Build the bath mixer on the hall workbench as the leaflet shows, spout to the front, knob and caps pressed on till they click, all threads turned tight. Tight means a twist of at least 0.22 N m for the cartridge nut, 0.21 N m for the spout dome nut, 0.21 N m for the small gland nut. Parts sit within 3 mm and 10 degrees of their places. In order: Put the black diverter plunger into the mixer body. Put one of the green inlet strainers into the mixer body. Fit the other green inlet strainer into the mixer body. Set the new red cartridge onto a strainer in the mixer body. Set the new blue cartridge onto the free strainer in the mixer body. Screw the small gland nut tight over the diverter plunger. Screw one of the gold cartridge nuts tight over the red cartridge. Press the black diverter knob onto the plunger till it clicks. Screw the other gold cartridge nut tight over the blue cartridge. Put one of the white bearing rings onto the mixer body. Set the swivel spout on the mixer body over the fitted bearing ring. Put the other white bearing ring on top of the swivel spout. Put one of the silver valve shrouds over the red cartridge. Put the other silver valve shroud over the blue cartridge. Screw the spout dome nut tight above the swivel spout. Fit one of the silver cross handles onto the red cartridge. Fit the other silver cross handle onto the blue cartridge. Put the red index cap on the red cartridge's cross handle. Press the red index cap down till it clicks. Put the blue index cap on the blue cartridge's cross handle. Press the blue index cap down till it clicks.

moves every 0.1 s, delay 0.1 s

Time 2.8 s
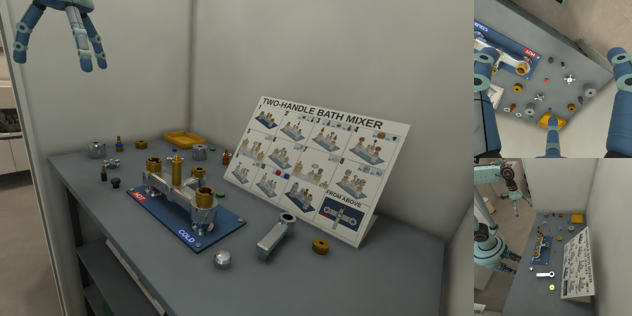C521 R420505377500600500426500567142t500418647i571541647m429541647e402444292

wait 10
R500497500
R500491500e500491500
R500482500e499482500
R501476501e499477500
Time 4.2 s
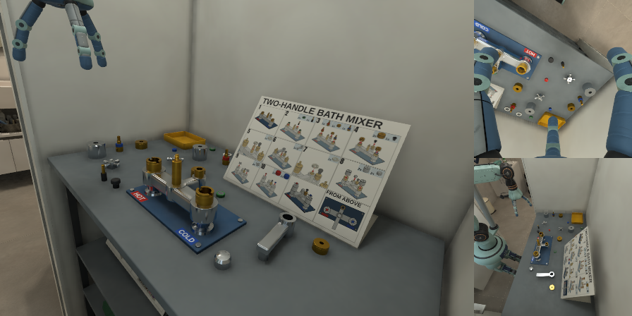C521 R420503377500600500426500567142t500418647i571541647m429541647e402443292

R501474501500500500500e499477500
R500476500e499477500
R500479500e499477500
R500479501e499476500
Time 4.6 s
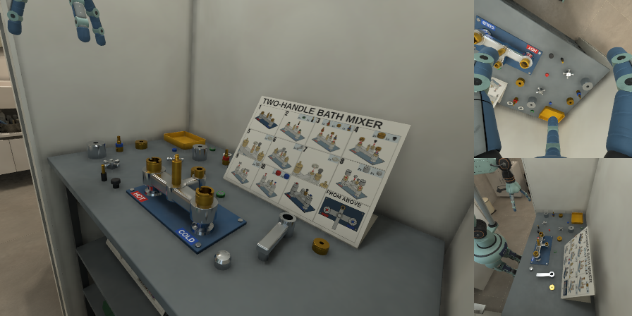C521 R420492378500600500426500567142t500418647i571541647m429541647e402433292

R500482501500500500500e499476500
R500489500e498477500
R500497499e499487500
R500502499
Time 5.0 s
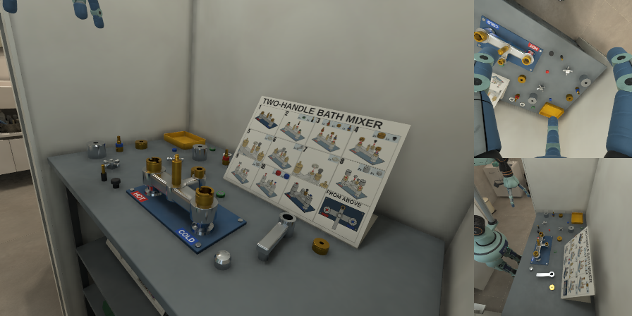C521 R420484378501600500426500567142t500418647i571541647m429541647e401422292

hold
R498497497500500500500
hold
hold
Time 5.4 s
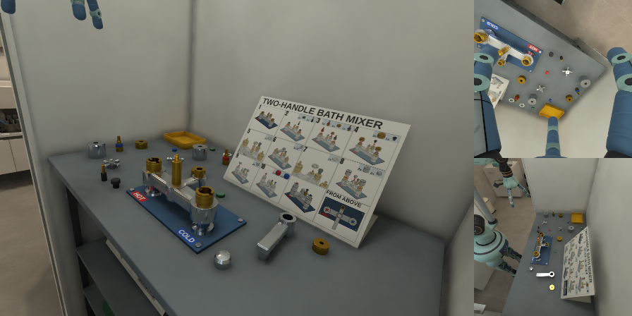C521 R419485377500600500426500567142t500418647i571541647m429541647e401422292

B502504500
B504511500
B507519501
B509525501
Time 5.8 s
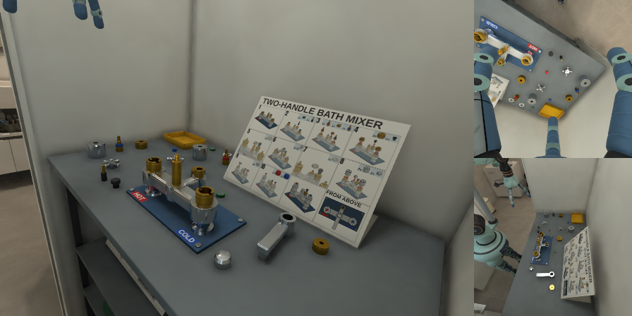C521 R419484378500600500426500567142t500418647i571541647m429541647e400422294

B511530501
B512532500
B511531500
B510527501
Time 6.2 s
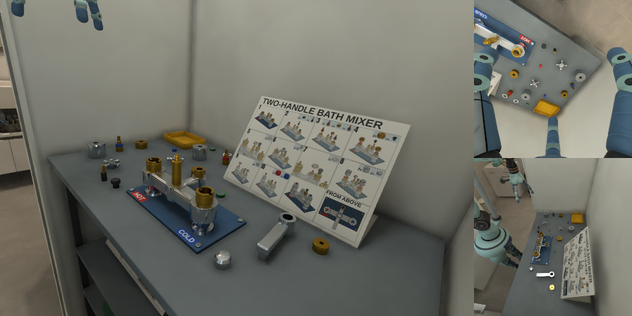C521 R413485391500600500425500567142t500418647i571541647m429541647e394422306

B508521501
B506515500
B503508500
hold
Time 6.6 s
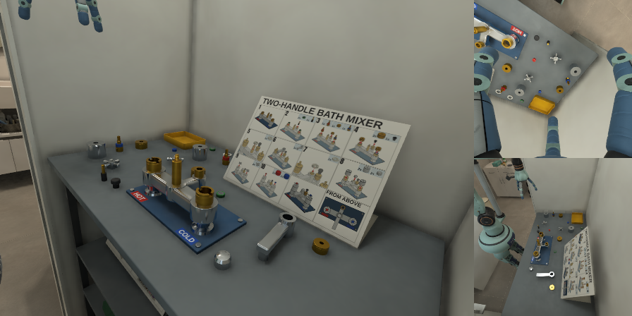C521 R407485401500600500425500567142t500418647i571541647m429541647e389422315

hold
hold
hold
hold
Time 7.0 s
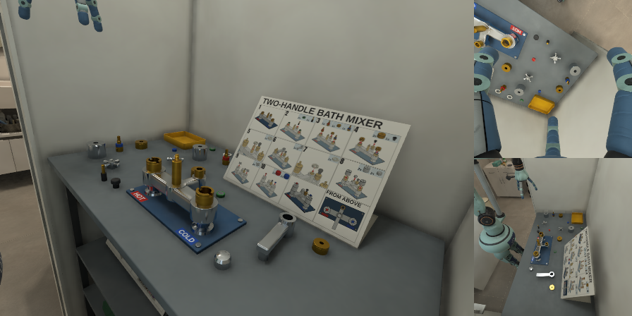C521 R407485401500600500425500566142t500418647i571541647m429541647e388422316

R501517501t500507500i494497500m506497500
R503534501t500512500i490494500m510494500
R504543503t500511500i490494500m510494500
R504549504t500509499i491495499m509495499
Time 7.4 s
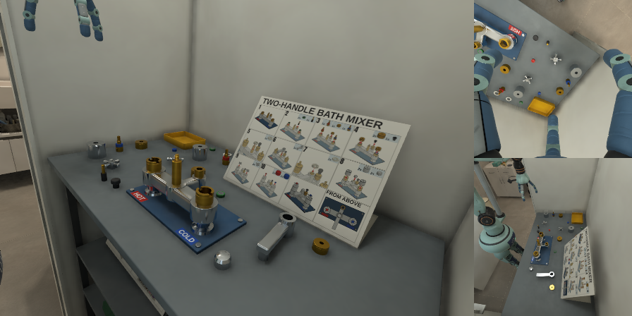C521 R408492401500600500425500567134t500425647i565537647m435537647e388422316

R504551503t500506500i491495500m509495500
R504551502t500505500i490495500m510495500
R505550503t500505500i490494500m510494500
R505552503t500507500i490494500m510494500
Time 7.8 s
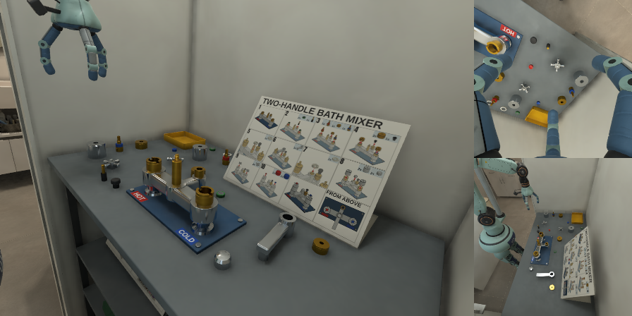C521 R409514402500600499425500566109t500435647i553531647m447531647e390422323

R504551503t500508500i490494500m510494500
R504552503t500508500i490494500m510494500
R505551503t500508500i490494500m510494500
R504550503t500508500i490494500m510494500
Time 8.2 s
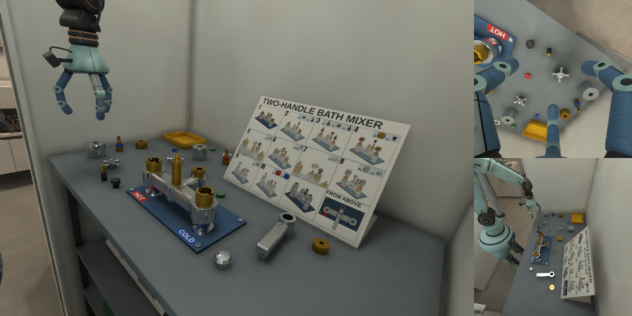C521 R411537404500600499425500566085t500444647i541524647m459524647e393424335

R504547502t500509500i489494500m511494500
R503539502t500511500i489494500m511494500
R502530501t500512500i490494500m510494500
R502521501t500512500i495497500m505497500
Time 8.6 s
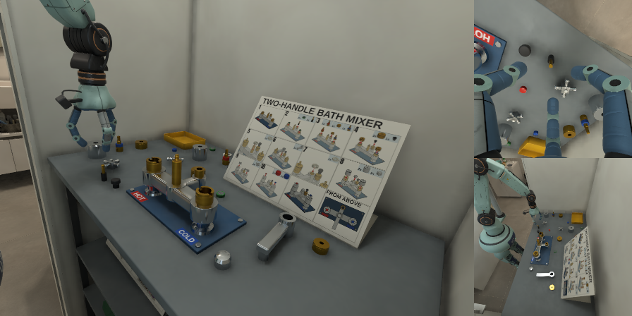C521 R413558405500600499425500566058t500455647i529517647m471517647e398429350

R501510501t500512500i496498500m504498500
Rt500507499i498499499m502499499
Ri493496498m507496498
Rt500505500i499499500m501499500
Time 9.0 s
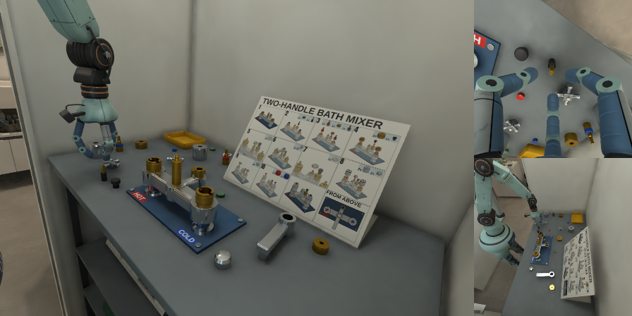C521 R414564405500600500425500566039t500470647i523513647m477513647e400432354

Rt500502500i498499499m502499499
R501502500t500506499i495497498m505497498
R501509499t500502500i502501500m498501500
R501517498i503502501m497502501
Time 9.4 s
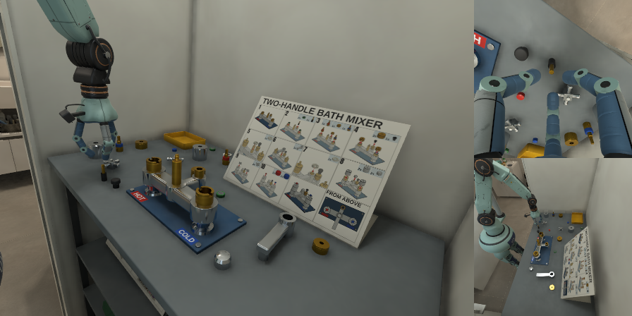C521 R414564405500600500425500566031t500474646i519511645m481511645e400432354

R501519498
R501516499i502501501m498501501
R500512500
R500508500
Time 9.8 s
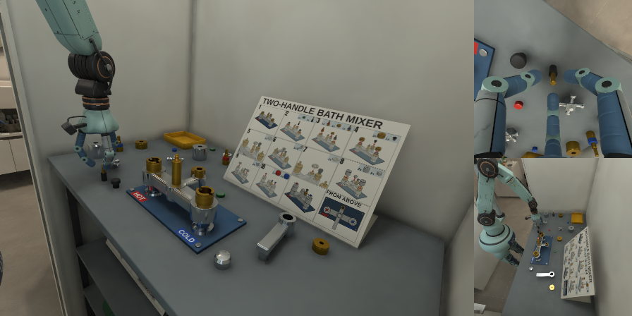C521 R414571404500600500425500566034t500475646i521513646m479513646e402435359

R500504500
R500501500
hold
hold
Rt500504500i496498500m504498500
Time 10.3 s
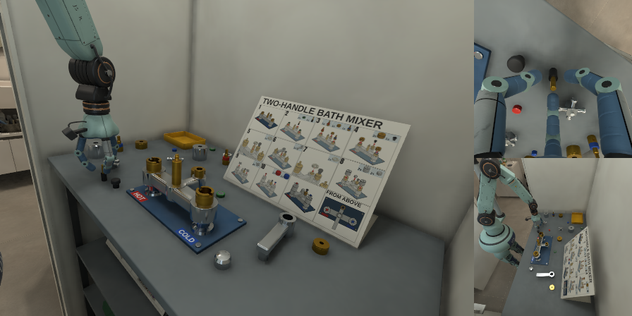C521 R414574404500600500425500566035t500475646i522513647m478513647e402436361

hold
Rt500504500i496497500m504497500
Rt500504500i496497500m504497500
Rt500504500i496497500m504497500
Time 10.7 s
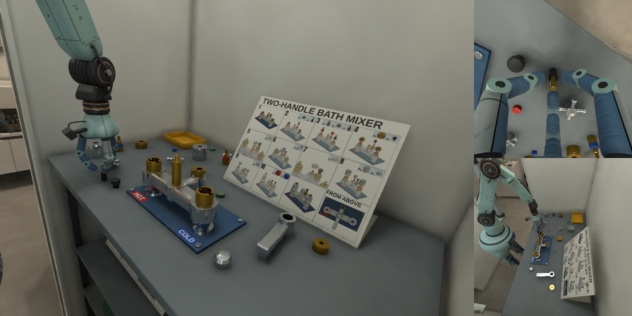C521 R414574404500600500425500566026t500479646i518510647m482510647e402436361

Rt500504500i495498500m505498500
Rt500504500i495498500m505498500
Rt500504500i495498500m505498500
Rt500504500i495497500m505497500
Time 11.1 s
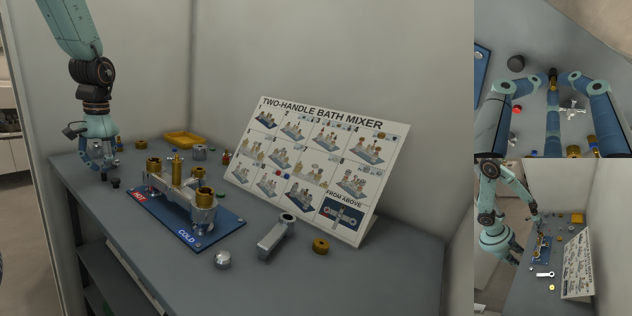C521 R414574404500600500425500566014t500484646i513508647m487508647e402436361

Rt500504500i495497500m505497500
Rt500504501i495497500m505497500
Rt500504500i495497499m505497499
Rt500502499i496498498m504498498
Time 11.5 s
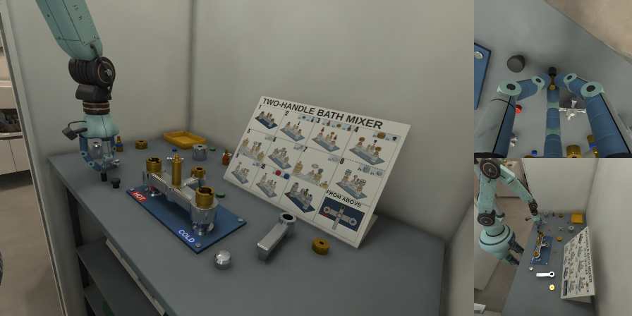C521 R414574404500600500425500566005t500488647i508505648m491505648e402436361

Rt500505497i492495495m508495495
Rt500506496i491494494m509494494
Ri492495494m508495494
hold
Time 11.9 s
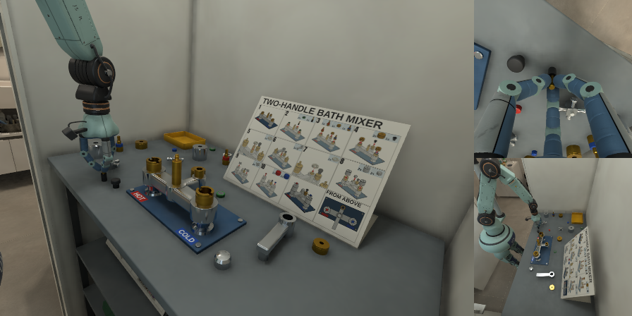C521 R414574404500600500425500566003t500488647i507504647m492504647e402436361

Ri492496495m508496495
hold
hold
R500491500
R501481500
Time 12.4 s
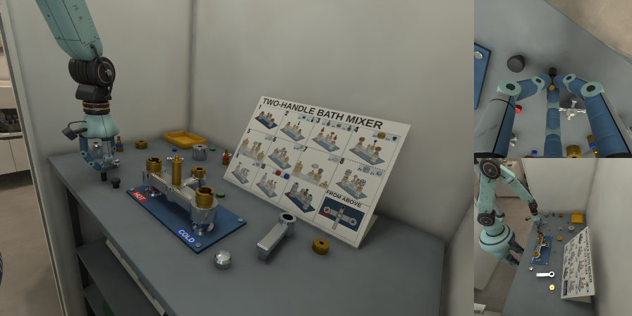C521 R414574404500600500425500566003t500489646i507505646m493505646e402436361

R506470498500502500500
R513463497500504500500
R522462496500505500500
R531464494500506500500i493495496m507495496
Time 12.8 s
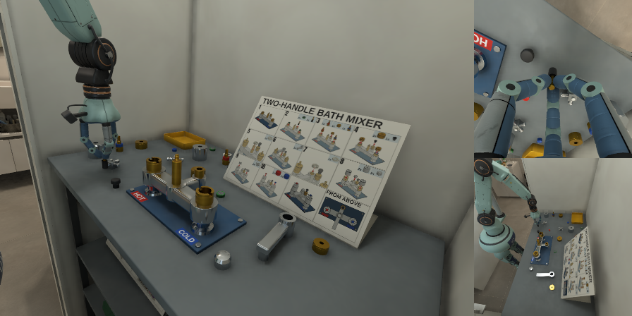C521 R417561404500600500427500569003t500489646i507505646m493505646e400431351

R538469493500506500500
R542474492499505500500
R544479492499505500500
R545483492500505499500
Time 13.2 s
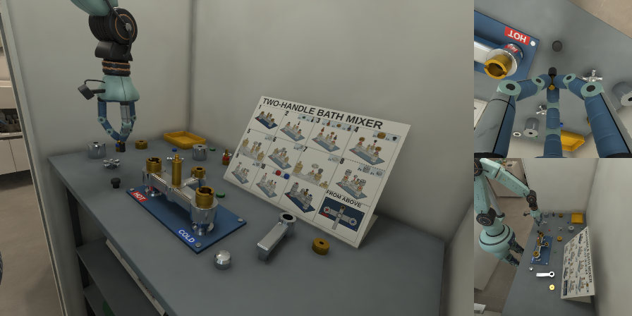C521 R433547400499600500433499575004t500489646i508504646m492504646e401427342

R547486491500506499500
R548488491500506500500
R548490491500505500500
R548492491499505499500
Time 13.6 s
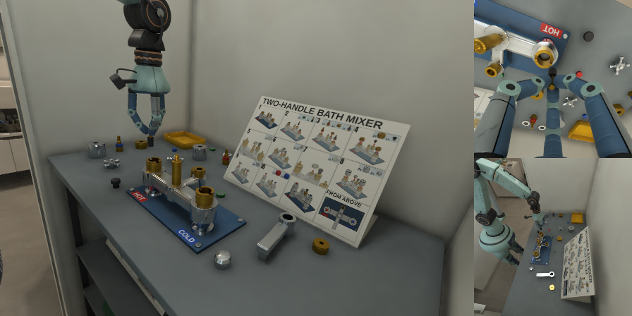C521 R453540396499600501440499580004t500489646i508504646m492504646e407428341

R548496491499506499500
R547502491500505499500
R540511493500504499500
R530518495500504499500
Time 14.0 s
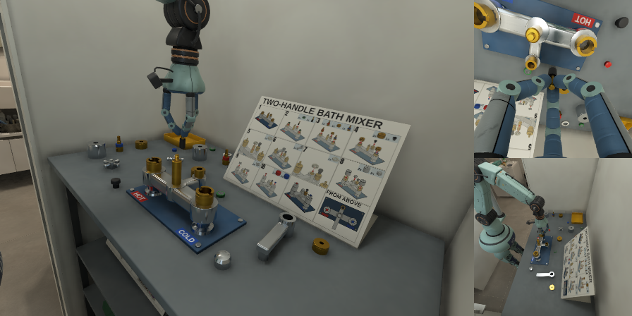C521 R475539391499600500446499584004t500489646i508504646m492504646e417432343

R517519497500503499500
R506516499
R501510500
hold
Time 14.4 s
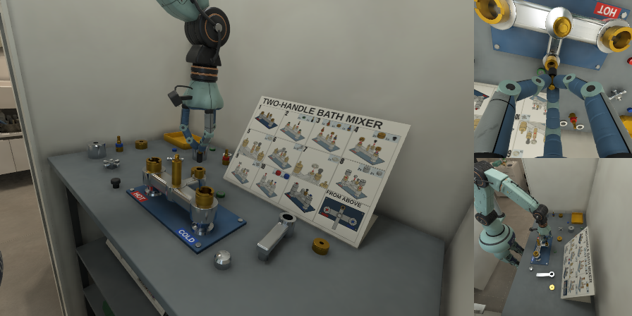C521 R484547390500600500450500587004t500489646i508504646m492504646e424437346

hold
hold
R500501499
R501502498
R501504498
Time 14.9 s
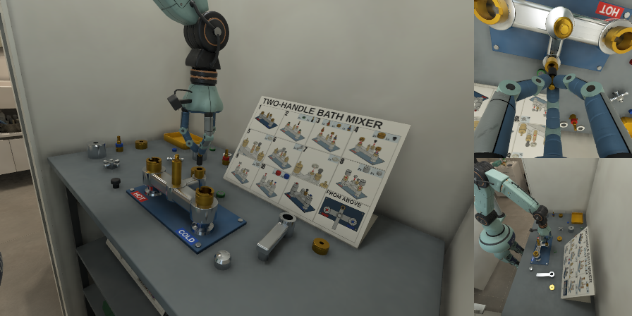C521 R484548389500600500450500587004t500489646i508504646m492504646e424437346

R500505499
R500505500t500507496i494495496m507495496
R500505500
R500506500
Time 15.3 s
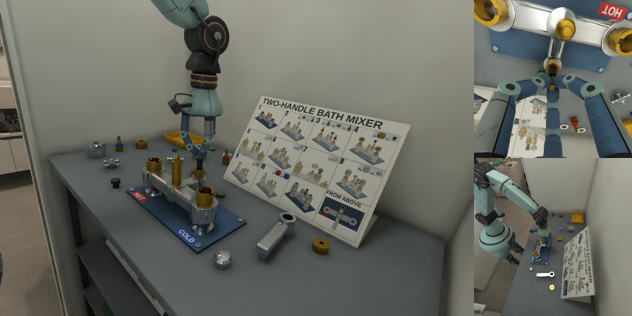C521 R484550389500600500450500587003t500489646i508504646m492504646e425437347

R500506500
R500505500
R500505500
R500506500
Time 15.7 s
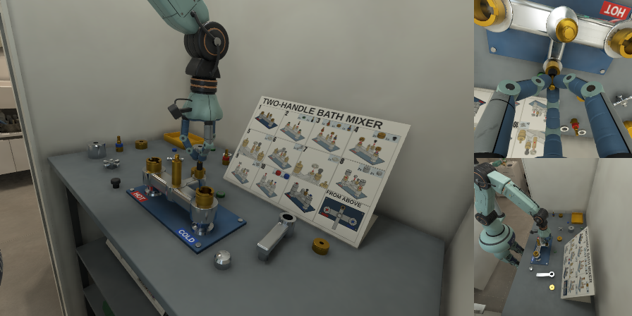C521 R484552389500600500450500587004t500489646i508504646m492504646e426438348

R500506500
R500505500
R500505500
hold
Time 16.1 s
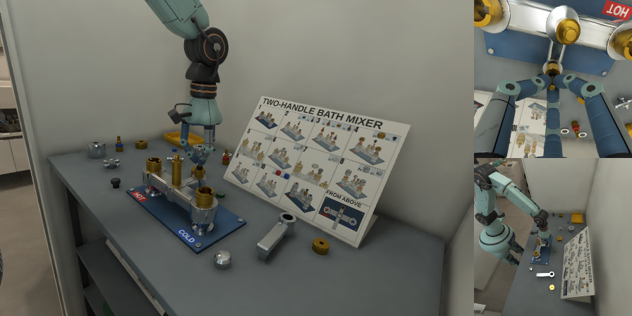C521 R484555389500600500450500587004t500489646i508504646m492504646e427439348

R500501500
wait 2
Rt500503498i497497498m503498498
Rt500499500i499500500m501500500
Rt500498500i502501500m498501500
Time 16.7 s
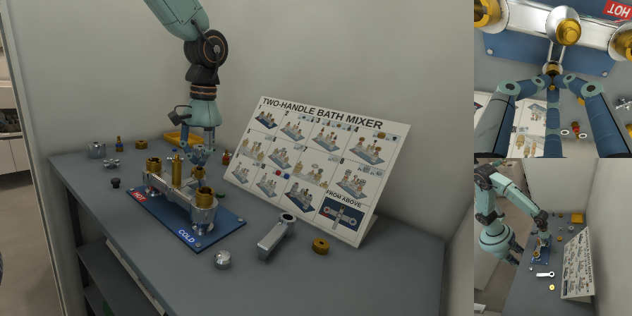C521 R484555389500600500450500587004t500489646i508504646m492504646e427439349

Rt500496500i504502500m496502500
Rt500495500i507504500m493504500
hold
Rt500499500i503502500m496502500
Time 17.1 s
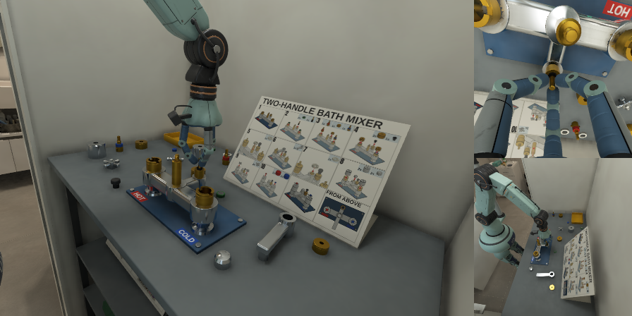C521 R484555389500600500450500587012t500484646i512507646m489507646e427439348

Rt500500501i501501500
hold
hold
hold
R500484501t500494500i505503500m495503500
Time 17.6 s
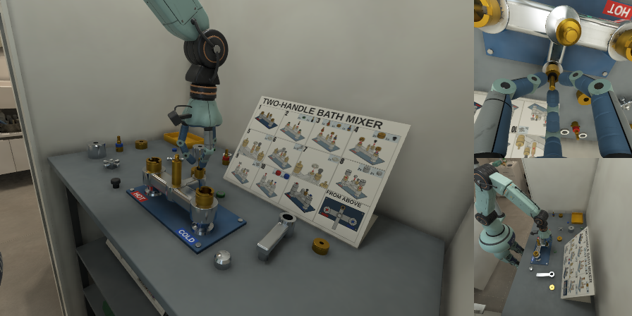C521 R484555389500600500450500587019t500483647i515509647m485509646e427439349

R503471503t500490500i509505500m492505500
R515480511
R528501520
R530523521
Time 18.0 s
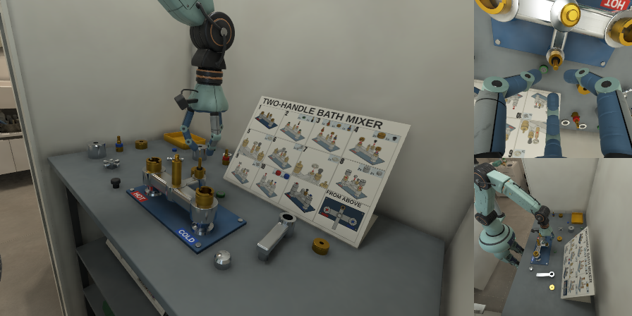C521 R488547392500600500450500587036t500474647i522513647m478513646e426439348

R524537517
R514542510
R507540505
R504532503
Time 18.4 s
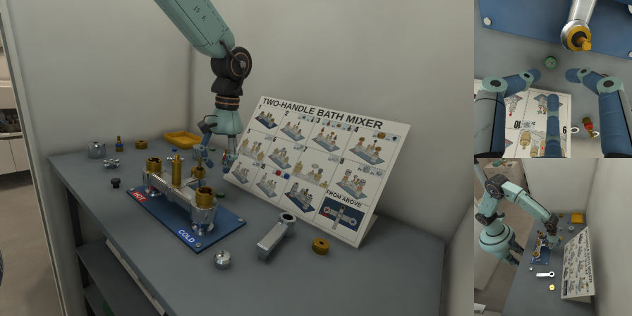C521 R497563398499600500450500587038t500473647i524514647m477513647e438450356

R501521501
R500511500
hold
hold
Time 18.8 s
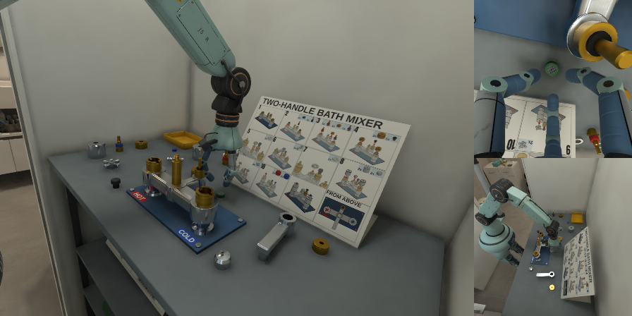C521 R498571399500600500450500587038t500473647i524514647m477513647e441456358

hold
hold
R500510499
R501520499
R501522499
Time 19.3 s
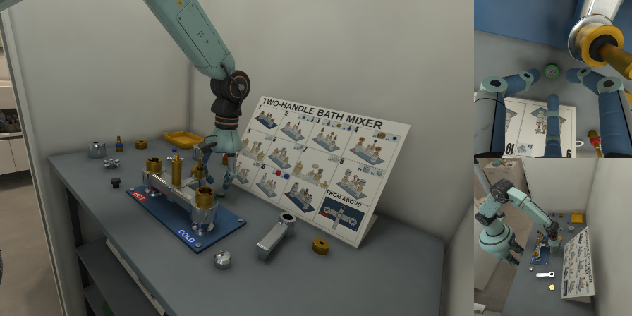C521 R498574399500600500450500587038t500473647i524514647m477513647e442456359

R500518500
R500513500
R500510500
hold
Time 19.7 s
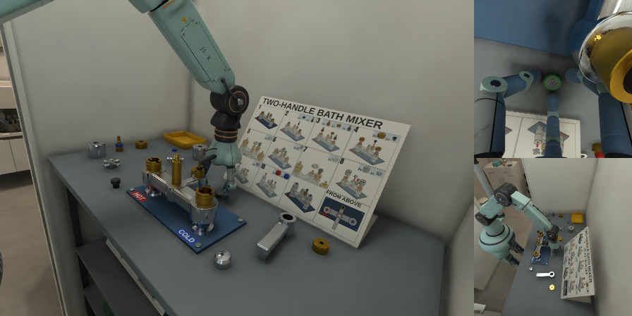C521 R498581399500600500450500587038t500473647i524514647m477513647e445461361

hold
R500501500
hold
Rt500505500i496497500m504498500
hold
R500502500t500506500i496498500m504498500
Rt500506500i496498500m504497500
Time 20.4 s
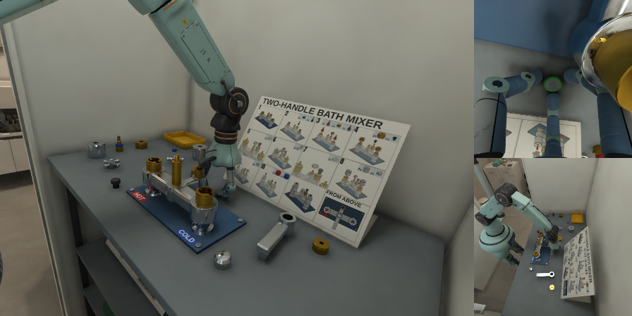C521 R498582398500600500450500587032t500476647i521512647m479512647e445461361

Rt500506500i496498500m504497500
R500501501t500506500i496498500m504497500
Rt500506500i496497500m504498500
Rt500503499i497498499m503498499
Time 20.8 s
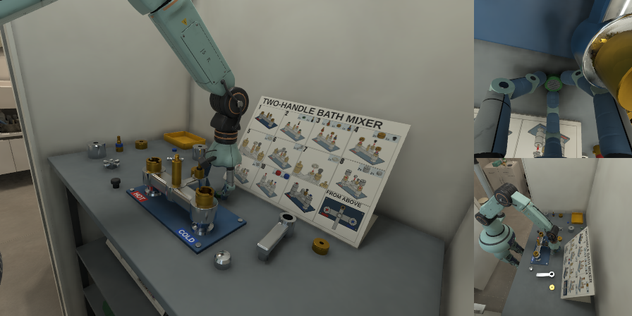C521 R498582398500600500450500587023t500481647i518510647m483510647e445461361

Rt500506497i493496496m507496496
Ri492496496m508495496
Rt500506497i493496496m507496496
hold
hold
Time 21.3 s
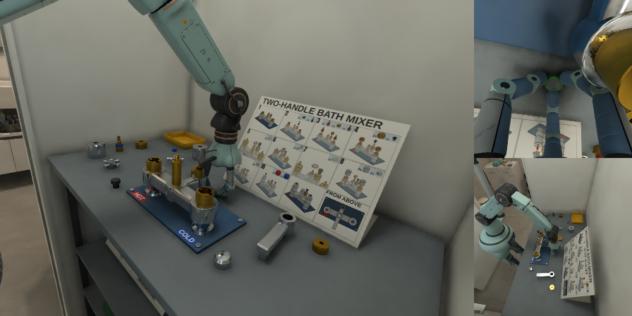C521 R498582398500600500450500587021t500482647i517510646m484509647e445461361

R499492500
R499481500
R500468498
R499460495
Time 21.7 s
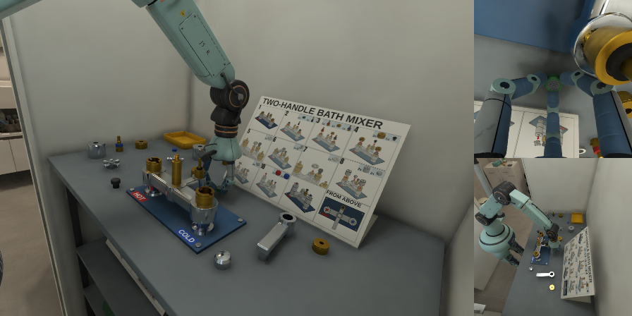C521 R498576398500600500450500587021t500482647i517510646m484509646e444459360

R498453490
R497453484
R496457476
R495462469
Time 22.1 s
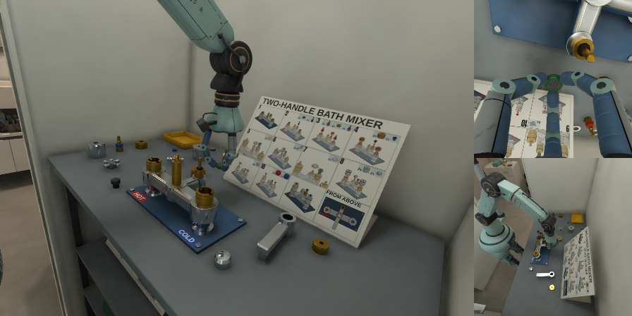C521 R497556393500600501450500587021t500482647i517510646m484509646e437448353

R494471462
R493479455
R492489452
R492498453
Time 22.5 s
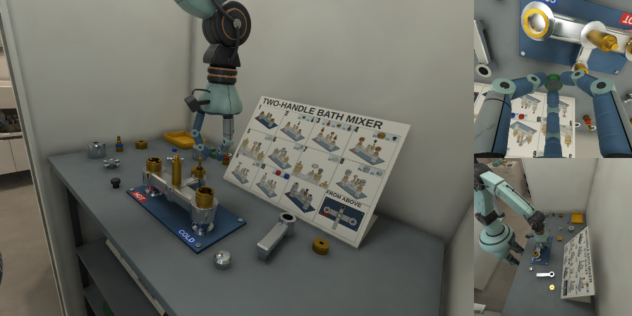C521 R494544375500600501450499587021t500482647i517510646m484509646e428437342

R494512460
R496522472
R498523486
R499520495
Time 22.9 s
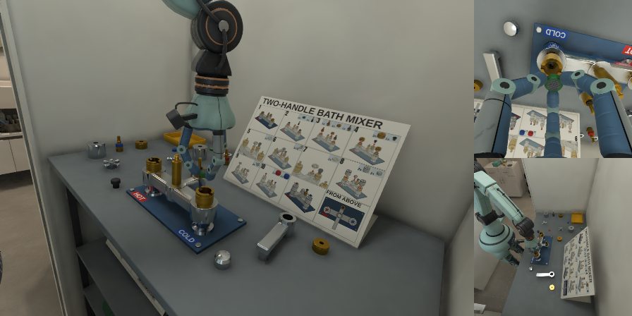C521 R491550360500600501450499587021t500482647i517510646m484509646e426434335

R500511499
hold
hold
R501502501
R502503501
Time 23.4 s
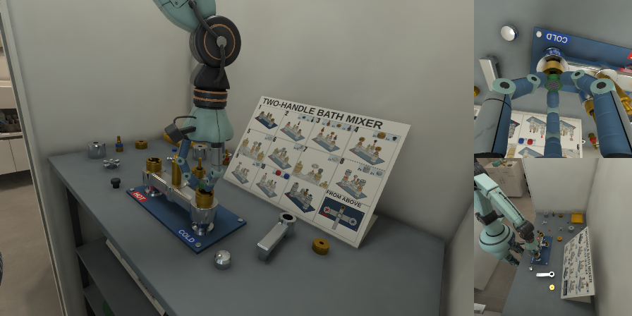C521 R491554359500600500450500587021t500482647i517510646m484509646e428435336

R501504501
R500505500
R500505500
R500503500
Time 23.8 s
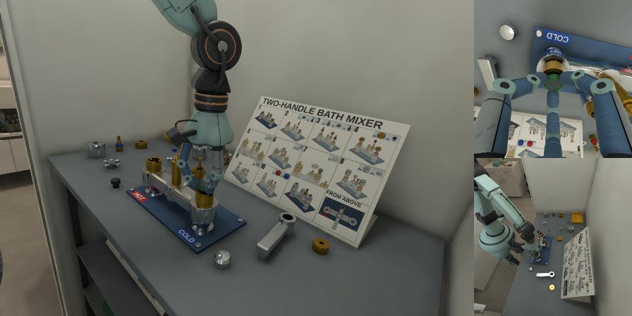C521 R491556359500600500450500587021t500482647i517510646m484509646e429436337

R500502500
hold
hold
R500501500t500503499i497498499m504498499
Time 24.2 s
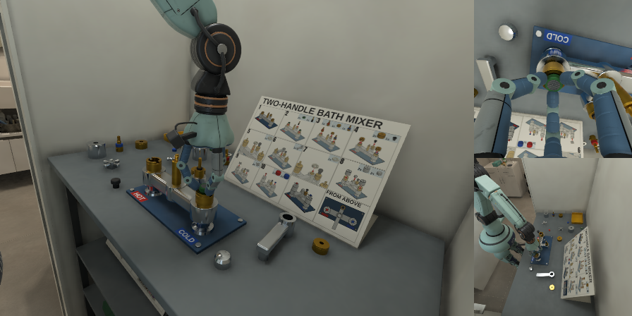C521 R491557360500600500450500587021t500482647i517510646m484509646e430436337

R500500500t500499500i500500501m501500500
Rt500498500i502501500m498501500
R500500500t500496500i504502500m496502500
Rt500492500i506504500m494504500
Rt500494500m495503500
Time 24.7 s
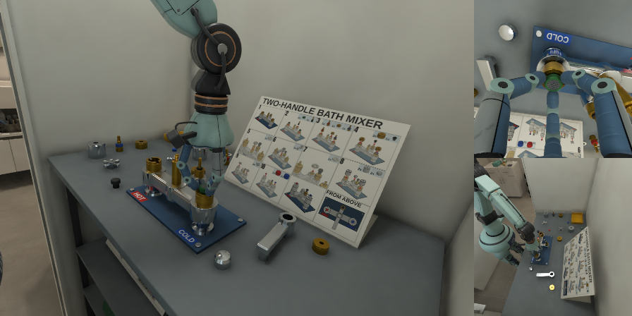C521 R491557360500600500450500587026t500480647i518511646m482510646e430436337

Ri503501500m497502500
Ri501500500
R500498501500502500500t500498500i502501500m498501500
R499487508501509500500
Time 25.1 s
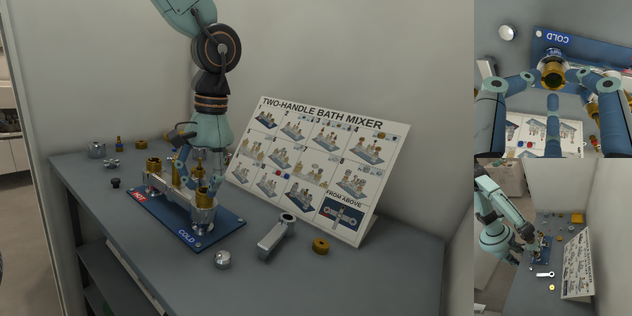C521 R491557359500600500450500587037t500474647i523513646m477513646e430436337

R498475518503518500500
R496475533505530500500
R495482545507539501500
R495489551508543503500
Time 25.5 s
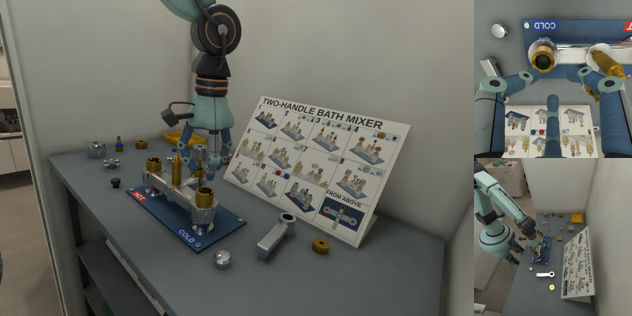C521 R491549368501600504475496597040t500472647i525514647m476514646e425434337

R495494551508543504500
R495496551508544505500
R495498551509544506500
R495500552509543507500
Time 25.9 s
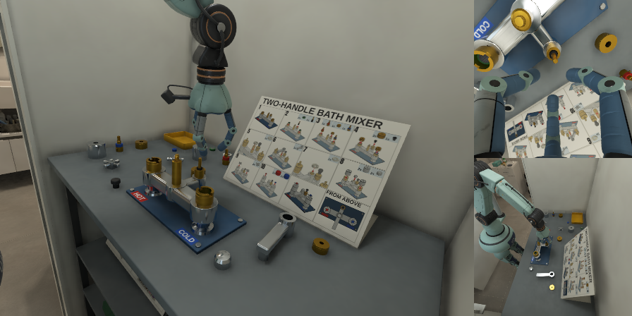C521 R489545390502599514540486591041t500472647i525514647m476514646e425436343

R495501553509543508500
R494502552510542510500
R494503552510543511500
R495504552510542512500
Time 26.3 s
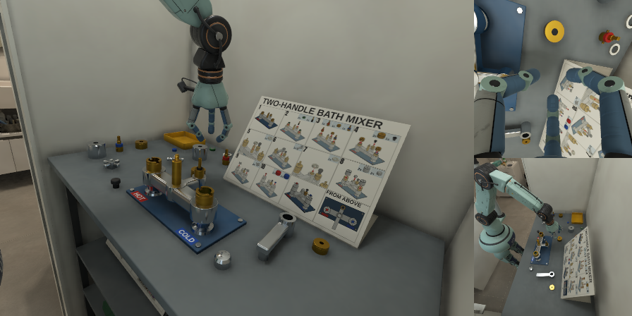C521 R487545414504597525588485545041t500472647i525514647m476514646e426440351

R496505552510541512500
R496505552510541514500
R495506551510541515500
R495509551510541516500
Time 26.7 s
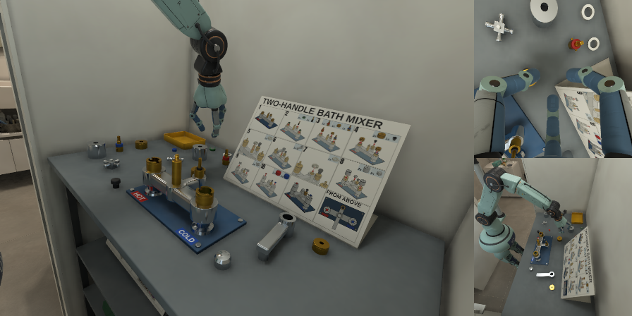C521 R485547437505593536598502482041t500472647i525514647m476514646e428446360

R495511552510541517500
R495513551511539518500
R496516549511538519500
R496521548511539521500
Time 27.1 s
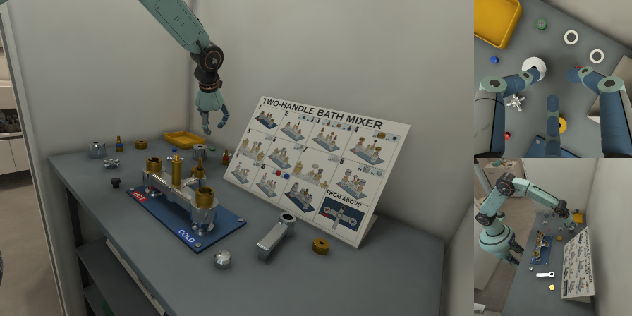C521 R483551460507589546567530432041t500472647i525514647m476514646e430456371

R496525545511537521500
R497529536510534520500
R498532525509528517500
R500528514506519511500
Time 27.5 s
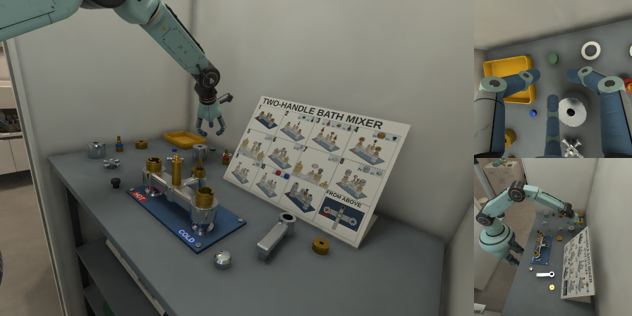C521 R482561479508583555509554416041t500472647i525514647m476514646e432469381

R500521506503509506500
R500511502502503502500
R501503500501501500500
R500500499
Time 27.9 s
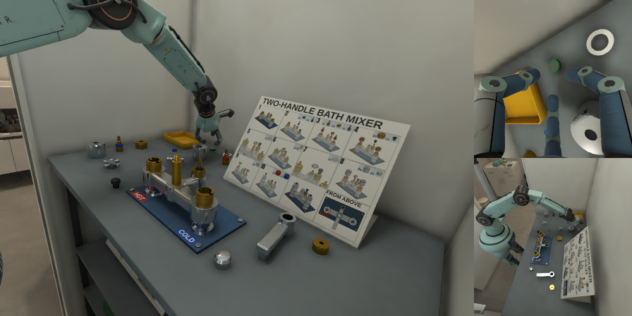C521 R482570483509581558487559420041t500472647i525514647m475514646e433476384

hold
R500501502
R502507513
R503515524
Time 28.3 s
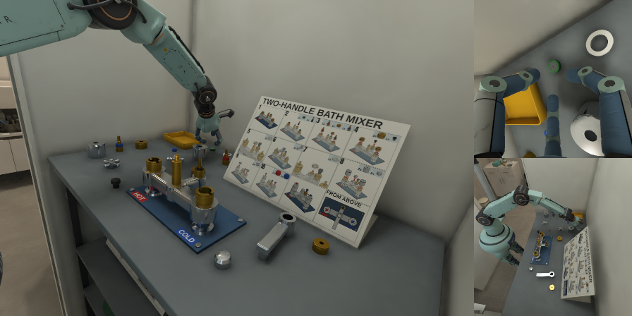C521 R482570484509581558487559420041t500472647i525514647m475514646e433476385

R504520525499500500500
R503519519
R502516510
R501512505
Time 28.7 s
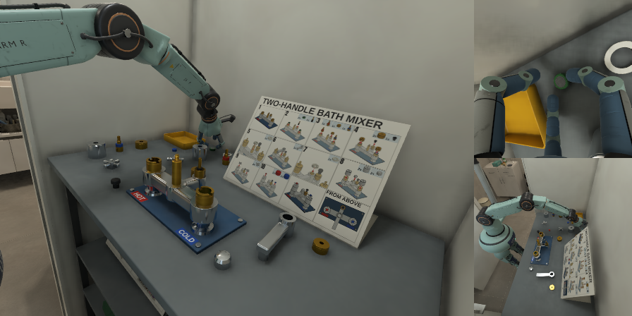C521 R483578493509581557487558420041t500472647i525514647m475514646e434491390

R500505502
hold
R500502500
R500502500m499501501
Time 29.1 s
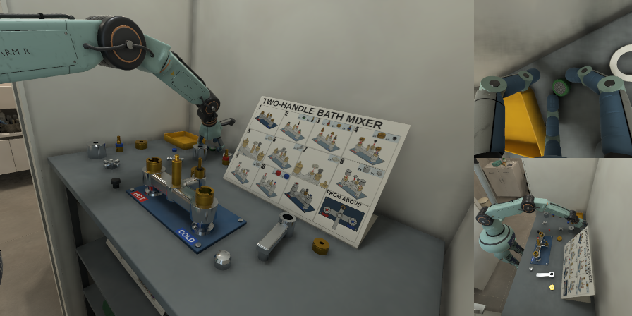C521 R483581494509581558487559420040t500472647i525513646m476513646e434494391

Rt500506500i496499501m504499501
hold
Rt500506499i496499500m505498500
R500501500t500504500i495498500m505498500
Rt500504498i495498498m505498498
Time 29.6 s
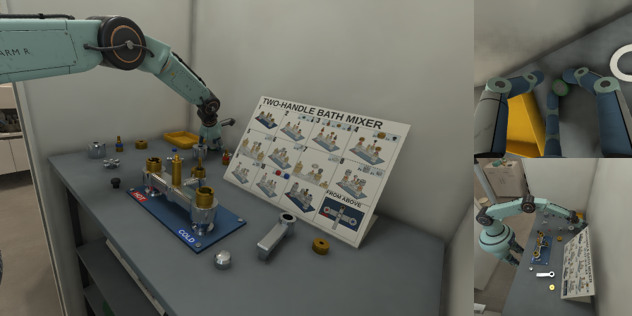C521 R483581494509581558487559420030t500478647i521511647m480511647e434494391

Rt500504499i494498498m505498498
Rt500505498i494497497m506497497
Rt500503499i494498498m506498498
R500500500
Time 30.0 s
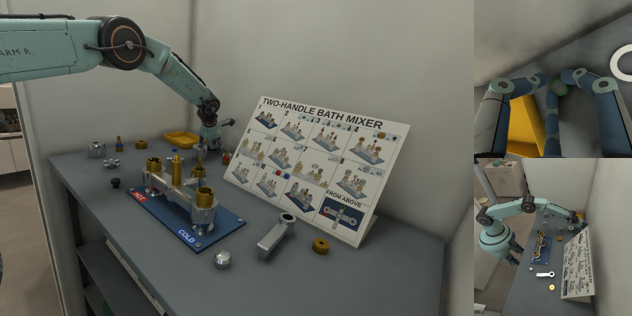C521 R483581494509581558487559420023t500484645i519509646m481509646e434494391

hold
hold
R500498500
R500495500t500496502i498501501m501502501
R500492500
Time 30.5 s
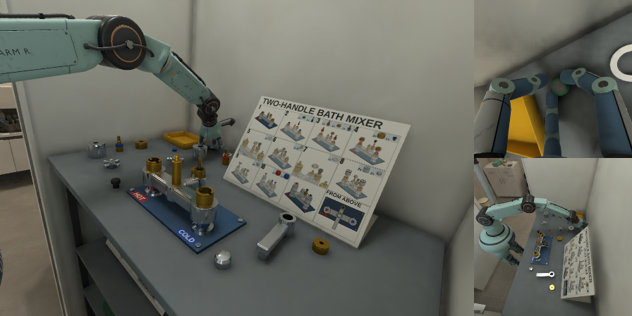C521 R483580494509581558487559420022t500484645i519509646m482509646e434494391

R500491500
R500494500i497501500m503501500
Ri496500499
Rm504500499
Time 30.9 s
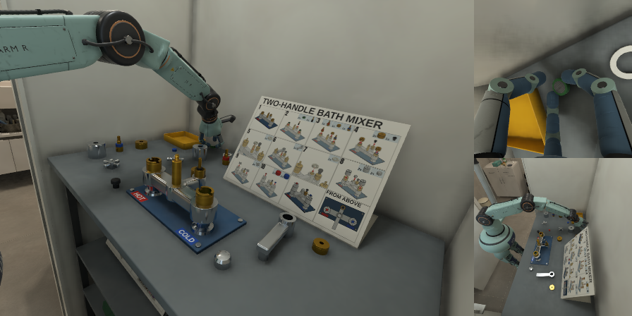C521 R483577494509581558487559420027t500481647i519511648m481511648e434492391

hold
Ri496499498m505499498
R500499500499499500500i495499498
R499491498497494496500m505498498
R498482494493487491500
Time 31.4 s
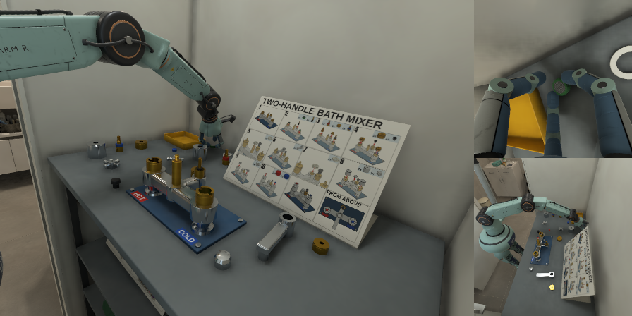C521 R483577494509581557488558419026t500481647i519511647m481511647e434492391

R494474484488477486500i495499498m506498497
R490472473484470483500
R487473464482464482500i494499498
R484478458481461483500
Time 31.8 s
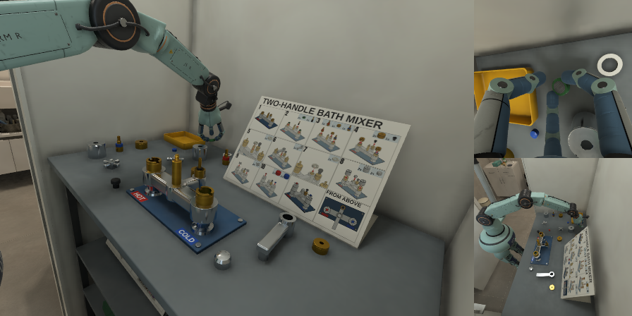C521 R481567487509588546525543413025t500480647i519510647m482510647e431483389

R484484455480460486500m506500498
R483487453479459488500i493499498
R483490453480458491500
R483492453480458493500m507500498
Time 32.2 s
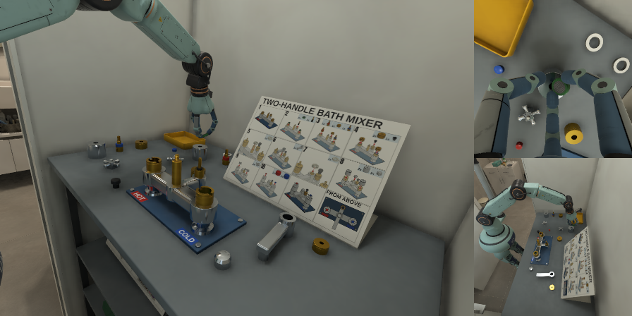C521 R473560468508597524578508438025t500480647i519510647m482510646e426467383

R484492452480457496500i492498497
R484492453480457499500
R484492452480456501500
R485492452480457504500
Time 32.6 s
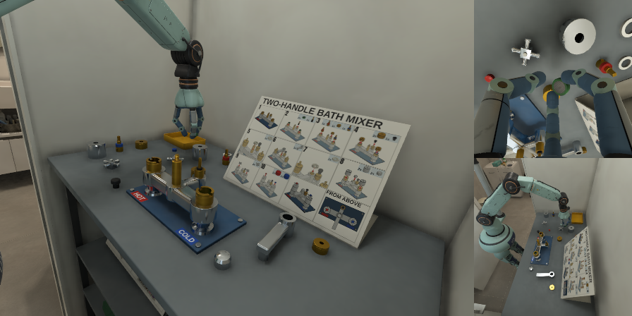C521 R466556447507600500600493498025t500480647i519510647m482510647e422457378

R487492452480458507500m508500498
R488492452480458509500i491498497
R489491452480459511500
R490491451480459514500
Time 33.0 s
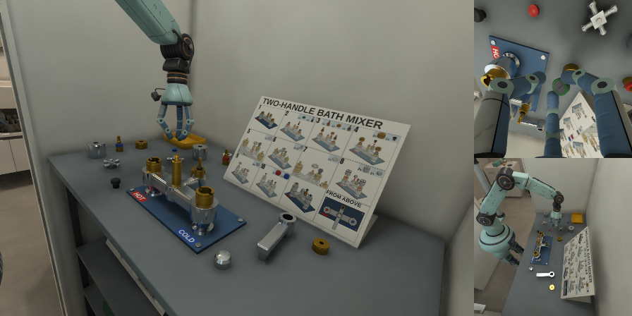C521 R460552425506597476580510559025t500480647i518510647m482511647e418450373

R492491452481460517500i491499497m509499497
R494493452481462519500m509498497
R495500455482466519500m510498497
R495507463484472517500
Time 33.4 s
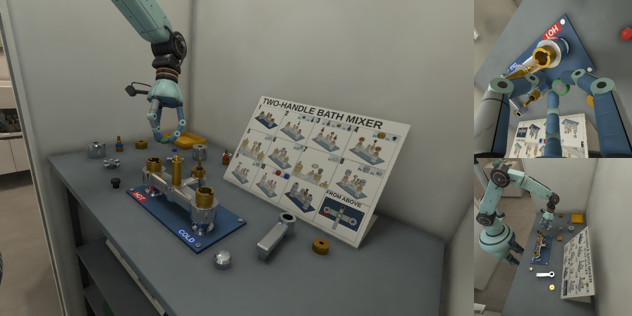C521 R456548403505588453527544586025t500480647i518510647m481511647e416445368

R497512478490483511500
R498515490496493505500m510498496
R500511496499498502500
R500504499m511498496
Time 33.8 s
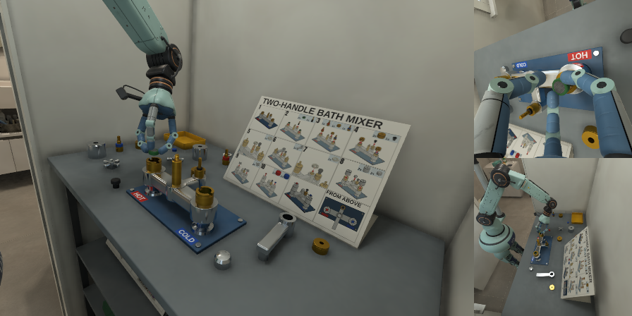C521 R454552392505582442494558581025t500480647i518510647m481511647e417446369

Rm511498496
Rm511498495
Ri490499496
R501501501
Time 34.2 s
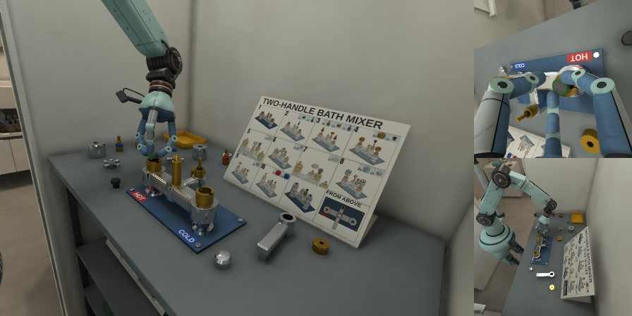C521 R454553391504581442493558581025t500480647i518510647m482510647e417447369

R501503502i490500496
R500505501
R500505500i489500496m511497495
R500504500
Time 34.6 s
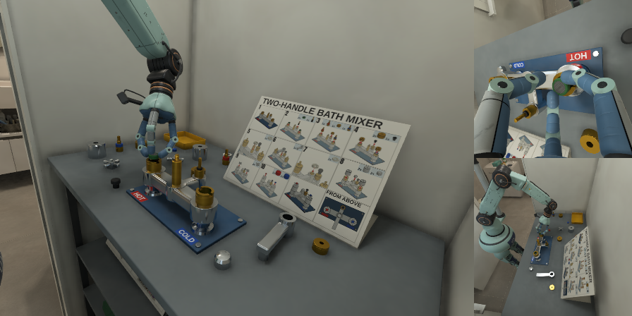C521 R454554392504581442493558581025t500480647i518510647m482510647e418447370

R500503500m511498496
hold
hold
Ri489499497
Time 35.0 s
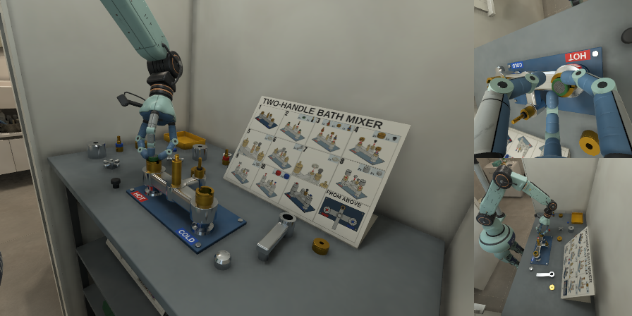C521 R454555392504581442493558581024t500480647i518510646m482509646e418448370

Rt500493500i494503497m506502497
Rt500491500i497504498m503505497
Ri499505498m502505497
Ri500505499m501505498
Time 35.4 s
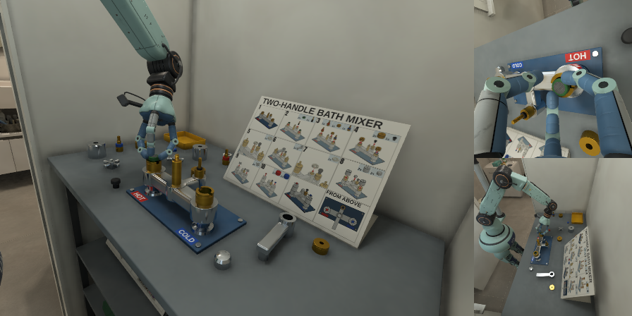C521 R454556392504581442493558581029t500475647i518511646m481510646e418448370

Ri501505499m501505499
Ri501505500m500504500
Ri502504501m499503501
Ri503504502m498503502
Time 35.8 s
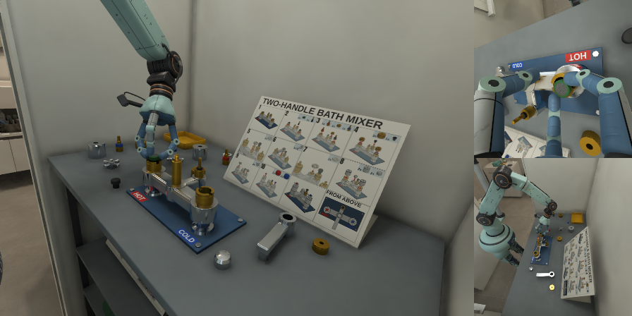C521 R454555392504581442493558581035t500472647i520514644m481514644e418448370

Ri504504502m497503502
Ri504504502m496503502
Ri505504503m495503503
Ri506504503m494503503
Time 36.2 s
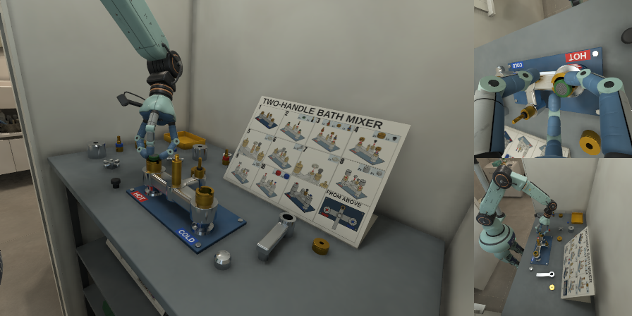C521 R454555392504582442493558581036t500472647i520514645m480514644e418448370

Ri506504503m494503503
Ri507504503m493504503
Ri507504503m493504503
Ri505502502m493504503
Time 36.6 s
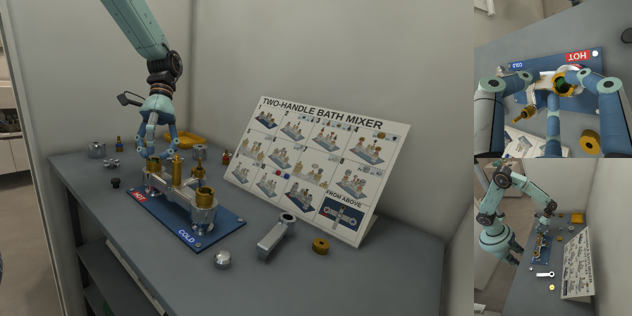C521 R454555392504582442493558581038t500472647i523515646m478513646e418448370

R501502499499500500500i499498499m493505503
Rm492505503
R499500499502500500500t500494500i502500499m493504500
R492492495513500501500t500482500i514507499m487507498
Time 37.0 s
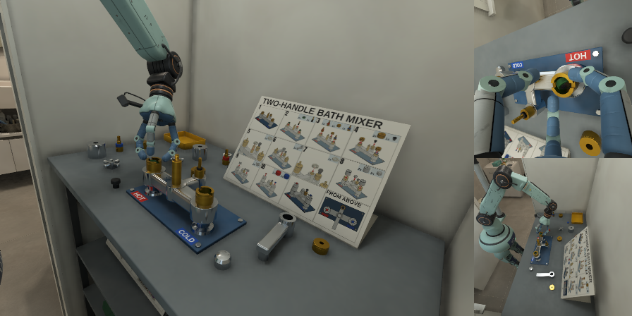C521 R454556392505581442493558581045t500472647i526516647m472517648e418448371

R486487490524500503500t500472500i524513500m479512498
R480489485529500503500t500471500i526515500m477513499
R477495484529500503500
R478499486526500503500
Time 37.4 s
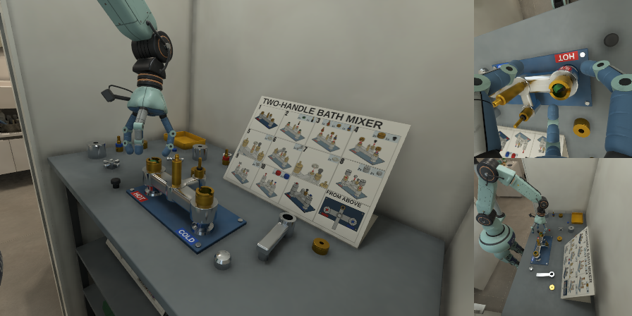C521 R448552389503595469492532595093t500445647i547527648m453528647e411435354

R483500489522500503500i503502499
R491500493513500502500
hold
R500500501
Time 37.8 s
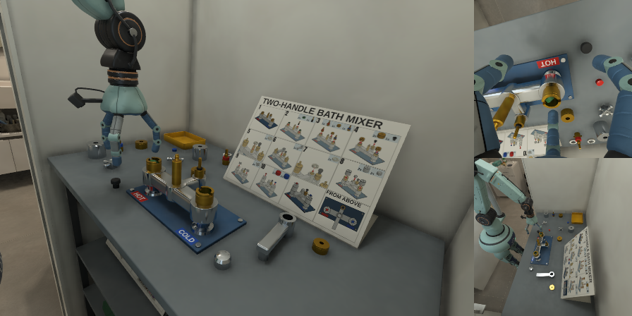C521 R441552385500600500492500600112t500436647i555532647m445532647e403426338

hold
hold
R499503500
R499505500
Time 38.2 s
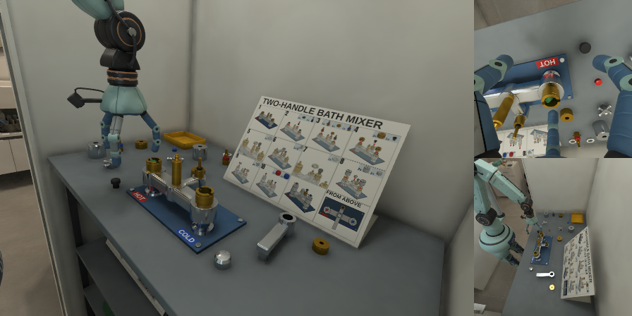C521 R441552385500600500491500600112t500436647i556532647m445532647e403426338

R500506500
R500506500
R500505500
R500505500
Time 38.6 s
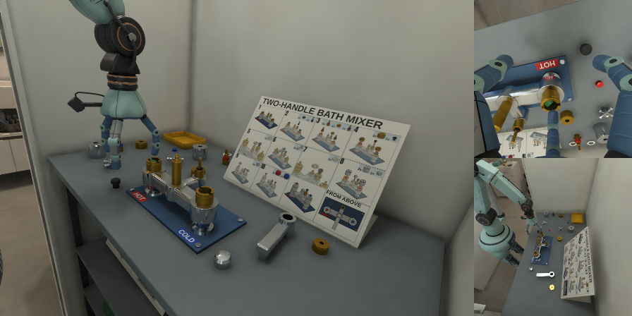C521 R441555385500600500491500600112t500436647i556532647m445532647e404427339

R500506500
R500505500
R500505499
R500504498
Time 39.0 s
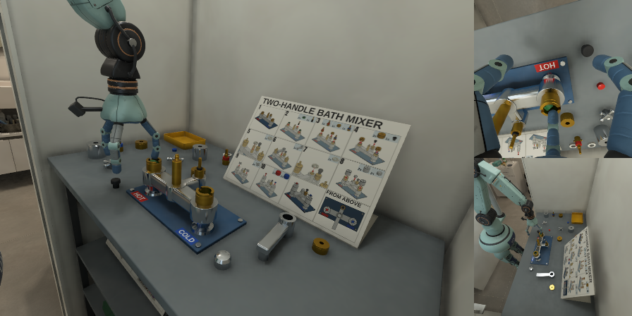C521 R441557385500600500491500600112t500436647i556532647m445532647e405428341

R500504498
R500504498
R500504498
R501503498
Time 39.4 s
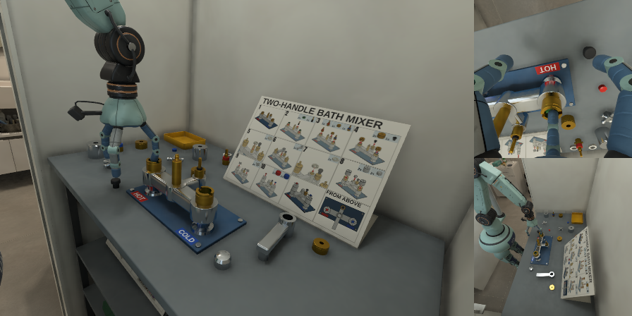C521 R441559384500600500491500600112t500436647i556532647m445532647e406428342

R500503499
R500504499
R500504500
R500503500
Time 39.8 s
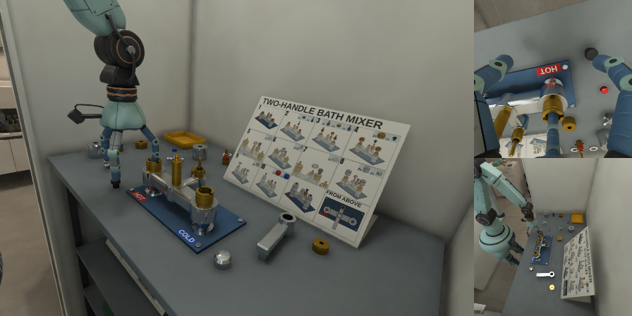C521 R441560384500600500491500600112t500436647i556532647m445532647e407429342

hold
hold
hold
R500497500
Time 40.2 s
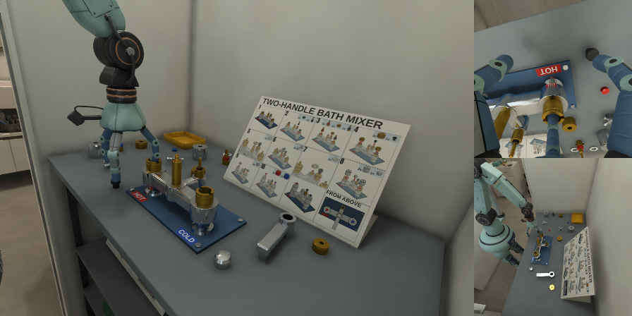C521 R441561384500600500491500600112t500436647i556532647m444532646e407429342

R500493500
R500488500
R500483500
R502481502
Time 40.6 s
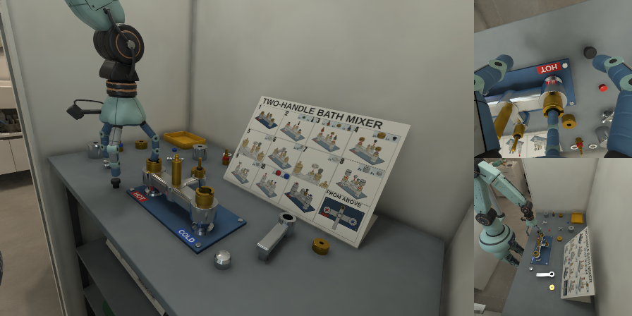C521 R441557384500600500491500600113t500436647i556532647m444532647e405428341

R504481506
R509482513
R515485519
R518490524
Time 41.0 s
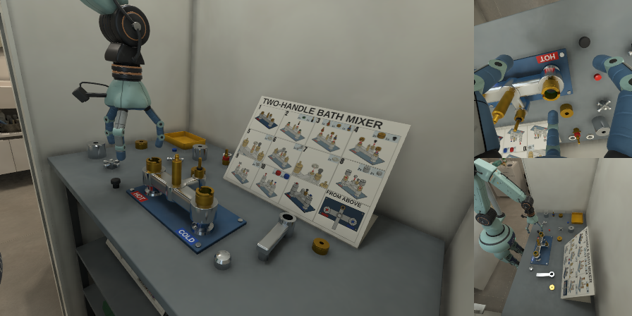C521 R444548388500600500491500600113t500436647i556532647m444532647e403426338

R519494526
R516497521
R511499515
R506500507
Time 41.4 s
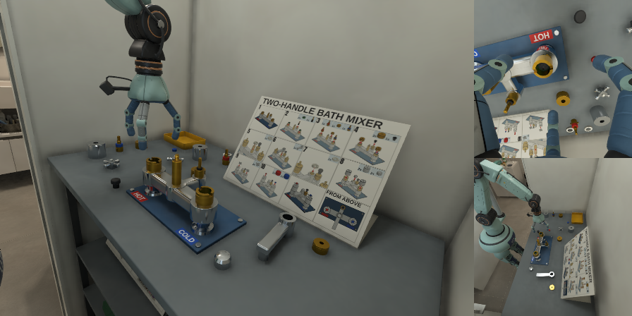C521 R451546397500600499491501600113t500436647i556532647m444532647e408429343

R502500502
hold
hold
R507493511500492498500t500514500i489494500m510494500
R516488524500483497500
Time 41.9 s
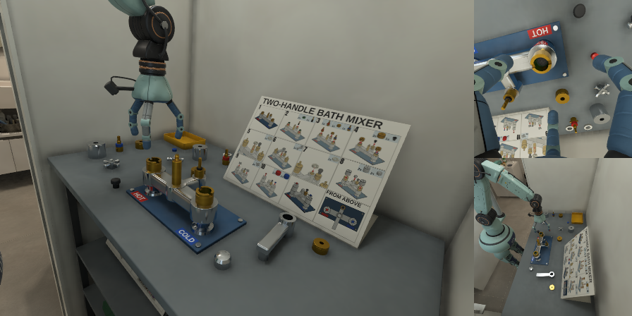C521 R452546398500600500491500600113t500436647i556532647m444532647e409430345

R522493534499478496500i490494500m510494500
R526501540498476495500i490494500m510494500
R529507543498475495500t500502500i490494500m510494500
R529509544498474495500t500503500i490494500m510494500
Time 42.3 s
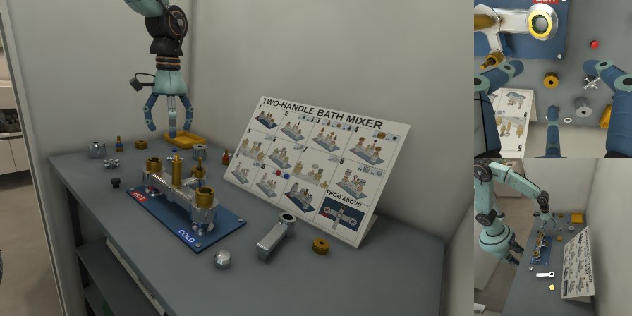C521 R462543412506600498461504592085t500449647i543525647m456525647e414435353

R529511543497474495500t500508500i490494500m510494500
R529512543497474494500t500512500i490494500m511494500
R529513543497474494500t500512500i496497500m506497500
R528514542496474495500t500512500i496498500m505497500
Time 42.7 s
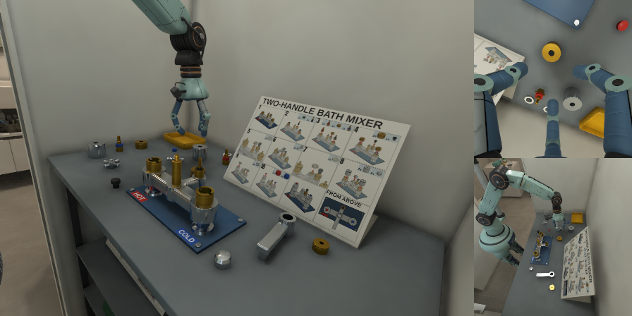C521 R475548431513599497429512570061t500457647i531518647m468518647e422448368

R527516542495474495500t500502499i496498499m504498499
R527517541495475495500t500505498i490494497m510494497
R525519537495477495500t500503499i498499499m502499499
R521520530496481496500t500508499i495497499m505497499
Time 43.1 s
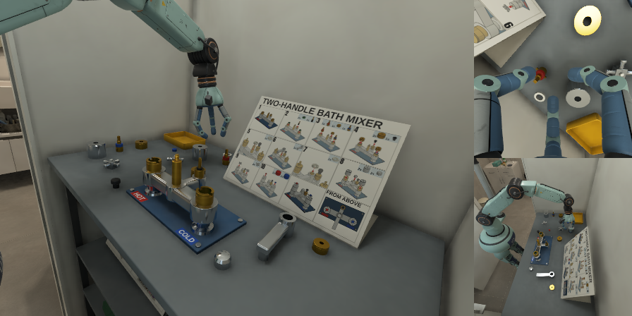C521 R488554449521598496409521536045t500466646i525514646m475514646e429468382

R514519521498486497500t500502501i503502502m496502502
R508516512499493498500t500501500i498499500m501499500
R503509505t500498501i503502501m496502501
hold
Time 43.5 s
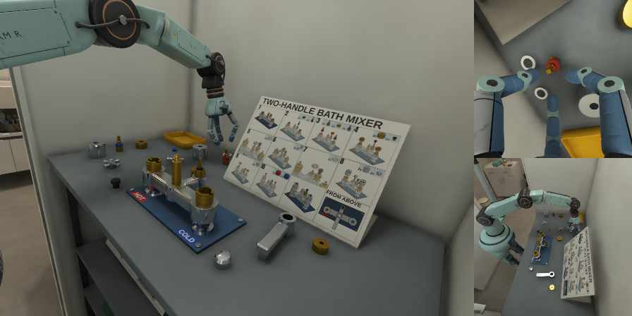C521 R495562458525597496405526515040t500471646i524513646m476513646e433485389

hold
hold
R509512498
R517523497500500501500
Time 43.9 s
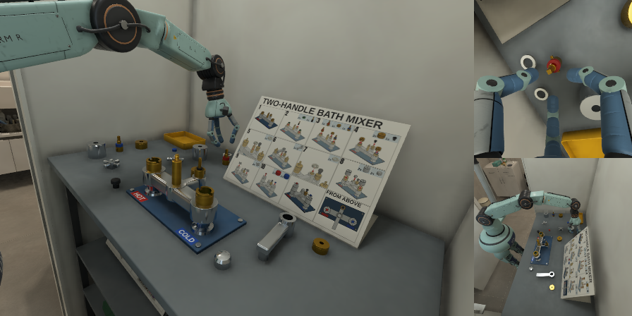C521 R495563458526597496405526515044t500470646i525515646m474515646e433486389

R516526498
R510523498
R504519499
R502513500
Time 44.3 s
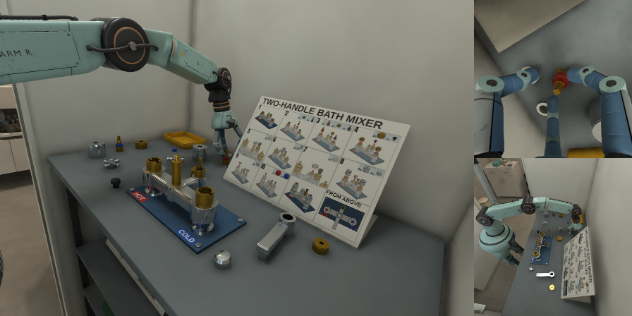C521 R501574457525597496404525515044t500470646i525515646m474515646e437496390

R501507500
hold
hold
hold
Rt500512500i491495500m510495500
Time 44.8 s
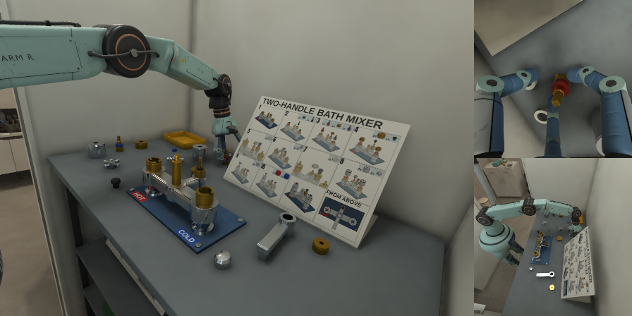C521 R501577457525597496404525515044t500470646i525515646m474515646e437498390

Rt500503499i497498499m504498499
Rt500503500i497498500m503498500
Rt500505500i496498500m504498500
Rt500504501i497498501m503498501
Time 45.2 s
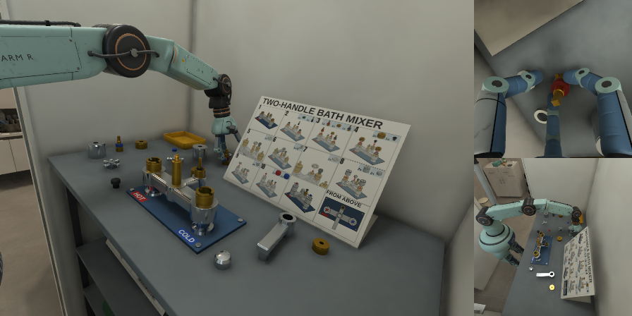C521 R501577457525597496404525515033t500475646i521512646m479512646e437498390

Rt500505500i496498500m504498500
Rt500501499i498499499m502499499
Rt500505497i493496496m507496496
Rt500508496i488494494m512493494
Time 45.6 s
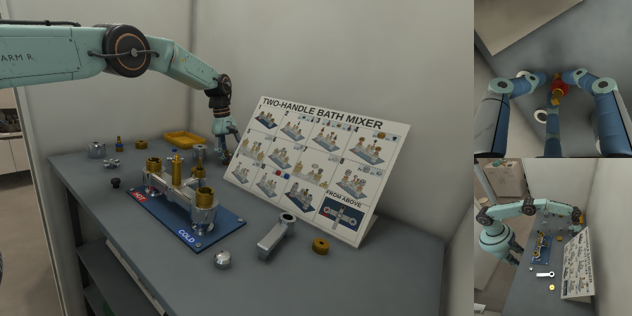C521 R501577457525597496404525515026t500481646i519510647m481510647e437498390

Rt500508496i487493493m514493493
Rt500505498i487495494m513495494
hold
hold
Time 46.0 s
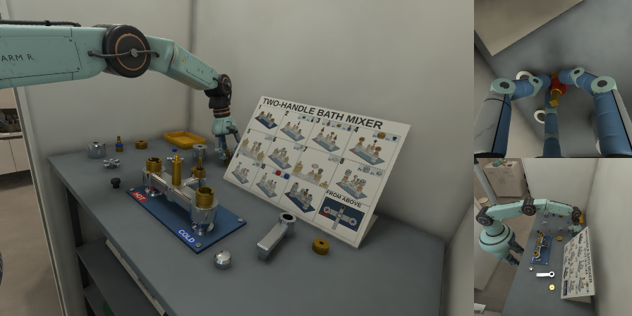C521 R501577457525597496404525515018t500488643i518507645m482506645e437498390

hold
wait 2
R499491499
R497483496i487497495
R491478487
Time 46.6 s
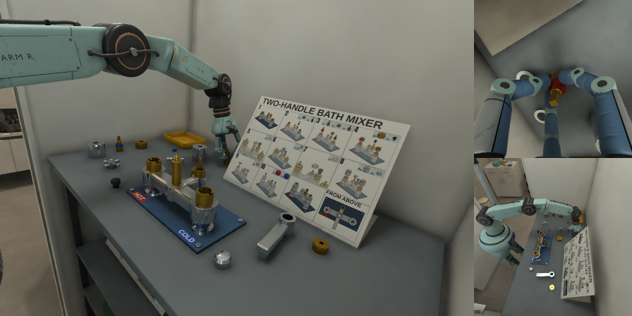C521 R501576457525597496404525515018t500488643i518507645m482506645e437496390

R484475476500500501500
R478475468
R475477464500500502500
R474480462500501502500i487498495
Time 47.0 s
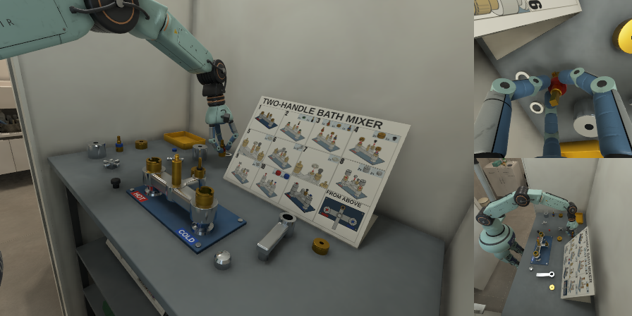C521 R495566448525597496404525515018t500488643i518506645m482506645e433474383

R474483462
R474484462499500502500
R473483462
R474484461500501502500
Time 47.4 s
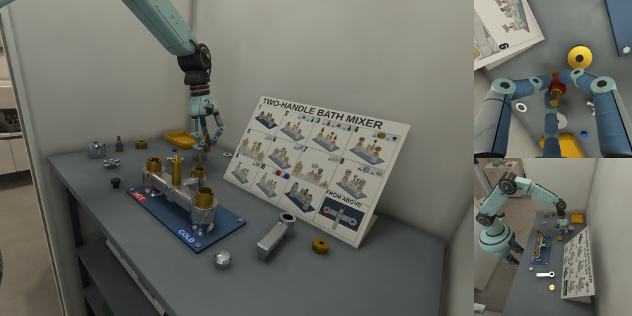C521 R483557432523597497404523516018t500488643i518507645m482506645e425453372

R474485461
R473486460499501502500
R473487461
R473488461499500502500
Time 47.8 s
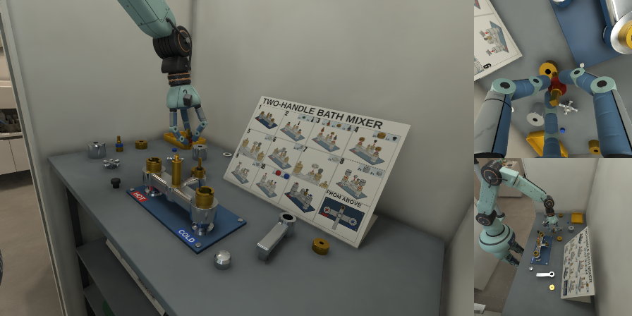C521 R471550415521598497404521517018t500488643i518507645m482506645e416439358

R473490461499500502500m513498495
R476495465
R480501471
R487507482499500502500
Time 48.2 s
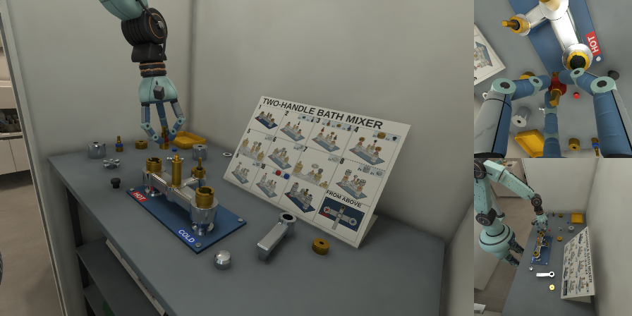C521 R459546398520598497403520517018t500488643i518507645m482506645e407430345

R494511491
R498508497
hold
hold
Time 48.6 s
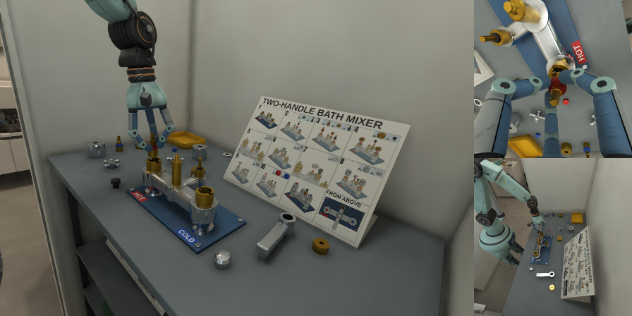C521 R455550393518598497403519517018t500488643i518507645m482506645e406429343

R500500500
R501502500
R502503499501500500500
R502504499
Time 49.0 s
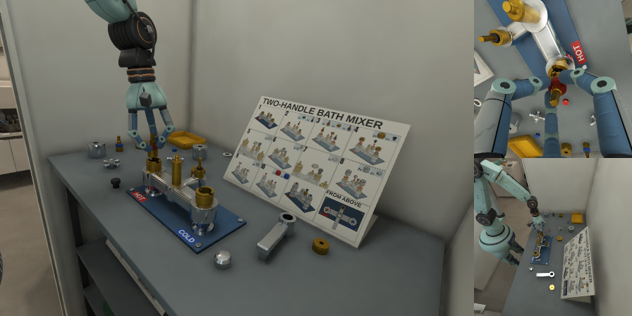C521 R455550393518598496403518517018t500488643i518507645m482506645e406429343

R501505500
R500505500
R500505500
R500505500
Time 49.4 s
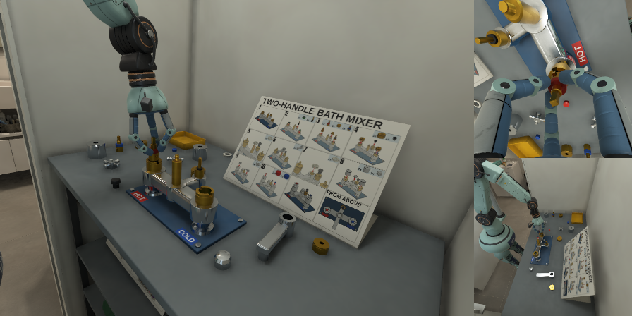C521 R455552393518598497403518517018t500488643i518507645m482506645e407429344

R500505500
R500505500
R500506500
R500505500
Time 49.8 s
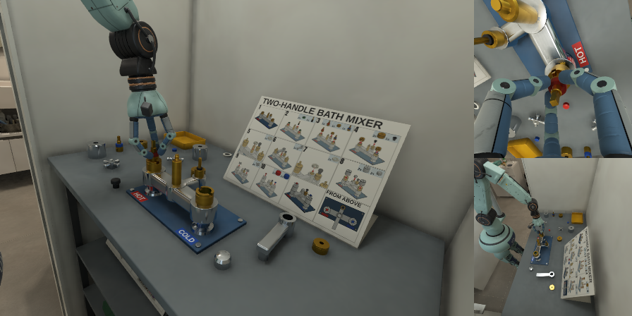C521 R455555393518598497403518517018t500488643i518507645m482506645e408430346

R500504500
hold
hold
Ri490498496m510498496
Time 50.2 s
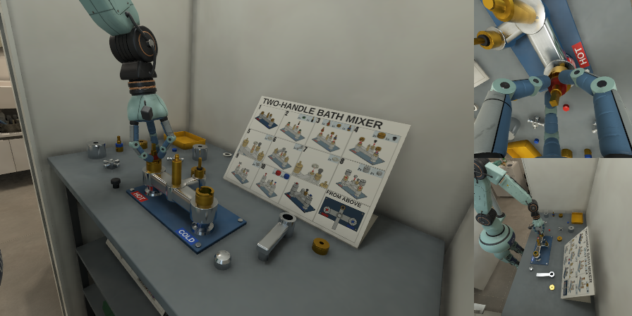C521 R455556393518598497403518517018t500488643i518507645m482506645e409431347

Rt500501500i497499499m503499499
R500500500t500499500i501501500m499501500
Rt500497500i503502500m497502500
Rt500495500i504503500m496503500
Rt500488502i508507501m493507501
Rt500487503i505506501m495506501
Rm496506501
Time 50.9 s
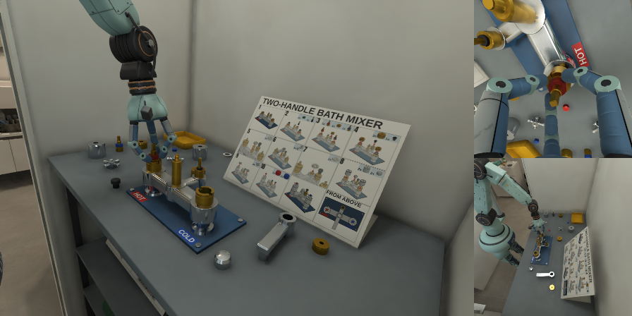C521 R455556393518598497403518517029t500481644i523510646m478509645e409431347

Rt500494502
Rt500497501
hold
hold
Ri500501500
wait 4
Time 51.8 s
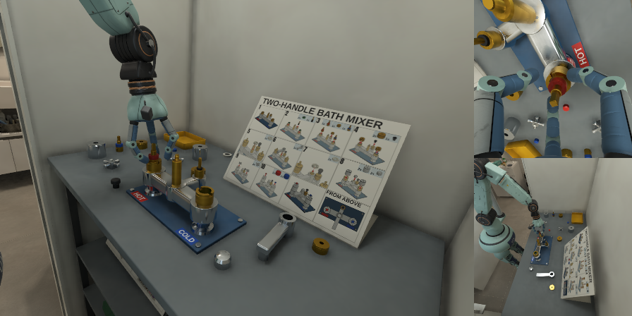C521 R455556393518598497403518517044t500470647i525515646m474515646e409431347

hold
R500484500t500495500i504502500m497502500
R498469501
R491465508500502501500m497502500
R484472519501504502500t500499500
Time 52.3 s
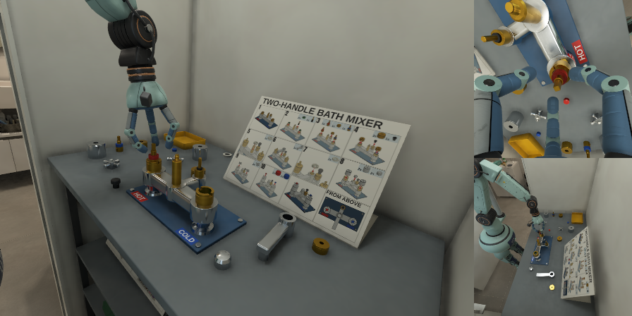C521 R455548393518598497403518517051t500466647i528516646m471516646e406428343

R477484530501507502500
R470496536502510503500
R468504538502511503500
R468506538502511503500
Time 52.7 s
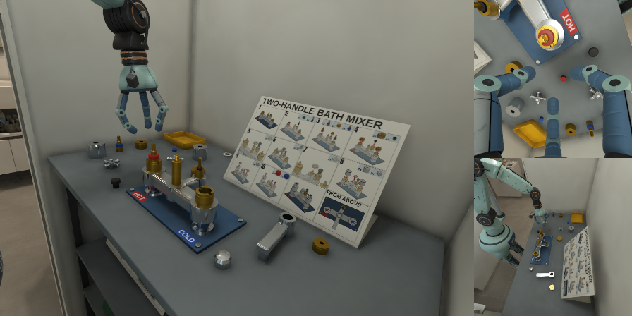C521 R444542407515599498405515529053t500466647i529517646m470517646e402428344

R468508538502511503500
R468509537502510503500
R469510537502510503500
R469510537502511503500
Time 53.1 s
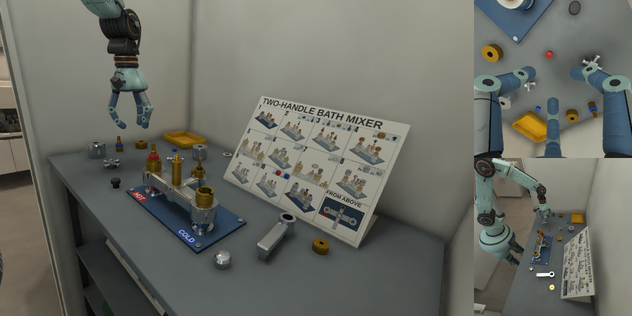C521 R430546424511599498411511545053t500466647i529517646m470517646e402433355

R469510537502511503500
R469511537502510503500
R469512537502510503500
R469513537502511503500
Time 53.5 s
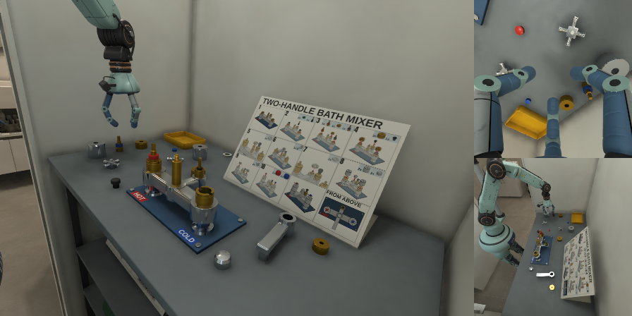C521 R416550441507600498419506559053t500466647i529517646m470517646e399440368

R469514537502511504500
R470515535502510504500
R474517531501510503500
R479517526501508502500
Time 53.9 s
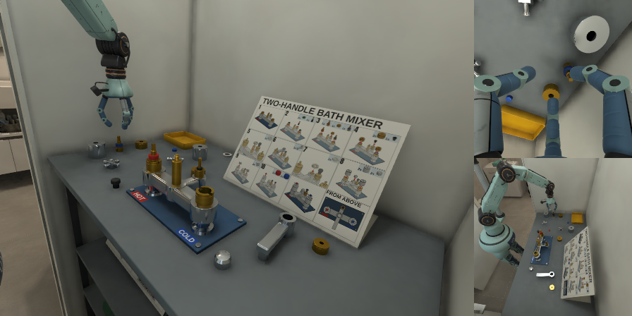C521 R403557457502600499430502571053t500466647i529517646m470517646e396449380

R486516517501505501500
R492514509501502501500
R497508504
hold
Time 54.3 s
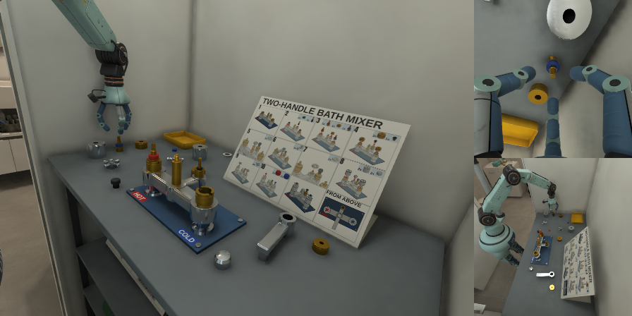C521 R397563464500600500435500576053t500466647i529517646m470517646e393457388

hold
hold
hold
R501512500500508500500t500505500i496498500m504498500
R501524500500514500500
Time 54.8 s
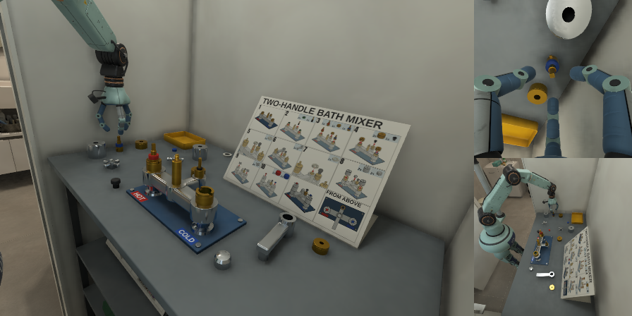C521 R397564464500600500436500577052t500466647i529517646m470517646e393457388

R500527500500512500500t500505500m504498500
R500523500500508500500t500505500i496498500m504498500
R500518500t500505500m504498500
R501512500t500505500i496498500m504498500
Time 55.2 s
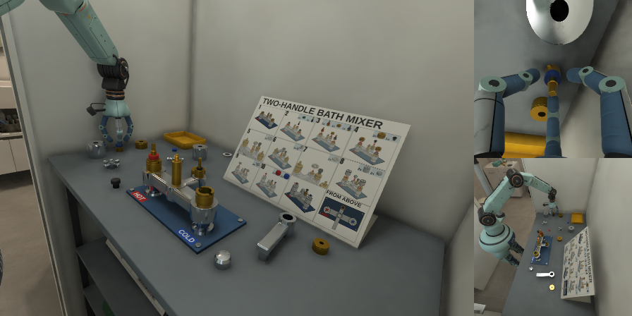C521 R397575464500600500449500586040t500473647i525514646m475515646e394462391

R500507500t500505500i497498500m504497500
R500502500t500505500i497498500m504497500
Rt500505500i497498500m504497500
Rt500505500i497498500m504498500
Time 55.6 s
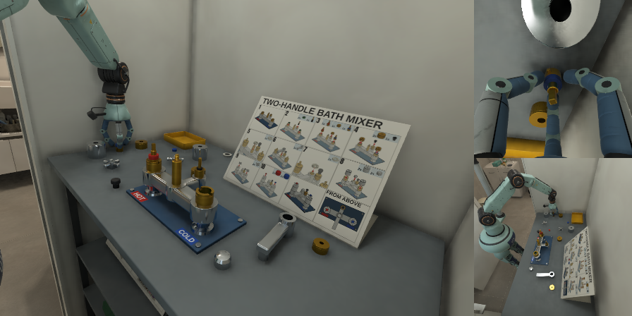C521 R398577464500600500449500586030t500479647i521512646m480512646e394464393

Rt500505500i496498500m504498500
Rt500505500i496498500m504498500
Rt500499500i496498500m500499500
Rt500503498i497498498m504497498
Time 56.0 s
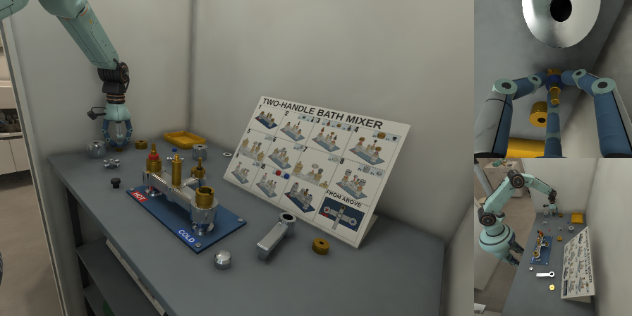C521 R398577464500600500449500586023t500483647i518511647m483510647e394464393

Rt500508496i492495496m509494495
Rt500512494i488493493m515492492
hold
Ri488493494
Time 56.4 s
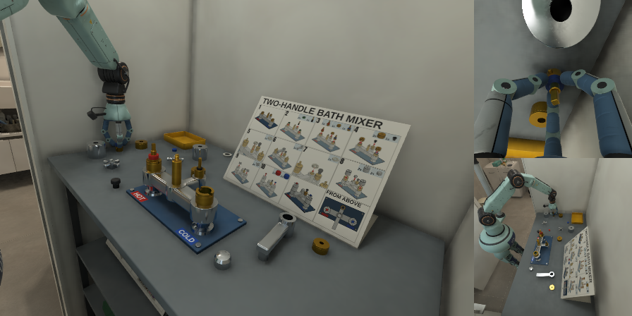C521 R398577464500600500449500586020t500484646i517510646m484509646e394464393

hold
Rt500510496
hold
R500498499
R501491497
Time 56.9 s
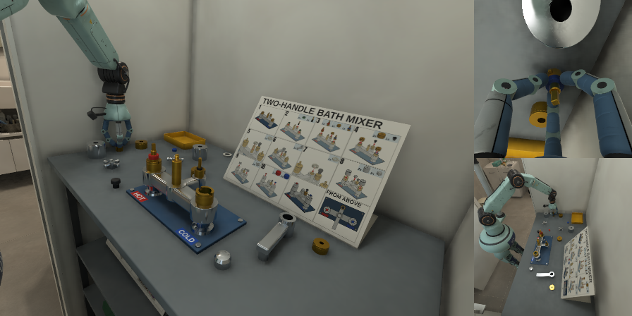C521 R398577464500600500449500586020t500485646i517510646m484510646e394464393

R504483493500499500500
R512480480500496500500
R519478467500493500500
R522481459500491500500
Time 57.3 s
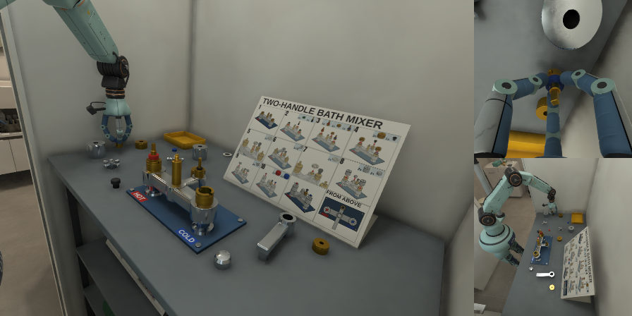C521 R400571459500600500447500585020t500485646i517510646m484509646e395458388

R524484456499490500500
R525486455499490500500
R525488455499491500500
R526489454499490500500
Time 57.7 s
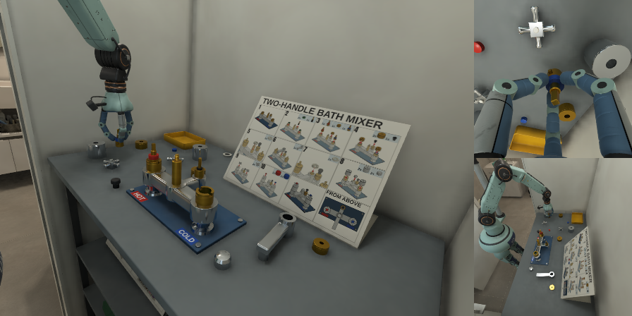C521 R410564440500600501435499576020t500485646i517510646m484509646e399444374

R526489455499490500500
R525489455499491499500
R525490454500491499500
R527490453500490500500
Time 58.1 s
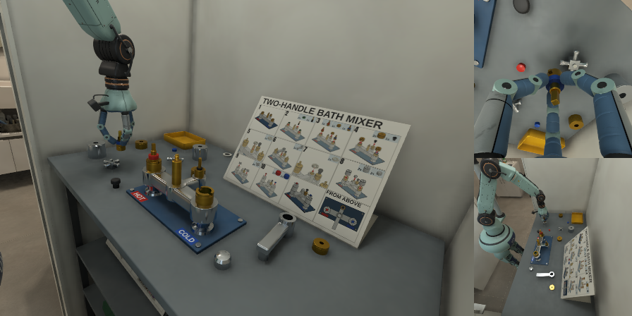C521 R421559420500600500425500566020t500485646i517510646m484509646e402435360

R527490455499490500500
R528490455499490500500
R528491457499490499500
R530491458499490499500
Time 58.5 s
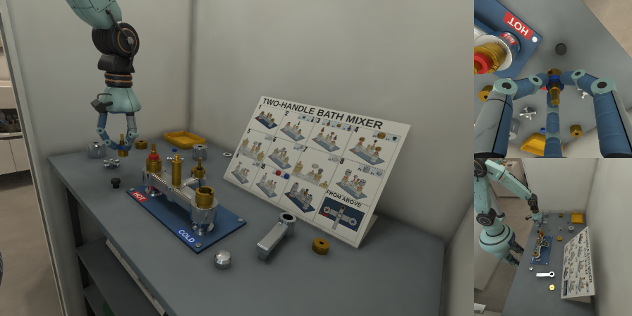C521 R433555399499600501416499554020t500485646i517510646m484509646e403429345

R532490458499491500500
R533490460499491500500i487494493m514493493
R535490461499490499500
R538490464499490499500
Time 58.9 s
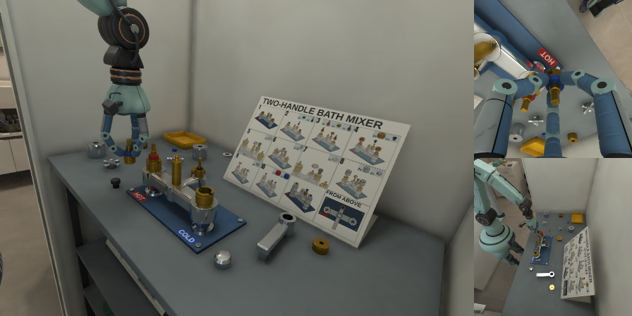C521 R446550380499600501409499541020t500485646i517510646m484509646e403426335

R542490467499490499500
R546490474499490499500
R549490480499490500500
R552492487499491500500
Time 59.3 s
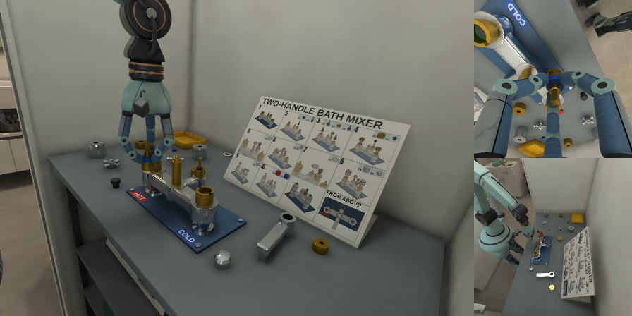C521 R463546365500600501403500526020t500485646i517510646m484509646e407426331

R553495493499491499500
R549501495499491499500
R541508496500492499500
R525513498
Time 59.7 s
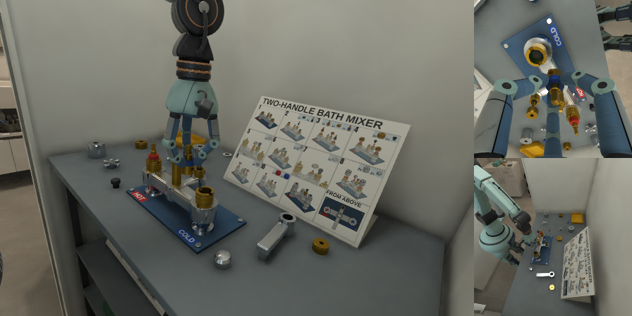C521 R485544360499600500401499512020t500485646i517510646m484509646e420431334

R512515499500499499500
R503510500
hold
hold
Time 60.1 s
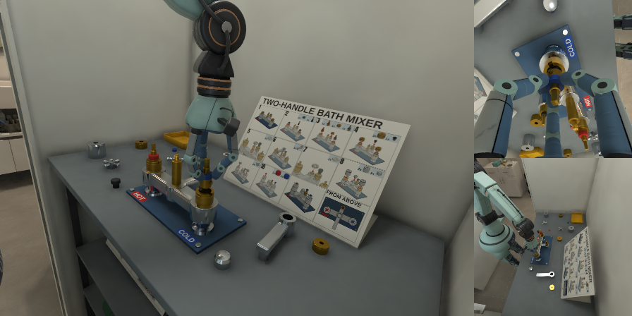C521 R492550359500600500400500508020t500485646i517510646m484509646e427434335

hold
R500500500i487494494m515494493
R500502500
R500504500
R500505500
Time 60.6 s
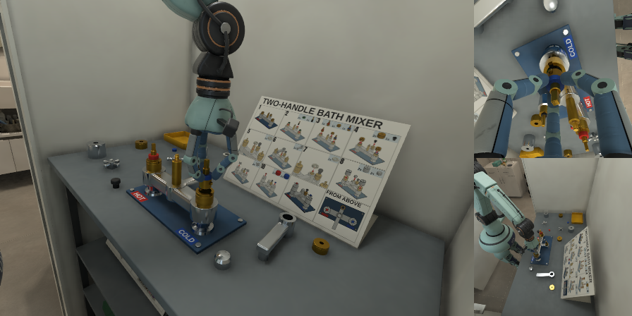C521 R492550359500600500400500508020t500485646i517510646m484510646e427434335

R500505500
R500505500
R500505500
R500506500
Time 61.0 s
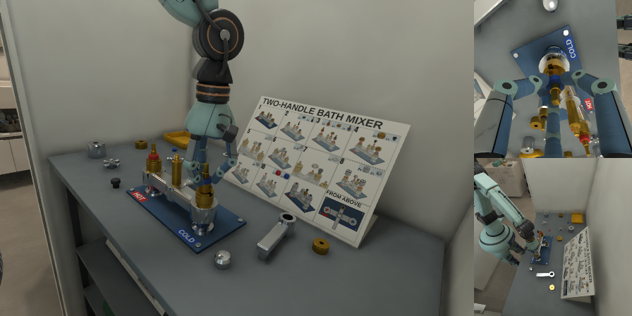C521 R492552359500600500400500508020t500485646i517510646m484510646e428435336

R500506500
R500505500
R500504500
R500504500
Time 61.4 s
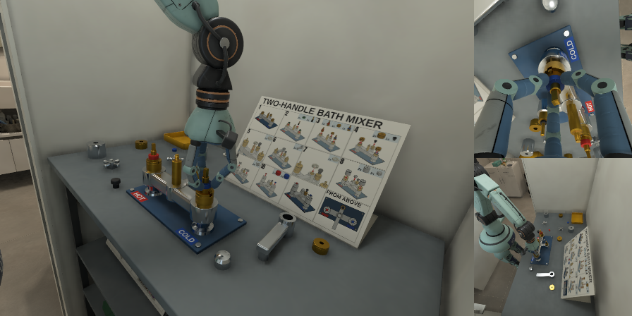C521 R492555359500600500400500508020t500485646i517510646m484510646e429436336

hold
R500500500
hold
hold
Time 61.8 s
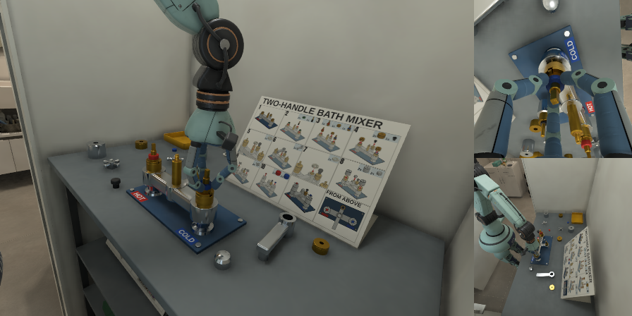C521 R492555359500600500400500508020t500485646i517510646m484510646e429436336

hold
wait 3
R500501500500498500500
R500501500500496500500
R500501500500496500500i486495494m513494494
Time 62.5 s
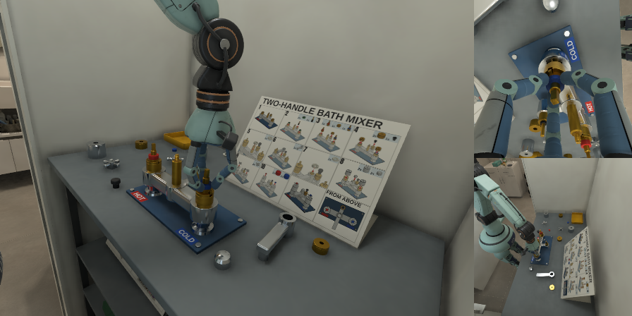C521 R492555359500600500400500507020t500485646i517510646m484510646e429436336

R500501500500496500500
R500501500500495500500
R500501500500495500500
hold
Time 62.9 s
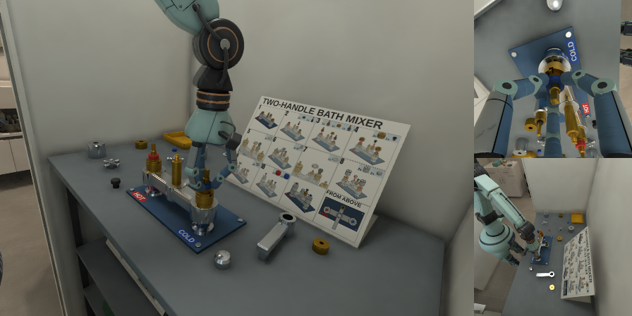C521 R492555359500600500400500501020t500485646i517510646m484509646e429436336

hold
R500501500500499500500
hold
hold
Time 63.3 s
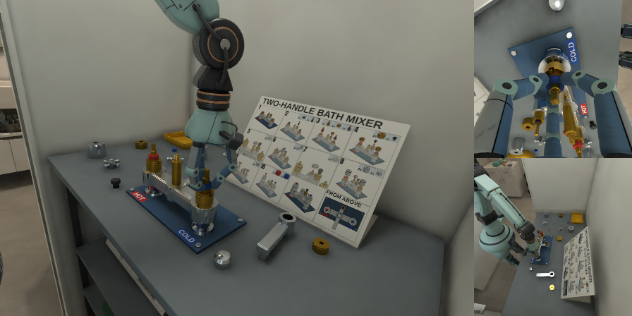C521 R492555359500600500400500498020t500485646i517511646m484509646e429436336

hold
R500501500500502499500
R500501500500504499500
R499501500500505500500i487493494m515495494
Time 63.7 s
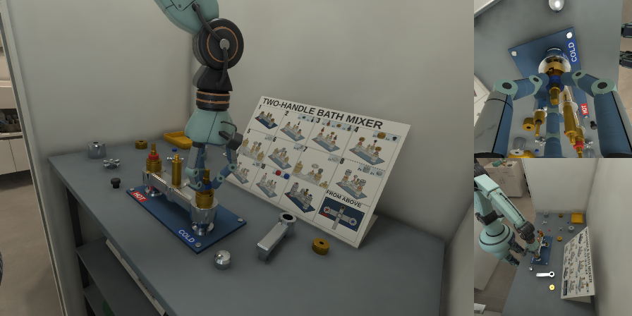C521 R492555359500600500400500500020t500485646i517511646m484509646e429436336

R500501500499505500500
R500501500499504500500
R500501500500504500500
R500501500500505500500
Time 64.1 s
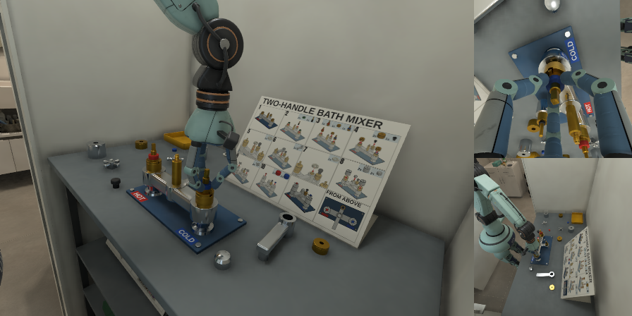C521 R492555360500600500400500506020t500485646i517510646m484510646e429436336

R500501500500505500500
R500501500500505500500
R500501500500504500500i485495493m513493494
R500501500500504500500
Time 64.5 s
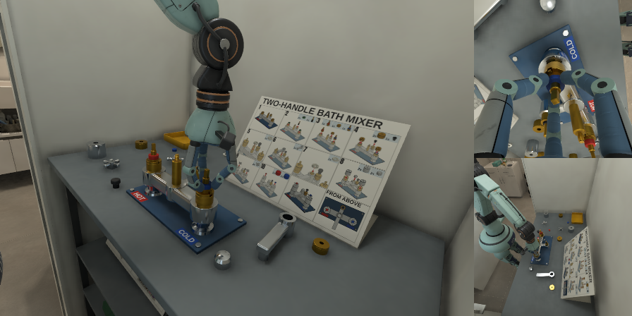C521 R492555359500600500401500514020t500485646i518509646m485511646e429436336

R500501500500504500500
R500501500500503500500
hold
R500500500
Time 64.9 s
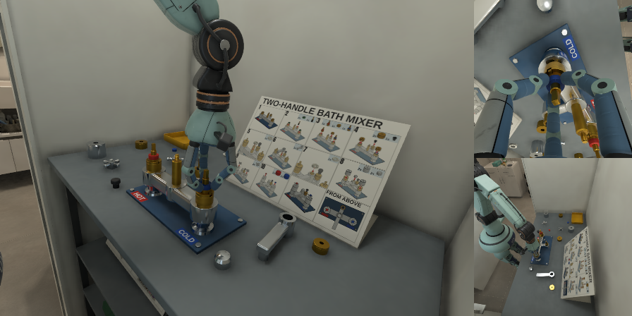C521 R492555359500600500402500518020t500485646i517510646m484510646e429436336

R500501500
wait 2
Rt500508496i486495493
Rt500504498i493497497m507497497
Rt500499500i501500500m500501500
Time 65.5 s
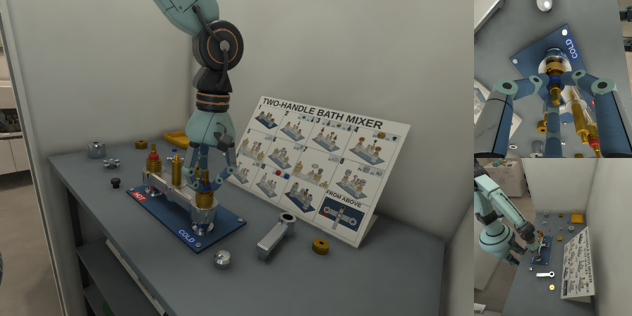C521 R492556359500600500402500518020t500485646i517511646m484510646e430436337

Rt500498500i502501500m498501500
Rt500496500i503502500m496502500
Rt500490500i506504500m493503500
Rm495502500
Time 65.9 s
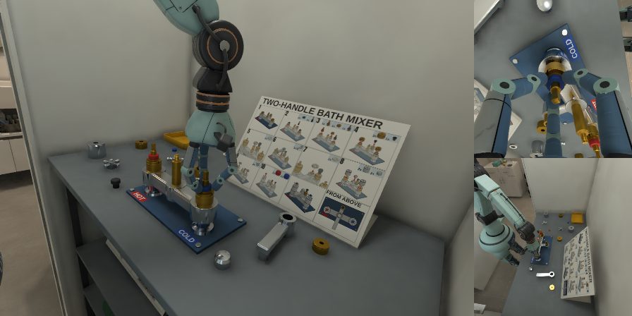C521 R492556359500600500402500518027t500482646i520512646m481512647e430436337

Ri502501500
hold
hold
R500485500t500492500i506503500m494503500
R502471500t500488500i509505500m490505500
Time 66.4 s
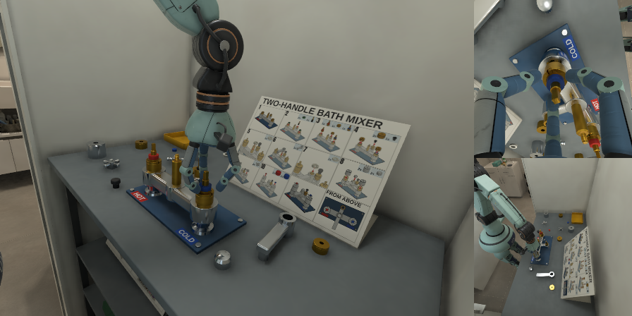C521 R492556359500600500402500518038t500474646i523514646m477514647e430436337

R511468498
R523475497i505503500m495503500
R536490497
R544505497
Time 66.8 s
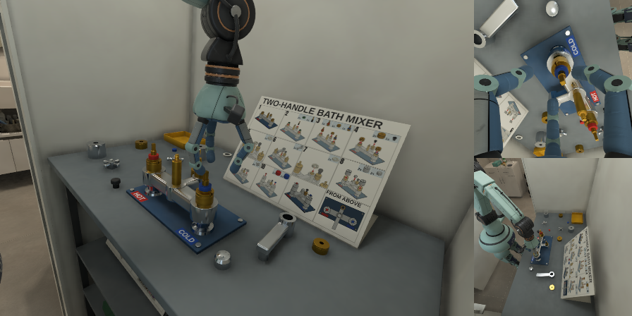C521 R497543359500600500402500518058t500462646i532519646m468518647e427434334

R546513497
R546516496
R546517496
R545518496
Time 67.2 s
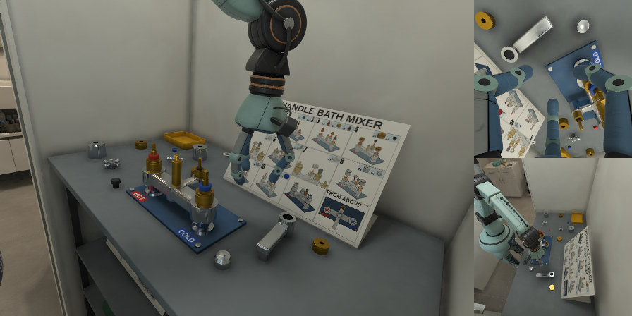C521 R517547357499600500402499518060t500462646i532519646m467519647e442445336

R544519496
R544520497
R544522496
R542524496
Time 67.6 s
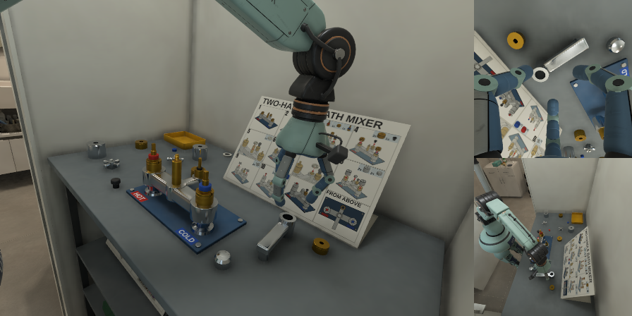C521 R536555354499600500402499518060t500462646i532519646m467519647e458461336

R535524497
R528523498
R518519499
R510515500
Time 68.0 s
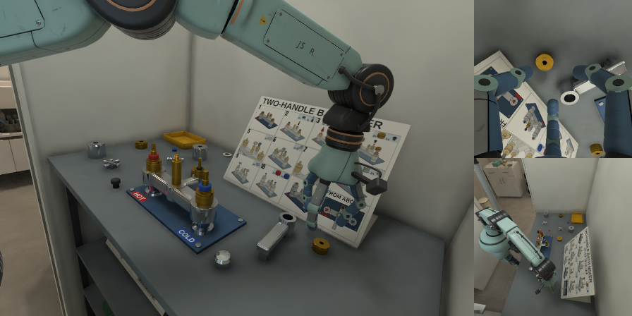C521 R552566353499600500402499518060t500462646i532519646m467519647e470483335

R504509500
hold
hold
hold
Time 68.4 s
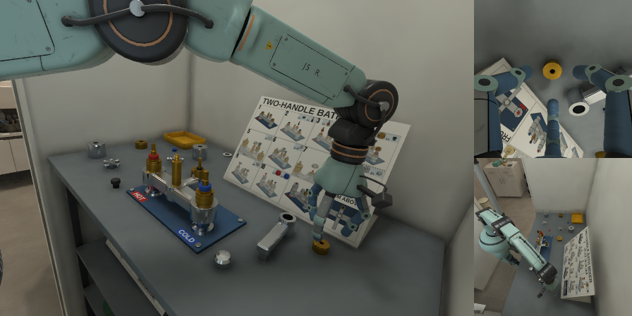C521 R555570352500600500402500518060t500462646i532519646m467519647e472489335

R501509500t500505500i496498500m505497500
R501519500
R501521500t500505500i496498500
R500517501t500505500i496498500m505497500
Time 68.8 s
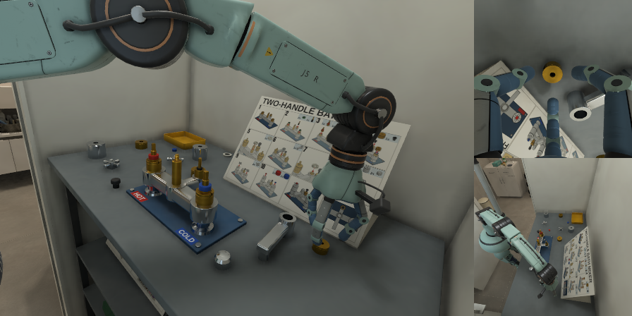C521 R555574352500600500402500518053t500466646i530518646m471517647e472491335

R500512501t500505500i496498500m505497500
R500509500t500505500i497498500m505497500
R501505500t500505500i497497500m505497500
Rt500505500i497497500m505497500
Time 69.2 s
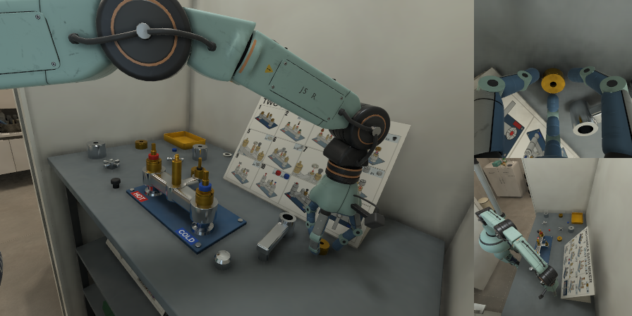C521 R555580353500600500402500518042t500472646i526515646m476514647e473494336

R500500500t500504500i496498500m505497500
Rt500504500i496498500m505497500
Rt500504500i496498500m505497499
Rt500501500i500500501m502499499
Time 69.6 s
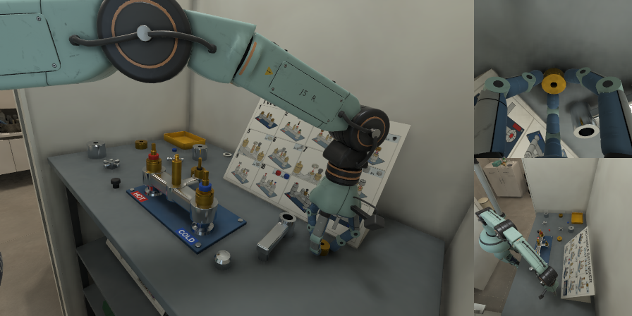C521 R555581353500600500402500518031t500477646i522513646m481511647e473494336

Rt500504498i495497498m506497497
Rt500508497i489494495m511494495
Rt500511496i485492493m514492493
hold
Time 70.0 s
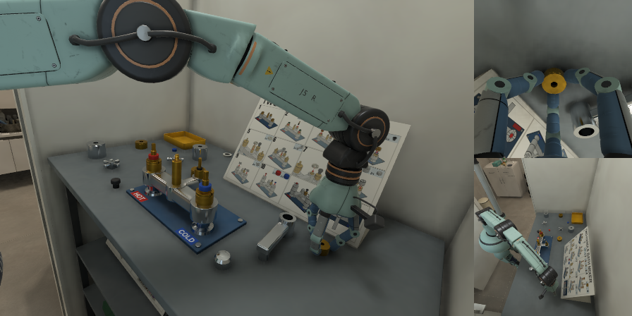C521 R555581352500600500402500518029t500478646i522512646m483510646e473494336

Rt500508497i489493495m511494495
Rt500506497i491494496m509495496
hold
hold
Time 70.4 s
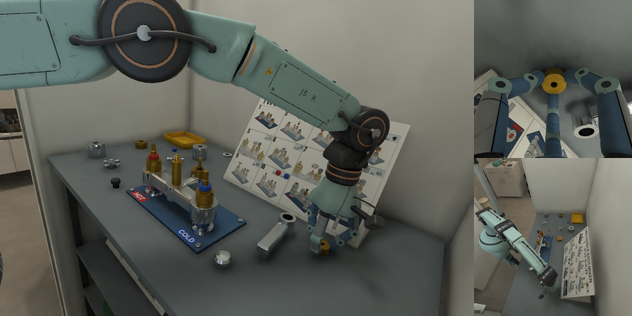C521 R555581352500600500402500518028t500479646i521512646m483510646e473494336

R499491500i491495496
R497481501
R489471505500497499500
R479467510500494500500
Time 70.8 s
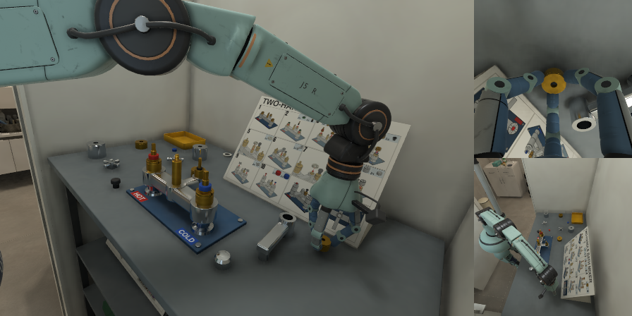C521 R555577353500600500402500518028t500478646i521512646m483510646e472491336

R469466515499493500500
R463470518499493500500t500508497i489494495m511495495
R460474520500493501500t500509496i488493494m513494494
R458477520500493501500t500510496i487492494
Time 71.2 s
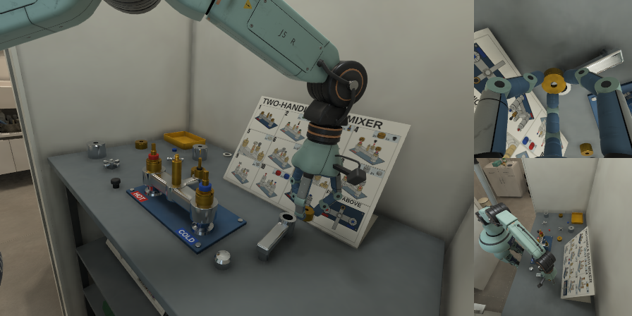C521 R542563359501600500400501509028t500478646i521512646m483510646e462470339

R457480521500492501500
R457481522500492501500
R457483521500493501500
R457484521500493501500
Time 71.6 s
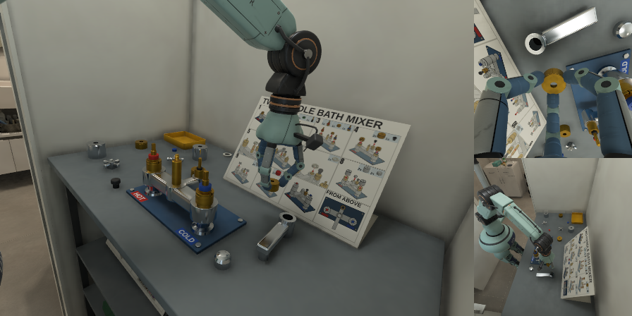C521 R524554369501600500400501497027t500479646i521512646m483510646e449454342

R456485522500493501500
R456486522500493500500
R455487522500492500500
R455489522500492501500
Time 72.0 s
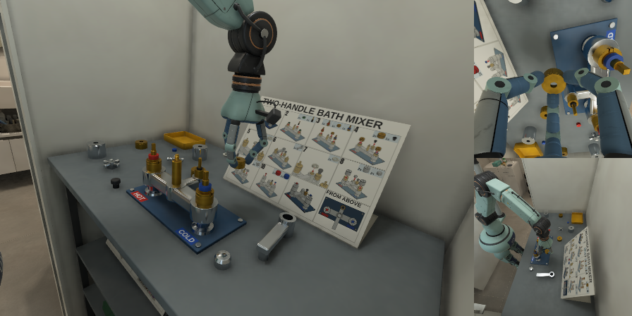C521 R505547379501600500401501486027t500479646i521512646m483510646e435443344

R461494520500494501500
R466499517500495501500
R477506511500497501500t500508497i490494496m511494495
R489511506500499501500t500506498i492495497m509495496
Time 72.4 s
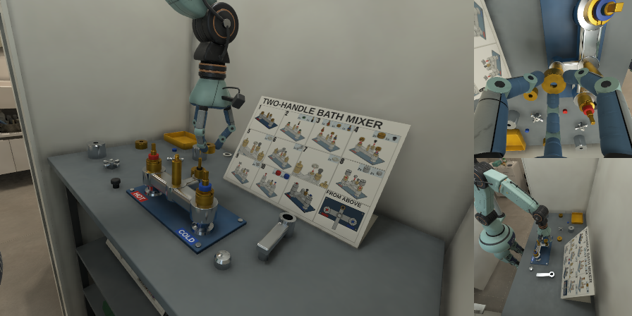C521 R487544388501600500403501476027t500479646i521512646m483510646e425437345

R496508502
R499503500
Rt500507497i491495496
hold
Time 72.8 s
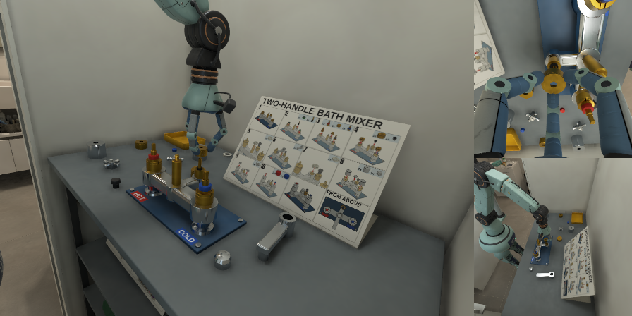C521 R484547390500600500403500475028t500478646i521512646m483510646e424437347

hold
R500501500
R500503499
R500505499
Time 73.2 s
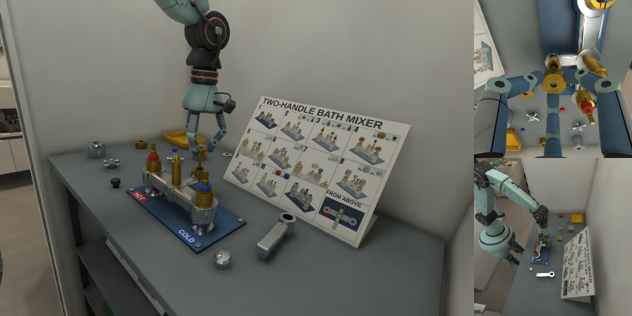C521 R484547390500600500403500475028t500478646i521512646m483510646e424437347

R500505500
R500505500
R500505500
R500505500
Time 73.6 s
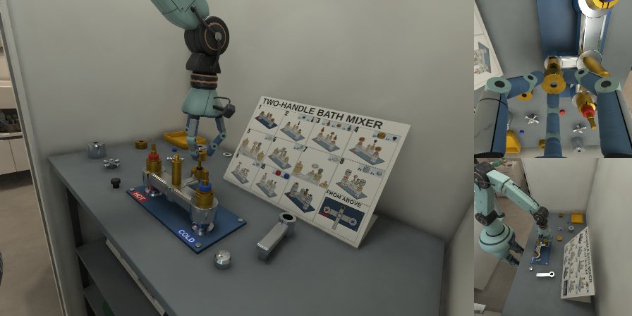C521 R484550389500600500403500475028t500478646i521512646m483510646e425438347

R500505500
R500506500
R500506500
R500506500
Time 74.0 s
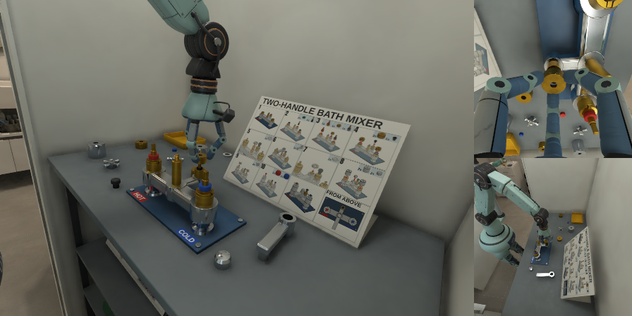C521 R484552389500600500403500475028t500478646i521512646m483510646e426438348

R500506500
R500505500
R500505500
R500505500
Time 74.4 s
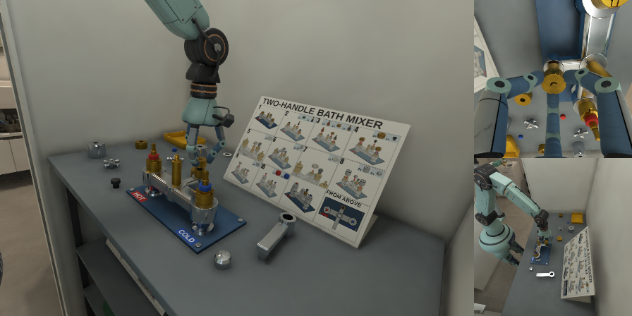C521 R484555389500600500403500475028t500478646i521512646m483510646e427439349

R500506500
R500506500m508495496
R500505500
R500504500
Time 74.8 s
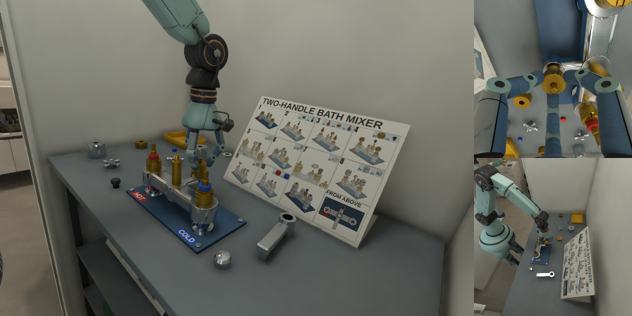C521 R484557389500600500403500475028t500478646i521512646m483510646e428440349

R500504500t500508496i490494495m509494496
R500504500t500510496i489493495m510494496
Rt500508497i491494496m510494496
Rt500506498i492494497m509495496
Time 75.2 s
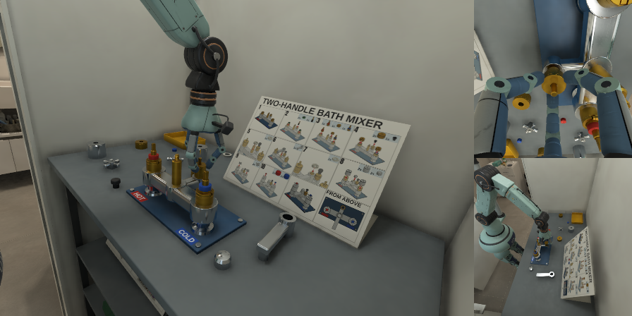C521 R484559389500600500403500475027t500479646i520512646m482510647e429441350

hold
R500500500500501500500t500507497i491494496m510494495
R500500500500507500500t500508497m511494495
R501500500500516500500
R501500500500529500500
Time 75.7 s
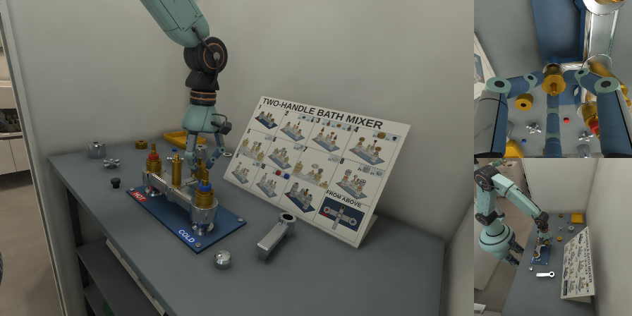C521 R484558389500600500401500483028t500479646i521512646m483510646e429441350

R501500500500541500500
R501500499500548500500
R501500499500553500500t500508497i489493495m511492495
R501500499500555500500t500510496i487492494m513491493
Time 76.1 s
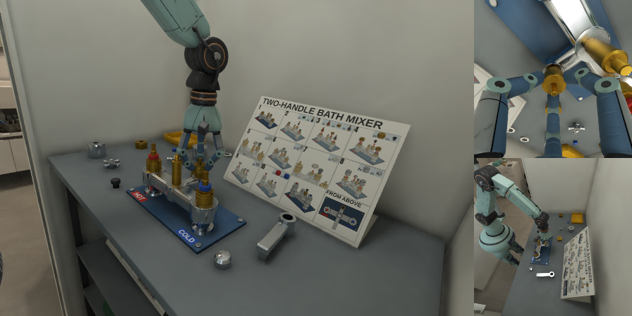C521 R484558389500600500411500545028t500479646i521512646m483510647e429441350

R500500499500555500500t500511495i485492493m514490492
R500500499500555500500i485491493m515490492
R500500499500555500500
R500500499500556500500
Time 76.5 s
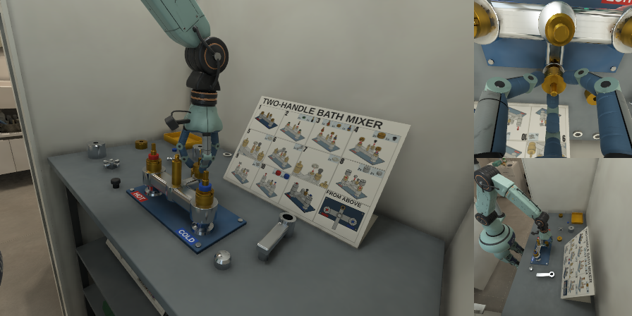C521 R484559389500600500473500596027t500479646i520512646m483510646e429441350

R500500499500555500500
R500500500500554500500
R500500500501554500500
R499500500501554499500
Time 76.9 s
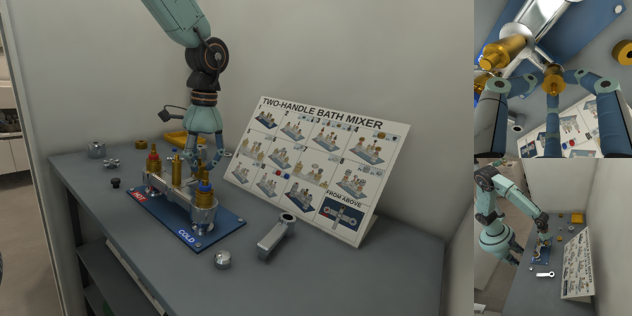C521 R484559389500600499555501584027t500478646i520511646m483509646e429441350

R499500500500554500500
R499500500500554500500
R499500500500554500500
R499500500500555500500
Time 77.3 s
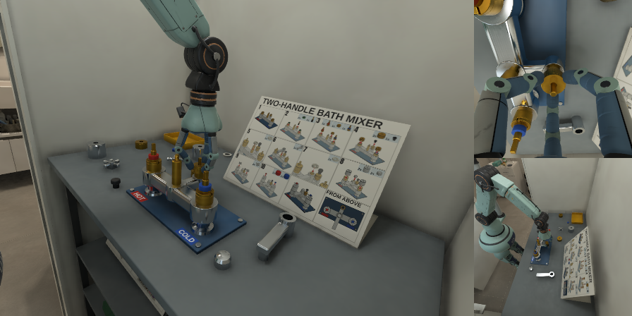C521 R484559389500600500599500516027t500479646i520511646m483509646e429441349

R499500501500554500500
R499500501500555500500
R500500501501555500500
R500500501501556499500
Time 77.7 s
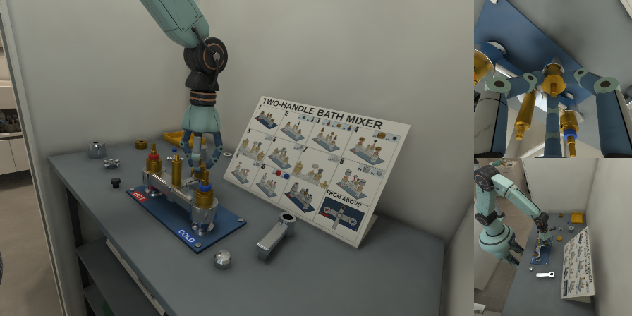C521 R484559389500600500579500438027t500479646i520511646m483509646e429441350

R500500501500555499500
R500500501500554500500
R500500501500555500500
R501500501500555500500
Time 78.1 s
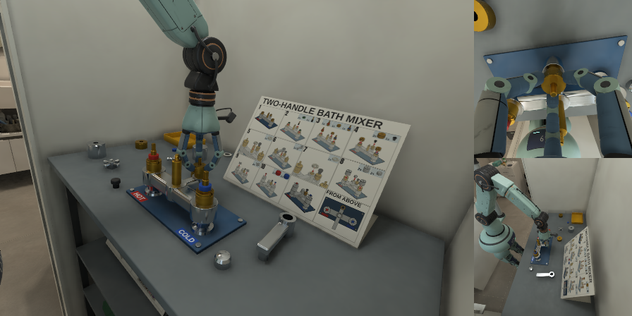C521 R484559389500600500507500400027t500479646i520511646m483509646e428441350

R501500501500553500500
R501500501500542500500
R501500501500528500500
R501500500500514500500
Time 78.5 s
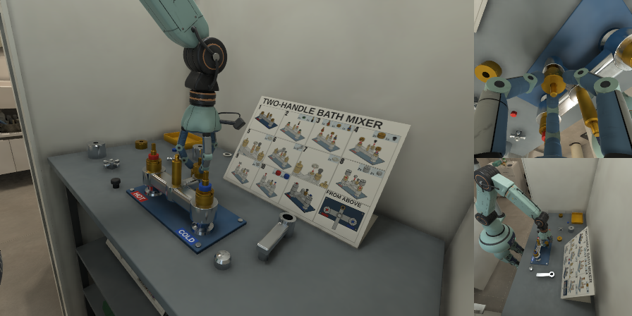C521 R484559389500600500442500419027t500479646i520511646m483509647e429441350

hold
hold
Rt500509496i489494495m512493494
R501500500500497500500t500503499i496498499m504498499
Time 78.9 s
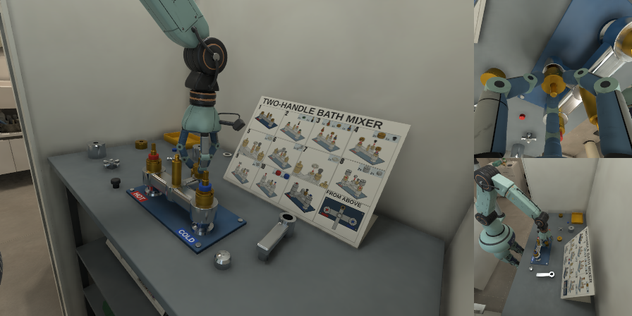C521 R484559389500600500436500423027t500479646i520511646m483509647e429441350

R501500500500489500500t500499500i501500500m499500500
R501500500500480500500t500497500i503501500m498501500
R501500500500464500500t500497500
R501500499500449500500
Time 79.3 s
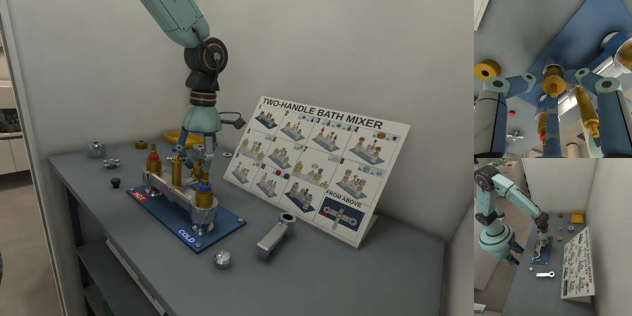C521 R484559389500600500455500411032t500477646i522513646m479510647e429441350

R501500499500443500500t500499500i500499500
R500500499500441500500t500501500i499499500m501501499
R500500500500442500500t500501500
R500500500500441500500
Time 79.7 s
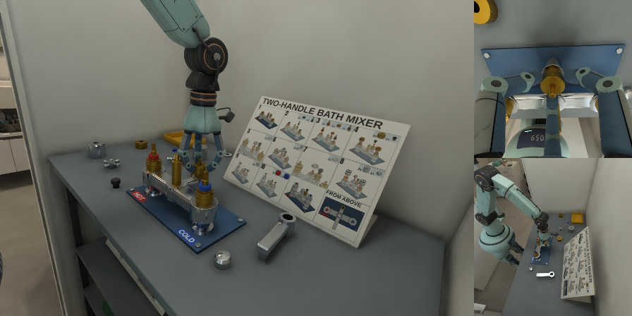C521 R484559389500600500539500408033t500476646i522512646m479511647e429441350

R500500500500442500500
R500500500500441500500
R500500500500442500500m500499500
R500500500500441500500
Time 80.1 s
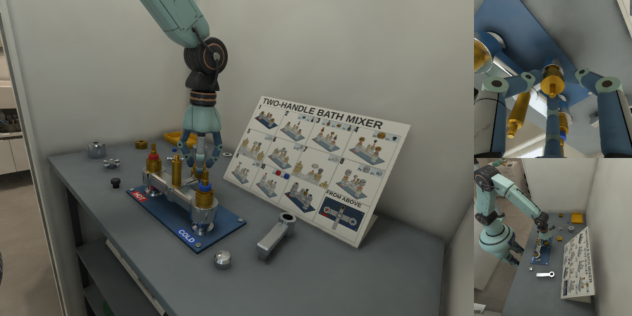C521 R484559389500600500596500473033t500476646i522512646m479512646e429441350

R501500500500443500500
R500501500500441500500
R500501500499441500500
R500500500499443500500
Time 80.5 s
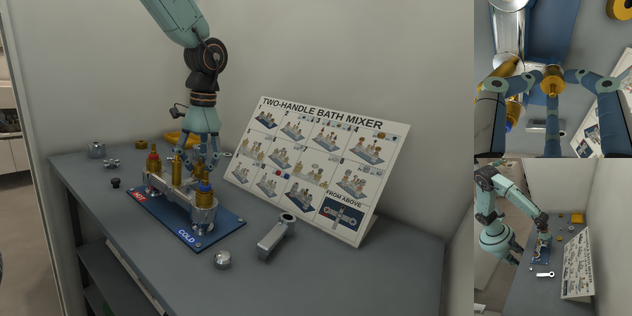C521 R484559389500600500582500557033t500476646i522512646m479511646e429441350

R500500500500441500500
R500500500500441500500
R500499500500443500500
R500500500500442500500m498502500
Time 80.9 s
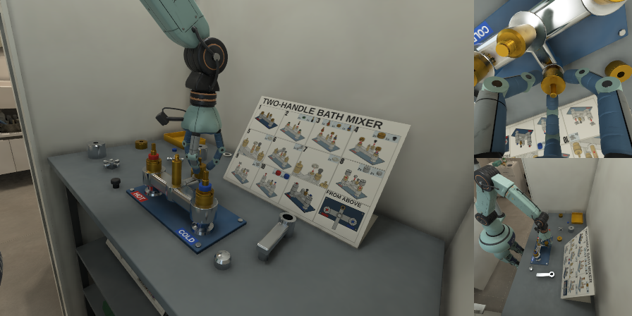C521 R484559389500600500508500600032t500476646i522512646m479511646e429441350

R500500500500441500500t500499500i500501500
R500500500499441500500
R500500500499442500500t500498500i501501500
R500500500500441500500
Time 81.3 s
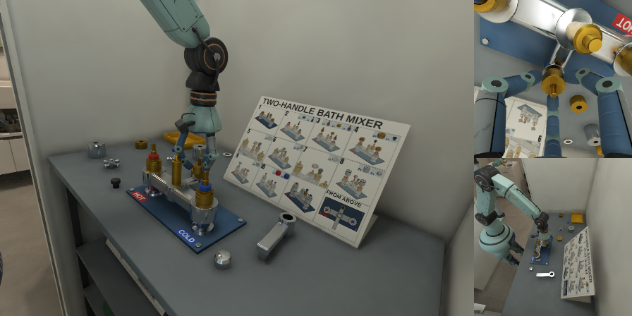C521 R484559389500600500427500568035t500475646i522513646m477513646e429441350

R500500500500443500500
R500500500500443500500
R500500500500451500500t500500501i501500501
R500500500500462500500
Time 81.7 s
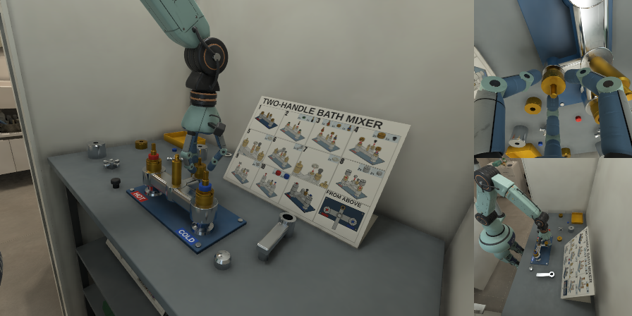C521 R484559389500600500401500489036t500474646i522513646m477513646e429441350

R500500500500478500500
hold
hold
R500500500500501500500t500506500i495497500m504498500
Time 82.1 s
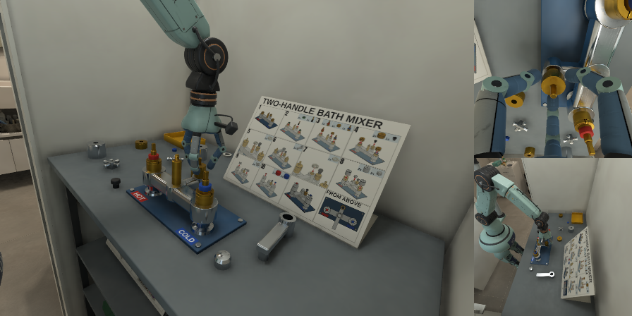C521 R484559389500600500407500463037t500474647i523513647m477513646e429441350

R500500500500503500500
R500500500500506500500t500506500i495497500m504498500
R500500500500509500500t500502500i499499500m501500500
R500500500500517500500t500506497i492496496m506496497
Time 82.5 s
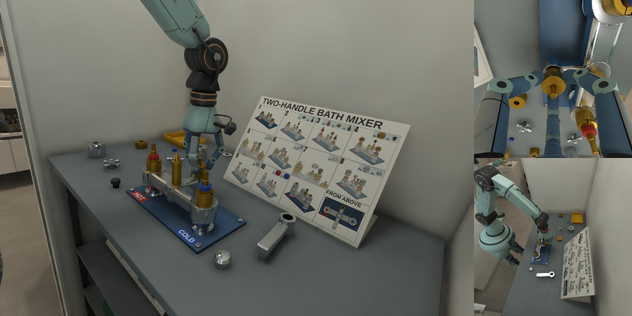C521 R484559389500600500405500469030t500478648i520511647m480512647e429441350

R500500500500526500500t500511495i486493493m512492494
R500500500500538500500t500514493i482491490m516489491
R500500500500549500500i483491491
R500500500500553500500m515490492
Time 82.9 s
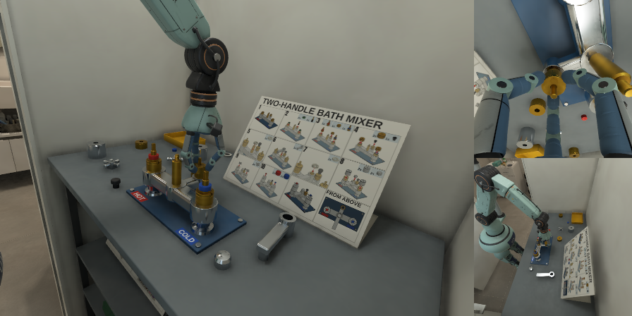C521 R484559389500600500401500516027t500480646i519510646m481511646e429441350

R500499500500555500500
R500499500500555500500
R500499501500554500500
R500499501500555500500
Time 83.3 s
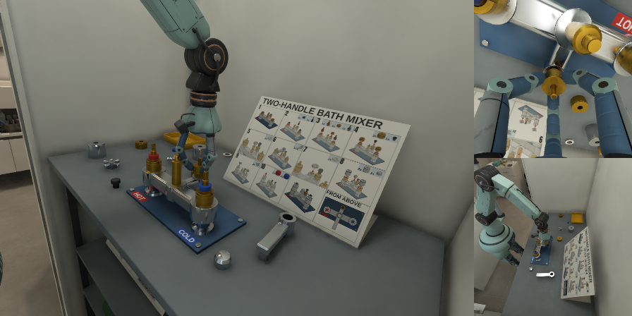C521 R484559389500600500445500583027t500480646i519510646m481511646e429441350

R500499501500556500500
R500499501500556500500
R501499501500554499500
R501499500500555499500
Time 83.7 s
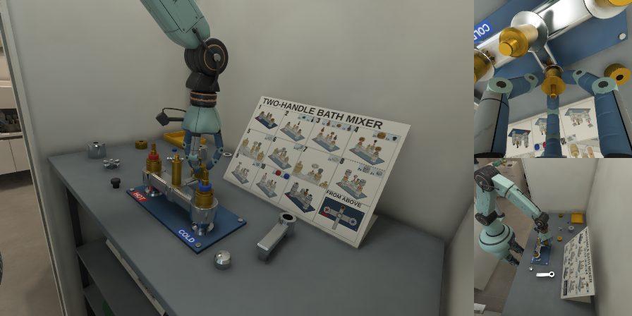C521 R484559389500600499525501597027t500479646i519510646m481511646e429441350

R501499500501555500500i483493492m514490493
R501499501501554500500
R501499501500555500500
R501500500500555500500
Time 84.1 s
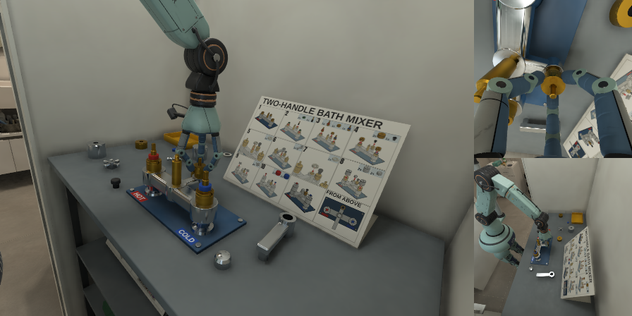C521 R484559389500600500589500546027t500479647i519510646m481510646e429441350

R501500500500554500500
R501499500500554500500
R501499500500555499500
R501499500500554499500
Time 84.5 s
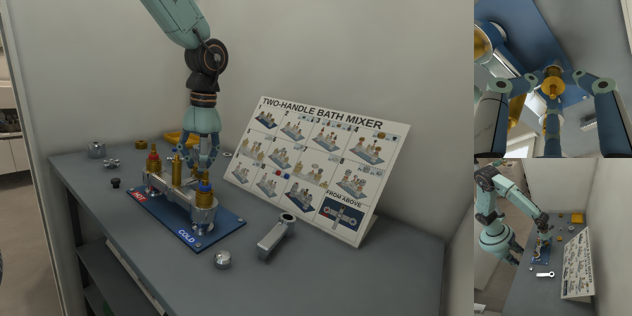C521 R484559389500600500594500465027t500479647i518510646m481510646e429441350

R501499500500554500500
R501500499501555500500
R501500499500555499500
R500499500500554500500i485492492m516492492
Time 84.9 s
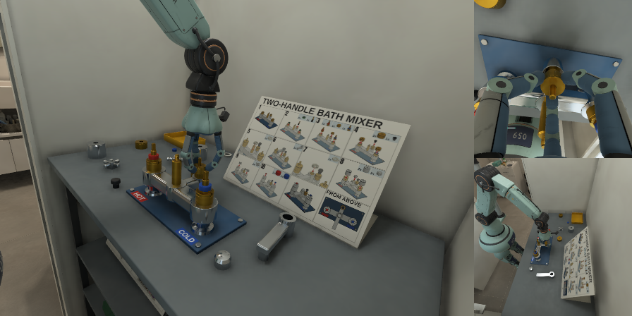C521 R484559389500600500538500407027t500479647i518511646m480510646e429441350

R500499500500555500500
R500500499500555500500
R500500500500552500500
R500499500500536500500
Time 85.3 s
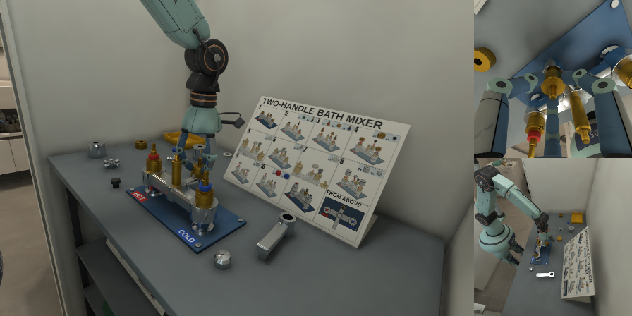C521 R484559389500600500466500406027t500479646i518511646m480510646e429441350

R500499500500519500500
R500499500500507499500
hold
R500499500500500500500
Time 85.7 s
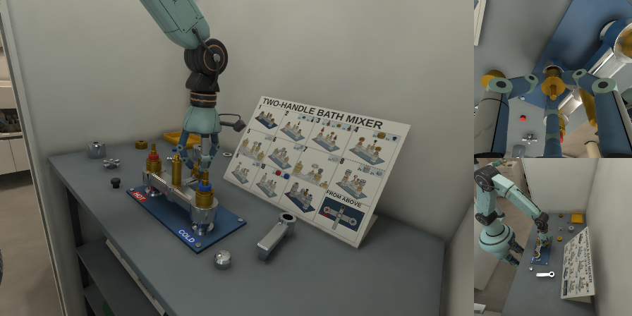C521 R484559389500600500435500424027t500479646i518511646m481511646e429441350

hold
Rt500510496i488493494m512493494
R500499500500499500500t500503499i496498499m504497499
R500499500500497500500t500499500i501501500m499500500
R500500500500490500500t500497500i503502500m497502500
R500500500500480500500t500496500
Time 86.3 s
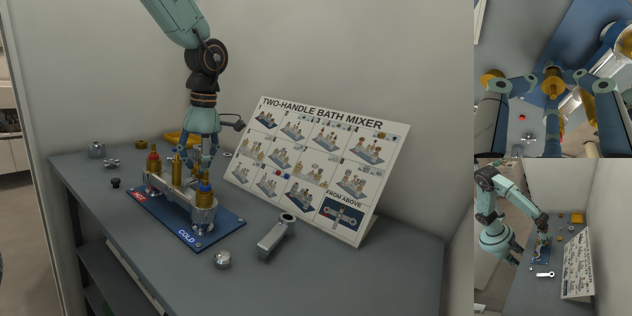C521 R484559389500600500436500423029t500478647i519512647m480511647e429441350

R500500500500464500500i502501500m498502500
R500500500500450500500m499501500
R500500500500443500500t500499500i501500500
R500500500500442500500i501500500
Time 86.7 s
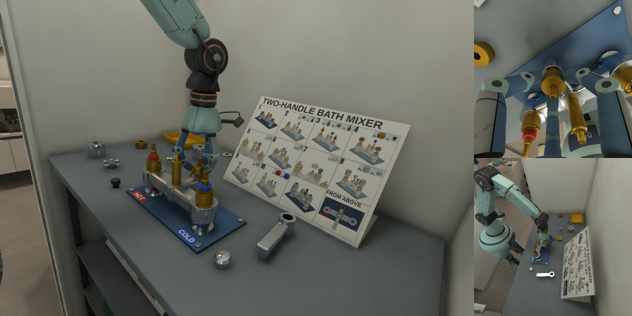C521 R484559389500600500484500401035t500474647i522513647m477513647e429441350

R500500500500441500500t500499500
R500500500500442500500
R500500500500442500500
R500500500500441500500
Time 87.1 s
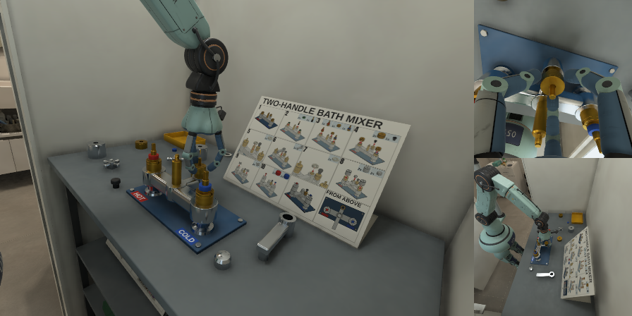C521 R484559389500600500566500425037t500474647i522513647m477513647e429441350

R500500500500442500500
R500500500500441500500
R501500500500441500500
R501500500500441500500
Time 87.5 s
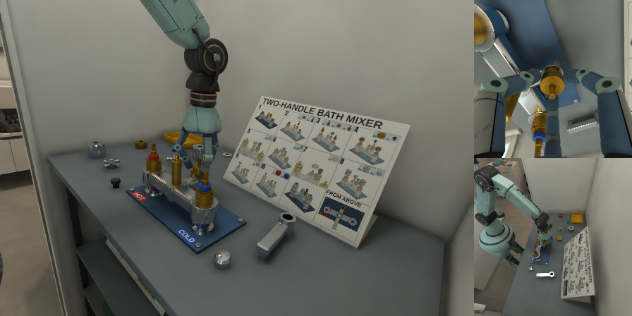C521 R484559389500600500600500504037t500473647i522513647m477513647e429441350

R500500500500442500500
R500500500500442500500
R500500500500443500500
R500500500500443500500
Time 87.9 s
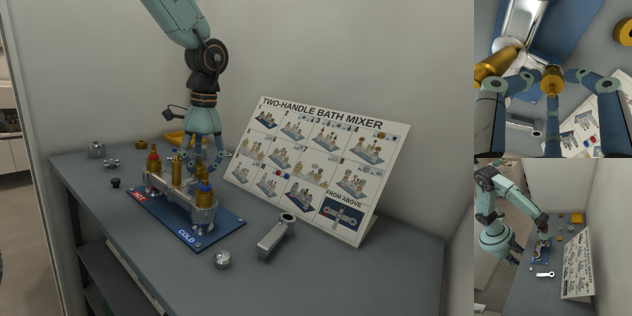C521 R484559389500600500559500581037t500474647i522513647m477513647e429441350

R500500500500442500500
R500500500500441499500
R500500500500441499500
R499500501499441500500
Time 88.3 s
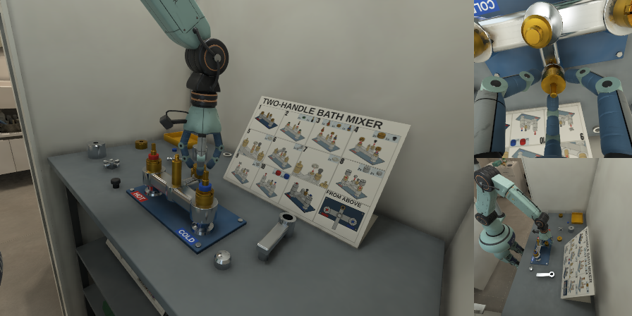C521 R484559389500600500476500597037t500473647i522513647m477513647e429441350

R500500501499442500500
R500500500500442500500
R500500499500442500500
R500500499500443500500
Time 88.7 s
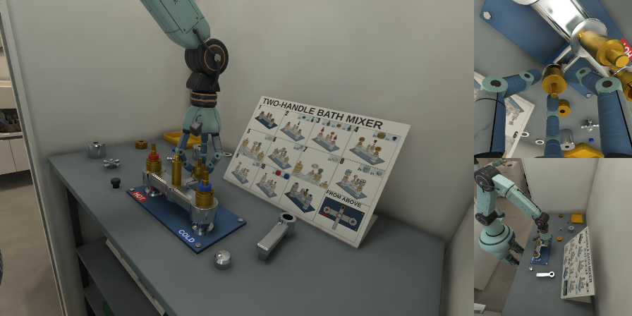C521 R484559389500600500409500542037t500473647i523513647m477513647e429441350

R500500500500451500500
R500500500500461500500
R500500500500478500500
hold
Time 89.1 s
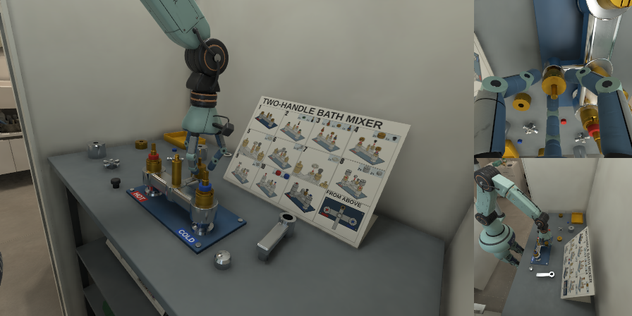C521 R484559389500600500405500470037t500473647i523513647m477513647e429441350

hold
hold
R500500500500501500500t500506500i495497500m504498500
R500500500500502500500
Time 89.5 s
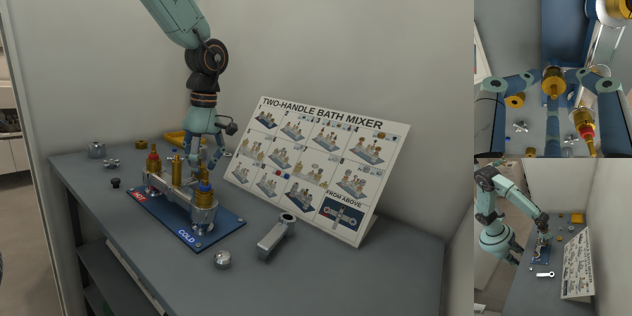C521 R484559389500600500407500463037t500474647i522513647m477513647e429441350

R500500500500505500500t500506500m504498500
R500500500500509500500t500506500i500500499m501500500
R500500501500517500500t500504498i494497497m505497498
R500500500500526500500t500508496i487494494m511493495
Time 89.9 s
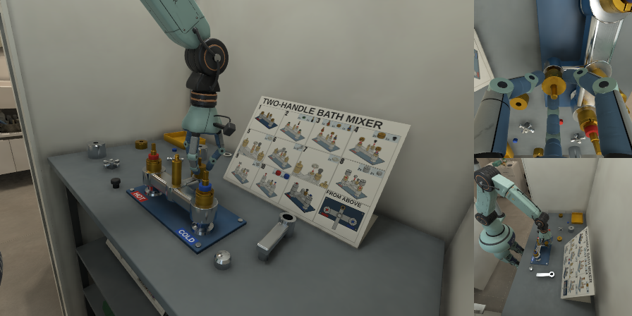C521 R484559389500600500403500474030t500479648i521511647m480512647e429441350

R500500500500539500500t500511494i482491492m515490492
R500500500500549500500m514491493
R500500500500554500500t500511495m514491493
R500499501500555500500t500512494i481491491m515490492
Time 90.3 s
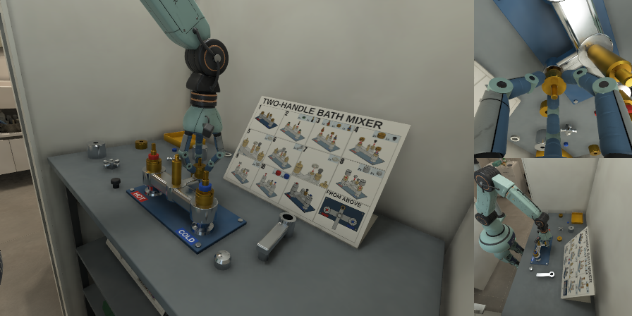C521 R484559389500600500407500536027t500480646i520510646m481511646e429441350

R500499501500554500500
R500499501500555500500m515491492
R500499501500554500500i482492491
R501499501500555500500
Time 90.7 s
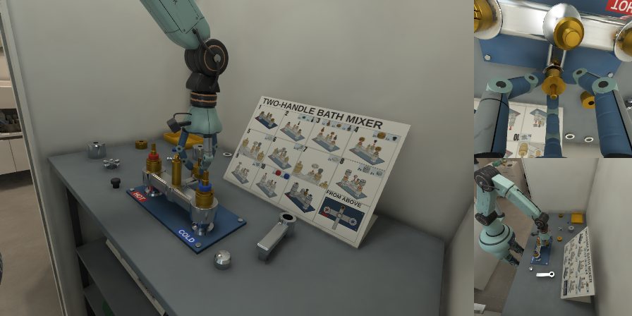C521 R484559389500600500464500593027t500479646i519510646m481510646e429441350

R501499501500555499500
R501499501500554499500
R501499501501554500500
R501499501501556500500
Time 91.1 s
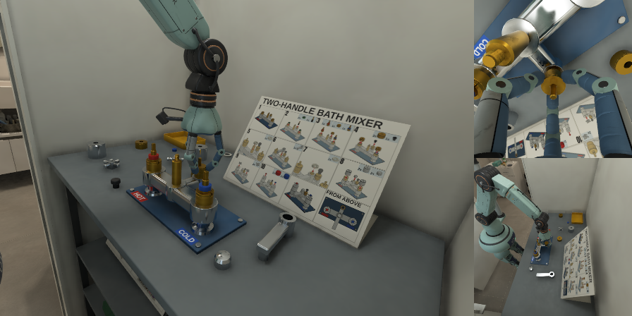C521 R484560389500600499544500590027t500479646i519510646m481510646e429441350

R501499501500556500500
R501499501500555500500
R501499501500555499500
R501499501500554499500
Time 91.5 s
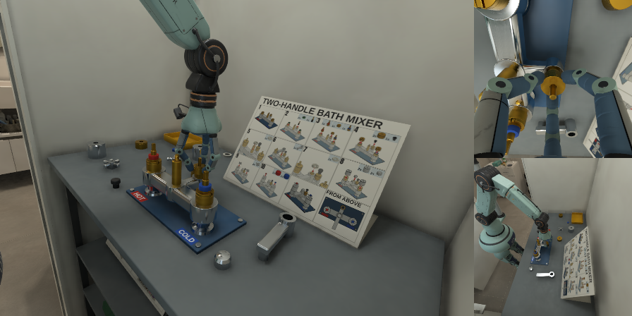C521 R484560389500600500596500526027t500479646i519510646m481510646e429441350

R501499501501554500500
R502499501501554500500
R502499501500555500500
R501499501500554500500i483493492m516493492
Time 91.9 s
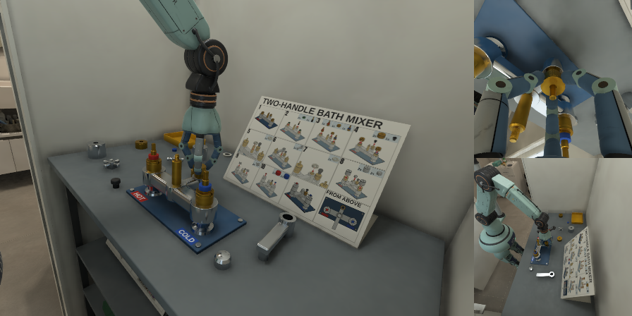C521 R484560389500600500585500447027t500479646i518510646m480510646e429441350

R501499500500555499500
R501499500500555499500
R501499500500556500500
R501499500500554500500
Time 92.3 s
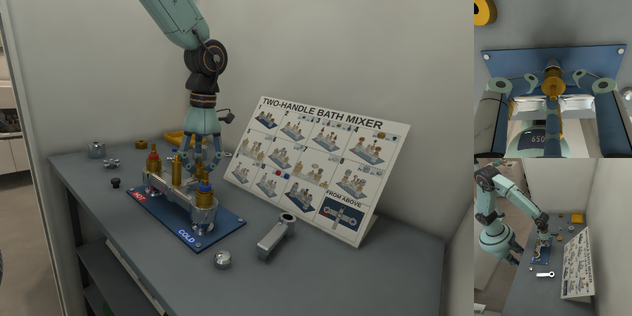C521 R484560389500600500517500401027t500480646i518511646m480510646e429441350

R501499500500554500500
R500499500500551500500
R500499500500536500500
R500499500500518500500
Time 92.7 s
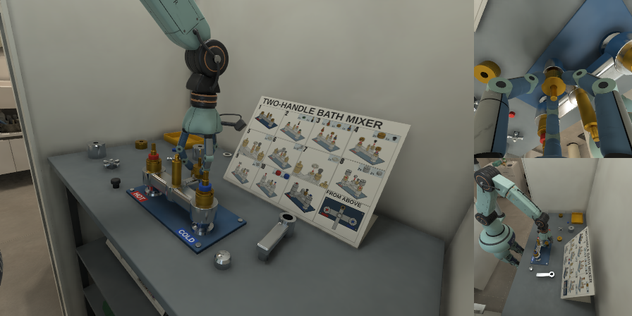C521 R484560389500600500443500418027t500480646i518511646m480511646e429441350

Rt500508497i489493495m513495495
R500499500500502499500
hold
Ri488494495
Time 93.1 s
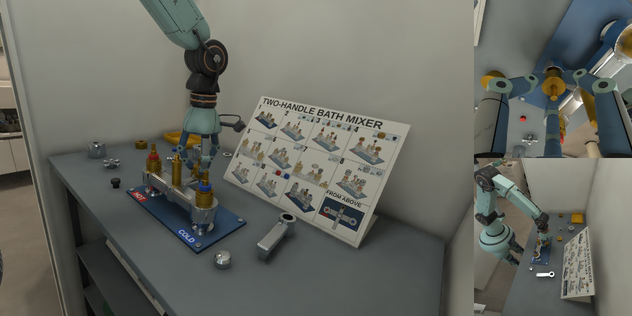C521 R484560389500600500434500424027t500480646i519511647m480511646e429441350

Rt500507497i491495496m509496496
R500499500500499500500t500502499i497498499m503499499
R500499500500496500500t500499500i501500500m499501500
R500500500500489500500t500497500i503501500m497502500
R500500500500481500500t500496500i503502500m497502500
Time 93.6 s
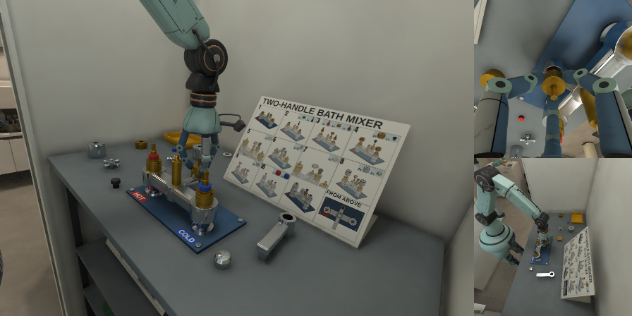C521 R484559389500600500438500421030t500478646i520512647m479512647e429441350

R500500500500464500500
R500500500500449500500t500498500m499500500
R500500500500443500500t500498500
R500500500500443500500
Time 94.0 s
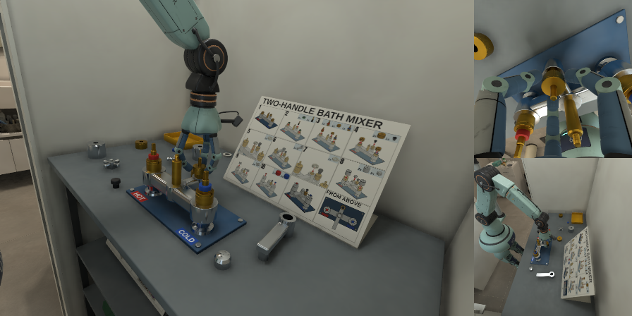C521 R484560389501600500495500400036t500475646i523513647m477513647e429441350

R500500499500442500500
R500500499500441500500
R500500500500442500500m500501500
R500500500499442500500
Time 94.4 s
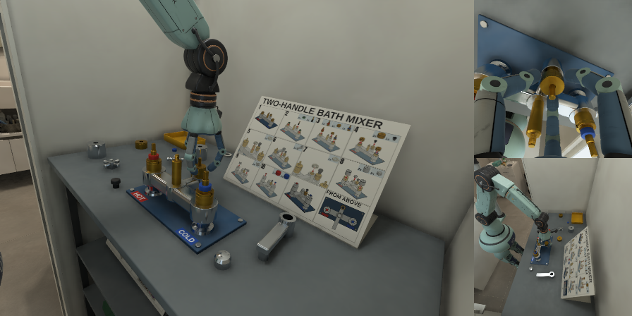C521 R484559389500600500574500433037t500473646i523514647m477513647e429441350

R500500500499442500500
R500500501500442500500
R500500500500442500500
R500500500500441500500
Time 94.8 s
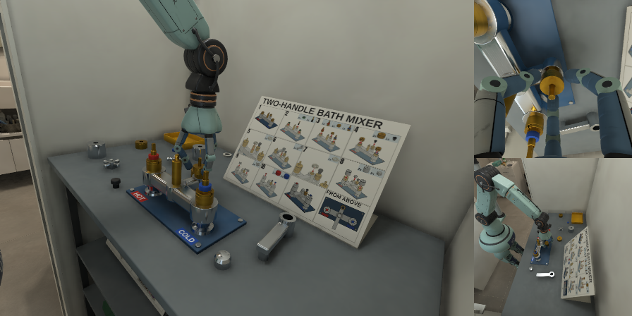C521 R484560389501600500599499516037t500473646i523514647m477514647e429441350

R500500500500442500500
R500500500499441500500
R500500500499441500500
R500500500500443500500
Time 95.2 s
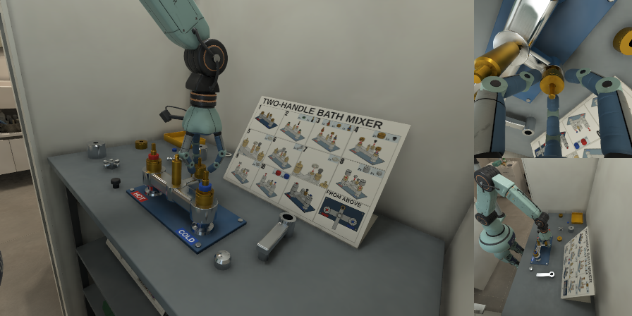C521 R484560389500600500550500586037t500474646i523514647m477514647e429441350

R500500500500442500500
R500500500500446500500
R500500500500465500500
R500500500500486500500
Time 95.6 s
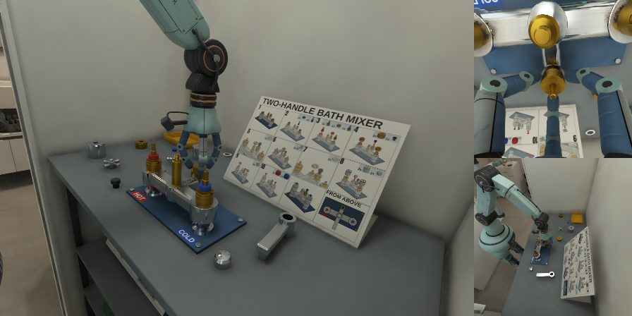C521 R484560389500600500472500596038t500473646i523514647m477514647e429441350

R500500500500496500500
hold
hold
R500500500500501500500t500504500i495497499m504497500
R500500500500503500500
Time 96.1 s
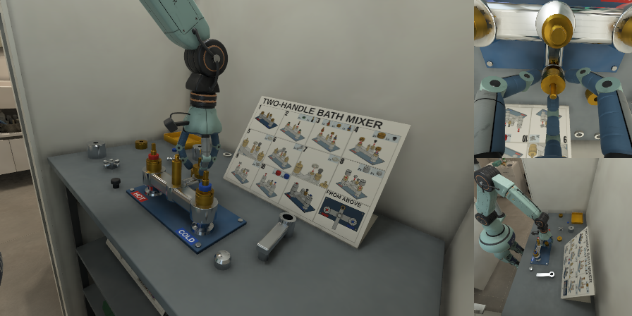C521 R484560389500600500465500594038t500473646i523514647m477514647e429441350

R500500500500505500500t500504500i495497500m504497500
R500500500500509500500i500499500m505498500
R500500500500517500500t500499500m505498500
R500500500500526500500t500504498i493497497m505497497
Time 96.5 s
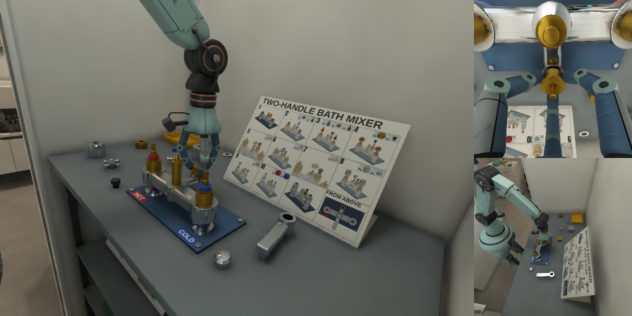C521 R484560389500600500473500596030t500477647i520511647m481511647e429441350

R500500500500538500500t500512495i483492492m513491492
R500500500500549500500t500516493i479489489m516488490
R500499500500554500500t500516493i479489489m517488490
R500499500500555500500t500518492i478488488m520487488
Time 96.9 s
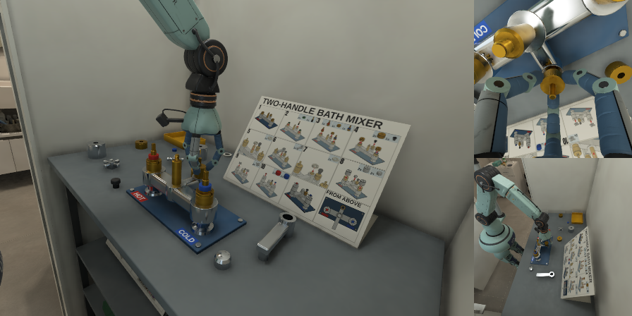C521 R484560389500600500527500596027t500478646i519511646m482511646e429441350

R500499500500554500500t500520491i476486486m522486486
R500499500500554500500t500520490i475486485m524486485
R500499500501548500500t500520490
R500499500501541500500i476486485
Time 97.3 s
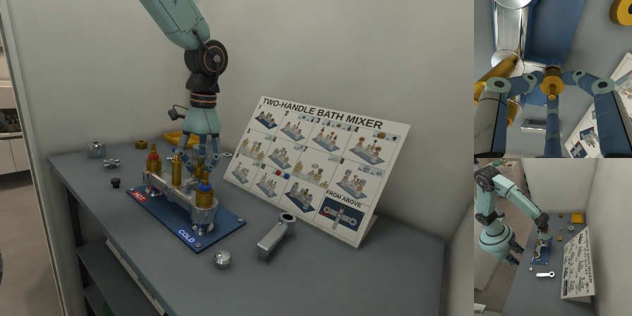C521 R484560389500600499589500545026t500478646i518511646m482510646e429441350

R500499500500531500500t500518492i479487488m521487487
R500499500500523500500t500514494i484489491m517490491
R500499500500519500500
R500499500500517500500
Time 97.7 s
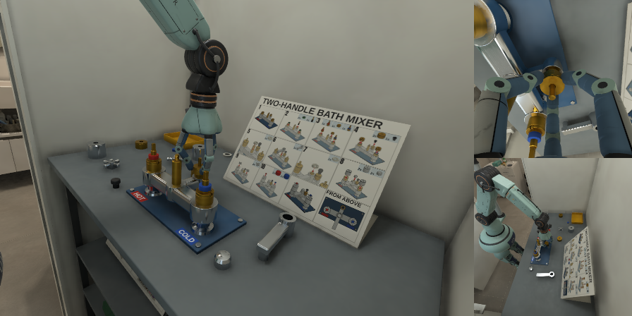C521 R484560389500600500600500497027t500478646i518511646m482510646e429441350

R500499501500518500500t500517493i480489489m519488489
R500499501500518500500t500519491i478487487m521486487
R500499501500518500500t500521490i475486485m523484485
R500499501500518499500
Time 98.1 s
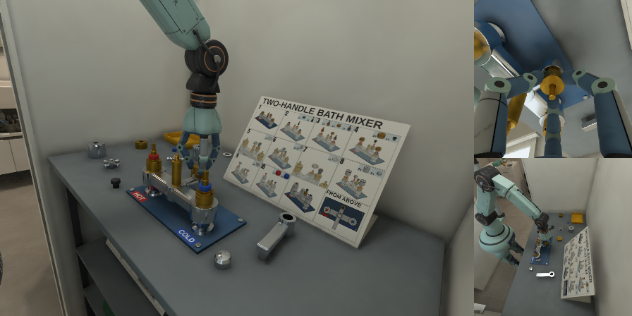C521 R484560389500600500595500470027t500478646i518510646m482511646e429441350

R500499501500518499500
R500499501500518500500
R500499501500514500500
R500499501500509500500t500520490i475488485m521480484
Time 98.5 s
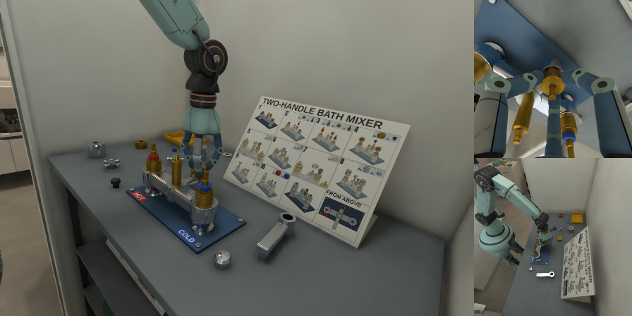C521 R484560389500600500584500446026t500478646i519509646m483513646e429441350

R499499500500506500500
R499499500500506500500i475490486m520478485
R499499501500506500500
R499499501500506500500i474491486m519477485
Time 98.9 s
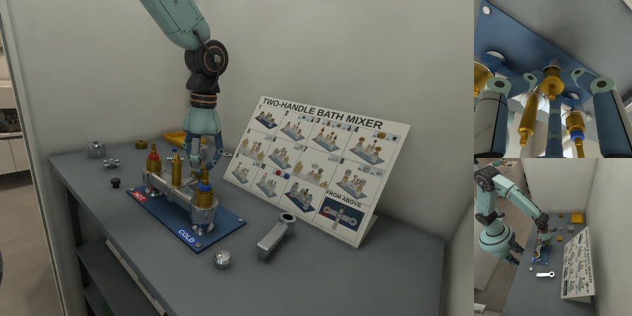C521 R484560389500600500577500436026t500478646i519508646m484514646e429441350

R499499500500506500500
R500499500500506500500i474492486m519476484
R500499501500507500500
R499499501500507500500i474493486m518475484
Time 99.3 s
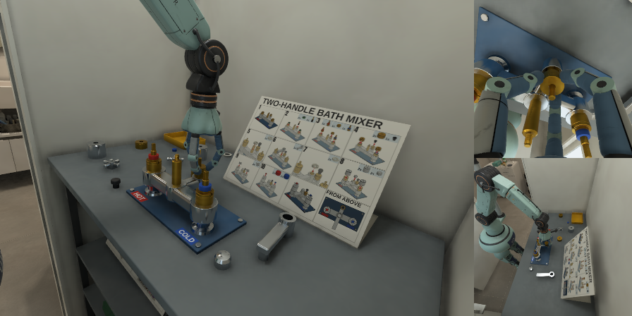C521 R484560389500600499571500430026t500478646i518508646m484513646e429441350

R499499501500506500500
R500499501500506500500
R500499500500507500500
R500499500501507499500
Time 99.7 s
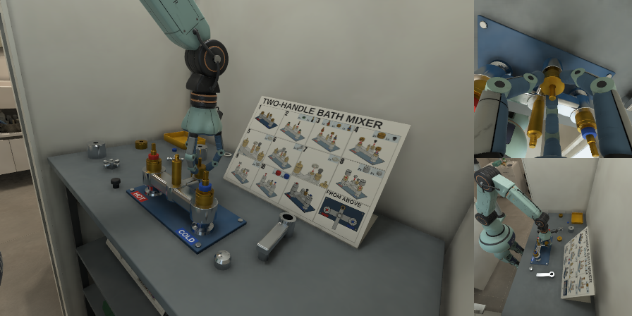C521 R484560389500600499564500423026t500479646i518508646m481509646e429441350

R500499501501506500500i473494486m522481484
R500499501500507500500
R500499501500507500500
R500500500500498500500
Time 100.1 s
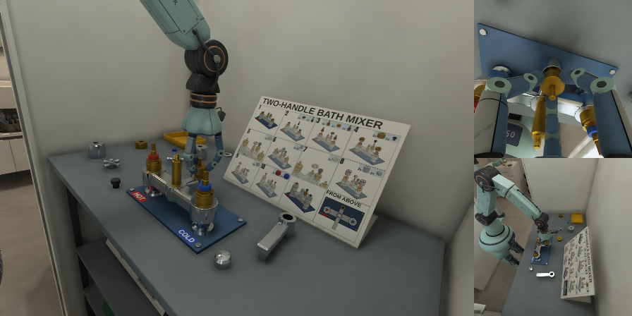C521 R484560389500600500557500418026t500479646i518508646m481509646e429441350

hold
hold
hold
hold
Rt500513494i483494492m516488491
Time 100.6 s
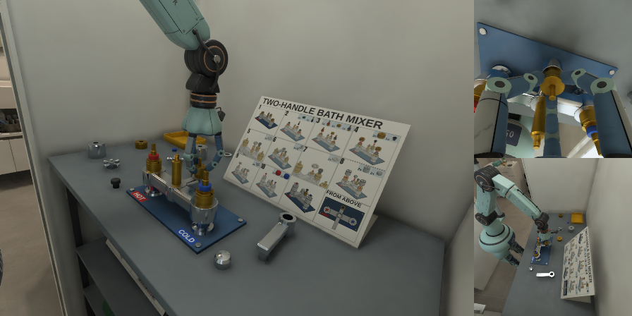C521 R484560389500600500559500419026t500479646i518509646m480509646e429441350

Rt500503499i495499499m504497499
Rt500498500i501501500m499501500
Rt500497500i503502500m497501500
Rt500497500
hold
Rt500499500i502502500m499501500
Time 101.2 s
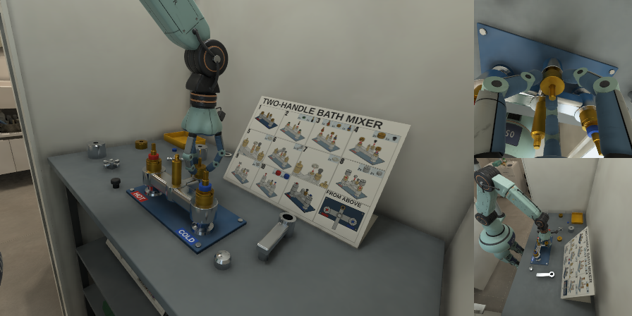C521 R484560389500600500558500419032t500475646i521510647m478510647e429441350

Rm499502500
hold
Rt500499500i501501500m500502500
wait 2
R500483500t500497500i502502500m498502500
R498467503500498500500t500486500i512508500m487508500
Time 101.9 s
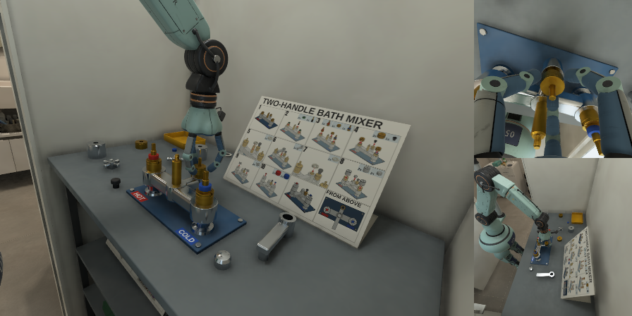C521 R484559389500600500558500419037t500473646i523513647m477513647e429441350

R487468514500485500500t500483500i515509500m485509500
R476480528500471500500
R469491538500461500500
R467499541500455501500
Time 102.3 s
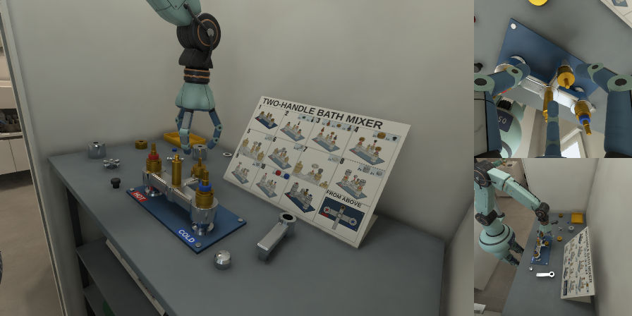C521 R477547398501600500580500440070t500457646i537521647m463521647e423437349

R466504542500453501500
R466506541500454500500
R466506542501453500500
R466507542501453501500
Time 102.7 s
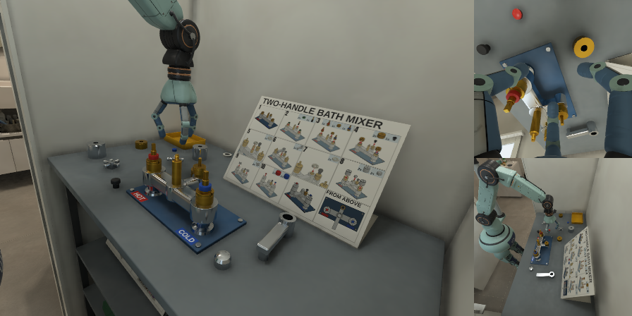C521 R463549416500600499600500506072t500456646i538522647m462522647e418439357

R466508541500453501500
R467509540500454500500
R466509541501453500500
R466509541501453501500
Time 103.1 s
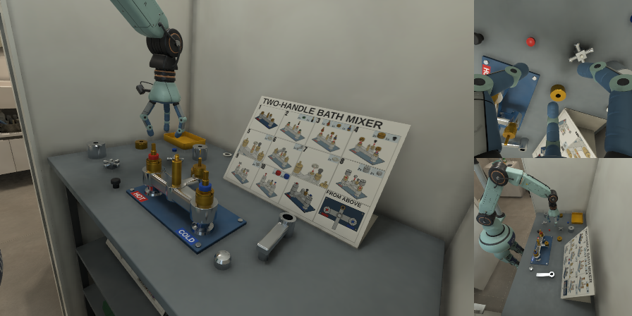C521 R448552435500600499570500571072t500456646i538522647m462522647e414444367

R467510540501453501500
R467510540501454500500
R467510540501454500500
R467511540501453500500
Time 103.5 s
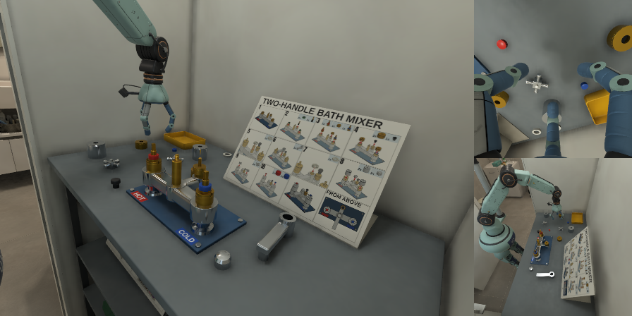C521 R433557453500600500506500600072t500456646i538522647m462522647e410452379

R467513540501453500500
R468514539500455500500
R471516536500458500500
R476517530501463500500
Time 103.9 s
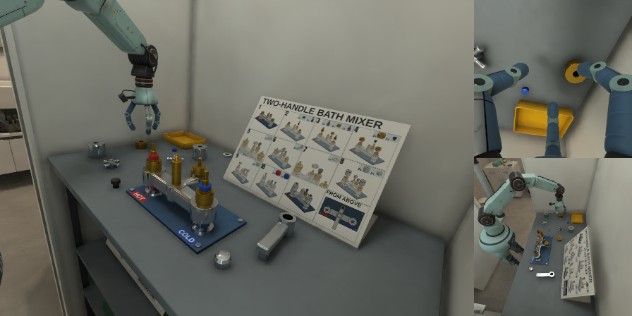C521 R419563471500600499440501580072t500456646i538522647m462522647e404465391

R483516521501475500500
R490513512501488500500
R496508505
hold
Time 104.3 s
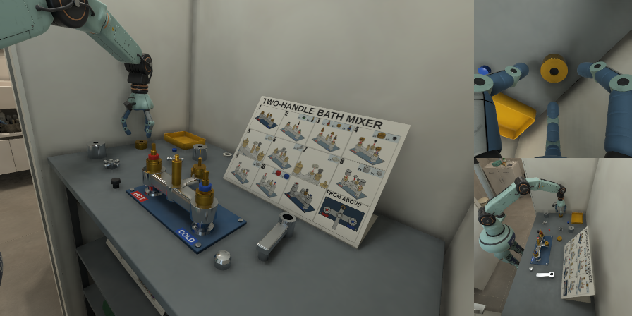C521 R413569479500600500418500557072t500456646i538522647m462522647e400476398

hold
R500500500
R500502500t500505500i496498500m504497500
R500511499
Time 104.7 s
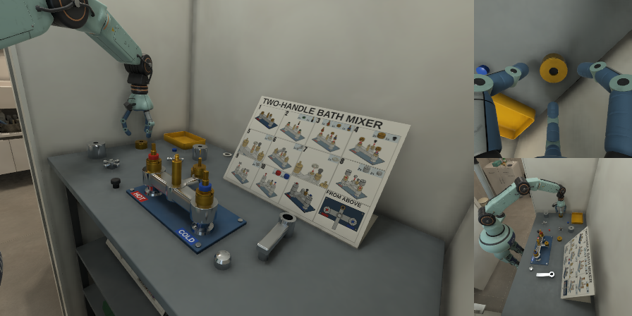C521 R413569479500600500418500557072t500456646i538522647m462522647e400476398

R499519499i496498500m504498500
R499520499t500504500i496497500m505498500
R500517500500499500500t500504500i496497500m505498500
R500514499t500504500i495497500m505497500
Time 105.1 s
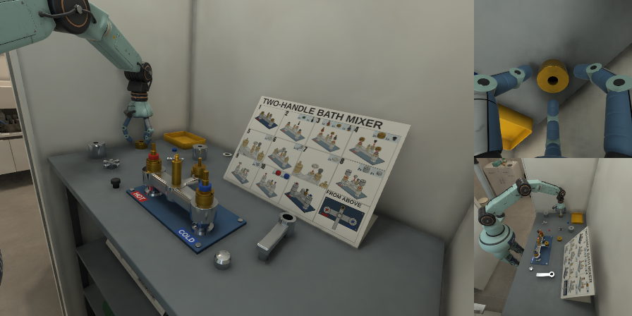C521 R412577479500600500418500557060t500462646i533519647m467519647e400479400

R500510500t500504500i495498500m504497500
Rt500504500i495498500m504497500
R500501500t500504500i495498500m505497500
Rt500504500i496497500m505498500
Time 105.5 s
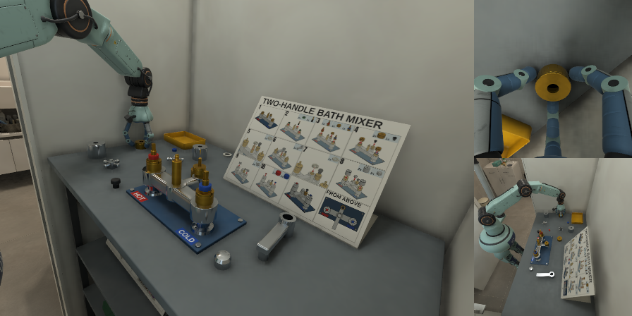C521 R412580479500600500417500556049t500467646i528516647m472516647e400481401

Rt500504500i496497500m505498500
Rt500504500i500499500m501500500
Rt500502499i496497498m504497498
Rt500507497i489494495m511494495
Rt500512496i483490493m517490493
R500499499t500513496i483491493m517491493
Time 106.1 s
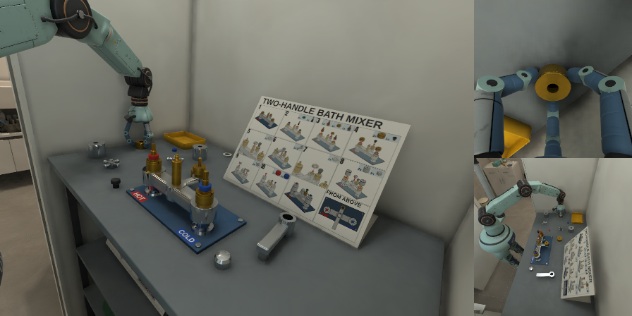C521 R412580479500600500417500556042t500470646i525514646m476514646e400481401

R501491498
R503482495500499500500
R509475484500494500500
R514473471500488500500
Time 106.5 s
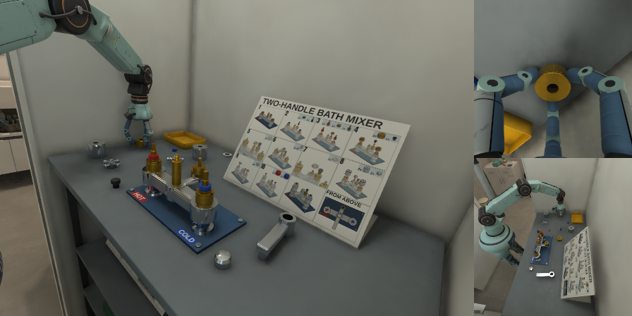C521 R413577478500600500417500556040t500471646i524514646m476513646e401478399

R518473463500485500500
R520475460500483500500
R522477459499483500500t500513495i485488493m514492494
R522478458499483500500
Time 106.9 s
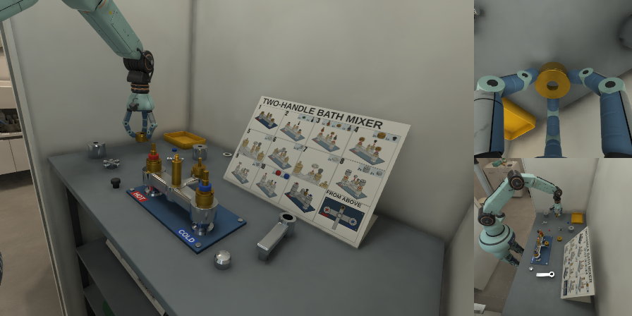C521 R420565463500600501407500537040t500470647i523516646m478513646e404460388

R522479457499484500500i486486493m512492494
R522479457499484500500
R522480457499483500500
R522481457499483500500i486486493m511493495
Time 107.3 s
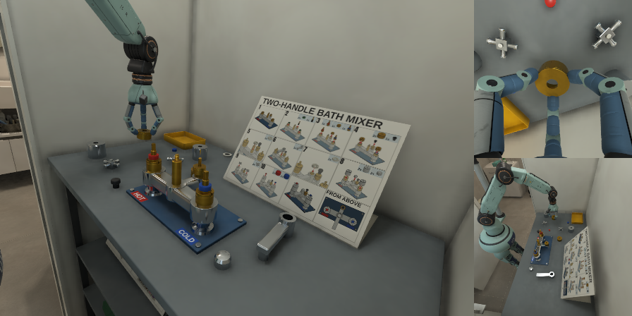C521 R429556444500600501401500512040t500470646i524516646m479512645e407446373

R522482458499484500500
R522482458499484500500
R522482457499483500500i487485493
R522483456500483499500
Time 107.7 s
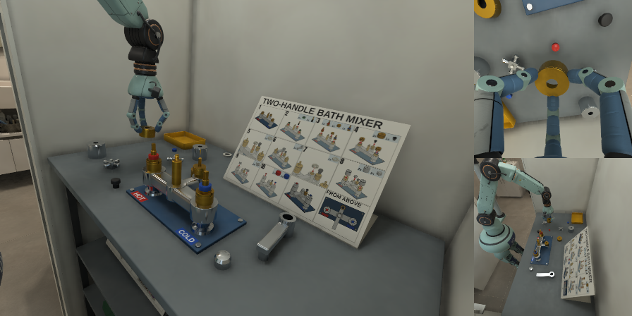C521 R439548425499600501401499487040t500470647i524515646m479512645e408436359

R522485457500484499500
R523486457499484500500
R521490460499485500500
R518496465499487500500
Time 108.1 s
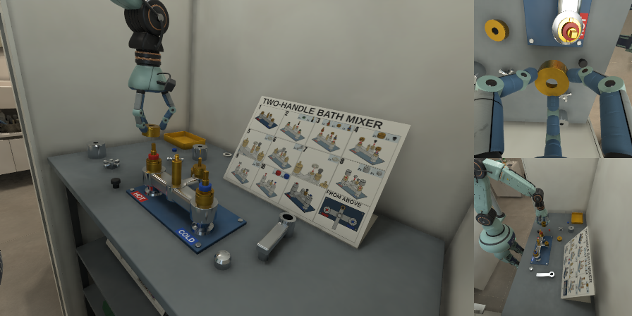C521 R448541405500600501407500462040t500469647i525514646m479512645e407430345

R512504477499492500500i487485493m509493496
R507509487
R503507495
hold
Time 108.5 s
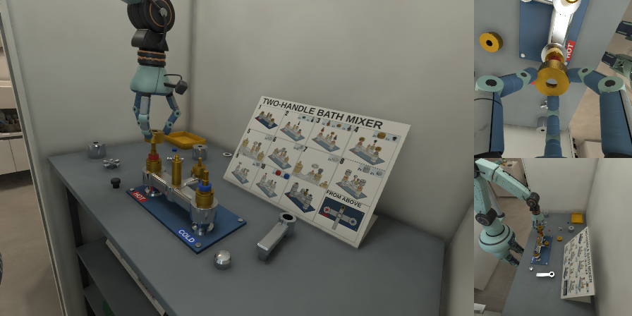C521 R454542394499600500413499451040t500469647i525514646m479512645e407428340

R500500501500500499500
hold
Rm507493497
R499500500
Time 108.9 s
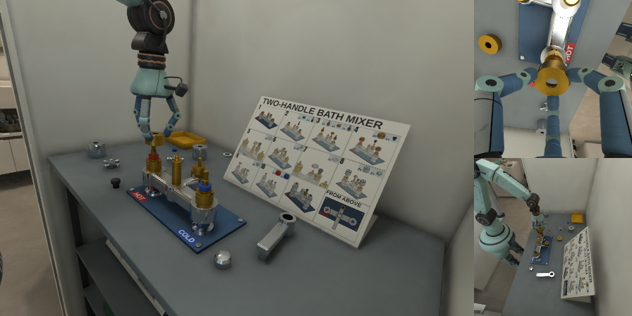C521 R454542394500600500413500451040t500469647i525514646m480512645e407428341

R498501498504500497500
R496502497508500494500
R496503497506500496500
R498504499
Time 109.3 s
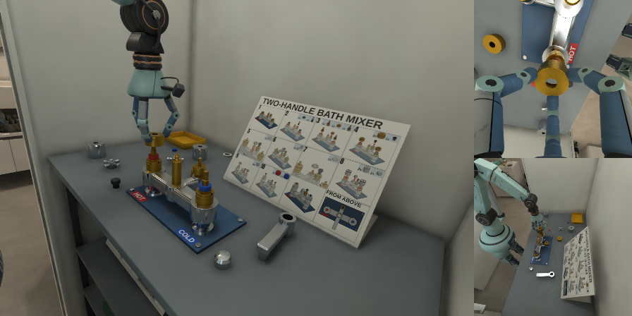C521 R453543393504600506413507451040t500469647i525514646m479512646e404427338

R501506501501500500500
R500506501t500515494i487484493m506494497
R499506500
R499506500
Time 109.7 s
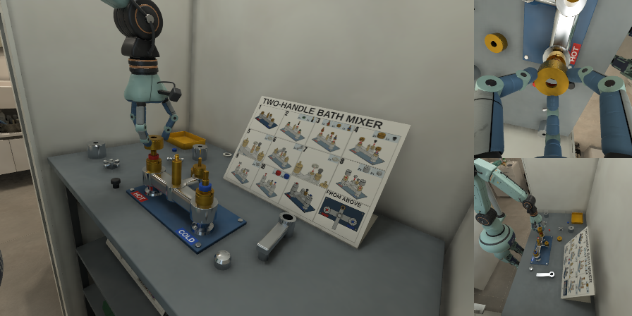C521 R453545393505599508413509451040t500469647i525514646m479512646e404427338

R500505500
R501505500
R500505500
R500505500
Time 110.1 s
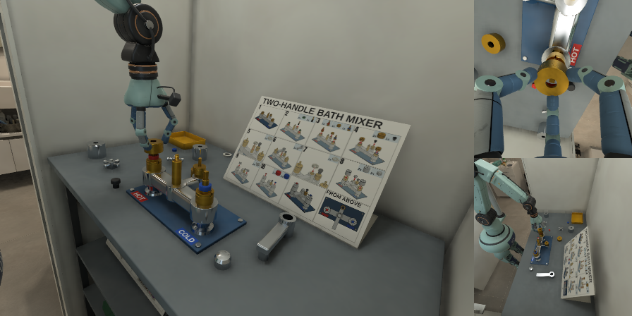C521 R453548393505599508413509451040t500469646i525513646m479512646e406427339

R500505500
R500505500m505494498
R500506500
R500505500
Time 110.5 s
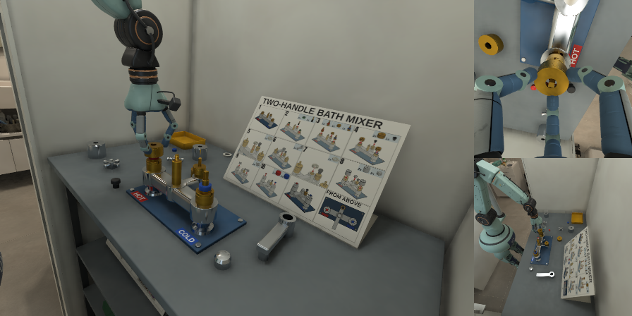C521 R453550393505600508413509451040t500469646i525513646m479512646e407428340

R500505500
R500505500
R500506500
R500506500
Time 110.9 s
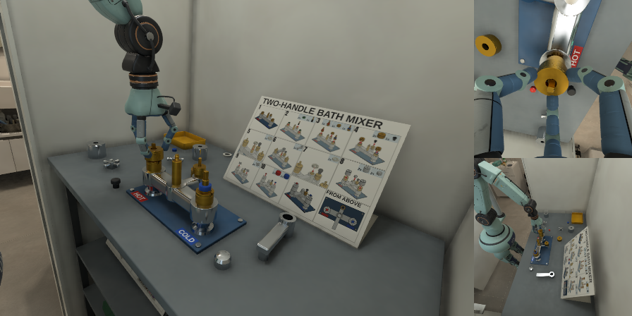C521 R453553393505599508413509451040t500468646i525513646m479511646e408429342

hold
R499503499
hold
hold
R500500500
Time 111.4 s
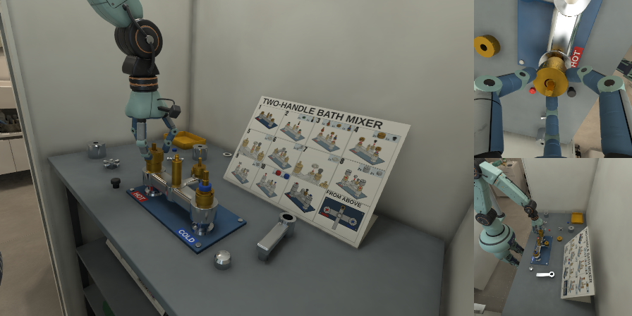C521 R453554393506599508413509451040t500467646i525512646m478510646e408429342

Ri487487494m505495498
hold
hold
hold
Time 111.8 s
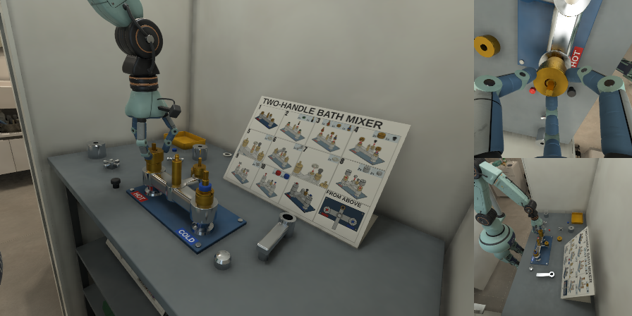C521 R453554393505599508413509451040t500468646i524513646m478510646e408429342

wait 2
R500500501
hold
R499501501
R498501501
R498500500
R499501499
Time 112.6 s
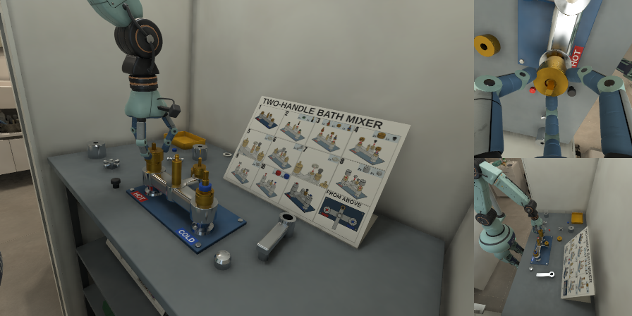C521 R452554393505599508413509451040t500468646i525513646m478510646e408429342

R500501498
hold
R502500498
R502500499
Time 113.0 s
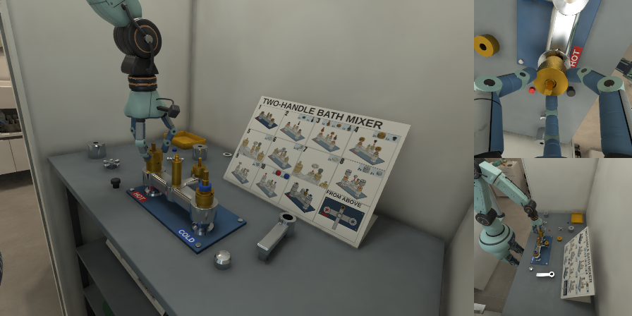C521 R452554393505599508413509451040t500468646i524513646m478510646e408429342

R502500501
R501501502
R501501502
R500501502
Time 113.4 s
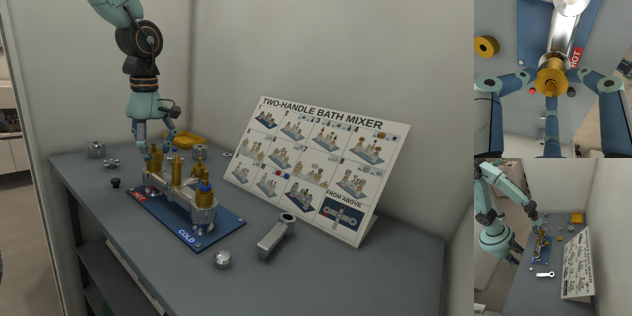C521 R453554393505600508413509451040t500468646i524513646m478511646e409429342

R499500502t501516494
R499501501
hold
hold
R500501500
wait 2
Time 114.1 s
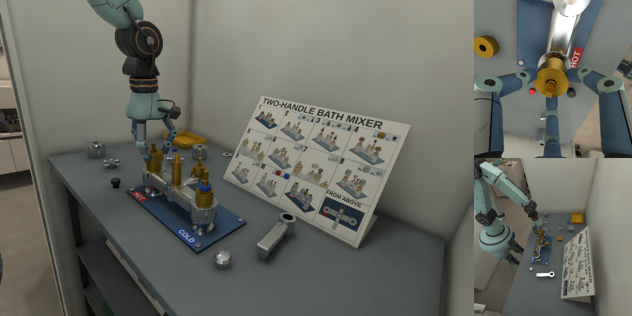C521 R453554393505600508413509451040t500469646i524514646m478511646e409429343

R500501501498499501500t500512496i489490495m504496498
R500501501496498502500t500504499i497496499m501499500
R501502501495496503500t500499500i501500500m499501500
R501503501494496503500t500497500i503501500m497502500
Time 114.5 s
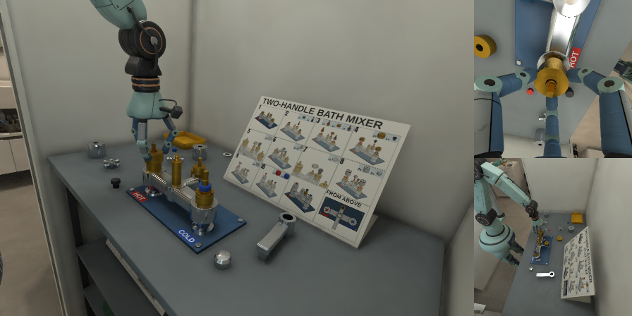C521 R453554393503600505414505449041t500468646i525515647m477511646e409430344

R502503501496497502500t500497500i503501500
R502503500
R502502499t500501500
R502502500t500503500
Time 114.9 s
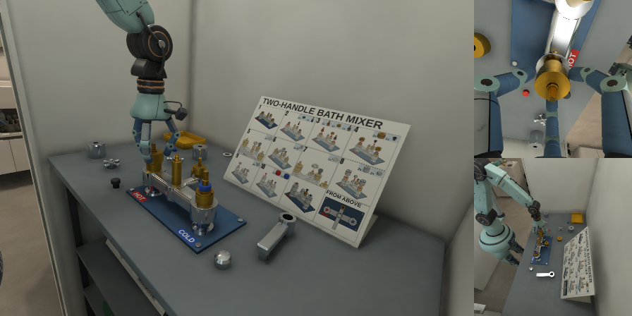C521 R453556393500600500416501446048t500465646i528516647m474513646e412432346

hold
Rt500501500
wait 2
R501500499500501500500t500504501i495497500m501501500
R501500498500503500500
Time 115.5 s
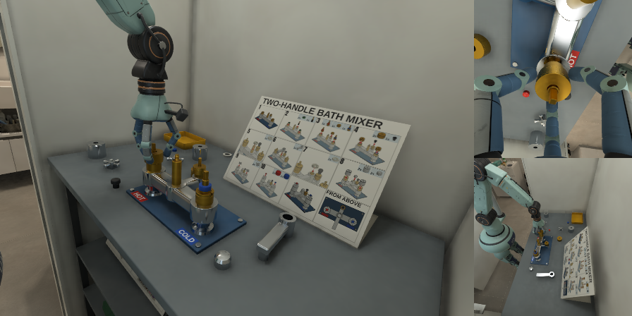C521 R454556393501600500416501446047t500468646i528516647m474513647e412432347

R501500499500505500500t500504500i495497500m501501500
R500500499500509500500i497498499m504499499
R500500500500517501500t500507497i491495496m511494496
R500500500500525501500t500512495i485492493m517490493
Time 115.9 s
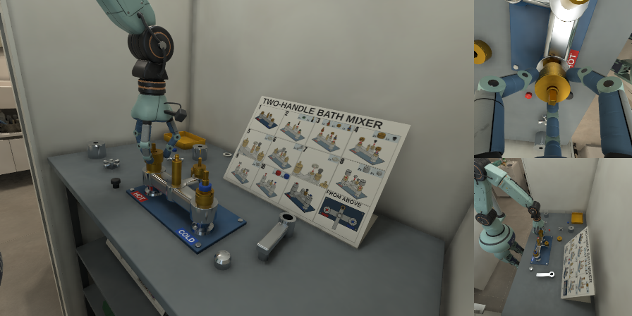C521 R454556393501600500412501453043t500470647i525514647m473515647e412432346

R500500500500538500500t500514495i483492493m518488492
R500500500500549500500
R500500500500554500500m517487492
R501500500500555500500m516487492
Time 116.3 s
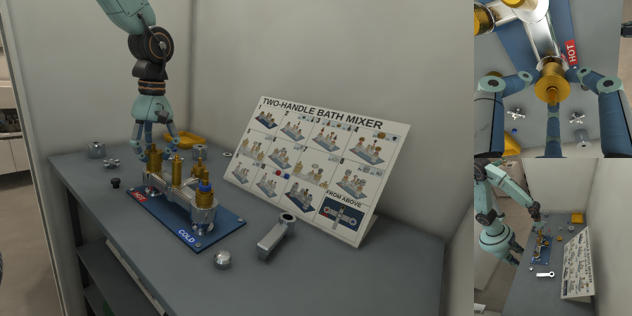C521 R454556393500600500400500507040t500472646i524513646m475515646e412432346

R501500500500554500500m516487493
R501500500500554500500
R501500500500554500500
R501500500500555500500
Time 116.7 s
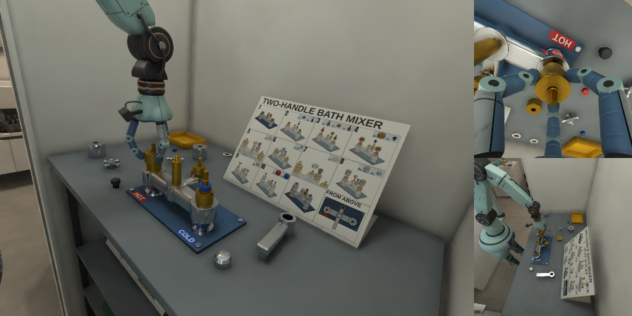C521 R454556393500600500437500578040t500472646i524514646m475515646e412432346

R501500500500554500500i483493493m516485492
R502500499500556500500
R502500499500556500500
R502499499500554500500
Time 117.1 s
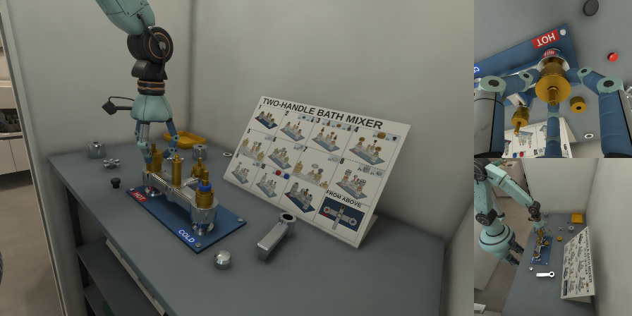C521 R454556393500600500517500599040t500472646i524514646m475515646e412432347

R502499499500554500500
R501500498501555500500
R501500498501555500500i482494492m514485492
R501499498500555500500
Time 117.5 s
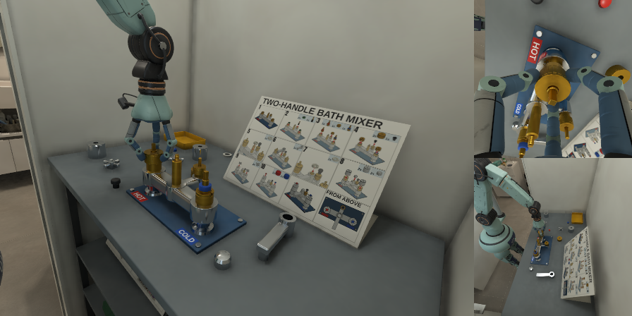C521 R454556393500600500584500554040t500472646i524513646m476515646e412432347

R501499498500554500500
R501500498500555500500
R500499497500555500500
R500499497500556500500
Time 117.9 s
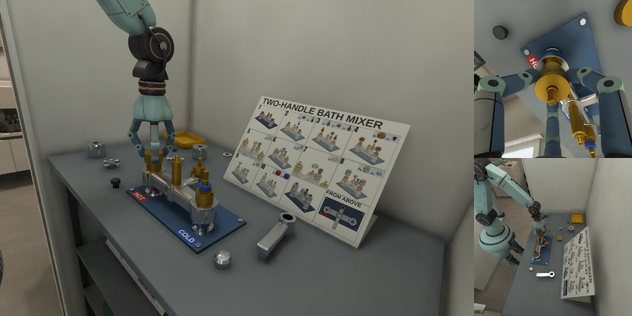C521 R454556393500600500597500475040t500471646i523513646m475514646e413432347

R500500498500555500500
R499499498500555500500i483495494
R499499498500554500500
R499500498500554500500
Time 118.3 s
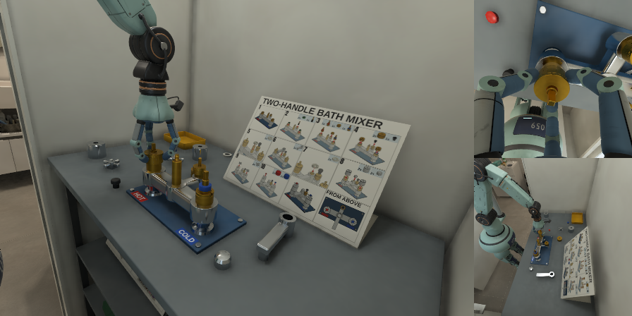C521 R454556393500600500545500411040t500471647i523513646m475513646e413432347

R499499499500555500500
R499499499500551500500
R499499499500535500500
R499499500500515500500i486493494m515487492
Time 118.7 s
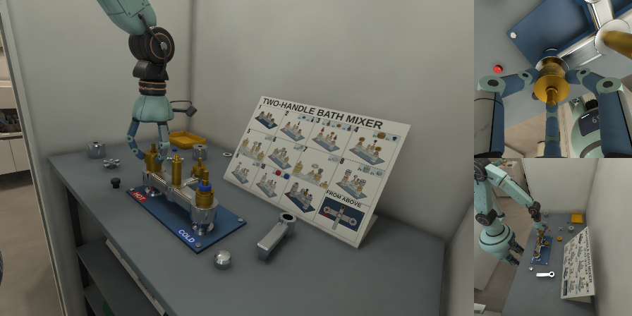C521 R454556393500600500466500406040t500471647i522514646m474513646e413432347

R499499500500505500500
hold
hold
R499499500500499500500t500507498i493497498m508493497
R499499500500497500500t500499500i499500500m501500500
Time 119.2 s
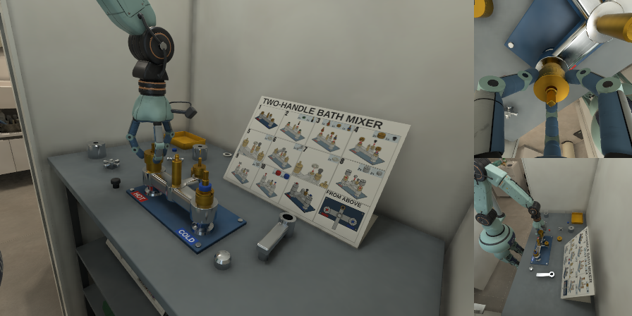C521 R454556393500600500453500411040t500471647i522514646m474513646e413432347

R499499500500490500500t500498500i502501500m498501500
R500500501500480500500t500496500i503502500m496502500
R500500501500463500500i503501500
R500500500500449500500m498501500
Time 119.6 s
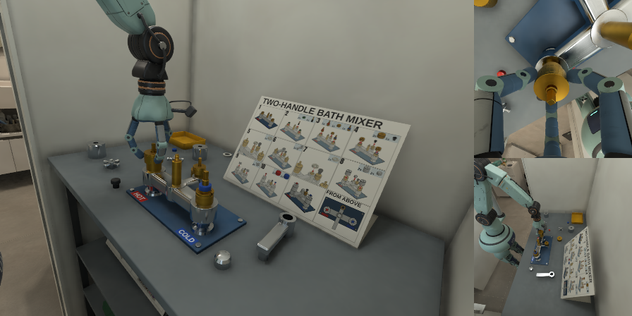C521 R454556393500600500469500405046t500468647i524516647m472514647e412432347

R500500500500444500500i503501500m500501500
R500500500500441500500i503501500m501501500
R500500500500441500500i503501500m501502500
R500500500500441500500
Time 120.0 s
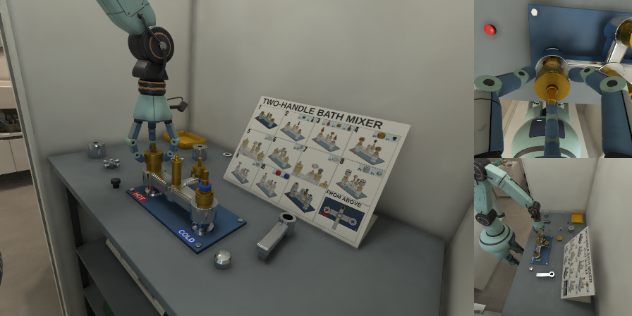C521 R454556393500600500548500412051t500466647i527517647m470515647e412432347

R500500500500442500500
R500500500499442500500
R500500500499443500500
R500500500500441500500
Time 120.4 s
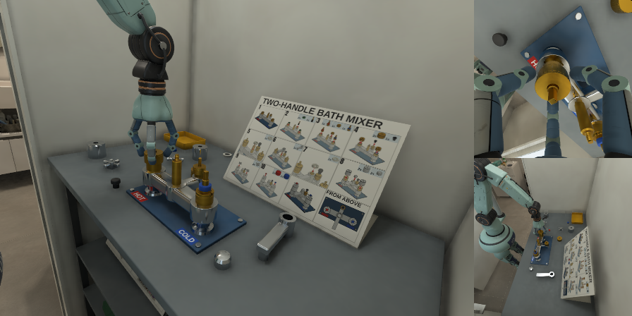C521 R454556393500600500598500482052t500466647i529517647m471517647e413432347

R500500500500441500500
R500500500500442500500
R500500500500443500500
R500500500500441500500
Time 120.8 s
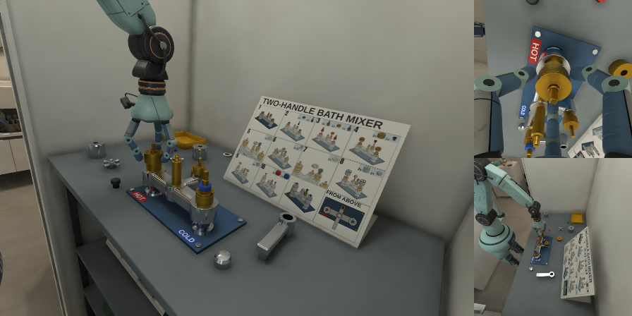C521 R454556393500600500576500565052t500466647i529517647m471517647e412432347

R500500500500441500500
R500500500500442500500
R500500500500442500500
R500500500500443500500
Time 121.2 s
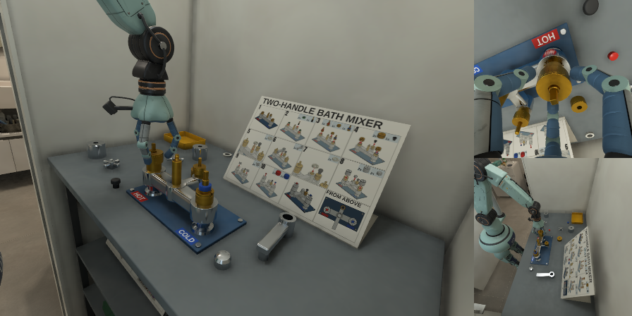C521 R454556393500600500496500600052t500466647i529517647m471517647e412432347

R500500500500443500500
R500500500500441499500
R500500500500441499500
R500500500499442500500
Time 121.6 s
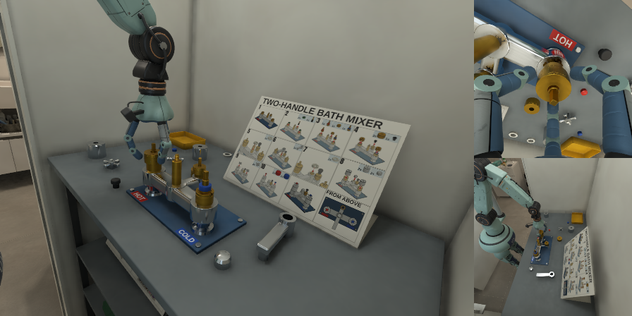C521 R454556393500600500420500560052t500466647i529517647m471517647e413432347

R500500500499442500500
R500500500500444500500
R500500500500451500500
R500500500500462500500
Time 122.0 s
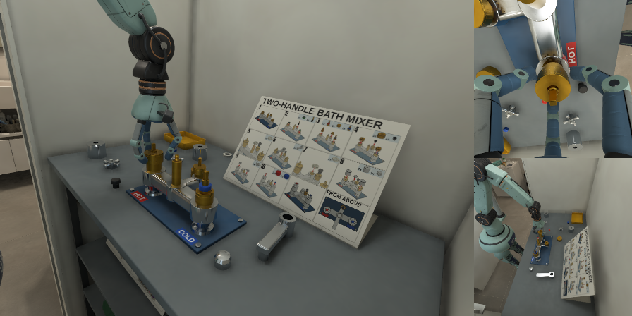C521 R454556393500600500403500476052t500466647i529517647m471517647e413432347

R500500500500479500500
R500500500500493500500
hold
hold
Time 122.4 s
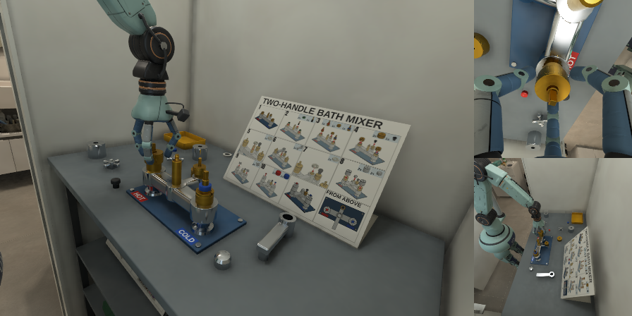C521 R454556393500600500417500444052t500466647i529517647m471517647e413432347

R500500500500501500500t500506500i495497500m505497500
R500500500500503500500
R500500500500506500500t500506500
R500500500500509500500t500501500i495497500m500500499
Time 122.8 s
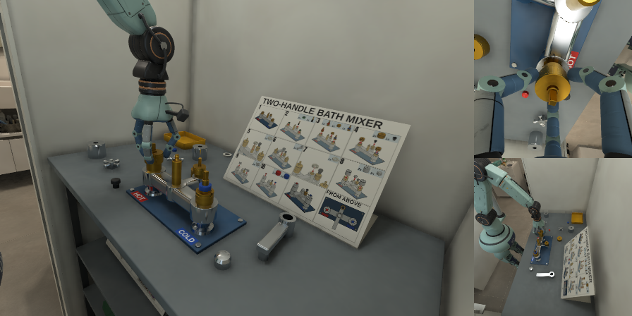C521 R454556393500600500416500446044t500470647i525515647m473515647e413432347

R500500500500516500500t500502499i498499499m502498499
R500500500500526500500t500507497i492496497m508494497
R500500500500539500500t500512495i486493494m515490494
R500500500500549500500t500515495i482491492m519488492
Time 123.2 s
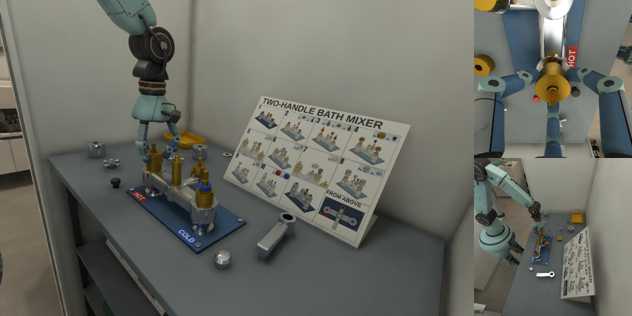C521 R454556393500600500403500476042t500472646i525513647m474515647e413432347

R500500500500553500500t500514495
R500500500500554500500
R500500500500555500500i482492492
R500500500500555500500
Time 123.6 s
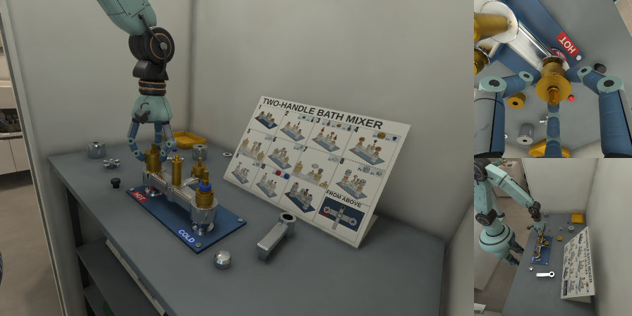C521 R454556393500600500415500553040t500473646i524513646m475515646e413432347

R500500500500555500500
R501500500500554500500
R501500500500554500500
R501500500500555500500
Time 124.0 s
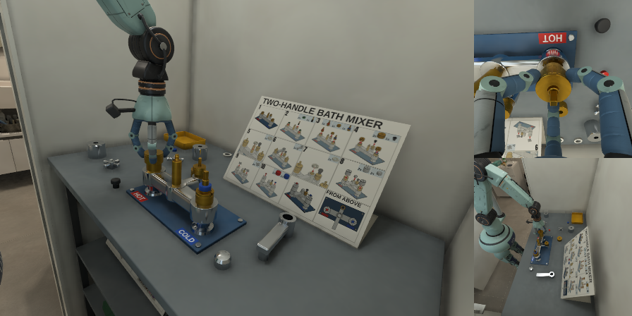C521 R454556393500600500482500598040t500473646i525513646m475515646e413432347

R501500500500555500500
R501500500500555500500i481493492m516488492
R501500500500554500500
R501500499500556500500
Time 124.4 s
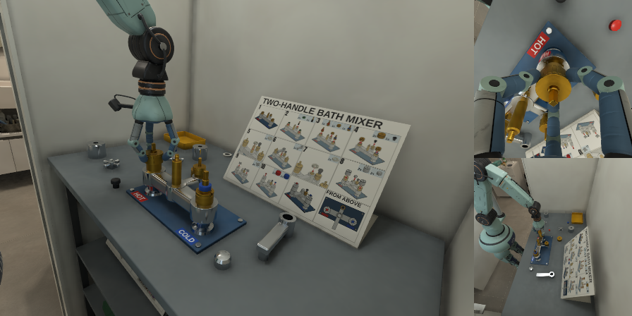C521 R454557393500600500561500579040t500473646i525513646m475515646e413432347

R501499499500555500500
R501499499500555500500
R501500499500554500500
R501500499500554500500
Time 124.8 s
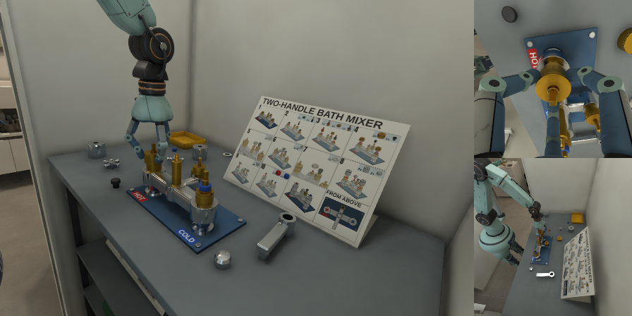C521 R454557393500600500600500507040t500473646i525513646m475515646e413432347

R501500499500554500500i480494492m516488493
R501500498500555500500
R501500498500555500500
R500500498500555500500
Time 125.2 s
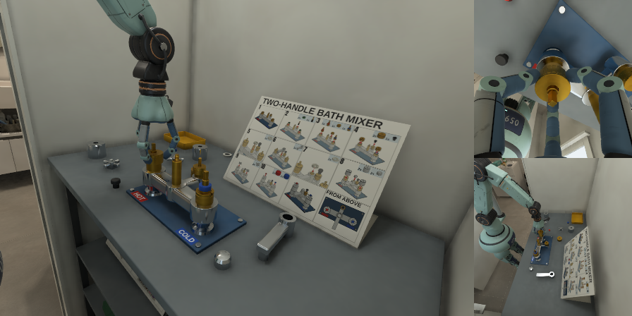C521 R454557393500600500572500431040t500472646i524513646m475514646e413432347

R500500498500554500500
R500500498500555500500
R500500499500554500500
R500500499500552500500i482494492m518491492
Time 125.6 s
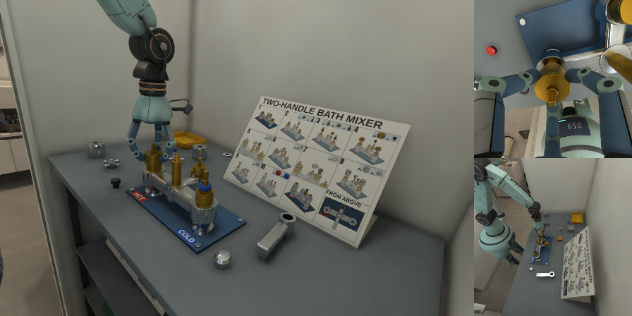C521 R454557393500600500498500400040t500472646i523514646m474514646e413432347

R499500499499536500500
R499500499499518500500
R499500499500507500500
R499499499500502500500
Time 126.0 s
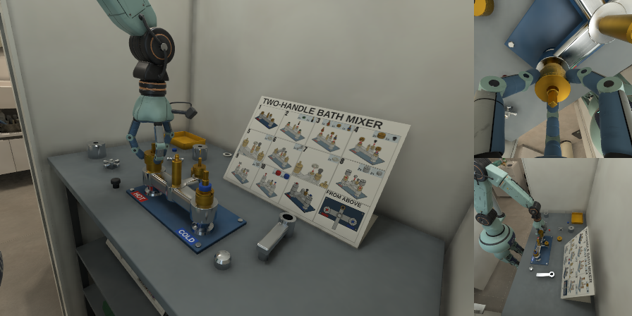C521 R454557393500600500454500411040t500472646i523514646m474514646e413432347

hold
hold
R499500499500498500500t500510497i486495495m514493495
R499500499500496500500t500503499i495498499m505497499
R500499499500490500500t500499500i501500500m499501500
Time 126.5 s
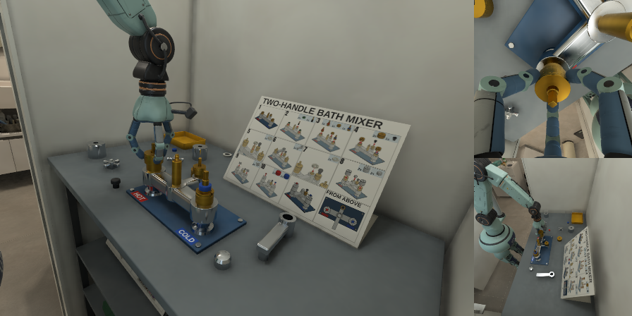C521 R454557393500600500453500412040t500472646i523514646m474514646e413432347

R500500500500480500500t500497500i503502500m498502500
R499500500500463500500t500496500i504503500m497503500
R500500500500449500500i503502500
R500500500500442500500m499501500
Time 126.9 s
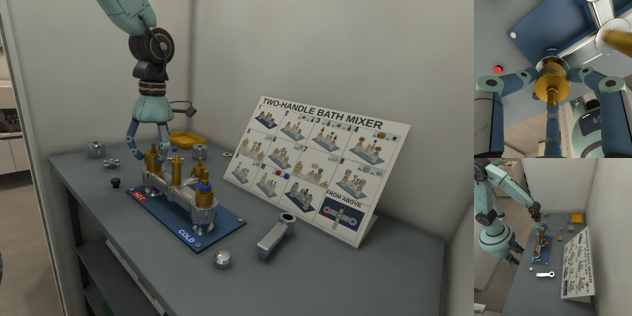C521 R454557393500600500484500401047t500468647i526515647m472516647e413432347

R500500500500443500500i502501500
R500500500500442500500
R500500500500441500500
R500500500500441500500
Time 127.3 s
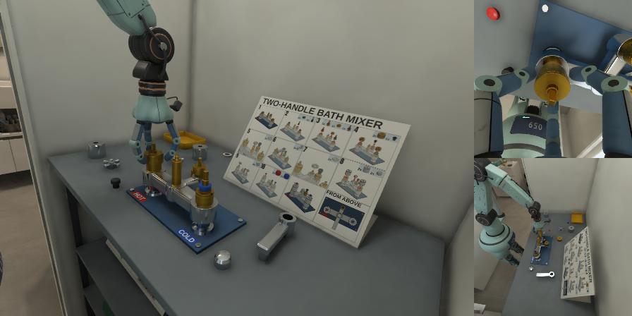C521 R454557393500600500566500425051t500467647i528517647m471517647e413432347

R500500500500442500500
R500500500500441500500
R500500500500441500500t500499500
R500500500500443500500
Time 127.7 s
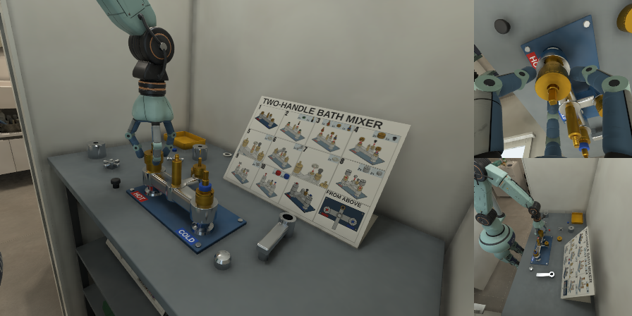C521 R454557393500600500600500505051t500467647i529517647m471517647e413432347

R500500500500443500500
R501500501500442500500
R501500501500441500500
R500500500500440500500
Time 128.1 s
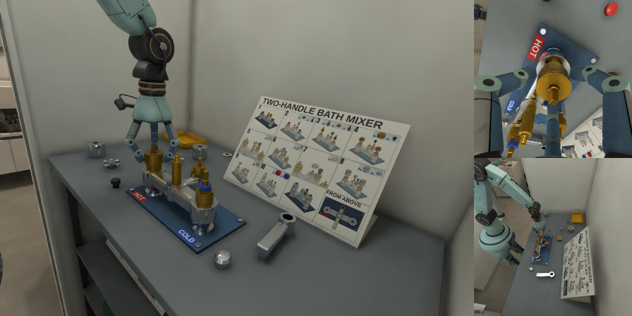C521 R454557393500600500560500580052t500466647i529517647m471517647e413432347

R499500499500442500500
R500500500500442499500
R500500500500443499500
R500500500499442500500
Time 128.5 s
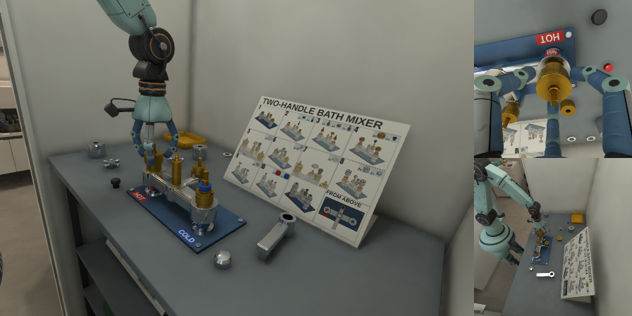C521 R454557393500600500486500599052t500466647i529517647m471517647e413432347

R500500500499443500500
R500500500500441500500
R500500500500442500500
R500500500500442500500
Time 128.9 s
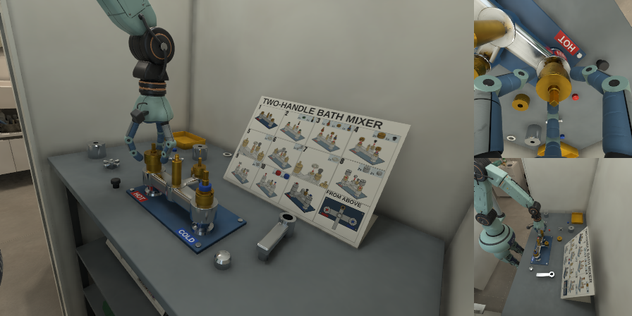C521 R454557393500600500409500542052t500466647i529517647m471517647e413432347

R500500500500443500500
R500500500500450500500
R500500500500461500500
R500500500500479500500
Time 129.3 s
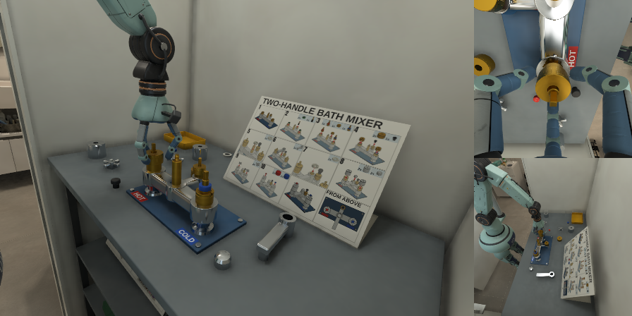C521 R454557393500600500408500460052t500466647i529517647m471517647e413432347

R500500500500493500500
hold
hold
R500500500500501500500t500506500i496497500m505497500
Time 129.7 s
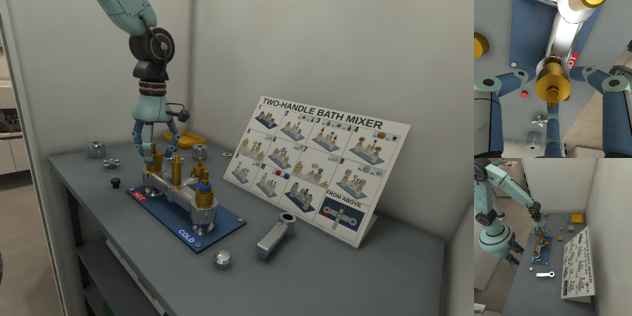C521 R454557393500600500418500443052t500466647i529517647m471517647e413432347

R500500500500502500500
R500500500500505500500t500506500i496497500m505497500
R500500500500509500500i496497500m501500500
R500500500500517500500t500502499i499500499m502499499
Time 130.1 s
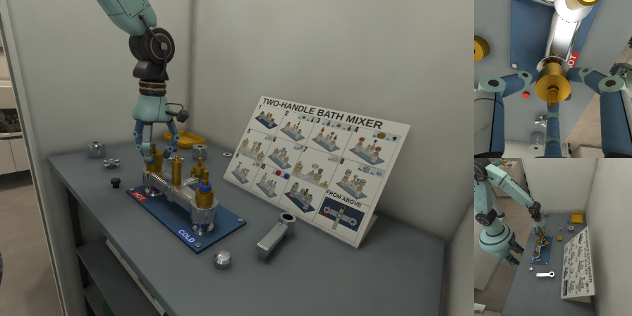C521 R454557393500600500415500448044t500471647i526514647m474516647e413432347

R500500500500526500500t500507498i492497498m508494497
R500500500500539500500t500510496i487494495m514490494
R500500500500550500500t500511496i486493495m515489494
R500500500500554500500t500512496i485492494m516488493
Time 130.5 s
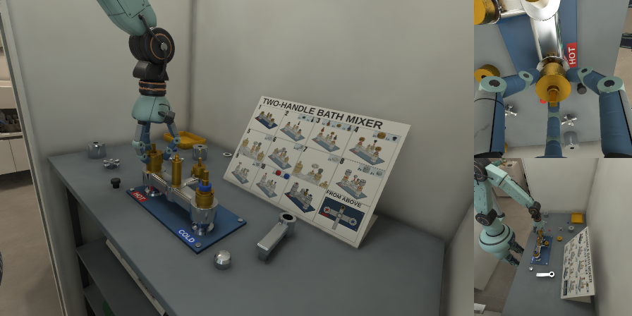C521 R454557393500600500400500494041t500472646i524514646m475516647e413432347

R500500500500554500500t500513495i483492493m517487492
R500500500500554500500
R501500500500555500500
R501500500500556500500
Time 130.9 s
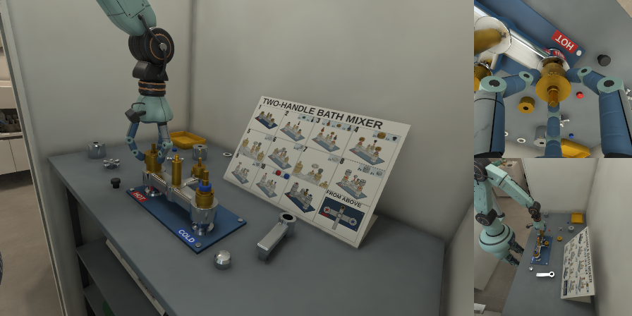C521 R454557393500600500428500569040t500473646i524514646m475516647e413432347

R501500501500554500500
R501500501500555500500
R501500500500554500500
R501500500500555500500
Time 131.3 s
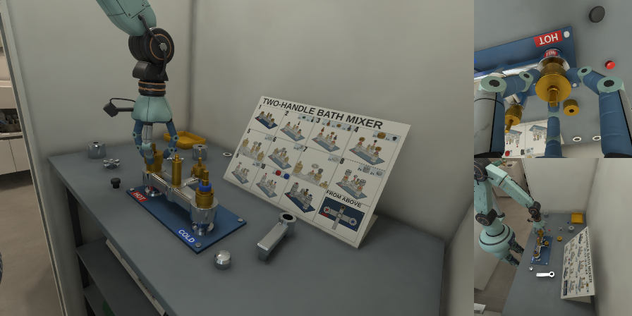C521 R454557393500600500503500600040t500473646i524513646m475515647e413432347

R501500500500555500500
R502500500500554500500
R502500500500556500500
R501500499500555500500i482494492m515487492
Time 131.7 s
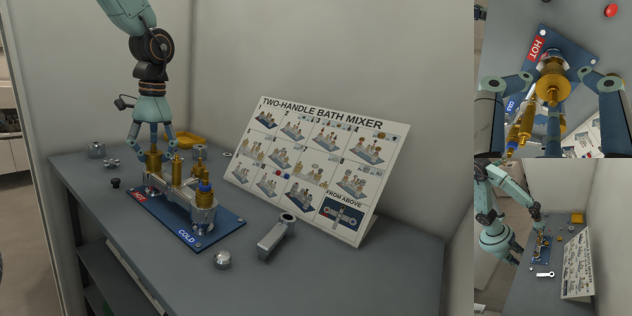C521 R454557393500600500576500565040t500472646i525513646m476515647e413432347

R501500499500555500500
R501500499500555500500
R501500499500555500500
R501500499500555500500
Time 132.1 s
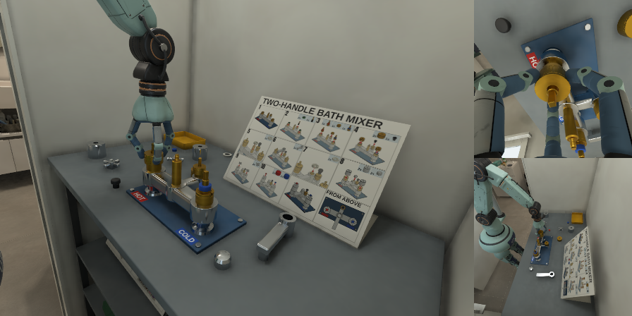C521 R454557393500600500599500487040t500472646i524513646m475514647e413432347

R501500499500554500500
R500500499500555500500i484494493
R500499498500554500500
R500499499500553500500
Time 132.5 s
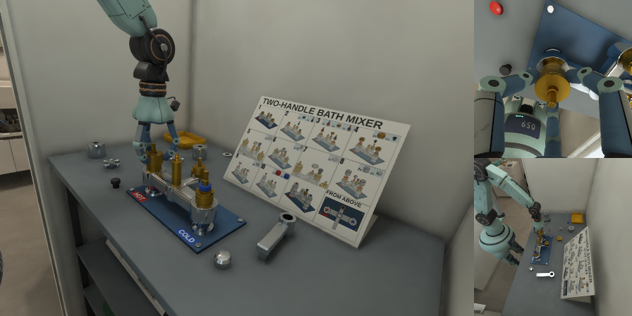C521 R454557393500600500565500424040t500472646i523514646m474514647e413432347

R500500499500554500500
R500500499500555500500
R500499499499551500500
R500499500499537500500
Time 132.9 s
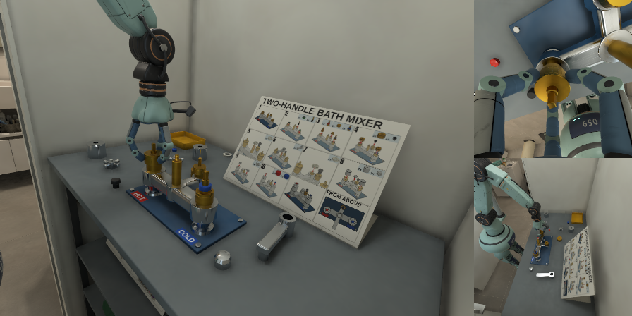C521 R454557393500600500478500402040t500472646i523514646m474514647e413432347

R499500500500519500500i485493494
R499500500500508500500
hold
hold
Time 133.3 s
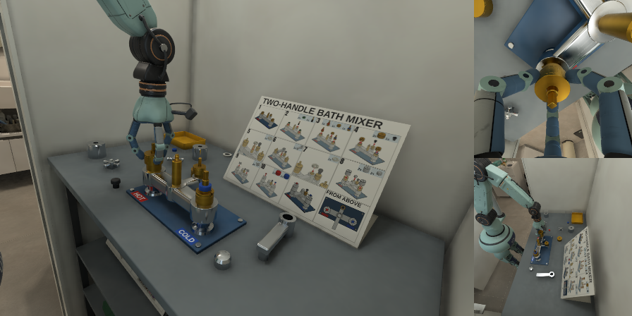C521 R454557393500600500453500412040t500472646i523514646m474514646e413432347

R500499500500499500500t500510497i489494496m513491495
R500499500500497500500t500504499i496498499m505497499
R500500500500490500500t500499500i501500500m499500500
R499500500500480500500t500497500i503501500m497502500
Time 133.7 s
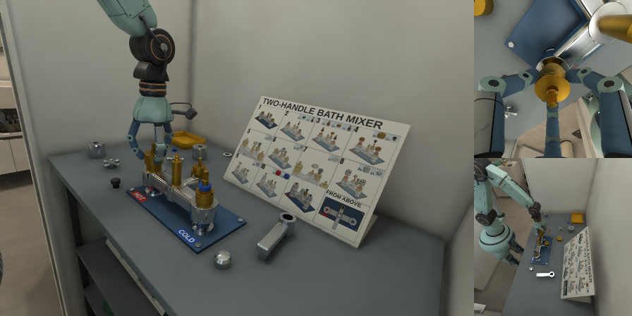C521 R454557393500600500456500410042t500471647i524514646m473514647e413432347

R499500500500464500500t500496500i504502500m497502500
R500500500500449500500
R500500500500444500500
R500500500500442500500t500499500i502501500
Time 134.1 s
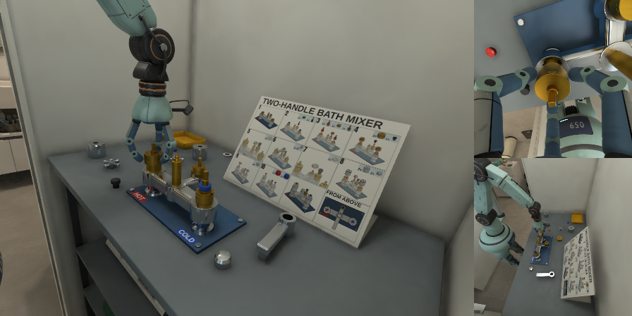C521 R454557393500600500516500401050t500467647i527516646m471516647e413432347

R500500500500441500500
R500500500500440500500t500499500
R500500500500442500500
R500500500500443500500
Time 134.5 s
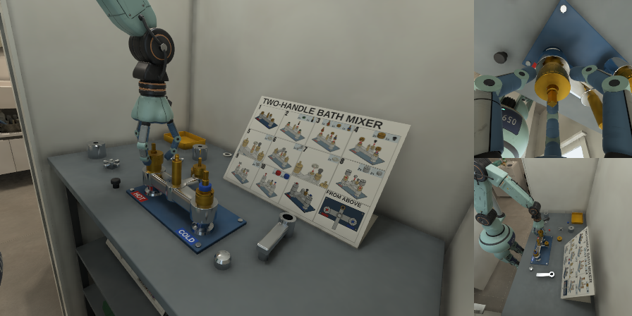C521 R454557393500600500587500451051t500466647i529517646m470516647e413432347

R500500500500442500500
R500500500500442500500
R500500500500441500500
R500500500500441500500
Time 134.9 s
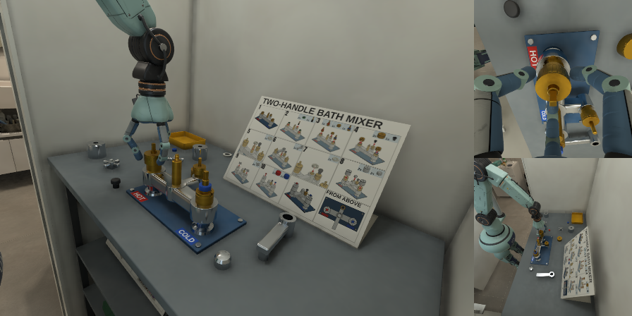C521 R454557393500600500593500537052t500466647i529517646m470516647e413432347

R500500500500442500500
R500500500500442500500
R500500500500442500500
R500500500500442500500
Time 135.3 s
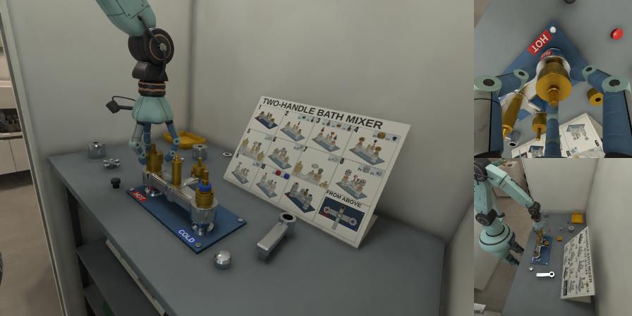C521 R454557393500600500531500595052t500466647i529517646m470516647e413432347

R500500500500441500500
R500500500500442500500
R500500500500450499500
R500500500500460499500
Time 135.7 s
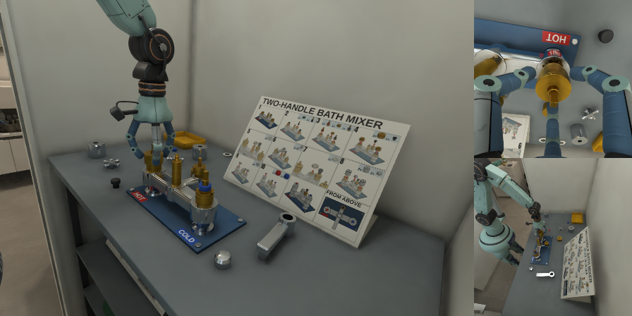C521 R454557393500600500447500585052t500466647i529517646m470516647e413432347

R500500500499477500500
hold
R500500501500499500500
hold
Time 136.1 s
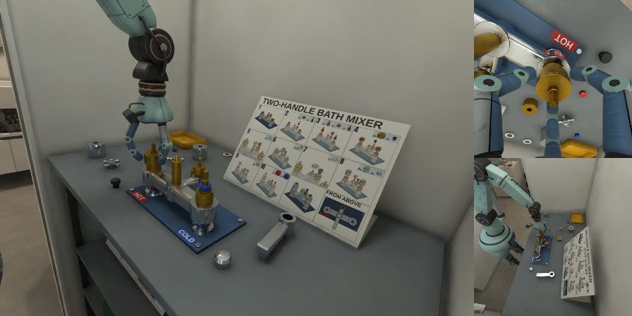C521 R454557393500600500425500566052t500466647i529517646m470516647e413432347

hold
R500500500500501500500t500506500i496498500m505498500
R500500500500503500500
R500500500500506500500t500506500i496498500m505497500
R500500500500509500500t500501500i496497500m505497500
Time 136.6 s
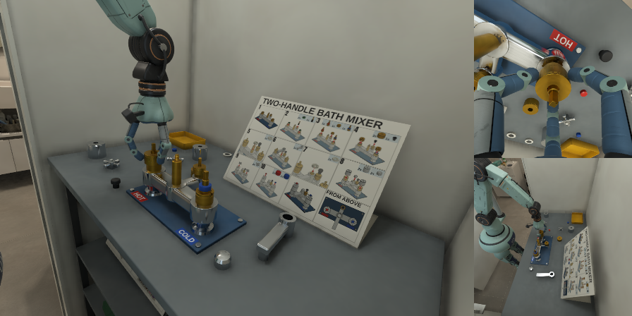C521 R454557393500600500427500568044t500470647i526515647m474515647e413432347

R500500500500517500500t500505499i496497499m506497498
R500500500500526500500t500513495i486492494m515491493
R500500499500538500500t500520491i477488488m523485487
R500500499500549500500t500522490i474487486m525483485
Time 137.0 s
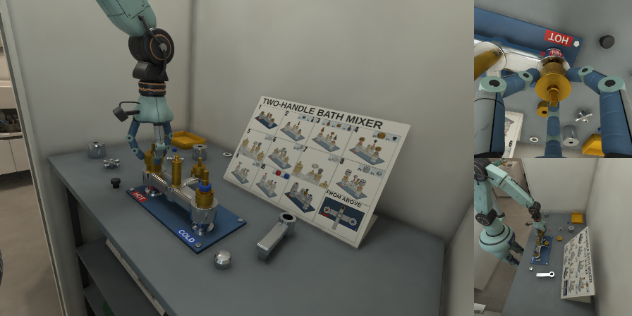C521 R454557393500600500453500588041t500472647i525514646m476515647e413432347

R500499500500553500500i475487487
R500499500500555500500t500520491
R500499500500555500500
R500499500501555500500
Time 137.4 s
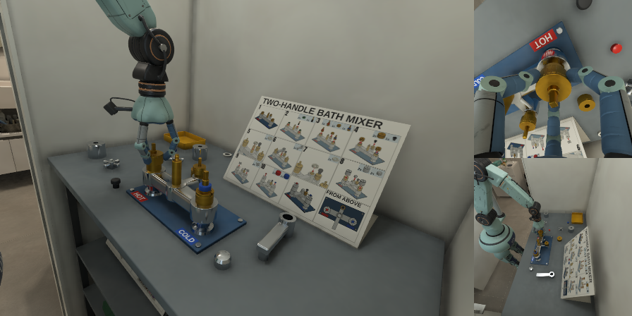C521 R454557393500600500530500595040t500473646i525514646m476515646e413432347

R500499500501554500500
R500499500500550500500
R501499500500538500500
R501499500500525500500
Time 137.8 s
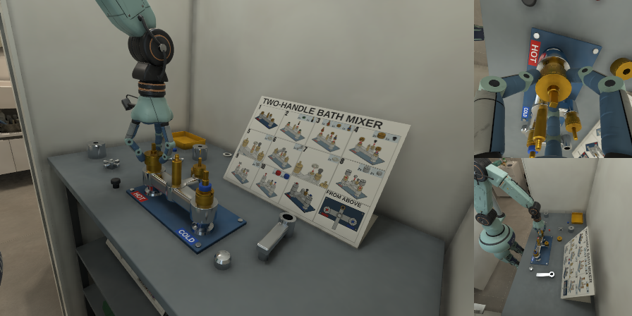C521 R454557393500600500588500547040t500473646i525514646m477515646e413432347

R500499500500520500500i474488487m523482486
R500499500500519500500
R501499500500518500500
R501499500500518500500
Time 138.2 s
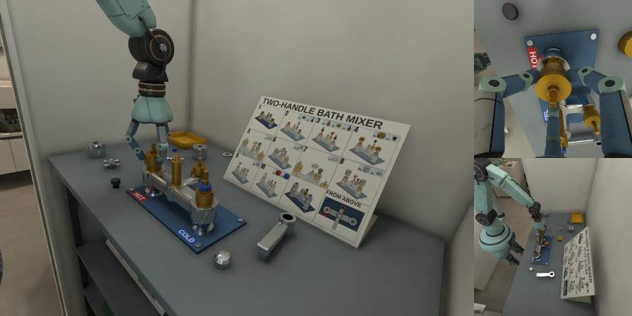C521 R454557393500600500598500518040t500472646i524514646m476514646e413432347

R500499499500518500500
R500499499500519500500
R500499499500518500500
R500499499500518500500
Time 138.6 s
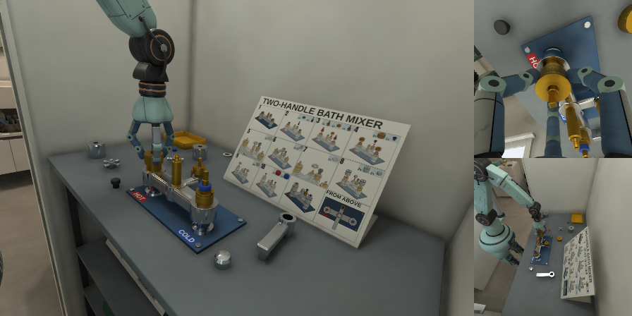C521 R454557393500600500600500490040t500472646i524513646m476514646e413432347

R500499500500518500500
R500499500500518500500i474489487m523482486
R500499499500518500500
R500499499500518499500
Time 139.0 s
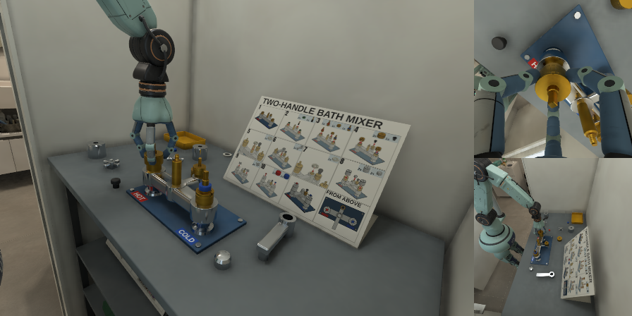C521 R454557393500600500593500464040t500472646i524513646m476514646e413432347

R500499500500513499500
R500499500500509500500
R501499500500507500500
R501499500500506500500i473491487m522480486
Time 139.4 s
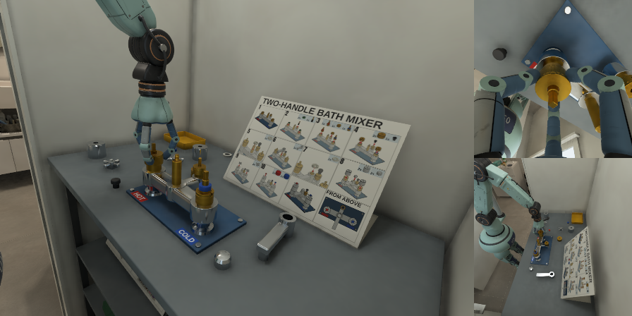C521 R454557393500600500585500447040t500472646i525513646m477515646e413432347

R500499500500507500500
R500499500500507500500
R500500500500499500500
hold
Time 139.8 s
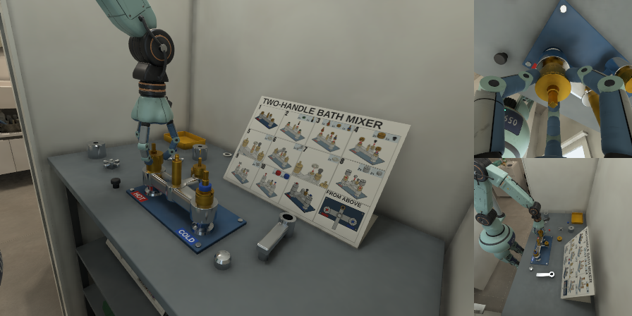C521 R454557393500600500581500442040t500472646i525513646m477515646e413432347

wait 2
Ri474491487m522479486
Rt500517494i479491491m520485490
Rt500507498i491497497m507493497
Rt500499500i501500500m499500500
Rt500497500i502502500m498501500
Rt500495500i504503500m496502500
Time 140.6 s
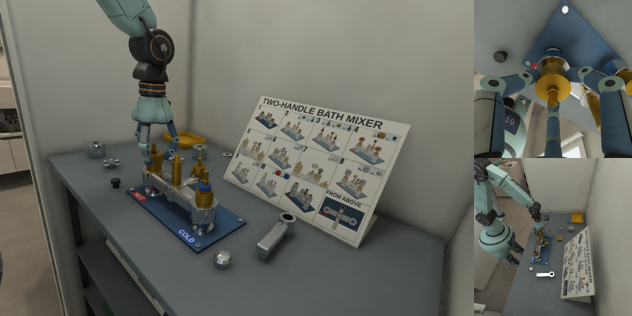C521 R454557393500600500583500444042t500471647i525514646m475515647e413432347

Rt500493500i506504500m493503500
Ri505503500
Rt500497500m497501500
hold
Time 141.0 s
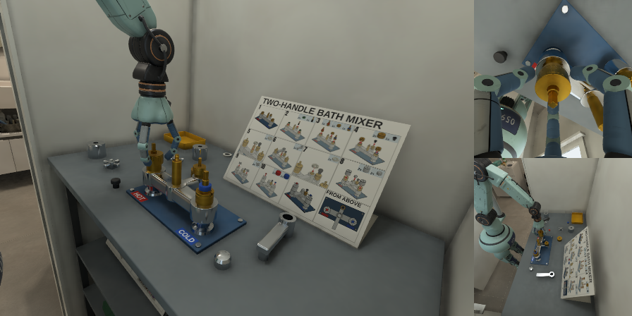C521 R454557393500600500583500444055t500464647i531517646m469518647e413432347

hold
R500486500t500502499i498500500m503498499
R500470500t500507498i492496498m509495497
R498459500t500502500i497499500m503498499
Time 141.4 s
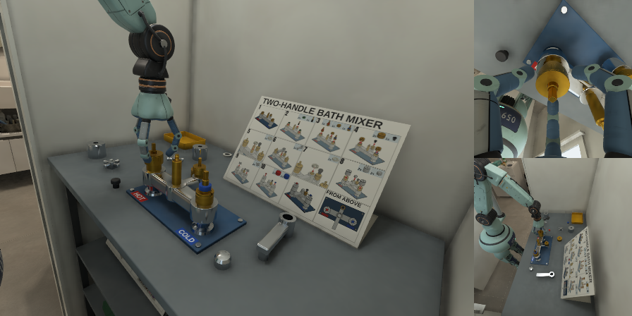C521 R454553393500600500583500444055t500465646i531518646m470517646e412432346

R493461500t500508498i491494497m509495497
R480480502t500501500i498499500m501499500
R467504505t500499501i502501501m497502502
R464521506
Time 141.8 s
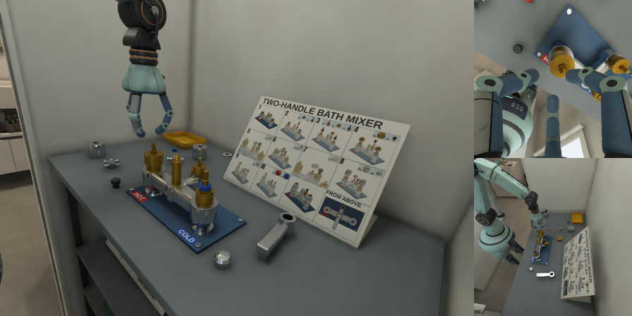C521 R448541394500600500583500444041t500470645i524514645m476514645e404427339

R467531505
R470536504
R472536503
R477533503
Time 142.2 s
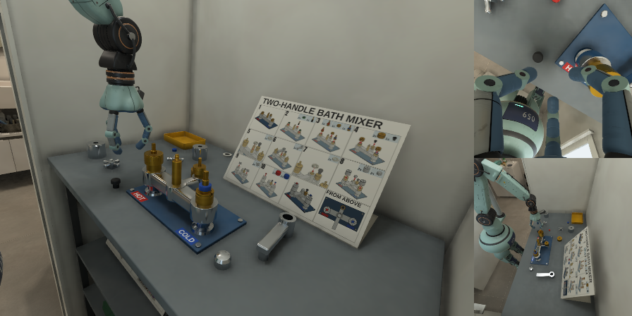C521 R433555396500600499583499444049t500468647i528516646m472516647e403428344

R484530502
R490524501
R495517501
R498509500
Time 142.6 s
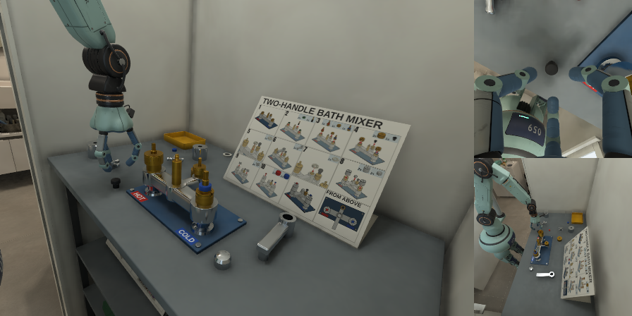C521 R427567397500600499583499444049t500468647i528516646m472516647e405432352

hold
hold
R501509500501500500500t500505500i497498501m505497500
R501519500
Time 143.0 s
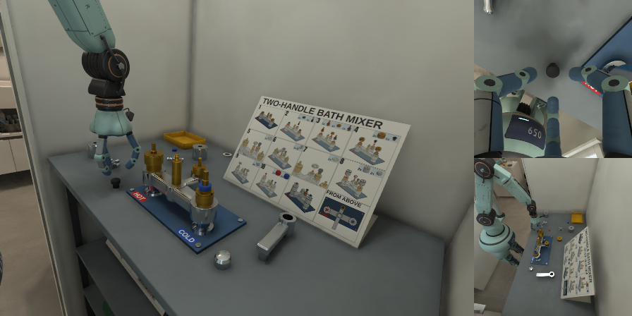C521 R427569397500600500583500444049t500468647i528516646m472516647e406433354

R500520500t500505500i496498500m505497500
R500516500t500505500i495497500m505497500
R500512499t500505500i495497500m505497500
R500509500t500505500i495497500m505497500
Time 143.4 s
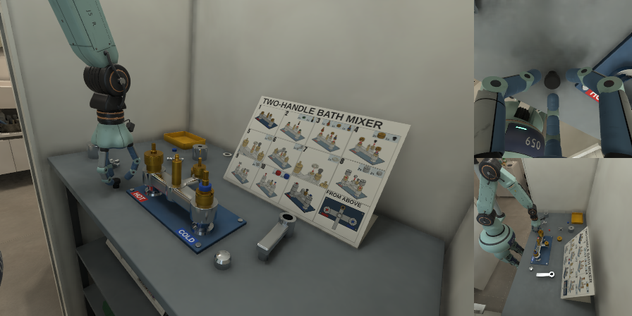C521 R427577397500600500583500444036t500475647i523513647m478513647e409437360

Rt500505500i495497500m505497500
Rt500505500i495497500m505497500
R500500500t500505500i495497500m505497500
Rt500505500i495497500m505497500
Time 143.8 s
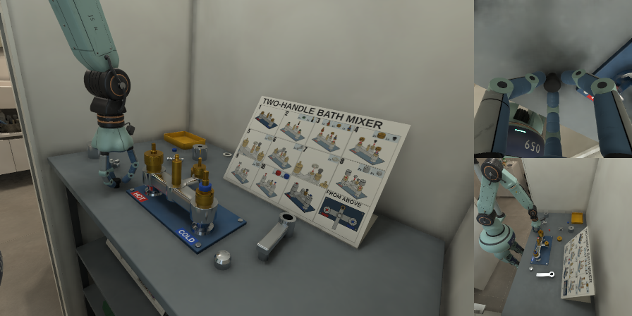C521 R427579397500600500583500444023t500481647i518510647m484509647e410438361

Rt500499500i495497500m501499500
Rt500503499i496498498m505497498
Rt500510496i489494494m513492493
Rt500514494i485492491m517490490
R500499500i486492492
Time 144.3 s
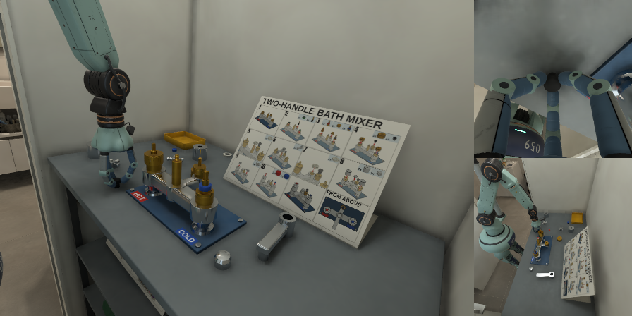C521 R427579397500600500583500444018t500482647i515508647m485508647e410438361

R500491500t500512494
R500480500500497500500
R501468499500484500500m515490491
R504459499501471500500
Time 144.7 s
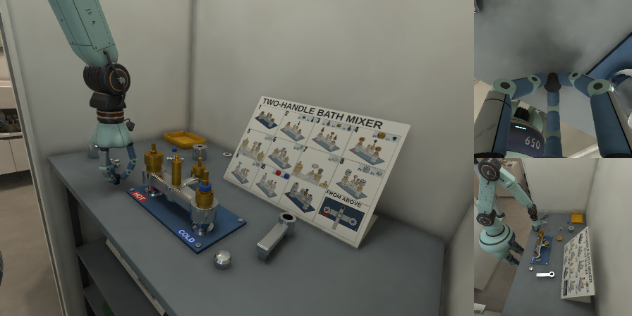C521 R427575397500600500584500445017t500483647i514508647m486509647e408436358

R507456499501465500500t500512494i485491491m516490490
R510455499500464500500t500514493i483490490m518488489
R516457498500464500500t500516492i482489488m519487487
R523458497501462500500i481489488m520487487
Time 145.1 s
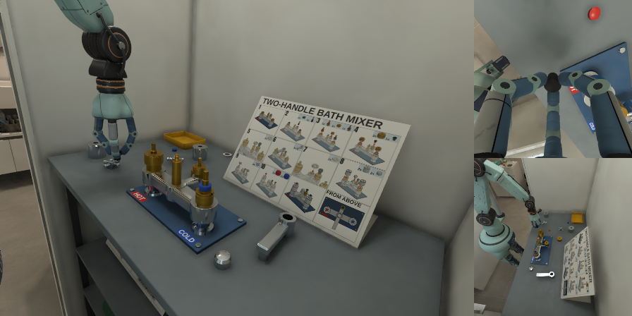C521 R429556397500600502600500491017t500483646i514508647m486508647e402428344

R530464496501462499500
R536471496501463499500
R541481496500463499500
R546489495501462498500
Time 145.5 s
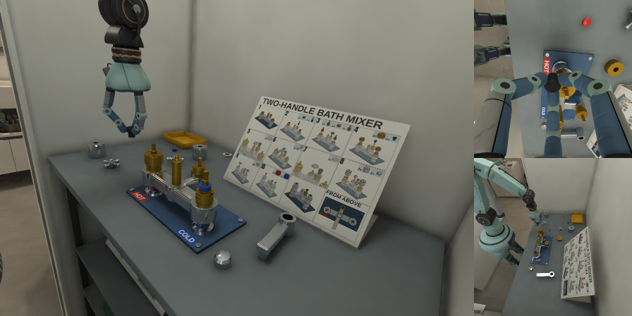C521 R442539395499600504589499546017t500483646i514508646m486508647e401425336

R548496495501462498500
R548500495501462498500
R547504495501462498500
R547507494501463497500
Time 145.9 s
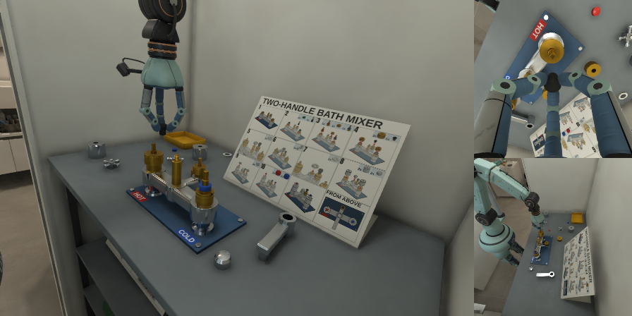C521 R463536392498600505549497587017t500483646i514508646m486508647e409428339

R543511495501465497500
R536514496501469498500
R522516498501481498500
R510516499500493499500
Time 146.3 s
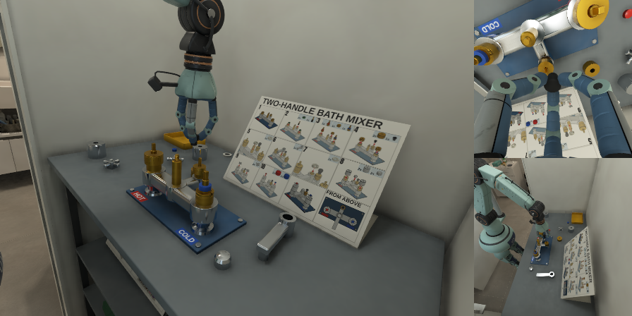C521 R482541389498600506498494600017t500483646i514508646m486508647e421434343

R503509499500498499500t500514493i484490491m517488489
R501503500t500512495i487492493m514489492
hold
Rt500512494
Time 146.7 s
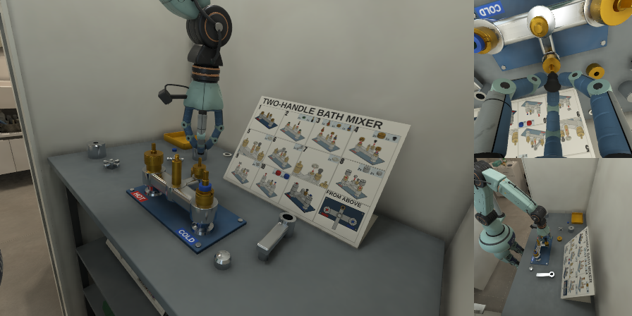C521 R484545389499600506492494599017t500483647i514508646m486508647e424436344

R499500500499500499500t500515493i485490491m517488489
R498501501497500497500t500519489i479487486m523485484
R497503501495500496500t500520489i478487485m524485483
R498505501496500497500
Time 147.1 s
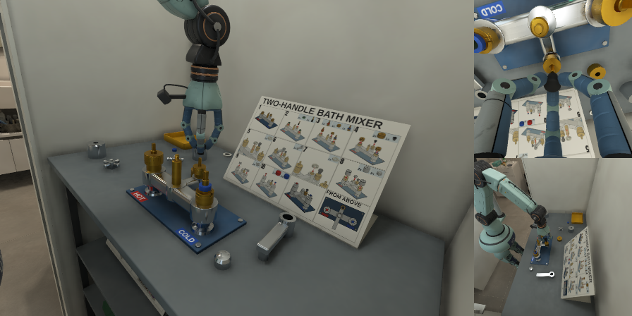C521 R484545389501600504491496600017t500483647i514508646m486508647e423436345

R499506500i478486485m523484483
R500505500
R500505500
R500505500
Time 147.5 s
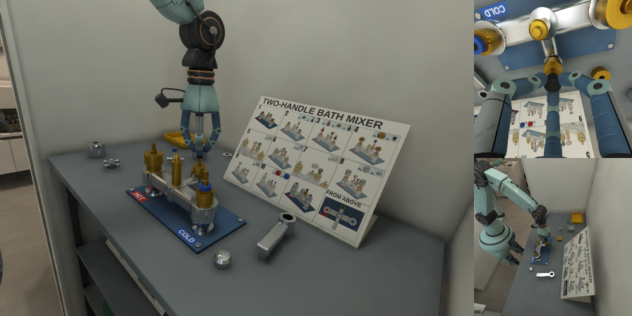C521 R484548389503600500491500600016t500483646i514508646m486508647e423436346

R500506500
R500506500
R500506500
R499506500
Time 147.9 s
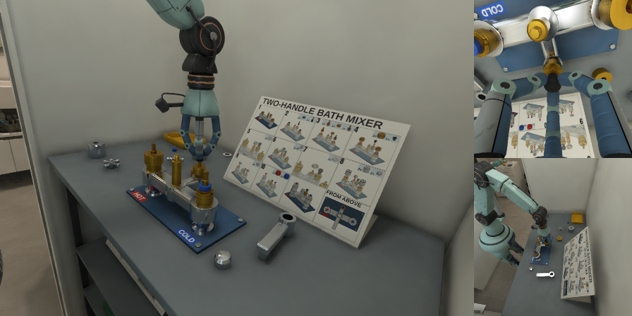C521 R484550389504600500491500600016t500483646i514508646m486508647e424437347

R499506500
R499508500t500523487i475484482m527482480
R499508500t500525484i472483478m530480476
R500508500t500527483i470482476m531479474
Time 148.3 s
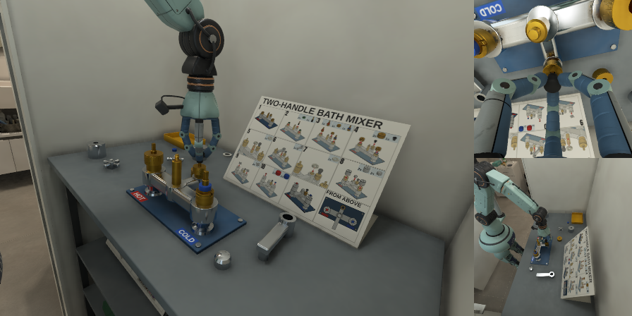C521 R484551389504600501491500600016t500483646i514508646m486508646e424437347

Ri471482477
R499507500t500526485i469482476m533481474
Rt500524486i472484479m530483477
R499505500t500511495i486492492m515491492
R499502500t500499500i500499500m500499500
R499501500t500497500i502501500m498501500
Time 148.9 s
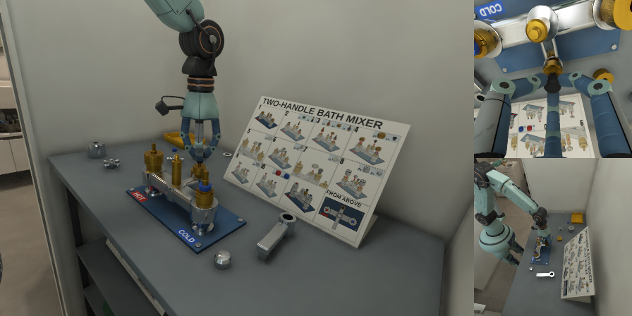C521 R484551389504600501491500600016t500483646i513508646m486508647e424437347

R499501500t500496500i504502500m497502500
Rt500493500i506504500m493504499
Rt500493500i507504500m493504499
Rt500497501i504502501m495503500
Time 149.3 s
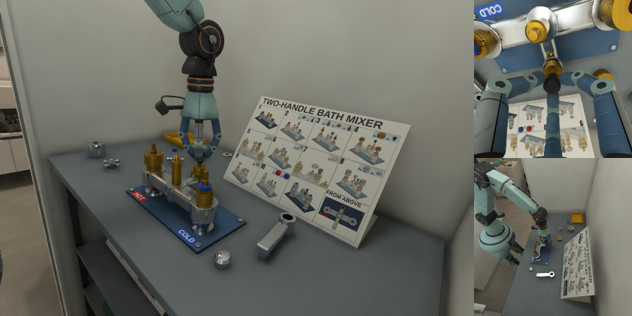C521 R483551389503600500491500600026t500478646i517510646m482510647e424437347

Rm499501501
Rt500497501i504502501m497502501
R500490501t500485500i514508500m487507500
R500476503t500481500i517509500m484509500
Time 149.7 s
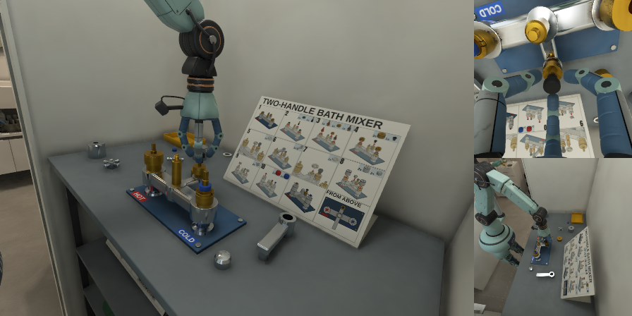C521 R483551389503600500491500600036t500474647i522513647m477513647e424437347

R497476516500496500500
R494485533499490501500i507504500
R493497544499486501500
R493506546500486501500
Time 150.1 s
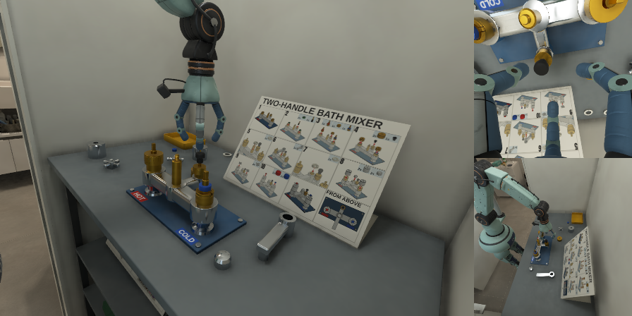C521 R482543396503600500484500599071t500456647i538521647m462522647e422437348

R493514544500486501500
R493520542500486501500
R494528536500486501500
R496536529501486501500
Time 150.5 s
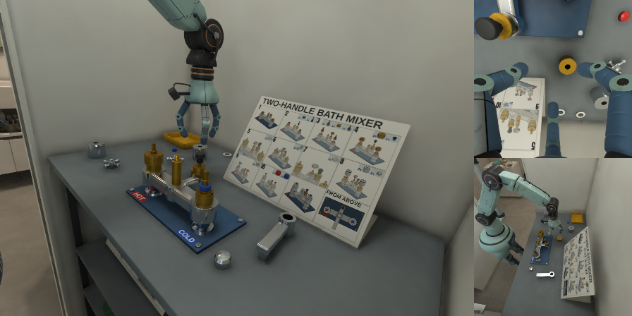C521 R480548416501600499463501593073t500455647i538522647m462522647e426445360

R497537519501487501500
R499534510501489500500
R499528504501493500500
R499521502500496500500
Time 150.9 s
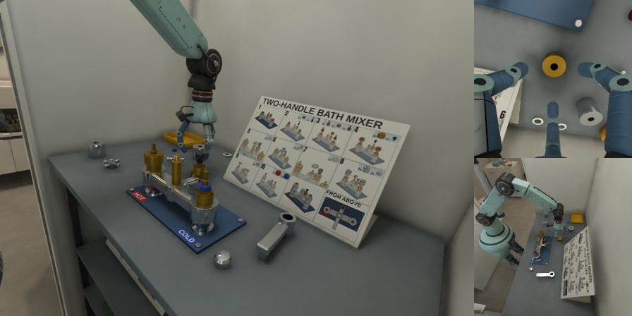C521 R478564425500600500446500584073t500455647i538522647m462522647e430455369

R500512501
R500505500
hold
hold
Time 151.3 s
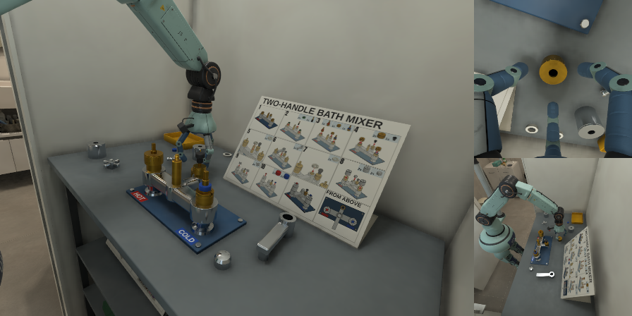C521 R478570426500600500443500582073t500455647i538522647m462522647e432458371

R500509500t500503500i498499500m502499500
R500519500t500505500i495497500m505497500
R500520501t500505500
R500517500t500506500i495497500m505497500
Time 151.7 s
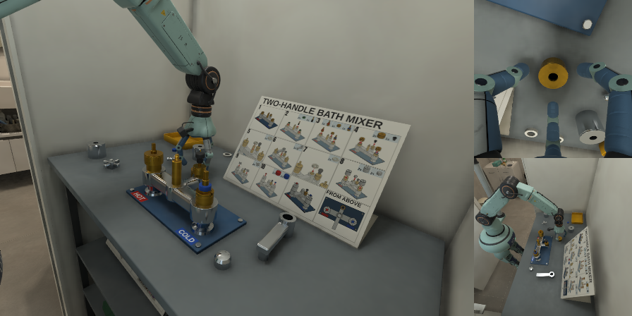C521 R478574426500600500443500582069t500458647i537521647m463521647e433460372

R500512500t500506500i495497500m505497500
R499509500t500506500i495497500m505497500
R500505500t500506500i495497500m505497500
Rt500506500i495497500m505497500
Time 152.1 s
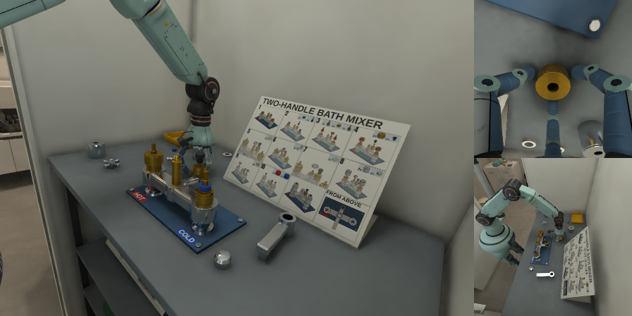C521 R478580426500600500443500582055t500465647i531518647m469518647e434463374

Rt500506500i495497500m505497500
Rt500506500i495497500m505497500
Rt500501500i495497500m502499500
Rt500504498i495497498m505497498
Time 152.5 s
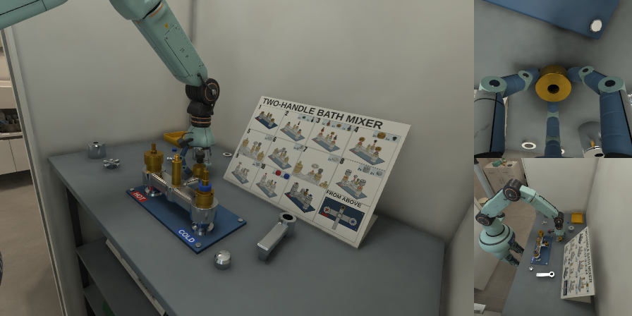C521 R478580426500600500443500582043t500471647i525514647m474515647e434463374

Rt500510496i489494495m512493495
Rt500511496i488493495m513492495
R500498500t500512496i487492494m514492494
R500490500t500513495i485491493m516491493
R500480499500499500500t500514495i484491493m517490492
R500467496500493500500
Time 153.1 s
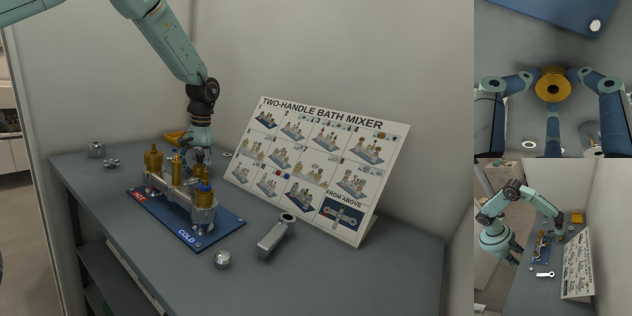C521 R478579426500600500443500582041t500472647i524514646m475515647e434462374

R501458492500488500500
R503454485500486500500
R505455478500484500500
R507457471500484500500
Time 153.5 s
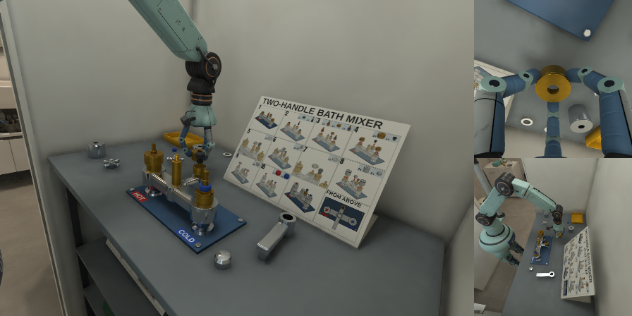C521 R479562422500600500431500572040t500472646i524514646m475514646e430452367

R507462466500484501500
R508468460499484501500
R510472456499484500500
R510477453499484500500
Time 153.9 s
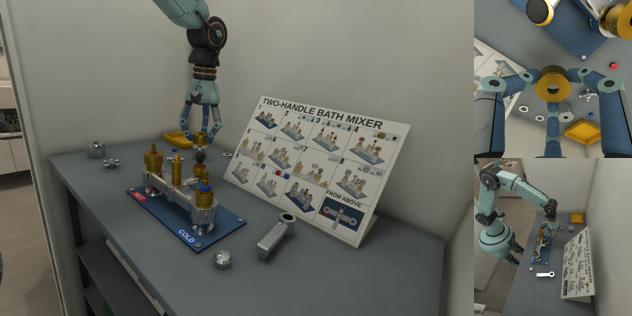C521 R482545408500600501415499553040t500472646i524514646m475514646e425441354

R510482452499484500500
R511485451500484500500
R511487451500484500500
R511491449499484500500
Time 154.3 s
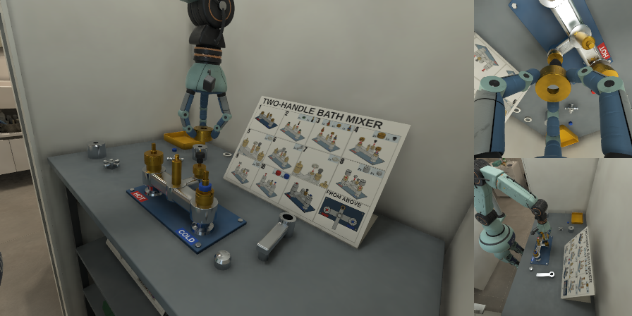C521 R486536386500600501405500531040t500472646i524514646m475514646e421434342

R511496451499484500500
R510506457499485500500
R508516467499488499500
R505519482499493499500
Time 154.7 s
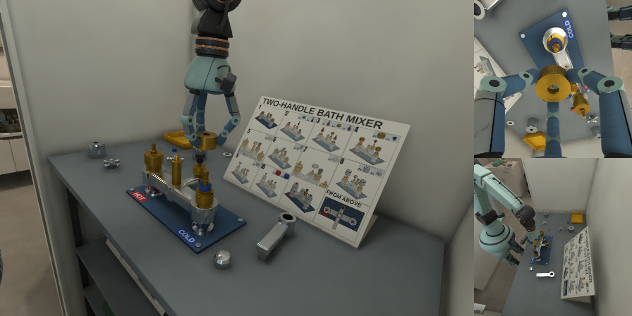C521 R490535365499600501400499507040t500472646i524514646m475514646e419431334

R502518493499497500500
R500511498500499500500m516489493
hold
hold
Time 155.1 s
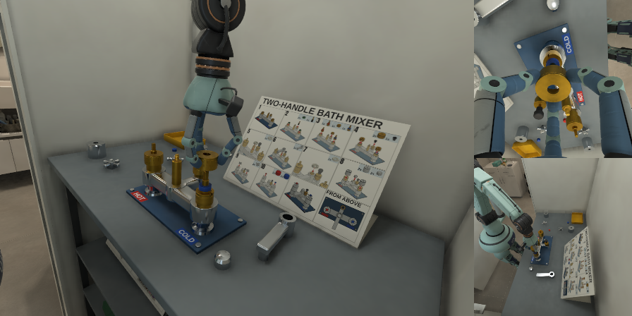C521 R491542360500600500400500500040t500472646i524514646m475514646e422432334

hold
hold
R501501500
R502503500
R501504500
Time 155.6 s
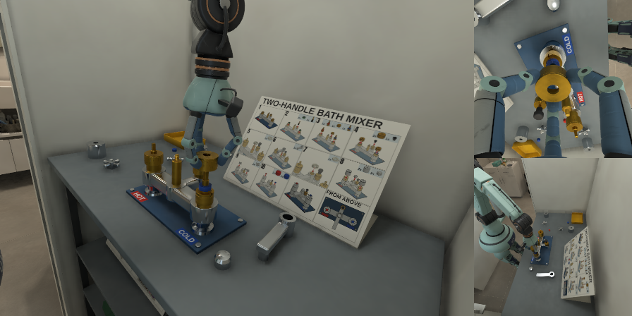C521 R491542360500600500400500500040t500472646i524514646m475514646e422432334

R500505500
R500505500
R500505500
R500505500
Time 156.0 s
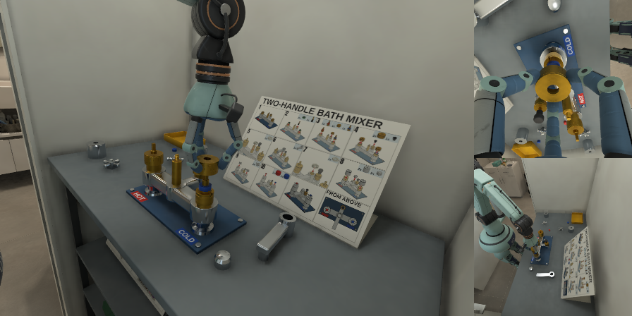C521 R492544360500600500400500500040t500472646i524514646m475514646e424433334

R500506500
R500506500
R499505500
R499505500
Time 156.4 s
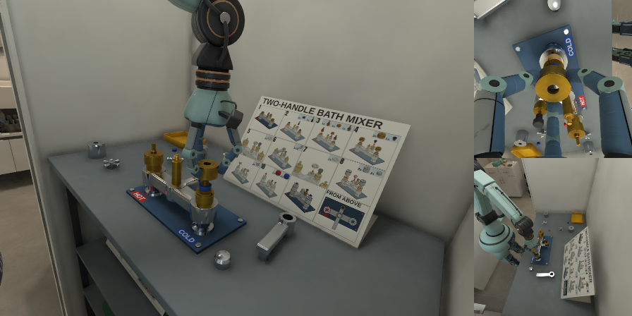C521 R492547360500600500400500500040t500472646i524514646m475514646e425433335

R500505500
R501505500
R500505500
R500506499
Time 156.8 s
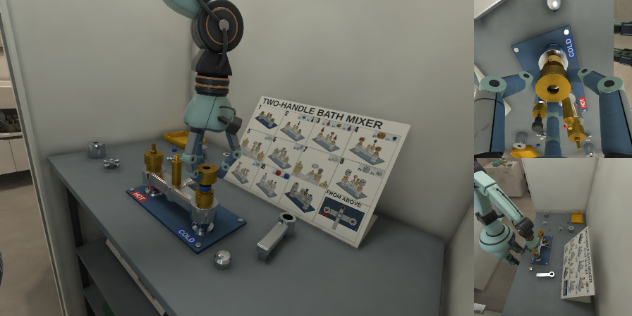C521 R491549360500600500400500500040t500472646i524514646m475514646e426434335

R500506500
R500505500
R500505500
R500505500
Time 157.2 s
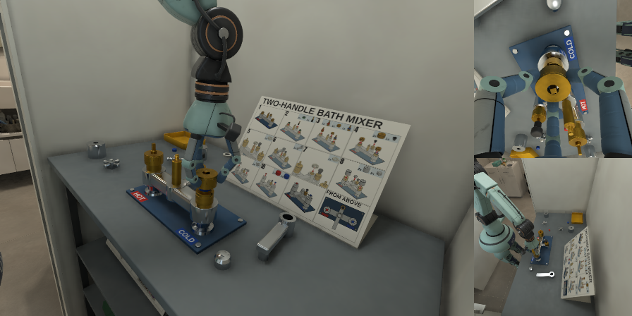C521 R491552360500600500400500500040t500472646i524514646m475514646e427435336

R500505500
R500506500
R500506500
R500505500
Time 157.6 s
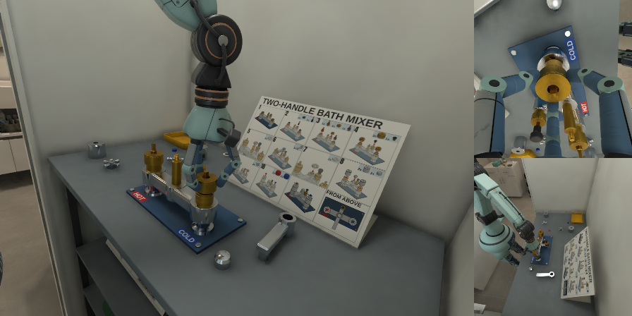C521 R491554360500600500400500500040t500472646i524514646m475514646e428436336

R500504500
hold
R500500500
hold
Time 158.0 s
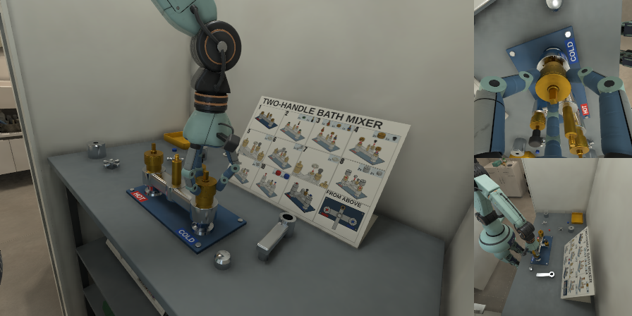C521 R491556359500600500400500500040t500472646i524514646m475514646e429436336

hold
R500501500500508500500
R499501500500517500500
R499500500500529500500
R500500501500541501500
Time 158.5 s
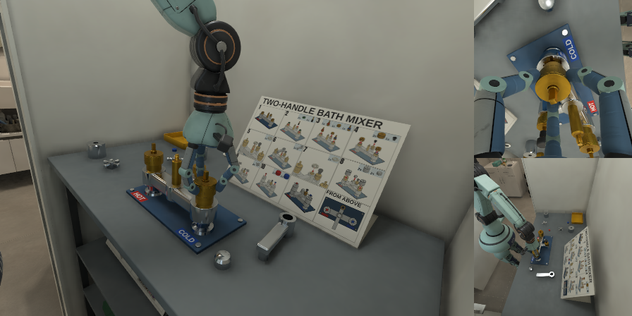C521 R491556359500600500402500518040t500472647i524514646m475514646e429436336

R500501501500549501500
R500501500500552500500
R500501500500555500500
R500501501500555500500
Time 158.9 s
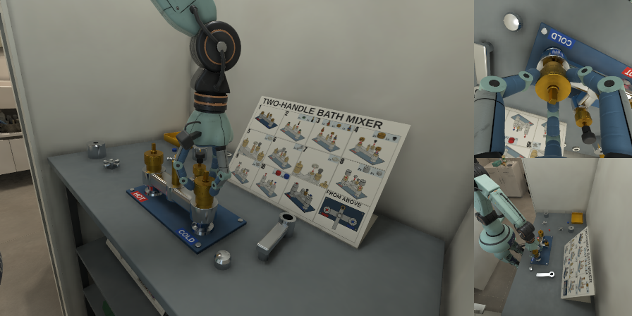C521 R491556359500600500440500580040t500472647i524514646m475514646e429436337

R500500500500555500500
R500500500500554500500
R500501501500555501500i484491493m515488493
R500501500501555501500
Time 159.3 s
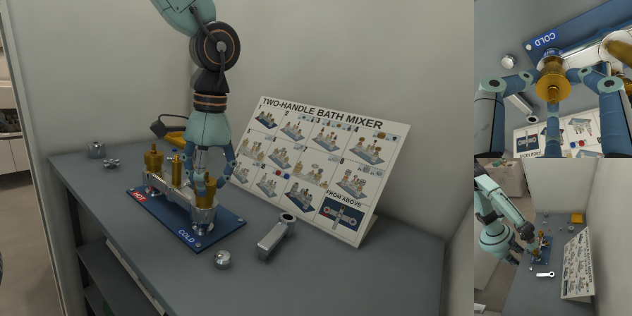C521 R491556360500600500520500598040t500472647i524514646m475514646e429436337

R500500500500555500500
R500500500500555500500
R500501500500554500500
R500501500500555500500
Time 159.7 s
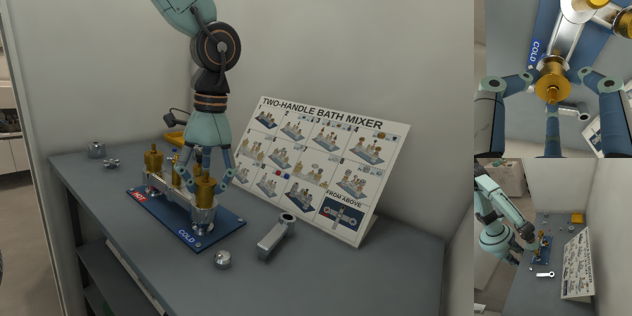C521 R491556360500600500586500552040t500472647i524514646m475514646e429436337

R500500500500556500500
R500500500500555500500
R500501500500554500500
R500501500501555500500
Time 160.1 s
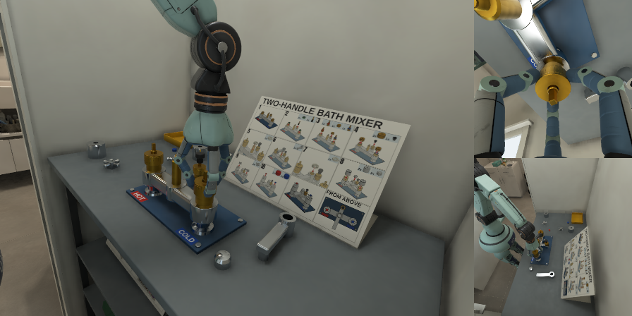C521 R491556360500600500596500470040t500472647i524514646m475514646e429436337

R500500499501555500500
R500500500500554500500
R500501500499554500500
R500501500500555500500
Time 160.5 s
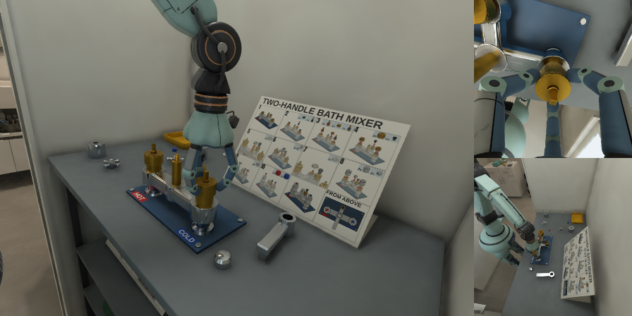C521 R491556360500600500543500410040t500472647i524514646m475514646e429436337

R500500500500555500500
R500500500500554500500
R499501500500555500500
R499501500500553500500
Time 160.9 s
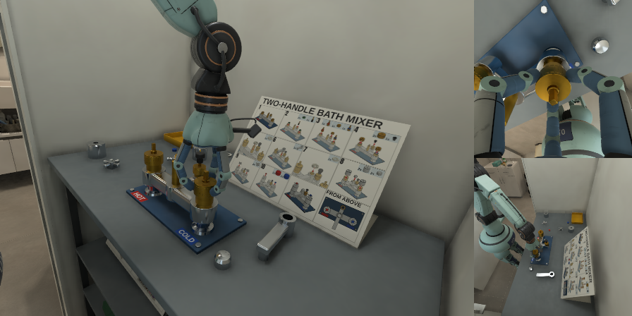C521 R491556360500600500461500408040t500472647i524514646m475514646e429436337

R500500500500543500500
R500500500500531500500
R500501500500516500500
hold
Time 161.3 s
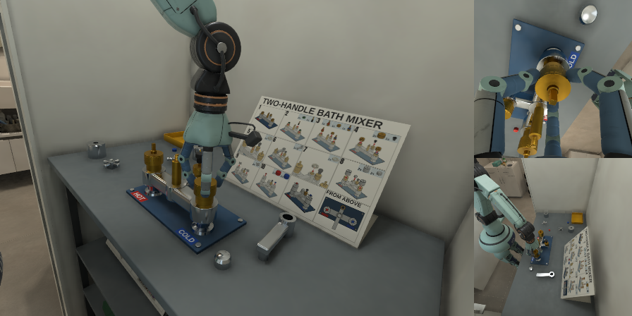C521 R491556360500600500417500444040t500472647i524514646m475514646e429436337

hold
Rt500511496i488493495m512491495
R500501500500497500500t500504499i496498499m504497499
R500500501500490500500t500499500i501500500m499500500
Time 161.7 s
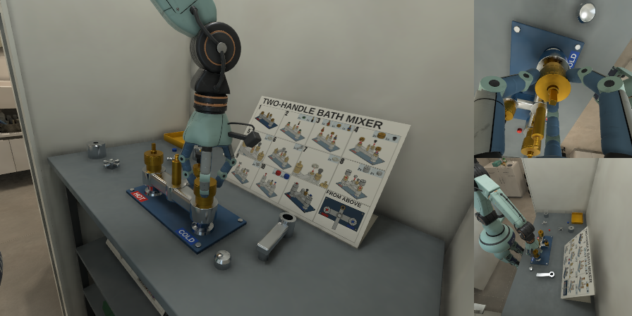C521 R491556359500600500417500444041t500472647i524514646m475514646e429436337

R500500501500480500500t500497500i503501500m498502500
R500500501500464500500t500495500i504502500m496503500
R500500501500449500500m497502500
R500499500500442500500t500498500m498501500
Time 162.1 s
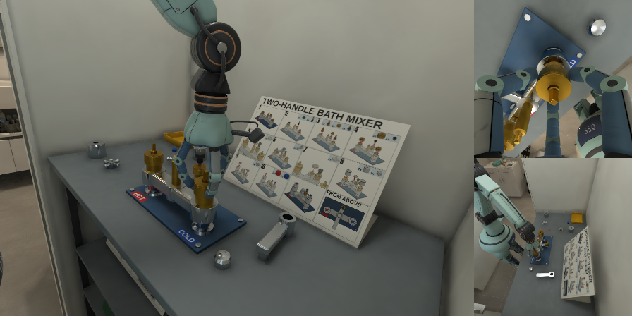C521 R491556360500600500447500415049t500468647i528516647m472516647e429436337

R500499500500442500500t500499500
R500500500500441500500
R500500500500441500500
R500500500500441499500
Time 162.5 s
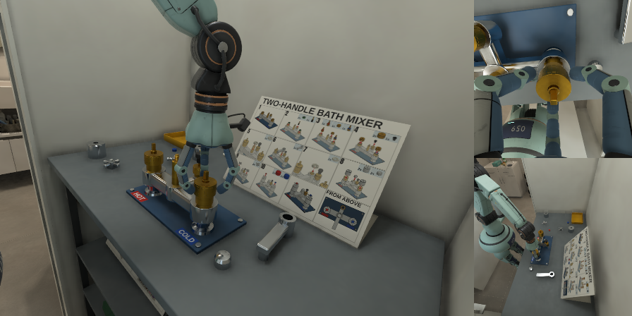C521 R491556360500600500532500405051t500466647i529517647m471517647e429436337

R500500500500442499500
R500500500500442500500
R500500500500441500500
R500500500500442500500
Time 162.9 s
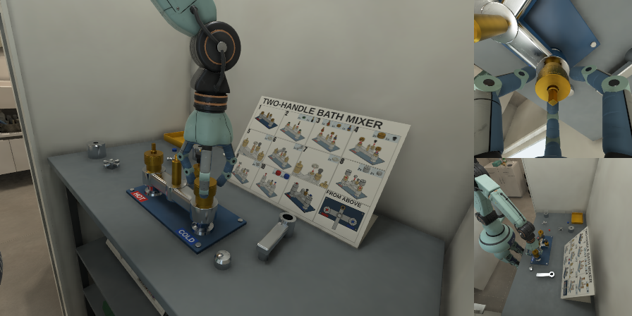C521 R491556360500600500594500465052t500466647i529517647m471517647e429436337

R500500500500441500500
R500500500500441500500
R500500500500442500500
R500500500500442500500
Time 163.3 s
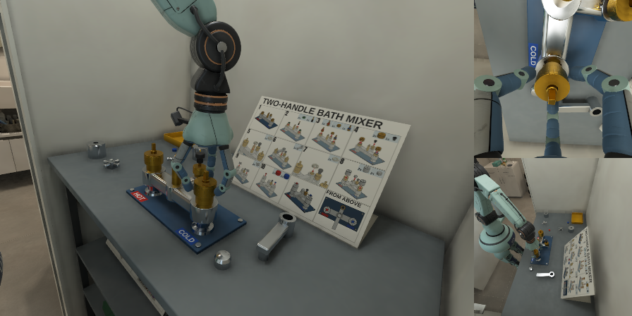C521 R491556360500600500585500552052t500466647i529517647m471517647e429436337

R500500500499442500500
R500500500499441500500
R500500500500442500500
R500500500500441500500
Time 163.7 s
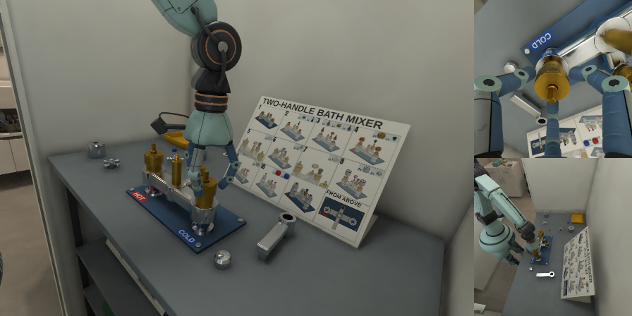C521 R491556360500600500514500599052t500466647i529517647m471517647e429436337

R500500500500442500500
R500500500500441500500
R500500500500443500500
R500500500500441500500
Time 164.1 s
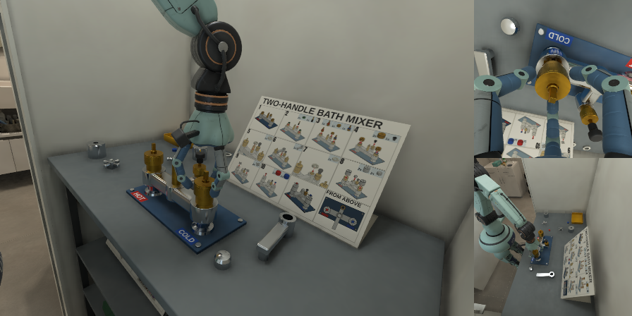C521 R491556360500600500432500573052t500466647i529517647m471517647e429436337

R500500500500443500500
R500500500500450500500
R500500500500462500500
R500500500500478500500
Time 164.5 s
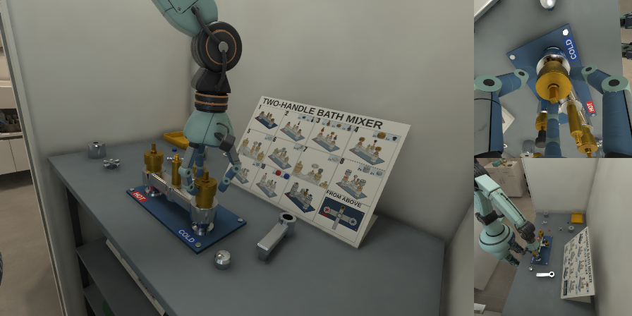C521 R491556360500600500400500503052t500466647i529517647m471517647e429436337

hold
hold
hold
R499500499500501500500t500506500i496498500m505498500
R499500499500503500500
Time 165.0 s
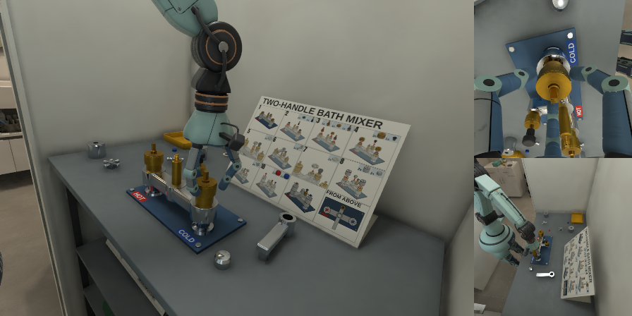C521 R491556360500600500400500490052t500466647i529517647m471517647e429436337

R500500499500506500500t500506500i496498500m505498500
R500500499500509500500t500501500i496497500m505497500
R500500500500516500500t500503499i497498499m503498499
R500501500500526500500t500509497i491495497m509494496
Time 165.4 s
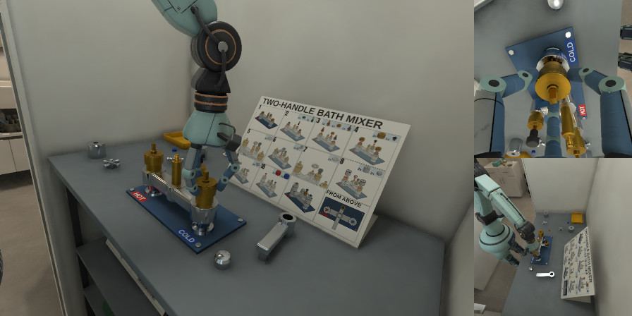C521 R491556360500600500400500499043t500470647i526515647m475515647e429436337

R500501500500539500500t500512496i488494495m512492495
R500500500500549500500t500513495i486493494m513491494
R500500500500554500500t500513495i485492494m514490494
R500500499500555500500t500514495i484491493m516489493
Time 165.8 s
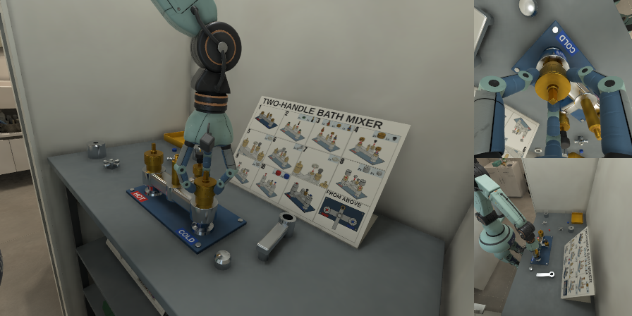C521 R491556360500600500415500552041t500472647i525514646m476515646e429436337

R500500500500555500500
R500500500500554500500
R500500500500555500500
R500500500500554500500
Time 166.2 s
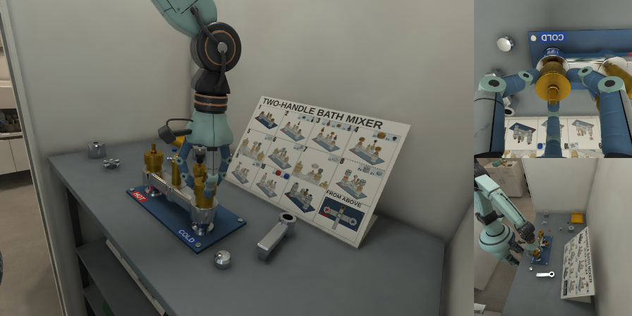C521 R491556360500600500482500598040t500472647i525514646m476515646e429436337

R500500500500555500500
R500500500500555500500
R500500500500556500500
R500500500500555500500
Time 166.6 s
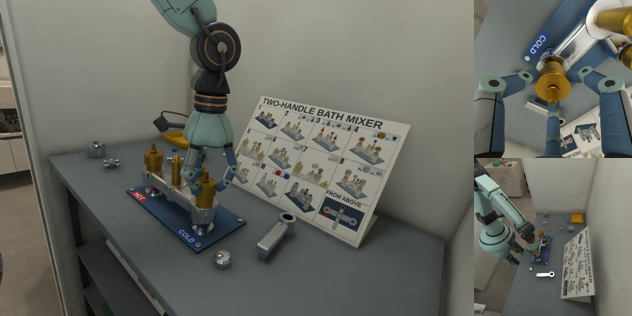C521 R491556360500600500560500580040t500472647i525514646m476515646e429436337

R500500500500554500500
R500500500500555500500
R500500500500555500500
R500500500501555500500
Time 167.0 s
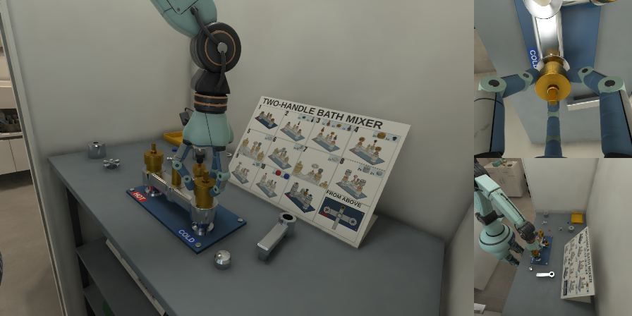C521 R491556360500600500600500510040t500472647i525514646m476515646e429436337

R500500500501555500500m515488493
R500500500500554500500
R500500500500555500500
R500500500500555500500
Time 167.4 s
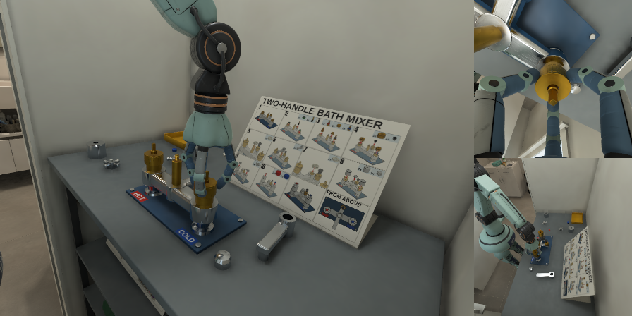C521 R491556360500600500574500433040t500472647i525514646m476514646e429436337

R500500500500554500500
R500500500500556500500
R500500500500554500500
R500500500500556500500
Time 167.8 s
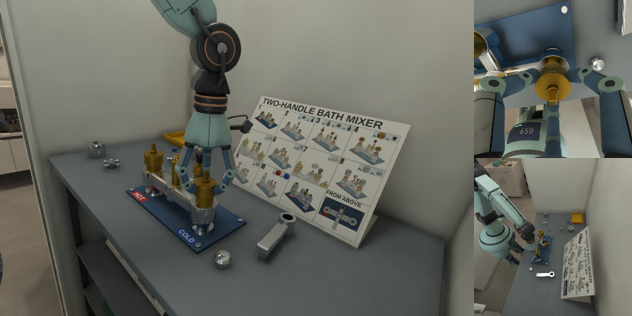C521 R491556360500600500500500400040t500472647i524514646m476514646e429436337

R500500500500554500500
R500500500500550500500
R500500500500535500500
R500500500500517500500
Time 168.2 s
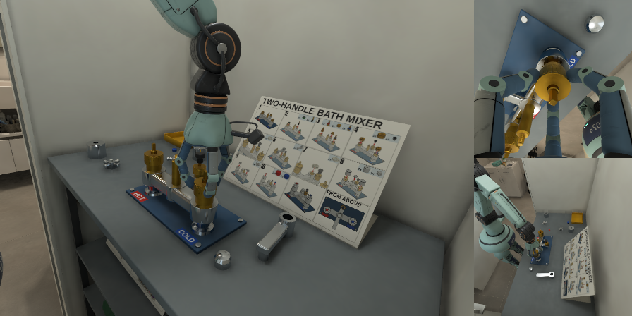C521 R491557360500600500427500432040t500472647i524514646m476514646e429436337

R500500500500506500500
R500500500500502500500
hold
hold
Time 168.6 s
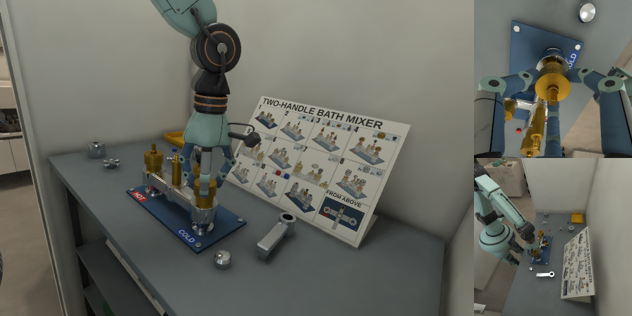C521 R491557360500600500417500444040t500472647i524514646m476514646e429436337

R500500500500499500500t500510496i488493495m512491494
R500500500500496500500t500504499i496498499m504497499
R500500500500490500500t500499500i501500500m499501500
R500500500500481500500t500497500i503501500m498502500
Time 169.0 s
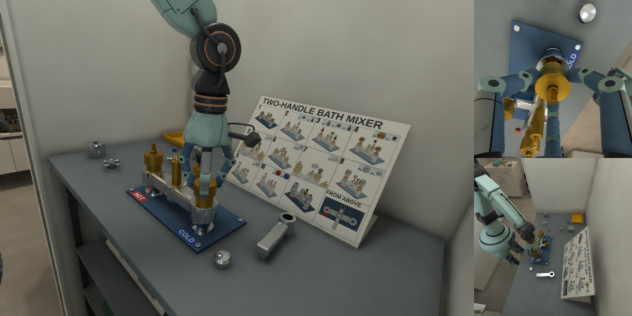C521 R491557359500600500418500442041t500471647i524515646m475514646e429436337

R500500500500464500500t500496500i504502500m497502500
R500500500500449500500
R500500500500443500500t500498500i502501500m498501500
R500500500500441500500
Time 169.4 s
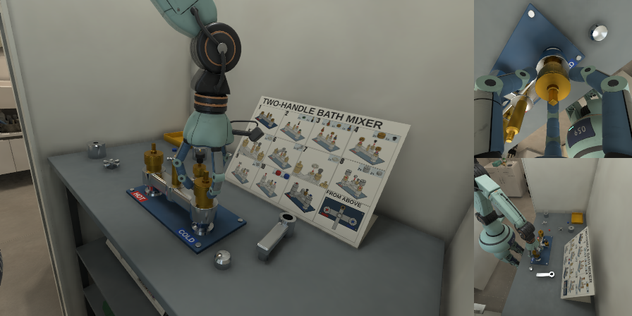C521 R491556360500600500457500410049t500467647i528516646m472516647e429436337

R500500500500441500500m499501500
R500500500500441500500
R500500500500443500500
R500500500500442500500
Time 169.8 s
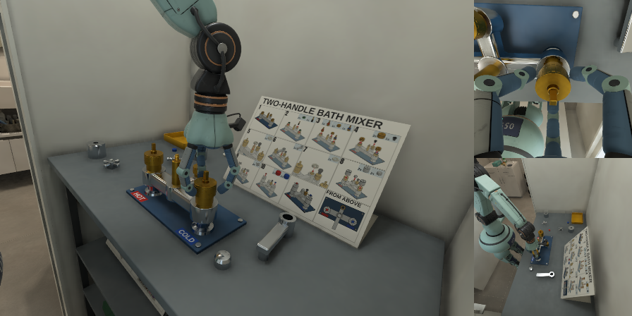C521 R491556360500600500534500406051t500466647i529517646m471517647e429436337

R500500500500442500500
R500500500500442500500
R500500500500443500500
R500500500500442500500
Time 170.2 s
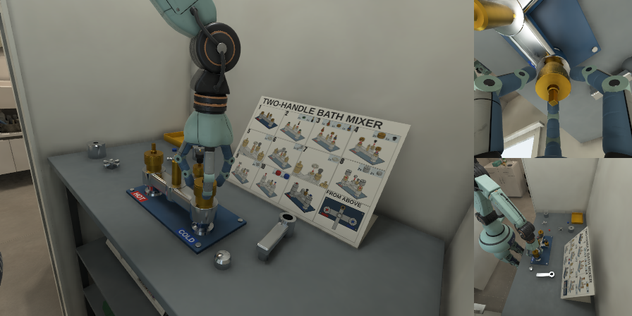C521 R491557360500600500598500478051t500466647i529517646m471517647e429436337

R500500500500442500500
R500500500500442500500
R500500500500441500500
R500500500500441500500
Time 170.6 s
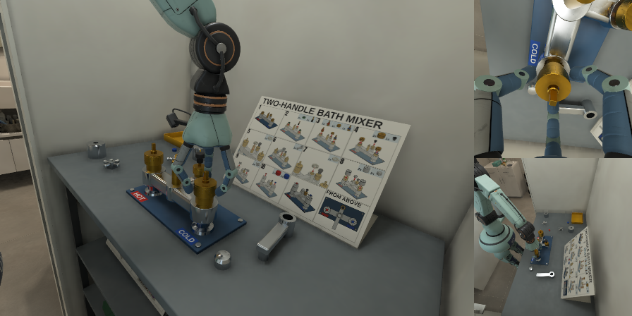C521 R491557360500600500579500561051t500466647i529517646m471517647e429436337

R500500500500441500500
R500500500500442500500
R500500500500441500500
R500500500500442500500
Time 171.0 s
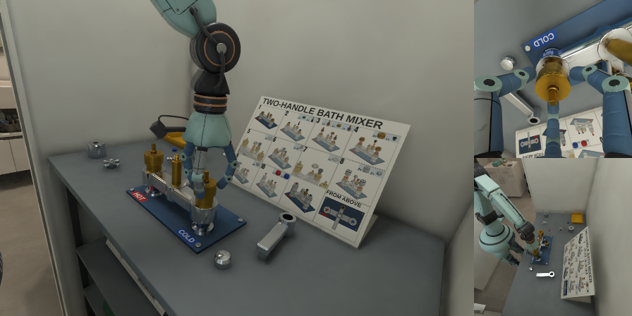C521 R491557360500600500501500600051t500466647i529517646m471517647e429436337

R500500500500442500500
R500500500500441499500
R500500500500442499500
R500500500499444500500
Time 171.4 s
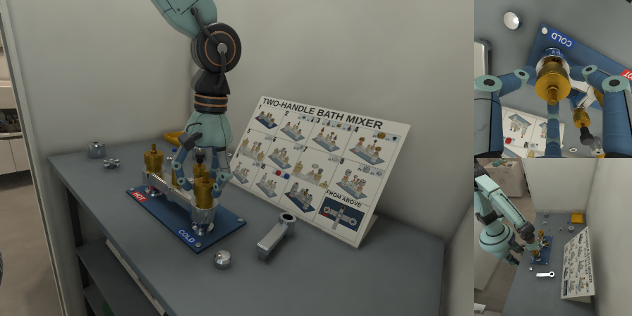C521 R491557360500600500423500564051t500466647i529517646m471517647e429436337

R500500500500451500500
R500500500500461500500
R500500500500478500500
hold
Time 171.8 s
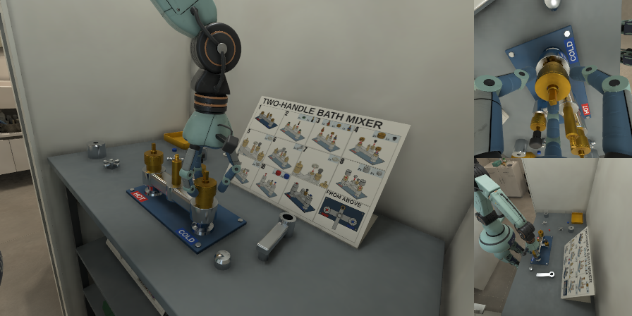C521 R491556360500600500400500496051t500466647i529517646m471517647e429436337

hold
hold
R500500500500501500500t500505500i496498500m504497500
R500500500500502500500
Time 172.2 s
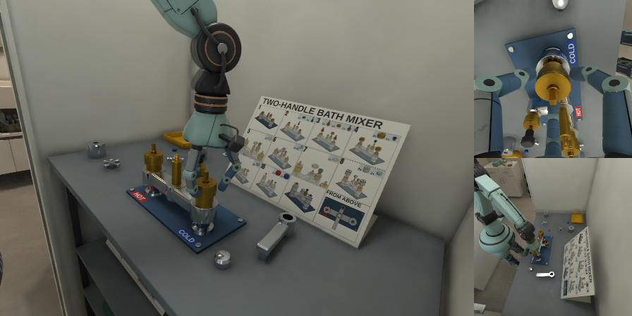C521 R491557360500600500401500490051t500467647i529517646m471517647e430436337

R500500500500505500500t500506500i496498500m504497500
R500500500500509500500t500501500i496498500m505497500
R499500500500517500500t500503499i497498499m504498499
R499501500500526500500t500508497i490495496m510494496
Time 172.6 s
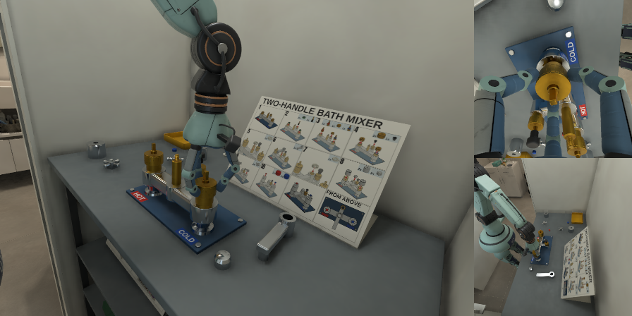C521 R491556360500600500400500501043t500470647i526515647m475515647e430436337

R500501500500538500500t500514495i484492494m515491493
R500500500500549500500t500515494i483492493m516490492
R500500500500554500500t500514495
R500500500500555500500
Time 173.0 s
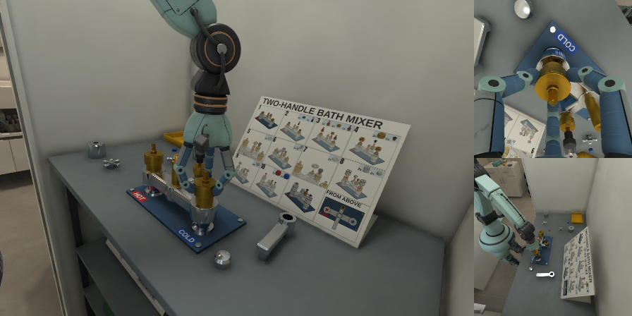C521 R491557360500600500420500560041t500472646i525514646m476514646e429436337

R499500500500555500500
R499500500500554500500
R500500500500554500500
R500500500500555500500
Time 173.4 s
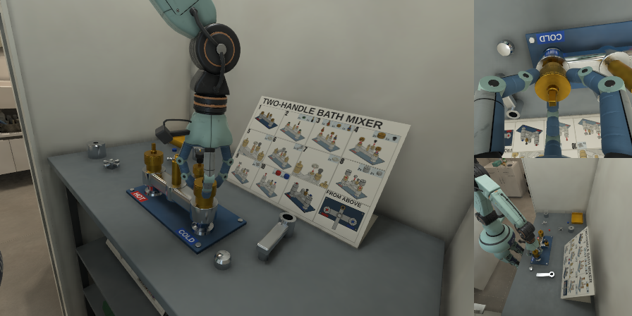C521 R491557360500600500489500599040t500472646i524514646m475514646e429436337

R500500500500556500500
R499500500500555500500
R499500500501555500500
R500500500501555500500
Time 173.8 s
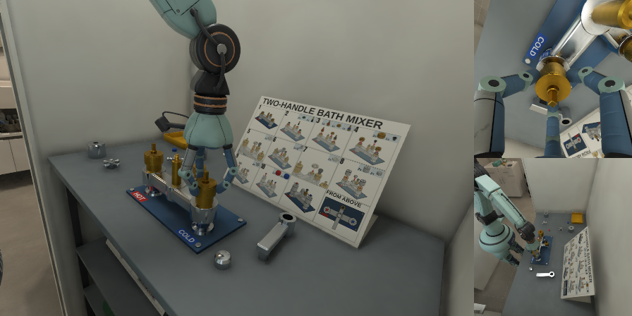C521 R491557360500600500567500574040t500472646i524514646m475514646e429436337

R500499500500555500500
R500499500500555500500
R500500500500554500500
R500500500500555500500
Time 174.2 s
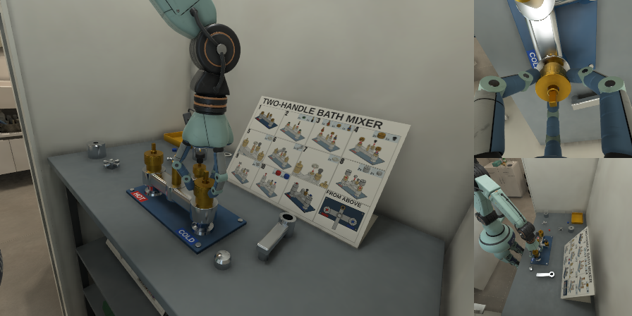C521 R491557360500600500600500501040t500472646i524514646m475514646e429436337

R500499500500556500500
R500500500501555500500
R500500500501555500500
R500499500500554500500
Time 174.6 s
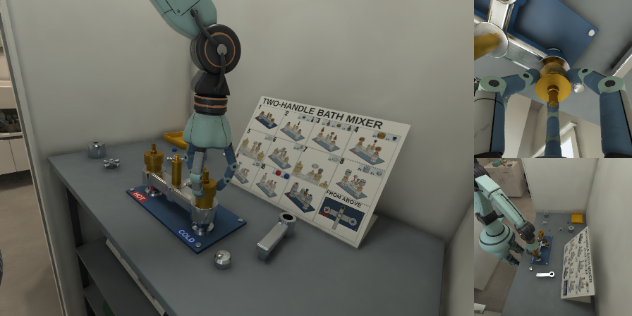C521 R491557360500600500567500426040t500472646i524514646m476514646e430436337

R500500500500555500500
R500500500500555500500
R500499500500555500500
R500500500500554500500
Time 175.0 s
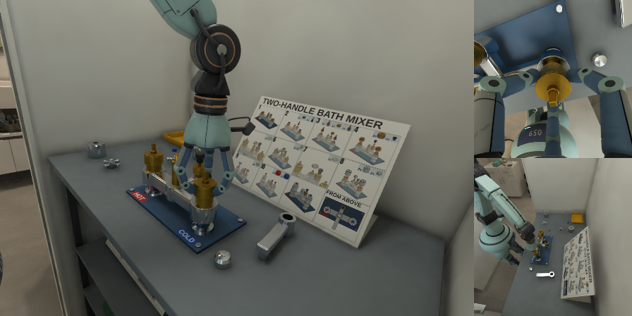C521 R491557360500600500490500400040t500472646i524514646m476514646e430436337

R499500500500555500500
R499499500500552500500
R500500500500536500500
R500500500500520500500
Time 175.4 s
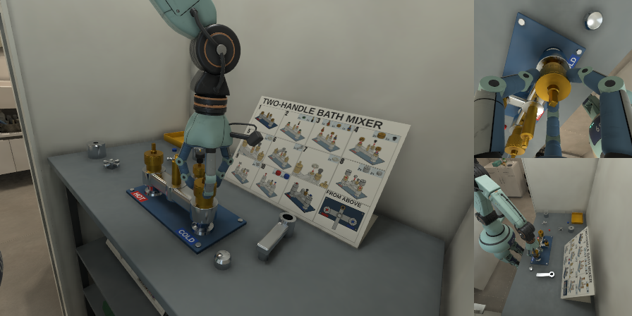C521 R491557360500600500423500436040t500472646i525514646m476514646e430436337

hold
R500499500500502500500
hold
hold
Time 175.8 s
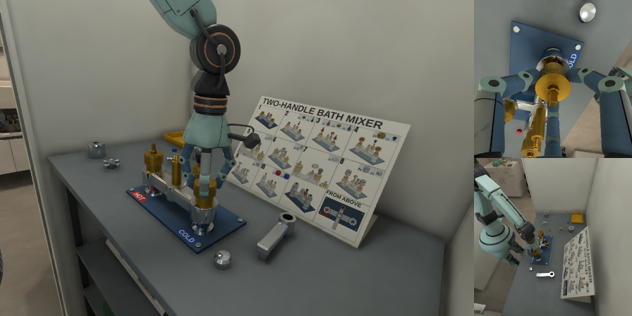C521 R491557360500600500417500445040t500472646i525514646m476514646e430436337

hold
hold
R499499500
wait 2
R500499500500499500500t500507498i491496497m508495497
R500499500500497500500t500500499i499500500m501500500
R499499500500490500500t500498500i502501500m498501500
R499499500500480500500t500496500i504502500m497502500
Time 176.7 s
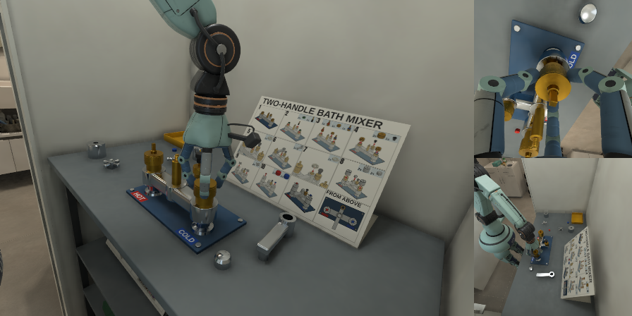C521 R491557360500600500419500441043t500471646i525515646m474514647e430436337

R500499500500464500500t500497500
R500500500500450500500
R500500499500443500500t500499500m499501500
R500500499500441500500t500499500m499501500
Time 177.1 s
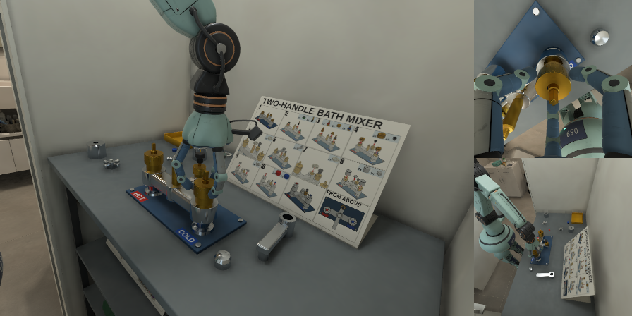C521 R491557360500600500467500405050t500467647i529517646m472516646e429436337

R500500500500442500500
R500500500500442500500
R500500500500441500500
R500500500500442500500
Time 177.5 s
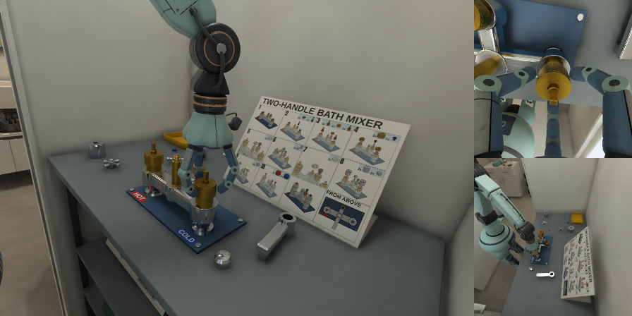C521 R491557359500600500553500415051t500466647i529517646m471517647e429436337

R500500500500441500500
R500500500500441500500
R500500500500443500500
R500500500500441500500
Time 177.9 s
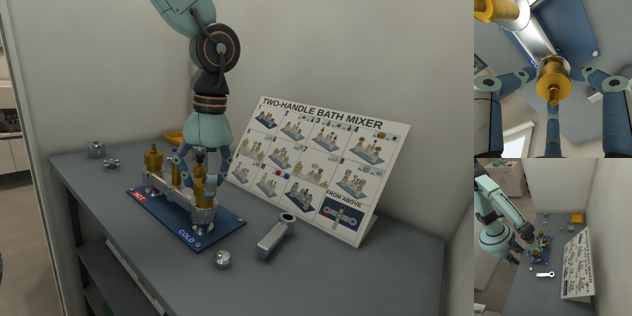C521 R491557359500600500599500487051t500466647i529517646m471517647e429436337

R500500500500441500500
R500500500500441500500
R500500500500443500500
R500500500500442500500
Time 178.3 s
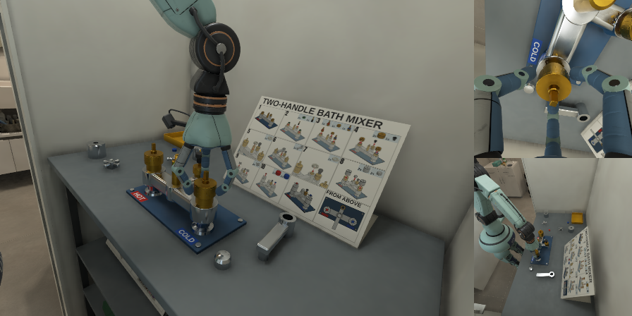C521 R491557359500600500572500570051t500466647i529517646m471517647e429436337

R500500500500442500500
R500500500500444500500
R500500500500452500500
R500500500500465499500
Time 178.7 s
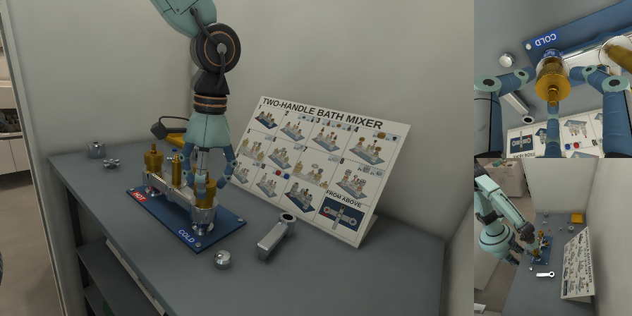C521 R491557359500600500494500600051t500466647i529517646m471517647e429436337

R500500500500481499500
R500500500500494500500
hold
hold
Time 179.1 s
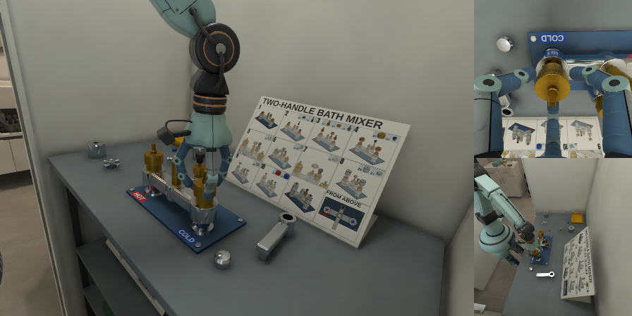C521 R491557359500600500470500595051t500466647i529517646m471517647e429436337

hold
hold
R500501500
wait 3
R500500500500501500500t500505500i496498500m504497500
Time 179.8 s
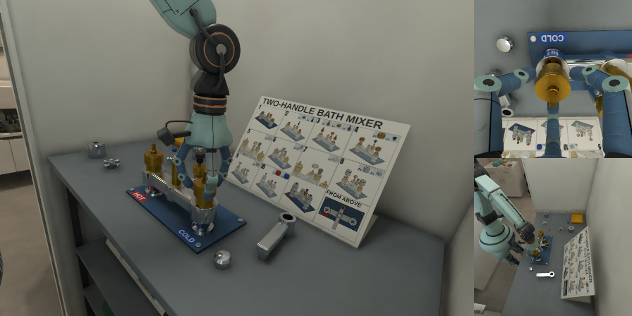C521 R491557359500600500471500596051t500466647i529517646m471517647e429436337

R500500500500502500500
R500500500500505500500t500505500i496498500m504497500
R500500500500509500500t500505500i496498500m499500500
R500500500500517500500t500499500i496498500m499500500
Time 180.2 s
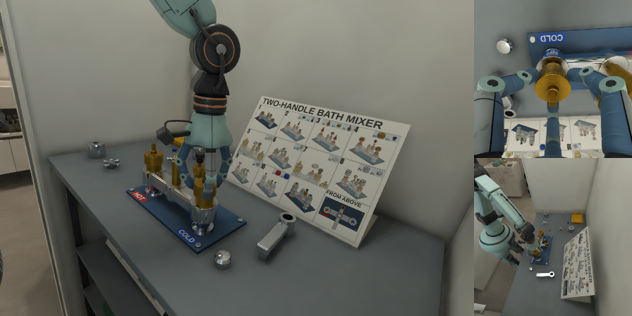C521 R491557359500600500476500597044t500471647i525515646m473515647e429436337

R500500500500526500500t500505498i495497498m507496497
R500500501500538500500t500513495i485492493m518490493
R501500501500549500500t500520491i476488487m526485487
R501500500500554500500t500521491i474488487m526485487
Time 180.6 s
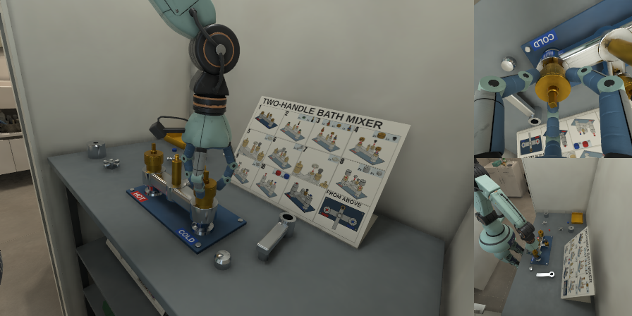C521 R491557359500600500524500597041t500472646i525513646m475515646e429436337

R500499500500555500500i474488487
R500499500500554500500
R501499500500553500500
R501499500500549500500t500519492
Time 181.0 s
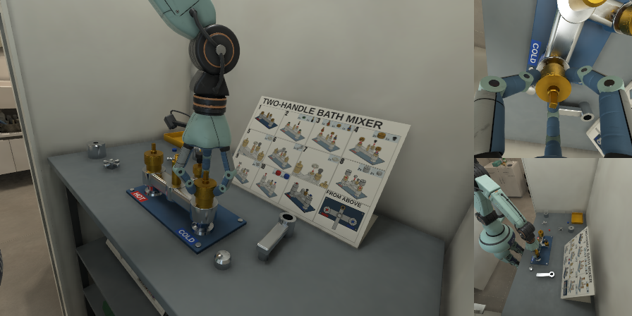C521 R491557360500600500588500548040t500473646i525512646m475515646e429436337

R500499499500545500500
R500499499500535500500
R500499499500523500500i473489487
R500499499501519500500
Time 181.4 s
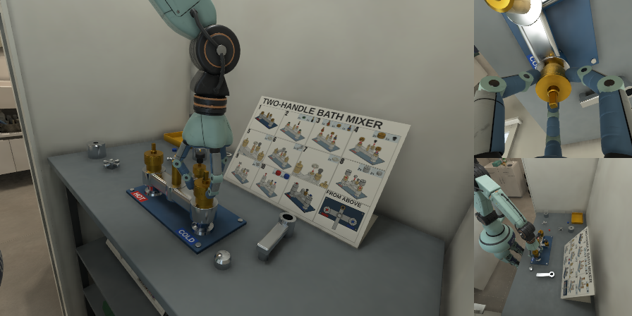C521 R491557360500600500599500490040t500473646i525512646m475515646e430436337

R500499499500518500500
R500499499500517500500
R500499499500518500500i473489486m524484487
R500499499500519500500
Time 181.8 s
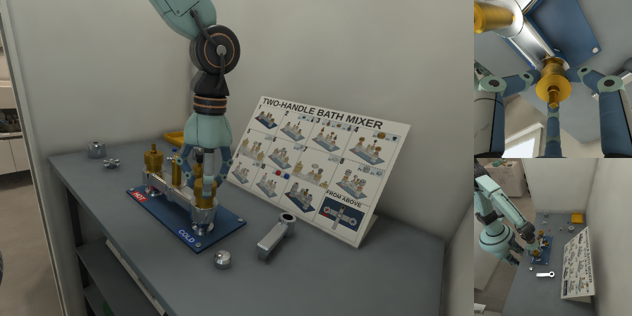C521 R491557360500600500593500463040t500473646i525513646m475515646e430436337

R500499499500518500500
R500499499500518500500
R500499498500518500500
R500499498500518500500i472490486
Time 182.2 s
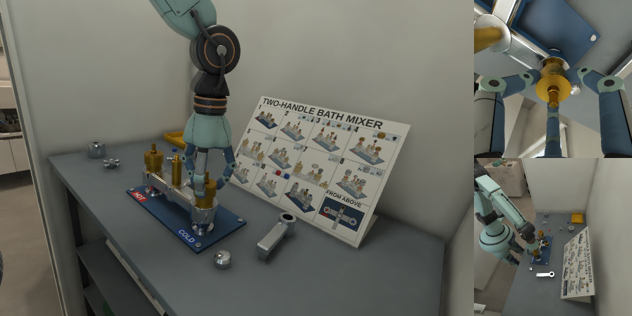C521 R491557360500600500579500439040t500473646i525513646m475514646e430437337

R500499499500518500500
R499499499500518500500
R499499498500518500500
R499499498500519500500
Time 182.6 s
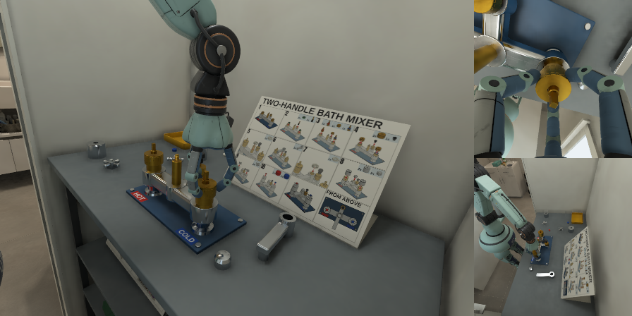C521 R491557360500600500559500420040t500473646i525512646m476515646e430437337

R499499499500519500500
R500499499500518500500i471492487m523483488
R500499498500517500500
R499499498500514500500
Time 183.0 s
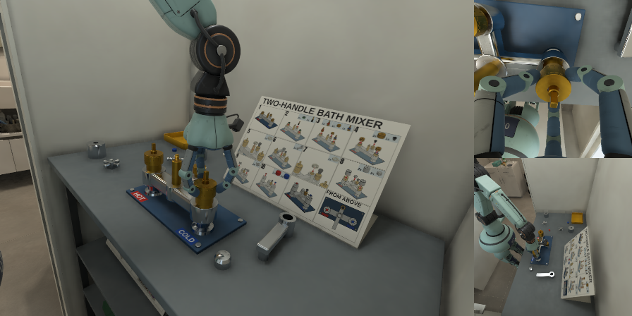C521 R491557360500600500536500407040t500473646i525512646m476515646e430437337

R499499499500510500500i470493486m522482488
R500500499500500500500
Ri469494485m520480488
hold
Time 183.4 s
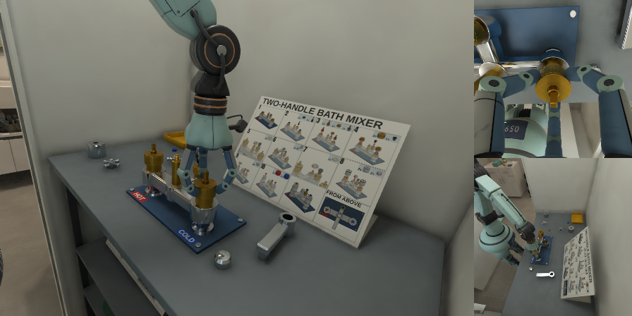C521 R491557360500600500529500404040t500473646i525512646m476516646e430436337

hold
Ri470494485m521480487
Rt501519492i471493486m521482488
Rt500509497i486496495m510490496
Rt500499500i500500501m500500501
Rt500498500i502501500m498501500
Rt500496500i503503500m496502500
Rt500494500i505505500m493503500
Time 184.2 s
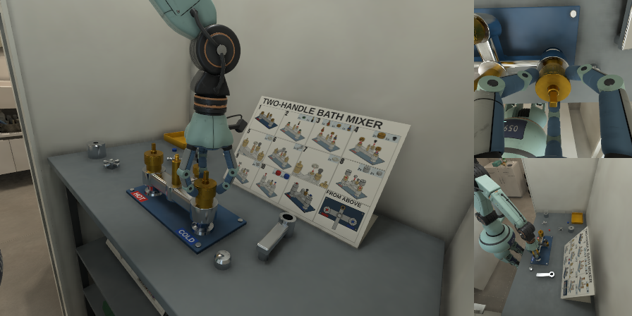C521 R491557360500600500529500404044t500470646i528512647m475517647e430436337

Rt500493500i505506500m494502500
Rt500496500i503504500
Rm499500500
hold
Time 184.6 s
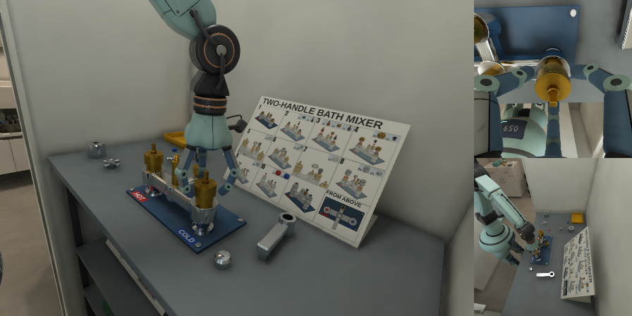C521 R491557359500600500529500404057t500463646i532517647m469519647e430436337

Ri499500500m500499500
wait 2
R500483500t500505500i495498500m505497500
R500467502500498500500
R500463511500490499500t500505500i495498500m505497500
R501469521500480497500t500505500i496497500m505497500
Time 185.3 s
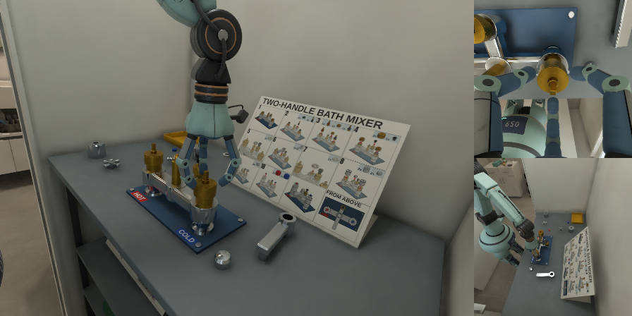C521 R491550360501600500530500405050t500467646i528516647m472516647e426434335

R503481531499468496500t500505500i496497500m505497500
R504492537498459495500t500505500i496497500m505497500
R503499540497455495500t500504500i496498500m505497500
R503500540496455494500t500504500i495498500m505497500
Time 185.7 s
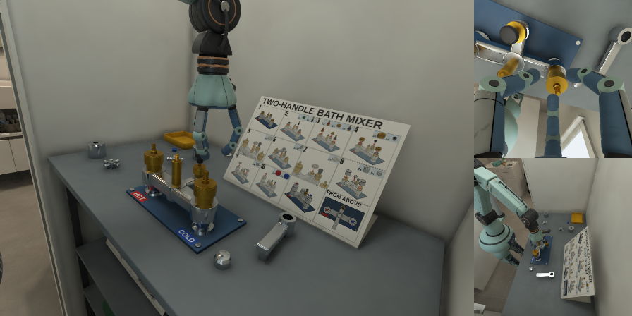C521 R493541372506600500569495428038t500473646i524513647m477513647e422433338

R504501541495454494500t500504500i495498500m505497500
R503502540495455494500t500504500i496497500m505497500
R503503539494455494500t500504500i496497500m505497500
R503503539493455494500t500504500i496497500m505497500
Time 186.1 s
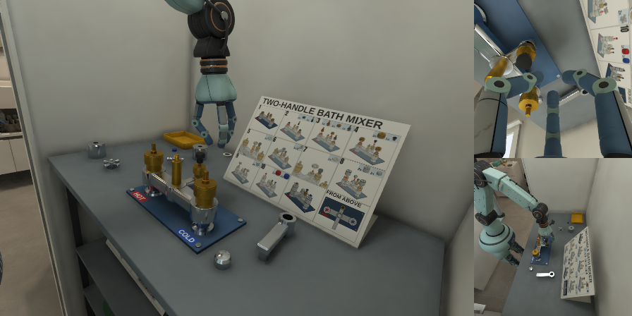C521 R495541390515599499598485490026t500478646i519511647m483510647e424436346

R504504539492456494500t500504500i495498500m505497500
R504504540490456494500t500504500i495498500m505497500
R503504540489455494500t500504501i495497500m505497500
R503504539489456494500t500504500i495497499m505497499
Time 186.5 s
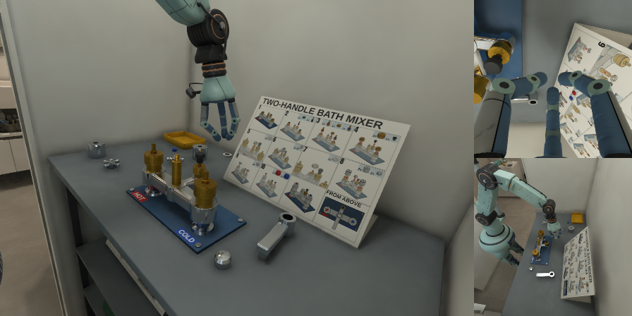C521 R497543408524597500580480557015t500483646i514508647m489507647e426442355

R503505539488457494500t500505500i495497500m506497500
R503507540487456494500t500506500i495497500m505497500
R503508540485456493500t500505500
R504508539485457493500t500505500i495497500
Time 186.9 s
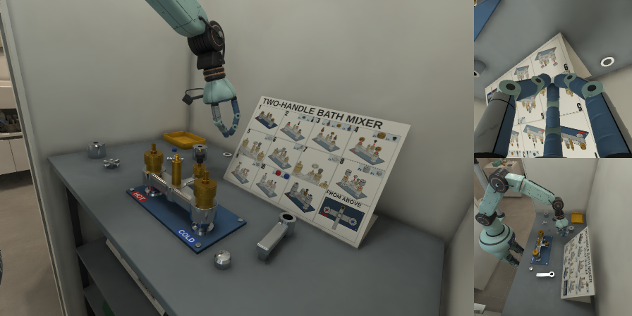C521 R499545426532595500525492596003t500489647i508505647m494503647e427449365

R504509538484458494500t500503499i497499499m503498498
R503511537483458493500t500505498i493496497m507496496
R503514537482458493500i493496496
R503517537481459493500
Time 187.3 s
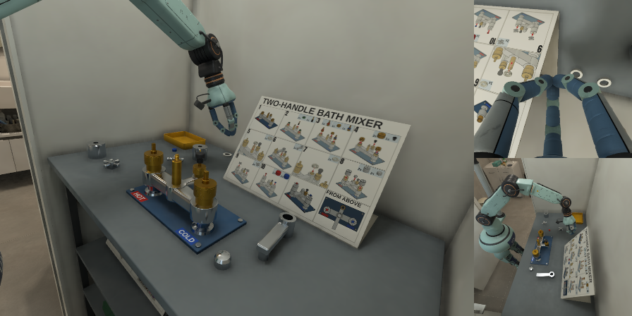C521 R501549443541591500461517590000t500491647i507504648m494503648e428460376

R503521535480458493500
R503523532480459493500
R502527526479461493500
R501529518480466494500
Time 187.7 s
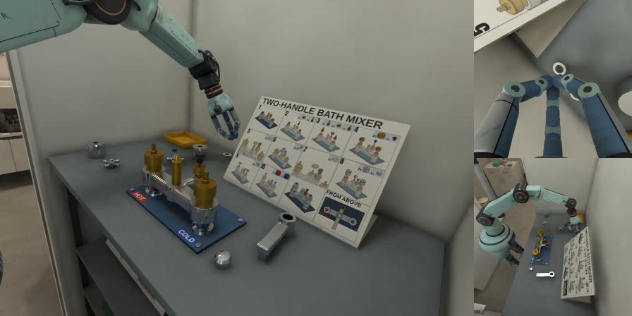C521 R503558458549587501420544541000t500492647i507503648m494503648e429476387

R501527511486476496500i494497496
R501520505493487498500m506496496
R500510501498495499500
R500503500i495497497
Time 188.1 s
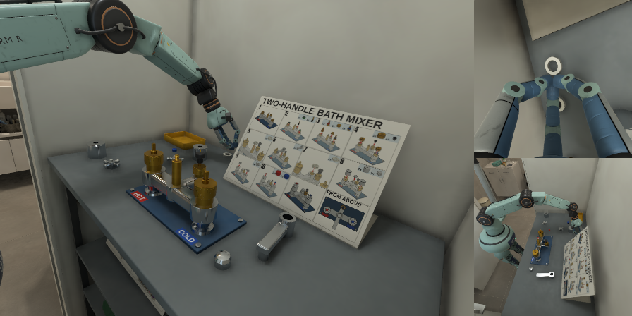C521 R504569463553585500415553499000t500492647i507503647m494503648e429487392

hold
Rt500504498
R502501500
R509506501m506497497
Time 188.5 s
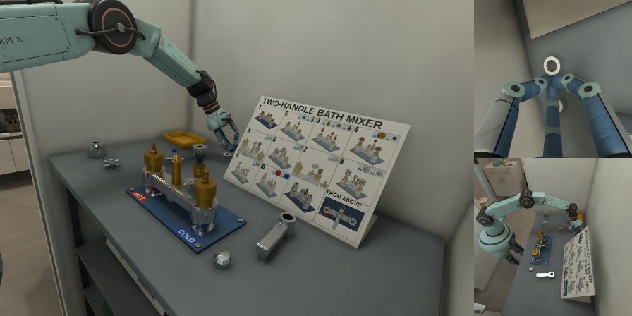C521 R504570464553585501416553498000t500492647i507503647m494503647e429487392

R517511501
R519515502
R516516502
R511515501
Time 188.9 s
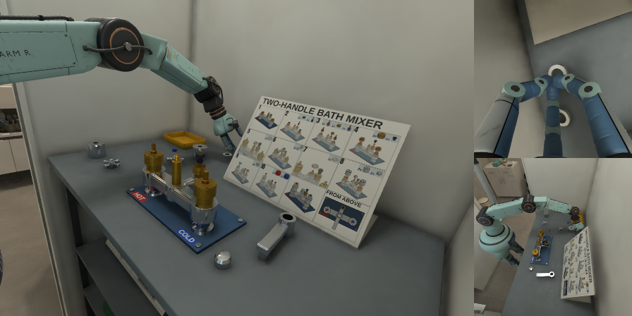C521 R510575464553585501415553499000t500492647i507503647m494503648e432495392

R507513500i495497497
R504509501t500503498m505497497
R502507501
hold
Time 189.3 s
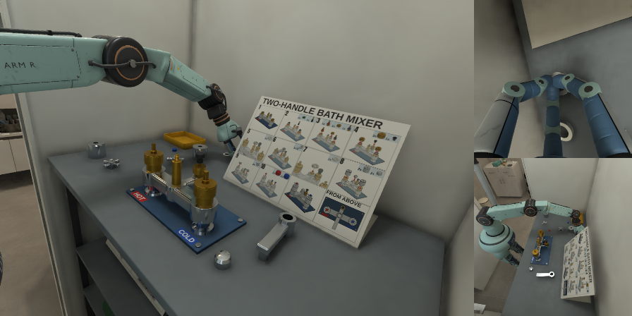C521 R513580464553585501415553499000t500492647i507503647m494503648e434503393

hold
Rm505497497
hold
Ri496497497
R500501500
hold
R500501500
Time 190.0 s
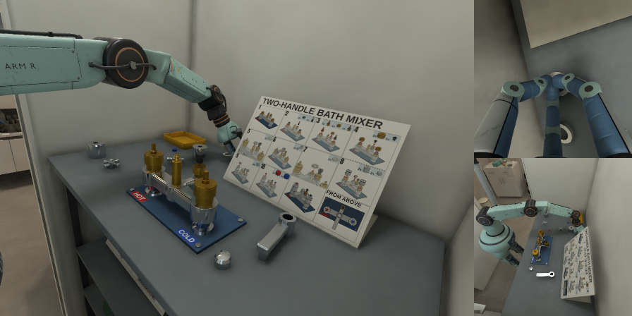C521 R513581464553585501415553499000t500491647i507503647m494503647e435504393

hold
hold
R500501500
hold
R500502500t500503498m504498497
hold
R500501500
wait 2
R498501499
R496501497
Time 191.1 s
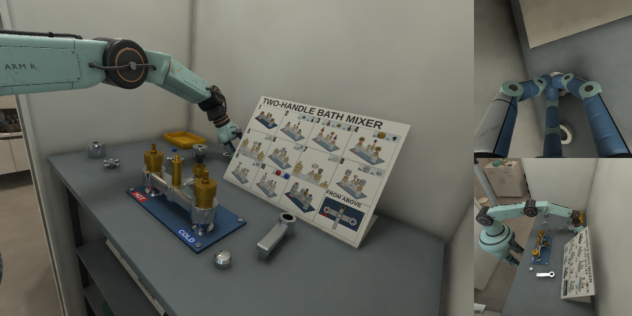C521 R513581464553584501416553499000t500491646i507502646m494502646e435504393

R494501495m504499498
R492501493
R488501490
R485501488t500503498
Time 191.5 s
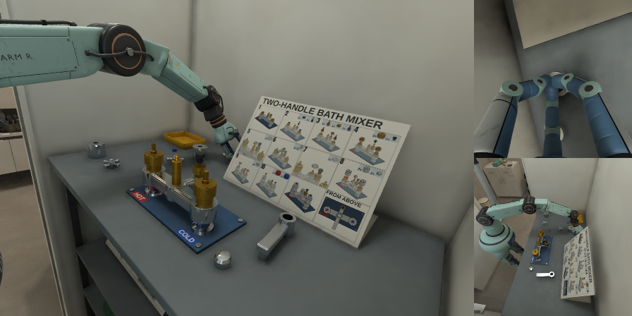C521 R510581462554584501416554499000t500491646i507502646m494502646e434498392

R484501486i497499498
R483501485
R483500485
R483500486
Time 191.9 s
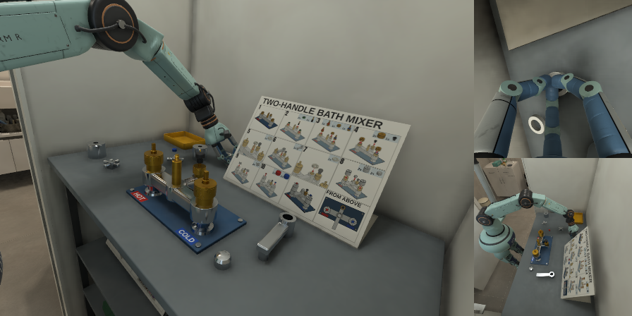C521 R502581456554584501416554499000t500490646i507502646m494502646e431485390

R483501487
R485501488t500501500i500500501m499501500
R488501489
R490501491
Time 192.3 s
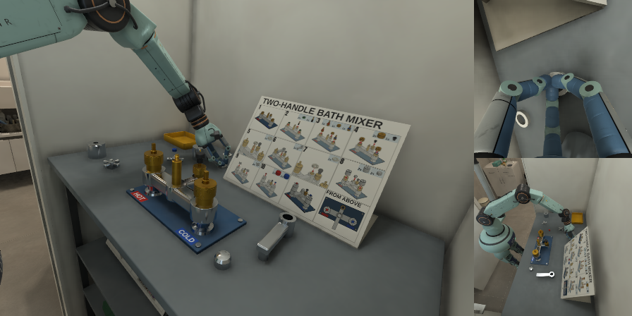C521 R495581450554584501416554499000t500490646i507502646m494502646e428477388

R493501494t500503500
R496500497
R500495500t500500499i502502500m498503500
R502491502t500502497i497499497m503500498
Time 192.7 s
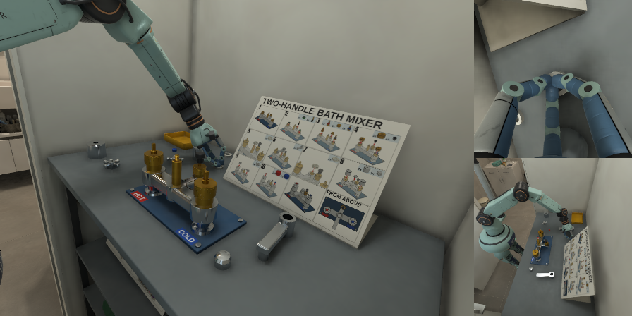C521 R492581448553585501415553499001t500490647i507502647m493503646e426473387

R502492502
R501497500t500507497i491494495m509495495
Rt500502500i497498499m503498499
Rm503499499
R500499500t500501499
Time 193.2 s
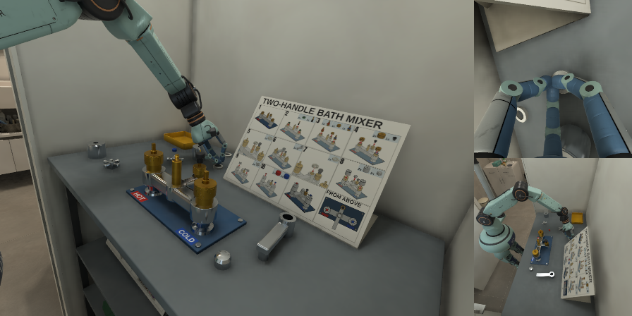C521 R493578448553585501415553499000t500491646i507502646m494503646e426472387

R501492500500501504500t500495500i503502500m497502500
R502486501501503510500t500484501i515508501m485509501
R504487500501506519500t500477501i522513501m478513501
R504492500501508528500
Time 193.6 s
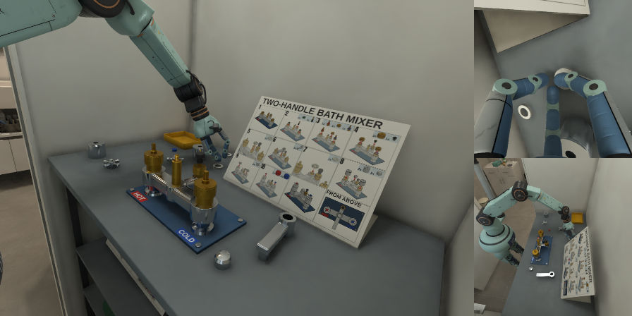C521 R493574448544590500410544502018t500481647i514506646m486508646e427471385

R504494501502509532500
R503494502502509531500
R501496501501505519500
R500499500500502507500i500501500
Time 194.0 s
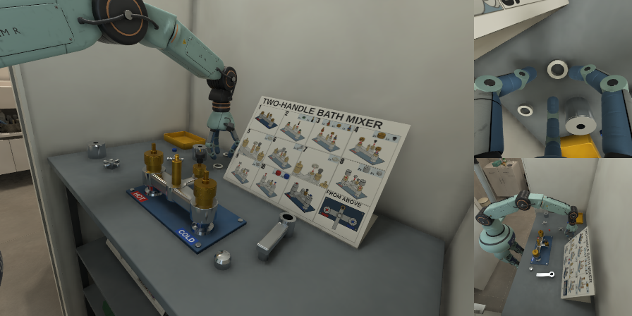C521 R494572449503600500401503515050t500467647i529515647m472516647e438482384

hold
hold
Rt500501500i499500500m501500500
hold
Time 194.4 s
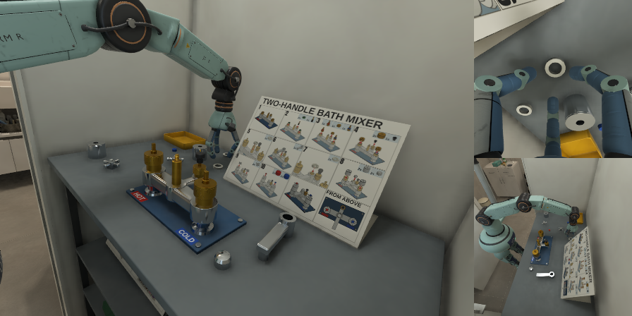C521 R493571449500600500401500516050t500467647i529516647m471517647e440486384

hold
R500501500
hold
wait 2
R499510498
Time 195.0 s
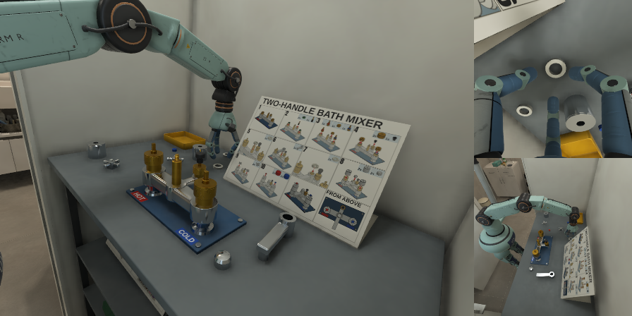C521 R494572449500600500401500516049t500468647i528516647m472517647e440486384

R498519497
R499519498
R499516499
R499513499
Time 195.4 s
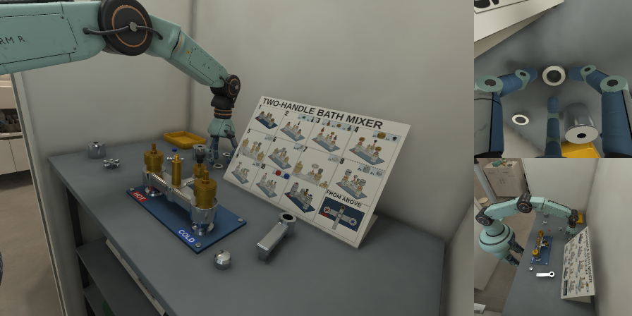C521 R493578448500600500401500516049t500468647i528516647m472517647e441487384

R499509500
R500505500
hold
hold
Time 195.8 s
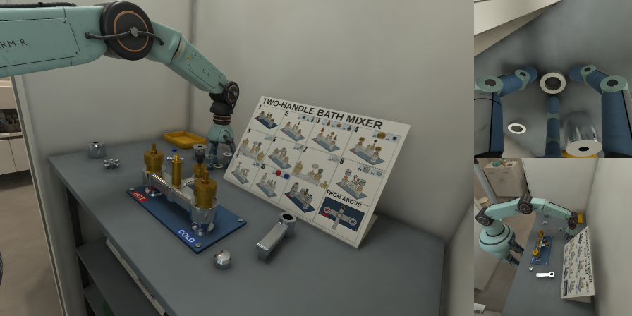C521 R493582448500600500401500516049t500468647i528516647m472517647e441489384

Rt500505500i495497500m505497500
hold
Rt500506500i495497500m505497500
Rt500505500i495497500m505497500
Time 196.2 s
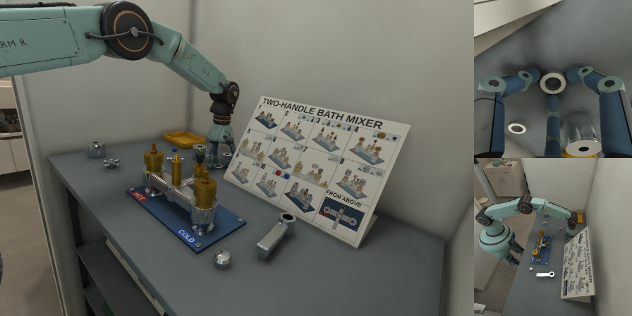C521 R493582448500600500401500516040t500472647i525514647m476514647e441489384

Rt500505500i495497500m505497500
Rt500505500i495497500m505497500
Rt500501499i498499499m501499499
R500502500t500504498i494497497m505496497
Rt500505497i492496496m507495496
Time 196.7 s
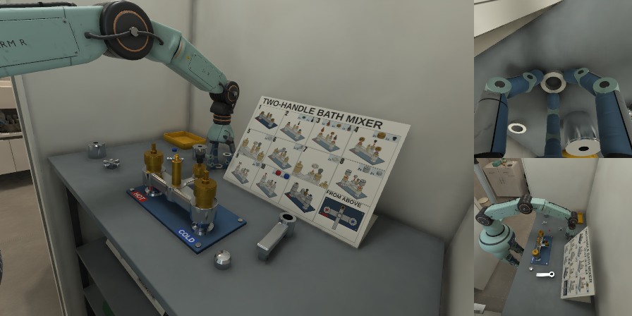C521 R493582448500600500401500516032t500477647i521512647m479512647e441489384

Ri493496497m507496497
hold
Rt500505499
hold
R500502500
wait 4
R500492500
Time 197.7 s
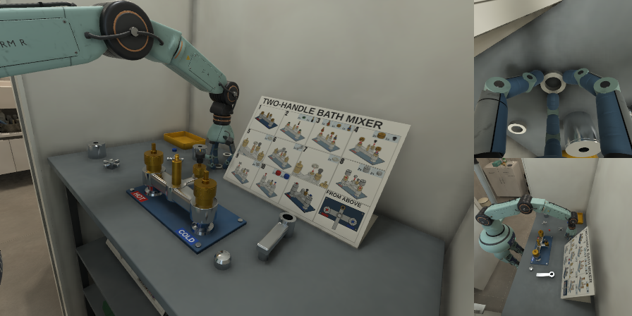C521 R493582448500600500401500516031t500477647i520512646m480512646e441489384

R500480499
R499465496500504501500
R496457490500507501500
R492457480500508500500
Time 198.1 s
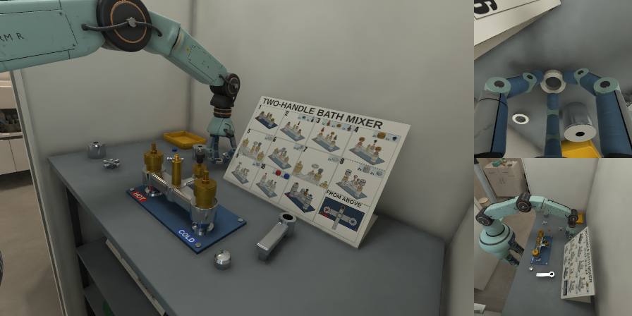C521 R493574447500600500402500519031t500477647i520512646m480512646e440484383

R487460470500509500500
R483470462500509500500
R481480455499509501500
R482485452499509501500
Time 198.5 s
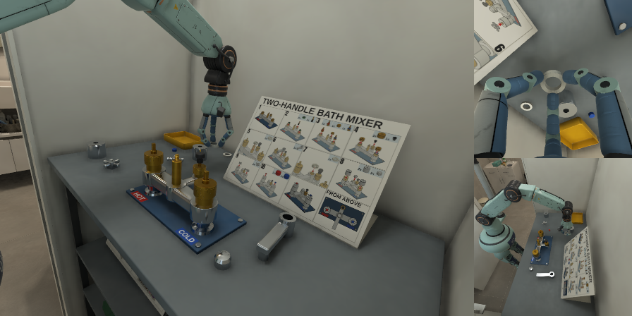C521 R487557435500600501405500531031t500477647i520512646m480512646e434461373

R484485450499510501500
R486484451499510500500
R489482450499509500500
R491481450499509501500
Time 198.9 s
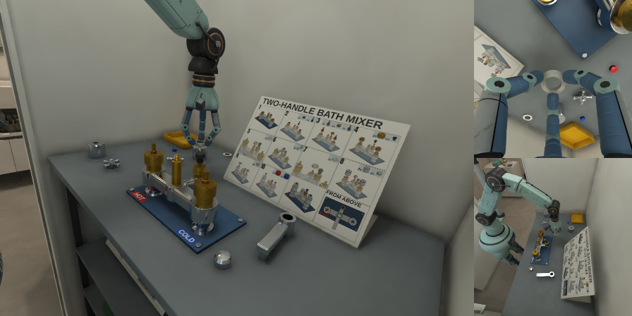C521 R479550413500600500411500545031t500477647i520512646m480512646e426444359

R493481450499509501500t500505498i495496498m507497498
R494482450499509500500
R495485450499509500500
R495496456499508501500
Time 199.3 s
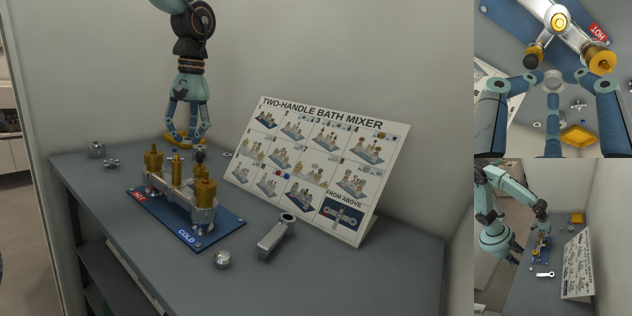C521 R475542391500600501418500557031t500477647i521511646m480512647e418433344

R497509465499506501500
R499516481
R500517494
R500511500
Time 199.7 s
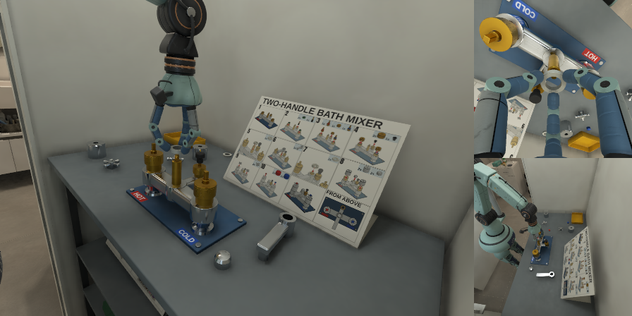C521 R473544376499600500423499564031t500477647i521511647m480512647e414430338

R500504501500500500500
hold
hold
hold
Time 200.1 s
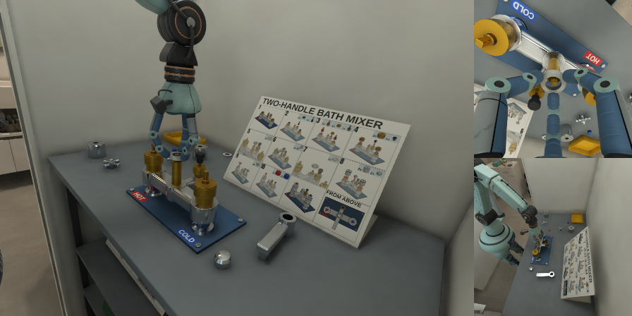C521 R473547376499600500423499564031t500477647i521511647m480512647e416430338

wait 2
R500499501
hold
Ri493497498m506496498
hold
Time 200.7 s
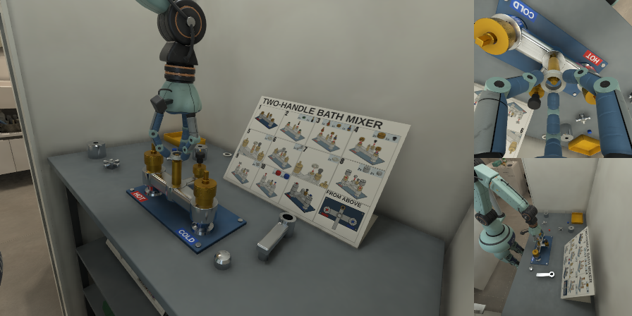C521 R473546376499600500423499564031t500477647i521511647m480512647e416430339

hold
R500502499
R499503499
R499505499
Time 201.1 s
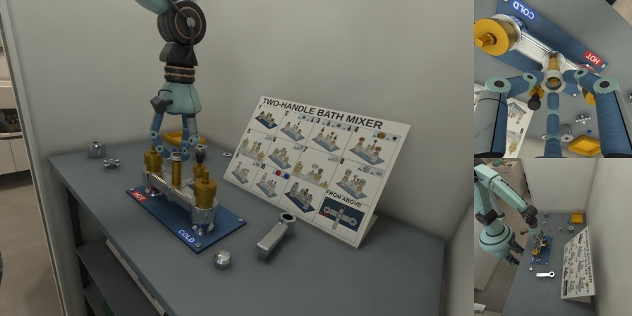C521 R473547376499600500423499564031t500477647i520512647m480512647e416430339

R500507500
R500508500
R500509500
R500515499
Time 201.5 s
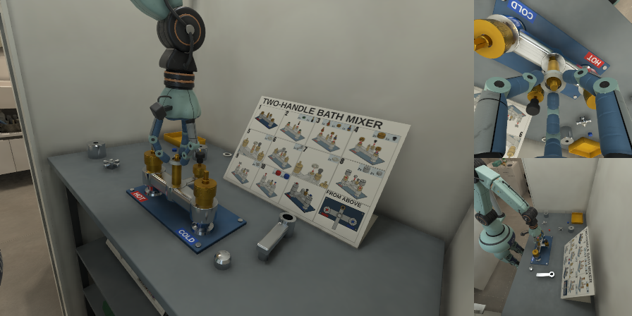C521 R473550376499600500423499564031t500477646i520512647m480512647e417431339

R500520500
R500520500
R500518500
R500513500
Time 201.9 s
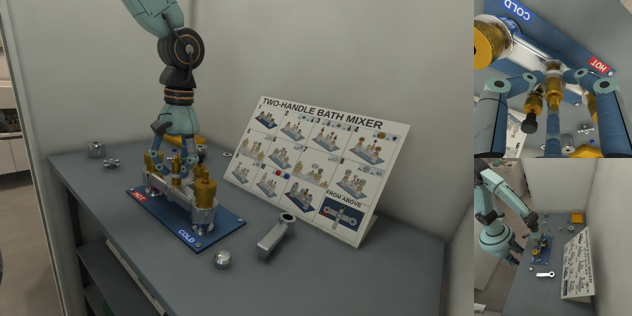C521 R473558376499600500423499564031t500477646i520512647m480512647e421434342

R499509500
R500507500
R500505500
hold
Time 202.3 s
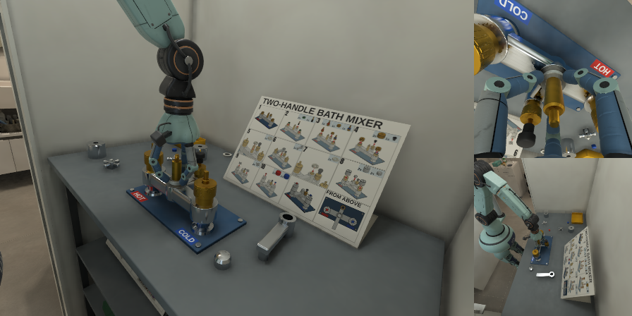C521 R473562376499600500423499564031t500477646i520512647m480512647e423435344

R500501500
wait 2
Rt500504498i496497498m505497497
Rt500501499i499499499m502499499
Rt500499500i501501500m499501500
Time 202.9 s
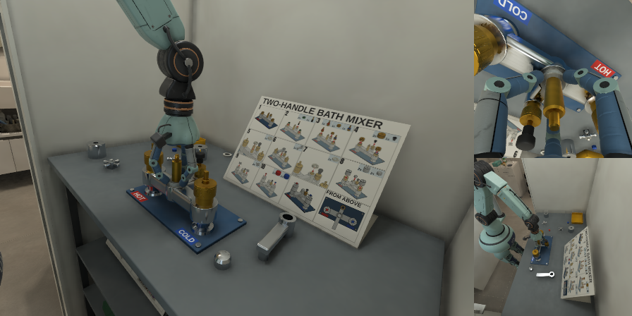C521 R473563376499600500423499564031t500477646i520512647m480512647e424436344

Rt500497500i502502500m497502500
Rt500495500i504503500m495502500
Rt500492500i506503500m493504500
Rt500494500m495503500
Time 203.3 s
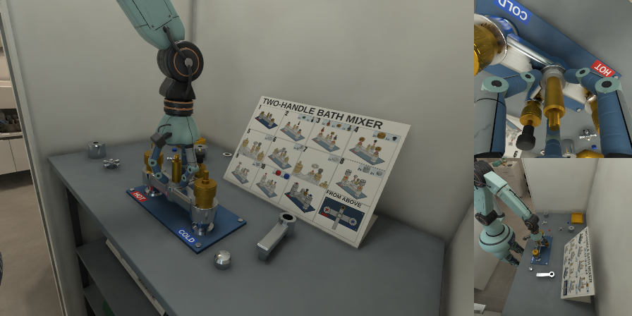C521 R473563376499600500423499564037t500474646i523514647m477514647e424436344

Rt500497500m498501500
hold
hold
R500482500t500491501i508504500m492504500
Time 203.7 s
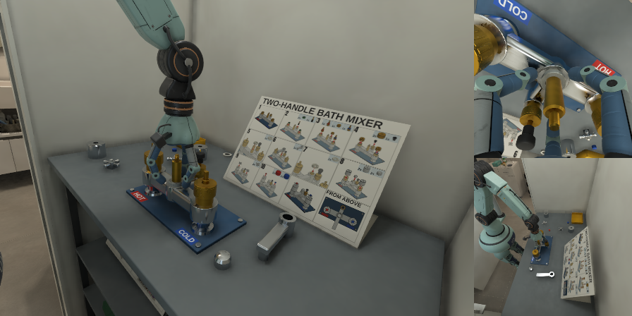C521 R473563376499600500423499564047t500468646i528516647m473516647e424436344

R500464499t500491500
R502454499
R509454498500501500500
R527469496500504500500
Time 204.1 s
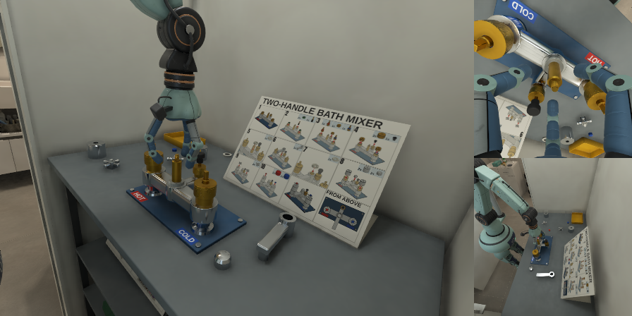C521 R474547376500600500423500564064t500460647i535520647m465520647e417431339

R544487493500506500500
R553501492499507500500
R554507492499508500500
R553509492500508500500
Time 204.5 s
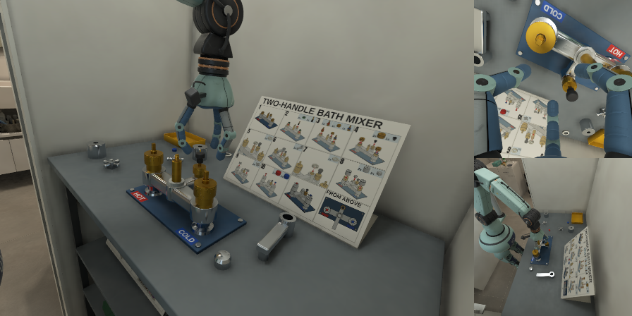C521 R493542372499600500430500571065t500459646i535520647m465520647e423434339

R553511491500507499500
R551513491500507499500
R550515492500508499500
R550519492500508499500
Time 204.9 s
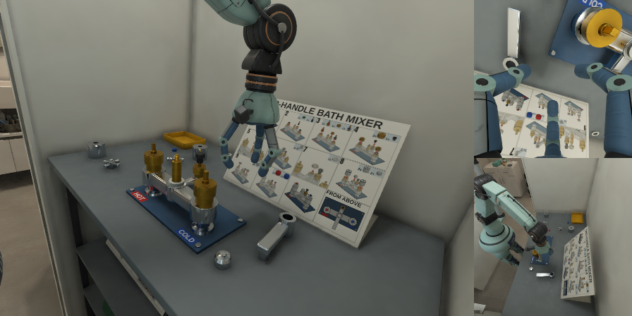C521 R516547368499600500438499579065t500459646i535520647m465520647e440445341

R547523493500507499500
R539528494500507499500
R530530496500506499500
R518526497
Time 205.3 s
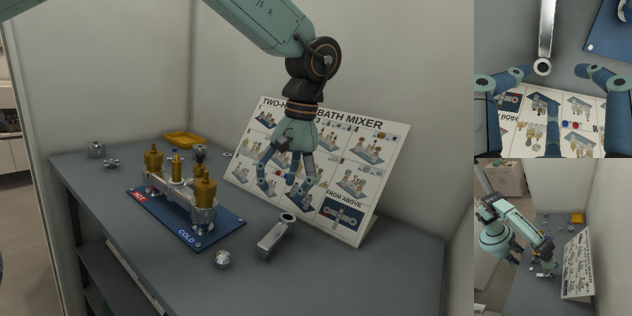C521 R535558364499600500447500585065t500459646i535520647m465520647e456461341

R507520499500502499500
R502511500
hold
hold
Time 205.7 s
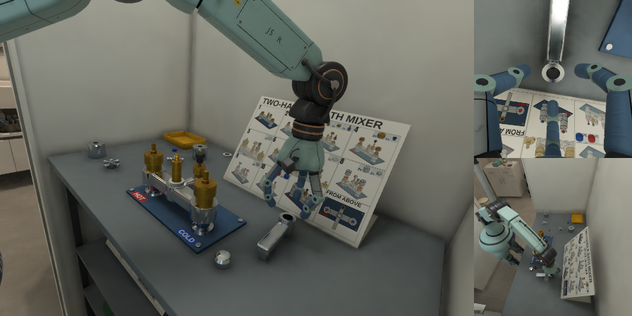C521 R538565364499600500450500587065t500459646i535520647m465520647e461469341

hold
R500510501501504499500t500505500i495497499m505497499
R500519501501509499500
R500520501500507500500t500505500i495498500m505498500
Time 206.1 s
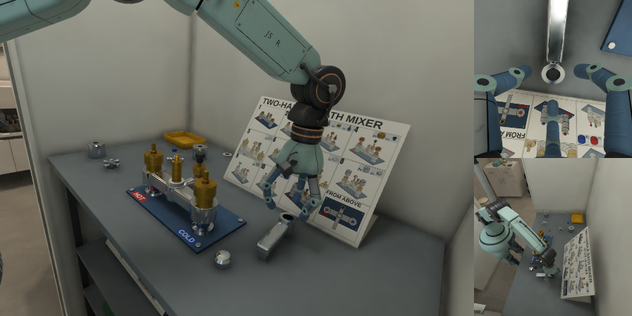C521 R538568364500600500454500589060t500462646i533519647m467519647e461469341

R500516501t500505500i496498500m504498500
R499512500t500505500i496498500m504498500
R499509500t500505500i496498500m504498500
R500505500t500505500i496498500m504498500
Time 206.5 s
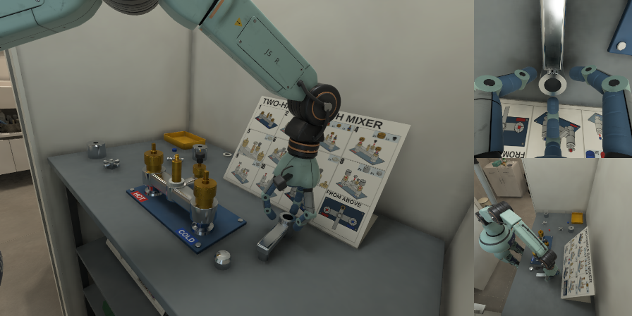C521 R538575364500600500457500590049t500468646i528516646m472516646e463472342

Rt500505500i496498500m504498500
Rt500505500i496498500m504498500
Rt500505500i496498500m504498500
Rt500505500i496498500m504498500
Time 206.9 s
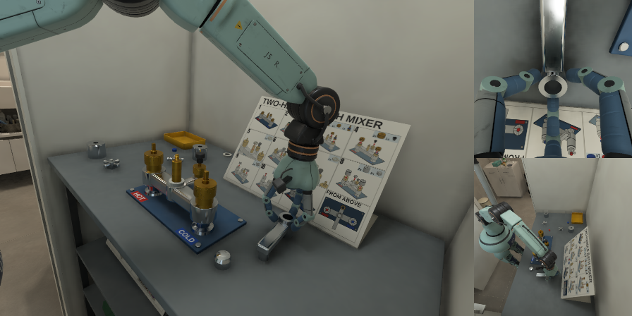C521 R538575364500600500457500590038t500474647i524514646m476514646e463473342

Rt500499500i500499500m504498500
Rt500504498i495497498m504497498
Rt500511495i486491493m513492493
Rt500515494i482490491m516490492
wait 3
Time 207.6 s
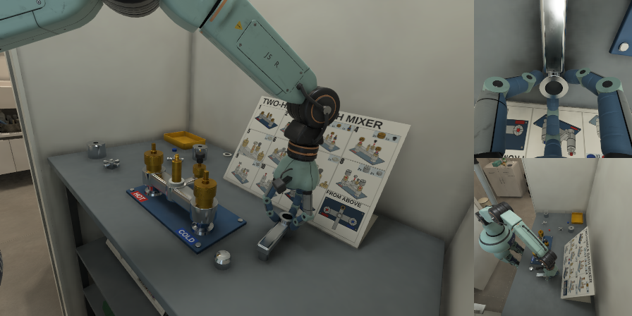C521 R538575364500600500457500590033t500477646i522513646m479512646e463473342

R500491500m516492493
R499480500
R496469500
R493460501500501500500t500515494i481488491m517490492
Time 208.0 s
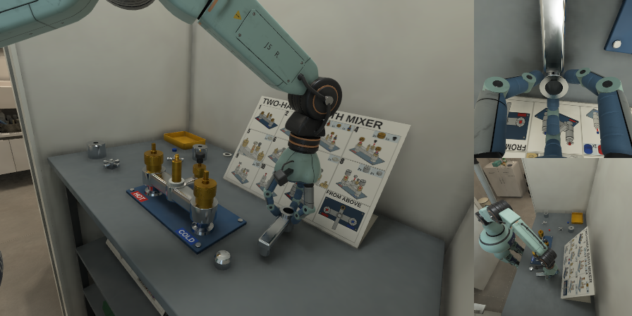C521 R538570364500600500457500590032t500477646i522513646m480512646e462471342

R487454502t500514494i482489491m516491492
R480454503500501501500t500516493i479488490m518490491
R473459504499501501500t500518492i477487488m520488489
R467464505499501500500t500519491i476486486m521488488
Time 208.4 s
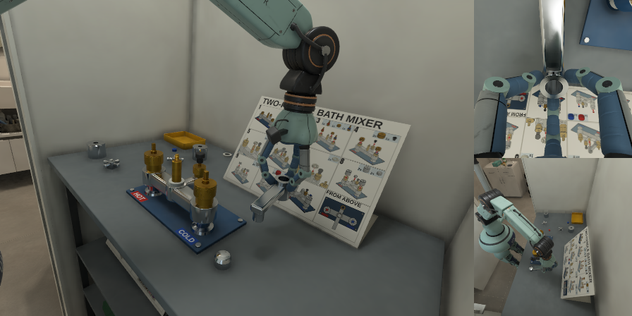C521 R531551365500600501459500591032t500477646i522513646m480512645e454459341

R462470506500501500500
R457474507500502501500m521488489
R455480507
R453484507499501501500
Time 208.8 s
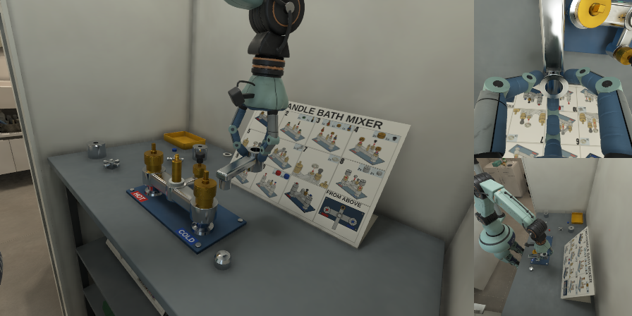C521 R513538369501600501461500592032t500477646i522512646m480512645e439444339

R452487507
R452490508500501501500
R452492508500502501500
R452494508
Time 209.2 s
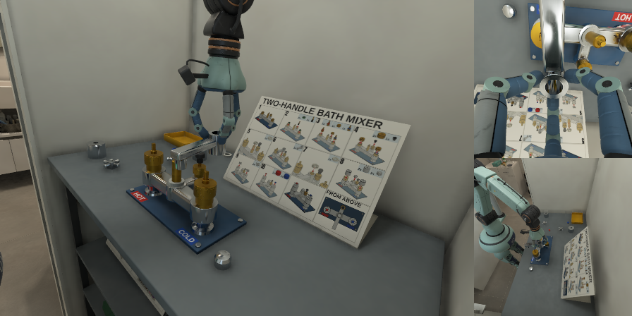C521 R492533372501600500462500593032t500477646i522512646m480512645e423433337

R457498507
R465503506500501501500
R478509503
R489513502
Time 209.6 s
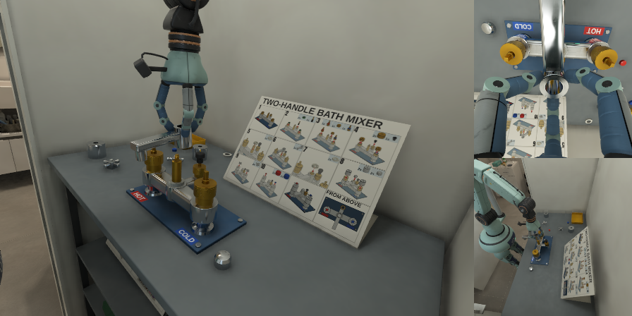C521 R475533376501600500464500593032t500477646i522512646m480511645e411428334

R496509501
Ri475486486m520489490
hold
hold
R499501500
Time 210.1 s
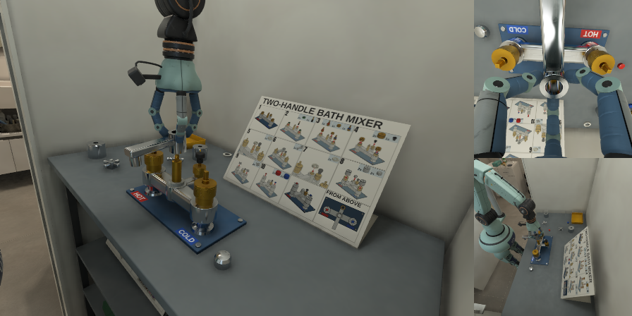C521 R473536376501600500464500593032t500477646i522513646m480512645e410428335

R499503500
R499509500
R500514500
R500513500
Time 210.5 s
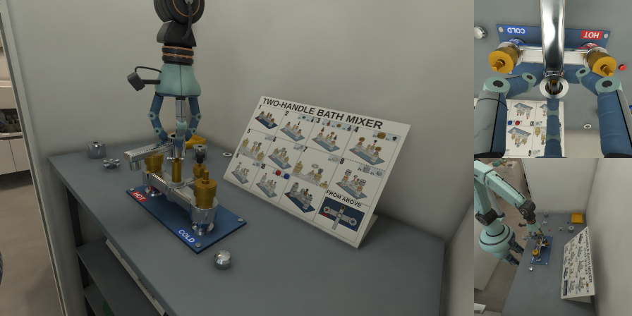C521 R473539376500600500464500593032t500477646i522513646m480512645e411428335

R500509500
R500507500
R500508500
R500514500
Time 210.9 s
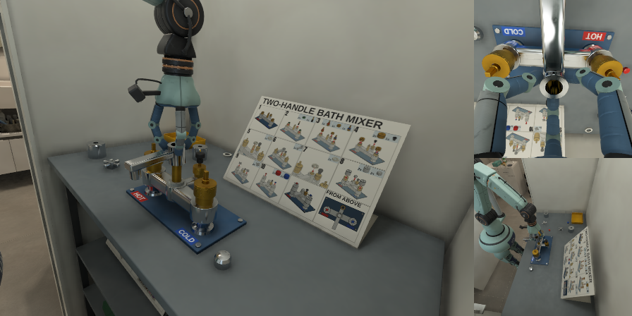C521 R473544376500600500464500593032t500477646i522513646m480512645e413429337

R500519500
R500518500
R499514500
R499510500
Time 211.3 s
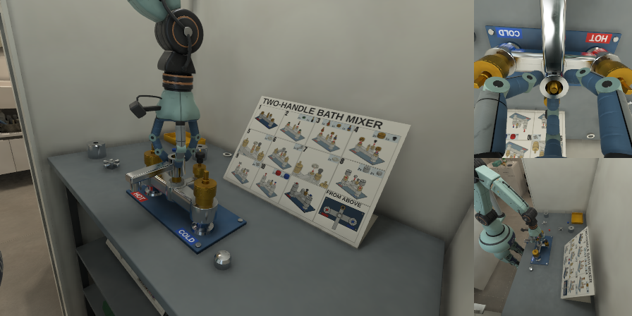C521 R473551376500600500464500593032t500477646i522513646m480512645e417431339

R500507500
R500505500
R499503500t501518491i476485486m522490489
hold
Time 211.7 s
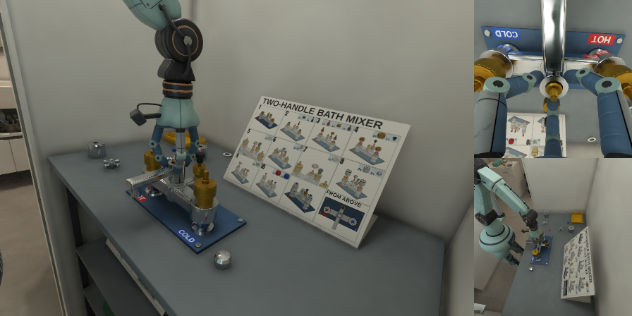C521 R473554376500600500464500593032t500477646i522513646m479512646e419432341

hold
R499501499t500514494i481489490m516492492
Rt500505498i493496497m506497498
Rt500499500i501501500m499500500
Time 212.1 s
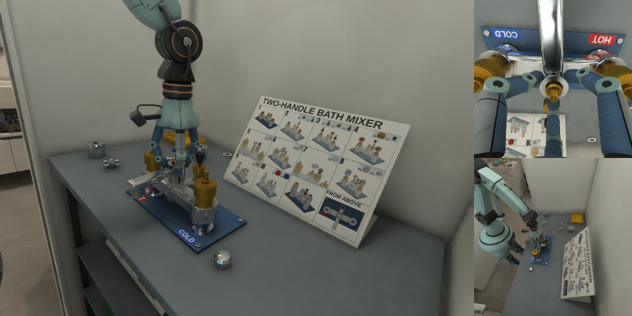C521 R473554376500600500464500593032t500477646i522512646m479513646e419432341

Rt500497500i503502500m498501500
Rt500495500i504502500m496502500
R500500500t500492500i506503500m495503500
Ri504502500m494503500
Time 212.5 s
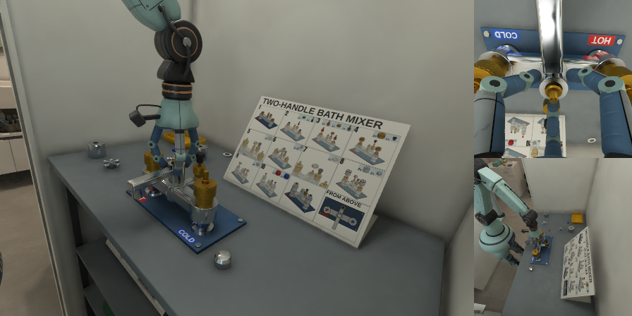C521 R472555376500600500464500593041t500473646i525515646m476514646e419432341

Rm497502500
hold
hold
R500484500t500504501i496498501m503498501
R501470503500499500500
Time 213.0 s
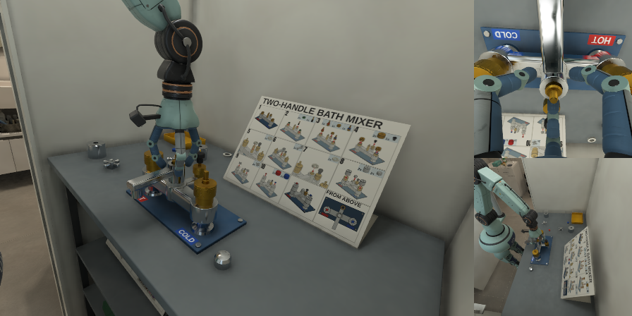C521 R473555376500600500464500593049t500467646i528516646m472517646e419432341

R502470515500495498500t500504500i496498500m503498500
R504478530501489496500t500505500i495497500m505497500
R506490541501484495500t500505500i495497500m505497500
R508501547501480494500t500505500i495497500
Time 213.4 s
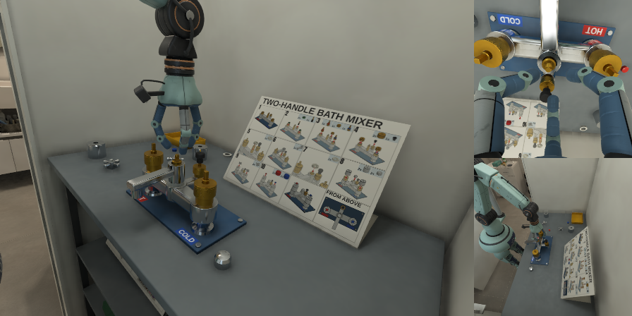C521 R474543382503600501456501590040t500472647i524514647m475514647e414430339

R508506549501479492500t500505500i495497500m505497500
R507508549501479492500t500505500i495497500m505497500
R507510548501479492500t500505500i495497500m505497500
R507511548500479491500t500505500i495497500m505497500
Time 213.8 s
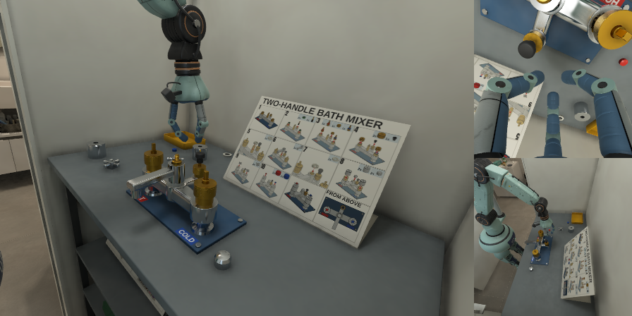C521 R478544403513599504431506572026t500479647i518510647m481511647e418435349

R507511549500479491500t500505500i495497500m505497500
R507511548499480491500t500505500i495497500m505497500
R508512548498480490500t500505500i494497500m505497500
R507513547498480491500t500505500i494497500m505497500
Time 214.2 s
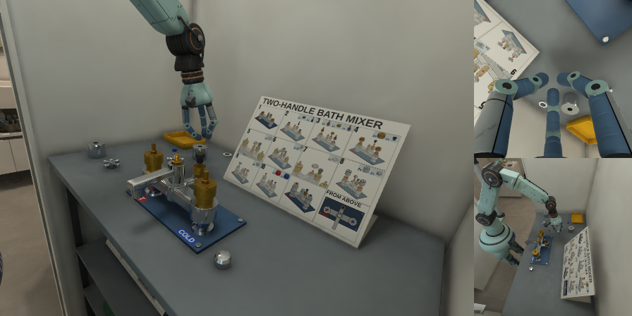C521 R482549425524597508413518547014t500485647i512507647m487508647e421443361

R507513547497480491500t500505500i494497499m505497499
R507513547497480490500t500505500i495497499m505497499
R507514547496480489500t500505500m505497500
R507516547496480489500t500502499i498498499m502499499
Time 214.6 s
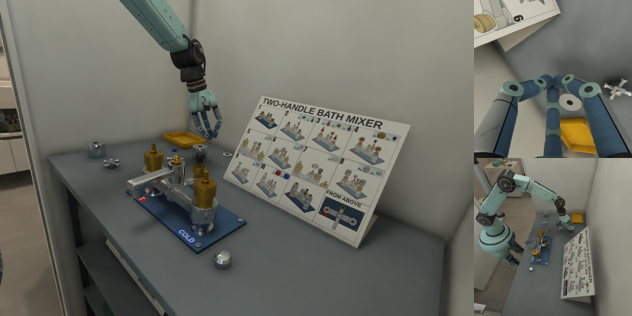C521 R485555446534593511407532518001t500491647i506504647m492505647e423454374

R508517547495481490500t500505498i493496497m506497497
R508518545495482490500t500505497i492495496
R506518539495484490500m506497497
R505518532495486491500
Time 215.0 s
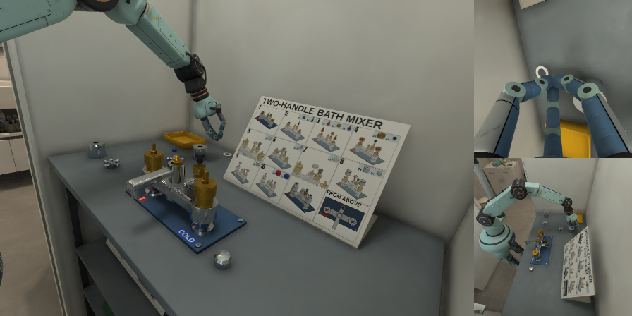C521 R489562467544589515412545487000t500492647i506504648m493504647e424471387

R504517522497491494500t500505498
R503515512499496497500
R502508505
R501502501501499499500
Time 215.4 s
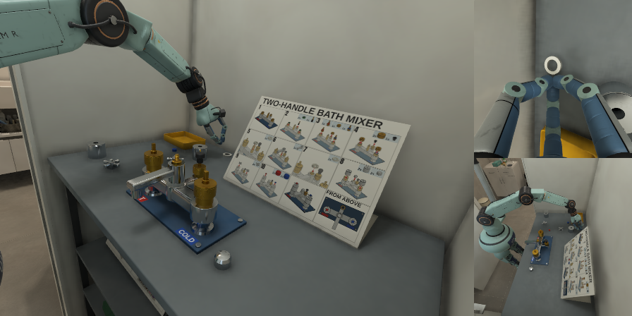C521 R491569477549586516419551472000t500492647i506503648m493504647e424485394

hold
Ri494496496m505497497
R501501500t500504497i494497496
R508506503
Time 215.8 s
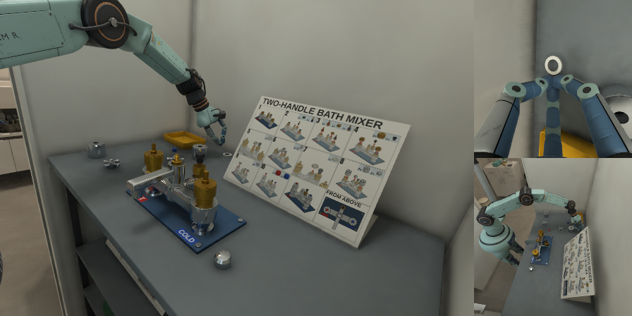C521 R491570477550585517420552472000t500493647i506503648m493504647e424484394

R515512505t500504498
R517516506i494497497
R515515505
R510514503t500504498
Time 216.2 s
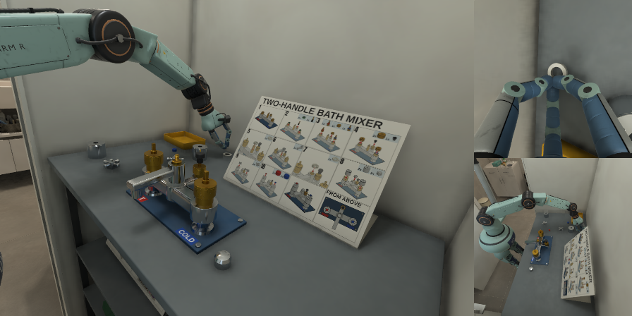C521 R497574479549585517419552472000t500492647i506504647m493504647e427493395

R506512502
R503509501
R501507501
R500504501
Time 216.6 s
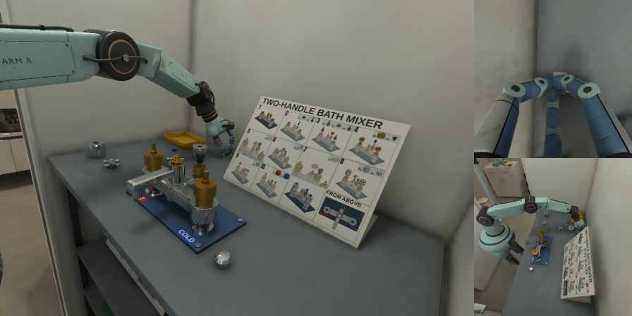C521 R500580480549585517419552472000t500492647i506504647m493504647e429501396

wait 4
Rm504497497
R500501500
Rt500503498
Ri495497497
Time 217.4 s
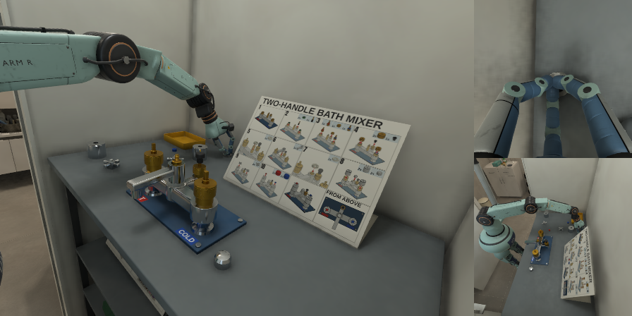C521 R500581480550585517420552472000t500492647i505503647m493503646e429502396

hold
hold
Ri495498497
hold
R500501500
R500502500
Rm504498498
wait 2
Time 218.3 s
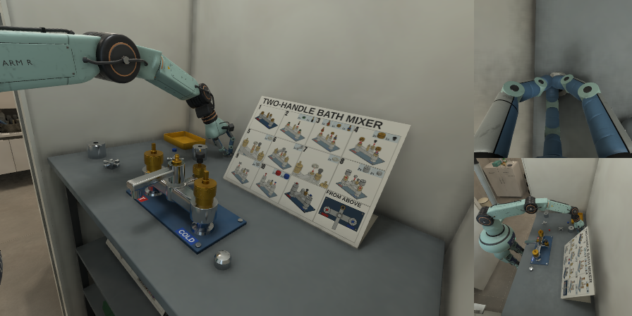C521 R500581480550585517420553472000t500492647i506503647m493503646e429502396

R501501498
R501501496t500503498
R500501493
R500501490
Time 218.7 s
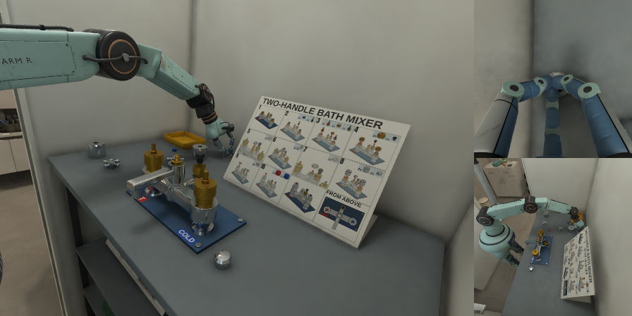C521 R500581479550585517420553472000t500491647i505503647m493503646e429500396

R500501487i496499498
R500501484m504498498
R500501481m503498498
R500501479
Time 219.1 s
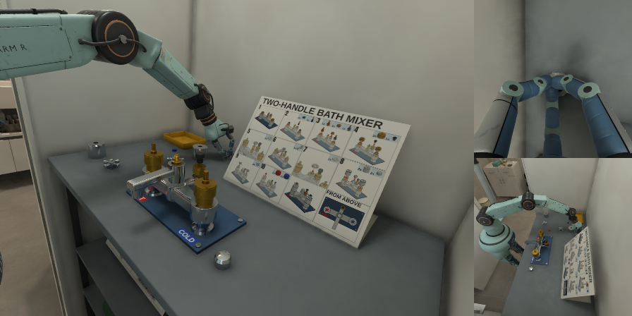C521 R500581473550585518420553472000t500491646i505503646m493502646e429492393

R500501477
R500501477t500503498
R500501476
R501501476
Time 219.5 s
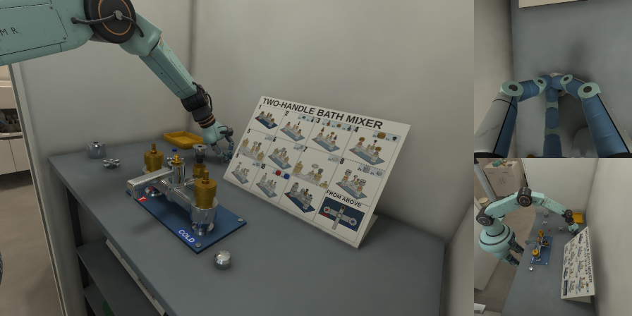C521 R499581463550585518420553472000t500491646i505502646m492502646e430482389

R501501477
R500501479
R500501481
R501501483t500501500i501502501m501500501
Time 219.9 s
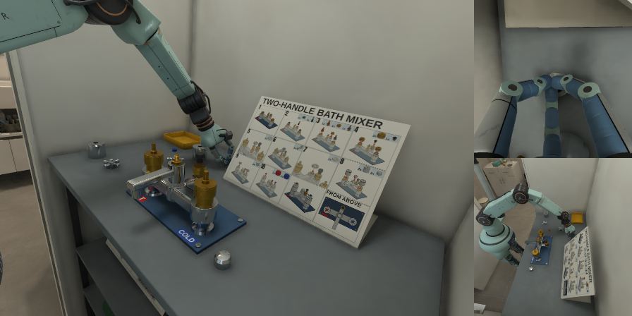C521 R499581453550585518420553472000t500491646i505502646m492502646e431474385

R501501486
R500501489t500501500
R500502492m501500500
R501501495
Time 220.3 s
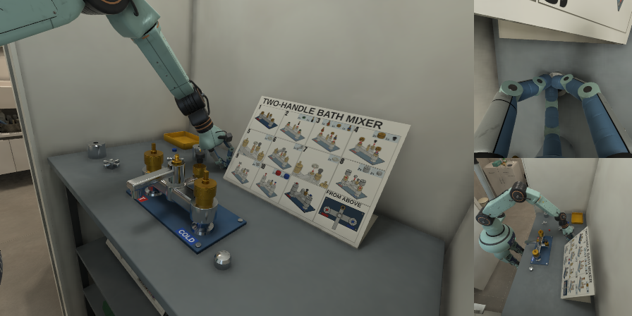C521 R499581447550585518420553472000t500490647i506502646m492502647e431470382

R501496500t500498499i501503500m500501499
R500491503t500501498i498501498m503499497
R500492503t500504497i494498496m506497496
Rt500510495i488494492m512494492
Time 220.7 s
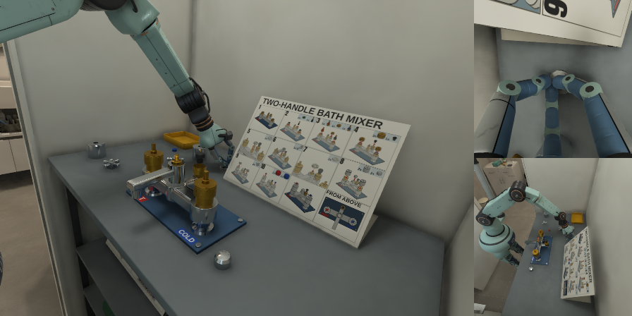C521 R499579447549585517419552472001t500490646i506504646m493502646e431469381

Rt500512494i485493490m515492490
Rt500505498i493497496m508496496
R500499500500501501500t500501500i498500499m503499499
R501492500501507506500t500494501i505503501m496503500
R502485501502514513500t500483501i517510502m485509501
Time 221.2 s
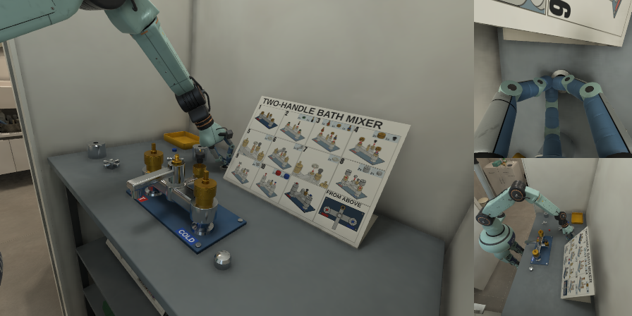C521 R499578447549586517419552472000t500491645i505504645m493502646e431468381

R502487501502523522500t500476501i523514501m477513501
R502492502502531528500i520512501m480512501
R502495503500532528500i512507500m489507500
R502495503497531526500i505502500
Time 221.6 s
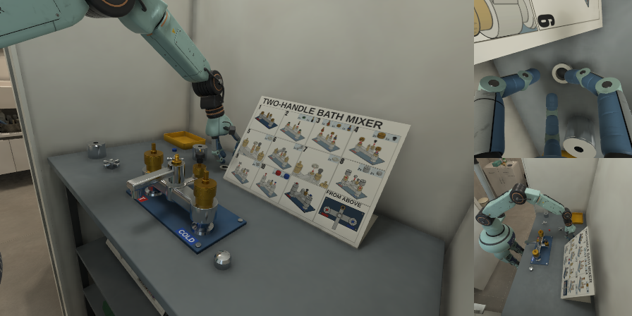C521 R499573447526596507404526504044t500469647i525516647m474513647e435473381

R501497501496523519500i501500500
R500499500498510509500m500501500
Rt500501500i499499500
Rm501500500
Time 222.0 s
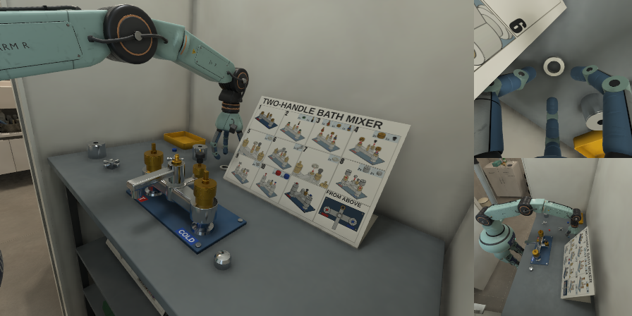C521 R499572448500600500406500535052t500466647i529518647m470516646e443491383

Rm501500500
Ri499499500
hold
R500501499
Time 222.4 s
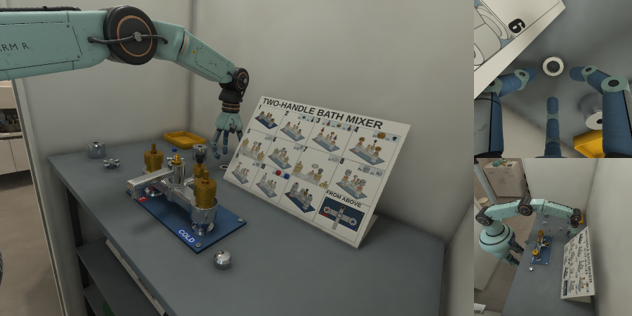C521 R499572448500600500407500535050t500467647i528517647m471516646e443491383

hold
hold
hold
R500507499500493500500
R500515497500486500500
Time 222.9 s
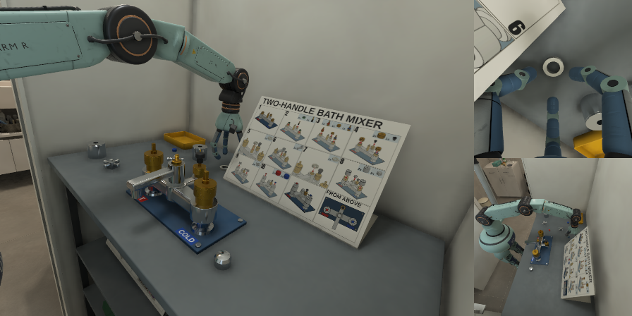C521 R499572447500600500407500535050t500467647i528516647m471516646e443491383

R500519497500488500500
R500518498500493500500
R500515499500497500500
R500511499
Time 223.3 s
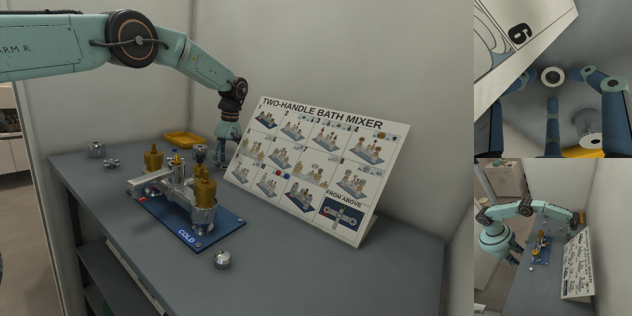C521 R499579446500600500402500520050t500467647i528516647m471516646e444493383

R500506499
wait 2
R500502500
hold
Ri501500500
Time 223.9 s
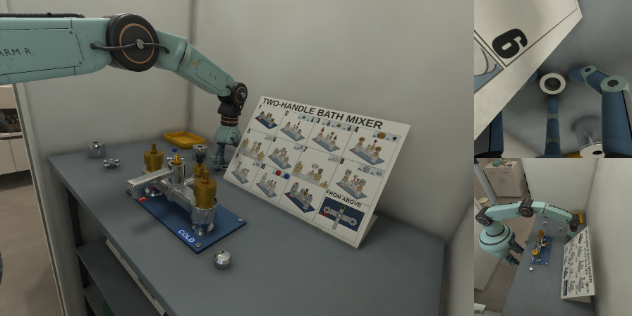C521 R499582446500600500402500519049t500467647i528516647m471516646e444494384

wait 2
Rt500505500i496497500m504498500
hold
Rt500505500m504498500
R500502501t500505500i496498500m504498500
Rt500505500i496498500m504498500
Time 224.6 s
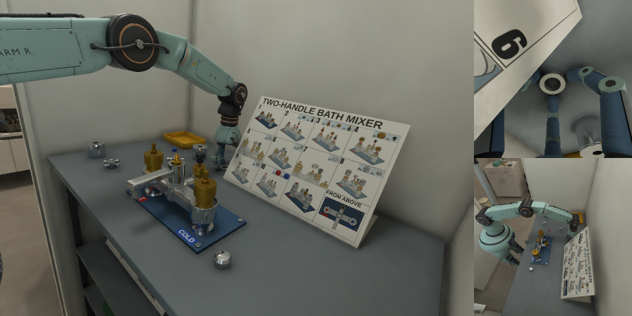C521 R499582446500600500402500519042t500472647i525514646m475514646e444494383

R500502500t500505500i496498500m504498500
Rt500505500i496498500m504498500
Rt500505500i496498500m504498500
Rt500501499i498499499m502499499
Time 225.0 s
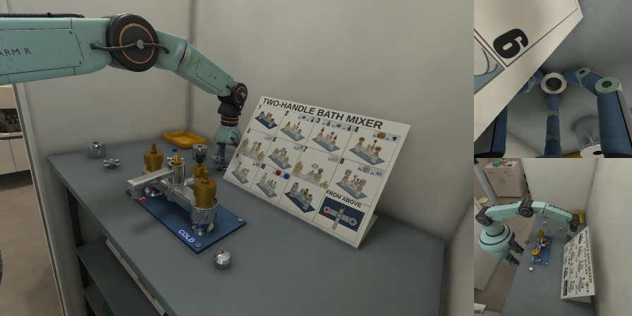C521 R499582446500600500402500519033t500477647i521513647m479513647e444494384

Rt500504498i494496497m506496497
hold
hold
hold
R495495499500503501500
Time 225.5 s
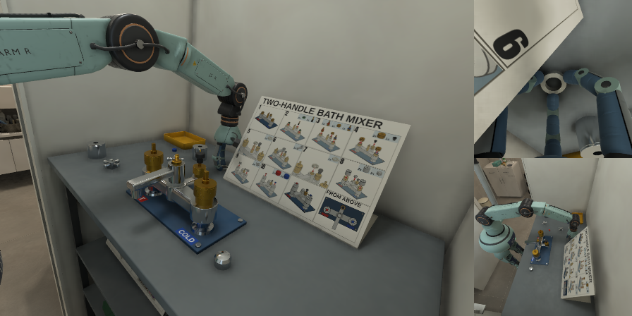C521 R499582446500600500402500519031t500477646i521512646m479512646e444494384

R490489497499508502500
R480484493498516503500
R473483488497522504500t500505498
R477479480498519503500
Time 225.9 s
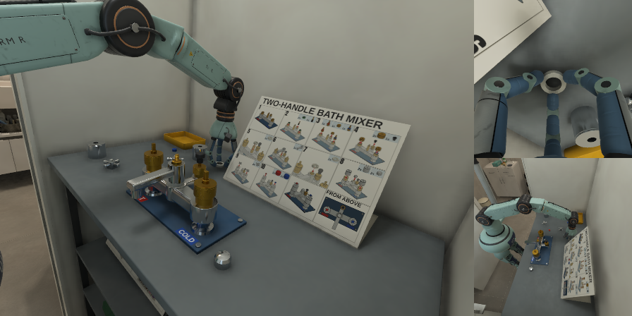C521 R492577444497600498407497536031t500477646i521512646m479512646e442487383

R485478472500513500500
R489477467501510498500
R490478467501508498500
R491478467501507498500
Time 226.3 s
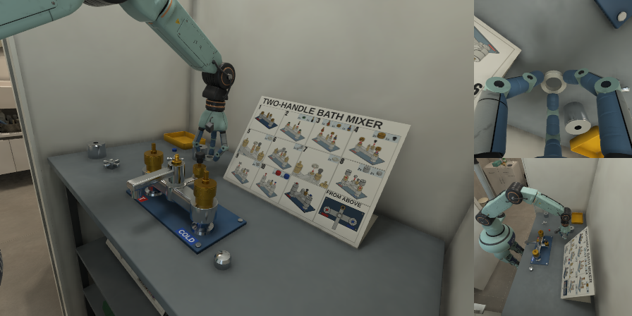C521 R486568432497600500416498554031t500478646i521512646m479512646e437467375

R492477468501507498500
R492477468501508498500
R492478468501508498500
R491477467502508498500
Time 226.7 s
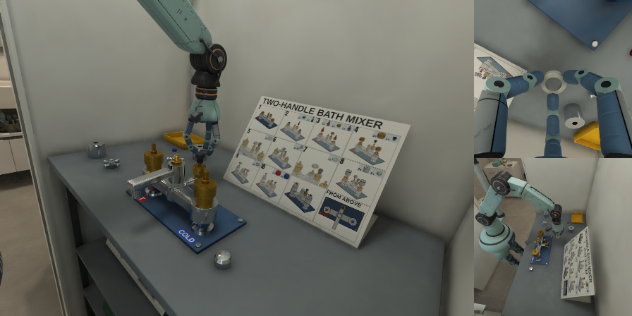C521 R482558418501600502423499564031t500478646i521512646m479512646e430451364

R491478468502507499500
R492479468501507499500
R492479468501508498500
R493482465501509499500
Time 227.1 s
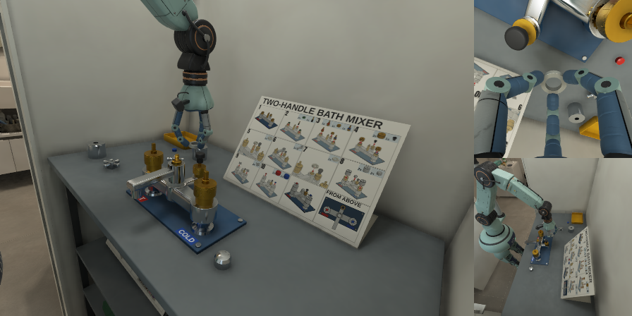C521 R478548404504600506431499572031t500478646i521512646m479512646e422438352

R493487463500509501500
R495492462498510502500
R495495462497510503500
R495498464496509504500
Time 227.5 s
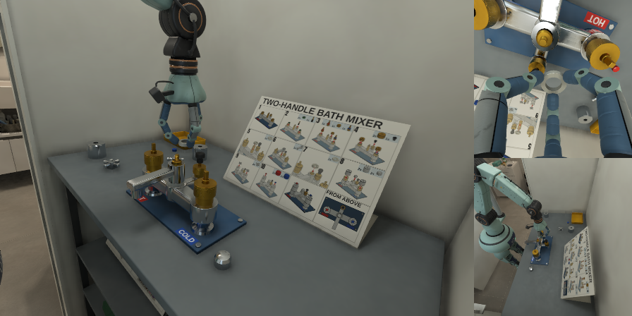C521 R475543387504600505442499581031t500478646i521512646m479512646e415431341

R495501467496508504500
R497509481497504503500
R499514494
R500511500499500500500
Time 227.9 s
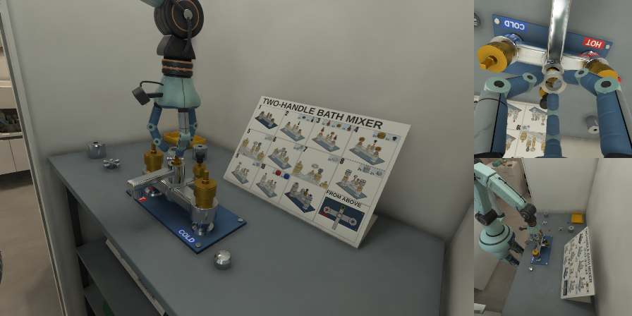C521 R472545376500600501450499587031t500478646i521512646m479512646e414429337

hold
hold
hold
R501502501
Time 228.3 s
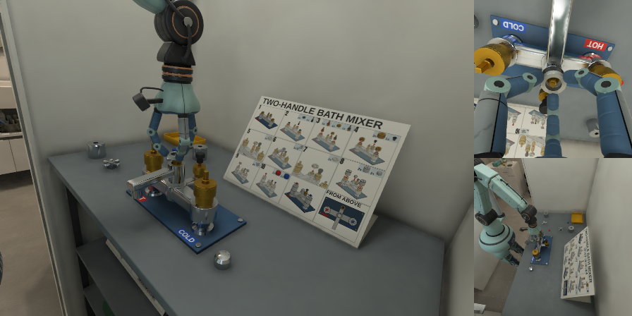C521 R472547376500600500450500586031t500478646i521512646m479512646e415430338

R502503501
R501505500
R500506500
R500505500
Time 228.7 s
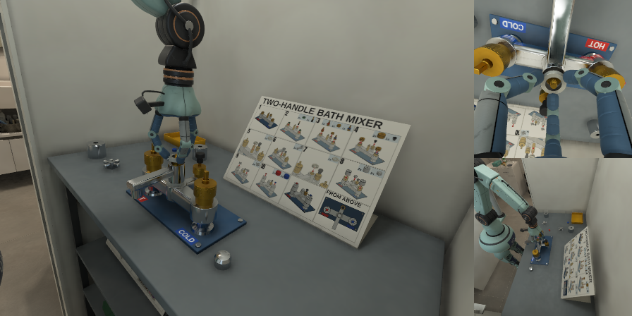C521 R473548376500600500450500587031t500478646i521512646m479512646e416431339

R500504500
hold
hold
hold
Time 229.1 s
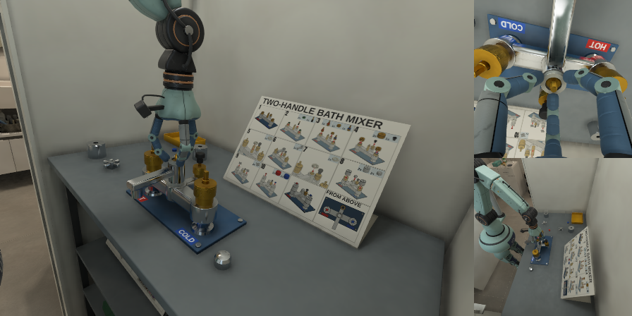C521 R473550376500600500450500587031t500478646i521512646m479512646e417431339

Rm506498498
hold
R500499500
hold
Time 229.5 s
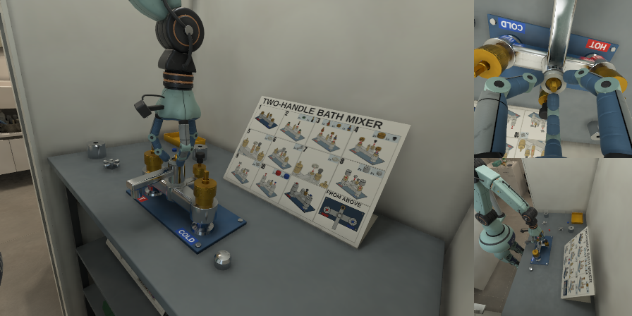C521 R473550376500600500450500587031t500478646i521512646m480512646e417431339

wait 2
Rt500502499i497499499m503498499
Rt500499500i499500500m501500500
Rt500498500i502501500m498501500
Rt500496500i504502500m496502500
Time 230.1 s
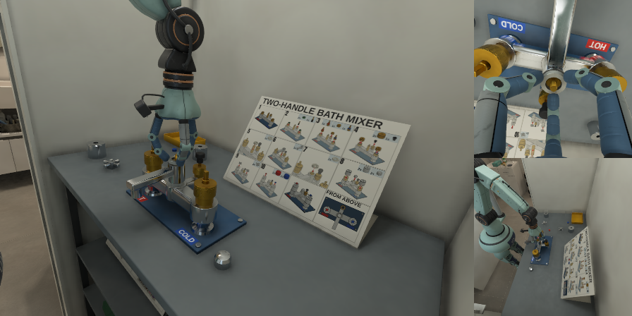C521 R473550376500600500450500587033t500477646i521512646m479513646e417431339

Rt500493500i506503500m494503500
hold
Rt500496500
hold
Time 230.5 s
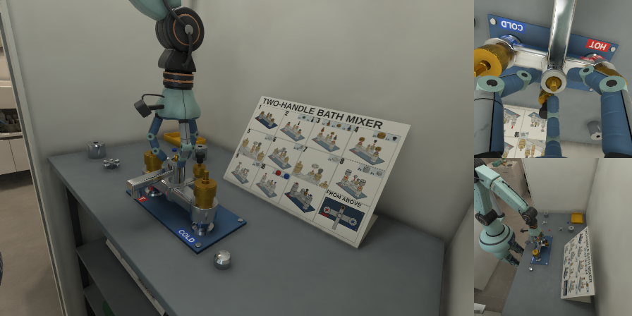C521 R473550376500600500450500587045t500470646i527515646m474515646e417431339

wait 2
R498484501t500487500i510506500m489506500
R494469504t500482500i515509500m485509500
R481471514
R468481525
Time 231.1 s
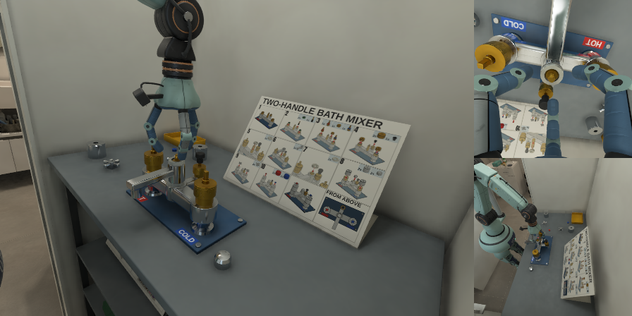C521 R472543377500600500450500587066t500458647i535520647m465520647e413429337

R461491531
R459498532
R460503531m499500500
R459506532
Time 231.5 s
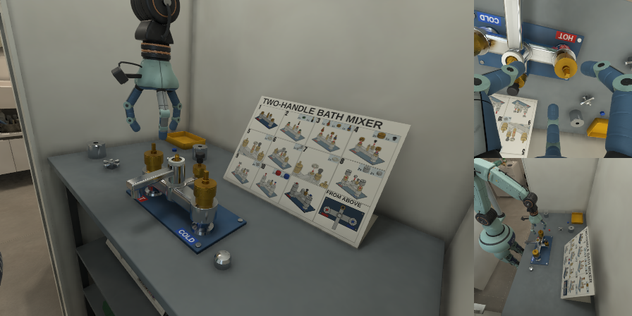C521 R456538390501600500450501587081t500451646i542524646m458525646e405427337

R459509532
R460510532
R460511532
R460511532
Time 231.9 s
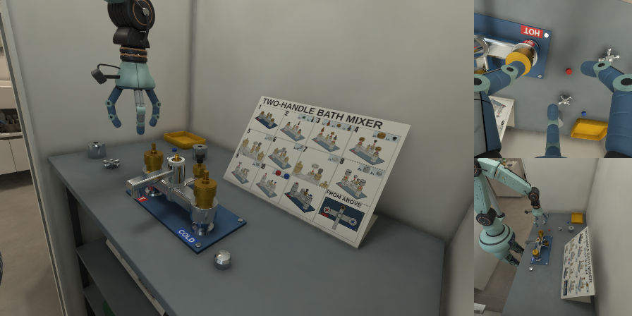C521 R438541404501600499450501587082t500451646i542524646m458524646e402428343

R460511532
R460512531
R460513531
R460514532
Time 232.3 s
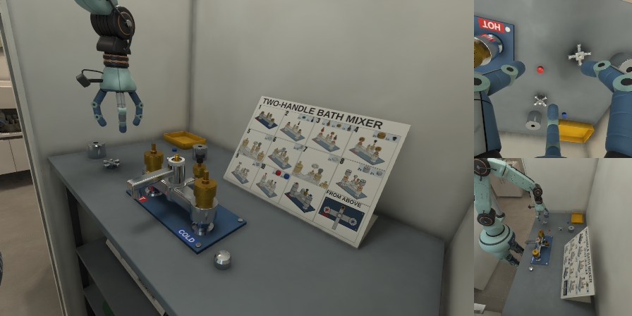C521 R421546418501600499450501586082t500451646i542524646m458524646e400431352

R461514531
R461515531
R461515531
R462517531
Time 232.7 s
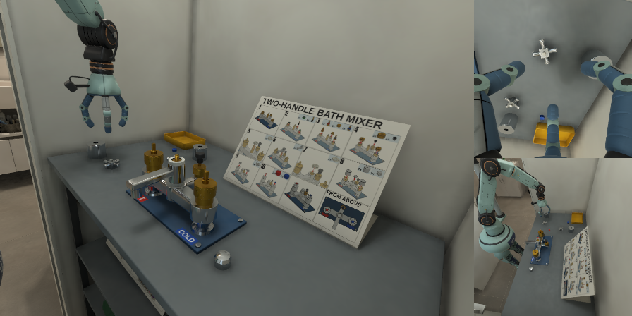C521 R404552432500600499450501587082t500451646i542524646m458524646e395436364

R466518527
R472518522
R481516515
R489514508
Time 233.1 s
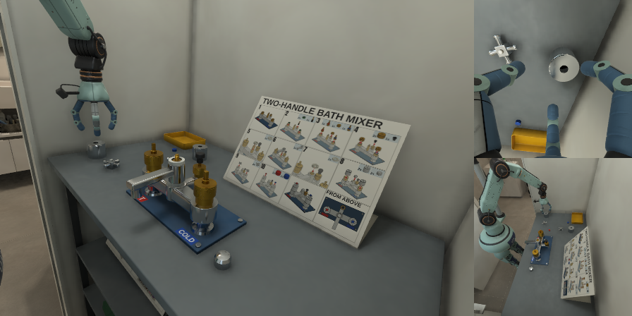C521 R389560445500600499450501587082t500451646i542524646m458524646e390444375

R496509504
R499503501
hold
hold
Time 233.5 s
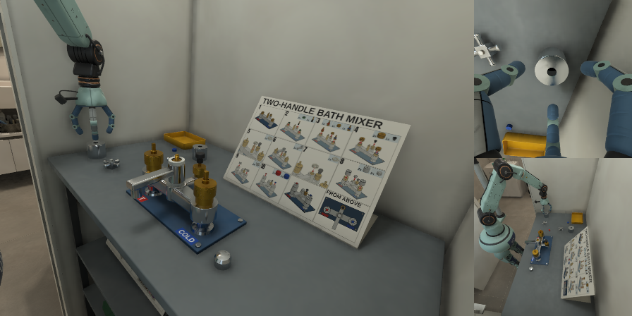C521 R386564447500600500450500587082t500451646i542524646m458524646e388447379

R500510499t500505500i496497500m504498500
R501519498
R501521498t500505500i496497500m504498500
R500517499t500505500i496498500m504497500
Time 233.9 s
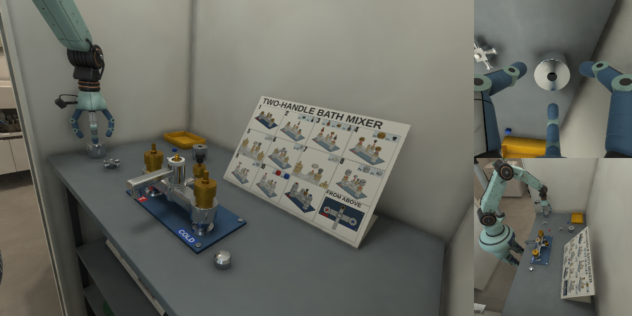C521 R386568446500600500450500586076t500455646i540523646m460523646e389448380

R500513499t500505500i496498500m504497500
R500509500t500505500i496498500m504498500
R500505500t500505500i496498500m504498500
Rt500505500i496498500m504498500
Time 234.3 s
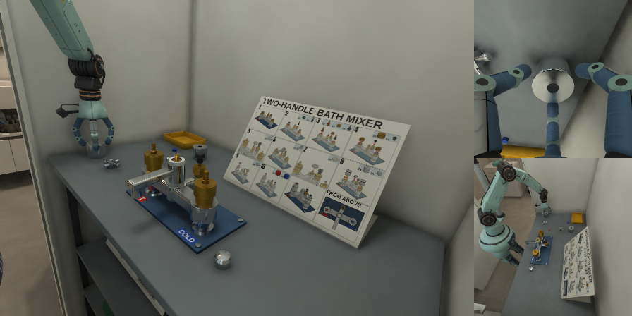C521 R386574446500600500450500586065t500460646i536520646m464520647e389451383

Rt500505500i496498500m504498500
Rt500504500i496498500m504498500
Rt500504500i496498500m504498500
Rt500505500i496498500m504497500
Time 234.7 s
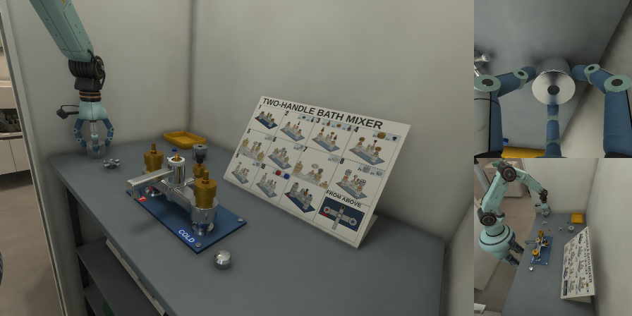C521 R386574446500600500450500586054t500466646i531518647m469518647e389451383

Rt500501500i498499500m502499500
Rt500505499i493496498m508495498
Rt500509496i487492495m513492495
Rt500511496i486491495m515491495
Rm514492495
Ri487493496
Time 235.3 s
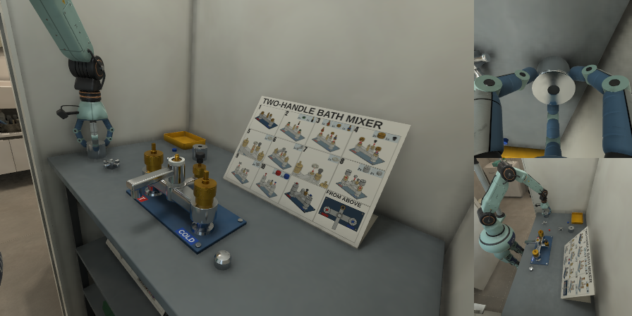C521 R386574446500600500450500586050t500468646i529516646m471517646e389451383

hold
hold
R501491499
R505482496
R514475489
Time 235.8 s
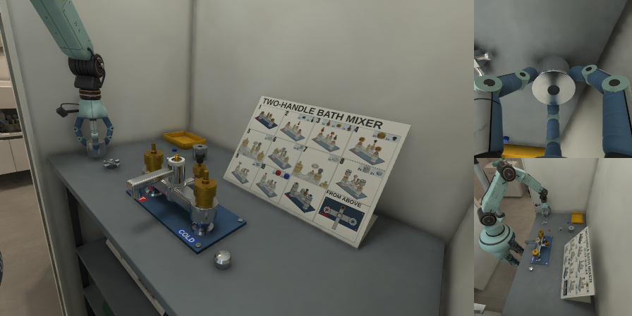C521 R386572446500600500450500586050t500468646i529516646m471517646e389450382

R524472482
R531472477
R535474474
R537476472
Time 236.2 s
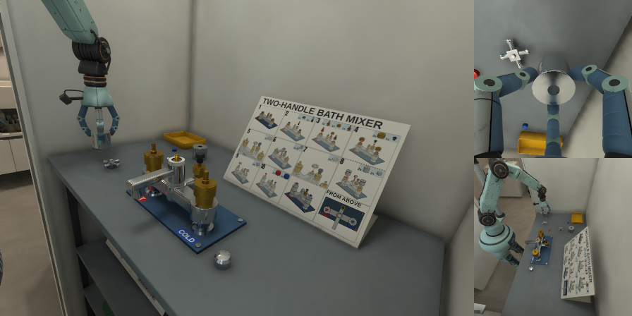C521 R397560437500600500450499586050t500468646i529516646m471517646e393442372

R536477472
R536478473
R537479473m513491495
R539479471
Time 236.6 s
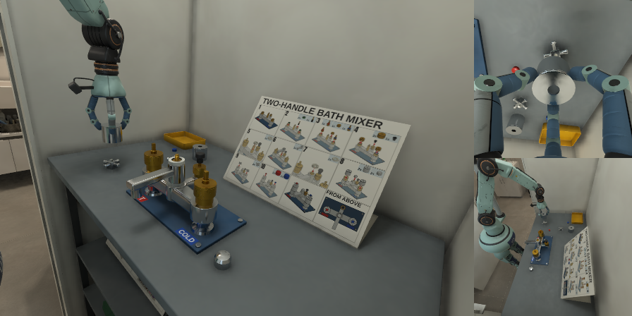C521 R413550425500600501450499586050t500468646i529516646m471517646e398434359

R538479471
R538480472
R538481472
R538482472
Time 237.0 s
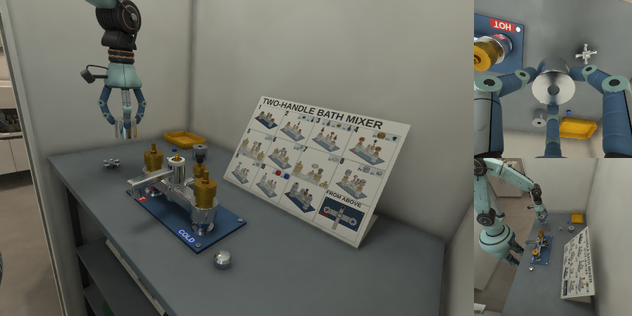C521 R430541412499600501450499586050t500468646i529516646m471517646e401429347

R539483471
R539486471
R538490472
R530503478
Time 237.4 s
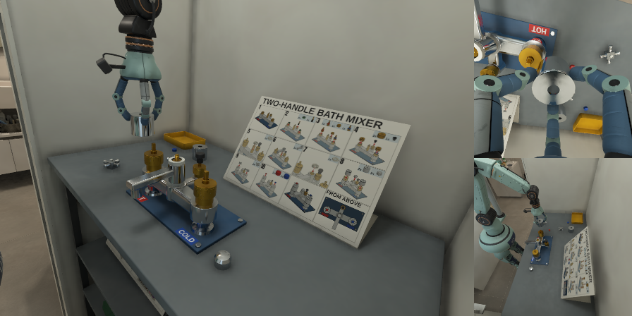C521 R447534398499600500450499586050t500468646i529516646m471517646e402426339

R520516486
R510520494
R503518499
R500511500
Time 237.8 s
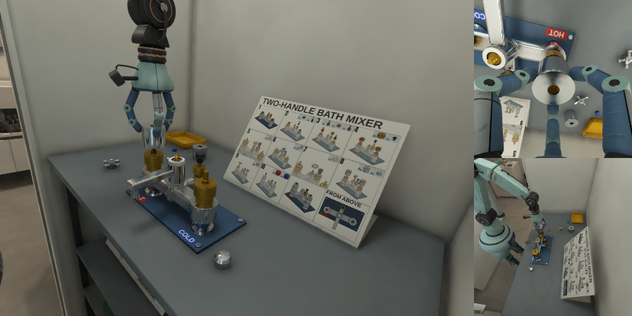C521 R454540393499600500450500586050t500468646i529516646m471517646e406427339

hold
hold
hold
R499501501500501500500
R499503501
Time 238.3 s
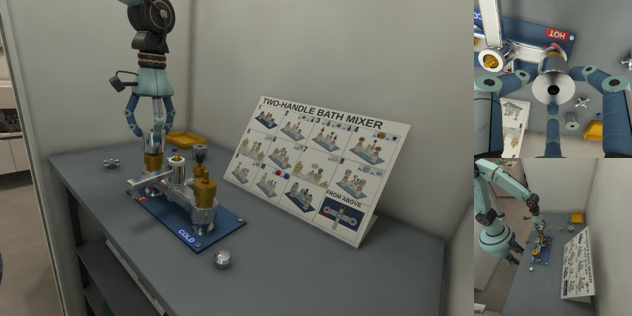C521 R454542393500600500450500586050t500468646i529516646m471517646e407428340

R499505500
R500507500
R500508500
R500509500
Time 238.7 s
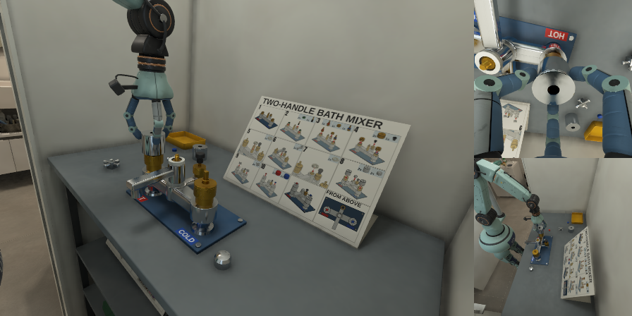C521 R454544393500600500451500587050t500468646i529516646m471517646e408429341

R500514500
R500519500
R500517500
R500511500
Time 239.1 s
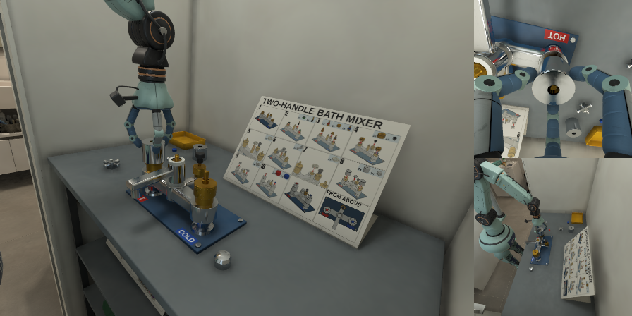C521 R454551393500600500451500587050t500468646i529516646m471517646e410430344

R500508500
R499506500
R500504500
hold
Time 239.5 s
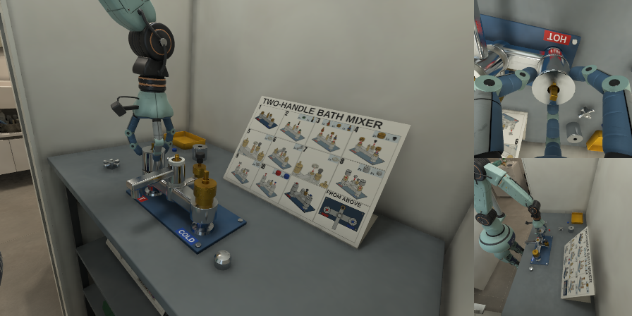C521 R454555393500600500451500587050t500468646i529516646m471517646e412431346

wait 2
R499500500t500505499i493496498m506495498
Rt500501500i499500500m501500500
R500500500t500498500i502501500m498501500
Rt500496500i504502500m497502500
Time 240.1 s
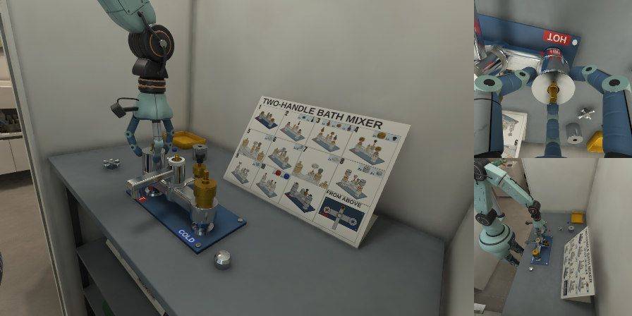C521 R454555393500600500451500587052t500467647i529517646m470517647e412432346

Rt500493500i506503500m495503500
Rt500493500i505503500
Rt500496500
hold
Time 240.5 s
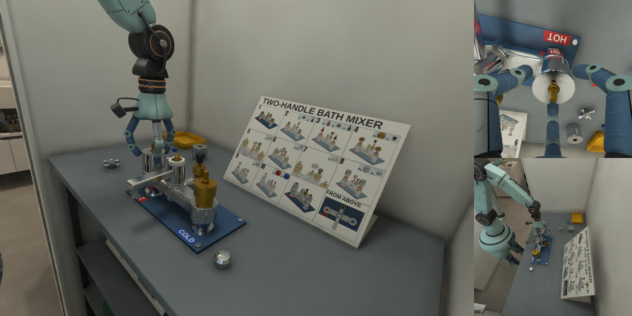C521 R454555393500600500451500587064t500460647i534520646m465520647e412432346

hold
hold
R500483500t500492500i507504500m493504500
R501468502
R504469515
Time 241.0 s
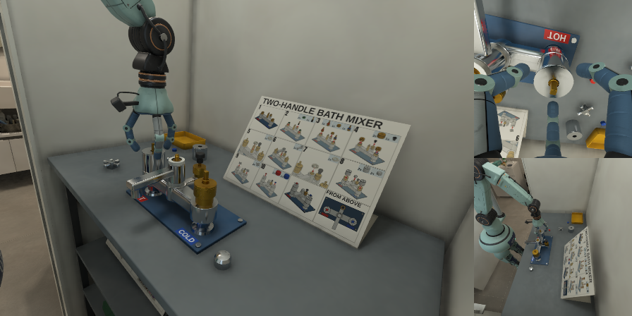C521 R454550393500600500451500587074t500455647i539522647m461522647e411431345

R508478532
R511491544t500499500
R513502550
R513508550
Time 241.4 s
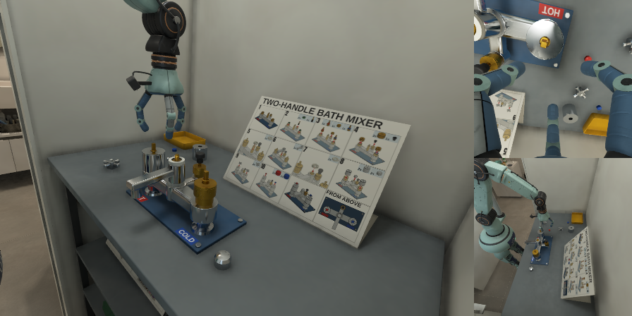C521 R458543408500600500451500587082t500451647i542524646m458524647e411432348

R513510550
R513512549
R512513550
R513514550
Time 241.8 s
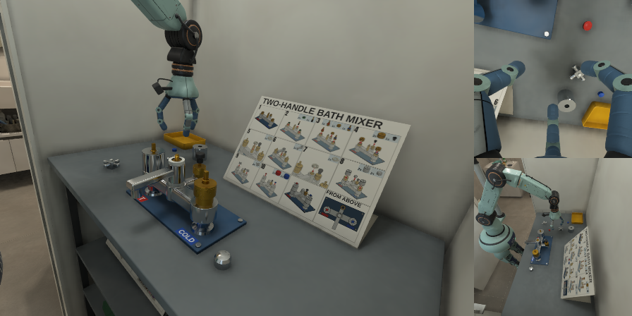C521 R464547430499600499451501587082t500451647i542524646m458524647e419444364

R513515549
R512516548
R512518547
R511520542
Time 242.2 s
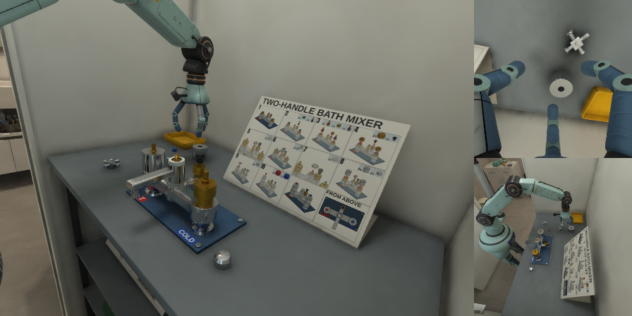C521 R470554451499600499451501587082t500451647i542524646m458524647e426462379

R510520535
R506519523
R503516512
R502508505
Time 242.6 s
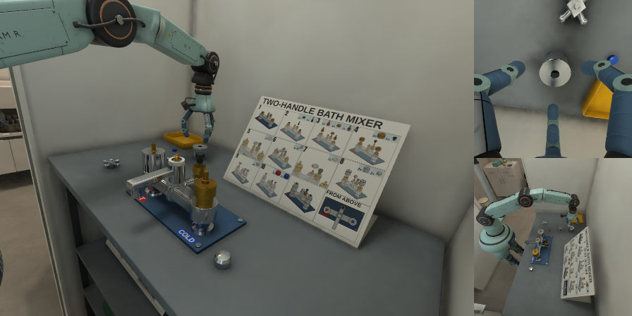C521 R473563464499600499451500587082t500451647i542524646m458524647e430484390

R501502502
hold
R500500500
R500502500t500505500i496498500m504498500
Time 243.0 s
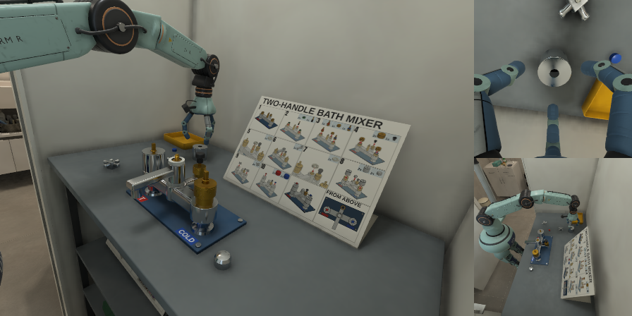C521 R474564465500600500451500587082t500451647i542524646m458524647e430487391

R499510500
R498518501t500505500i496498500m504498500
R498520501t500505500i496498500m504497500
R499517501t500505500i496498500m504497500
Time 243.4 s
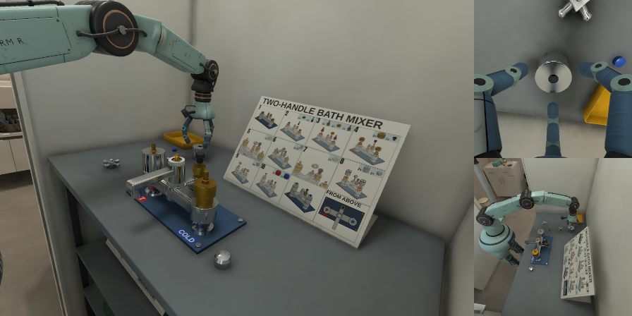C521 R473569465500600500451500587073t500456647i539522646m461522647e430488392

R500513500t500505500i496498500m504497500
R500509500t500505500i496498500m505498500
R500505500t500505500i496498500m505498500
R500502500t500505500i496497500m505498500
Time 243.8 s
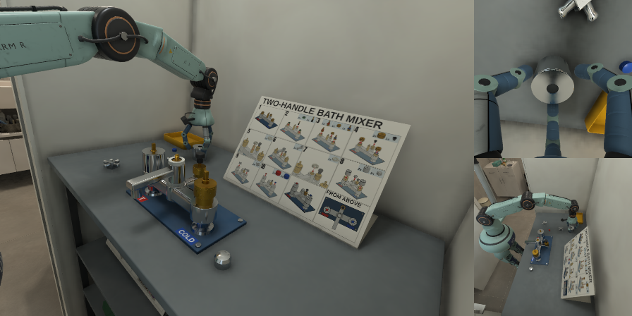C521 R473574465500600500451500587061t500463647i534520647m466519647e430490392

Rt500505500i496497500m505497500
Rt500505500i496497500m504497500
Rt500499500i496498500m500499500
Rt500502499i497499499m503498499
Rt500507498i492496498m509495497
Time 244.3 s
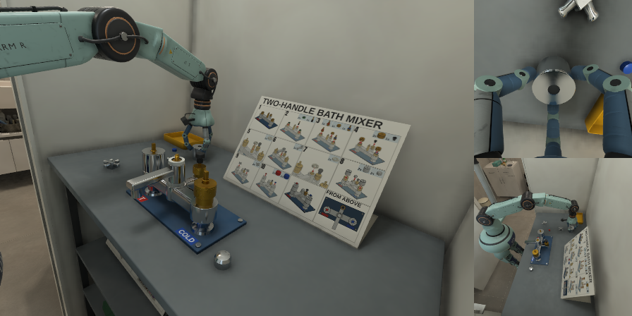C521 R473575465500600500451500587053t500466647i530517647m470518647e430491392

Rt500512497i488493496m514492495
Rt500513496i487492495m515491494
Ri487492495m514491495
Rt500511496
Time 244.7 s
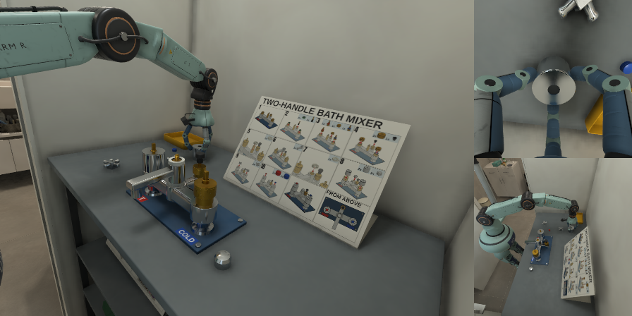C521 R473575465500600500451500587050t500468646i529517646m471517646e430491392

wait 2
R500490499
R501480496
R503471485
R505468474
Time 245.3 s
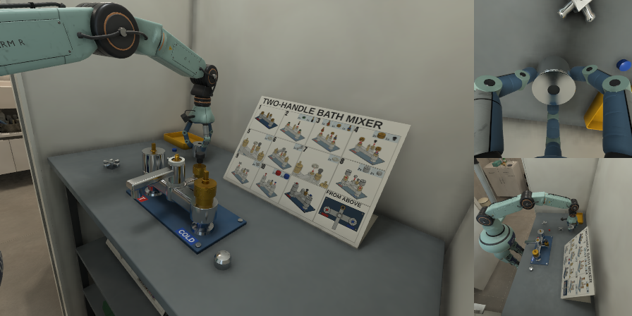C521 R473570465500600500451500587050t500468646i529517646m471517646e430487391

R506466465
R508470459
R508473455
R509476454
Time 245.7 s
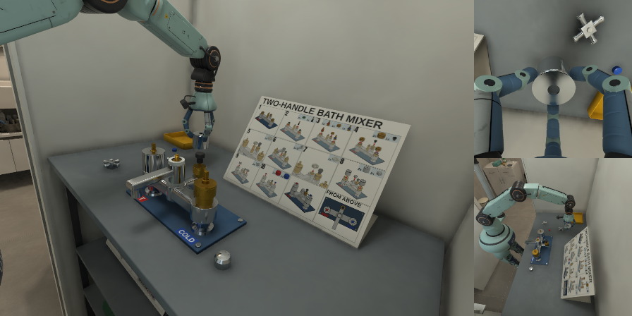C521 R476557450500600500451500587050t500468646i529517646m471517646e429467381

R509478453
R509479453
R509480452
R509481453
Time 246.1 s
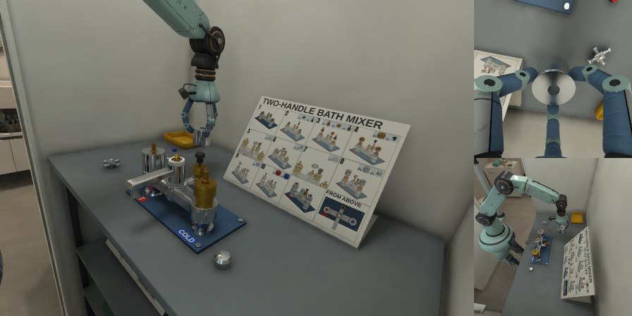C521 R479547429500600501451499587050t500468646i529517646m471517646e428451367

R509482453
R510483451
R509484452
R509484453
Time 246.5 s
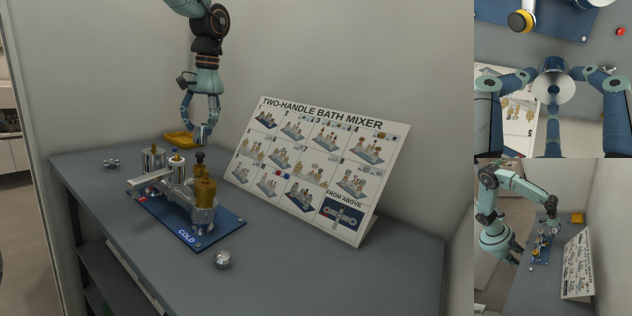C521 R483539408500600501451499587050t500468646i529517646m471517646e424440353

R510485451
R510487451
R509488451
R510490450
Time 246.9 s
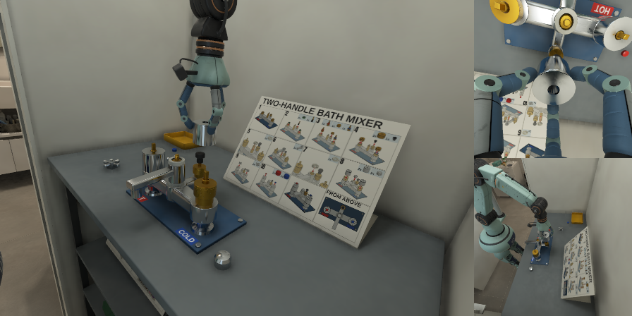C521 R487532386500600501451499587050t500468646i529517646m471517646e420433342

R510496450t500511497i487491496
R510504452
R507517466
R504527482
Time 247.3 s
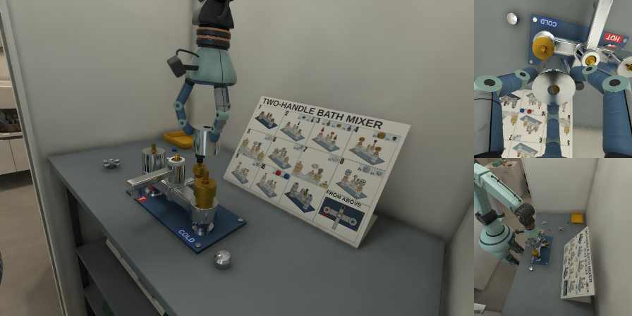C521 R490531364500600501451499587050t500468646i529517646m471517646e418430333

R501527493
R500520499
R500510500
hold
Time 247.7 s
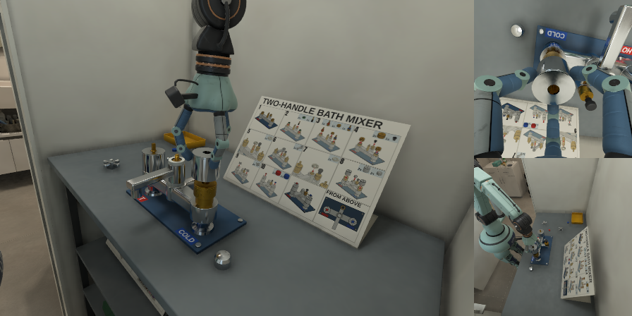C521 R491542359499600500451500587050t500468646i529516646m471517646e422432334

R500500500
hold
hold
R500501501
R501503501
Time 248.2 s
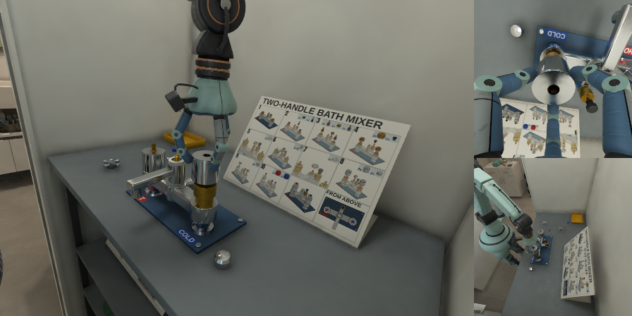C521 R491542359500600500451500587050t500468646i529516646m471517646e422432334

R501505501
R500507500
R499508500
R500509500
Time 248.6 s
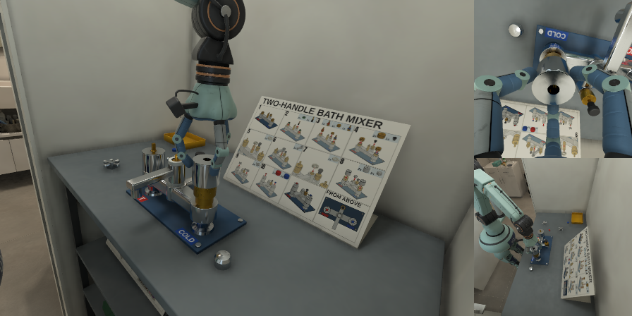C521 R491545359500600500451500587050t500468646i529516646m471517646e424433334

R500514500
R500518500
R500517500
R500512500
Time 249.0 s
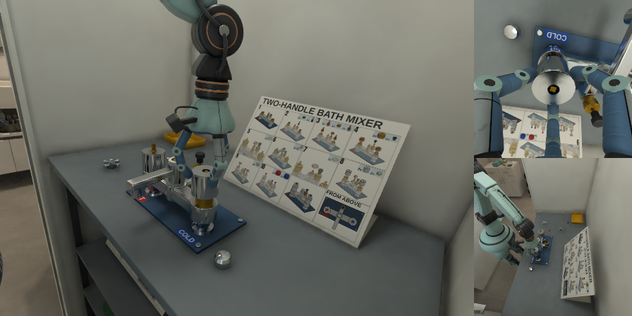C521 R491552359500600500451500587050t500468646i529516646m471517646e427434336

R500509500
R500506500
R500503500
R500502500
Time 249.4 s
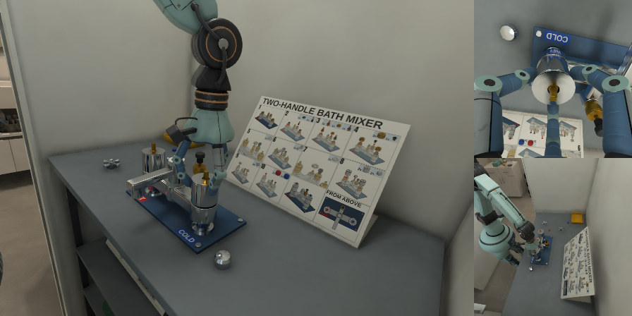C521 R491555360500600500451500587050t500468646i529516646m471517646e429436336

hold
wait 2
Rt500506499i493495498m506496499
Rt500499500i499500500m501500500
Rt500498500i502501500m498501500
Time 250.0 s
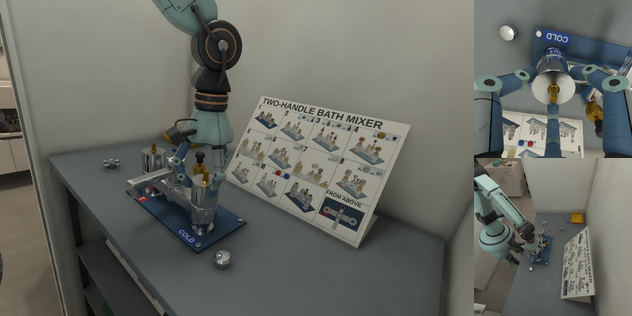C521 R491556360500600500451500587051t500467647i530516646m471517646e429436337

Rt500496500i504502500m497502500
Rt500493500i506504500m494503500
hold
Ri503502500
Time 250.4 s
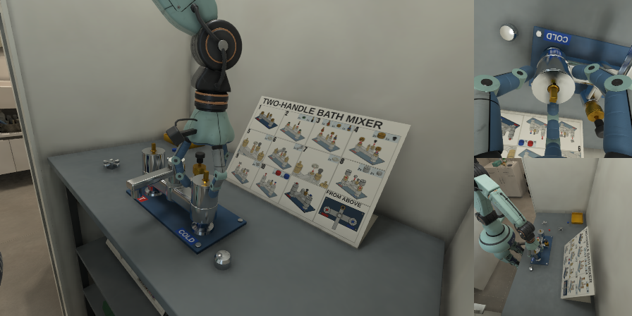C521 R491555360500600500451500587059t500463647i533519647m468519647e429436337

Ri501501500
hold
hold
R500483500t500502500i498499500m502499500
R501467497500499500500t500506499i493496499m507496499
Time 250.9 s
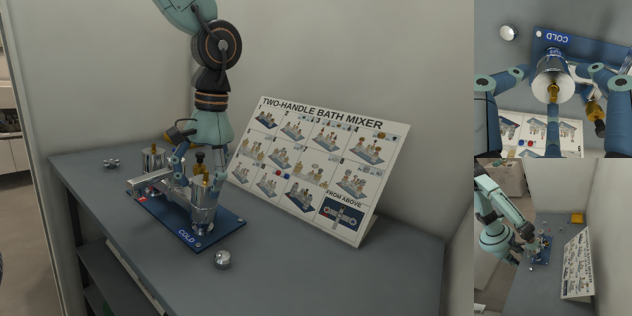C521 R491555359499600500451500587067t500459647i536521647m464520647e429436337

R506467486500494500500t500502500i498499500m502499500
R514478475500489500500t500506499i492496499m508496499
R521498467500485500500t500500501i501500500m499501500
R523517464500483500500i501500500
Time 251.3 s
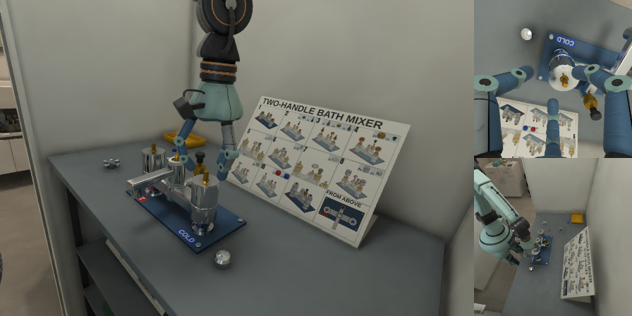C521 R495543352500600500441500581054t500464646i530518646m470517646e424433332

R519533468500482500500t500498500
R514541476500482500500
R509544484499482499500
R505540492499485499500
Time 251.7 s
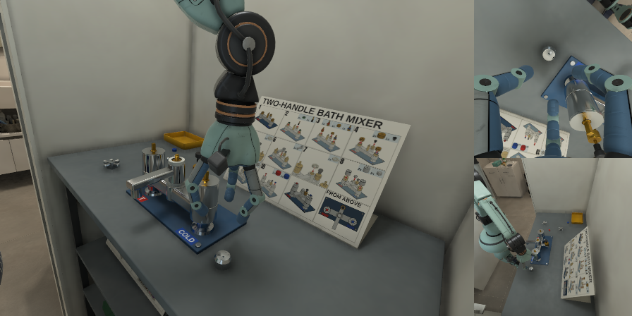C521 R503558339499600501421499562058t500463646i532518646m468519646e435438329

R502533497500490499500
R501523499500495499500
R500511500
hold
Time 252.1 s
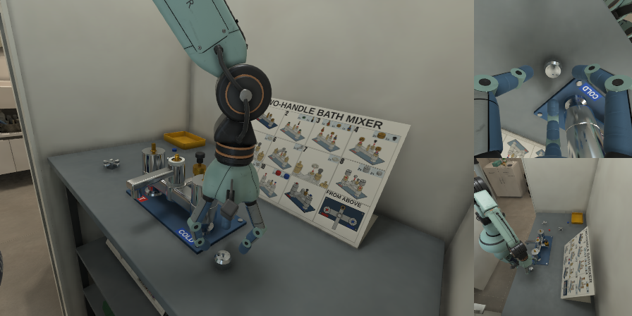C521 R504571337500600500414500551059t500463646i532518646m468519646e443444330

R499500500500500500500
hold
R500501500t500504500i496498500m504498500
R500509499
R500518499t500504500
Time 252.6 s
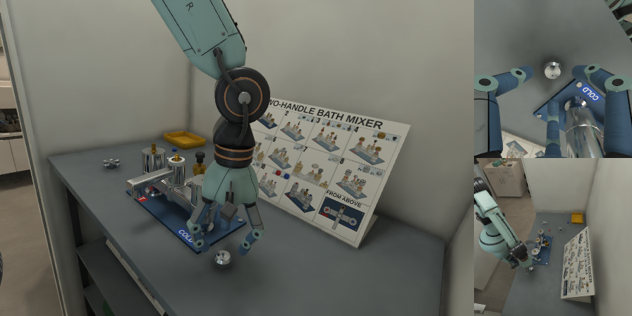C521 R504571337500600500414500550057t500463646i532518646m468519646e444445330

R501520499t500504500i496498500m503498500
R500516500t500504500i496498500m503498500
R500512500t500504500m503498500
R500509500t500504500i496498500m503498500
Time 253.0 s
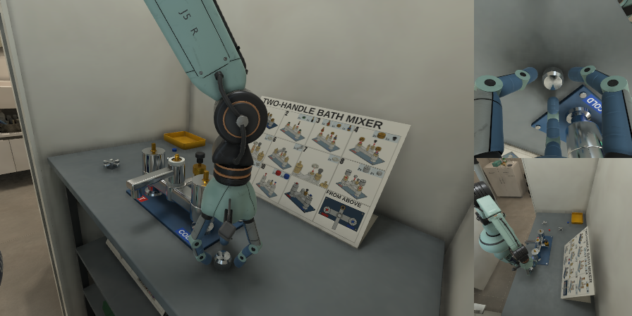C521 R504579337500600500414500550046t500469646i527515646m473516646e448449330

R500505500t500504500m503498500
Rt500504500i496498500m503498500
Rt500504500i496498500m503498500
Rt500504500m503498500
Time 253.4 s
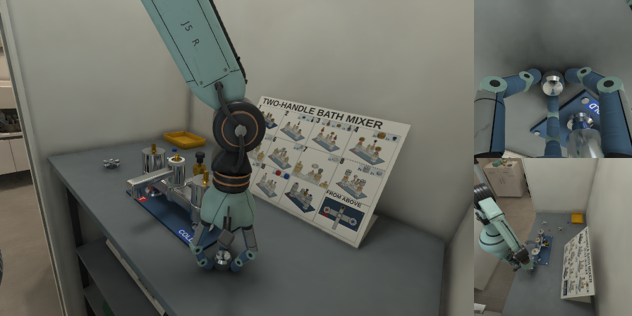C521 R504581337500600500414500550038t500474646i523513646m476514646e449450331

Rt500504500i496498500m503498500
Rt500504500i497498500m499501500
Rt500504500i496498500
Rt500502499i498498499m502499499
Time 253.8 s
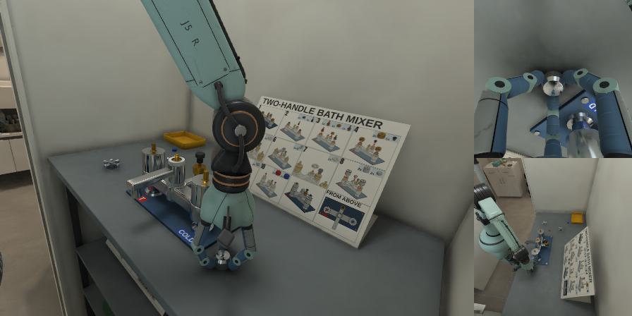C521 R504581337500600500414500550030t500478647i519511647m479512646e449450331

Rt500503498i495496497m507496498
Ri495496497
Rt500505498i494496497m507496498
Rt500506498i492496497m507496498
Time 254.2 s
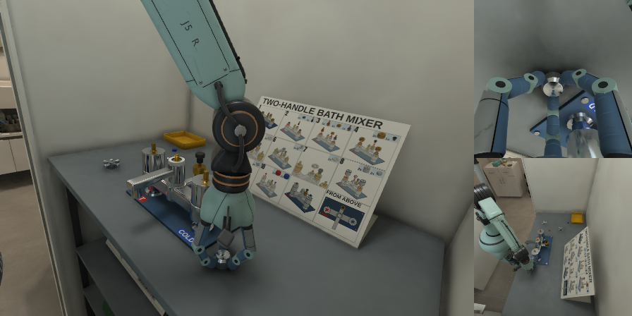C521 R504581337500600500414500550028t500479646i518510646m479512646e449450331

Rt500507497i491496496m508495497
hold
Ri491495496
R500499500m509495497
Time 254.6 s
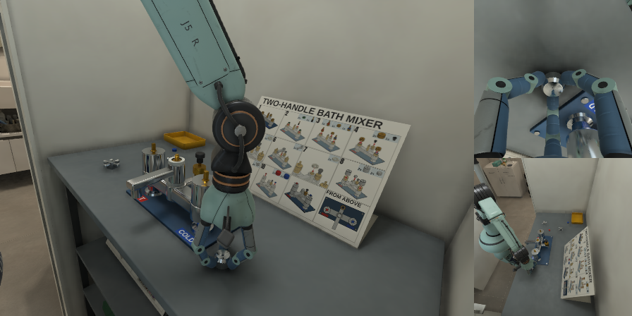C521 R504581337500600500414500550027t500480646i518510646m480512646e449450331

R500491500
R500480500500499500500
R499468501500494500500
R498458502500489500500
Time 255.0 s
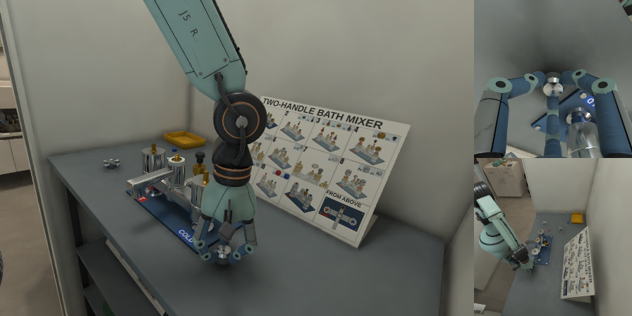C521 R504577337500600500413500550027t500480646i517510646m480512646e447448330

R495452505500486500500t500508497i490493495m511494495
R493449508500485500500t500509496i489492494m513493494
R490452512500485501500i488492494
R486454516500485501500
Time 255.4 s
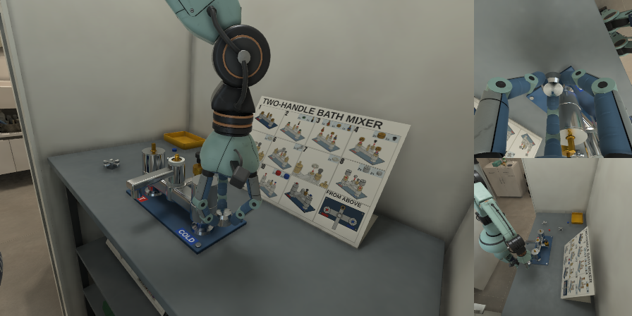C521 R502557339501600500405501532026t500480646i518510646m480512646e435438329

R481460523500485500500
R476467529500484500500
R471477535500485501500
R468487539500485501500
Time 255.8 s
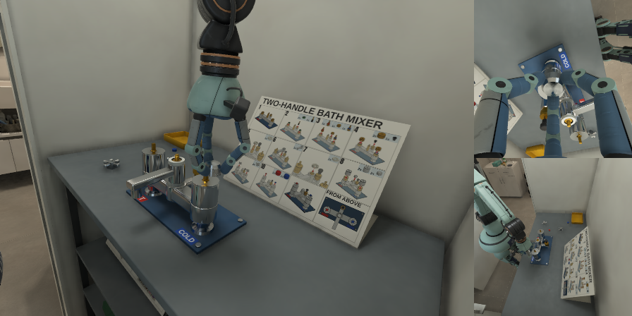C521 R494539349501600500400501509026t500480646i518509646m480512646e421431330

R468495539500485501500
R468499538500485501500
R471505534501487500500
R476510530501489500500
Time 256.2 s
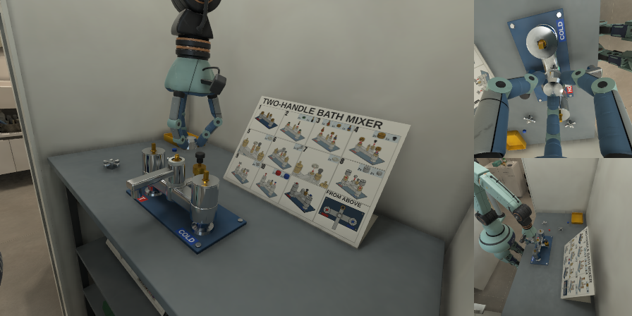C521 R480535366500600499401500486026t500480646i518509646m480512646e413428333

R485514519501493501500
R494515509501497501500
R498510502
R499504500500500500500
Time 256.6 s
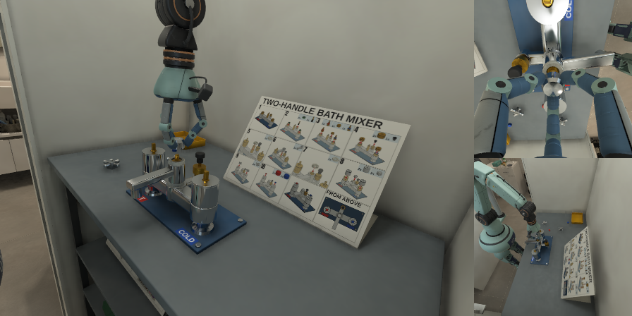C521 R473541376500600500403500474026t500480646i518509646m480512646e413429336

Ri488493494m512492494
hold
hold
R501501500
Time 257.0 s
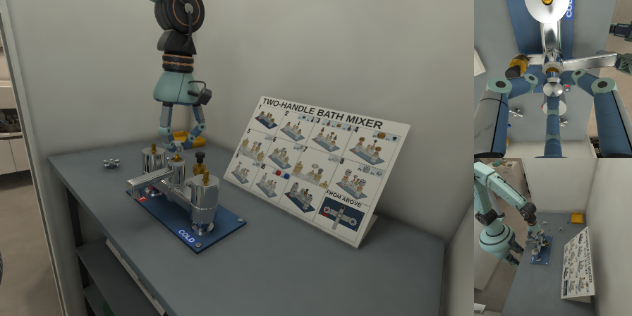C521 R473542376500600500403500474026t500480646i518509646m480511646e413429337

R501502501
R501504501
R500505500
R500505500
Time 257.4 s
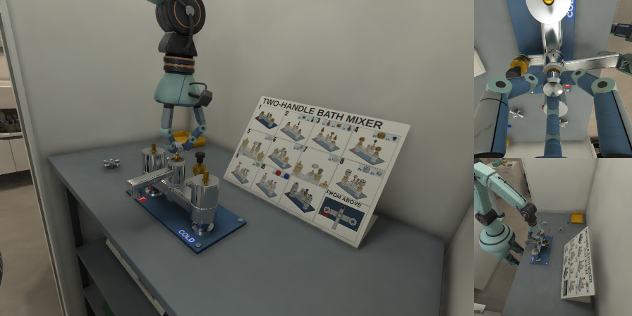C521 R473543376500600500403500474026t500480646i518509646m480511646e414429337

R500505500
R500506500
R500505500
R500504500
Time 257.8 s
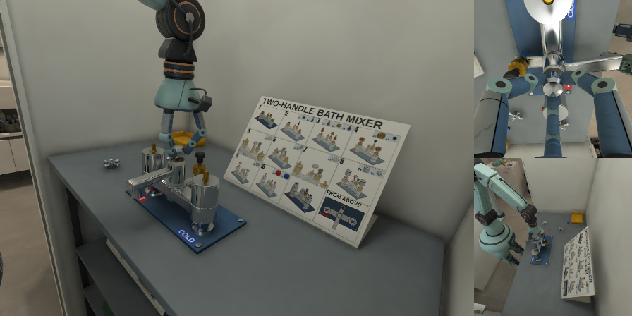C521 R473545376500600500403500474026t500480646i518509646m480511646e415430338

hold
R500501500
hold
hold
R500500500500508500500t501511496i486492493m514491493
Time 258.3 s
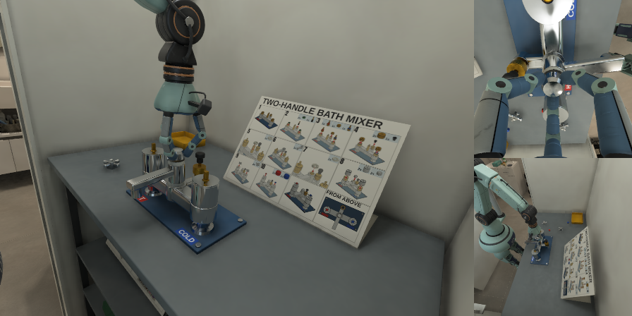C521 R473547376500600500403500474026t500480646i518509646m480511646e415430338

R500500500500517500500t501511495m514490492
R500500500500529500500t501511495i485492492m514490492
R499500500500541500500t501511495
R499500500500548500500
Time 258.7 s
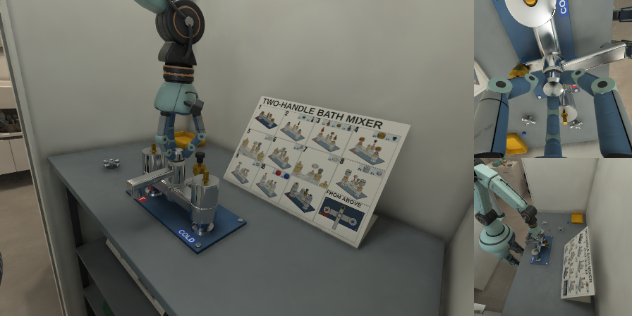C521 R473547376500600500400500501026t500480646i518509646m481511645e415430338

R499500500500553500500
R499500500500554500500
R499500501500555501500t501512496
R499500501500554501500t501512496
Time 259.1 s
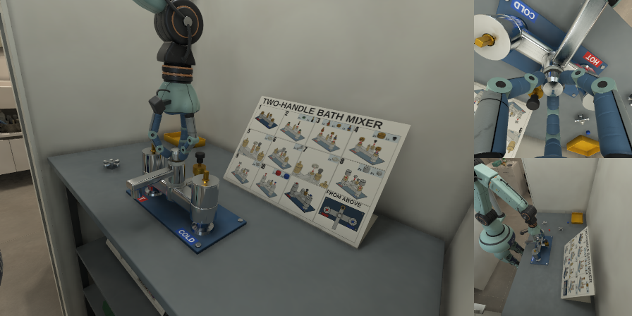C521 R473547376500600500429500571026t500480646i518509646m481511645e415430338

R499500501500555500500t501512495m513490493
R499500502500556500500t501512495i484493493
R499500502500555501500t501512495
R500500502501554501500t501512495i485493493
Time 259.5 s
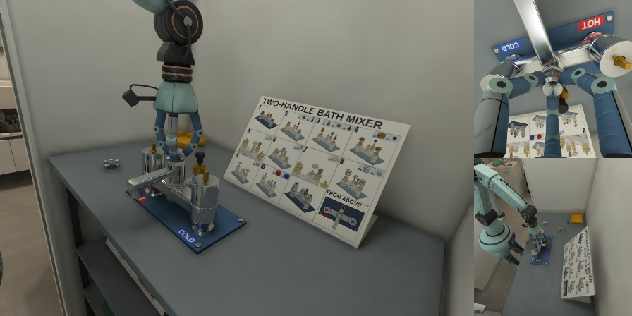C521 R472547376500600500505500600026t500479646i517509646m480510645e415430338

R500501502501555500500t501512495m514492493
R500501502500554500500t501512495
R501500502500555500500t501512495
R501500502500555500500t501512494
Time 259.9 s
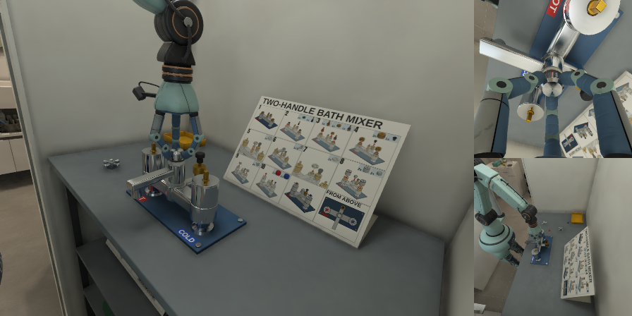C521 R472547377500600500577500564026t500480646i516509646m479510646e415430339

R501501502500555500500t501513494i486492492
R502500502500555500500t501512495
R502500501501555500500t501512495i487491492
R502500501501554500500
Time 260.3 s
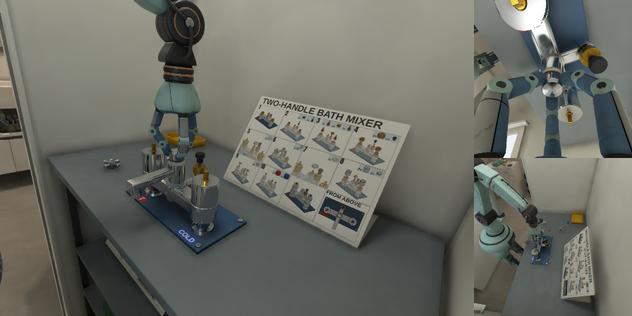C521 R473547377500600499599500485026t500480646i516509646m479510646e416430339

R502500501500556500500
R502500500500554500500
R502500500500555500500
R501500500500556500500
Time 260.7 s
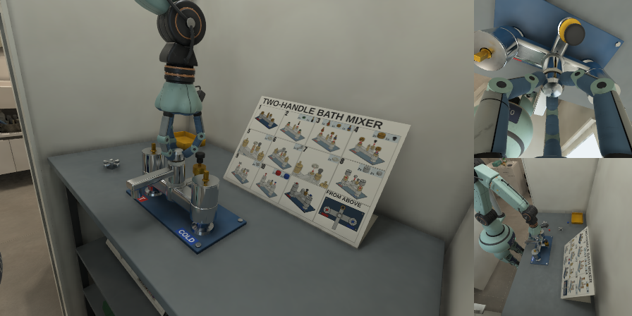C521 R473547377499600500557500418026t500480646i516509646m479510646e416431339

R501500500500555500500
R501500500500555500500
R501500499500552500500
R501500499500545500500
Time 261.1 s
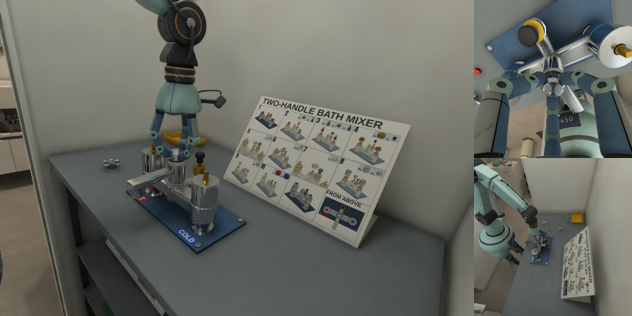C521 R473547376499600501477500403026t500480646i517510646m480511646e416430339

R500500500499534500500
R500500500499518500500
hold
hold
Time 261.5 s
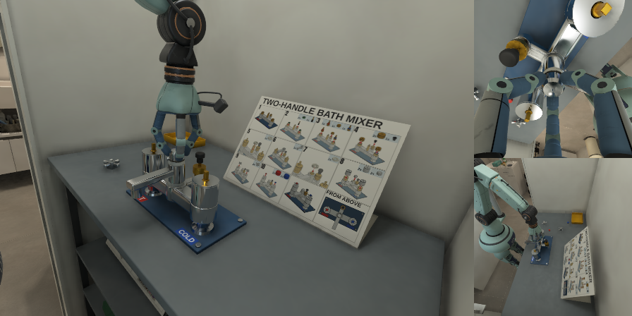C521 R473547376499600500432500427026t500480646i517509646m480511646e416430339

R501501500500499499500t501509496i489492494m511493495
R501500500500497499500t500503499i496497499m504498499
R500500500500490500500t500499500i501500500m499500500
R500500501500480500500t500497500i503501500m497502500
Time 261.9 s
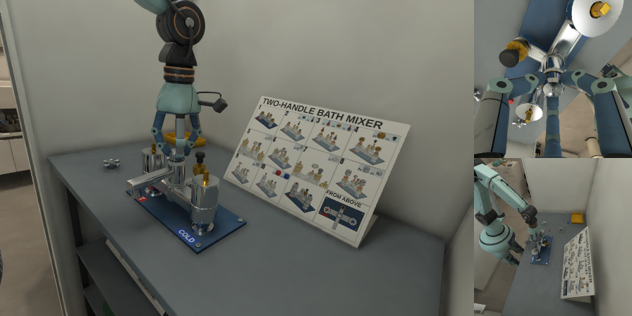C521 R473547376500600500433500426026t500480646i517510646m479511646e416430338

R499500501500464500500t500496500i503501500
R499500500500450500500t500497500
R499500500500444500500
R499500500500442500500t500498500i502502500m501500500
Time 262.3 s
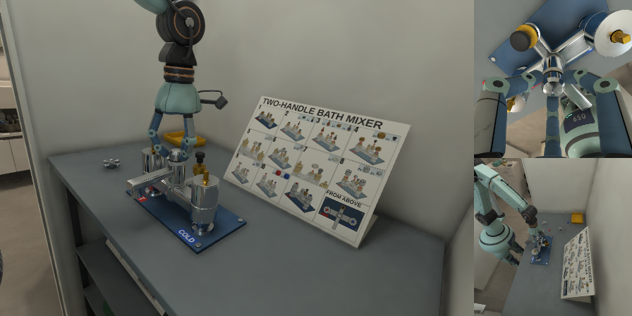C521 R473547376500600500479500402033t500476646i520511646m477513646e415430338

R500500500500441500500t500498500i502502500
R500500500500442500500i502502500
R500500500500442500500m500500501
R500500500500441500500t500499500
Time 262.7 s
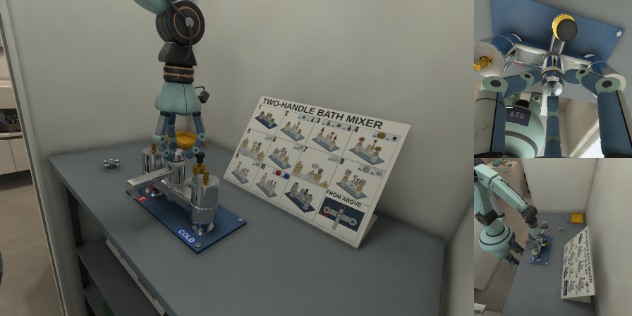C521 R473547376500600500562500422036t500474646i522513646m477513646e415430338

R500500500500442500500
R500500500500442500500
R500500500500443500500
R500500500500441500500
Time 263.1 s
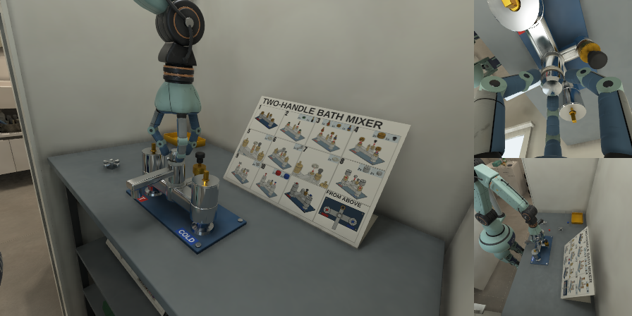C521 R473547376500600500600500499037t500473646i523513646m477513647e415430338

R500500500500441500500
R500500500500442500500
R500500500500441500500
R500500500500441500500
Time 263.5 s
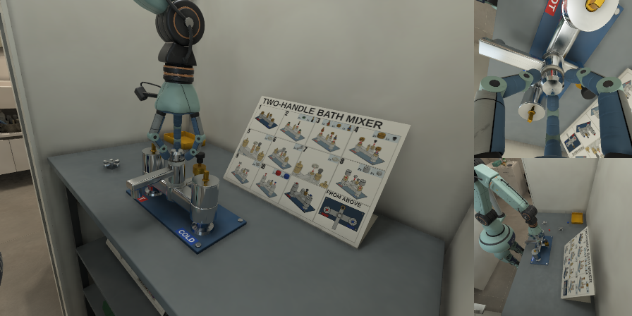C521 R473547376500600500564500577037t500473646i523513646m477513647e415430338

R500500500500441500500
R500500500500441500500
R500500500500441499500
R500500500500442499500
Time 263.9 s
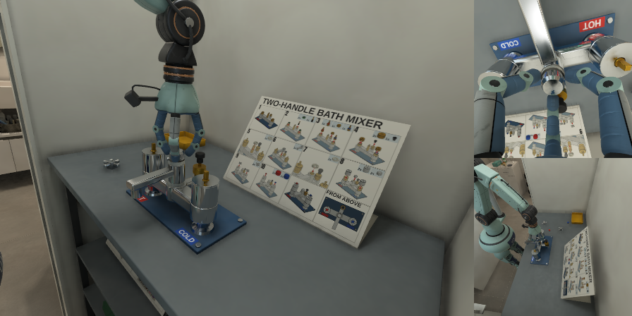C521 R473547376500600500479500598037t500473646i523513646m477513647e415430338

R500500500500441500500
R500500500500442500500
R500500500500442500500
R500500500500443500500
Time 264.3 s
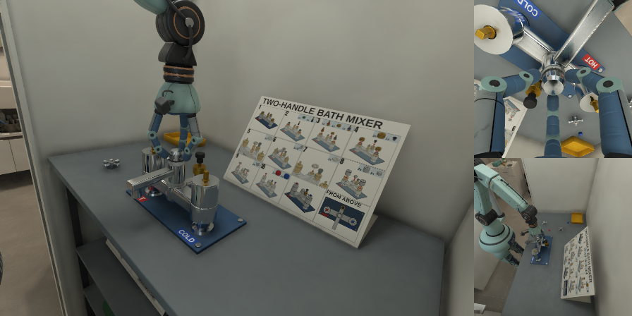C521 R473547376500600500411500546037t500473646i523513646m477513647e415430338

R500500500500452500500
R500500500500462499500
R500500500500479499500
R500500500500492500500
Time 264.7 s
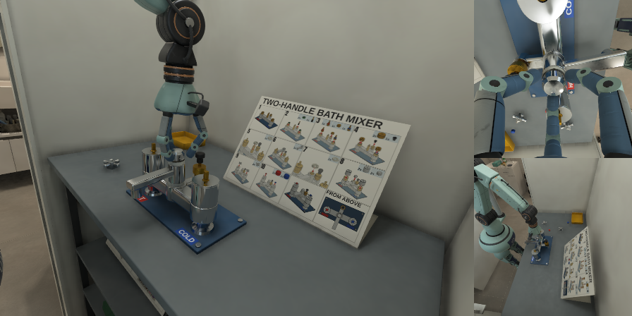C521 R473547376500600500403500475037t500473646i523513646m477513647e415430338

hold
hold
R500500500500502500500t500504500i496498500m505497500
R500500500500503500500
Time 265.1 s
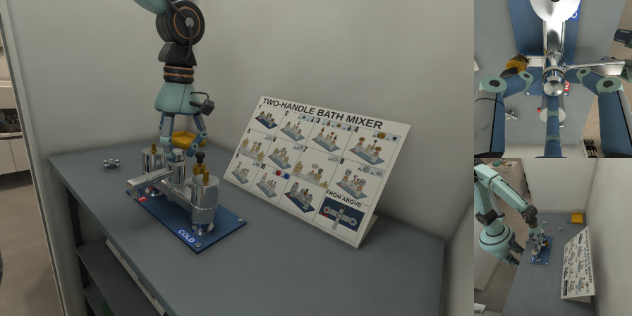C521 R473547376500600500405500468037t500473646i523513646m477513647e415430338

R500500500500505500500t500504500i496497500m505497499
R500500500500509500500t500504500i496497500
R500500500500517500500t500504500i501500500m501500499
R500500500500526500500t500499500i499500499m501499499
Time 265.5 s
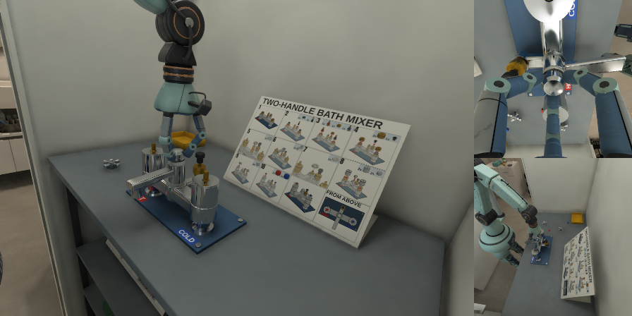C521 R473547376500600500403500476029t500478646i520511647m481511647e415430338

R500500500500538500500t500504498i492497497m507495497
R500500500500549500500t500509496i485493494m513491494
R500500500500553500500t500513494i481490491m517489491
R500500500500555500500m516490492
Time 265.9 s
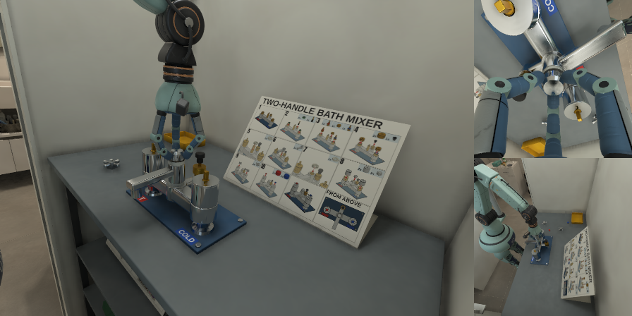C521 R473547376500600500405500531027t500479646i519510646m482511646e415430338

R501500500500554500500i483492492
R500500500500555500500
R500499500500554500500m515490492
R500499500500555500500
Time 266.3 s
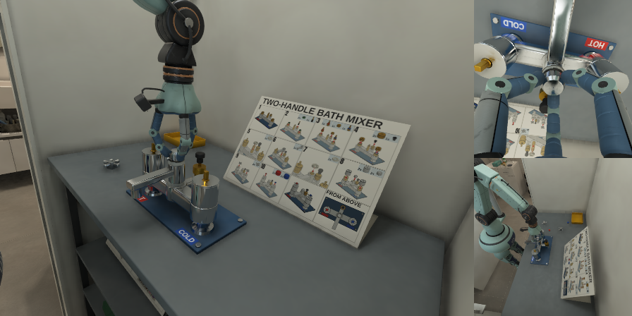C521 R473547376500600500459500591026t500479646i519510646m483511646e415430338

R500500500501555500500
R500500500501556500500
R500499501500554501500
R500500501500555501500
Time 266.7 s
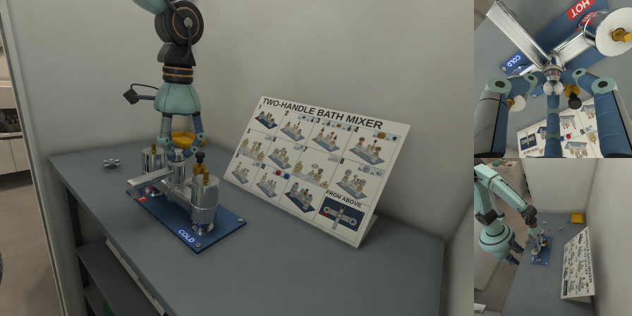C521 R473547376500600500540499592026t500479646i519510646m483511646e415430338

R500500501500554500500
R500499500500555500500
R500499500500555500500
R500500501500555500500
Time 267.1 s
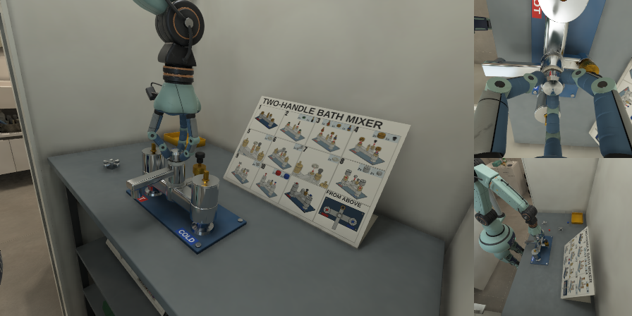C521 R473547376500600500595500532026t500479646i518509646m482510646e415430338

R500500501500555500500
R500499501500555500500
R501499501500555500500
R501500501501554500500
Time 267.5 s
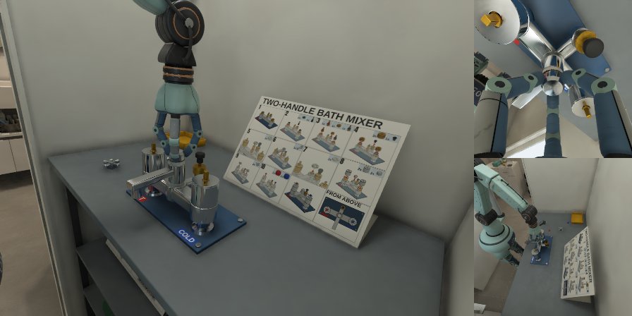C521 R473547376500600500587500451026t500479646i518510646m482510646e415430339

R500500501501555500500
R500499501500556500500
R501499501500555500500
R501500501500555500500
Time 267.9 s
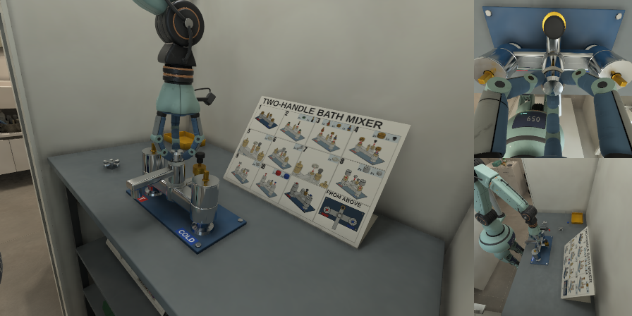C521 R473547376500600500523500403026t500479646i518510646m482510646e415430339

R501500500500555500500
R501499500500551500500
R501499501500536500500
R501500501500518500500
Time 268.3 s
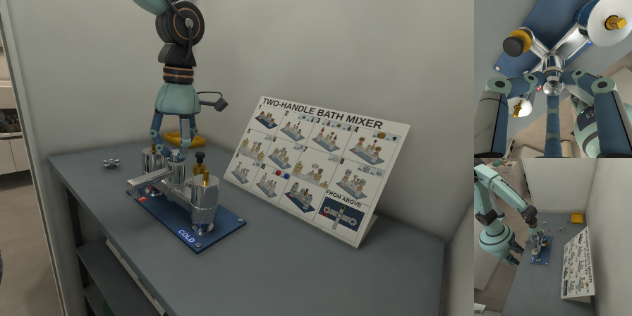C521 R473547376500600500445500417026t500479646i518510646m482510646e416430339

R501499500500507500500
Rm515489491
hold
hold
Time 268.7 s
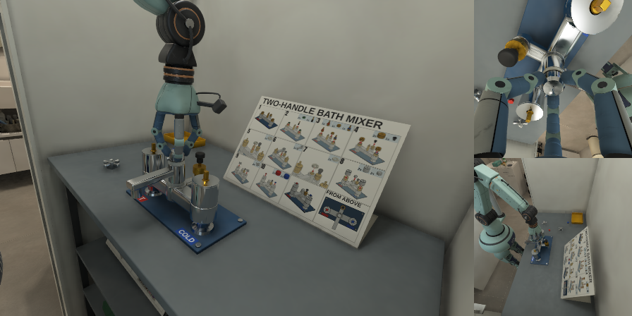C521 R473547376499600500431499427026t500479646i518510646m482511646e416430339

R500499501501499499500t500506497i491496496m508495496
R500499501501496499500t500501500i500499500m501500500
R501500500500489500500t500498500i502501500m498501500
R501500500500480500500t500496500i503501500m497502500
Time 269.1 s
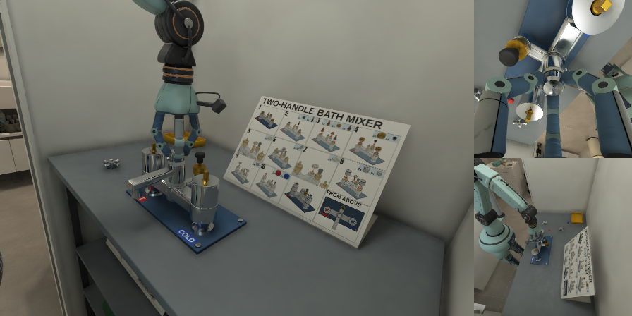C521 R473547376500600501433501426027t500479646i519511647m481511646e415430338

R500500500500464500500
R500500500500449500500t500498500
R500500500500443500500i502501500m499501500
R500500500500441500500t500499500
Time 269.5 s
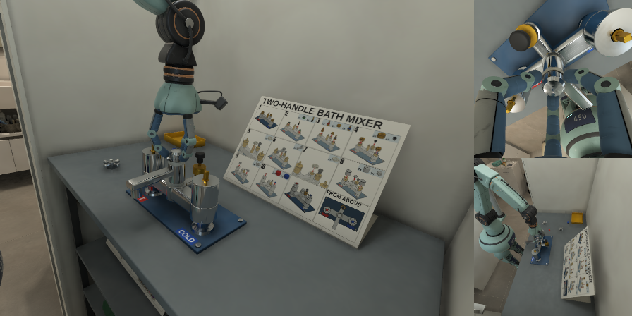C521 R473547377500600500478500402034t500475646i522512647m478513647e416430339

R500500500500441500500
R500500500500442500500t500499501i501501500m499500500
R500500500500442500500t500499501
R500500500500441500500
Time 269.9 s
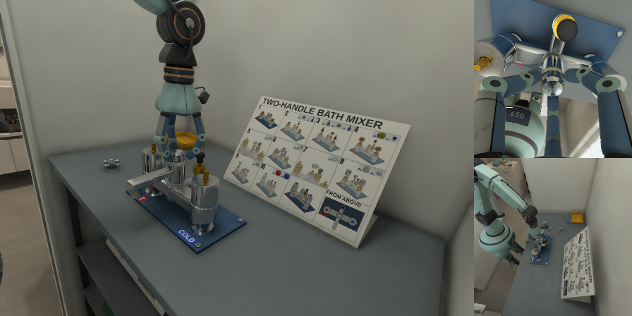C521 R473547376500600500562500422036t500474646i523513647m477513647e416430339

R500500500500442500500
R500500500501442500500
R500500500501441500500
R500500500500441500500
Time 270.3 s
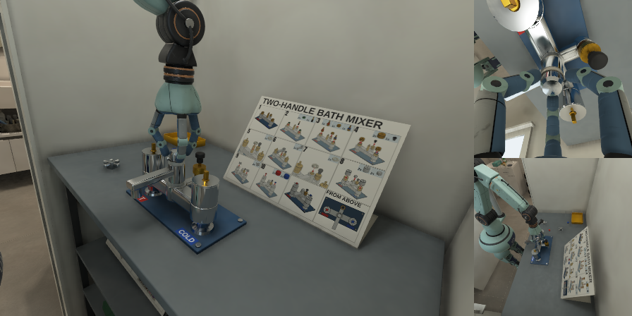C521 R473547377500600500600500499037t500474647i524513647m477513647e416430339

R500500500500442499500
R500500500500442499500
R500500500500442500500
R500500500500443500500
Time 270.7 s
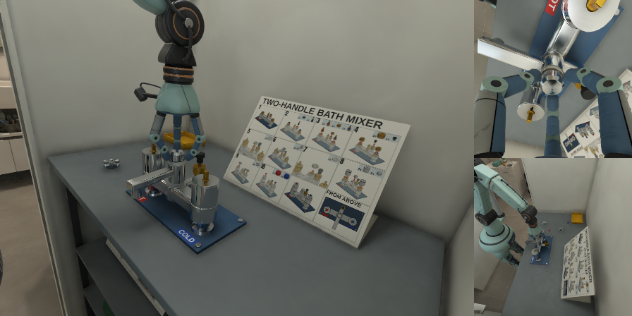C521 R473547376500600500563499578037t500474647i524513647m477513647e415430338

R500500500500442500500
R500500500500441500500
R500500500500442499500
R500500500500442499500
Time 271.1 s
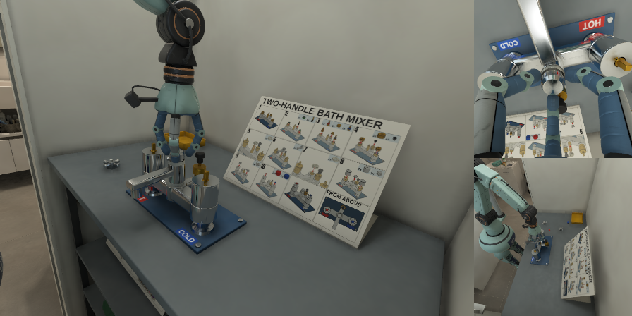C521 R473547377499600501479499598037t500474647i524513647m477513647e416430339

R500500500500442500500
R500500500500442500500
R500500500500442499500
R500500500500443499500
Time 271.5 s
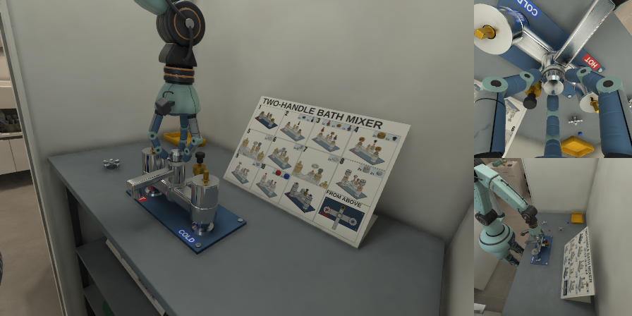C521 R473547376499600501411499546037t500474647i524513647m477513647e416430339

R500500500500451500500
R500500500500461500500
R500500500500477500500
hold
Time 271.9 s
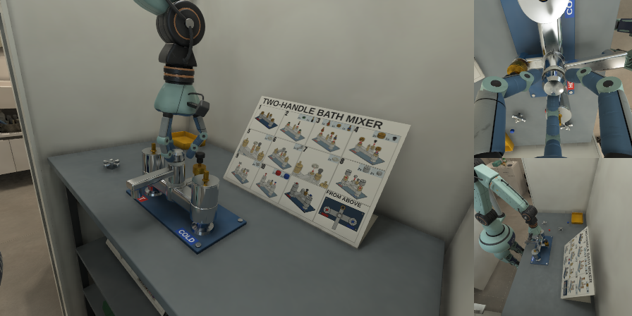C521 R473547376500600500404500473037t500474647i524513647m477513647e416430339

hold
hold
Rt500506500i495498500m505498500
R500500500500502500500
R500500500500506500500t500506500i495497500m505498500
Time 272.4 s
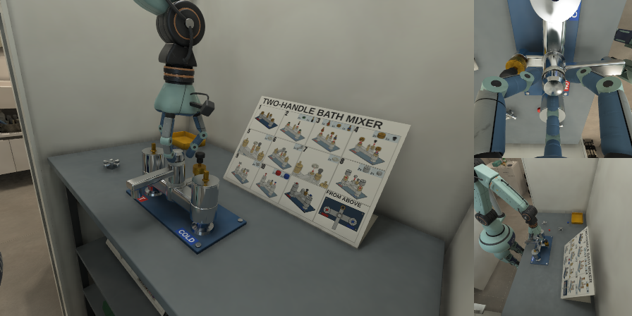C521 R473547376500600500406500467036t500475647i523513647m478513647e416430339

R500500500500509500500t500506500i495497500m505497500
R500500500500517500500t500503498i496498498m504497498
R500500500500526500500t500508496i489495495m509493495
R500500500500538500500t500512494i483491491m515490491
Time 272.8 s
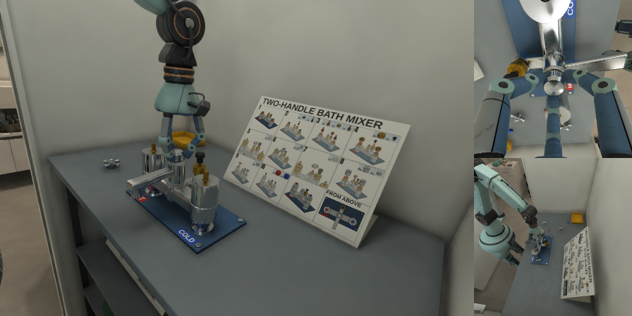C521 R473547377500600500402500483028t500479648i520511648m482512647e416430339

R500500500500549500500t500513494i482491491m516490491
R500499500500553500500t500513494m515490492
R500499500500554500500
R500499500500554500500
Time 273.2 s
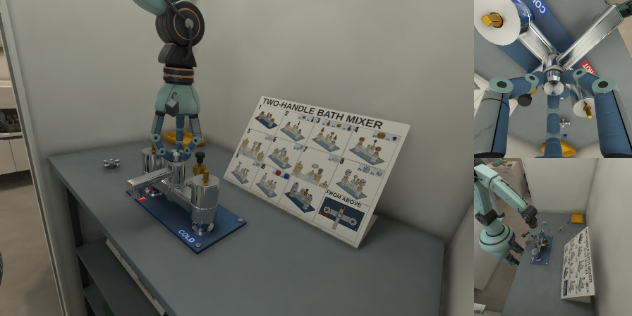C521 R473547376500600500413500549026t500480646i519510647m483511646e416430339

R500499501500555500500i483492491
R500499501500555501500
R500499501500555501500
R500499501500555500500
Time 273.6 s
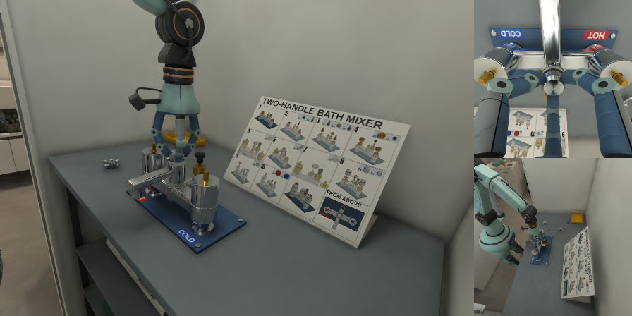C521 R473547376500600500477500597026t500480646i519510646m483510646e416430339

R500499501500554500500
R500499501500556500500
R500499501500556500500
R500499501500555500500
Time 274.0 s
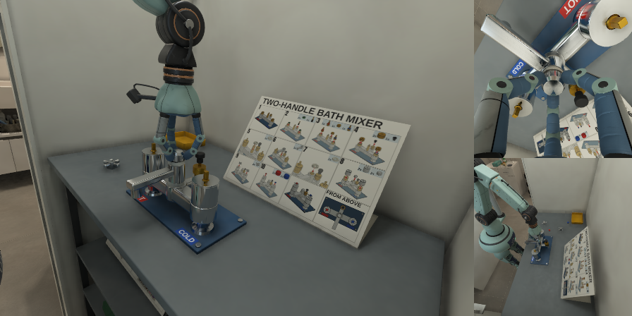C521 R473547376500600500557500582026t500480646i519510646m482510646e416430339

R501499501501556500500
R501499501501554500500
R501499501500554500500
R501499501500555500500
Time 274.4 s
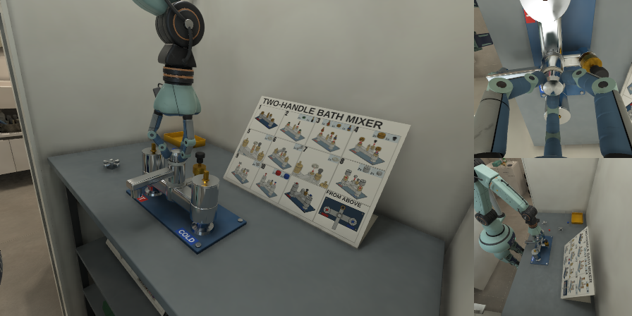C521 R473547376500600500599500513026t500480646i519510646m482510646e416430339

R501499501500556500500
R501499501500554500500i484493492
R501499501500554500500
R501499501500555499500
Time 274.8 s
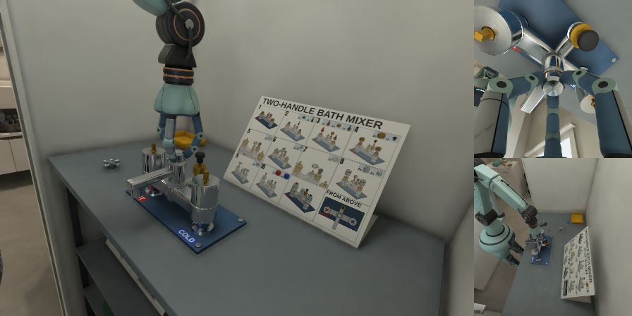C521 R473548376499600500576500435026t500480646i518510646m482510646e416430339

R501499500500555499500
R501499500500555500500
R501499500500554500500
R501499500500555500500
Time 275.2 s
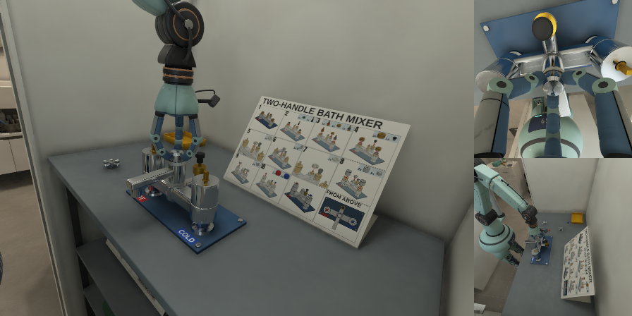C521 R473548376500600500503500400026t500480646i518511646m482510646e416430339

R501499500500553500500
R501499500500537500500
R501499500500519500500
R500499500500508500500
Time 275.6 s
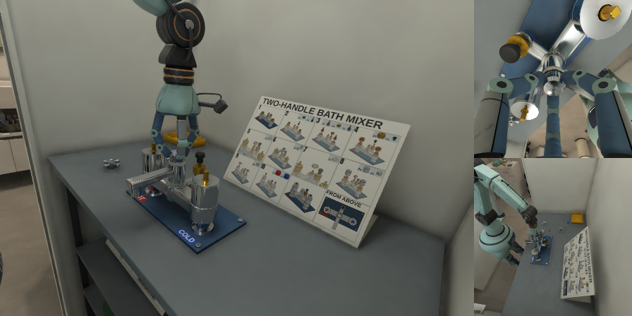C521 R473548377499600500437500423026t500480646i518511646m482511646e416430339

hold
Rt500511495i486494494m513491493
Rt500509496i488495495m511492494
Rt500511496i486494494m513491493
Rt500509496i487494494m511492494
hold
Ri488495495
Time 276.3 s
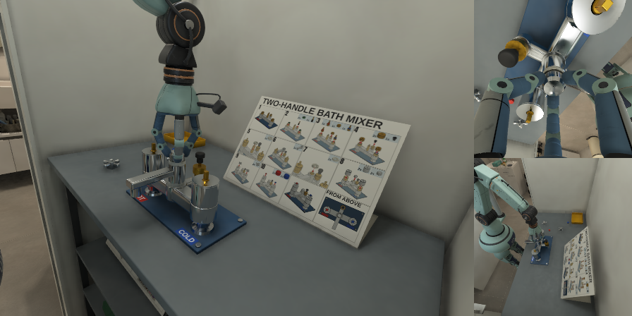C521 R473548377499600500431500427026t500480646i519511646m482511646e416430339

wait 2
R500499500500499500500t500504498i494497497m506496497
R500499500500497499500t500499500i500499500m501500500
R500499500500490499500t500498500i502501500m498501500
R500499500500480500500t500496500i503502500m497502500
R500499499500464500500t500496500i504502500m497502500
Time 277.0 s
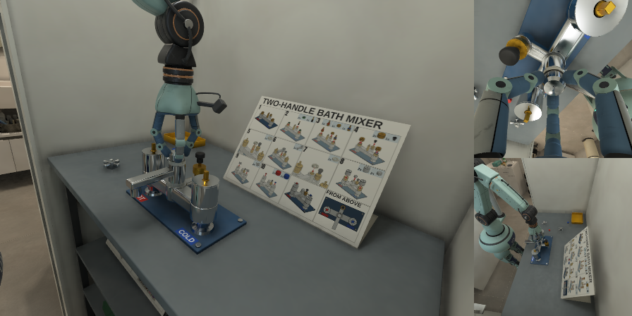C521 R473547377500600500437500422029t500478647i520512647m480511647e415430339

R500500499500449500500
R500500500500443500500t500498500i501500500
R500500500500442500500
R500500500500442500500t500499500
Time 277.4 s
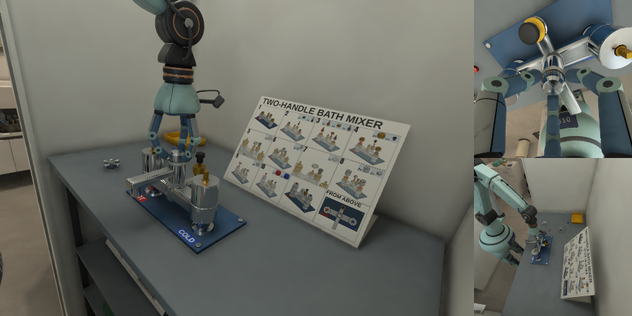C521 R473547376500600500501500400037t500474647i523514647m477513647e415430338

R500500500500442500500
R500500500500441500500
R500500500500441500500
R500500500500441500500
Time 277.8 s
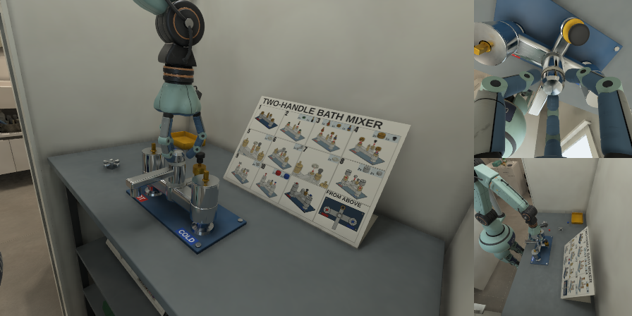C521 R473547376500600500578500438037t500473647i523513647m477513647e415430338

R500500500500442500500
R500500500500443500500
R500500500500442500500
R500500500500441500500
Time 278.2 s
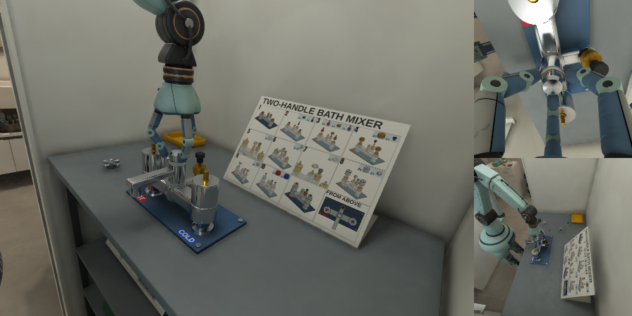C521 R473547376500600500598500521037t500473647i523513647m477513647e415430339

R500500500500441500500
R500500500500442500500
R500500500500446500500
R500500500500465500500
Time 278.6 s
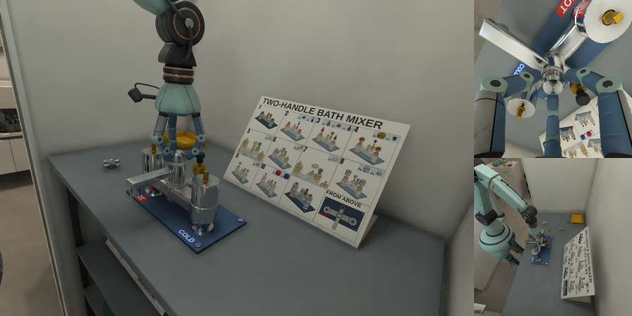C521 R473547376500600500544500590037t500473647i523513647m477513647e416430339

R500500500500484500500
hold
hold
hold
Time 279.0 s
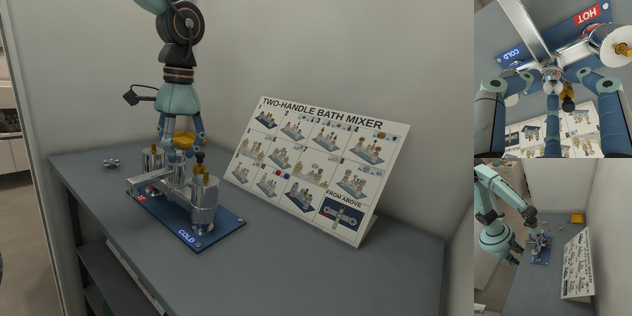C521 R473547376500600500512500599037t500473647i523513647m477513647e416430339

hold
hold
R500501500
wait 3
Rt500505500i495497500m505497500
R500500500500502500500
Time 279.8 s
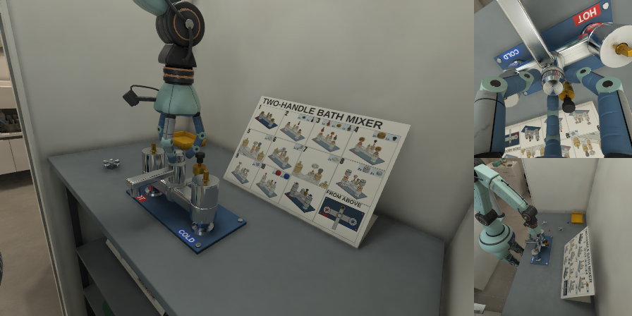C521 R473547376500600500512500599037t500473647i523513647m477513647e416430339

R500500500500505500500t500505500i495497500m505497500
R500500500500509500500t500505500
R500500500500517500500t500507497i490495495m510494495
R500500500500526500500t500514493i481490489m519489489
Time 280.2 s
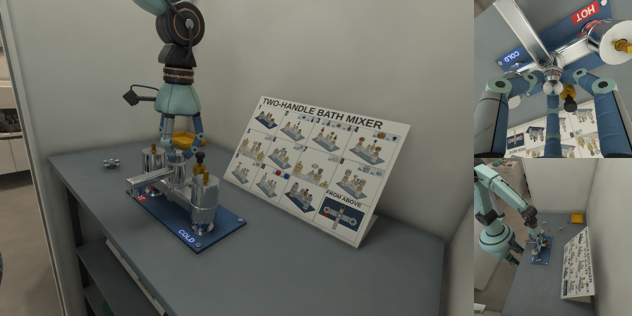C521 R473547376500600500520500598029t500478647i520511647m481511648e416430339

R500500501500539500500t500520489i473486483m526484483
R500499501500549500500i474487484
R500499500500553500500m524485484
R500499500500555500500
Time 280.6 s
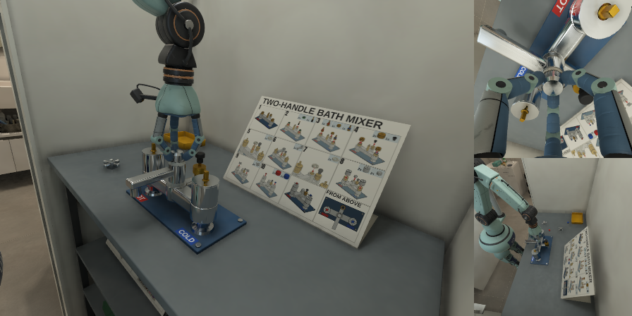C521 R473548376500600500568500573025t500480646i518510646m483510646e416430339

R500499500500548500500
R500499500500540500500
R500499501500530500500
R500499501500522500500
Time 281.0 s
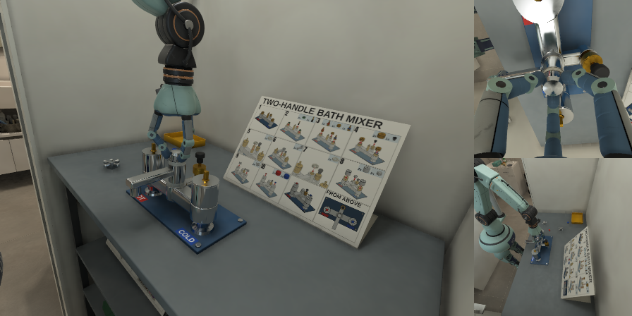C521 R473548376500600500600500509025t500480646i518510646m483510646e416430339

R500499500500519500500
R500499500500519500500
R501499500500518500500
R501499500500518500500
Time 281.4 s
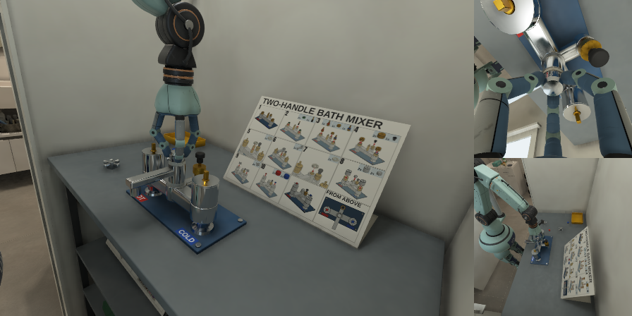C521 R473548376500600500597500478025t500480646i518510646m483510646e416430339

R500499501500518500500
R500499501500518500500
R500499500501518500500
R500499500501518500500
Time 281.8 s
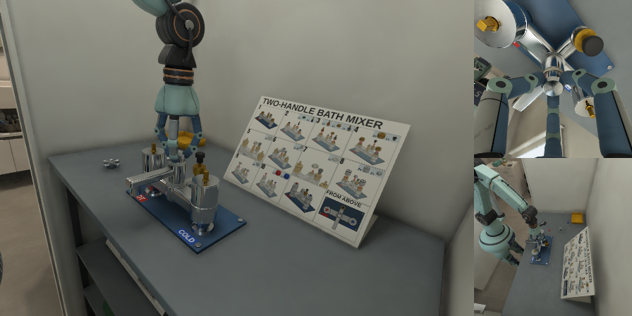C521 R473548376500600500588500452025t500480646i518510646m483510646e416431339

R501499500500517500500
R501499501499518500500i475488485m524484484
R500499501500518500500
R500499500500518500500
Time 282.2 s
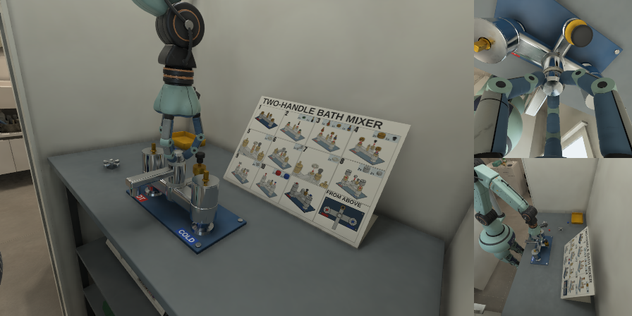C521 R473548376500600500571500430025t500480646i518510646m483511646e416431339

R501499500500519500500
R501499501500518500500
R501499500500518500500
R501499500500518500500i474490485m523483484
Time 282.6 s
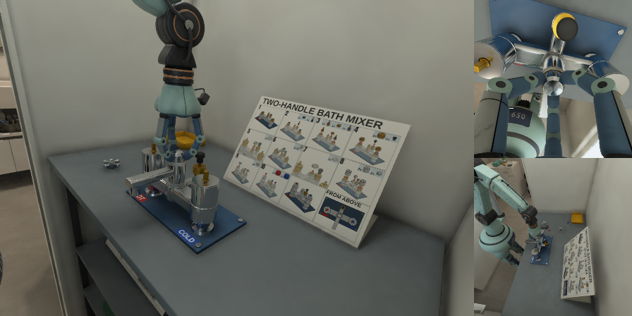C521 R473548376500600500549500413025t500480646i518509646m483511646e416431339

R501499501500518500500
R501499500500518500500
R501499500500514499500
R501499500500509499500
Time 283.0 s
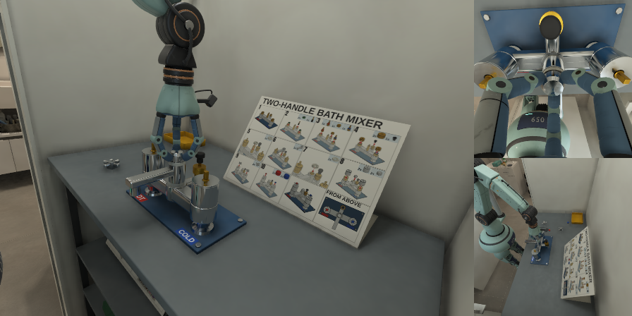C521 R473548376499600500524500403025t500480646i519509646m483512646e416431339

R501499500500506500500i473492485m522480484
R501499500500506500500
R501499500500507500500
R501499500500507500500i472493485m521479484
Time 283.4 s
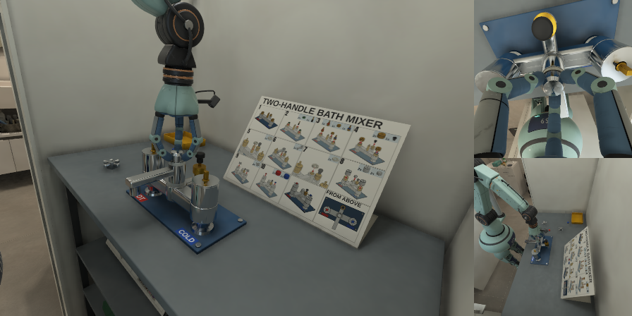C521 R473548376500600500513500401025t500480646i519508646m484512646e416430339

R501499500500507500500
R501499500501506500500
R501499500501506500500i471494485m520478484
R500500500500499500500
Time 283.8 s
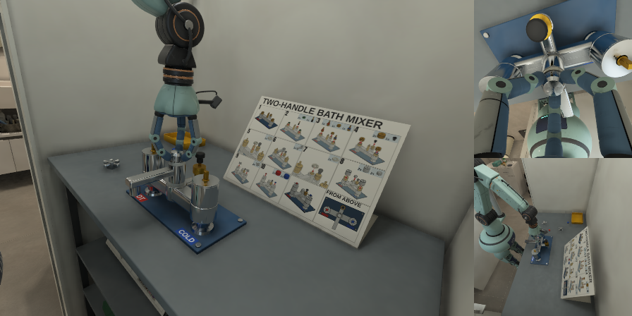C521 R473548376500600500504500400025t500480646i519508646m484513646e416430339

hold
Ri471495485m520477484
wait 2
Rt500513494i479495490m516484489
Rt500504499i493499498m504495498
Rt500499500i501501500m499500500
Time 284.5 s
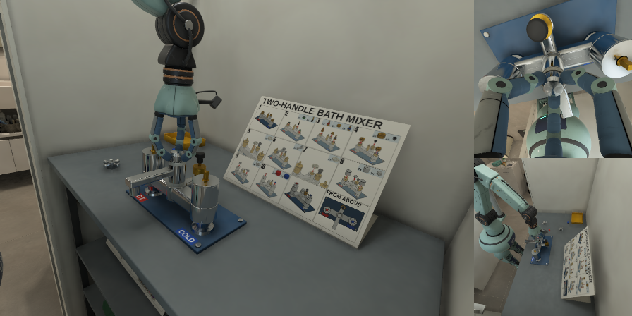C521 R473548376500600500505500400027t500479646i519509646m483513647e416430339

Rt500497500i503502500m497501500
Rt500495500i504503500m495502500
Rt500492500i506505500m492502500
Rt500494500i504504500m494502500
Rt500497500m497500500
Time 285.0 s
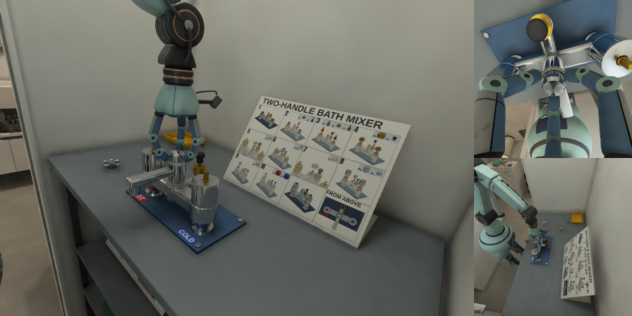C521 R473548376500600500505500400040t500472646i524513647m477515647e416430339

Rm499500500
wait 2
R499483501i499500500m501499500
R496468503500498500500t500504499i494497498m506496498
R485471510500487500500t500499500i499500500m500499500
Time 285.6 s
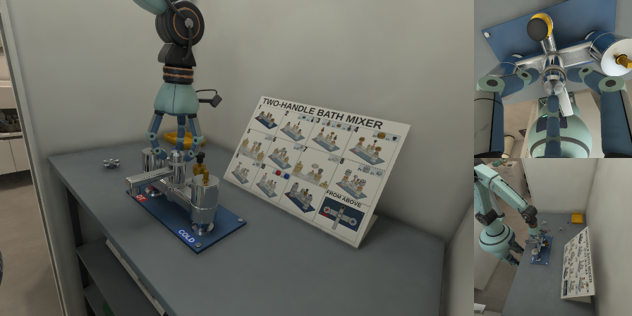C521 R473545377500600500504500400043t500471646i526514646m475515647e414430338

R474482518499477500500t500500501
R467494524499472500500t500499501
R465503526500471500500
R465509525500471501500
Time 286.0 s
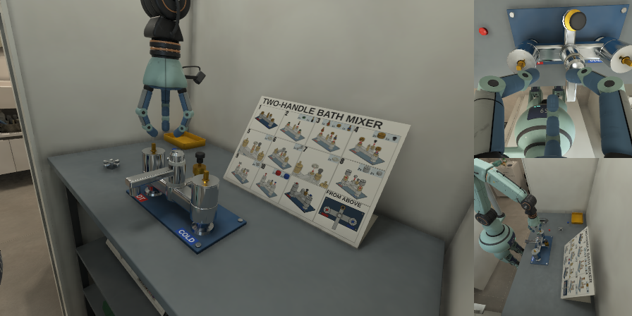C521 R463536384500600499533499406041t500471647i524514646m476514647e407427336

R465513524500471501500
R466515525501471501500
R467515524501472501500
R467516524500472501500
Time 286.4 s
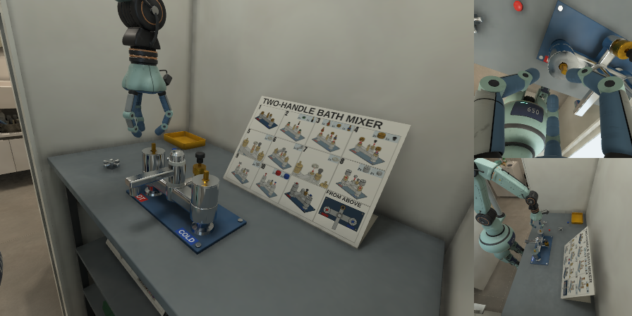C521 R447542395500600499571499429041t500471647i524514646m475514647e404427340

R467517524500472500500
R467517523501473500500
R466518523501472501500
R468518523501472501500
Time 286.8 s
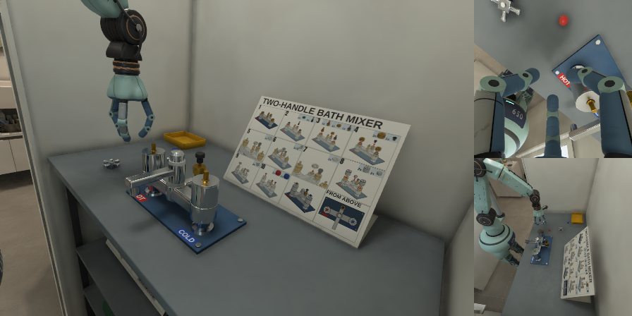C521 R433549406501600499594499466041t500471647i524514646m475514647e403429347

R469519523500472501500
R468521523500471501500
R468522523501471500500
R471522520501474500500
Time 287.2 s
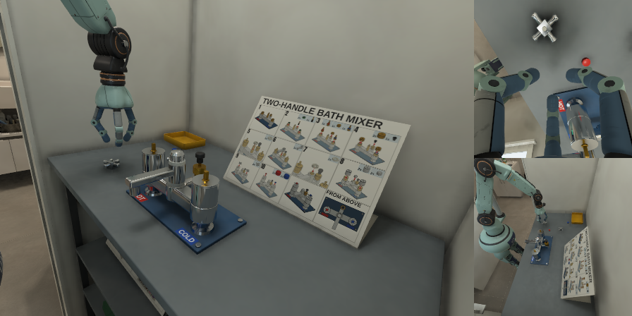C521 R419558417500600499600500509041t500471647i524514646m475514647e401434358

R475522518500476501500
R484520513500484501500
R491516507501492500500
R496509502
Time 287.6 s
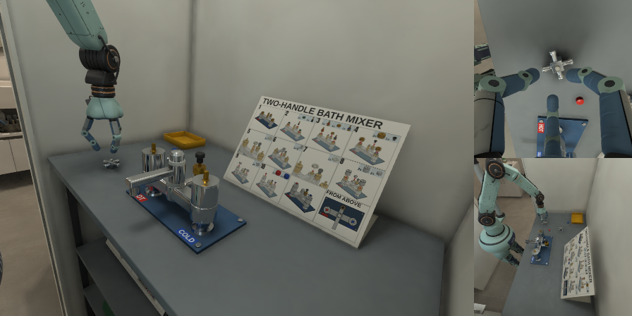C521 R408567425500600499591500542041t500471647i524514646m475514647e399439368

hold
hold
hold
R501509500500501501500
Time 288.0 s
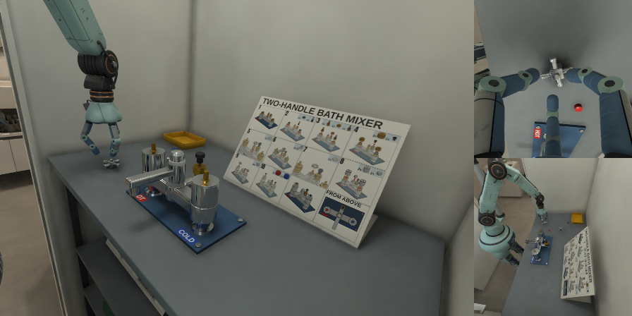C521 R407570425500600500589500545041t500471647i524514646m475514647e398440369

R501518501500502501500
R500520501
R500517500
R500512499
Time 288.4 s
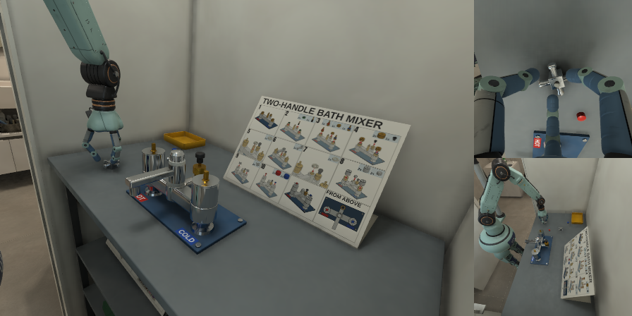C521 R407577425499600500590501543041t500471647i524514646m475514647e399444373

R500508500
R500505500
hold
hold
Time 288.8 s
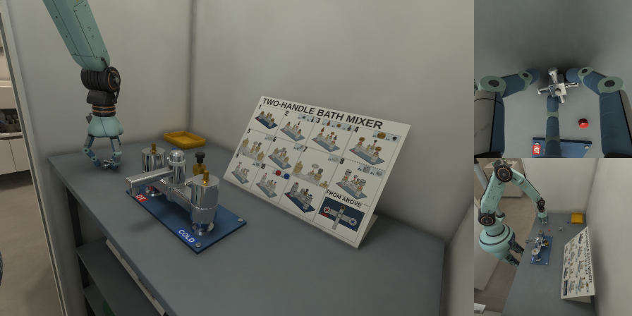C521 R407580425499600500590501543041t500471647i524514646m475514647e400446375

hold
Rt500506500i496498500m505498500
hold
Rt500506500i496498500m505498500
Rt500506500i496497500m505497500
Rt500506500i496497500m505497500
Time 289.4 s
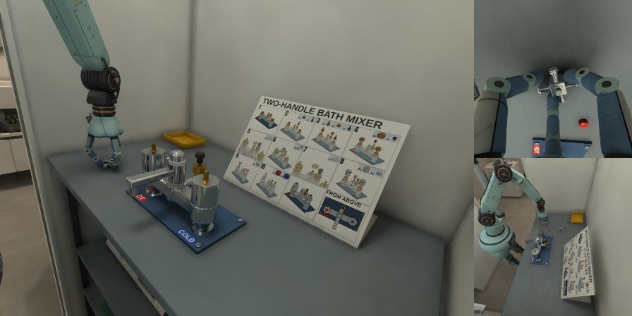C521 R407580425499600500590501543032t500477647i521513646m479512647e400446375

Rt500506500i500500499m501500500
Rt500506499i500501499m500501499
Rt500506500i500501500
Rt500505500
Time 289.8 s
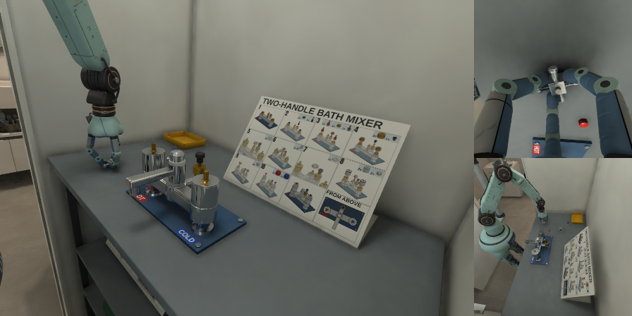C521 R407580425500600500590501543026t500485647i522511647m480511647e400446375

Rt500500499i498500499m502499499
Rt500502498i493496497m507496497
Rt500505497i490494496m510494496
Ri492495496
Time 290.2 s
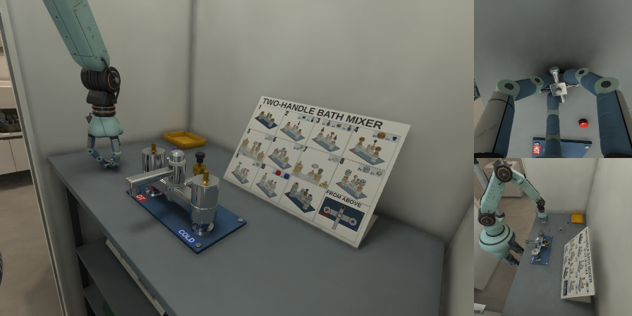C521 R407580425499600500590501543024t500487646i521512646m480511646e400446375

Ri492496497
Rm508496497
hold
hold
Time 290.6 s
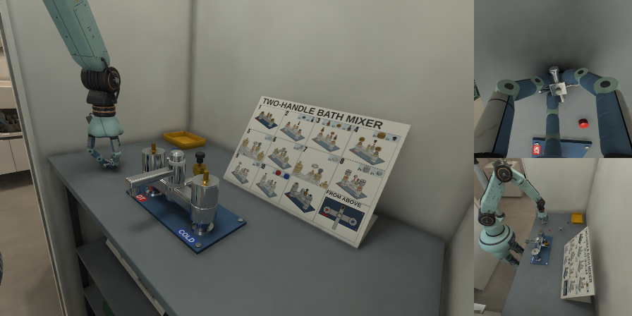C521 R407580425499600500590501543023t500487646i521511646m481510646e400446376

R501490500
R502479499500498500500
R507472495500491500500
R513468491500485500500
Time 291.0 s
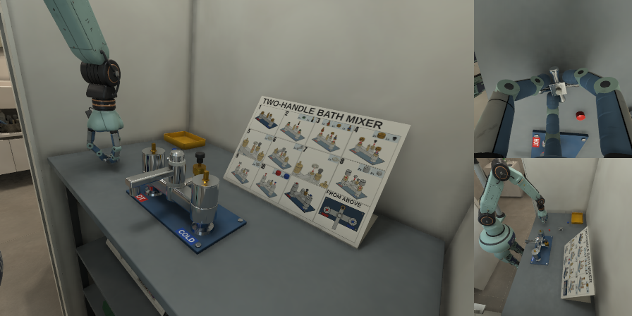C521 R408574425500600500589500546023t500487646i521511646m481510646e400443373

R518469487500482500500
R521471485500481500500
R524473483500481500500
R526476482499482499500
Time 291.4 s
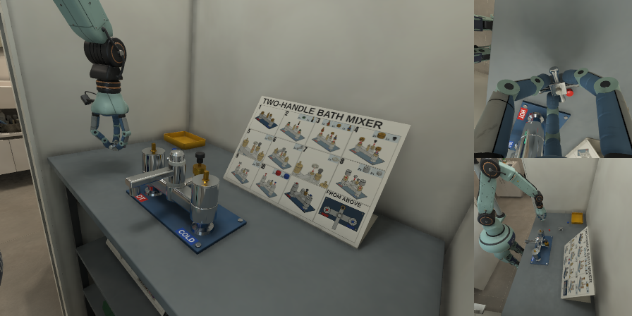C521 R416560419499600501573500569023t500487646i520511646m481510646e401436361

R526479482499482499500
R527479481500481500500
R528480481500481500500
R528481481499482500500
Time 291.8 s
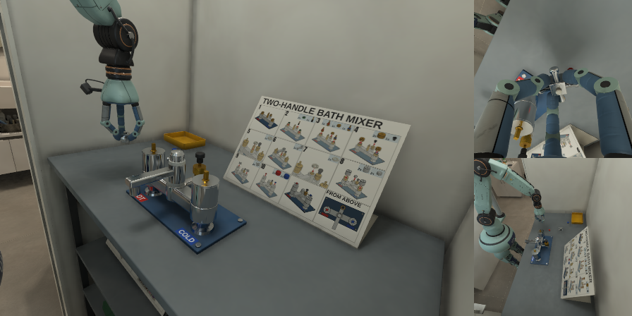C521 R428551410499600501550500586023t500487646i520511646m481510646e402431351

R529482480499482499500
R530483480500481499500
R529484480500481500500
R530485480500481500500m509497497
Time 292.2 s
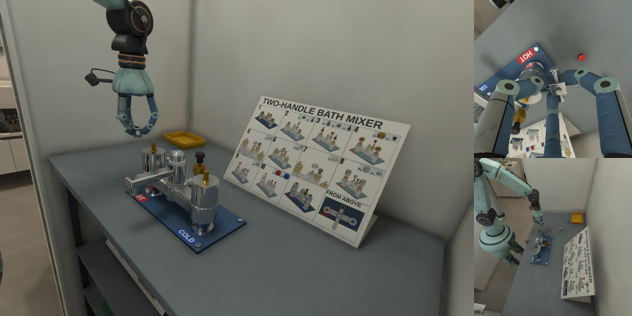C521 R441543401499600500525500597023t500487646i520511646m481510646e403428343

R530489479499482499500
R528494480499483499500
R521502486500489499500
R512510493500495500500
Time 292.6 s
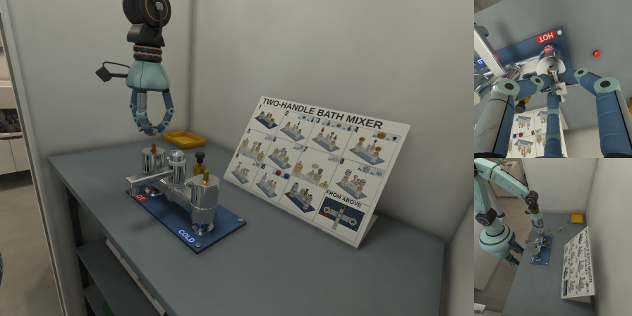C521 R453539392500600500499500600023t500488646i521511646m481511646e405427338

R504508498
hold
hold
hold
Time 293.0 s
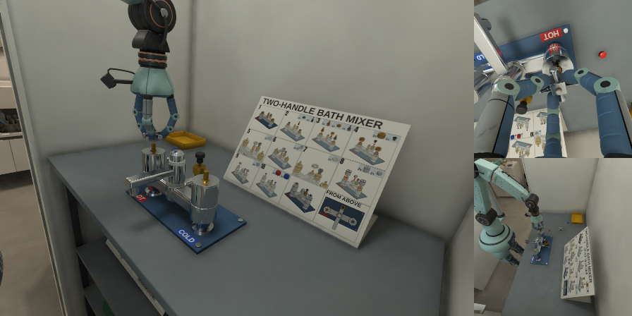C521 R455542391499600500496500600023t500488646i521511646m481511646e407428339

R499502500500501499500
R498503500500502499500
R498504500
R499505500
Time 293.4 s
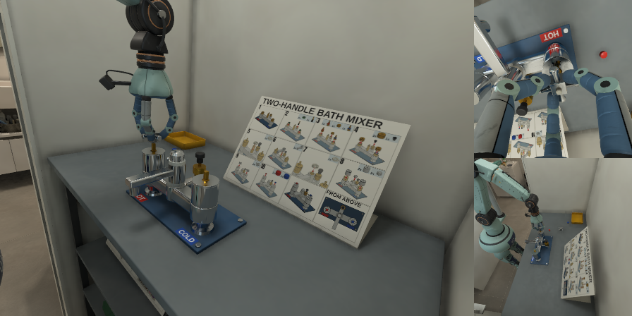C521 R454543391500600500498500600023t500488646i521511646m481511646e406428339

R500506500
R500505500
R500505500
R500505500
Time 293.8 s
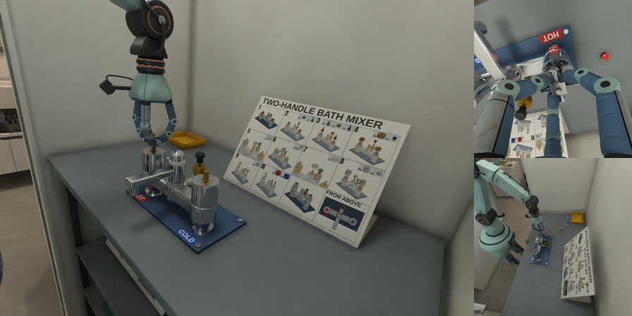C521 R454545391500600500498500600023t500488646i521511646m481511646e407428340

R500505500
R500505500
R500505500
R500504500
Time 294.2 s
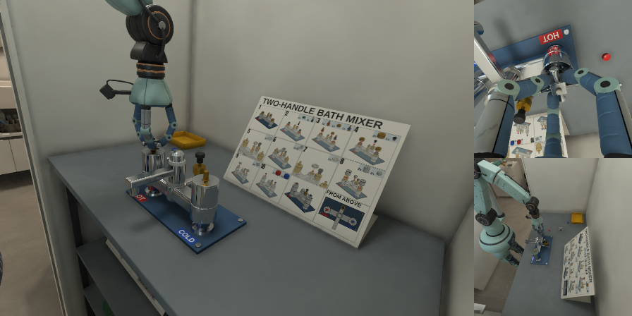C521 R454548391500600500498500600023t500488646i521511646m481511646e408429341

hold
hold
R500501498t500503498i493497497m506497497
Rt500501499i498499499m502499499
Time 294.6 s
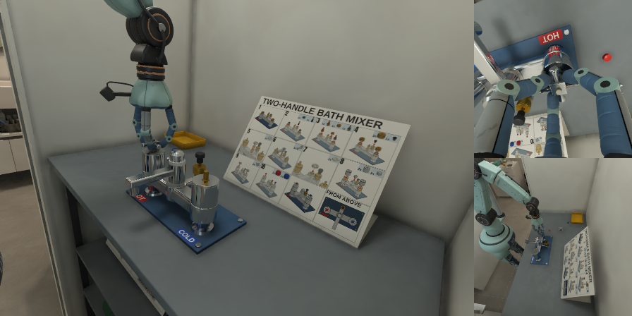C521 R454548391500600500498500600023t500488646i521511646m481511646e409429342

R500500498t500499500i501500500m499500500
Rt500497500i503501500m497501500
Rt500494500i504502500m496502500
Rt500486501i508505500m492505500
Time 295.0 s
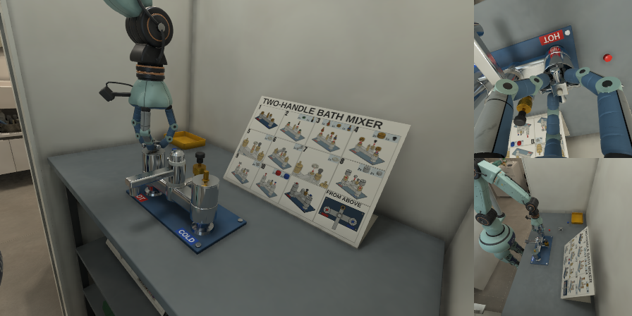C521 R454548390500600500498500600027t500486646i523513646m479512647e409429342

Ri505504500m494503500
Rt500491500i500501500m499501500
R500498500i497498500
R500484500t500499500m502499500
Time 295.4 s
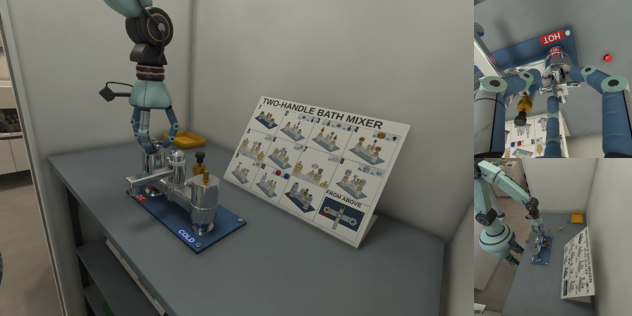C521 R454548390500600500498500600044t500472646i527516646m474515646e409429342

R500470504500501500500i498499500
R499471518500505500500
R499482534500510500500
R499499544500513501500
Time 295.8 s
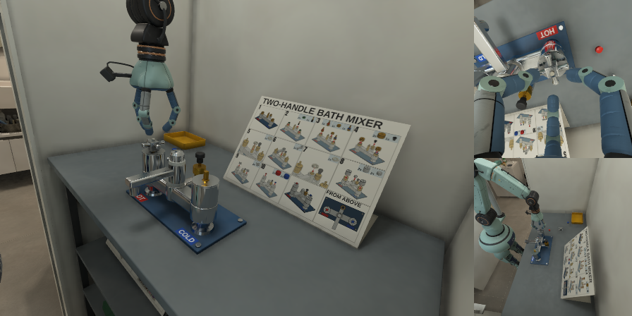C521 R454538396501600500504500600041t500472647i525514646m475515646e406427339

R499514547500514501500
R498522546500514500500
R498525545500514500500
R498527544501514500500
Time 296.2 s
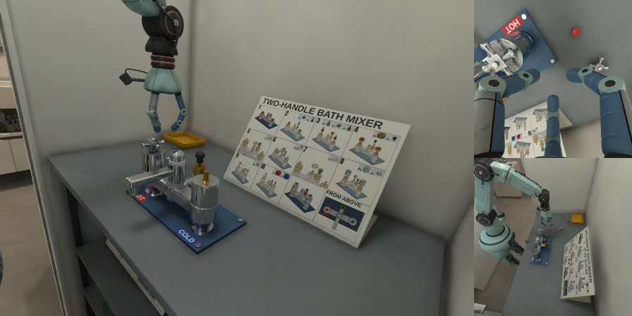C521 R454544416500600499525501597041t500472647i525514646m475515646e411434353

R499529544501514499500
R499530543501514499500
R499531541501514500500
R499531535501513500500
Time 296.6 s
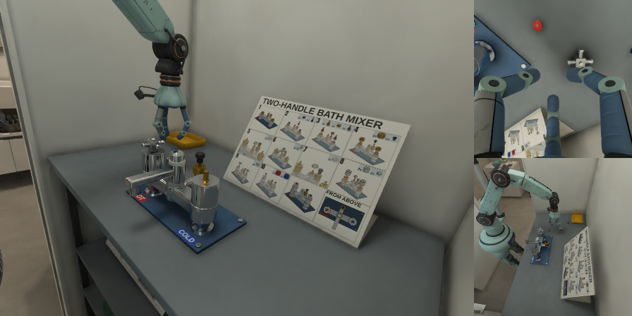C521 R453556435500600499545501589041t500472647i525514646m475515646e417446369

R499529527501511500500
R499524518501507500500
R500519510501503500500
R500510504501501499500
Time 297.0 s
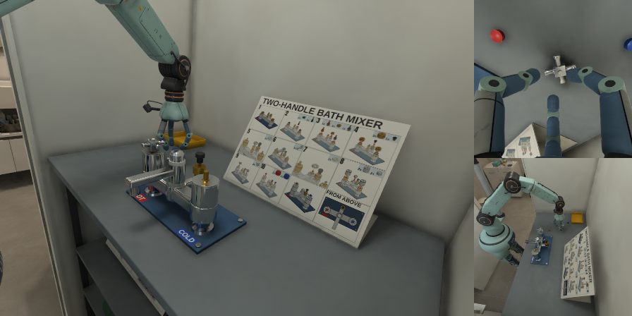C521 R453568445499600499557501582041t500472647i525514646m475515646e420458380

R500503500
hold
hold
R500510501501503500500
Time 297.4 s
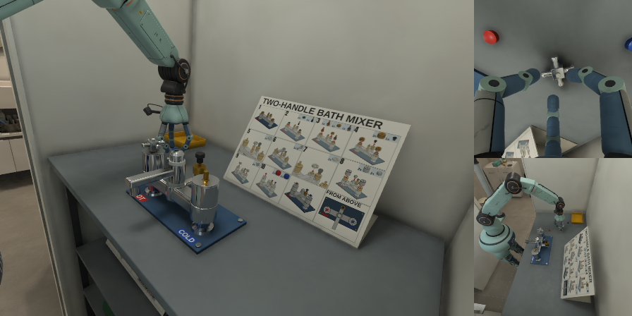C521 R453570446500600499558500582041t500472647i525514646m475515646e420459381

R499519501501506500500
R499520501500505501500
R500517501
R500513500500500500500
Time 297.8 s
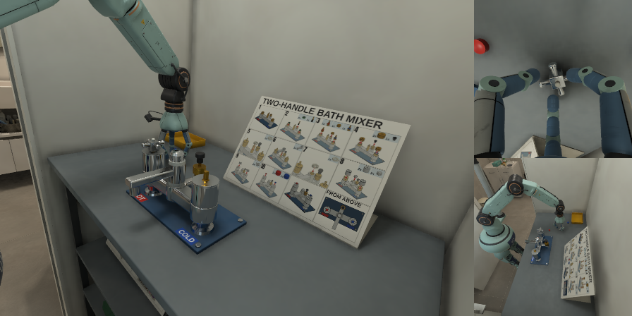C521 R453577446500600500563500578041t500472647i525514646m475515646e421462383

R500509500
R500505500
hold
hold
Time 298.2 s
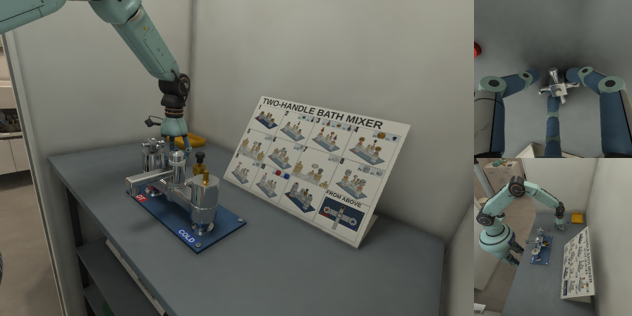C521 R453580446500600500562500578041t500472647i525514646m475514646e422465384

hold
Rt500505500i496498500m504498500
hold
Rt500505500i496498500m504498500
Rt500505500i496498500m504497500
Rt500505500i496498500m504497500
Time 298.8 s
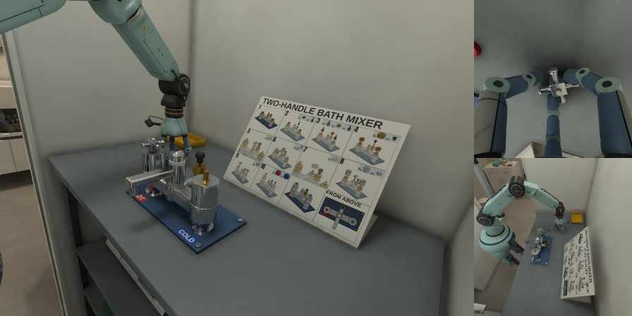C521 R453580446500600500562500578033t500477647i521513646m479513647e422465384

Rt500505500i498499500m500500499
Rt500505500i500500499m500501500
Rt500505500i500501500
Rt500505500
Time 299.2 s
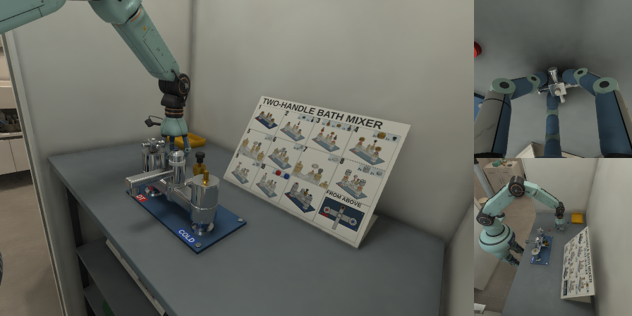C521 R453580446500600500562500578027t500483647i520511647m478512647e422465384

Rt500505500
Rt500505500
Rt500502499i496497498m504497498
Rt500504497i491494496m509494496
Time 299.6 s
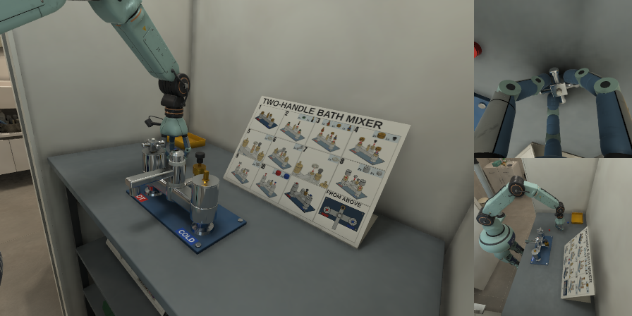C521 R453580446500600500562500578025t500488647i521513647m479513647e422465384

Rt500504496i490493495m511493495
Rt500505497i491495496m510495496
Ri491496497
Rm509496497
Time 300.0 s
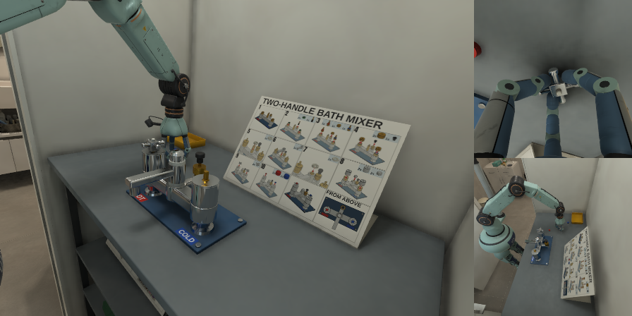C521 R453580446500600500562500578022t500488646i520511646m480511646e422465384

Ri491497497
hold
R500495500
R500486499
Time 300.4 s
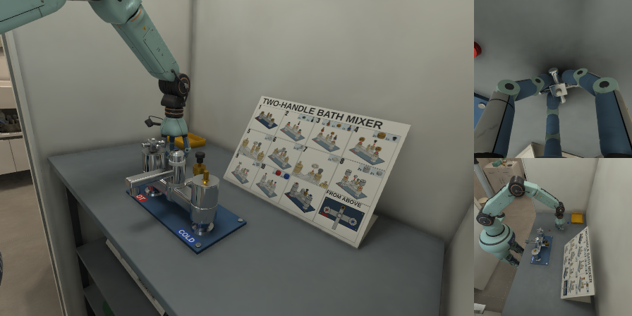C521 R453580446500600500562500578023t500488646i520511646m480511647e422465384

R502475495500498500500
R505464489500495500500
R509460480500492500500
R513462471500491500500
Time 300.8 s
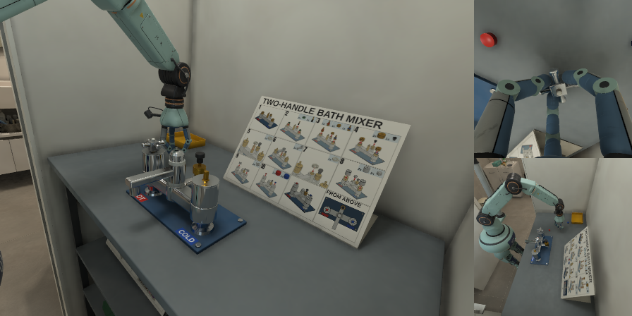C521 R454570444500600500560500580023t500488646i520511646m480511647e420458380

R515466466499491500500
R517469462499491500500
R518473459499491500500
R519477458500491500500
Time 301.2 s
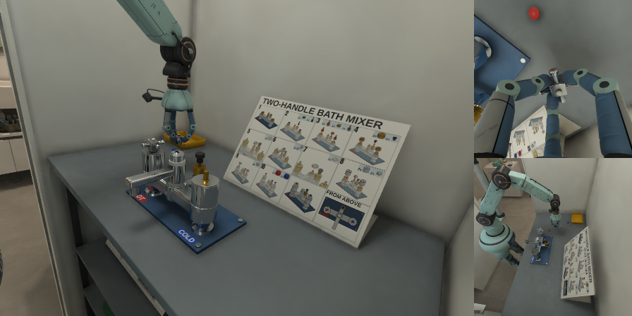C521 R460554430500600500548500588023t500488646i520511646m480511647e419446367

R520480457500491500500
R520481456499492500500
R520482455499492500500
R521484455499491500500
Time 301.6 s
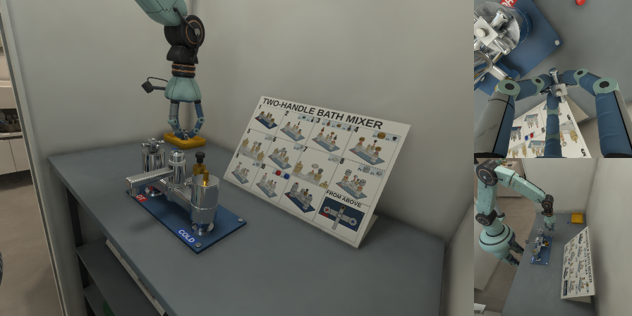C521 R468545410500600501536500593023t500488646i520511646m480511647e419437354

R520485456499491500500
R520486455499491500500
R521487454499491500500
R521489454499491499500
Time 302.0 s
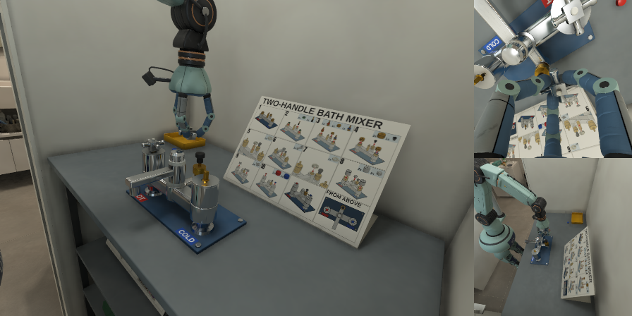C521 R477538390499600500522500597023t500488646i520511646m480511647e417432343

R521491455500491499500t500504498m510496496
R521495454500491500500
R520501457499492500500
R517509464499493500500
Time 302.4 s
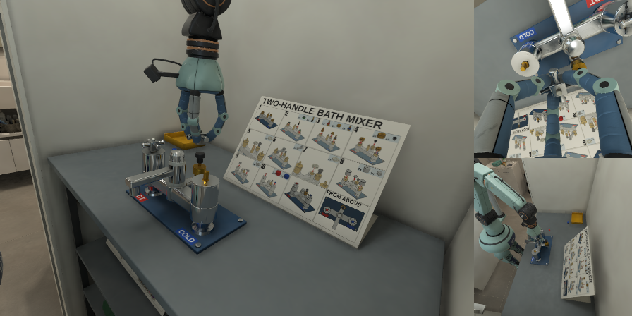C521 R486534369500600501508499600023t500488646i520511646m480511647e417430335

R512515475499495500500
R506517488499497499500
R501514496
hold
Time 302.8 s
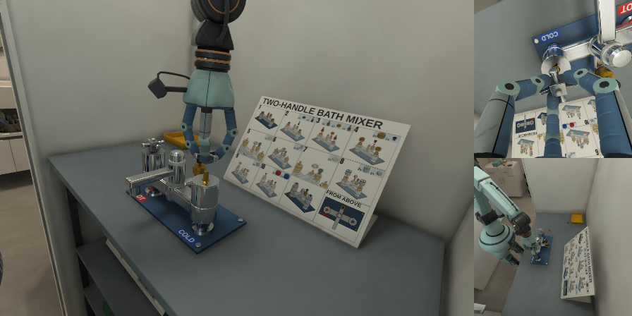C521 R491540357500600500500500600023t500488646i520511646m480511647e421431333

hold
hold
hold
R501501500
R501502501
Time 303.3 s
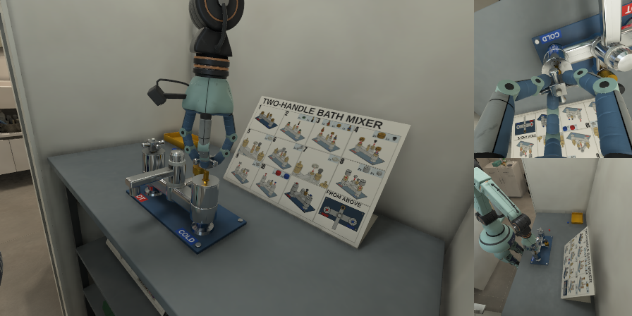C521 R491542357500600500500500600023t500488646i520511646m480511647e422431333

R501503501
R500505501
R500506500
R500505500
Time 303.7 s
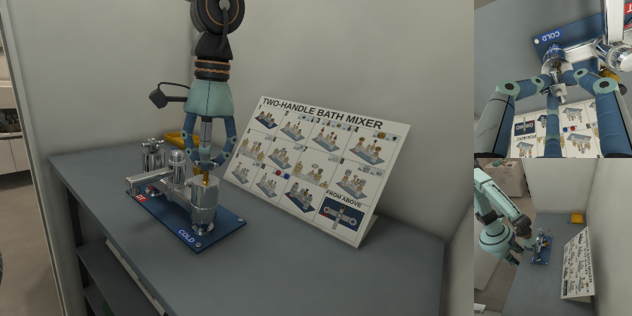C521 R491543358500600500500500600023t500488646i520511646m480511647e423432333

R500505500
R500505500
R500505500
R500506500
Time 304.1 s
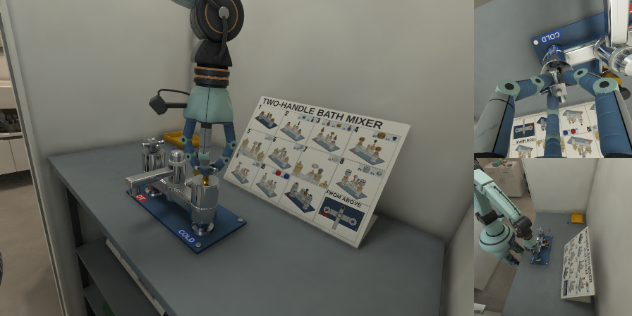C521 R491546358500600500500500600023t500488646i520511646m480511647e424433334

R500505500
R500505500
hold
R500501500
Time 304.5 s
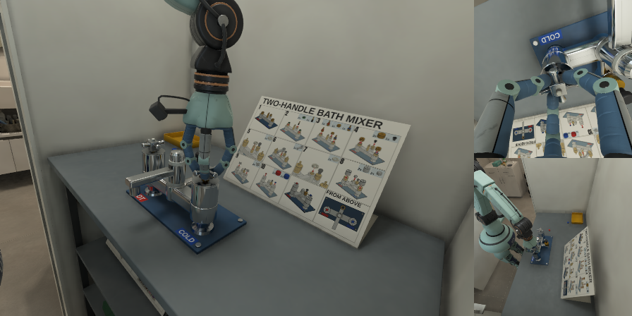C521 R491548358500600500500500600023t500488646i520511646m480511647e425433334

hold
hold
R500501499t500502499i495498498m505498498
R500501498t500499500i499500500m501500500
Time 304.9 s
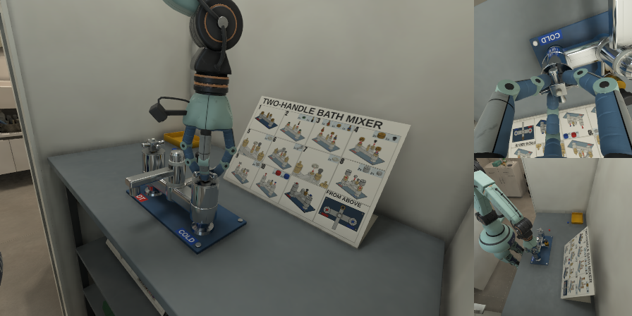C521 R491548357500600500500500600023t500488646i520511646m480511647e425433334

Rt500498500i502501500m498501500
R500500499t500496500i504502500m496502500
Rt500486501i508505500m492505500
Ri508504500
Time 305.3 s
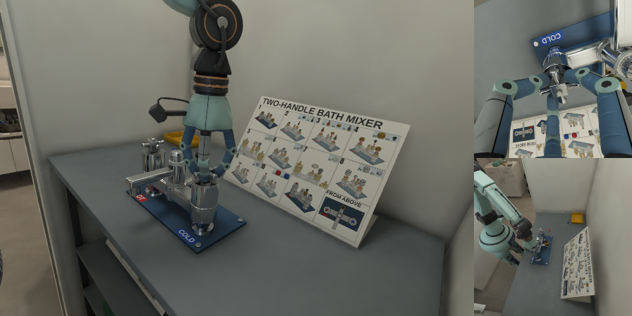C521 R491548357500600500500500600029t500484646i523513647m477513647e425433334

Rt500490500i502501500m498501500
Ri498499500m502499500
R500498500t500503500i495498500m505497500
R500485500i495498500m505497500
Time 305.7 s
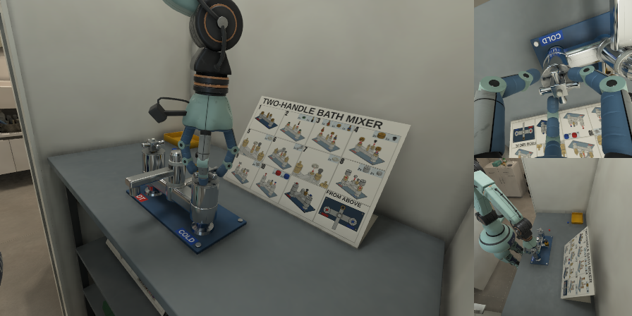C521 R491548357500600500500500600043t500472646i526515647m474515647e425433334

R497472503t500503500i496497500m505497500
R487470515t500503499i496497499m505497499
R477477528t500501500i500499500m501499500
R471484535t500499500i499500500
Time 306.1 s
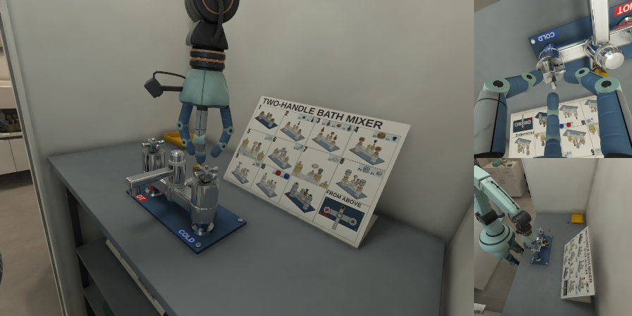C521 R488538361501600500500500600031t500477646i521512646m480512647e419430333

R469490537t500499500
R469493537t500499500
R469495537
R470496537
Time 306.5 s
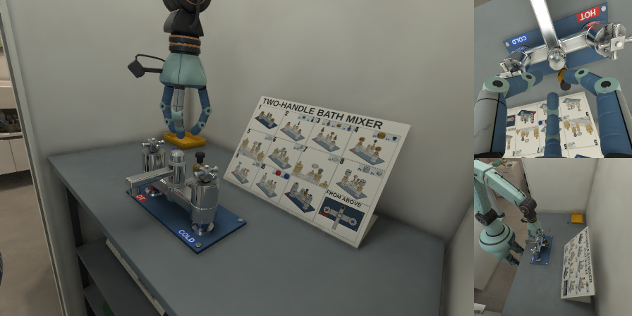C521 R474533378501600499500501600032t500476646i521512646m479512647e411428335

R469497538501500501500
R469499538
R469502537
R469506537
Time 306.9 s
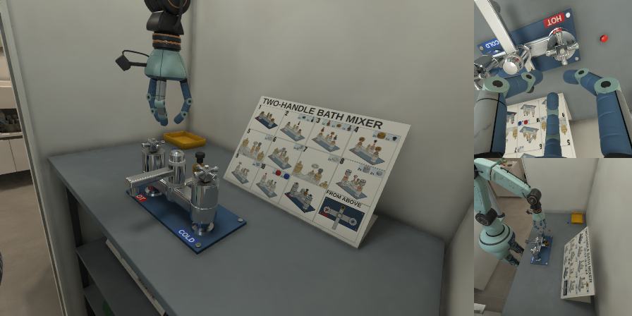C521 R461532395500600500500500600032t500476646i521512646m479512647e408428339

R470510537
R471517535
R473524533
R477531528
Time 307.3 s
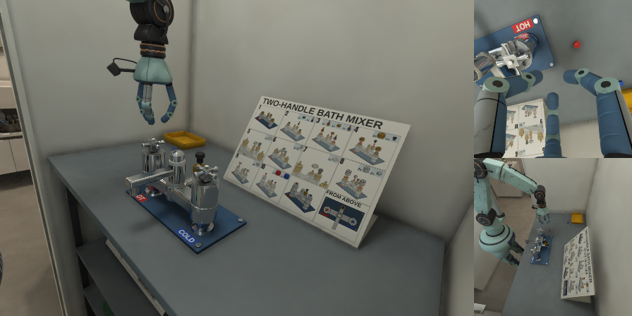C521 R448538412500600499500501600032t500476646i521512646m479512647e407430347

R481537524
R485542518
R489545513
R493543508
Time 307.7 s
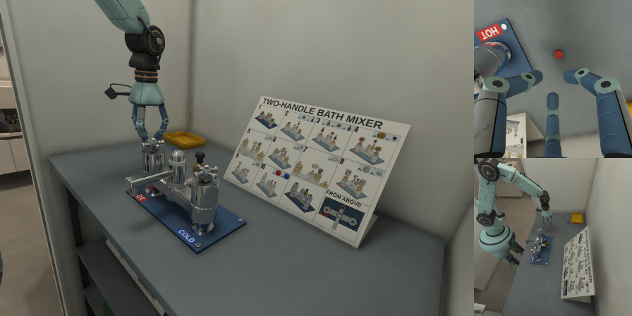C521 R440555421500600499500501600032t500476646i521512646m479512647e409437359

R496536505
R499527502
R500519500
R500509500
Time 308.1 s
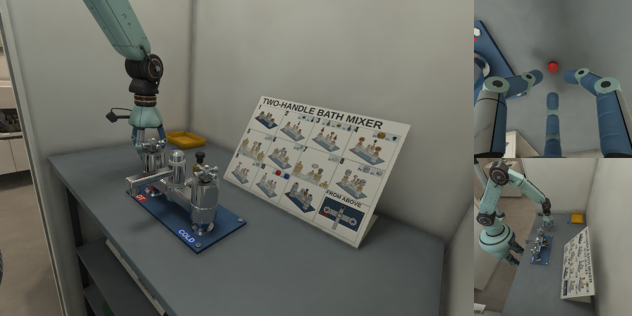C521 R438570423500600500500500600032t500476646i521512646m479512647e412444368

R500503500
hold
hold
R500510500
R500519499
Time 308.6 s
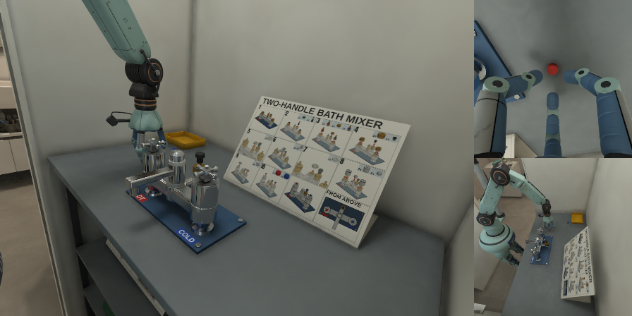C521 R438572423500600500500500600032t500476646i521512646m479512647e413445369

R500520499
R500516500
R499513500
R499510500
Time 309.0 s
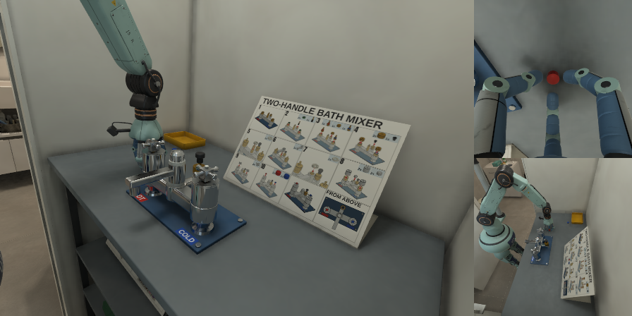C521 R438579423500600500500500600032t500476646i521512646m479512647e415449373

hold
hold
Rm501500500
hold
Rt500504500i496497500m505498500
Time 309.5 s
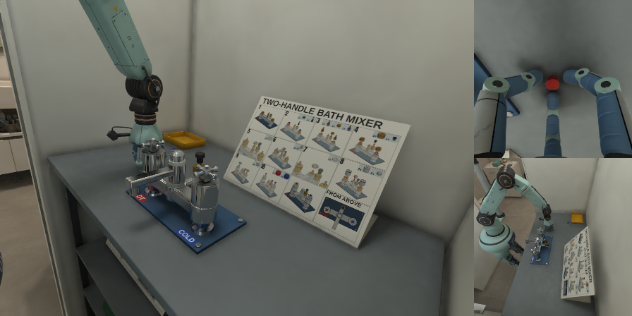C521 R438582423500600500500500600032t500476646i521512646m479512647e415450374

hold
Rt500504500i496497500m505497500
Rt500504500i496498500m505497500
Rt500504500i496498500m505497500
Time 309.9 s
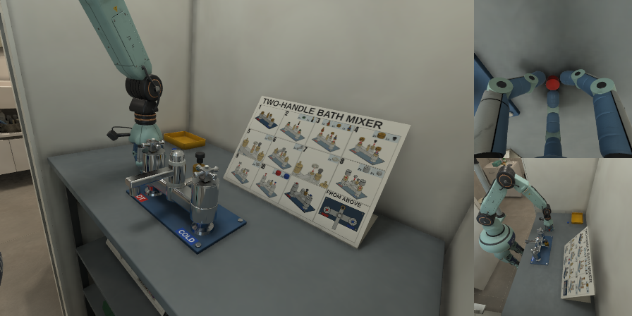C521 R438582423500600500500500600023t500480646i517509647m484509647e415450374

Rt500504500i496498500m505497500
Rt500504500i496497500m505497500
R500501500t500501500i498499499m503498499
Rt500504498i494496496m507496496
R500502500t500505497i493496495m508496495
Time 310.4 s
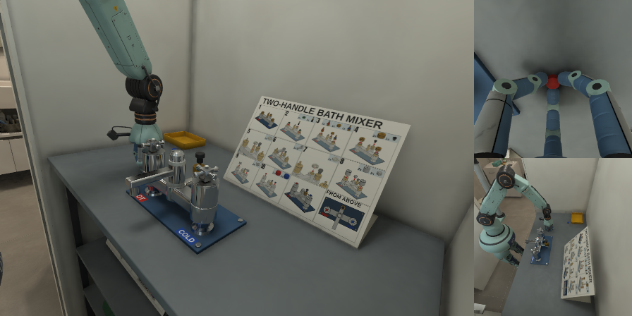C521 R438582423500600500500500600016t500483647i514508647m487508648e415450374

Rm507496496
Ri494497497
Rm506496497
hold
hold
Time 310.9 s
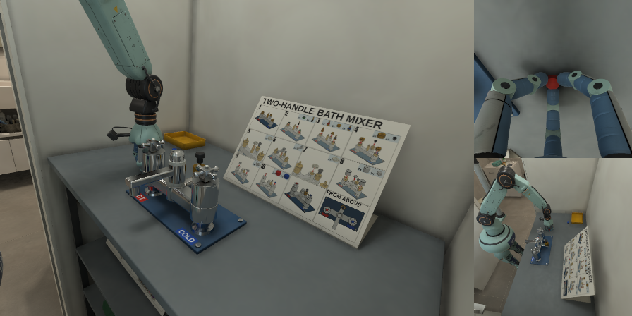C521 R438582423500600500500500600015t500484646i514507646m488507646e416450374

R500492500
R500483499
R500472498
R502463497500499500500
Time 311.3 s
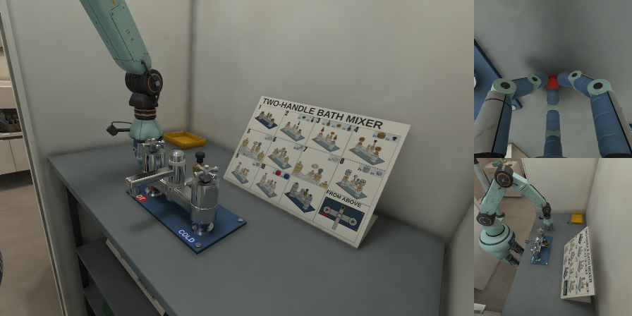C521 R438577423500600500500500600015t500484646i514507646m488507647e415448372

R503456495500498500500
R505454491500498500500
R507455486499498500500
R510457482499498500500
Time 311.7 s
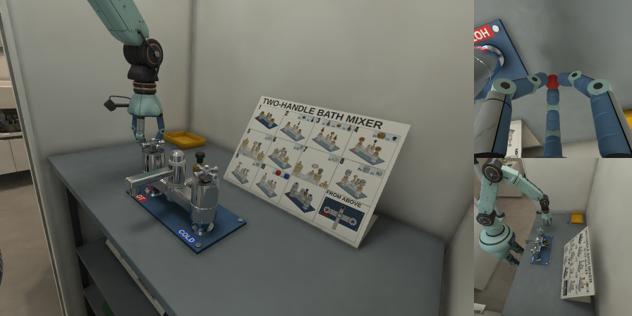C521 R440557420500600500498500600015t500484646i514507646m488507647e411439362

R513463476500498500500
R516467471500498500500
R519473466499498500500
R520479463499498500500
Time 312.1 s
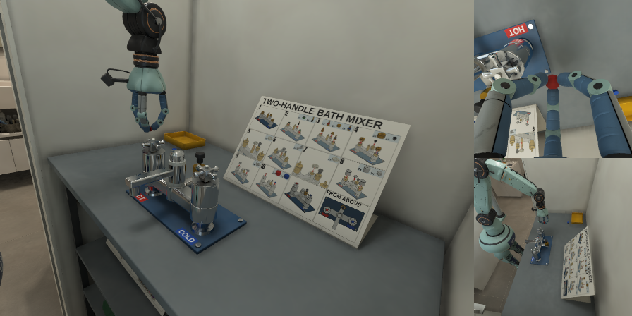C521 R446541408500600501494499600015t500484646i514507646m488507647e407431348

R518489466499498500500
R516497470
R510507482499499500500
R504512493
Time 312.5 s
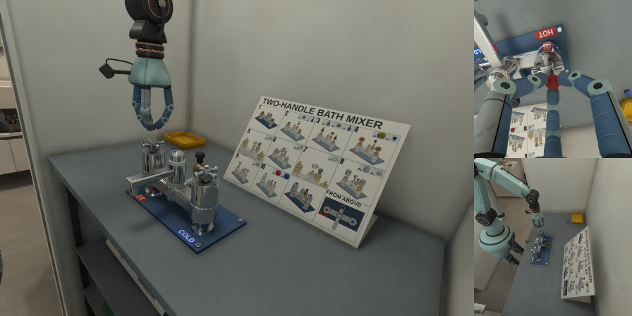C521 R453537394500600500492500600015t500484646i514507646m488507647e405427339

R501510498
hold
hold
hold
R500501501t500512494i487492493m513491491
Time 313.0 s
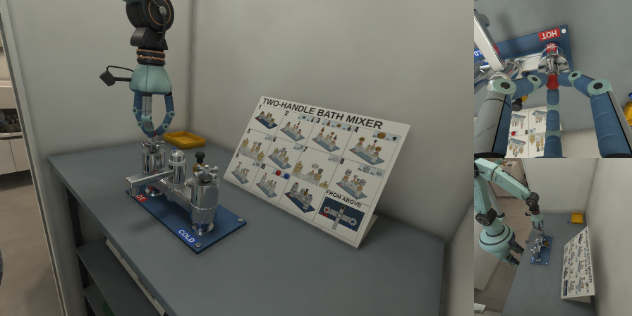C521 R454541393500600500492500600015t500484646i514507646m488507647e406428340

R501502502t500520488i476486484m524485482
R501503502t500526484i470482477m530482475
R501505501
R500506500
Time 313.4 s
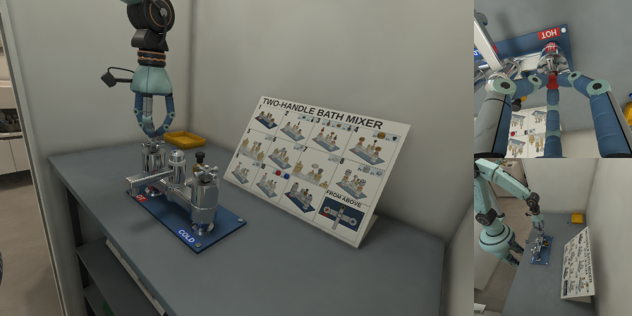C521 R454541393500600500492500600012t500485645i512507645m489506646e407428340

R500506500
R500505500
R500506500
R500506500
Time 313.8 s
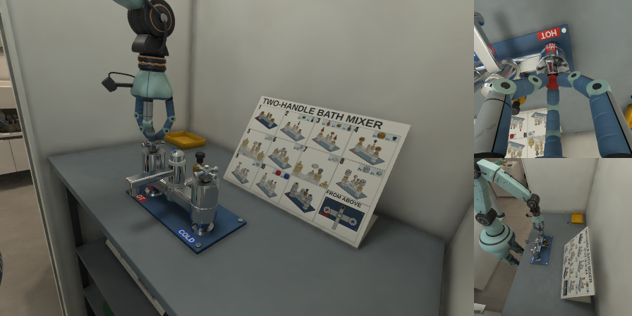C521 R454544393500600500492500600012t500485645i512507645m489506646e408429341

R500507500
R500508500
R500508500
Ri470482476m530482475
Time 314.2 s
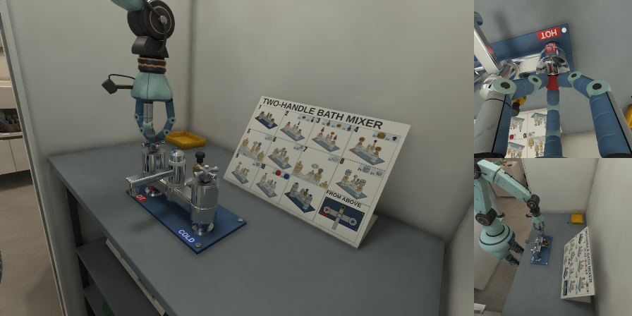C521 R454545393500600500492500600012t500485645i512507645m489507645e408429342

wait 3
R500510500
R500512500
R500514500
R500515500
R500516500
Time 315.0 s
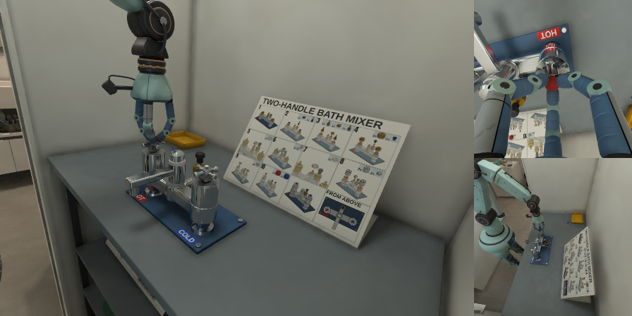C521 R454545393500600500492500600012t500485645i511507644m489506645e408429342

R501501501t500525485i472483478
hold
hold
hold
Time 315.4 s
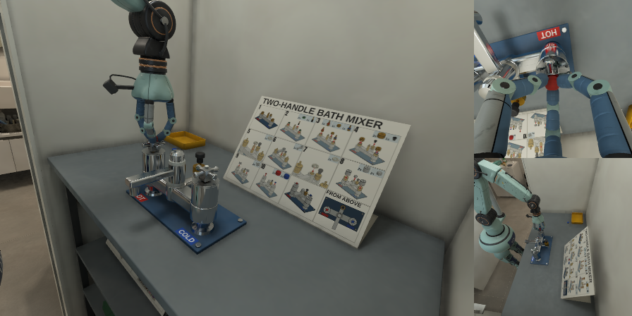C521 R454545394500600499492501600012t500484645i511508644m489506645e408429342

hold
hold
R499501499t500522488i475484482m526485480
R499500499t500509496i488493494m512493494
R499500500t500499500i501500500m499500500
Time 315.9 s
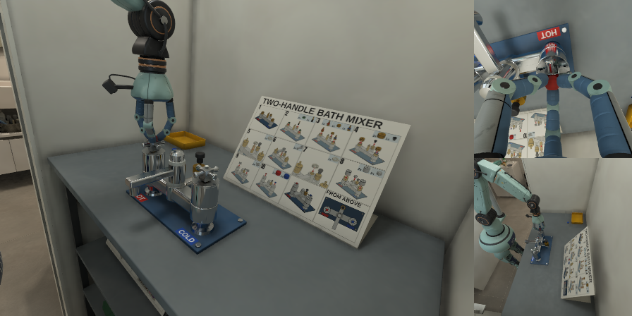C521 R454545393500600500492500600012t500484645i512508645m489506645e408429342

Rt500497500i502501500m498501500
Rt500496500i504502500m497502500
hold
Rm498501500
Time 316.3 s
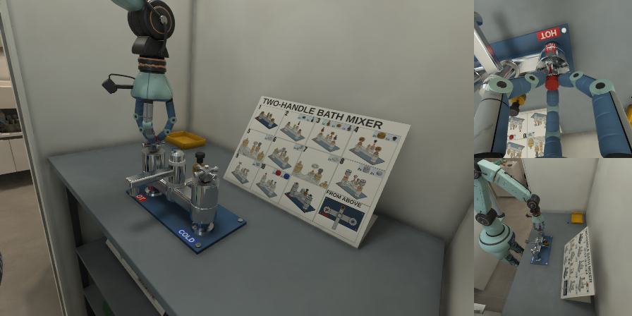C521 R454545394500600500492500600019t500480646i514509645m486508646e408429342

Ri502501500m496503500
R500498500t500499500i503501501m495503500
R500491499t500498500i503501501
R499485499i503501501
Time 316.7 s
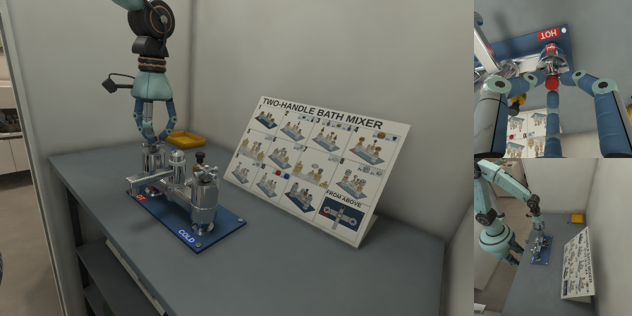C521 R454544393500600499492501600026t500479646i517510645m482510646e408429342

R498485499t500499501m499501501
R498488498
R499494498
hold
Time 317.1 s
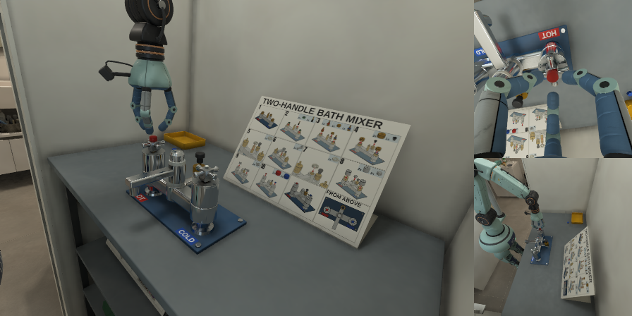C521 R453538393500600500492500600029t500477647i519511646m480512647e405427339

R500500500
hold
Rt500506500i497498501m505497500
hold
Rt500506500i496498500m505497500
Rt500506500i495497500m505497500
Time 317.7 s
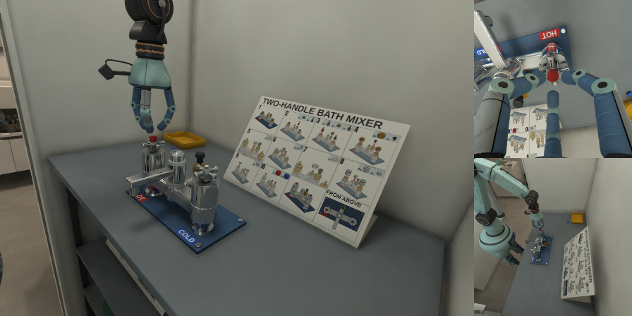C521 R453538393500600500492500600023t500482647i518510647m483510647e405427338

Rt500505500i495497500m505497500
Rt500506500i495497500m505497500
Rt500506500i495497500m505497500
Rt500506500i495497500m505497500
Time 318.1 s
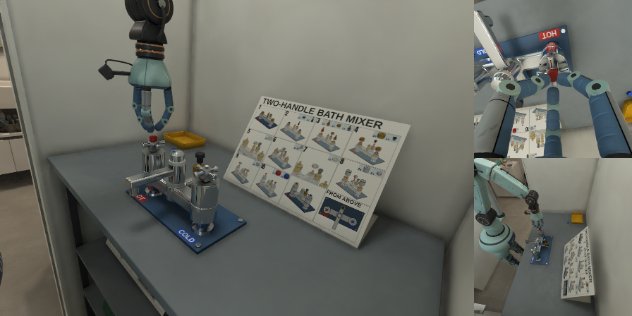C521 R453538393500600500492500600010t500488647i512507647m489507647e405427338

Rt500506499i495497499m505497499
Ri494497499m505497499
Ri497498498m504497498
Rt500505498i495497497m506496497
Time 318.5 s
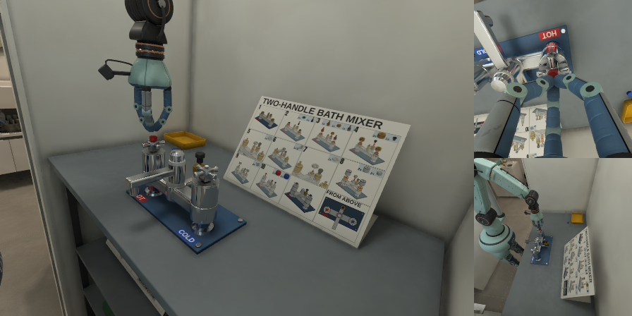C521 R453538393500600500492500600000t500494647i507505647m493505648e405427338

Ri495497497
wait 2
R500501500
R500504500
R500505500
R500505500
R500506500
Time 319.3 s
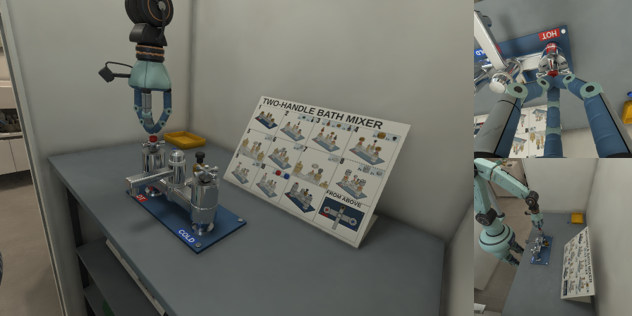C521 R453539393500600500492500600000t500494647i507505647m493505648e405427339

R500506500501500500500
R500505500
R500506500t500504497m505497497
R499508500
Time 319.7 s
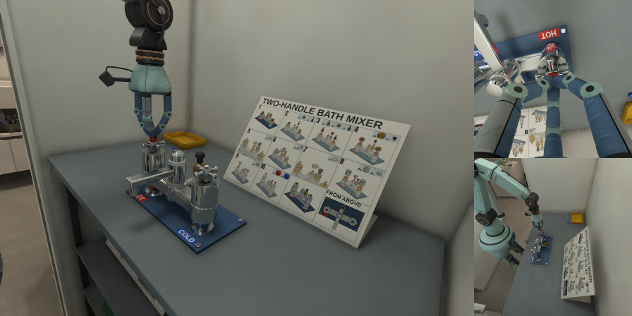C521 R453541393500600501492499600000t500494647i507505647m494504647e406427339

R499510500m504498498
R499512499499500501500t500510494i487493492m511493493
R499514499t500524485i472484477m527484478
R499516500t500534472i461477457m538478459
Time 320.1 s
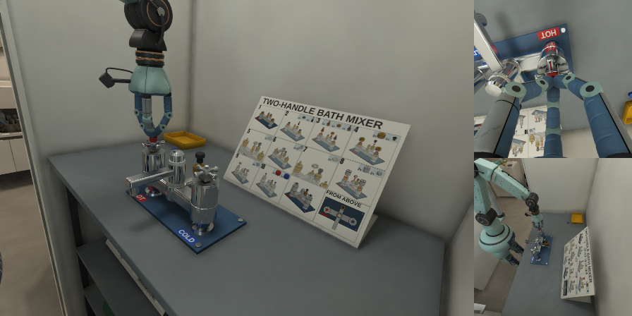C521 R454541393501600501492499600000t500493646i507504647m494504645e406428340

R501500501500500500500t500535471i460476455m539477456
R501500501
Rt500534473i462478458m538477458
Ri462477457m538476457
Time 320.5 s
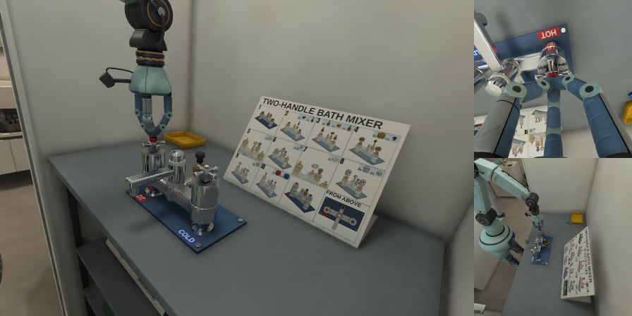C521 R454541393500600501492499600000t500496645i505504645m496504645e406428339

Rt500534472
hold
R499497503499500501500t500531474i463478459m537477459
R497487510499501501500t500516487i477486479m523485479
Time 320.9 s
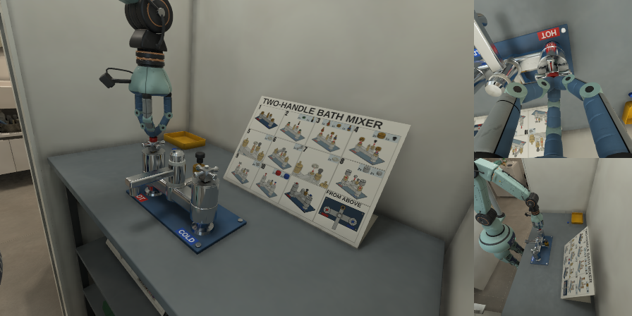C521 R454541393501600501492499600000t500496645i505504645m496504645e406428340

R497484521500504500500t500493498i501500496m498500497
R496494535500508500500t500481501i515508501m484508501
R495506546500510500500m484509502
R495513550500511500500
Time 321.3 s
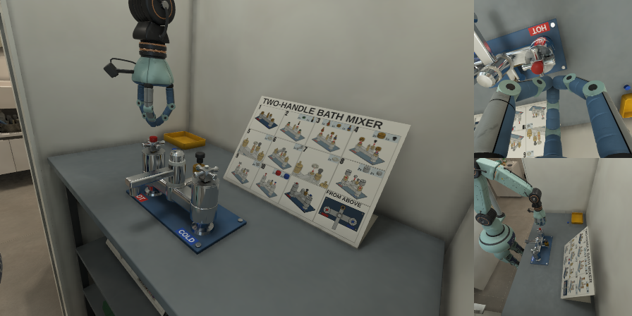C521 R452537402500600500498500600005t500488644i509505644m492505643e407429343

R494515548500511500500
R494516546501511500500
R494517547501511500500
R494518548501511500500
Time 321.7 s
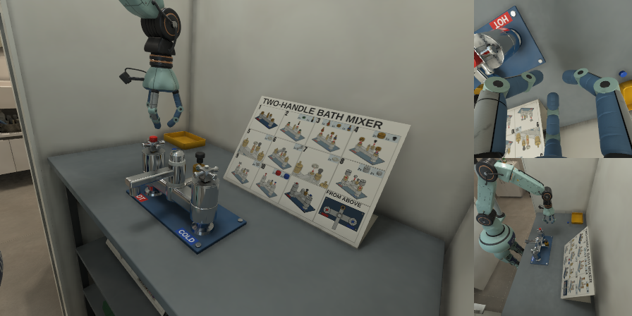C521 R450543423500600499515501599031t500476646i520511646m479512646e412437359

R495519547501511500500
R495519547501512500500
R495519546501511500500
R495520546501511500500
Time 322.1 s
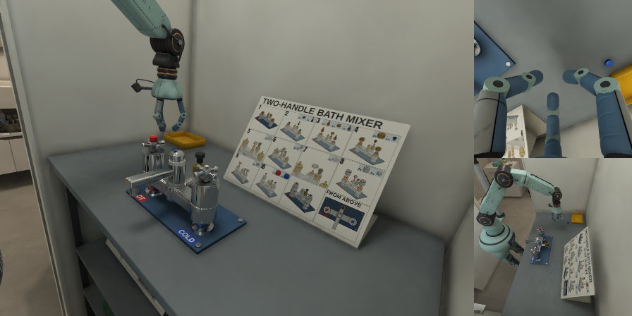C521 R448552445500600499532501595032t500476646i520512646m479512646e415450374

R494522546501511500500
R494523545501511500500
R495524542500511500500
R496524537500510500500
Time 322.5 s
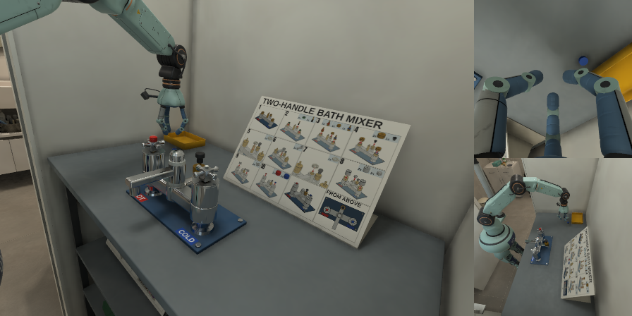C521 R446561465499600499547501588032t500476646i521512646m479512646e416468389

R497522529501507500500
R499518518501504500500
R499513509501502500500
R499507503
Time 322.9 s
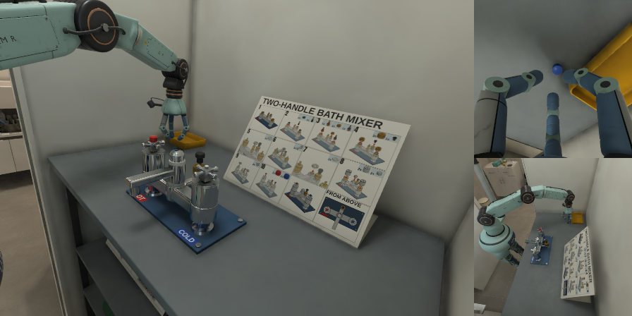C521 R445570477499600498557502582032t500476646i521512646m479512646e416488398

R500502501
hold
hold
R502509501
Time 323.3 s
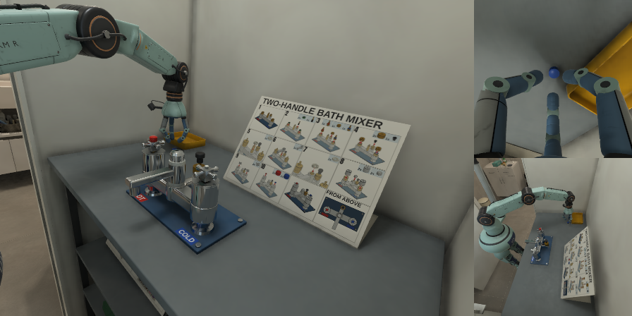C521 R445572478499600499558501582032t500476646i521512646m479512646e416490399

R503518501501500499500
R502520501
R501515501
R501511500
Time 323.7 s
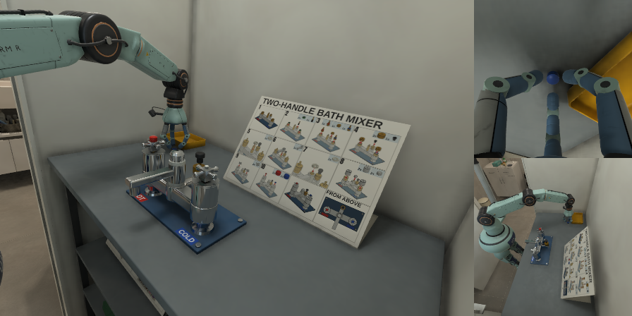C521 R446579479500600500558500582032t500476646i521512646m479512646e417493400

R501509500
R500505500
hold
R500500500
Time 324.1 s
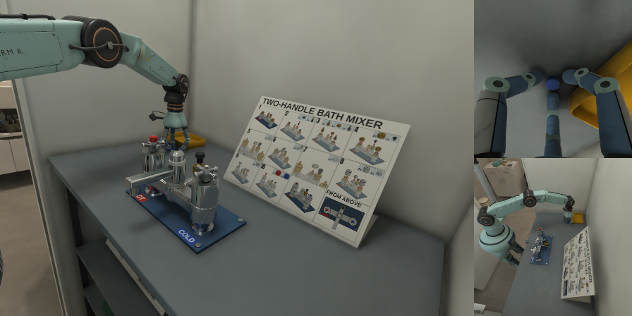C521 R446582479500600500558500582032t500476646i520512646m479512646e417495400

hold
hold
R500501500
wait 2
R500502500t500504500i496498500m504498500
hold
Rt500504500
Rt500504500i496498500m504498500
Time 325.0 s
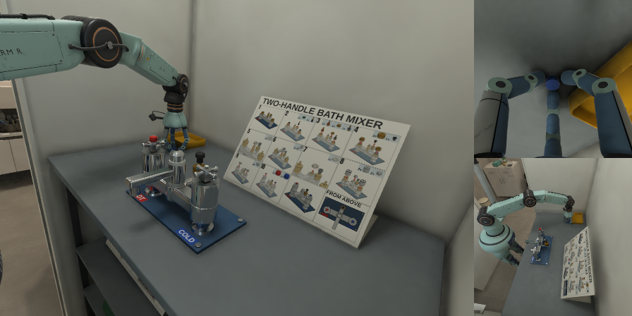C521 R446582479500600500558500582025t500480646i518510646m482511646e417495400

Rt500504500i496498500
Rt500504500i496498500m504498500
Rt500504500i496498500m504498500
Rt500504500i496498500m504498500
Rt500501499i498499499m502499499
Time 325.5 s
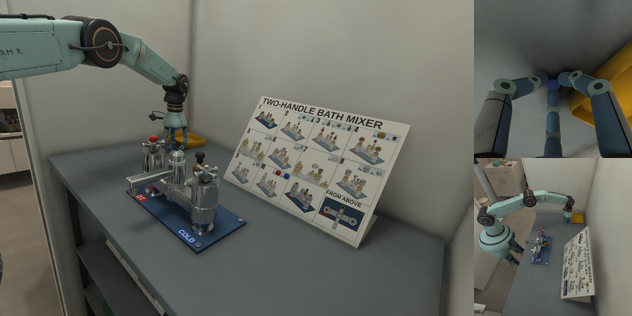C521 R446582479500600500558500582017t500484647i514508647m486509647e417495400

R500502500t500504497i494496496m506496496
Ri493496496
hold
Ri494497497
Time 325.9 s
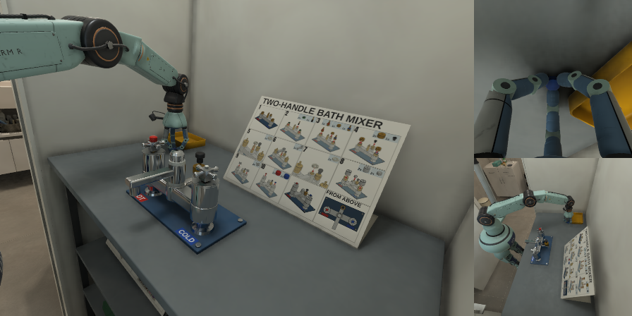C521 R446582479500600500558500582015t500484646i513507646m486508646e417495400

hold
hold
R501491499
R502481496
R506473486500497500500
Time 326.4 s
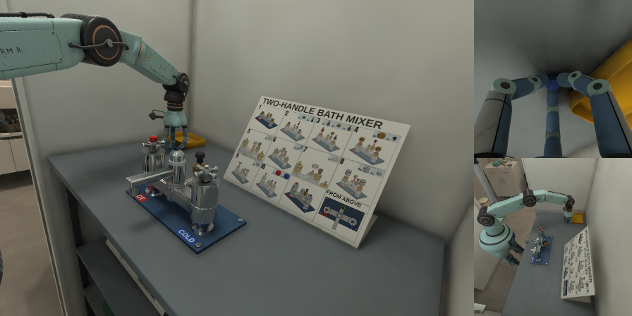C521 R446580478500600500558500582015t500484646i513507646m486508646e417494400

R510471474499494500500
R514470465500493500500
R516473459500492500500
R517477456499492501500
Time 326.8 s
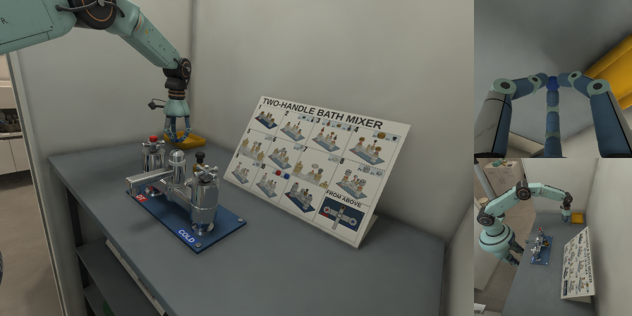C521 R451567466500600501550499587015t500484646i513507646m486508646e418476393

R517480457499492501500
R518481456499493500500
R518483455499493500500
R518484455499492500500
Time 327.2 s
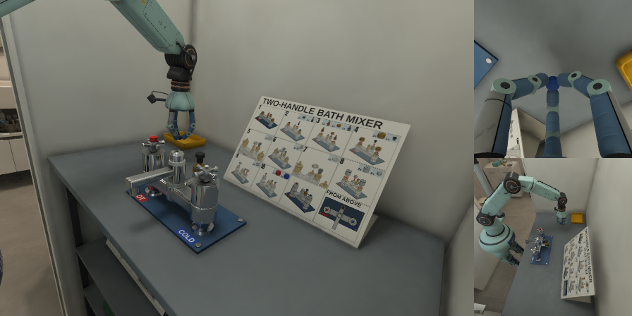C521 R458558446500600500540500592015t500484646i513507646m486508646e420458379

R518484456499492500500
R518485455499492500500
R519486453500492500500
R518487455500493500500
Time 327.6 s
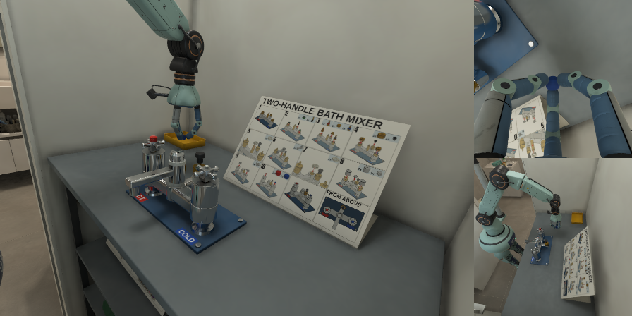C521 R466551426500600500528500596015t500484646i513507646m486508646e421446366

R518486454499493500500
R518487454499492500500
R518488455499492500500
R519488454499493500500
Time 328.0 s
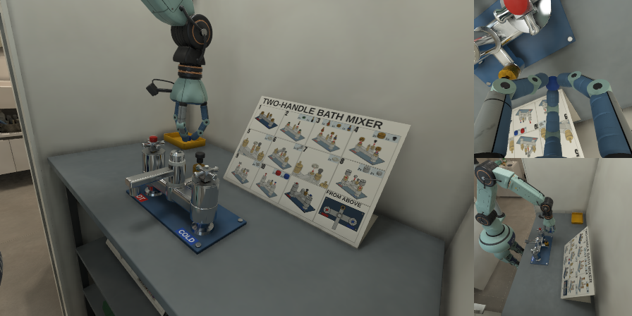C521 R473546405499600501516500599015t500484646i513507646m486508646e421438353

R519488455499493500500
R518489455499492499500
R519489454499492499500
R518491454499493500500
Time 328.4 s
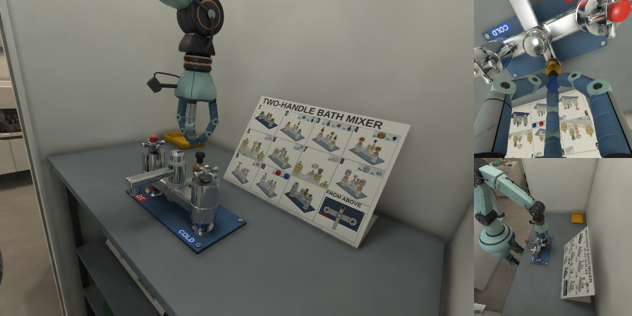C521 R481540384500600500504500600015t500484646i513507646m486508646e420433343

R519493453499493500500
R517496458499493500500i495496498m506498498
R514499464499494500500
R509506476
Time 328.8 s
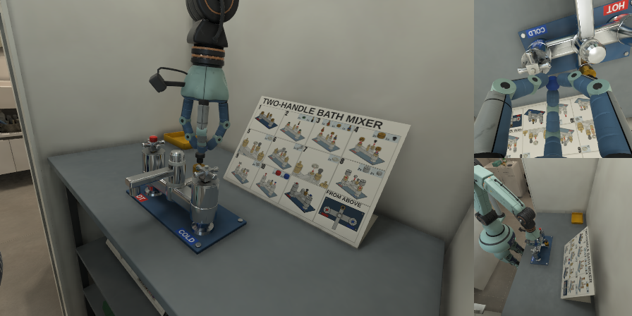C521 R489538365500600500494500600015t500484646i513507646m486508646e419431335

R505510488500499500500
R503508496
R501503499499500499500
Rt500504499i493497497m505496498
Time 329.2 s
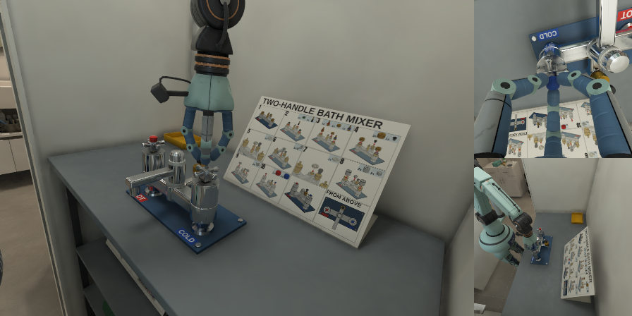C521 R491541360499600500492500600015t500484646i514507646m487508646e422432333

hold
Rt500507498i490496495m508495496
R501501500t500515492i481490487m518489488
R502503500t500524486i471484477m528484478
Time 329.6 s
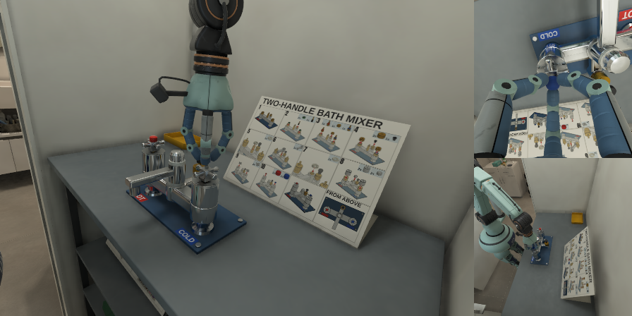C521 R491541360500600499492501600014t500485646i513507646m487508646e421431334

R502504500t500525484i470483475m530482475
R501505500t500524485i470483476
R500506500
R500506500
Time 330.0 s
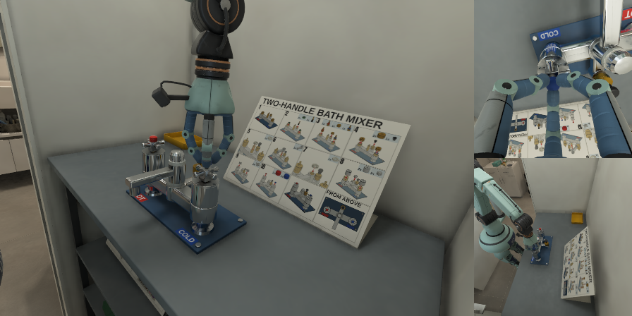C521 R491543360500600499492501600012t500486645i512506645m487508645e422432334

R500506500i471484477
R500506500
R500506500
R500508500
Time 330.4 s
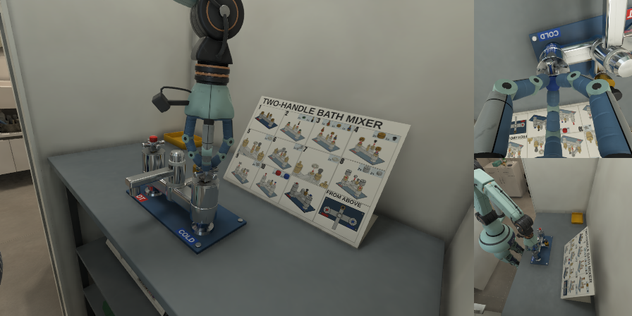C521 R491544360500600499492501600012t500486645i512506645m487508645e423433334

R500508500
hold
hold
Rt500523486i472484478m528483478
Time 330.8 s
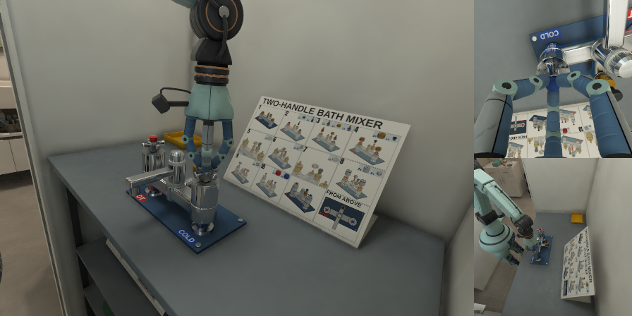C521 R491545360501600499492501600012t500486645i512506645m488508645e424433335

R500504500t500511494i485492491m515491491
R500501500500500501500t500499500i500500501m500500501
R500501500t500498500i502501500m498501500
Rt500496500i503502500m497502500
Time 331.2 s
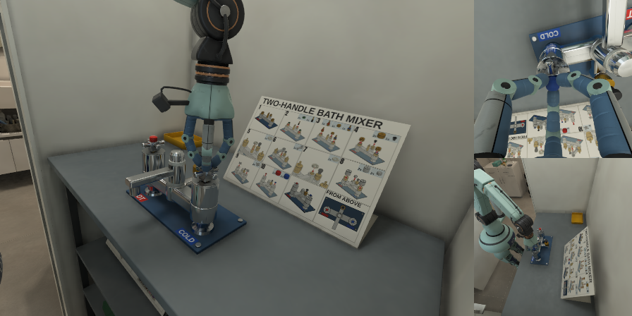C521 R491544360500600500492500600015t500484646i513507645m486508646e424433334

Ri503502500m497502500
Rm498501500
Rt500497500i503502500m498501500
Rt500497501i503502501m498501501
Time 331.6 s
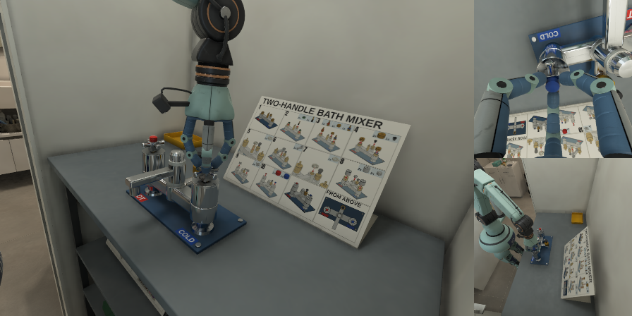C521 R491545360500600499492500600022t500481645i516509645m483510646e424433334

R500498500t500497501i503502501m497501501
R500491500i502502501
R499483500
R499482500t500499500
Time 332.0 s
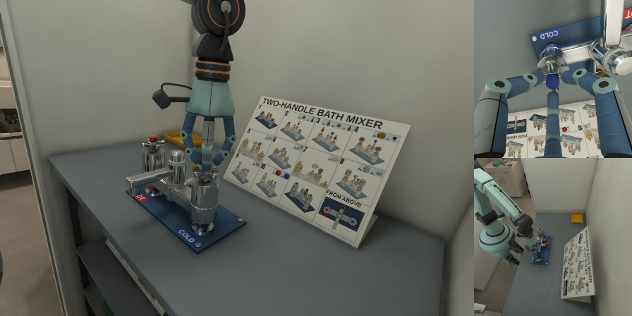C521 R491542360500600499492500600028t500478646i519511646m481511646e423432334

R500486500
R501492500
hold
hold
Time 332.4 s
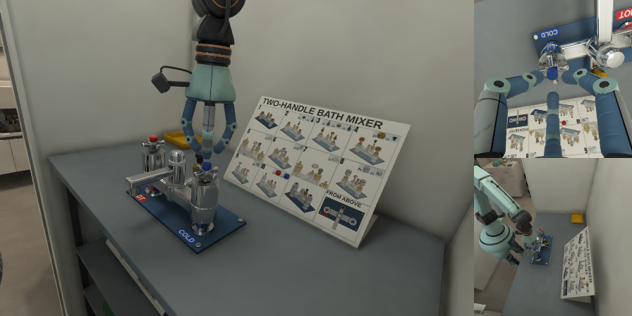C521 R491537360500600499492500600029t500477646i519511646m481511646e420431333

hold
Rt500504500i496498500m504498500
hold
Rt500504500i496498500m504498500
Rt500504500i496498500m504498500
Rt500504500i496498500m504498500
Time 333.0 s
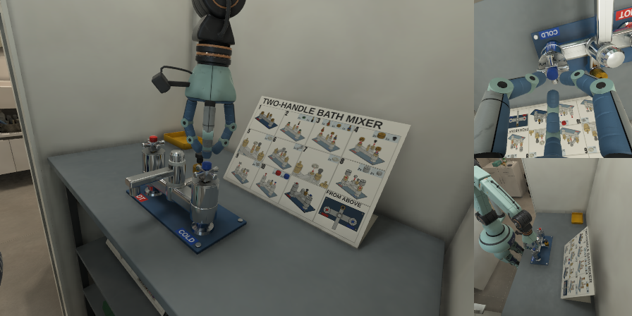C521 R491537360500600499492500600022t500481646i516509646m484509647e420431333

Rt500504500i496498500m504497500
Rt500504500i496497500m504497500
Rt500504500i496497500m504497500
Rt500504500i496497500m505498500
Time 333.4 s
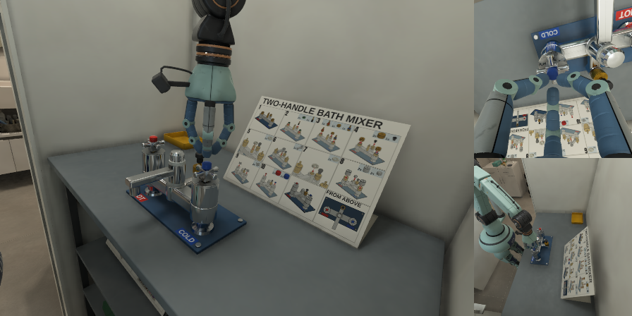C521 R491537360500600499492500600012t500486646i512507647m488507647e420431333

Rt500504500i496498500m505498500
Rt500504500i495498500m505497500
Rt500504500i495498500m504497500
Rt500505500
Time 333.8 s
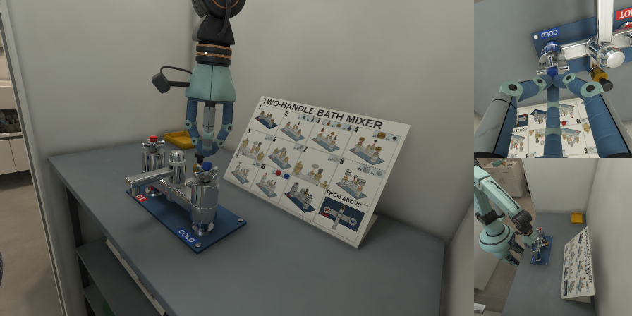C521 R491537360500600499492501600001t500491646i508504647m493504647e420431333

Rt500505498i493496496m507496496
Ri493496496m508496496
Rt500505498i493496496
Rt500505498
R500501500m507496496
R500504500
R500506500
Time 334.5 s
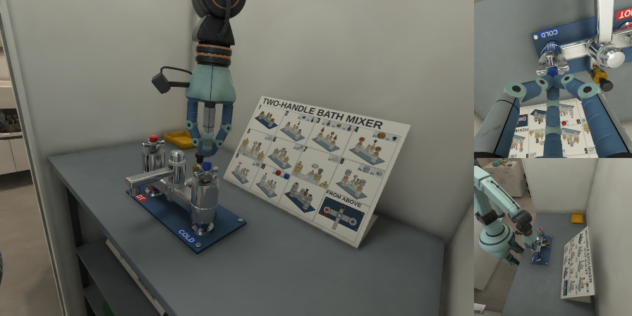C521 R491537360500600499492500600000t500492647i506504648m494504648e420431333

R500506500
R500505500
R500505500
R500506500i494496496
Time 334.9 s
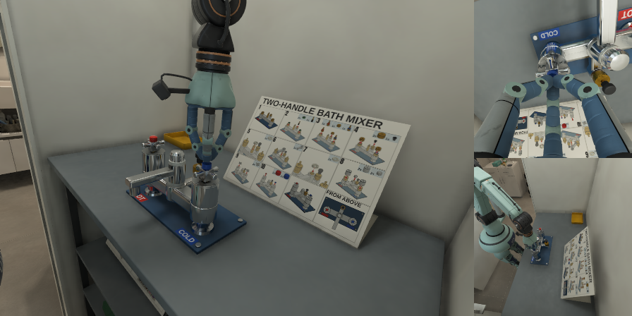C521 R491540360500600499492501600000t500492647i506504648m494504648e421431334

R500506500m506496496
R499507500
R499509500t500504498
R499510499
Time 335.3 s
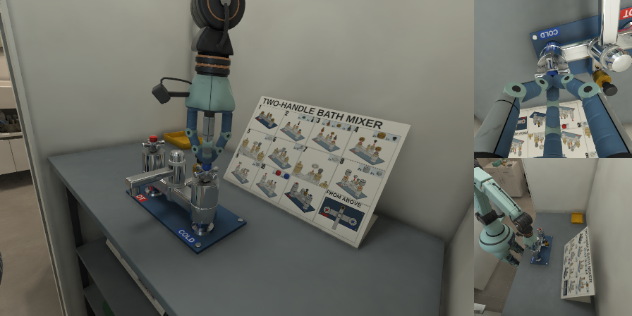C521 R491541360500600500492500600000t500492647i507503647m494503647e422432334

R500512499t500517489i478488484m522488484
R500514499500500501500t500530478i464480466m535480466
R500516499t500536470i458477452m541477453
R502501501500500500500
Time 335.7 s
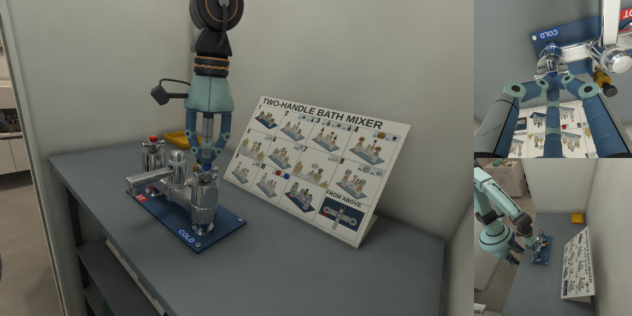C521 R491541360501600500492500600000t500494646i506503646m496503646e422432334

R502500501t500534472i459476453
hold
hold
hold
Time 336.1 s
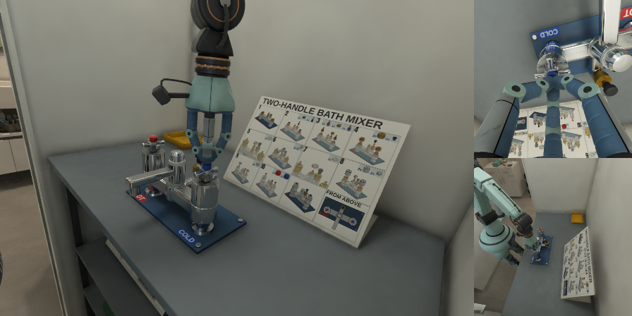C521 R491541360500600500492500600000t500495645i505503646m496503646e422432334

hold
R497486499500500501500t500531474i462478457m538478457
R492470498t500510489i480488480m520489480
R481462497t500477500i513506498m488508499
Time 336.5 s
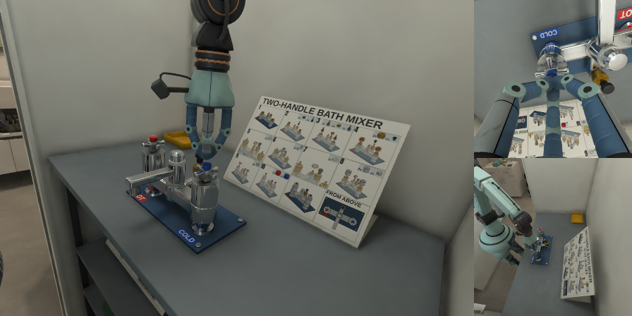C521 R490537360500600500492500600000t500494645i505503646m496503646e421431333

R470463496t500456502i540522501m460524502
R463467494t500460503i540524503m460525504
R460472494t500474501
R461479494t500491499i512508499
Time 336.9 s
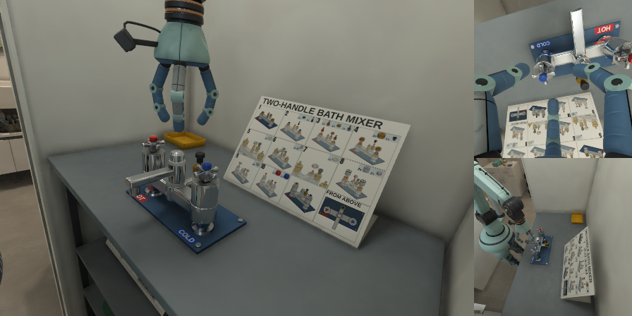C521 R477522358500600500492500600074t500453647i539521647m462522648e405425328

R464487495499500501500m496502499
R475499497i500501500
R487509498
R496509499t500501500
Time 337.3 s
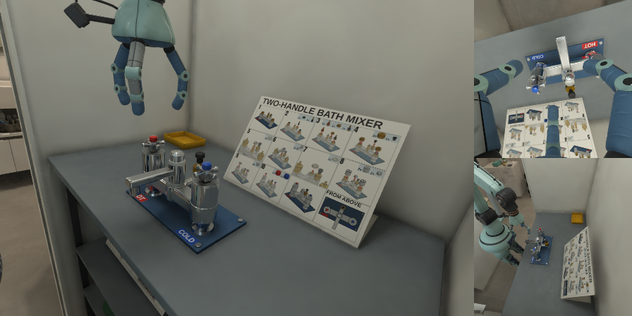C521 R464518356500600500492500600088t500448646i545525646m455526647e391422322

R499503500m501499500
hold
Ri499500500
hold
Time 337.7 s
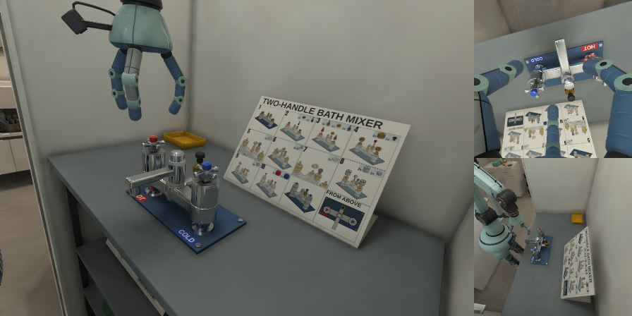C521 R463520356500600500492500600086t500449646i545525647m456526647e391422322

hold
hold
hold
hold
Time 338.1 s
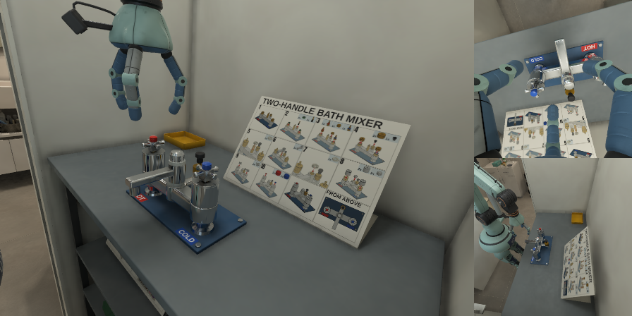C521 R463520356500600500492500600086t500449646i544525647m456525647e391422322

hold
hold
hold
hold
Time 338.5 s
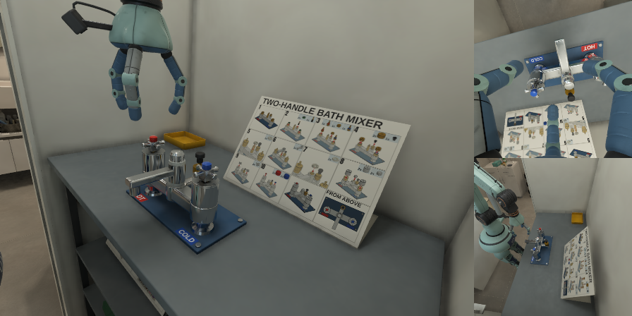C521 R463520356500600500492500600086t500449646i544525647m456525647e391422322

done
